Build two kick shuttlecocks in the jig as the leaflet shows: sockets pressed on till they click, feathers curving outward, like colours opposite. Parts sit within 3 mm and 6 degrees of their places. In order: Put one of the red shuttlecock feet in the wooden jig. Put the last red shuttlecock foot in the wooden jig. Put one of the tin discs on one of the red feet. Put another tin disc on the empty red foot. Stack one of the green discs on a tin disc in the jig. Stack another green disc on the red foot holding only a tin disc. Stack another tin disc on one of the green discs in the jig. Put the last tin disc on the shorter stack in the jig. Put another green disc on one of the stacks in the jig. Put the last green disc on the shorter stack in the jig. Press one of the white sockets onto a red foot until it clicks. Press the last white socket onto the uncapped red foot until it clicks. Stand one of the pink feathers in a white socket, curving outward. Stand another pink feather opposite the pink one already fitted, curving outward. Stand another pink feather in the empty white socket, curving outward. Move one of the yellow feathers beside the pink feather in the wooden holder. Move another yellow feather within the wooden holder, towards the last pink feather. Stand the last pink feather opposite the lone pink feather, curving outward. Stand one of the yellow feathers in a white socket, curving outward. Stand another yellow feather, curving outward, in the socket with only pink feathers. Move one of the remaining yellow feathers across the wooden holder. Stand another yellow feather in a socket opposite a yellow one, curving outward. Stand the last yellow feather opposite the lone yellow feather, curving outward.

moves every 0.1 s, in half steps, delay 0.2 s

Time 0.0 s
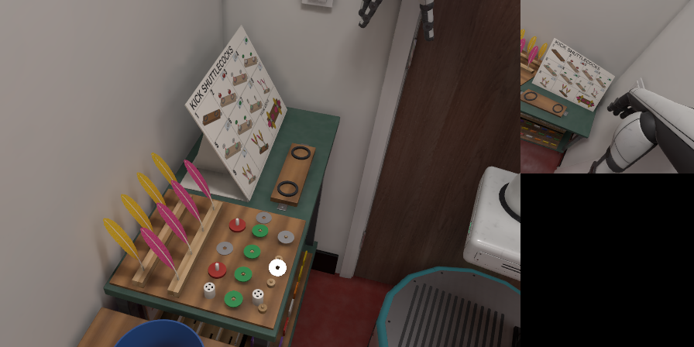C543 R590630528500600499410500544136t521485675i530648677m506649678r482650673l460647646e681570434

hold
Ri499500500m500498500
Ri497500500m500473498r500485502l500497502
Ri494500500m501437479r501441491l502469509
Ri493500499m502424446r502417458l509424494
Rm503447440r503432425l510415454
Rm502479459r502471436l506448436
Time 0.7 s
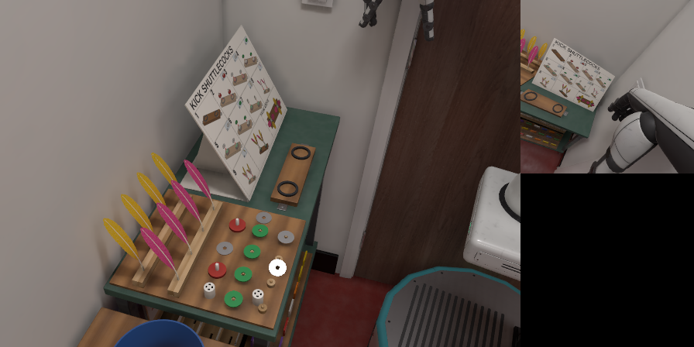C543 R590630528500600499410500544117t521484675i525648677m506598665r483605669l462624654e681570434

Rm501496485r501495468l501487452
R500500500m500499492r501500493l500502483
Rm500500494r501500497l501501496
Rm500500495l501500497 B503503502
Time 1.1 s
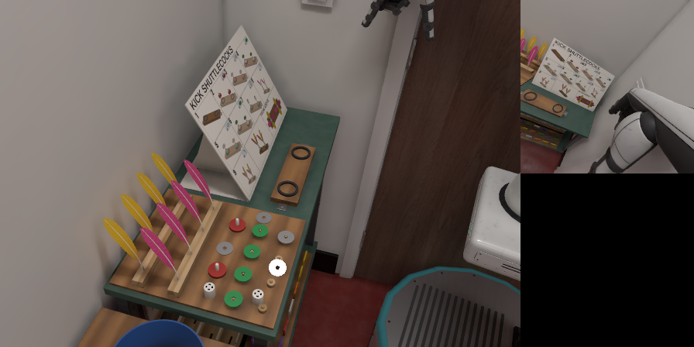C543 R590630528500600499410500544097t521484675i522643678m509562612r485557596l469554590e681570434

Rl501500497 B509511507
B518522514
Rl500501498 B526532519
B532540524
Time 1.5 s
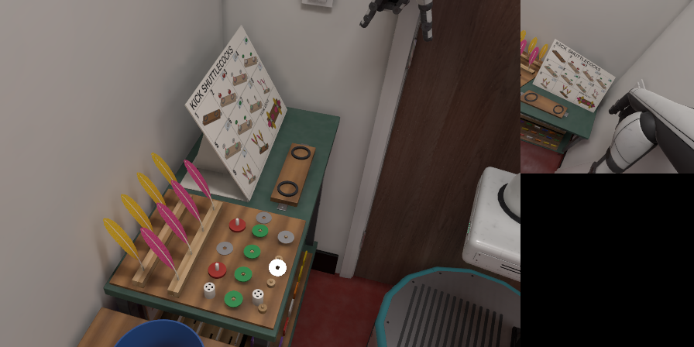C543 R585630525499600499410500543097t521484675i522643678m509562606r486557594l470554587e675570432

B536545527
B537546528
B536545528
B532540525
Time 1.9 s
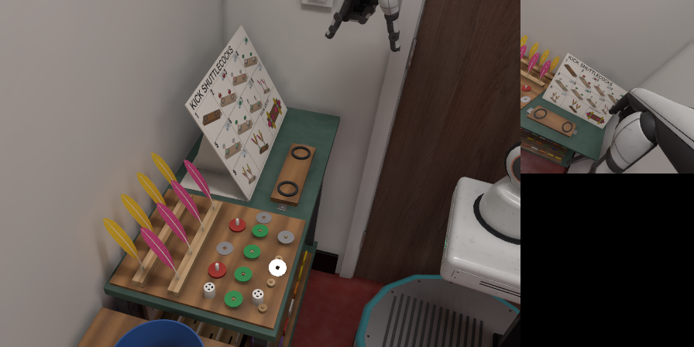C543 R558630507500600499407500536097t521484675i522643678m509562606r486557594l470555585e654570420

B528534521
B521525516
B511514509
hold
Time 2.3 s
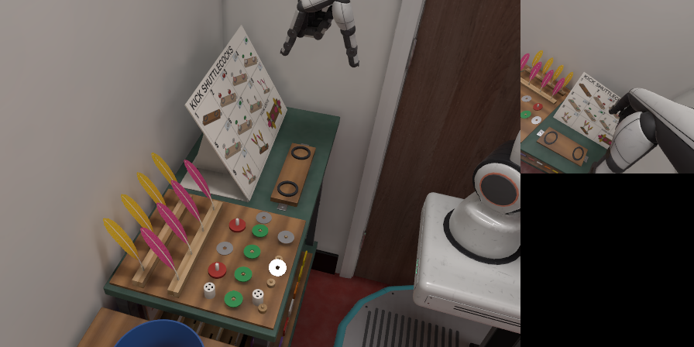C543 R533630488501600500404501529097t521484675i522643678m509562606r486557594l470555585e638570410

hold
hold
hold
R496502494500502500500t500502501i499500500
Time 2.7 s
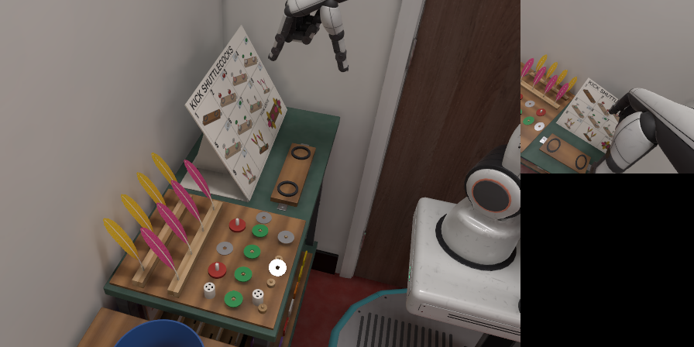C543 R531630486500600499404500528097t521484675i522643678m509562606r486557594l470555585e637570409

R494504489500504500500t500507501i500494500
R492506488502506501500t500511501i500490500
R490506487t500513501i500489500
R491506485500504500500i500490500
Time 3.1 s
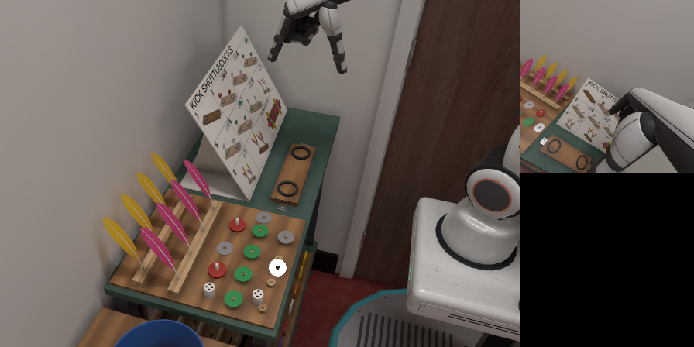C543 R530630484500600499405500530091t521488676i521638679m509562606r486557594l470555585e638570409

R491508485499506502500i500489500
R488508482499508502500t500504498i500490499
R485510479502510501500t500509500i500490500
R482514475502510501500t500511500i500488494
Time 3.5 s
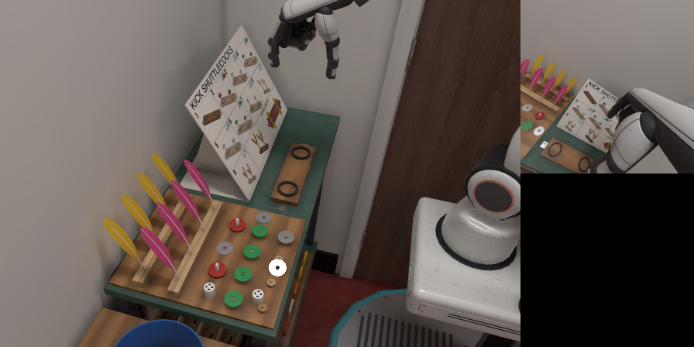C543 R528632481500600500406500535072t522500677i522623678m509562606r486557594l470555585e640570409

R482514475501508503500t500512500i500488488
R482512475501508503500t499510500i501488482
R483512474499510502500t500509498i502489485
R482512475499510502500t500509493i502490492
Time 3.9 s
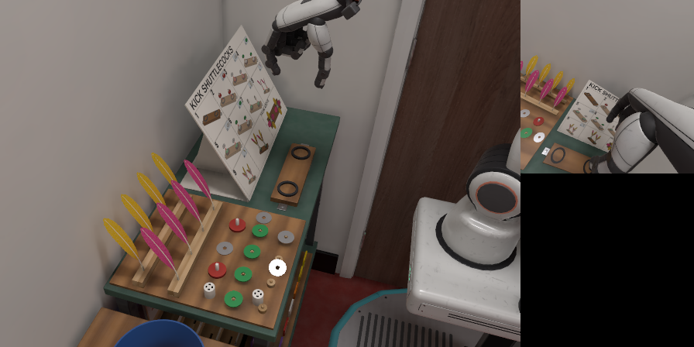C543 R524635476499600501409499541049t522514677i522607668m509562606r486557594l470555585e642570410

R482514475502510501500t501511484i502490497
R482514475502510501500t501511480i501494499
R481512473501510503500t502511486i501495500
R481512473501510503500t501510494i500496500
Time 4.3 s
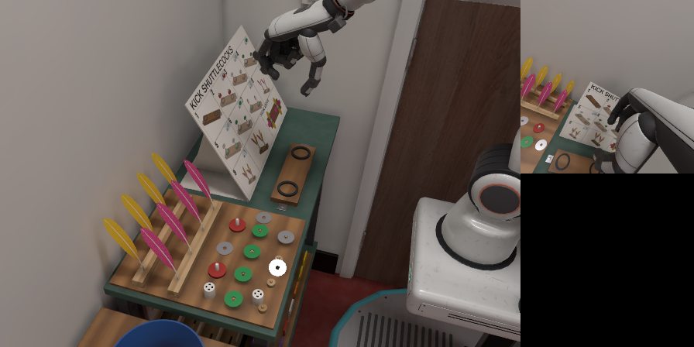C543 R519638471499600501413498549028t522528665i524593657m509562605r486557594l470555585e643570411

R483514474499510502500t501508498
R482514475499510502500t501506499
R482514475502510501500
R482514475502510501500t500502500
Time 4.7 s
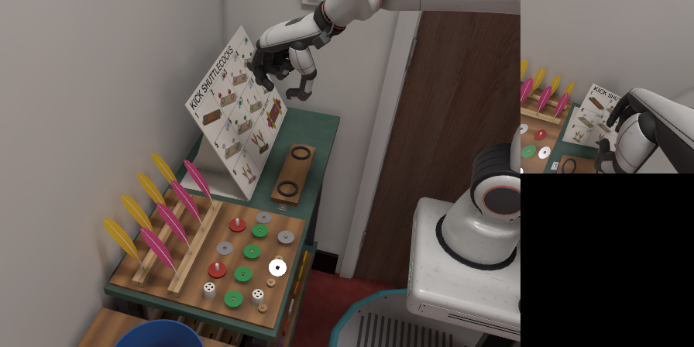C543 R515641465498600502417497556014t524540655i525589657m509562605r486557594l470555585e643570414

R481514473499510502500t500503500
R481514473499510502500t500499500i500498500
R482512475500510500500t500502499i501495498m500500498r499501498l501500498
R482512475500510500500t500501500i500499500m500501500r499500500l501500500
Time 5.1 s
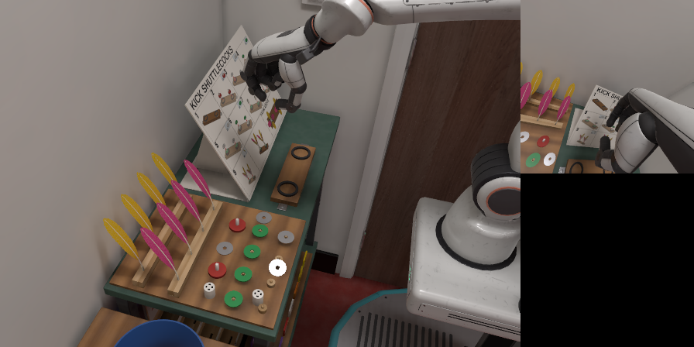C543 R511645459497600503422496562011t524543654i525589657m509562605r486557594l470555585e641570417

R480514475501510503500i500501500m500500501r500500501
R481514473501510503500l500500501
R483514474500510500500m500500501
R482514475500510500500
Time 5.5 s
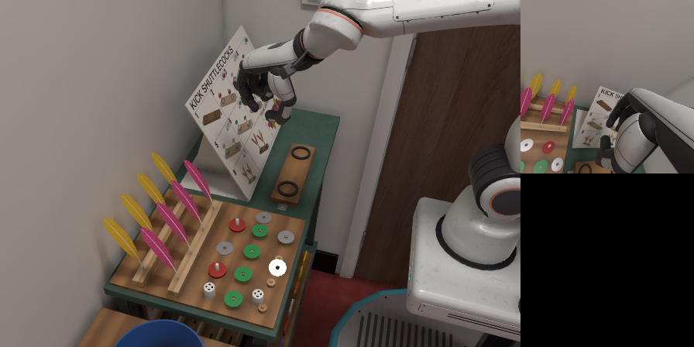C543 R506648454496600504427495569010t524544654i525588657m509562605r486557594l470555585e636569419

R482514475500510500500
R484514476499510502500
R483512478499508502500
R483512478502508501500
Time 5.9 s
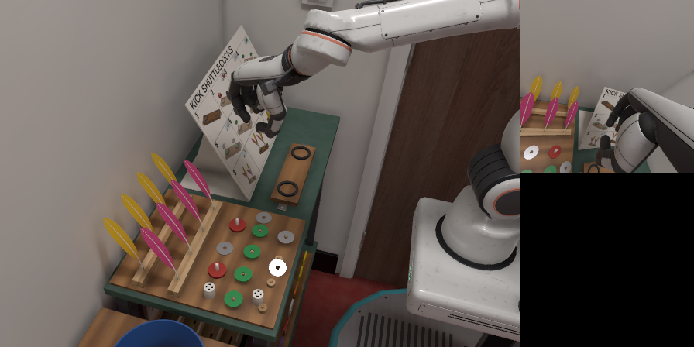C543 R502651448497600505433494574010t525544654i525589656m509562606r486557594l470555585e631568420

R485512479502510501500
R486512477499510502500
R487510480499508502500
R489508485500506500500
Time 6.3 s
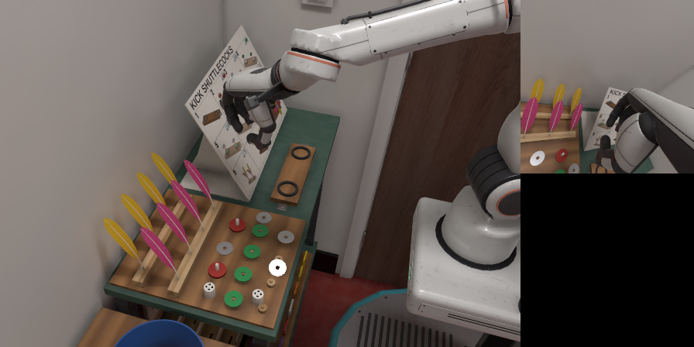C543 R498654443496600506439493579010t525544654i525589656m509562606r486557594l470555585e625568420

R492506488500504500500
R495504491500502500500
R497504492500504500500
R495504491
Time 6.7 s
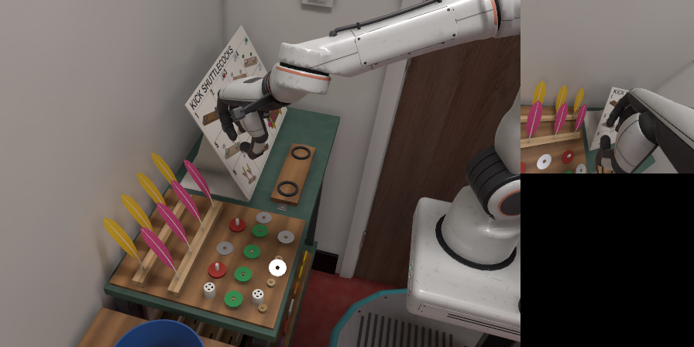C543 R495655440496600506443493582010t525544654i525589656m509562606r486557594l470555585e621569419

R494504493500502500500
R497502497
hold
hold
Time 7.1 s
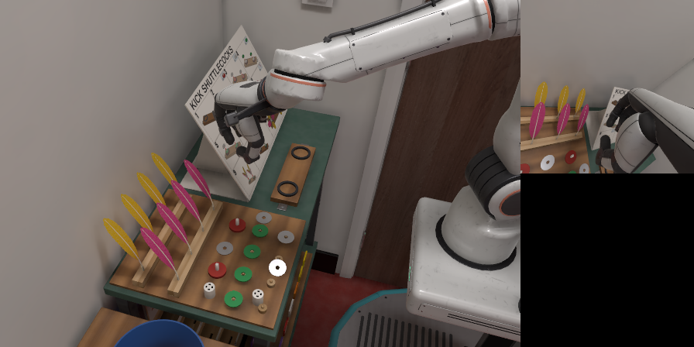C543 R494657438496600507445492583010t525544654i525589656m509562606r486557594l470555585e619569419

hold
hold
hold
R504498501
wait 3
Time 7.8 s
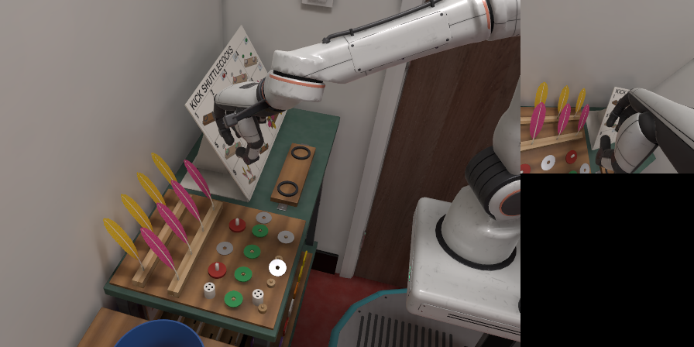C543 R494656438496600506445493583010t525544654i525589656m509562606r486557594l470555585e619569419

R502500501
R502510501e500512500
R502524501e502528501
R502538501e502540501
R501546503e500542500
R501552503e498542499
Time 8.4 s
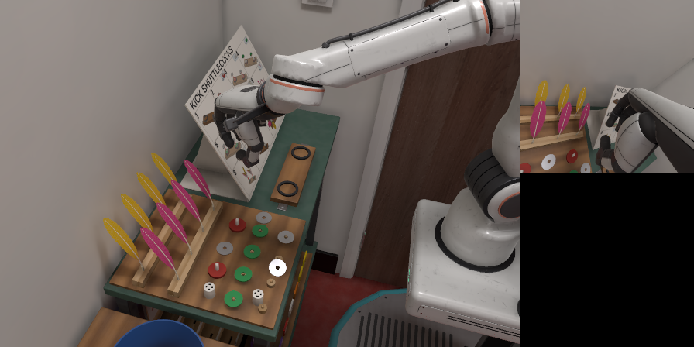C543 R494661438496600506445493583010t525544654i525589656m509562606r486557594l470555585e619574419

R502546501e500540500
R502540501e500540500
R502536501e502540501
R502538501e502540501
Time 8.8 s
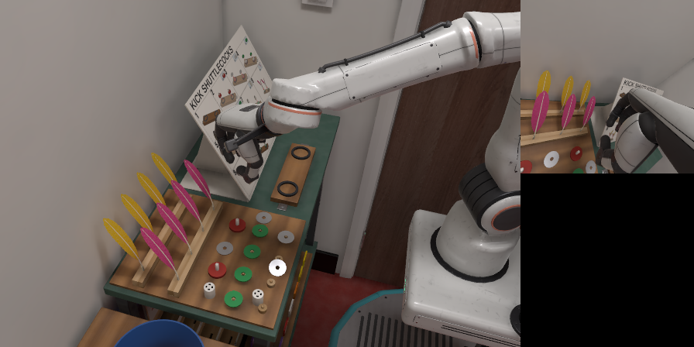C543 R494671438496600506445493583010t525544654i525589656m509562606r486557594l470555585e618583419

R502540501e500540500
R502538501e500540500
R502538501e500540500
R502538501e500540500
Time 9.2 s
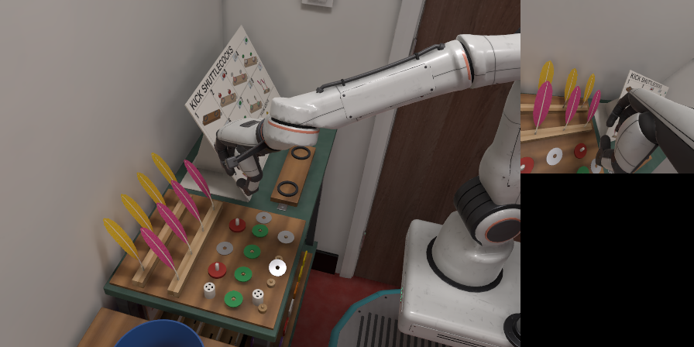C543 R494680438496600506445493583010t525544654i525589656m509562606r486557594l470555585e618592419

R502536501e502540501
R502536501e502540501
R502534501e502540501
R501522503e504536501
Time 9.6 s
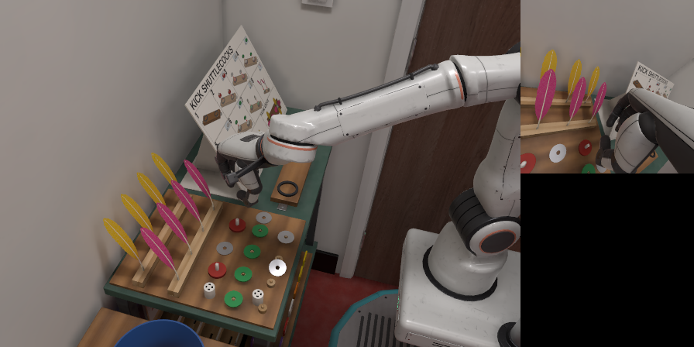C543 R494689438496600506445493583010t525544654i525589656m509562606r486557594l470555585e619601419

R501508503
R502500501
hold
hold
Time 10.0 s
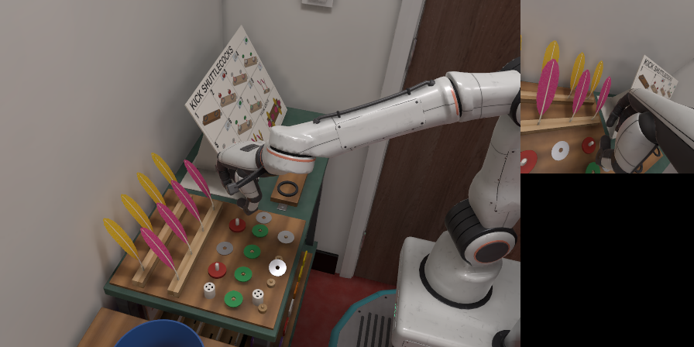C543 R494693438496600506445493583010t525544654i525589656m509562606r486557594l470555585e619605419

hold
R502514501
R502530501
R502544501
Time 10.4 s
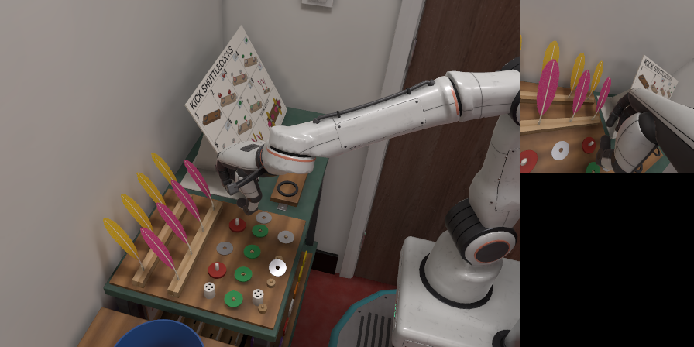C543 R494694438496600506445493583010t525544654i525589656m509562606r486557594l470555585e619605419

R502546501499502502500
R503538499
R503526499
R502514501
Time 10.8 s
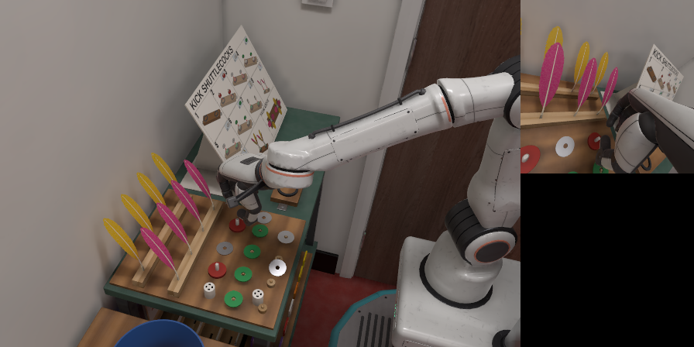C543 R494704438496600506445493583010t525544654i525589656m509562606r486557594l470555585e616606419

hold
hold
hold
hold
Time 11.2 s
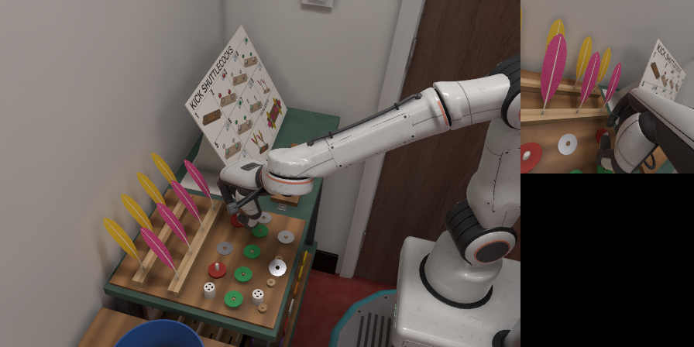C543 R494705438496600506445492583010t525544654i525589656m509562606r486557594l470555585e615606419

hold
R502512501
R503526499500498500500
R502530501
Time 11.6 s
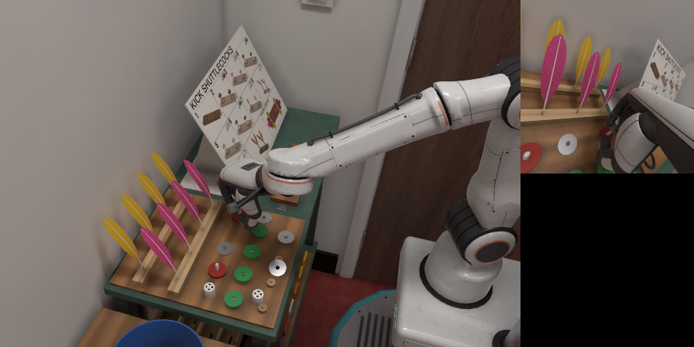C543 R495706438496600506445492583010t525544654i525589656m509562606r486557594l470555585e615606419

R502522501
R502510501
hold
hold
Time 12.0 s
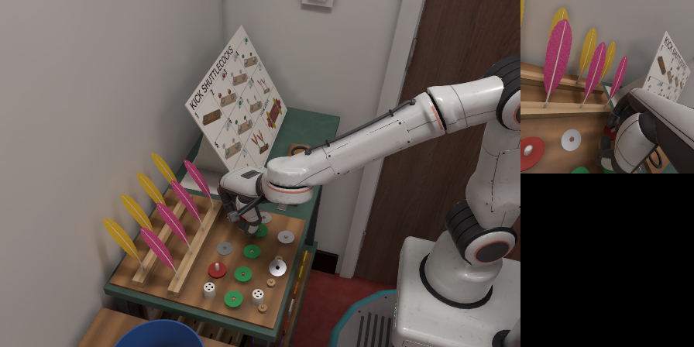C543 R495711438496600506445492583010t525544654i525589656m509562606r486557594l470555585e613606419

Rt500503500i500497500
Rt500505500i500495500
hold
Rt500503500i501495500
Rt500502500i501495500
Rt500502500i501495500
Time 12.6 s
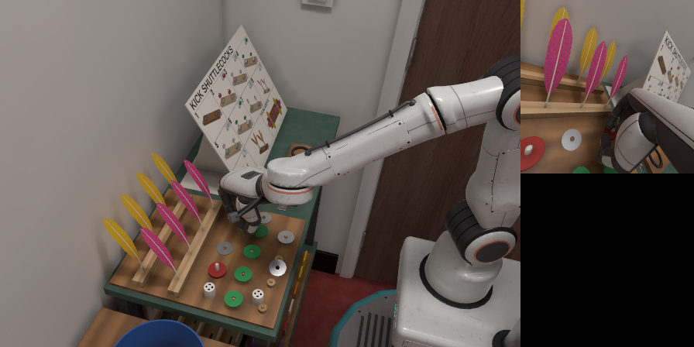C543 R495711438496600506445492583003t525549654i525585657m509562605r486557594l470555585e613606419

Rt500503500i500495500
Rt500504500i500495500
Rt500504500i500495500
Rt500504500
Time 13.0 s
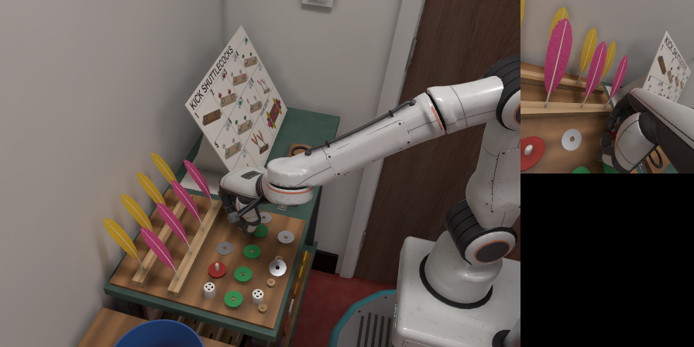C543 R495711438496600506445492583000t525552655i526579657m509562605r486557594l470555585e613606419

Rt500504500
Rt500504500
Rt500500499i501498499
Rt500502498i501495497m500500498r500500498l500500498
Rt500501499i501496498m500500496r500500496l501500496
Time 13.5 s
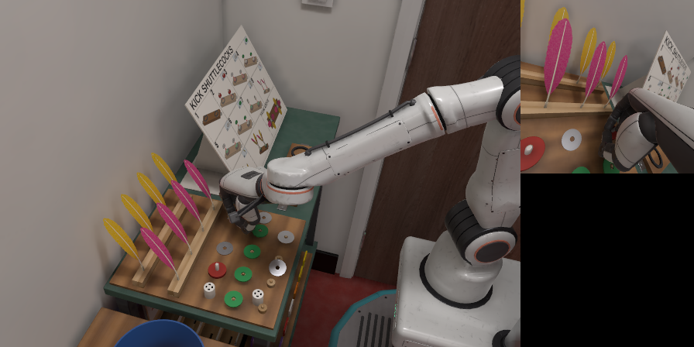C543 R495711438496600506445492583000t525556655i527575657m509562605r486557594l470555585e613606419

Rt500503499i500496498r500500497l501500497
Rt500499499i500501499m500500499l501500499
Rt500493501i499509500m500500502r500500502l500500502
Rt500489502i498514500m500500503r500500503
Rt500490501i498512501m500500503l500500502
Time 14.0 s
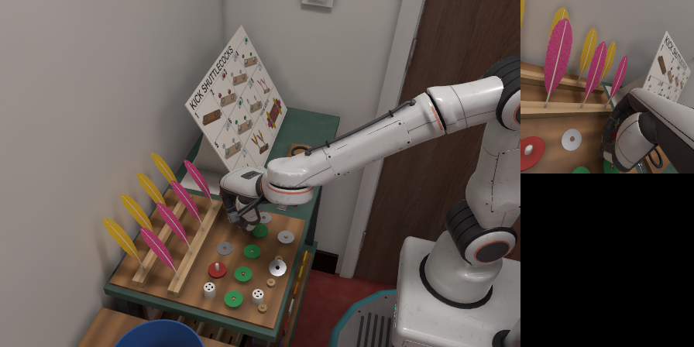C543 R495711438496600506445492583000t524556654i527575656m509562602r486557590l470555582e613606419

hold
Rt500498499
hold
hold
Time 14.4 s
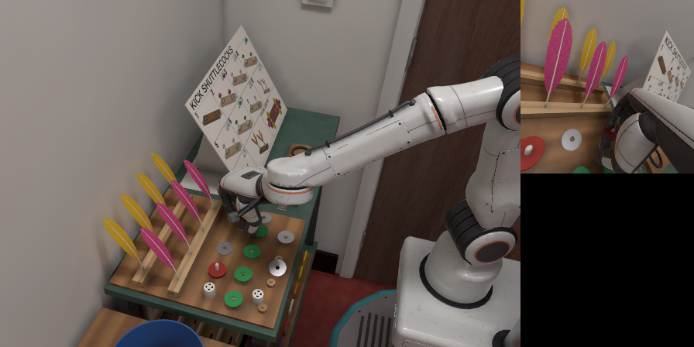C543 R495711438496600506445492583009t524544655i525588657m509562605r486557593l470555584e613606419

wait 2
R501482503
R501466503
R500462500
R503472499
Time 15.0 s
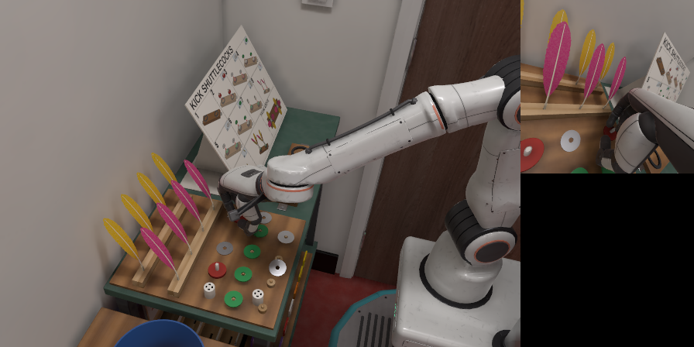C543 R494708438496600506445492583009t524544655i525588657m509562605r486557593l470555584e614606419

R502484501
hold
hold
hold
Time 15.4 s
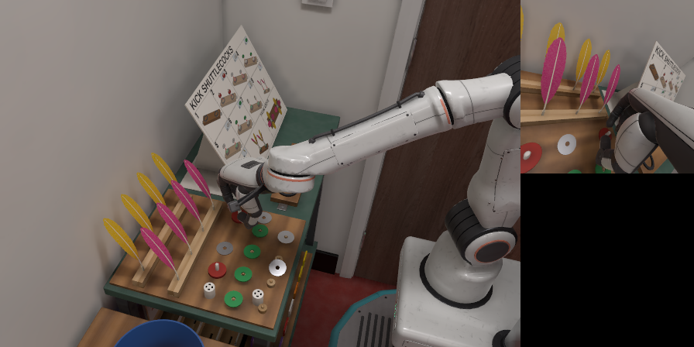C543 R495704438496600506445492583009t524544655i525588657m509562605r486557593l470555584e616606419

R503498508500506500500
R504498517500512500500
R505498526500518500500
R506498528500520500500
R504498523500516500500
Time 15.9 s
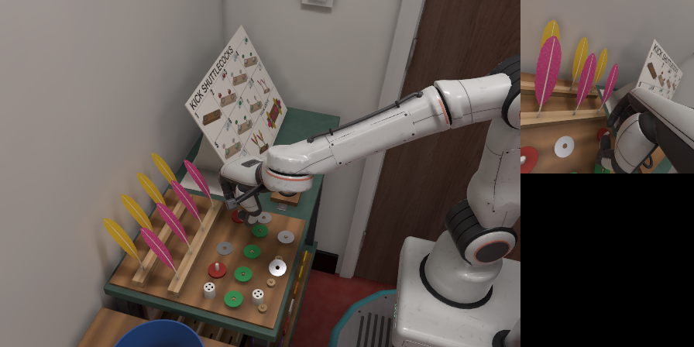C543 R495704440496600507450492586009t524544655i525588657m509562605r486557593l470555584e614606419

R504498517500512500500
hold
hold
hold
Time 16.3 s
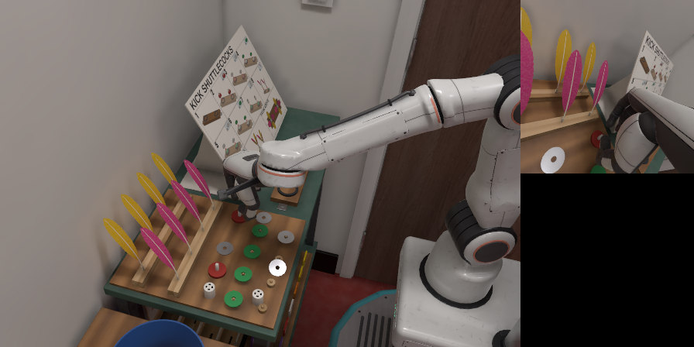C543 R496704445497600506460493591009t524544655i525588657m509562605r486557593l470555584e612606419

R502510501
R502522501
R502526501
R502522501
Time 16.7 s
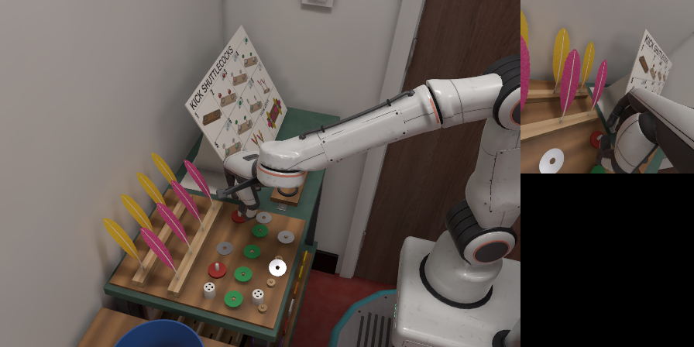C543 R496706445497600507460493591009t524544655i525588657m509562605r486557593l470555584e611606419

R502518501
R501514503
R501508503
hold
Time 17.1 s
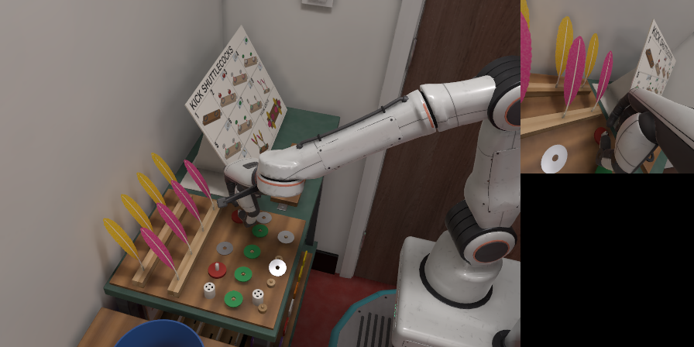C543 R496710445497600507460493591009t524544655i525588657m509562605r486557593l470555584e610607419

hold
Rt500504500i500497500
Rt500506500i501495500
Ri501495500
Rt500503500i501494500
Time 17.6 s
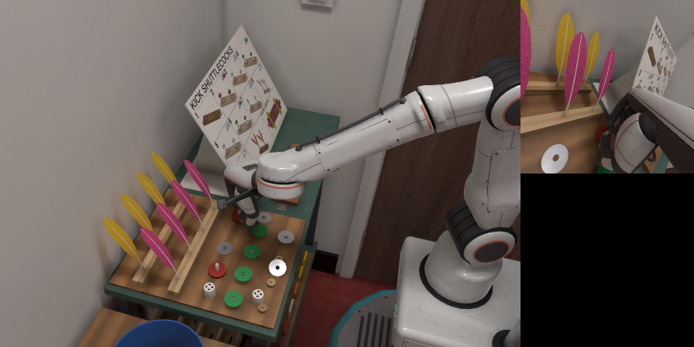C543 R496711445497600507460493591007t524547655i525587657m509562605r486557593l470555584e609607419

Rt500502500i500495500
Rt500502500i500494500
Rt500503500i501494500
Rt500504500i501494500
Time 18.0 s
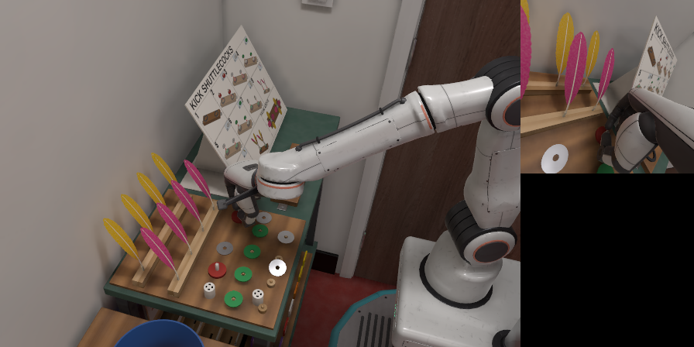C543 R496711445497600507460493591000t524551655i526580657m509562605r486557593l470555584e609607419

Rt500501499i500498498
Rt501503497i501496496m500500497r500501498l500501498
Rt501506496i501494495m500499495r500500496l501501496
Rt501507497r500500496
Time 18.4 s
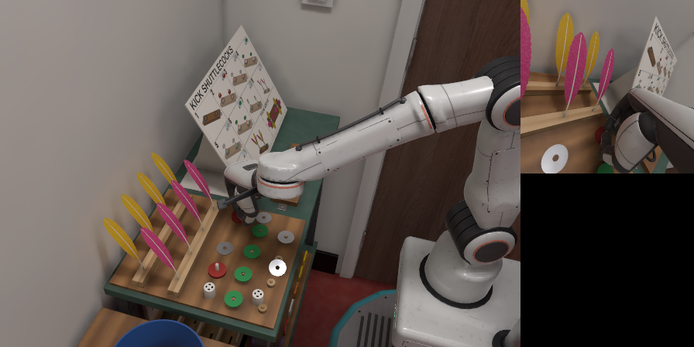C543 R496711445497600507460493591000t524552655i526577657m509562605r486557593l470555584e609607419

Ri501494497m500500495r500500496l501501496
Rm500500495r499500496l501501497
Rm500500496r499501496l500501497
Rm500500496r500501496l500501497
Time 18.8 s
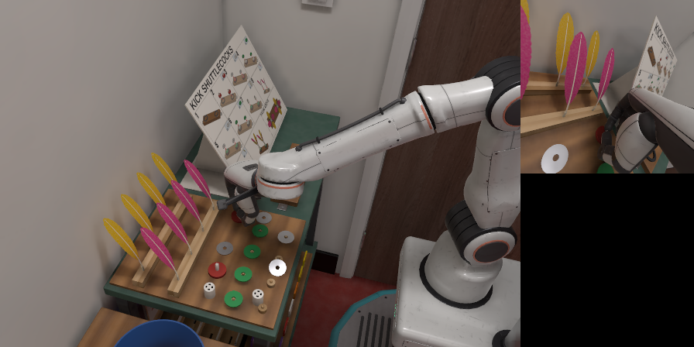C543 R496711445497600507460493591000t525553654i526577656m509561599r486557588l470557579e609607419

Rm500500496r500501496l500501497
R502498501m500500496r500501496l500501497
R503492499m500501497l500501497
R504484501m500501497r499502498
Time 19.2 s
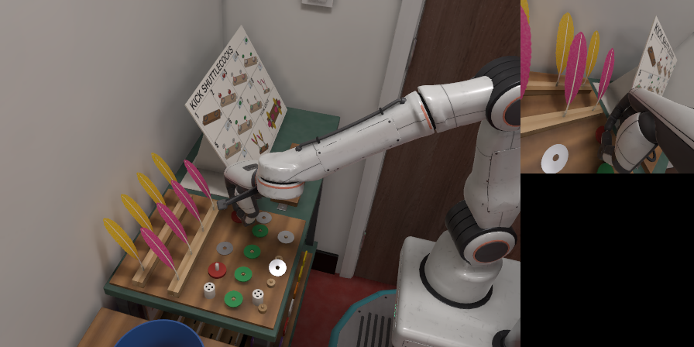C543 R496711445497600507460493591000t525553654i527577656m510561593r486558583l469558575e609607419

R512472513
R522464531m500502498r500502499
R537458552
R547456571
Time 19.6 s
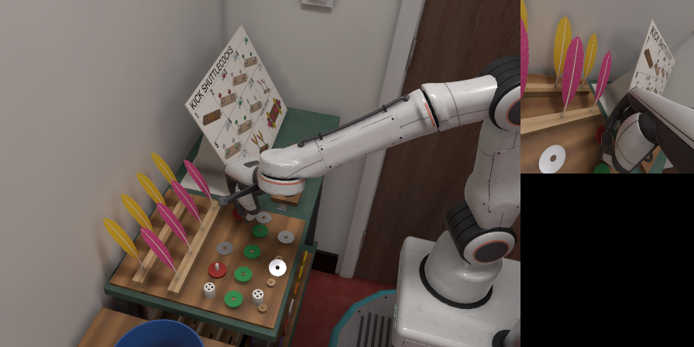C543 R497707447497600507460493591000t525553654i527577656m510562590r486560580l469559573e614606419

R554462580
R557474583501502498500
R558486586
R560496587
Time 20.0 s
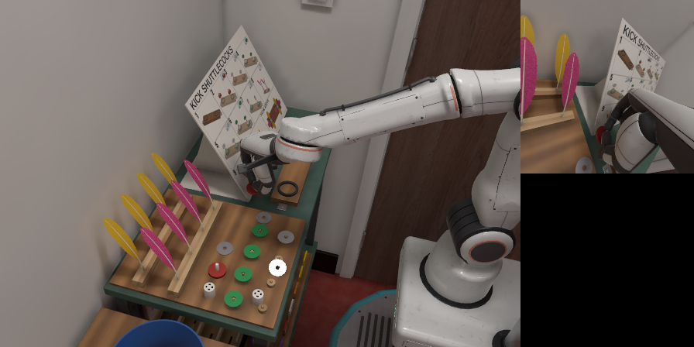C543 R508699462497600506460493591000t525553654i527577656m510564589r486561580l469559573e627605420

R561500589
R561500589
R558508586
R558516586
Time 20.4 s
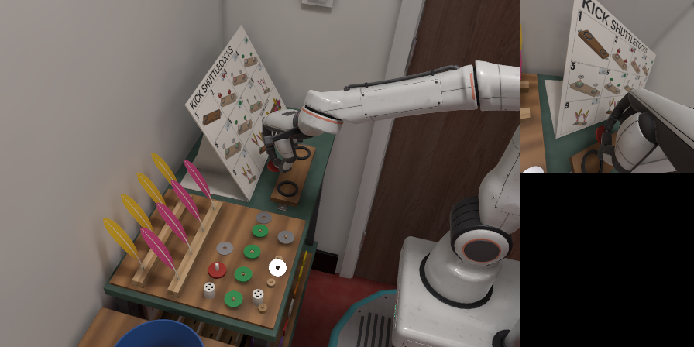C543 R521698481497600505460494591000t525553654i527577656m510564589r486561580l469559573e634605417

R554524580
R550526570
R534528548
R518526525
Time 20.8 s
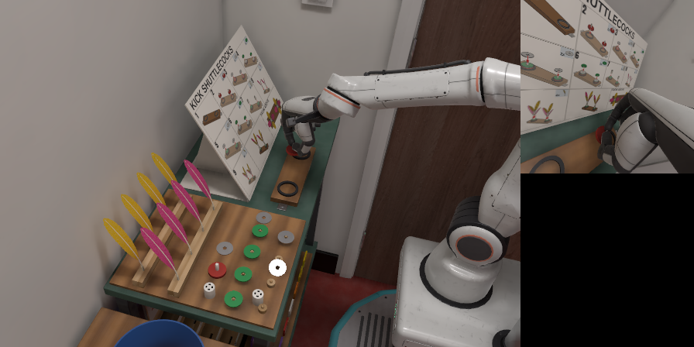C543 R533702499497600505460494591000t525553654i527577656m510564589r486561580l469559573e634605415

R506518507
hold
R500498500
R500498500
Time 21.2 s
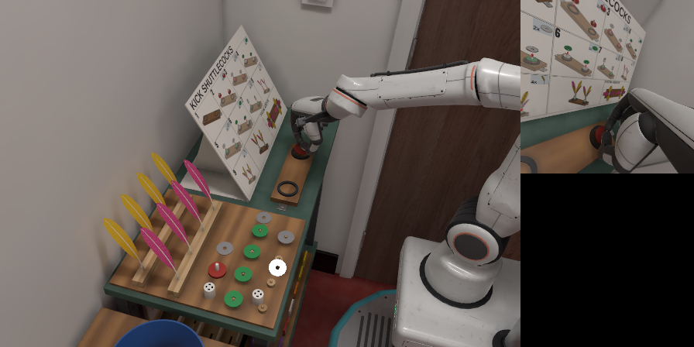C543 R536707504497600506460493592000t525553654i527577656m510564589r486561580l469559573e633605415

hold
hold
hold
R498500499
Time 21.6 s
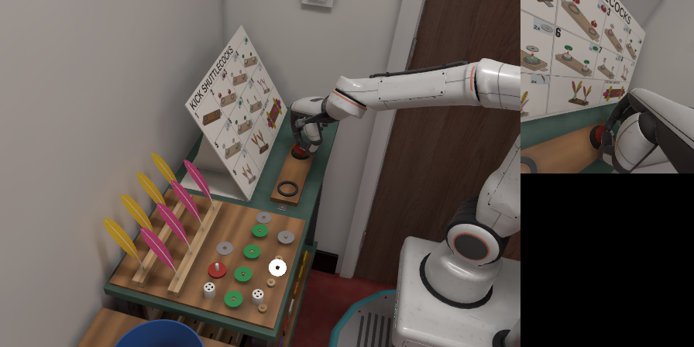C543 R536707504497600506461493592000t525553654i527577656m510564589r486561580l469559573e633605415

hold
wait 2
R502500501
R502504501
R504508501
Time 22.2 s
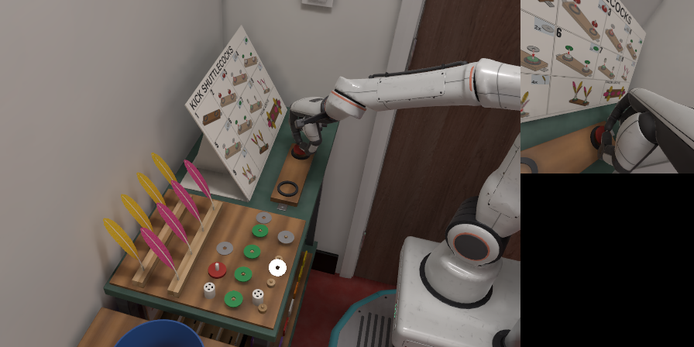C543 R536707504497600506460493592000t525553654i527577656m510564589r486561580l469559573e632605416

R502510501
R502510501t502507497i501494498r499501499
R501510498
hold
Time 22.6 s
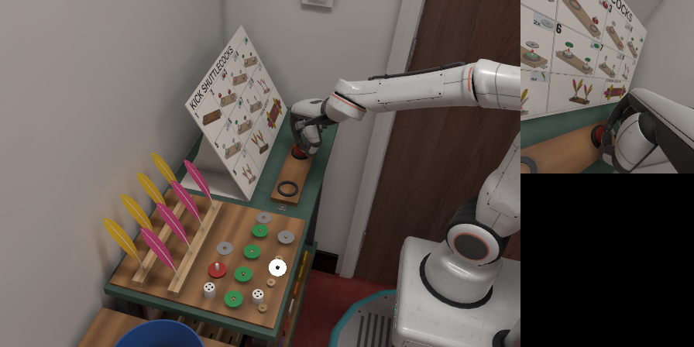C543 R536709504497600507460493592000t525553654i527576656m510564589r486561580l469559573e632605416

R502498501
hold
hold
R500500500
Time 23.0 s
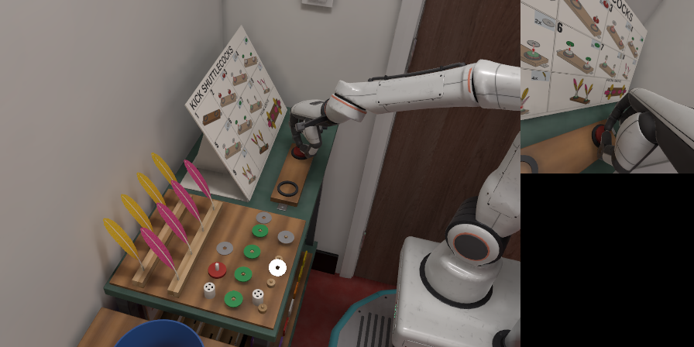C543 R536709504497600507460493592000t525553654i527576657m510564589r485561580l469559573e632605416

hold
hold
R500490500502498501500
R501484498501498503500
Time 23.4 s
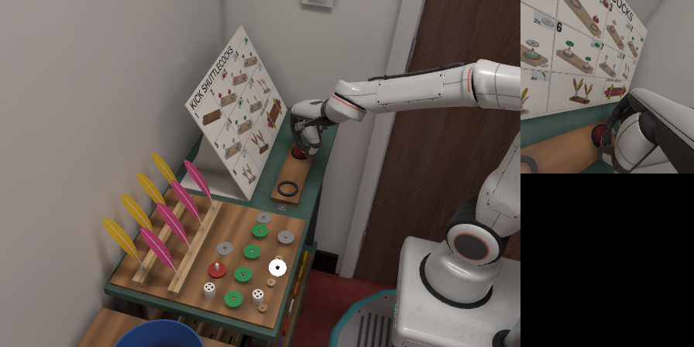C543 R536709504497600507461493592000t525553654i527576657m510564589r485561580l469559573e632605416

R503486499
R502496501
hold
hold
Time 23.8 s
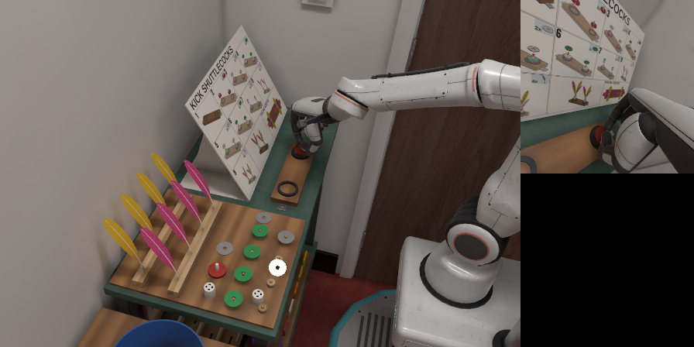C543 R536707504496600507460492591000t525553654i527576657m510564589r485561580l469559573e633605415

hold
R501502503
R500506504
R501510503
R502510501
R502508501501500498500
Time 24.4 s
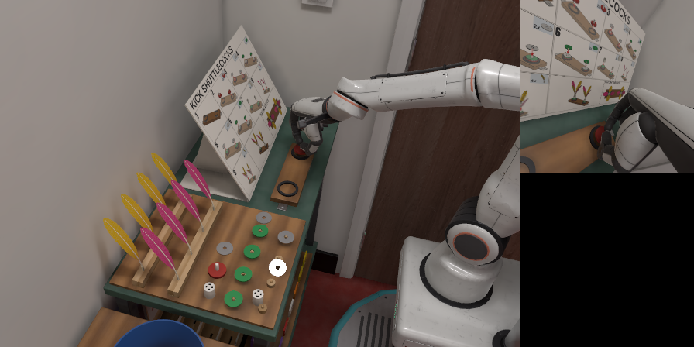C543 R536708505496600507460492591000t525553654i527576657m510564589r485561580l469559573e632605416

R502510501
R502498501
hold
R502500501499500502500
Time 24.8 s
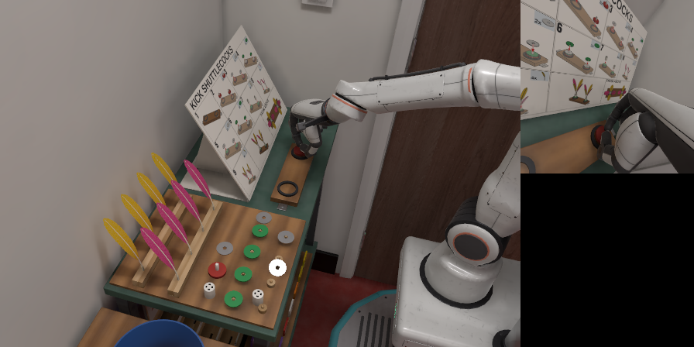C543 R536709505497600507460492591000t526553654i527576656m510564589r485561580l469559573e632605416

R500500500
hold
hold
R502492501499502497500
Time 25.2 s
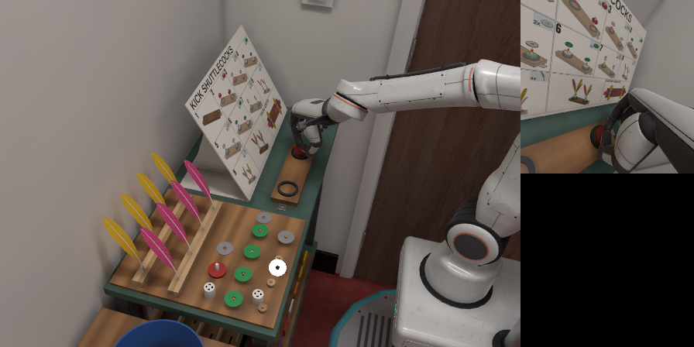C543 R536708505496600507460492591000t525553654i527576657m510564589r485561580l469559573e632605416

R502486501
hold
hold
hold
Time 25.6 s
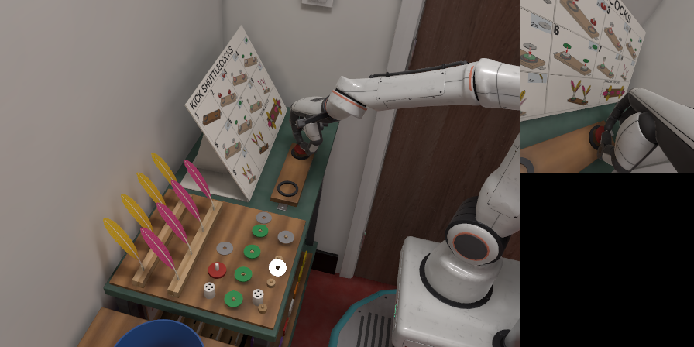C543 R537707505498600507460493592000t525553654i527576657m510564589r485561580l469559573e632605416

R499500497
R500502496
R500504496
R498504495
R500506496
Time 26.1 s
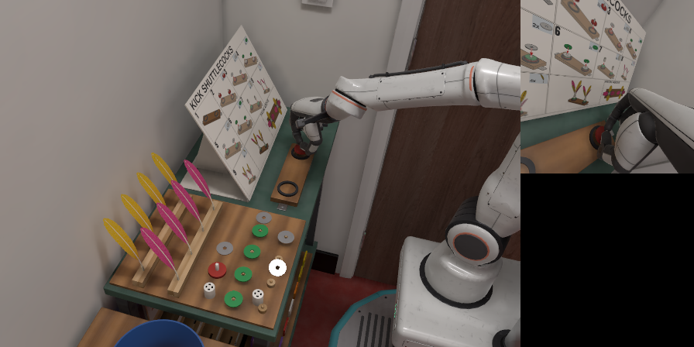C543 R536707504498600507460493592000t525553654i527576657m510564589r485561580l469559573e632605416

R501508498
R500508500
R500508500
R501508498
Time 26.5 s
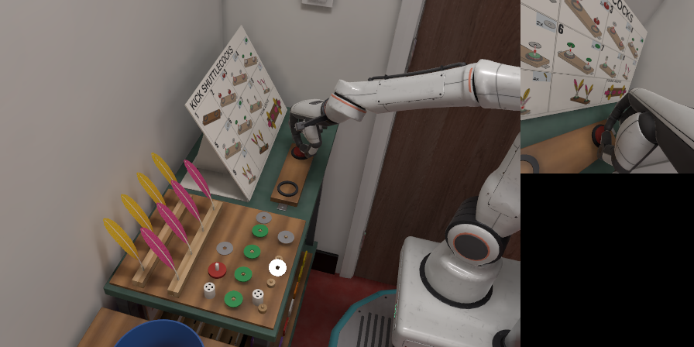C543 R536709504498600507460493592000t525553654i527577657m510564589r485561580l469559573e632605416

R500498500
hold
R501498498
hold
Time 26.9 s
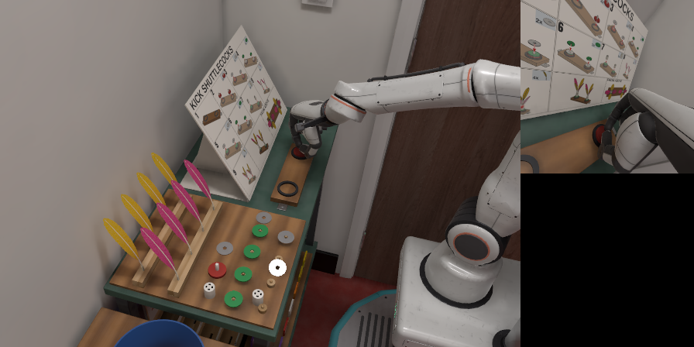C543 R536709504498600506460493592000t525553654i526577657m510564589r485561580l469559573e632605416

hold
hold
R502492501501500503500t500506498i501493496
R502486501t500505499i501494497
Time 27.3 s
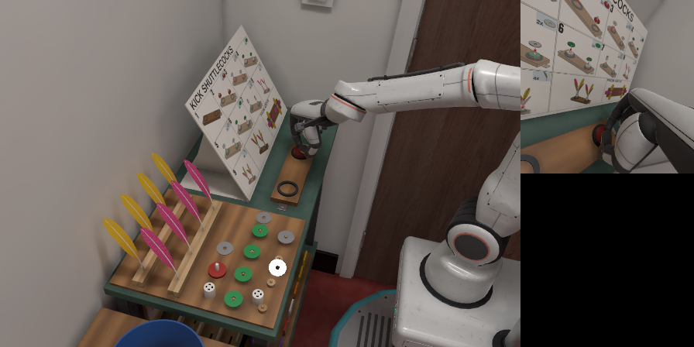C543 R536709504498600507460493592000t525553654i526577657m510564589r485561580l469559573e632605416

R502488501t500504499i501495498
R500494500
Rt500503499i500496498
Rt500502499i500497498m500500502r500500501
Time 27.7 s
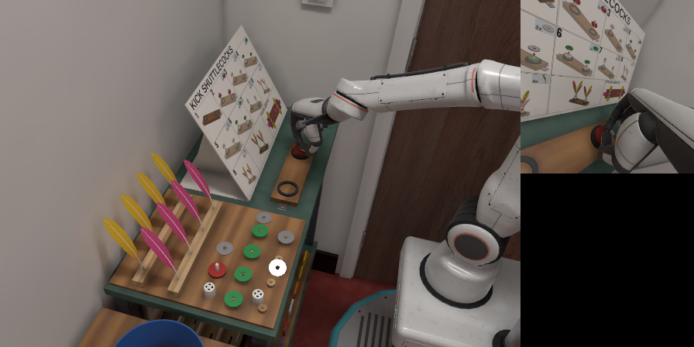C543 R536707504496600507460492592000t525553654i526577657m510564589r485561580l469559573e633605415

Rl501499501
R501502503m500499503r500499502l501499502
R502506505
R502506505
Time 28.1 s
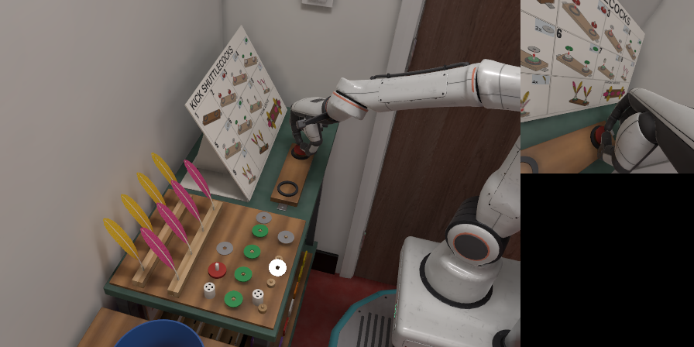C543 R536707504496600507460492591000t525552654i526577657m510564590r486561581l469559573e633605415

R503506503
R502506501
R502508501501500498500
R502508501
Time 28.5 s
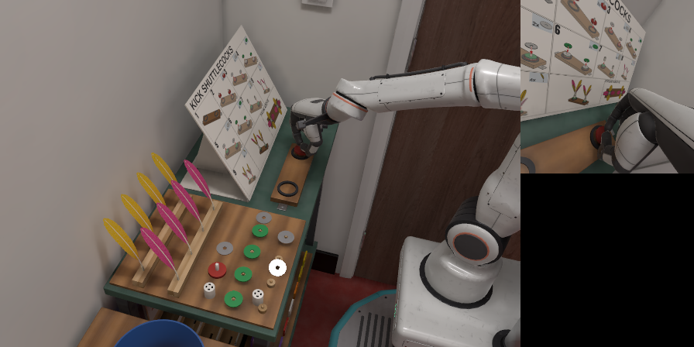C543 R536708505497600507460492591000t525552654i526577657m510563592r486560582l469558574e632605416

R500500500500500500500t501504499i501496498
Rm500501499r500501499l500501499
Rm500501498r500501498
Rt500504498l500501498
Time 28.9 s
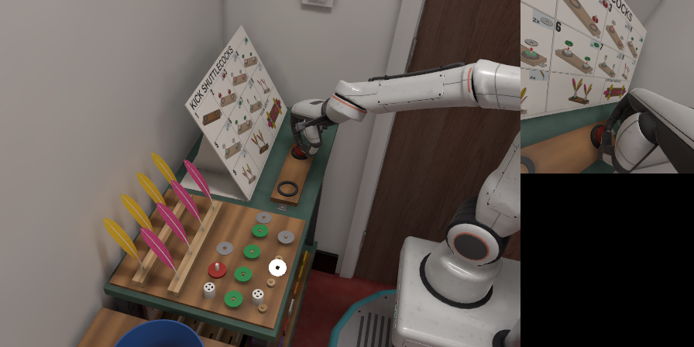C543 R536709505497600507460492591000t525552654i526577657m510563592r486560582l469558574e632605416

hold
hold
R502492501
R502486501498498499500t500503499i500497499m500500499
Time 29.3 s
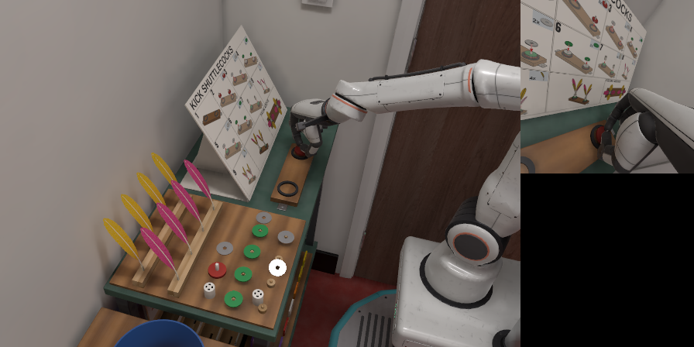C543 R536709505497600507460492591000t525553654i527577657m510564590r486561580l469560572e632605416

R502488501m500500501l501499501
Rr500500501
R500498500m500499502l501499502
Rr500499501
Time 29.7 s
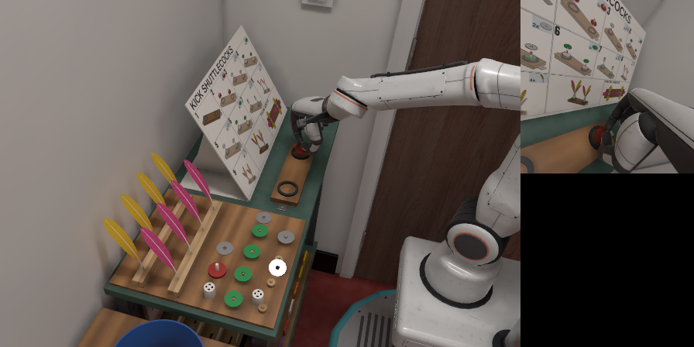C543 R537707505497600506459493591000t525553654i526577657m510564590r486561580l469559573e633605415

R501498498
R497492490
R494486478
R489488459
R484496444m499500501
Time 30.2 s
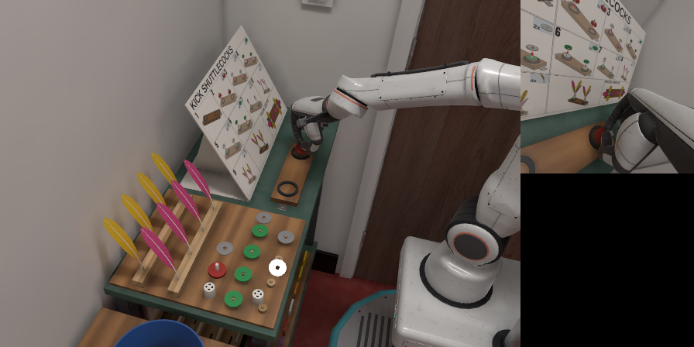C543 R536706503497600506460493591000t525553654i526577657m510563591r486560582l469558574e634605415

R482500439i501496498m499501500l501500500
R483502441t501504498i501495497m500501499r499501499l500501499
R487502458t501505498i501494497m500501498r499501498
R493506475t501506498l500501499
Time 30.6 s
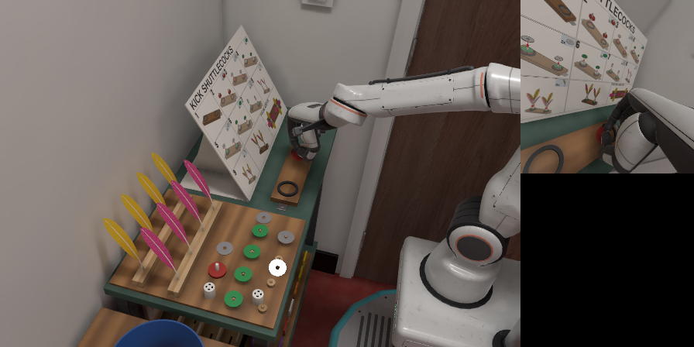C543 R533705491497600507460492591000t525553654i526577657m509563591r486560582l469558574e638606414

R496506488t501507497i501493496m500500499
Rr500501499l501500499
Rt501506498i501494497m500500499
Rt501504499i501496499
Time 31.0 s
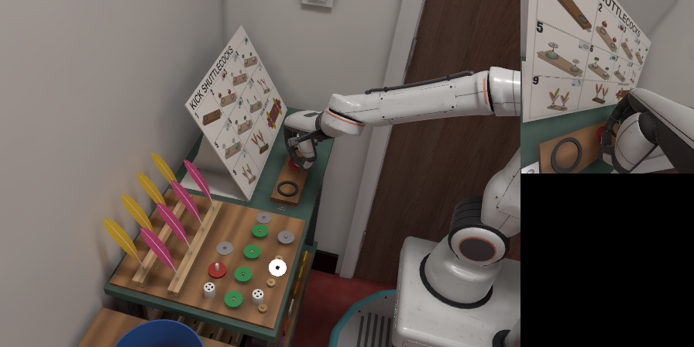C543 R531706486497600507460493591000t525553654i526576657m509564590r485561580l469559573e638606415

Rt500503499i500497499m500500501l501500501
R502504501m500500502r500499501l501499501
R502508501m500499503r500499502l501499502
R500510500i501496498
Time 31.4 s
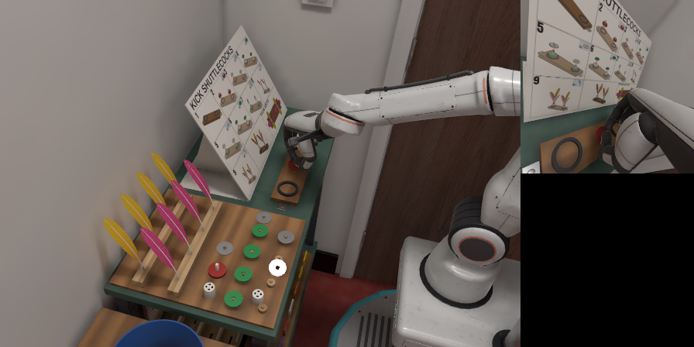C543 R531706487497600507459493591000t525553655i526577657m509564590r485561580l469559573e638606415

R500508500
R500508500
R501508503
R501508503
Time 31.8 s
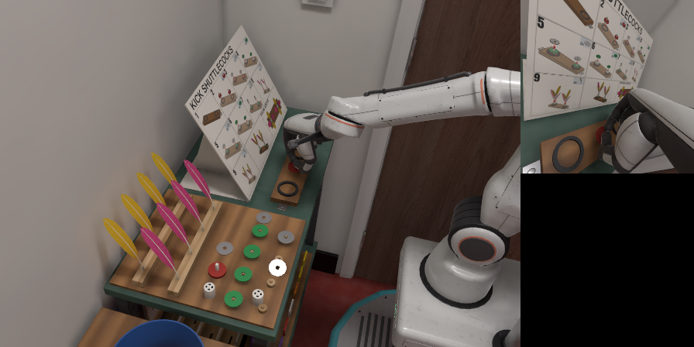C543 R531708486497600506460493591000t525553654i526577657m509563592r486560582l469558574e637606415

R500508500
hold
hold
hold
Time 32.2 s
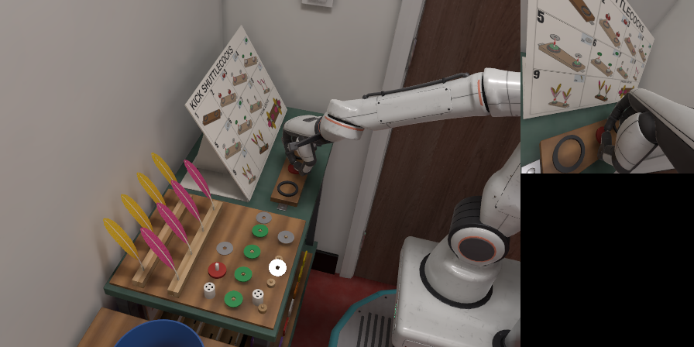C543 R531710487497600506459493591000t525553654i526577657m509563592r486560582l469558574e636606415

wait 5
Rt500502499i500498499
Rt500501500i500499500
Rt500499500i500501500
Rt500498500i500502500
Rt500497500i500502500
Rt500497500i500503500
Rt500493500i499509499m500500503r500499503l500499502
Ri499509499m500499508r500500505l500500504
Rt500497500m500499510r500500506l500499505
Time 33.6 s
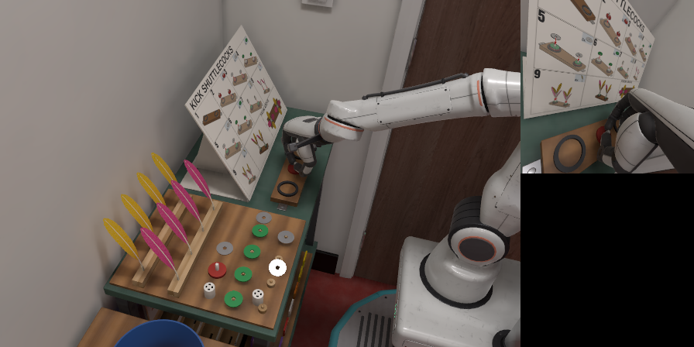C543 R531710487497600506459493591002t524549655i526581657m509563592r486560582l469558574e636606415

Ri499502500m500500508r500500505l500500504
Rm500500505
Rr500500503l501500502
R502490501l501500502
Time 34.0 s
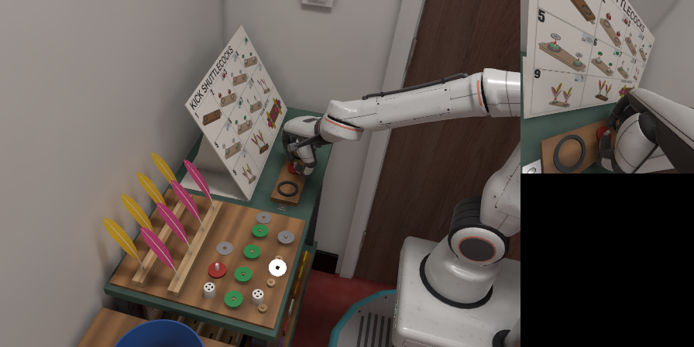C543 R531710487497600506459493591010t524544655i525589657m509562603r486559589l469557580e636606415

R502472501500498500500m500500501r500499502
R501462498500490500500l500499502
R499470497500482500500r500499501
R501480498499478502500r500499501
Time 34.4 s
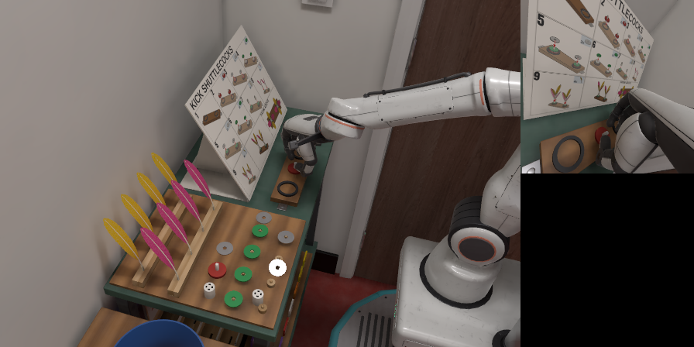C543 R531706487497600506458493590009t524544655i525589657m509561605r486559592l469557582e639606414

R501488498499482502500r500499501l501499501
R500492500502490501500r500499501
hold
hold
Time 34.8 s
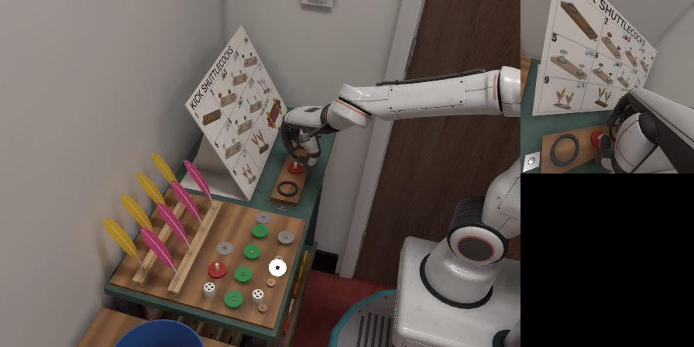C543 R531702486496600506446493584009t524544655i525589657m509561605r486558593l469556584e642607412

hold
R502512501
R503524503498500499500
R503528503
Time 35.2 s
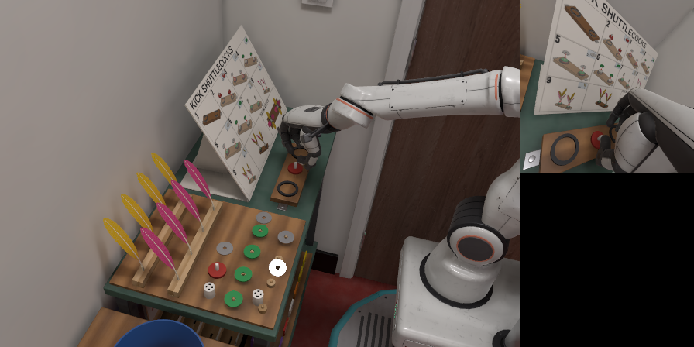C543 R531703486496600507445492583009t524544655i525589657m509561605r486557593l470555584e642607412

R501524503
R502520501
R501516503499500502500
hold
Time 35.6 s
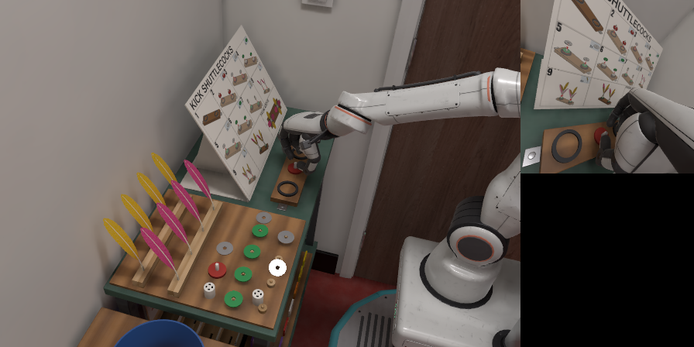C543 R531709487496600506445493583009t524544655i525589657m509561605r486557593l470555584e639606413

R500502500
hold
Rt500505500i501495500
hold
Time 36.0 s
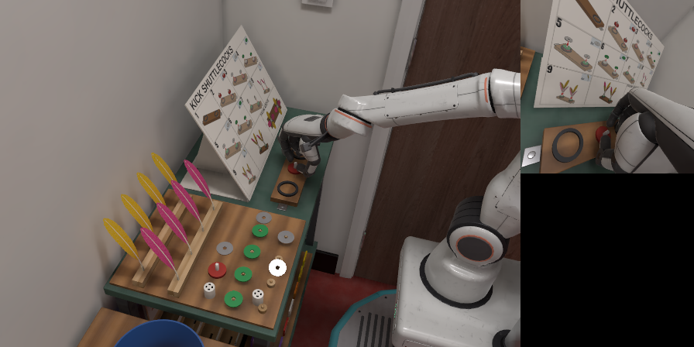C543 R531710487496600505445493583009t524544655i525589657m509561605r486557593l470555584e639606413

Ri501495500
Rt500502500i500495500
Rt500502500i500495500
Rt500503500i500495500
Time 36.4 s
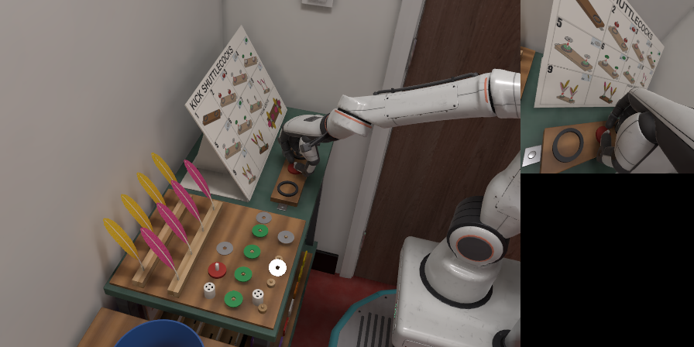C543 R531710487496600505445493583001t524549655i526583657m509561605r486557593l470555584e639606413

Rt500504500i501495500
Rt500504500i501495500
Rt500500499i500499499
Rt500503498i500497497m500500498r500500498l501500498
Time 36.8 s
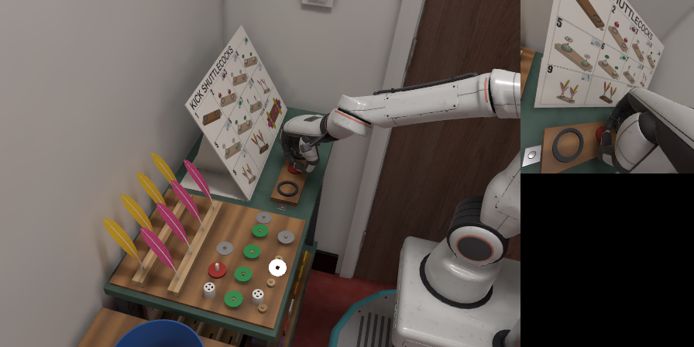C543 R531710487496600505445493583000t524552655i526578658m509561605r486557593l470555584e639606413

Rt501506497i501494496m500499495r500500496l501501496
Rt501507497r500500496
Rt501507497i501493497m500500495r500500496l501501496
Rm500500495r500500496l501501497
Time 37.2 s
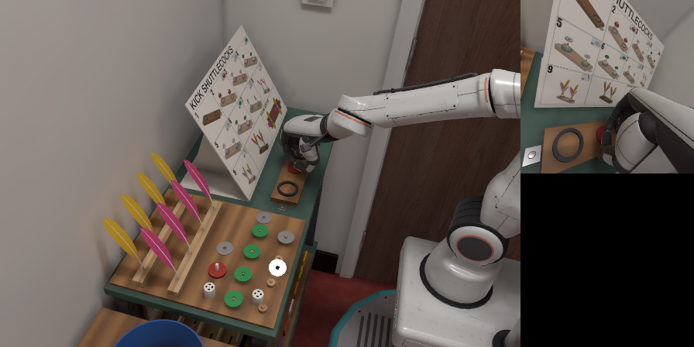C543 R531710487496600505445493583000t524553654i526577656m509561601r486557590l470556581e639606413

Rr500501496l500501497
Rm500500496r500501496l500501497
Rm500500496r500501496l500501497
R500496500m500500496r500501496l500501497
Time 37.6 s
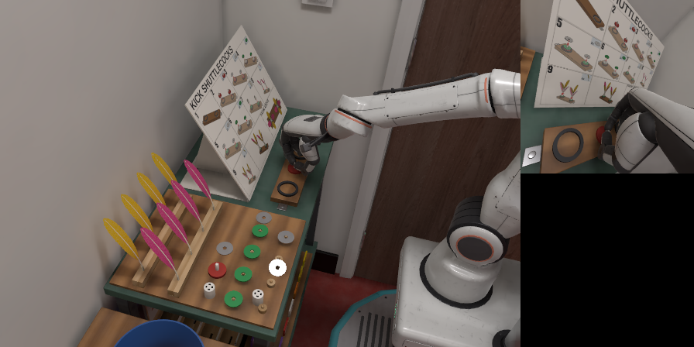C543 R531710487496600505445493583000t524553654i526577656m510561595r486558585l470558577e639606413

R500488500m500501497r499501497l500501497
R504482510
R511480530m500502498r499502498
R518482552
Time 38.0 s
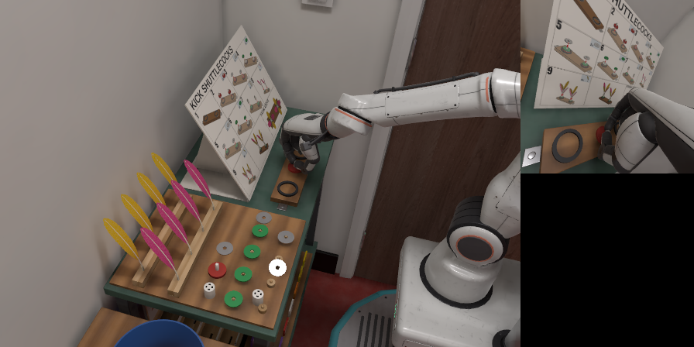C543 R531708488496600506445493583000t524553654i526577656m510562591r486559581l469559573e640606412

R520486573
R519496570
R515510547503500499500
R508512523
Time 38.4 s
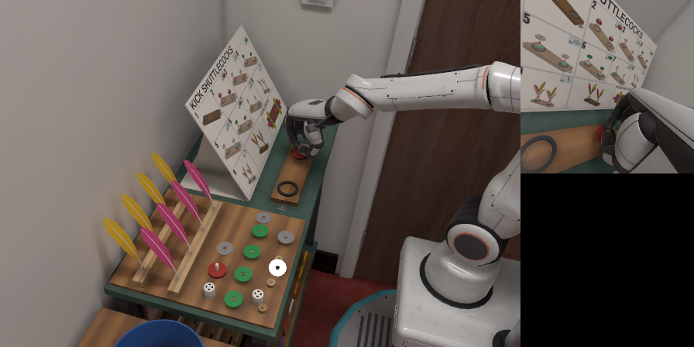C543 R535705501496600504445494583000t524553654i526577656m510563590r485560580l469559573e635606413

R504506506502500501500
hold
hold
hold
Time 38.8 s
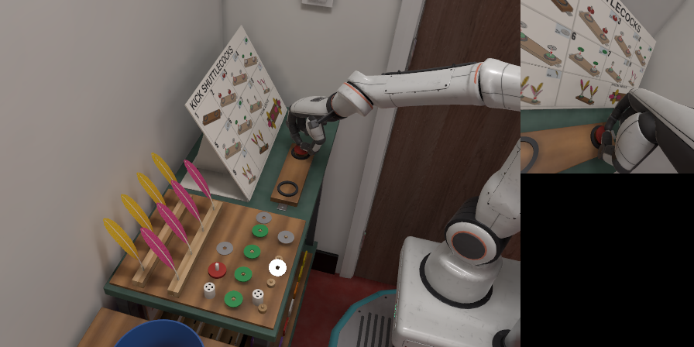C543 R536707504496600505445493583000t524553654i526577656m510563590r485560580l469559573e634605414

R500502500
R499506502
R499508502
R502508501
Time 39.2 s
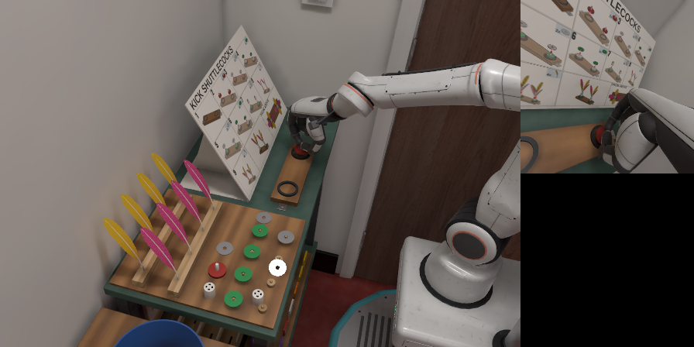C543 R536708504496600506445493583000t524553654i526577656m510563590r485560580l469559573e633605414

R502510501
R500510500
R500508500
R502498501
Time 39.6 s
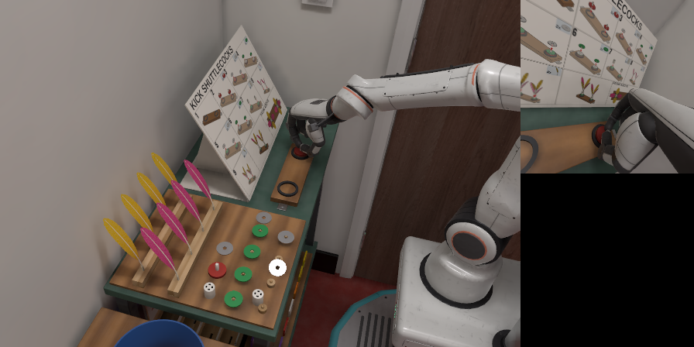C543 R536709504495600506445493583000t525553654i526577656m510563590r485560580l469559573e633605415

hold
hold
hold
hold
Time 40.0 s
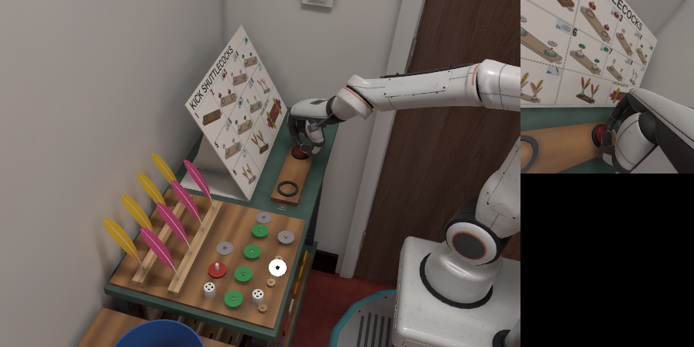C543 R536709504496600506445493583000t524553654i526577656m510563590r485560580l469559573e633605414

hold
R500498500
R500496500502500501500
R500498500
R500502500
R500506500
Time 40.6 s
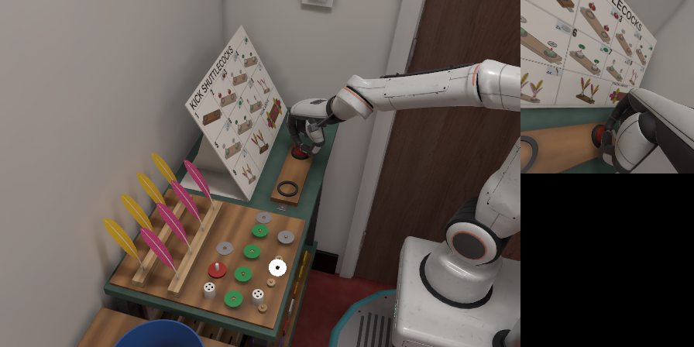C543 R536709504495600506445492583000t524553654i526577656m510563590r485560580l469559573e633605414

R501508498
R502508501
R502498501
hold
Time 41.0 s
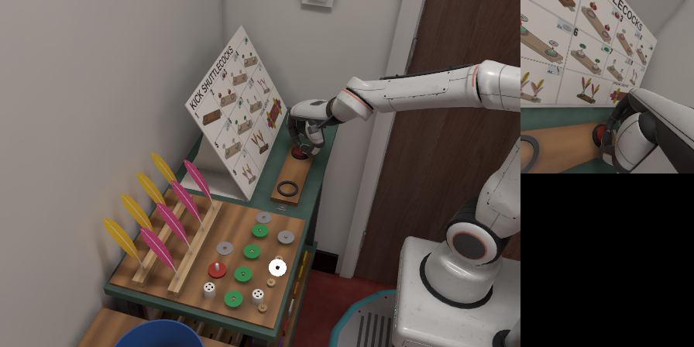C543 R536710504495600507445492583000t525553654i526576656m510563590r485560580l469559573e633605414

hold
hold
hold
hold
R500492500499500497500
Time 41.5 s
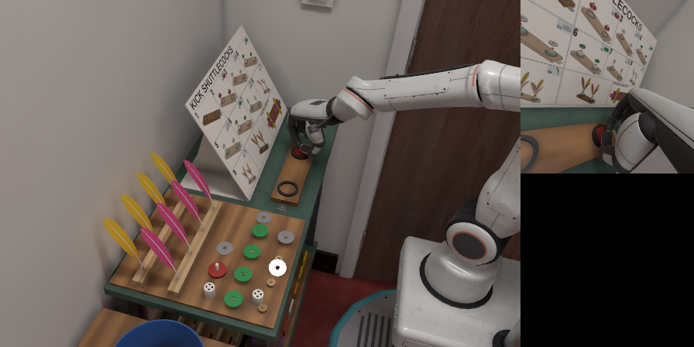C543 R536709504495600506445492583000t524553654i526576656m510563590r485560580l469559573e633605414

R500484500
R500486500
hold
hold
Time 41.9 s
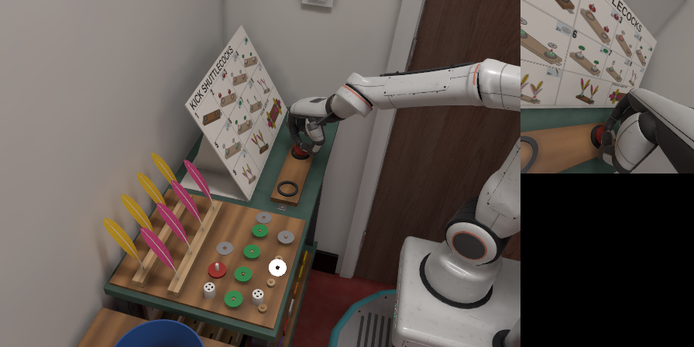C543 R536707504497600506445493583000t524553654i526576656m510563590r485560580l469559573e633605414

R500500500
R499504502499502502500
R500506504
R501508503
R502510501
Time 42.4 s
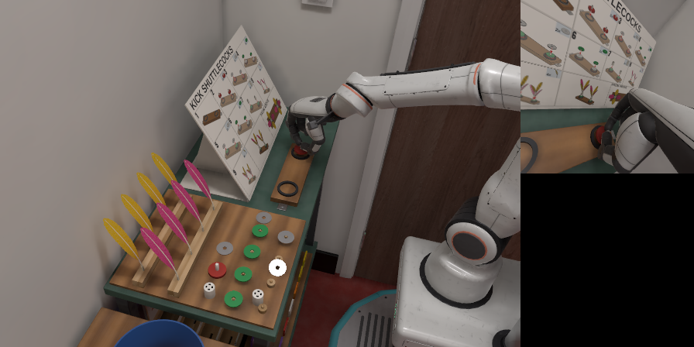C543 R536708504496600506445493584000t524553654i526576656m510563590r485560580l469559573e633605414

R502510501
R500508500
R500498500
hold
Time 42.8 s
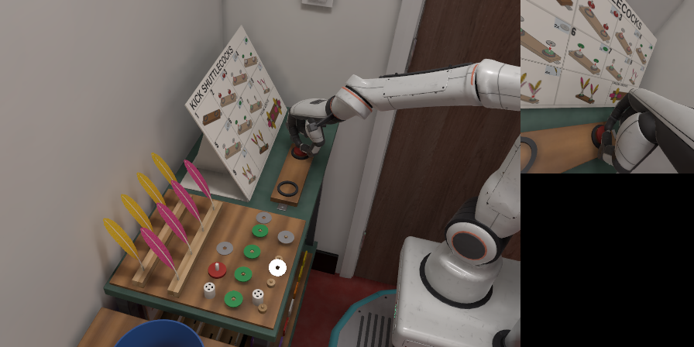C543 R536709504496600506445493584000t524553654i526576656m510563590r485560580l469559573e632605415

hold
Rt502508497m500501499r500501499
hold
hold
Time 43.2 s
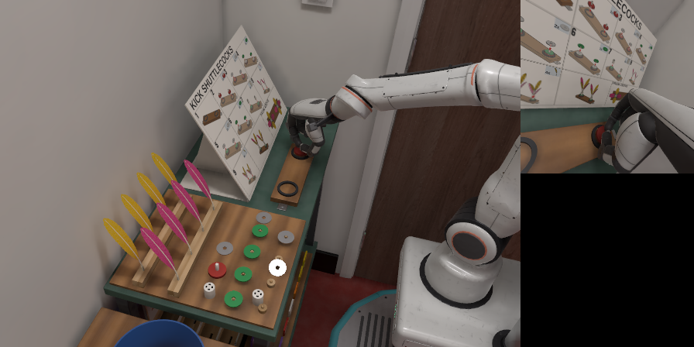C543 R536709504496600506446493584000t524553654i526576656m510563590r485560580l469559573e633605415

R502494501
R502488501502498501500
R502488501
hold
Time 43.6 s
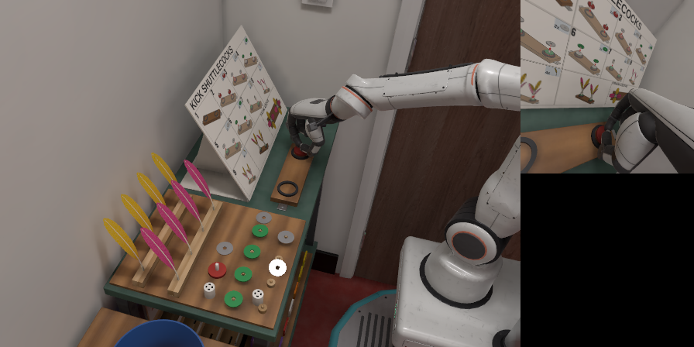C543 R536708505496600506445493583000t525553654i526577656m510564589r486561580l469559572e633605414

hold
hold
R502500501498500499500
R502504505
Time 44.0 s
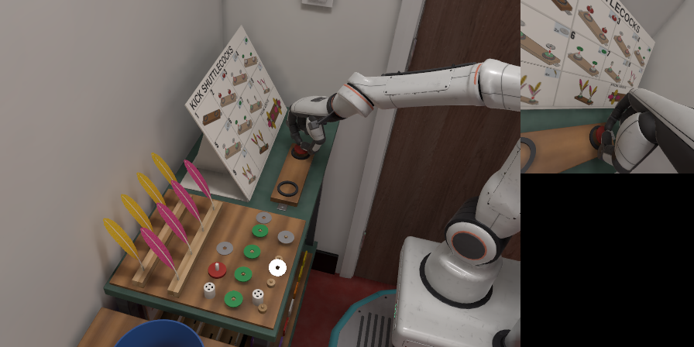C543 R536707505495600506445492583000t525553654i526577656m510564589r486561579l469559572e634605414

R501506507
R500508504
R499510502
R500510500
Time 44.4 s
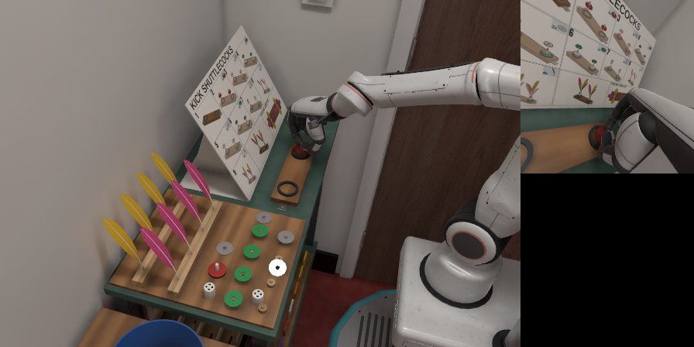C543 R536708506496600506445493583000t525553654i526577656m510564589r486561579l469559572e632605415

R500498500
R500498500
hold
hold
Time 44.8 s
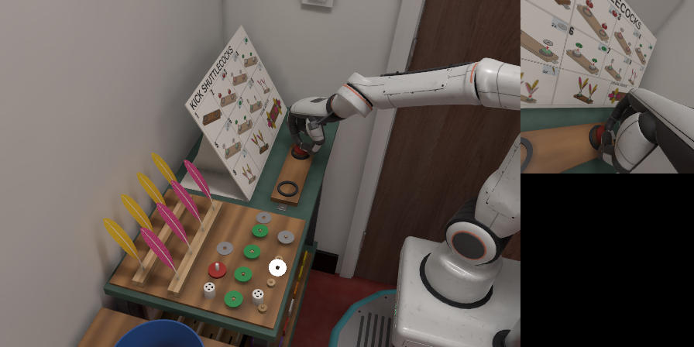C543 R536709506496600506445493583000t525553654i526577656m510564589r486561579l469559572e632605415

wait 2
R503494499
R503488499
R502488501
hold
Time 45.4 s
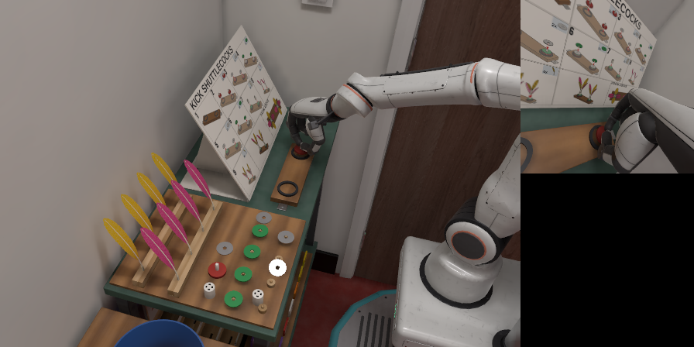C543 R536708506496600506445493583000t525553654i526577656m510564589r486561579l469559572e633605414

hold
hold
R497492490
R495486476
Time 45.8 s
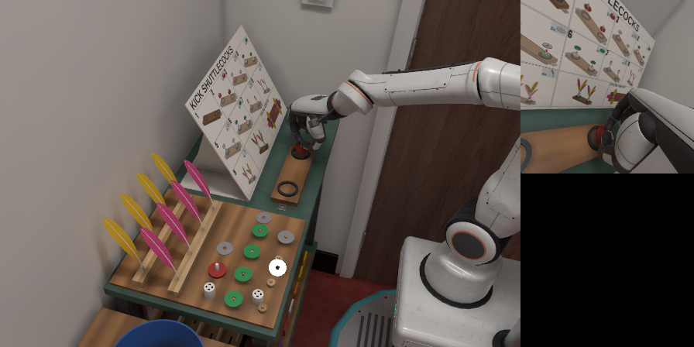C543 R536707506496600506445493583000t525553654i526577656m510564589r486561579l469559572e633605414

R489488459
R482496443
R480500438
R483500441
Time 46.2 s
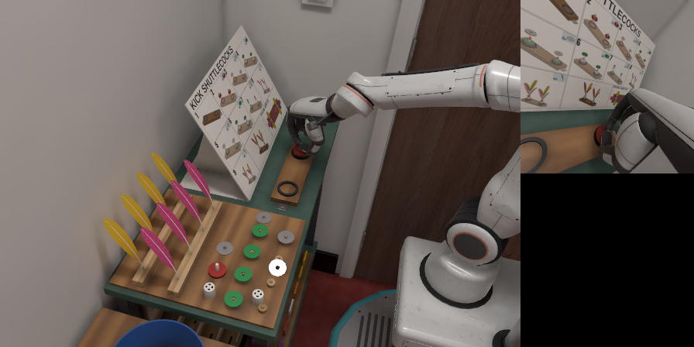C543 R534705497496600506445492583000t525553654i526577656m510564589r486561579l469559572e637606412

R489504459
R493506475
R496506488
hold
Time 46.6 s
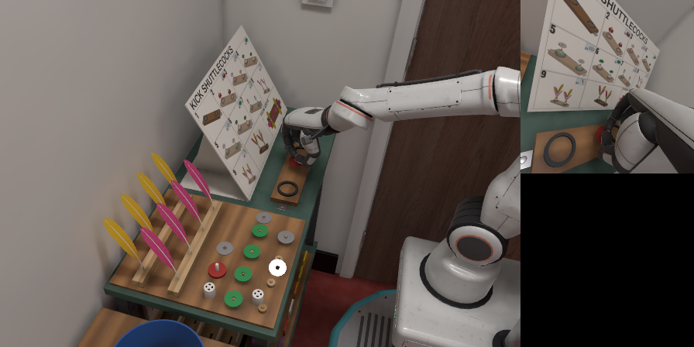C543 R531706488496600507445492583000t525553654i526577656m510564589r486561579l469559572e640606412

hold
hold
hold
R500502500
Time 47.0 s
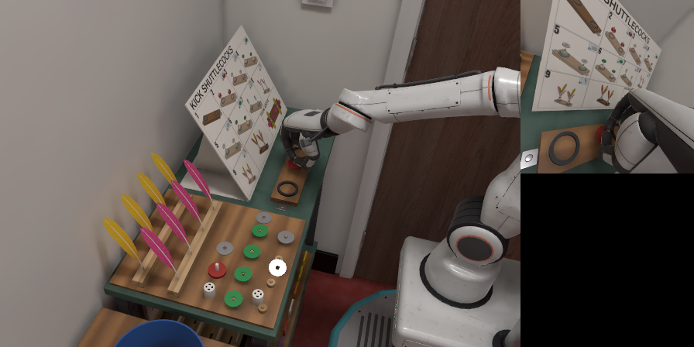C543 R531706487496600506445493583000t525553654i526577656m510564589r486561579l469559572e640606412

R500508500
R502510501
R502508501
R500508500
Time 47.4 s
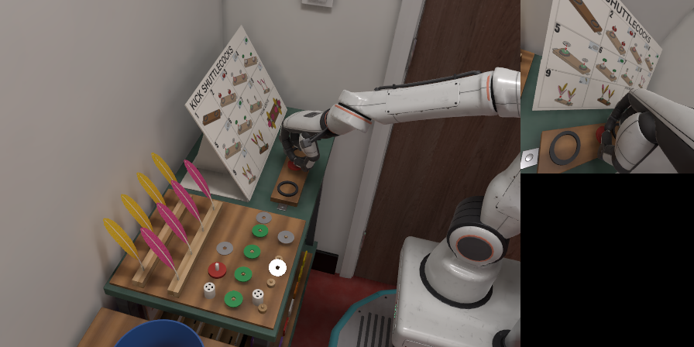C543 R531708487496600506445493583000t525553654i526577656m510564589r486561579l469559572e639606413

R500510500
R500510500
R502508501
hold
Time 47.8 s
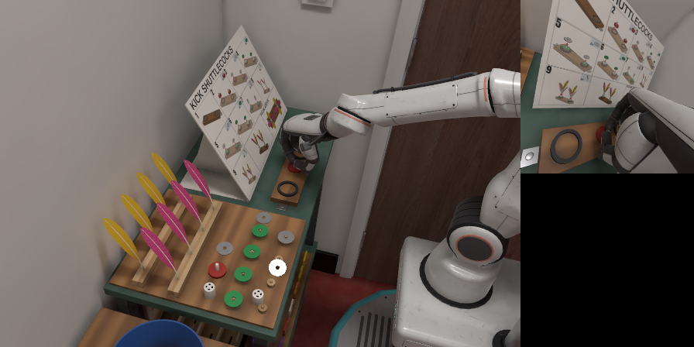C543 R531710487496600506445493583000t525553654i526577656m510564589r486561579l469559572e638606413

R500498500
hold
R500500500
hold
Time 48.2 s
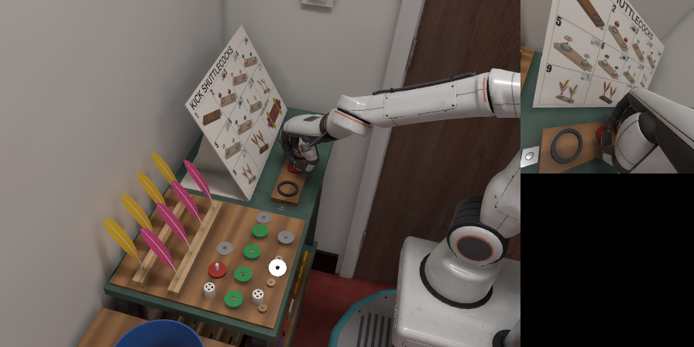C543 R531710487496600506445493583000t525553654i526577656m510564589r486561579l469559572e638606413

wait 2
Rt501506498i501495498
R502500501t500502499i500498499
Rt500499500i500501500
Rt500499500
Rt500498500i500502500
Rt500498500i500502500
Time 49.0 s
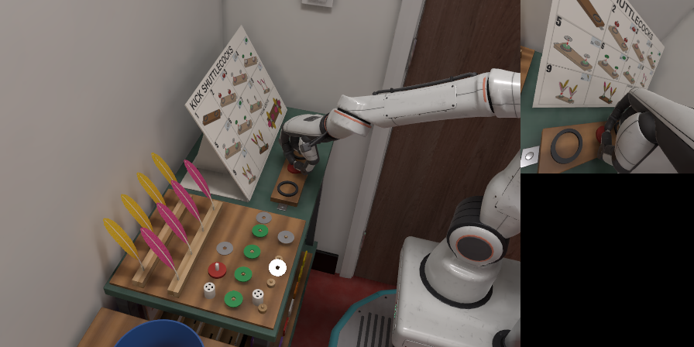C543 R531710488496600506445493583000t525552654i526578657m510564589r486561579l469559572e638606413

Rt500495500i499506500m500499502r500499501l500499501
Rt500493500i499509500m500499508r500498506l500499502
Rt500496500m499497510r500498505l501497508
Rm499498510r500498509l501497506
Rm499500508l502497505
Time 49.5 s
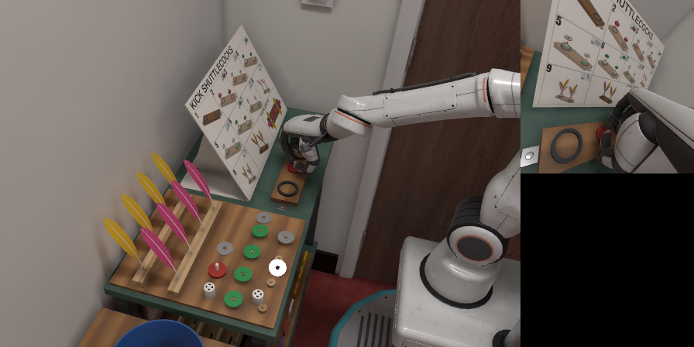C543 R531710488496600506445493583008t524545654i525586657m510563594r486559583l469558574e638606413

Rm500500503r500499506l501499503
R500496500m500501503
R500482500500498500500r500500503l500500502
R501464498500494500500m500501502l500500502
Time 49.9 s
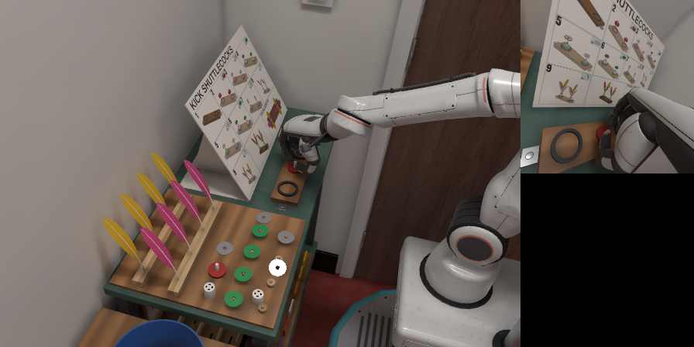C543 R531710488496600506445493583009t524545654i525589657m509561603r486557591l470554582e638606413

R500464496500486500500l500501502
R500474494500478500500m500500501
R500484496500480500500
R499488497500486500500
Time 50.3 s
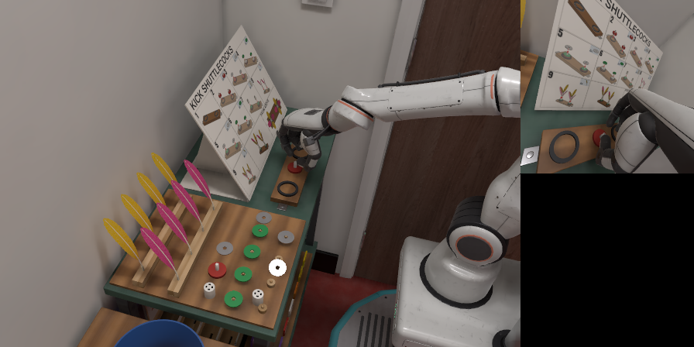C543 R531704487496600506439493579009t524545654i525589657m509562605r486557594l469555584e642607411

R501494498500492500500
hold
hold
hold
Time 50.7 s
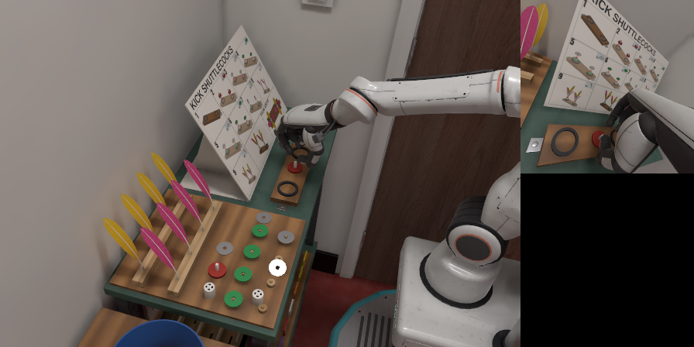C543 R531702486495600506431493572009t524545654i525589657m509562605r486557594l469555584e643607410

R500514504
R501526509499500502500
R501528509
R501522507
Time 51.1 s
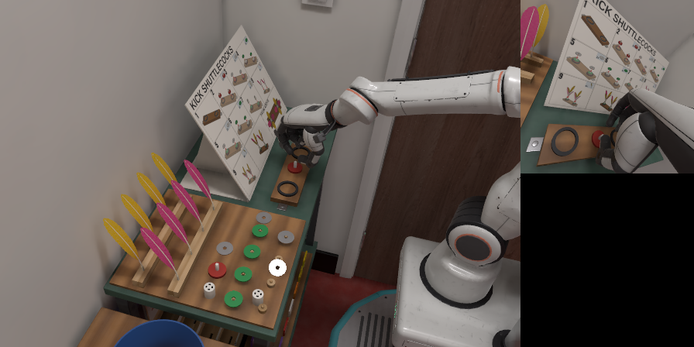C543 R531704487495600505431493572009t524545654i525589657m509562605r486557594l469555584e641607410

R500520504
R501516503
R502508501
hold
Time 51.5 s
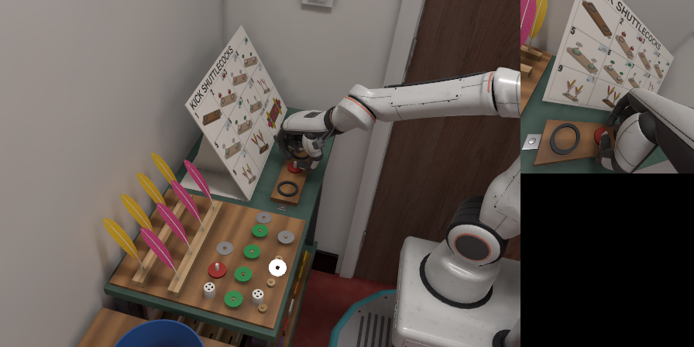C543 R531709488494600505431493572009t524545654i525589657m509562605r486557594l469555584e639606411

hold
Rt500503500i500497500
Rt500505500i500495500
Ri500495500
Rt500503500i501494499
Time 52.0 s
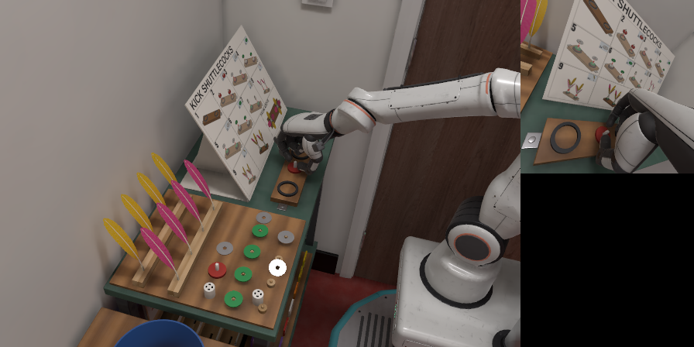C543 R531710488494600505431492572007t524547654i525587657m509562605r486557594l469555584e639606411

Rt500502500i501494499
Rt500502500i501495500
Rt500503500i500495500
Rt500504500i500495500
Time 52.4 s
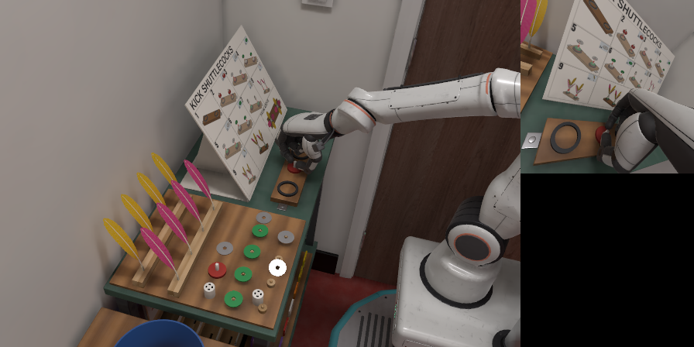C543 R531710488494600505431492572000t524551655i526580656m509562605r486557594l469555584e639606411

Rt500499500i500499500
Rt501502498i501497498m500500499r500500499l501500499
Rt501505497i501495496m500500495r500500496l501501496
Rt501507497i501494496
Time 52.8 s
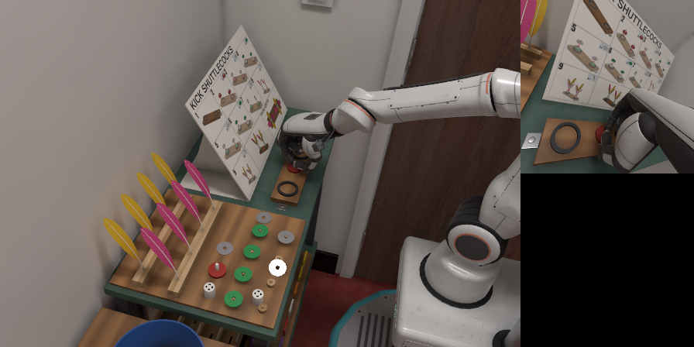C543 R531710488494600505431492572000t524551655i526578657m509562605r486557594l469555584e639606411

Rm500500495r500500496l501501496
Rt500507497i501494497m500500496r500500496l501501497
Rm500500496r500500496l501501497
Rm500500496r500501496l500501497
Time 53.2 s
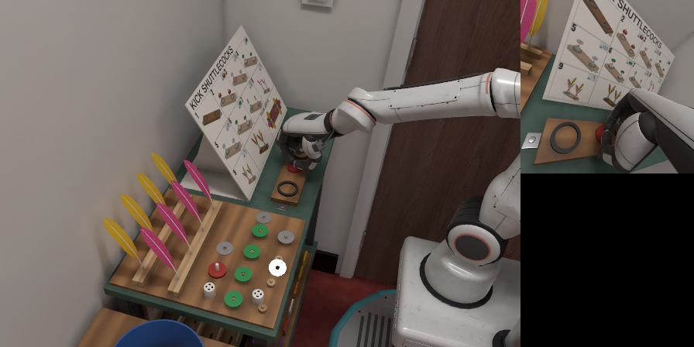C543 R531710488494600505431492572000t525553654i526577656m509562599r486557589l470557579e639606411

Rt501506498m500500496r500501496l500501497
R500498500m500500496r500501496l500501497
R500492500m500500496r499501496l500501497
R501486503
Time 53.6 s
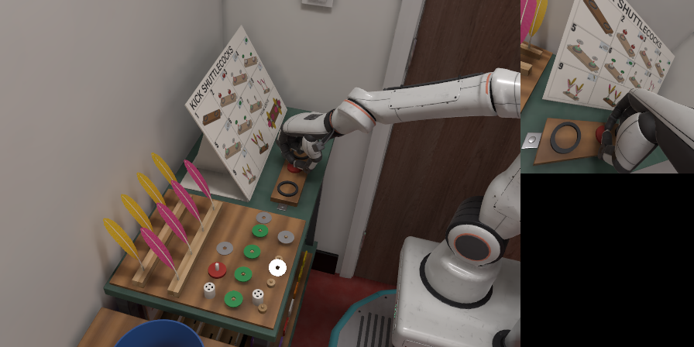C543 R531710488494600505431492572000t524553654i526577656m509562594r486558584l470558575e639606411

R508482518m500502498r499502498l500501498
R515480538
R518482561
R523490572m500501499r500502499
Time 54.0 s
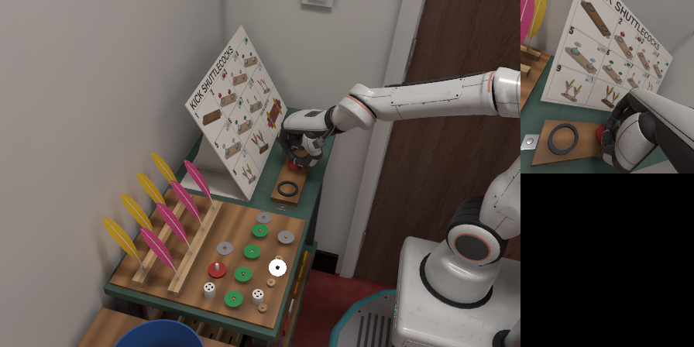C543 R532707491494600505431492572000t524553654i526577656m509563590r486559580l469559572e639606411

R518504557
R511514532
R506512513
hold
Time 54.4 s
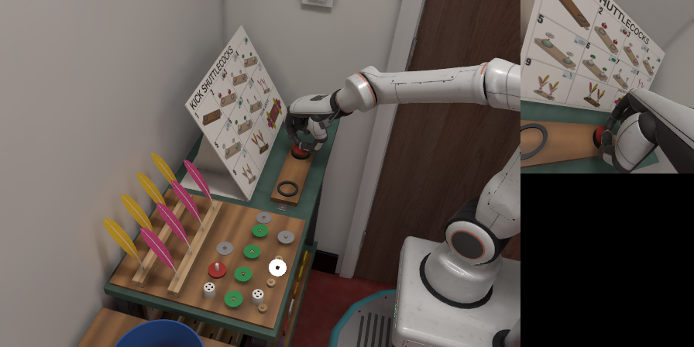C543 R535706503494600504431493572000t524553654i526577656m509565589r486561579l469560572e633605413

hold
R500498500
hold
R502502501
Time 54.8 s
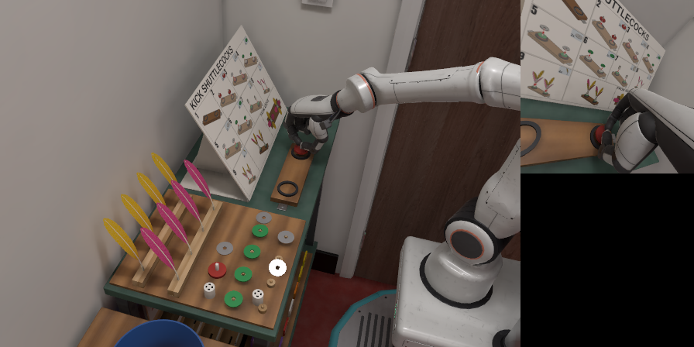C543 R536707504494600505431492572000t524553654i526577656m509565589r486561579l469560572e633605413

R502508501
R502510501
R500508500
R500508500
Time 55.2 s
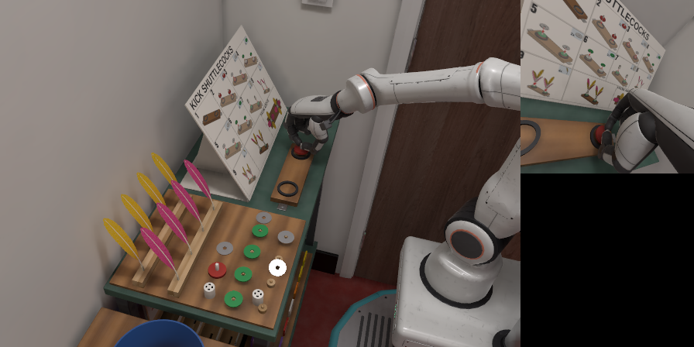C543 R536708504494600505431492572000t524553654i526577656m509565589r486561579l469560572e633605414

R501508498
R500498500
hold
R502500501
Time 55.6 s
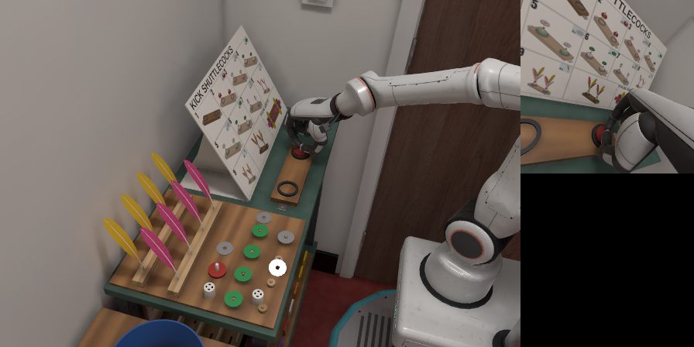C543 R536709504494600505431492572000t524553654i526577656m509565589r486561579l469560572e632605414

hold
hold
hold
hold
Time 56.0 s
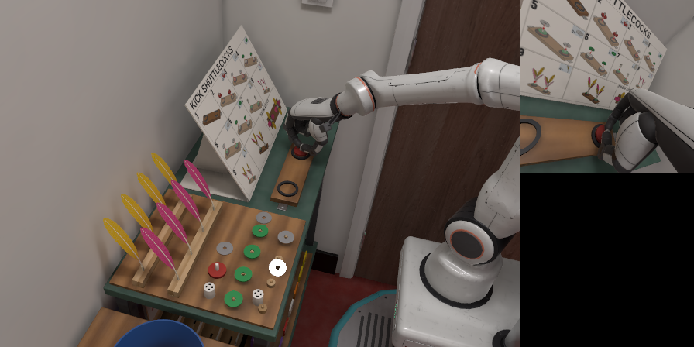C543 R536709504494600505431492572000t524553654i526577656m509565589r486561579l469560572e632605414

R501498498
R501496498501500498500
R501498498
R500502500
R502506501
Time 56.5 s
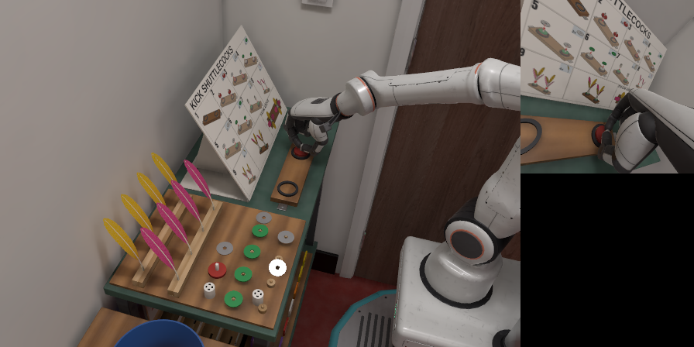C543 R536709504495600505431493572000t524553654i526577656m509565589r486561579l469560572e633605414

R502506501
hold
hold
R500500500i501495498
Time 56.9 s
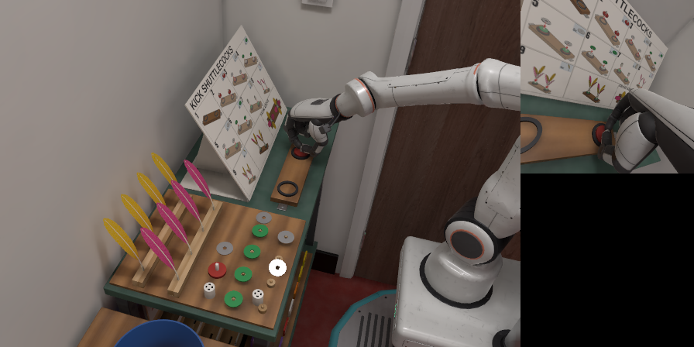C543 R536710504495600506431493572000t524553654i526577656m509565589r486561579l469560572e632605414

Rt500503499i500498499
Rt500499500i500500499
Ri500501500
Rt500498500i500501500
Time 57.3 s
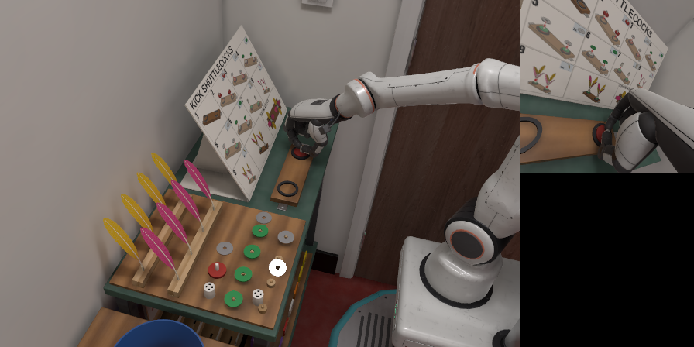C543 R536710504495600506431493572000t524553654i526578656m509565589r486561579l469560572e632605414

Rt500498500i500502500
Rt500496500i499504500
Rt500493500i499509500m500498507r500498506l501498505
Rt500495500m500497510r500498505l500498504
Rm500497511r500497509l501497508
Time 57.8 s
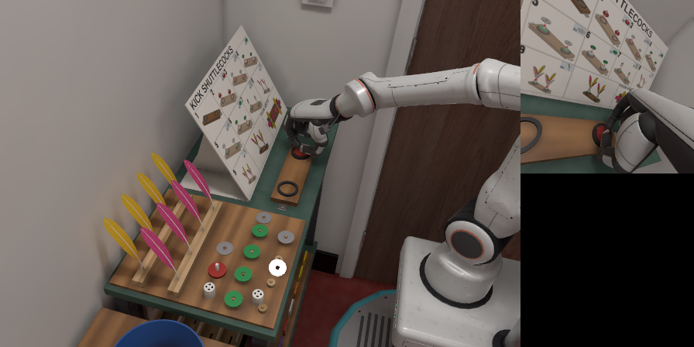C543 R536710504495600506431493572005t524547654i525583656m509564591r486561581l469559573e632605414

Rm499500508r500500505l500499505
Rm499501506r500501505l500500504
Rm500500503r500500503l500500502
R501488498m500500502l501500502
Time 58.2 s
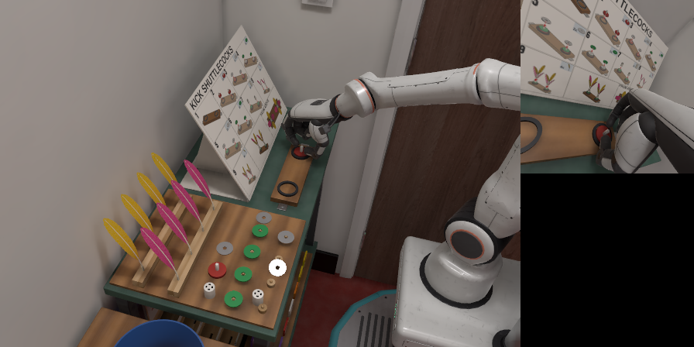C543 R536710504495600505431493572009t524544654i525588656m509562603r486559589l469557581e632605414

R501472498r500499502l501500502
R493464484r500499502l501500502
R481466462498502499500r500499502
R467478437498504499500l500499501
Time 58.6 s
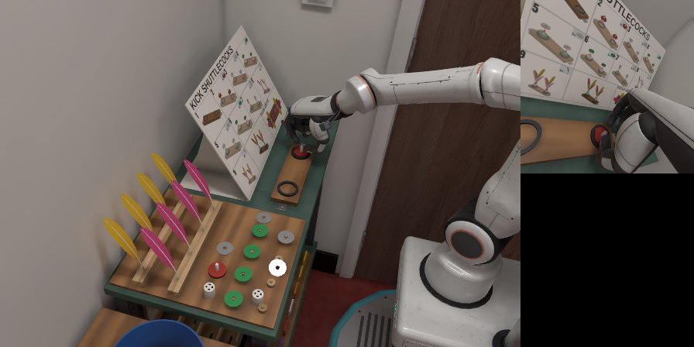C543 R536706503495600505431493572009t524545654i525589656m509561605r486558592l470556583e634606412

R457494420500504500500m500500501
R452500410500504500500
R453502408498504499500
R454502406498504499500l501500500
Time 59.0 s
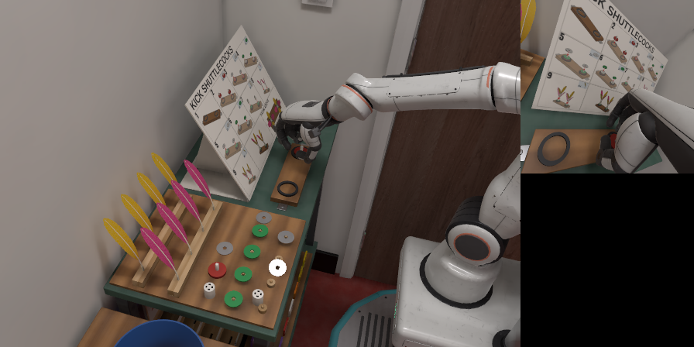C543 R527703486495600506434492575009t524545654i525589656m509561605r486557594l469556584e639606412

R451502407497504501500
R451502407497504501500
R453504408
R452504405496504499500
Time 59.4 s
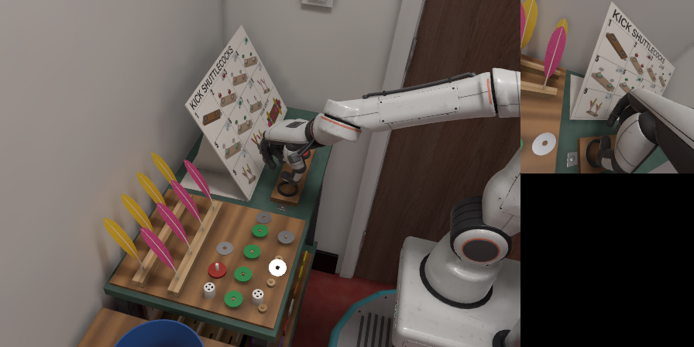C543 R517703466495600507437492577009t524545654i525589656m509561605r486557594l470556584e639606417

R451504407496504499500
R453502408497504501500
R453502408497504501500
R453502408496504499500
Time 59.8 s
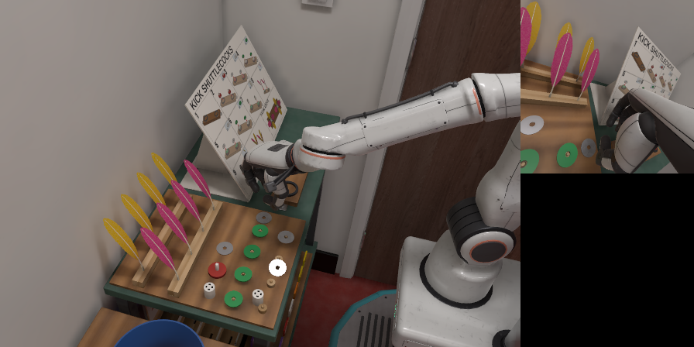C543 R506703446496600507440491579009t524545654i525589656m509561605r486557594l470556584e629605420

R454504410
R453504408496502499500
R453502408497504501500
R454502412497504501500
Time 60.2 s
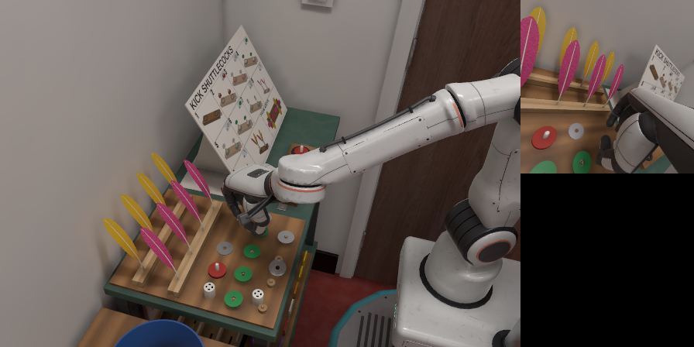C543 R496704426496600507442492581009t524545654i525589656m509561605r486557594l470556584e616606418

R459502419
R469502438498502499500
R479500457
R487498478
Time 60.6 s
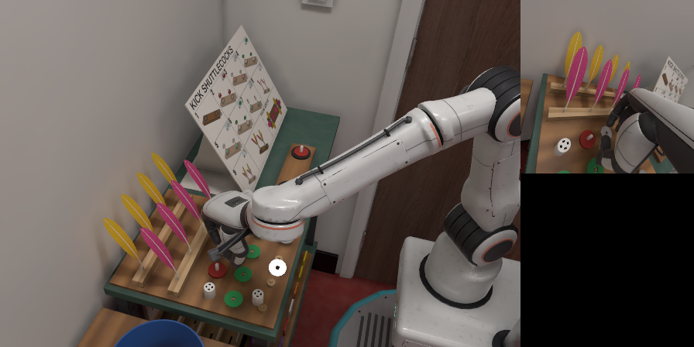C543 R486704408496600507445492583009t524545654i525589656m509561605r486557594l470556584e603609412

R498498495497500501500
hold
hold
hold
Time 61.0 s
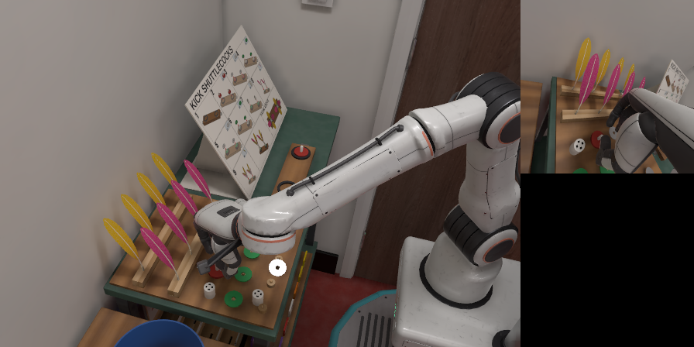C543 R485704405496600507445492583009t524545654i525589656m509561605r486557594l470556584e601609410

hold
hold
R503496503
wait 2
R502512501
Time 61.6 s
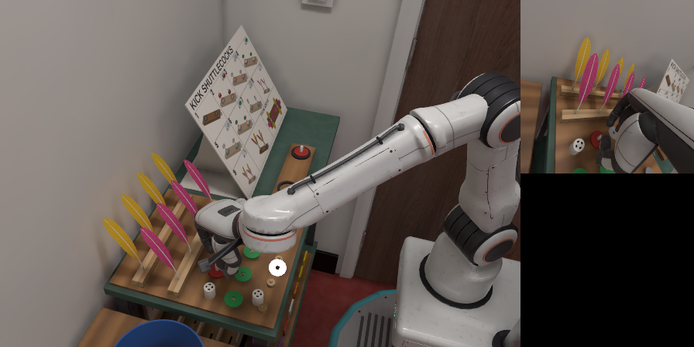C543 R485704405496600506445493583009t524545654i525589656m509561605r486557594l470556584e601609411

R502524501
R502526501
R504520501
R504516501
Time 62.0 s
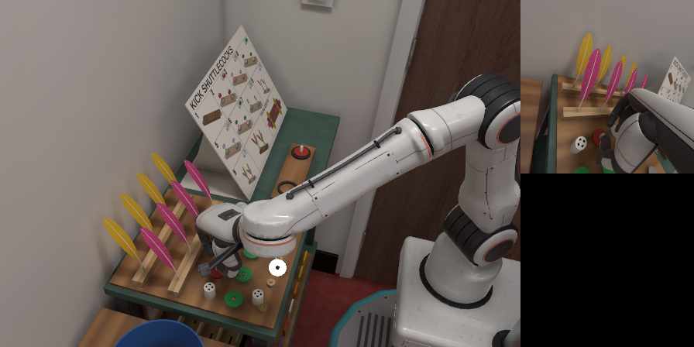C543 R485708405496600506445493583009t524545654i525589656m509561605r486557594l470556584e600610410

R501514503
hold
R501500503
R502498501
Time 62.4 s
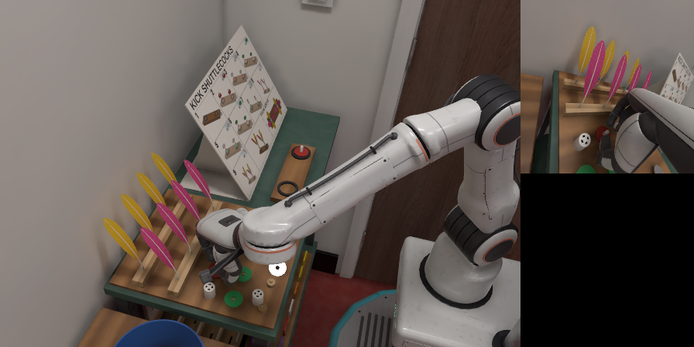C543 R485712405496600506445493583009t524545654i525589656m509561605r486557594l470556584e599610410

Rt500505500i500495500
hold
Ri500495500
Rt500502500i500495500
Rt500502500i500495500
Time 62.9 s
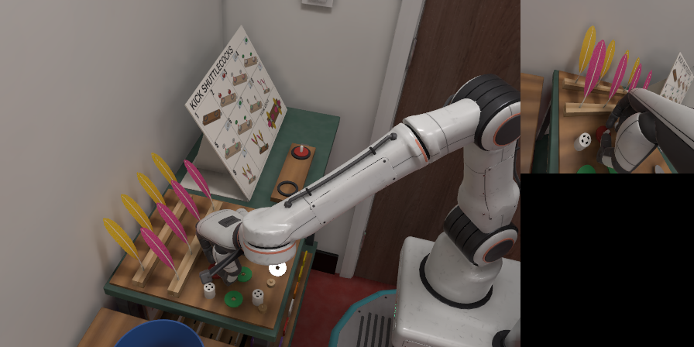C543 R485712405496600506445493583003t524549654i525584657m509561605r486557594l470556584e599610410

Rt500503500i500495500
Rt500503501i501495500
Rt500504501i501495500
Rt500499500i500499499
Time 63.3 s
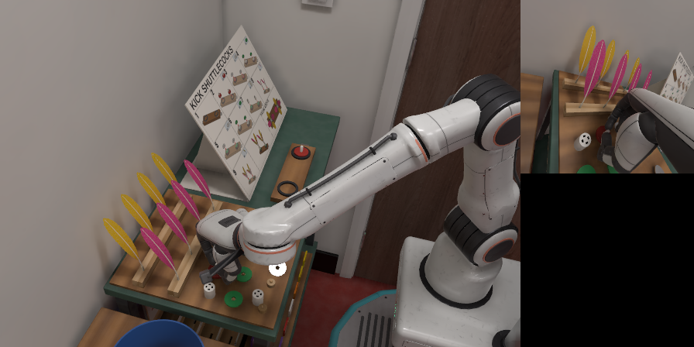C543 R485712405496600506445493583000t524552655i526579657m509561605r486557594l470556584e599610410

Rt500502498i500497498m500501499r500500499l500500499
Rt501505496i501495496m500500496r500500496l500500496
Rt501507496i501493496m500500495l501500496
Rm500500495r500500496l501501496
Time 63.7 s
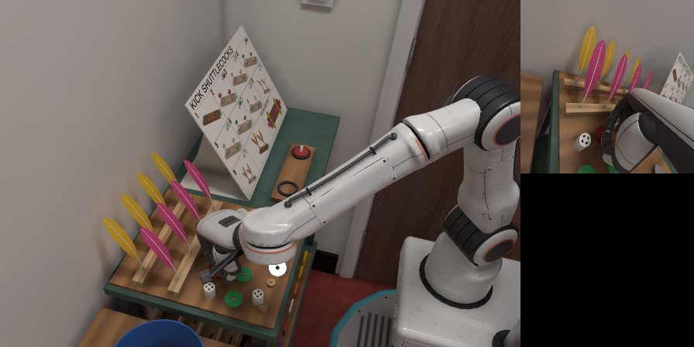C543 R485712405496600506445493583000t524553654i526578656m509562604r486557592l470556583e599610410

Rt501506498m500500495r500500496l501501496
Rm500500496r500500496
Rm500500496r500501496l500501497
Rm500500496r500501496l500501497
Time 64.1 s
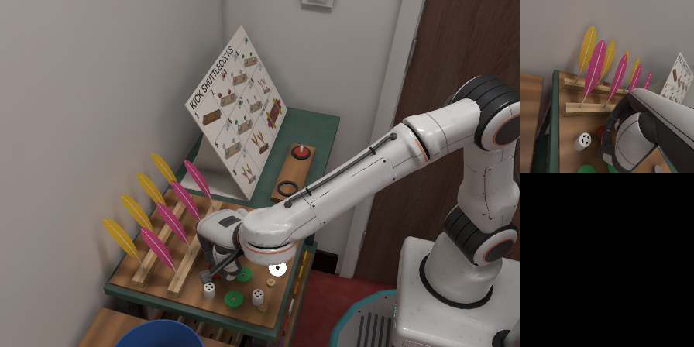C543 R485712405496600506445493583000t524553654i526577656m509562597r486557586l470557578e599610410

R501494503m500500496r500501496l500501497
R502488501m500500496r499501496l500501497
R509480510
R520476525m500502498r499502498l500501498
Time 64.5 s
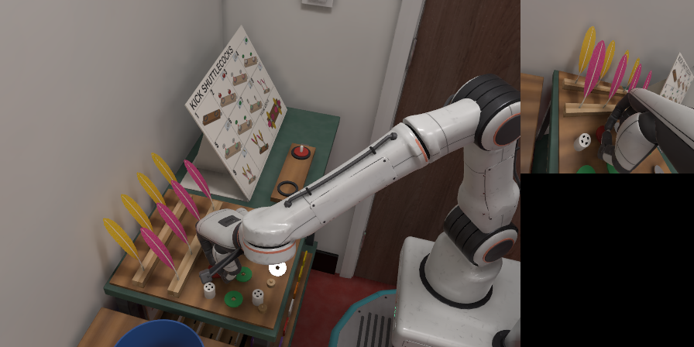C543 R485711405496600506445493583000t524553654i526577656m509562592r486558582l470558574e599610410

R534476548
R545478570
R554482584m500501499r500502499
R559488589
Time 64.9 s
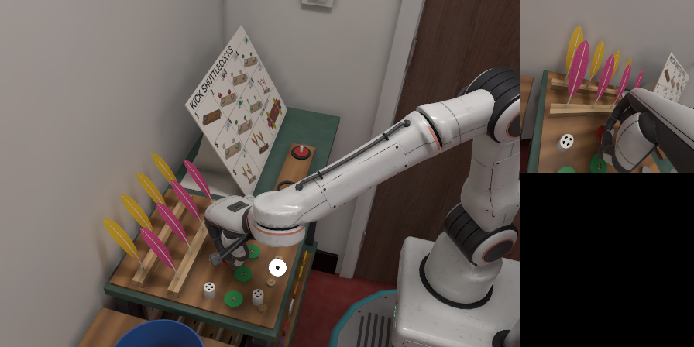C543 R491706415496600506445493583000t524553654i526577656m509564590r486560580l469559572e609607414

R559492589
R558496590
R557498588
R557498588
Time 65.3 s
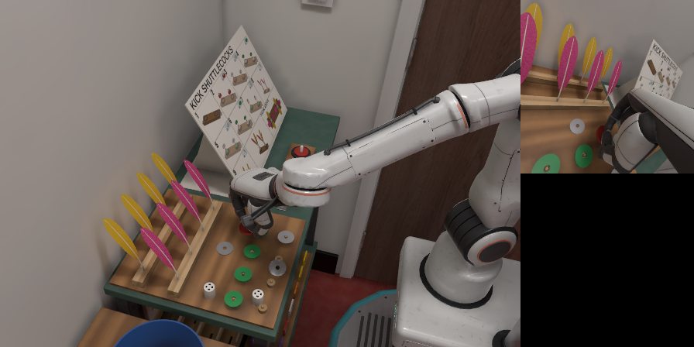C543 R504705434496600505445493583000t524553654i526577656m509564589r486561579l469559572e625605420

R558498590
R557498590
R555498587
R553498582
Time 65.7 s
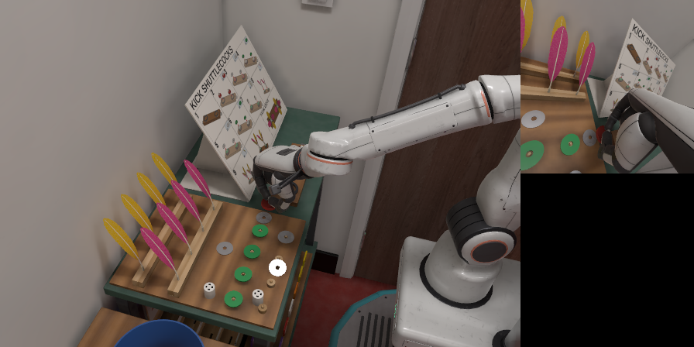C543 R516705453496600505445493583000t524553654i526577656m509564589r486561579l469559572e638606419

R543504565
R525514540
R512516518
hold
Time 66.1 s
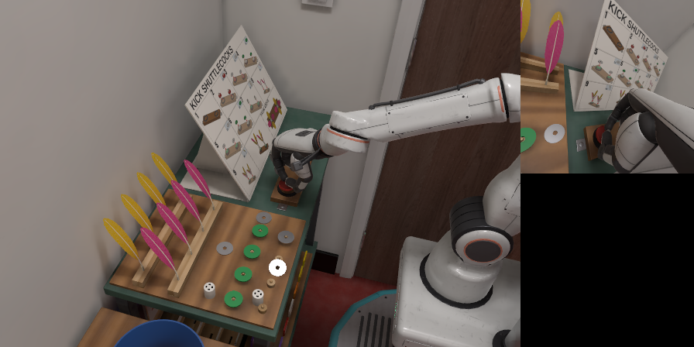C543 R526706467496600505445494583000t524553654i526577656m509564589r486561579l469559572e644607415

hold
hold
R499500502
R499502502
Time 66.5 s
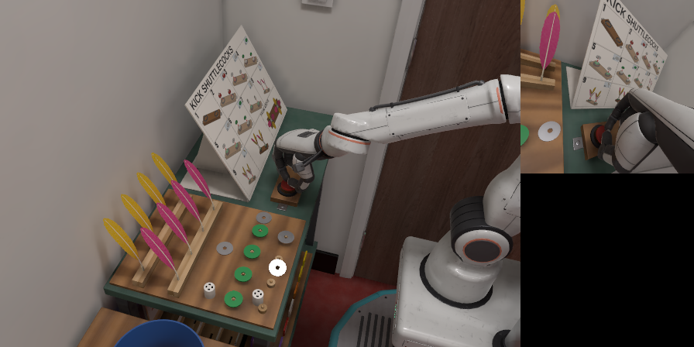C543 R526707468496600506445493583000t524553654i526577656m509564589r486561579l469559572e644607415

R501504503
R501508503
R501510503
R500510500
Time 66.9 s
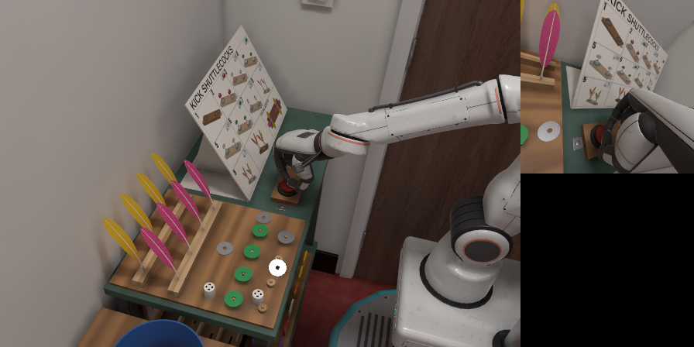C543 R526708468496600506445493583000t524553654i526577656m509564589r486561579l469559572e643607416

R500508500
R502508501
hold
R502498501
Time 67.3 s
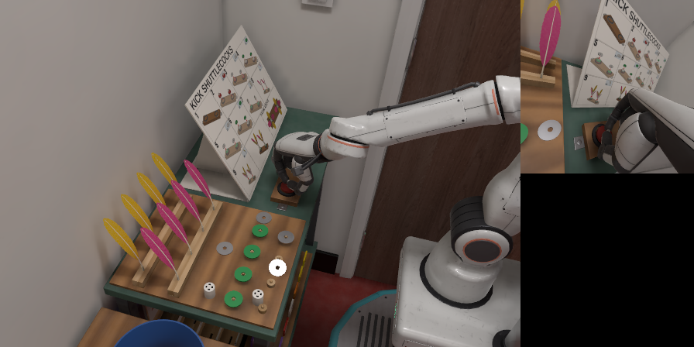C543 R526710468496600506445492583000t525553653i526577656m509564589r486561579l469559572e642606416

hold
hold
hold
hold
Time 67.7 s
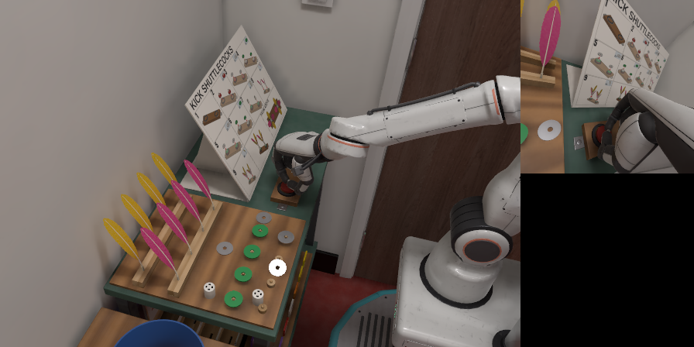C543 R526709468496600506445493583000t525553653i526577656m509564589r486561579l469559572e642607416

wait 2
R499498502
hold
R500502500
R500504500
R500506500
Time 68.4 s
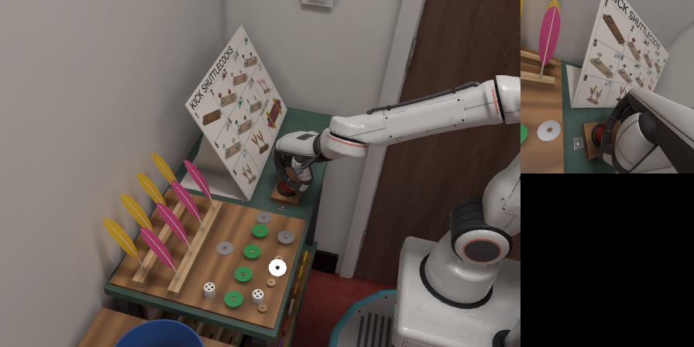C543 R526709468496600506445493583000t525553654i526577656m509564589r486561579l469559572e642606416

R500506500
R501498503
R501498503
hold
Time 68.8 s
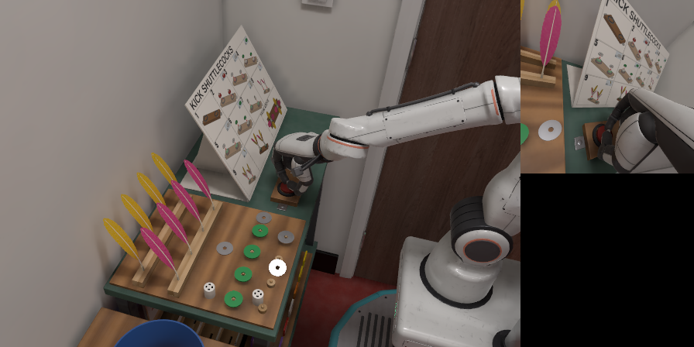C543 R526710468496600506445493583000t525553653i526577656m509564589r486561579l469559572e642606416

hold
hold
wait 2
R502498501
R502498501499500502500t501507497i501495498
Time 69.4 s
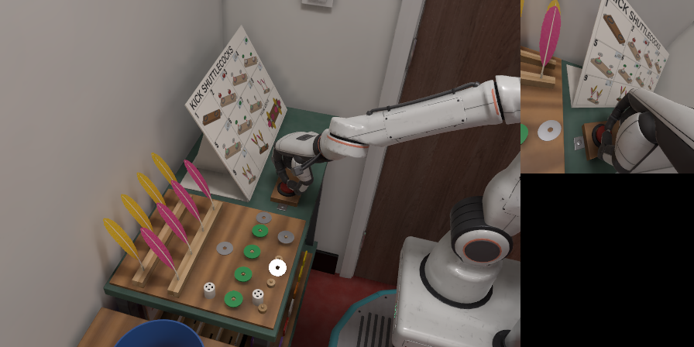C543 R526709468496600506445493583000t525553654i526577656m509564589r486561579l469559572e642606416

R500500500
R500504500
R500506500
hold
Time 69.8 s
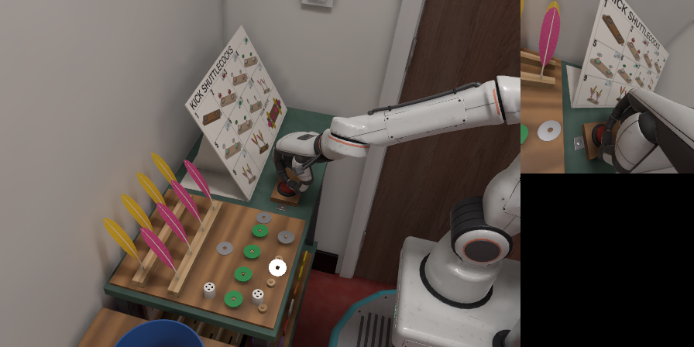C543 R526709468495600506445492583000t525553653i526577656m509564589r486561579l469559572e643607416

R500500500
hold
R502500501
hold
hold
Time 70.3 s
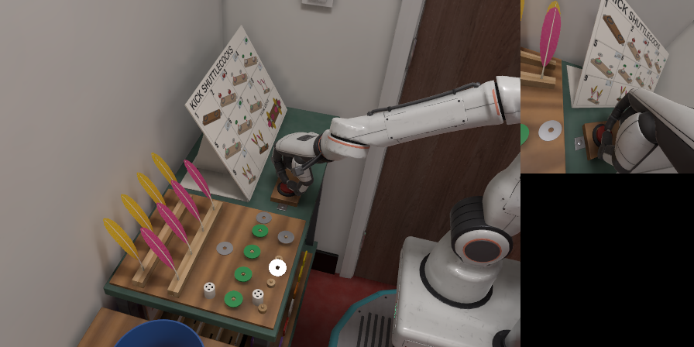C543 R526710468495600506445492583000t525553653i526577656m509564589r486561579l469559572e643607416

hold
R502490501
R502482501
R502486501500500500500
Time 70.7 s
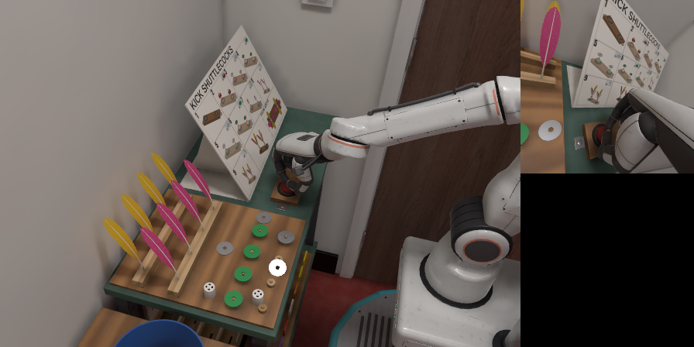C543 R526709468495600506445492583000t525554653i526577656m509564589r486561579l469559572e643607416

hold
hold
hold
hold
R497498501
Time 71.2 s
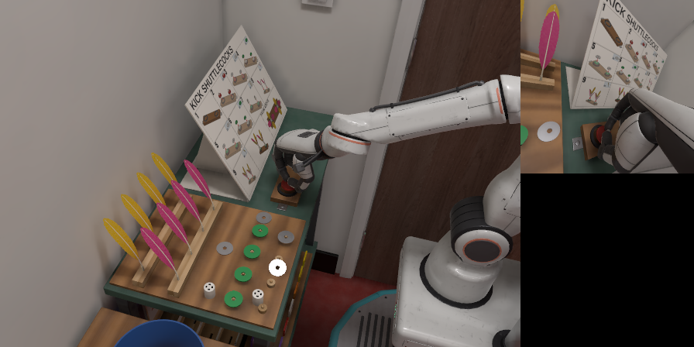C543 R526707468496600506445492583000t525554653i526577656m509564589r486561579l469559572e644607415

R497500501
hold
hold
hold
R502500501
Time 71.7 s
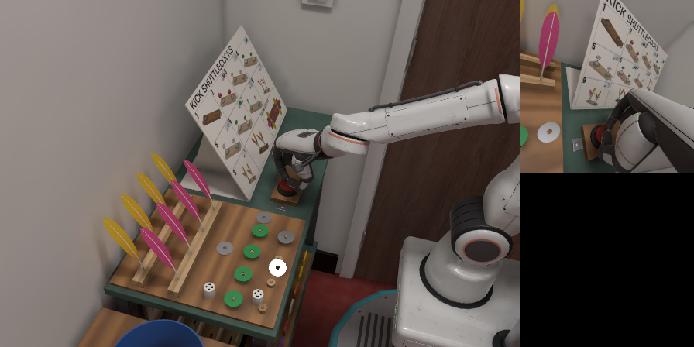C543 R526707468496600506445492583000t525554653i526577656m509564589r486561579l469559572e643607415

R503504503
R502506505
R501508503
R502510501
R502510501
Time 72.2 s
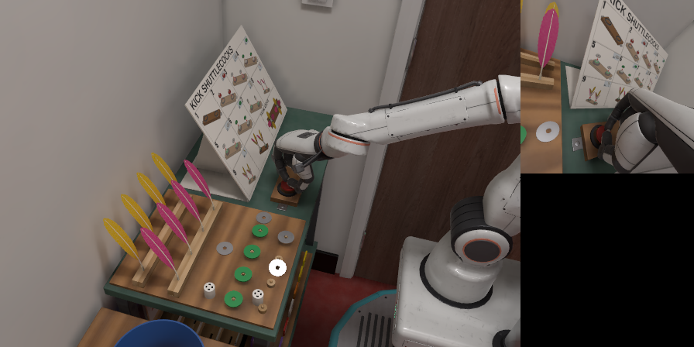C543 R526709469496600506445493583000t525554653i526577656m509564589r486561579l469559572e643607415

R500506500
R500498500
hold
hold
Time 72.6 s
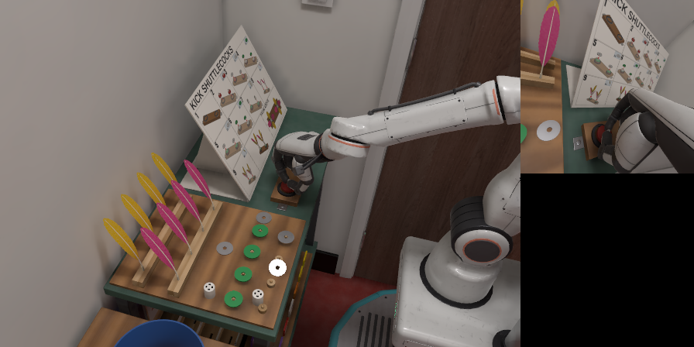C543 R526709469496600506445492583000t525554653i526577656m509564589r486561579l469559572e643607415

hold
hold
hold
R501492503501500498500
R501486503
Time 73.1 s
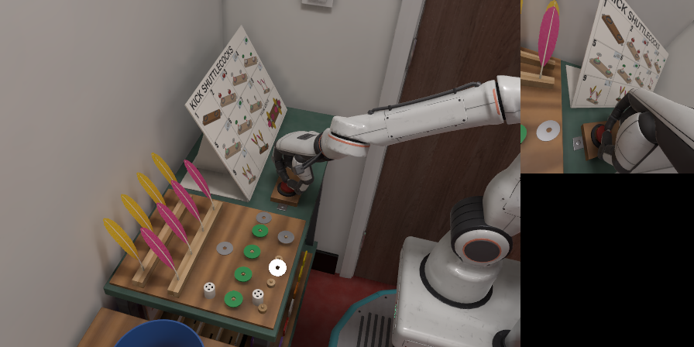C543 R526709469496600506445492583000t525554653i526577656m509564589r486561579l469559572e643607415

R499488502
hold
hold
hold
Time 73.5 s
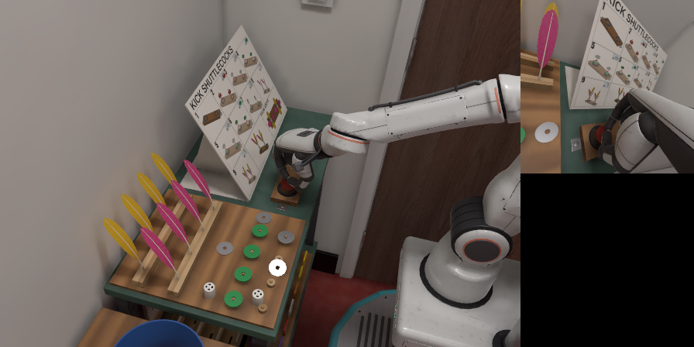C543 R526707469496600506445493583000t525554653i526577656m509564589r486561579l469559572e643607415

R503492510
R506486522
R512488539
R516494556
R518498561
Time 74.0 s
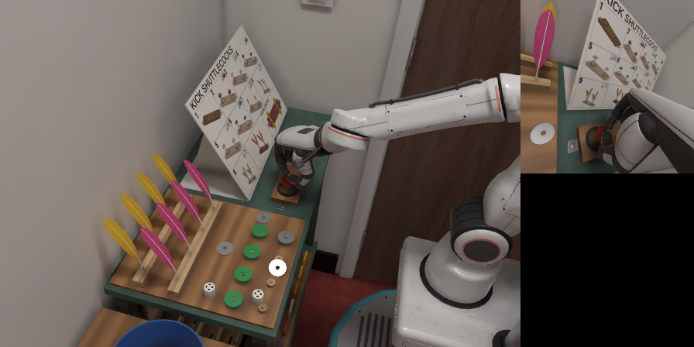C543 R527706472496600506445493583000t525554653i526577656m509564589r486561579l469559572e643607414

R518500557502500501500
R514502540
R507504525
R504504510
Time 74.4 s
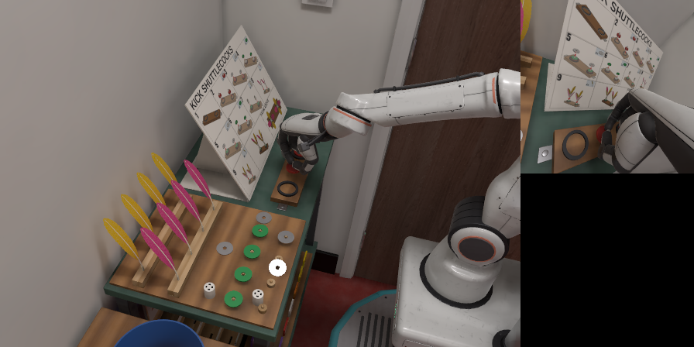C543 R530705485496600506445493583000t525554653i526577656m509564589r486561579l469559572e641606412

R503502503
hold
hold
R500500500
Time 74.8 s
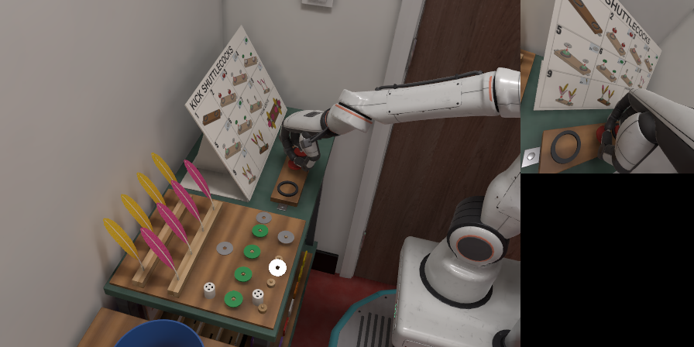C543 R531706487496600507445492583000t525554653i526577656m509564589r486561579l469559572e640606412

R500504500
R500508500
R500508500
R500508500
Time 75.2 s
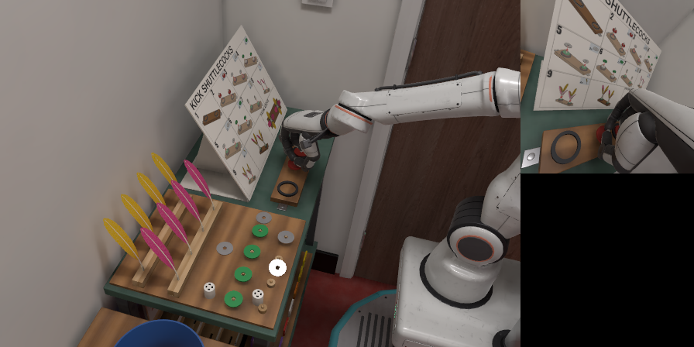C543 R531707487496600507445492583000t525554653i526577656m509564589r486561579l469559572e640606413

R500508500
R502510501
R502510501
R500508500
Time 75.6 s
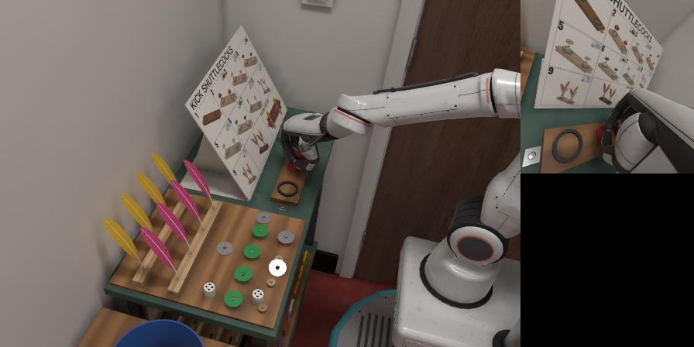C543 R531709487496600507445492583000t525554653i526577656m509564589r486561579l469559572e639606413

R500504500
hold
hold
Rt501503499i501497499
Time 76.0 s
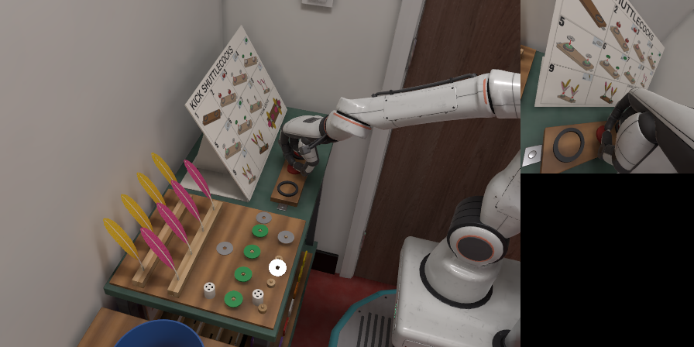C543 R531710487496600507445492583000t525553654i527578656m509564589r486561579l469559572e639606413

Rt499500500i500499500
Rt500499500i500501500
Rt500498500i499502500
Rt501498500i500502500
Rt500497500i499503500
Rt500493500i499509499m500498506r500498505l501498505
Rt500495501i499508500m500497510l500498504
Rm500497511r500497510l501498508
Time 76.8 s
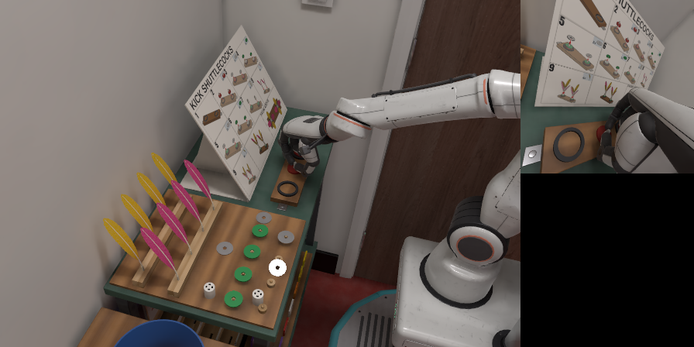C543 R531710487496600507445492583004t524548654i525583656m509564590r486560580l469559573e639606413

Rm499500509l501499505
Rm499501506r500500505
Rm500500503r500500503l500500502
R500488500500498500500m500500502r500500503l500500502
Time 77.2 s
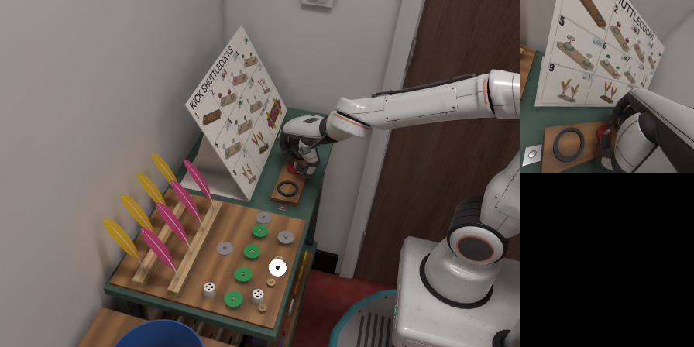C543 R531710487496600507445492583009t525545655i525589657m509562603r486558590l470556580e639606413

R500470500500496500500t500499500l500500502
R501462498500490500500r500500502l500500502
R501468498498480499500l501500502
R501480498497478501500
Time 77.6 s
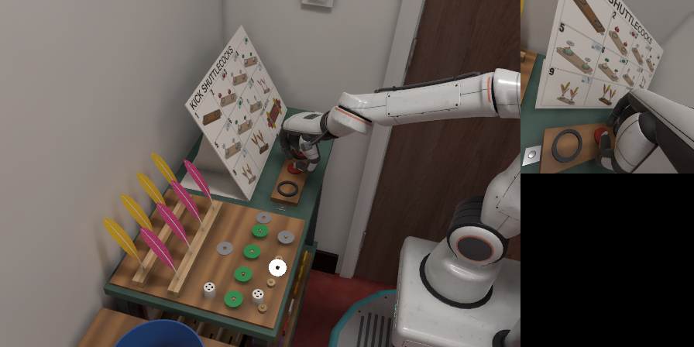C543 R531705486496600507441492581009t525545655i525589657m509561605r486558593l469556583e641607412

R500486500499482502500l501499501
R501492498499490502500
hold
R500500500500500500500
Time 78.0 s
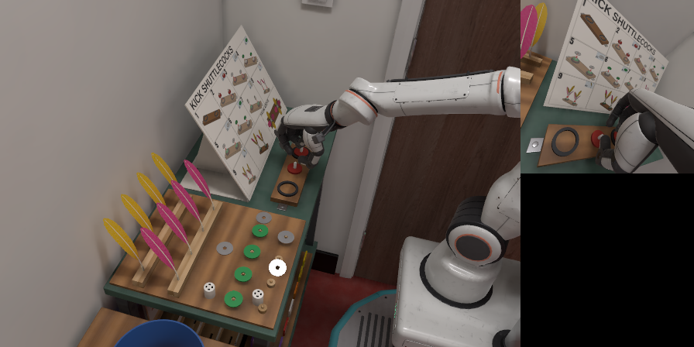C543 R531702486495600505431492572009t525544655i525589657m509561605r486557594l470555585e643607409

hold
hold
R501512503
R501524503
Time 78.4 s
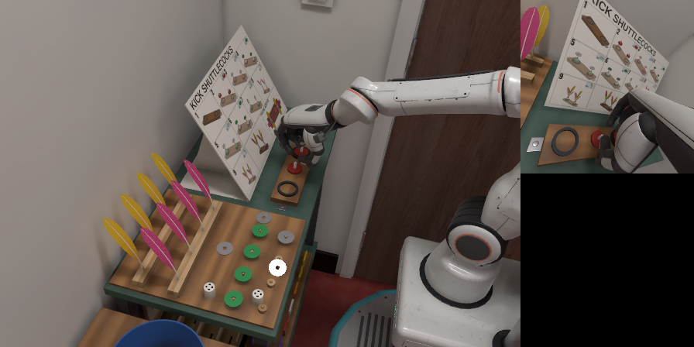C543 R531702486495600505431492572010t525544655i525589657m509561605r486557594l470555585e643607409

R501528503
R501522503
R499518502
R499516502
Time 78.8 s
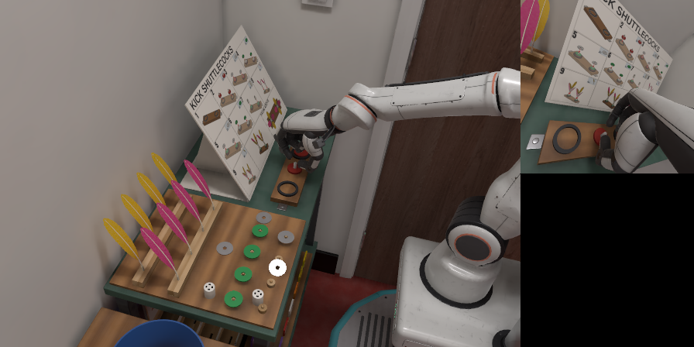C543 R531708487495600505431493572010t525544655i525589657m509561605r486557594l470555585e640607411

hold
hold
hold
Rt500505500i500495500
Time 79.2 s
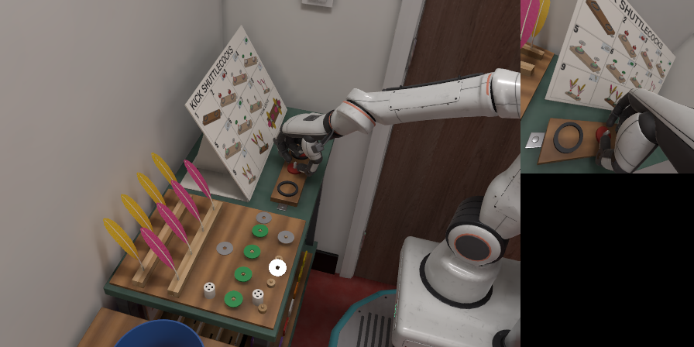C543 R530710487495600505431492572010t525544655i525589657m509561605r486557594l470555585e639606411

hold
Ri501495500
Rt500503500i501494500
hold
Rt500503500i500494500
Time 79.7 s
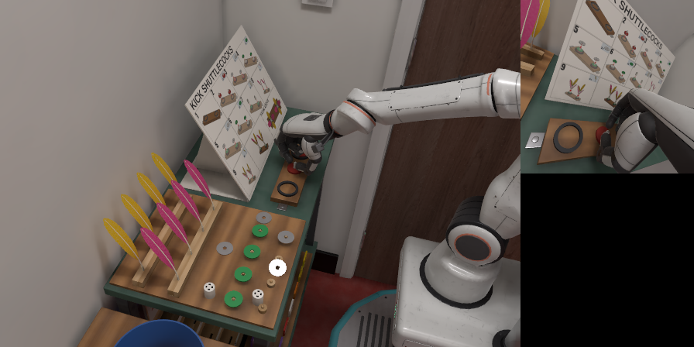C543 R530710487495600505431492572002t525549655i526584657m509561605r486557594l470555585e639606411

Rt500503500i500494500
Rt500504500i501494500
Rt500500499i500498498
Rt501503497i501496496m500501498r500500497l500501498
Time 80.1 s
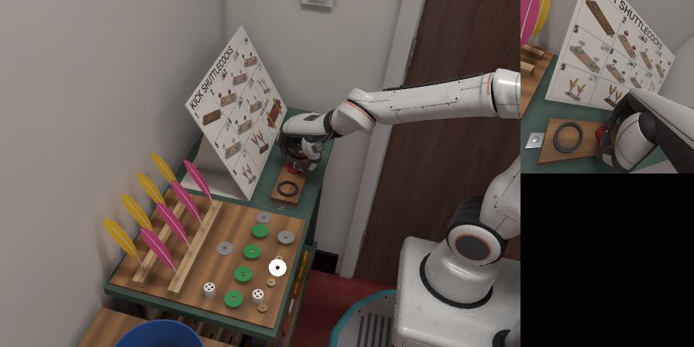C543 R530710487495600505431492572000t524552655i526578658m509561605r486557594l470555585e639606411

Rt501506496i501494495m500500495r500500496l501500496
Rt501507497i501494497r500500496l501501496
Ri501494497m500500495r500500496l501501496
Rm500500496r500500496l501501496
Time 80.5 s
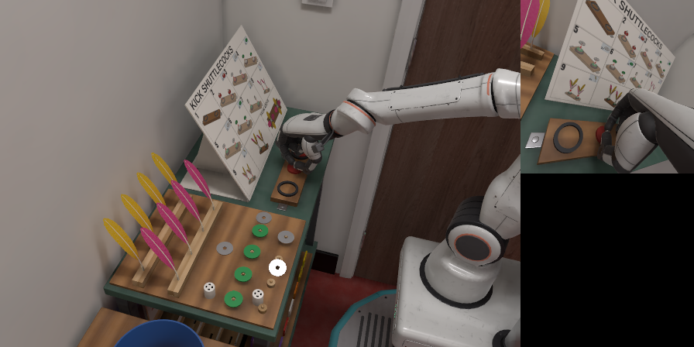C543 R530710487495600505431492572000t525552654i526577656m509562601r486557591l470556582e639606411

Rm500500496r500500496
Rm500500496r500501496l500501497
Rm500500496r499501496l500500497
R500498500m500500496r499501496l500501497
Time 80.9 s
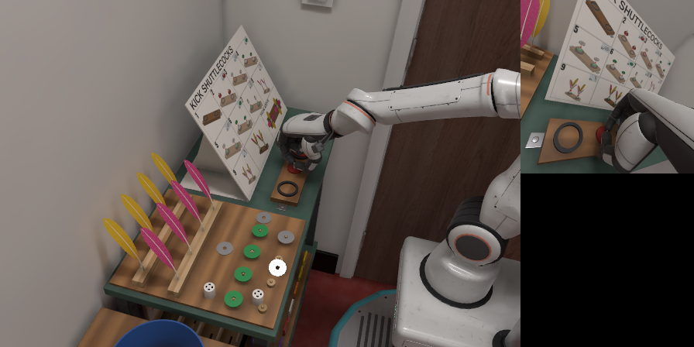C543 R530710487495600505431492572000t525553654i526577656m509562596r486557586l471557577e639606411

R500492500m500501496r499501496l500501497
R500486494
R499480487m500502498r500502498l500501499
R493482469
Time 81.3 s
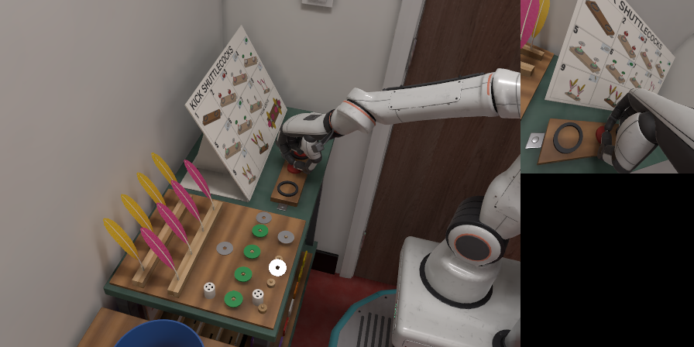C543 R530709487495600505431492572000t525553654i526577656m509563591r486558581l469558573e640607411

R486488445
R482492432
R480494432
R484500448
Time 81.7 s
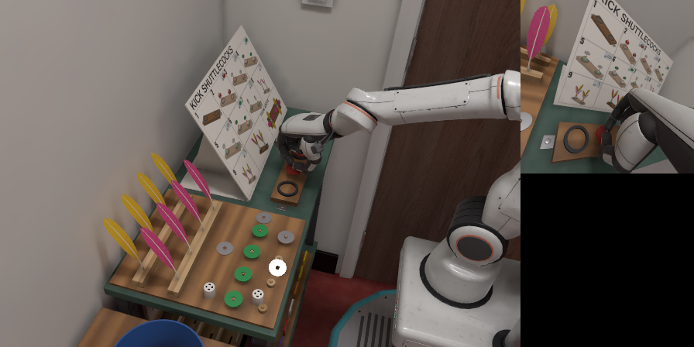C543 R528705478495600506432492572000t525553654i526577656m509564589r486560580l469559572e645607411

R491512468
R496516488
R499508497
hold
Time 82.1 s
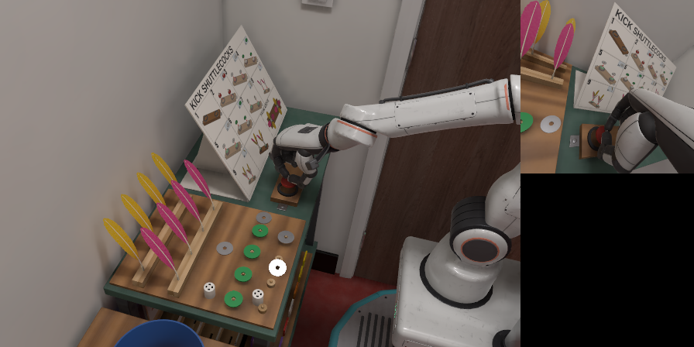C543 R526706468495600506432492572000t525553654i526577656m509564589r486560580l469559572e646607413

hold
R502502501
R501506503
R499508502
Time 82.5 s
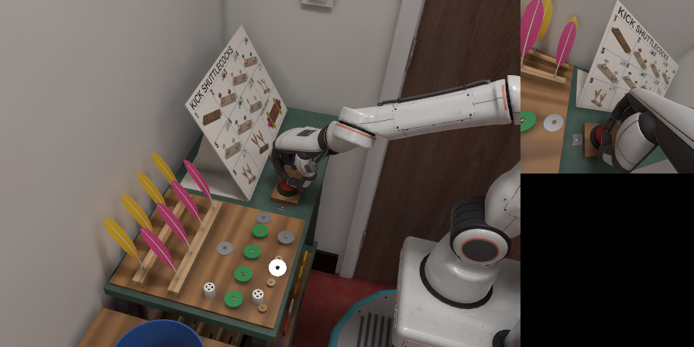C543 R525707468495600506431492572000t525553654i526577656m509564589r486560580l469559572e646607413

R500510500
R502510501
R502510501
R500506500
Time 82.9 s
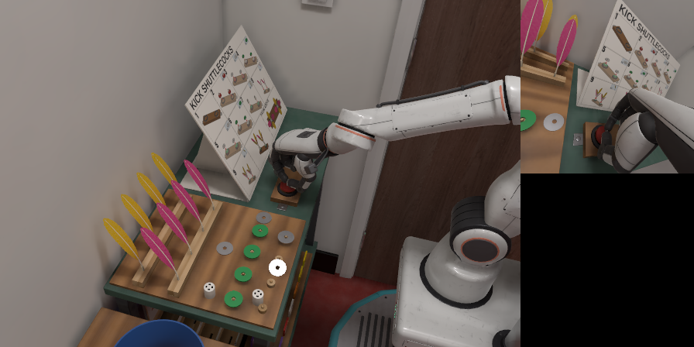C543 R525709468495600506431492572000t525553654i526577656m509564589r486560580l469559572e645607413

R500502500
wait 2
Rt501503499i501497499
Rt499500500i500499500
Rt500499500i500501500
Rt500498500i500502500
Rt500498500i499502500
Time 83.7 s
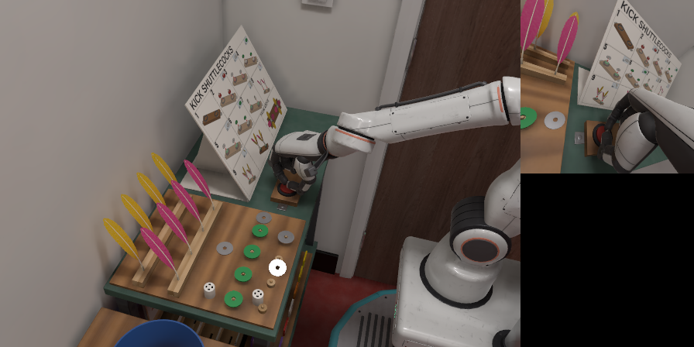C543 R525710468495600506431492572000t524551654i526578657m509564589r486560580l469559572e645607414

Rt500497500i499503500
Rt500493500i499509499m500498506r500500504l501498503
Rt500495501i499509500m500498510r500498505l501496505
Rm500498511r500496506l501498507
Rm500500508r500498508l500499504
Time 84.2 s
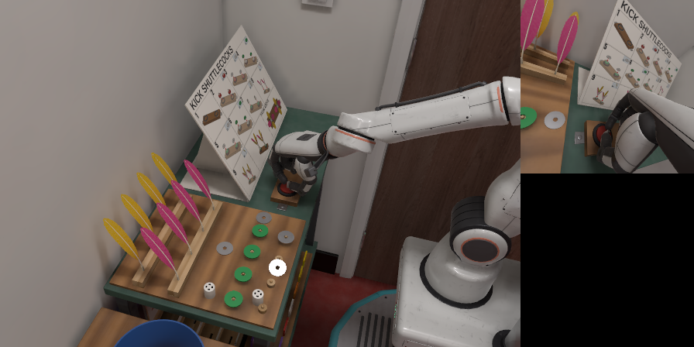C543 R525710468495600506431492572006t524546654i525585656m509563593r486560582l469558574e645607414

Rm500499504l500500503
Rm500500503r500501505l500500502
R500492500m499500503r500500503l501500502
R500476500l501500502
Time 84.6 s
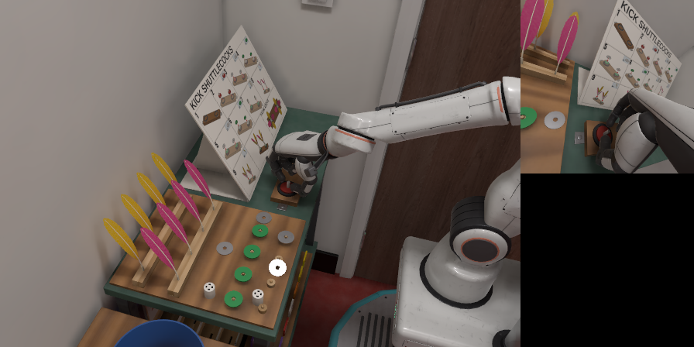C543 R525710468495600506431492572009t524545655i525589657m509561603r486557591l469556580e645607414

R495468491498496499500t500495500i499505500m500501501l501500503
R484472474499488497500t499489500i498511500r500500501
R470486456499480497500
R457502435497472497500
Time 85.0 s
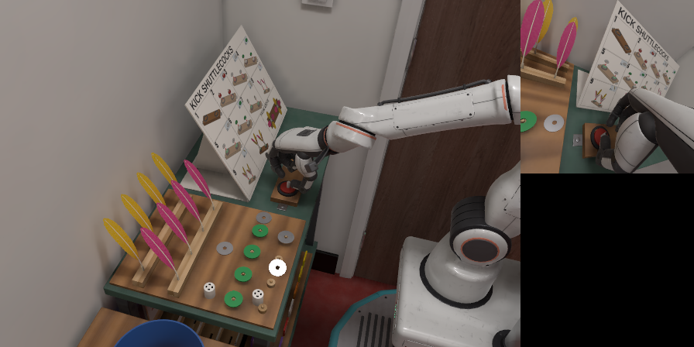C543 R525705467495600505430493571014t524542655i524592657m509562605r486557593l470556584e646607413

R450512426495468496500
R451514429495470496500
R461512441494474498500
R473510459494482498500
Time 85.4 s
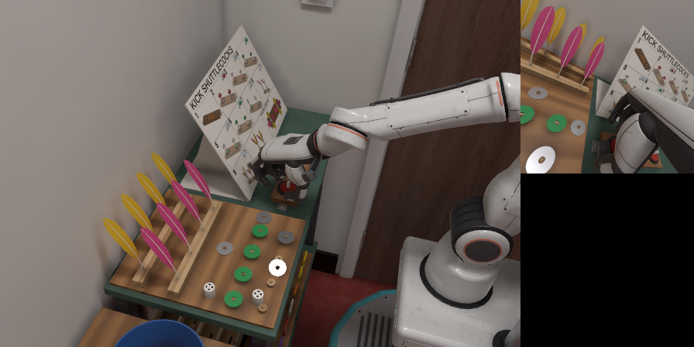C543 R515706453498600503416496555026t523534655i523600657m509562605r486557594l470556584e641606417

R486506477496490500500
R495502491
R501500498
hold
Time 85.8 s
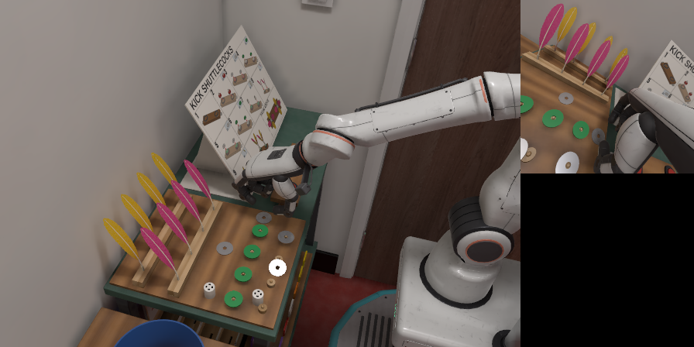C543 R510708445499600501410499545026t523534655i523600657m509562605r486557594l470556584e637606418

hold
R500512500
R500524500
R502526501
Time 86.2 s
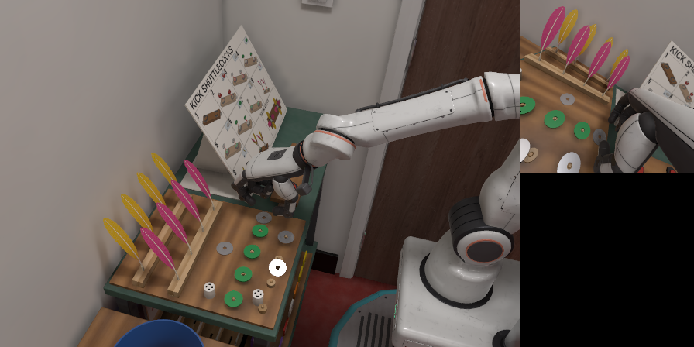C543 R510708444498600500411498545026t523534655i523600657m509562605r486557594l470556584e637606418

R502520501500500500500
R502518501
R500516500
R500508500
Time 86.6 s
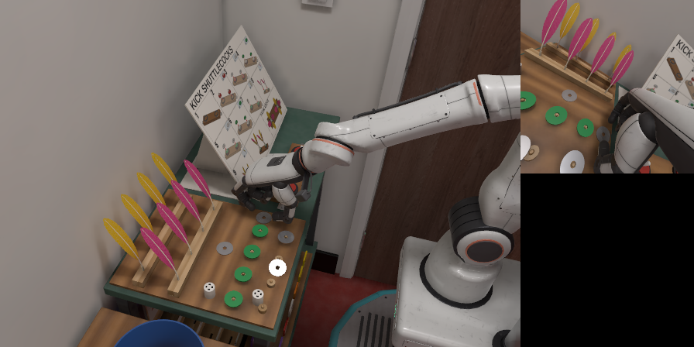C543 R510713444499600500411499545026t523534655i523600657m509562605r486557594l470556584e634605419

hold
R502500501
hold
hold
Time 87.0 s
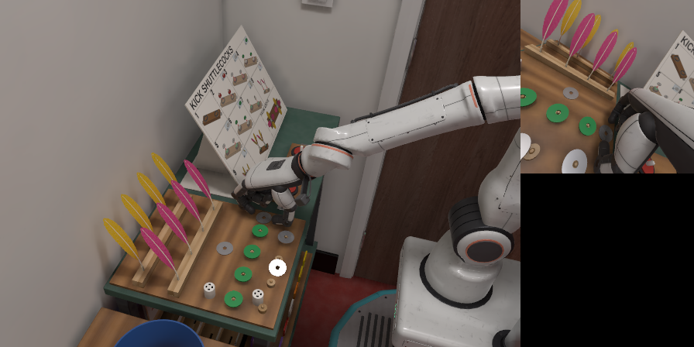C543 R510715444499600500411499545026t523534655i523600657m509562605r486557594l470556584e634605419

hold
R502502501
R502504501
hold
R502504501t500499500
R502506501t501506500i500497500
Rt501512500i501492500
R502504501t501513500i501488500
R502504501i501489501
Rt500495500i500500499
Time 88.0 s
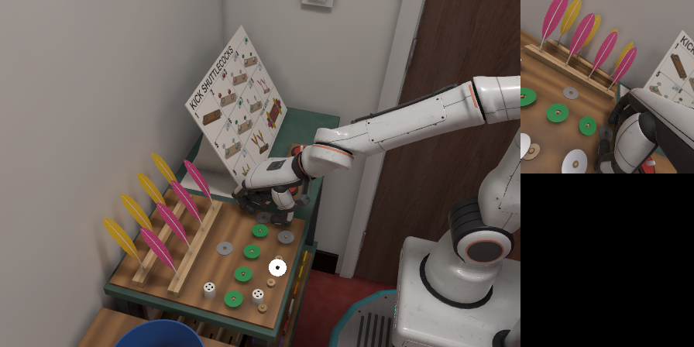C543 R510715444498600500411498545015t524542655i524595656m509562605r486557594l470556584e634605419

Rt500497498i500498498m500500498r500501498l500500499
Rt500500497i501497497m500499495r500500496l500500496
Rt501503499i501495499r500500496l501500496
Rm500500495r500500496l501501496
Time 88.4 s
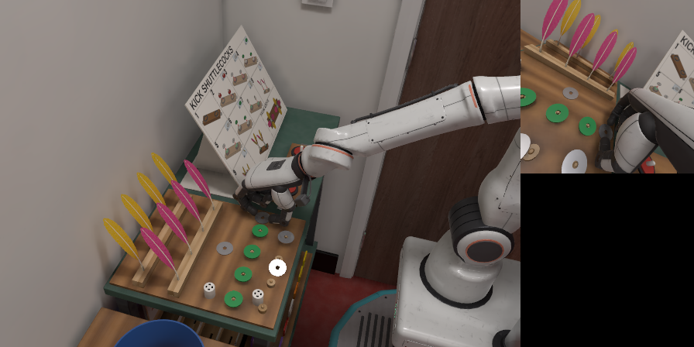C543 R510715444498600500411499545016t524540654i524592655m509562604r486557593l470556584e634605419

Rm500500495r500500496l501501496
Rt500504499r500500496
R500498500m500500496r499501496l500501497
R502496501m500500496r499501496l500501497
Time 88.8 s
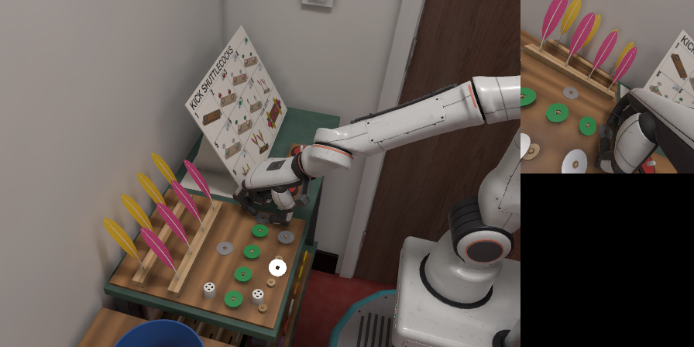C543 R510715445498600500411499545015t524540654i525591656m509561597r486557587l470557578e634605419

R504490501
R506478511t500503499i500497499m500501497r500501497l500501498
R511468526t500502500m500502500r500502499l501500500
R522460548m500501502r500502501l500500502
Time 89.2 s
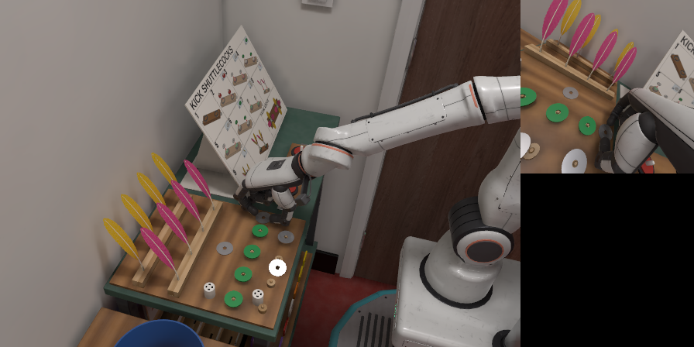C543 R510714445499600500411499545015t524540654i525591656m509561593r486557583l470558575e635605418

R529458566m500500503r500501503l501499503
R535464579499500497500i500498500m500499503
R536474586
R538484589t500504499i500497499
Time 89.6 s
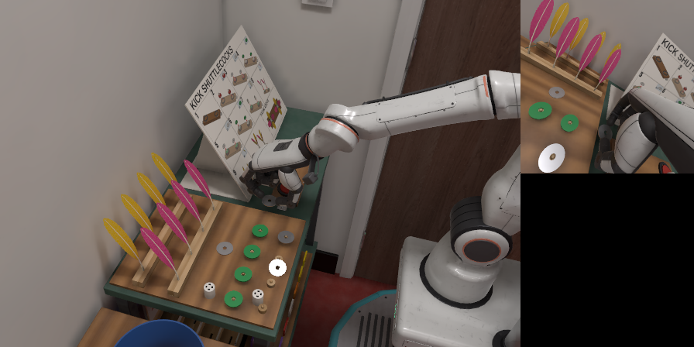C543 R515706456498600500410499544016t524540655i525591656m509563594r486559584l470558577e640606415

R539494589m500501498r499500499l500500499
R541500590i501496498m500501497r499501497l500501498
R539500589t501505498m500501496l500501497
R539500589503500497500m500501497r500501497l500501497
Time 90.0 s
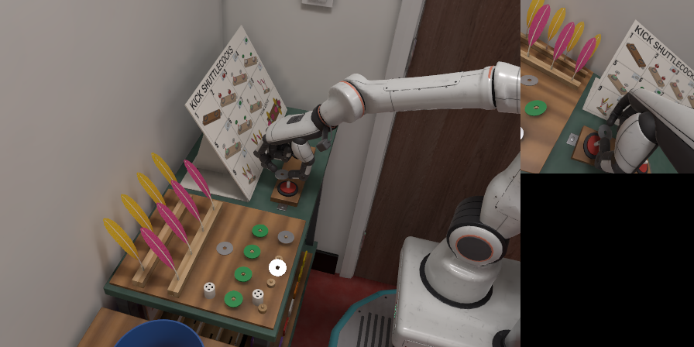C543 R523703475499600499410500544016t524540655i524591657m509563594r486559584l469558576e637606412

R539500589m500501497r500501497
R536502581501500496500
R532502571
R522510548
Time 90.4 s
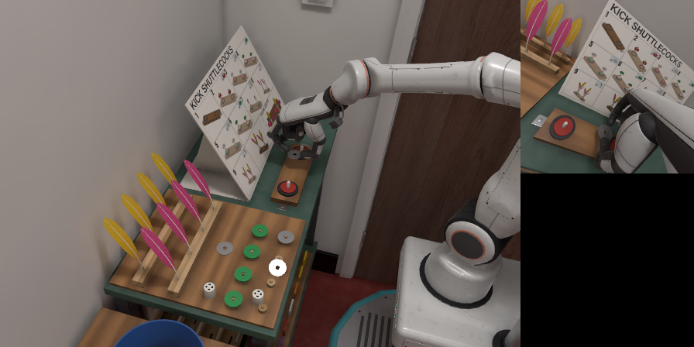C543 R532703495500600499410500544016t524540655i525591656m509564590r486560580l469559573e631605415

R512516524
R505514509
Rt500504499
Rt500502499i500498499m500499501r500500501l501500501
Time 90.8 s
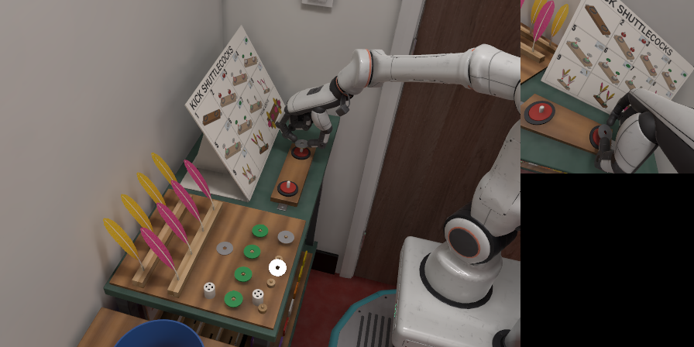C543 R536705504501600499410501544016t524540655i525591656m509564590r486560580l469559573e627605419

Rm500499504r500499503l501499502
Rm500499505r500499504l501499503
Rm500499504r500499503l501499503
R500504500
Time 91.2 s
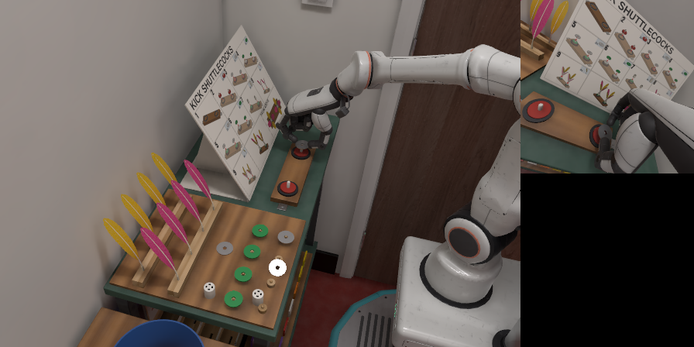C543 R536705504501600499410501544016t524540655i524591656m509563592r486560582l469558574e628605418

R500512500
R500520500
R500520500m500500501r500500501l501499501
R500514500t500501500i500499500l500500501
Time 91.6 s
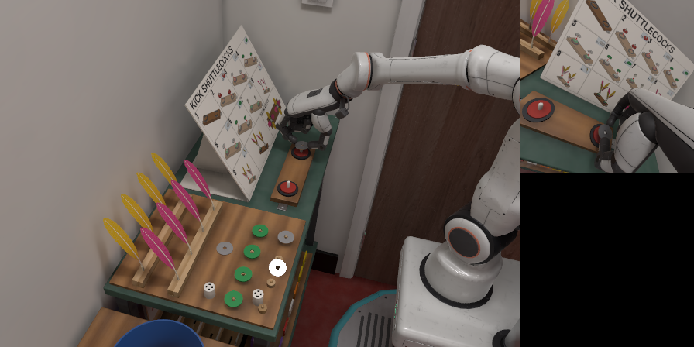C543 R536707504501600499410501544015t524540655i524591656m509562595r486559585l470558577e627605419

R500506500t500501500i500499500m500500499r500500499l500501500
R502504501499500502500t500499500i500501500m500500499r500500499l500501499
Rt500498500i500502500
R501502498t500497500i500503500
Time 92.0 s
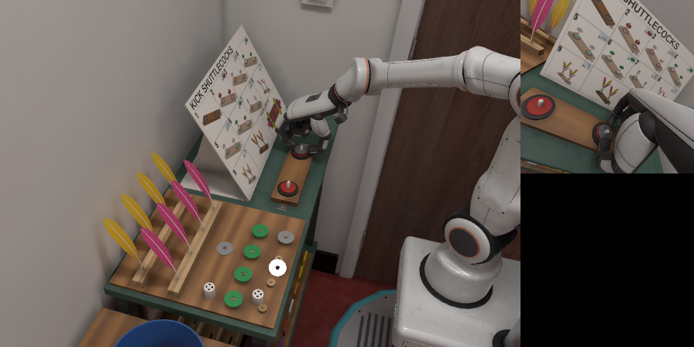C543 R536710504501600499410501544015t524540655i524591657m509562595r486559585l469558577e626605420

Rt499492500i499508500m500500505r500500503l500500502
R500500500t499494500m500500508r500497505l500500504
R502500501m500500508r500497505l500499502
Rr500498504l500500502
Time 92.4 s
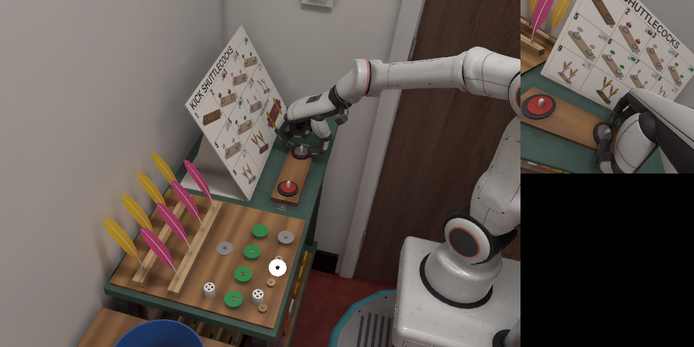C543 R536711504500600499410501544024t524534655i524597657m509562598r486559586l469558578e626605420

Rm500500503r500500503l500500502
hold
R500490500r500501502l501500502
R500476500r500501502l501499501
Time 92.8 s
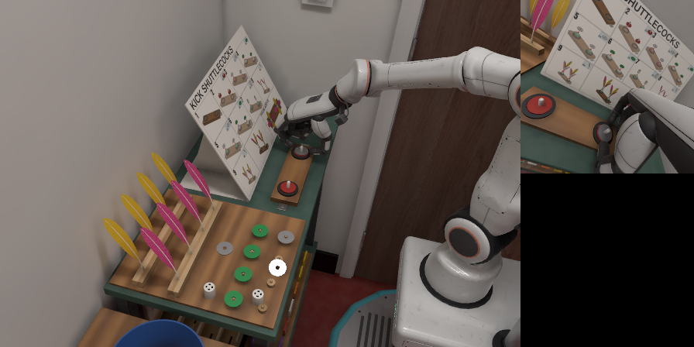C543 R536711504500600499410500544028t523532655i523600657m509562605r486556592l469558581e626605420

R499462491500502500500t500501500l501499501
R496456477500504500500l500499501
R493456454500508500500l500499501
R488462428501514498500l500499501
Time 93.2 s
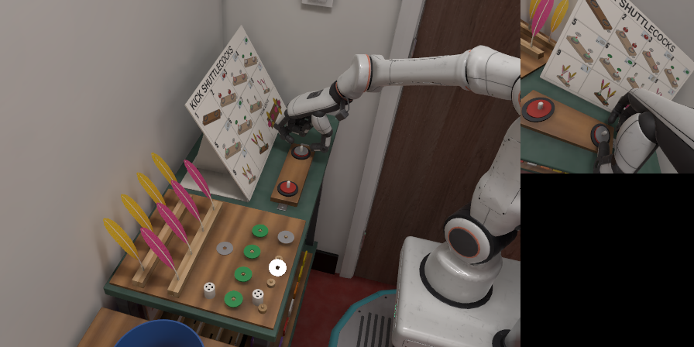C543 R536705503500600499411500545027t523533655i523600657m509562605r486557594l470557583e629605417

R487472410501518498500l501499501
R484478405500518500500
R483486404500518500500
R483492404498518499500
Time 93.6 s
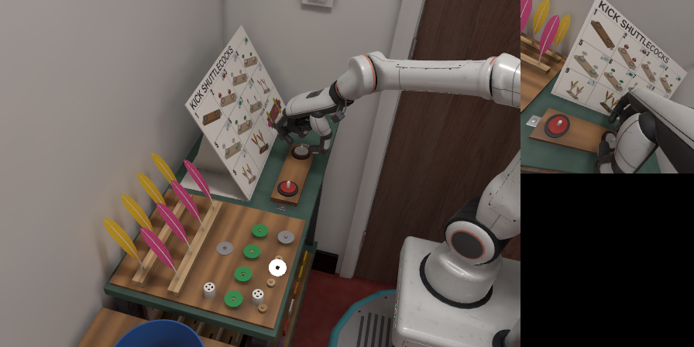C543 R533698487500600500416500555027t523533655i523600657m509562605r486557594l470555584e641607408

R484498407498516499500
R483500404498516499500
R483502404496516499500
R484506405496518499500
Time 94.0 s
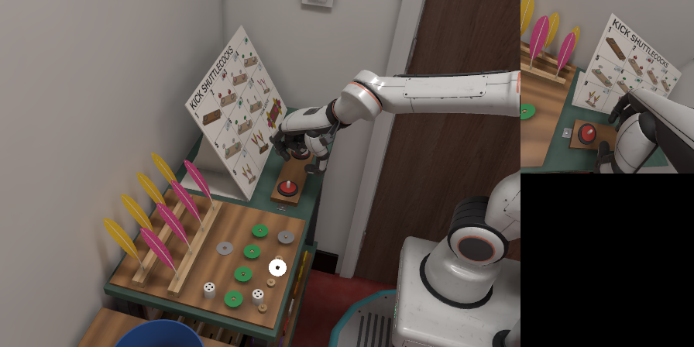C543 R530696466500600501425499566027t523533655i523600657m509562605r486557594l470555584e652609411

R484514405496518499500
R484524407496516499500
R484530412496516499500
R487534419496516499500
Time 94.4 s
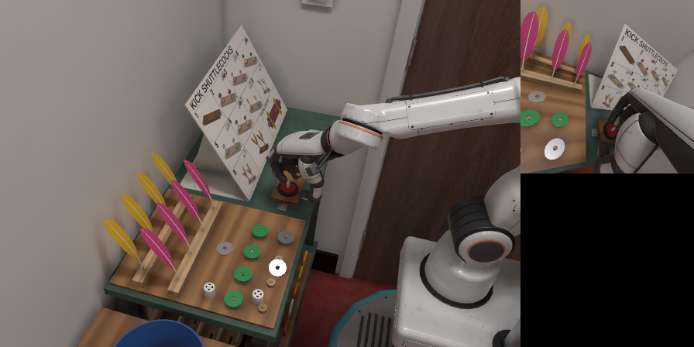C543 R526698445500600501435499576027t523533655i523600657m509562605r486557594l470555584e651608420

R491530438497512497500
R494524457497508497500
R497514475496506499500
R499506491
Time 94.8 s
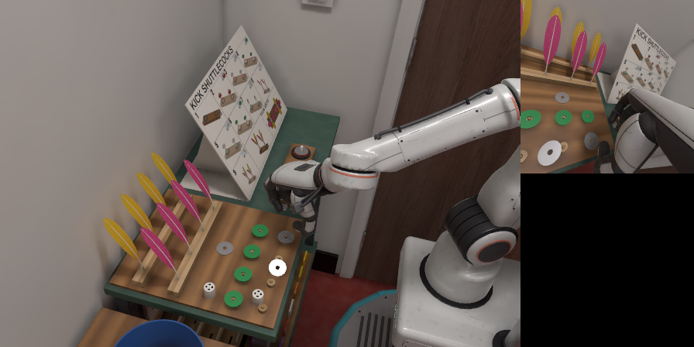C543 R523704430500600502443499582027t523533655i523600657m509562605r486557594l470555584e641606423

R501502498
hold
hold
R501512503
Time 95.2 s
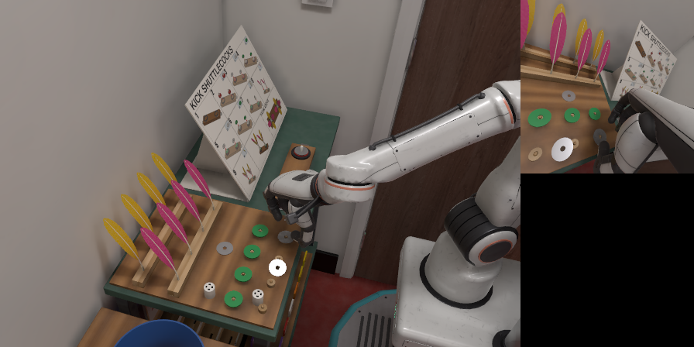C543 R523705427500600501445500584027t523533655i523600657m509562605r486557594l470555584e640606423

R501524503
R501526503
R502522501
R502518501
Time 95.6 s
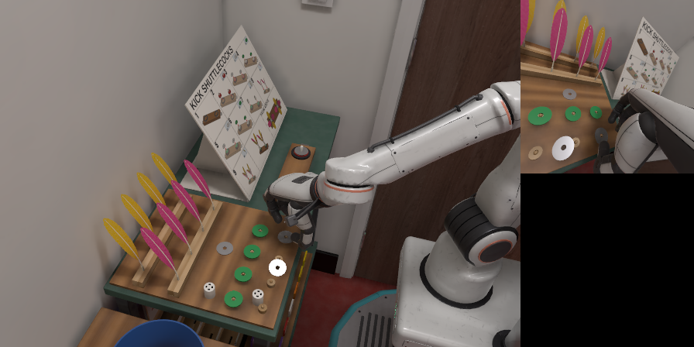C543 R523709428501600500445500584027t523533655i523600657m509562605r486557594l470555584e638606422

R502516501
R500508500
hold
hold
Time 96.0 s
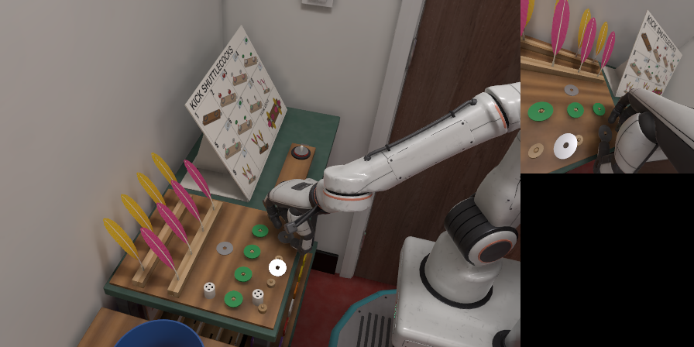C543 R523713428501600500445500584027t523533655i523600657m509562605r486557594l470555584e637606422

Rt500504500i500497500
Rt501510500i501491500
Rt501513500i501488500
Ri502488500
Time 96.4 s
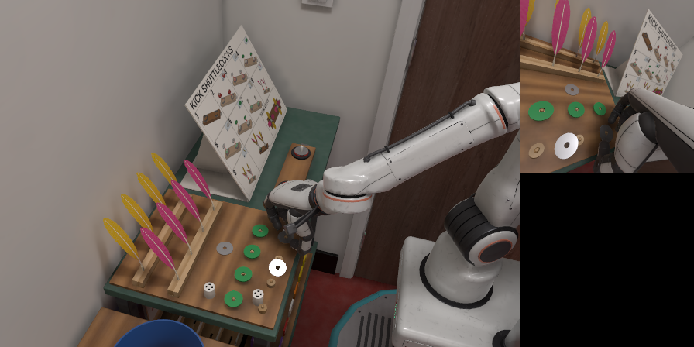C543 R523713427501600500445500584021t524537655i524596657m509562605r486557594l470555584e637606422

Rt500495499i500499499
Rt500497498i501497498m500500498r500500498l500500499
Rt500500498i500497497m500499495r500500496l501500496
Rt500504499i500496499r500500496
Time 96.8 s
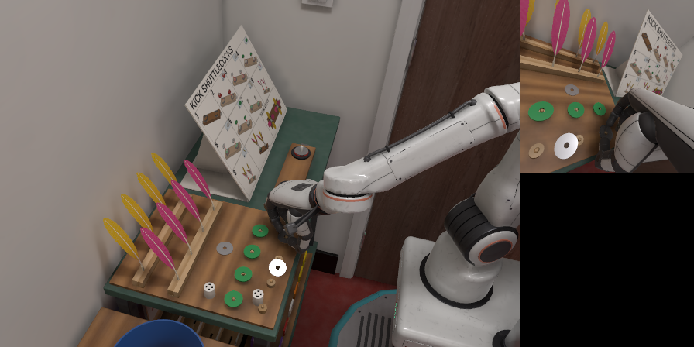C543 R523713427500600500445500584016t524539654i525590656m509562605r486557594l470555584e637606422

Ri500495499m500500495r500500496l501501496
Ri501495499m500500495r500500496l501501496
Rr500500496
Rm500500496r500501496l500501497
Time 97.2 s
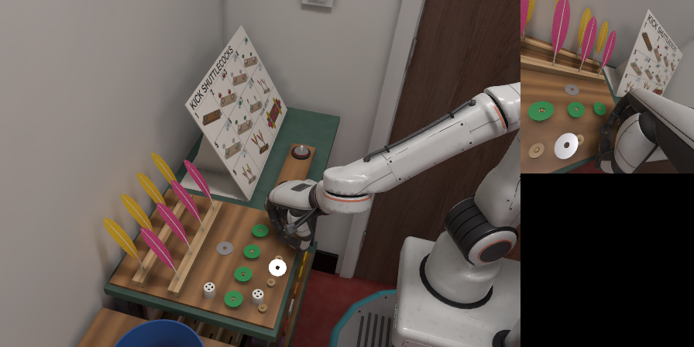C543 R523713428500600500445500584015t524539654i525589657m509561598r486557588l470556579e637606422

R502494501t500504499m500501496r499501496l500501497
R500486504
R502478522m500502498r499502498l500501498
R504476545
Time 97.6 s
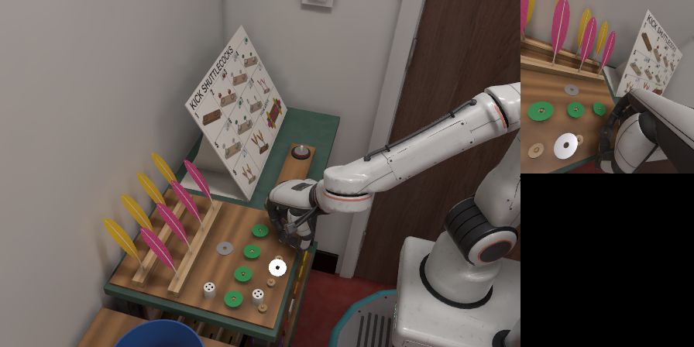C543 R523711428501600500445500583015t524539655i525589657m509562593r486557583l470558575e638606422

R504478571
R506480593500500500500r500502499
R506482602
R507482604
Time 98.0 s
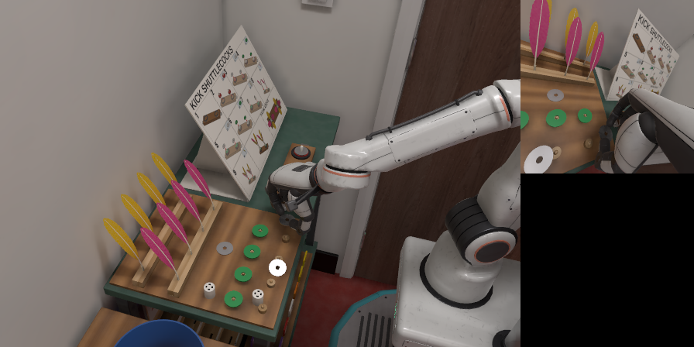C543 R524707442501600499445501583016t524539655i525589657m509564592r486559582l469558574e643606420

R508482598
R507486589
R504498564
R503510536
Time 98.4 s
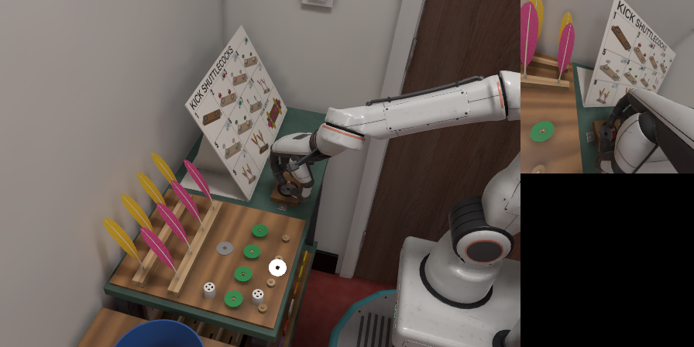C543 R525703463501600498444502583016t524539655i525589657m509564592r486560582l469558574e642607416

R501510513
R501504503
R500500500502500501500
hold
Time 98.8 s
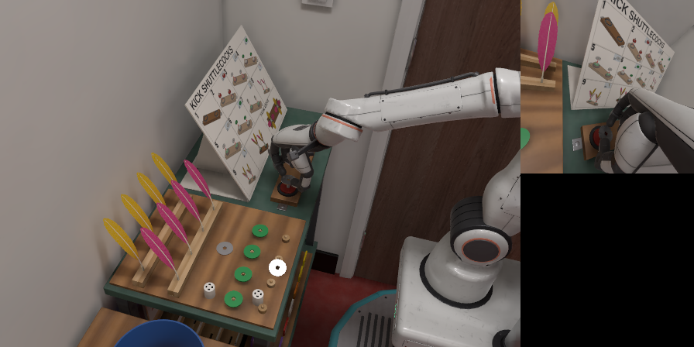C543 R525705468501600499445501583016t524539655i525589657m509564592r486560582l469558574e641606416

R502500501
R502508501
R501516503
R499522502
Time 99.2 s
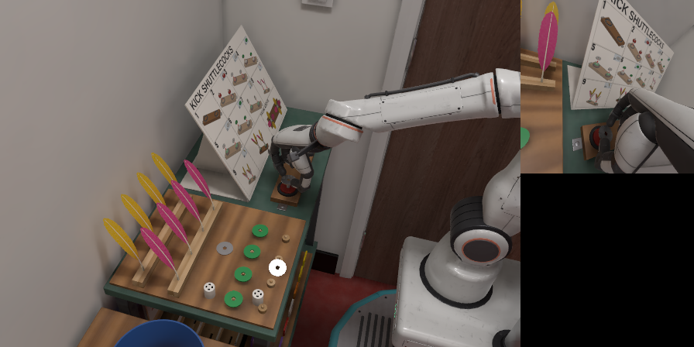C543 R526706468501600500445501583016t524539655i525589657m509564592r486560582l469558574e641606416

R500522500t500503499i500497498
R502514501t500501500i500499500
R502506501t500499500i500501500
Rt500498500i500502500
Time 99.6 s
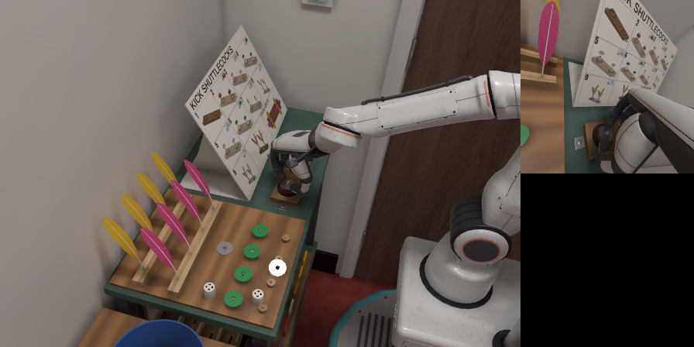C543 R525710468501600500445501583016t524539655i525589657m509564592r486560582l469558574e639606416

R500500500t500497500i500503500
R500502500t499495500i499507500m500499504r500499502l500499502
Rt499493501i499509500m500499508r500497505l500498505
Rt500496500m500499510r500499504
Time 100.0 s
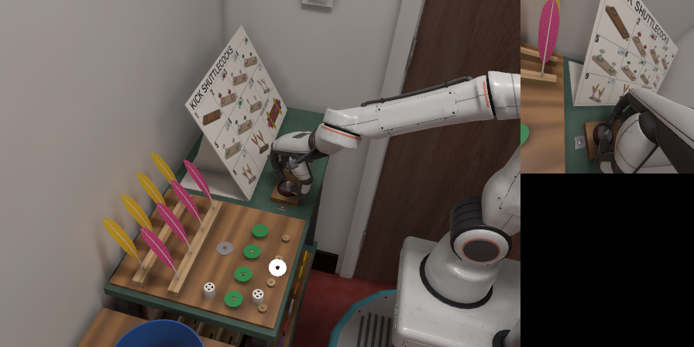C543 R525711468501600500445501583021t524536655i524593657m509563593r486560582l469558574e639606416

Rt500499500m500499508r500496505l501497505
Rr500497505l501498504
Rm499500502r500498504
R501496503m499500501r500500503l501500502
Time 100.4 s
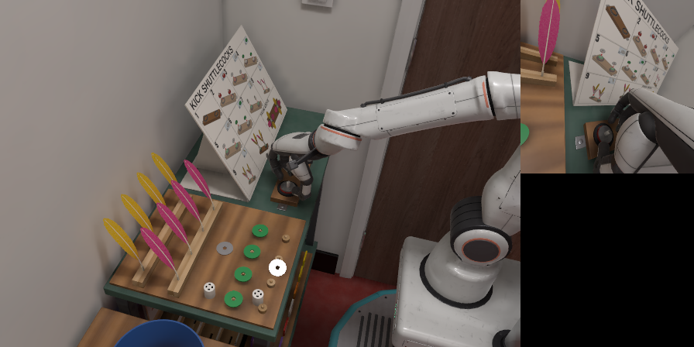C543 R525711468501600500445501583027t523532655i524600657m509562604r486556589l470554581e639606416

R500484500m500500501r500501502l501501502
R499470497t500501500r500501502
R492464482500498500500r500501502l500501502
R483468463500494500500
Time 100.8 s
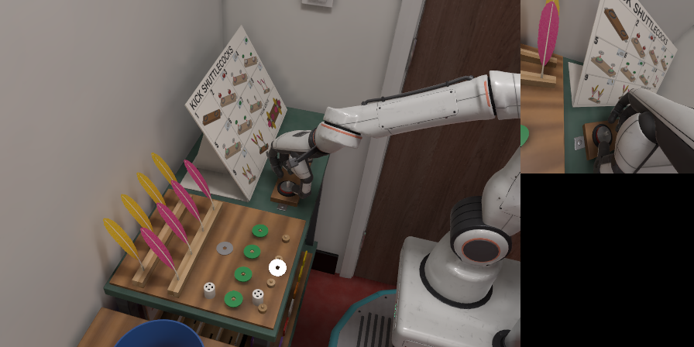C543 R525707468500600500445500583027t523533655i524600657m509562605r486556592l470555583e640606416

R471482439500490500500
R461498420498488499500
R458506412498488499500
R456508411498488499500
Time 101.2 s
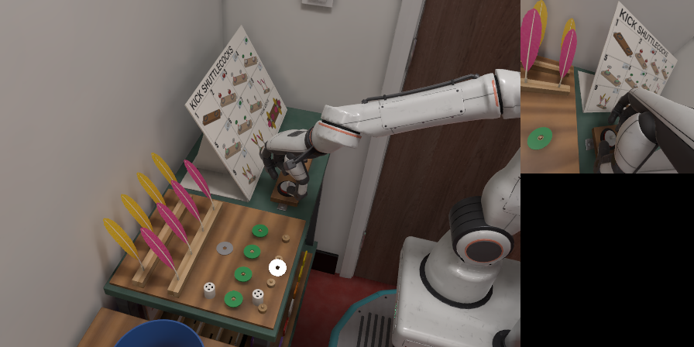C543 R519703455500600500440500580026t523533655i524600657m509562605r486557594l470555585e640606418

R461506415498488499500
R466506424498488499500
R473504444497492501500
R483504463497494501500
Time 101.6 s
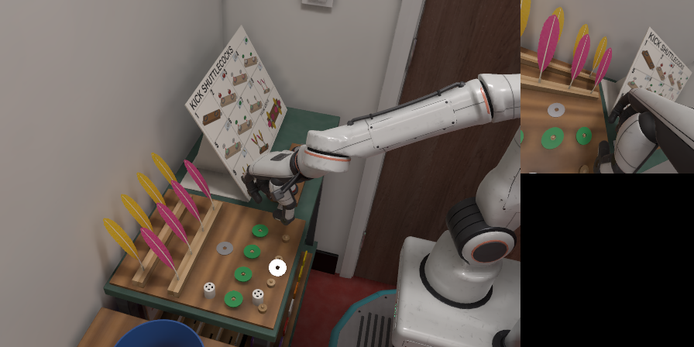C543 R511704437501600501433500574026t523533655i524600657m509562605r486557594l470555585e633605420

R493502484
R500500496
hold
hold
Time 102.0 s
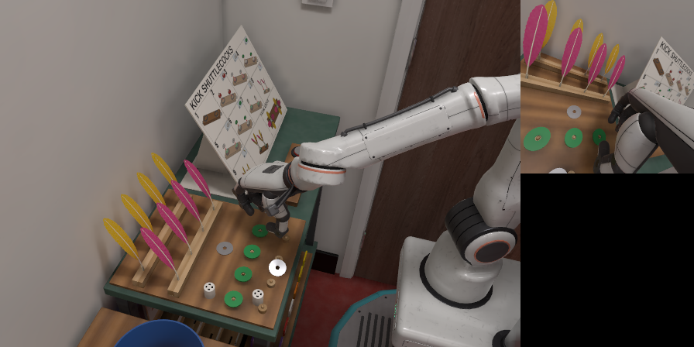C543 R508705432501600501431500572026t523533655i524600657m509562605r486557594l470555585e630605420

R501512503
R499524502
R500526500
R502522501
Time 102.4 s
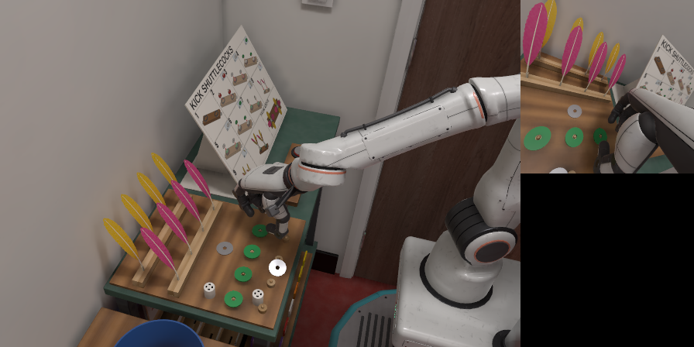C543 R508708432501600500431500572026t523533655i524600657m509562605r486557594l470555585e629605420

R502518501
R502516501
hold
hold
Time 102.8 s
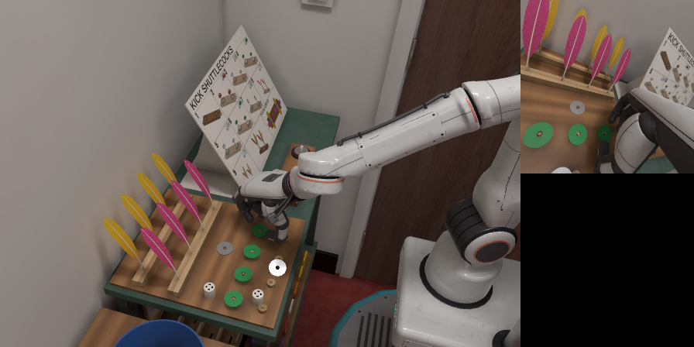C543 R508712432501600500431500572026t523533655i524600657m509562605r486557594l470555585e628605420

hold
Rt501507500i501494500
Rt501512500i501488500
Rt501512500i501487500
Ri500494500
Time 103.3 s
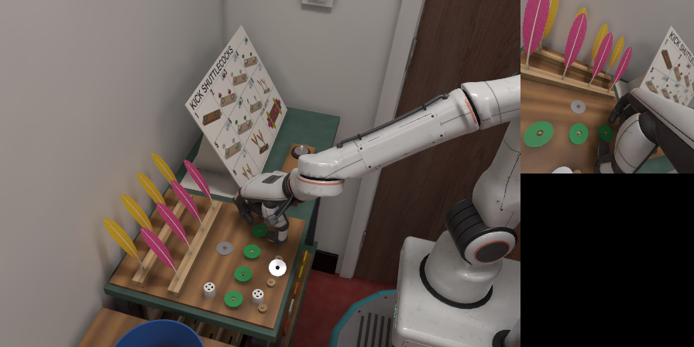C543 R508712432501600500431500572021t524537655i524596657m509562605r486557594l470555585e628605420

Rt500497498i501498498
Rt500499497i501496497m500500497r500501497l500501497
Rm500499495r500500496l501500496
Rt500504499i500495499r500500496l501501496
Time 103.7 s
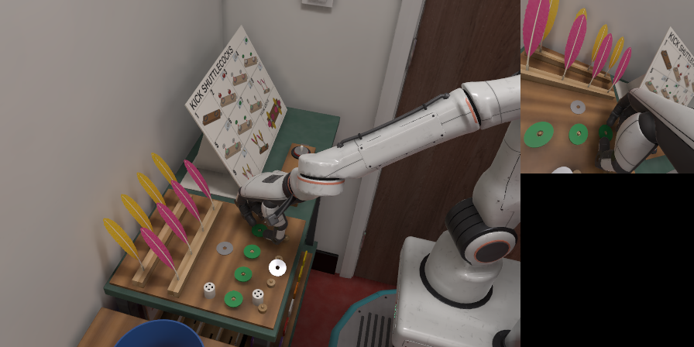C543 R508712432501600500431500572016t524540655i525591657m509562605r486557594l470555585e628605420

Rm500500495r500500496l501501496
Rt501505499m500500495r500500496
Rm500500496r500501496l500501497
R502496501m500500496r500501496l500501497
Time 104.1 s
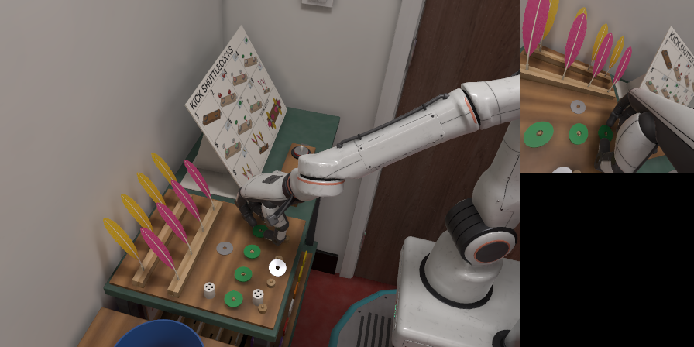C543 R508712432501600500431500572016t524538655i525590657m509561598r486557588l470557579e628605420

R500492500m500501497l500501497
R503482508m500501497r499501497l500501497
R509474521
R518470542t500505498m500501499r499502498
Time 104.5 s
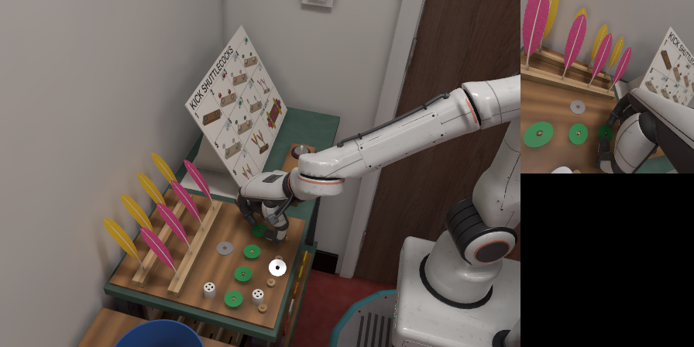C543 R508711432501600500431500572016t525539655i525590657m509562593r486558583l470558575e629605420

R526472564
R532474580
R534476587
R535484590500500500500
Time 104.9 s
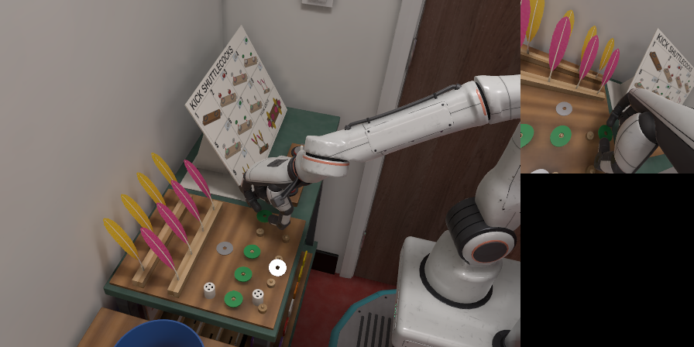C543 R512705443501600500431501572016t525539655i524590657m509563592r486560581l469559574e636606419

R537492590
R536496592
R536498592
R535498590
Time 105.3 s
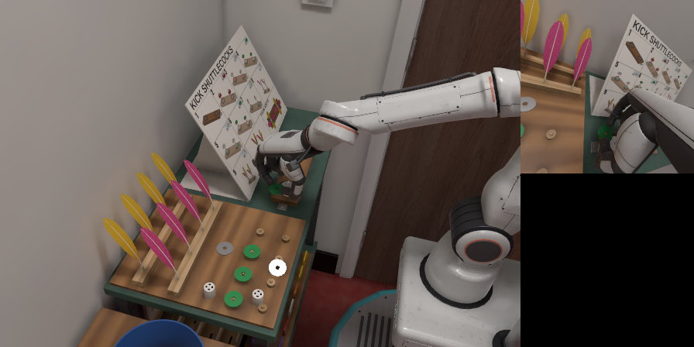C543 R520702462501600498430502572016t525539655i524590657m509563592r486560581l469559574e641606415

R537498590502502501500
R537500590t499504499i501495498
R536500592
R535500590
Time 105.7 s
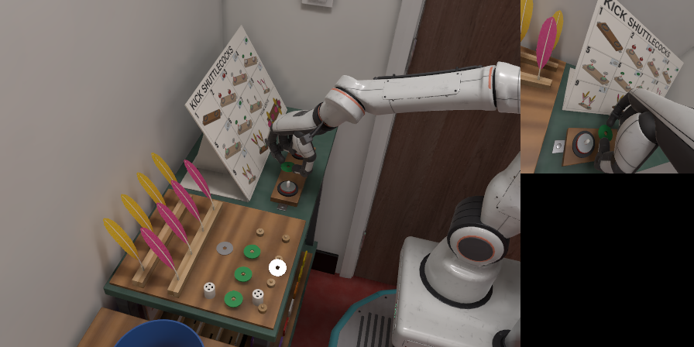C543 R527702482500600498431502572016t525539655i524590657m509563592r486560581l469559574e638606413

R534500583
R527506562
R515514536
R507514516
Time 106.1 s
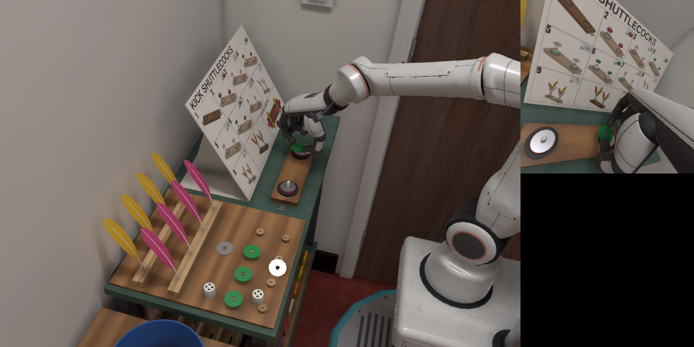C543 R535702500500600498431501572016t524539655i525590657m509563592r486560581l469559574e632605414

R503508503
hold
hold
hold
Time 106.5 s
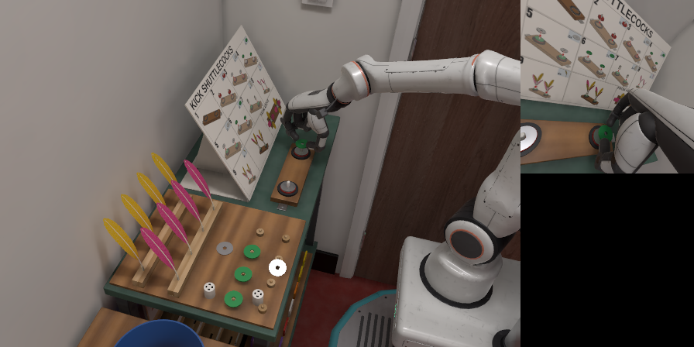C543 R536705504500600499431501572016t524539655i525590657m509563592r486560581l469559574e631605415

hold
hold
R499500497
hold
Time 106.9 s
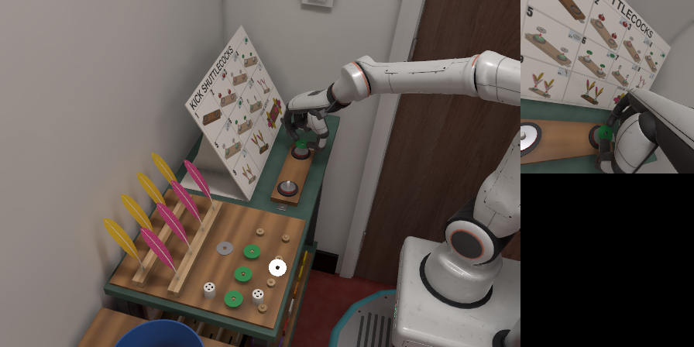C543 R536705504500600499431501572016t524539655i525590657m509563592r486560581l469559574e631605415

R500498500
hold
hold
R500508500
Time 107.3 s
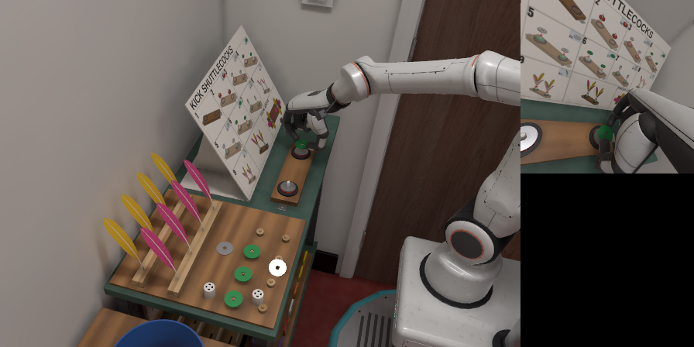C543 R536705504500600499431501572016t524539655i525590657m509563592r486560581l469559574e631605415

R500516500
R500520500
R500518500t501503499i501496498
R500512500t500501500i500499500
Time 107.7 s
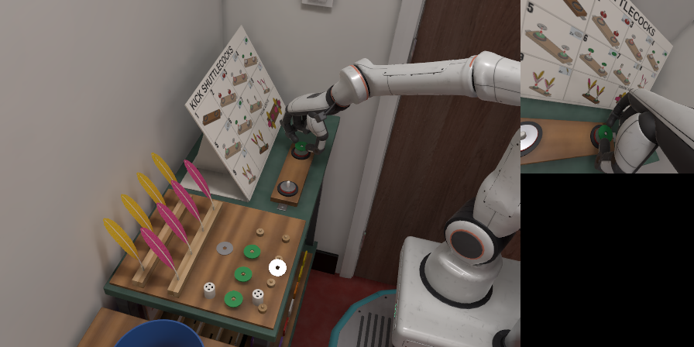C543 R536708504500600499431501572016t524539655i525590657m509563592r486560581l469559574e630605416

R500504500t500499500i500501500
R502500501i500502500
R502500501t500497500i500503500
R500502500t499494500i499508500m500499506r500499502l501498503
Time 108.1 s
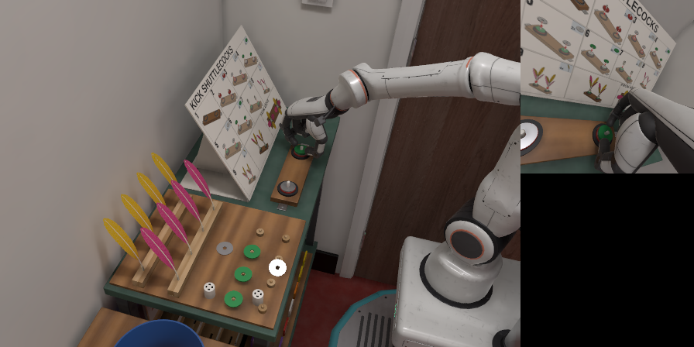C543 R536710504500600499431501572017t524538655i525591657m509563592r486560581l469559574e629605417

Rt499494500i498509499m500500508r501496505l501497505
Rt500497500i499507499m500500509r500498509l500499503
Rm500500507l501497504
Rr500501505l501498504
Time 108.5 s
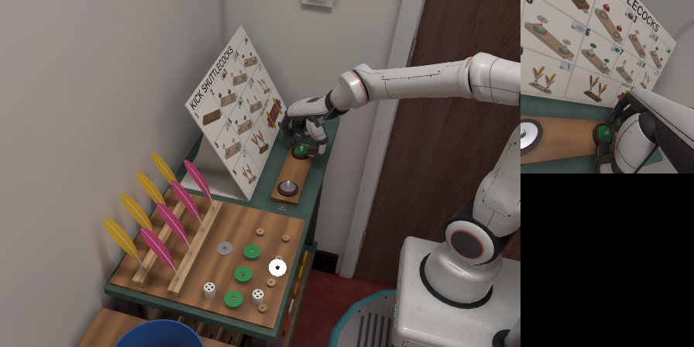C543 R536710504500600499431501572028t523532655i523600657m509562600r486556587l470556578e629605417

Rm500500503r500500503
R502496501r500500503l500500502
R502484501i500499500l500501502
R499470497t500501500
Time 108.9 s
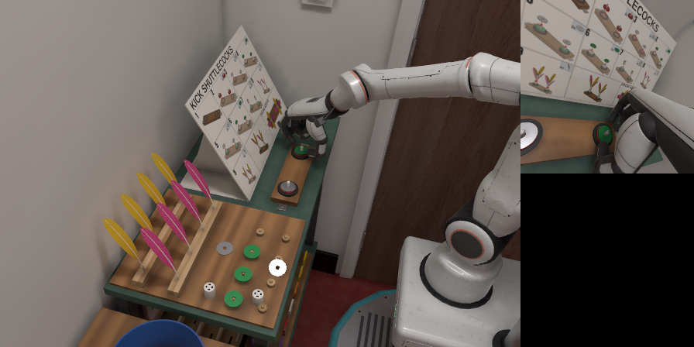C543 R536710504500600499431501572028t524532655i523601656m509562605r486557593l470554582e629605417

R493464480500502500500l500501502
R486470460500506500500
R477482435500508500500
R469494416501508498500
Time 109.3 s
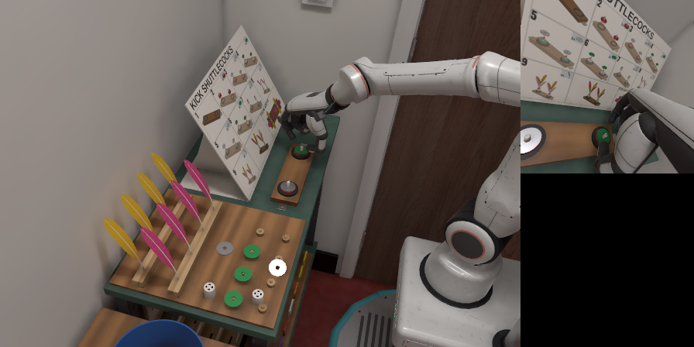C543 R534703499500600499433500574027t524533655i523600656m509562605r486557594l469555584e633605414

R467500407501510498500
R468500407498510499500
R468500409497510501500
R465500406498510499500
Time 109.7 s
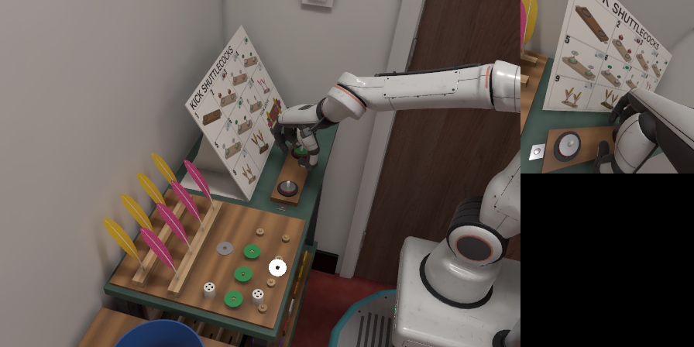C543 R527702481500600501439500579027t524533655i523600656m509562605r486557594l469555584e639606413

R465502404496510499500
R466502409496508499500
R468502409496508499500
R467502407496510499500
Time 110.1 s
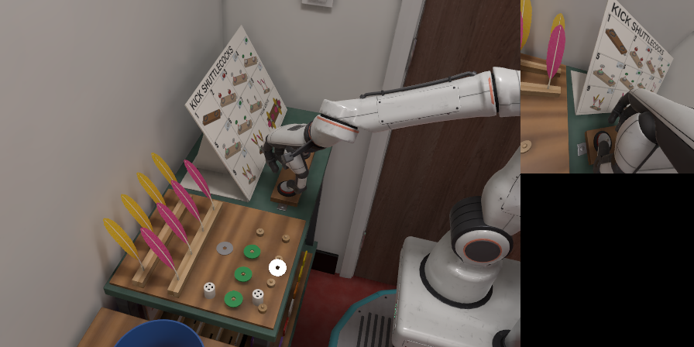C543 R520702461500600501445499584027t524533655i523600656m509562605r486557594l469555584e639606418

R466502409496510499500
R466504409496508499500
R467506407496508499500
R468510407496510499500
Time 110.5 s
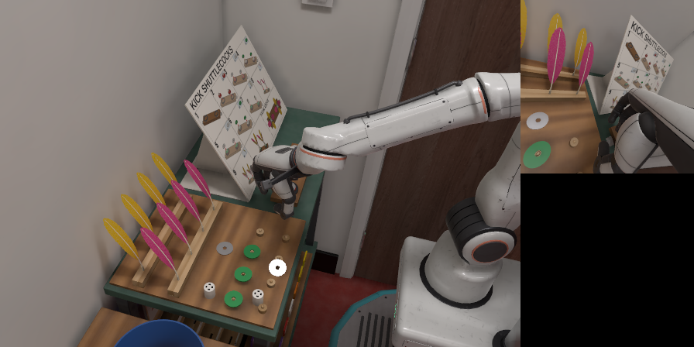C543 R512702440500600501452499588027t524533655i523600656m509562605r486557594l469555584e630605420

R470510414496510499500
R472510424498508499500
R480508442
R488506465496502499500
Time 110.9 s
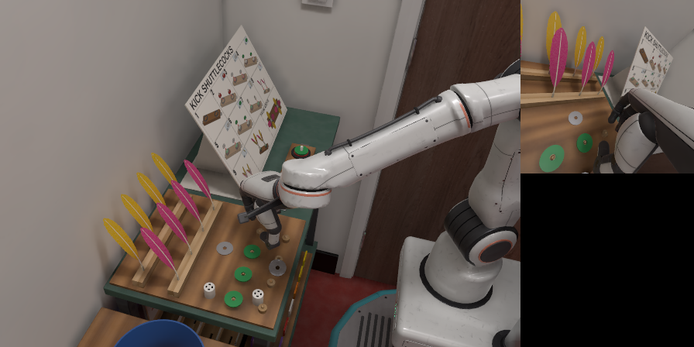C543 R505704421500600502459499591027t524533655i523600656m509562605r486557594l469555584e618605418

R493502484
R500500496
R502500501497500501500
hold
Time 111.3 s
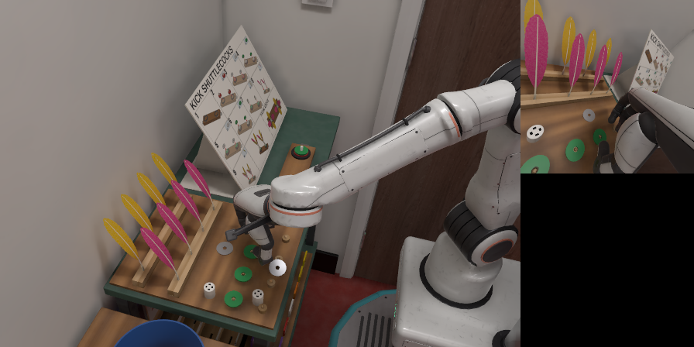C543 R504705416501600501460500592027t524533655i523600656m509562605r486557594l469555584e614606416

hold
R502498501
hold
R503498503
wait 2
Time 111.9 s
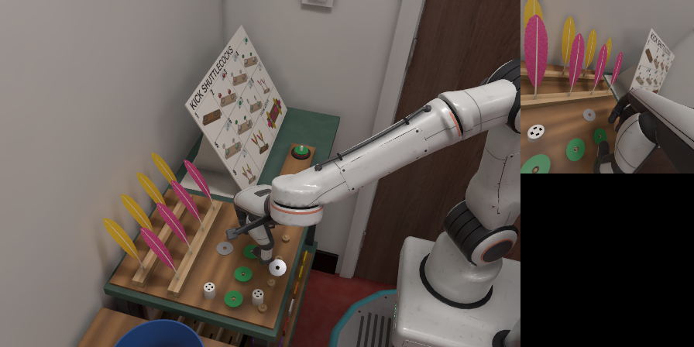C543 R504705416500600500460500592027t524533655i523600656m509562605r486557594l469555584e614606416

R502498501
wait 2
R502510501
R501522503
R501528503
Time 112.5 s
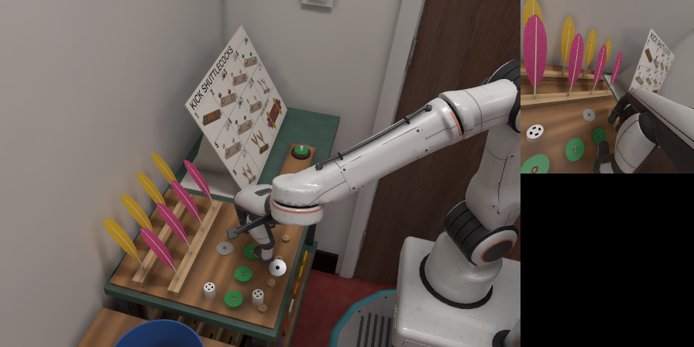C543 R504705416500600500460500592027t524533655i523600656m509562605r486557594l469555584e614606416

R502524501
R502518501
R502514501
hold
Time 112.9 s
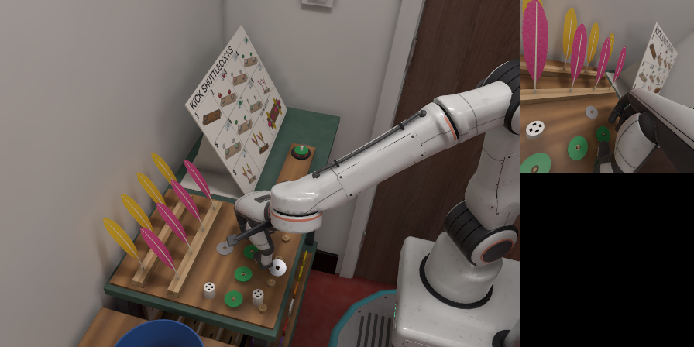C543 R504711416501600500460500592027t524533655i523600656m509562605r486557594l469555584e612606416

hold
hold
Rt501507499i501494500
R501500503t500513499i501489500
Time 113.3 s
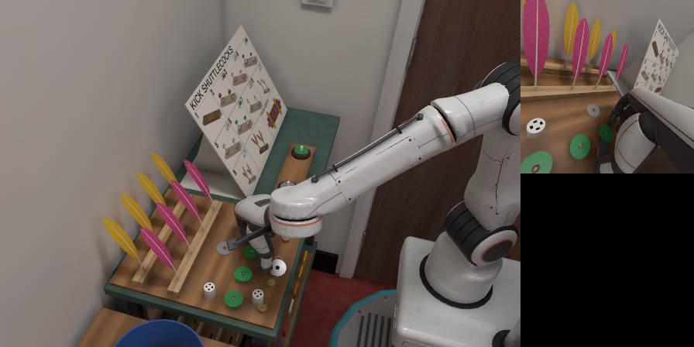C543 R504712416501600500460500592027t524533655i523600656m509562605r486557594l469555584e612606416

Rt500512500i501488500
Rt500508500i500495500
Rt500496499i500498499
R502500501t501498497i501496497m500500497r500500497l501500498
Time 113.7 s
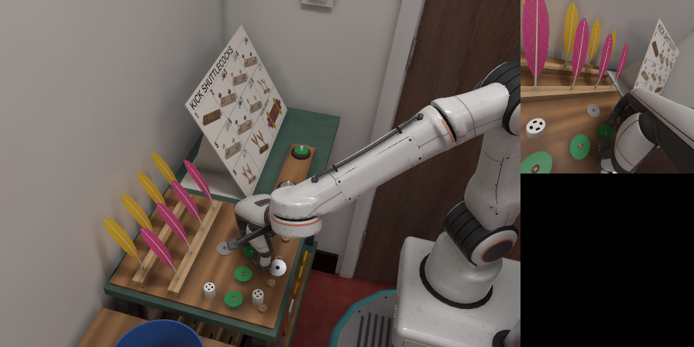C543 R504712417500600500460500592015t523541656i524592658m509562605r486557594l469555584e612606416

Rt501499498m500499495r500500496l501501496
Rt501504499i501495499r500500496
Rt500504499m500500495r500500496l501501496
Rm500500495r500500496l501501497
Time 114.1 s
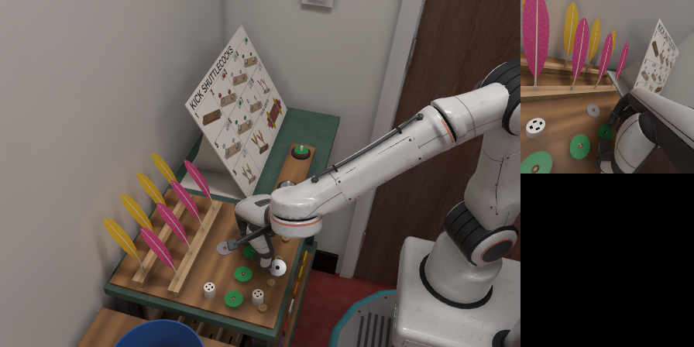C543 R504712417500600500460500592016t524539654i525590656m509561601r486557590l470556581e612606416

Rt500504499m500500496r500501496l500501497
R502496501m500500496r500501496l500501497
R502490501m500501496r500501496l500501497
R505484509
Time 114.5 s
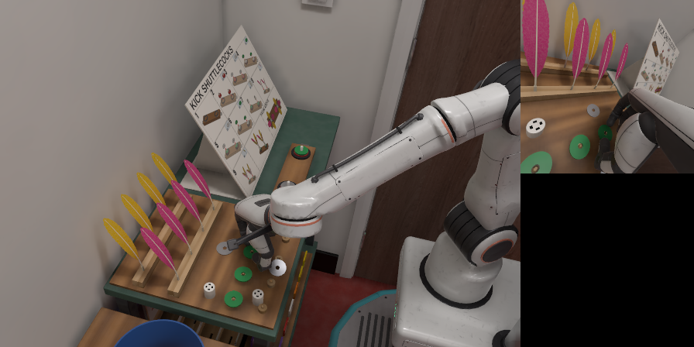C543 R504712417501600500460500592016t524539655i525590657m509561595r486558585l470558577e612606416

R511478522m500501498r499502498l500501498
R519480544
R528484565
R534488581
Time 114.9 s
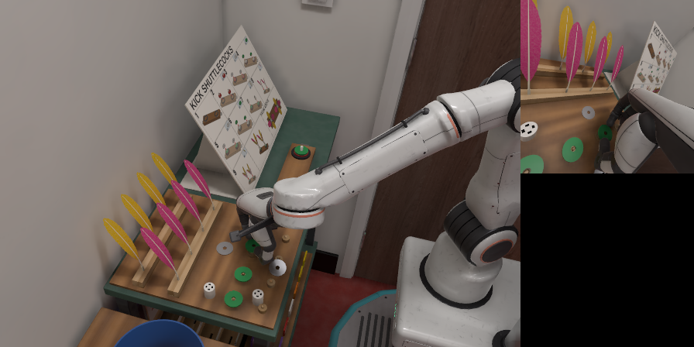C543 R506708421500600500460500592016t524539655i525590657m509563592r486559582l469559574e616606417

R538488587
R539486589
R539486589
R538488589
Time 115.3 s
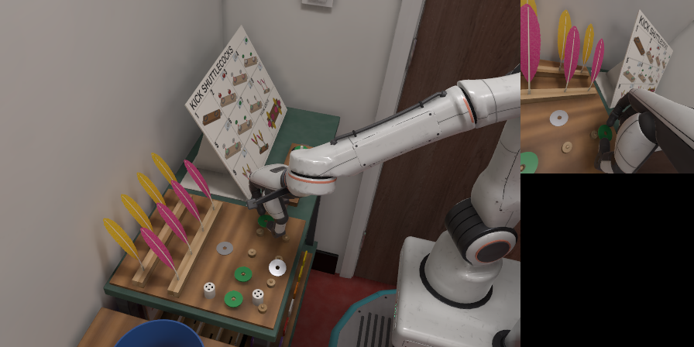C543 R514706440500600499460501592016t524539655i525590657m509563592r486560582l469559574e628605420

R539488589
R538486587
R535488579
R527496562
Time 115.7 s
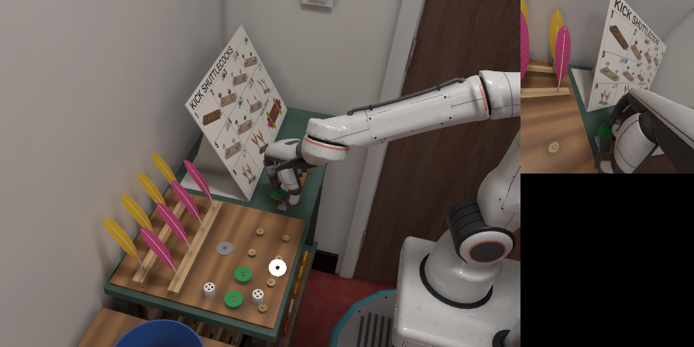C543 R522703459500600498460502592016t524539655i525590657m509563592r486560582l469559574e637606419

R515508536
R508512516
R502508505
hold
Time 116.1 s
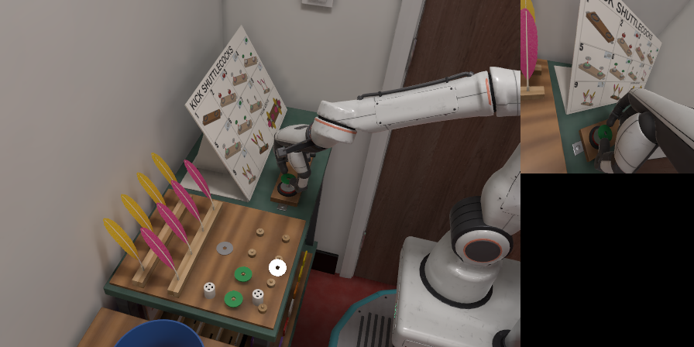C543 R526704468500600499460501592016t524539655i525590657m509563592r486560582l469559574e638606417

hold
hold
hold
hold
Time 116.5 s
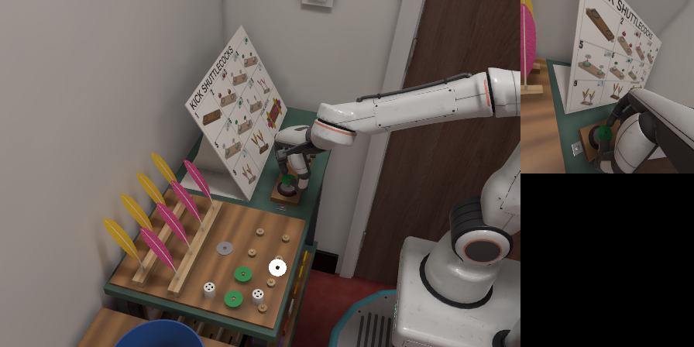C543 R526705468500600500460500592016t524539655i525590657m509563592r486560582l469559574e638606417

R500500500
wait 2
R501508503
R501516503
R501520503
R502518501t500503499i500497498r500501499
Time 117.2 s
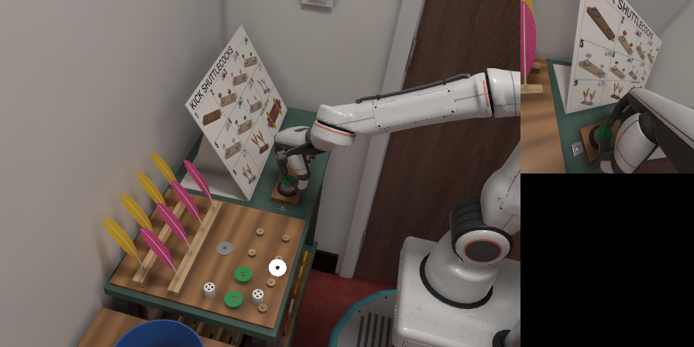C543 R526707468500600500460500592016t524539655i525590657m509563592r486560582l469559574e637606417

R502512501t500501500i500499500r500500499
R502504501t500499500i500501500r500499500
R502502501t500498500i500502500r500500501
Rt500497500i500503500
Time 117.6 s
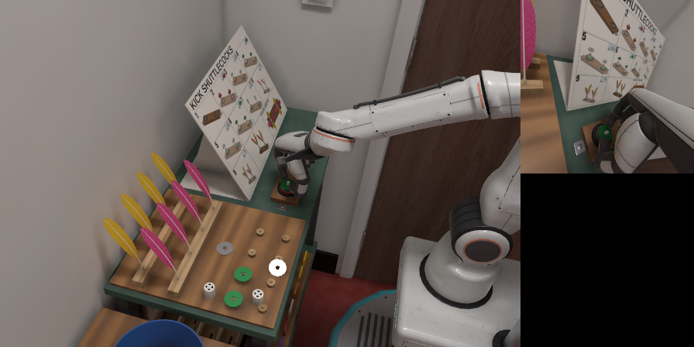C543 R526709468501600500460500592017t524539655i525590657m509563592r486559582l469559574e636606417

R500502500t499494500i499508500m500499506r500499503l501498503
Rt499494500i499509500m500500508r500499503l500498504
Rt499497500m500500509r500496505l501496505
Rm500500507r500497505l501497505
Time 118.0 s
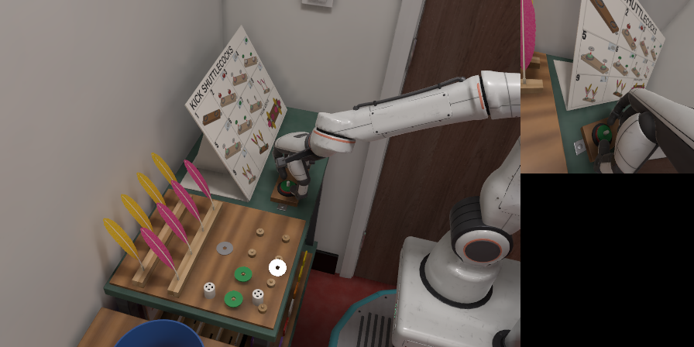C543 R526710468500600500460500592026t523533655i524598657m509562597r486558585l469557576e636606418

Rt500501500m500499505r500498504l501498504
Rr500500503
R502496501m500500502r500500502l501501502
R502484501r500501502
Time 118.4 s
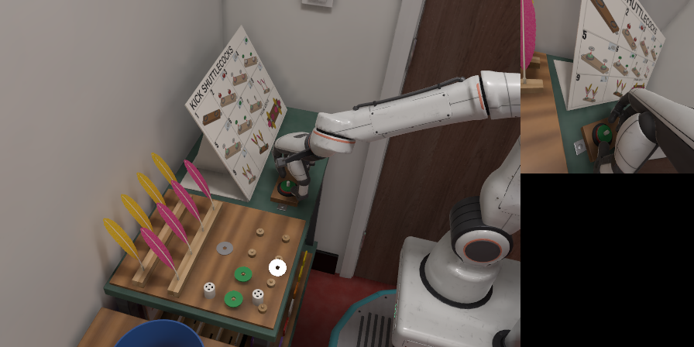C543 R526710468500600500460500592027t523533655i524601657m509561604r486556590l470554582e636606418

R499472497i500499500r500501502l500501502
R487468484500504500500r500501502
R474472468500506500500
R457486446501510498500l500500501
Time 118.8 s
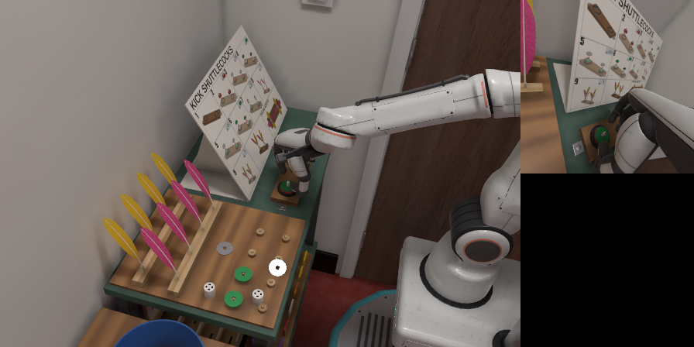C543 R525705467500600500461500592027t523533655i524600657m509562606r486557593l470555584e637606417

R445502428501514498500
R441510422500516500500
R441510422500516500500
R440510424498514499500
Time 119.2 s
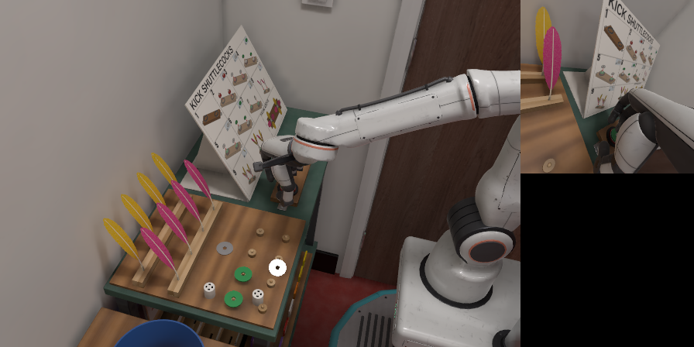C543 R514704453500600501471499596027t523533655i524600657m509562606r486557593l469555585e625605420

R439510421498514499500
R441508422498516499500
R442508425499516502500
R445508428499514502500
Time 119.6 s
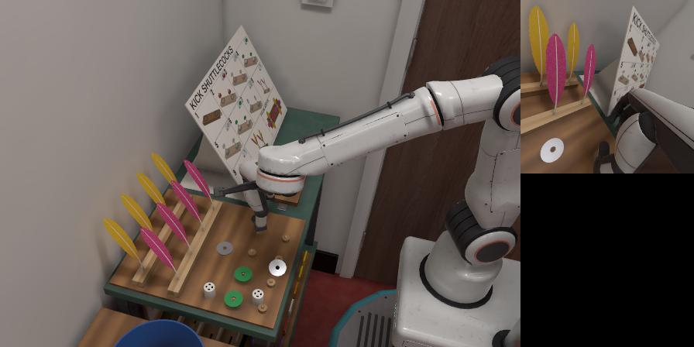C543 R501706436501600502483498599027t523533655i524600657m509562606r486557593l469555585e607607417

R452508437498512499500
R464506455498508499500
R477504471497504501500
R491500485497502501500
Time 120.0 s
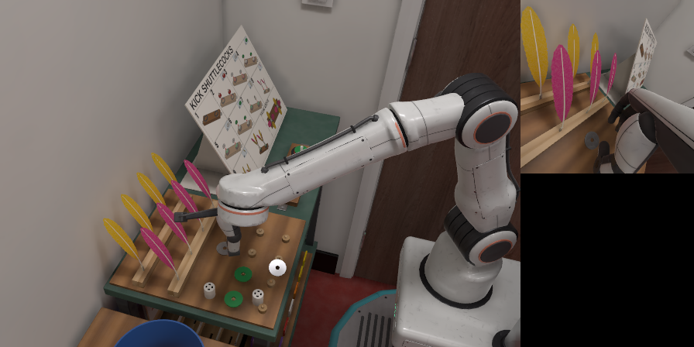C543 R490707422501600503493497600027t523533655i524600657m509562606r486557593l469555585e592612412

hold
hold
hold
hold
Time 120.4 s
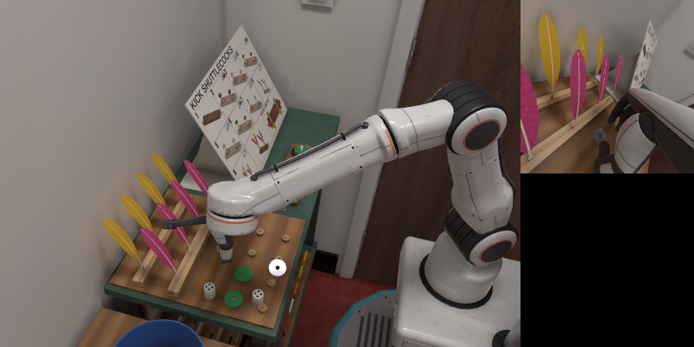C543 R488708420501600502494498600027t523533655i524600657m509562606r486557593l469555585e590613411

hold
R503496503
hold
hold
hold
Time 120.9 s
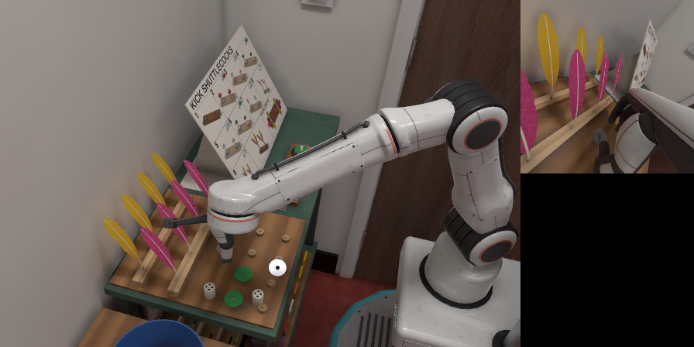C543 R488707420501600502494498600027t523533655i524600657m509562606r486557593l469555585e591613411

R502510501
R502522501
R502526501
R502522501
R501518503499500502500
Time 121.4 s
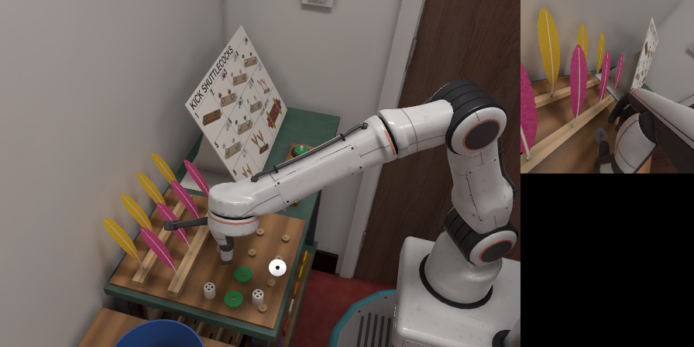C543 R488711420501600502494498600027t523533655i524600657m509562606r486557593l469555585e589614411

R503514503
R504506501
hold
hold
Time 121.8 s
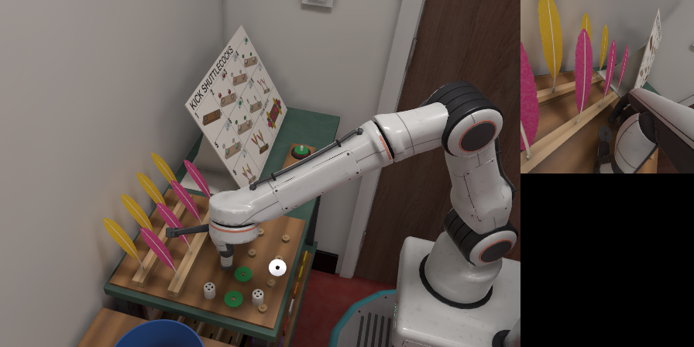C543 R488715421500600502494498600027t523533655i524599657m509562606r486557593l469555585e589614411

hold
R502500501i500501500
R502502501
hold
R502502501
Ri499500500
R501504503
Rt501507500i500495500
Rt501513500i501489501
R502502501t501513500i501489501
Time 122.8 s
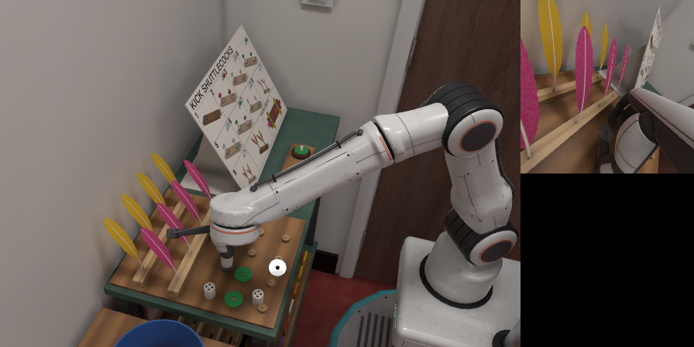C543 R488715420500600502494498600025t523534654i524599656m509562606r486557593l469555585e589614411

Ri501490501
Rt500496499i500499499
Rt500498498i501497498m500500497r500501498l501501498
Rt500500497i501497497m500499495r500500496l501501496
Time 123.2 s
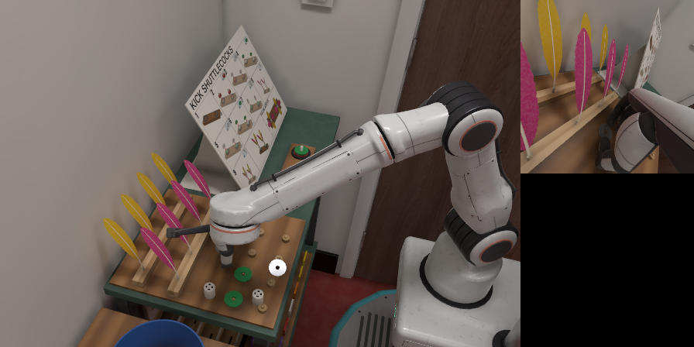C543 R488715421500600502494498600014t524541656i524592657m509562606r486557593l469555585e589614411

Ri500498499r500500496
Rt501505499i501496499m500500495r500500496l501501496
Rm500500495r500500496l501501497
Rm500500496r500501496l501501497
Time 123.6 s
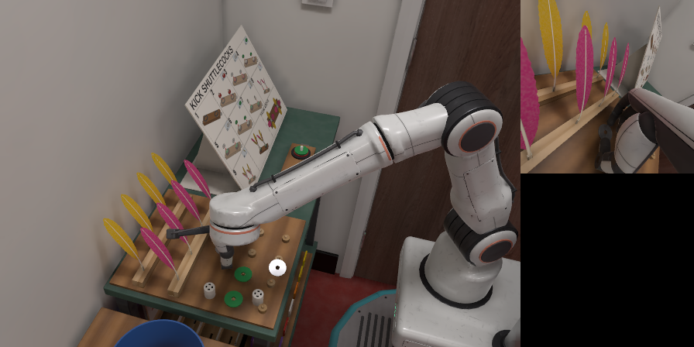C543 R488715420500600502494498600015t524539654i525591655m509561600r486557589l470556580e589614410

Rt500504499m500500496r500501496l500501497
Ri500495499m500500496r499501496l500500497
R502496501m500500496r499501496l500501497
R502490501m500501496r499501497l500501497
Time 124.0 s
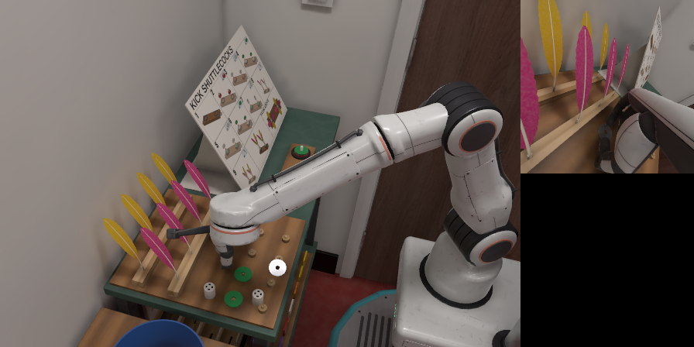C543 R488715420500600502494498600015t524540654i525591656m509561594r486558584l470558576e589614410

R508484512
R517480528t500503499i500497499m500502499r500502499
R530482549t500502499i500498499m500501502r500501501l500499501
R542484571m500500504r500500503l501499503
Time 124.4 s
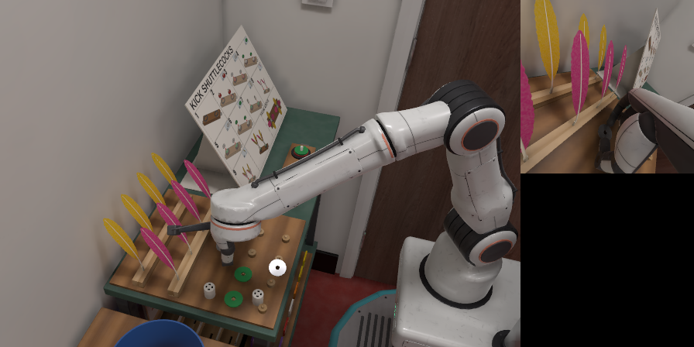C543 R490713423500600502494499600016t524540654i525591656m509563590r486559581l469559573e591613412

R550486585m500499504r500500503
R554488591r500500502
R554488591t500503499i500497499
R552488590m500501499r500500499
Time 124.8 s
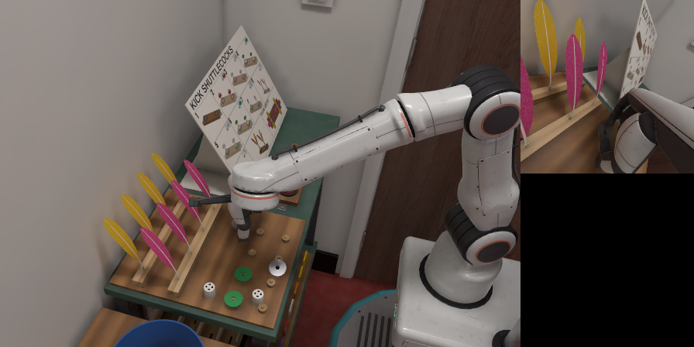C543 R500710440500600501494499600016t524540654i525591656m509562594r486559584l470558576e603608417

R552488590i501496499m500501498r500501498l500500499
R554488591501502498500t501504499m500501497r499501497l500501498
R552488590m500501497r499501497l500501497
R551488592t501505499i501495498m500500497r500501497
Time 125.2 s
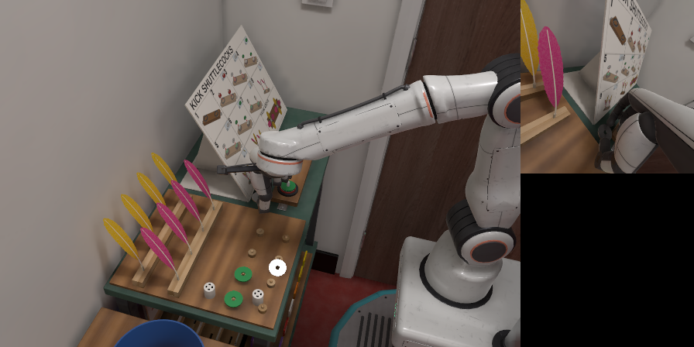C543 R511708460500600500494500600016t524540654i525590657m509563593r486560582l469558575e614606421

R552488590t500505499m500500498r500501498
R554488591
R552488590
R552490590502500501500
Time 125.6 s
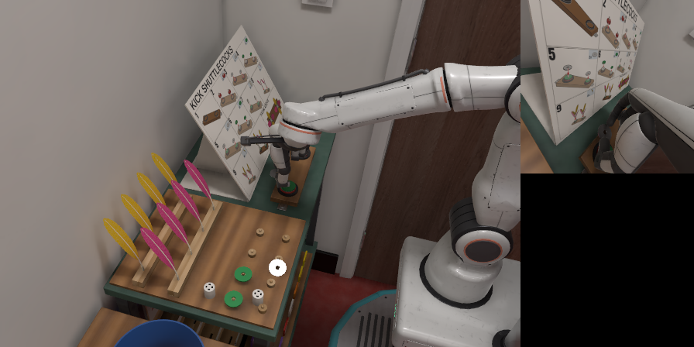C543 R523705479501600499494501600016t525540655i525590657m509564590r486561580l469559573e623605421

R551490587
R549488582
R538496565
R523508539
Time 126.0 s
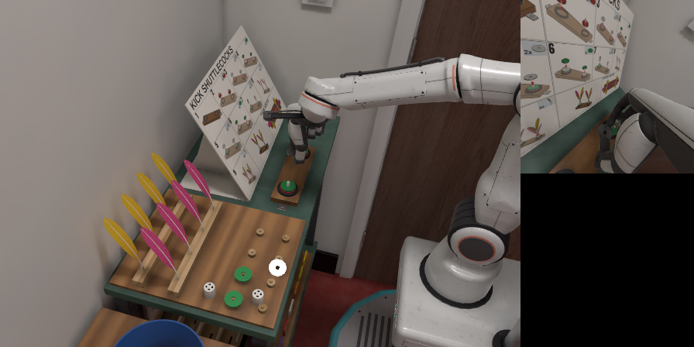C543 R534703498500600498494502600016t524540655i525590657m509564590r486561580l469559573e627605420

R510514517
R504508506
hold
Rt500503499i500496499m500500502r500500501l501500501
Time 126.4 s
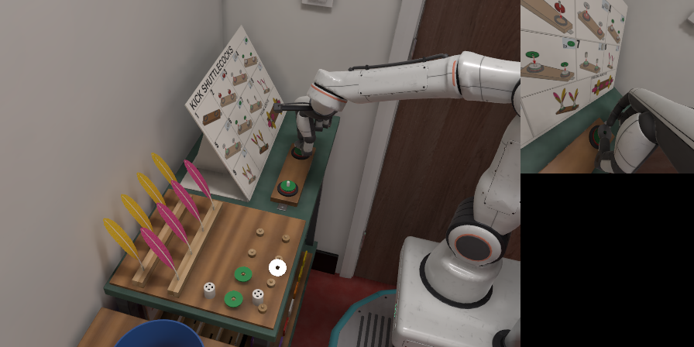C543 R537705504500600499494501600016t524540655i525590657m509564590r486561580l469559573e626605420

Rm500499504r500499503l501499502
R500498500m500499505r500499504l501499503
Rm500499504l501499503
R498498499
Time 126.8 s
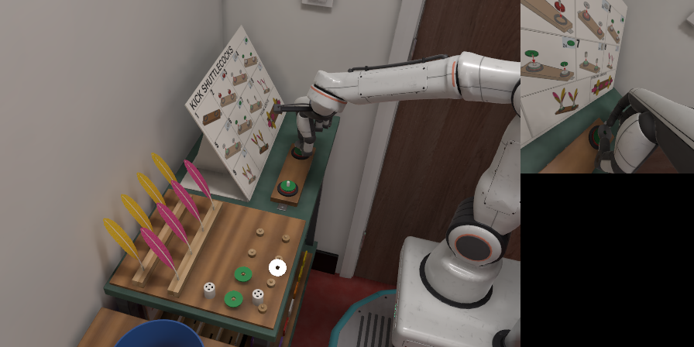C543 R537705504500600500494500600016t524540655i524590657m509563593r486560583l469558575e626605420

Rr500499502
R501500498
hold
hold
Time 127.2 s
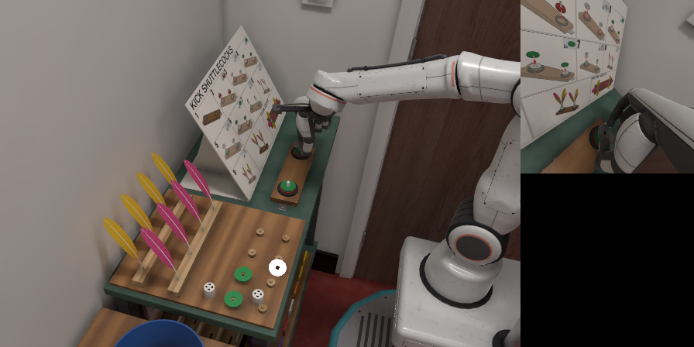C543 R537705504500600500494500600015t524540655i524590657m509562595r486559585l470557577e626605420

R502504501
R504510501
R504514501
R504514501t500502500i501497499m500500501l500500501
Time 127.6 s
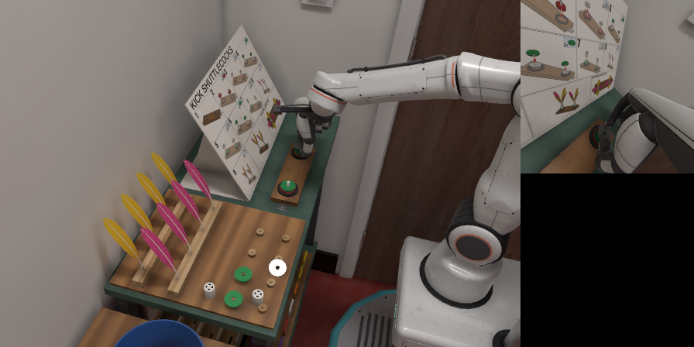C543 R537706504500600500494500600015t524540655i524590657m509562595r486559586l470557577e626605420

R502510501t500501500i500499500l500500501
Rt500499500i500501500m500500499l500500499
R501502498i500502500m500500499l500500499
Rt500498500i500503500
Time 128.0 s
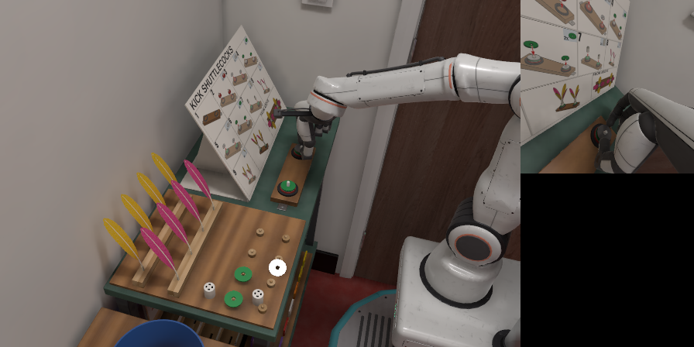C543 R537709504500600500494500600016t524539655i525590657m509562596r486559586l469557577e625605421

R502502501t499494500i499508500m500500504r500500503l500500502
Rt499493500i499509499m500500507r500498504
Rt499496499m500500508r500499506l500500502
R500500500r500499504l500500502
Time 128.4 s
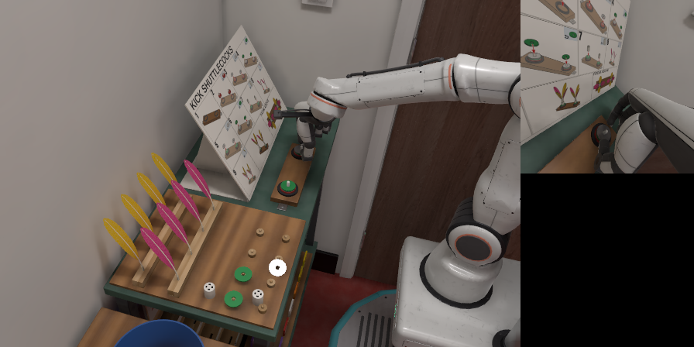C543 R537709504500600500494500600025t524534655i524598657m509562599r486558588l469557578e625605421

Rm499500503r500500503l500500502
Rr500500502l501500502
R501496498l501500502
R501482498l501500502
R500466496l500499502
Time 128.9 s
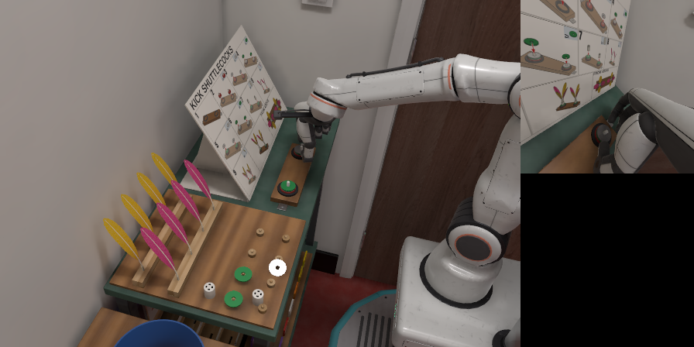C543 R537709504500600500494500600028t523533654i524601656m508562605r486557593l469557581e625605421

R495460476501492498500
R490462451500482494500
R484466422503472493500l501499501
R480474406503466493500
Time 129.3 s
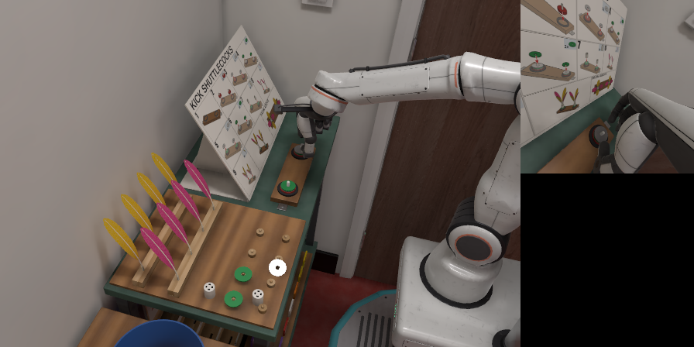C543 R536703500501600500490500599028t523533654i524601656m508562605r486557594l469556583e630605418

R478480399503464493500
R480486399503464493500
R481492397503462493500
R480496395503462493500
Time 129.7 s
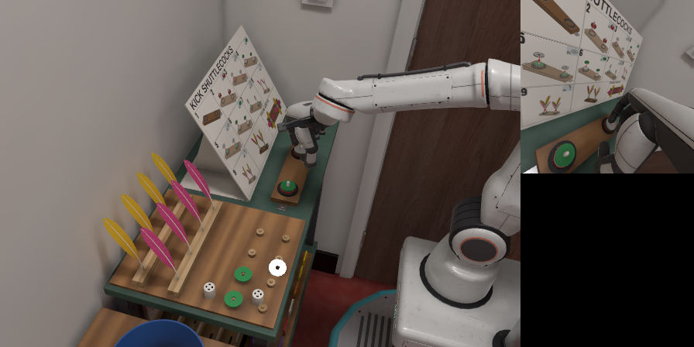C543 R532697480506600506465497594028t523533654i524601656m508562605r486557594l470555584e640606416

R478500394503464493500
R479500397503464493500
R480502395503464493500
R480502395502464494500
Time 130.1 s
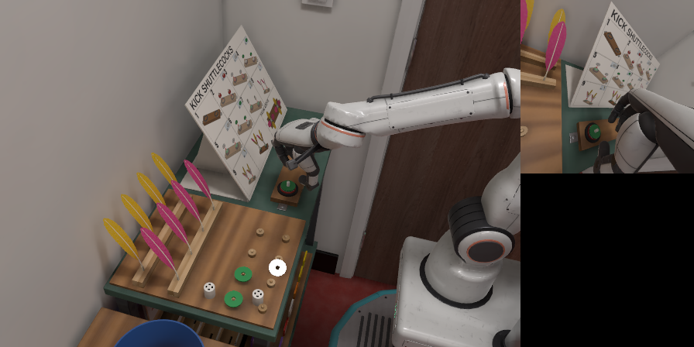C543 R528696458509599514441494580028t523533654i524601656m508562605r486557594l470555584e645607419

R479506397502462494500
R479512397502462494500
R481522397504464495500
R481528402504464495500
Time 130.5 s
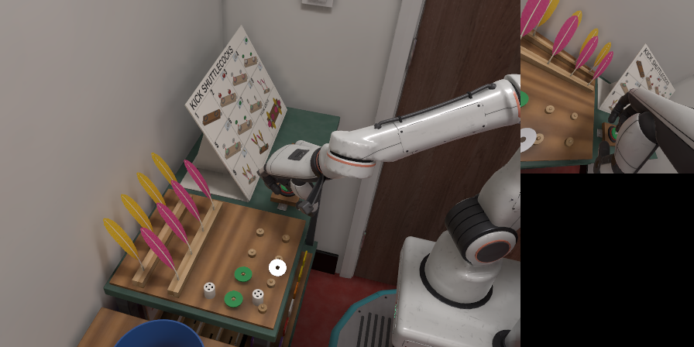C543 R523697436509597522421494560028t523533654i524601656m508562605r486557594l470555584e644607423

R484534407503464497500
R484534416503468497500
R491526438503476499500
R494516461500484500500
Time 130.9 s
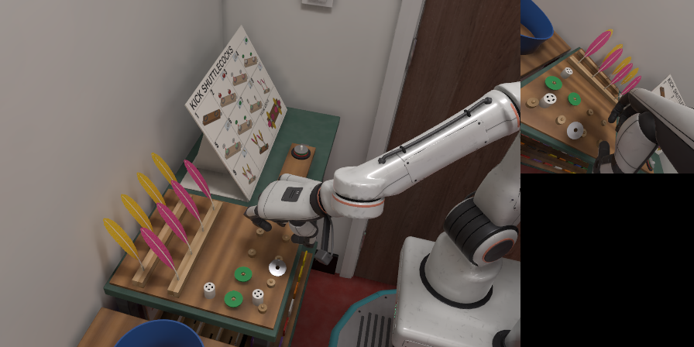C543 R519703415505595530407494537028t523533654i524601656m508562605r486557594l470555584e636606424

R497508480
hold
hold
R501500503
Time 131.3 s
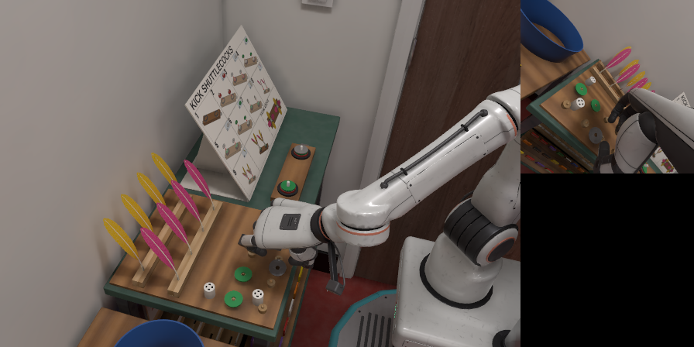C543 R517706407503595532404494528028t523533654i524601656m508562605r486557594l470555584e634605424

hold
hold
R501500503
hold
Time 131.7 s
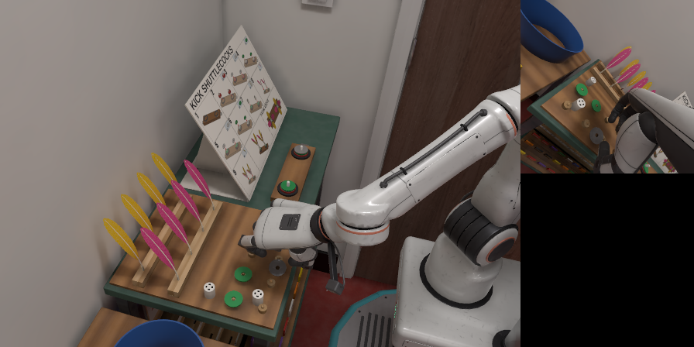C543 R517706407503595531404494528028t523533654i524601656m508562605r486557594l470555584e635605424

hold
hold
R501512498
R500524496
R501528498
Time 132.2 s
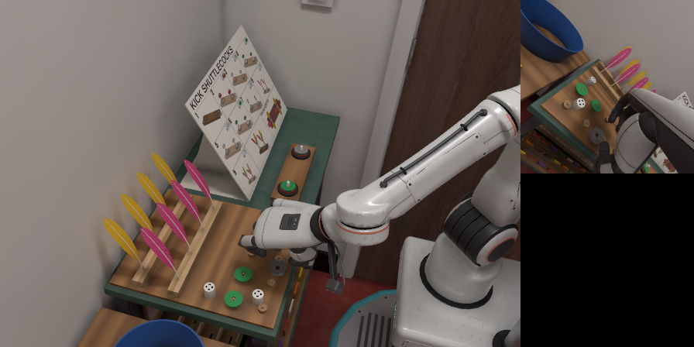C543 R517706407503595531404494528028t523533654i524601656m508562605r486557594l470555584e634605423

R502522501
R500518504
R502516505
hold
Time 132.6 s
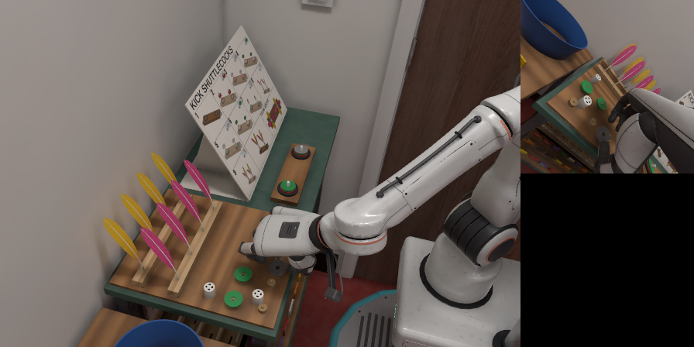C543 R517712407503595531404494528028t523533654i524601656m508562605r486557594l470555584e632605422

R501502503
R499498502
Rt501505500i500497500
Rt501510500i500492500
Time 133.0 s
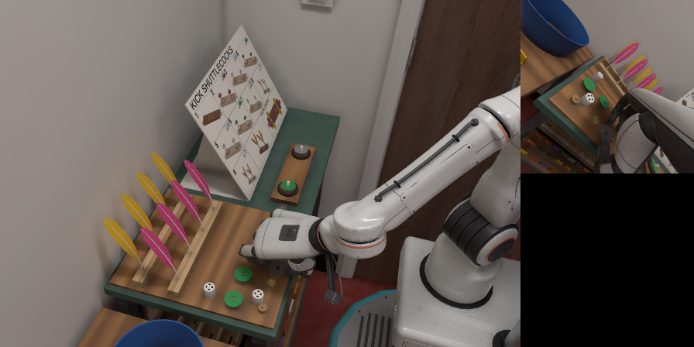C543 R517714407503595531404494528028t523533654i524601656m508562605r486557594l470555584e631605422

Rt501513500i501488500
Ri501488500
Rt500506500i500495500
Rt500495499i501498498r500500499
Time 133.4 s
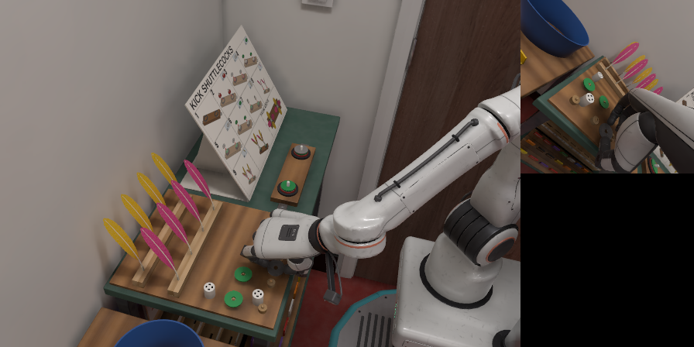C543 R517713407503595531404494528013t524543655i524593658m508562605r486557594l470555584e631605422

Rt500497498i501496497m500500496r500500496l500501497
Rl501501496
Rt500503499i500495499m501500495r500500496
Rm501500496r500500496l501501497
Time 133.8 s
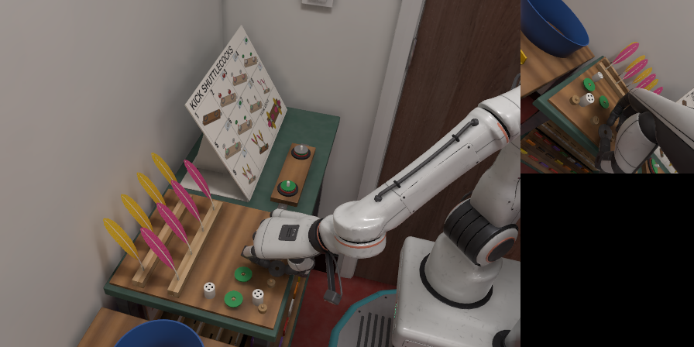C543 R517714407503595531404494528016t524539654i525590656m509562601r486557591l470556581e631605422

Rt501504499m500500496r500500496l500501497
Rm500500496r500501496l500501497
Rm500500496r500501496l500501497
R502498501m500500496l500501497
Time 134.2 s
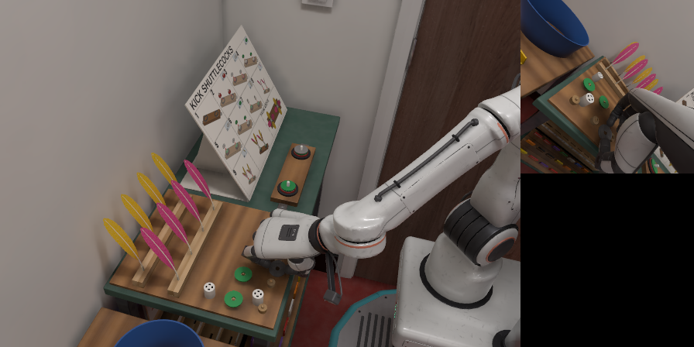C543 R517713407503595531404494528015t524539654i525590657m509562596r486557586l470558577e631605422

R501492498m500501497r499501497
R500486500
R501482518497500501500m500501499r499502499l500500499
R505480541494500500500
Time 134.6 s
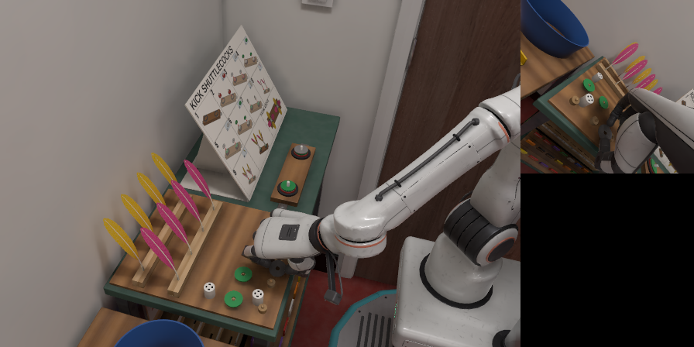C543 R517712407503595531404494528016t524539654i525590657m509563592r486558582l469559575e632605422

R511480569489498500500
R513484591487500501500
R516486606484500502500
R514486605486500503500
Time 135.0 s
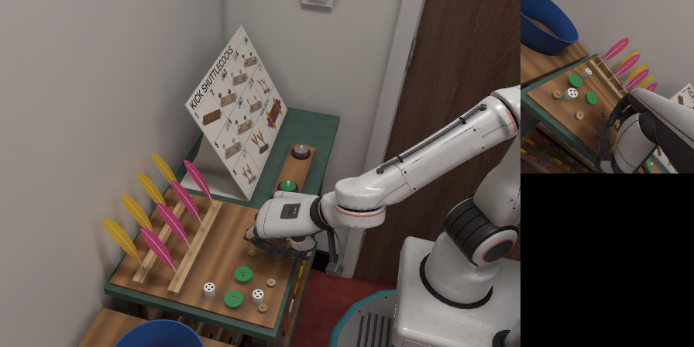C543 R519709420503597524404496528016t524539654i525590657m509563592r485560582l469559574e643607424

R514484605487502501500
R515486603487502501500
R514486598488500502500
R513486596490500503500
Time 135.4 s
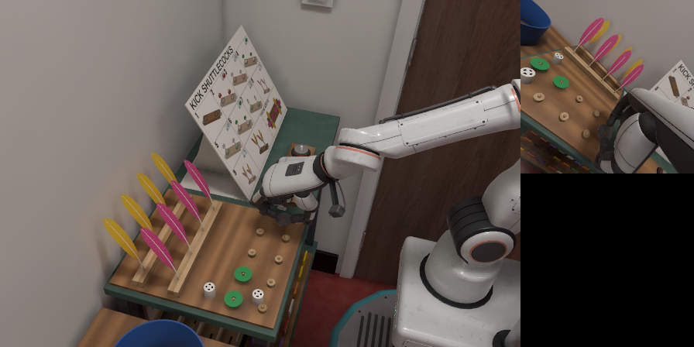C543 R522706442503599511404499528016t524539654i525590657m509563592r485560582l469559574e650608416

R512486593490502503500
R512488593490502503500
R509498573491500501500
R505510545
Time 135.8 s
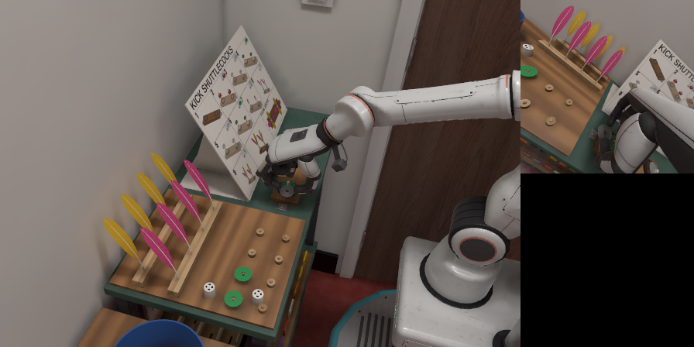C543 R524703462500600502404500528016t524539654i525590657m509563592r485560582l469559574e644607411

R503514519
R501508507
hold
hold
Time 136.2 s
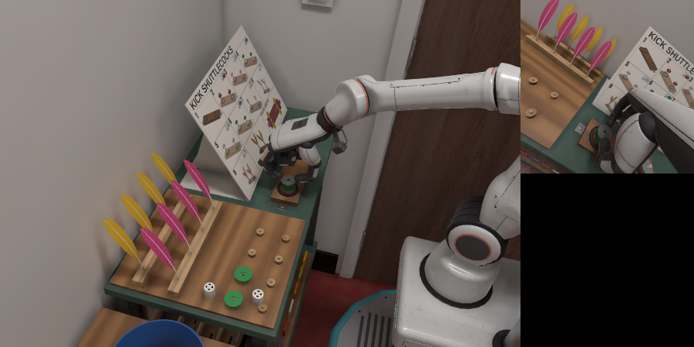C543 R525705468500600499404501528016t524539654i525590657m509563592r485560582l469559574e639606411

hold
hold
R503498499
R501498498
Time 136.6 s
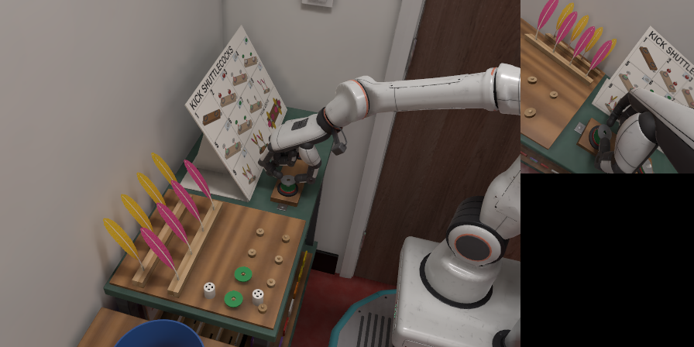C543 R525705468500600500404501528016t524539654i525590657m509563592r485560582l469559574e640606411

R501500498
Rt499504500i501495498r500501499
hold
hold
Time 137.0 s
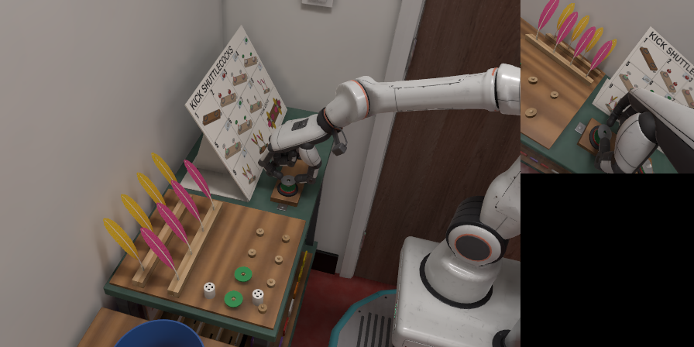C543 R525705468501600500404501528016t524539654i525589657m509563592r485560582l469559574e640606411

R501506503
R502512505
R502516505
R499514502t501503499i501497499
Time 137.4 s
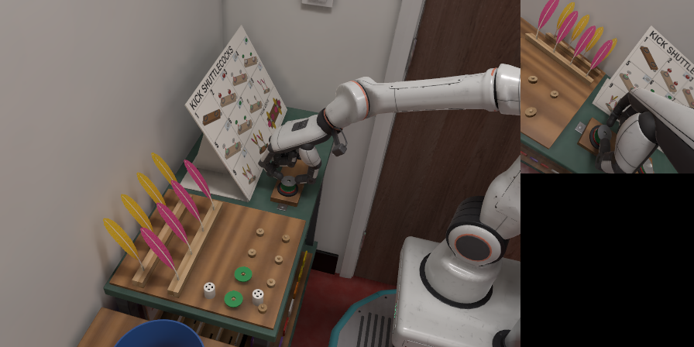C543 R525707468501600500404501528016t523539655i525589656m509563592r486560581l469559574e639606412

R500514500498500499500t500501500i500500501
R503514499498500499500t499500500i500502501
R503514499t499499500i499503501
R500508500t500498500i499502500
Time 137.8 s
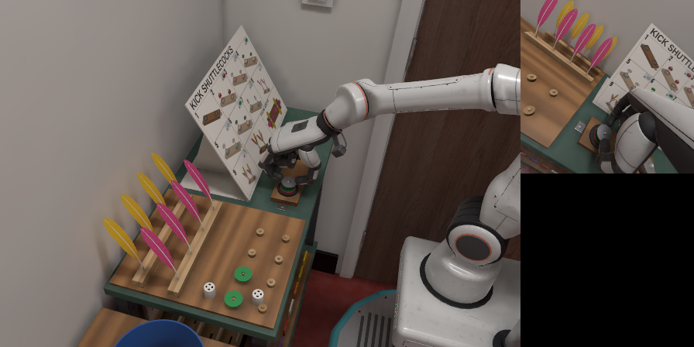C543 R525708468500600499404501528017t523538655i525589656m509563592r486560581l469559574e638606412

R500502500t500495500i499508500m500499505r500498504l500499502
Rt501494500i499510500m500499508r500497505l500500505
Rt501496500m500499510r500496506l500500505
Rm500500508r500497505l500500504
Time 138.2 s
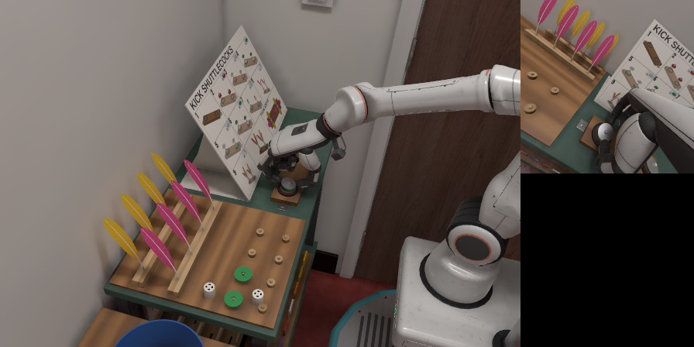C543 R525710468501600499404501528025t523534655i524597656m509562596r486558585l469558576e638606412

Rr500500503
Rm500500503r500500503l502497505
R500496500r500500503
R500484500t500501499r500500503
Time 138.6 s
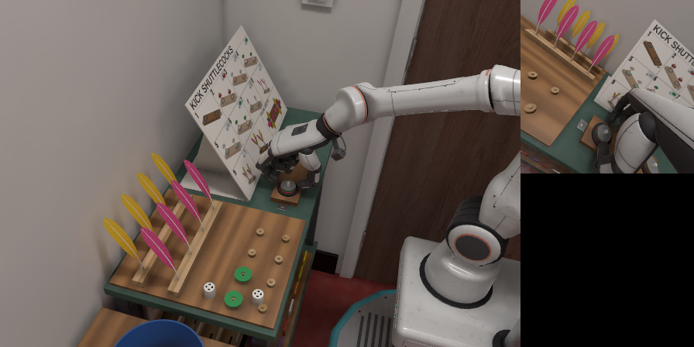C543 R525709468501600499404501528028t523532655i524601656m509562605r486556590l469557581e638606412

R499472497i500499500r500501502l500500501
R493468480500504500500t500501500
R484474459500506500500r500501501
R476486436500508500500
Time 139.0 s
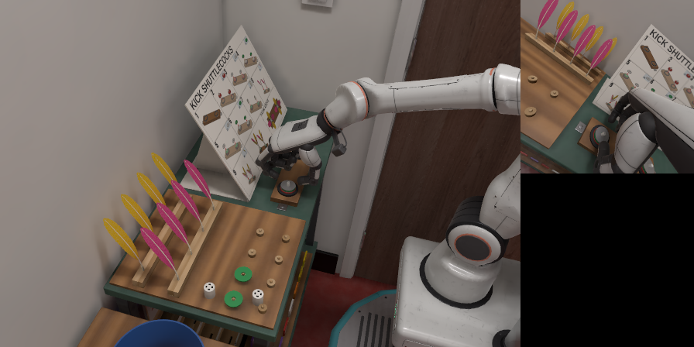C543 R524705466500600499404501529027t524533654i524600656m509562605r486556593l470555584e640606411

R469498421500512500500
R467502411500514500500
R467502411500512500500
R466502413497512501500
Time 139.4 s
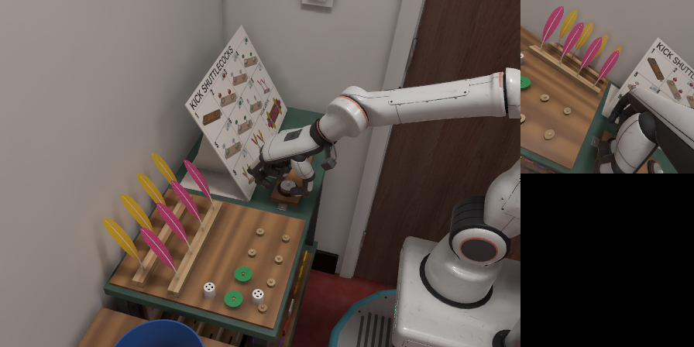C543 R518703450501600500407501537027t523533655i524600656m509562605r486557594l470555585e644607415

R465504410497514501500
R465504410497514501500
R466504409497512501500
R466504409498512499500
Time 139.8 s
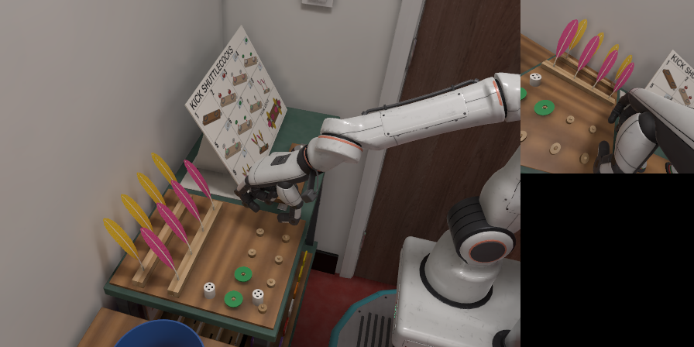C543 R510704431501600500412500547027t523533655i524600656m509562605r486557594l470555585e639606420

R465504410498512499500
R467502416497512501500
R471502423497512501500
R478502442498508499500
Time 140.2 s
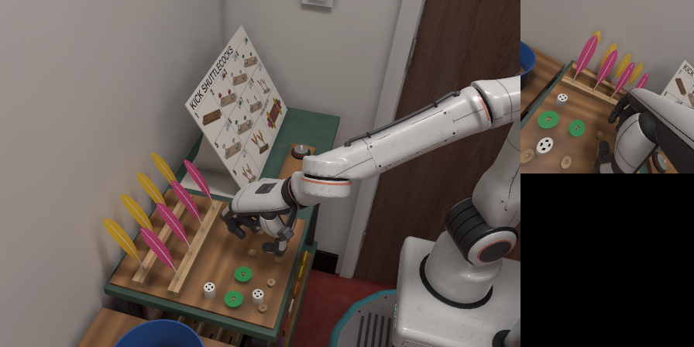C543 R503705411500600501417500556026t524533655i524600656m509562605r486557594l470555585e627605420

R486502460498504499500
R493500480
hold
hold
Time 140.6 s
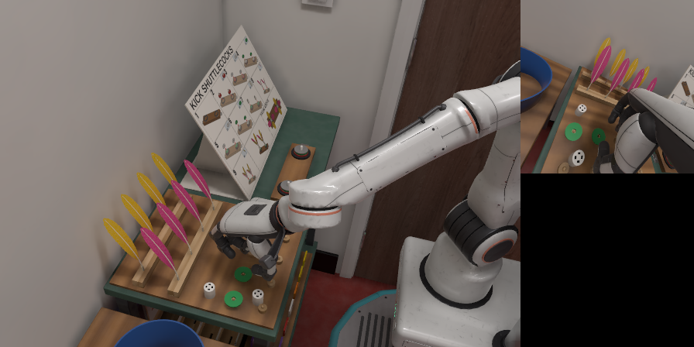C543 R499705401501600500420500560026t524533655i524600656m509562605r486557594l470555585e620605418

hold
hold
hold
R503498503
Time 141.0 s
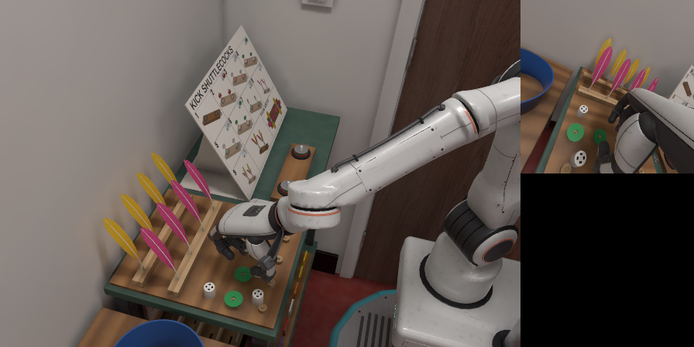C543 R499705401501600500419500559026t524533655i524600656m509562605r486557594l470555585e620605418

hold
hold
R501510503
R501522503
R501526503
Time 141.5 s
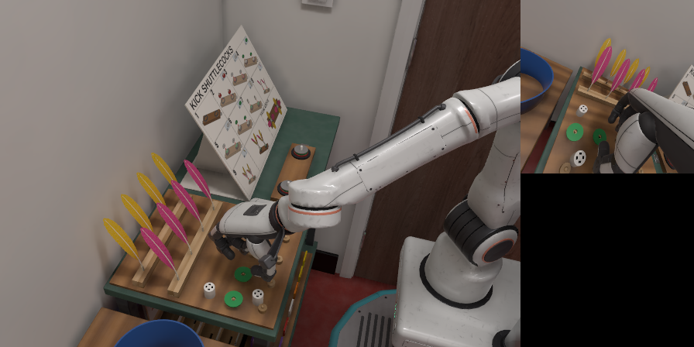C543 R499705401500600500419500559026t524533655i524600656m509562605r486557594l470555585e620605418

R501522503
R502520501
R502516501
hold
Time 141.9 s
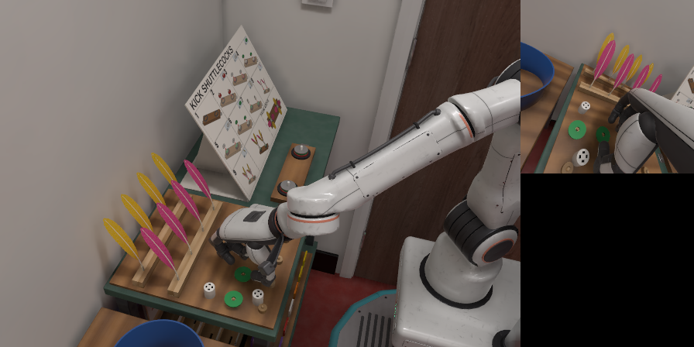C543 R499711402501600500419501559026t523533655i524600656m509562605r486557594l470555585e618605417

hold
hold
Rt501507500i501495500
Rt501513500i501489501
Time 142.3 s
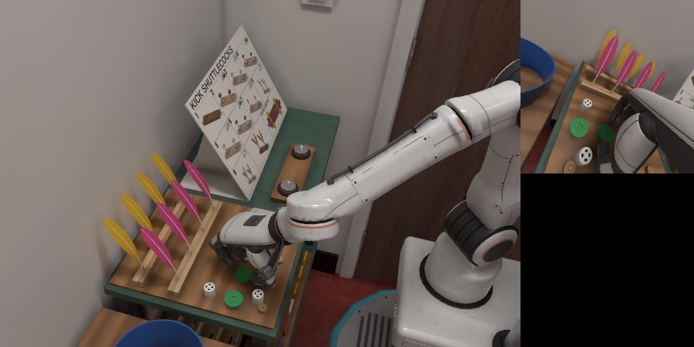C543 R499712402501600500419501559026t523533655i524600656m509562605r486557594l470555585e617605417

Ri501488501
Rt500508500i500494500
Rt500497498i501498498
Rt500499497i501496497m500500497r500501497l501501497
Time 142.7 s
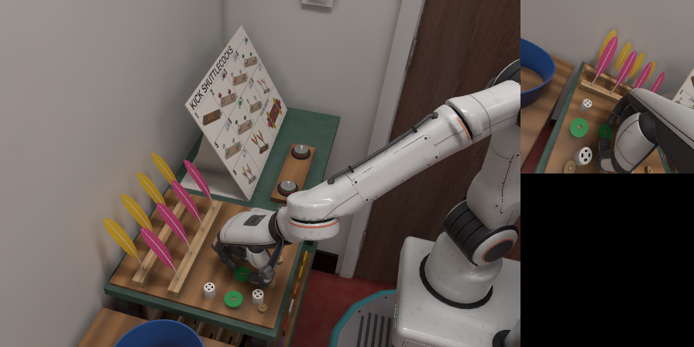C543 R499712402500600500419500559014t524541656i524592658m509562605r486557594l470555585e618605417

Rm500499495r500500496l501501496
Rt500504499i500495499r500500496
Ri500496499m500500495r500500496l501501496
Rt500503500i500497500m500500495r500500496
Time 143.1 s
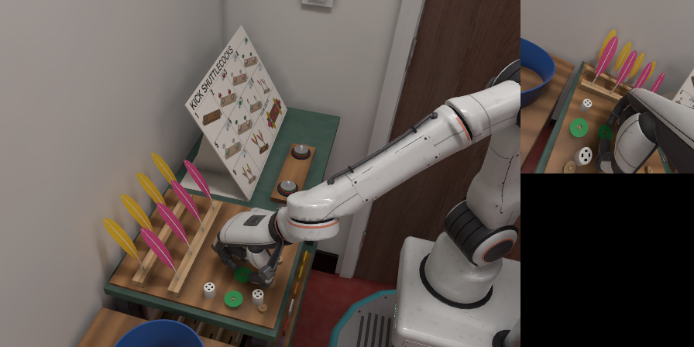C543 R499712402501600500419501559016t524539654i525590656m509561601r486557590l470556581e617605417

Rm500501496r500501497l500501497
R502496501r499502498l500500499
R502490501m500501500
R504480512
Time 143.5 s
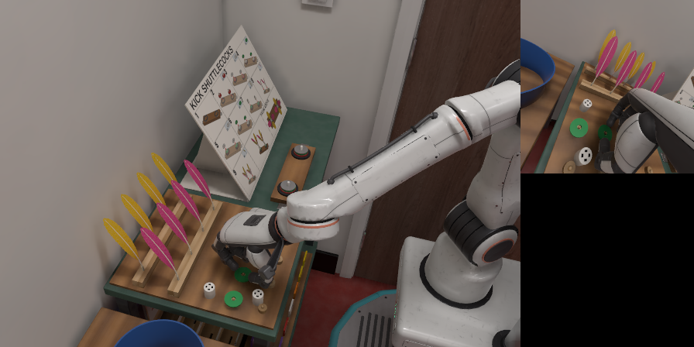C543 R499712402501600500419501559016t524539655i525590657m509562596r486558586l470558577e618605417

R510474530
R520472553
R529474577
R535476594500502500500
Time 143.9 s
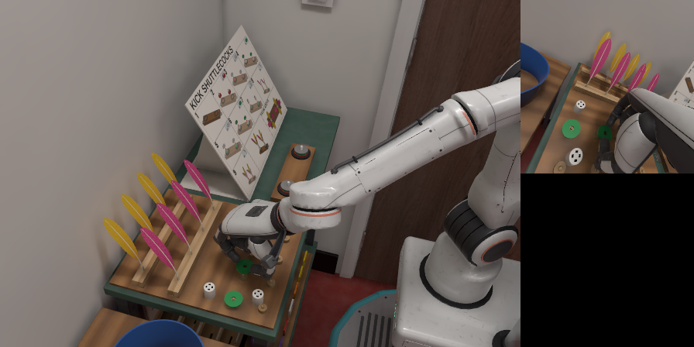C543 R501707408500600500419501559016t524539655i525590657m509562596r486559585l470557577e623605419

R536478599i501497498
R536482597t501504498m500500499
R536488599t501505498i501495498m500500498r500501498l500500499
R536494599t501506498m500501497l500501498
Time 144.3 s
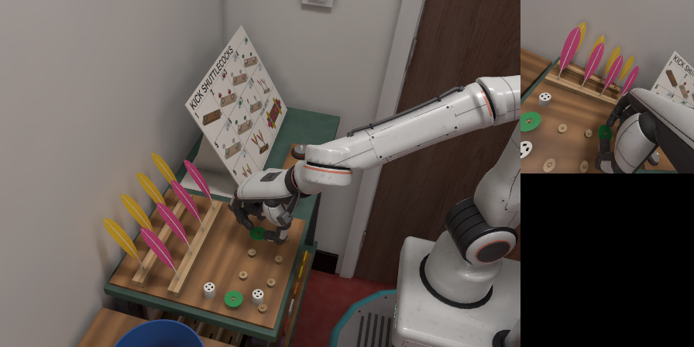C543 R509703428500600499420501559016t524539655i525590657m509562596r486559585l470557577e636605421

R537498601t500505499r500501497l500501498
R537498601m500501498l501501498
R536498599r500501498
R536500599
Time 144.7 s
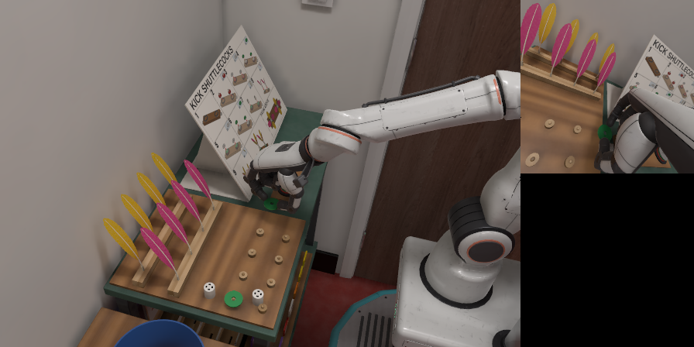C543 R516702450500600498419501559016t524539655i525589657m509563593r486560583l469559575e643606417

R536500599
R536498599
R537498601
R537500601
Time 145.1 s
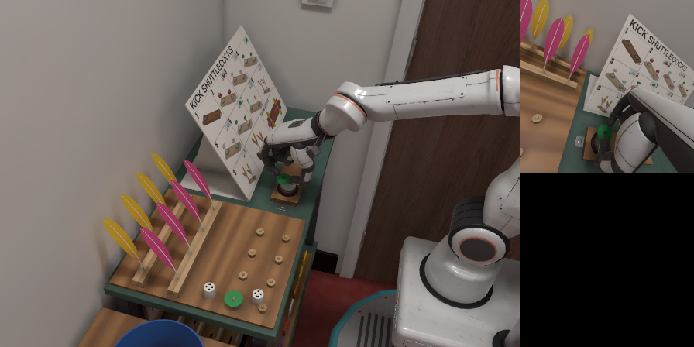C543 R524702471500600498419501559016t524539655i525589657m509564592r486560582l469559574e641607412

R537502601
R536500599
R534500591
R525504571
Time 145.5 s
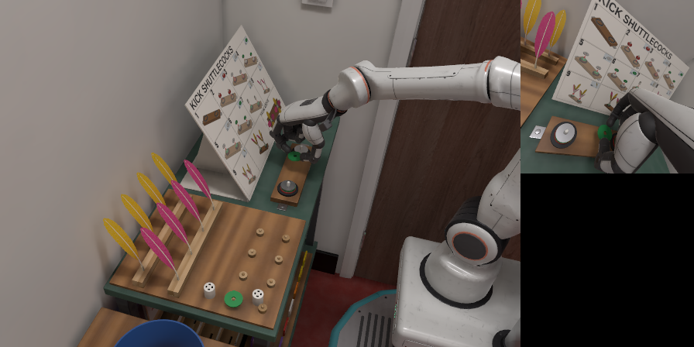C543 R532702493500600498419501559016t524539655i525589657m509564592r486560582l469559574e634606413

R517514544
R508516518
R502510505
Rt501504498
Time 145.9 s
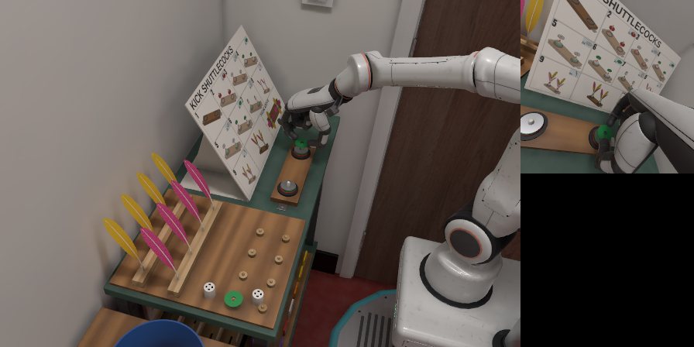C543 R536704504500600498419501559016t524539655i525589657m509564592r486560582l469559574e630605416

Rt501503499i501496499m500499501r500500501l500499501
Rm500499502r500499502l500499502
Rt500504499m500499503r500499503l501499502
Rl501499502
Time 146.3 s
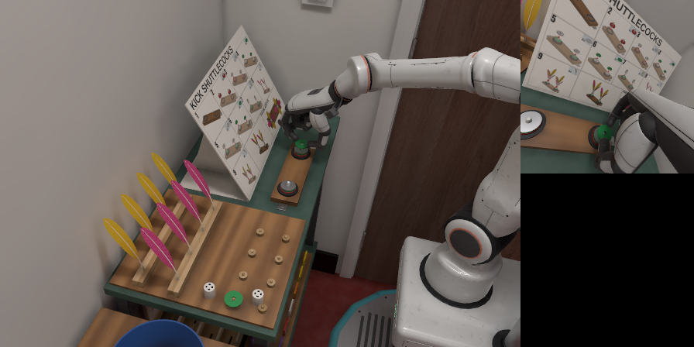C543 R536705504500600499420501559016t525539655i525589657m509563593r486560583l469558575e630605416

hold
R499500497
hold
hold
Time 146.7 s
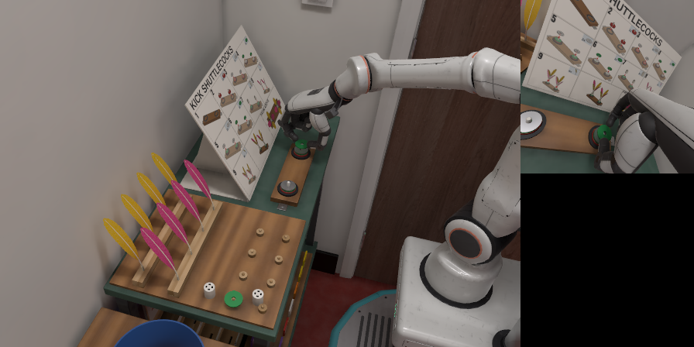C543 R536705504500600499420501559016t525539655i525589658m509562595r486559585l470557577e630605416

R502498501
hold
R501504503
R501510503
R501514503
R502512501t500503499i500497499m500500501r500500501
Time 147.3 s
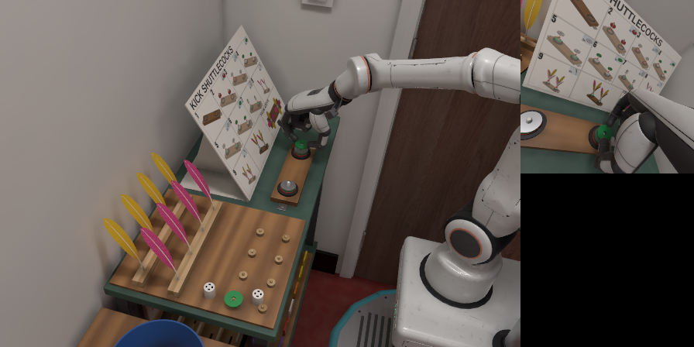C543 R536706504500600499420501559016t525539655i525589658m509562595r486559585l470557577e629605417

R500508500t500501500i500499500r500500501
R500504500t500499500i500501500m500500499r500500499
R500502500t500498500i500502500m500500499r500500499
R500502500t500497500i500503500
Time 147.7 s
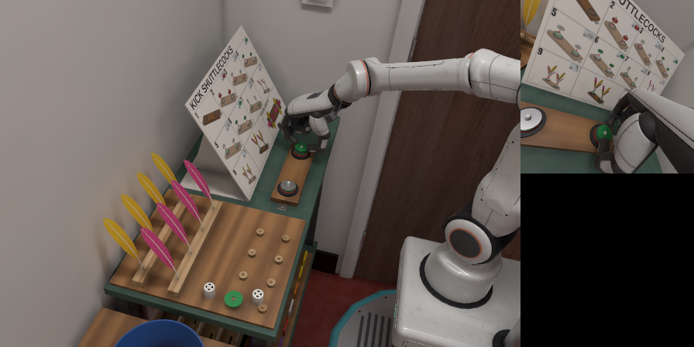C543 R536708504500600499420501559016t525539655i525589658m509562596r486559586l470557577e628605418

R501502498t499494499i499508499m500500504r500500503l500500502
R501502498t499494501i499510499m500499507r500498504l500500504
Rt499497500i499507499m500500508r500497505
Rr500498504
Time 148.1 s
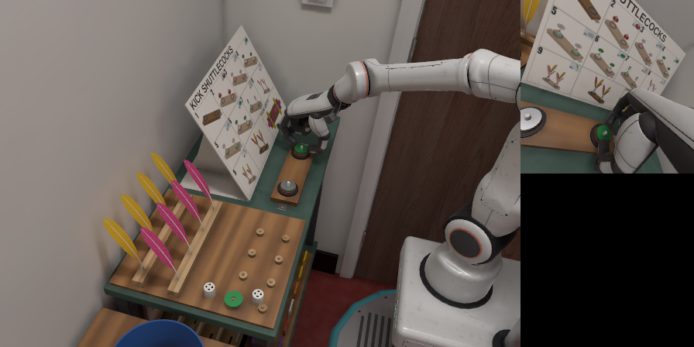C543 R536709504500600499420501559024t524534655i524595657m509562598r486559587l469557579e628605418

Rm500500503r500500503l500500502
Rr500501502
R502496501r500501502l500499502
R502482501
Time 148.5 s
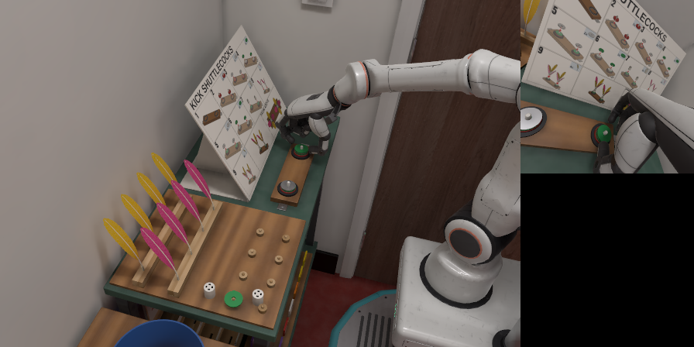C543 R536709504500600499420501559028t523532655i524600656m509562605r486557592l469557583e628605418

R500468496t500501500l501499501
R490470470500502500500l501499501
R480480442500504500500
R472490420500506500500
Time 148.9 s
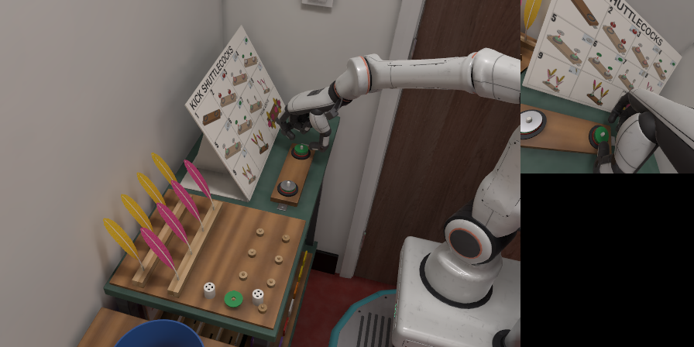C543 R535704502500600499420500560027t523533655i524600656m509562605r486557593l470556584e631605415

R468496407500508500500
R466500402500508500500
R466498398498508499500
R465498400498508499500
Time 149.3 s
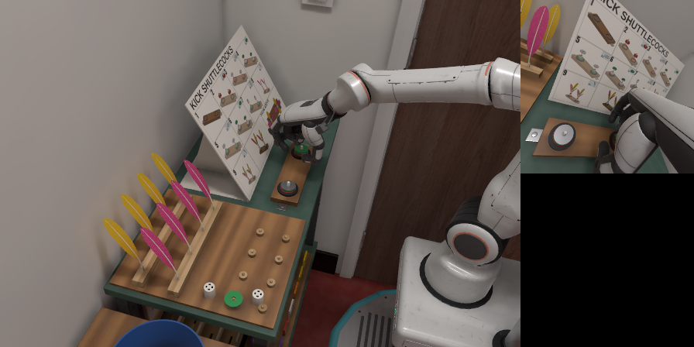C543 R528703483500600501424500565027t524533655i524600656m509562605r486557593l470555585e639606412

R466500402498508499500
R466502402497508501500
R466502402496508500500
R467502400496506499500
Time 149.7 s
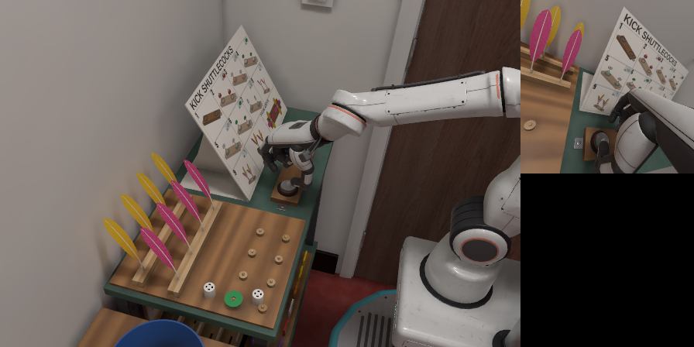C543 R521702461500600501428499570027t524533655i524600656m509562605r486557593l470555585e643607415

R467500400496506499500
R466500402496508500500
R464502401496508500500
R464502401496508499500
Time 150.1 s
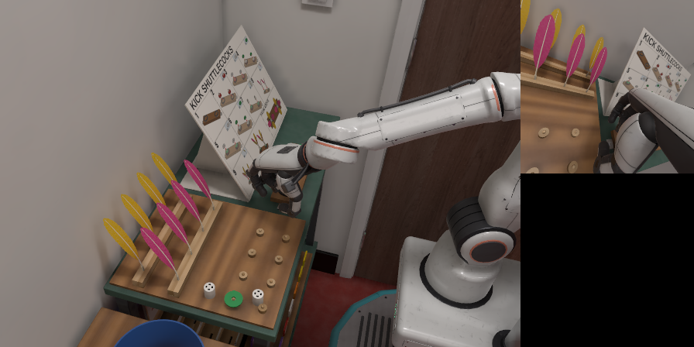C543 R513702439500600501433499574027t524533655i524600656m509562605r486557593l470555585e637606420

R467502400496508499500
R469504401496506499500
R467506400496506499500
R466506402498508499500
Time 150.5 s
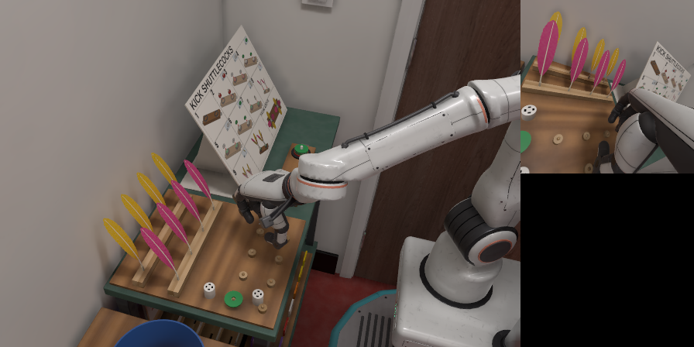C543 R506702417500600501438499578027t524533655i524600656m509562605r486557593l470555585e625605419

R465508404498508499500
R468508409496508499500
R471508417496506499500
R480506438496504499500
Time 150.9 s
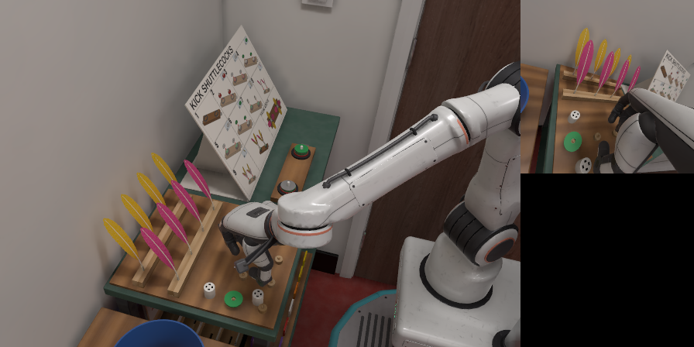C543 R498704396500600502443499582027t524533655i524600656m509562605r486557593l470555585e610607412

R487504458
R494500483
R499500497497500501500
R501498503
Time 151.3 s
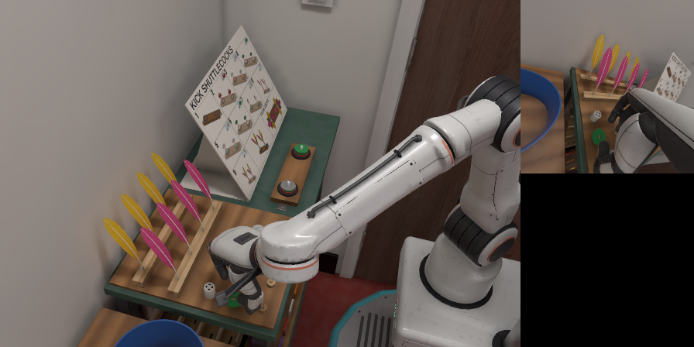C543 R495705386501600501445500583027t524533655i524600656m509562605r486557593l470555585e603609407

hold
hold
hold
R503498503
hold
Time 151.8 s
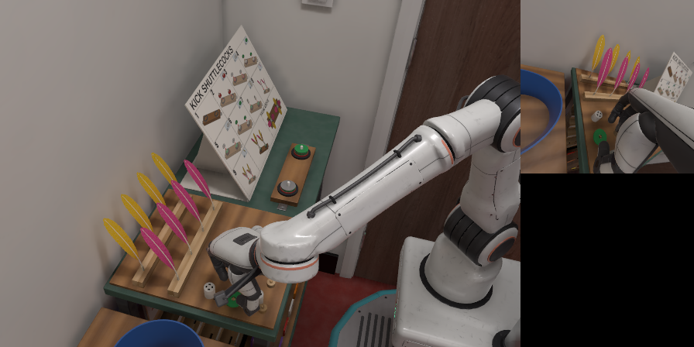C543 R494705386500600500445500583027t524533655i524600656m509562605r486557593l470555585e604609408

R503498503
hold
hold
hold
R502510501
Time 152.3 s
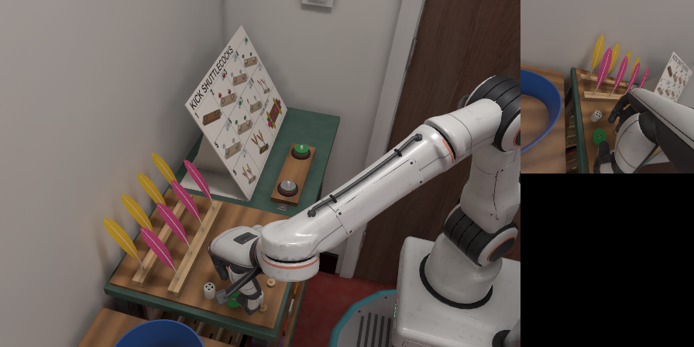C543 R495705386500600500445500583027t524533655i524600656m509562605r486557593l470555585e604609408

R502524501
R502526501
R502522501
R504518501
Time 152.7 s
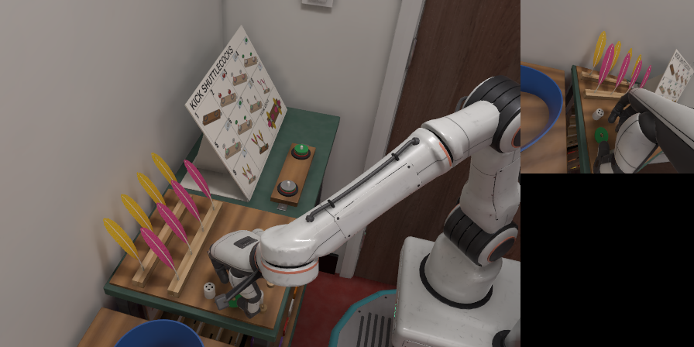C543 R495709386500600500445500583027t524533655i524600656m509562605r486557593l470555585e603609407

R501514503
R501508503
hold
R502498501
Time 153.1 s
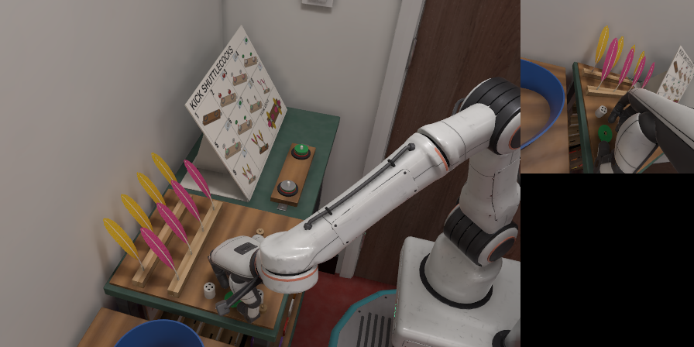C543 R495713386500600500445500583027t524533655i524600656m509562605r486557593l470555585e602610407

Rt500504500i500497500
Rt501510499i501492500
Rt501513499i501488500
Ri501488500
Rt500496500i500501500
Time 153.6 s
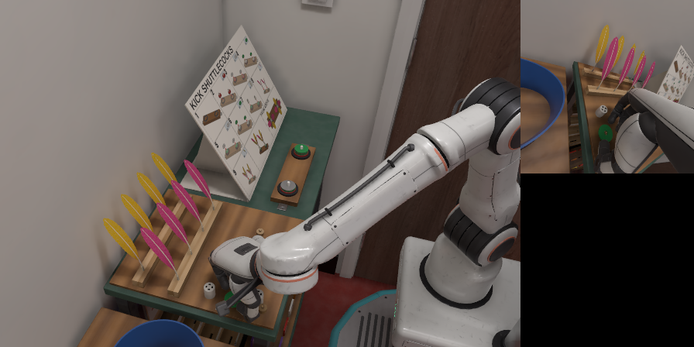C543 R495712386500600500445500583017t524540655i524595656m509562605r486557593l470555585e602610407

Rt500498498i500499498m500500498r499500498l500501498
Rt500500498m500499495r500500496l501500496
Rt501504499i501495499r500500496l501501496
Rm500500495r500500496l501501496
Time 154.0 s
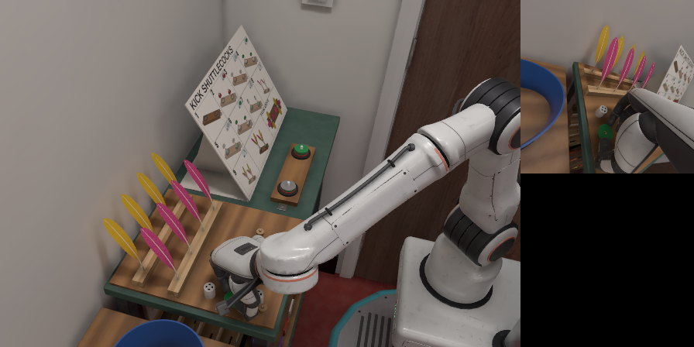C543 R495713386500600500445500583017t524539654i524591656m509562604r486557592l470556583e602610407

Rm500500495r500500496l501501496
Rt500504499r500501496l500501497
R502498501m500500496r500501496l500501497
R502492501m500501497r499501497l500501497
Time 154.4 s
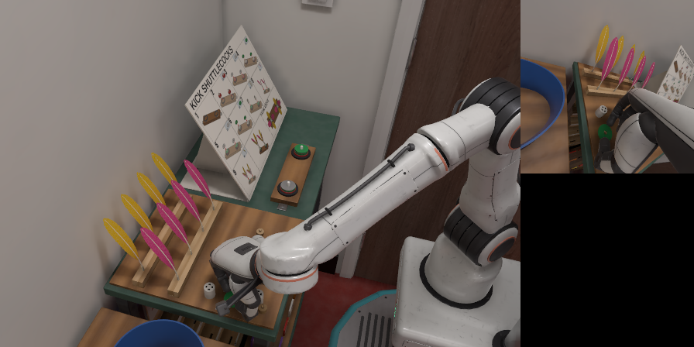C543 R495712386500600500445500583015t525539655i525590657m509561597r486557587l470557578e602609407

R502486505
R509480521m500502498r499502498l500501498
R517480544
R528484570
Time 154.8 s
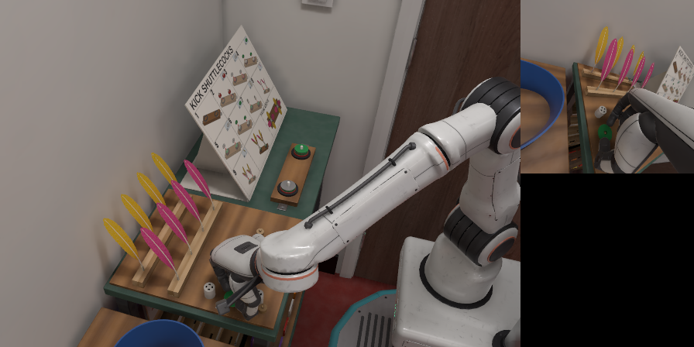C543 R495711387500600500445500583016t524539655i525590657m509562593r486558583l470558575e603609408

R535488590
R538490599
R539490602
R539490600
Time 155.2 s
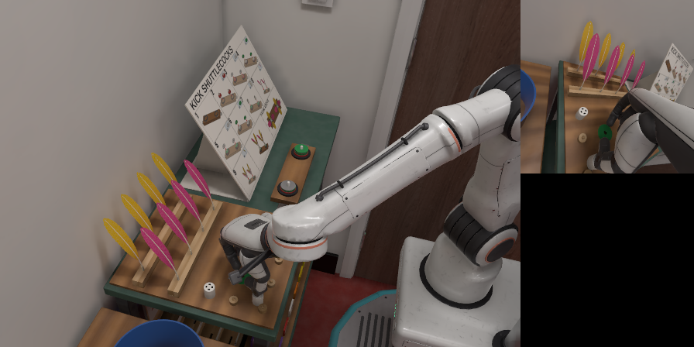C543 R501708403500600499445501583016t524539655i525590657m509563592r485559582l469559574e615606416

R538490597
R538490599
R538490599
R539490602
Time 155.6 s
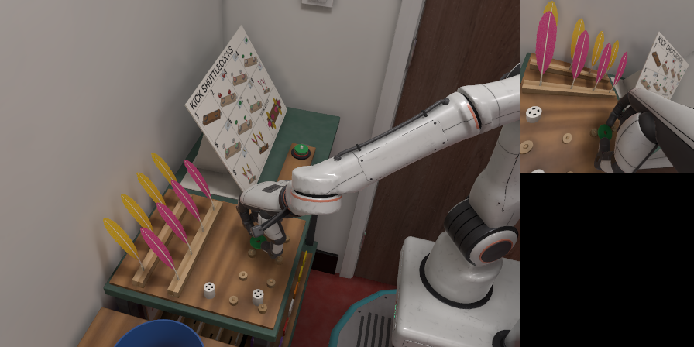C543 R509706424500600499444501583016t524539655i525590657m509563592r485559582l469559574e628605420

R538490599
R538490599
R538490599
R536492597
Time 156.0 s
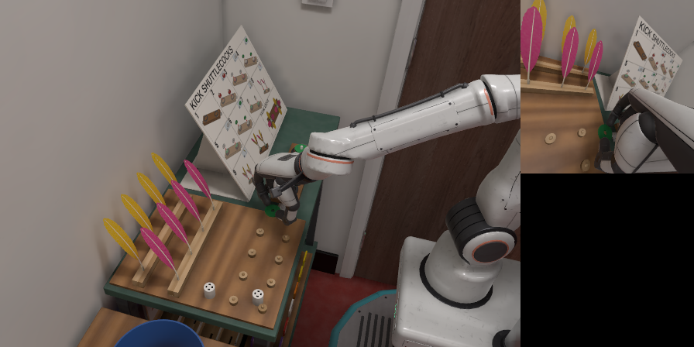C543 R518704446500600498444501583016t524539655i525590657m509563592r485559582l469559574e639606419

R532494586
R522504558
R513512533
R506510513
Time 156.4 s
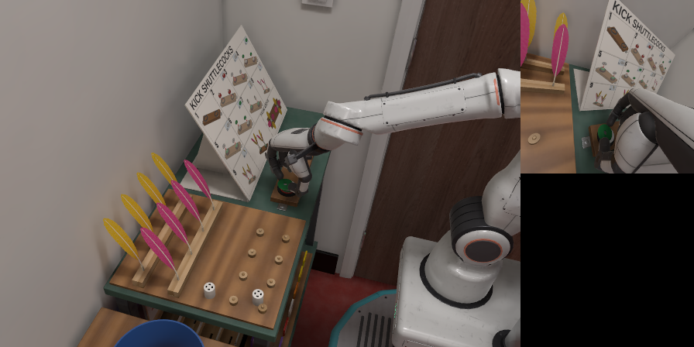C543 R525703465500600498444502583016t524539655i525590657m509563592r485559582l469559574e642606415

hold
hold
hold
hold
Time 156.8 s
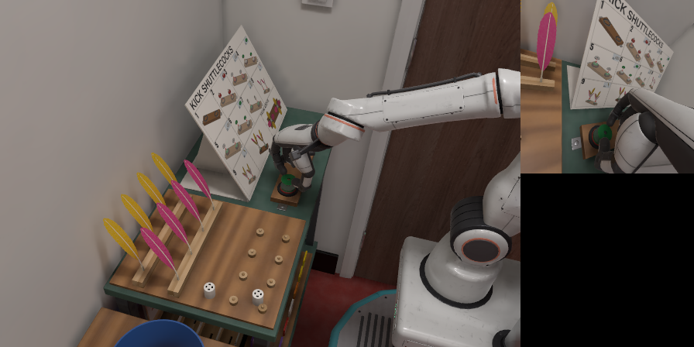C543 R526705468500600499445501583016t524539655i525590657m509563592r485559582l469559574e642606415

R498500499
hold
hold
hold
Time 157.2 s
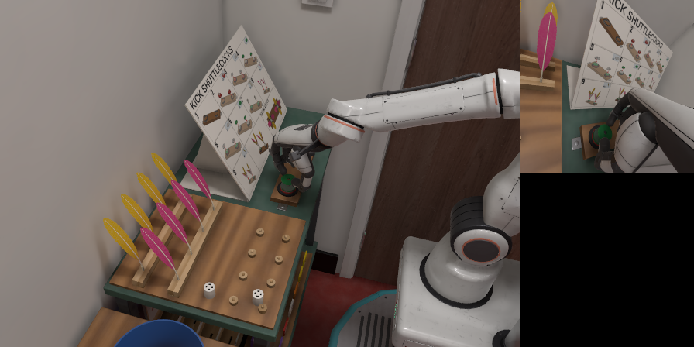C543 R526705468500600500445500583016t524539655i525590657m509563592r485559582l469559574e641606415

R501506503
R503512503
R501514503
R502512501t500503499i500497499
R502510501t500501500i500499500
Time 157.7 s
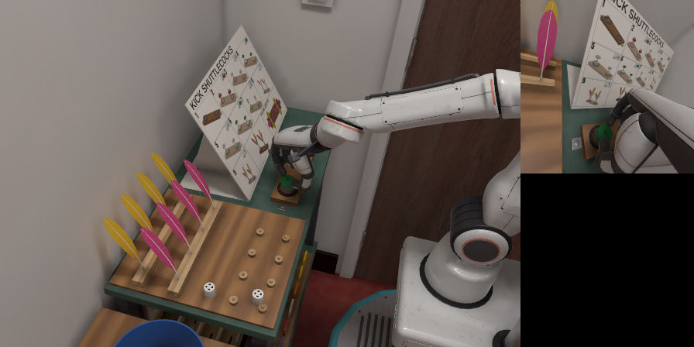C543 R526707468500600500445500583016t524539655i525590657m509563592r485559582l469559574e641606415

R502510501t500499501i500501500
R502512501t500498501i500502500
Rt500497501i500503500
R500504500t500497500i500503500
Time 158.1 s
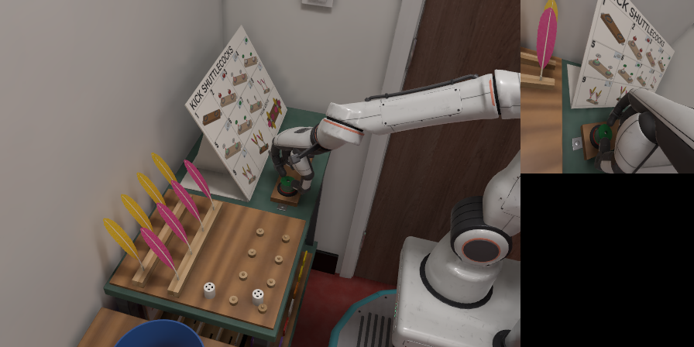C543 R526708468500600500445500583017t524539654i525591657m509563592r485559582l469559574e640606416

Rt499495500i499507500m500499502r500499502l500499502
Rt500495500i499507500m500499507r500498506l501497504
Rt500497500m500500509r500499505l500499503
Rm500500508r500500505l501497504
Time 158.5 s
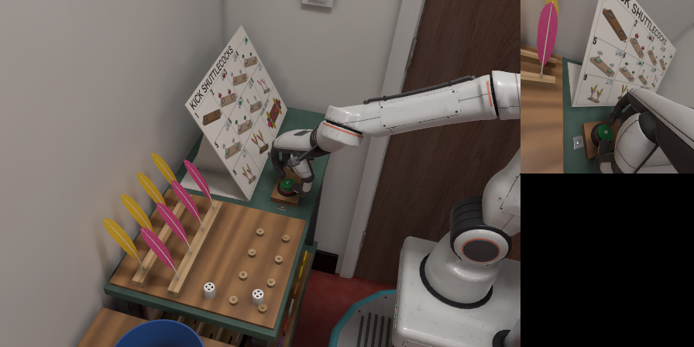C543 R526709468500600500445500583024t524534655i524597657m509563593r486559583l469558575e640606416

Rm499500506r500501505l501498504
Rr500500503l501498504
R502486501m500500502r500500503
R502474501l501500502
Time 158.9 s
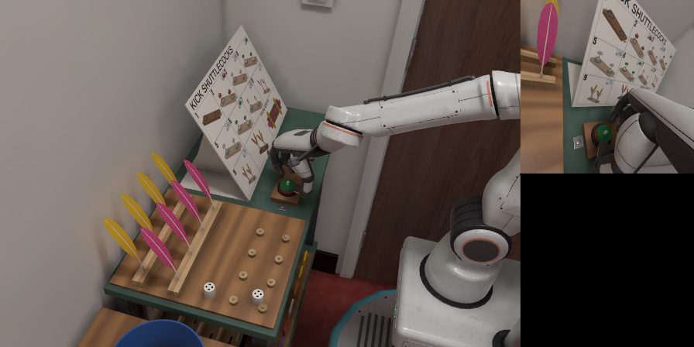C543 R526709468500600500445500583028t524532655i524600657m509562604r486558590l470555581e640606416

R500470500r500499502l501501502
R500474500m500500501r500499502
R500484500l500501501
hold
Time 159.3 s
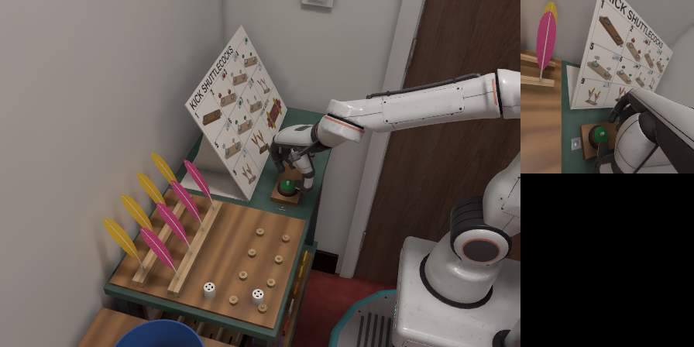C543 R526704468500600500445500583028t524532655i524600657m509562605r486557593l470555583e642607415

Rl500500501
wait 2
Rt500498505i499505507m500499506
Rt500485516i501520518m499501528
Rt499467521i502537520m498531558
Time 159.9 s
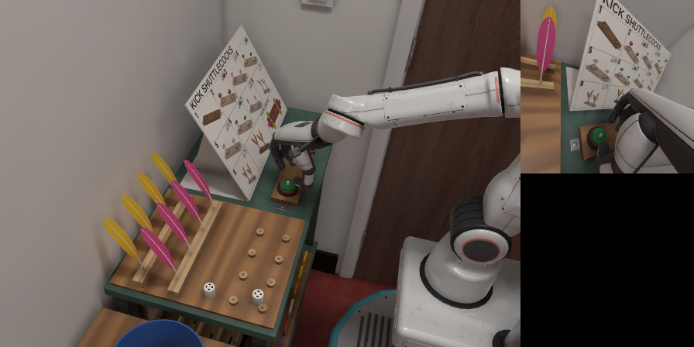C543 R526703468500600500445500583029t524532656i523602659m509562607r486557594l470555585e642607415

Rt500463514i505538510m499577561
Rt500471504i508519502m501573538
Rt498486499i508506500m502549511
Rt498493498i505504499m502521500
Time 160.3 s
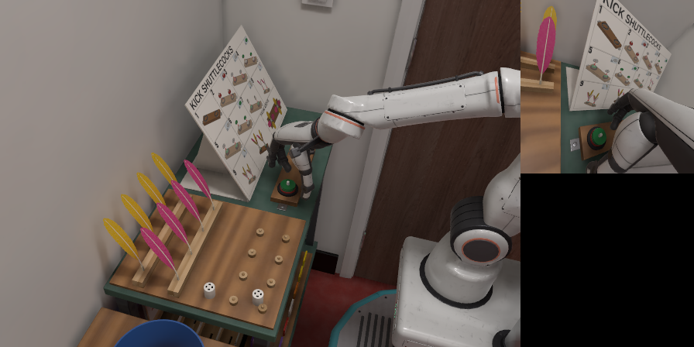C543 R526703468500600500445500583124t523491677i529645678m507628678r486557594l470555585e642607415

Rm501510499
hold
Rt500499500
R499498497t500511502i500492501m500496500
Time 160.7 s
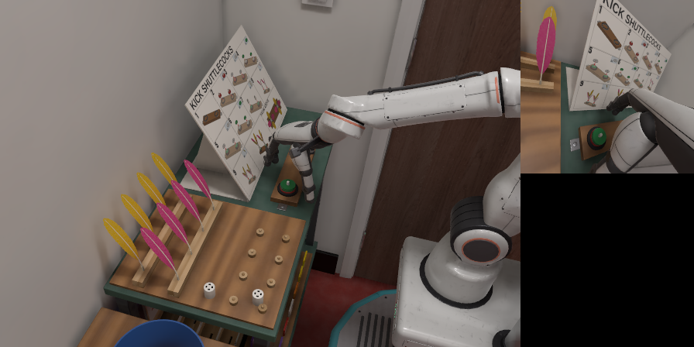C543 R526703468500600500445500583136t522484675i533649677m509649678r486557594l470555585e642607415

R497498486500496500500t500517502i500486501m500490500
R495498476500490500500t500516501i500485501m500488500
R494498472500488500500t500511500i500488500m500488500
R494498467500488500500t499511500i500488500m500488500
R491498458500486500500t499514500i500488500m500488500
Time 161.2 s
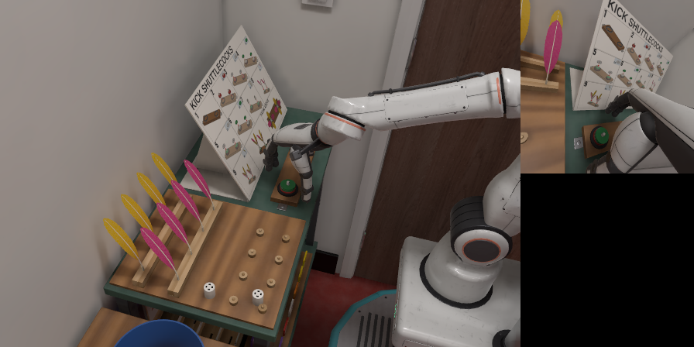C543 R525702465500600500441500581112t522502677i533633678m509638678r486557594l470555585e644607415

R490496451498482499500t500512500i500488500m500488500
R489496448498480499500t500510500i500488500m500488500
R488498445497480501500t500509500i500488500m500488500
R488498445497480501500t500508500i500488500m500488500
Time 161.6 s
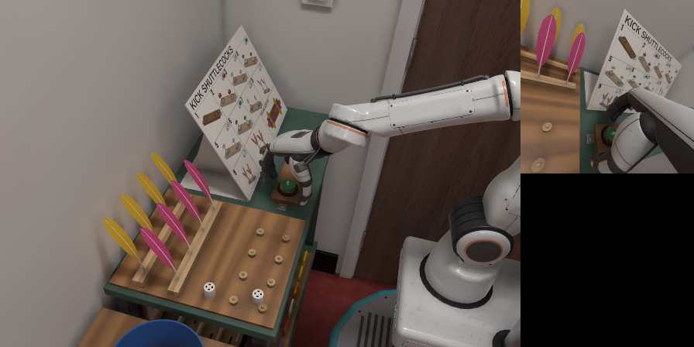C543 R523702455501600500432500573081t521517677i533617678m509622678r486557594l470555585e646607416

R488498445498480499500t500508500i500488500m500488500
R488498445498480499500t500509500i500494500m500488500
R488496445497480501500t500510500i500495500m500489500
R488496445497480501500t500503500i500497500m500495500
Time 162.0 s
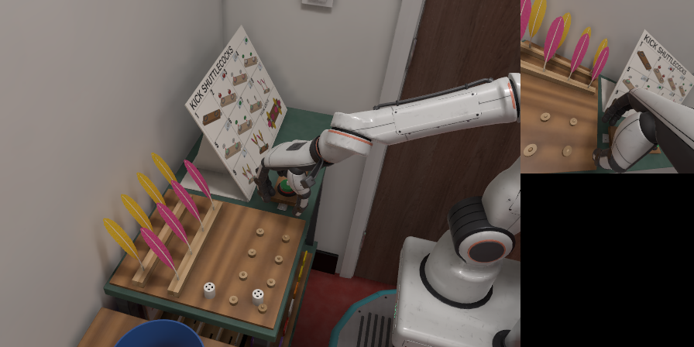C543 R520702443501600501421500562055t521527677i533601678m509606678r486557594l470555585e647607418

R488496445497480501500t500504500m500497500
R488498445497478501500t500503499i500498499m500498499r500500499l500500499
R488496445497478501500t500501500i500499500m500499500l501500500
R488496445498480499500t500501500
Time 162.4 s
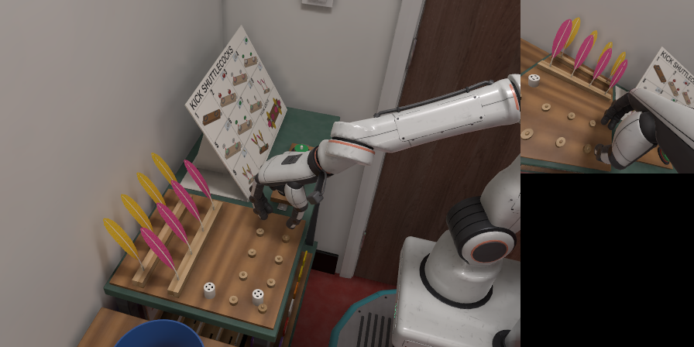C543 R517701431501600501413500549042t521534677i533598678m509598678r486557594l470555585e647607420

R488496445498480499500
R488498445497480501500
R488498445497480501500
R487496447497480501500
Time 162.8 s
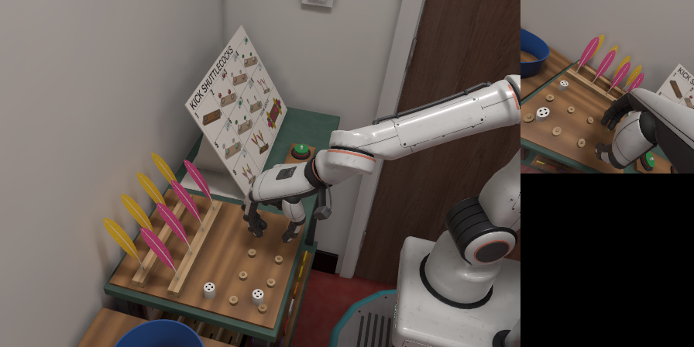C543 R514700418501600501406501535040t521536677i533597678m509597678r486557594l470555585e645607422

R488496445497480501500
R488496445497480501500
R489496448498480499500
R488498450498480499500
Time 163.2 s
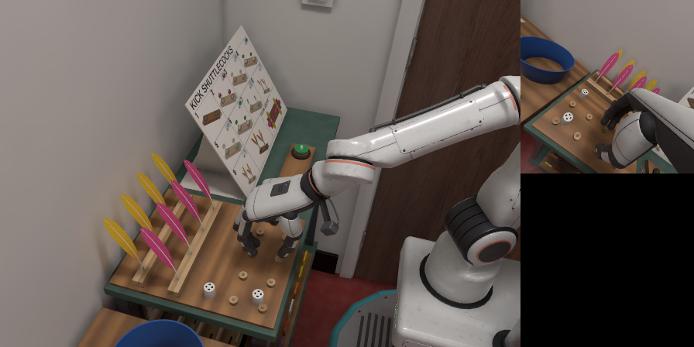C543 R511700406501600501402500520040t521536677i533597678m509597678r486557594l470555585e641606423

R488498450497482501500
R489496452496482500500
R491496458497484501500
R492498467497488501500
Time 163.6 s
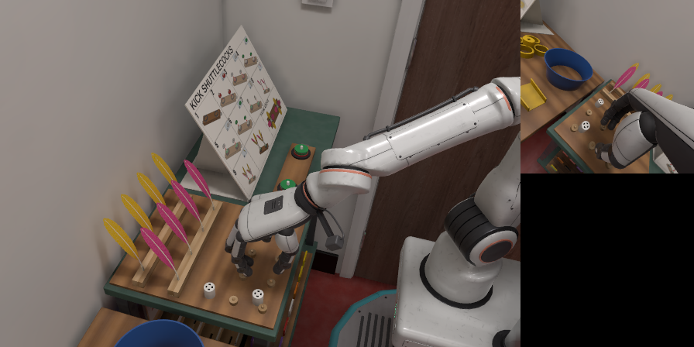C543 R509699395501600501400501505040t521536677i533597678m509597678r486557593l470555585e637606423

R495498474497490501500
R495496481498492499500
R495498485498494499500
hold
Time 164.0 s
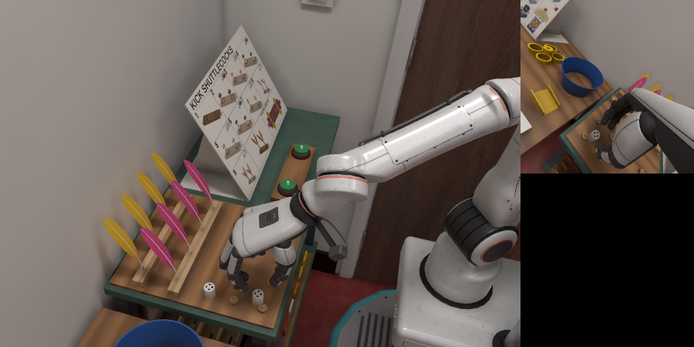C543 R507699387501600501400501496040t521536677i533597678m509597678r486557593l470555585e634605422

hold
R502498501
R502498501
R502504501
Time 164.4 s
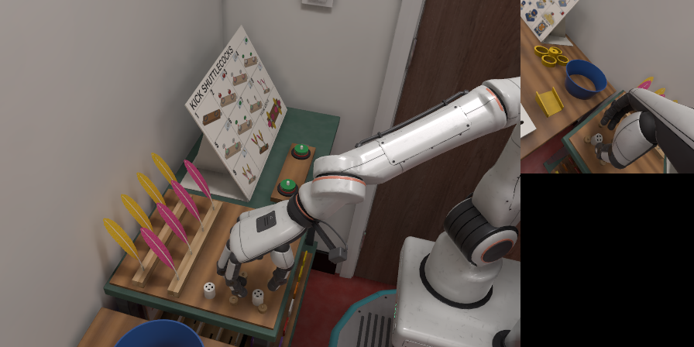C543 R506699386501600500400501494040t521536677i533597678m509597678r486557593l470555585e633605422

R502518501
R502530501
R502528501
R501524503
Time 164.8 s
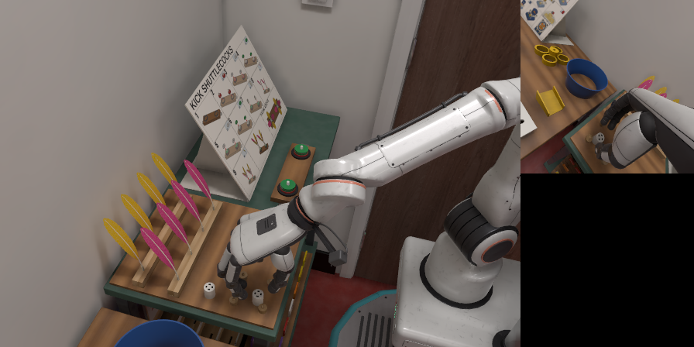C543 R507703386501600500400501494040t521536677i533597678m509597678r486557593l470555585e632605422

R501522503
R502516501
R502508501
hold
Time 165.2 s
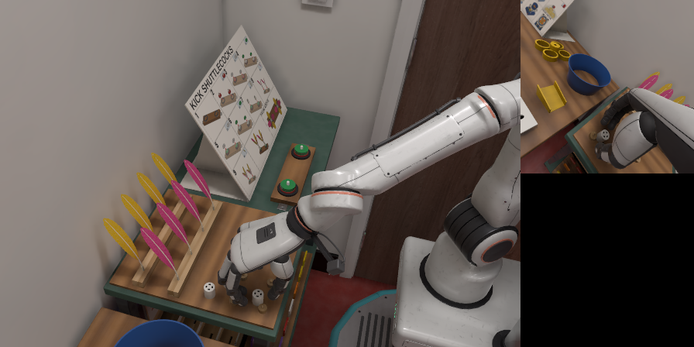C543 R507708386501600500400501494040t521536677i533597678m509597678r486557593l470555585e630605421

hold
Rt500505500i500496500m500496500
Rt500510500i500490500m500490500
Rt500512500i500488500m500488500
Rt500511500i500487500m500488500
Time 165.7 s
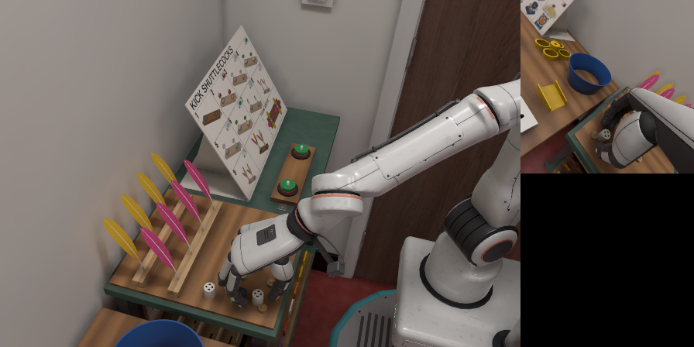C543 R507708386501600500400501494035t521539677i533594678m509595678r486557593l470555585e630605421

Rt500502499i500498499m500499499
Rt501509496i499497498m500496497r500501498l500501498
Rt502519493i499494497m499492496r500500496l501500496
Ri499492498r500500496l501501496
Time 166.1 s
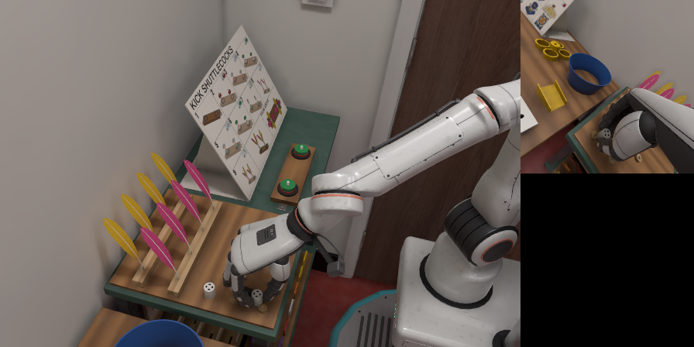C543 R507708386501600500400501494017t521547677i534584678m509586678r486557593l470555584e630605421

Rt501513496i499493498m500493497r500500496l501501496
Rm500492497r500500496l501501496
Rr500501496l500501497
Rr500501496l500501497
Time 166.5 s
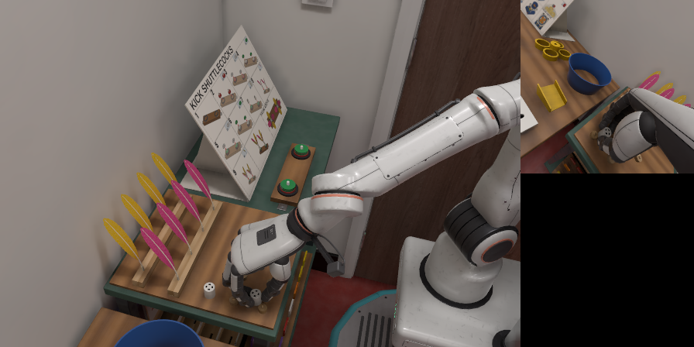C543 R507708386501600500400501494013t522550675i534583677m509585678r486557588l470557579e630605421

Rr500501496l500501497
R501496503
R501490503r499501497l500501497
R501482507
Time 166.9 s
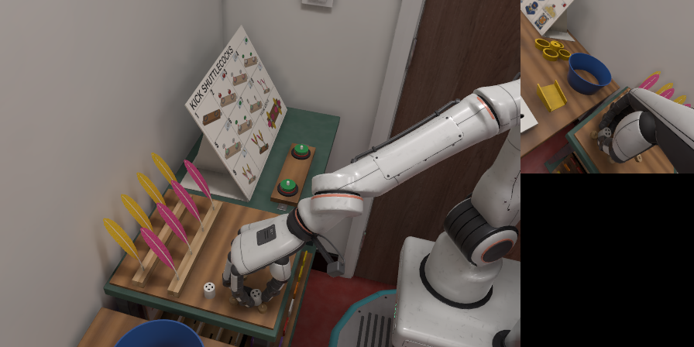C543 R507708386501600500400501494013t522550675i534583677m508585678r486558583l470558575e631605421

R507474525t500513497r499502498l500501498
R513470548
R519470575500502500500
R523470593500504500500t500515495i498493498m500491496r500502499
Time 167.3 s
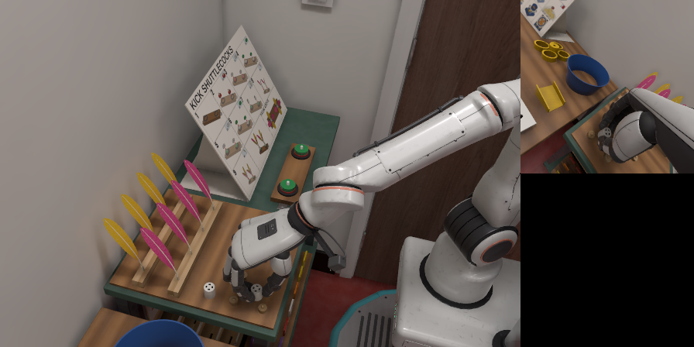C543 R508704389501600500400501494013t522550676i534583677m508585678r486559580l469559572e635605422

R525470599t500518493i498491497m500490495
R525474599501502498500t501520493m500489495
R523482602501504498500i498490496
R525488605
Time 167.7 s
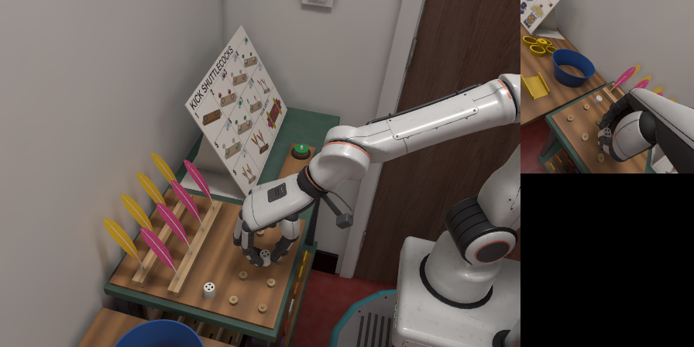C543 R512697409500600499400500496013t522550676i533583678m509585677r486561580l469559572e646607420

R525496603503502499500
R525498605503504499500
R526500606
R526500606
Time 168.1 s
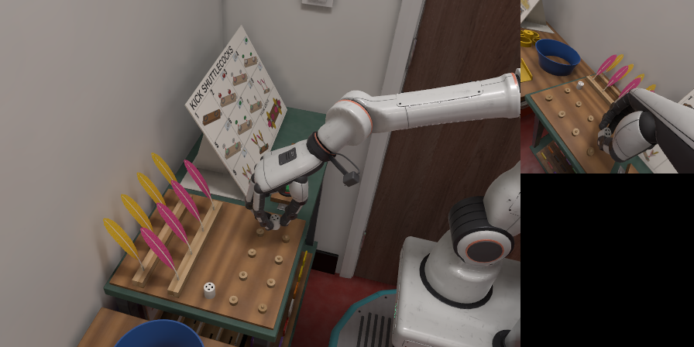C543 R518695431500600498400500498012t522550676i533583677m509585677r486561580l469559572e648608414

R525502603503504499500
R525502605
R525500603503504497500
R525502603
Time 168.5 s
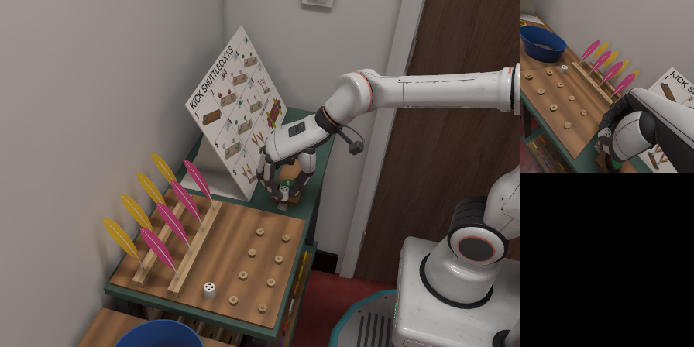C543 R523695454499600498400499500012t522550676i533583677m509585677r486561580l469559572e643607410

R525502605
R526502606501502498500
R526500606501504498500
R526500601
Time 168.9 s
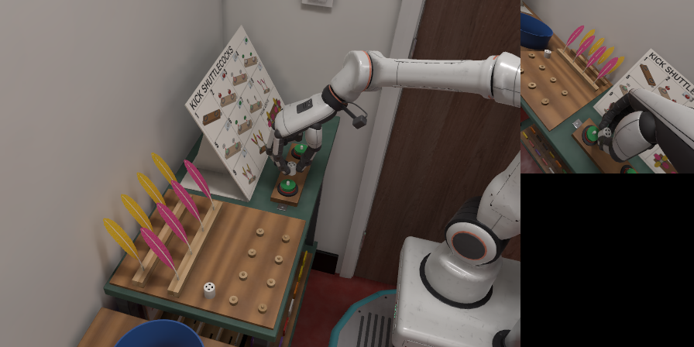C543 R529695476499600498400499501012t522550676i533583677m509585677r486561580l469559572e633605413

R523502593503504499500
R520506579
R514512551
R507516525t500519493i498491497
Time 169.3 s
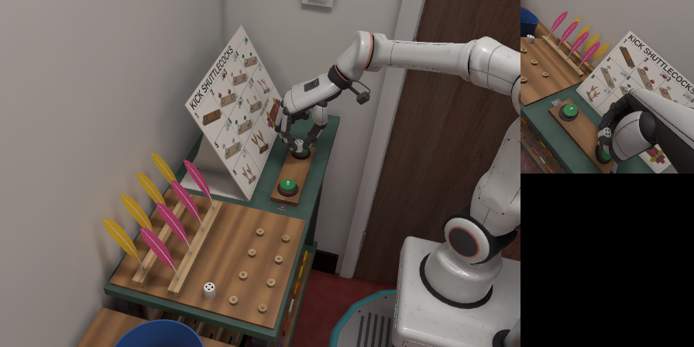C543 R534695498499600498400499504012t522550676i533583677m509585677r486561580l469559572e625605422

R501510507
Rt500518494
Rt499512496i499494498m500492496
hold
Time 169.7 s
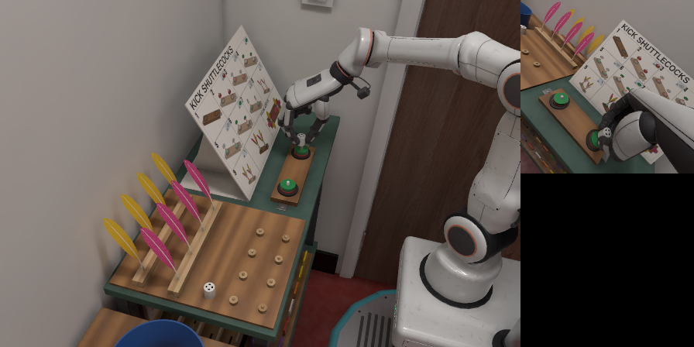C543 R535698503499600499400500504012t522550676i533583677m509585677r486561580l469559572e623605425

hold
Ri499495498
hold
hold
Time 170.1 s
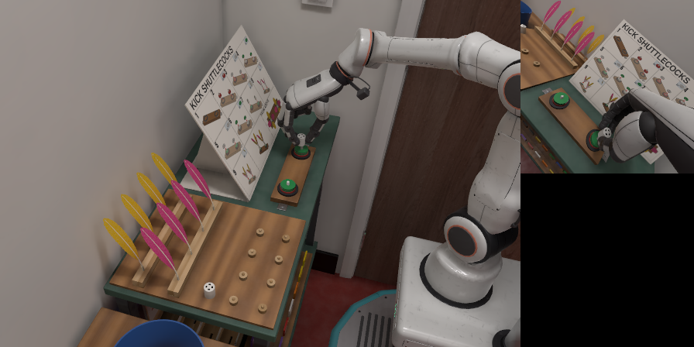C543 R535698503500600499400500504013t521550676i534583677m509585677r486561580l469559572e624605425

hold
R503500499
R503502497500498500500
R505502498500496500500
R504502500500496500500
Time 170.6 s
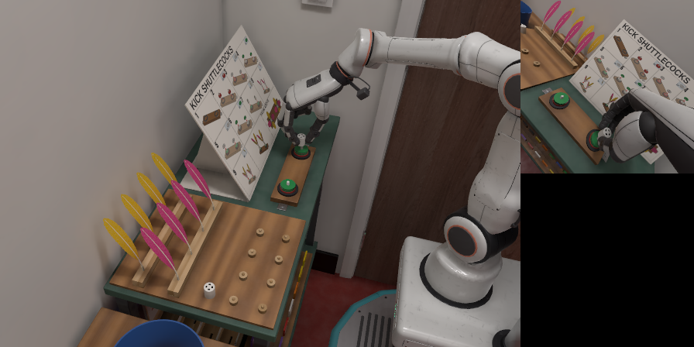C543 R536698503500600499400500504013t521550676i534583677m509585677r486561580l469559572e624605424

R504502500500496500500
R503504499
R502506501
R500508500
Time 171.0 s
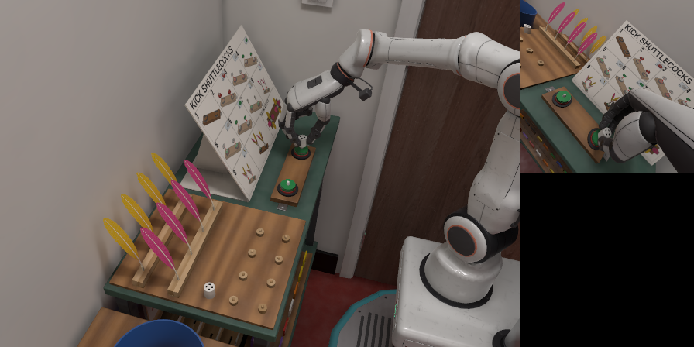C543 R536699502500600499400500501013t521550676i534583677m509585677r486561580l469559572e623605425

R501508498
R503510499t500514496i498494499
R503512499499498502500t501516495i498493498m499490496
R504514500t501519494i498492498m499489496
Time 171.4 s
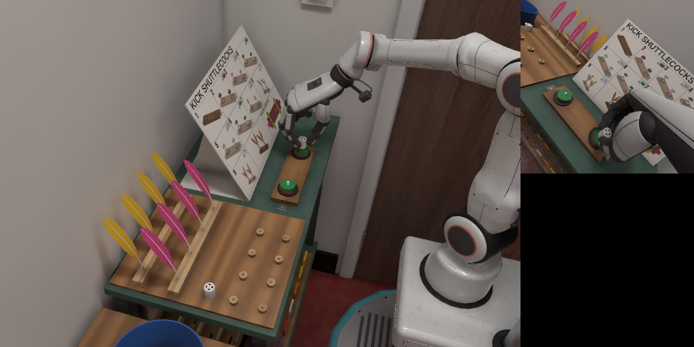C543 R536700502500600500400500501013t521550676i534583677m509585677r486561580l469559572e623605425

R504518500499500502500t501520493i498491496m499488495
R504518500i498491497
hold
R503512499500500500500
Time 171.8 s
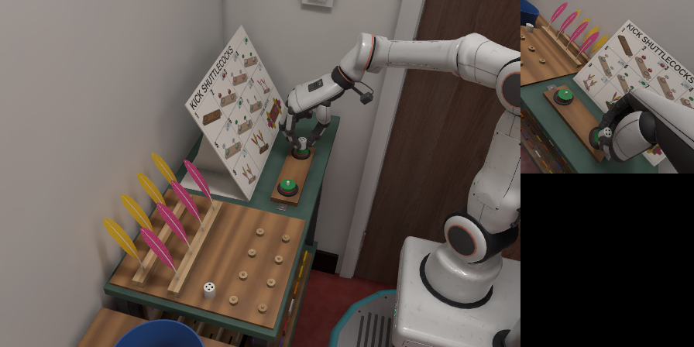C543 R536701502497600499400497500012t521550675i533583677m508585676r486561580l469559572e623605426

hold
hold
R503506499
R503504499t501514496i499493498m500491497
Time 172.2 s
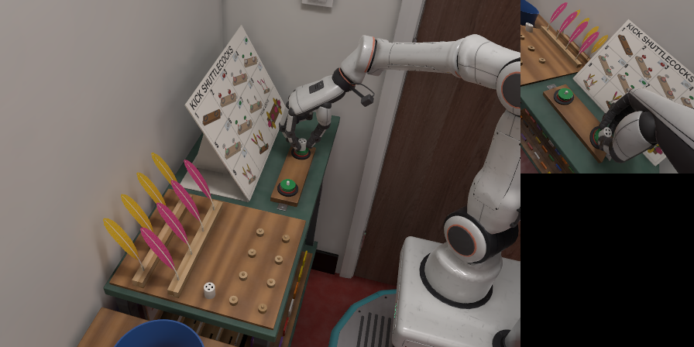C543 R536702502497600499400497500013t521551675i533583677m508585677r486561580l469559572e623605426

Rt500505499i500497499m500497499
Rt500499500i500501500m500501500
Rt500499500
Rt500498500i499502500m500501500
Rt500498500i500502500m500502500
Rt500494500i500506500m500506500r500499502l500499502
Rt500489500i500512500m501511500r500500505
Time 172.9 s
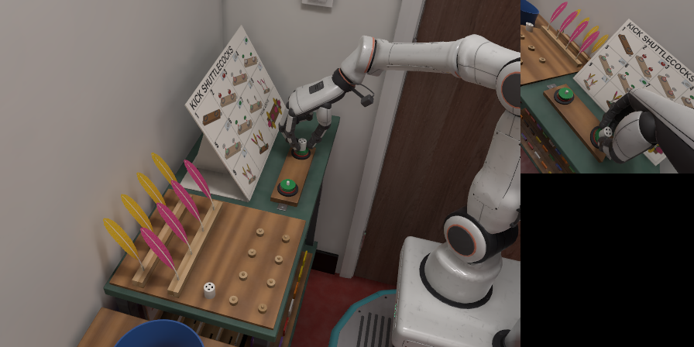C543 R537702502497600499400497500018t521548676i533586678m508588677r486561580l469559572e623605426

Rm501510500r500499506l501497507
Rt500494501i500505501m501504501r500495506l501498505
R500496500t500497501r500496506l502497505
R500482500i500499500r500499506l501498504
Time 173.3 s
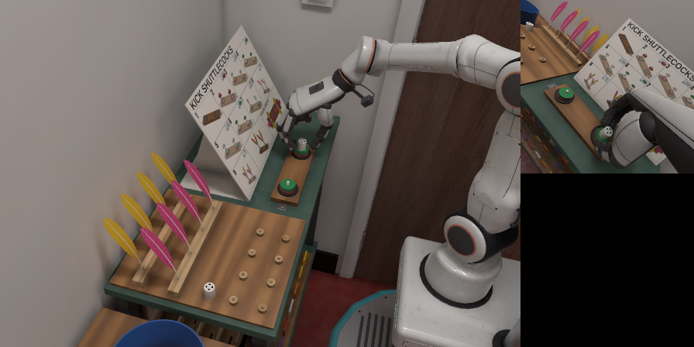C543 R537703502497600499400497500040t521537676i533598678m509599677r486559586l469556578e623605426

R501468498r500501505
R500460496r500500503l500500502
R494464487500502500500r500500502l500501502
R480478459500508500500
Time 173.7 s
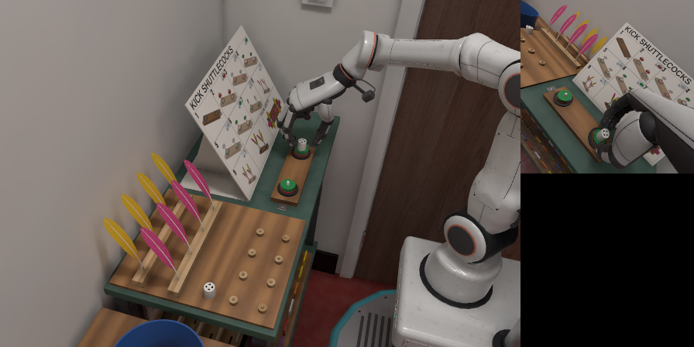C543 R537697502497600499400497500040t521536677i533597678m509598678r486557593l470554582e624605424

R466494430500514500500l500501502
R460502413500518500500
R457502409500518500500
R456502407500518500500
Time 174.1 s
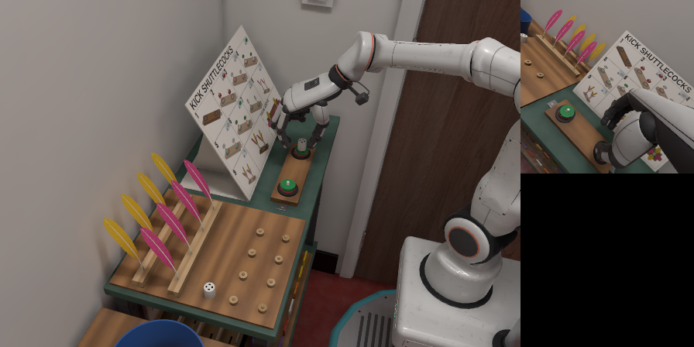C543 R530695489498600499401498510040t521536677i533597678m509598678r486557594l469555585e630605416

R457504405500518500500
R459502410499518502500
R458502412499518502500
R457502414499516502500
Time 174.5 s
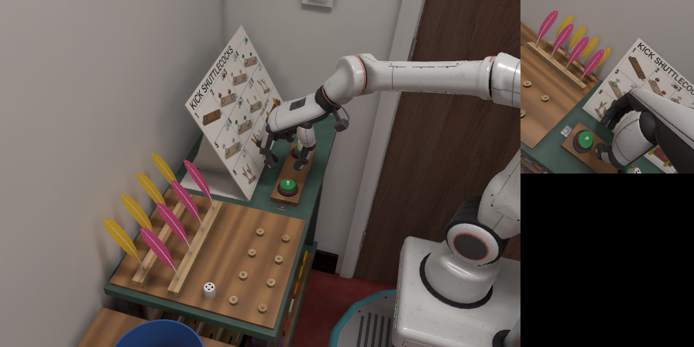C543 R521696469499600500403499524040t521536677i533597678m509598678r486557594l469556585e639606412

R459502414497516501500
R459502414497516501500
R460504413497518501500
R457504409499518502500
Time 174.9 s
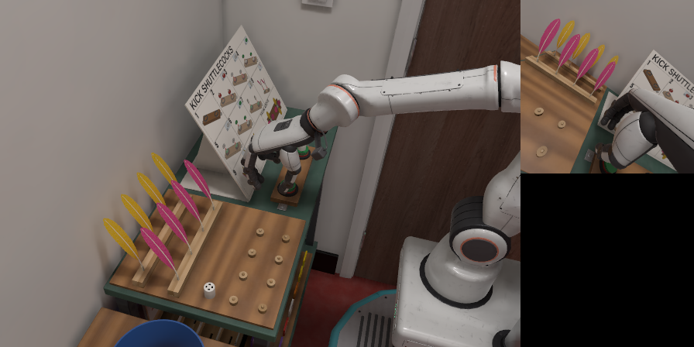C543 R511696450500600500407500537040t521536677i533597678m509598678r486557594l469556585e640606416

R456502411499518502500
R456502411498518499500
R455504408498518499500
R455504408498518499500
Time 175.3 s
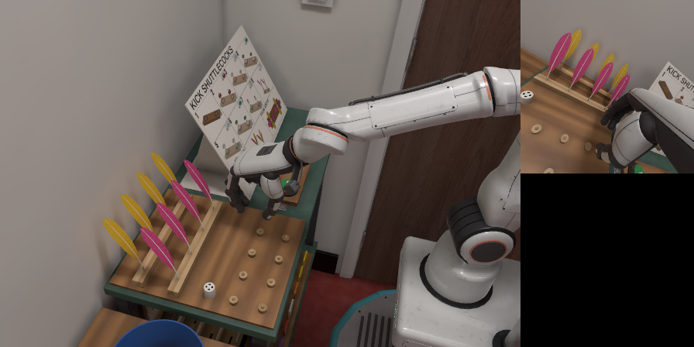C543 R502697431500600501413499550040t521536677i533597678m509598678r486557594l469556585e633605420

R456504407497518501500
R458504407497518501500
R457504409498518499500
R457504414498516499500
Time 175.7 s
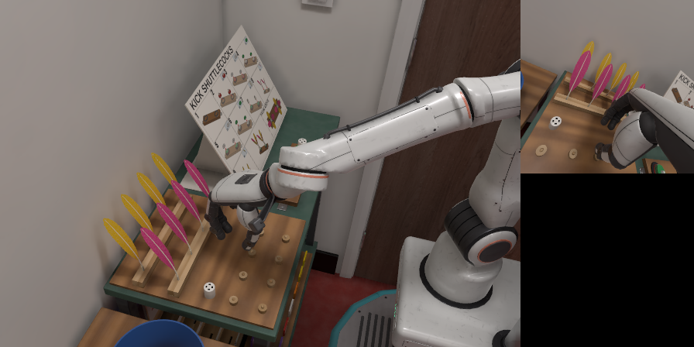C543 R492698410500600501422499562040t521536677i533597678m509598678r486557594l469556585e618605418

R461504420498514499500
R470502436498512499500
R478500454498508499500
R488500476497504501500
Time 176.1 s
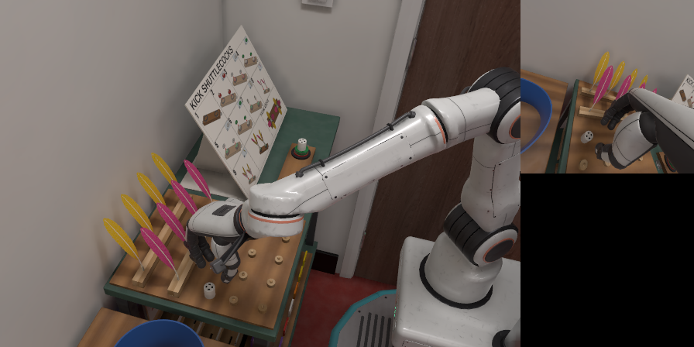C543 R483699393501600501430500571040t521536677i533597678m509598678r486557594l469556585e602609410

hold
hold
hold
R502498501
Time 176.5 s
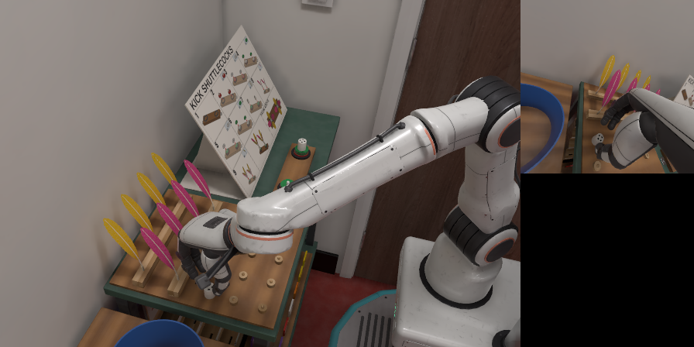C543 R481699389500600500431500572040t521536677i533597678m509598678r486557594l469556585e600610409

hold
R504496501
hold
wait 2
R501514503
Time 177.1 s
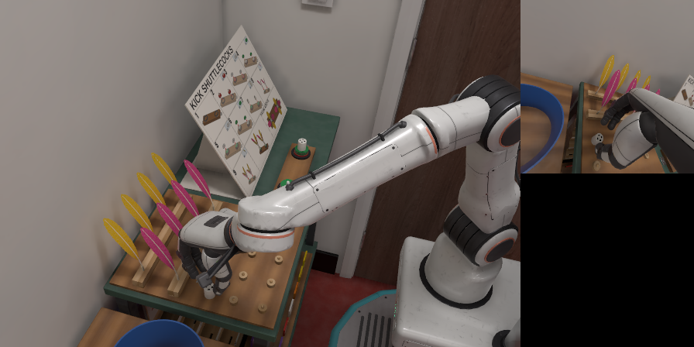C543 R482699389500600500431500572040t521536677i533597678m509598678r486557594l469556585e600610409

R501528503
R501532503
R502524501
R502520501
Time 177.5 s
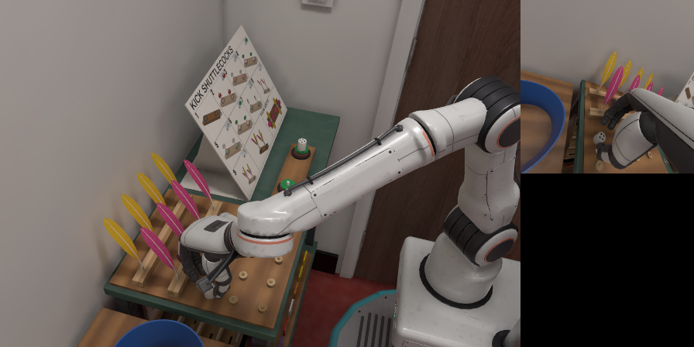C543 R481704390500600500431500572040t521536677i533597678m509598678r486557594l469556585e599610408

R502518501
R503512503
hold
hold
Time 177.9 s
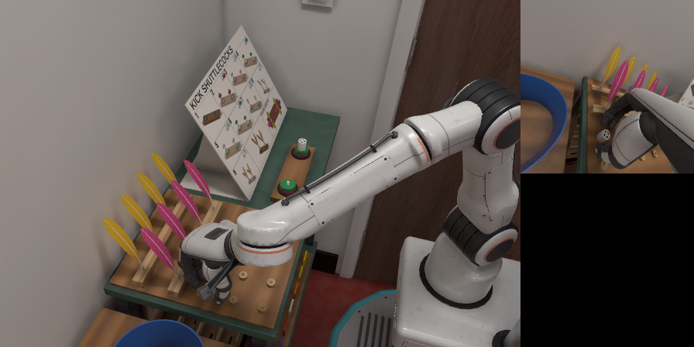C543 R481708390500600500431500572040t521536677i533597678m509598678r486557594l469556585e598611408

Rt500503500i500498500m500497500
Rt500509500i500492500m500491500
Rt500512500i500489500m500488500
Rt500512500i500488500m500488500
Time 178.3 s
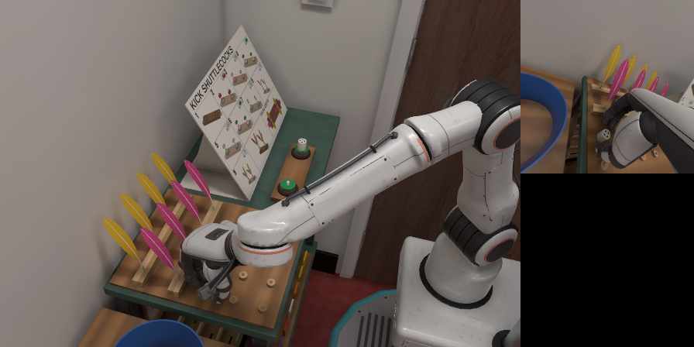C543 R482708390500600500431500572033t521539677i533594678m509594678r486557594l469556585e598610408

Rt500501500i500499500m500499500
Rt501506498i500497499m500497498r500500498l501500499
Rt502515494i499494497m499493496r500500496l501501496
Rt503523492i498489496m499488495r500500496
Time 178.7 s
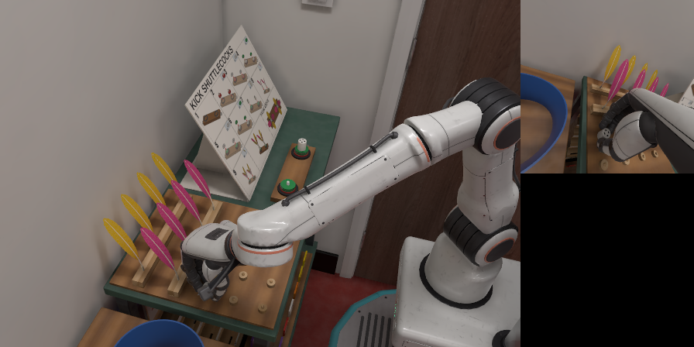C543 R481708390500600500431500572018t521547677i533586678m509586678r486557593l470556585e598610408

Rt502521493r500500496l501501496
R502498501t501513496i499493498m500492497r500500496l501501497
Rt500512496m500493497r500500496l501501497
Rr500501496l500501497
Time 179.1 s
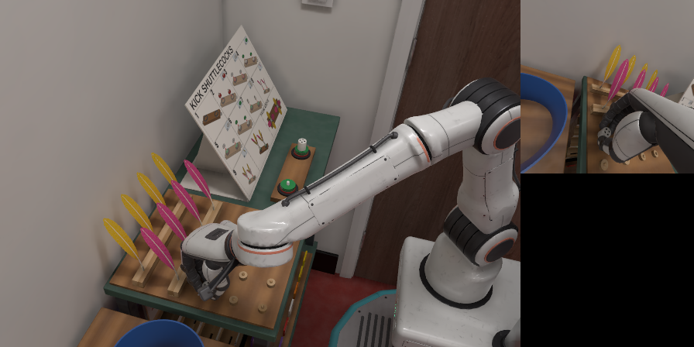C543 R482708390500600500431500572013t522550675i533584677m508584677r486557588l470557579e598611408

Rr500501496l500500497
Rr499501496l500501497
R502492501
R503486503r499501497l500501497
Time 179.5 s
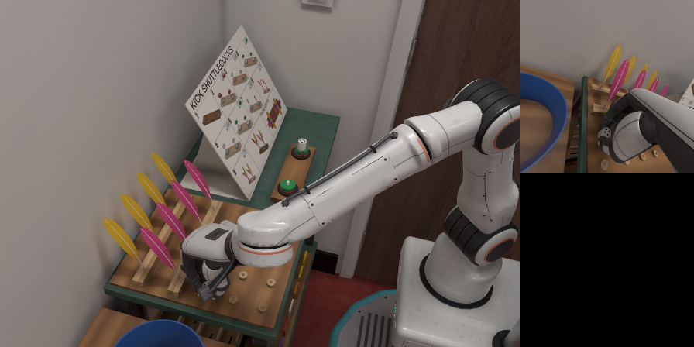C543 R482708390500600500431500572013t522550675i534584677m509585677r486558583l470558575e598611408

R509480515500502500500
R518480531500504500500r500502498l500501498
R530482553500504500500
R542486573500506500500
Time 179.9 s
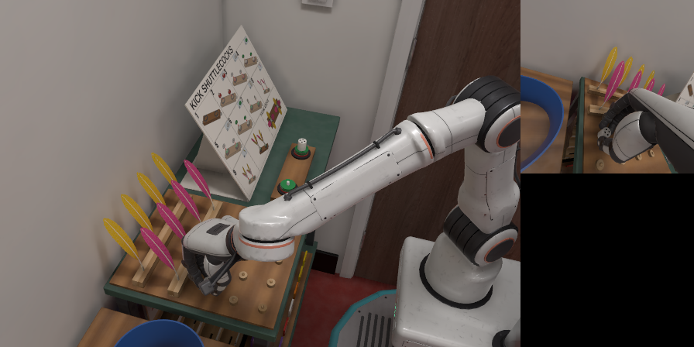C543 R483705393500600500432500573013t522550675i534584677m509585677r486559580l469559572e601609410

R548488584500508500500t500514496m500492497r500502499
R548488584500508500500t500516495i498492498m500491497
R547488586501508498500t500519494i498490497m500490496
R549488587501508498500t501520493m499489495
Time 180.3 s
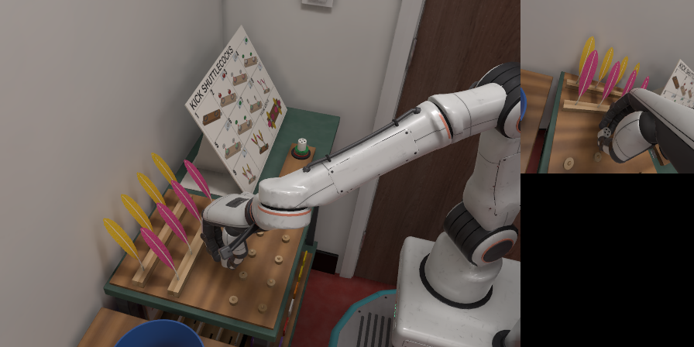C543 R493702410500600499436500577013t522550675i534584677m509585677r486561579l469560572e613606416

R549488587503508499500
R549488587503508499500
R549490587503508499500
R547490586503508499500
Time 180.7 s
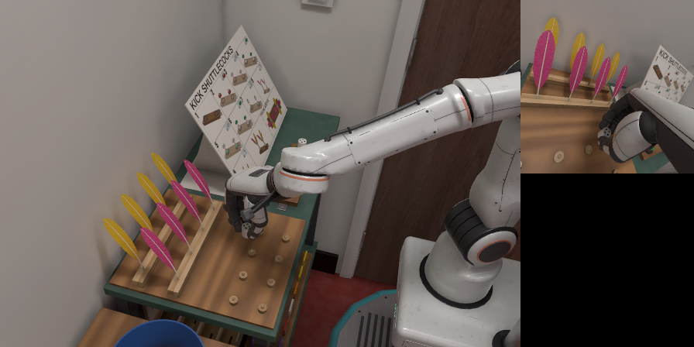C543 R503700428500600499440501580013t521550675i534584678m508584677r486561579l469560572e625605420

R548488584503508499500
R548488584501508498500
R547488586503508499500
R547490586503508499500
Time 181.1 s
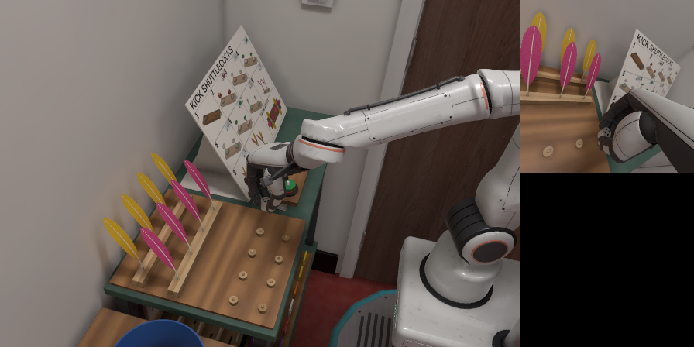C543 R514698447500600499444501583013t521550675i534584678m508584677r486561579l469560572e636605420

R545490581502506501500
R540492568503506499500
R526502547
R514514525503502499500
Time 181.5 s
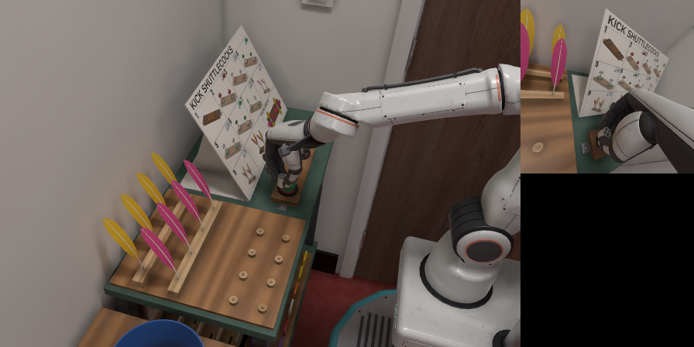C543 R523696464500600499448501586013t521550675i534584678m508584677r486561579l469560572e642606416

R506512511
hold
R500498500t499512496i498493497m500493497
hold
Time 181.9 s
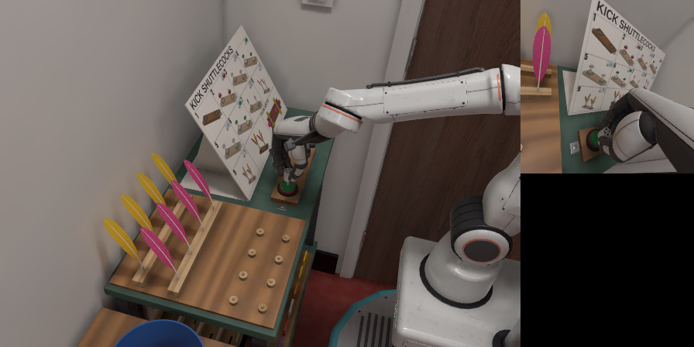C543 R525698467501600499449501586013t521550675i534584678m508584677r486561579l469560572e642606416

R500500500
Ri499494498
R500500500
R497500501
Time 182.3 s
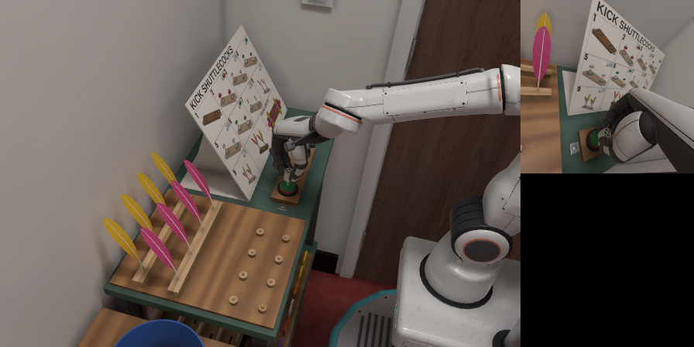C543 R525698467501600500449501586013t520549675i533583677m508584677r486561579l469560572e642606416

hold
R500500500
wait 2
R502500501
R503502499
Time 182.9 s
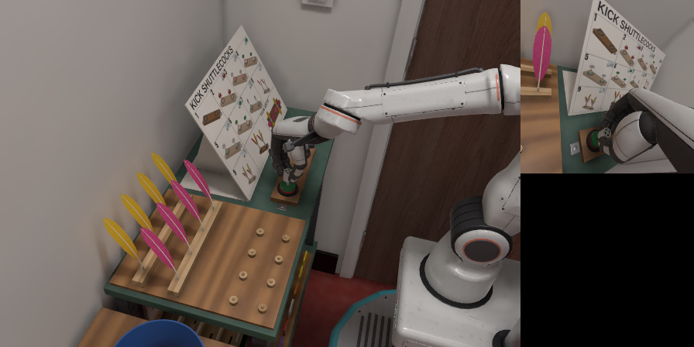C543 R525698467501600500449501586013t520549675i533584677m508584677r486561579l469560572e642606416

R503504497500498500500
R503504497500496500500
R503504499500496500500
R503508499
R501510498
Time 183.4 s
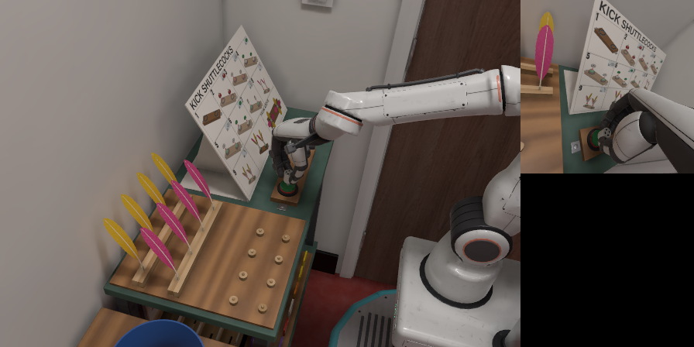C543 R525699467501600500448500585013t520549675i533584677m508584677r486561579l469560572e643607416

R500510500
R502512501501500503500t501514496i499493498
R503512499t501516495i499492497m500491496
R503516499502500501500t502519494i498491497
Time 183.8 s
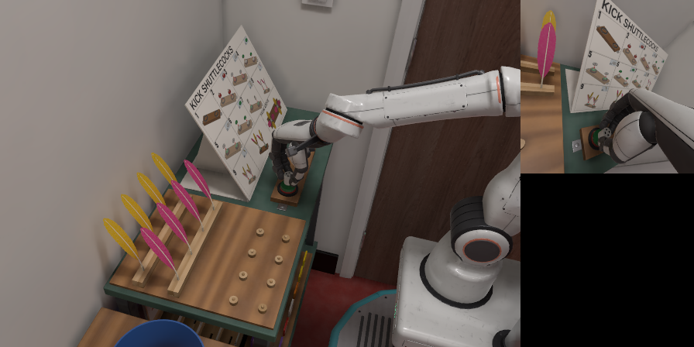C543 R525701467500600500447500585013t520549675i533583677m508584677r486561579l469560572e643607416

R503518499t502520494i498491497m500490496
R503518499
R503516499500500500500
hold
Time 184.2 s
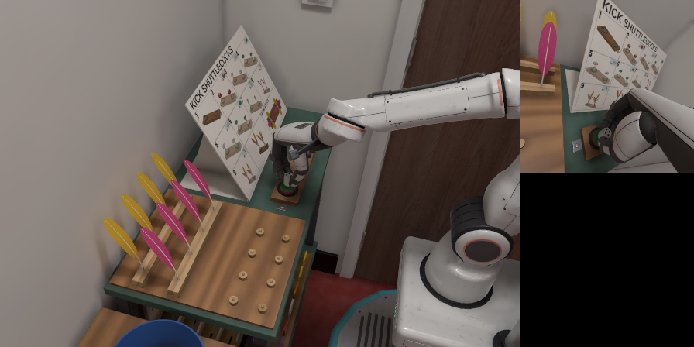C543 R525701466499600502447498585013t520550675i533583677m509584677r486561579l469560572e643607416

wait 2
R502508501
R502506501t501515495i499493497m500493497
Rt500505498i500498499m500497499
Rt500499500i500501500m500501500
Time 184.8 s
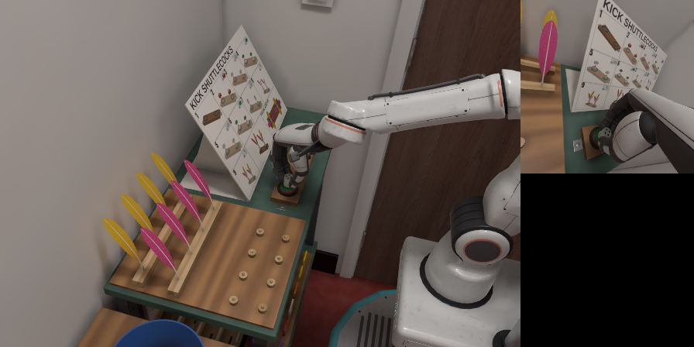C543 R525702466499600502447498585013t521550676i533583677m509584677r486561579l469560572e643607416

Rt500499500i500501500m500501500
R501504498t500498500i500502500m500502500
Rt500498500i500502500m500502500
Rt500494500i500506500m500506500r500499502l500499502
Rt501490501i500511501m500511501
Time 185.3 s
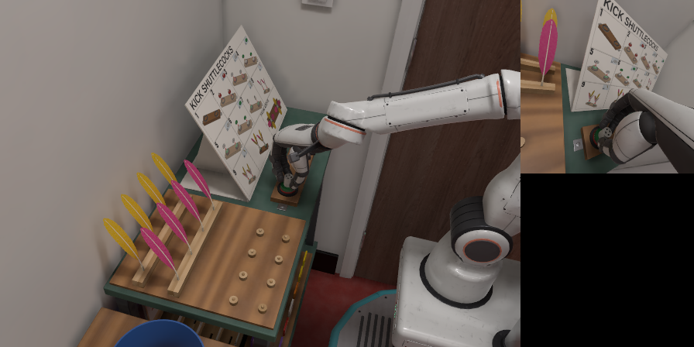C543 R525703466499600502447498585018t520547676i534586677m509587677r486561579l469560572e643607416

Ri500509501r500497508l501497507
Rr500498505l502496506
Rt500498500m500501500r500498509l501498507
Rr500499507l501499505
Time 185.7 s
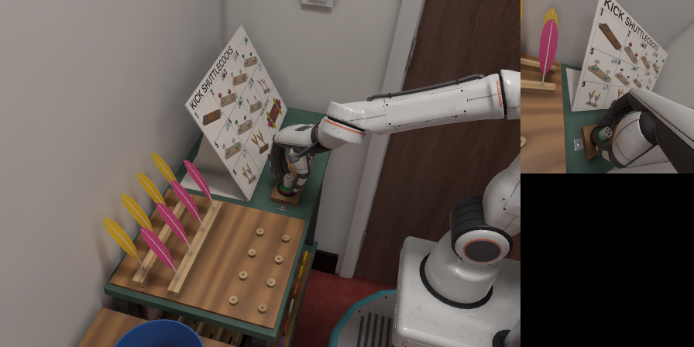C543 R525703466499600502447498585038t521538676i534596678m509597678r486559585l469557577e643607416

R501496503t500499500i500501500r500499506l500501504
R501484503l500500503
R500470500t500502500i500498500m500497500
R496458499t500504500i500496500m500495500
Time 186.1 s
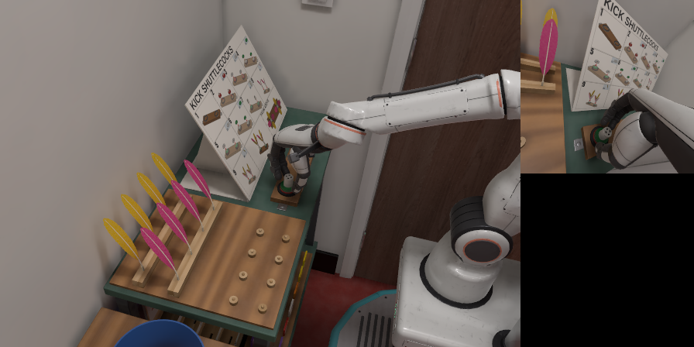C543 R526702466499600502447498585040t521536676i534597678m509598678r486557593l470556583e643607415

R490452498501498498500t500504500i500496500m500495500
R467444495499490497500t500504500i500496500m500495500
R445440491497482497500t500503500i500496500m500495500
R431432489498478495500t500503500i500496500
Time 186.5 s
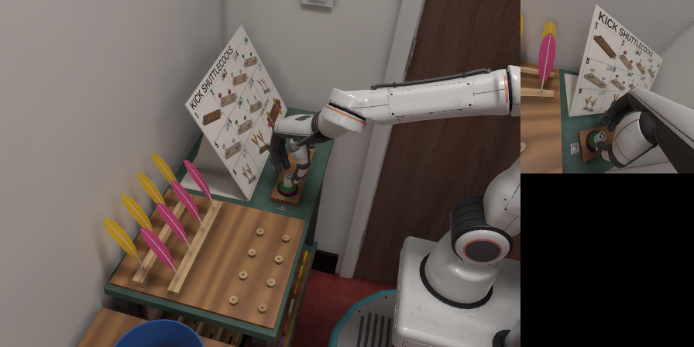C543 R524693466499600502446498584031t521540676i534593678m509592678r486557593l469555585e643607416

R425428487496476494500t500501500i500499500m500499500
R425428487495476496500t501509498i499496499m500496498r500501498l501500498
R424428485496476499500t500501500i499500500m500499500r499500500l501500500
R423434477496476499500t500505499i500497500m500497499r500500499l501500499
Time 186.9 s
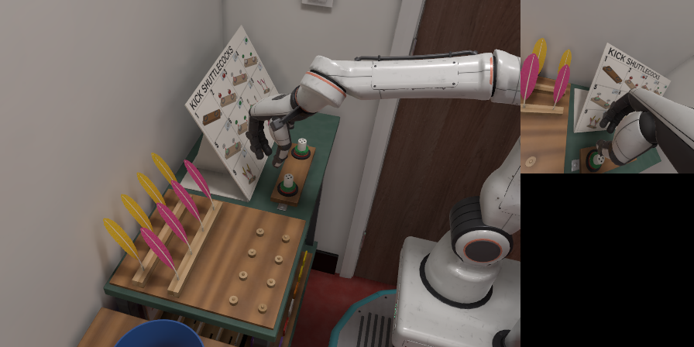C543 R508678463504600500432503574024t521543676i534589678m509588678r486557593l469555585e631605419

R421440470497476497500t499497501i501501501m500502501r500500501l500500501
R420448463497476497500t500502500i500499500m500499500l500500499
R420458457497476497500t500497501i500501500m500502501l500500501
R417468449497476497500
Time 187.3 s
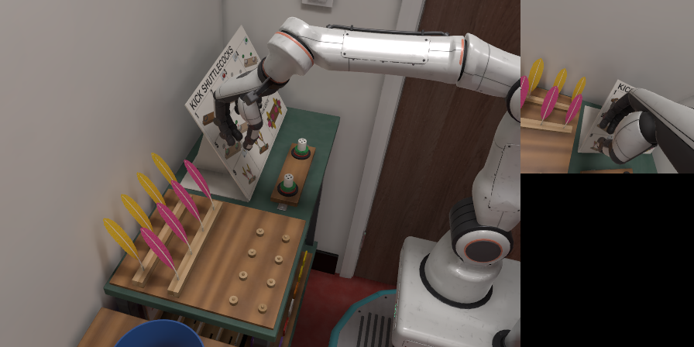C543 R491664457507600499420507560019t521547676i534588678m509587677r486557593l470555584e615606422

R417482445497476497500
R418502441499476497500
R419518439499476497500
R424526441497478497500
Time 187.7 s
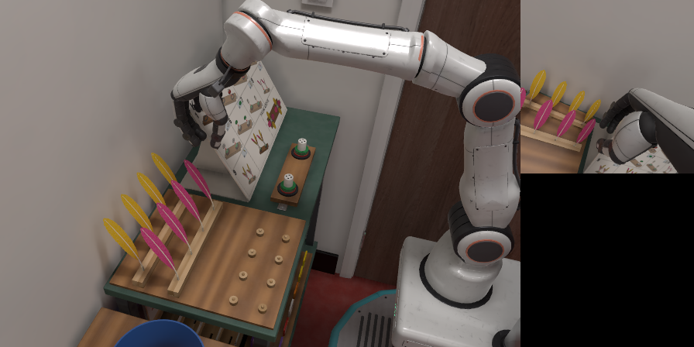C543 R473658446512599500411511544022t521545677i533588678m509588678r486557593l470555585e595611424

R436530450496482499500
R461532469497488501500
R486530488
R498518499499500502500
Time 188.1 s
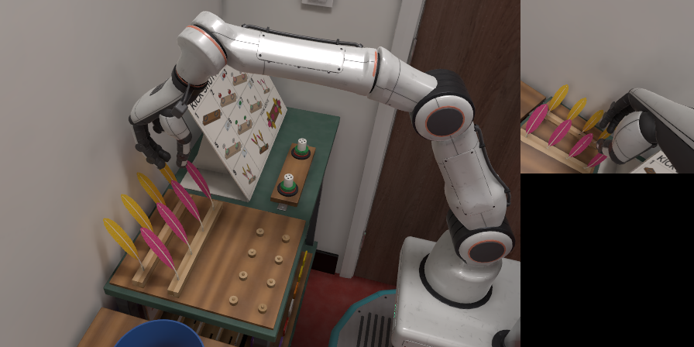C543 R457664434516599501406515529022t522545677i533588678m509588678r486557593l470555585e581618423

hold
R504500501499500502500
R504498501
R504500501t500501500
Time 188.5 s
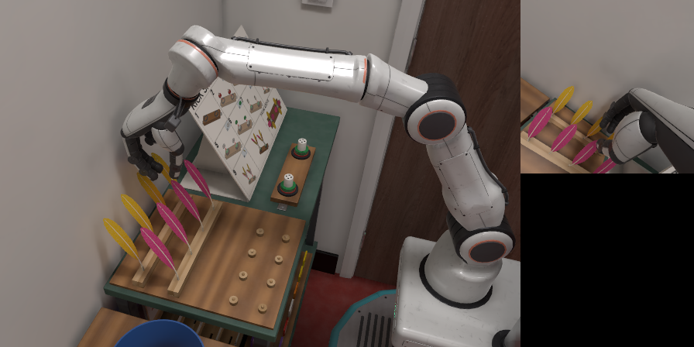C543 R456667433515599501405515528022t522545677i533588678m509588678r486557593l470555585e581618423

R506514500501502498500t500504499i500499500m500498499r500500499l500500499
R512530498500504496500t500501500m500499500r500500501l501500500
R519536495499502491500
R528534494498500488500t500500501i500499500m500499500r500500501
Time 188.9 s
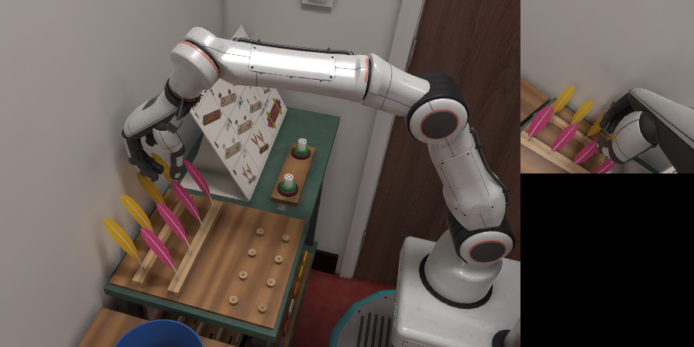C543 R457670433516599501405515529019t522547676i533588678m509587678r486557593l470555584e582617423

R529530492496500488500t500503499r500500499l500500499
R526528493494500487500t500501500r499500500l499500500
R521526496496500488500l500500501
R518524499496500488500l500500501
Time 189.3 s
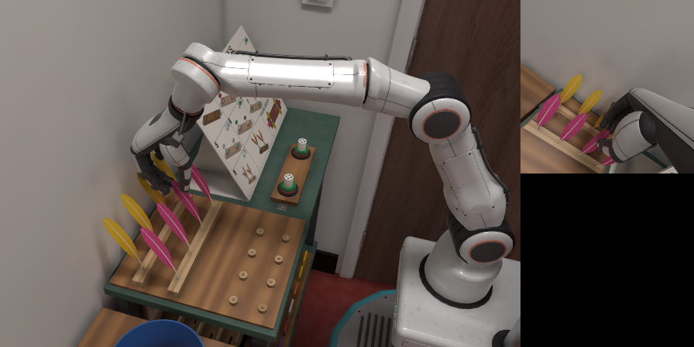C543 R463678431524597499407524529017t522548676i533587678m509586678r486557594l470555584e582617423

R514522497496500488500l501500500
R514522497496500488500
R514520497497500490500r501500500
R513516499499500493500
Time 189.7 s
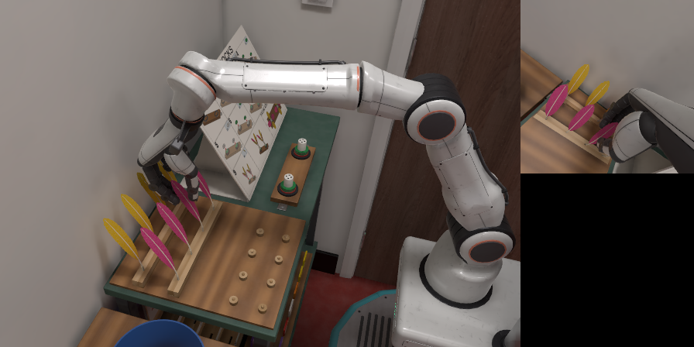C543 R467683430533594496410533528018t521547677i533587678m509586678r485557594l470555585e579619423

R509510499498500495500
hold
hold
Rt500503500i500498500m500498500
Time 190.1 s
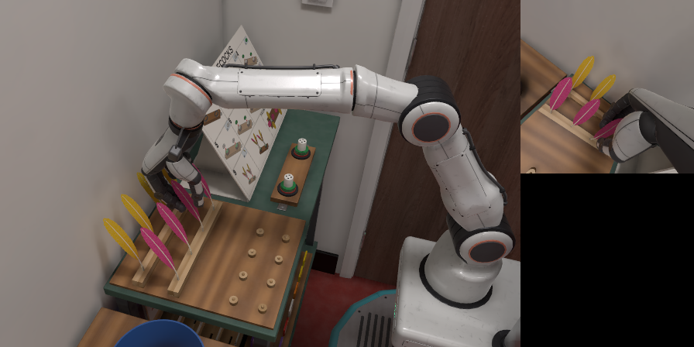C543 R469686430538592494412538528018t521547677i533587678m509586678r486557594l470555585e578619423

Rt500505500i500496500m500496500
Rt500505500i500496500m500496500
Rt500505500i500495500m500496500
Rt500504500i500495500m500496500
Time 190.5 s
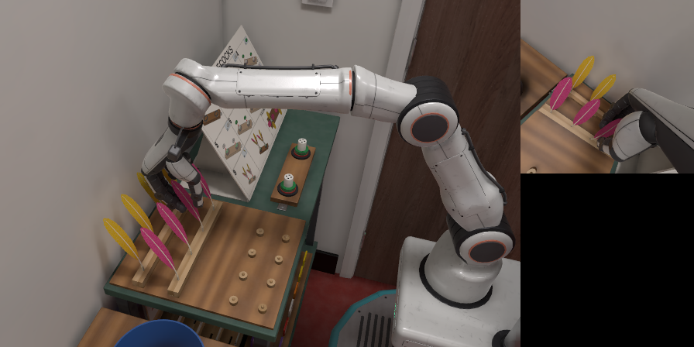C543 R469686430538592494412538528012t522551677i533584678m509583678r486557594l470555585e578619423

Rt500504500i500495500m500496500
Rt500504500i500495500m500496500
Rt500505500i500495500m500496500
Rt500501500i500499500m501500500
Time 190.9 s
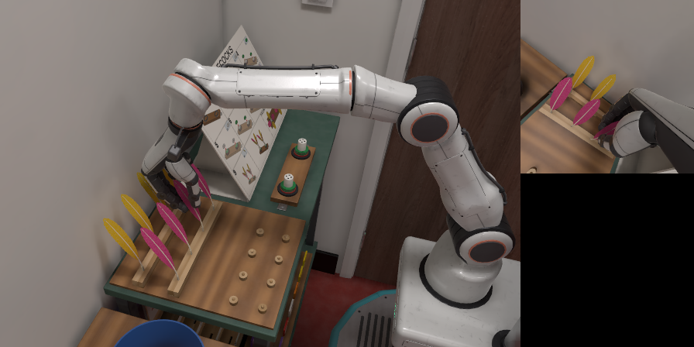C543 R469686430538592494412538528001t522556677i534578678m509578678r486557594l470555585e578619423

Rt500504498i499499499m500499499r499500498l500500499
Rt500508496i499497498m500497498r500500496l501500496
Rt500509497r500500496
Rr500500496l501501496
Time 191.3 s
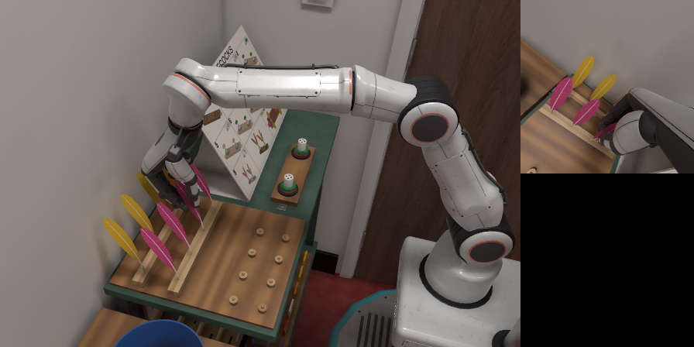C543 R469686430538592494412538528000t522557677i533576678m509577678r486557593l470555584e578619423

Ri499496499r500500496l501501496
Rt501507498r500500496
R504496501r500501496l500501497
Rr499501496l500501497
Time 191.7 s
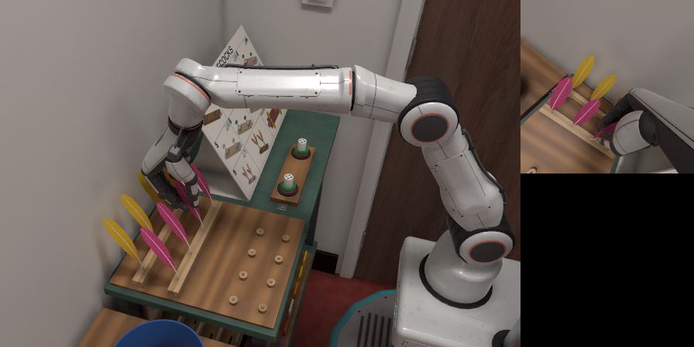C543 R469686430538592494412538528000t522558676i533576678m509577677r486557587l470556579e578619423

R504496501
Rm499496498r500501496l500501497
hold
hold
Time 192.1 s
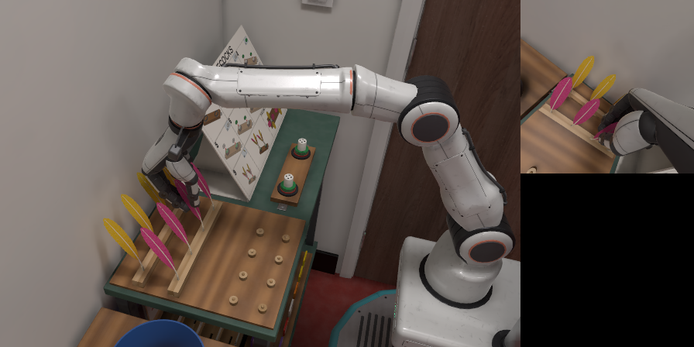C543 R469686430538592494412538528000t522558676i533576678m509577677r486558583l470558575e578619423

R502490501r499502499l500501499
R502482501
R504476501
R504476501r500502499
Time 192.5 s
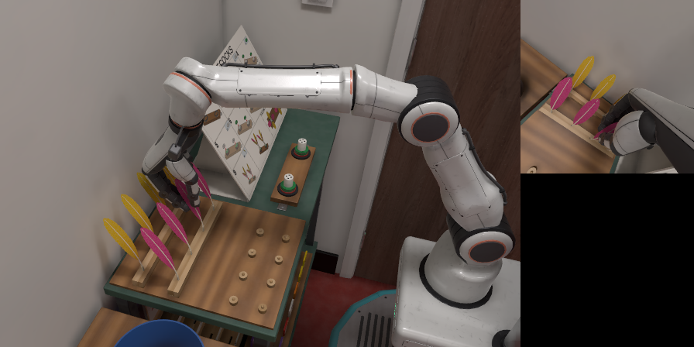C543 R469685430538592494412538528000t522558676i533576678m508577677r486559580l469559573e578619423

R508472507500504500500
R514466519500508500500
R528456537500520500500
R543448554501530498500
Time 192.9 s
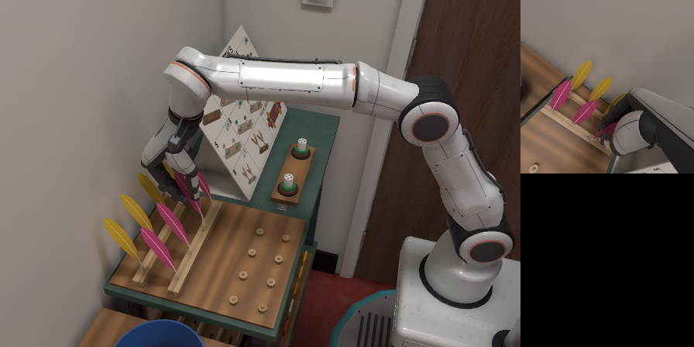C543 R470679431538592494412538530000t522558676i533576678m508577677r486561580l469559572e579619424

R552444564501534498500
R553442567500538500500
R557448568501538498500
R560456572501538498500
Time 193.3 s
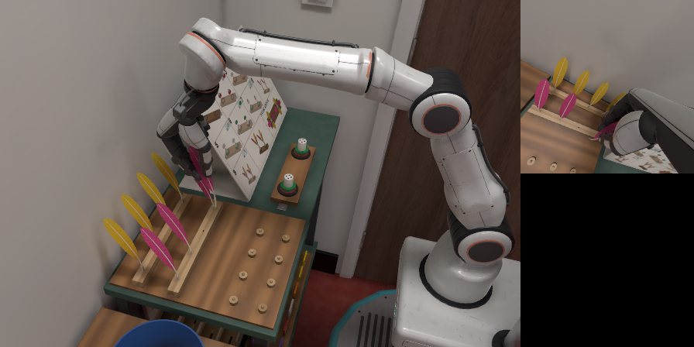C543 R478668442535593485421538549000t522558676i533576678m508577677r486561580l469559572e587615426

R559470573499538497500
R564480577499538497500
R567492579501538496500
R567496579501538496500
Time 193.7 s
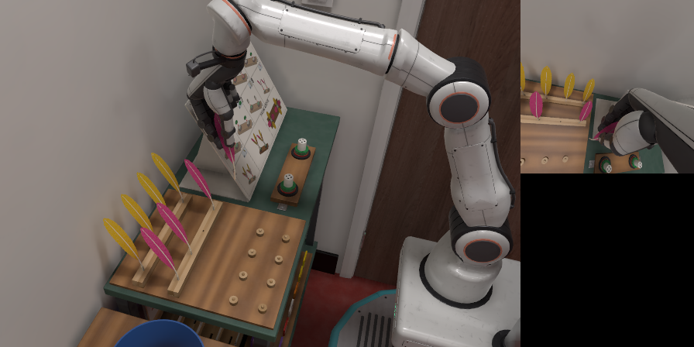C543 R491660457529592474439538569000t522558676i533576678m508577677r486561580l469559572e595611429

R567500581501536498500
R568500582501538498500
R567498579501538498500
R567500579501538496500
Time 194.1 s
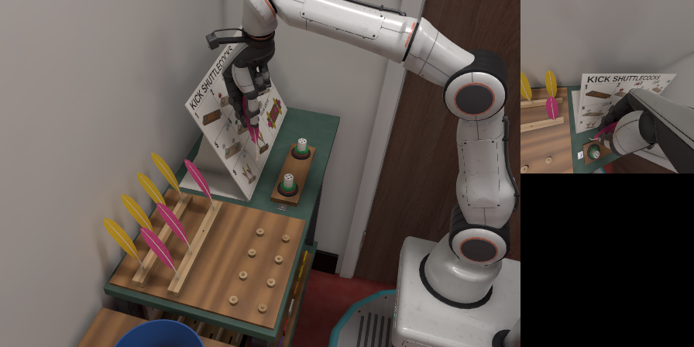C543 R505659474520592467461539584000t522558676i533576678m508577677r486561580l469559572e603609431

R569502580501538496500
R569506580501538496500
R566510576501536498500
R567514579503538499500
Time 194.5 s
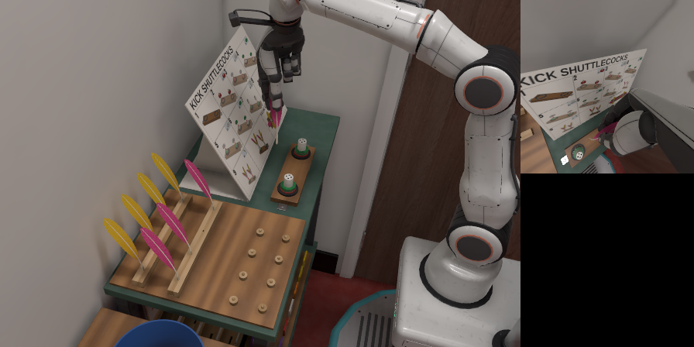C543 R519660491510592462488539591000t522558676i533576678m508577677r486561580l469559572e607608433

R568518577503538499500
R564522571501536498500
R552530558501530496500
R537538537501522496500
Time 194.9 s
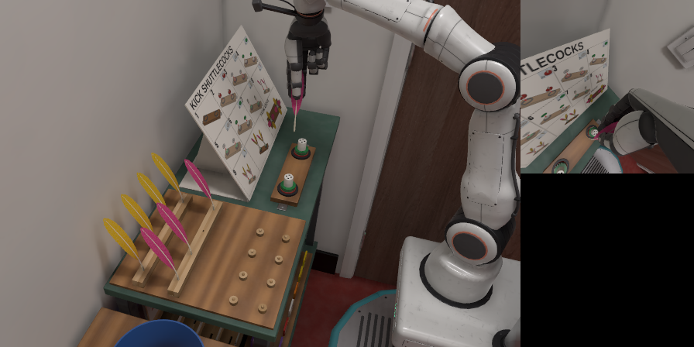C543 R532663508499592460514539591000t522558676i533576678m508577677r486561580l469559572e610608435

R518538514501512498500
R505530498
R500516496503500499500
hold
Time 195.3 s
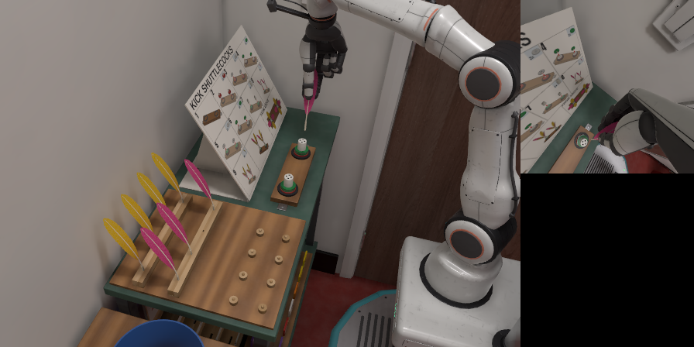C543 R538671514494592460528540587000t522558676i533576678m508577677r486561580l469559572e611608436

hold
R503500499m500497499
hold
R501500503
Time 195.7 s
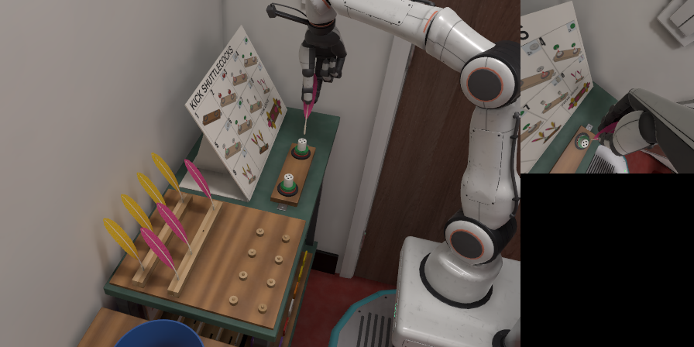C543 R538672514494592461528539588000t522558676i533576678m508577677r486561580l469559572e611608436

R503498508502500501500
R505498509
hold
hold
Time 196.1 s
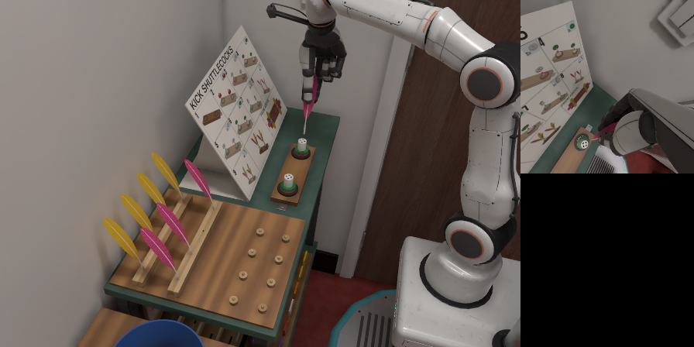C543 R539672515494592462528538588000t522558676i533576678m509577678r486561580l469559572e611608436

R500500500
hold
hold
hold
R501498498
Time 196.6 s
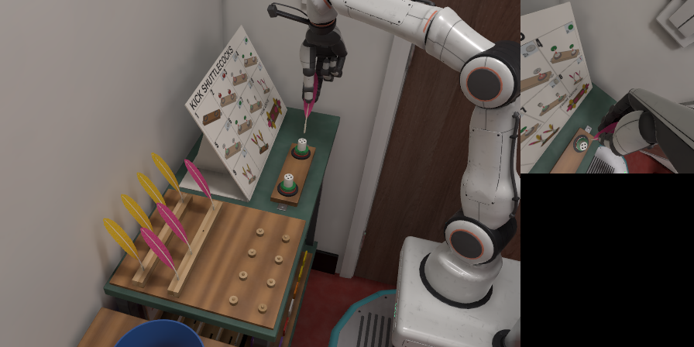C543 R539672516494592462528538588000t522558676i533576678m509577678r486561580l469559572e611608436

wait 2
R501498498
hold
R500500496
R498500488
R497502481
R496502479
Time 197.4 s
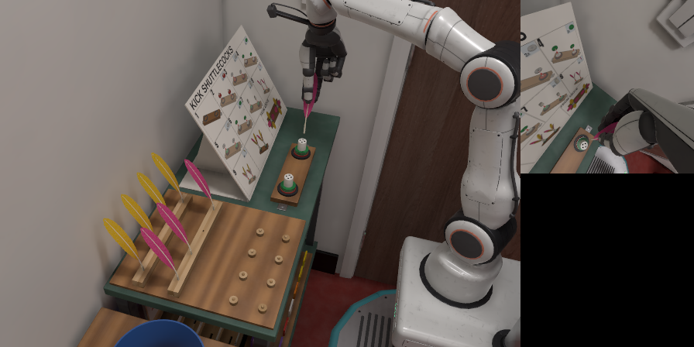C543 R538673514494592462528538588000t522558676i533576678m509577678r486561580l469559572e611608435

R496500483
R499498491
R501500496
hold
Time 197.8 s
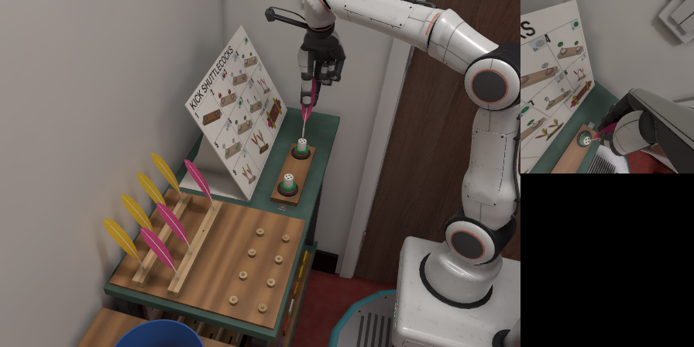C543 R537673511494592462528538588000t522558676i533576678m509577678r486561580l469559572e612607434

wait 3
R501500498
R501502498
R500502500
R502502501
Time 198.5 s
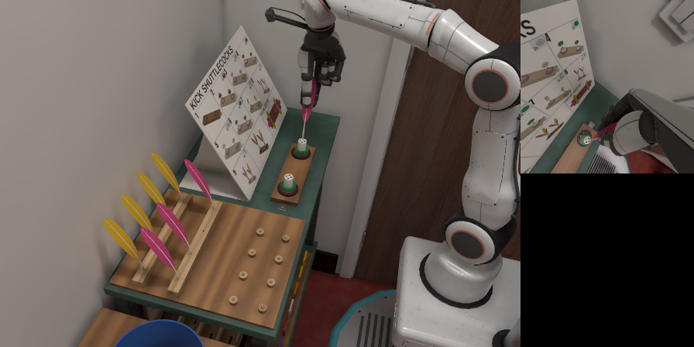C543 R537673511494592462528538588000t522558676i533576678m509577678r486561580l469559572e612607434

R503502499
hold
R501500498
hold
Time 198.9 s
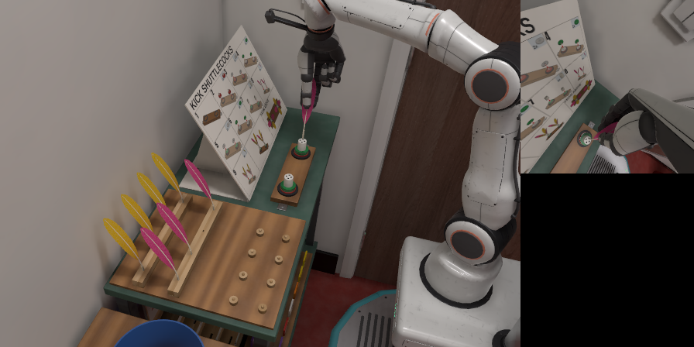C543 R538674511494592462528538588000t522558676i533576678m509577678r486561580l469559572e612607434

R500502500
R500504500
R503506499
R503506499
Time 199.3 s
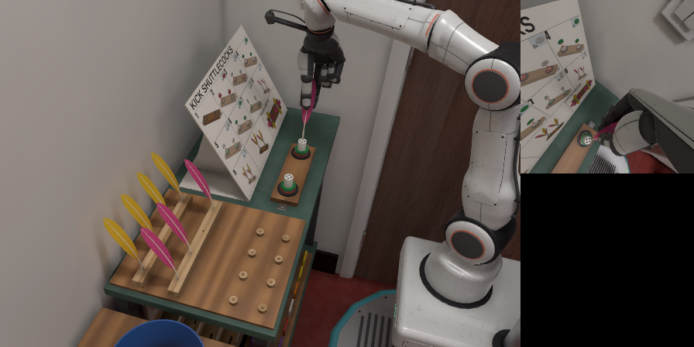C543 R537675511494592462528538588000t522558676i533576678m509577678r486561580l469559572e612607434

R500508500
R500508500
R501508498
hold
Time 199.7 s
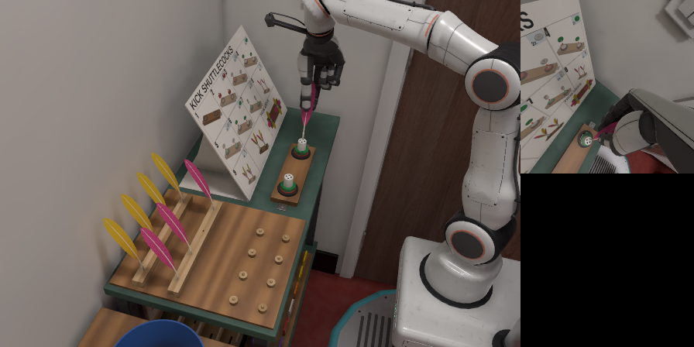C543 R537677511494592462528538588000t522558676i533576678m509577678r486561580l469559572e612607434

hold
hold
Rt500503499i500498499m500498499
Rt501500500i500499500m500499500
Rt500499500i500501500m500501500
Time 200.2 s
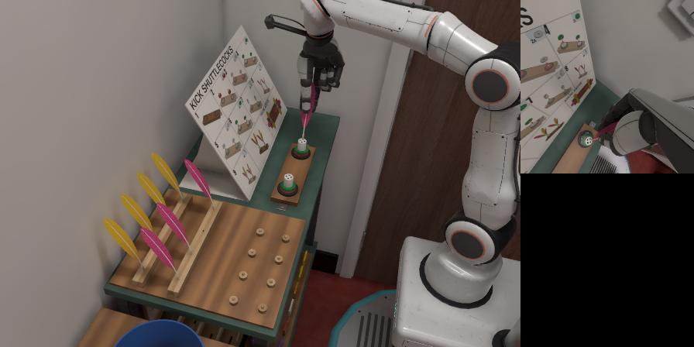C543 R537677511494592462528538588000t522557676i533576678m509577678r486561580l469559572e612607434

Rt500499500i500502500m500502500
Rt500498500i500503500m500503500
Rt500497500i500503500m500503500
Rt500492500i500508500m500508500r500497504l501498503
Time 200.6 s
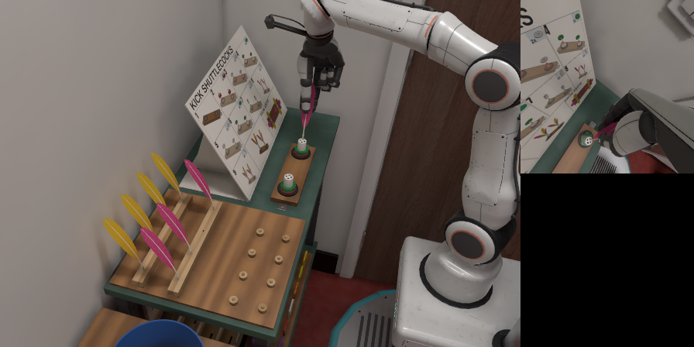C543 R537677511494592462528538588002t522555677i534578678m509579678r486561580l469559572e612607434

Rt500492500i500508500r500496505l501496505
Rr500498509l501497508
Rr500500506l500500505
Rt500499500r500500503l500500503
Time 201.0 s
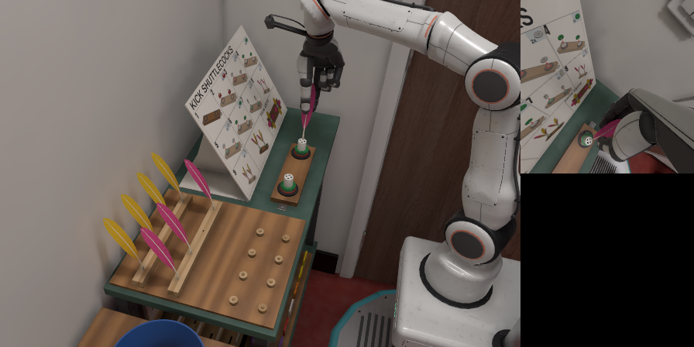C543 R537677511494592462528538588018t522547677i534587678m509586678r486558586l470556578e612607434

Rr500500503l500500502
R504492506498500499500l501500502
R508476518496500500500r500500503l501500503
R510462528493498501500t500499500i500501500m500502500r500500503
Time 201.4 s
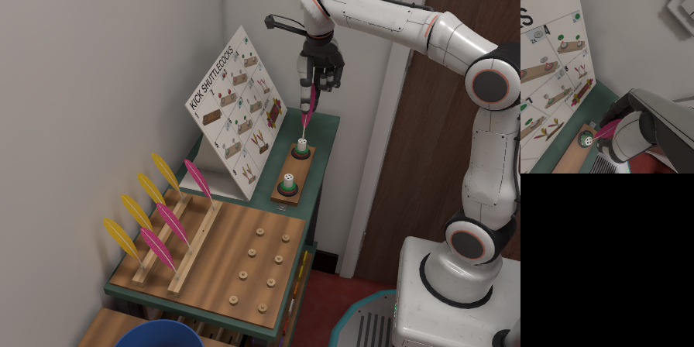C543 R538677512494592462528539588020t522546677i534587678m509587678r486558591l469556582e612607434

R513454533492498503500r500499502
R513448538t500499500m500501500l500500501
R514438545497500501500
R500438526500492500500
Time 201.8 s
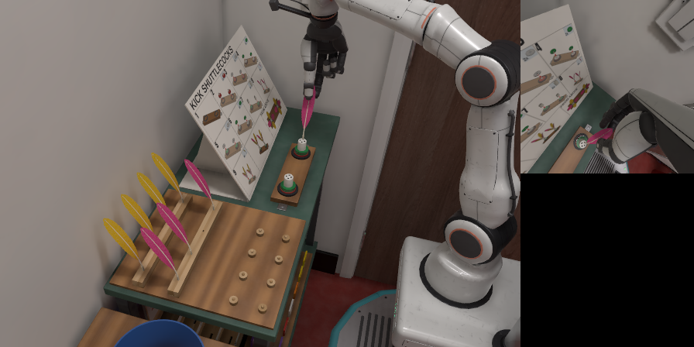C543 R540667519493590457526543586022t522545677i534588678m509588678r486557594l470556584e609609440

R473448487502482501500
R449462449506474500500
R439472428506470500500
R433478419506468500500
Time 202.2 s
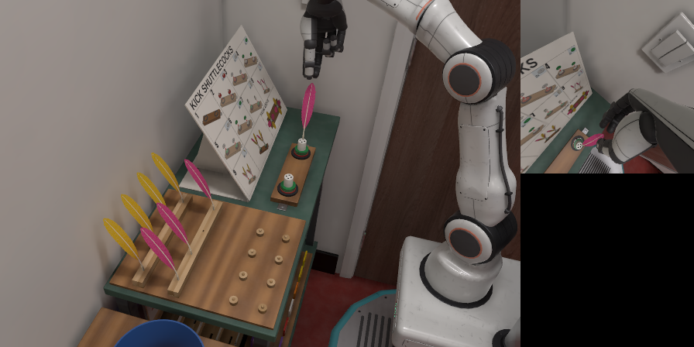C543 R535656518498591458516541590022t522545677i534588678m509588678r486557594l470556585e606610442

R433482419506468502500
R435484420506468502500
R436488418505468504500
R434494417505468504500
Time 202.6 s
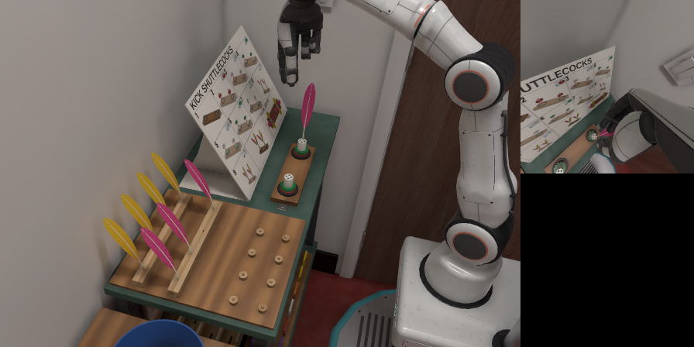C543 R521652501508593464493537593022t522545677i534588678m509588678r486557594l470556585e604609436

R436496418505470504500
R434498417504470506500
R435498420504468506500
R435500420502468505500
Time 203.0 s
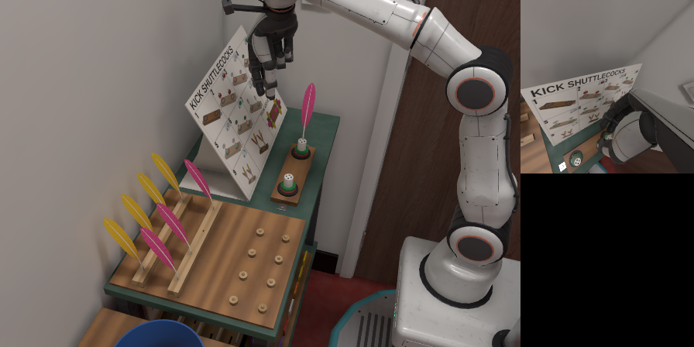C543 R506651483514595471470532590022t522545677i534588678m509588678r486557594l470556585e602609432

R437500421502470505500
R436498418504470506500
R436498418503468508500
R436500418501468507500
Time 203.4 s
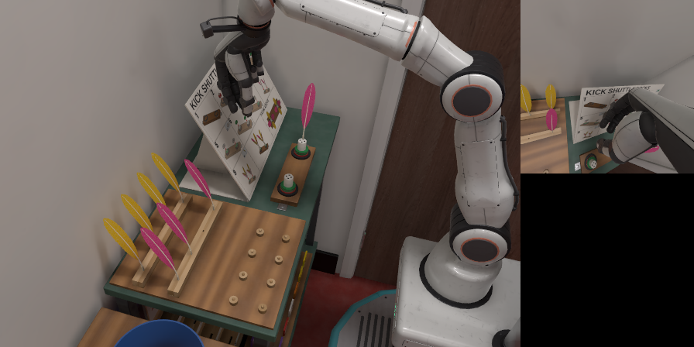C543 R492651466518596479449528581022t522545677i534588678m509588678r486557594l470556585e597610429

R439500421501470507500
R437502421501470509500
R439508421501470509500
R440516424501468509500
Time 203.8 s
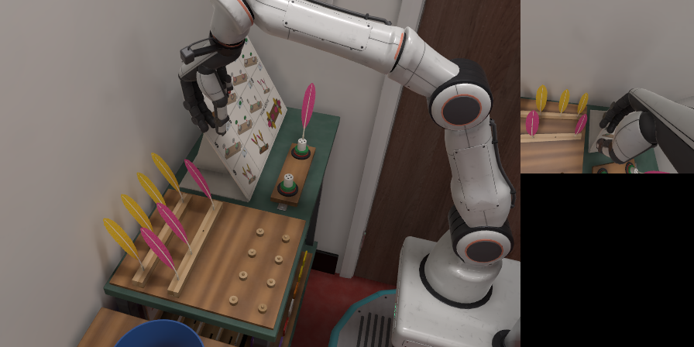C543 R478651448519597486429524567022t522545677i534588678m509588678r486557594l470556585e590613425

R438524423501468509500
R441528427501470509500
R442530425501470509500
R444532430501470509500
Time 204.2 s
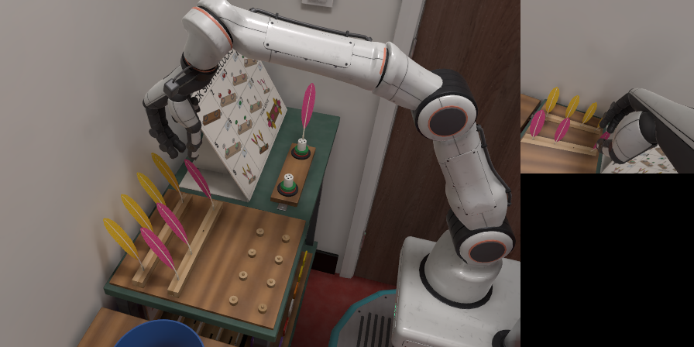C543 R464657432518598492414519548022t522545677i534588678m509588678r486557594l470556585e583617422

R448532436499472508500
R461532452497480507500
R479530477498490506500
R494524493
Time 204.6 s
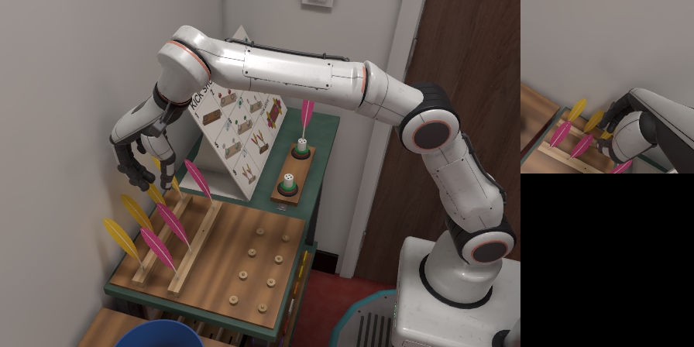C543 R453664418515599497406516529022t522545677i534588678m509588678r486557594l470556585e576621419

hold
hold
hold
R503498503499500502500
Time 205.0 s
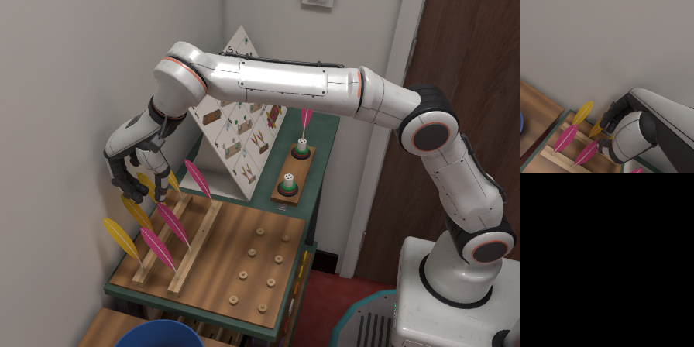C543 R452667416514599496405515528022t522545677i534588678m509588678r486557594l470556585e577620418

hold
hold
R504516500499502497500t500501500i500499500m500499500
R512532498500502496500
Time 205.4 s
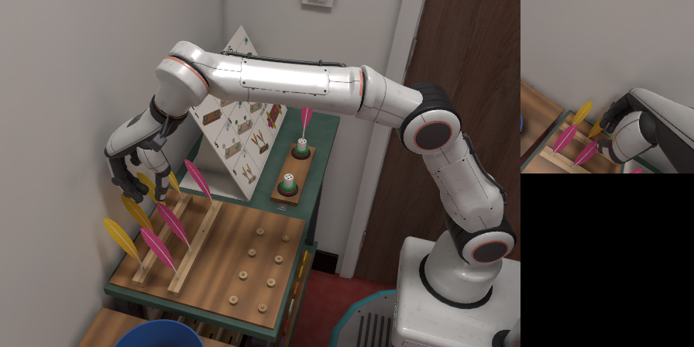C543 R452667417513599496405514528022t522545677i534588678m509588678r486557594l470556585e577620419

R521538496497502490500
R529532492496500488500t500501500i500499500m500499500
R528530494496500488500t500504499i500498499r500500499l501500499
R526528495496500488500t500501500i500499500r499500500l501500500
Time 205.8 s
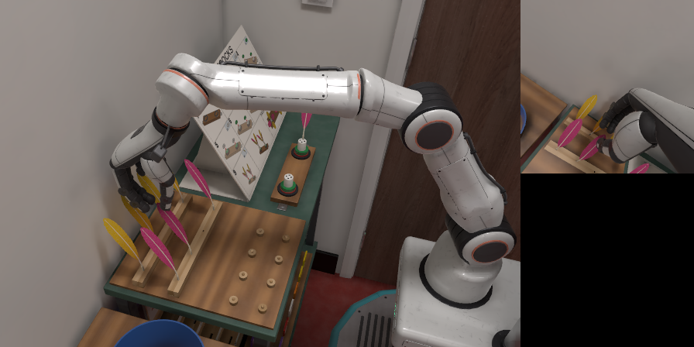C543 R456675415520598494406521529020t522546677i534587678m509587678r486557594l470556585e578619419

R521524496496500488500
R519524497496500488500r500500501
R516522498496498490500
R516522498497498490500
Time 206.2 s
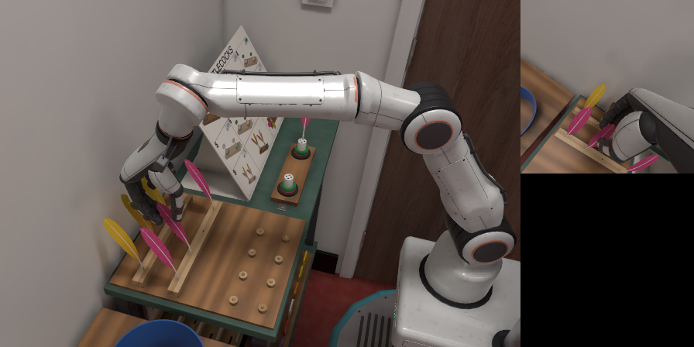C543 R461681414529595492409530528018t522547677i534586678m509587678r486557594l470556585e577620419

R514520497497500490500
R512518496497500490500
R508508501
hold
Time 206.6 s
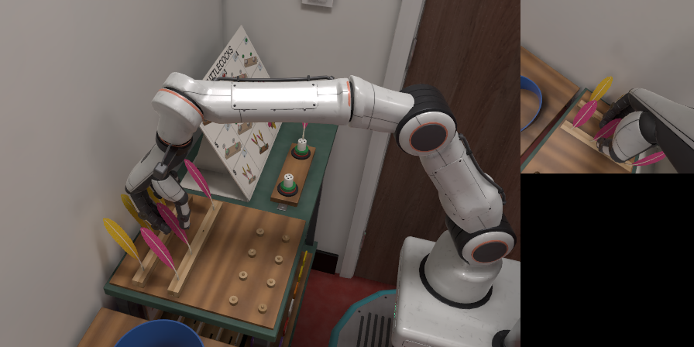C543 R464686413536593490411537527018t522547677i534586678m509587678r486557594l470556585e575621419

hold
R502498501t500503500i500497500m500498500
Rt500505500i500494500m500496500
Rt500505500i500494500m500496500
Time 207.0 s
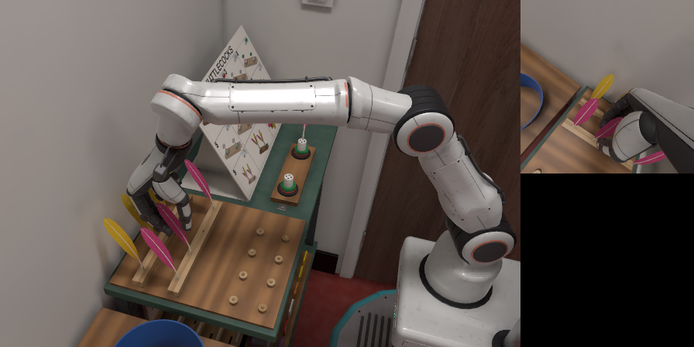C543 R464686413536593490411538527017t522548677i534586678m509586678r486557594l470556585e575621419

Rt500505500i500494500m500495500
Rt500504500i500494500m500495500
Rt500504500i500494500m500495500
Rt499505500m500495500
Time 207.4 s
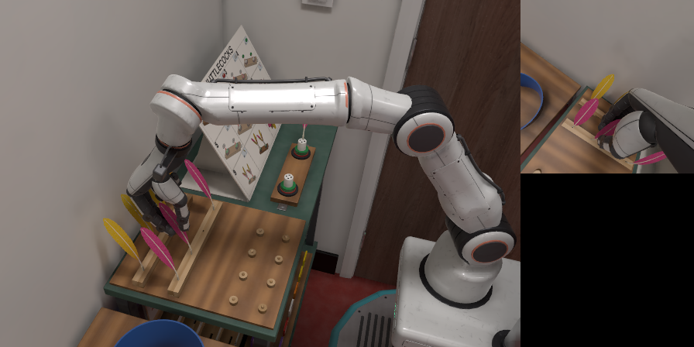C543 R464686413536593490411538526004t522554677i534578679m509580678r486557594l470556585e575621419

Rt499505500m500495500
Rt500502499i499497499m500500499
Rt501506497i499495498m500499498r500500497l500500498
Rt501509496i499494497m500497497r500500496l500500496
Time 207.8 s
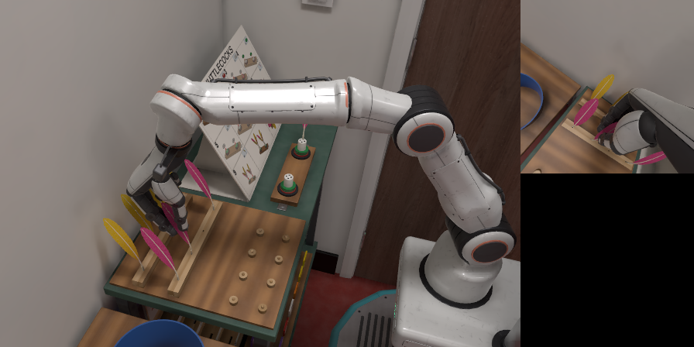C543 R464686413536593490411538526000t521556677i534575679m509577678r486557594l470556585e575621419

Ri499495498m500496498r500500496l501500496
Rr500500496l501501496
Rr500500496l501501496
Rr500501496
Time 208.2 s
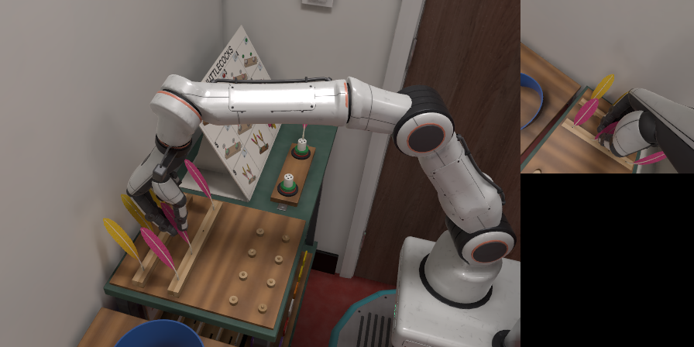C543 R464686413536593490411538527000t522557676i534574678m509577677r486557589l470556580e575621419

Rr500501496l500501497
hold
Rr499501496l500501497
R503498503
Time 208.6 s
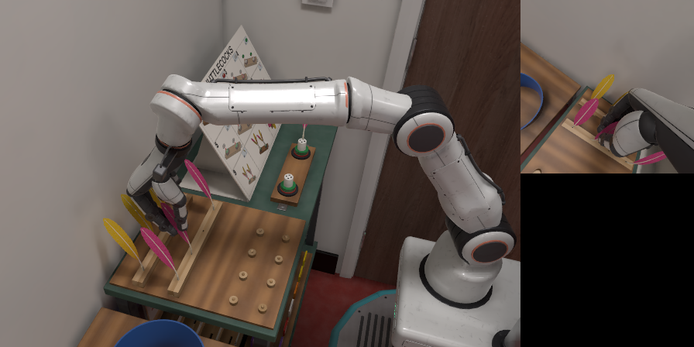C543 R464686413536593490411538527000t522557676i534574678m509577677r486557584l470558576e575621419

Rr500501497l500501497
Rr500502498l500501498
hold
hold
R504488501r499502499
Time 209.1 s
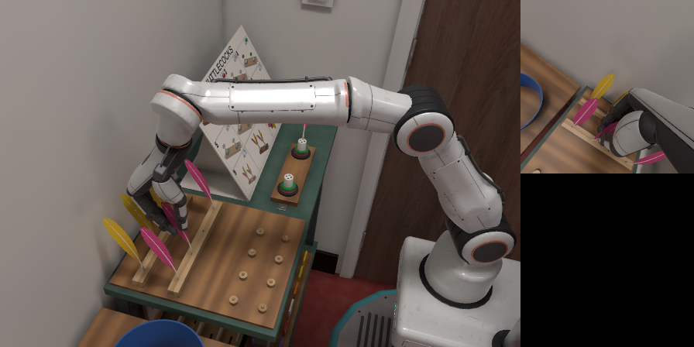C543 R464686413536593490411538526000t522557676i534573678m509577677r486559580l469559572e575621419

R504480501
R502476501
R504478501
R510476508501496498500
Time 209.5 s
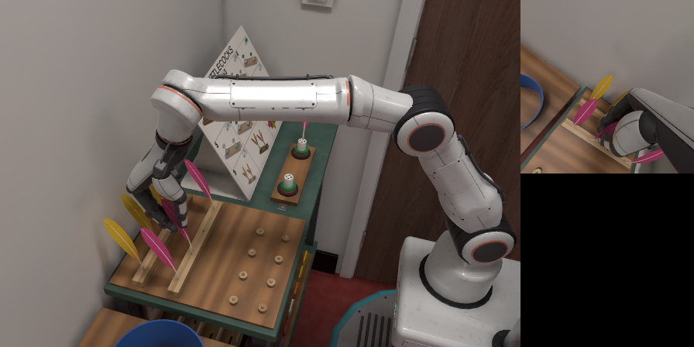C543 R464683413536593490411537527000t522557676i534573678m509577677r485561579l469559572e575621419

R517476518501490498500
R531480534498480499500
R549484550498470499500
R558486560500464500500
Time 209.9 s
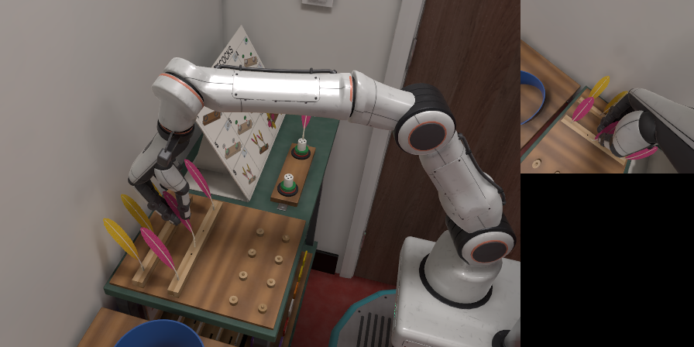C543 R468679417537592493410538519000t522557676i534574678m509577677r485561579l469559572e578620420

R559486563500462500500
R558486564500462500500
R559486563501464498500
R560486561501464498500t502508498
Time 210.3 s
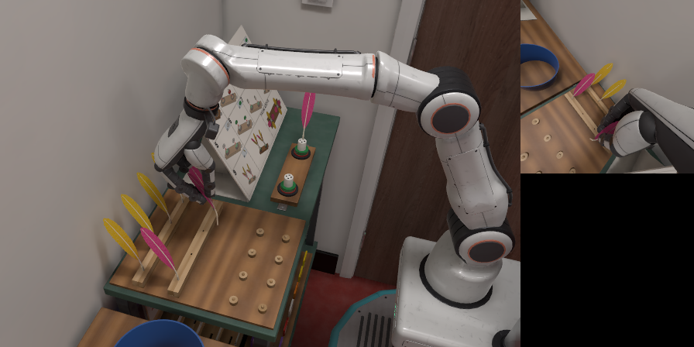C543 R480676431537593504408537492000t522557676i534574678m509577677r485561579l469559572e589614425

R561488561501462498500
R561488561501462498500
R561486563501462498500
R561486563499462497500
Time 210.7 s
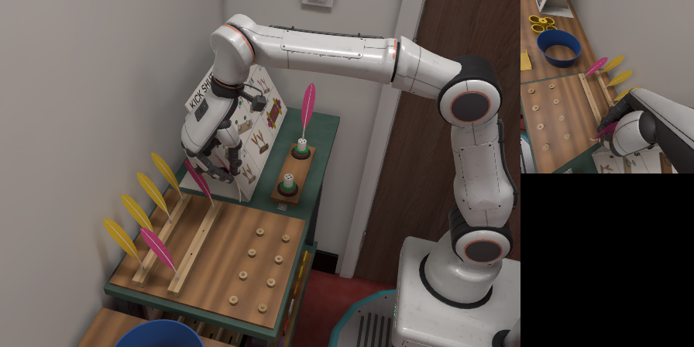C543 R493674445534593515414537466000t522557676i534574678m509577677r485561579l469559572e598610427

R561486561499464497500
R561486561501464498500
R563486564501462496500
R563488564501462496500
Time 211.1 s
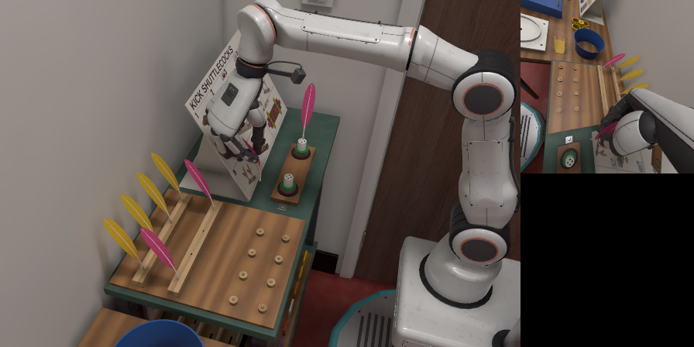C543 R506671459528593524426537443000t522557676i534574678m509577677r485561579l469559572e604608429

R561488563501462496500
R563488564501462496500
R561488563501464496500
R561486563501464496500
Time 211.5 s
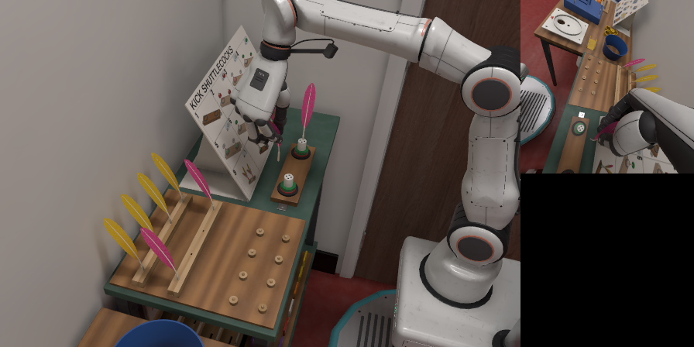C543 R519669473519593532447537424000t522557676i534574678m509577677r485561579l469559572e609607430

R559490563500466496500
R550504559500474496500
R535518551501484496500
R521526534501492496500
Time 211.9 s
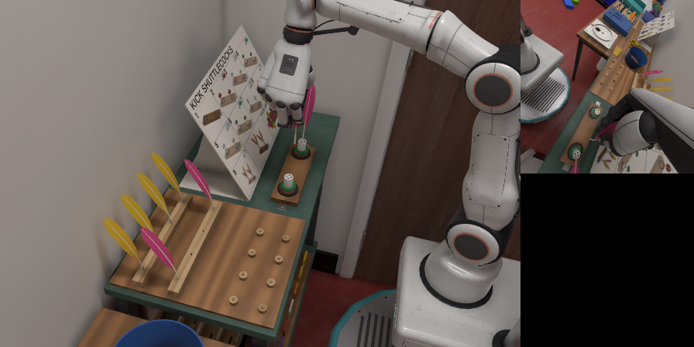C543 R530667487510593536467537413000t522557676i534574678m509577677r485561579l469559572e611607432

R510526519
R503518508
hold
hold
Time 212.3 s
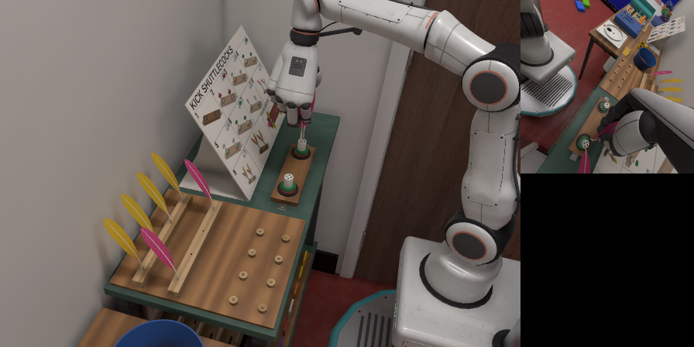C543 R533673492510593536471538412000t522557676i534574678m509577677r485561579l469559572e610608434

hold
hold
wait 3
R503502510501500498500
R506504517501500496500
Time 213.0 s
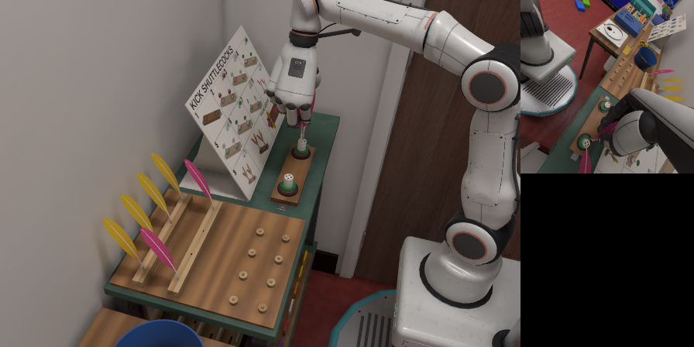C543 R533673492510592537471538412000t522557676i534574678m509577677r485561579l469559572e610608434

R505504515
hold
hold
R503498499
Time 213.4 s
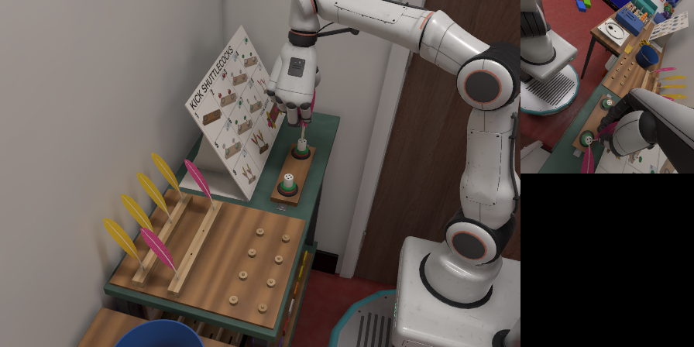C543 R534673495512592537472539412000t522557676i534574678m509577677r485561579l469559572e609608435

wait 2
R502502501
hold
R501502498t503509497m499497499
R501502498
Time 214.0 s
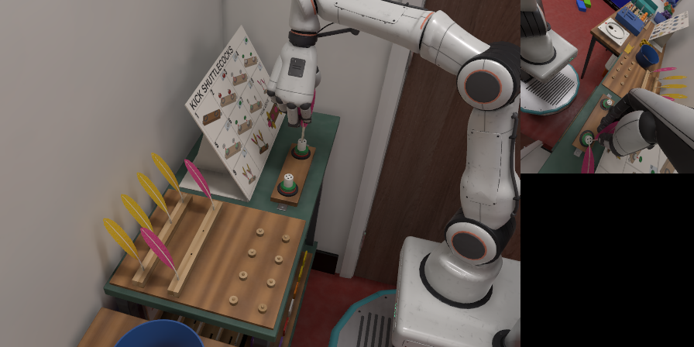C543 R534674495512592537472539412000t522557676i534574678m509577677r485561579l469559572e609608435

hold
R502502501
hold
hold
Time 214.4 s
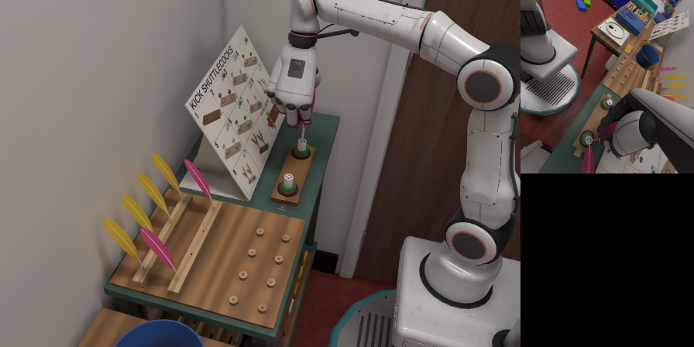C543 R534674495512592537472539412000t522557676i534574678m508577677r485561579l469559572e609608435

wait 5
R503498499
R501494496
R500492494
R496494488
R496496483
R499498487
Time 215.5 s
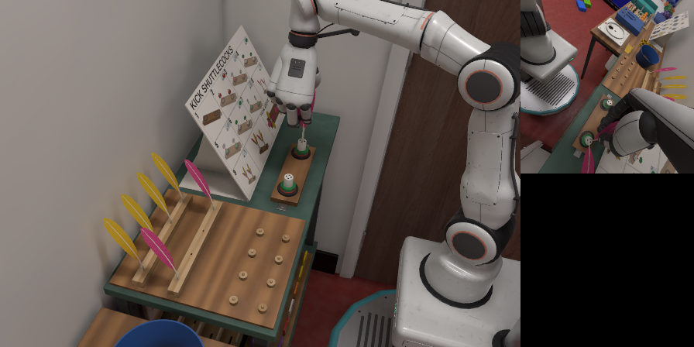C543 R534673494512592537472539412000t522557676i534574678m508577677r485561579l469559572e609608434

hold
hold
hold
R502500512497502501500
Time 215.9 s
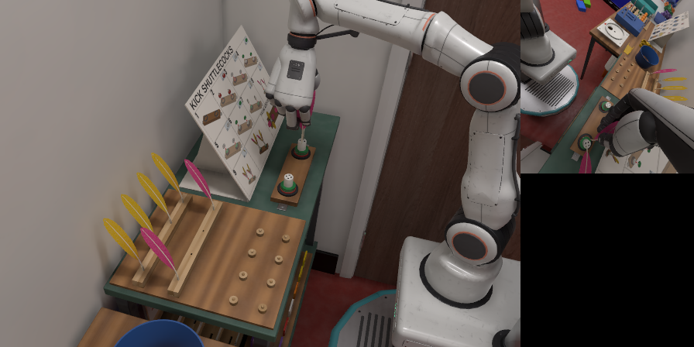C543 R533673492512592537472539412000t522557676i534574678m508577677r485561579l469559572e610608434

R502500522t502508498
R503500519
hold
hold
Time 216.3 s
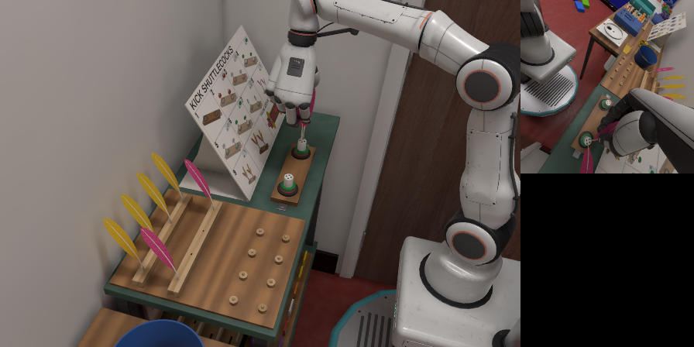C543 R533674495512593536471538412000t522557677i534574678m508577677r485561579l469559572e608608436

hold
hold
R502500501
R502502501
hold
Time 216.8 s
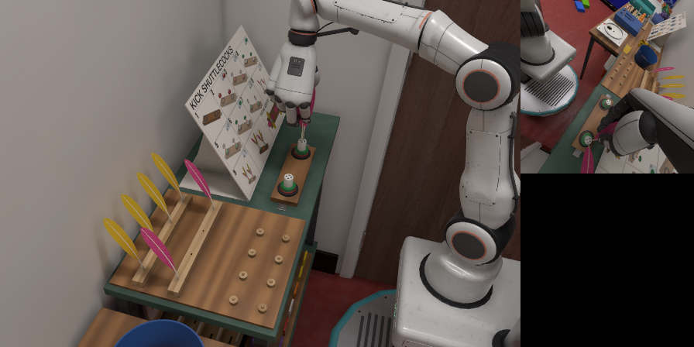C543 R533673495512593536471538412000t522557677i534574678m508577677r485561579l469559572e608608436

R503502499
hold
R500502500
hold
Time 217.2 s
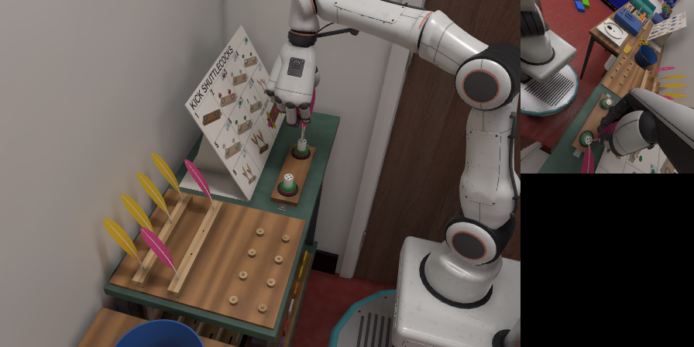C543 R533674495512593536471538412000t522557677i534574678m508577677r485561579l469559572e609608436

hold
R503500499
R503502499
R503504499
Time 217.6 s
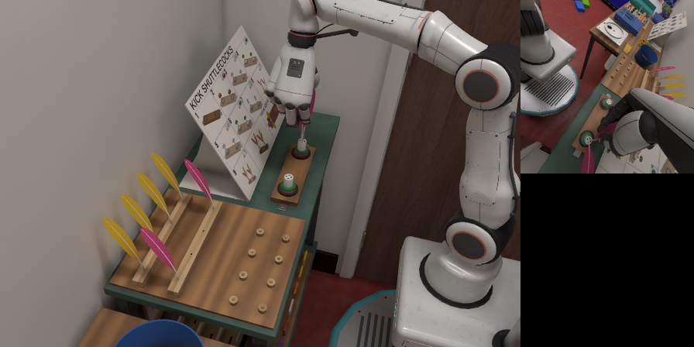C543 R533675495512592536471538412000t522557677i534574678m508577677r485561579l469559572e608608436

R503506499
R501508498
R500506500t501509497
R500506500
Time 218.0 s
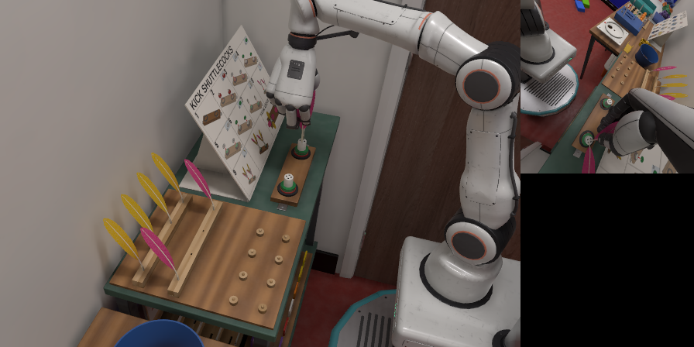C543 R533676495512592536471538412000t522557677i534574678m508577677r485561579l469559572e609608436

R502508501
hold
hold
hold
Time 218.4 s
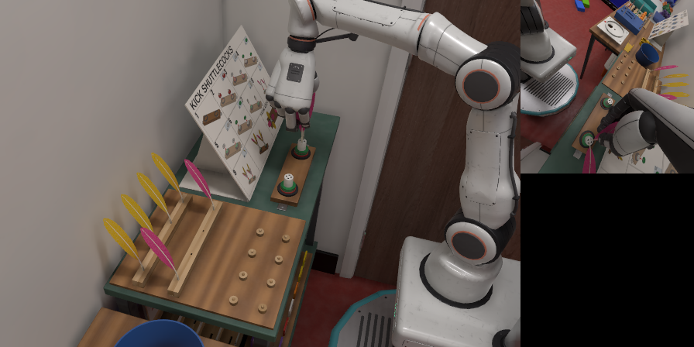C543 R533678495512592536471538412000t522557676i534574678m508577678r485561579l469559572e609608436

Rt501504498i499498499m500498499
Rt500501500i500499500m500499500
Rt500499500i500501500m500501500
Rt500499500i500502500m500502500
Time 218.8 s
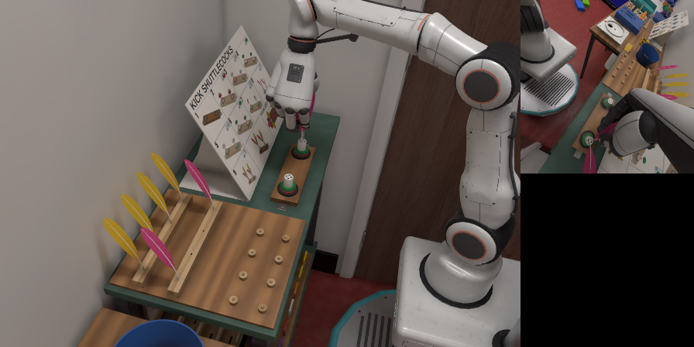C543 R533678495512593536471538412000t522556676i534574678m509577678r485561579l469559572e609608436

Rt500498500i500503500m500503500
Rt500497500i500503500m500503500
Rt500492500i500511500m500508500r500498505l501498504
Rl500498505
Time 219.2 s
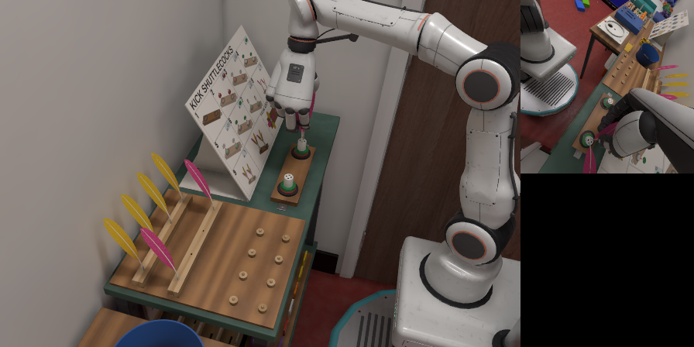C543 R533678495512592536471538412004t521553677i534577678m509580678r485561579l469559572e609608436

Rt500495500r500498509l501498508
Rr500498507l501499506
Rt500499500r500501505l500500504
Rr500500503l500500502
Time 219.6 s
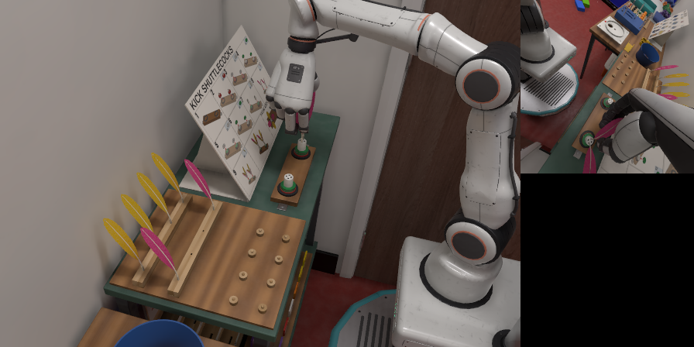C543 R533678495512592536471538412019t521547677i534587678m509587678r486558589l469556580e609608436

R499490493503500499500r500500503l501500502
R495474481503498497500
R492458471505496498500t500499500i500501500m500501500r500499502l501499502
R490452466505496498500
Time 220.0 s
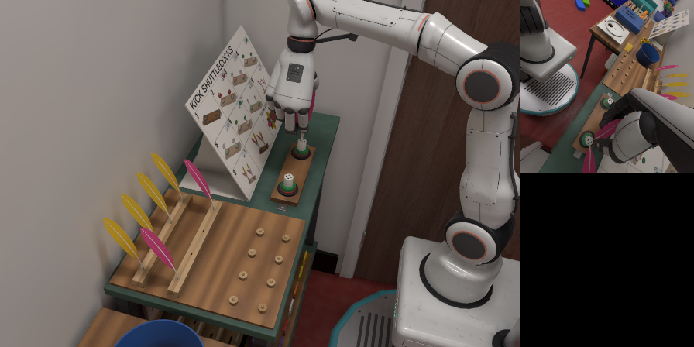C543 R533675493512592537472539413020t521546677i534587678m509587678r486558593l470556583e609608435

R488446461503498497500t500499500
R488440456
R489444459
R493458469
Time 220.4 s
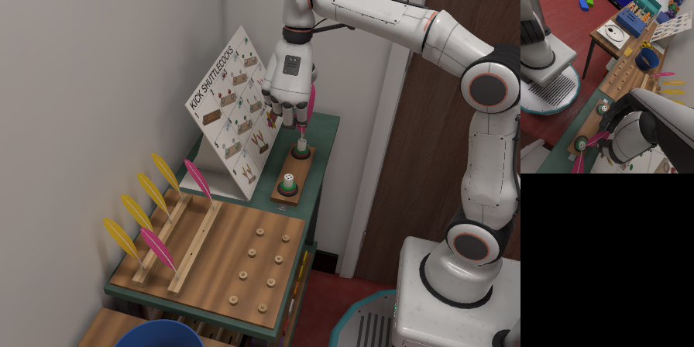C543 R530663485513591540474542413022t521545677i534588678m509588678r486557594l470555585e609608432

R495474481
hold
hold
R502500501500500500500
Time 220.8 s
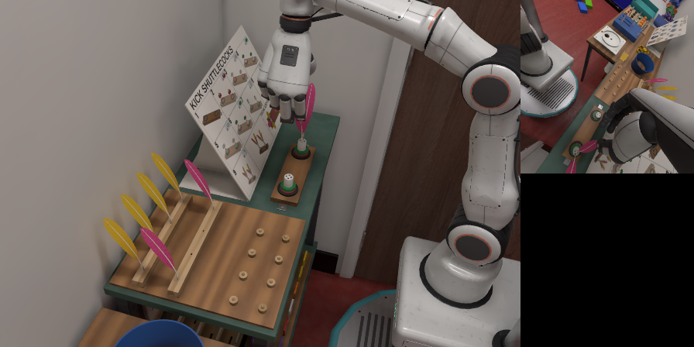C543 R528657480513591540474542413022t521545677i534588678m509588678r486557594l470555585e609608431

hold
R502498501t500498501i500503501m500499500
Rt500486503i499518504m499489491
Rt500466503i496536503m499474466
Rt500455500i492548498m500474442
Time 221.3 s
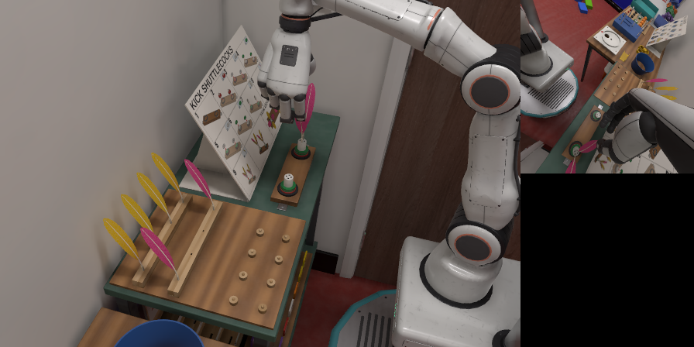C543 R528657481513591540474542413028t521541678i534594680m508584675r486557594l470555585e609608431

Rt500457496i493538495m502489446
Rt501472495i492523494m501499471
Rt500486497m500500491
Ri497503499m500501494
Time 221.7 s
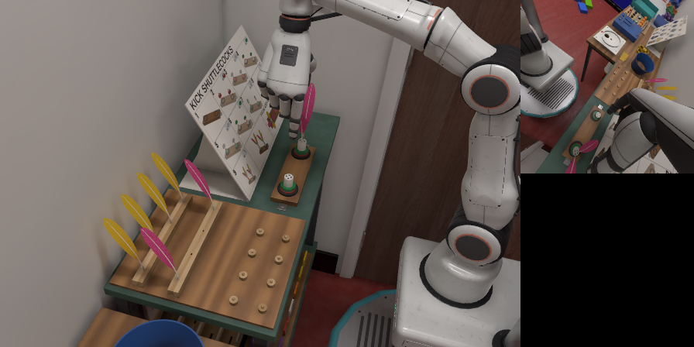C543 R528657481513591540474542413093t521489676i525645677m509561611r486557594l470555585e609608431

hold
hold
hold
R493498495499508497500t500510502i499495502
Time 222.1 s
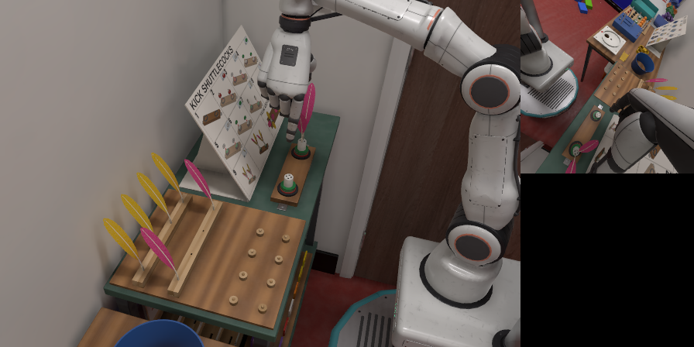C543 R528657481513591540474542413100t521484675i522649676m509562605r486557594l470555585e609608431

R485498490497516497500t500515502i499489502
R474500485493524495500t500515501i499490501
R468498483491530494500t500510500i500489500
R464498481492534493500t500510500i500489500
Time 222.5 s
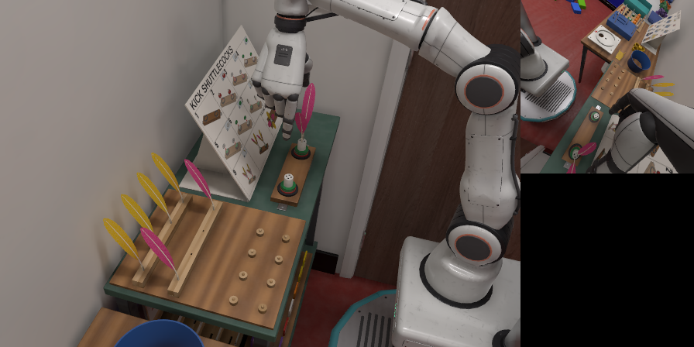C543 R525657478520591536466541416080t521499677i521638678m509562605r486557594l470555585e605609433

R464498481492536493500t500511500i500488500
R464498481491536494500t500511500i500488500
R464498481491536496500t500509500i500489500
R465498479489534496500t500508499i500488496
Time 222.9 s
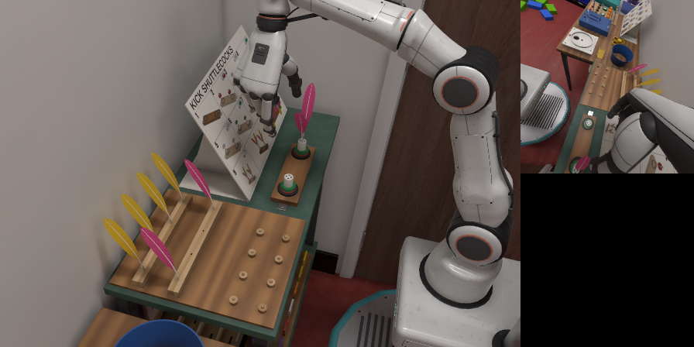C543 R518657474534591523446539425059t521512677i521623678m509562605r486557594l470555585e596612438

R467498480488534497500t500508495i500488489
R466498482490536498500t500509489i501488481
R468498483490536498500t501509483i502489484
R469498481489536500500t500504490i501496491
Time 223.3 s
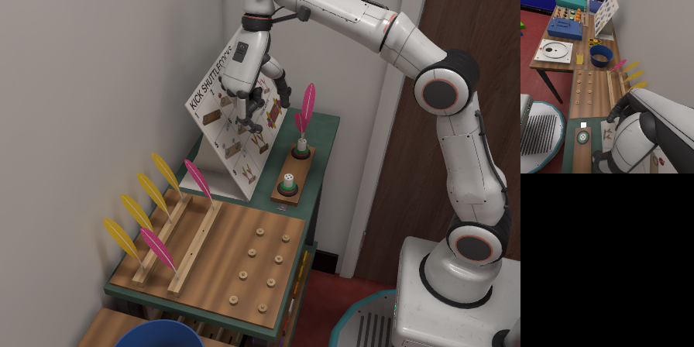C543 R510656468541591505429536439038t521524672i522605666m509562605r486557594l470555585e590615441

R469498481488536502500t501504490i501497497
R471498480488536502500t501506494i500497499
R475502477488536502500t501505495
R480504475488536504500t501503498
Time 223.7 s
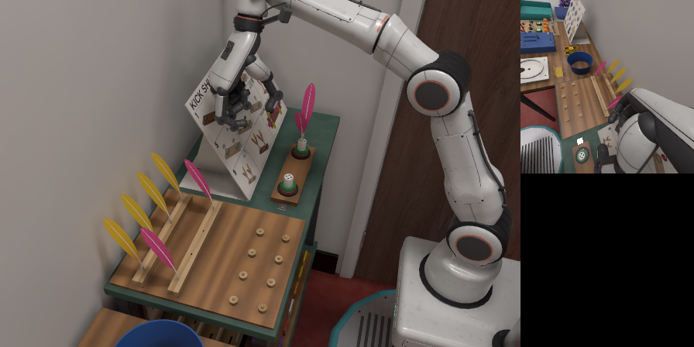C543 R503656463542590486416533458027t523531657i524598656m509562605r486557594l470555585e589616442

R483506472490536504500t501502499
R483506472490536504500
R484506470489538506500t500502500
R486506471489538506500
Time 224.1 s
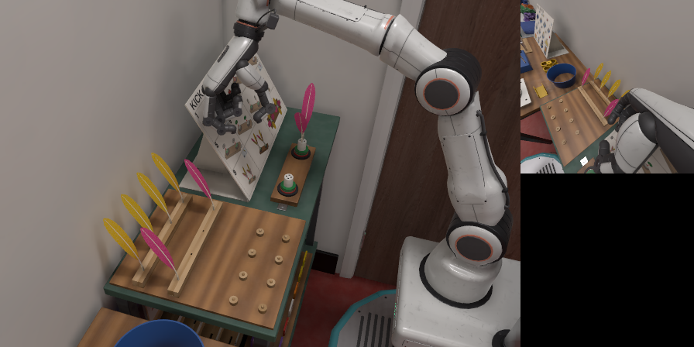C543 R497658456535588468407530479023t524535654i524597656m509562605r486557594l470555585e594614439

R487506469489538506500
R486508466491538507500
R487508467493536508500
R487506467492536510500
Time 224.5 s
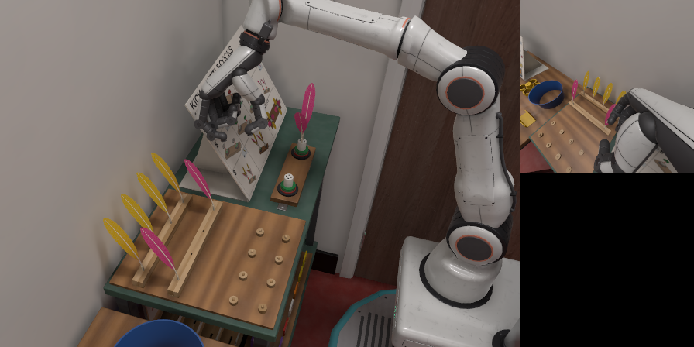C543 R493660448522585452404527504022t524536655i524597656m509562605r486557594l470555585e602609433

R487506467492538510500
R487508467492538510500
R490508466494536510500
R490508466494538510500
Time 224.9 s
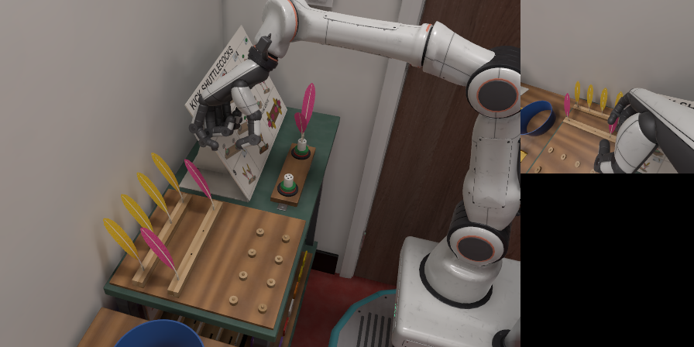C543 R488662441503582443407523528022t524536655i524597656m509562605r486557594l470555585e612606427

R488506465494538510500
R488510465494536510500
R491512464496536511500
R492512462497538512500
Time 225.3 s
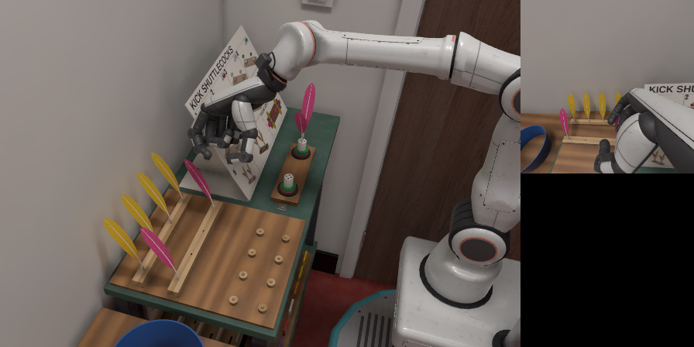C543 R484664433482578441416519551022t524536655i524597656m509562605r486557594l470555585e623605421

R493512463497536512500
R494512467497532512500
R494510472498528510500
R494510472499526508500
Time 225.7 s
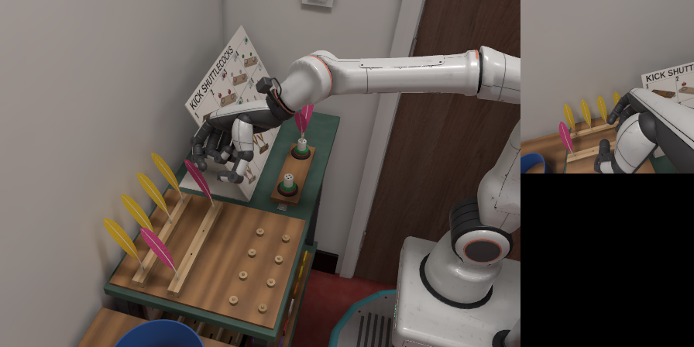C543 R480667426460575447432515572022t524536655i524597656m509562605r486557594l470555585e632605419

R493510474499524508500
R493510474497522507500
R495510474497522507500
R495510474499524508500
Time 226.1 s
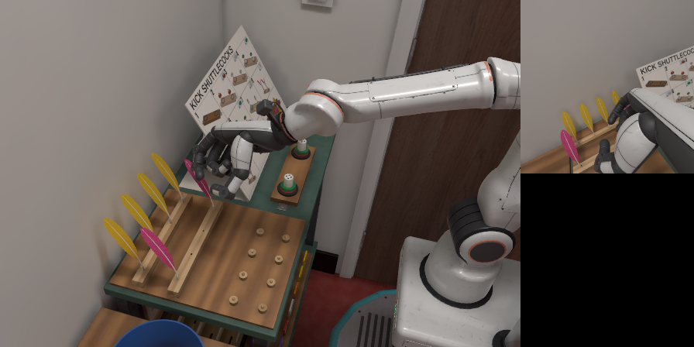C543 R478669420447571455445512583022t524536655i524597656m509562605r486557594l470555585e635605419

R493508475499524508500
R491510475497524507500
R490512470499528508500
R488514465501532509500
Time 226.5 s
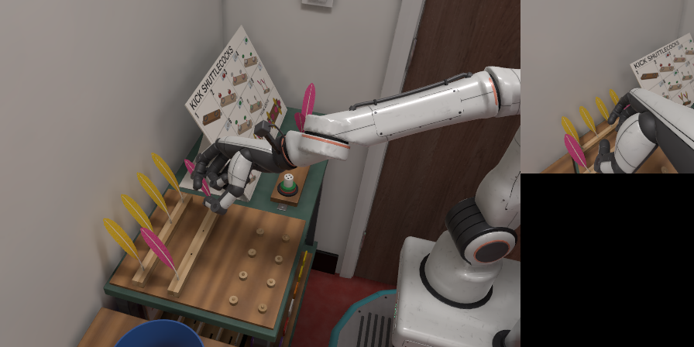C543 R476671415435567465461510591022t524536655i524597656m509562605r486557594l470555585e634605421

R488514461502534512500
R486516460504536512500
R484514459504536512500
R484516459504536512500
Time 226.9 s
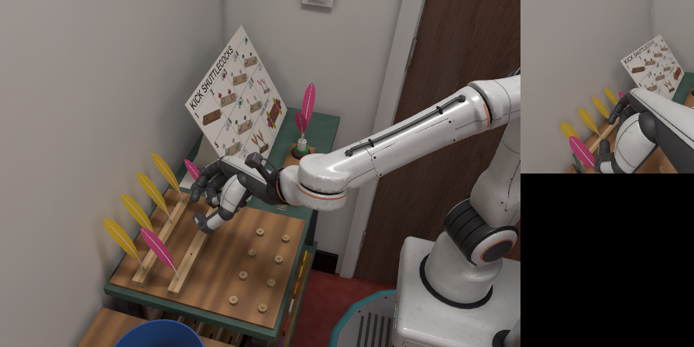C543 R473674408423562485485505599022t524536655i524597656m509562605r486557594l470555585e623605419

R485516457504536512500
R482518458504536512500
R481520462502534512500
R479524466503530510500
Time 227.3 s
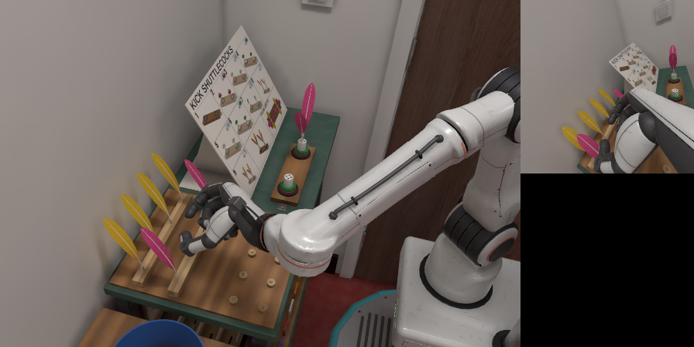C543 R469677400417555509512502599022t524536655i524597656m509562605r486557594l470555585e605608408

R480526481501520507500
R479528498501510503500
R484518507
hold
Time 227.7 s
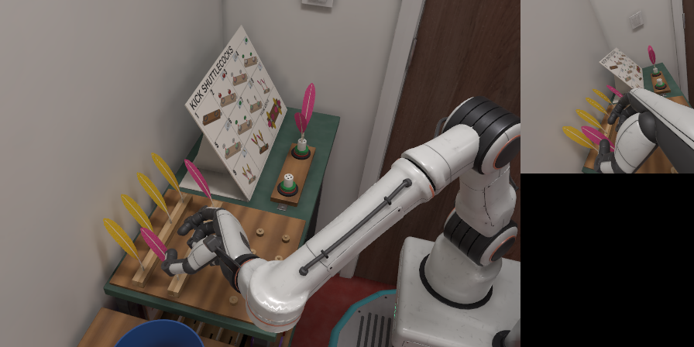C543 R464682396417550523528501596022t523536655i524597656m509562605r486557594l470555585e592615399

R503498503
hold
hold
hold
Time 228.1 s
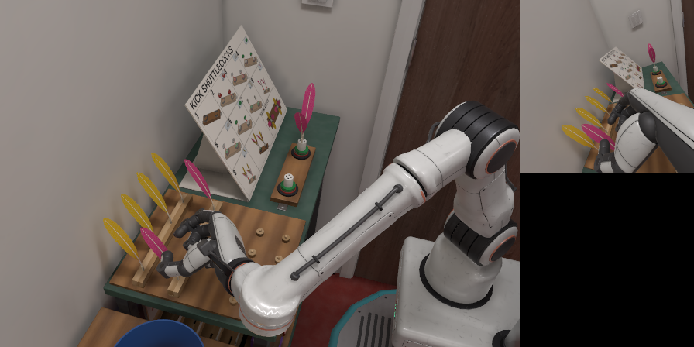C543 R463683396417551523527501596022t523536655i524597656m509562605r486557594l470555585e591615398

hold
hold
R503498503
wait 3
R491504505499500502500
R482512508
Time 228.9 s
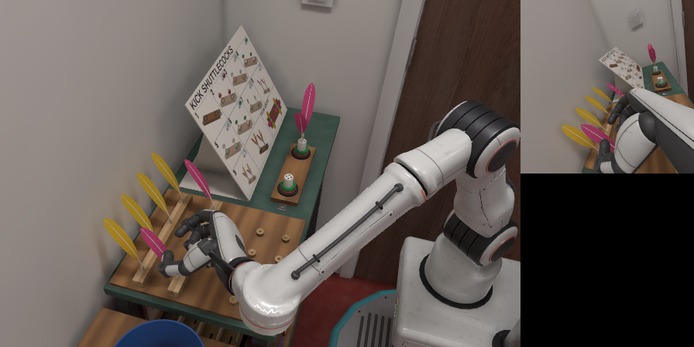C543 R463683396417551523527501596022t523536655i524597656m509562605r486557594l470555585e591615399

R477514508
R480512507
R483510506
R487506506
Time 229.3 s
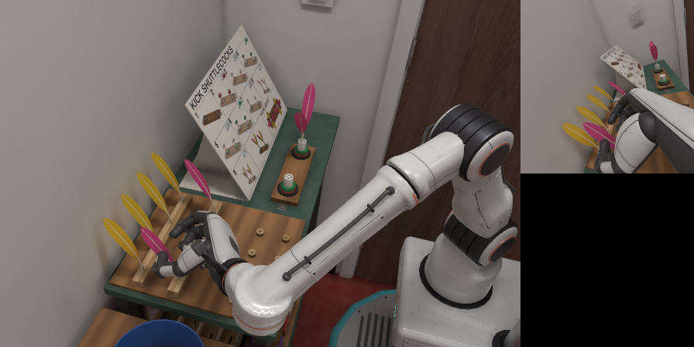C543 R459686398417550523528502596022t523536655i524597656m509562605r486557594l470555585e587617398

hold
hold
R504498501t500502500i500497500
Rt501508500i501492500
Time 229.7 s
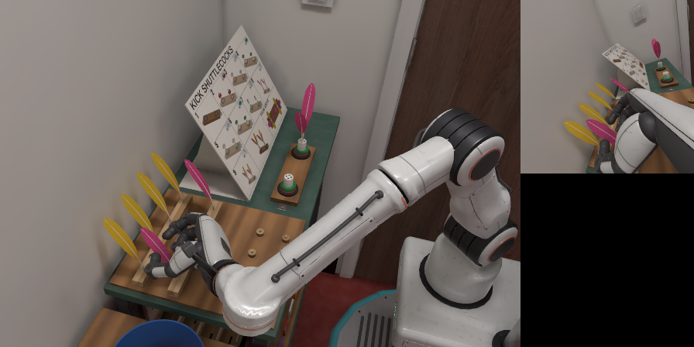C543 R456687398417550523527502596022t523536655i524597656m509562605r486557594l470555585e586618397

R502498501t501511500i502488500
Rt501510500i502488500
Rt500506500i500495500
Rt500496498i500499498m500500499r500500499l500500499
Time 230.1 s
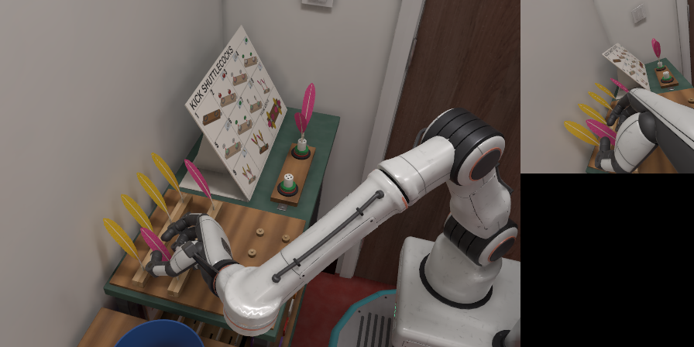C543 R456687398416550523527502596010t524544655i525588657m509562605r486557594l470555585e586618397

Rt500497497i500498497m500500496r500500496l501501497
Rm500500495l501501496
R504498501499502502500t500503499i500497500m500500495r500500496l501501496
R506498500500502504500t501504500m500500495r500500496l500501497
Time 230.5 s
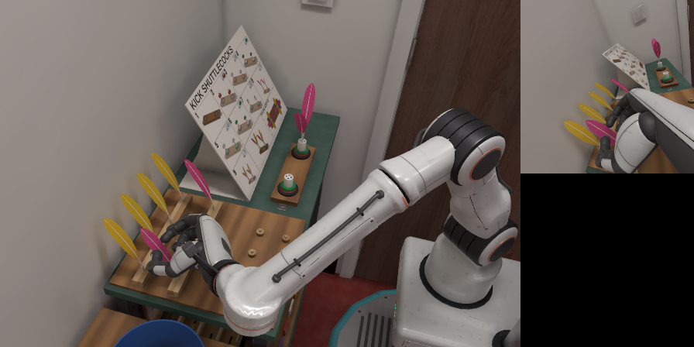C543 R456687398417550523527502596012t524541654i525586655m509562602r486557591l470556582e586618397

Rm500500496r500500496l500501497
R504498501501500503500i501497499m500501496r500501496l500501497
R504498501501500503500
R506496500501500503500r500502498
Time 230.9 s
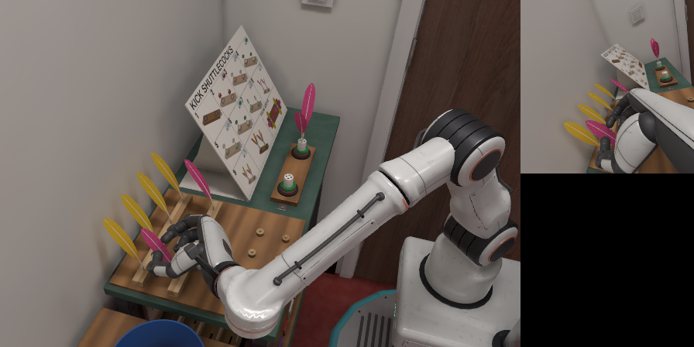C543 R457687398416548524528502596011t524542655i525586657m509562596r486557586l470557578e586618397

R506496500501500503500
R504498500500500504500
hold
R504498501
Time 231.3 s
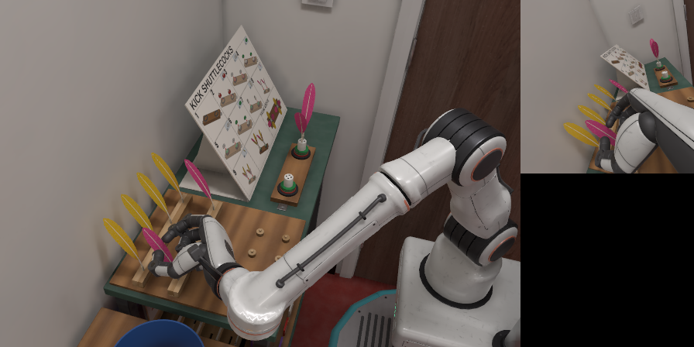C543 R458687398415546524528501596011t525542655i526586657m509563594r486559584l469558576e586618397

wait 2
R502498501
R502496501
R502490501
R502482501
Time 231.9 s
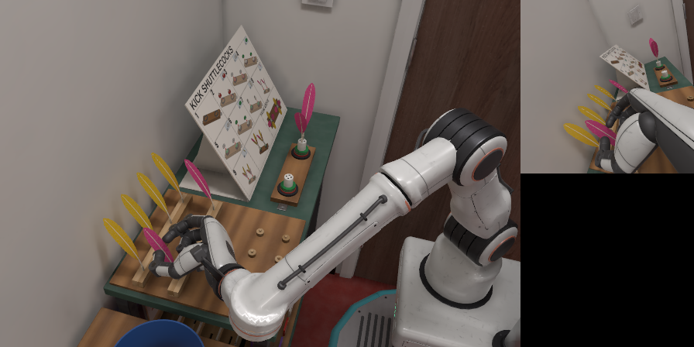C543 R458687398414546524528502596011t525542655i526586657m509563594r486559584l469558576e587618397

R502478501
R501476503
R503470508
R507462516
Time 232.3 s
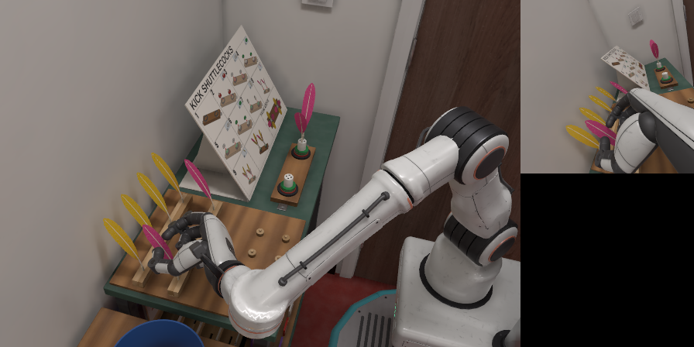C543 R458683398414546524528502596011t525542655i526586657m509563594r486559584l469558576e588617398

R507460520
R507468520
R505482515
R504492506
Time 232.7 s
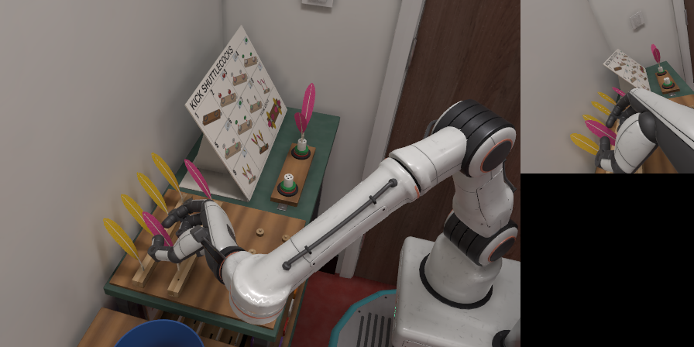C543 R459676401414546524528502596011t525542655i526586657m509563594r486559584l469558576e591615401

hold
R502498501
hold
R501490503e498492499
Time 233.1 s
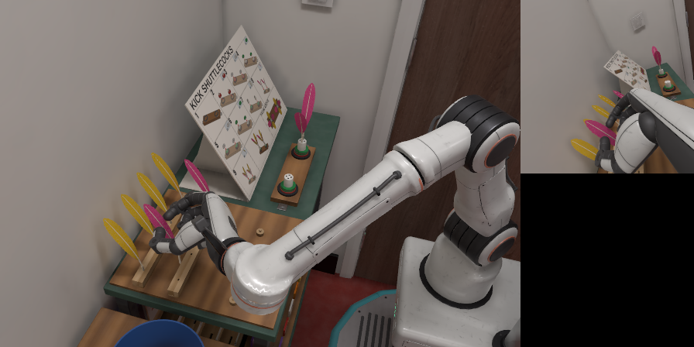C543 R459674402414546524528502596011t525542655i526586657m509563594r486559584l469558576e592614401

R502474501e500478500
R502460501e500464500
R504450501e502458501
R504448501e502458501
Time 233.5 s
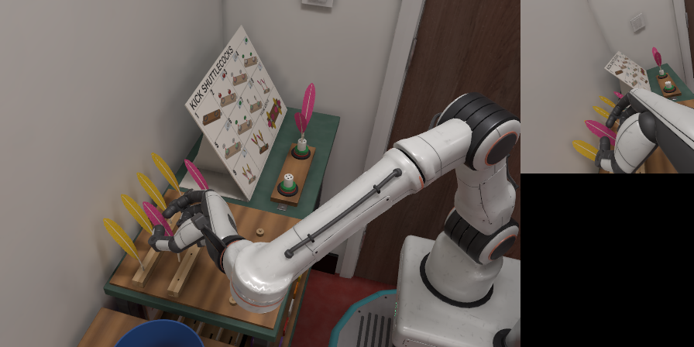C543 R459671402414545524528502596011t525542655i526586657m509563594r486559584l469558576e592610401

R502454501e500460500
R502456501e498460499
R501458503e500460500
R501460503e500460500
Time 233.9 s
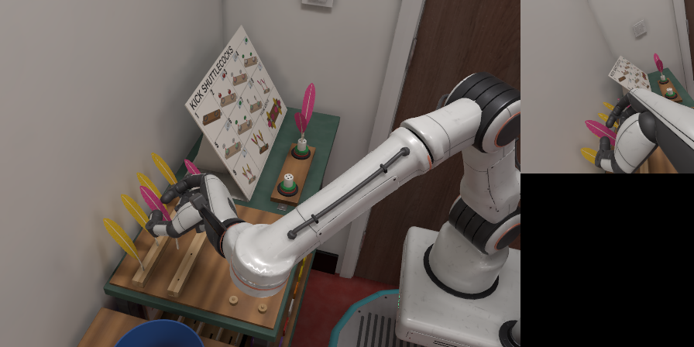C543 R459660402414546524528502596011t525542655i526586657m509563594r486559584l469558576e592601401

R504460501e500460500
R504462501e498460499
R502472501e496464499
hold
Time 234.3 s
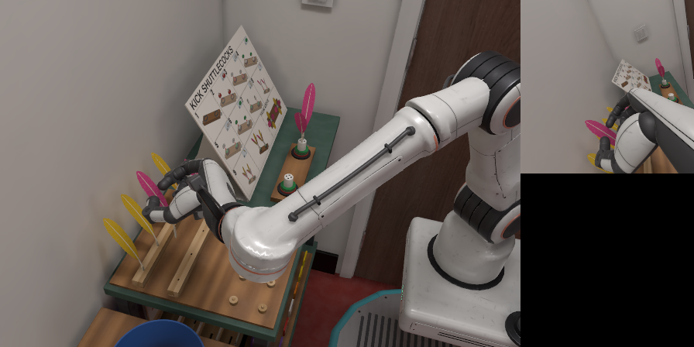C543 R459652402414546524528502596011t525542655i526586657m509563594r486559584l469558576e592592401

hold
hold
hold
hold
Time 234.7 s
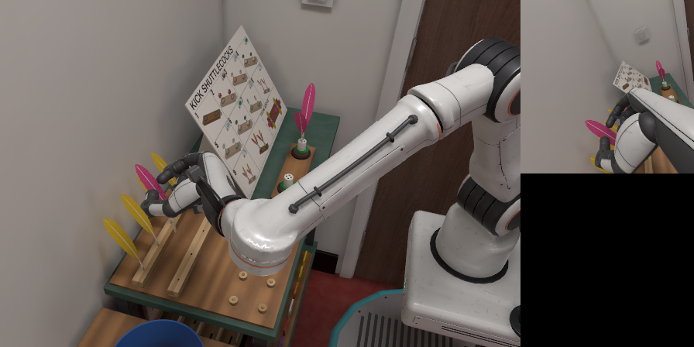C543 R459650402414546524528502596011t525542655i526586657m509563594r486559584l469558576e592589401

R514498512502508501500
R529502525500516500500
R541506536500524500500
R549508544500532500500
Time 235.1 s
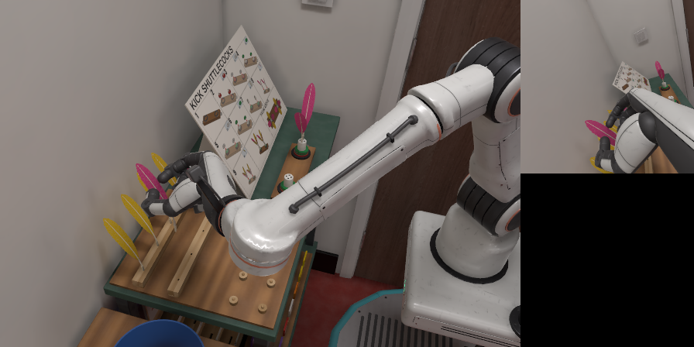C543 R461650404415545528532501595011t525542655i526586657m509563594r486559584l469558576e592589401

R555510550500536500500
R558510554500538500500
R558510554500538500500
R556510553500538500500
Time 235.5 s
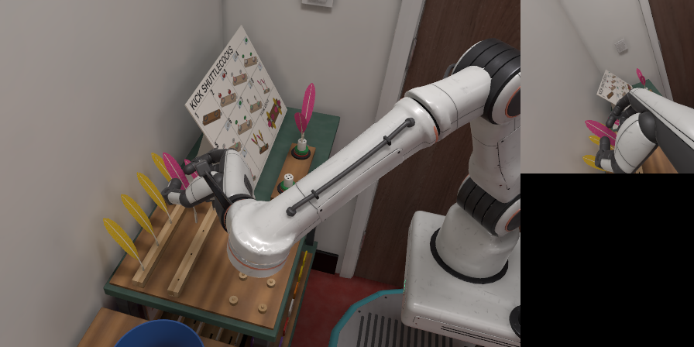C543 R472652414424546546553502585011t525542655i526586657m509563594r486559584l469558576e590590401

R557510556500540500500
R556510555500540500500
R555510557500540500500
R555510557500540500500
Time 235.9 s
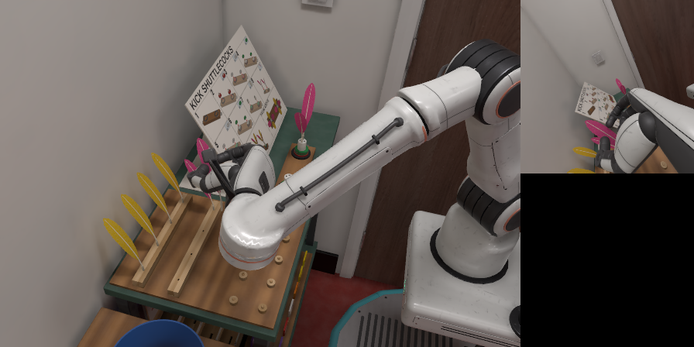C543 R485654426439546565574502568011t525542655i526586657m509563594r486559584l469558576e587591402

R555510557501540498500
R557512557501540498500
R557512557502540501500
R557510557502540501500
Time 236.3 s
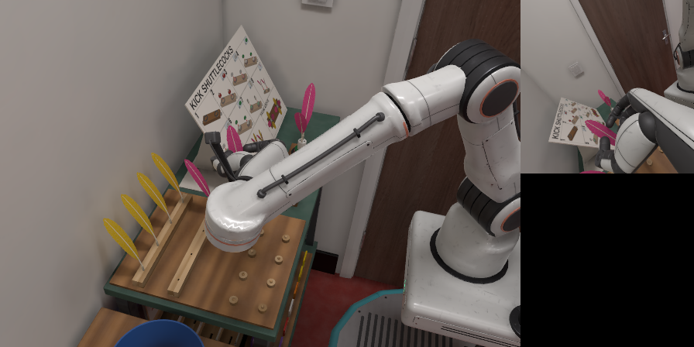C543 R498657439460546579590502544011t525542655i526586657m509563594r486559584l469558576e584592405

R556510559500540500500
R555512561500538500500
R555512561500538500500
R556510559500540500500
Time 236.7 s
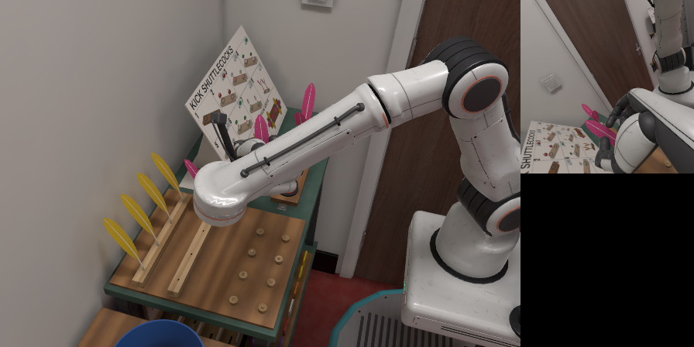C543 R511659451484546587599502517011t525542655i526586657m509563594r486559584l469558576e581593410

R555510561500540500500
R553510560500538500500
R550512557500532500500
R544514552500526500500
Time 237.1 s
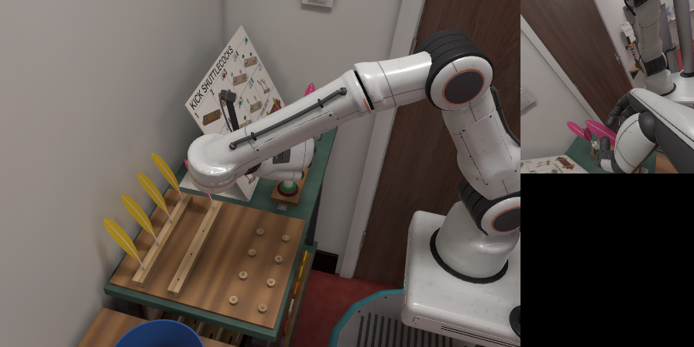C543 R524662464509546588599502489012t525542655i526586657m509563594r486559584l469558576e579594417

R528516542501516498500
R518516531
R509508515500502500500
hold
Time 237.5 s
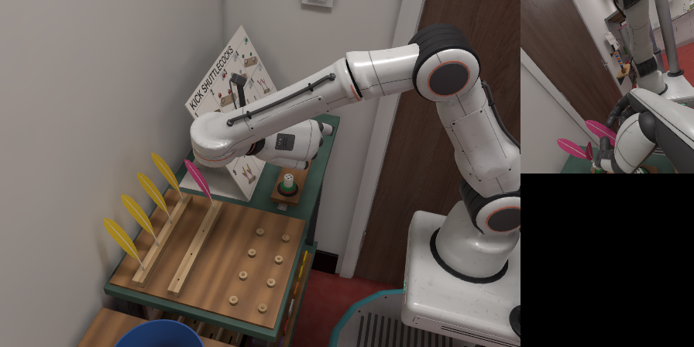C543 R532665474524546586596502473012t525542655i526586657m509563594r486559584l469558576e577595422

R502498501
hold
R500500500
R493514501
R483530504
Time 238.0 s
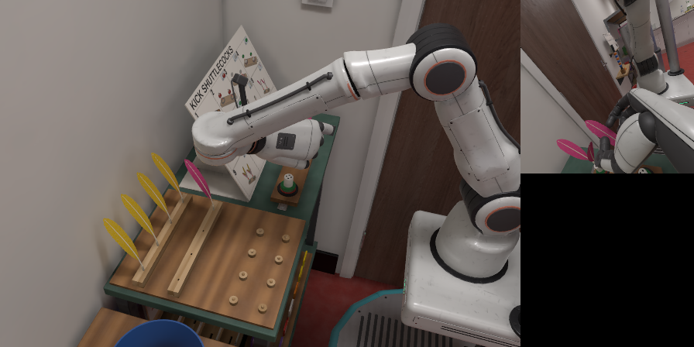C543 R533666475524546585596502472012t525542655i526586657m509563594r486559584l469558576e577595423

R481536505
R484528502
R493514501
hold
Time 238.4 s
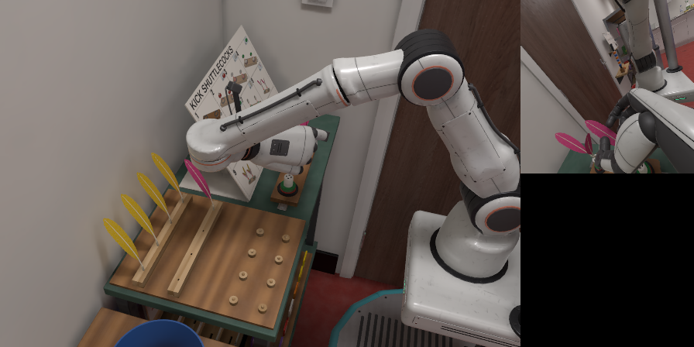C543 R529672476525546586596502472012t525542655i526586657m509563594r486559584l469558576e571599423

hold
hold
hold
R502500501
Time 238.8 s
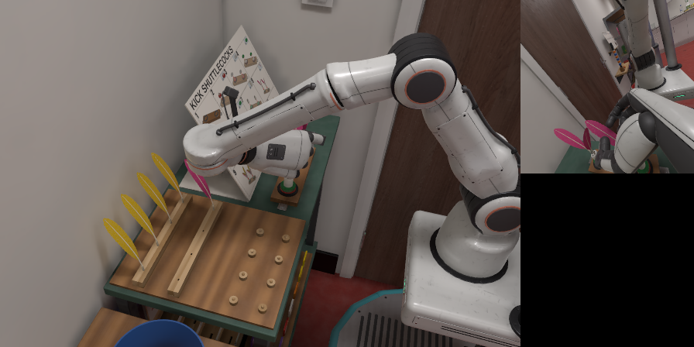C543 R529674476524546586596502472012t525542655i526586657m509563594r486559584l469558576e571599423

R502502501
R502502501
R502502501
hold
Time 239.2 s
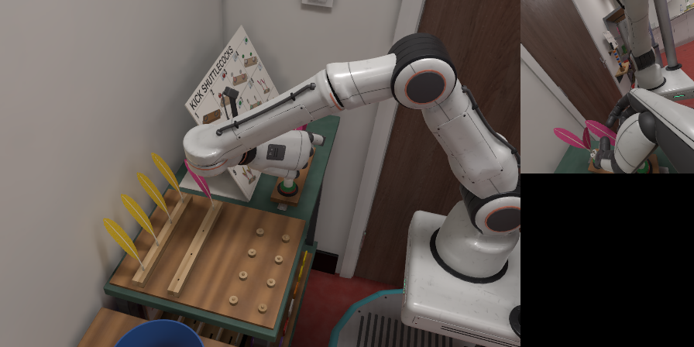C543 R528674476524546586596502472012t525542655i526586657m509563594r486559584l469558576e571600423

R503500499
R503502499
hold
R504500501
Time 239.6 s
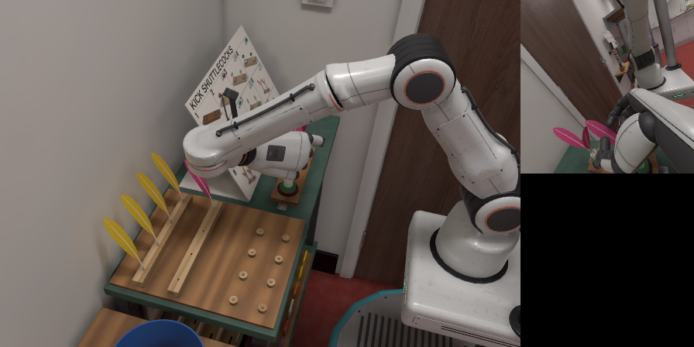C543 R528675476524546586596502472012t525542655i526586657m509563594r486559584l469558576e571600423

R504500501
R502502501
R502504501
R504506501
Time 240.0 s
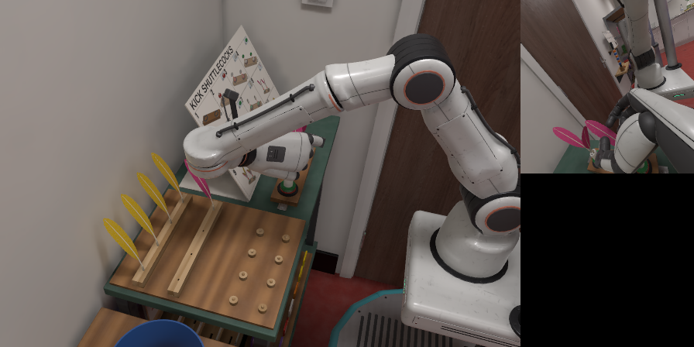C543 R528675476524546586596502472012t525542655i526586657m509563594r486559584l469558576e571600423

R504508501
R502508501
R502508501
R503506499
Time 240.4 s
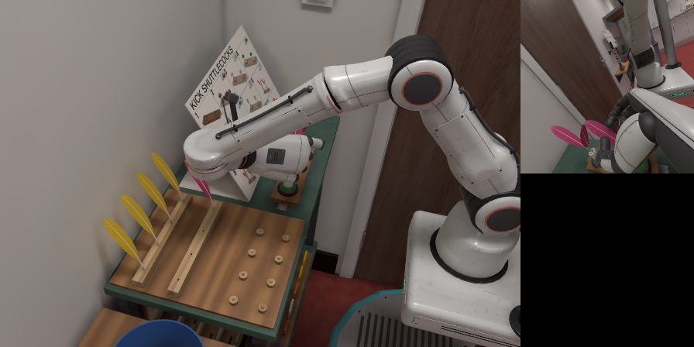C543 R528677476524546586596502472012t525542655i526586657m509563594r486559584l469558576e570601423

hold
hold
hold
hold
hold
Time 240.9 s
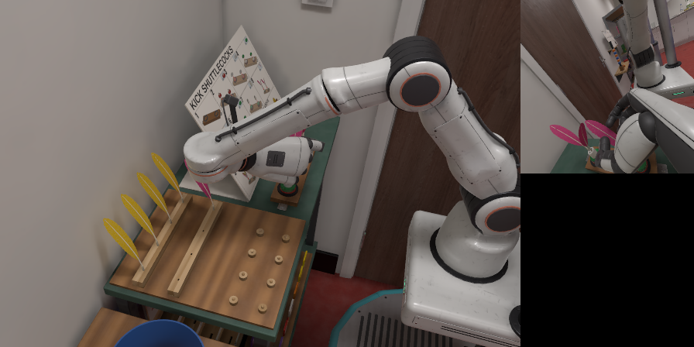C543 R528678476524546586596502472012t525542655i526586657m509563594r486559584l469558576e569601423

hold
Rt501502499i500498499
Rt500501500i500499500
Rt500499500i500501500
Rt500498500i500502500
Rt500497500i500503500
Rt499495500i499507500m500500503r500499502l500499502
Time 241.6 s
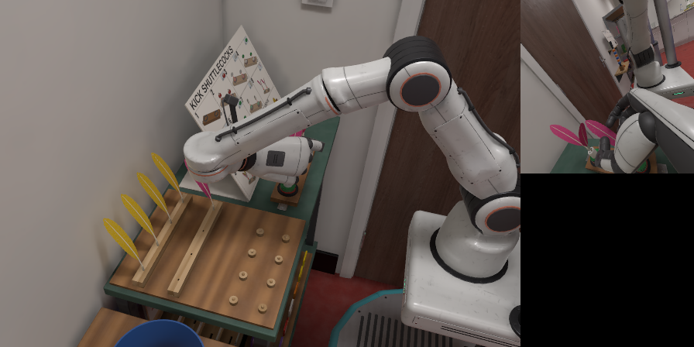C543 R528678476524546586596502472012t525541655i526586657m509563594r486559584l469558576e569601423

Rt499494500i499510500m500499507r500499506l501498504
Rt499497500m500499508r500499507l501498504
Ri499504500m500500506r500499506l501498504
Rm500500504l500500502
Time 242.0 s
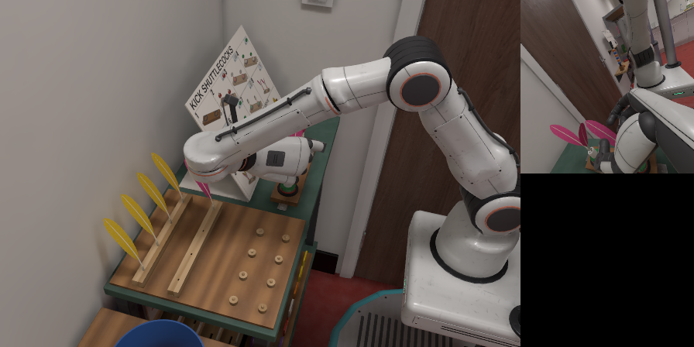C543 R528678476524546586596502472022t524535655i525596657m509562600r486558588l470556580e569601423

R501496496r500500502l500500502
R498488484l500501502
R493480469t500501500i500499500
R486470455500496500500
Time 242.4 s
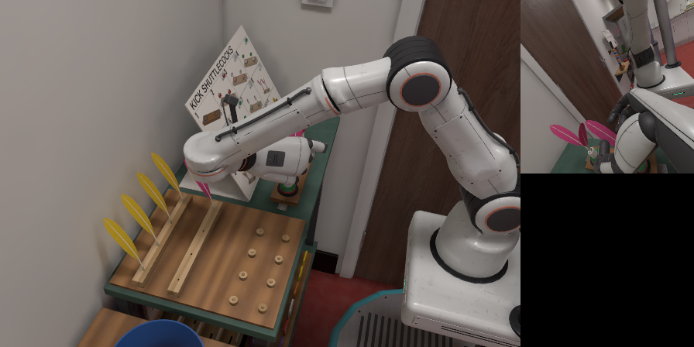C543 R528678475524546585596502472023t524535655i524598657m509562605r486557593l469555583e570601423

R475468449500488500500
R461474452500478500500
R450480458500468500500r500500501
R449482462500464500500
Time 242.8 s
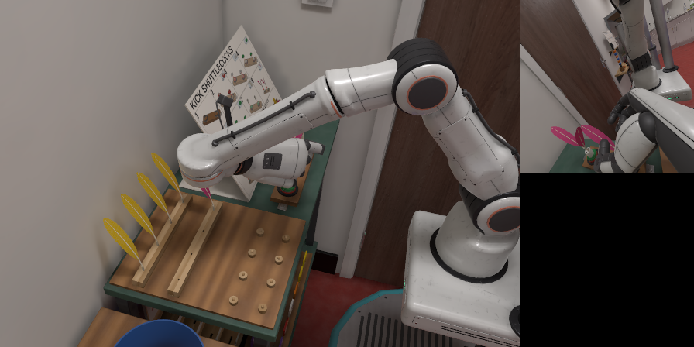C543 R523672465518547587598502479022t524536655i524597657m509562605r486557593l469556584e571600417

R449482462498464499500
R447482461498464499500
R449484462499464502500
R448484464499462502500
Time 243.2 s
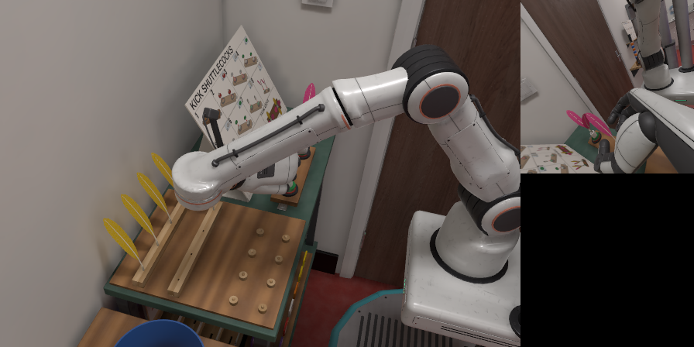C543 R510668456495547588600501505022t524536655i524597657m509562605r486557594l469556584e572599411

R448482464498462499500
R448482464498462499500
R448482464499462502500
R449482466499464502500
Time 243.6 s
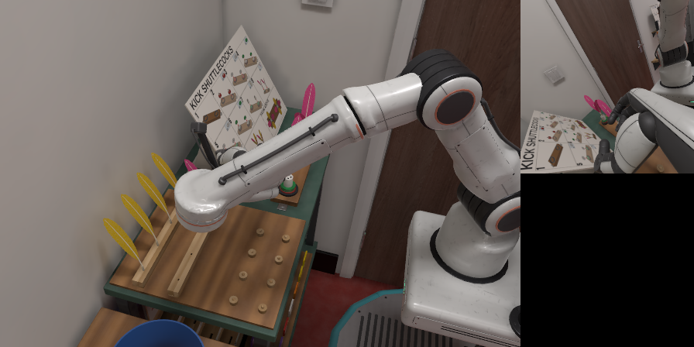C543 R496665448472548583595501532022t524536655i524597657m509562605r486557594l469556584e575598406

R447482466497462501500
R446482468498462499500
R447482466498462499500
R446482468498462499500
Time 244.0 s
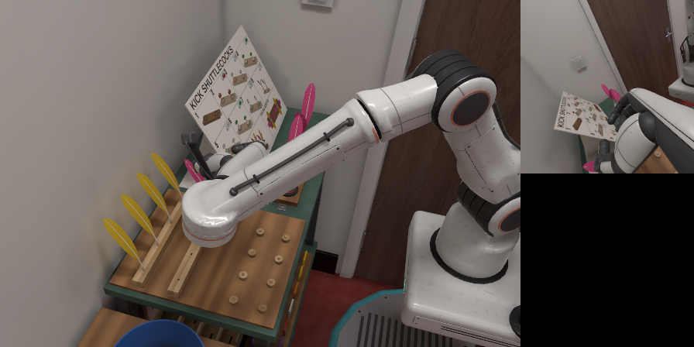C543 R482662439450549572583501556022t524536655i524597657m509562605r486557594l469556584e579596404

R446482468498462499500
R446482468497462501500
R446482468497462501500
R446482469498462499500
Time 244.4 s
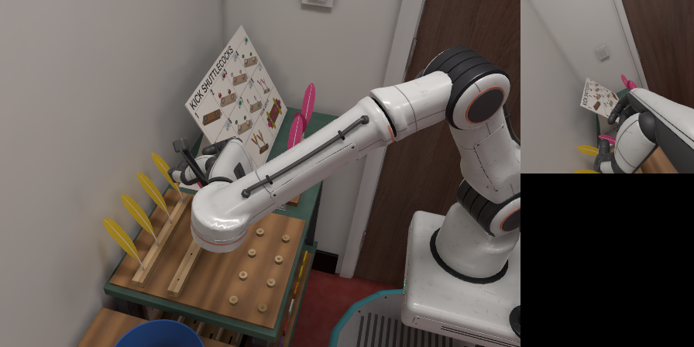C543 R469658431433550556564501577022t524536655i524597657m509562605r486557594l469556584e583594403

R447482470498462499500
R451484472498466499500
R456484476500470500500
R468486483500476500500
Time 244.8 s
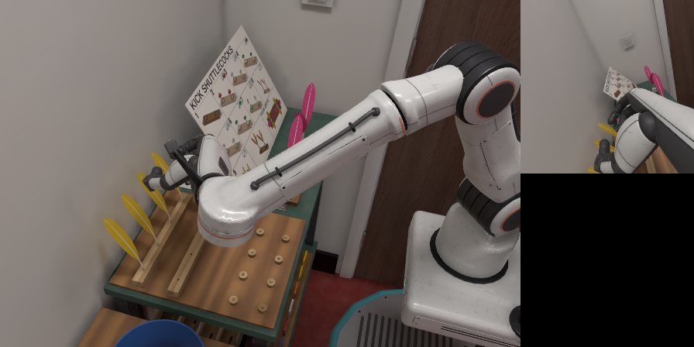C543 R456655423421551535541501591022t524536655i524597657m509562605r486557594l469556584e585592404

R482490491497484501500
R494494498497492501500
R501498503
hold
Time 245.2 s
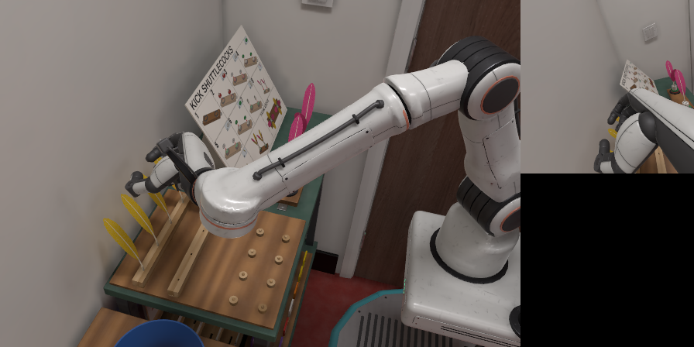C543 R448653418417551523528502596022t524536655i524597657m509562605r486557594l469556584e587591405

hold
hold
hold
R501504503
R502514501e498516499
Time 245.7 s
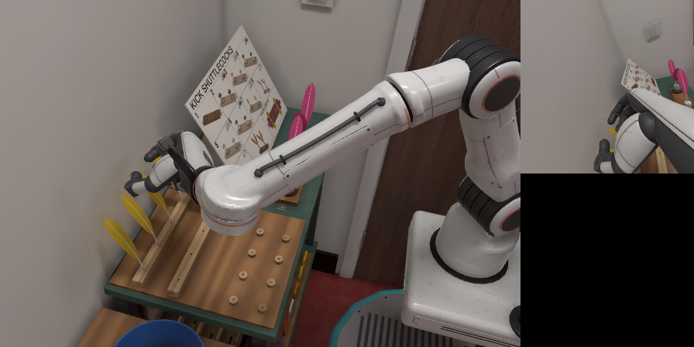C543 R449653418417551523527502596022t524536655i524597657m509562605r486557594l469556584e587591405

R502530501e500534500
R504542501e500544500
R503548503e498544499
R504546501e498542499
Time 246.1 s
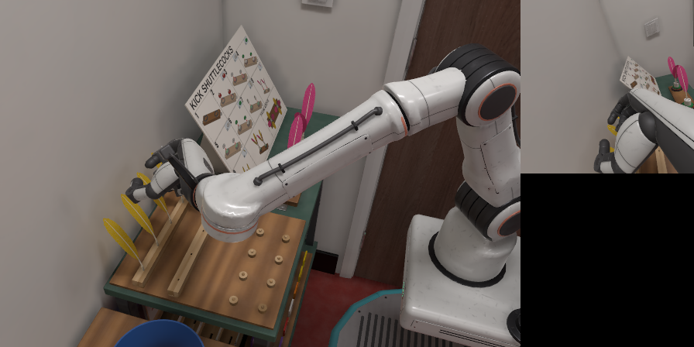C543 R448660418417551523527502596022t524536655i524597657m509562605r486557594l469556584e586597405

R502540501e498542499
R502540501e498542499
R502538501e500540500
R504538501e500540500
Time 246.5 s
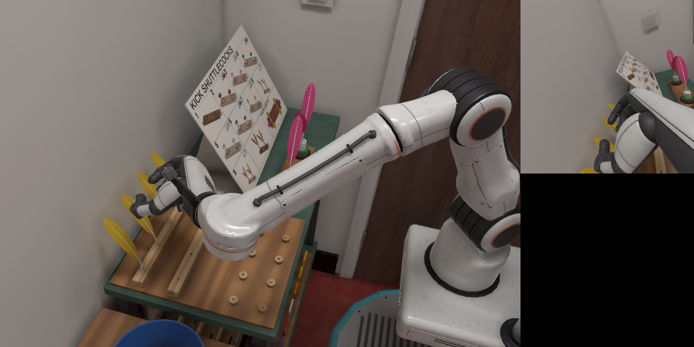C543 R448670418417551523527502596022t524536655i524597657m509562605r486557594l469556584e586606405

R504536501e500540500
R504538501e500540500
R502536501e500540500
R502528501e502540501
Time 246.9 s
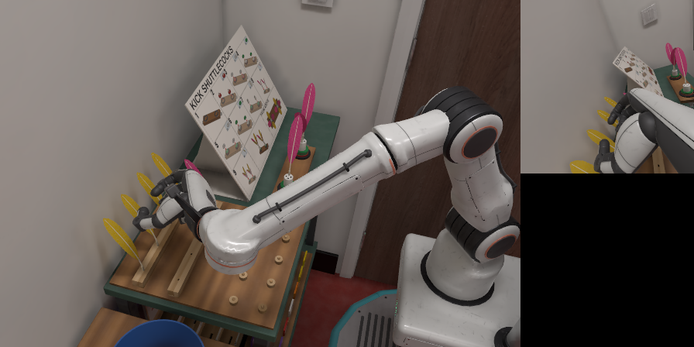C543 R449679418417551523527502596022t524536655i524597657m509562605r486557594l469556584e586615405

R501514503e504528501
hold
hold
hold
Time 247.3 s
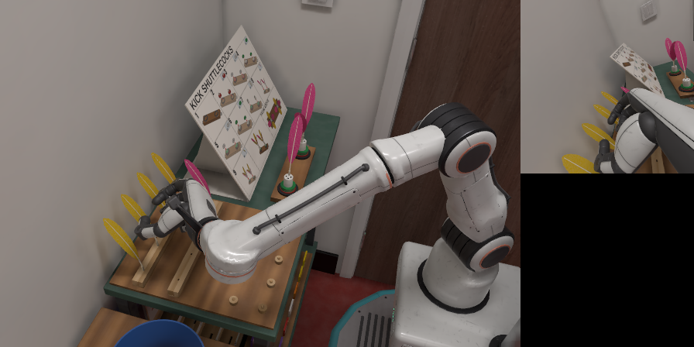C543 R448683418417551523527502596022t524536655i524597657m509562605r486557594l469556584e587621405

hold
hold
R494504504
R485512509
R481514510499500502500
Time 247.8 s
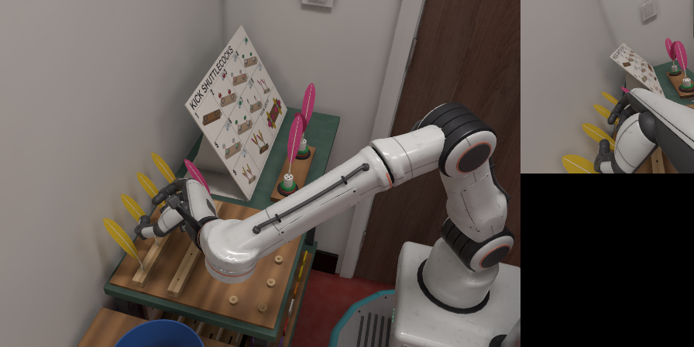C543 R448683418417551523527502596022t524536655i524597657m509562605r486557594l469556584e586621405

R482510508
R484508507
R490506504
R495502502
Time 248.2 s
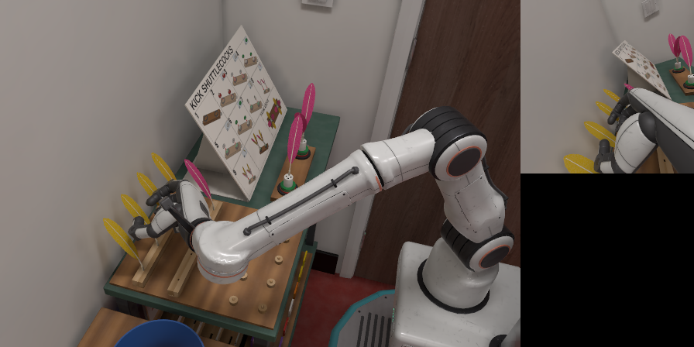C543 R444686420417550523527502596022t524536655i524597657m509562605r486557594l469556584e582623405

hold
hold
Rt500503500i500497500
Rt501508500i501491500
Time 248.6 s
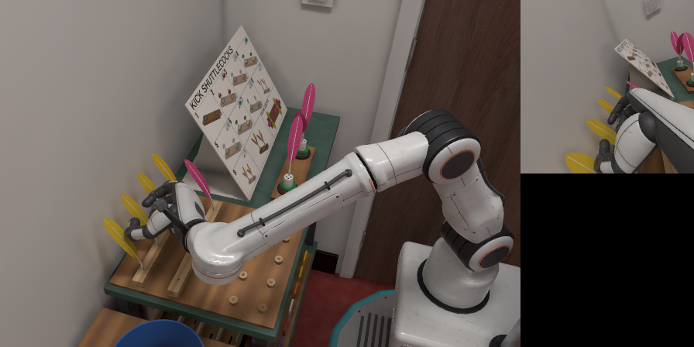C543 R442687420417550522527502596022t524536655i524597657m509562605r486557594l469556584e581624405

Rt501512500i502488500
Ri501488500
Rt500499500i500499500
Rt500497498i501498498m500500499r500500498l501500499
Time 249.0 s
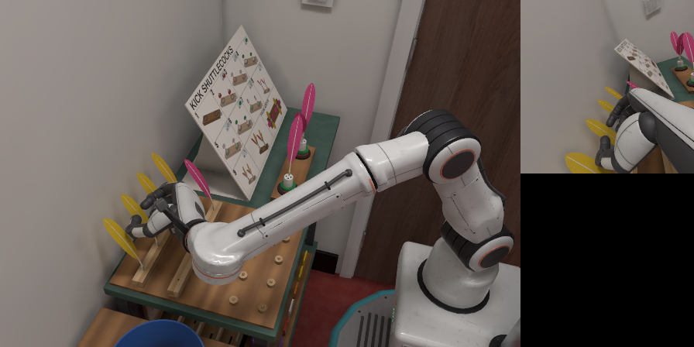C543 R442687420417550522527502596010t524544656i525588658m509562605r486557594l469556584e581624405

Rt500498497i501498497m500500496r500500496l501501496
R504498501501500503500m500500495
Rt500504499i500496500m500500495r499500496l500500496
R506496500501500503500m500500495r499500496l500500497
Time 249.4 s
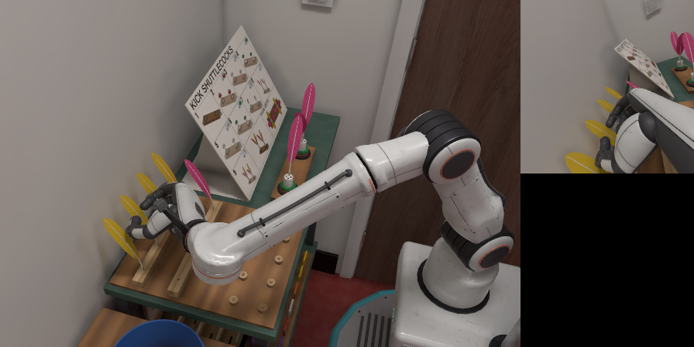C543 R442687420416550523527502596012t524541654i526586656m509562601r486557590l470557581e581624405

R506496500503500503500m500500496r500500496l500501497
R506498500502500505500t501503499m500501496r500501497l500501497
Rr500501497
R504498500501500503500r500502498
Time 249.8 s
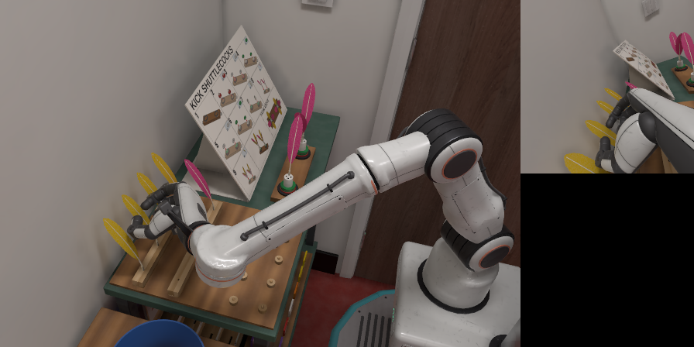C543 R443687420415547523527501596011t524542655i525586657m509562595r486557586l469557577e582624405

R504496500501500503500
hold
R504498501499500502500
hold
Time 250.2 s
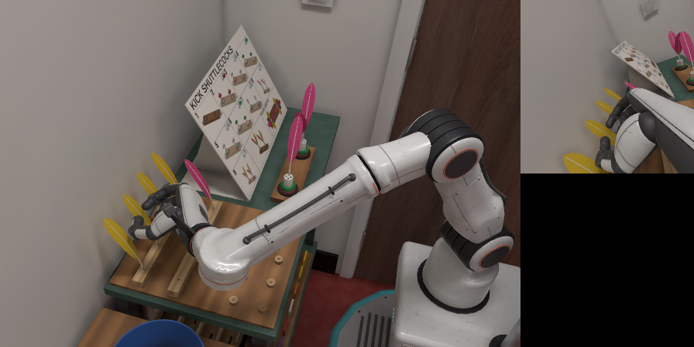C543 R443687420414546524527501596011t524542655i525586657m509563594r486559584l469557576e582623405

hold
R502490501
R502480501
R502476501
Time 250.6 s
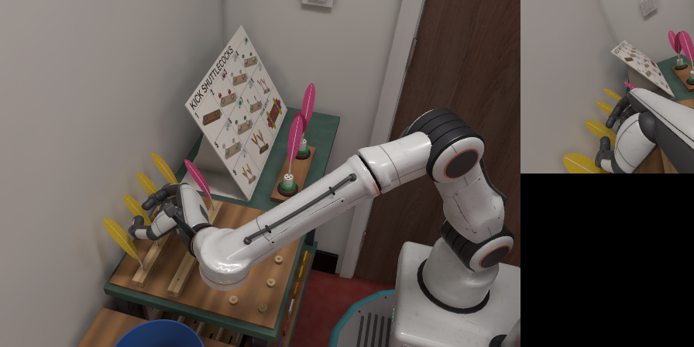C543 R444686420414545524527501596011t524542655i525586657m509563594r486559584l469557576e582623405

R503478503
R514482508
R529486514
R554490526502504501500
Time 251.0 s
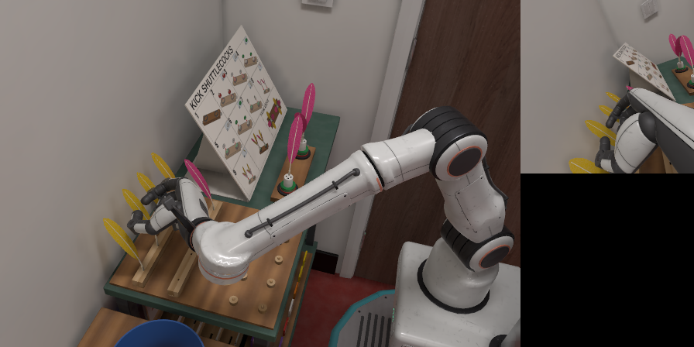C543 R445682421414546523527501596011t525542655i525586657m509563594r486559584l469557576e585622405

R575494534502506501500
R584494538502506501500
R579496539502506501500
R560502528
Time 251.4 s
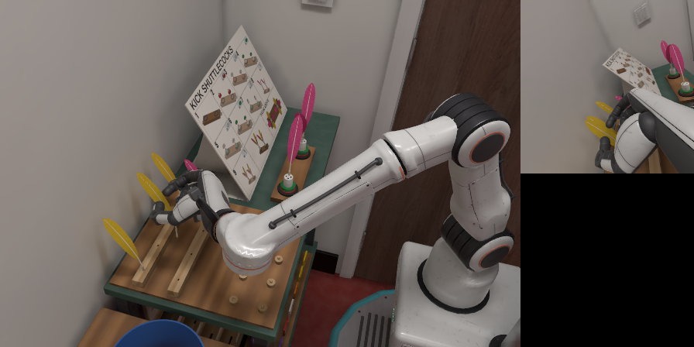C543 R459681427414545526529500596011t525542655i525586657m509563594r486559584l469557576e596616409

R536508517501504498500
R518506509
hold
hold
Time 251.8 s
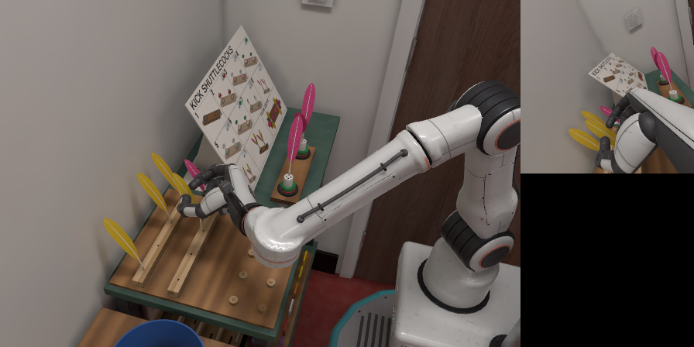C543 R468682431415545528531499595011t525542655i525586657m509563594r486559584l469557576e602614412

hold
hold
R502500501
R502502501
R502502501
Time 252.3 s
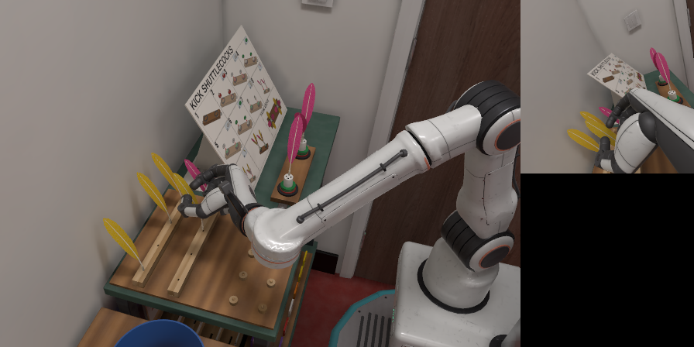C543 R468682432415545529532499595011t525542655i525586657m509563594r486559584l469557576e602614412

hold
R502500501
R502502501
Rt501503500i501496498
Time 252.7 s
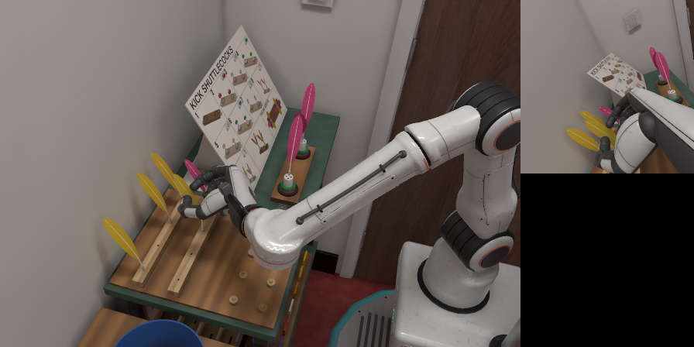C543 R468682431415545529532499595011t525542655i525586657m509563594r486559584l469557576e602614411

R501502503
hold
hold
R504500501
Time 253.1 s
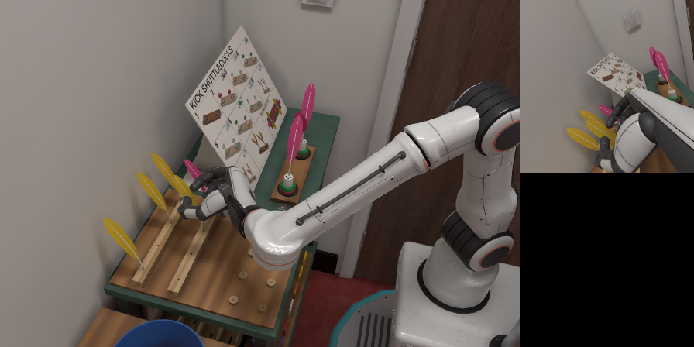C543 R468683431415545529532499595012t525541655i526585657m509563594r486559584l469557576e601614411

R504502501
R502504501
R502506501
R502508501
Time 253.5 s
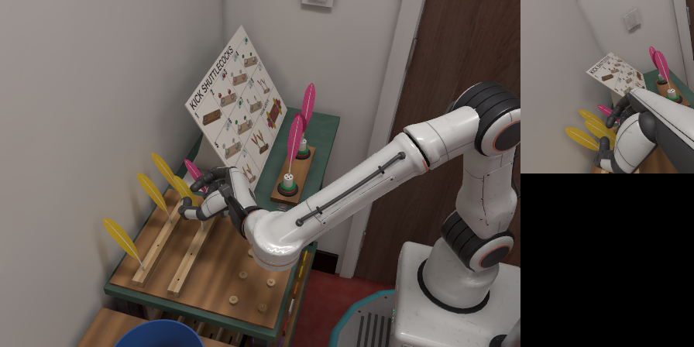C543 R468684431415545529532499595012t525541656i526585657m509563594r486559584l469557576e601614411

R502508501
R502506501
R502504501
hold
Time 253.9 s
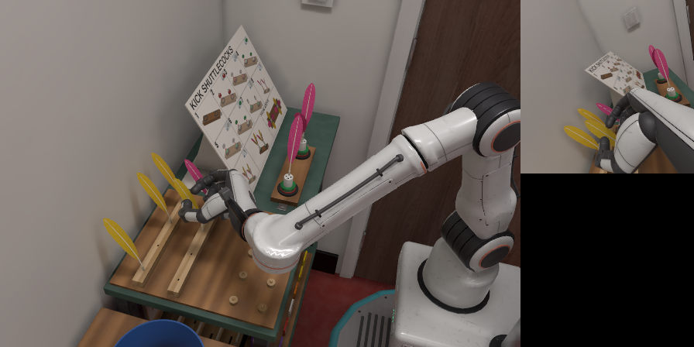C543 R468686431415545529532499595012t525541656i526585657m509563594r486559584l469557576e600614411

hold
R501498503
hold
Rt500502499i500498499
Rt499500500i500499500
Rt500499500i500501500
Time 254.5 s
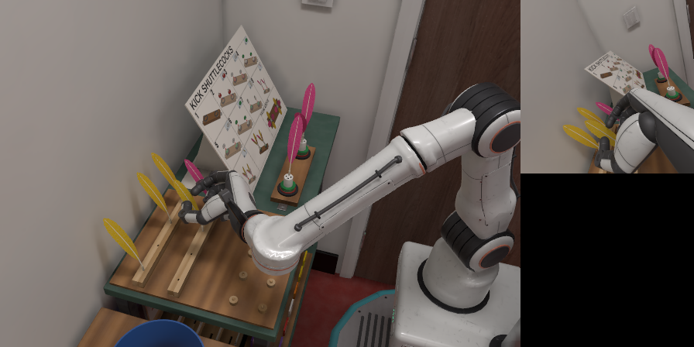C543 R468686431415545529532499595012t525541656i526585657m509563594r486559584l469557576e600615411

Rt500498500i500502500
Rt500497500i500503500
Rt500495500i499508500m500500503r500499502l500499502
Rt499493500i498511499m500499507r500498506
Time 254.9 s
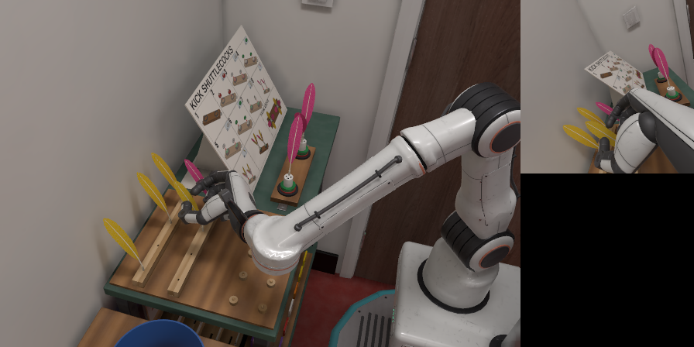C543 R468686431415545529532499595014t525539656i525587657m509563594r486559584l469557576e600615411

Rt499497499m500499508r500499507l500500502
Rt499500499i499504500m500500507r500499506l501500502
Rl501500502
R509494499t500501500r500500502l500500502
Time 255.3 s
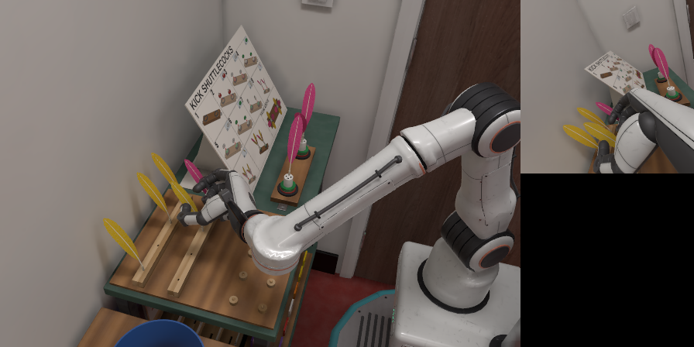C543 R468686431415545529532499595024t524534655i524597656m509562603r486557591l469557579e600615411

R522488494m500500501l500500502
R533478487t500501500i500499500l500500502
R538470481r500500501l500500502
R513472468498500499500l500500502
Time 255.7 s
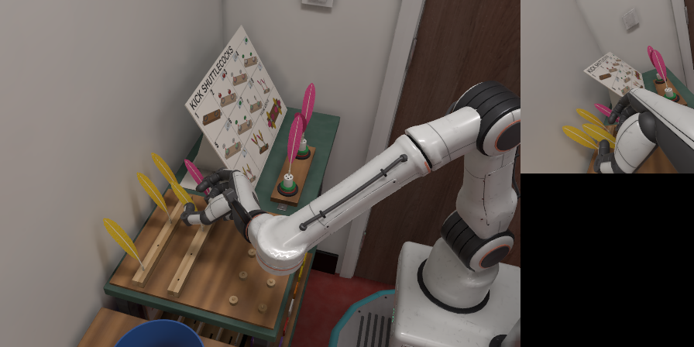C543 R472684430415545529532499595023t524535655i524597657m509562605r486557593l469557581e604613412

R471482449497498497500
R439492439497498497500l501499501
R430496437497498497500l501499501
R432496438497496497500l501499501
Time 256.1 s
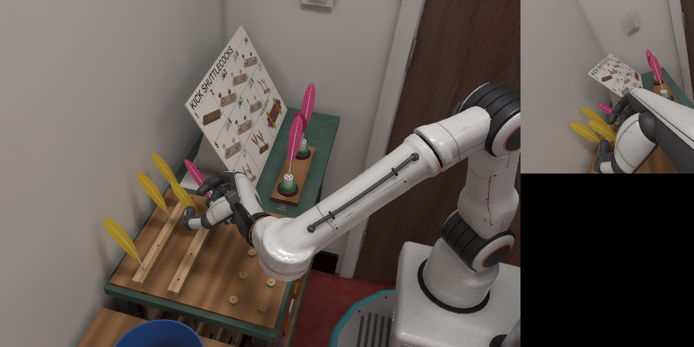C543 R467680419416547527531500595022t524536655i524597657m509562605r486557594l469556583e600615408

R432494438497494497500
R434496443
R439502454498496499500
R452510470
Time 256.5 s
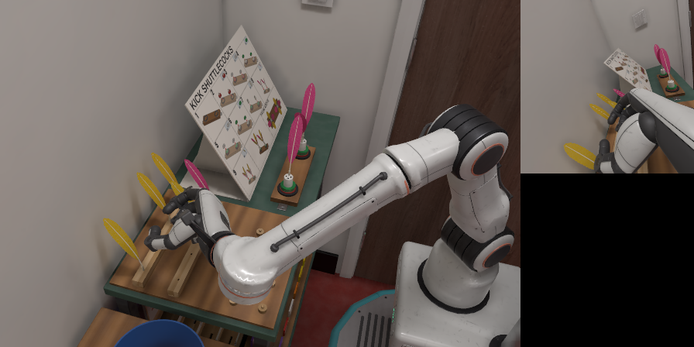C543 R452680406417550525529501596022t524536655i524597657m509562605r486557594l470555584e587622401

R468516489499496502500
R484512502
R496504505
hold
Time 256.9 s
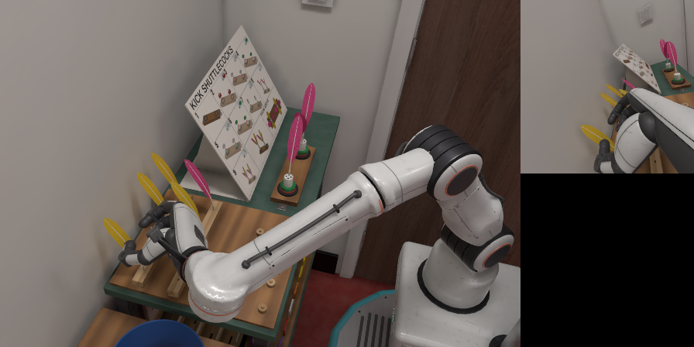C543 R444683402417550524528501596022t524536655i524597657m509562605r486557594l470555584e580627397

hold
hold
R491504505498498499500
R483510510496496500500
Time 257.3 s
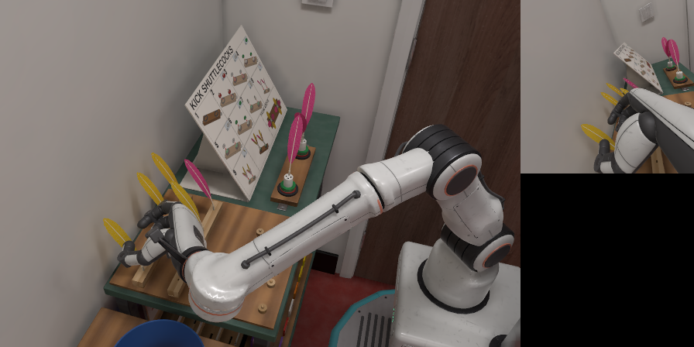C543 R444683402417550523528501596022t524536655i524597657m509562605r486557594l470555584e580627398

R478512513
R479512509498498499500
R483510504
R488504504
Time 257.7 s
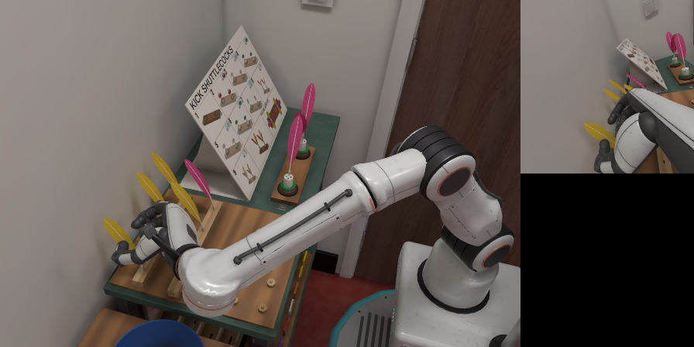C543 R439686404417551521526503597022t524536655i524597657m509562605r486557594l470555584e577628398

R497502503
R501500503
hold
Rt500503500i500497500
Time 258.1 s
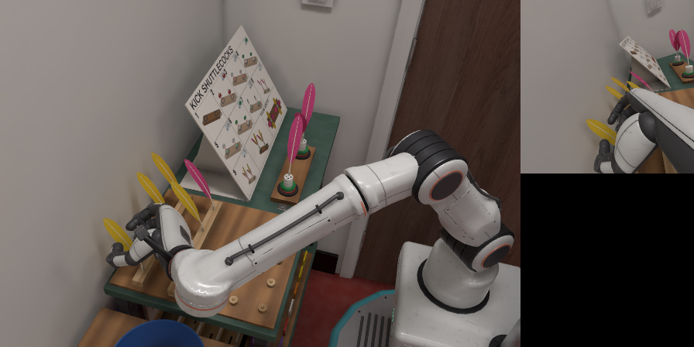C543 R437687404416551520526504597022t524536655i524597657m509562605r486557594l470555584e575630398

Rt501508500i501491500
Rt501512500i502488500
Ri501488500
Rt500495499i500499499
Rt500497498i500498497m500500498r499500498l500500498
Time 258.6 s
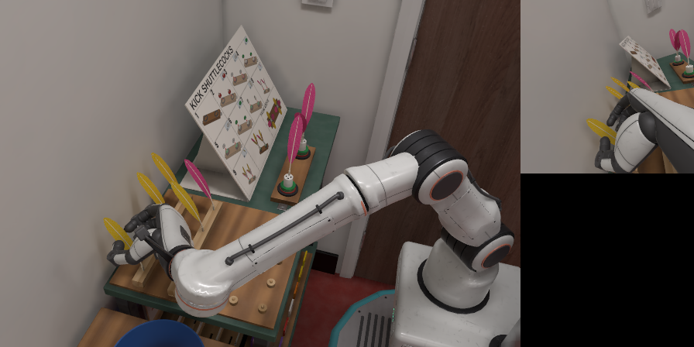C543 R437687404416551520526504597010t524544655i525589658m509562605r486557594l470555584e576629398

Rm500499495r500500496l501500496
R504496501501500503500t500503499i500496499r500500496
Rm500500495r500500496l501501496
R504496500501500503500i500497500m500500496r500500496l500501497
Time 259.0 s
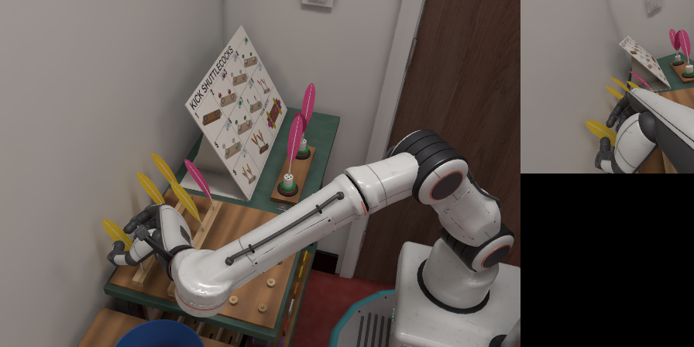C543 R437687404416551520526503597012t524541654i525586655m509562601r486557591l470555581e576629398

R504496500503500503500t501504500m500500496r500500496l500501497
R504496500503500503500i501497499m500501497r500501497l500501498
R506498500501500503500t501504499r499501498l500501498
R506498500501500503500m500501499r499502498
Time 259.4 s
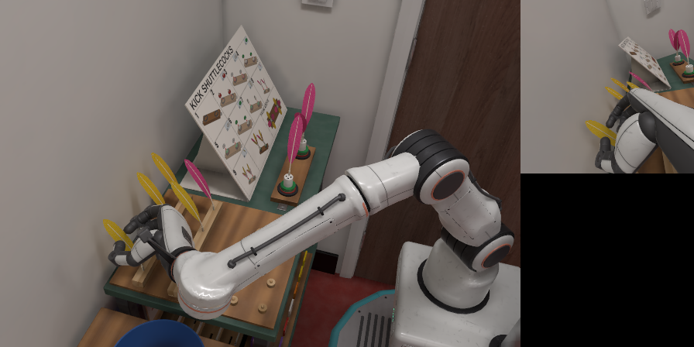C543 R438687404415549521525502597011t524541655i525586656m509561596r486557586l470557577e576629398

R504498500501500503500
R504498501501500503500
R504498501503500503500
R504498500501500503500
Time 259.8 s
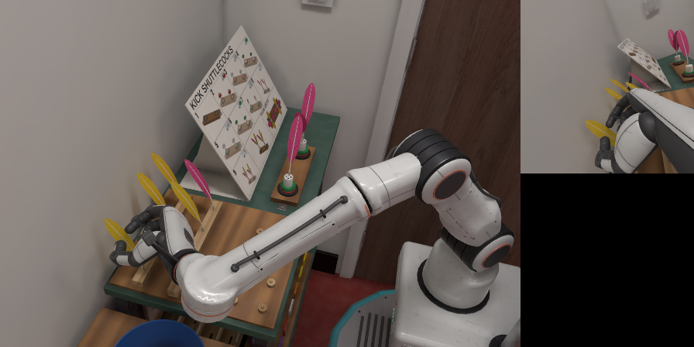C543 R438687403414547522525502597011t524542655i526586656m509563595r486559584l469558576e576629398

hold
hold
hold
R501488503
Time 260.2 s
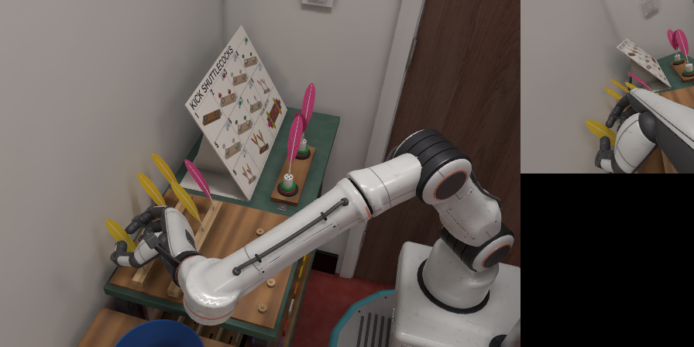C543 R438687403414546522525502597011t525542655i526586656m509563595r486559584l469558576e577629397

R501480503
R504476501
R506478502
R514482508
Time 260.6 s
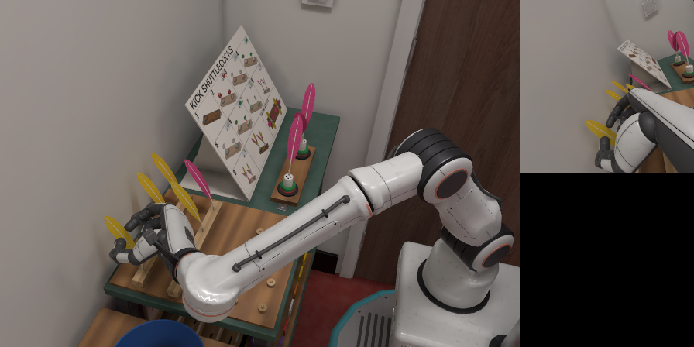C543 R438684404414546522525502597011t525542655i526586656m509563595r486559584l469558576e577628398

R529486514500502500500
R554490526501504503500
R576494535501504503500
R584494538500504500500
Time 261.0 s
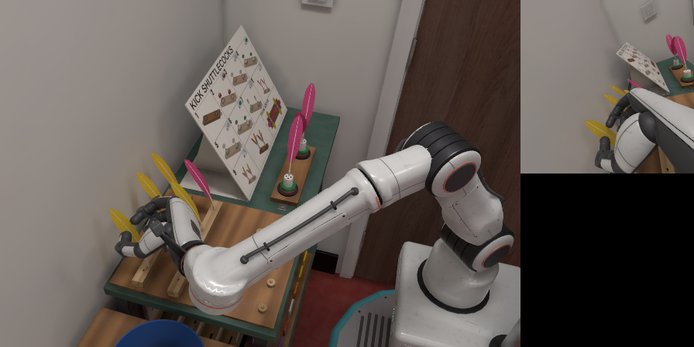C543 R445681407414545523527501596011t525542655i526586656m509563595r486559584l469558576e583624400

R580496537500506500500
R560502528
R536508519501504498500
R516506509
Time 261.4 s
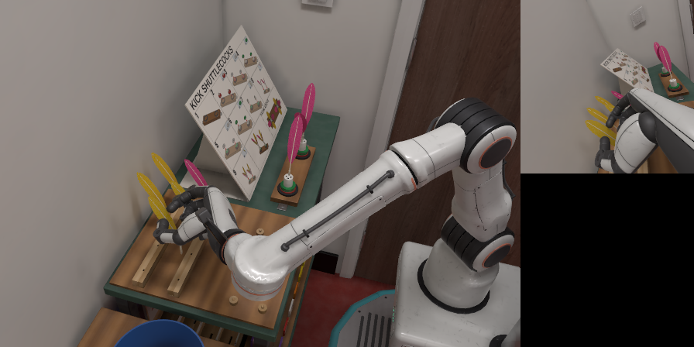C543 R461681414414544525528501596011t525542655i526586656m509563595r486559584l469558576e595617406

hold
hold
hold
hold
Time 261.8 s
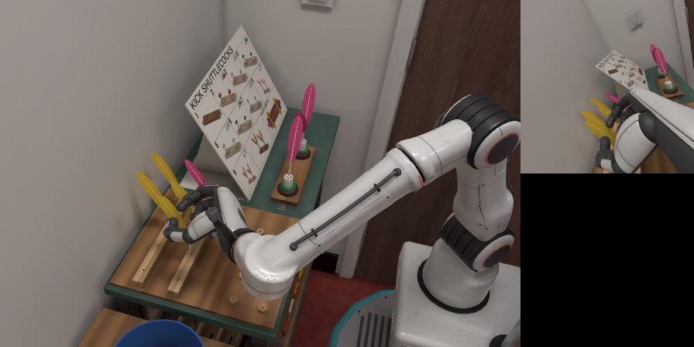C543 R463682415415545526530501595011t525542655i526586656m509563595r486559584l469558576e596617406

R502500501
R502502501
hold
R502500501
R502502501
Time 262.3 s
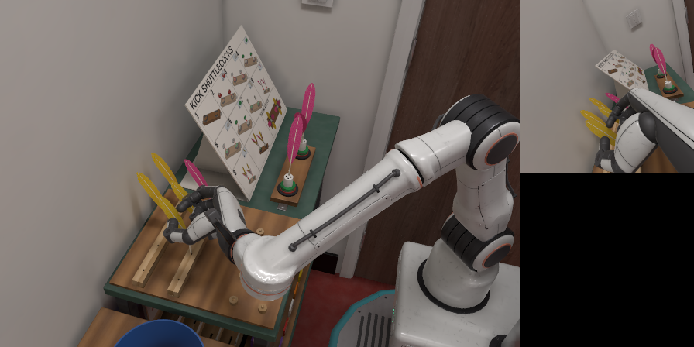C543 R463682415415545526530501595011t525542655i526586656m509563595r486559584l469558576e595617406

hold
R503500503
R503500503
R502500501
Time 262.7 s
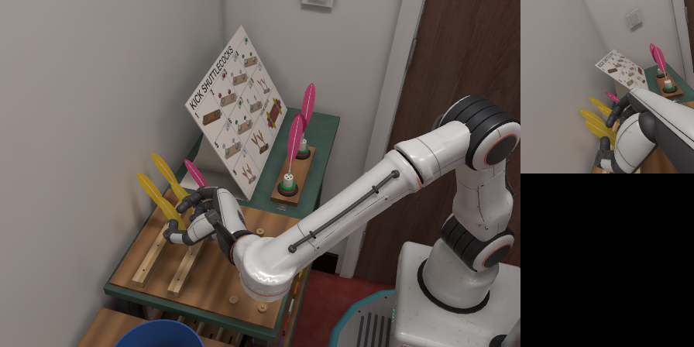C543 R463683415415545526530501595011t525542655i526586656m509563595r486559584l469558576e595617406

R502500501
R502500501
R502502501
R502506501
R502508501
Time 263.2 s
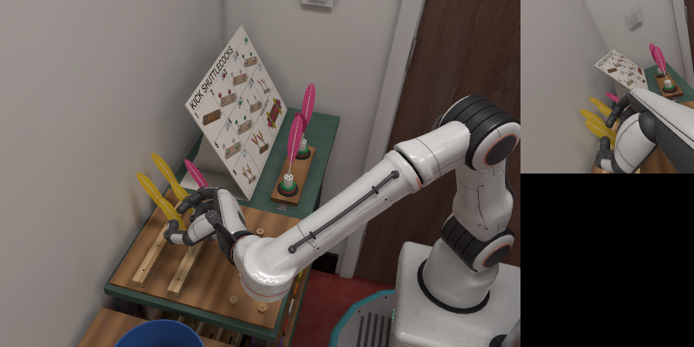C543 R463683415415545526530501595011t525542655i526586656m509563595r486559584l469558576e595617405

R503506503
R503506503
R502506501
R502506501
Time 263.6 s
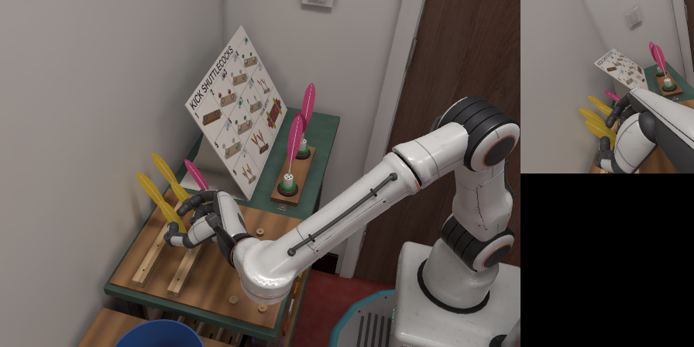C543 R463685415415545526530501595011t525542655i526586656m509563595r486559584l469558576e595617405

hold
hold
hold
Rt500502499i500498499
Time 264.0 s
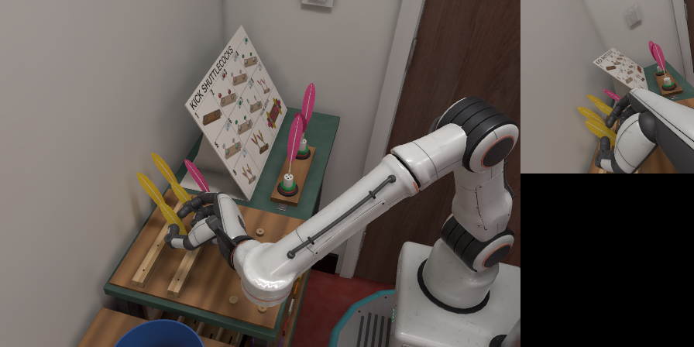C543 R463687415415545526530501595011t525542655i526586656m509563595r486559584l469558576e594618405

Rt499500500i500499500
Rt500499500i500501500
Rt500498500i500502500
Rt500497500i500503500
Rt500496500i499507500m500500502r500499502l500499502
Rt499494500i498510500m500499506r500498504l500498505
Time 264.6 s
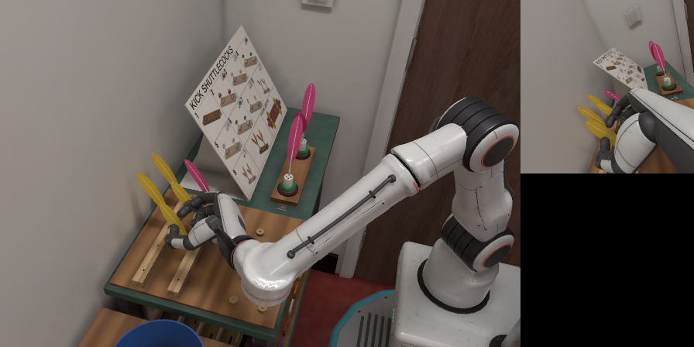C543 R463686415415545526530501595014t524540655i526588656m509563595r486559584l469558576e594617405

Rt500497500m500499508r500497505l501499506
Rm499500507r500498504l501499505
Rr500500503
R509494499m500500502r500501502l501500502
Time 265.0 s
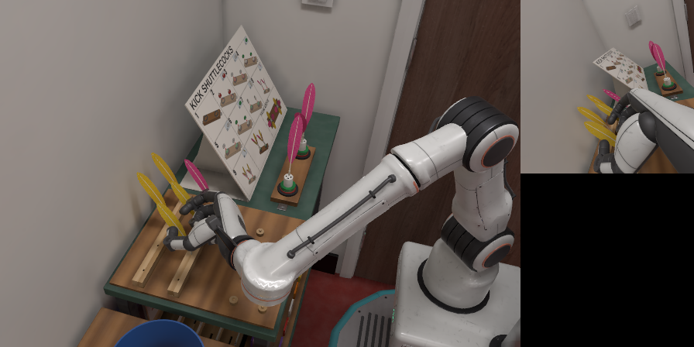C543 R463686415415545526530501595023t524535655i524597657m509562603r486556590l469556582e594617405

R519488495r500501502
R529482492m500500501r500501502
R533478492t499500500r500501502l500500501
R533478494
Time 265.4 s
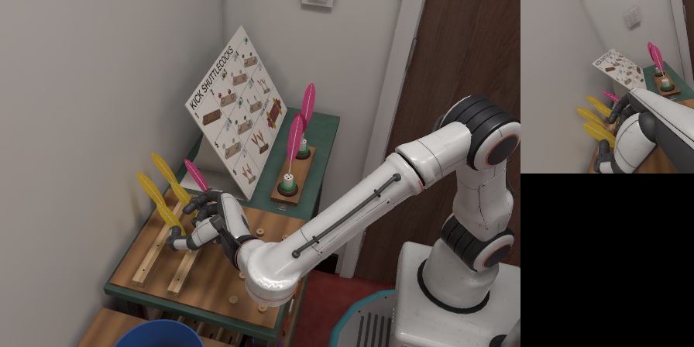C543 R466685414415545526530501595023t524535655i524598657m509562605r486557592l470556584e597616406

R526480493
R519488497
hold
hold
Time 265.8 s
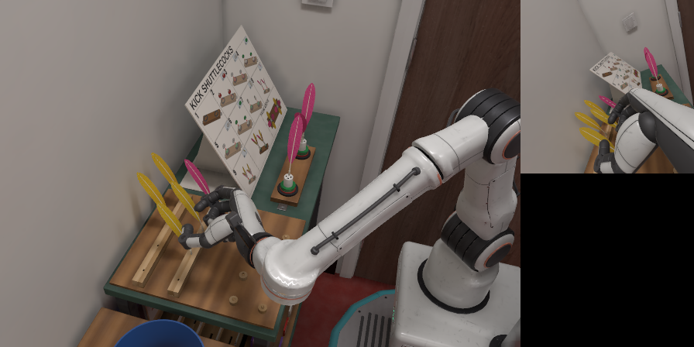C543 R472681412415545526530501595023t523535655i524598657m509562605r486557594l470556585e602614407

hold
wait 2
Rt501497505i500504506m500500506
Rt500484517i499520518m499502527
Rt499465521i502539520m498531558
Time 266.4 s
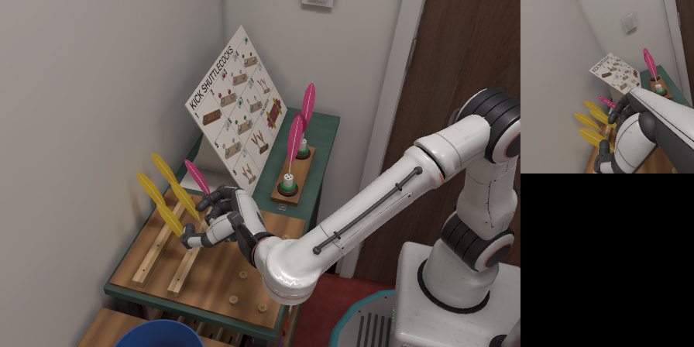C543 R472681412415545526530501595023t523535655i524598657m509562605r486557594l470556585e602614407

Rt501459514i510542511m500576562
Rt499468503i508522503m501572539
Rt498484498i507508499m502550511
Ri503503499m501521500
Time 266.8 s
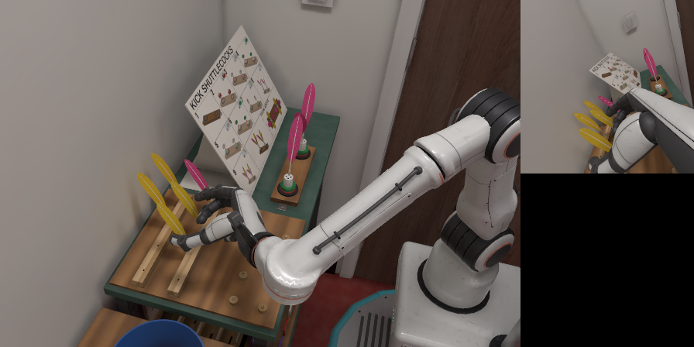C543 R472681412415545526530501595114t524495677i529644678m507615675r486557594l470556585e602614407

Rt499498499
hold
hold
hold
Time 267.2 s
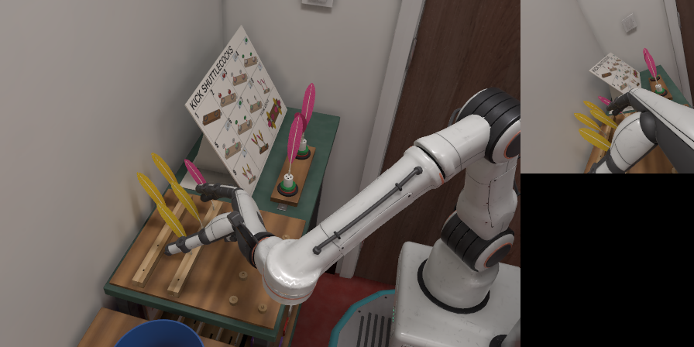C543 R472681412415545526530501595136t522485675i534649677m509648678r486557594l470556585e602614407

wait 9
R500492504499494497500t500507502i500495501m500498500
R501486509499490493500t500513502i500489501m500493500
R501482513496486490500t500517501i500486501m500488500
R500480515494482487500i500488500m500488500
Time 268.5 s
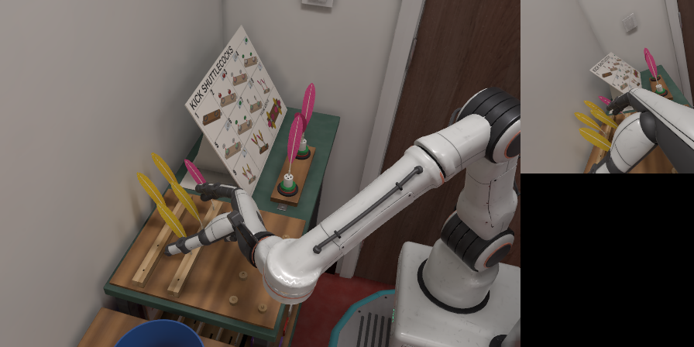C543 R471680412415546524527501596136t522488676i534645678m509647678r486557594l470556585e604614409

R498476516496478483500t500510500i500489500m500488500
R497474518496476483500t500511500i500489500m500488500
R499474519496476483500t500514500i500488500m500488500
R499472519497476481500t500511500i500489500m500488500
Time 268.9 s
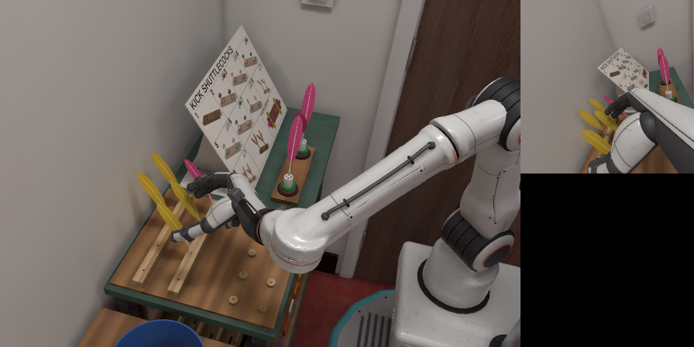C543 R471676415418556510513501599103t522506677i534628678m509631678r486557594l470556585e613611414

R499472519499476482500t500510500i500488500m500488500
R497472518499476482500t500509500i500488500m500488500
R498474516500478483500t500509500i500488500m500488500
R497474518500478483500t500509500i500488500m500488500
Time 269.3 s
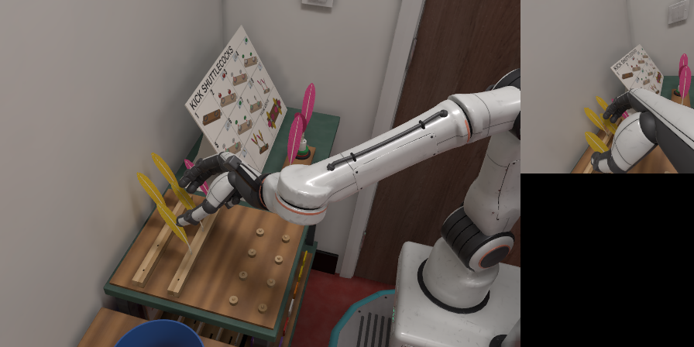C543 R470672418426567494495503600072t522520677i534612678m509615678r486557594l470556585e620610418

R495474517500476483500t500509500i500487500m500488500
R495474517502476484500t500509500i500487500m500488500
R494478519502476484500t500510500i500494500m500488500
R494482519504476484500t500511500i500495500m500495500
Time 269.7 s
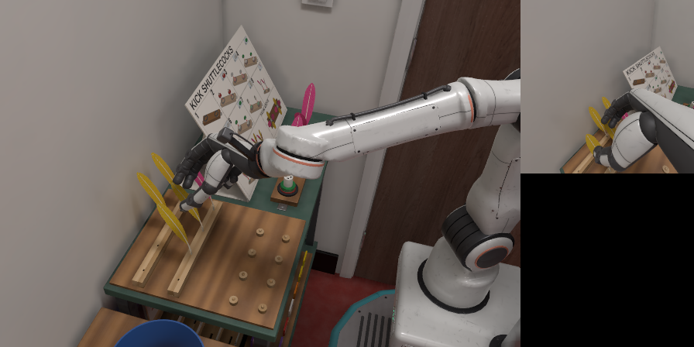C543 R469667420438576481477505597044t522532677i534596678m508599678r486557594l470556585e622610419

R494484521504476484500t500504500i500497500m500495500
R493488523504476484500t500504500
R492492525507476483500t500502499i500498499m500498499r500500499l501500499
R491494527509476484500t500505499i500497499m500497499r500500496l501500496
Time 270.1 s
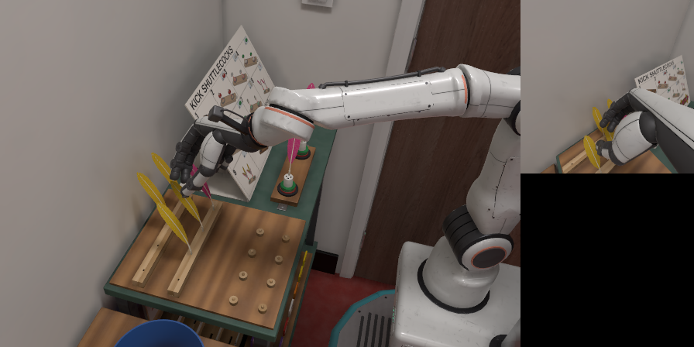C543 R469664424452584473460507592027t522542677i534589678m508590678r486557594l470556585e619610420

R491496527508476486500t500501500i500499500m501500500r500500501l501500500
R491496527508476486500t500503499i500499500m500498500r500500499l500500499
R492496525508478486500t499500500i500502500m500501500r500500502l500500502
R493498523508478486500m500501500
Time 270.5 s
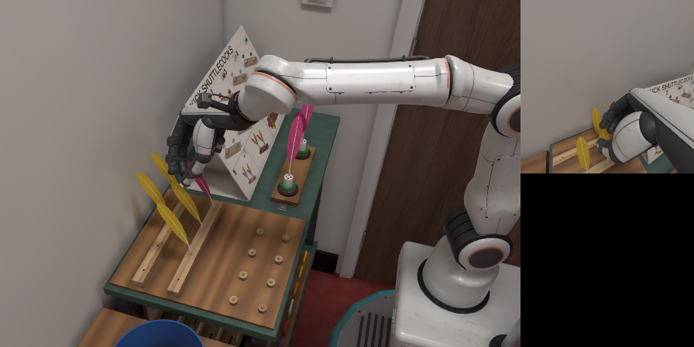C543 R467664429469590471445508583021t522545676i534587678m509588677r486557592l470556583e612611421

R493498523510476487500
R492496525512476487500
R493496523512476487500
R491498522512476487500
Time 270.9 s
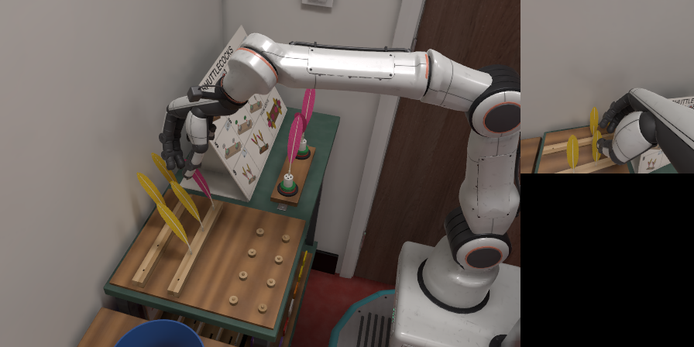C543 R466664434485595473431510572022t521545676i534588678m509588677r486557593l470556584e603613422

R491498522511478489500
R493498523511478489500
R494496521513476490500
R494498521515476491500
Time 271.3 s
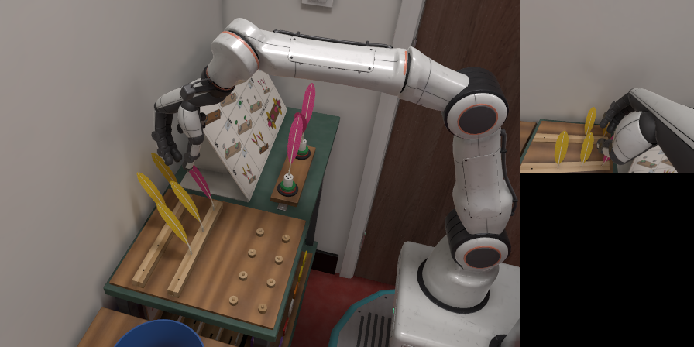C543 R464663439498598480420511560022t521545676i534588678m509588678r486557593l470556584e595616424

R494498521515476491500
R494498521515476491500
R494498519514478493500
R496500520514478493500
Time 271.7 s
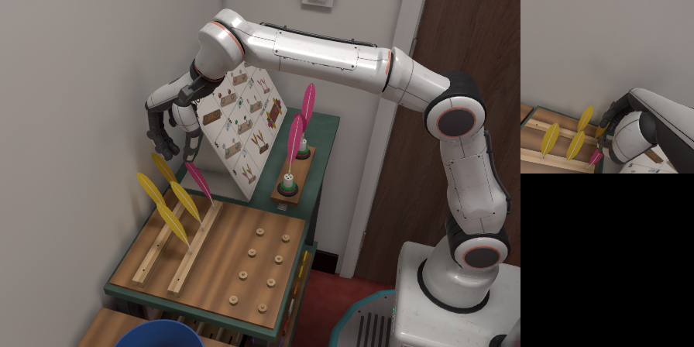C543 R463663445509599491411512545022t521545676i534588678m509588678r486557593l470556584e588619426

R497502518511482494500
R497508514509484493500
R499514508508490497500
R500520504504494500500
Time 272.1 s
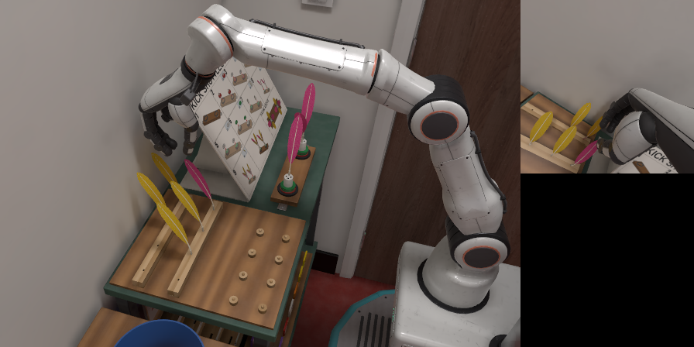C543 R462664449515599503406514532022t521545676i534588678m509588678r486557593l470556584e583622427

R504512501
R504502501
hold
hold
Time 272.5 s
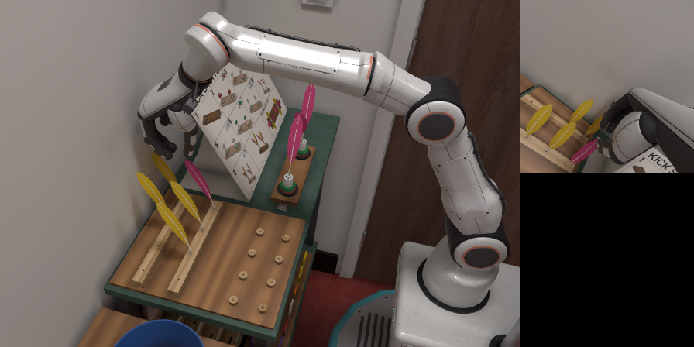C543 R462667450516598506405514528022t521545676i534588678m509588678r486557593l470556584e584621427

R504514501499502497500i500499500m500499500
R511530500496502494500t500502500i500499500
R520538497495500491500t500501500
R530534495496500488500t500502500
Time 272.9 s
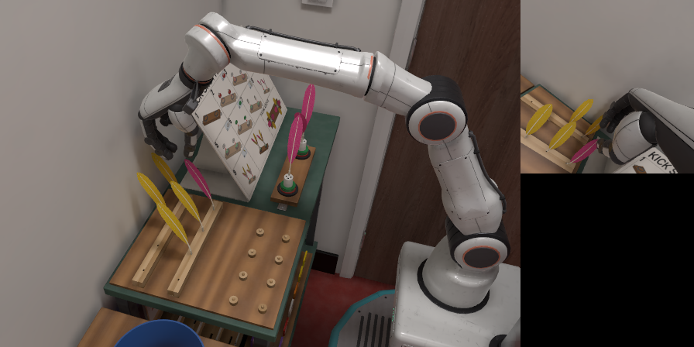C543 R462670450518598505405515529022t521545676i534588678m509588678r486557593l470556584e584621427

R529532492496500488500t501505499i500498500m500498499r500501497l500500497
R525530493496500488500t500499500i500501500m500501500r500500501l500499500
R521524496496500488500t500502500i500499500m500498500r499500500l501500500
R517524496496498488500t500498501m500499501r500500502l501500502
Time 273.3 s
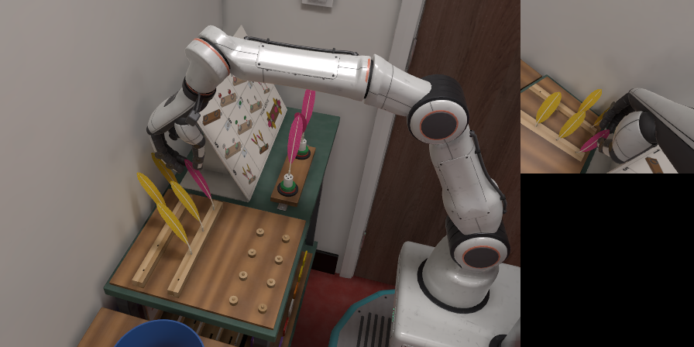C543 R468678449526597502407524528016t522549676i534586678m509587677r486558592l470556583e585621427

R515522495496500488500t500501500i500499500m499500500l501500500
R514522497498500488500t500498500m500500501l500500501
R514520497497500490500t500499500
R512516496497500492500m501500500
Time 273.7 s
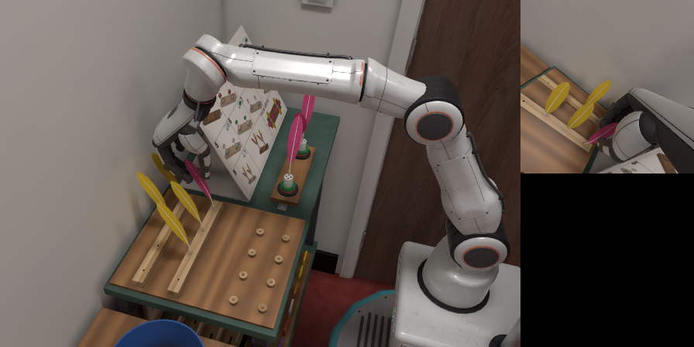C543 R472683448534594500410533527017t522548676i534586678m508586678r486557594l470555584e582622427

R509508499498500495500
hold
R502498501
Rt500502500i500499500m500497500
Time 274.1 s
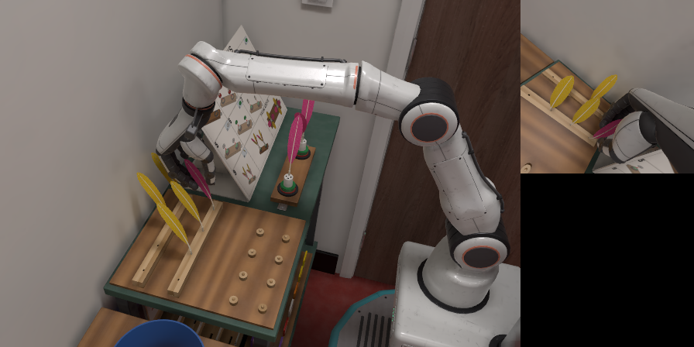C543 R474686447539592498411538526018t521547676i534586678m509586678r486557594l470555585e581623428

Rt500504500i500496500m500495500
hold
Rt500504500i500496500m500495500
Rt500503500i500496500m500495500
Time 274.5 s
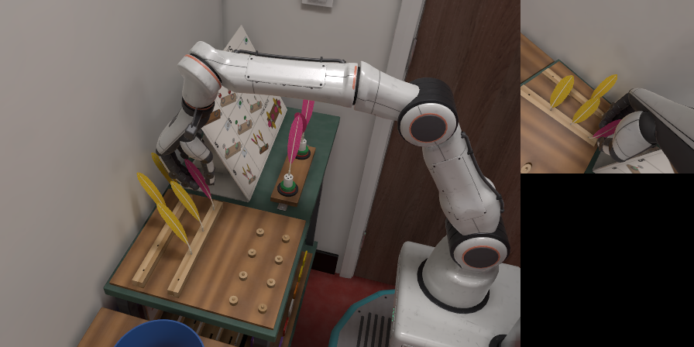C543 R474686447539592498411538526011t522550676i534583678m509582678r486557594l470555585e581623428

Rt500503500i500496500m500495500
Rt500503500i500496500m500495500
Rt500504500i500496500m500496500
Ri500496500
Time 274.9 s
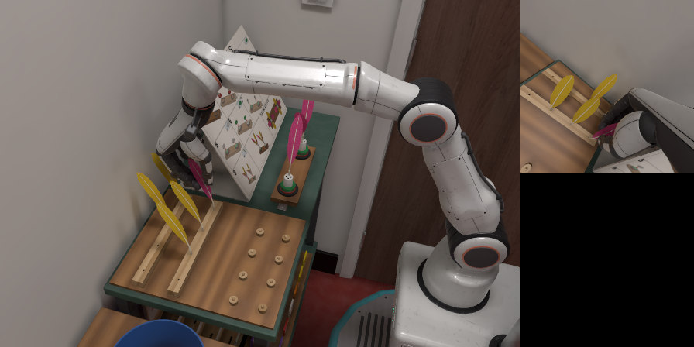C543 R474686447539592498411538526002t522554676i534578678m509576678r486557594l470555585e581623428

Rt500501500i499500500
Rt500504498i499499499m499497498r500500498l500500498
Rt501508497i499498499m499496498r500500496l501500496
Rr500500496l501501496
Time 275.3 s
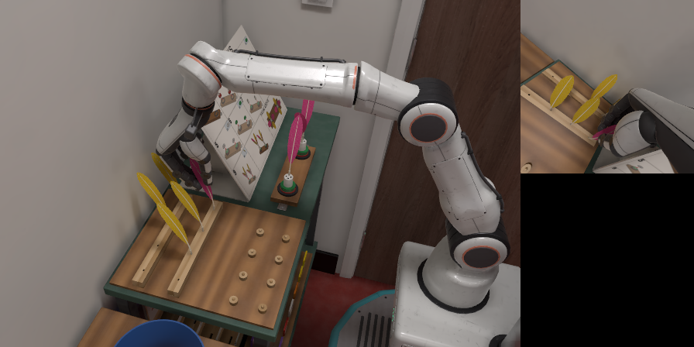C543 R474686447539592498411538526000t522555677i533577678m509574678r486557593l470555584e581623428

Ri500497499r500500496l501501496
Rt500507498m500496498r499500496l501501496
Rr499500496
Ri499497499r500501496l500501497
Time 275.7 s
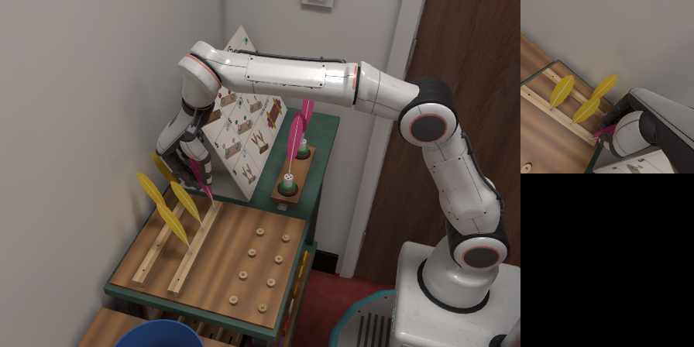C543 R474686447539592498411538526000t522556676i534576678m509574678r486557588l470557579e581623428

Rr500501496l500501497
R502490501
R502482501r500501496l500501497
R502478501
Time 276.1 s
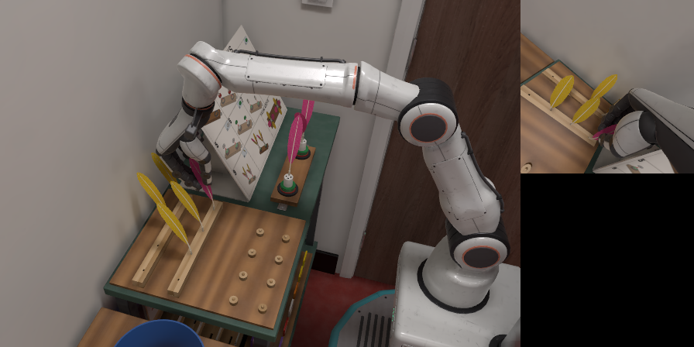C543 R474685447539592498411538526000t522556676i533576678m509574678r486558583l470558575e581623428

R502478501
R506478500500496500500r499502499l500501499
R511476500500492500500
R519480501500484500500
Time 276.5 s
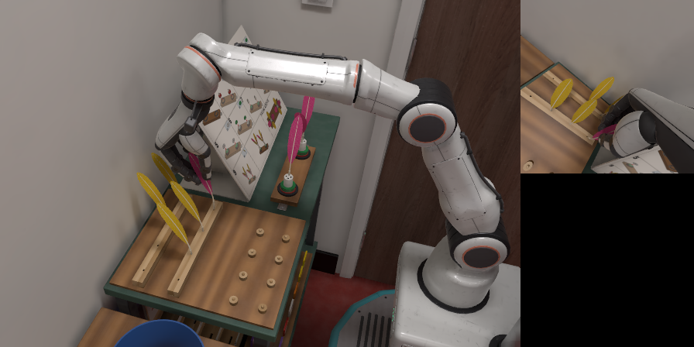C543 R474681447539592499411538525000t522556676i533576678m509574678r486559580l469559573e581623428

R528486500501474498500
R534490501499468497500
R538488502498466499500
R540488503498464499500
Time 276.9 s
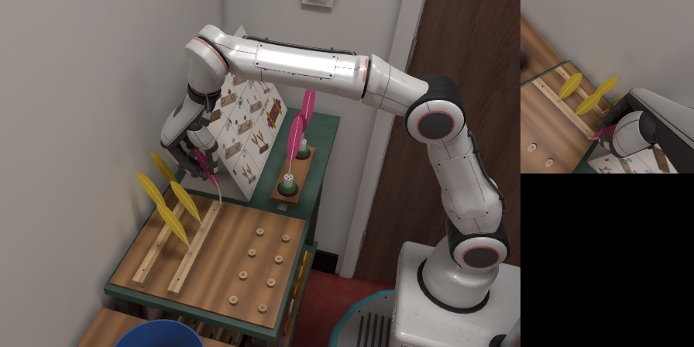C543 R479678447539592506408539509000t522556676i533576678m509574678r486560580l469560572e585620428

R540486501500464500500
R539486501501464498500
R540486501499464497500
R540488501499466497500
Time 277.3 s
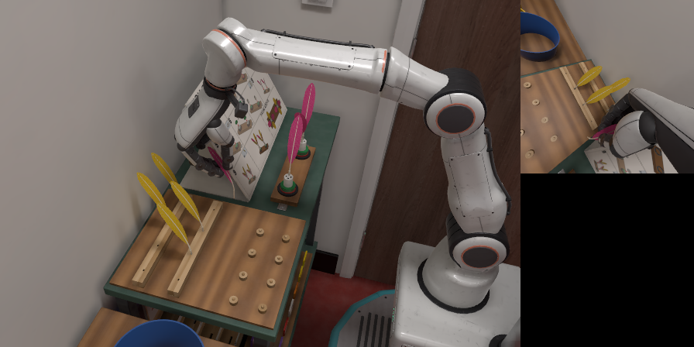C543 R487675448536592517409539483000t522556676i533576678m509574678r486560580l469560572e593617427

R540488501498466499500
R540488501498464499500
R540488503499464497500
R540488503499466497500
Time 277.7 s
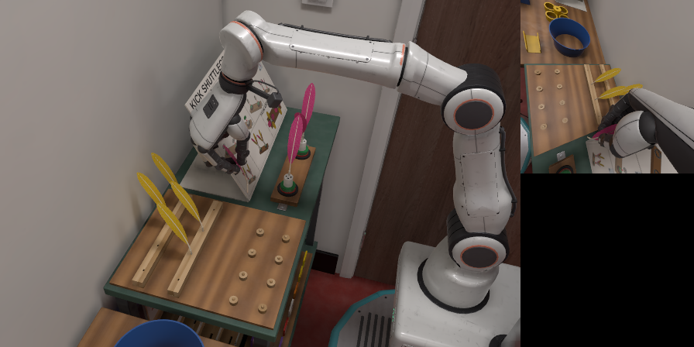C543 R495673449530592526418539458000t522556676i533576678m509574678r486560580l469560572e600614426

R540486501499466497500
R542488502501466498500
R542488502501464498500
R542488502499464497500
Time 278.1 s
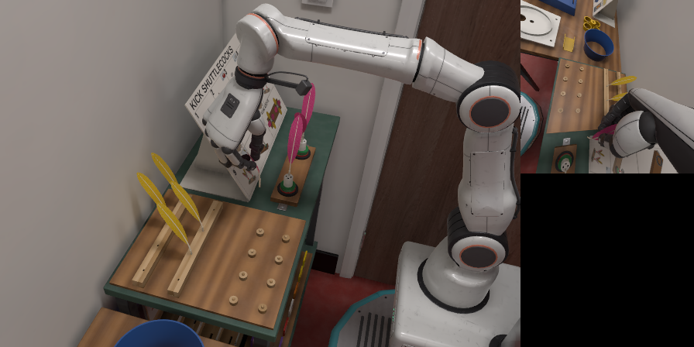C543 R503671449522592534432539438000t522556676i533576678m509574678r486560580l469560572e607612425

R542488504499464497500
R540488503500466496500
R540488501500466496500
R540488503501466498500
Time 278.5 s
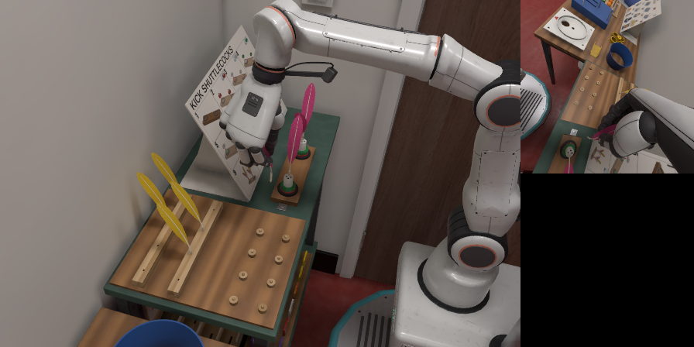C543 R512668450512591539453540421000t522556676i533576678m509574678r486560580l469560572e613611424

R540490508501468498500
R534504516500476496500
R525520523500486496500
R517528522500494496500
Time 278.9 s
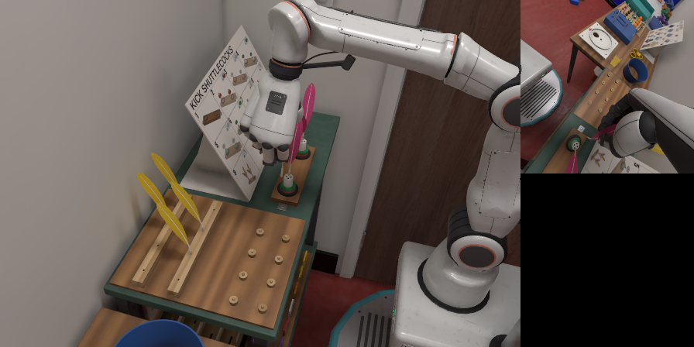C543 R519667452502591541473540412000t522556676i533576678m509574678r486560580l469560572e618610423

R508526516501498498500
R503516508
hold
hold
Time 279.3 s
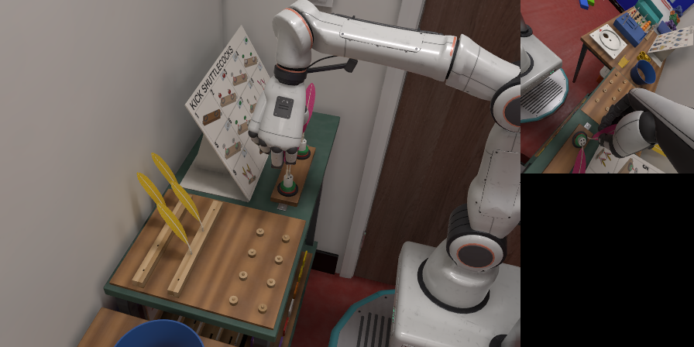C543 R521672455502591541476540412000t522556676i533576678m509574678r486560580l469560572e619610423

hold
hold
hold
R502500501
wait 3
R507502509
R510504519
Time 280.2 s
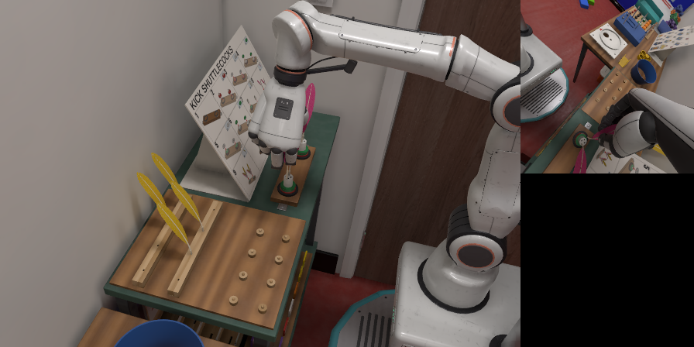C543 R521673455502591541476541412000t522556676i533576678m509574678r486560580l469560572e619610423

R507502516
hold
hold
hold
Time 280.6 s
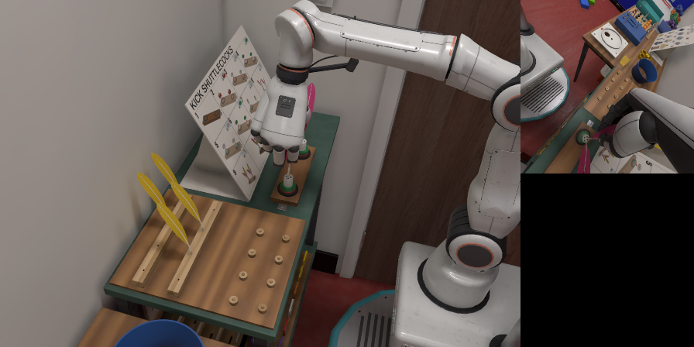C543 R523673458502591541476540412000t522556676i533576678m509574678r486560580l469560572e619610423

R502500501
R502502501
hold
R500502500
hold
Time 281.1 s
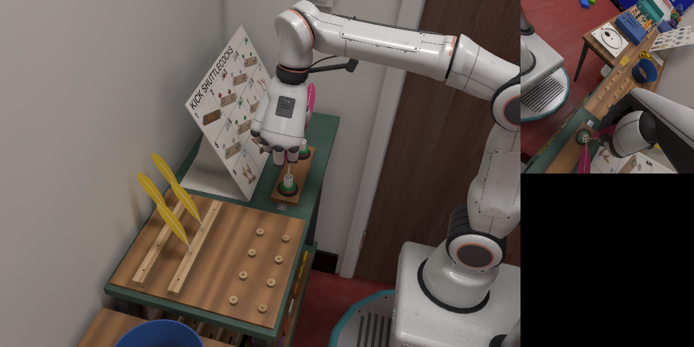C543 R523674458502591541476541412000t522556676i533576678m509574678r486560580l469560572e619610423

R502502501
hold
R502500501
hold
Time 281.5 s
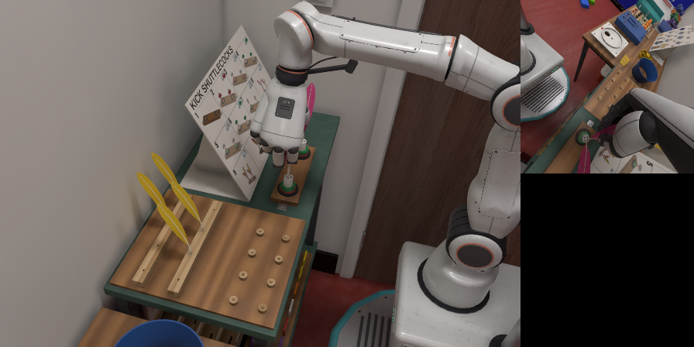C543 R523674458502591541476541412000t522556676i533576678m509574678r486560580l469560572e619610423

R502502501
R502506501
R500508500
R501508498
R503508499
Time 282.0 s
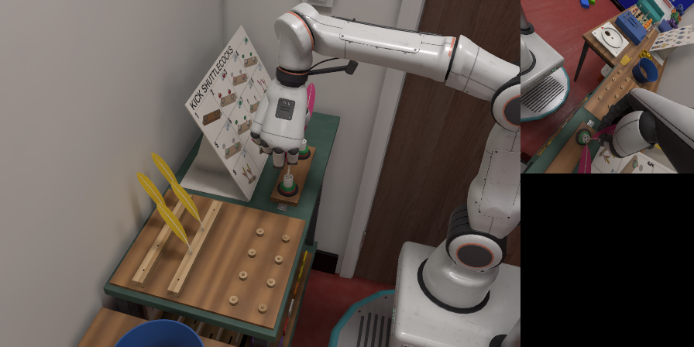C543 R523675458502591541476541412000t522556676i533576678m509574678r486560580l469560572e619610423

R502506501
R502506501
R502504501
hold
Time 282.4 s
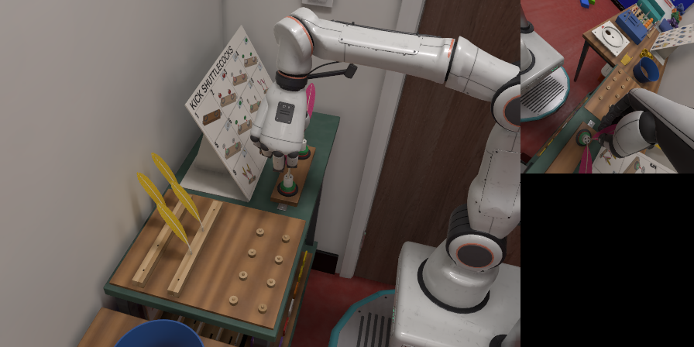C543 R522677458502591541476541412000t522556676i533576678m509574678r486560580l469560572e619610423

hold
Rt499505498m500497499r500501499
Rt500502500i500499500m500499500
Rt500499500i500501500m500501500r500499500
Rt500499500r500499500
Rt500498500i500502500m500502500
Rt500498500i500503500m500503500
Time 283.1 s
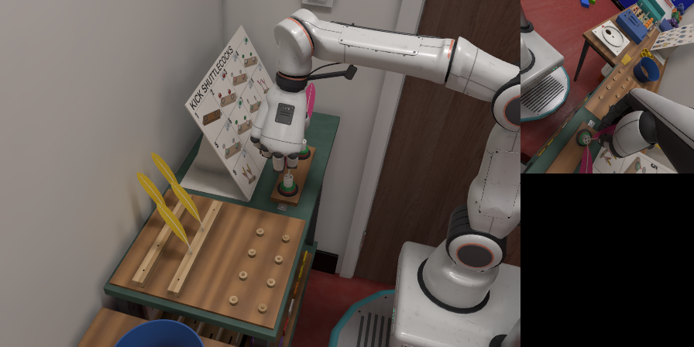C543 R523678458502591541476541412000t521554676i533577678m509575678r486560580l469560572e619610423

Rt500495500i500505500m500506500r500500502l500499501
Rt500493500i500508500m500511500r500497504l501498505
Rr500498508l500498504
Rr500499506l501498507
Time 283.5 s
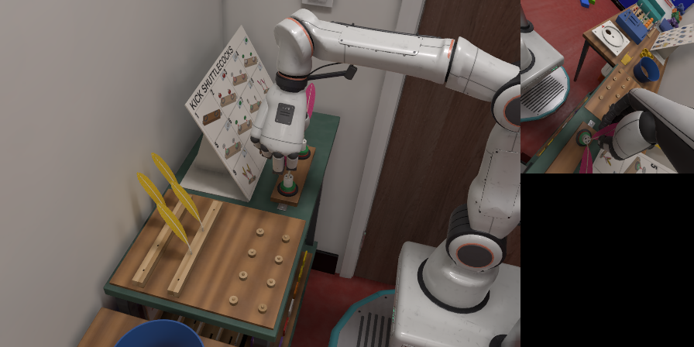C543 R523678458502591541476541412012t521549676i533583678m509582678r486559582l469558574e619610423

Rr500500504l500500505
Ri500501500r500500503l500501504
R500498500r500500503l501500502
R499484491502500501500r500500503l501500502
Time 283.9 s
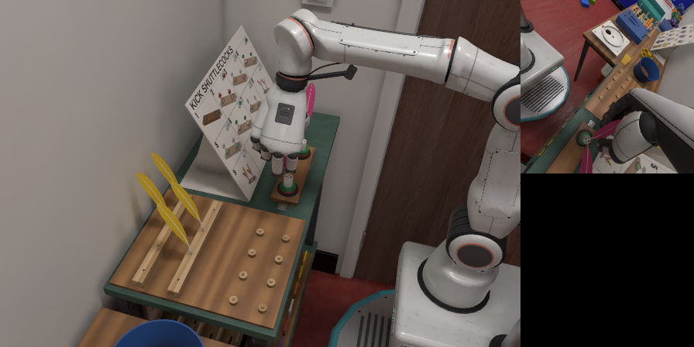C543 R523678458502591541476541412019t521546676i533587678m509587678r486557589l469557581e619610423

R497468480502502501500t500498500i500501500m500501500r500500503
R494456472504502501500r500500503l500499501
R492452467504502500500l500499501
R489442459
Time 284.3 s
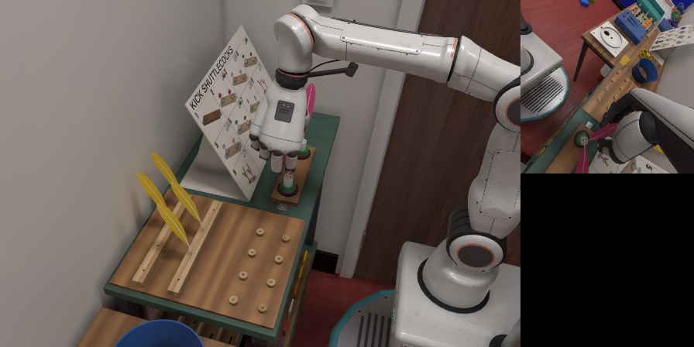C543 R522672454502590543475542413022t521545676i533588678m509588678r486557593l469557583e620610422

R485436453500502500500l501499501
R473448459497512501500
R460468471496524500500
R453488483493530501500
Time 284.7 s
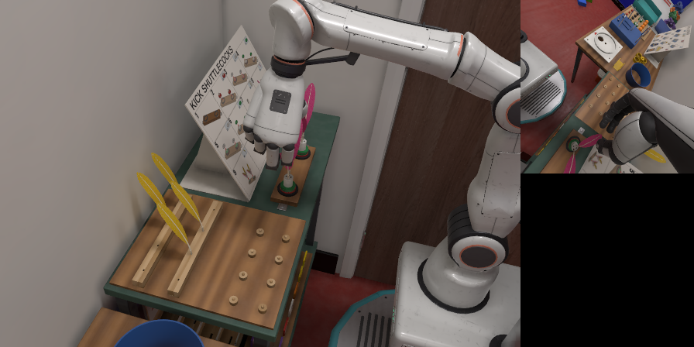C543 R518659445504590543471543414022t521545676i533588678m509588678r486557594l470556584e617611422

R452500491492534503500
R452504496492534503500
R451504498492534503500
R452504496492536503500
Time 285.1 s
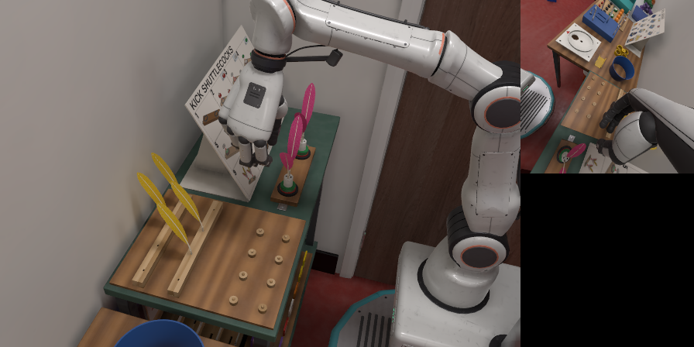C543 R507658441514592537451538422022t521545676i533588678m509588678r486557594l470555585e607612424

R452504496494536504500
R452506496493534506500
R451506498494534509500
R454504496495536507500
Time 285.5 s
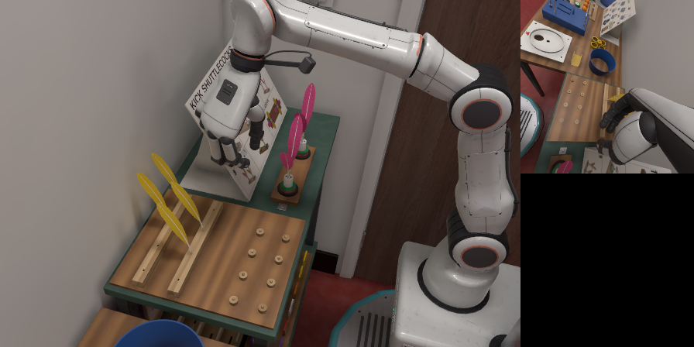C543 R497659440521594527431534436022t521545676i533588678m509588678r486557594l470555585e599614426

R454502496495536507500
R454504496494534509500
R454504496494536509500
R454504496496536509500
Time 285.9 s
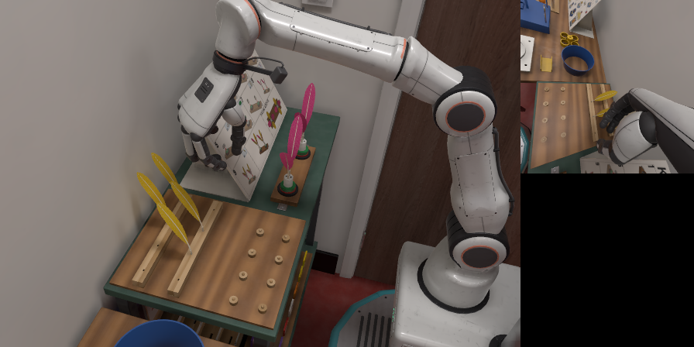C543 R486660438524596517415529456022t521545676i533588678m509588678r486557594l470555585e594616427

R454504496496534509500
R457504495496534509500
R457504495497536507500
R457504495499536508500
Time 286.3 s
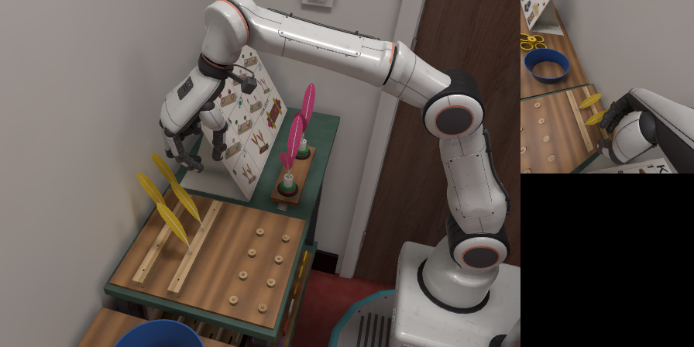C543 R476661436523597507405524479022t521545676i533588678m509588678r486557594l470555585e590618427

R454504496500534511500
R455504495500536511500
R457504495498536510500
R461504495499532508500
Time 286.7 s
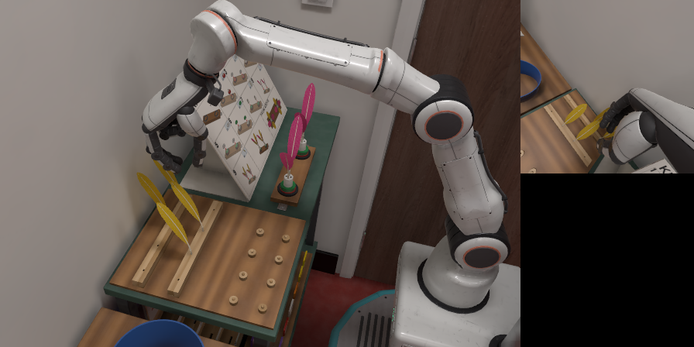C543 R465662435519598501402519506022t521545676i533588678m509588678r486557594l470555585e585621425

R464506498499530508500
R475516497500520506500
R490526498501508503500
R499518502
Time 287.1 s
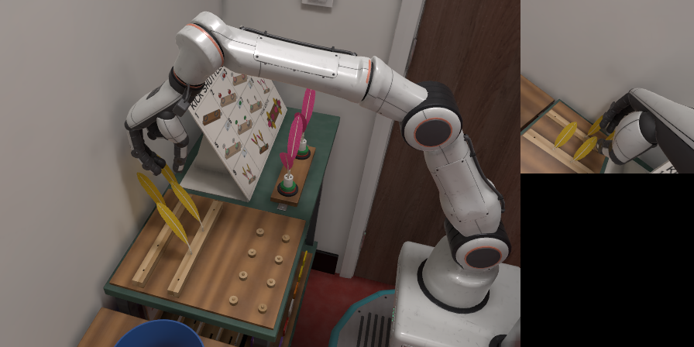C543 R457665433514599496405515527022t521545676i533588678m509588678r486557594l470555585e581623424

R501504503
R502496501499500502500
hold
R504502501t500501500i500499500m500499500
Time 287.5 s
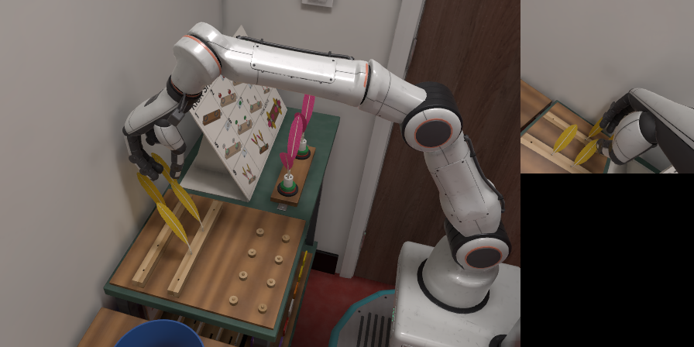C543 R456667433514599496405514528022t521545676i533588678m509588678r486557594l470555585e581623424

R504514500503502499500t500503500m500498500r500500499
R508528497504504495500t500501500m500499500r499500500
R516536492502504490500t500502500i500499500m500499500
R528536490499502487500t500500501
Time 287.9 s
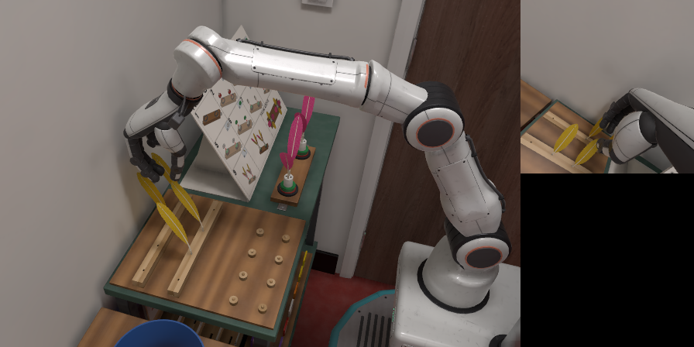C543 R457671433515599497406515529019t521546676i533587678m509587678r486557593l470555584e581622423

R531532493497498486500t500503499m500498499r500500499l500500499
R527528496496498488500t499500500m499500500r501500500l501500500
R520526497496500488500t500499500
R517524496496500488500m500501500l500500501
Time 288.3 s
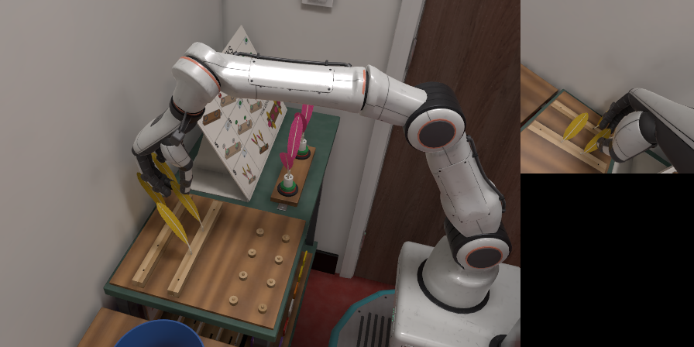C543 R463678431525597496408525529017t521548676i533586678m509585677r486557593l470555584e582622423

R516522498496500488500
R516522498496500490500
R514520497497500490500
R514518497497500490500
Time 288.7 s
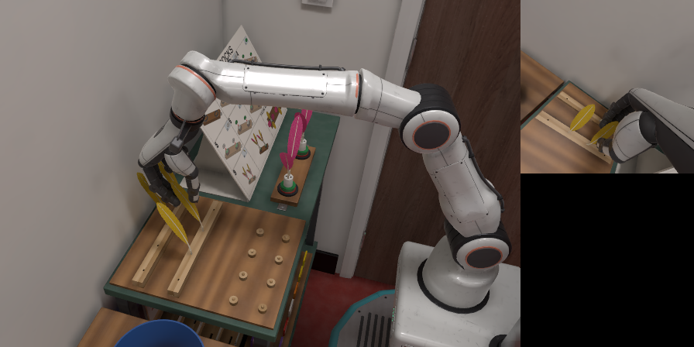C543 R467684430533594493410534528019t521547677i533586678m509586677r486557594l469555585e580623423

R509510499
hold
hold
Rt500502500i500499500m500499500
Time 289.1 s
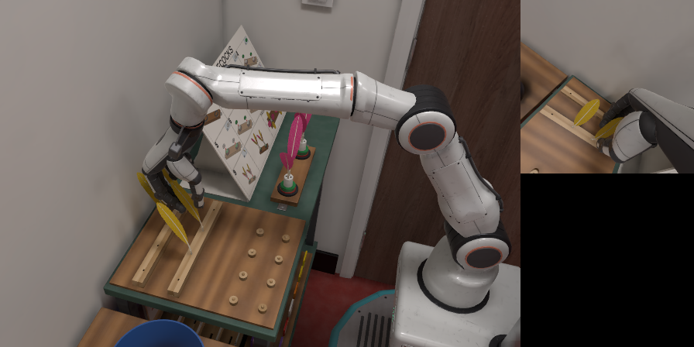C543 R469686429537593492412538528019t521547677i533586678m509586677r486557594l469555585e579624424

Rt500505500i500496500m500496500
hold
Rt500505500i500496500m500496500
Rt500504500i500496500m500496500
Rt500504500i500496500m500496500
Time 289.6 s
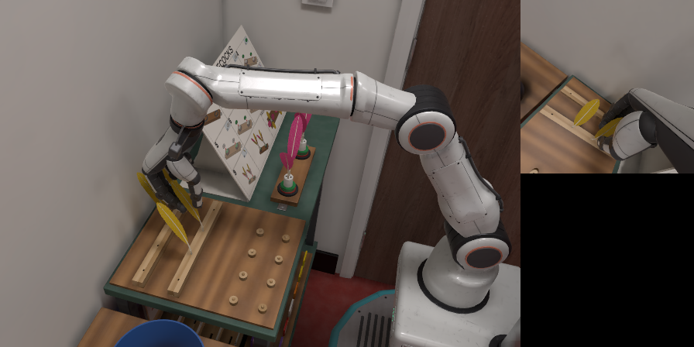C543 R469686429537593492412538528010t522552677i533582678m509582678r486557594l469555585e579624424

Rt500504500i500495500m500496500
Rt500504500i500495500m500496500
Rt500504500i500495500m500496500
Rt500502499i500499499m500500499
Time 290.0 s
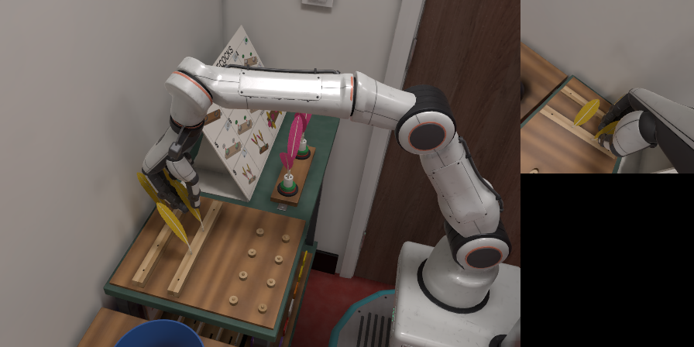C543 R469686429537593492412538528000t522556677i534577678m509577678r486557594l469555585e579624424

Rt500506498i499499499m500499499r499500498l501500498
Rt501509496i499498498m499497498r500500496l501501496
Rt501508497r500500496
R502496501i499496499r500500496l501501496
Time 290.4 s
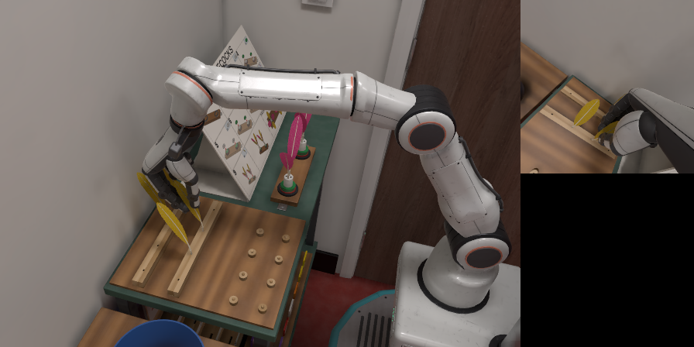C543 R469686429537593492412538528000t522558676i533577678m509577677r486557592l470556583e579624424

R502490501r500500496l501501496
R502482501r500500496
R502478501r500501496l500501497
R502478501r500501496l500501497
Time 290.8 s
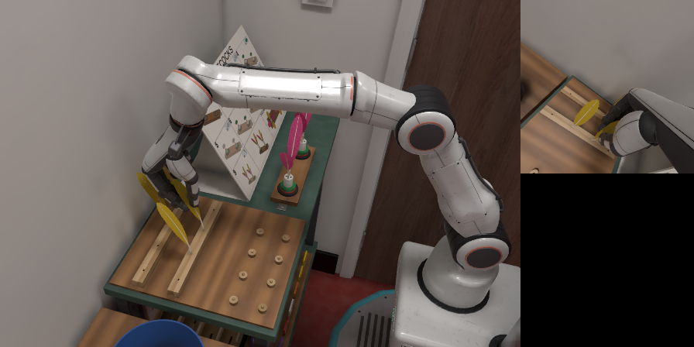C543 R469685429537593492412538528000t522558676i533576678m508577677r486557586l470557578e578624424

R505474504
R509464510r499501497l500501497
R519450527
R530438544498500499500t500507498r499502498l500501498
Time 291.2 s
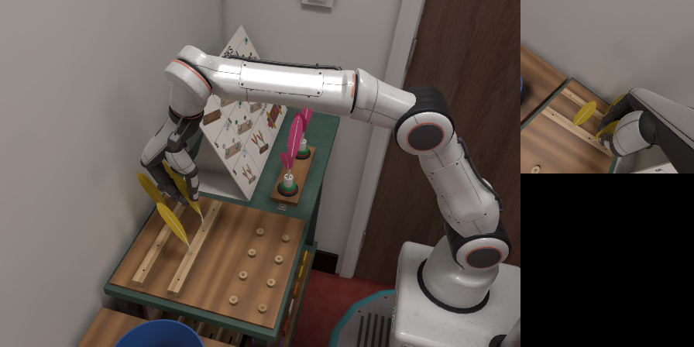C543 R469679430537593492412538528000t522558676i533576678m508577677r486558582l470558574e578624424

R538428556
R539426559
R544428563499500497500r500502499
R548436569
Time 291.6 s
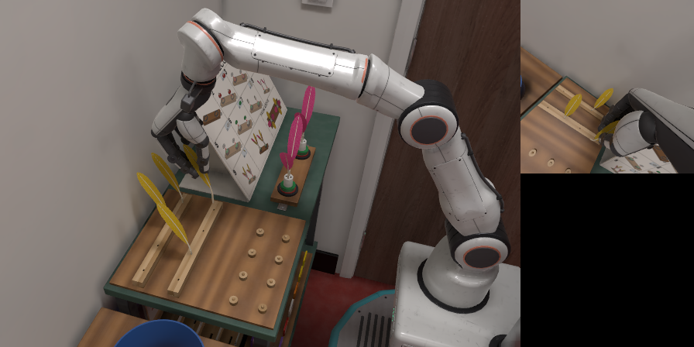C543 R476664441536593491411537528000t521557676i533576678m508577677r486560580l469559573e581623427

R553454577
R557474583
R558488586
R559496589499500497500
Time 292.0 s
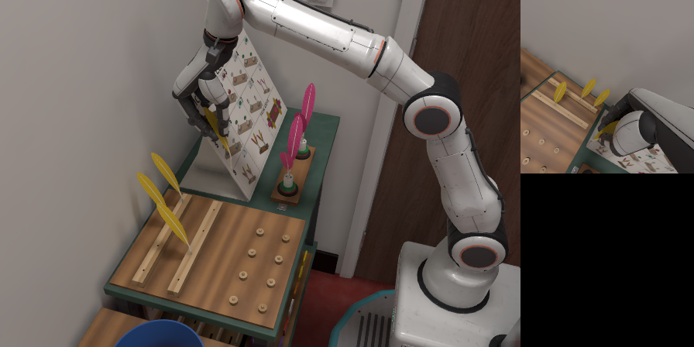C543 R487654457537593490412538527000t521557676i533576678m508577677r486561580l469559572e586621432

R560498587
R560500587
R559502584500498500500
R558510586
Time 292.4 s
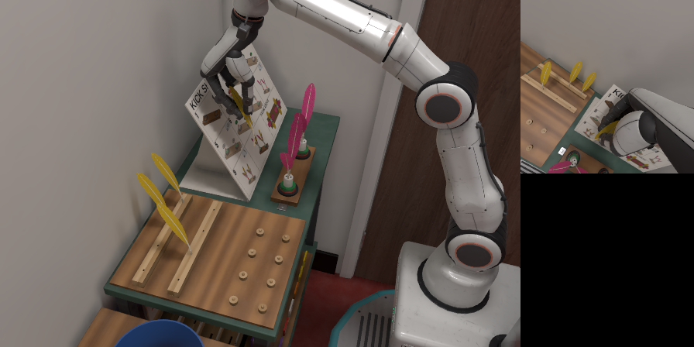C543 R499654476537592489412539527000t521557676i533576678m508577677r486561580l469559572e593618437

R558520586
R555530578
R554540576501500498500
R552544573
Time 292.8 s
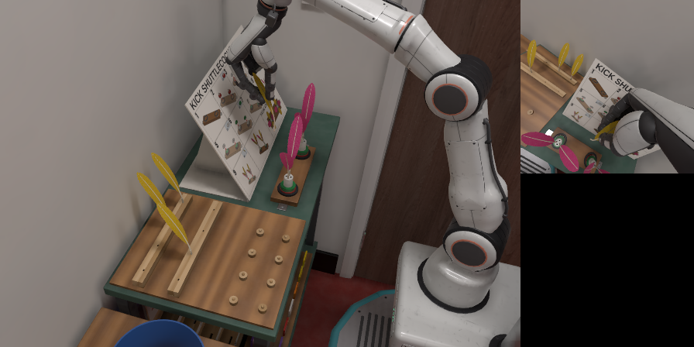C543 R512658495537592489411539526000t521557676i533576678m508577677r486561580l469559572e599617440

R548546552
R543544526
R532536506
R520528499
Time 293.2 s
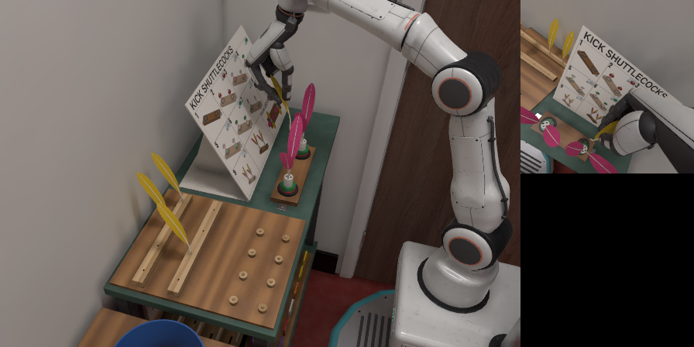C543 R522669506538592489412539526000t521557676i533576678m508577677r486561580l469559572e603616441

R510516497
R503504497500500500500
hold
hold
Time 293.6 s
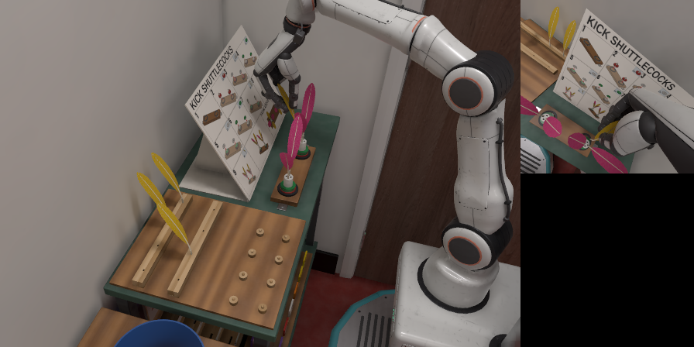C543 R525673506538592489412539526000t521557676i533576678m508577677r486561580l469559572e606615440

R513500494499500502500
R523502492
R519500495
hold
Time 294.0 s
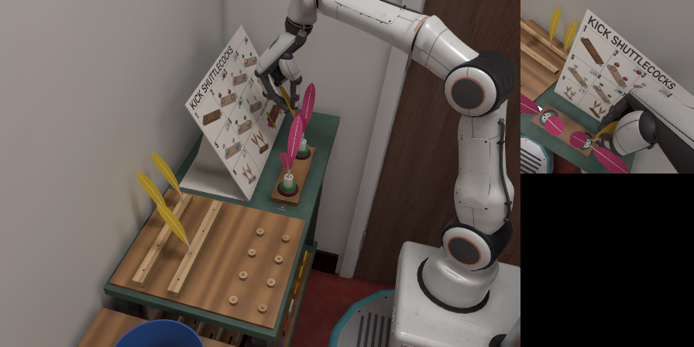C543 R527673505537592489412539526000t521557676i533576678m508577677r486561580l469559572e608614438

hold
hold
R501500498
R501502498
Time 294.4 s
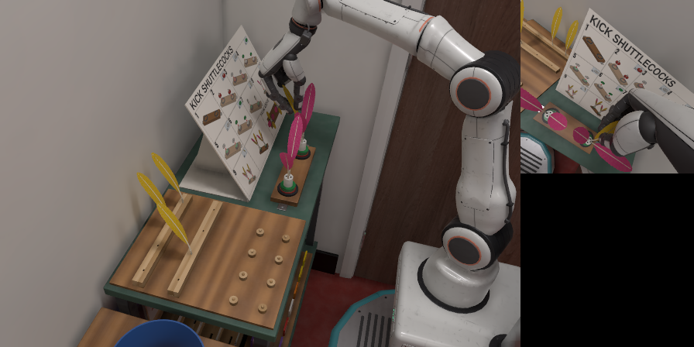C543 R528673505537592489412539526000t521557676i533576678m508577677r486561580l469559572e608614438

R501502498
R501502498
hold
R502500501
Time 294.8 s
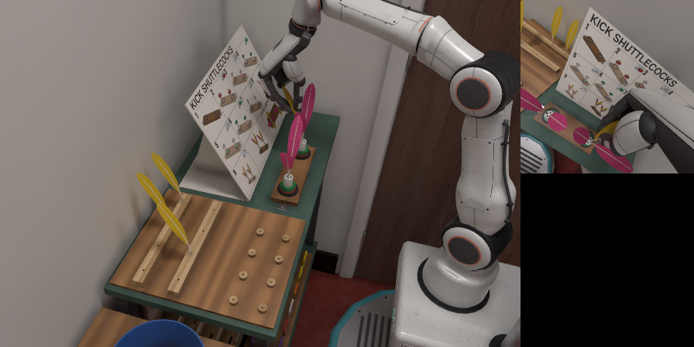C543 R527674505537592488412539526000t521557676i533576678m508577677r486561580l469559572e608614438

R502502501
hold
hold
R501500498i499495498
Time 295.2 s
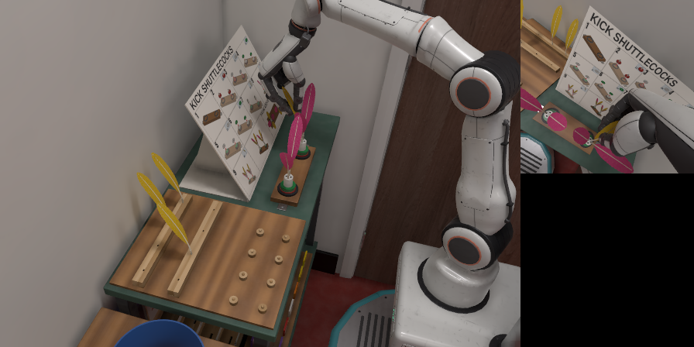C543 R527675505537592489412539526000t521557676i533576678m508577677r486561580l469559572e608614438

R501502498
R503504499
R503506499
R503508499
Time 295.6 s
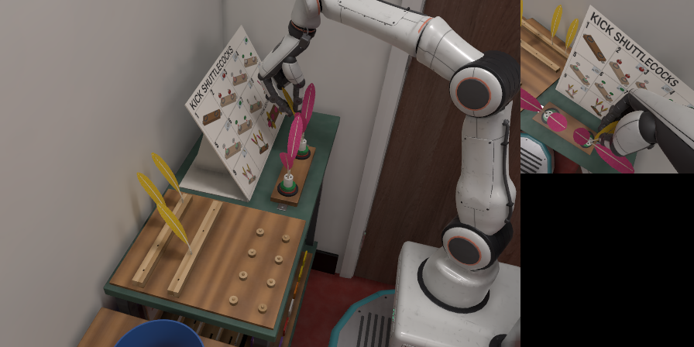C543 R527675505537592489412539526000t521557676i533575678m508577677r486561580l469559572e608614438

R503508499
R500508500
R500506500
hold
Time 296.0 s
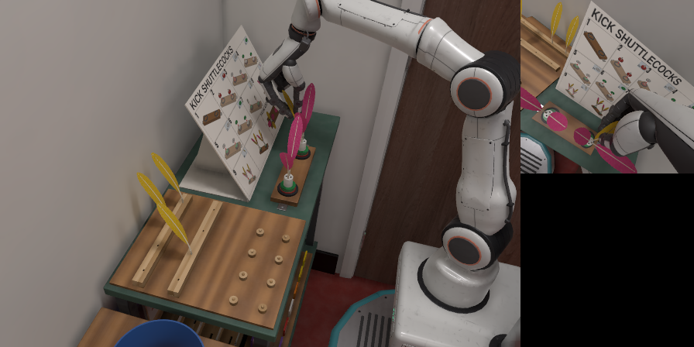C543 R527677505537592489412539526000t521557676i533575678m508577677r486561580l469559572e609614438

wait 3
Rt501505498i500497499m500498499
Rt500502500i500499500m500499500
Rt500499500i500501500m500501500
Rt500499500i500501500m500502500
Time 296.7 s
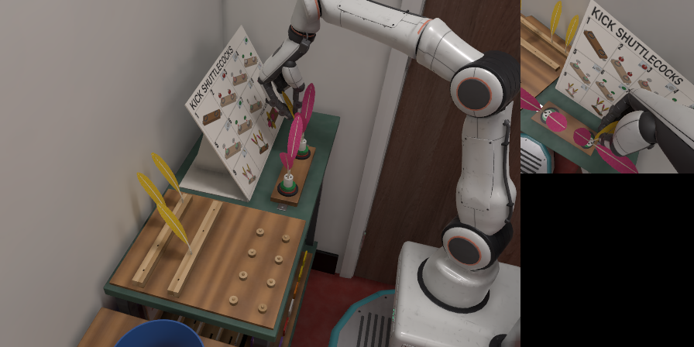C543 R527678505537592489412539526000t521557676i533575678m508577677r486561580l469559572e609614437

Rt500498500i500502500m500502500
Rt500498500i500503500m500503500
Rt500494500i500506500m500506500r500499502l500499502
Rt500492500i500509500m500507500r500500505l500500504
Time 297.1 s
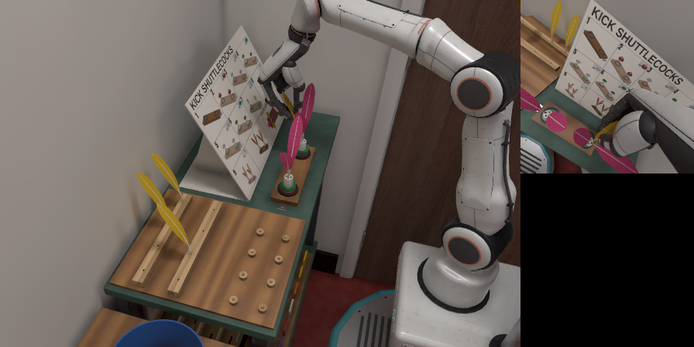C543 R527678505537592489412539526002t521555676i533577678m508579677r486561580l469559572e609614437

Rr500498505l501497507
Rm500503500r500495506l501498504
Rr500497506l501497505
Rt501499500r500498505l501498504
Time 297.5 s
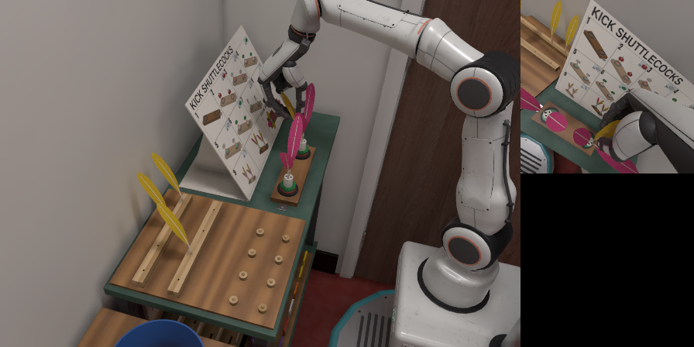C543 R527678505537592489412539526018t521547676i533586678m508586677r486559585l469557578e609614437

R500496500499500502500l501499504
R493482501502500505500r500500503
R483466504504500510500t500498500i500501500m500501500l500501502
R475454507505500515500r500501502
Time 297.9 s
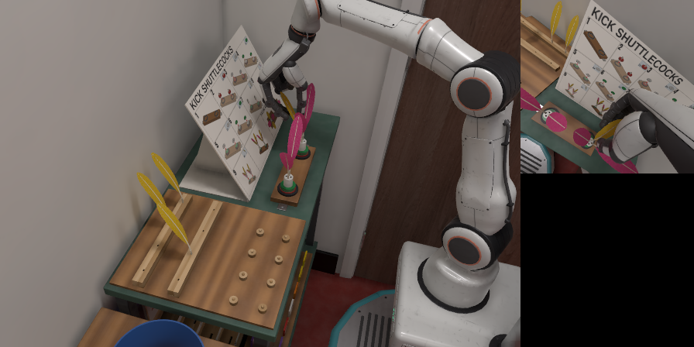C543 R527677505536592488411538526020t522546676i533587678m508587677r486556591l470555583e609614437

R470448510505500515500t500499500
R463440511504500517500
R458434509505500519500
R453436488504500517500
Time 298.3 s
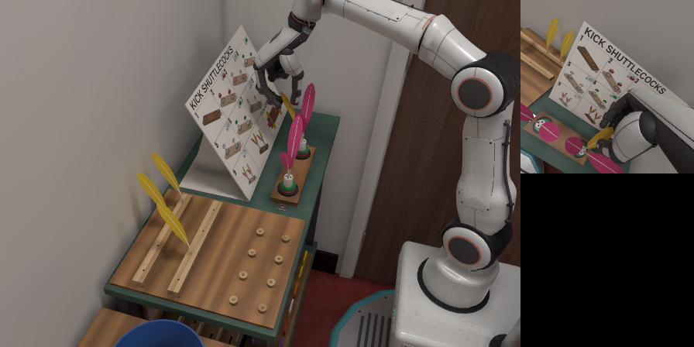C543 R520667507527596492408528527022t521545676i533588678m508588677r486557593l470556585e608614438

R449438460504500512500
R449448439
R452456427501500503500
R451462420
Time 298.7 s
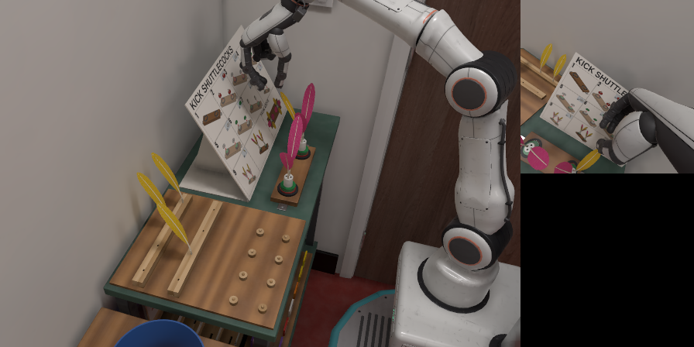C543 R509654503517598495405518527022t521545676i533588678m508588677r486557594l470556585e606614437

R449466419
R447476418499500502500
R448486416
R446492414499500502500
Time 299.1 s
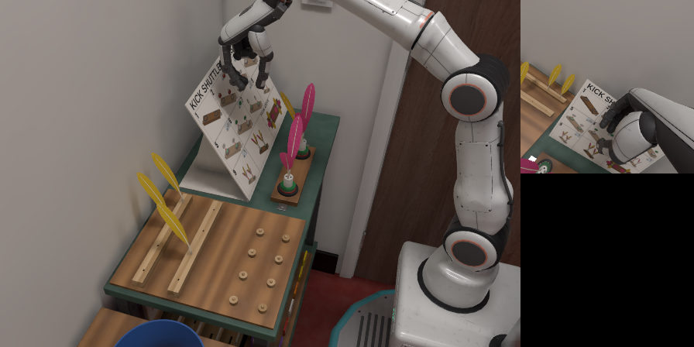C543 R497646486516599495405517528022t521545676i533588678m508588677r486557594l470556585e601615435

R448496416
R446498414
R446498414
R448498416500500504500
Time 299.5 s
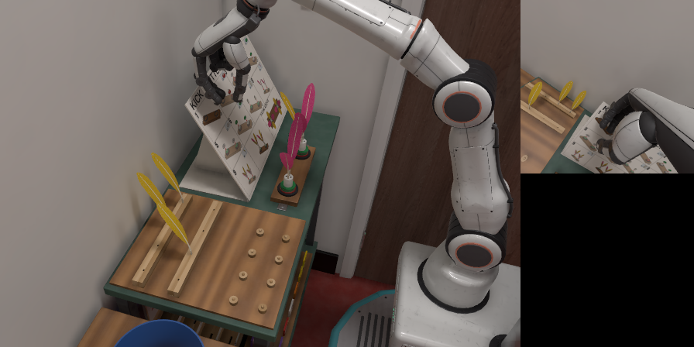C543 R485645467516599495405517528022t521545676i533588678m508588677r486557594l470556585e595616431

R448500416
R449506417
R448514416
R449526419
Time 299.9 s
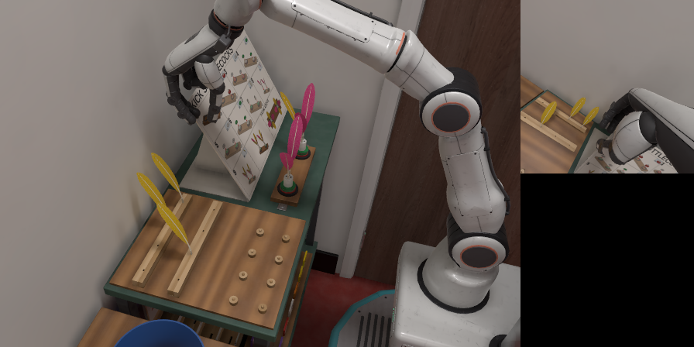C543 R472645448515599496405515528022t521545676i533588678m508588677r486557594l470556585e587620427

R453538425
R456548428499500504500
R456552433
R461552437
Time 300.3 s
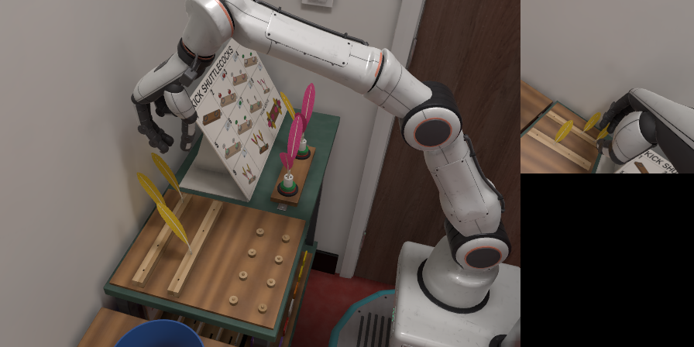C543 R461652430515599496405515528022t521545676i533588678m508588677r486557594l470556585e579624422

R466550445
R479542466
R492532488
R502516501
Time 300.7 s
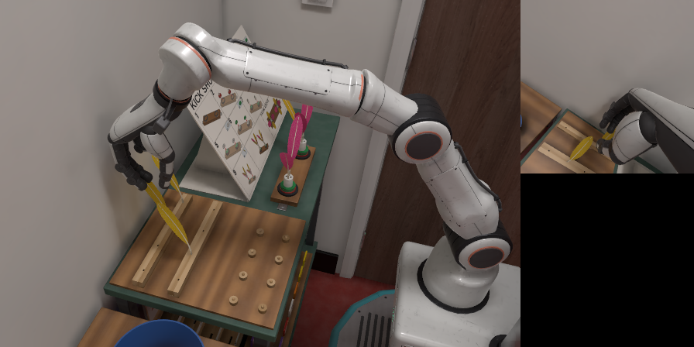C543 R452664417514599496405515528022t521545676i533588678m508588677r486557594l470556585e575627418

hold
hold
hold
hold
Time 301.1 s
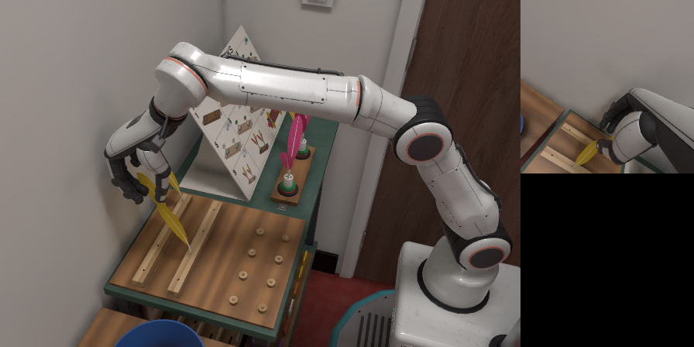C543 R452667416514599496405514528022t521545676i533588678m508588677r486557594l470556585e576626419

hold
hold
R503496503
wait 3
R506514500501500498500t500502500
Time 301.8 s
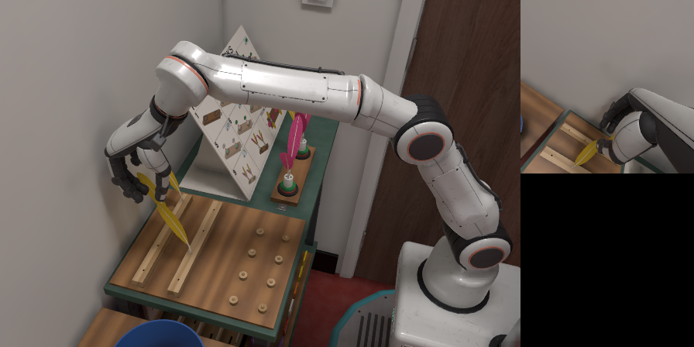C543 R452667417513599496405514528022t521545676i533588678m508588677r486557594l470556585e576626419

R511532500500502496500t500506499i500498500m500498500r500501498l501500498
R521538496497502490500t500501500i500499500m501500500r500501500l501500500
R531534493496500488500t500504499i500498499m500498499r500500498l500500498
R531530493496498488500t500499500i501500500m500501500r500500501l500500501
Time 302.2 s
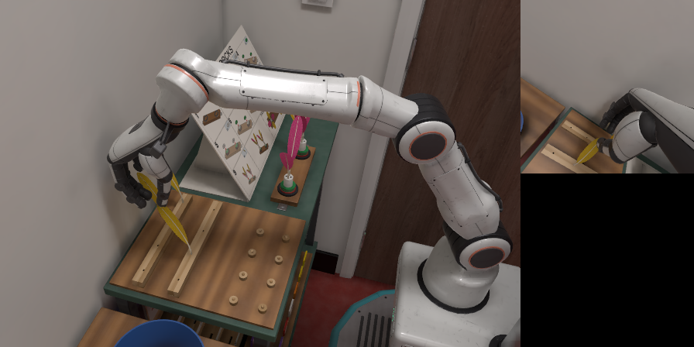C543 R454673416517598495406518529017t521548676i533587678m509587677r486558592l470556584e577625419

R526528495496500488500t500503499i500499500m500499500r500500499l500500499
R520526497496500488500t501506499i500497500m500497500r500500496l501500496
R517524496496500488500i499497499m500497499l501501496
R516522498496500488500t500504499i500498499m500498499r500500496l501501496
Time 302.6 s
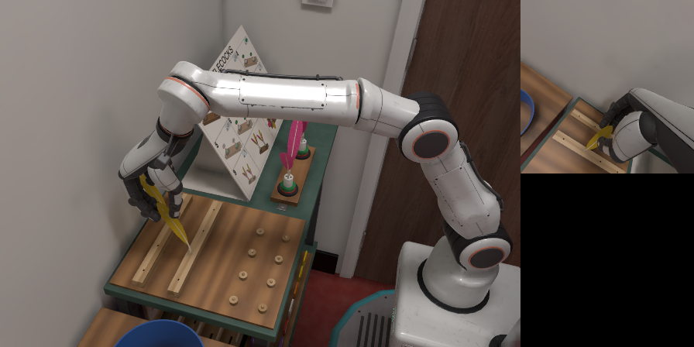C543 R460680414526596492408527528013t522551675i533585678m509586677r486557591l470556582e577625419

R516522498496500488500t499493502i500503501m500502501r500500503l500500503
R514520497497500490500r500500503l500499502
R512516498499500493500l500499502
R509508499498500495500r499500503l500500502
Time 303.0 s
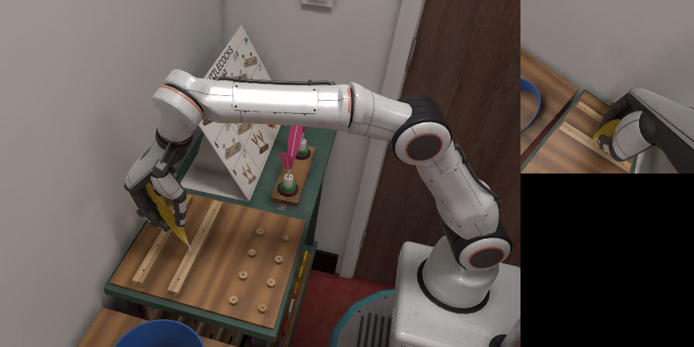C543 R463685413534593490411536527016t521549676i533586678m509586677r486557591l470556582e575626419

hold
R502498501l500500502
Rt500504500i500497500m500498500r500500501
Rt500506500i500495500m500495500
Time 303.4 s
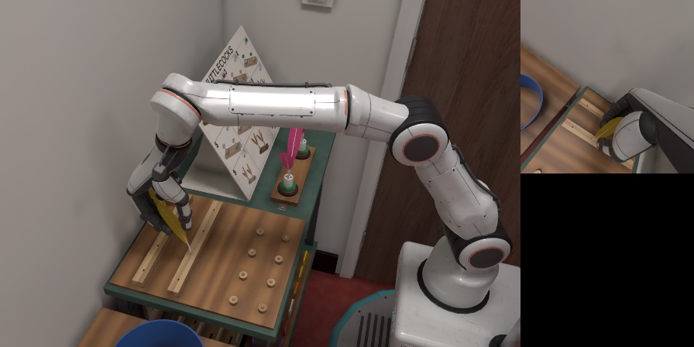C543 R464686413536593489411538527018t521547677i533586678m509586678r486557593l470556584e574627419

Rt500506500i500494500
Rt500505500i500494500m500495500
Rt500505500i500494500m500495500
Rt500505500i500494500m500495500
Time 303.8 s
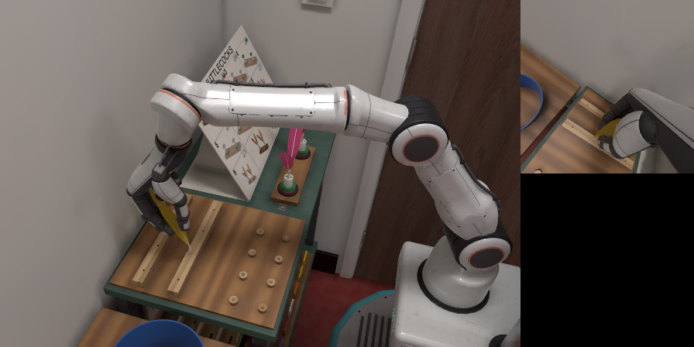C543 R464686413536593489412538527006t521553677i533580678m509581678r486557594l469556584e574627419

Rt500505500i500495500m500495500
Rt500502499i500498499m500499500
Rt500506497i499497498m500499498r500500498l501500499
Rt501510496i499496498m500497498r500500496l501501496
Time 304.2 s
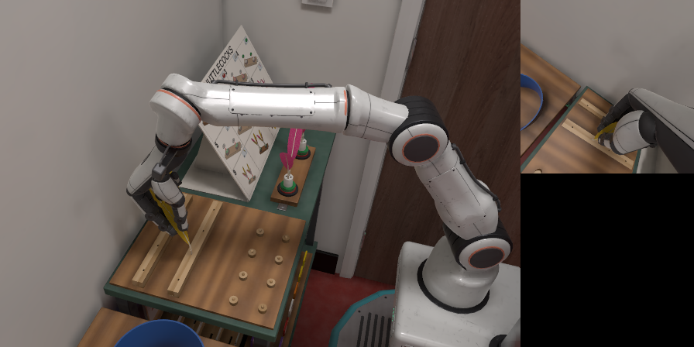C543 R464686413536593489411538527000t521556678i534575679m509577679r486557594l469556584e574627419

Rr500500496
R504496501r500500496l501501496
R504490501r500500496l501501497
R502482501r500501496l501501497
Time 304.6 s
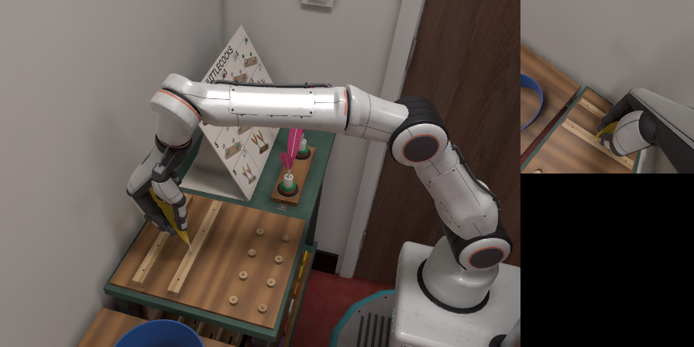C543 R464686413536593489412538527000t521557676i534575678m509577678r486557589l470557580e574627419

R502478501r500501496l500501497
R503478503
R509474510r500501496l500501497
R516474519
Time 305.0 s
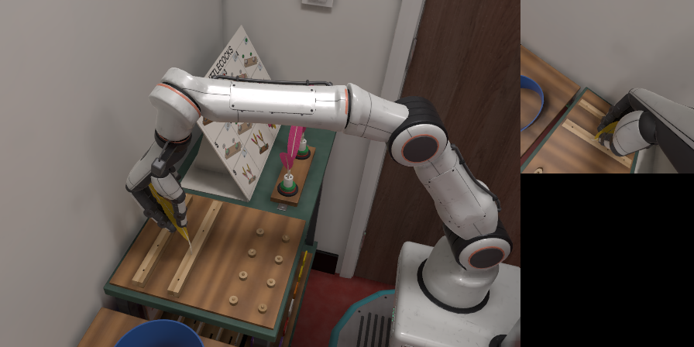C543 R464682413536593489411538527000t521557676i534575678m509577678r486558584l470558576e574627419

R533476541m499497498r500501497l500501497
R552480564r499502498
R562478577
R565478580501500498500
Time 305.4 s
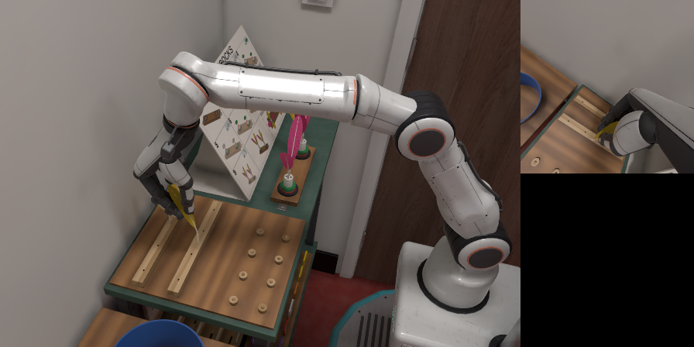C543 R471677422536593489411538527000t521557676i534575678m509577677r486559581l469559573e580623422

R565480580r500502499
R564480582
R565478585
R566478583
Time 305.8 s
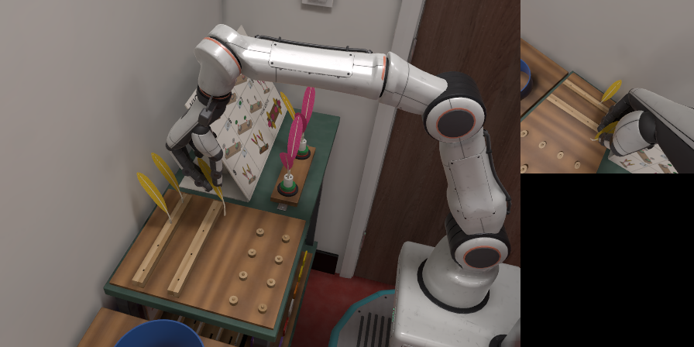C543 R485673439536593489412538527000t521557676i534575678m508577677r486561580l469559573e593617426

R565480580
R565480580501498496500
R566478583
R564482577
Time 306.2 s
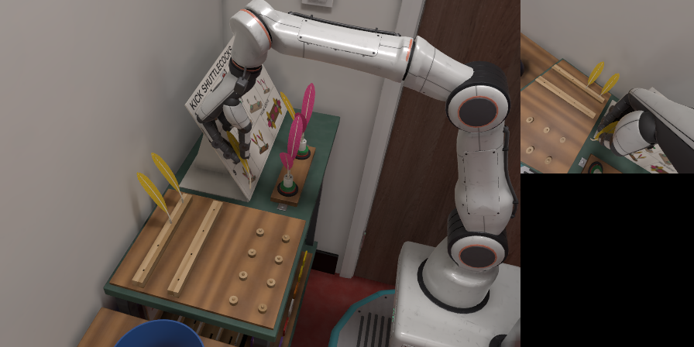C543 R499669457537592489412538527000t521557676i534575678m508577677r486561580l469559572e603614428

R559498556
R551514534
R536524512
R522524500
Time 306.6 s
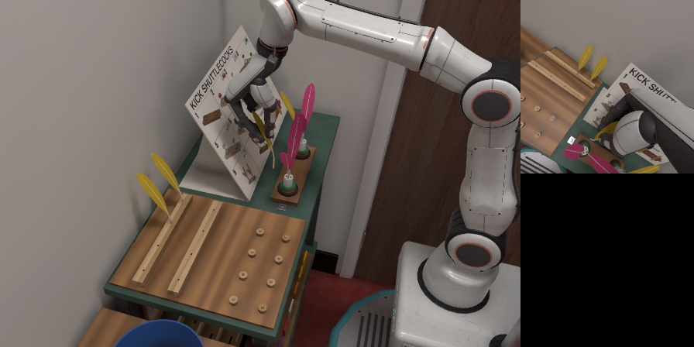C543 R511669469537592489412539526000t521557676i534575678m508577677r486561580l469559572e610612428

R510516497
R503504499
hold
hold
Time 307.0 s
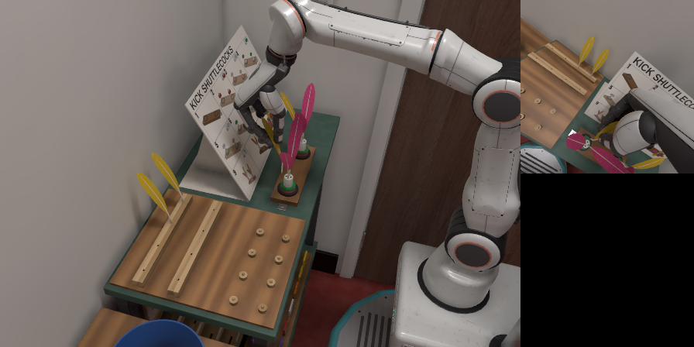C543 R514673469538592489412539526000t521557676i534575678m508577677r486561580l469559572e613611427

hold
hold
hold
R501500498
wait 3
R514500497
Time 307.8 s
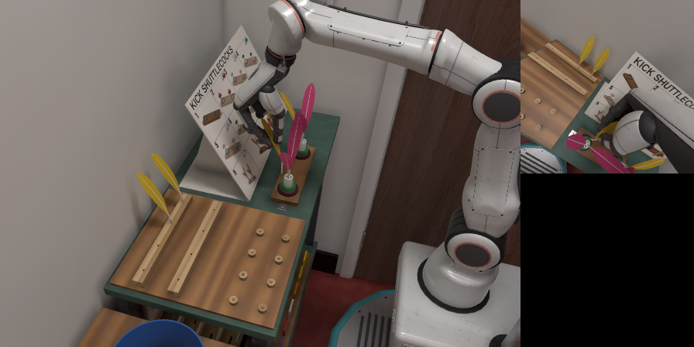C543 R514673469538592489412539526000t521557676i534575678m508577677r486561580l469559572e613611427

R522502494497500501500
R517502496
hold
R502498501
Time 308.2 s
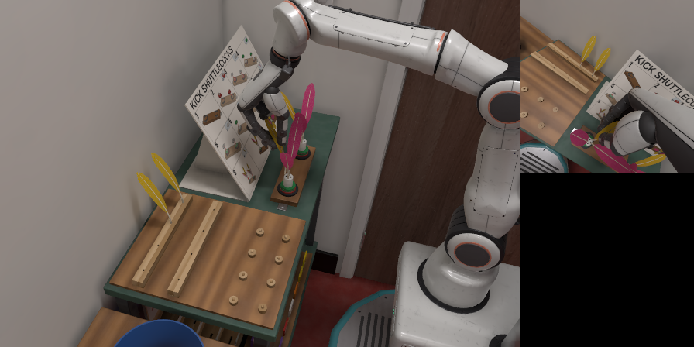C543 R517673468537592488412539526000t521557676i534575678m508577677r486561580l469559572e615611426

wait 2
R502500501
R502502501t502508498i499495498m500497499
R502502501
R502502501
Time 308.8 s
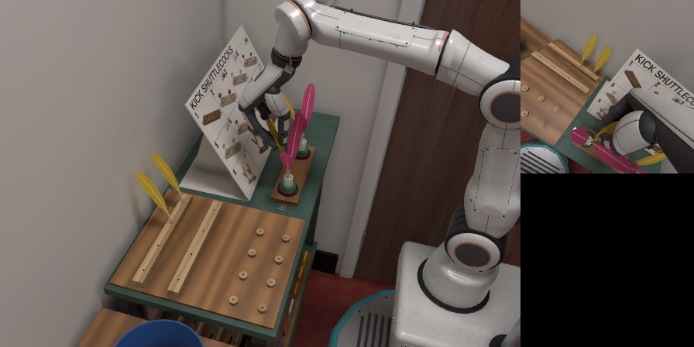C543 R517673468537592488412539526000t521557676i534575678m508577677r486561580l469559572e615611426

R502502501
R500502500
hold
R503502499
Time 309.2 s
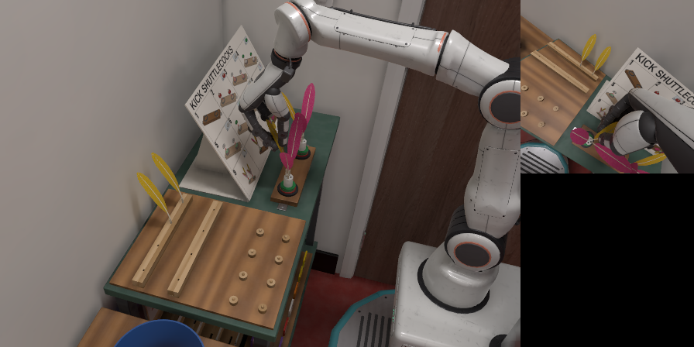C543 R517674469537592488412539526000t522557677i534575678m509577678r486561580l469559572e615611426

hold
R502498501
hold
hold
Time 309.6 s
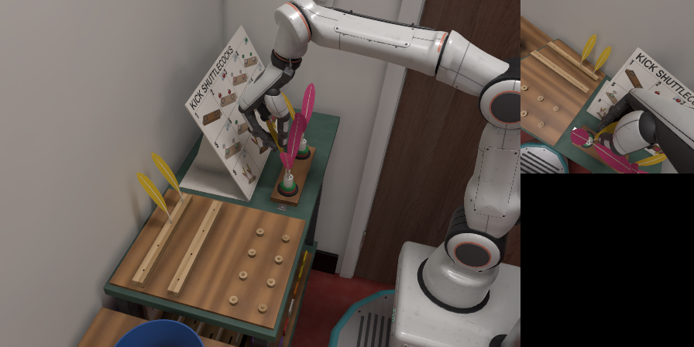C543 R517674469537592488412539526000t522557677i534575678m509577678r486561580l469559572e615611426

hold
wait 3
R500496500
R496492500
R488494502
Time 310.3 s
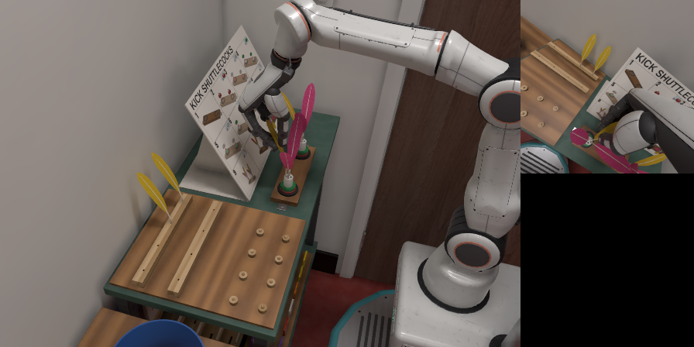C543 R517674469537592488412539526000t522557677i534575678m509577678r486561580l469559572e615611426

R485498505
R490500504
hold
hold
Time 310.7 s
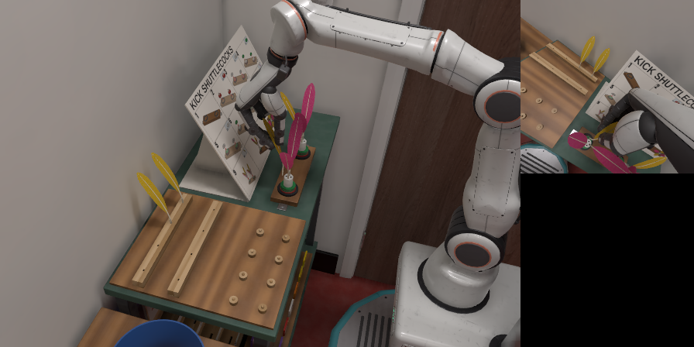C543 R514673469538592488412539526000t522557677i534575678m509577678r486561580l469559572e612611427

hold
R515498500
R526498500502502501500
R520496499
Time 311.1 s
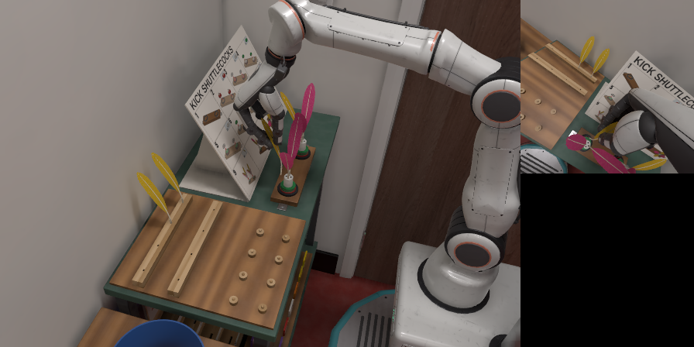C543 R515673469538592488412539526000t522557677i534575678m509577678r486561580l469559572e613611427

hold
R502500501
hold
hold
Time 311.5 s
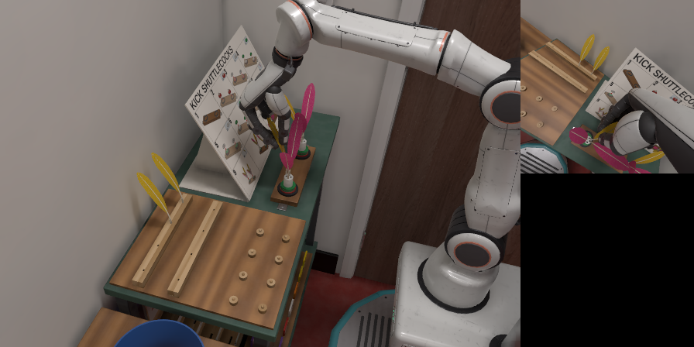C543 R517673469537592489412539527000t522557677i534575678m509577678r486561580l469559572e616611426

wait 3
R503500499
R503502499
R502502501
R502502501
R502502501
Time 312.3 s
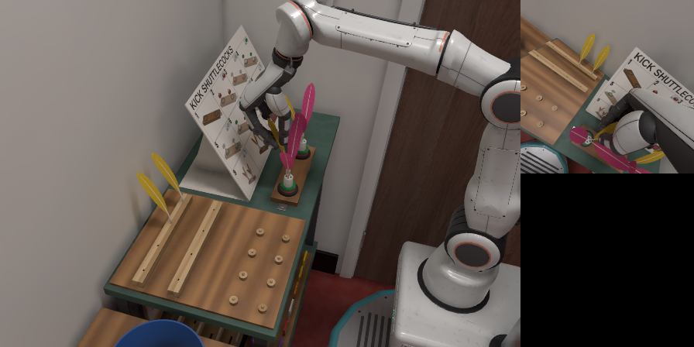C543 R517674469537592489412539527000t522557677i534575678m509577678r486561580l469559572e616611426

hold
R501500498
hold
R502502501
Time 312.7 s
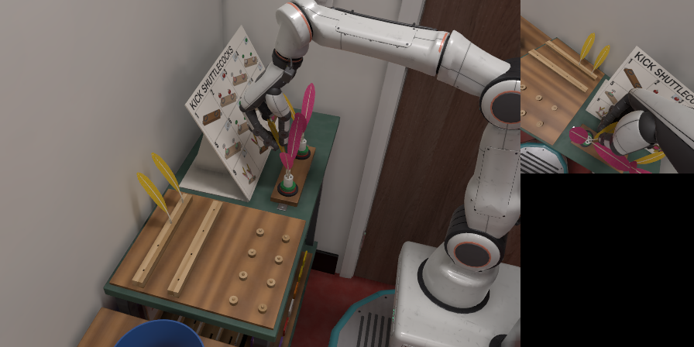C543 R517674469537592489412539527000t522557677i534575678m509577678r486561580l469559572e616611426

R502506501
R502508501
R502508501
R502508501
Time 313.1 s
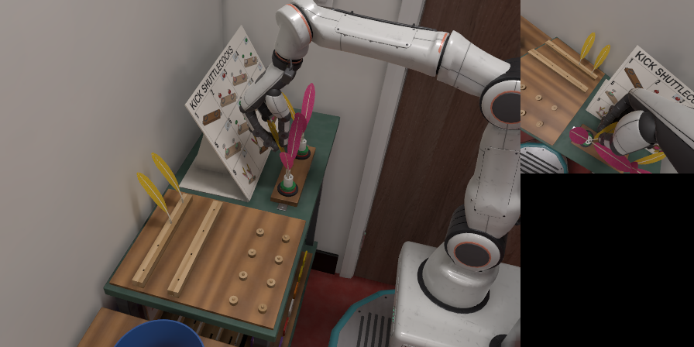C543 R517675469537592489412539527000t522557677i534575678m509577678r486561580l469559572e616611426

R501508498
R501506498
hold
R502498501
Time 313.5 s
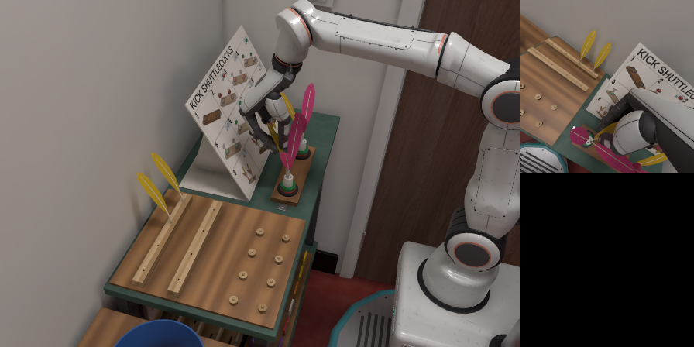C543 R517677469537592489412539527000t522557677i534575678m509577678r486561580l469559572e616611425

hold
hold
hold
Rt501505498i499497499m500498499
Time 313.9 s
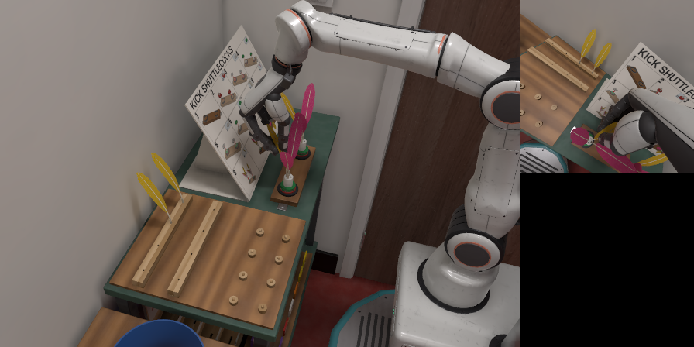C543 R517677469537592489412539527000t522557677i534575678m509577678r486561580l469559572e616611425

Rt500501500i500499500m500499500
Rt500499500i500501500m500501500
Rt500499500i500502500m500502500
Rt500498500i500502500m500503500
Rt500497500i500503500m500503500
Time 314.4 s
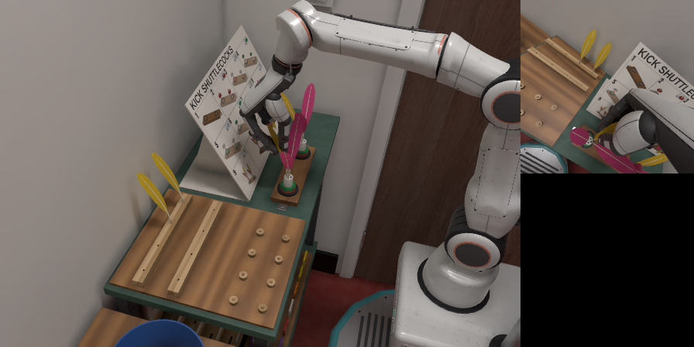C543 R517677469537592489412539527000t521556677i534576678m509578678r486561580l469559572e616611425

Rt500493500i500508500m500507500r500498503l501498503
Rt500492500i500509500m500507500r500496505l501497504
Ri500507500r500497509l501497508
Rr500499507l500499505
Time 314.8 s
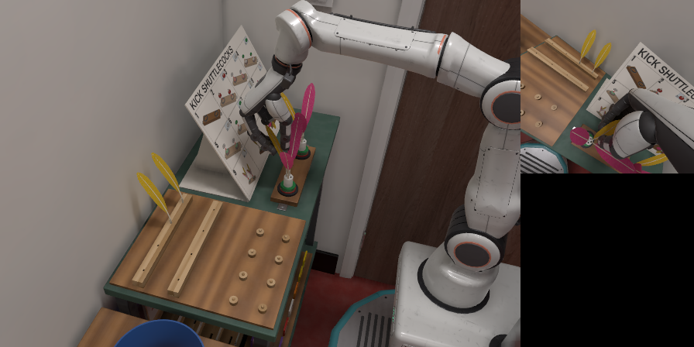C543 R517677469537592489412539527014t521549677i534584678m509585678r486559583l469557575e616611425

Rr500500506l500499503
Rl500500502
R497492501499500502500r500500503l501499503
R489476506501500509500r500500503l501500502
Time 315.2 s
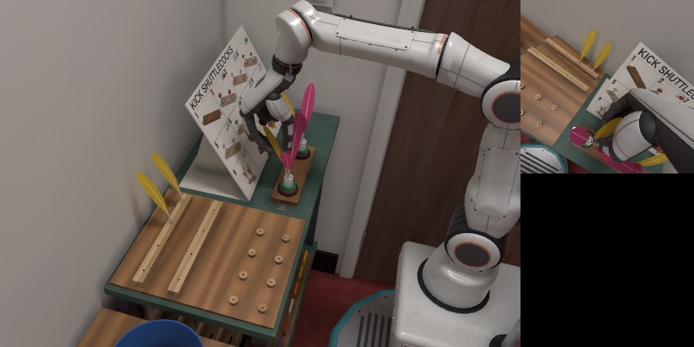C543 R517677469537592489412539527020t521546677i534587678m509587678r486557591l469556581e616611425

R481462510501500513500t500498500i500501500m500501500l501500503
R476452512502502516500
R471446514501502518500t500499500
R466440514503500519500
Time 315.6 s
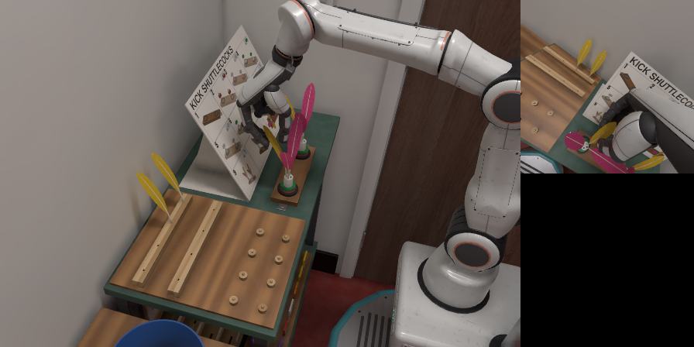C543 R513670471529595489409531528022t521545677i534587678m509588678r486557594l470555584e616611426

R464440514505500519500
R470452510505500515500
R483470506503500510500
R493488501
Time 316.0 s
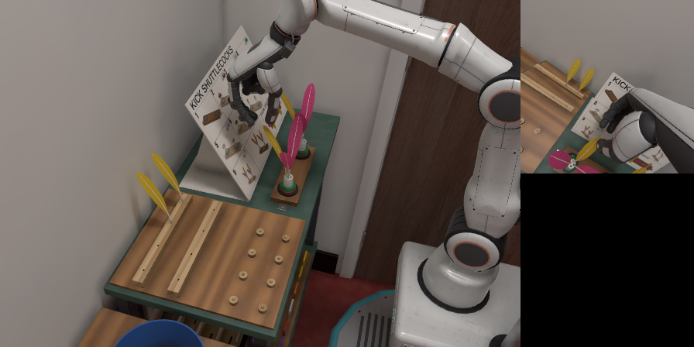C543 R504658474517598492406518528022t521545677i534588678m509588678r486557594l470555585e615611426

hold
hold
Rt500499500i499502501
Rt500489502i499514503m499491493
R502498501t500469504i496535504m498476471
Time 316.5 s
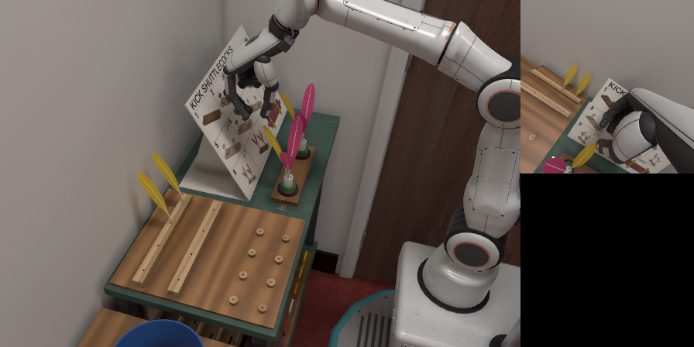C543 R503657474515599493406517528023t521545677i534588678m509588678r486557594l470555585e615611426

Rt500452500i492543500m499477449
Rt501459497i493539496m500489445
Rt501470495i496526495m501497466
Ri495513496m501499483
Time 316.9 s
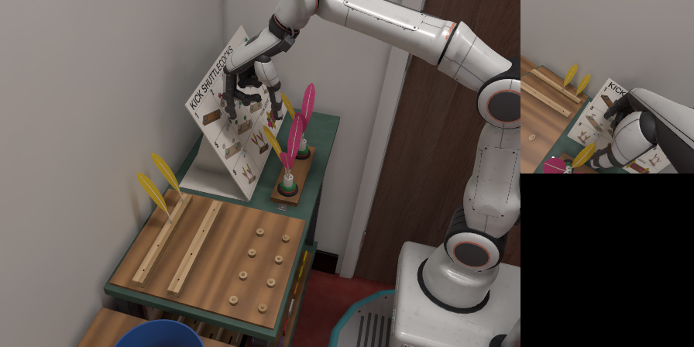C543 R503657475515599493406516529079t521499678i527635680m507562624r486557594l470555585e615611426

Rm501499492
hold
hold
hold
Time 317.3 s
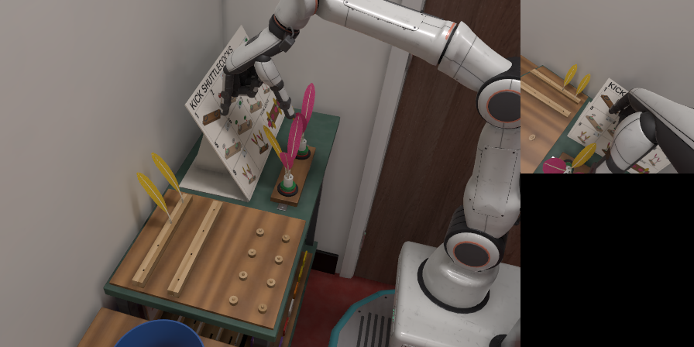C543 R503657474515599493406517529098t522484675i522644678m509562606r486557594l470555585e615611426

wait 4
R496492494497508503500t500508501i500499500
R489482489493514506500t500513501i500493500
R481474484491520507500t499516501i499491500
R476470479486526507500t499513500i499491499
R473468476485528511500t500513500i500491499
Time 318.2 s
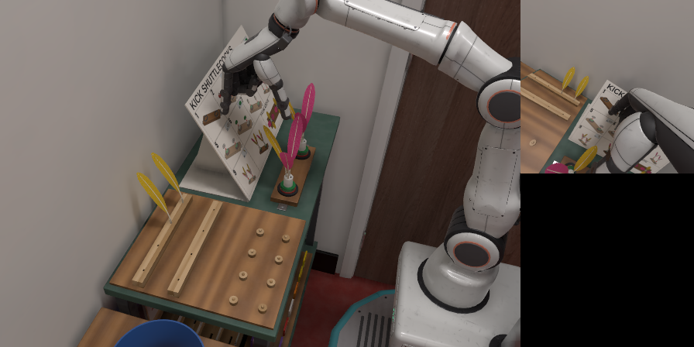C543 R501654473512599488407515535084t522495676i522637679m509562606r486557594l470555585e614611426

R472466474485528511500t500514500i500489500
R472470474485528511500t500513500i500488500
R470476473486530514500t500511499i500488500
R467484469488530514500t500509494i500489494
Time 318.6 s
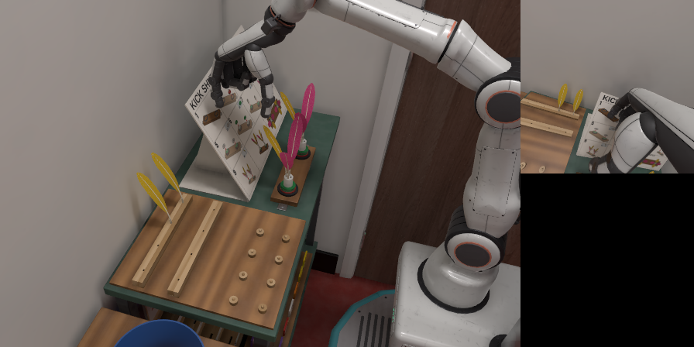C543 R494648467501597476416514552059t521512676i521624678m509562606r486557594l470555585e613611426

R466490467488530514500t500509487i500488486
R465498464487530516500t500507486i502488480
R465498464489530517500t500503492i502490485
R465500464491530518500t502506490i502497493
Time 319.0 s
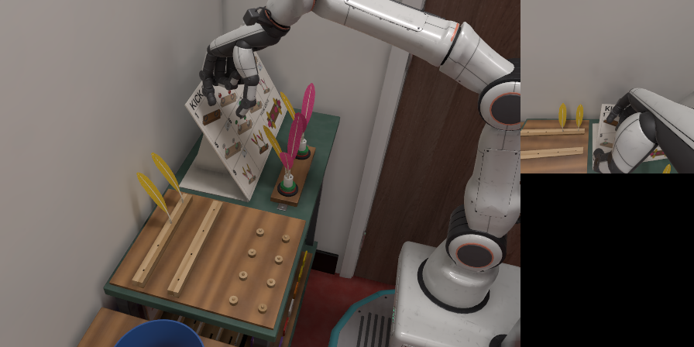C543 R485645460485593468429512569036t522526667i521606667m509562606r486557594l470555585e615611424

R466502462491530518500t502508493i500497499
R467502463493530517500t501505495i500498500
R467504463493530519500
R470512466493530519500
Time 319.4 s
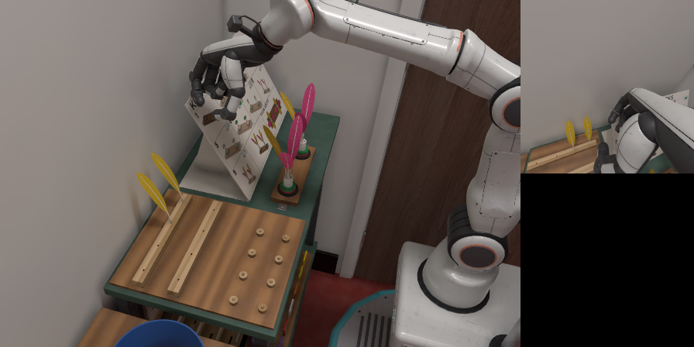C543 R476645452466588467445510583025t523534655i524598656m509562606r486557594l470555585e618610422

R473518470494530519500t500501500
R476528473496530520500
R482538475497530518500
R486548477497530518500
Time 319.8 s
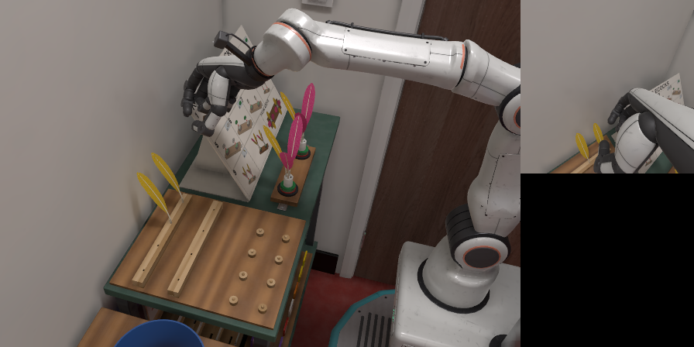C543 R468648445447581474465507593024t523535655i524597656m509562606r486557594l470555585e620610421

R487550480498530521500
R487552480499530519500
R489554480499532519500
R486556481501532520500
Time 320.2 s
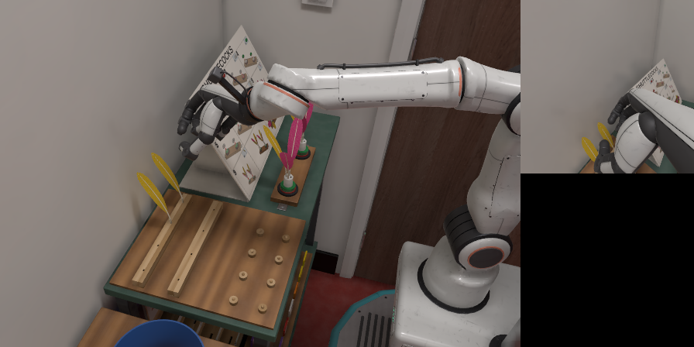C543 R464658441432572487486504599023t523535655i524597656m509562606r486557594l470555585e619610420

R486554481503530519500
R484554481503530519500
R484554481503530519500
R481554484504528517500
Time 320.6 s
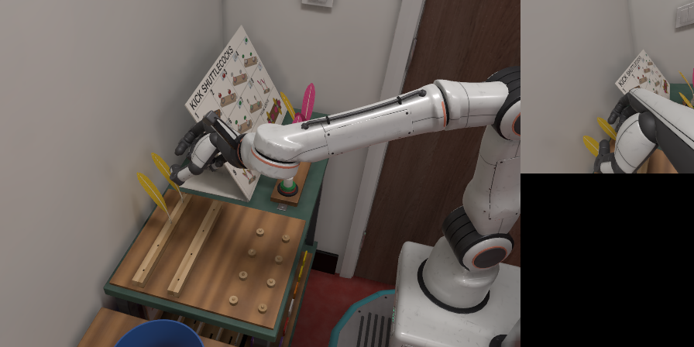C543 R460669437421561505508502600023t523535655i524597656m509562606r486557594l470555585e609612417

R481548488503524514500
R480540496503514510500
R481528503
R491516505
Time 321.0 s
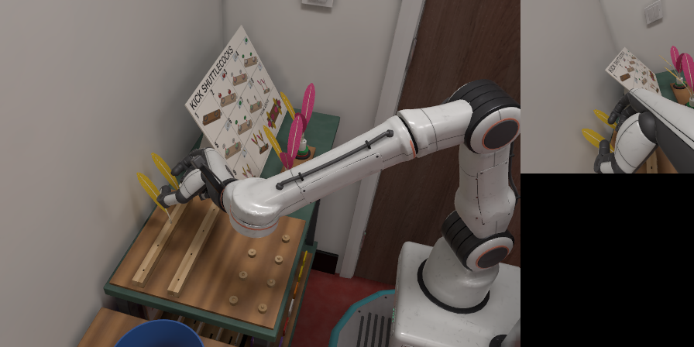C543 R456680435417551523527501596023t523535655i524597656m509562606r486557594l470555585e595616412

hold
hold
hold
hold
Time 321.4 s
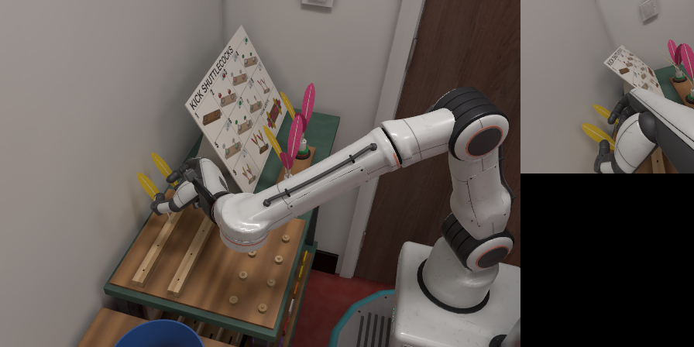C543 R453683435417550523528501596023t523535655i524597656m509562606r486557594l470555585e593617412

hold
hold
R503496503
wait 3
R492504503
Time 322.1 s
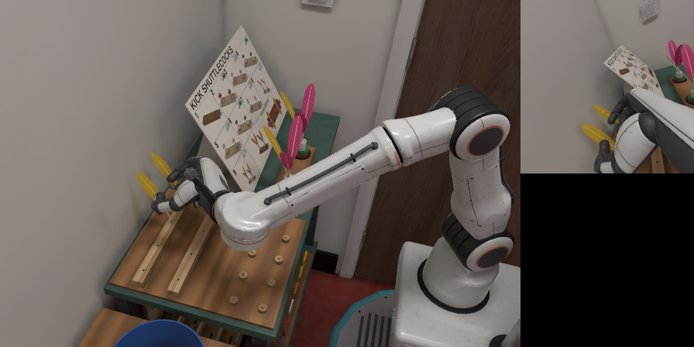C543 R454683435417551523527501596023t523535655i524597656m509562606r486557594l470555585e593617412

R482512508497502501500
R479516509
R482514508500500500500
R484508507
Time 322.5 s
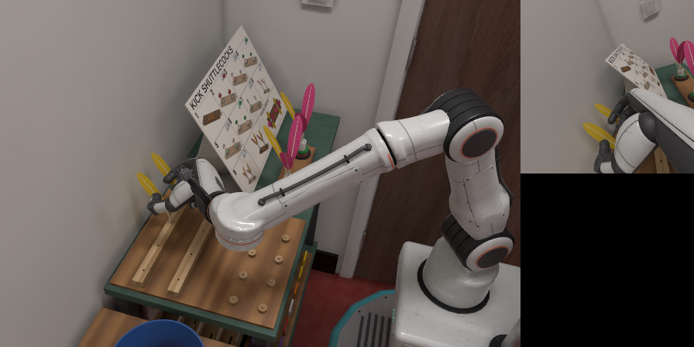C543 R450686436417551523528502596023t523535655i524597656m509562606r486557594l470555585e590619411

R489506506
hold
hold
R502496501
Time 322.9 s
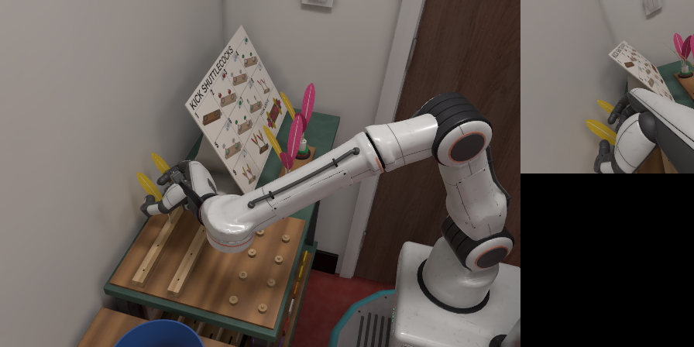C543 R447687437417551523528502596023t523535655i524597656m509562606r486557594l470555585e587620411

Rt501503500i501497500
Rt501509500i501492500
Rt501512499i501488500
Ri501488500
Rt500502500i500499500
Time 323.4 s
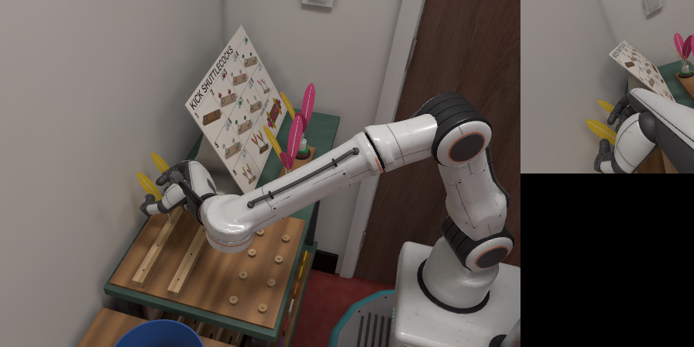C543 R447687437417551523528502596015t524541655i525592657m509562606r486557594l470555585e587620411

Rt500496498i500499498m500500499r500500499l500500499
Rt500497498i500498498m500500495r500500496l501500496
R504498501499500502500t501500499i501495499
R506498502501500503500m500500495r500500496l501501496
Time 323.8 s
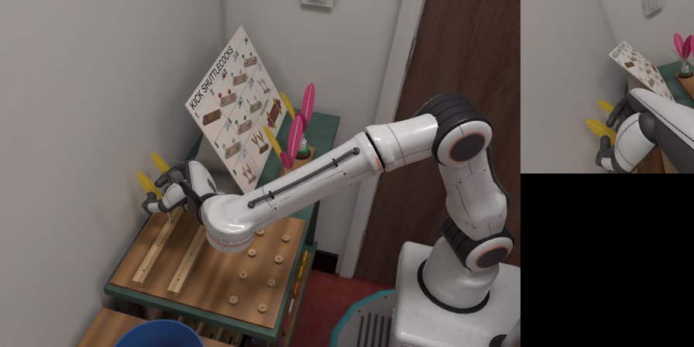C543 R447687437417551523528502596011t524542654i525588656m509562605r486557593l470555584e587620411

R506498500501500503500t500504500m500500496r500500496l500501496
R504498500500500504500i500496499m500500496r500500496
R504496500m500500496r500501496l500501497
R506498502501500503500m500501497
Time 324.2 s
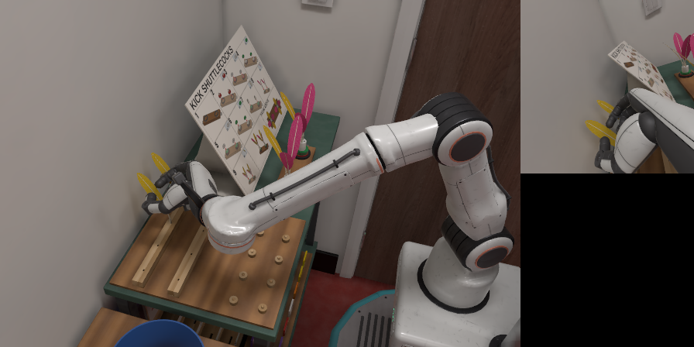C543 R447687437416549524528502596011t524541655i525586657m509562598r486557588l470556578e587620411

R506498502501500503500
R506498500501500503500r499501499
R506498500501500503500
R506498502500500504500
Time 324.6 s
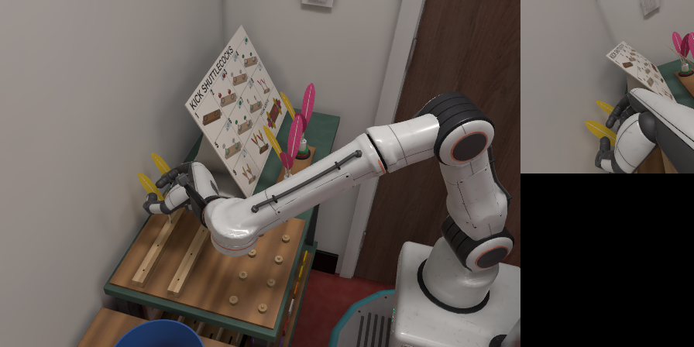C543 R448687437415547524528502596012t524541655i525585657m509563594r486558585l470557576e588619411

R504498501
hold
hold
R502488501
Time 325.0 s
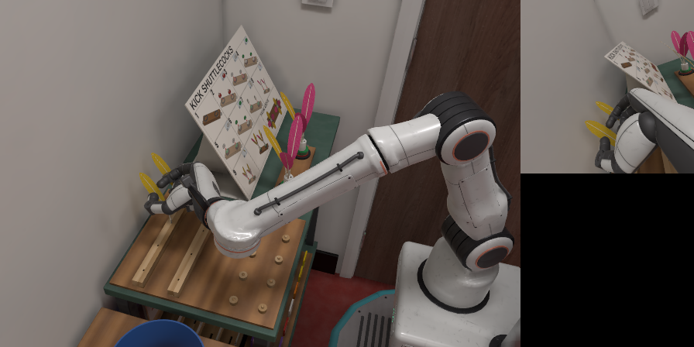C543 R448687437414545524528502596012t524541655i525585657m509563594r486559584l469557576e588619411

R502480501
R502476501
R504478500
R510482491
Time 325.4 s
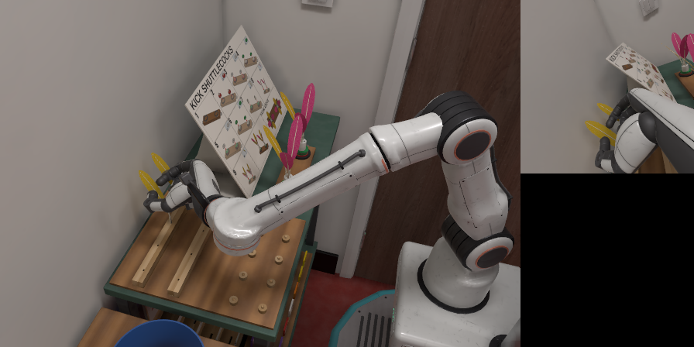C543 R448684437414545524528502596012t524541655i525585657m509563594r486559584l469557576e589619411

R518486477
R533492455
R546494434500502500500
R552494426
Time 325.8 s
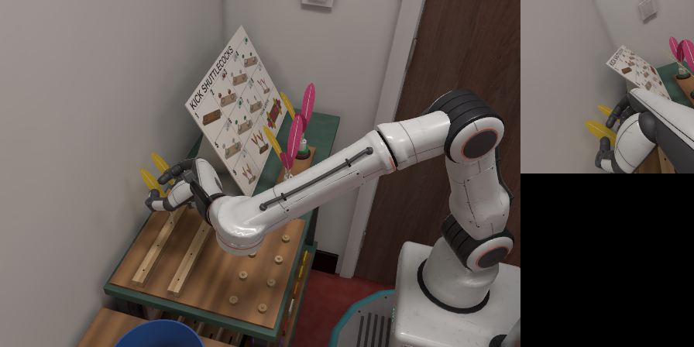C543 R452681431414545524528502596012t524541655i525585657m509563594r486559584l469557576e592617410

R549498427499502502500
R535502450
R521506470
R509506489
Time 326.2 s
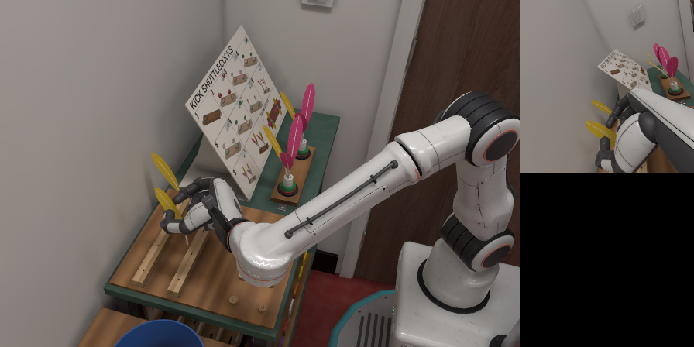C543 R462681417414545525529502596012t524541655i525585657m509563594r486559584l469557576e597616407

hold
hold
hold
hold
hold
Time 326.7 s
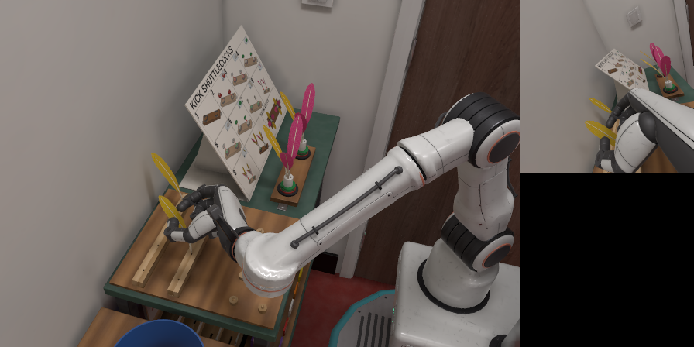C543 R463682415414545525529502596012t524541655i525585657m509563594r486559584l469557576e597616406

R503500499
R503502499
R502502501
R501502503
hold
R502500501
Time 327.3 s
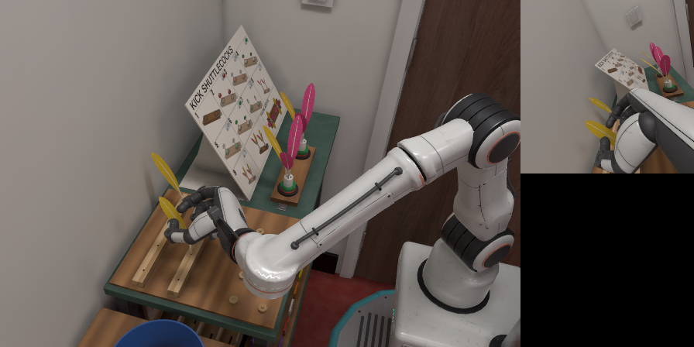C543 R463682415414545525529502596012t524541655i525585657m509563594r486559584l469557576e596616406

R502500501
R502502501
hold
hold
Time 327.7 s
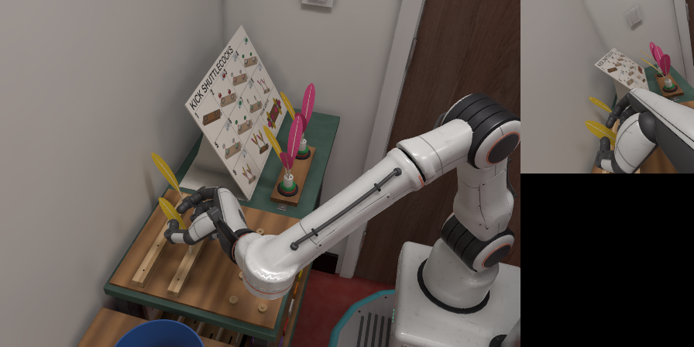C543 R463683415414545525529502596012t524541655i525585657m509563594r486559584l469557576e596617406

R504500501
R504502501
R502504501
R501506503
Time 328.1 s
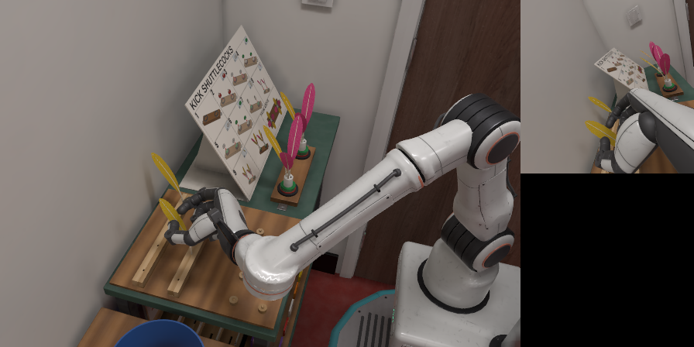C543 R463684415414545525529502596012t524541655i525585657m509563594r486559584l469557576e596617406

R501508503
R502508501
R502506501
hold
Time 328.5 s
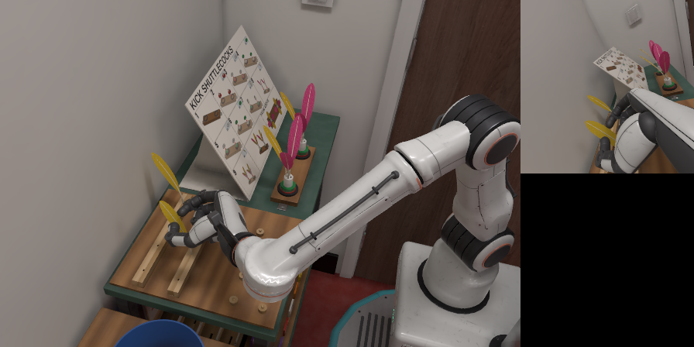C543 R463686415414545525529502596012t524541655i525585657m509563594r486559584l469557576e595617406

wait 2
Rt500502499i500498499
Rt501500500i500499500
Rt500499500i500501500
Rt500498500i500502500
Rt500497500i500503500
Rt500496500i499507500m500500502r500500502l500499502
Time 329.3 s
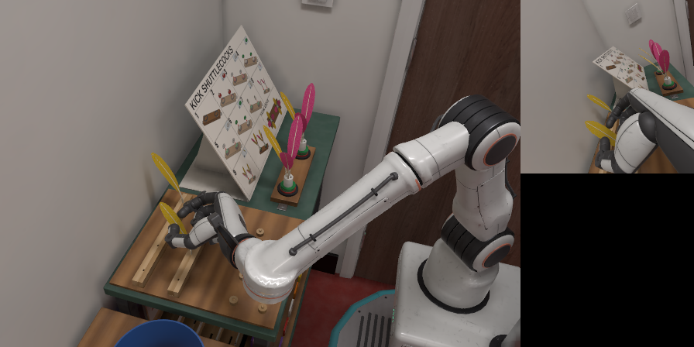C543 R463686415414545525529502596012t524541655i525586657m509563594r486559584l469557576e595617406

Rt499493500i498510499m500499506r500498504
Rt500496499m500499508r500497505l500499502
Rt500499500m500499507r500498504l501500502
Ri500501500m500500505r500500503l501500502
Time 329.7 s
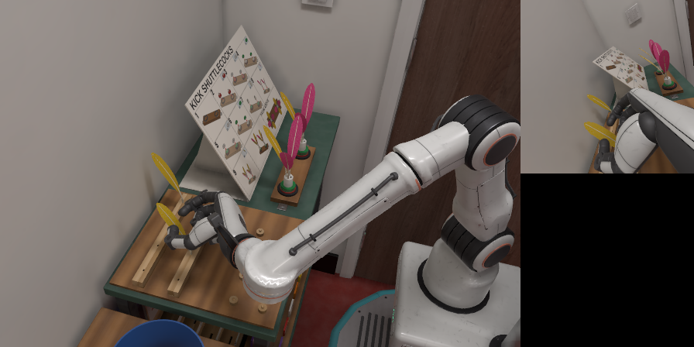C543 R463686415414545525529502596023t524535655i524595656m509562599r486557587l469556578e595617406

R509496499r500500503l501500502
R524488495r500501502l500500502
R535476493t500501499r500501502l500500502
R542464498r500501502l500500502
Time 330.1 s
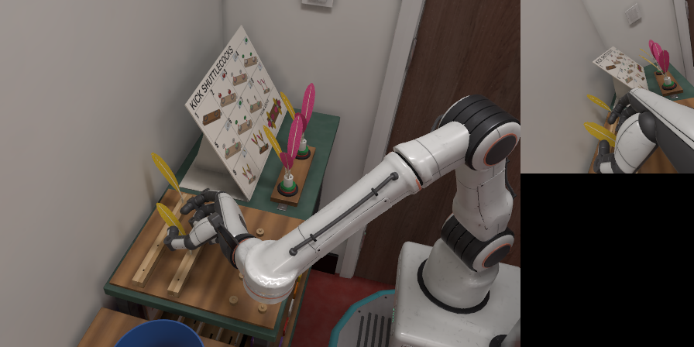C543 R464686414414545525529502596023t524535655i524597656m509562605r486556592l469556581e597616406

R528454516501502498500l501500502
R501446546502502494500l501500502
R477454573502504494500l501499502
R469474587502504494500
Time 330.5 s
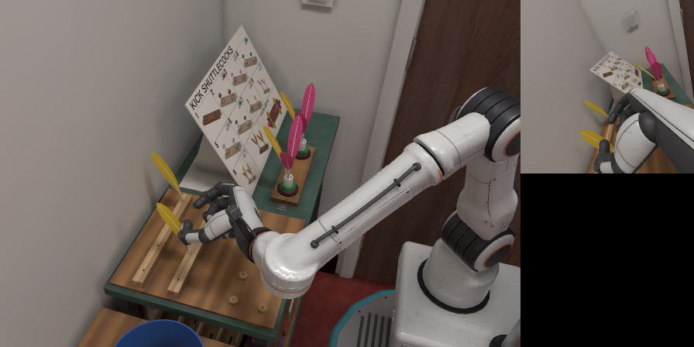C543 R471678416415545526529501596022t524536654i524597656m509562605r486557594l469556583e604614410

R468498589504502495500
R469514587504502495500
R473528578504504495500
R477536562
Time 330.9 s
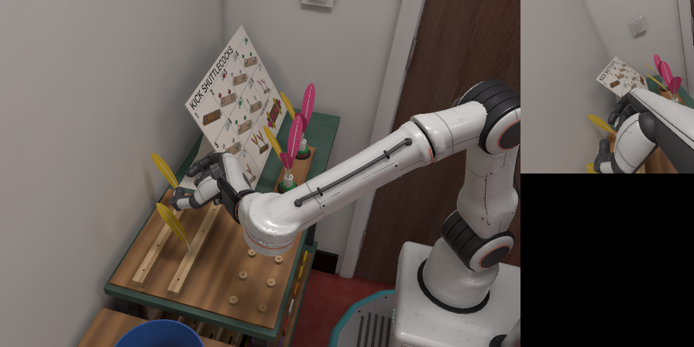C543 R464674434417549528531498595022t524536654i524597656m509562605r486557594l470555585e601614413

R479536546503502499500
R485528531
R491518518
R499508508
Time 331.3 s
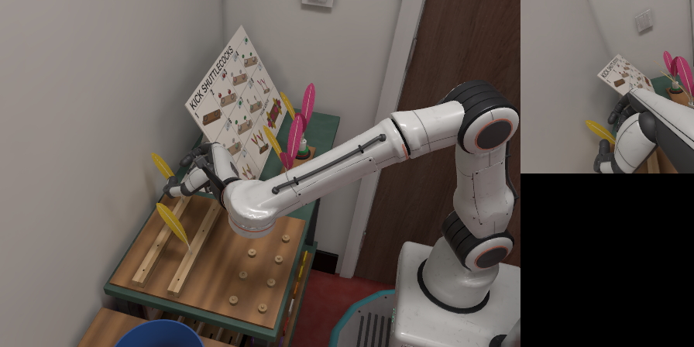C543 R458681447419551530532495595022t524536654i524597656m509562605r486557594l470555585e595616414

hold
hold
hold
R494504510
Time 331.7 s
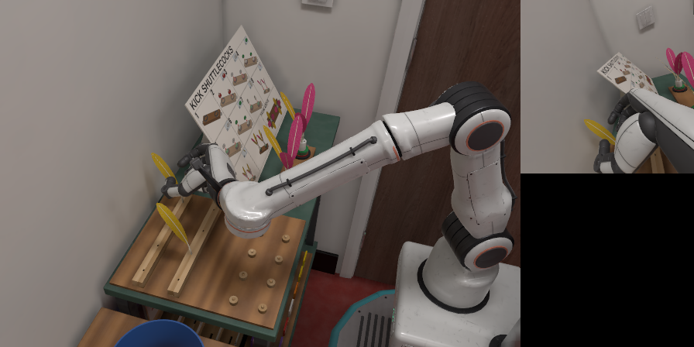C543 R458683448419550530532495594022t524536654i524597656m509562605r486557594l470555585e594616414

R485510522
R483512526
R486510524
R487510516
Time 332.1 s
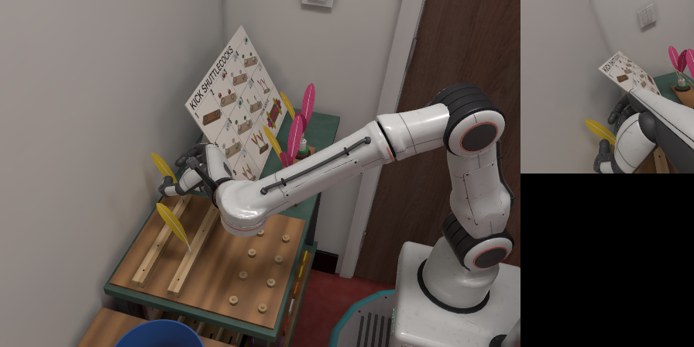C543 R455685452419551530532495594022t524536654i524597656m509562605r486557594l470555585e592617415

R487508510t500503500i500498500
R494502504t501508500i501492500
R500500500t500512500i501489500
Ri501488500
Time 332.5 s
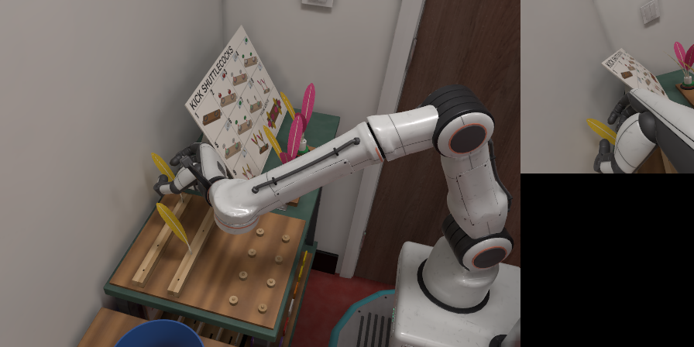C543 R452687454419551530532495594018t524539654i524594656m509562605r486557594l470555585e589619415

R503496499t500502500i500499500
R502498501499500502500t500495499i500498498m499500499r500500499l500500499
R504498501t501496499i501498497m500500496r500500496l501500496
R506498502499500504500t501500499i501495498m500500495
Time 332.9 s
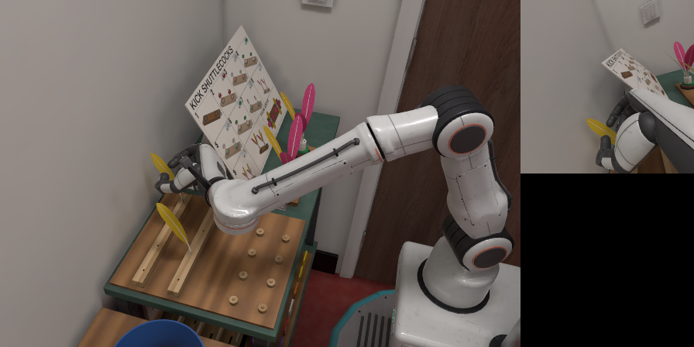C543 R452687453419550530532495594010t524544654i525589657m509562605r486557594l470555585e589619415

Rm500500495r500500496l501501496
R506498502499500504500i500497500m500500495r500500496l500501496
R506498502500500504500t500503500m500500496r500500496
R506496502t500502500i500498500m500501496r500501497l500501497
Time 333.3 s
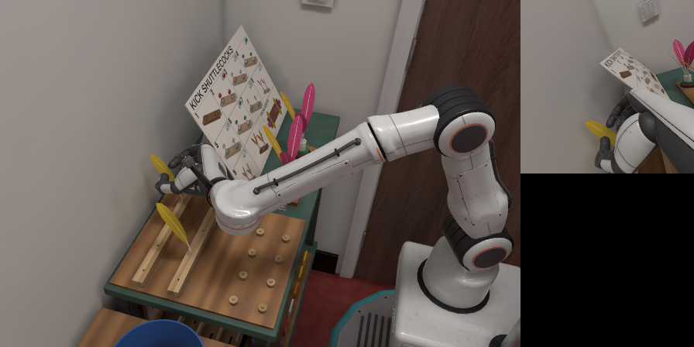C543 R452687454418548530533497595009t525543654i526584655m509562598r486557588l470556579e590618415

R506496500499500504500t500502500r500501498l500501498
R506496500499500504500t500504501i500498502m500500510r500500508l500499507
R504498501t500505501
Rt499505501i500499501
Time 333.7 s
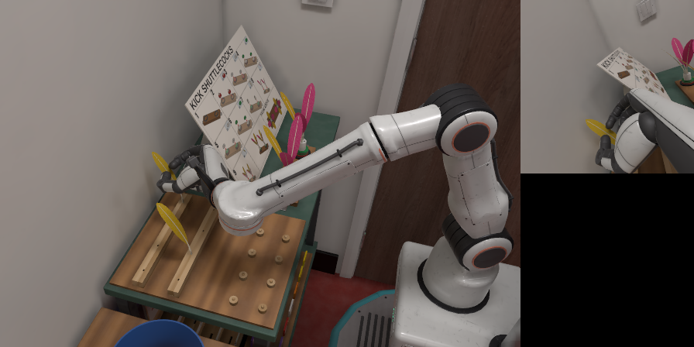C543 R453687454416546530533498595005t525546654i526583656m509562597r486557588l470557578e590618415

Rt499500500i500499499
Rt500499500
R504498501499500502500t500500499
Rt501504499i501497499m500500497r500501497l501500498
Rm500499495r500500496l501501496
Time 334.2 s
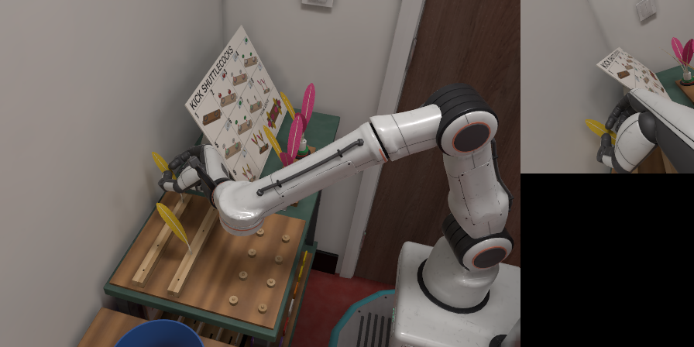C543 R453687454416546530533498595002t524549655i526581656m509562605r486557594l469556584e590618415

Ri500498499r500500496
Rt499500501i499502501m499500503r499500502l500500502
Rt499498501i499504501m499500503l500500503
Rt500493501i499509501m500500503r500500503
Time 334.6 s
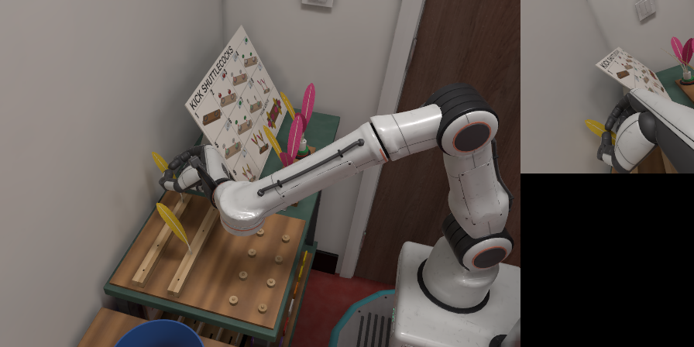C543 R453687454416546530533498595000t525552654i526579655m509561601r486557590l470557581e591618415

Rt500488500i499513500m500501502l500499501
Rt499486501i498513500
hold
Rt500496500
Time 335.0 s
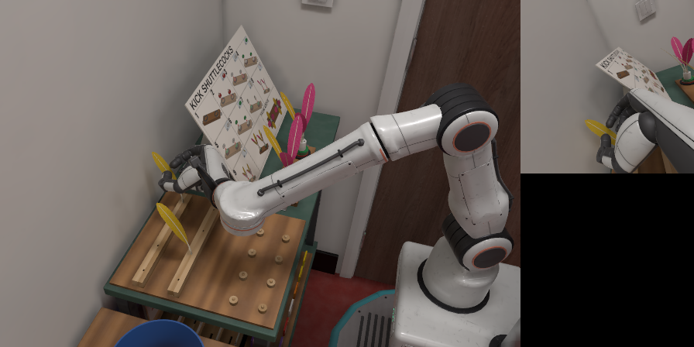C543 R453687454416546530533498595012t524543655i525591656m509562605r486557594l470556584e591618415

hold
hold
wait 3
R503496499501500496500
R503492497501500492500
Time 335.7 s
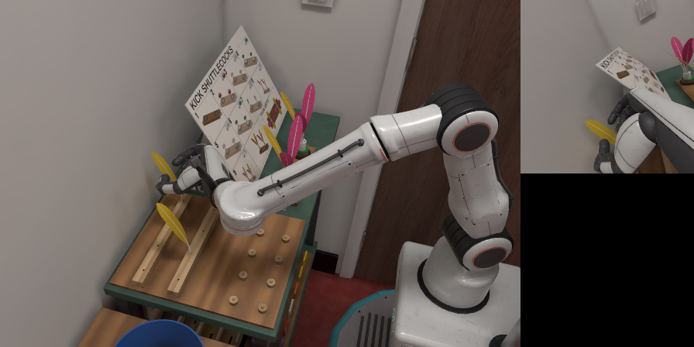C543 R453687454416546530533498595022t524536655i524597656m509562606r486557594l470555584e591618415

R511488489501500492500
R520482478502500494500
R525478469
R526478467
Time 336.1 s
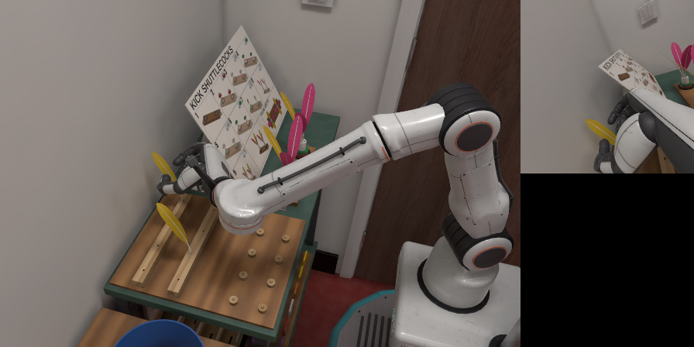C543 R455685451419550530532495595022t524536655i524597656m509562606r486557594l470555584e592617415

R520482478
R507488492
R497498507
R491510516
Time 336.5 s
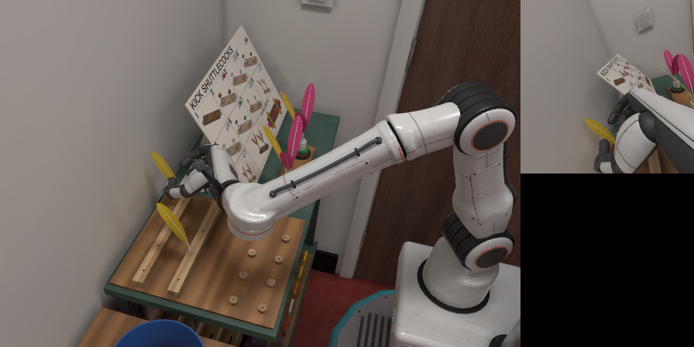C543 R459681446419550530532495594022t524536655i524597656m509562606r486557594l470555584e596616414

R495510513
R500504506
hold
hold
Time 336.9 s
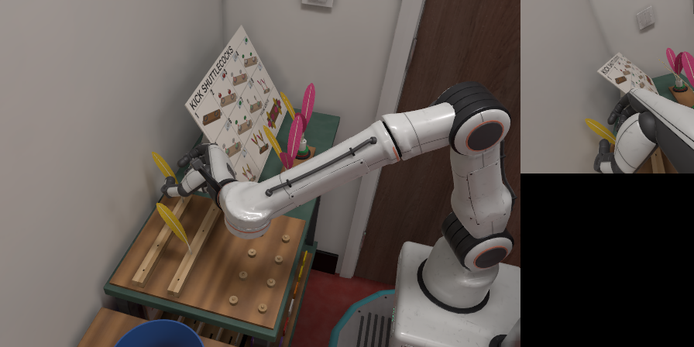C543 R457683448419550530532495595022t524536655i524597656m509562606r486557594l470555584e594616414

R496504511
R488508523498500499500
R484512528
R486510524
R487510516
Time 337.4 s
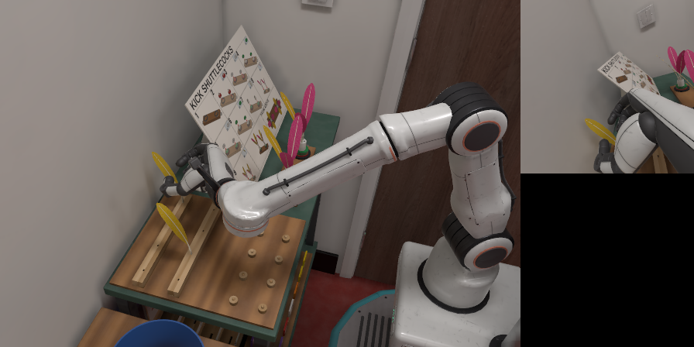C543 R455685451419550530532496595022t524536655i524597656m509562606r486557594l470555584e592617415

R487508510t500506500i500497500
R493504501t500511500i501492500
R500500496t500513500i501488500
Ri501488500
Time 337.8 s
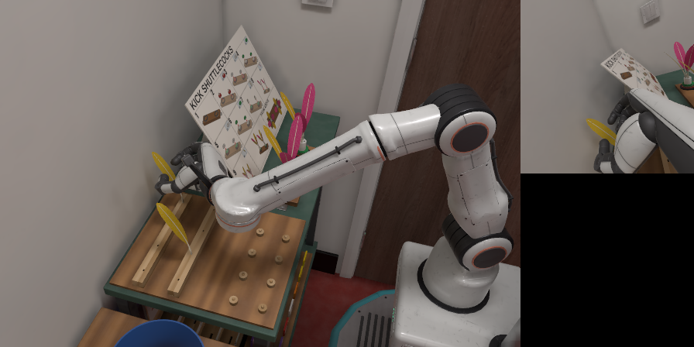C543 R452687454419551530532496595018t524540655i524595657m509562606r486557594l470555584e589618415

Rt500494499i500499499
Rt501496498i501497497m500500497r500500498l501501498
R502500501499500502500m500499495r500500496l501501496
R506496502500500504500t501503499i501496499r500500496
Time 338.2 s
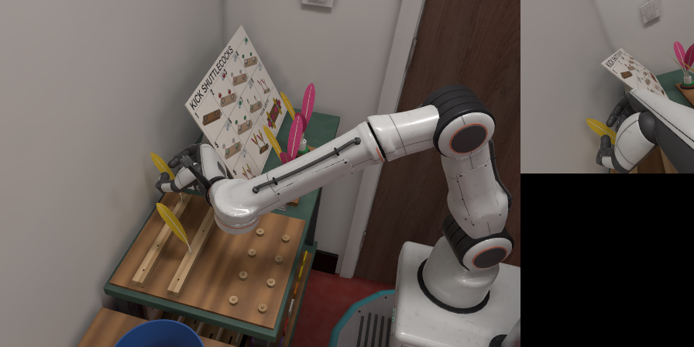C543 R452687453419550530532496595011t524544655i525589657m509562605r486557594l470555584e589618415

R506496502500500504500m500500495r500500496l500500496
R506498502499500504500m500500495r500500496l500501497
R506498502499500504500i500496499m500500496r500501496l500501497
R506496500499500504500t500503499m500501497l500501498
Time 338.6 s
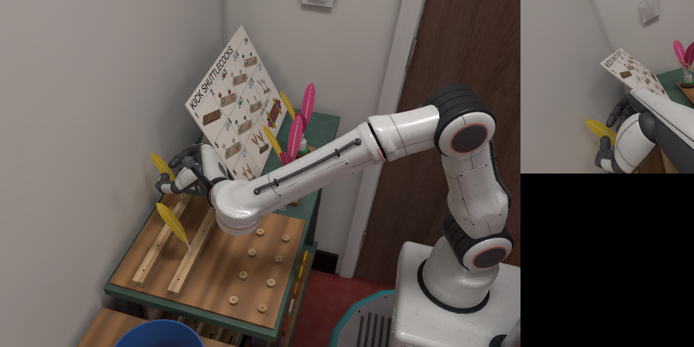C543 R452687454418548530532496595011t525543654i525587657m509562599r486557588l470556579e590618415

R506496500499500504500m500501498r499502498l500501498
R504498500500500504500
R504498501
R504498501499500502500
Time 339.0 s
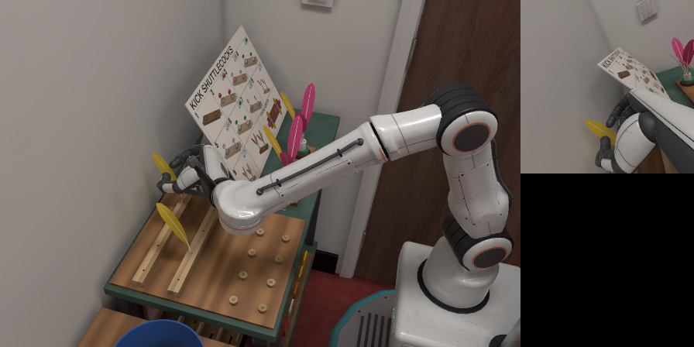C543 R453687454416546529532498595011t524543654i525587657m509563595r486559585l469558576e590618415

hold
hold
hold
R502488501
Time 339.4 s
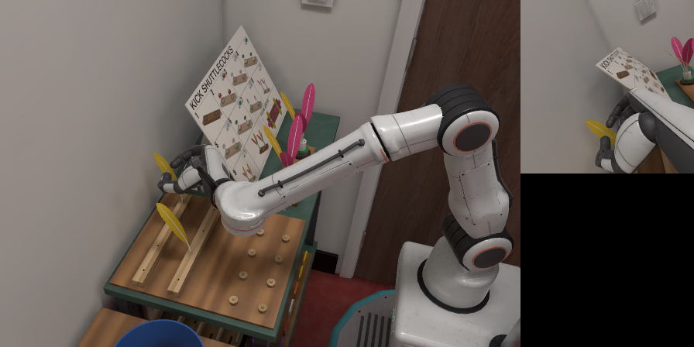C543 R453687454416546529532498595011t524543654i525587657m509563595r486559584l469558576e591618415

R502480501
R502476501
R503480499
R508482490
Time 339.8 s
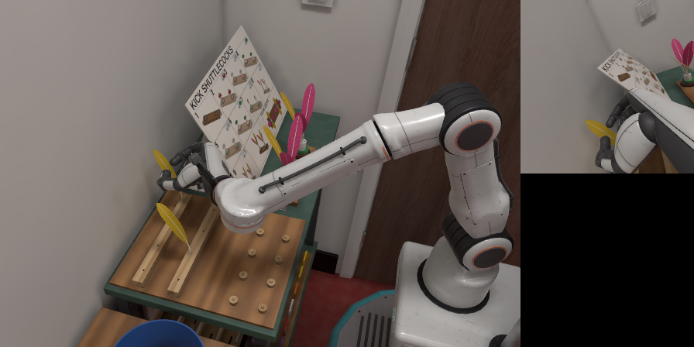C543 R453684454416546529532498595011t524543654i525587657m509563595r486559584l469558576e592617415

R518486477
R534490453499500502500
R546494434499498502500
R552496426
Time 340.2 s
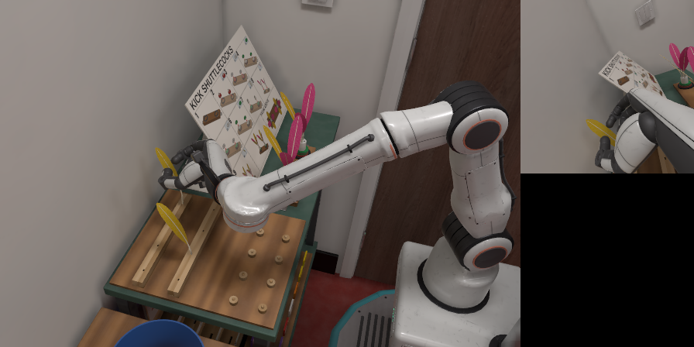C543 R457681448416545529532499595011t525543654i525587657m509563595r486559584l469558576e596616414

R551498428
R537502446
R524506469
R509504489
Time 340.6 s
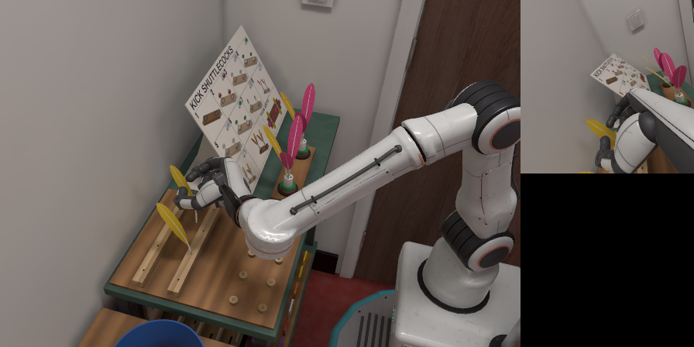C543 R467681433415545529532499595011t525543654i525587657m509562595r486559584l469558576e602614412

R503500499499498502500
hold
hold
R502500501499500497500
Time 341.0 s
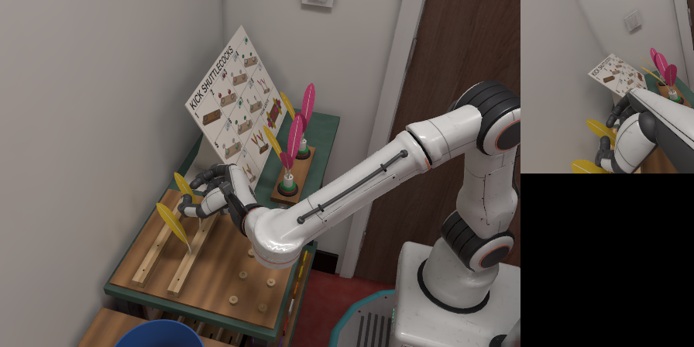C543 R468681431415544528531499595011t525543654i525587657m509562595r486559584l469558576e602614412

R502500501500498494500
hold
R503498503501498496500
hold
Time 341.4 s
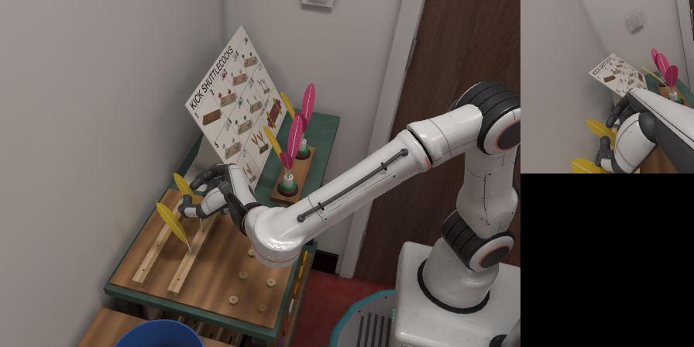C543 R468682431416547527530498595011t525543654i525587657m509562595r486559584l469558576e603614412

hold
R502500501
hold
hold
hold
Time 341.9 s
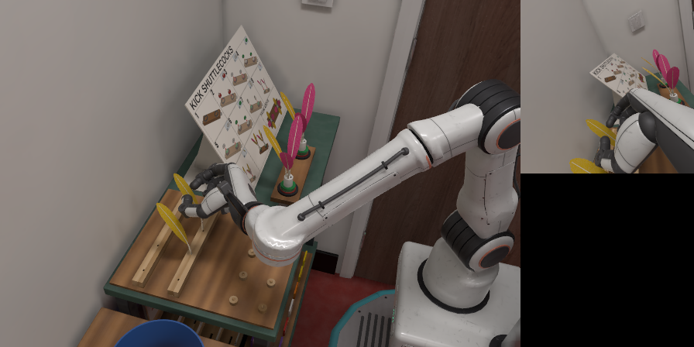C543 R468682431416547527529497596011t525543654i525587657m509562595r486559584l469558576e603614412

hold
R504500501
R504502501
R502502501
R501502503
R501502503
hold
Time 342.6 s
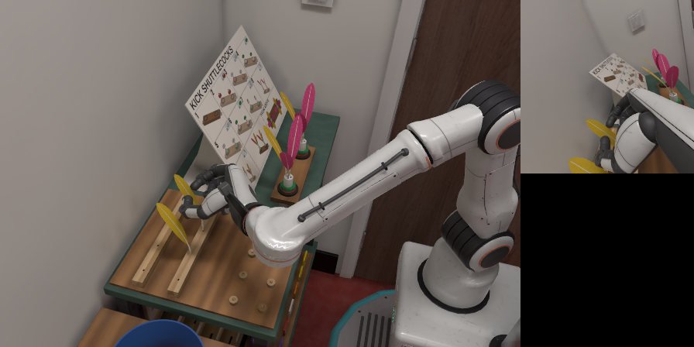C543 R468683431416547527529497596011t525543654i525587657m509562595r486559584l469558576e603614412

R502500501
hold
R502500501
R502502501
R502504501
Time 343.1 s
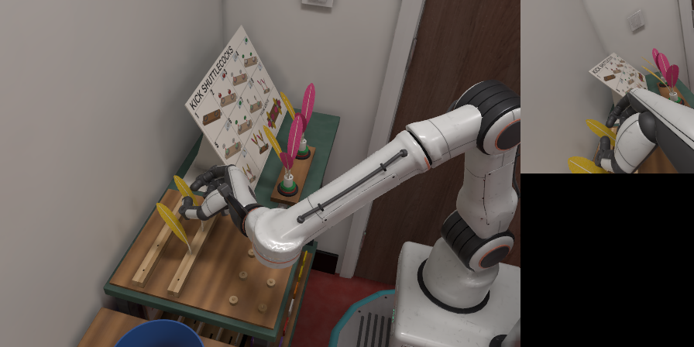C543 R468683431416547527529497596011t525543654i525587657m509562595r486559584l469558576e602614412

R502506501
R503506503
R503506503
R502508501
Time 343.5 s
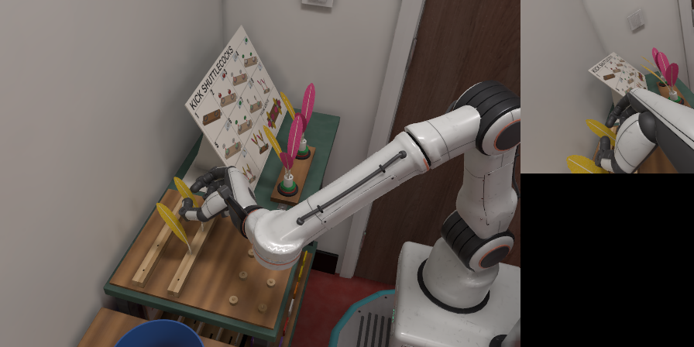C543 R468685431416547527529497596011t525543654i525587657m509562595r486559584l469558576e602614412

R502506501
Rt499503500i501496498r500501499
hold
hold
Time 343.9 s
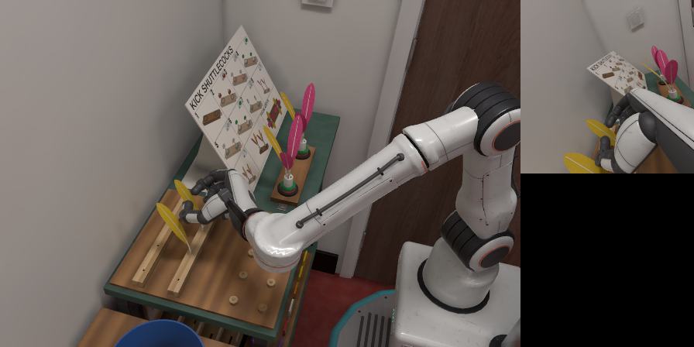C543 R468686431416547527529497596011t525543654i525587657m509562595r486559584l469558576e601614411

Rt500501499i500498499
Rt501500500i500501501
Rt501499500i500502501
Rt500498500i499504501m500500501r500499501l500500501
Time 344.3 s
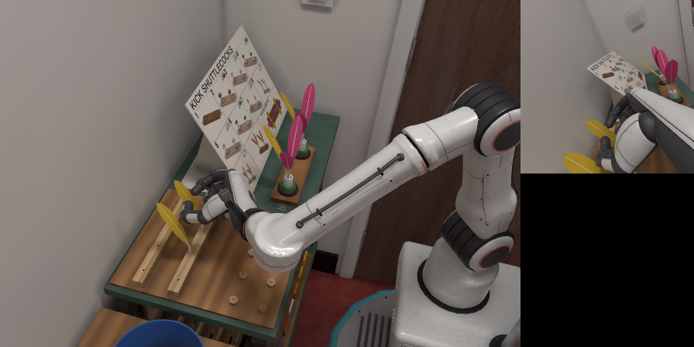C543 R468686431416547527529497596010t524543655i525586656m509562595r486560584l469558576e601614411

Rt499493500i498509500m500499505r500499503l501498503
Rt499493500i498510499m500499508r500501505l501498505
Rt499496499i499507499m500500507r500501505l501498505
Rm500500505r500500503l500499505
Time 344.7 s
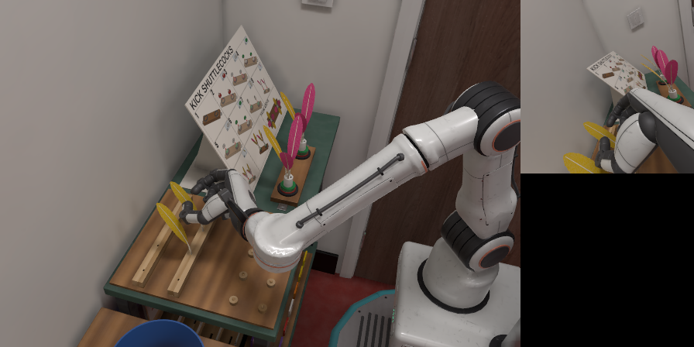C543 R468686431416547527529497596018t524538655i524593657m509562598r486559586l470557578e601614411

Rr500500502l500500503
Rm500500502r500499502l500500502
R509496499r500499502
R519488497
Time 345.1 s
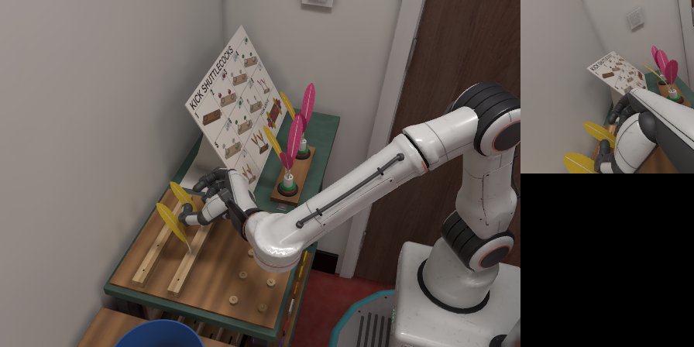C543 R468686431416547527529497596023t523536654i524598656m509561604r486559591l469556583e601614411

R529480492r500499502
R534476490
R532478491r500499501
R526482495
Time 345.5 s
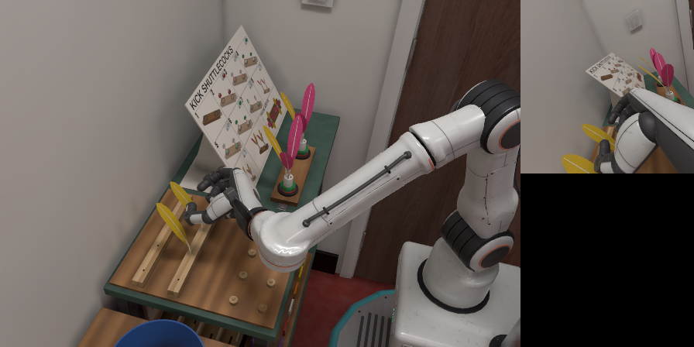C543 R472684430416547527529497596023t523536654i524598656m509562605r486558593l469555584e606613412

R516488498
R507494499
hold
hold
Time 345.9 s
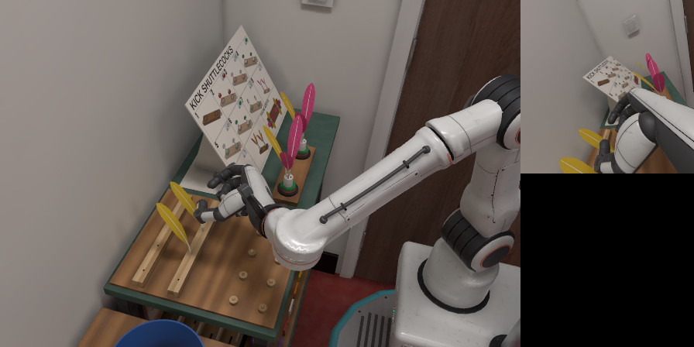C543 R477680429416547527529497596023t523536654i524598656m509562605r486557593l469555584e610612413

hold
Rt500499502i500502503m500500501
Rt501491512i500512514m499501517
Rt500474521i503531521m498516546
Rt501463519i504542515m499558565
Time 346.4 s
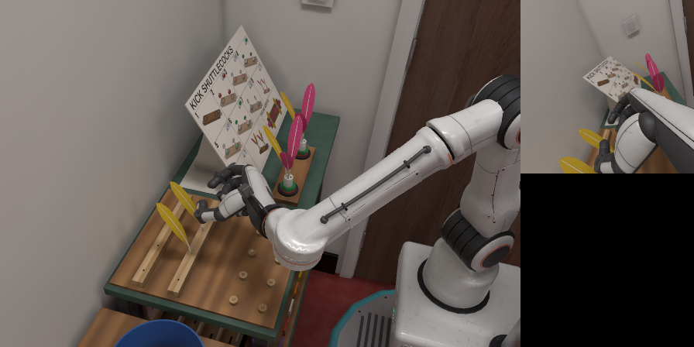C543 R477680428416547527529497596028t524533659i523602663m509561610r486557594l469555584e610612413

Rt498461508i507534505m501575551
Rt498475500i508516499m502559521
Rm502534502
Rt499497499i503502500m501515499
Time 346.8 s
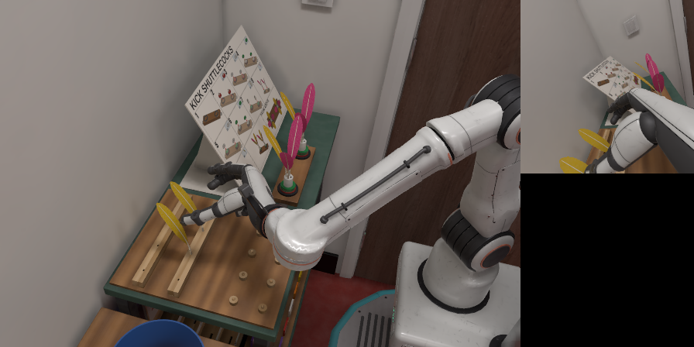C543 R477680428416547527529497596132t522487676i531647677m508634679r486557594l469555584e610612413

hold
hold
hold
hold
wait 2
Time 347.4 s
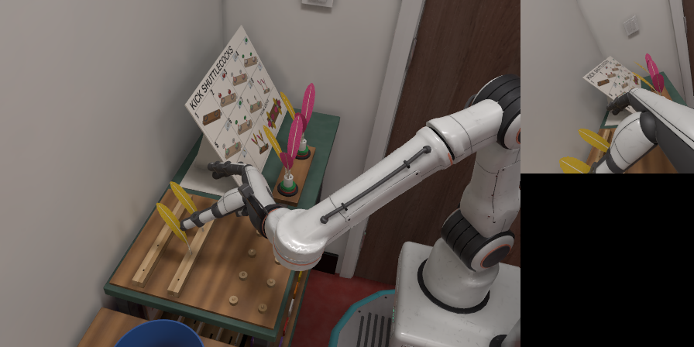C543 R477680428416547527529497596136t521484675i534649677m509649678r486557594l469555584e610612413

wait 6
R500496504499494497500t500510501i500491501m500494500
R498492506499490493500t500516501i500486501m500489500
R495490507497486490500t500515501i500487500m500488500
R493490506496482488500t500512500i500489500m500488500
R494488509495480485500t500513500i500488500m500488500
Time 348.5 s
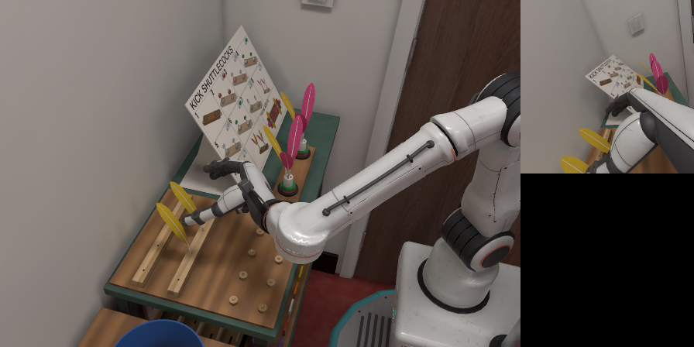C543 R476680429417551521523497597116t522499677i534635678m509638678r486557593l469555584e613611415

R493486508495478485500t500513500i500487500m500488500
R492486510497476486500t500512500i500488500m500488500
R492488510497476486500t500510500i500488500m500488500
R493486508496476483500t500509500i500488500m500488500
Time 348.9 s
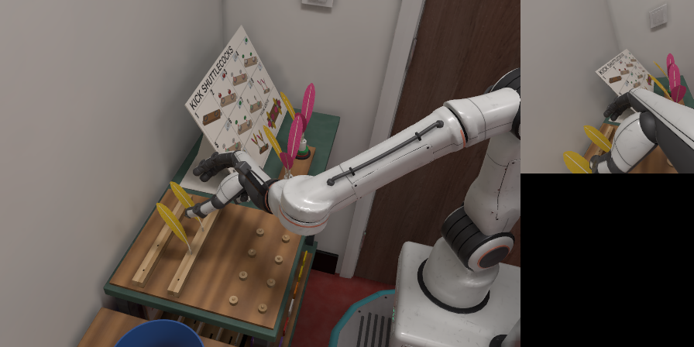C543 R474678430421561506506498600085t522515677i534619678m509623678r486557594l469555584e620610418

R491486507498476484500t500509500i500488500m500488500
R490486509500476485500t500509500i500488500m500488500
R490486509500478485500t500509500i500488500m500488500
R491486507500478485500t500509500i500488500m500488500
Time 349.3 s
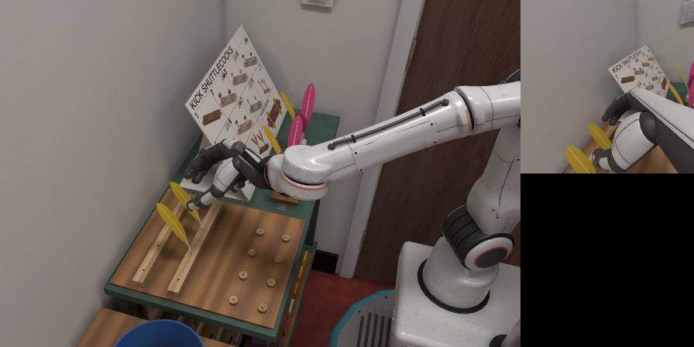C543 R472676430429570491488500599057t522526677i534603678m509607678r486557594l469555584e624610419

R489488506502476486500t500510500i500489500m500488500
R488488508502476484500t500510500i500495500m500490500
R488486508502476484500t500510500i500496500m500495500
R489486506503476486500t500504500m500497500
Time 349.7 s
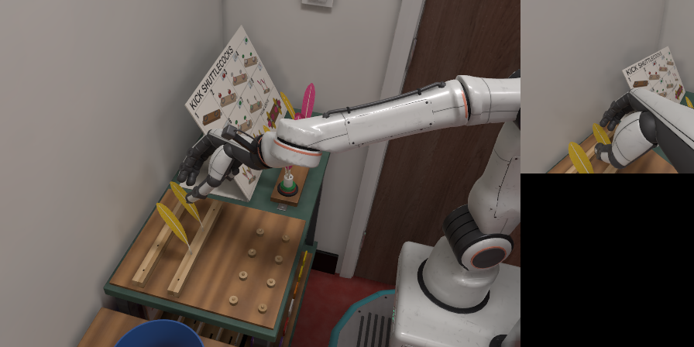C543 R470675431441578480470503596031t522538677i534590678m509591678r486557594l469555584e623610420

R489486506503476486500t500500499i500499500
R487488506503476486500t500504499i500497499m500497499r500500498l501500499
R487488506506476485500t500502500i500500499m500499500r500500501l501500501
R490488504506476485500i500501500r500500501
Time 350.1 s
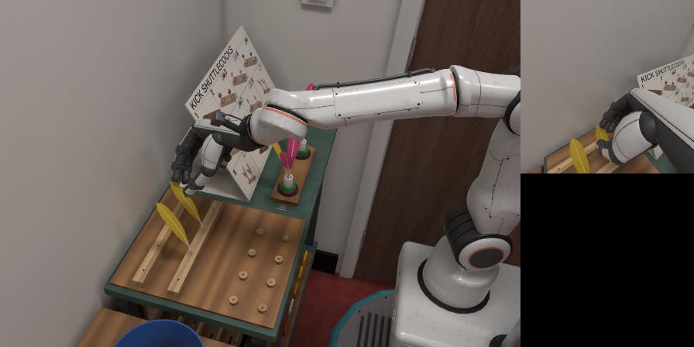C543 R467672431455585472454505589023t522543676i534588678m509588678r486557593l470555584e618610420

R490488504507476488500l500500501
R488488504507476488500m500501500
R488488504507478488500
R488490504507478488500
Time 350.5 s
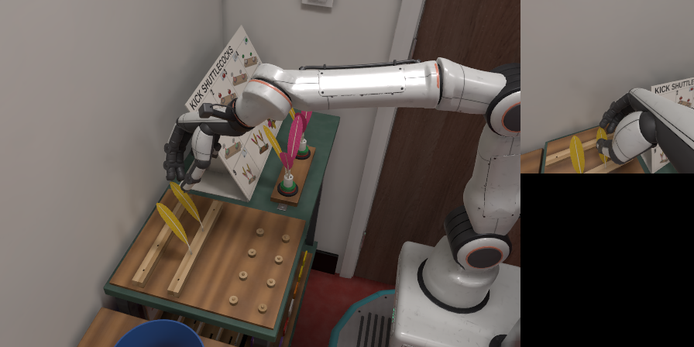C543 R465670432470590469439507579022t522545677i534589678m509588678r486557594l470555585e611611421

R488490504509476489500
R490488504509476489500
R490488503509478489500
R488488502509478489500
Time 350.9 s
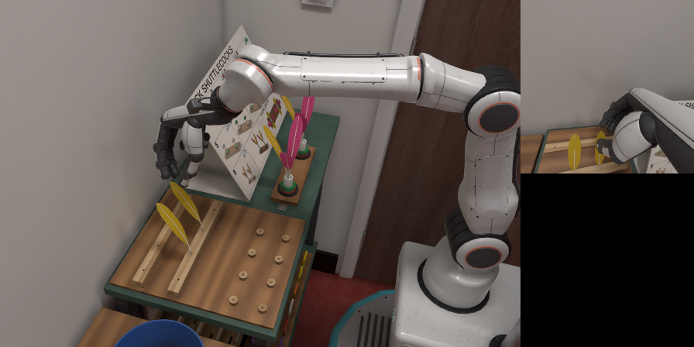C543 R463669432485595471426509567023t522545677i534589678m509588678r486557594l470555585e603613422

R488490502511476489500
R488490502513476490500
R489488500512476492500
R489488500512476492500
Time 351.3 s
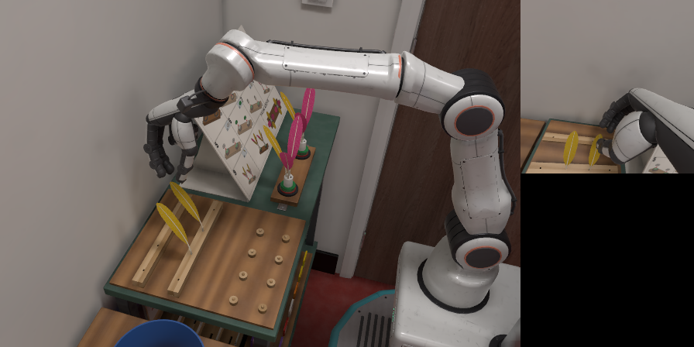C543 R461667433498598478416511554023t522545677i534589678m509588678r486557594l470555585e594616423

R489490500512478492500
R489492500510478491500
R491492501510478491500
R493494501509482493500
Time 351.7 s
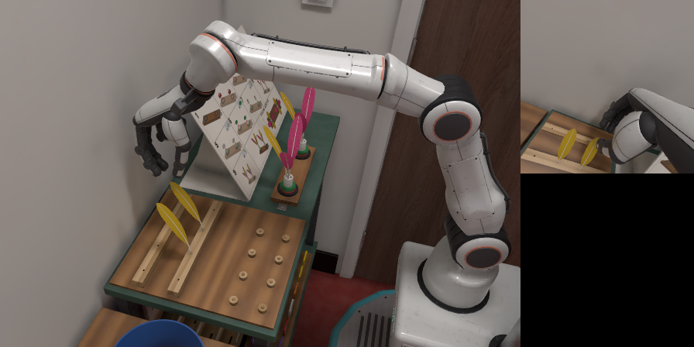C543 R458665433508599488409512539023t522545677i534589678m509588678r486557594l470555585e586620424

R496500500509486495500
R497512501505490498500
R500518500503494499500
R502514501
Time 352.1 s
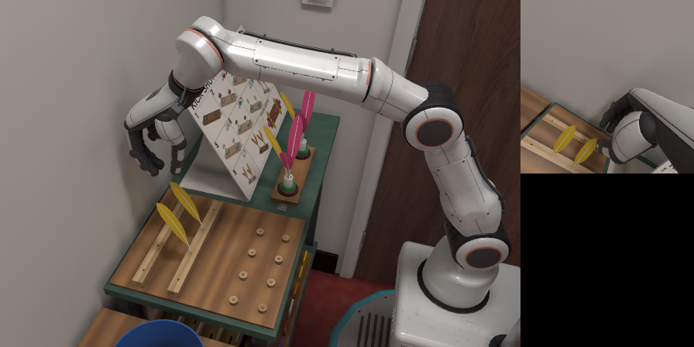C543 R457666434513599495405514529023t522545677i534589678m509588678r486557594l470555585e581623424

hold
hold
hold
R502514494503500497500t500501500i500498500m500499500
R505528487505500493500t500504499m500498499r500500499l500500499
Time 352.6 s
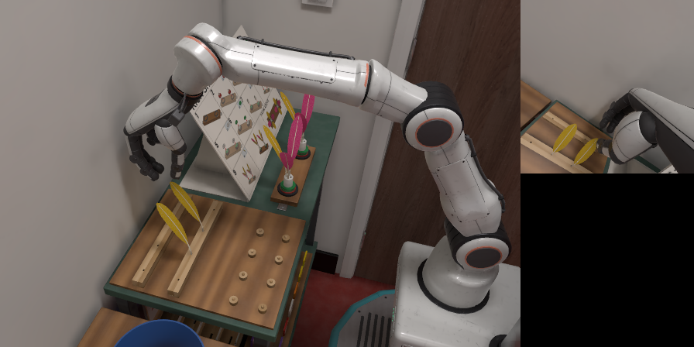C543 R457668434514599496405514528023t522545677i534589678m509588678r486557594l470555585e581622424

R516538487502500490500t500501500i500499500m500499500r499500500l501500500
R529534492498500488500t500503500i500499500m500499500r500500499l501500499
R532530496496500488500t499500500r500500501l501500500
R527528496497500486500t500502500i500498500m500499500r500500499
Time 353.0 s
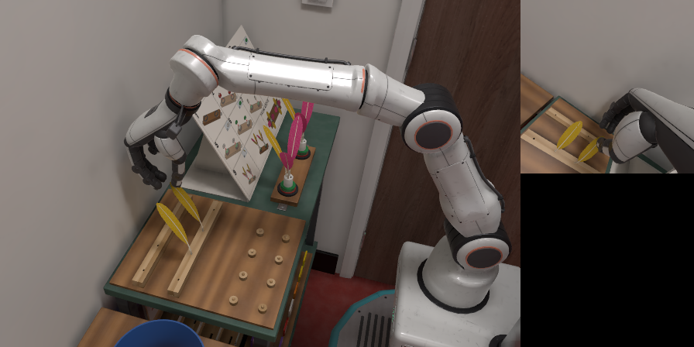C543 R459674431520598498406519529019t522547676i534587678m509587678r486557594l470555584e581622423

R520526497496500488500t500499500i500499500r500500501
R517524496496500488500
R516522498496500488500i500501500
R516522498496500488500
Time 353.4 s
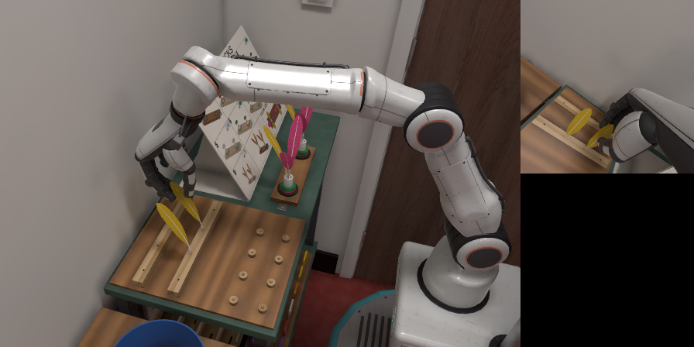C543 R465681430528596495408529528017t522548676i534585678m509586678r486557594l470555584e580623423

R513518499497502490500
R512516498497502492500
R509510499498500495500
hold
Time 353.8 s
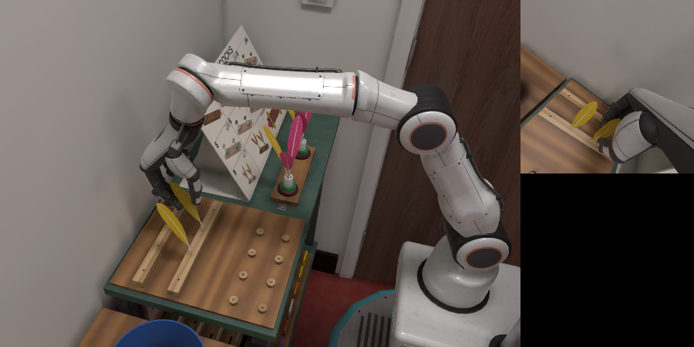C543 R468685429536593493411537528018t522547676i534586678m509586678r486557594l470555584e578624423

hold
Rt500502500i500497500m500498500
Rt500504500i500495500m500495500
Ri500495500
Rt500504500i500495500m500495500
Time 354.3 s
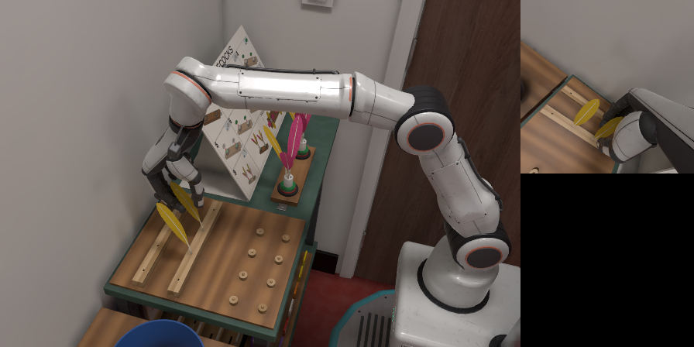C543 R469686429538592492412538528016t522548676i534585678m509585678r486557594l470555584e578625424

Rt500503500i500495500m500495500
Rt500503500i500495500m500495500
Rt500504500i500495500m500495500
Ri500496500m500496500
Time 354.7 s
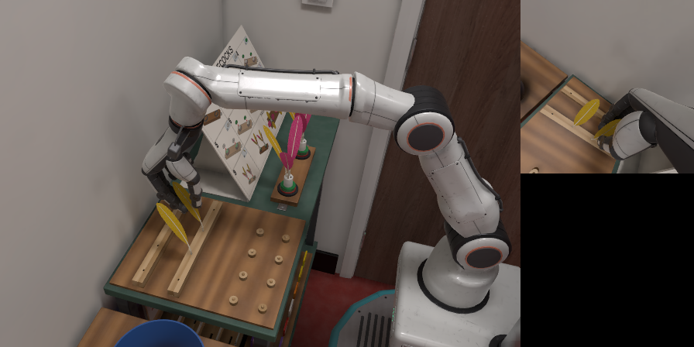C543 R469686429538592492412538528004t522553676i534578678m509578678r486557594l470555584e578625424

Rt499504500
Rt500502499i499498499m500499499r500500499
Rt500506497i499497498m500498498r500500496l500501497
Rt501508497i499496498m499497498l501500496
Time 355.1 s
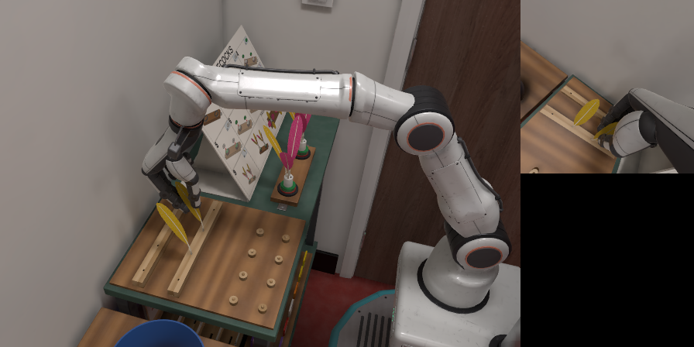C543 R469686429538592492412538528000t522555677i534575679m509575678r486557594l470555584e578625424

Rr500500496l501501496
R503496499r500500496l501501496
R503490499m500496499r500500496
R502482501r500501496l500501497
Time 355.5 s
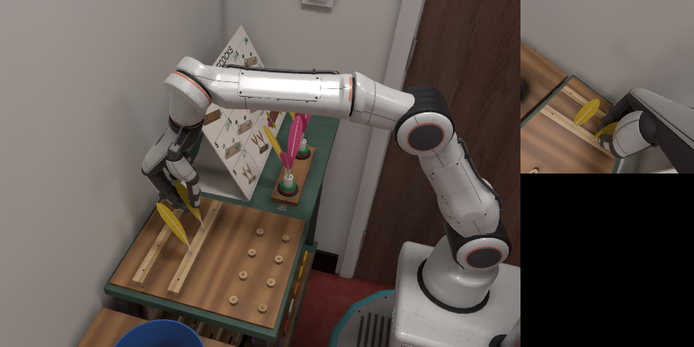C543 R469686429538592492412538528000t522556676i534574678m508575677r486557589l470556580e578625424

R502478501r500501496l500501497
R502478501
R508476501500504500500m500497498r499501496l500501497
R518474503500508500500
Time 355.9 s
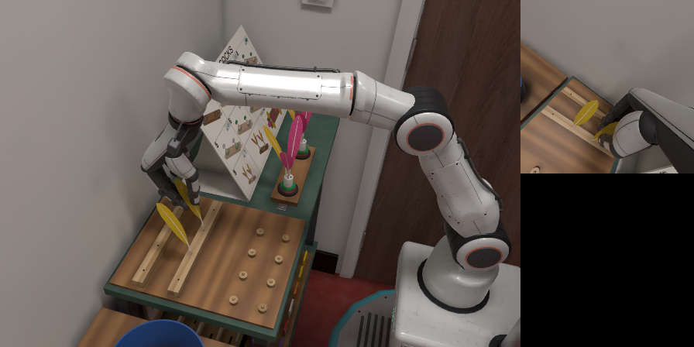C543 R469683429538592492412538528000t522555676i534574678m509574678r486558584l470558576e578625423

R535474503498518499500
R552478506500530500500r500502498l500501498
R562478506500536500500
R566478503501536498500
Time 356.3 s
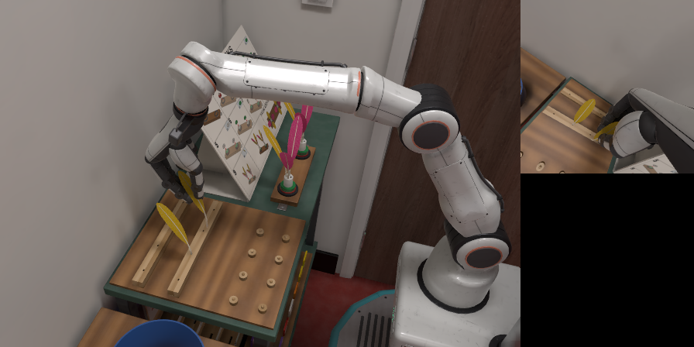C543 R474678429536592488415538537000t522555676i534574678m509574677r486558581l469559573e584621423

R563478504501536498500r499502499
R566478503499536497500
R568478504499536497500
R566478503501538498500
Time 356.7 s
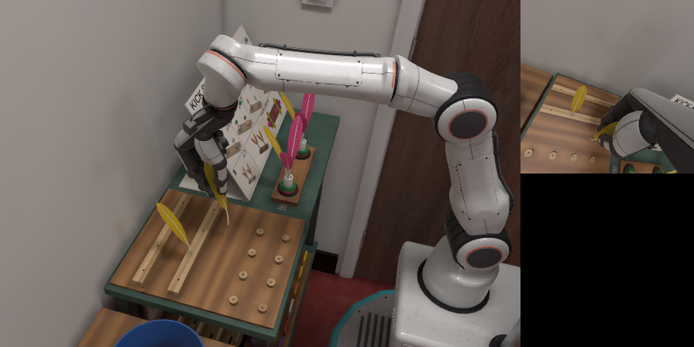C543 R487673429531592478429538559000t522555676i534574678m509574677r486561579l469560572e598615422

R568478504501538498500
R568478504501536498500
R568478504500536496500
R566478503500536496500
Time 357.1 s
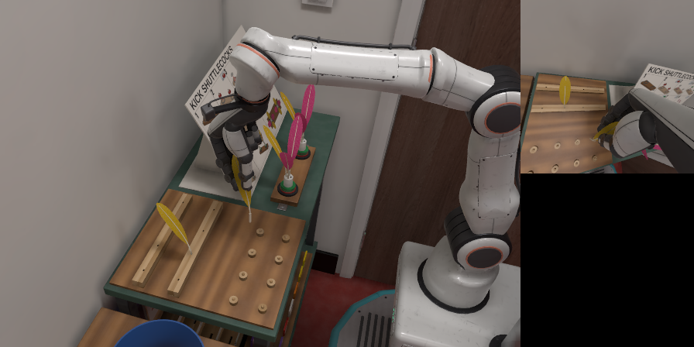C543 R501669429523592469449538577000t522555676i534574678m509574677r485561579l469560572e612611421

R568478504499536497500
R568478502499536497500
R568478502501538496500
R566480501501538496500
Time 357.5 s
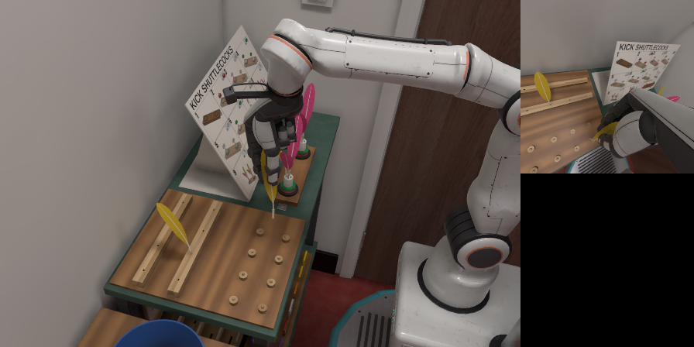C543 R515664430513592463473539588000t522555676i534574678m509574677r485561579l469560572e624610420

R566480503499536497500
R566478501499536497500
R566478501500536496500
R566480501500536496500
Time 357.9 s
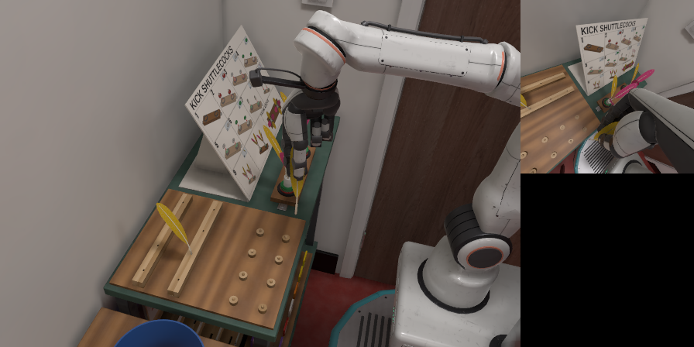C543 R529660430501592461499539592000t522555676i534574678m509574677r485561579l469560572e636611419

R564480502499536497500
R562482506499536497500
R553486517500536496500
R544490531500536496500
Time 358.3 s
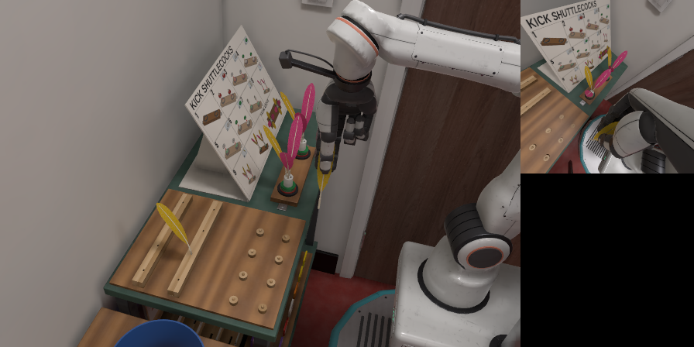C543 R543655430489592461525540588000t522555676i534574678m509574677r485561579l469560572e647612419

R534494544499538497500
R527498556499538497500
R522500563499536497500
R520500562501536498500
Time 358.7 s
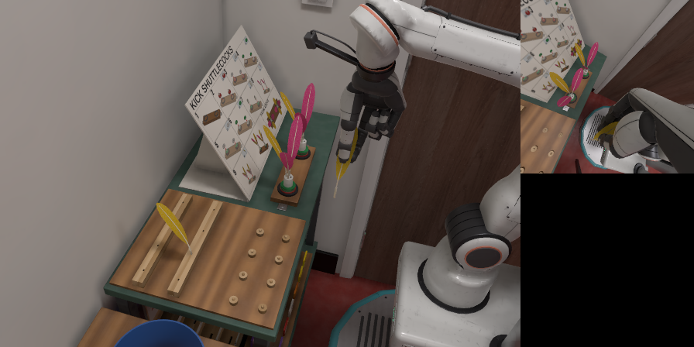C543 R551653437478591465549541577000t522555676i534574678m509574677r485561579l469560572e650613416

R520500562501538498500
R520500562501538498500
R519500564501538498500
R519500564503538499500
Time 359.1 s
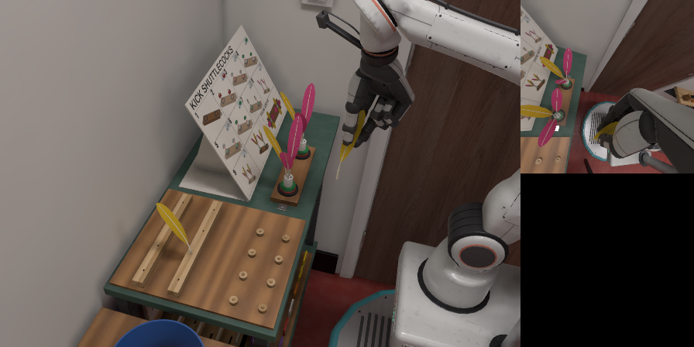C543 R556653451470591472569541560000t522555676i534574678m509574677r485561579l469560572e647613412

R518500561503538499500
R517502561503538499500
R512506561501538498500
R506512559501538498500
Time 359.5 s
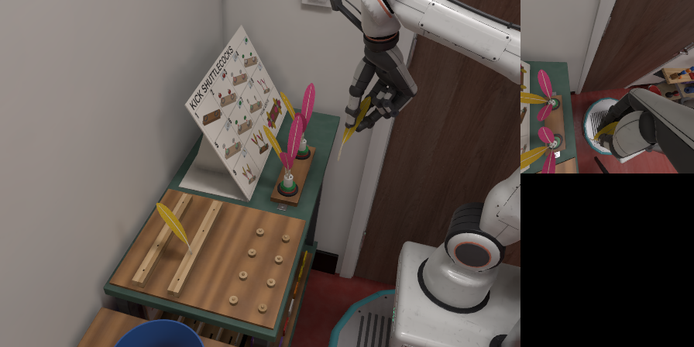C543 R560653465463591482583541537000t522555676i534574678m509574677r485561579l469560572e642612410

R499520556503536499500
R493524555503536499500
R489528554502538501500
R487528553502538501500
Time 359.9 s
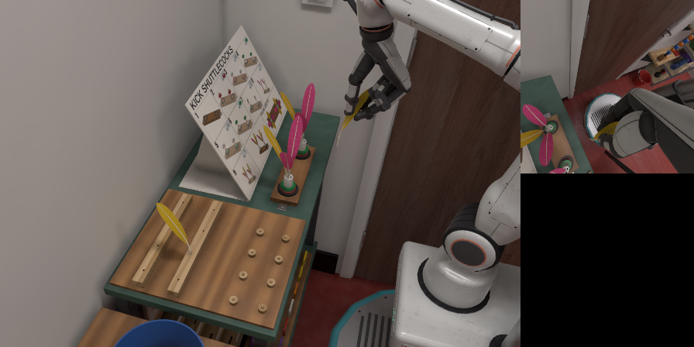C543 R560657478460591493590541513000t522555676i534574678m509574677r485561579l469560572e634611414

R487528553502538501500
R485528552502536501500
R486534544502530501500
R485538531502520501500
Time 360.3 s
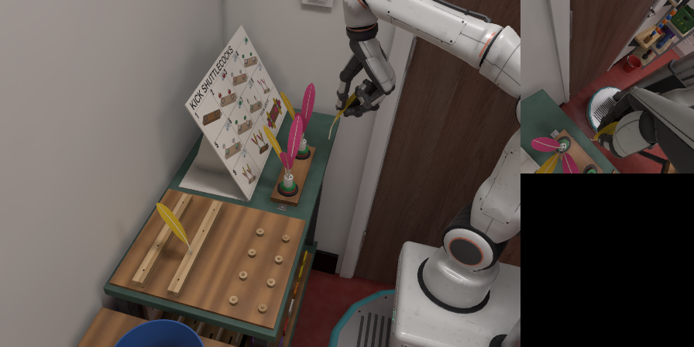C543 R557663491460591506590540486000t522555676i534574678m509574677r485561579l469560572e626610420

R489536517502510501500
R491530505
R498516499
hold
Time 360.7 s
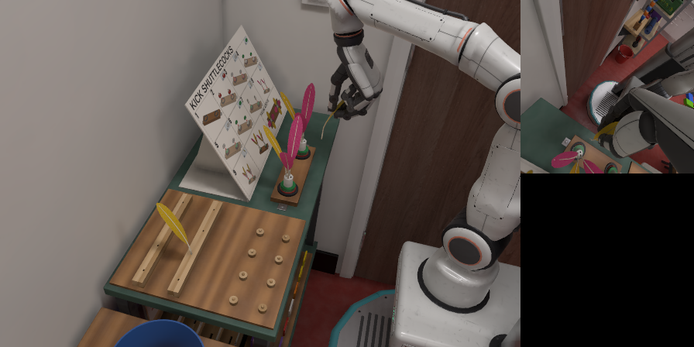C543 R554671498462592511588540474000t522555676i534574678m509574677r485561579l469560572e623610424

hold
R500498500
hold
hold
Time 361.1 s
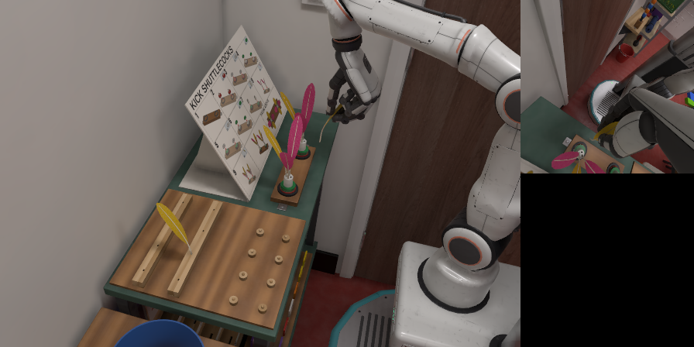C543 R554673497461591511588541475000t522555676i534574678m509574677r485561579l469560572e623610423

R501500498
R499500497
hold
hold
hold
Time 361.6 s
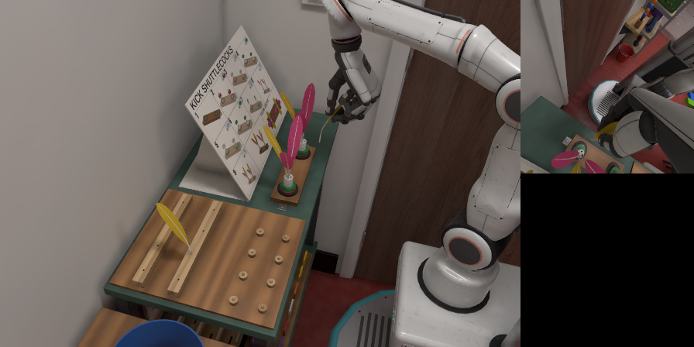C543 R554673497461591511588541475000t522555676i534574678m509574677r485561579l469560572e623610423

R507498499
R513498499
hold
hold
hold
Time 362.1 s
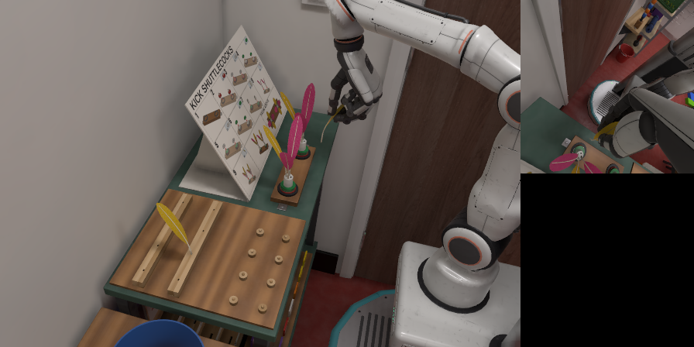C543 R555673497461591512588541475000t522555676i534574678m509574677r485561579l469560572e624610422

R486500503
R471500508
R461502510501500498500
R461502512
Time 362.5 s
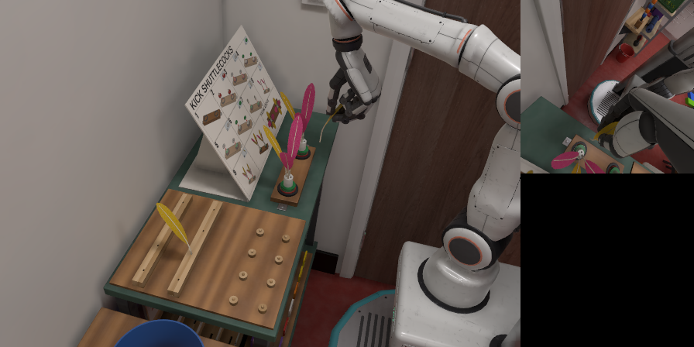C543 R552673498461591511588540475000t522555676i534574678m509574677r485561579l469560572e622610424

R466502510
R474502507
R486500503
hold
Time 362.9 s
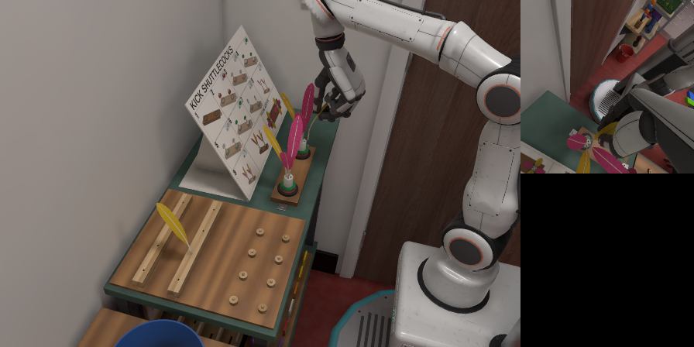C543 R544674500462592512588539475000t522555676i534574678m509574677r485561579l469560572e616611429

hold
hold
hold
Rt502508497i499497499
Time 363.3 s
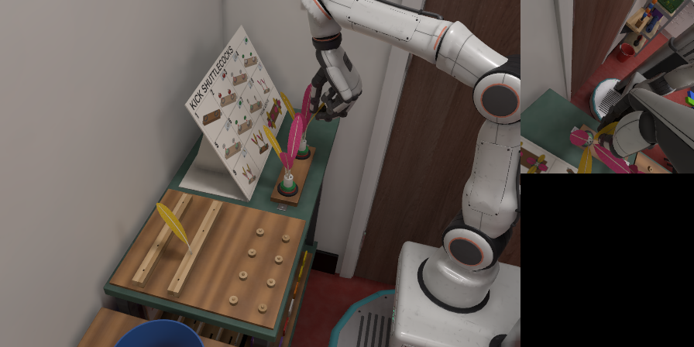C543 R544673500462592512588540475000t522555676i534574678m509574677r485561579l469560572e615611429

hold
R502500501
R502502501
R500504500
hold
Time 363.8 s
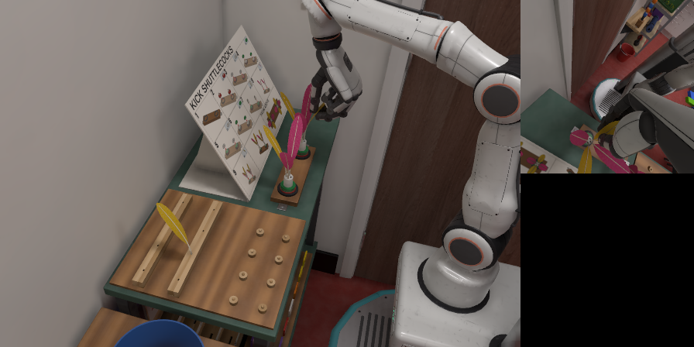C543 R544674500462592512588540475000t522556676i534574678m509574677r485561579l469560572e616611429

R501502498
hold
R502500501
R502500501
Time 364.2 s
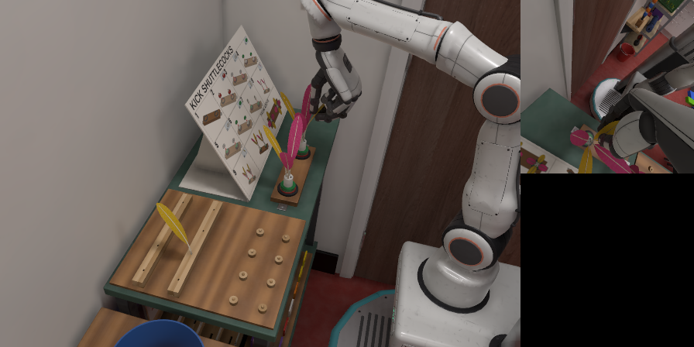C543 R544675500462592512588540475000t522556676i534574678m509574677r485561579l469560572e616611429

hold
R500502500
R500506500
R500498500
hold
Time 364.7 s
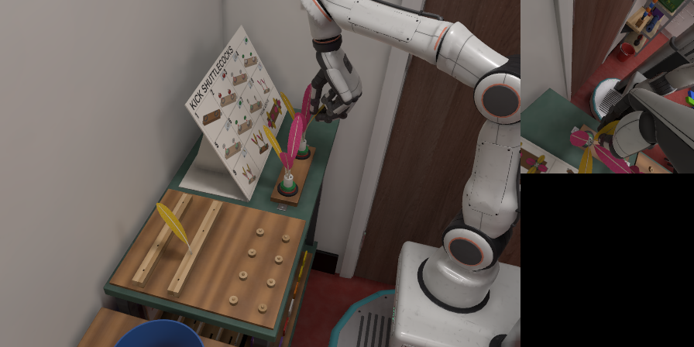C543 R544675500462592512588540475000t522556676i534574678m509574677r485561579l469560572e616611429

R500500500
hold
hold
hold
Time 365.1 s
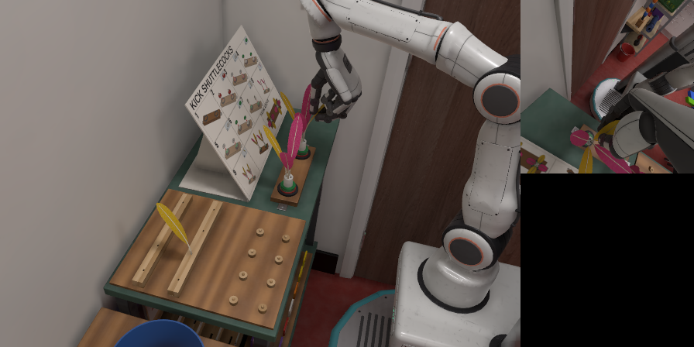C543 R544675500462592512588540475000t522556675i534575678m509574677r485561579l469560572e616611429

R503494499t501507499i499496499
R505488498
R517490494
R532498491
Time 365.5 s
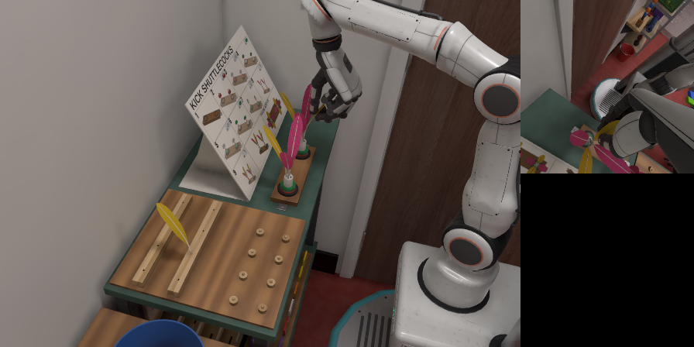C543 R544674500462592512588540475000t522556676i534575678m509574677r485561579l469560572e616611429

R539500488
R539500488
R534500490
R529500492
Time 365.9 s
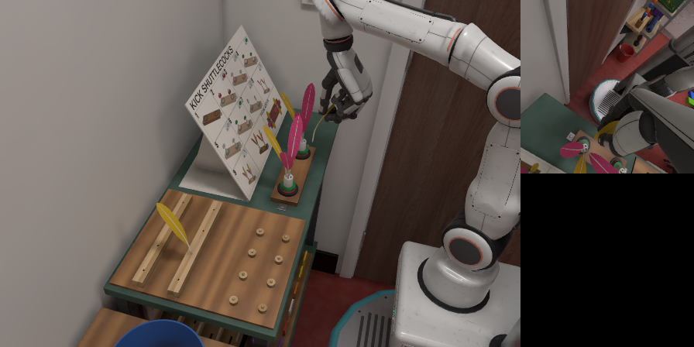C543 R552673498461591512588541475000t522556676i534575678m509574677r485561579l469560572e622610424

R515500495
hold
R500500500
hold
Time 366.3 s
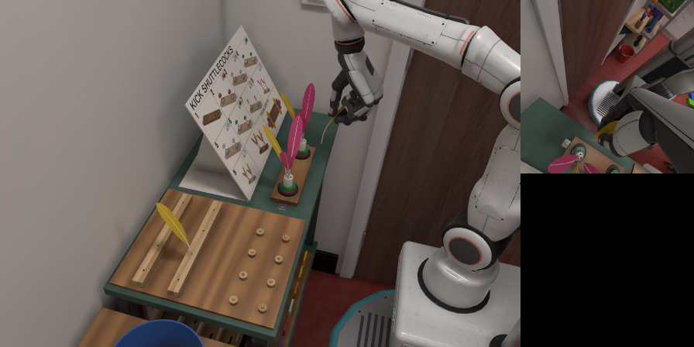C543 R555674497461591512588540475000t522556676i534575678m509575677r485561579l469560572e624610422

R497498501
R485498505
R473500508
R465500512
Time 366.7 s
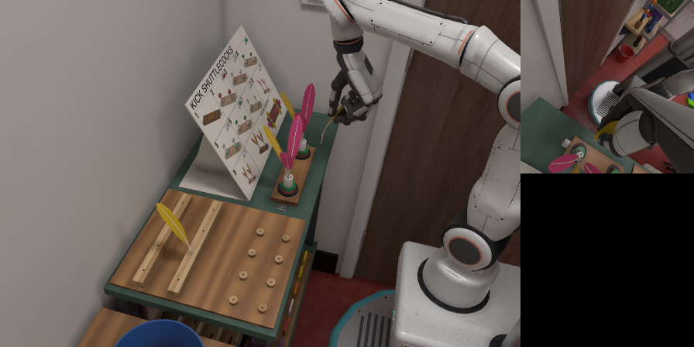C543 R554673497462592512588540475000t522556676i534575678m509575677r485561579l469560572e623610423

R462498513
R465498512
R474500507
R488500504
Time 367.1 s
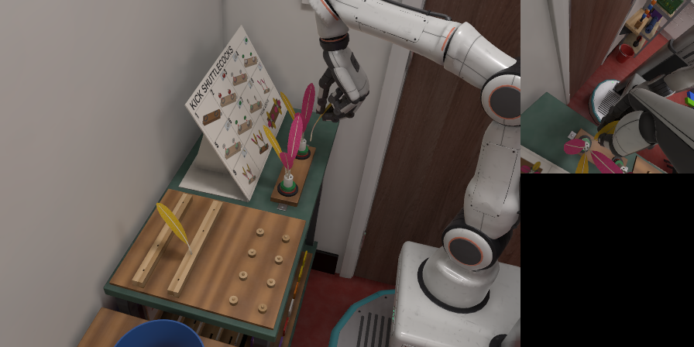C543 R546673500462592512588539475000t522556676i534575678m509575677r485561579l469560572e617611429

R497498501
hold
hold
hold
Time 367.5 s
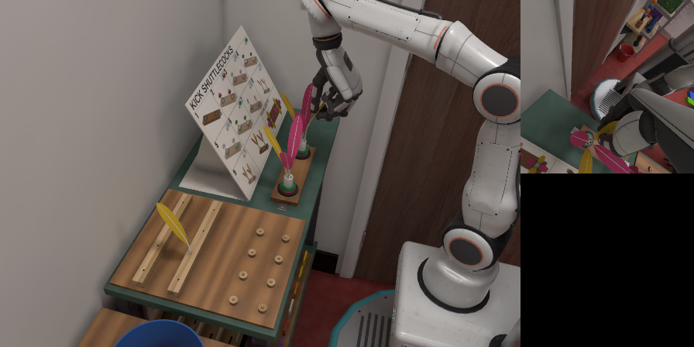C543 R544673501462592512588540475000t522556676i534575678m509575677r485561579l469560572e615611430

Rt500507497
hold
hold
R503498499
hold
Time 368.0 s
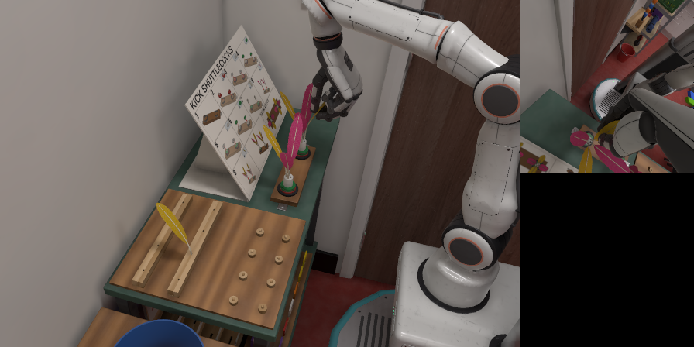C543 R544673500462592512588540475000t522556676i534574678m509574677r485561579l469560572e616611429

R502500501
hold
hold
R501504498
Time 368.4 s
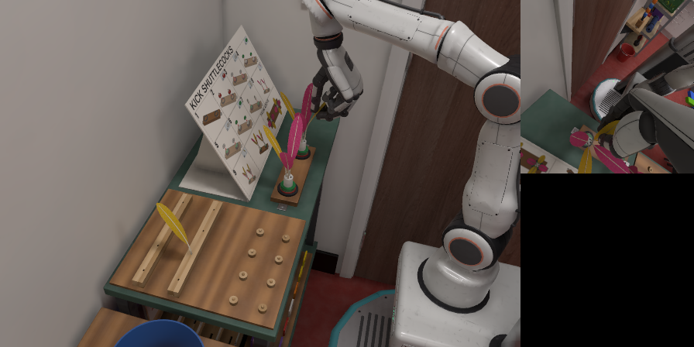C543 R544673501462592512588540475000t522556676i534574678m509574677r485561579l469560572e616611429

R501506498
R502504501
R502502501
hold
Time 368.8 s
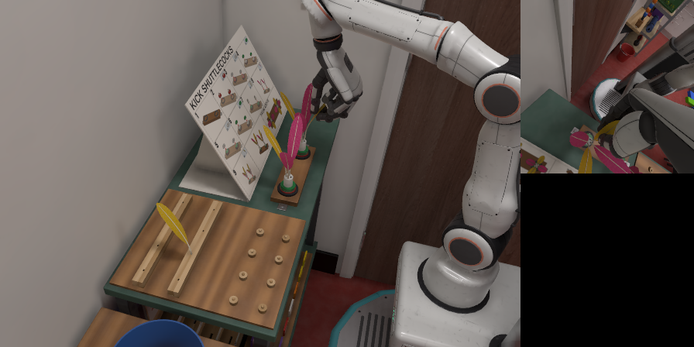C543 R544674500462592512588540475000t522556676i534574678m509574677r485561579l469560572e616611429

R500500500
R500500500
R500502500
hold
R503502499
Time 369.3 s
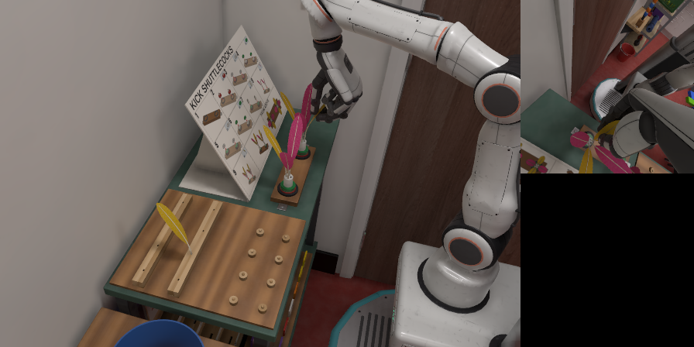C543 R544675501462592512588540475000t522556676i534574678m509574677r485561579l469560572e616611429

R503504499
R501506498
R500508500
R500508500
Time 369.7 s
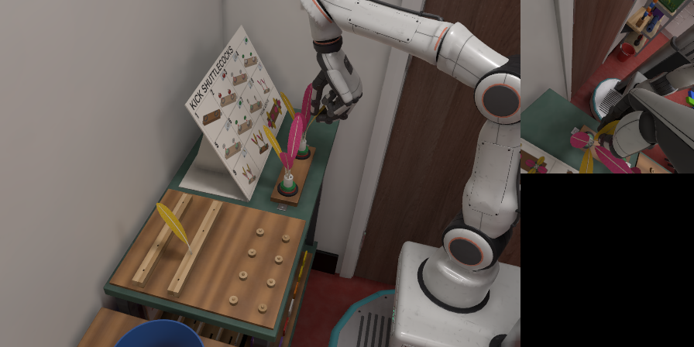C543 R544676501462592512588540475000t522556676i534574678m509574677r485561579l469560572e616611429

R502506501
R503504499
hold
hold
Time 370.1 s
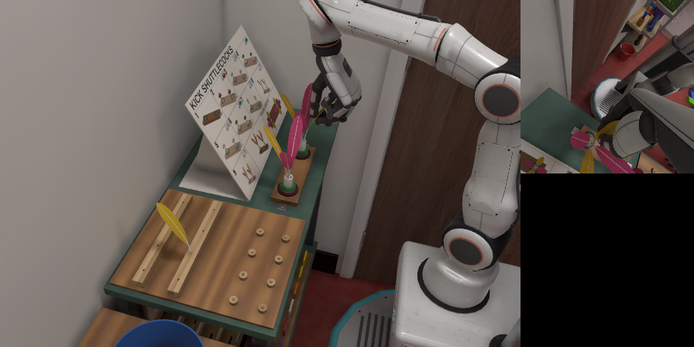C543 R544678501462592512588540475000t522556676i534574678m509574677r485561579l469560572e616611429

hold
Rt500504499i499498499m500499499
Rt500499500i500499500m500499500
Ri500501500m500501500
Rt500499500i500502500m500502500
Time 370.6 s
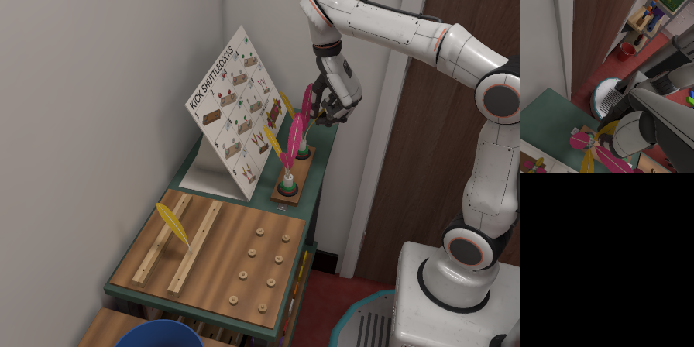C543 R544678501462592512588540475000t522555676i534575678m509575677r485561579l469560572e616611429

Rt500498500i500503500m500503500
Rt500497500i500503500m500503500
Rt500491500i500511500m500510500r500498505l501498505
Rt500493500l500498505
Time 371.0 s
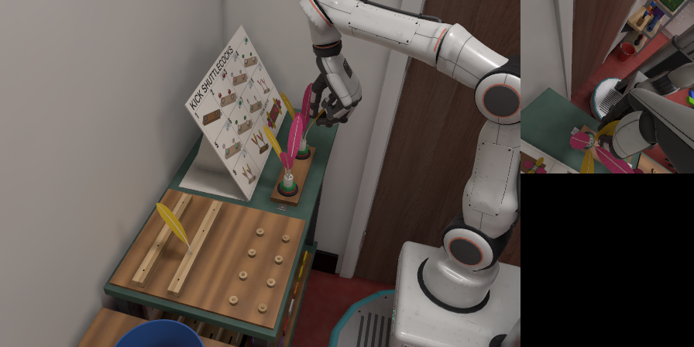C543 R544678501462592512588540475003t522553676i534577678m509577678r485561579l469560572e616611429

Rt500496501i500507500r500497509l501497508
Rr500499506l500499505
R507490499499500502500r500501505l500501504
R519474497497500503500r500500503l501500502
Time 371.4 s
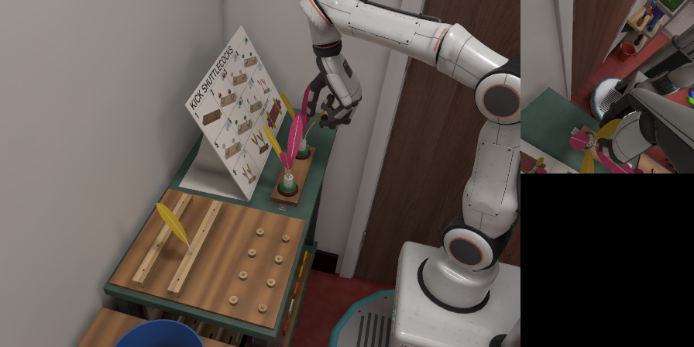C543 R544678501462592512588540475020t521546677i534587678m509587678r485558587l469556579e616611429

R529460497496500505500t500499500i500501500m500502501r500500503l501500502
R536452497498500506500
R542444493498500506500m500501500r500499502l501499502
R548434487
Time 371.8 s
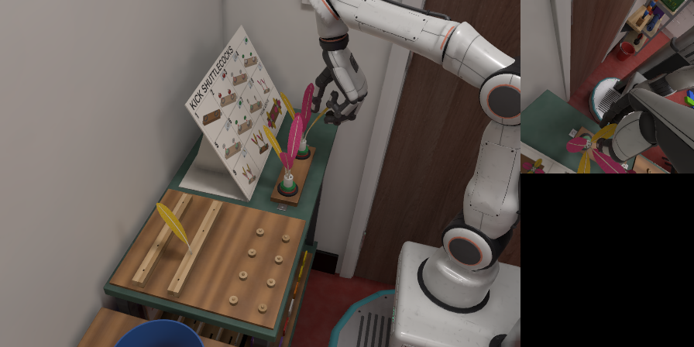C543 R549672500459591510587542474021t522545677i534588678m509588678r486558592l469557582e620611426

R534440486499492497500
R499458482500478496500
R468476478500466496500
R453488479500462494500
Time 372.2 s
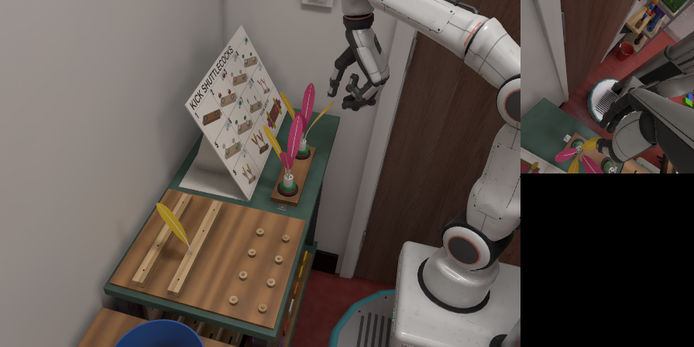C543 R556659497457590507587544478022t522545677i534588678m509588678r486557593l470555584e623610423

R450492480500464494500
R448494479500464496500
R446494478501462498500
R446494478501462498500
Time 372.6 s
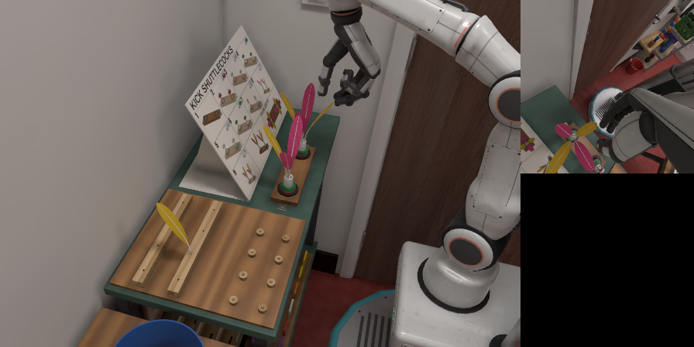C543 R547656492461592496592540503022t522545677i534588678m509588678r486557593l470555584e618611426

R448492479501464498500
R448492479501462498500
R448492479503462499500
R448492479502464501500
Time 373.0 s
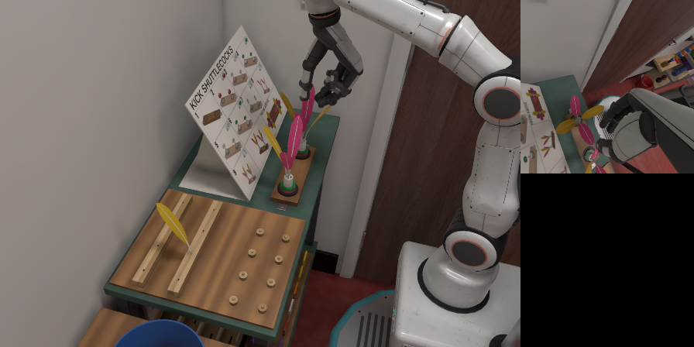C543 R535655487466593485588537529022t522545677i534588678m509588678r486557593l470555584e612612429

R451492478502464501500
R451494476503464499500
R451494472503464499500
R453498468502464501500
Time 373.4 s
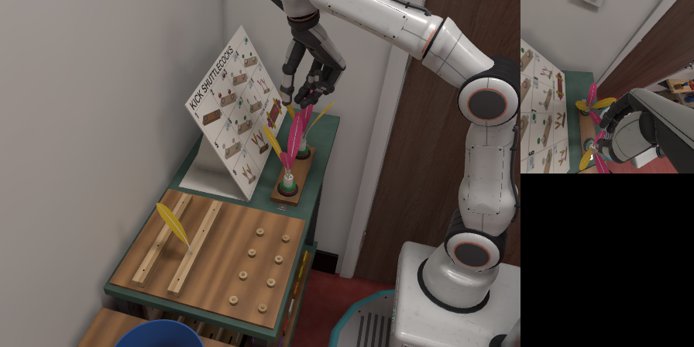C543 R524653482473594478577535554022t522545677i534588678m509588678r486557593l470555584e606613430

R455500467504464501500
R456500465504464501500
R457498463502462501500
R457500463502462501500
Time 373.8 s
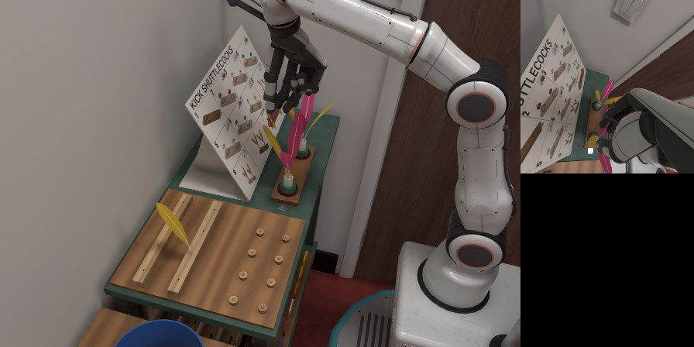C543 R514653474482595473559532574022t522545677i534588678m509588678r486557593l470555584e601614429

R457500463504464501500
R457498463504464501500
R457500463504464501500
R457502463503464503500
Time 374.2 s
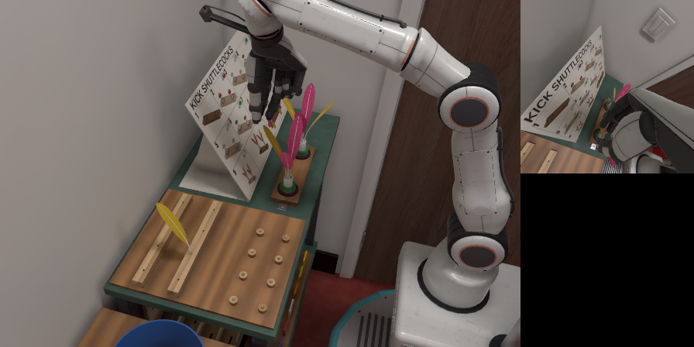C543 R504654466492595472536530588022t522545677i534588678m509588678r486557593l470555584e596616428

R457500461503464503500
R457500463503464503500
R457500463503464503500
R459500464503464503500
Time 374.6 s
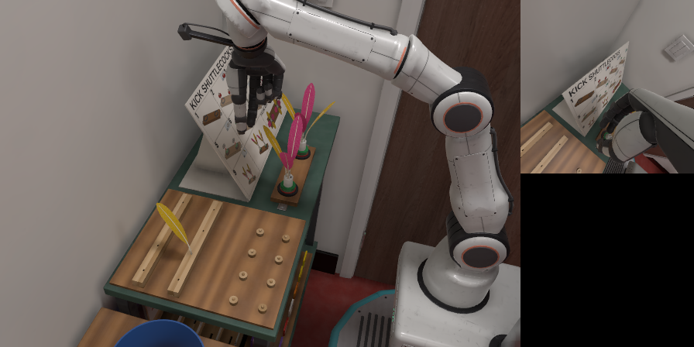C543 R495654458500596473510527596022t522545677i534588678m509588678r486557593l470555584e592617426

R459502462503464503500
R460504460502464505500
R460506460502464505500
R462506461502464505500
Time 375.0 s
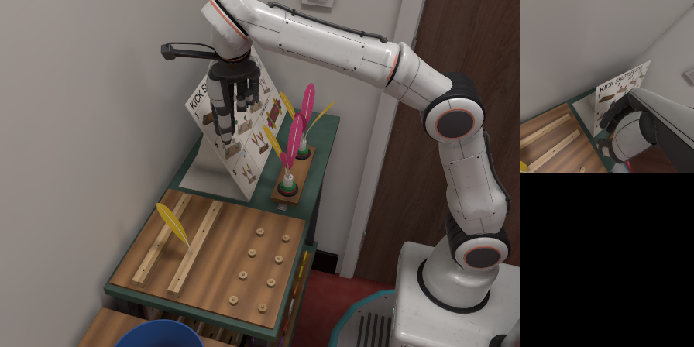C543 R485655450507597477482524595022t522545677i534588678m509588678r486557593l470555584e589619424

R462508461502464505500
R462506461500464504500
R462506461500464504500
R462508461502464505500
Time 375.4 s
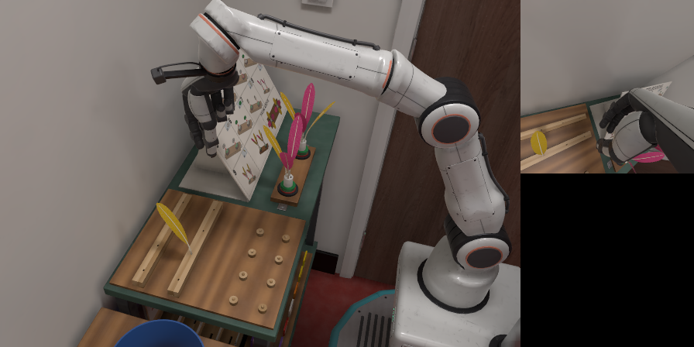C543 R477657441512598482456522587022t522545677i534588678m509588678r486557593l470555584e586620422

R463506459501464507500
R463506459500464506500
R462508461500464506500
R460508460500462506500
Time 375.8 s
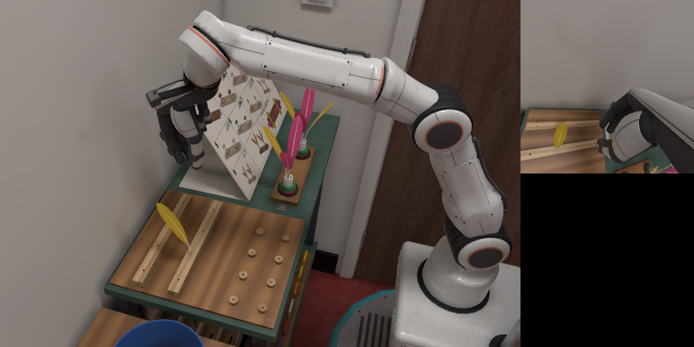C543 R468659433515598487433520571022t522545677i534588678m509588678r486557593l470555584e582622420

R462506461499464508500
R462506461499464508500
R466506462500466506500
R465508464500466506500
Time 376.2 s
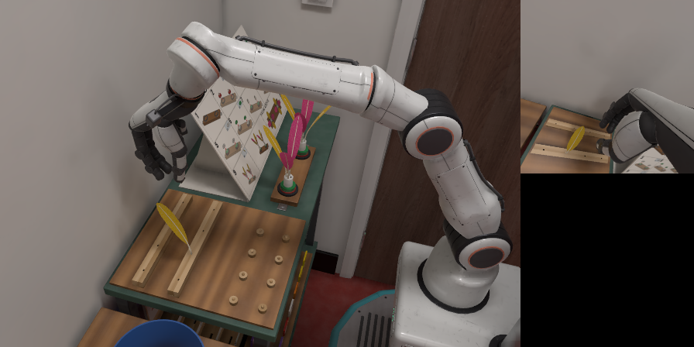C543 R459662424516599493415517549022t522545677i534588678m509588678r486557593l470555584e578624419

R474514472498474506500
R488524487499486504500
R497522497
R500510500
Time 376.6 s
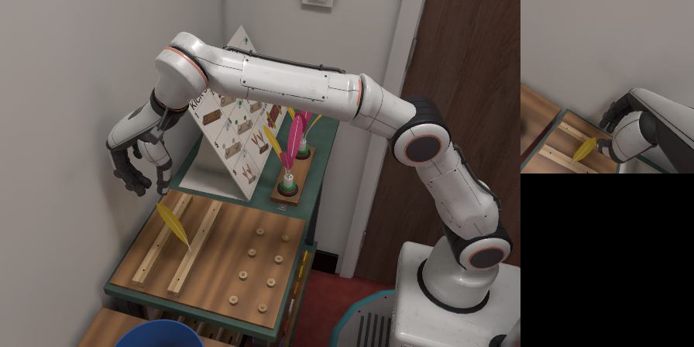C543 R452665417515599497405515529022t522545677i534588678m509588678r486557593l470555584e575627418

hold
hold
hold
hold
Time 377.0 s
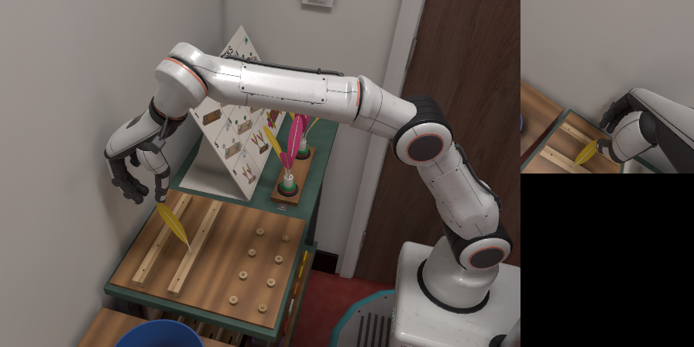C543 R452667417514599497405514528022t522545677i534588678m509588678r486557593l470555584e576626418

hold
R503496503
hold
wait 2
R504516500499500497500t500501500i500499500m500499500
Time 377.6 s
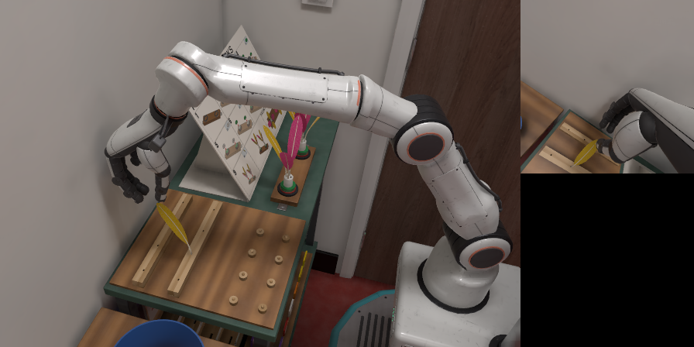C543 R452667417514599496405514528022t522545677i534588678m509588678r486557593l470555584e576626419

R510532497500502496500
R519538495499502491500
R529534492498500488500t500502500i500499500
R531532493496500488500t500501500m500499500
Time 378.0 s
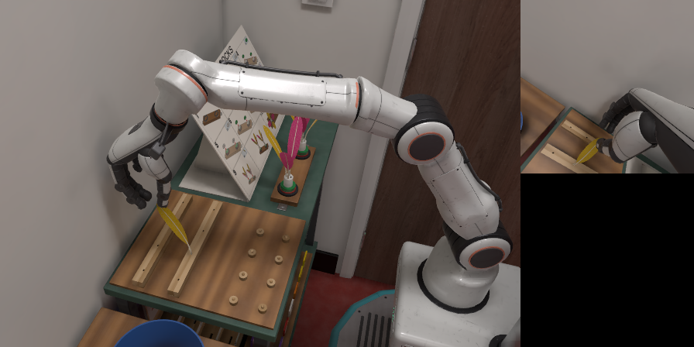C543 R454673416517598496406518529020t522546677i534587678m509587678r486557593l470555584e577625418

R526528495494500487500
R520524497496500488500
R516524498496500488500
R517522496496500488500
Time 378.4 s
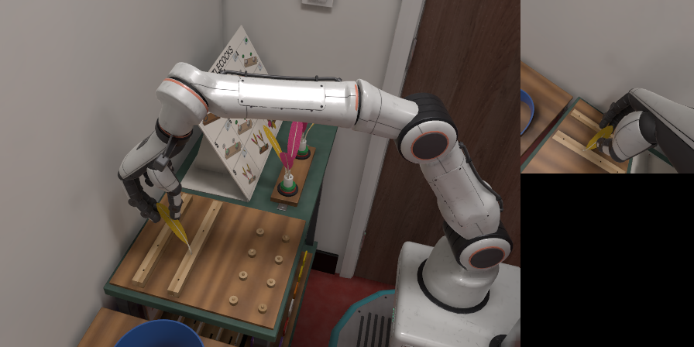C543 R460680414526596493408527529019t522547677i534586678m509586678r486557593l470555584e577625418

R516522498496500488500
R516520498497500490500
R513518499497500490500
hold
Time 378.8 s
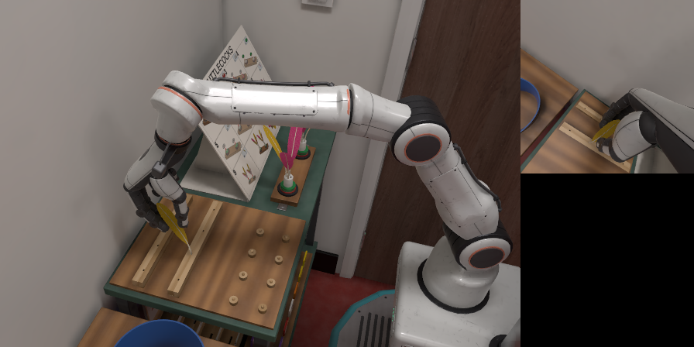C543 R463685413534593491411536528019t522547677i534586678m509586678r486557593l470555584e575627419

hold
hold
R502498501t500504500i500497500m500497500
Rt500506500i500494500m500495500
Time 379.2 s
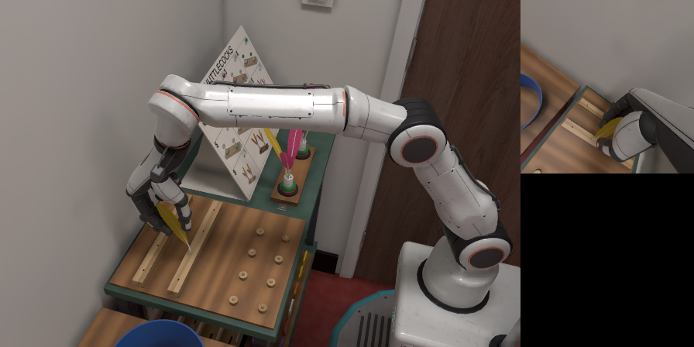C543 R464686413537592490412538528019t522547677i534586678m509586678r486557593l470555584e574628419

Rt500506500i500494500m500495500
Rt499506500i500494500m500495500
Rt499506500i500494500m500495500
Rt500506500i500494500m500495500
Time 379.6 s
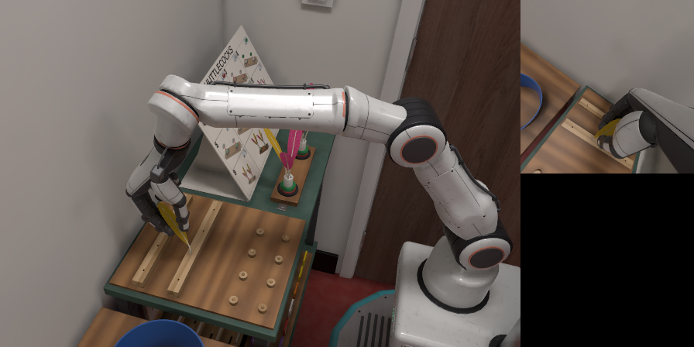C543 R464686413537592490412538528006t522553677i534580678m509581678r486557593l470555584e573628419

Ri500495499m500495500
Rt500504498i499498499m500499499
Rt501508496i499497498m499498498r500500497l500500498
Rt501511496i499496498m499498498r500500496l501500496
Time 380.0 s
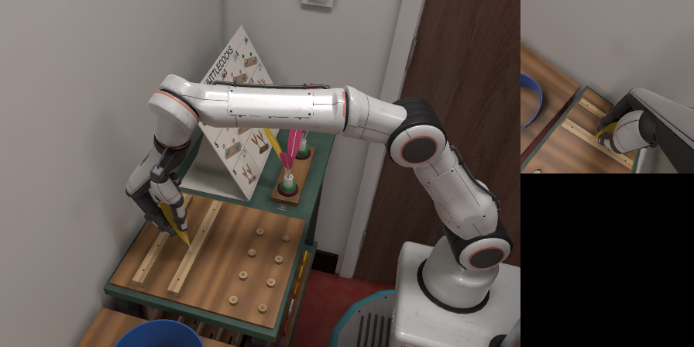C543 R464686413537592490412538528000t521556678i534575679m509576678r486557593l470555584e573628419

Rt501509497r500500496l501501496
Rr500500496l501501496
R504490501m500496498r500501496l501501497
R504480501r500501496l501501497
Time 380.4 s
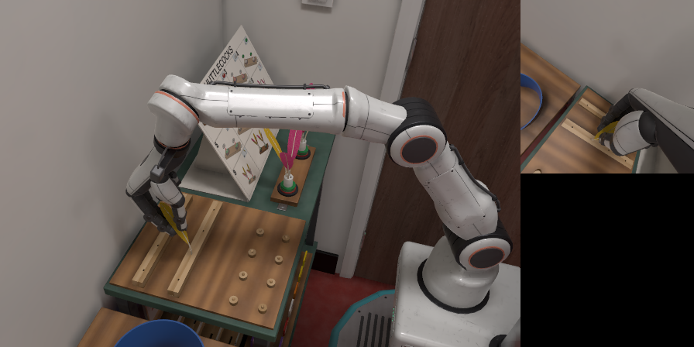C543 R464686413537592490412538528000t521558676i534575678m509577678r486557589l470556579e573628419

R502476501r500501496l500501497
R502478501
R508478501500502500500m500497499r500501496l500501497
R516476502500508500500
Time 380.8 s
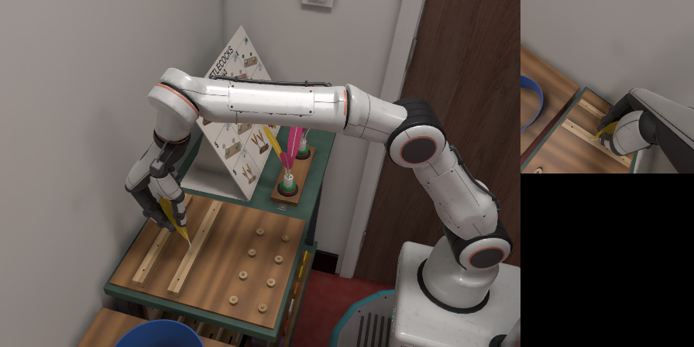C543 R464682413537592490412538528000t521558676i534575678m509577677r486558584l470558576e573628419

R533480503500520500500
R547488502500530500500r499502498l500501498
R556488501500534500500
R558488500501536498500
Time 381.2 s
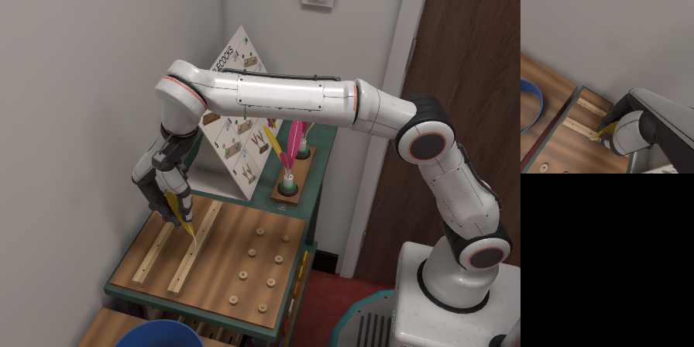C543 R470679413535593485417538540000t521558676i534575678m509577678r486559581l469559573e580623418

R558488500501538498500
R558488500501538498500
R560488501501538498500
R559488502501536498500
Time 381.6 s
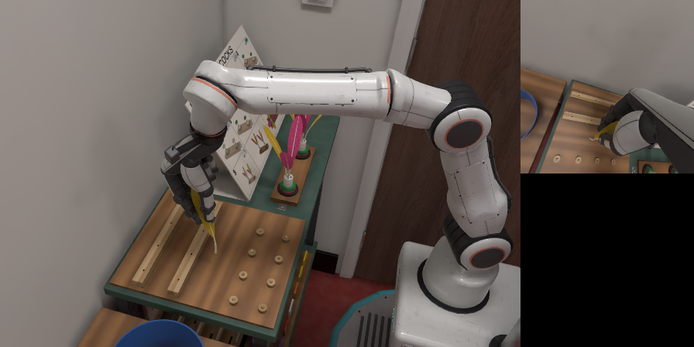C543 R482676412529592475432538562000t521558676i534575678m509577678r485560580l469559572e593617418

R560488501501536498500
R561488499501538498500
R559490498501536498500
R560490501500536496500
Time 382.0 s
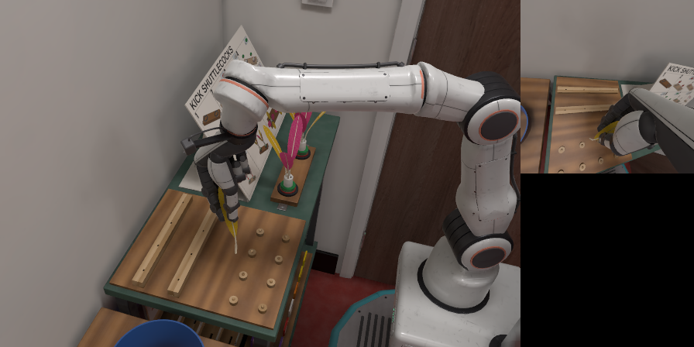C543 R494674411520593468452538579000t521558676i534575678m509577678r485560580l469559572e605613418

R560488501500536496500
R561488499501538498500
R561488499501538498500
R561488499500536496500
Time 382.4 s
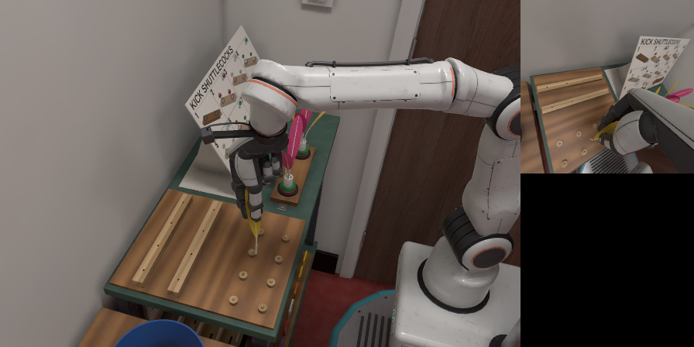C543 R507672411510592463476538589000t521558676i534575678m509577678r485560580l469559572e615611419

R559490498500536496500
R559490498499536497500
R559490498501536498500
R562490497501538496500
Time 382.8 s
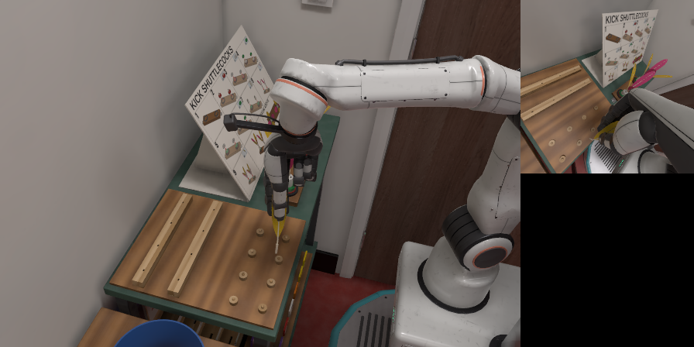C543 R519670410499592461503539592000t521558676i534575678m509577678r485560580l469559572e625610420

R560490496500538496500
R559490498499538497500
R557490497499536497500
R556490499500536496500m499496498r500501499
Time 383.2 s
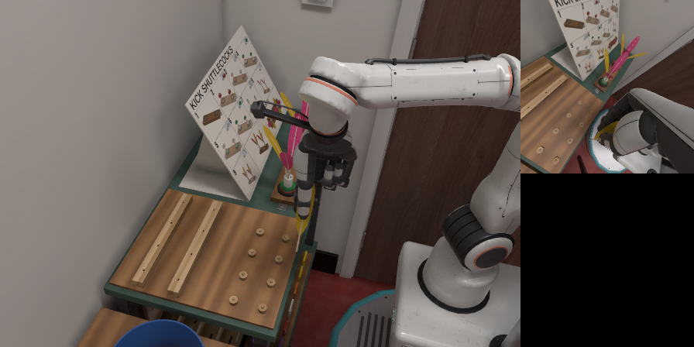C543 R532668410487592463530539587000t521558676i534575678m509577678r485560580l469559572e635610421

R550492509500536496500
R542494519499538497500
R532496532499538497500
R526498543499538497500
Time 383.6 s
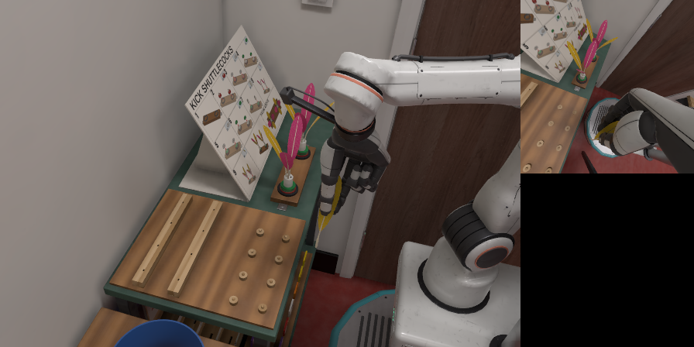C543 R542666411478592468553539575000t521558676i534575678m509577677r486561579l469559572e643612423

R521500549500536496500
R518500552501536498500
R515500554501538498500
R515500554501538498500
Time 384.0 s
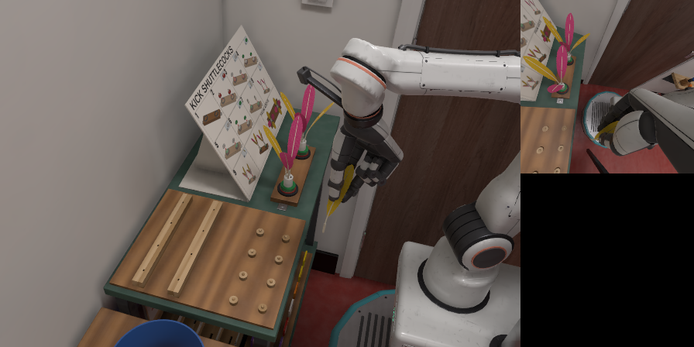C543 R547666422470592475572539557000t521558676i534575678m509577677r486561579l469559572e646612421

R517500554501538498500
R518500552501538498500
R513498553503538499500
R509500551503538499500
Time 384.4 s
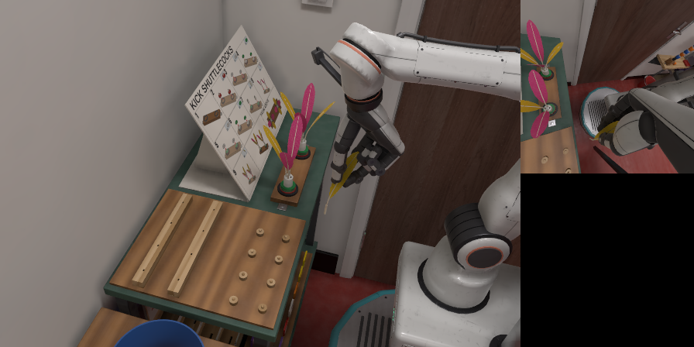C543 R550666434464592484586539533000t521558676i534575678m509577677r486561579l469559572e647612418

R503500551501538498500
R495500550501538498500
R486500550502538501500
R482500551502538501500
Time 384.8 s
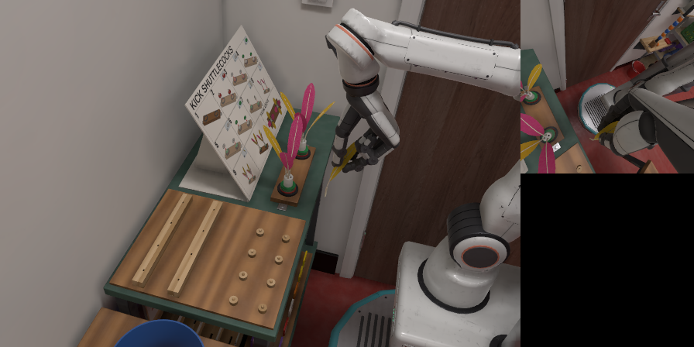C543 R551666445462592495592539507000t521558676i534575678m509577677r486561579l469559572e643612416

R482500551502536501500
R481502548500536500500
R481512542500530500500
R481522531502522501500
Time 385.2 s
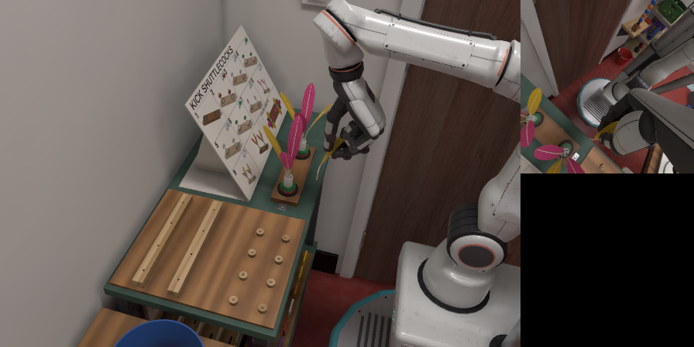C543 R546666457462592506590538481000t521558676i534575678m509577677r486561579l469559572e634610417

R486528518
R493528508501502503500
R497516501
R501504498
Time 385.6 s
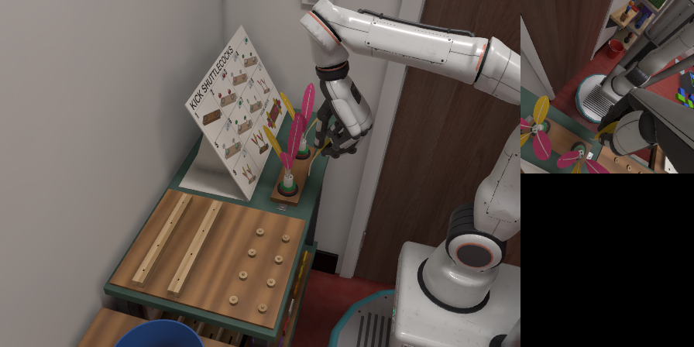C543 R543672462463592510588538472000t521558676i534575678m509577677r486561579l469559572e630610419

hold
hold
hold
hold
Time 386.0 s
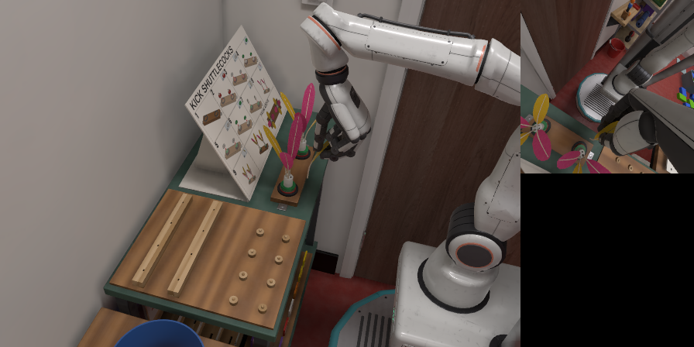C543 R543673462463592510588539472000t521558676i534575678m509577677r486561579l469559572e630610418

R500500500
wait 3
R488500504
R475502507
R466502510
R465502512
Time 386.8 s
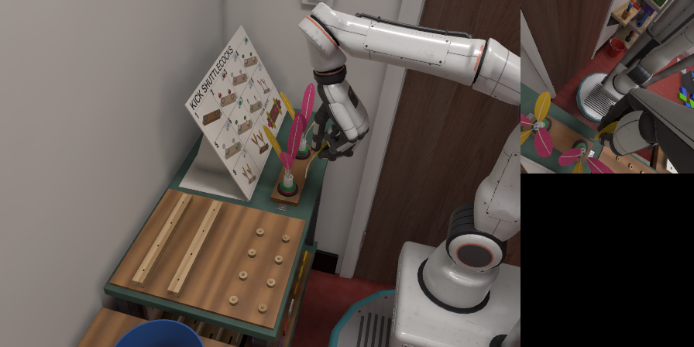C543 R540673462463592510588539472000t521558676i534575678m509577677r486561579l469559572e627610420

R470502510
R478500506
R490498504
hold
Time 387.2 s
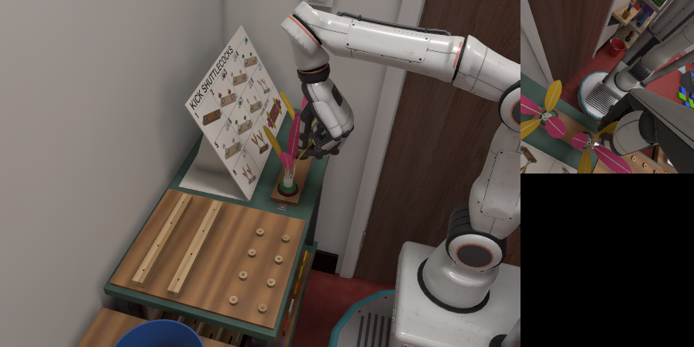C543 R533673464463592510588538472000t521558676i534575678m509577677r486561579l469559572e621610422

hold
hold
hold
R500500500
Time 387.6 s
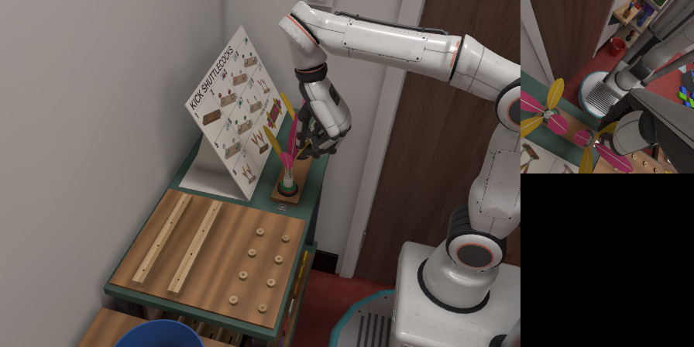C543 R533673464463592510588539472000t521558676i534575678m509577677r486561579l469559572e621610422

R500502500
hold
R502502501t501508498i498495498
R502502501
R502502501
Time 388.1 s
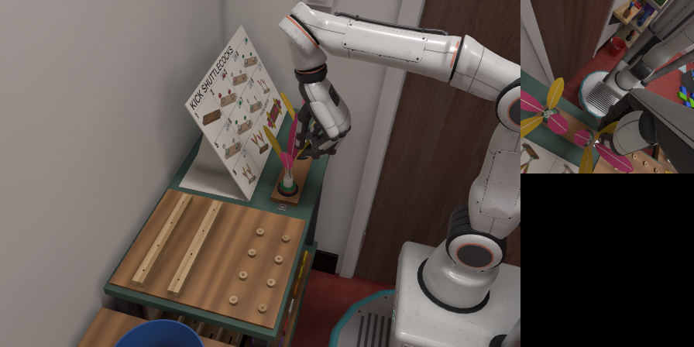C543 R533674464463592510588539472000t521558676i534575678m509577677r486561579l469559572e621610422

hold
R502502501
hold
hold
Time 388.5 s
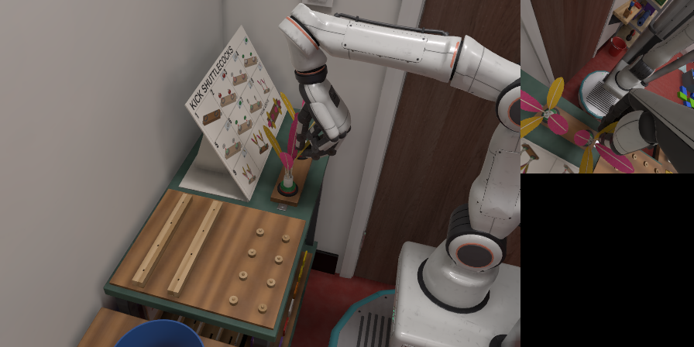C543 R533674465463592510588539472000t521558677i533575678m509577677r486561579l469559572e621610422

R501504498
R501508498
R502508501
R502508501
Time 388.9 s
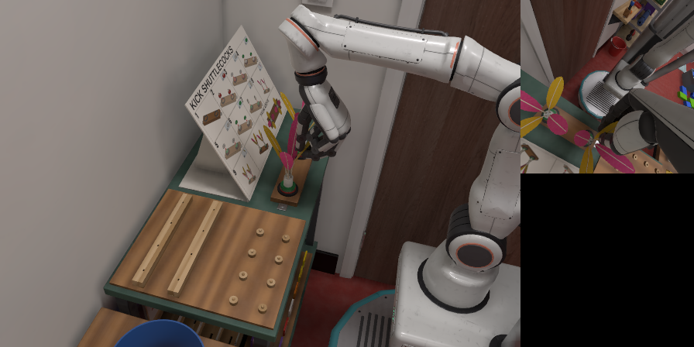C543 R533676464463592511588539472000t521558677i533575678m509577677r486561579l469559572e621610422

R502508501
R502506501
R502504501
hold
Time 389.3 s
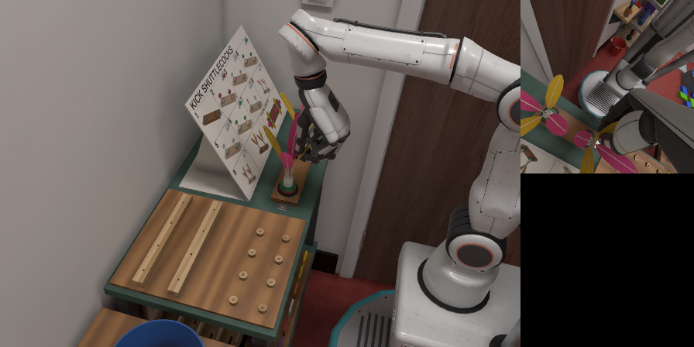C543 R533677464463592510588539472000t521558677i533575678m509577677r486561579l469559572e621610422

hold
R500498500
Rt500506498i499497499m500497498
Rt500502500i500499500m500499500
Rt500499500i500501500m500501500
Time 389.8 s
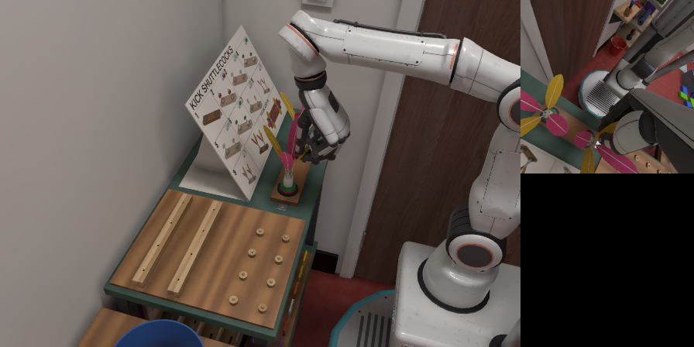C543 R533678464463592510588539472000t521558677i533575678m509577677r486561579l469559572e621610422

Rt500499500i500501500m500501500
Rt500498500i500502500m500502500
Rt500498500i500502500m500503500
Rt500494500i500505500m500506500r500499502l500499502
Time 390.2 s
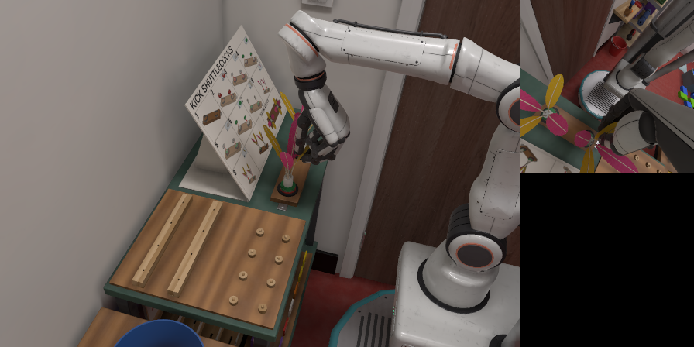C543 R533678464463592510588539472001t520556677i533577678m509578678r486561579l469559572e621610422

Rt501491500i500509500m500508500l501496504
Rm500505500r500497508l500499506
Rr500498505l502497506
Rr500496506l501499507
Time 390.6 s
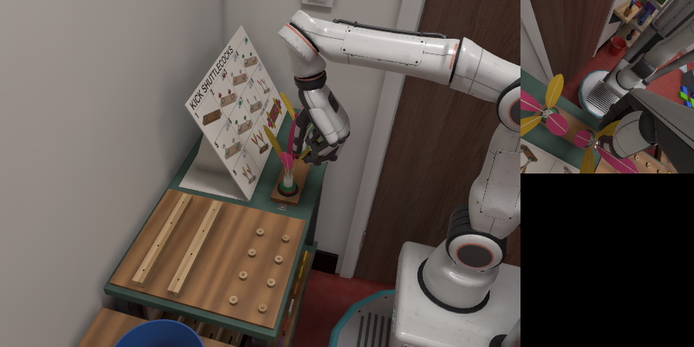C543 R533678464463592510588539472015t521548677i533584678m509586678r486560582l469557575e621610422

Rr500498505l501499506
R504496500m500501500
R514482497501500503500r500500503
R526466493503498503500t500499500i500501500m500501500r500501502l500500501
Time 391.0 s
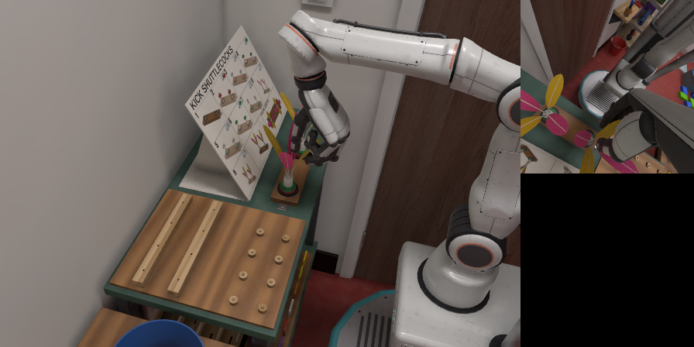C543 R533678464463592510588539472019t521546677i533587678m509587678r486556590l470555583e621610422

R533454492503498503500m500501500r500501502
R539448490502498505500r500501502
R546438488
R551426486t500498500i500502500m500502500l501500500
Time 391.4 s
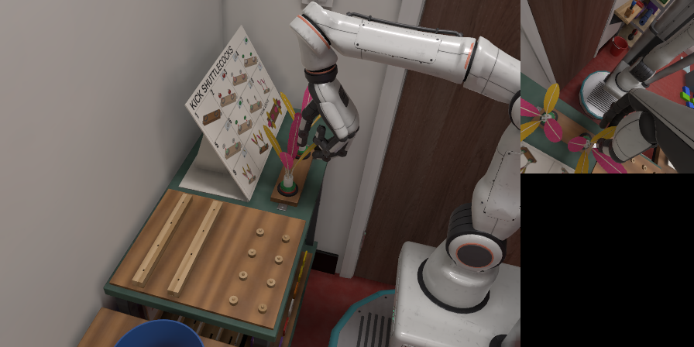C543 R538670463460591512587542474021t521545677i533588678m509588678r486557593l469555584e629610419

R537416489t500492500i500508500m500507500
R519416495t500487500i500513500m500512500
R505436498t500484499i500516500m500516500
R500456500t500488499
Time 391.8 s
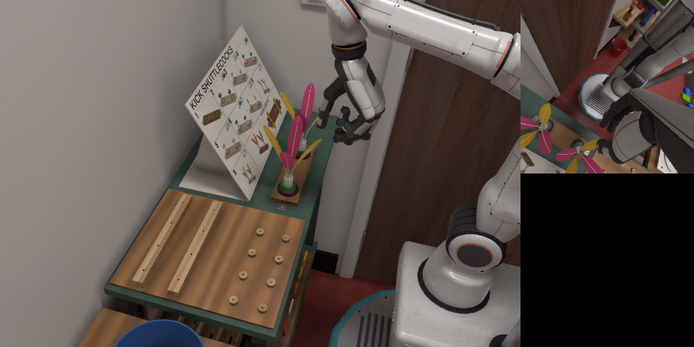C543 R547653460458590512586544475032t521540677i533593678m509593678r486557594l470555584e634610417

R497478501t500493500
hold
hold
hold
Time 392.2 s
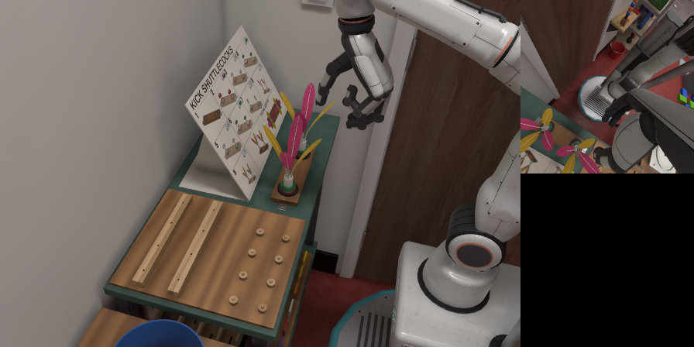C543 R548645460459590512587543475060t521526677i533607678m509607678r486557594l470555584e631610418

hold
hold
hold
hold
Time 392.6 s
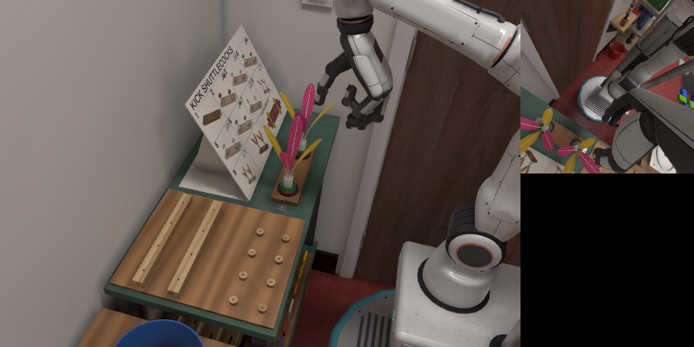C543 R547645460459590512587543475060t521525677i533607678m509607678r486557594l470555584e631610418

hold
hold
hold
hold
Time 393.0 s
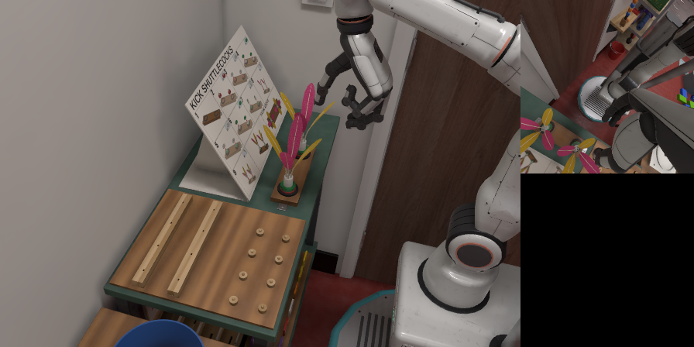C543 R547645460459590512587543475060t521525677i533607678m509607678r486557594l470555584e631610418

done
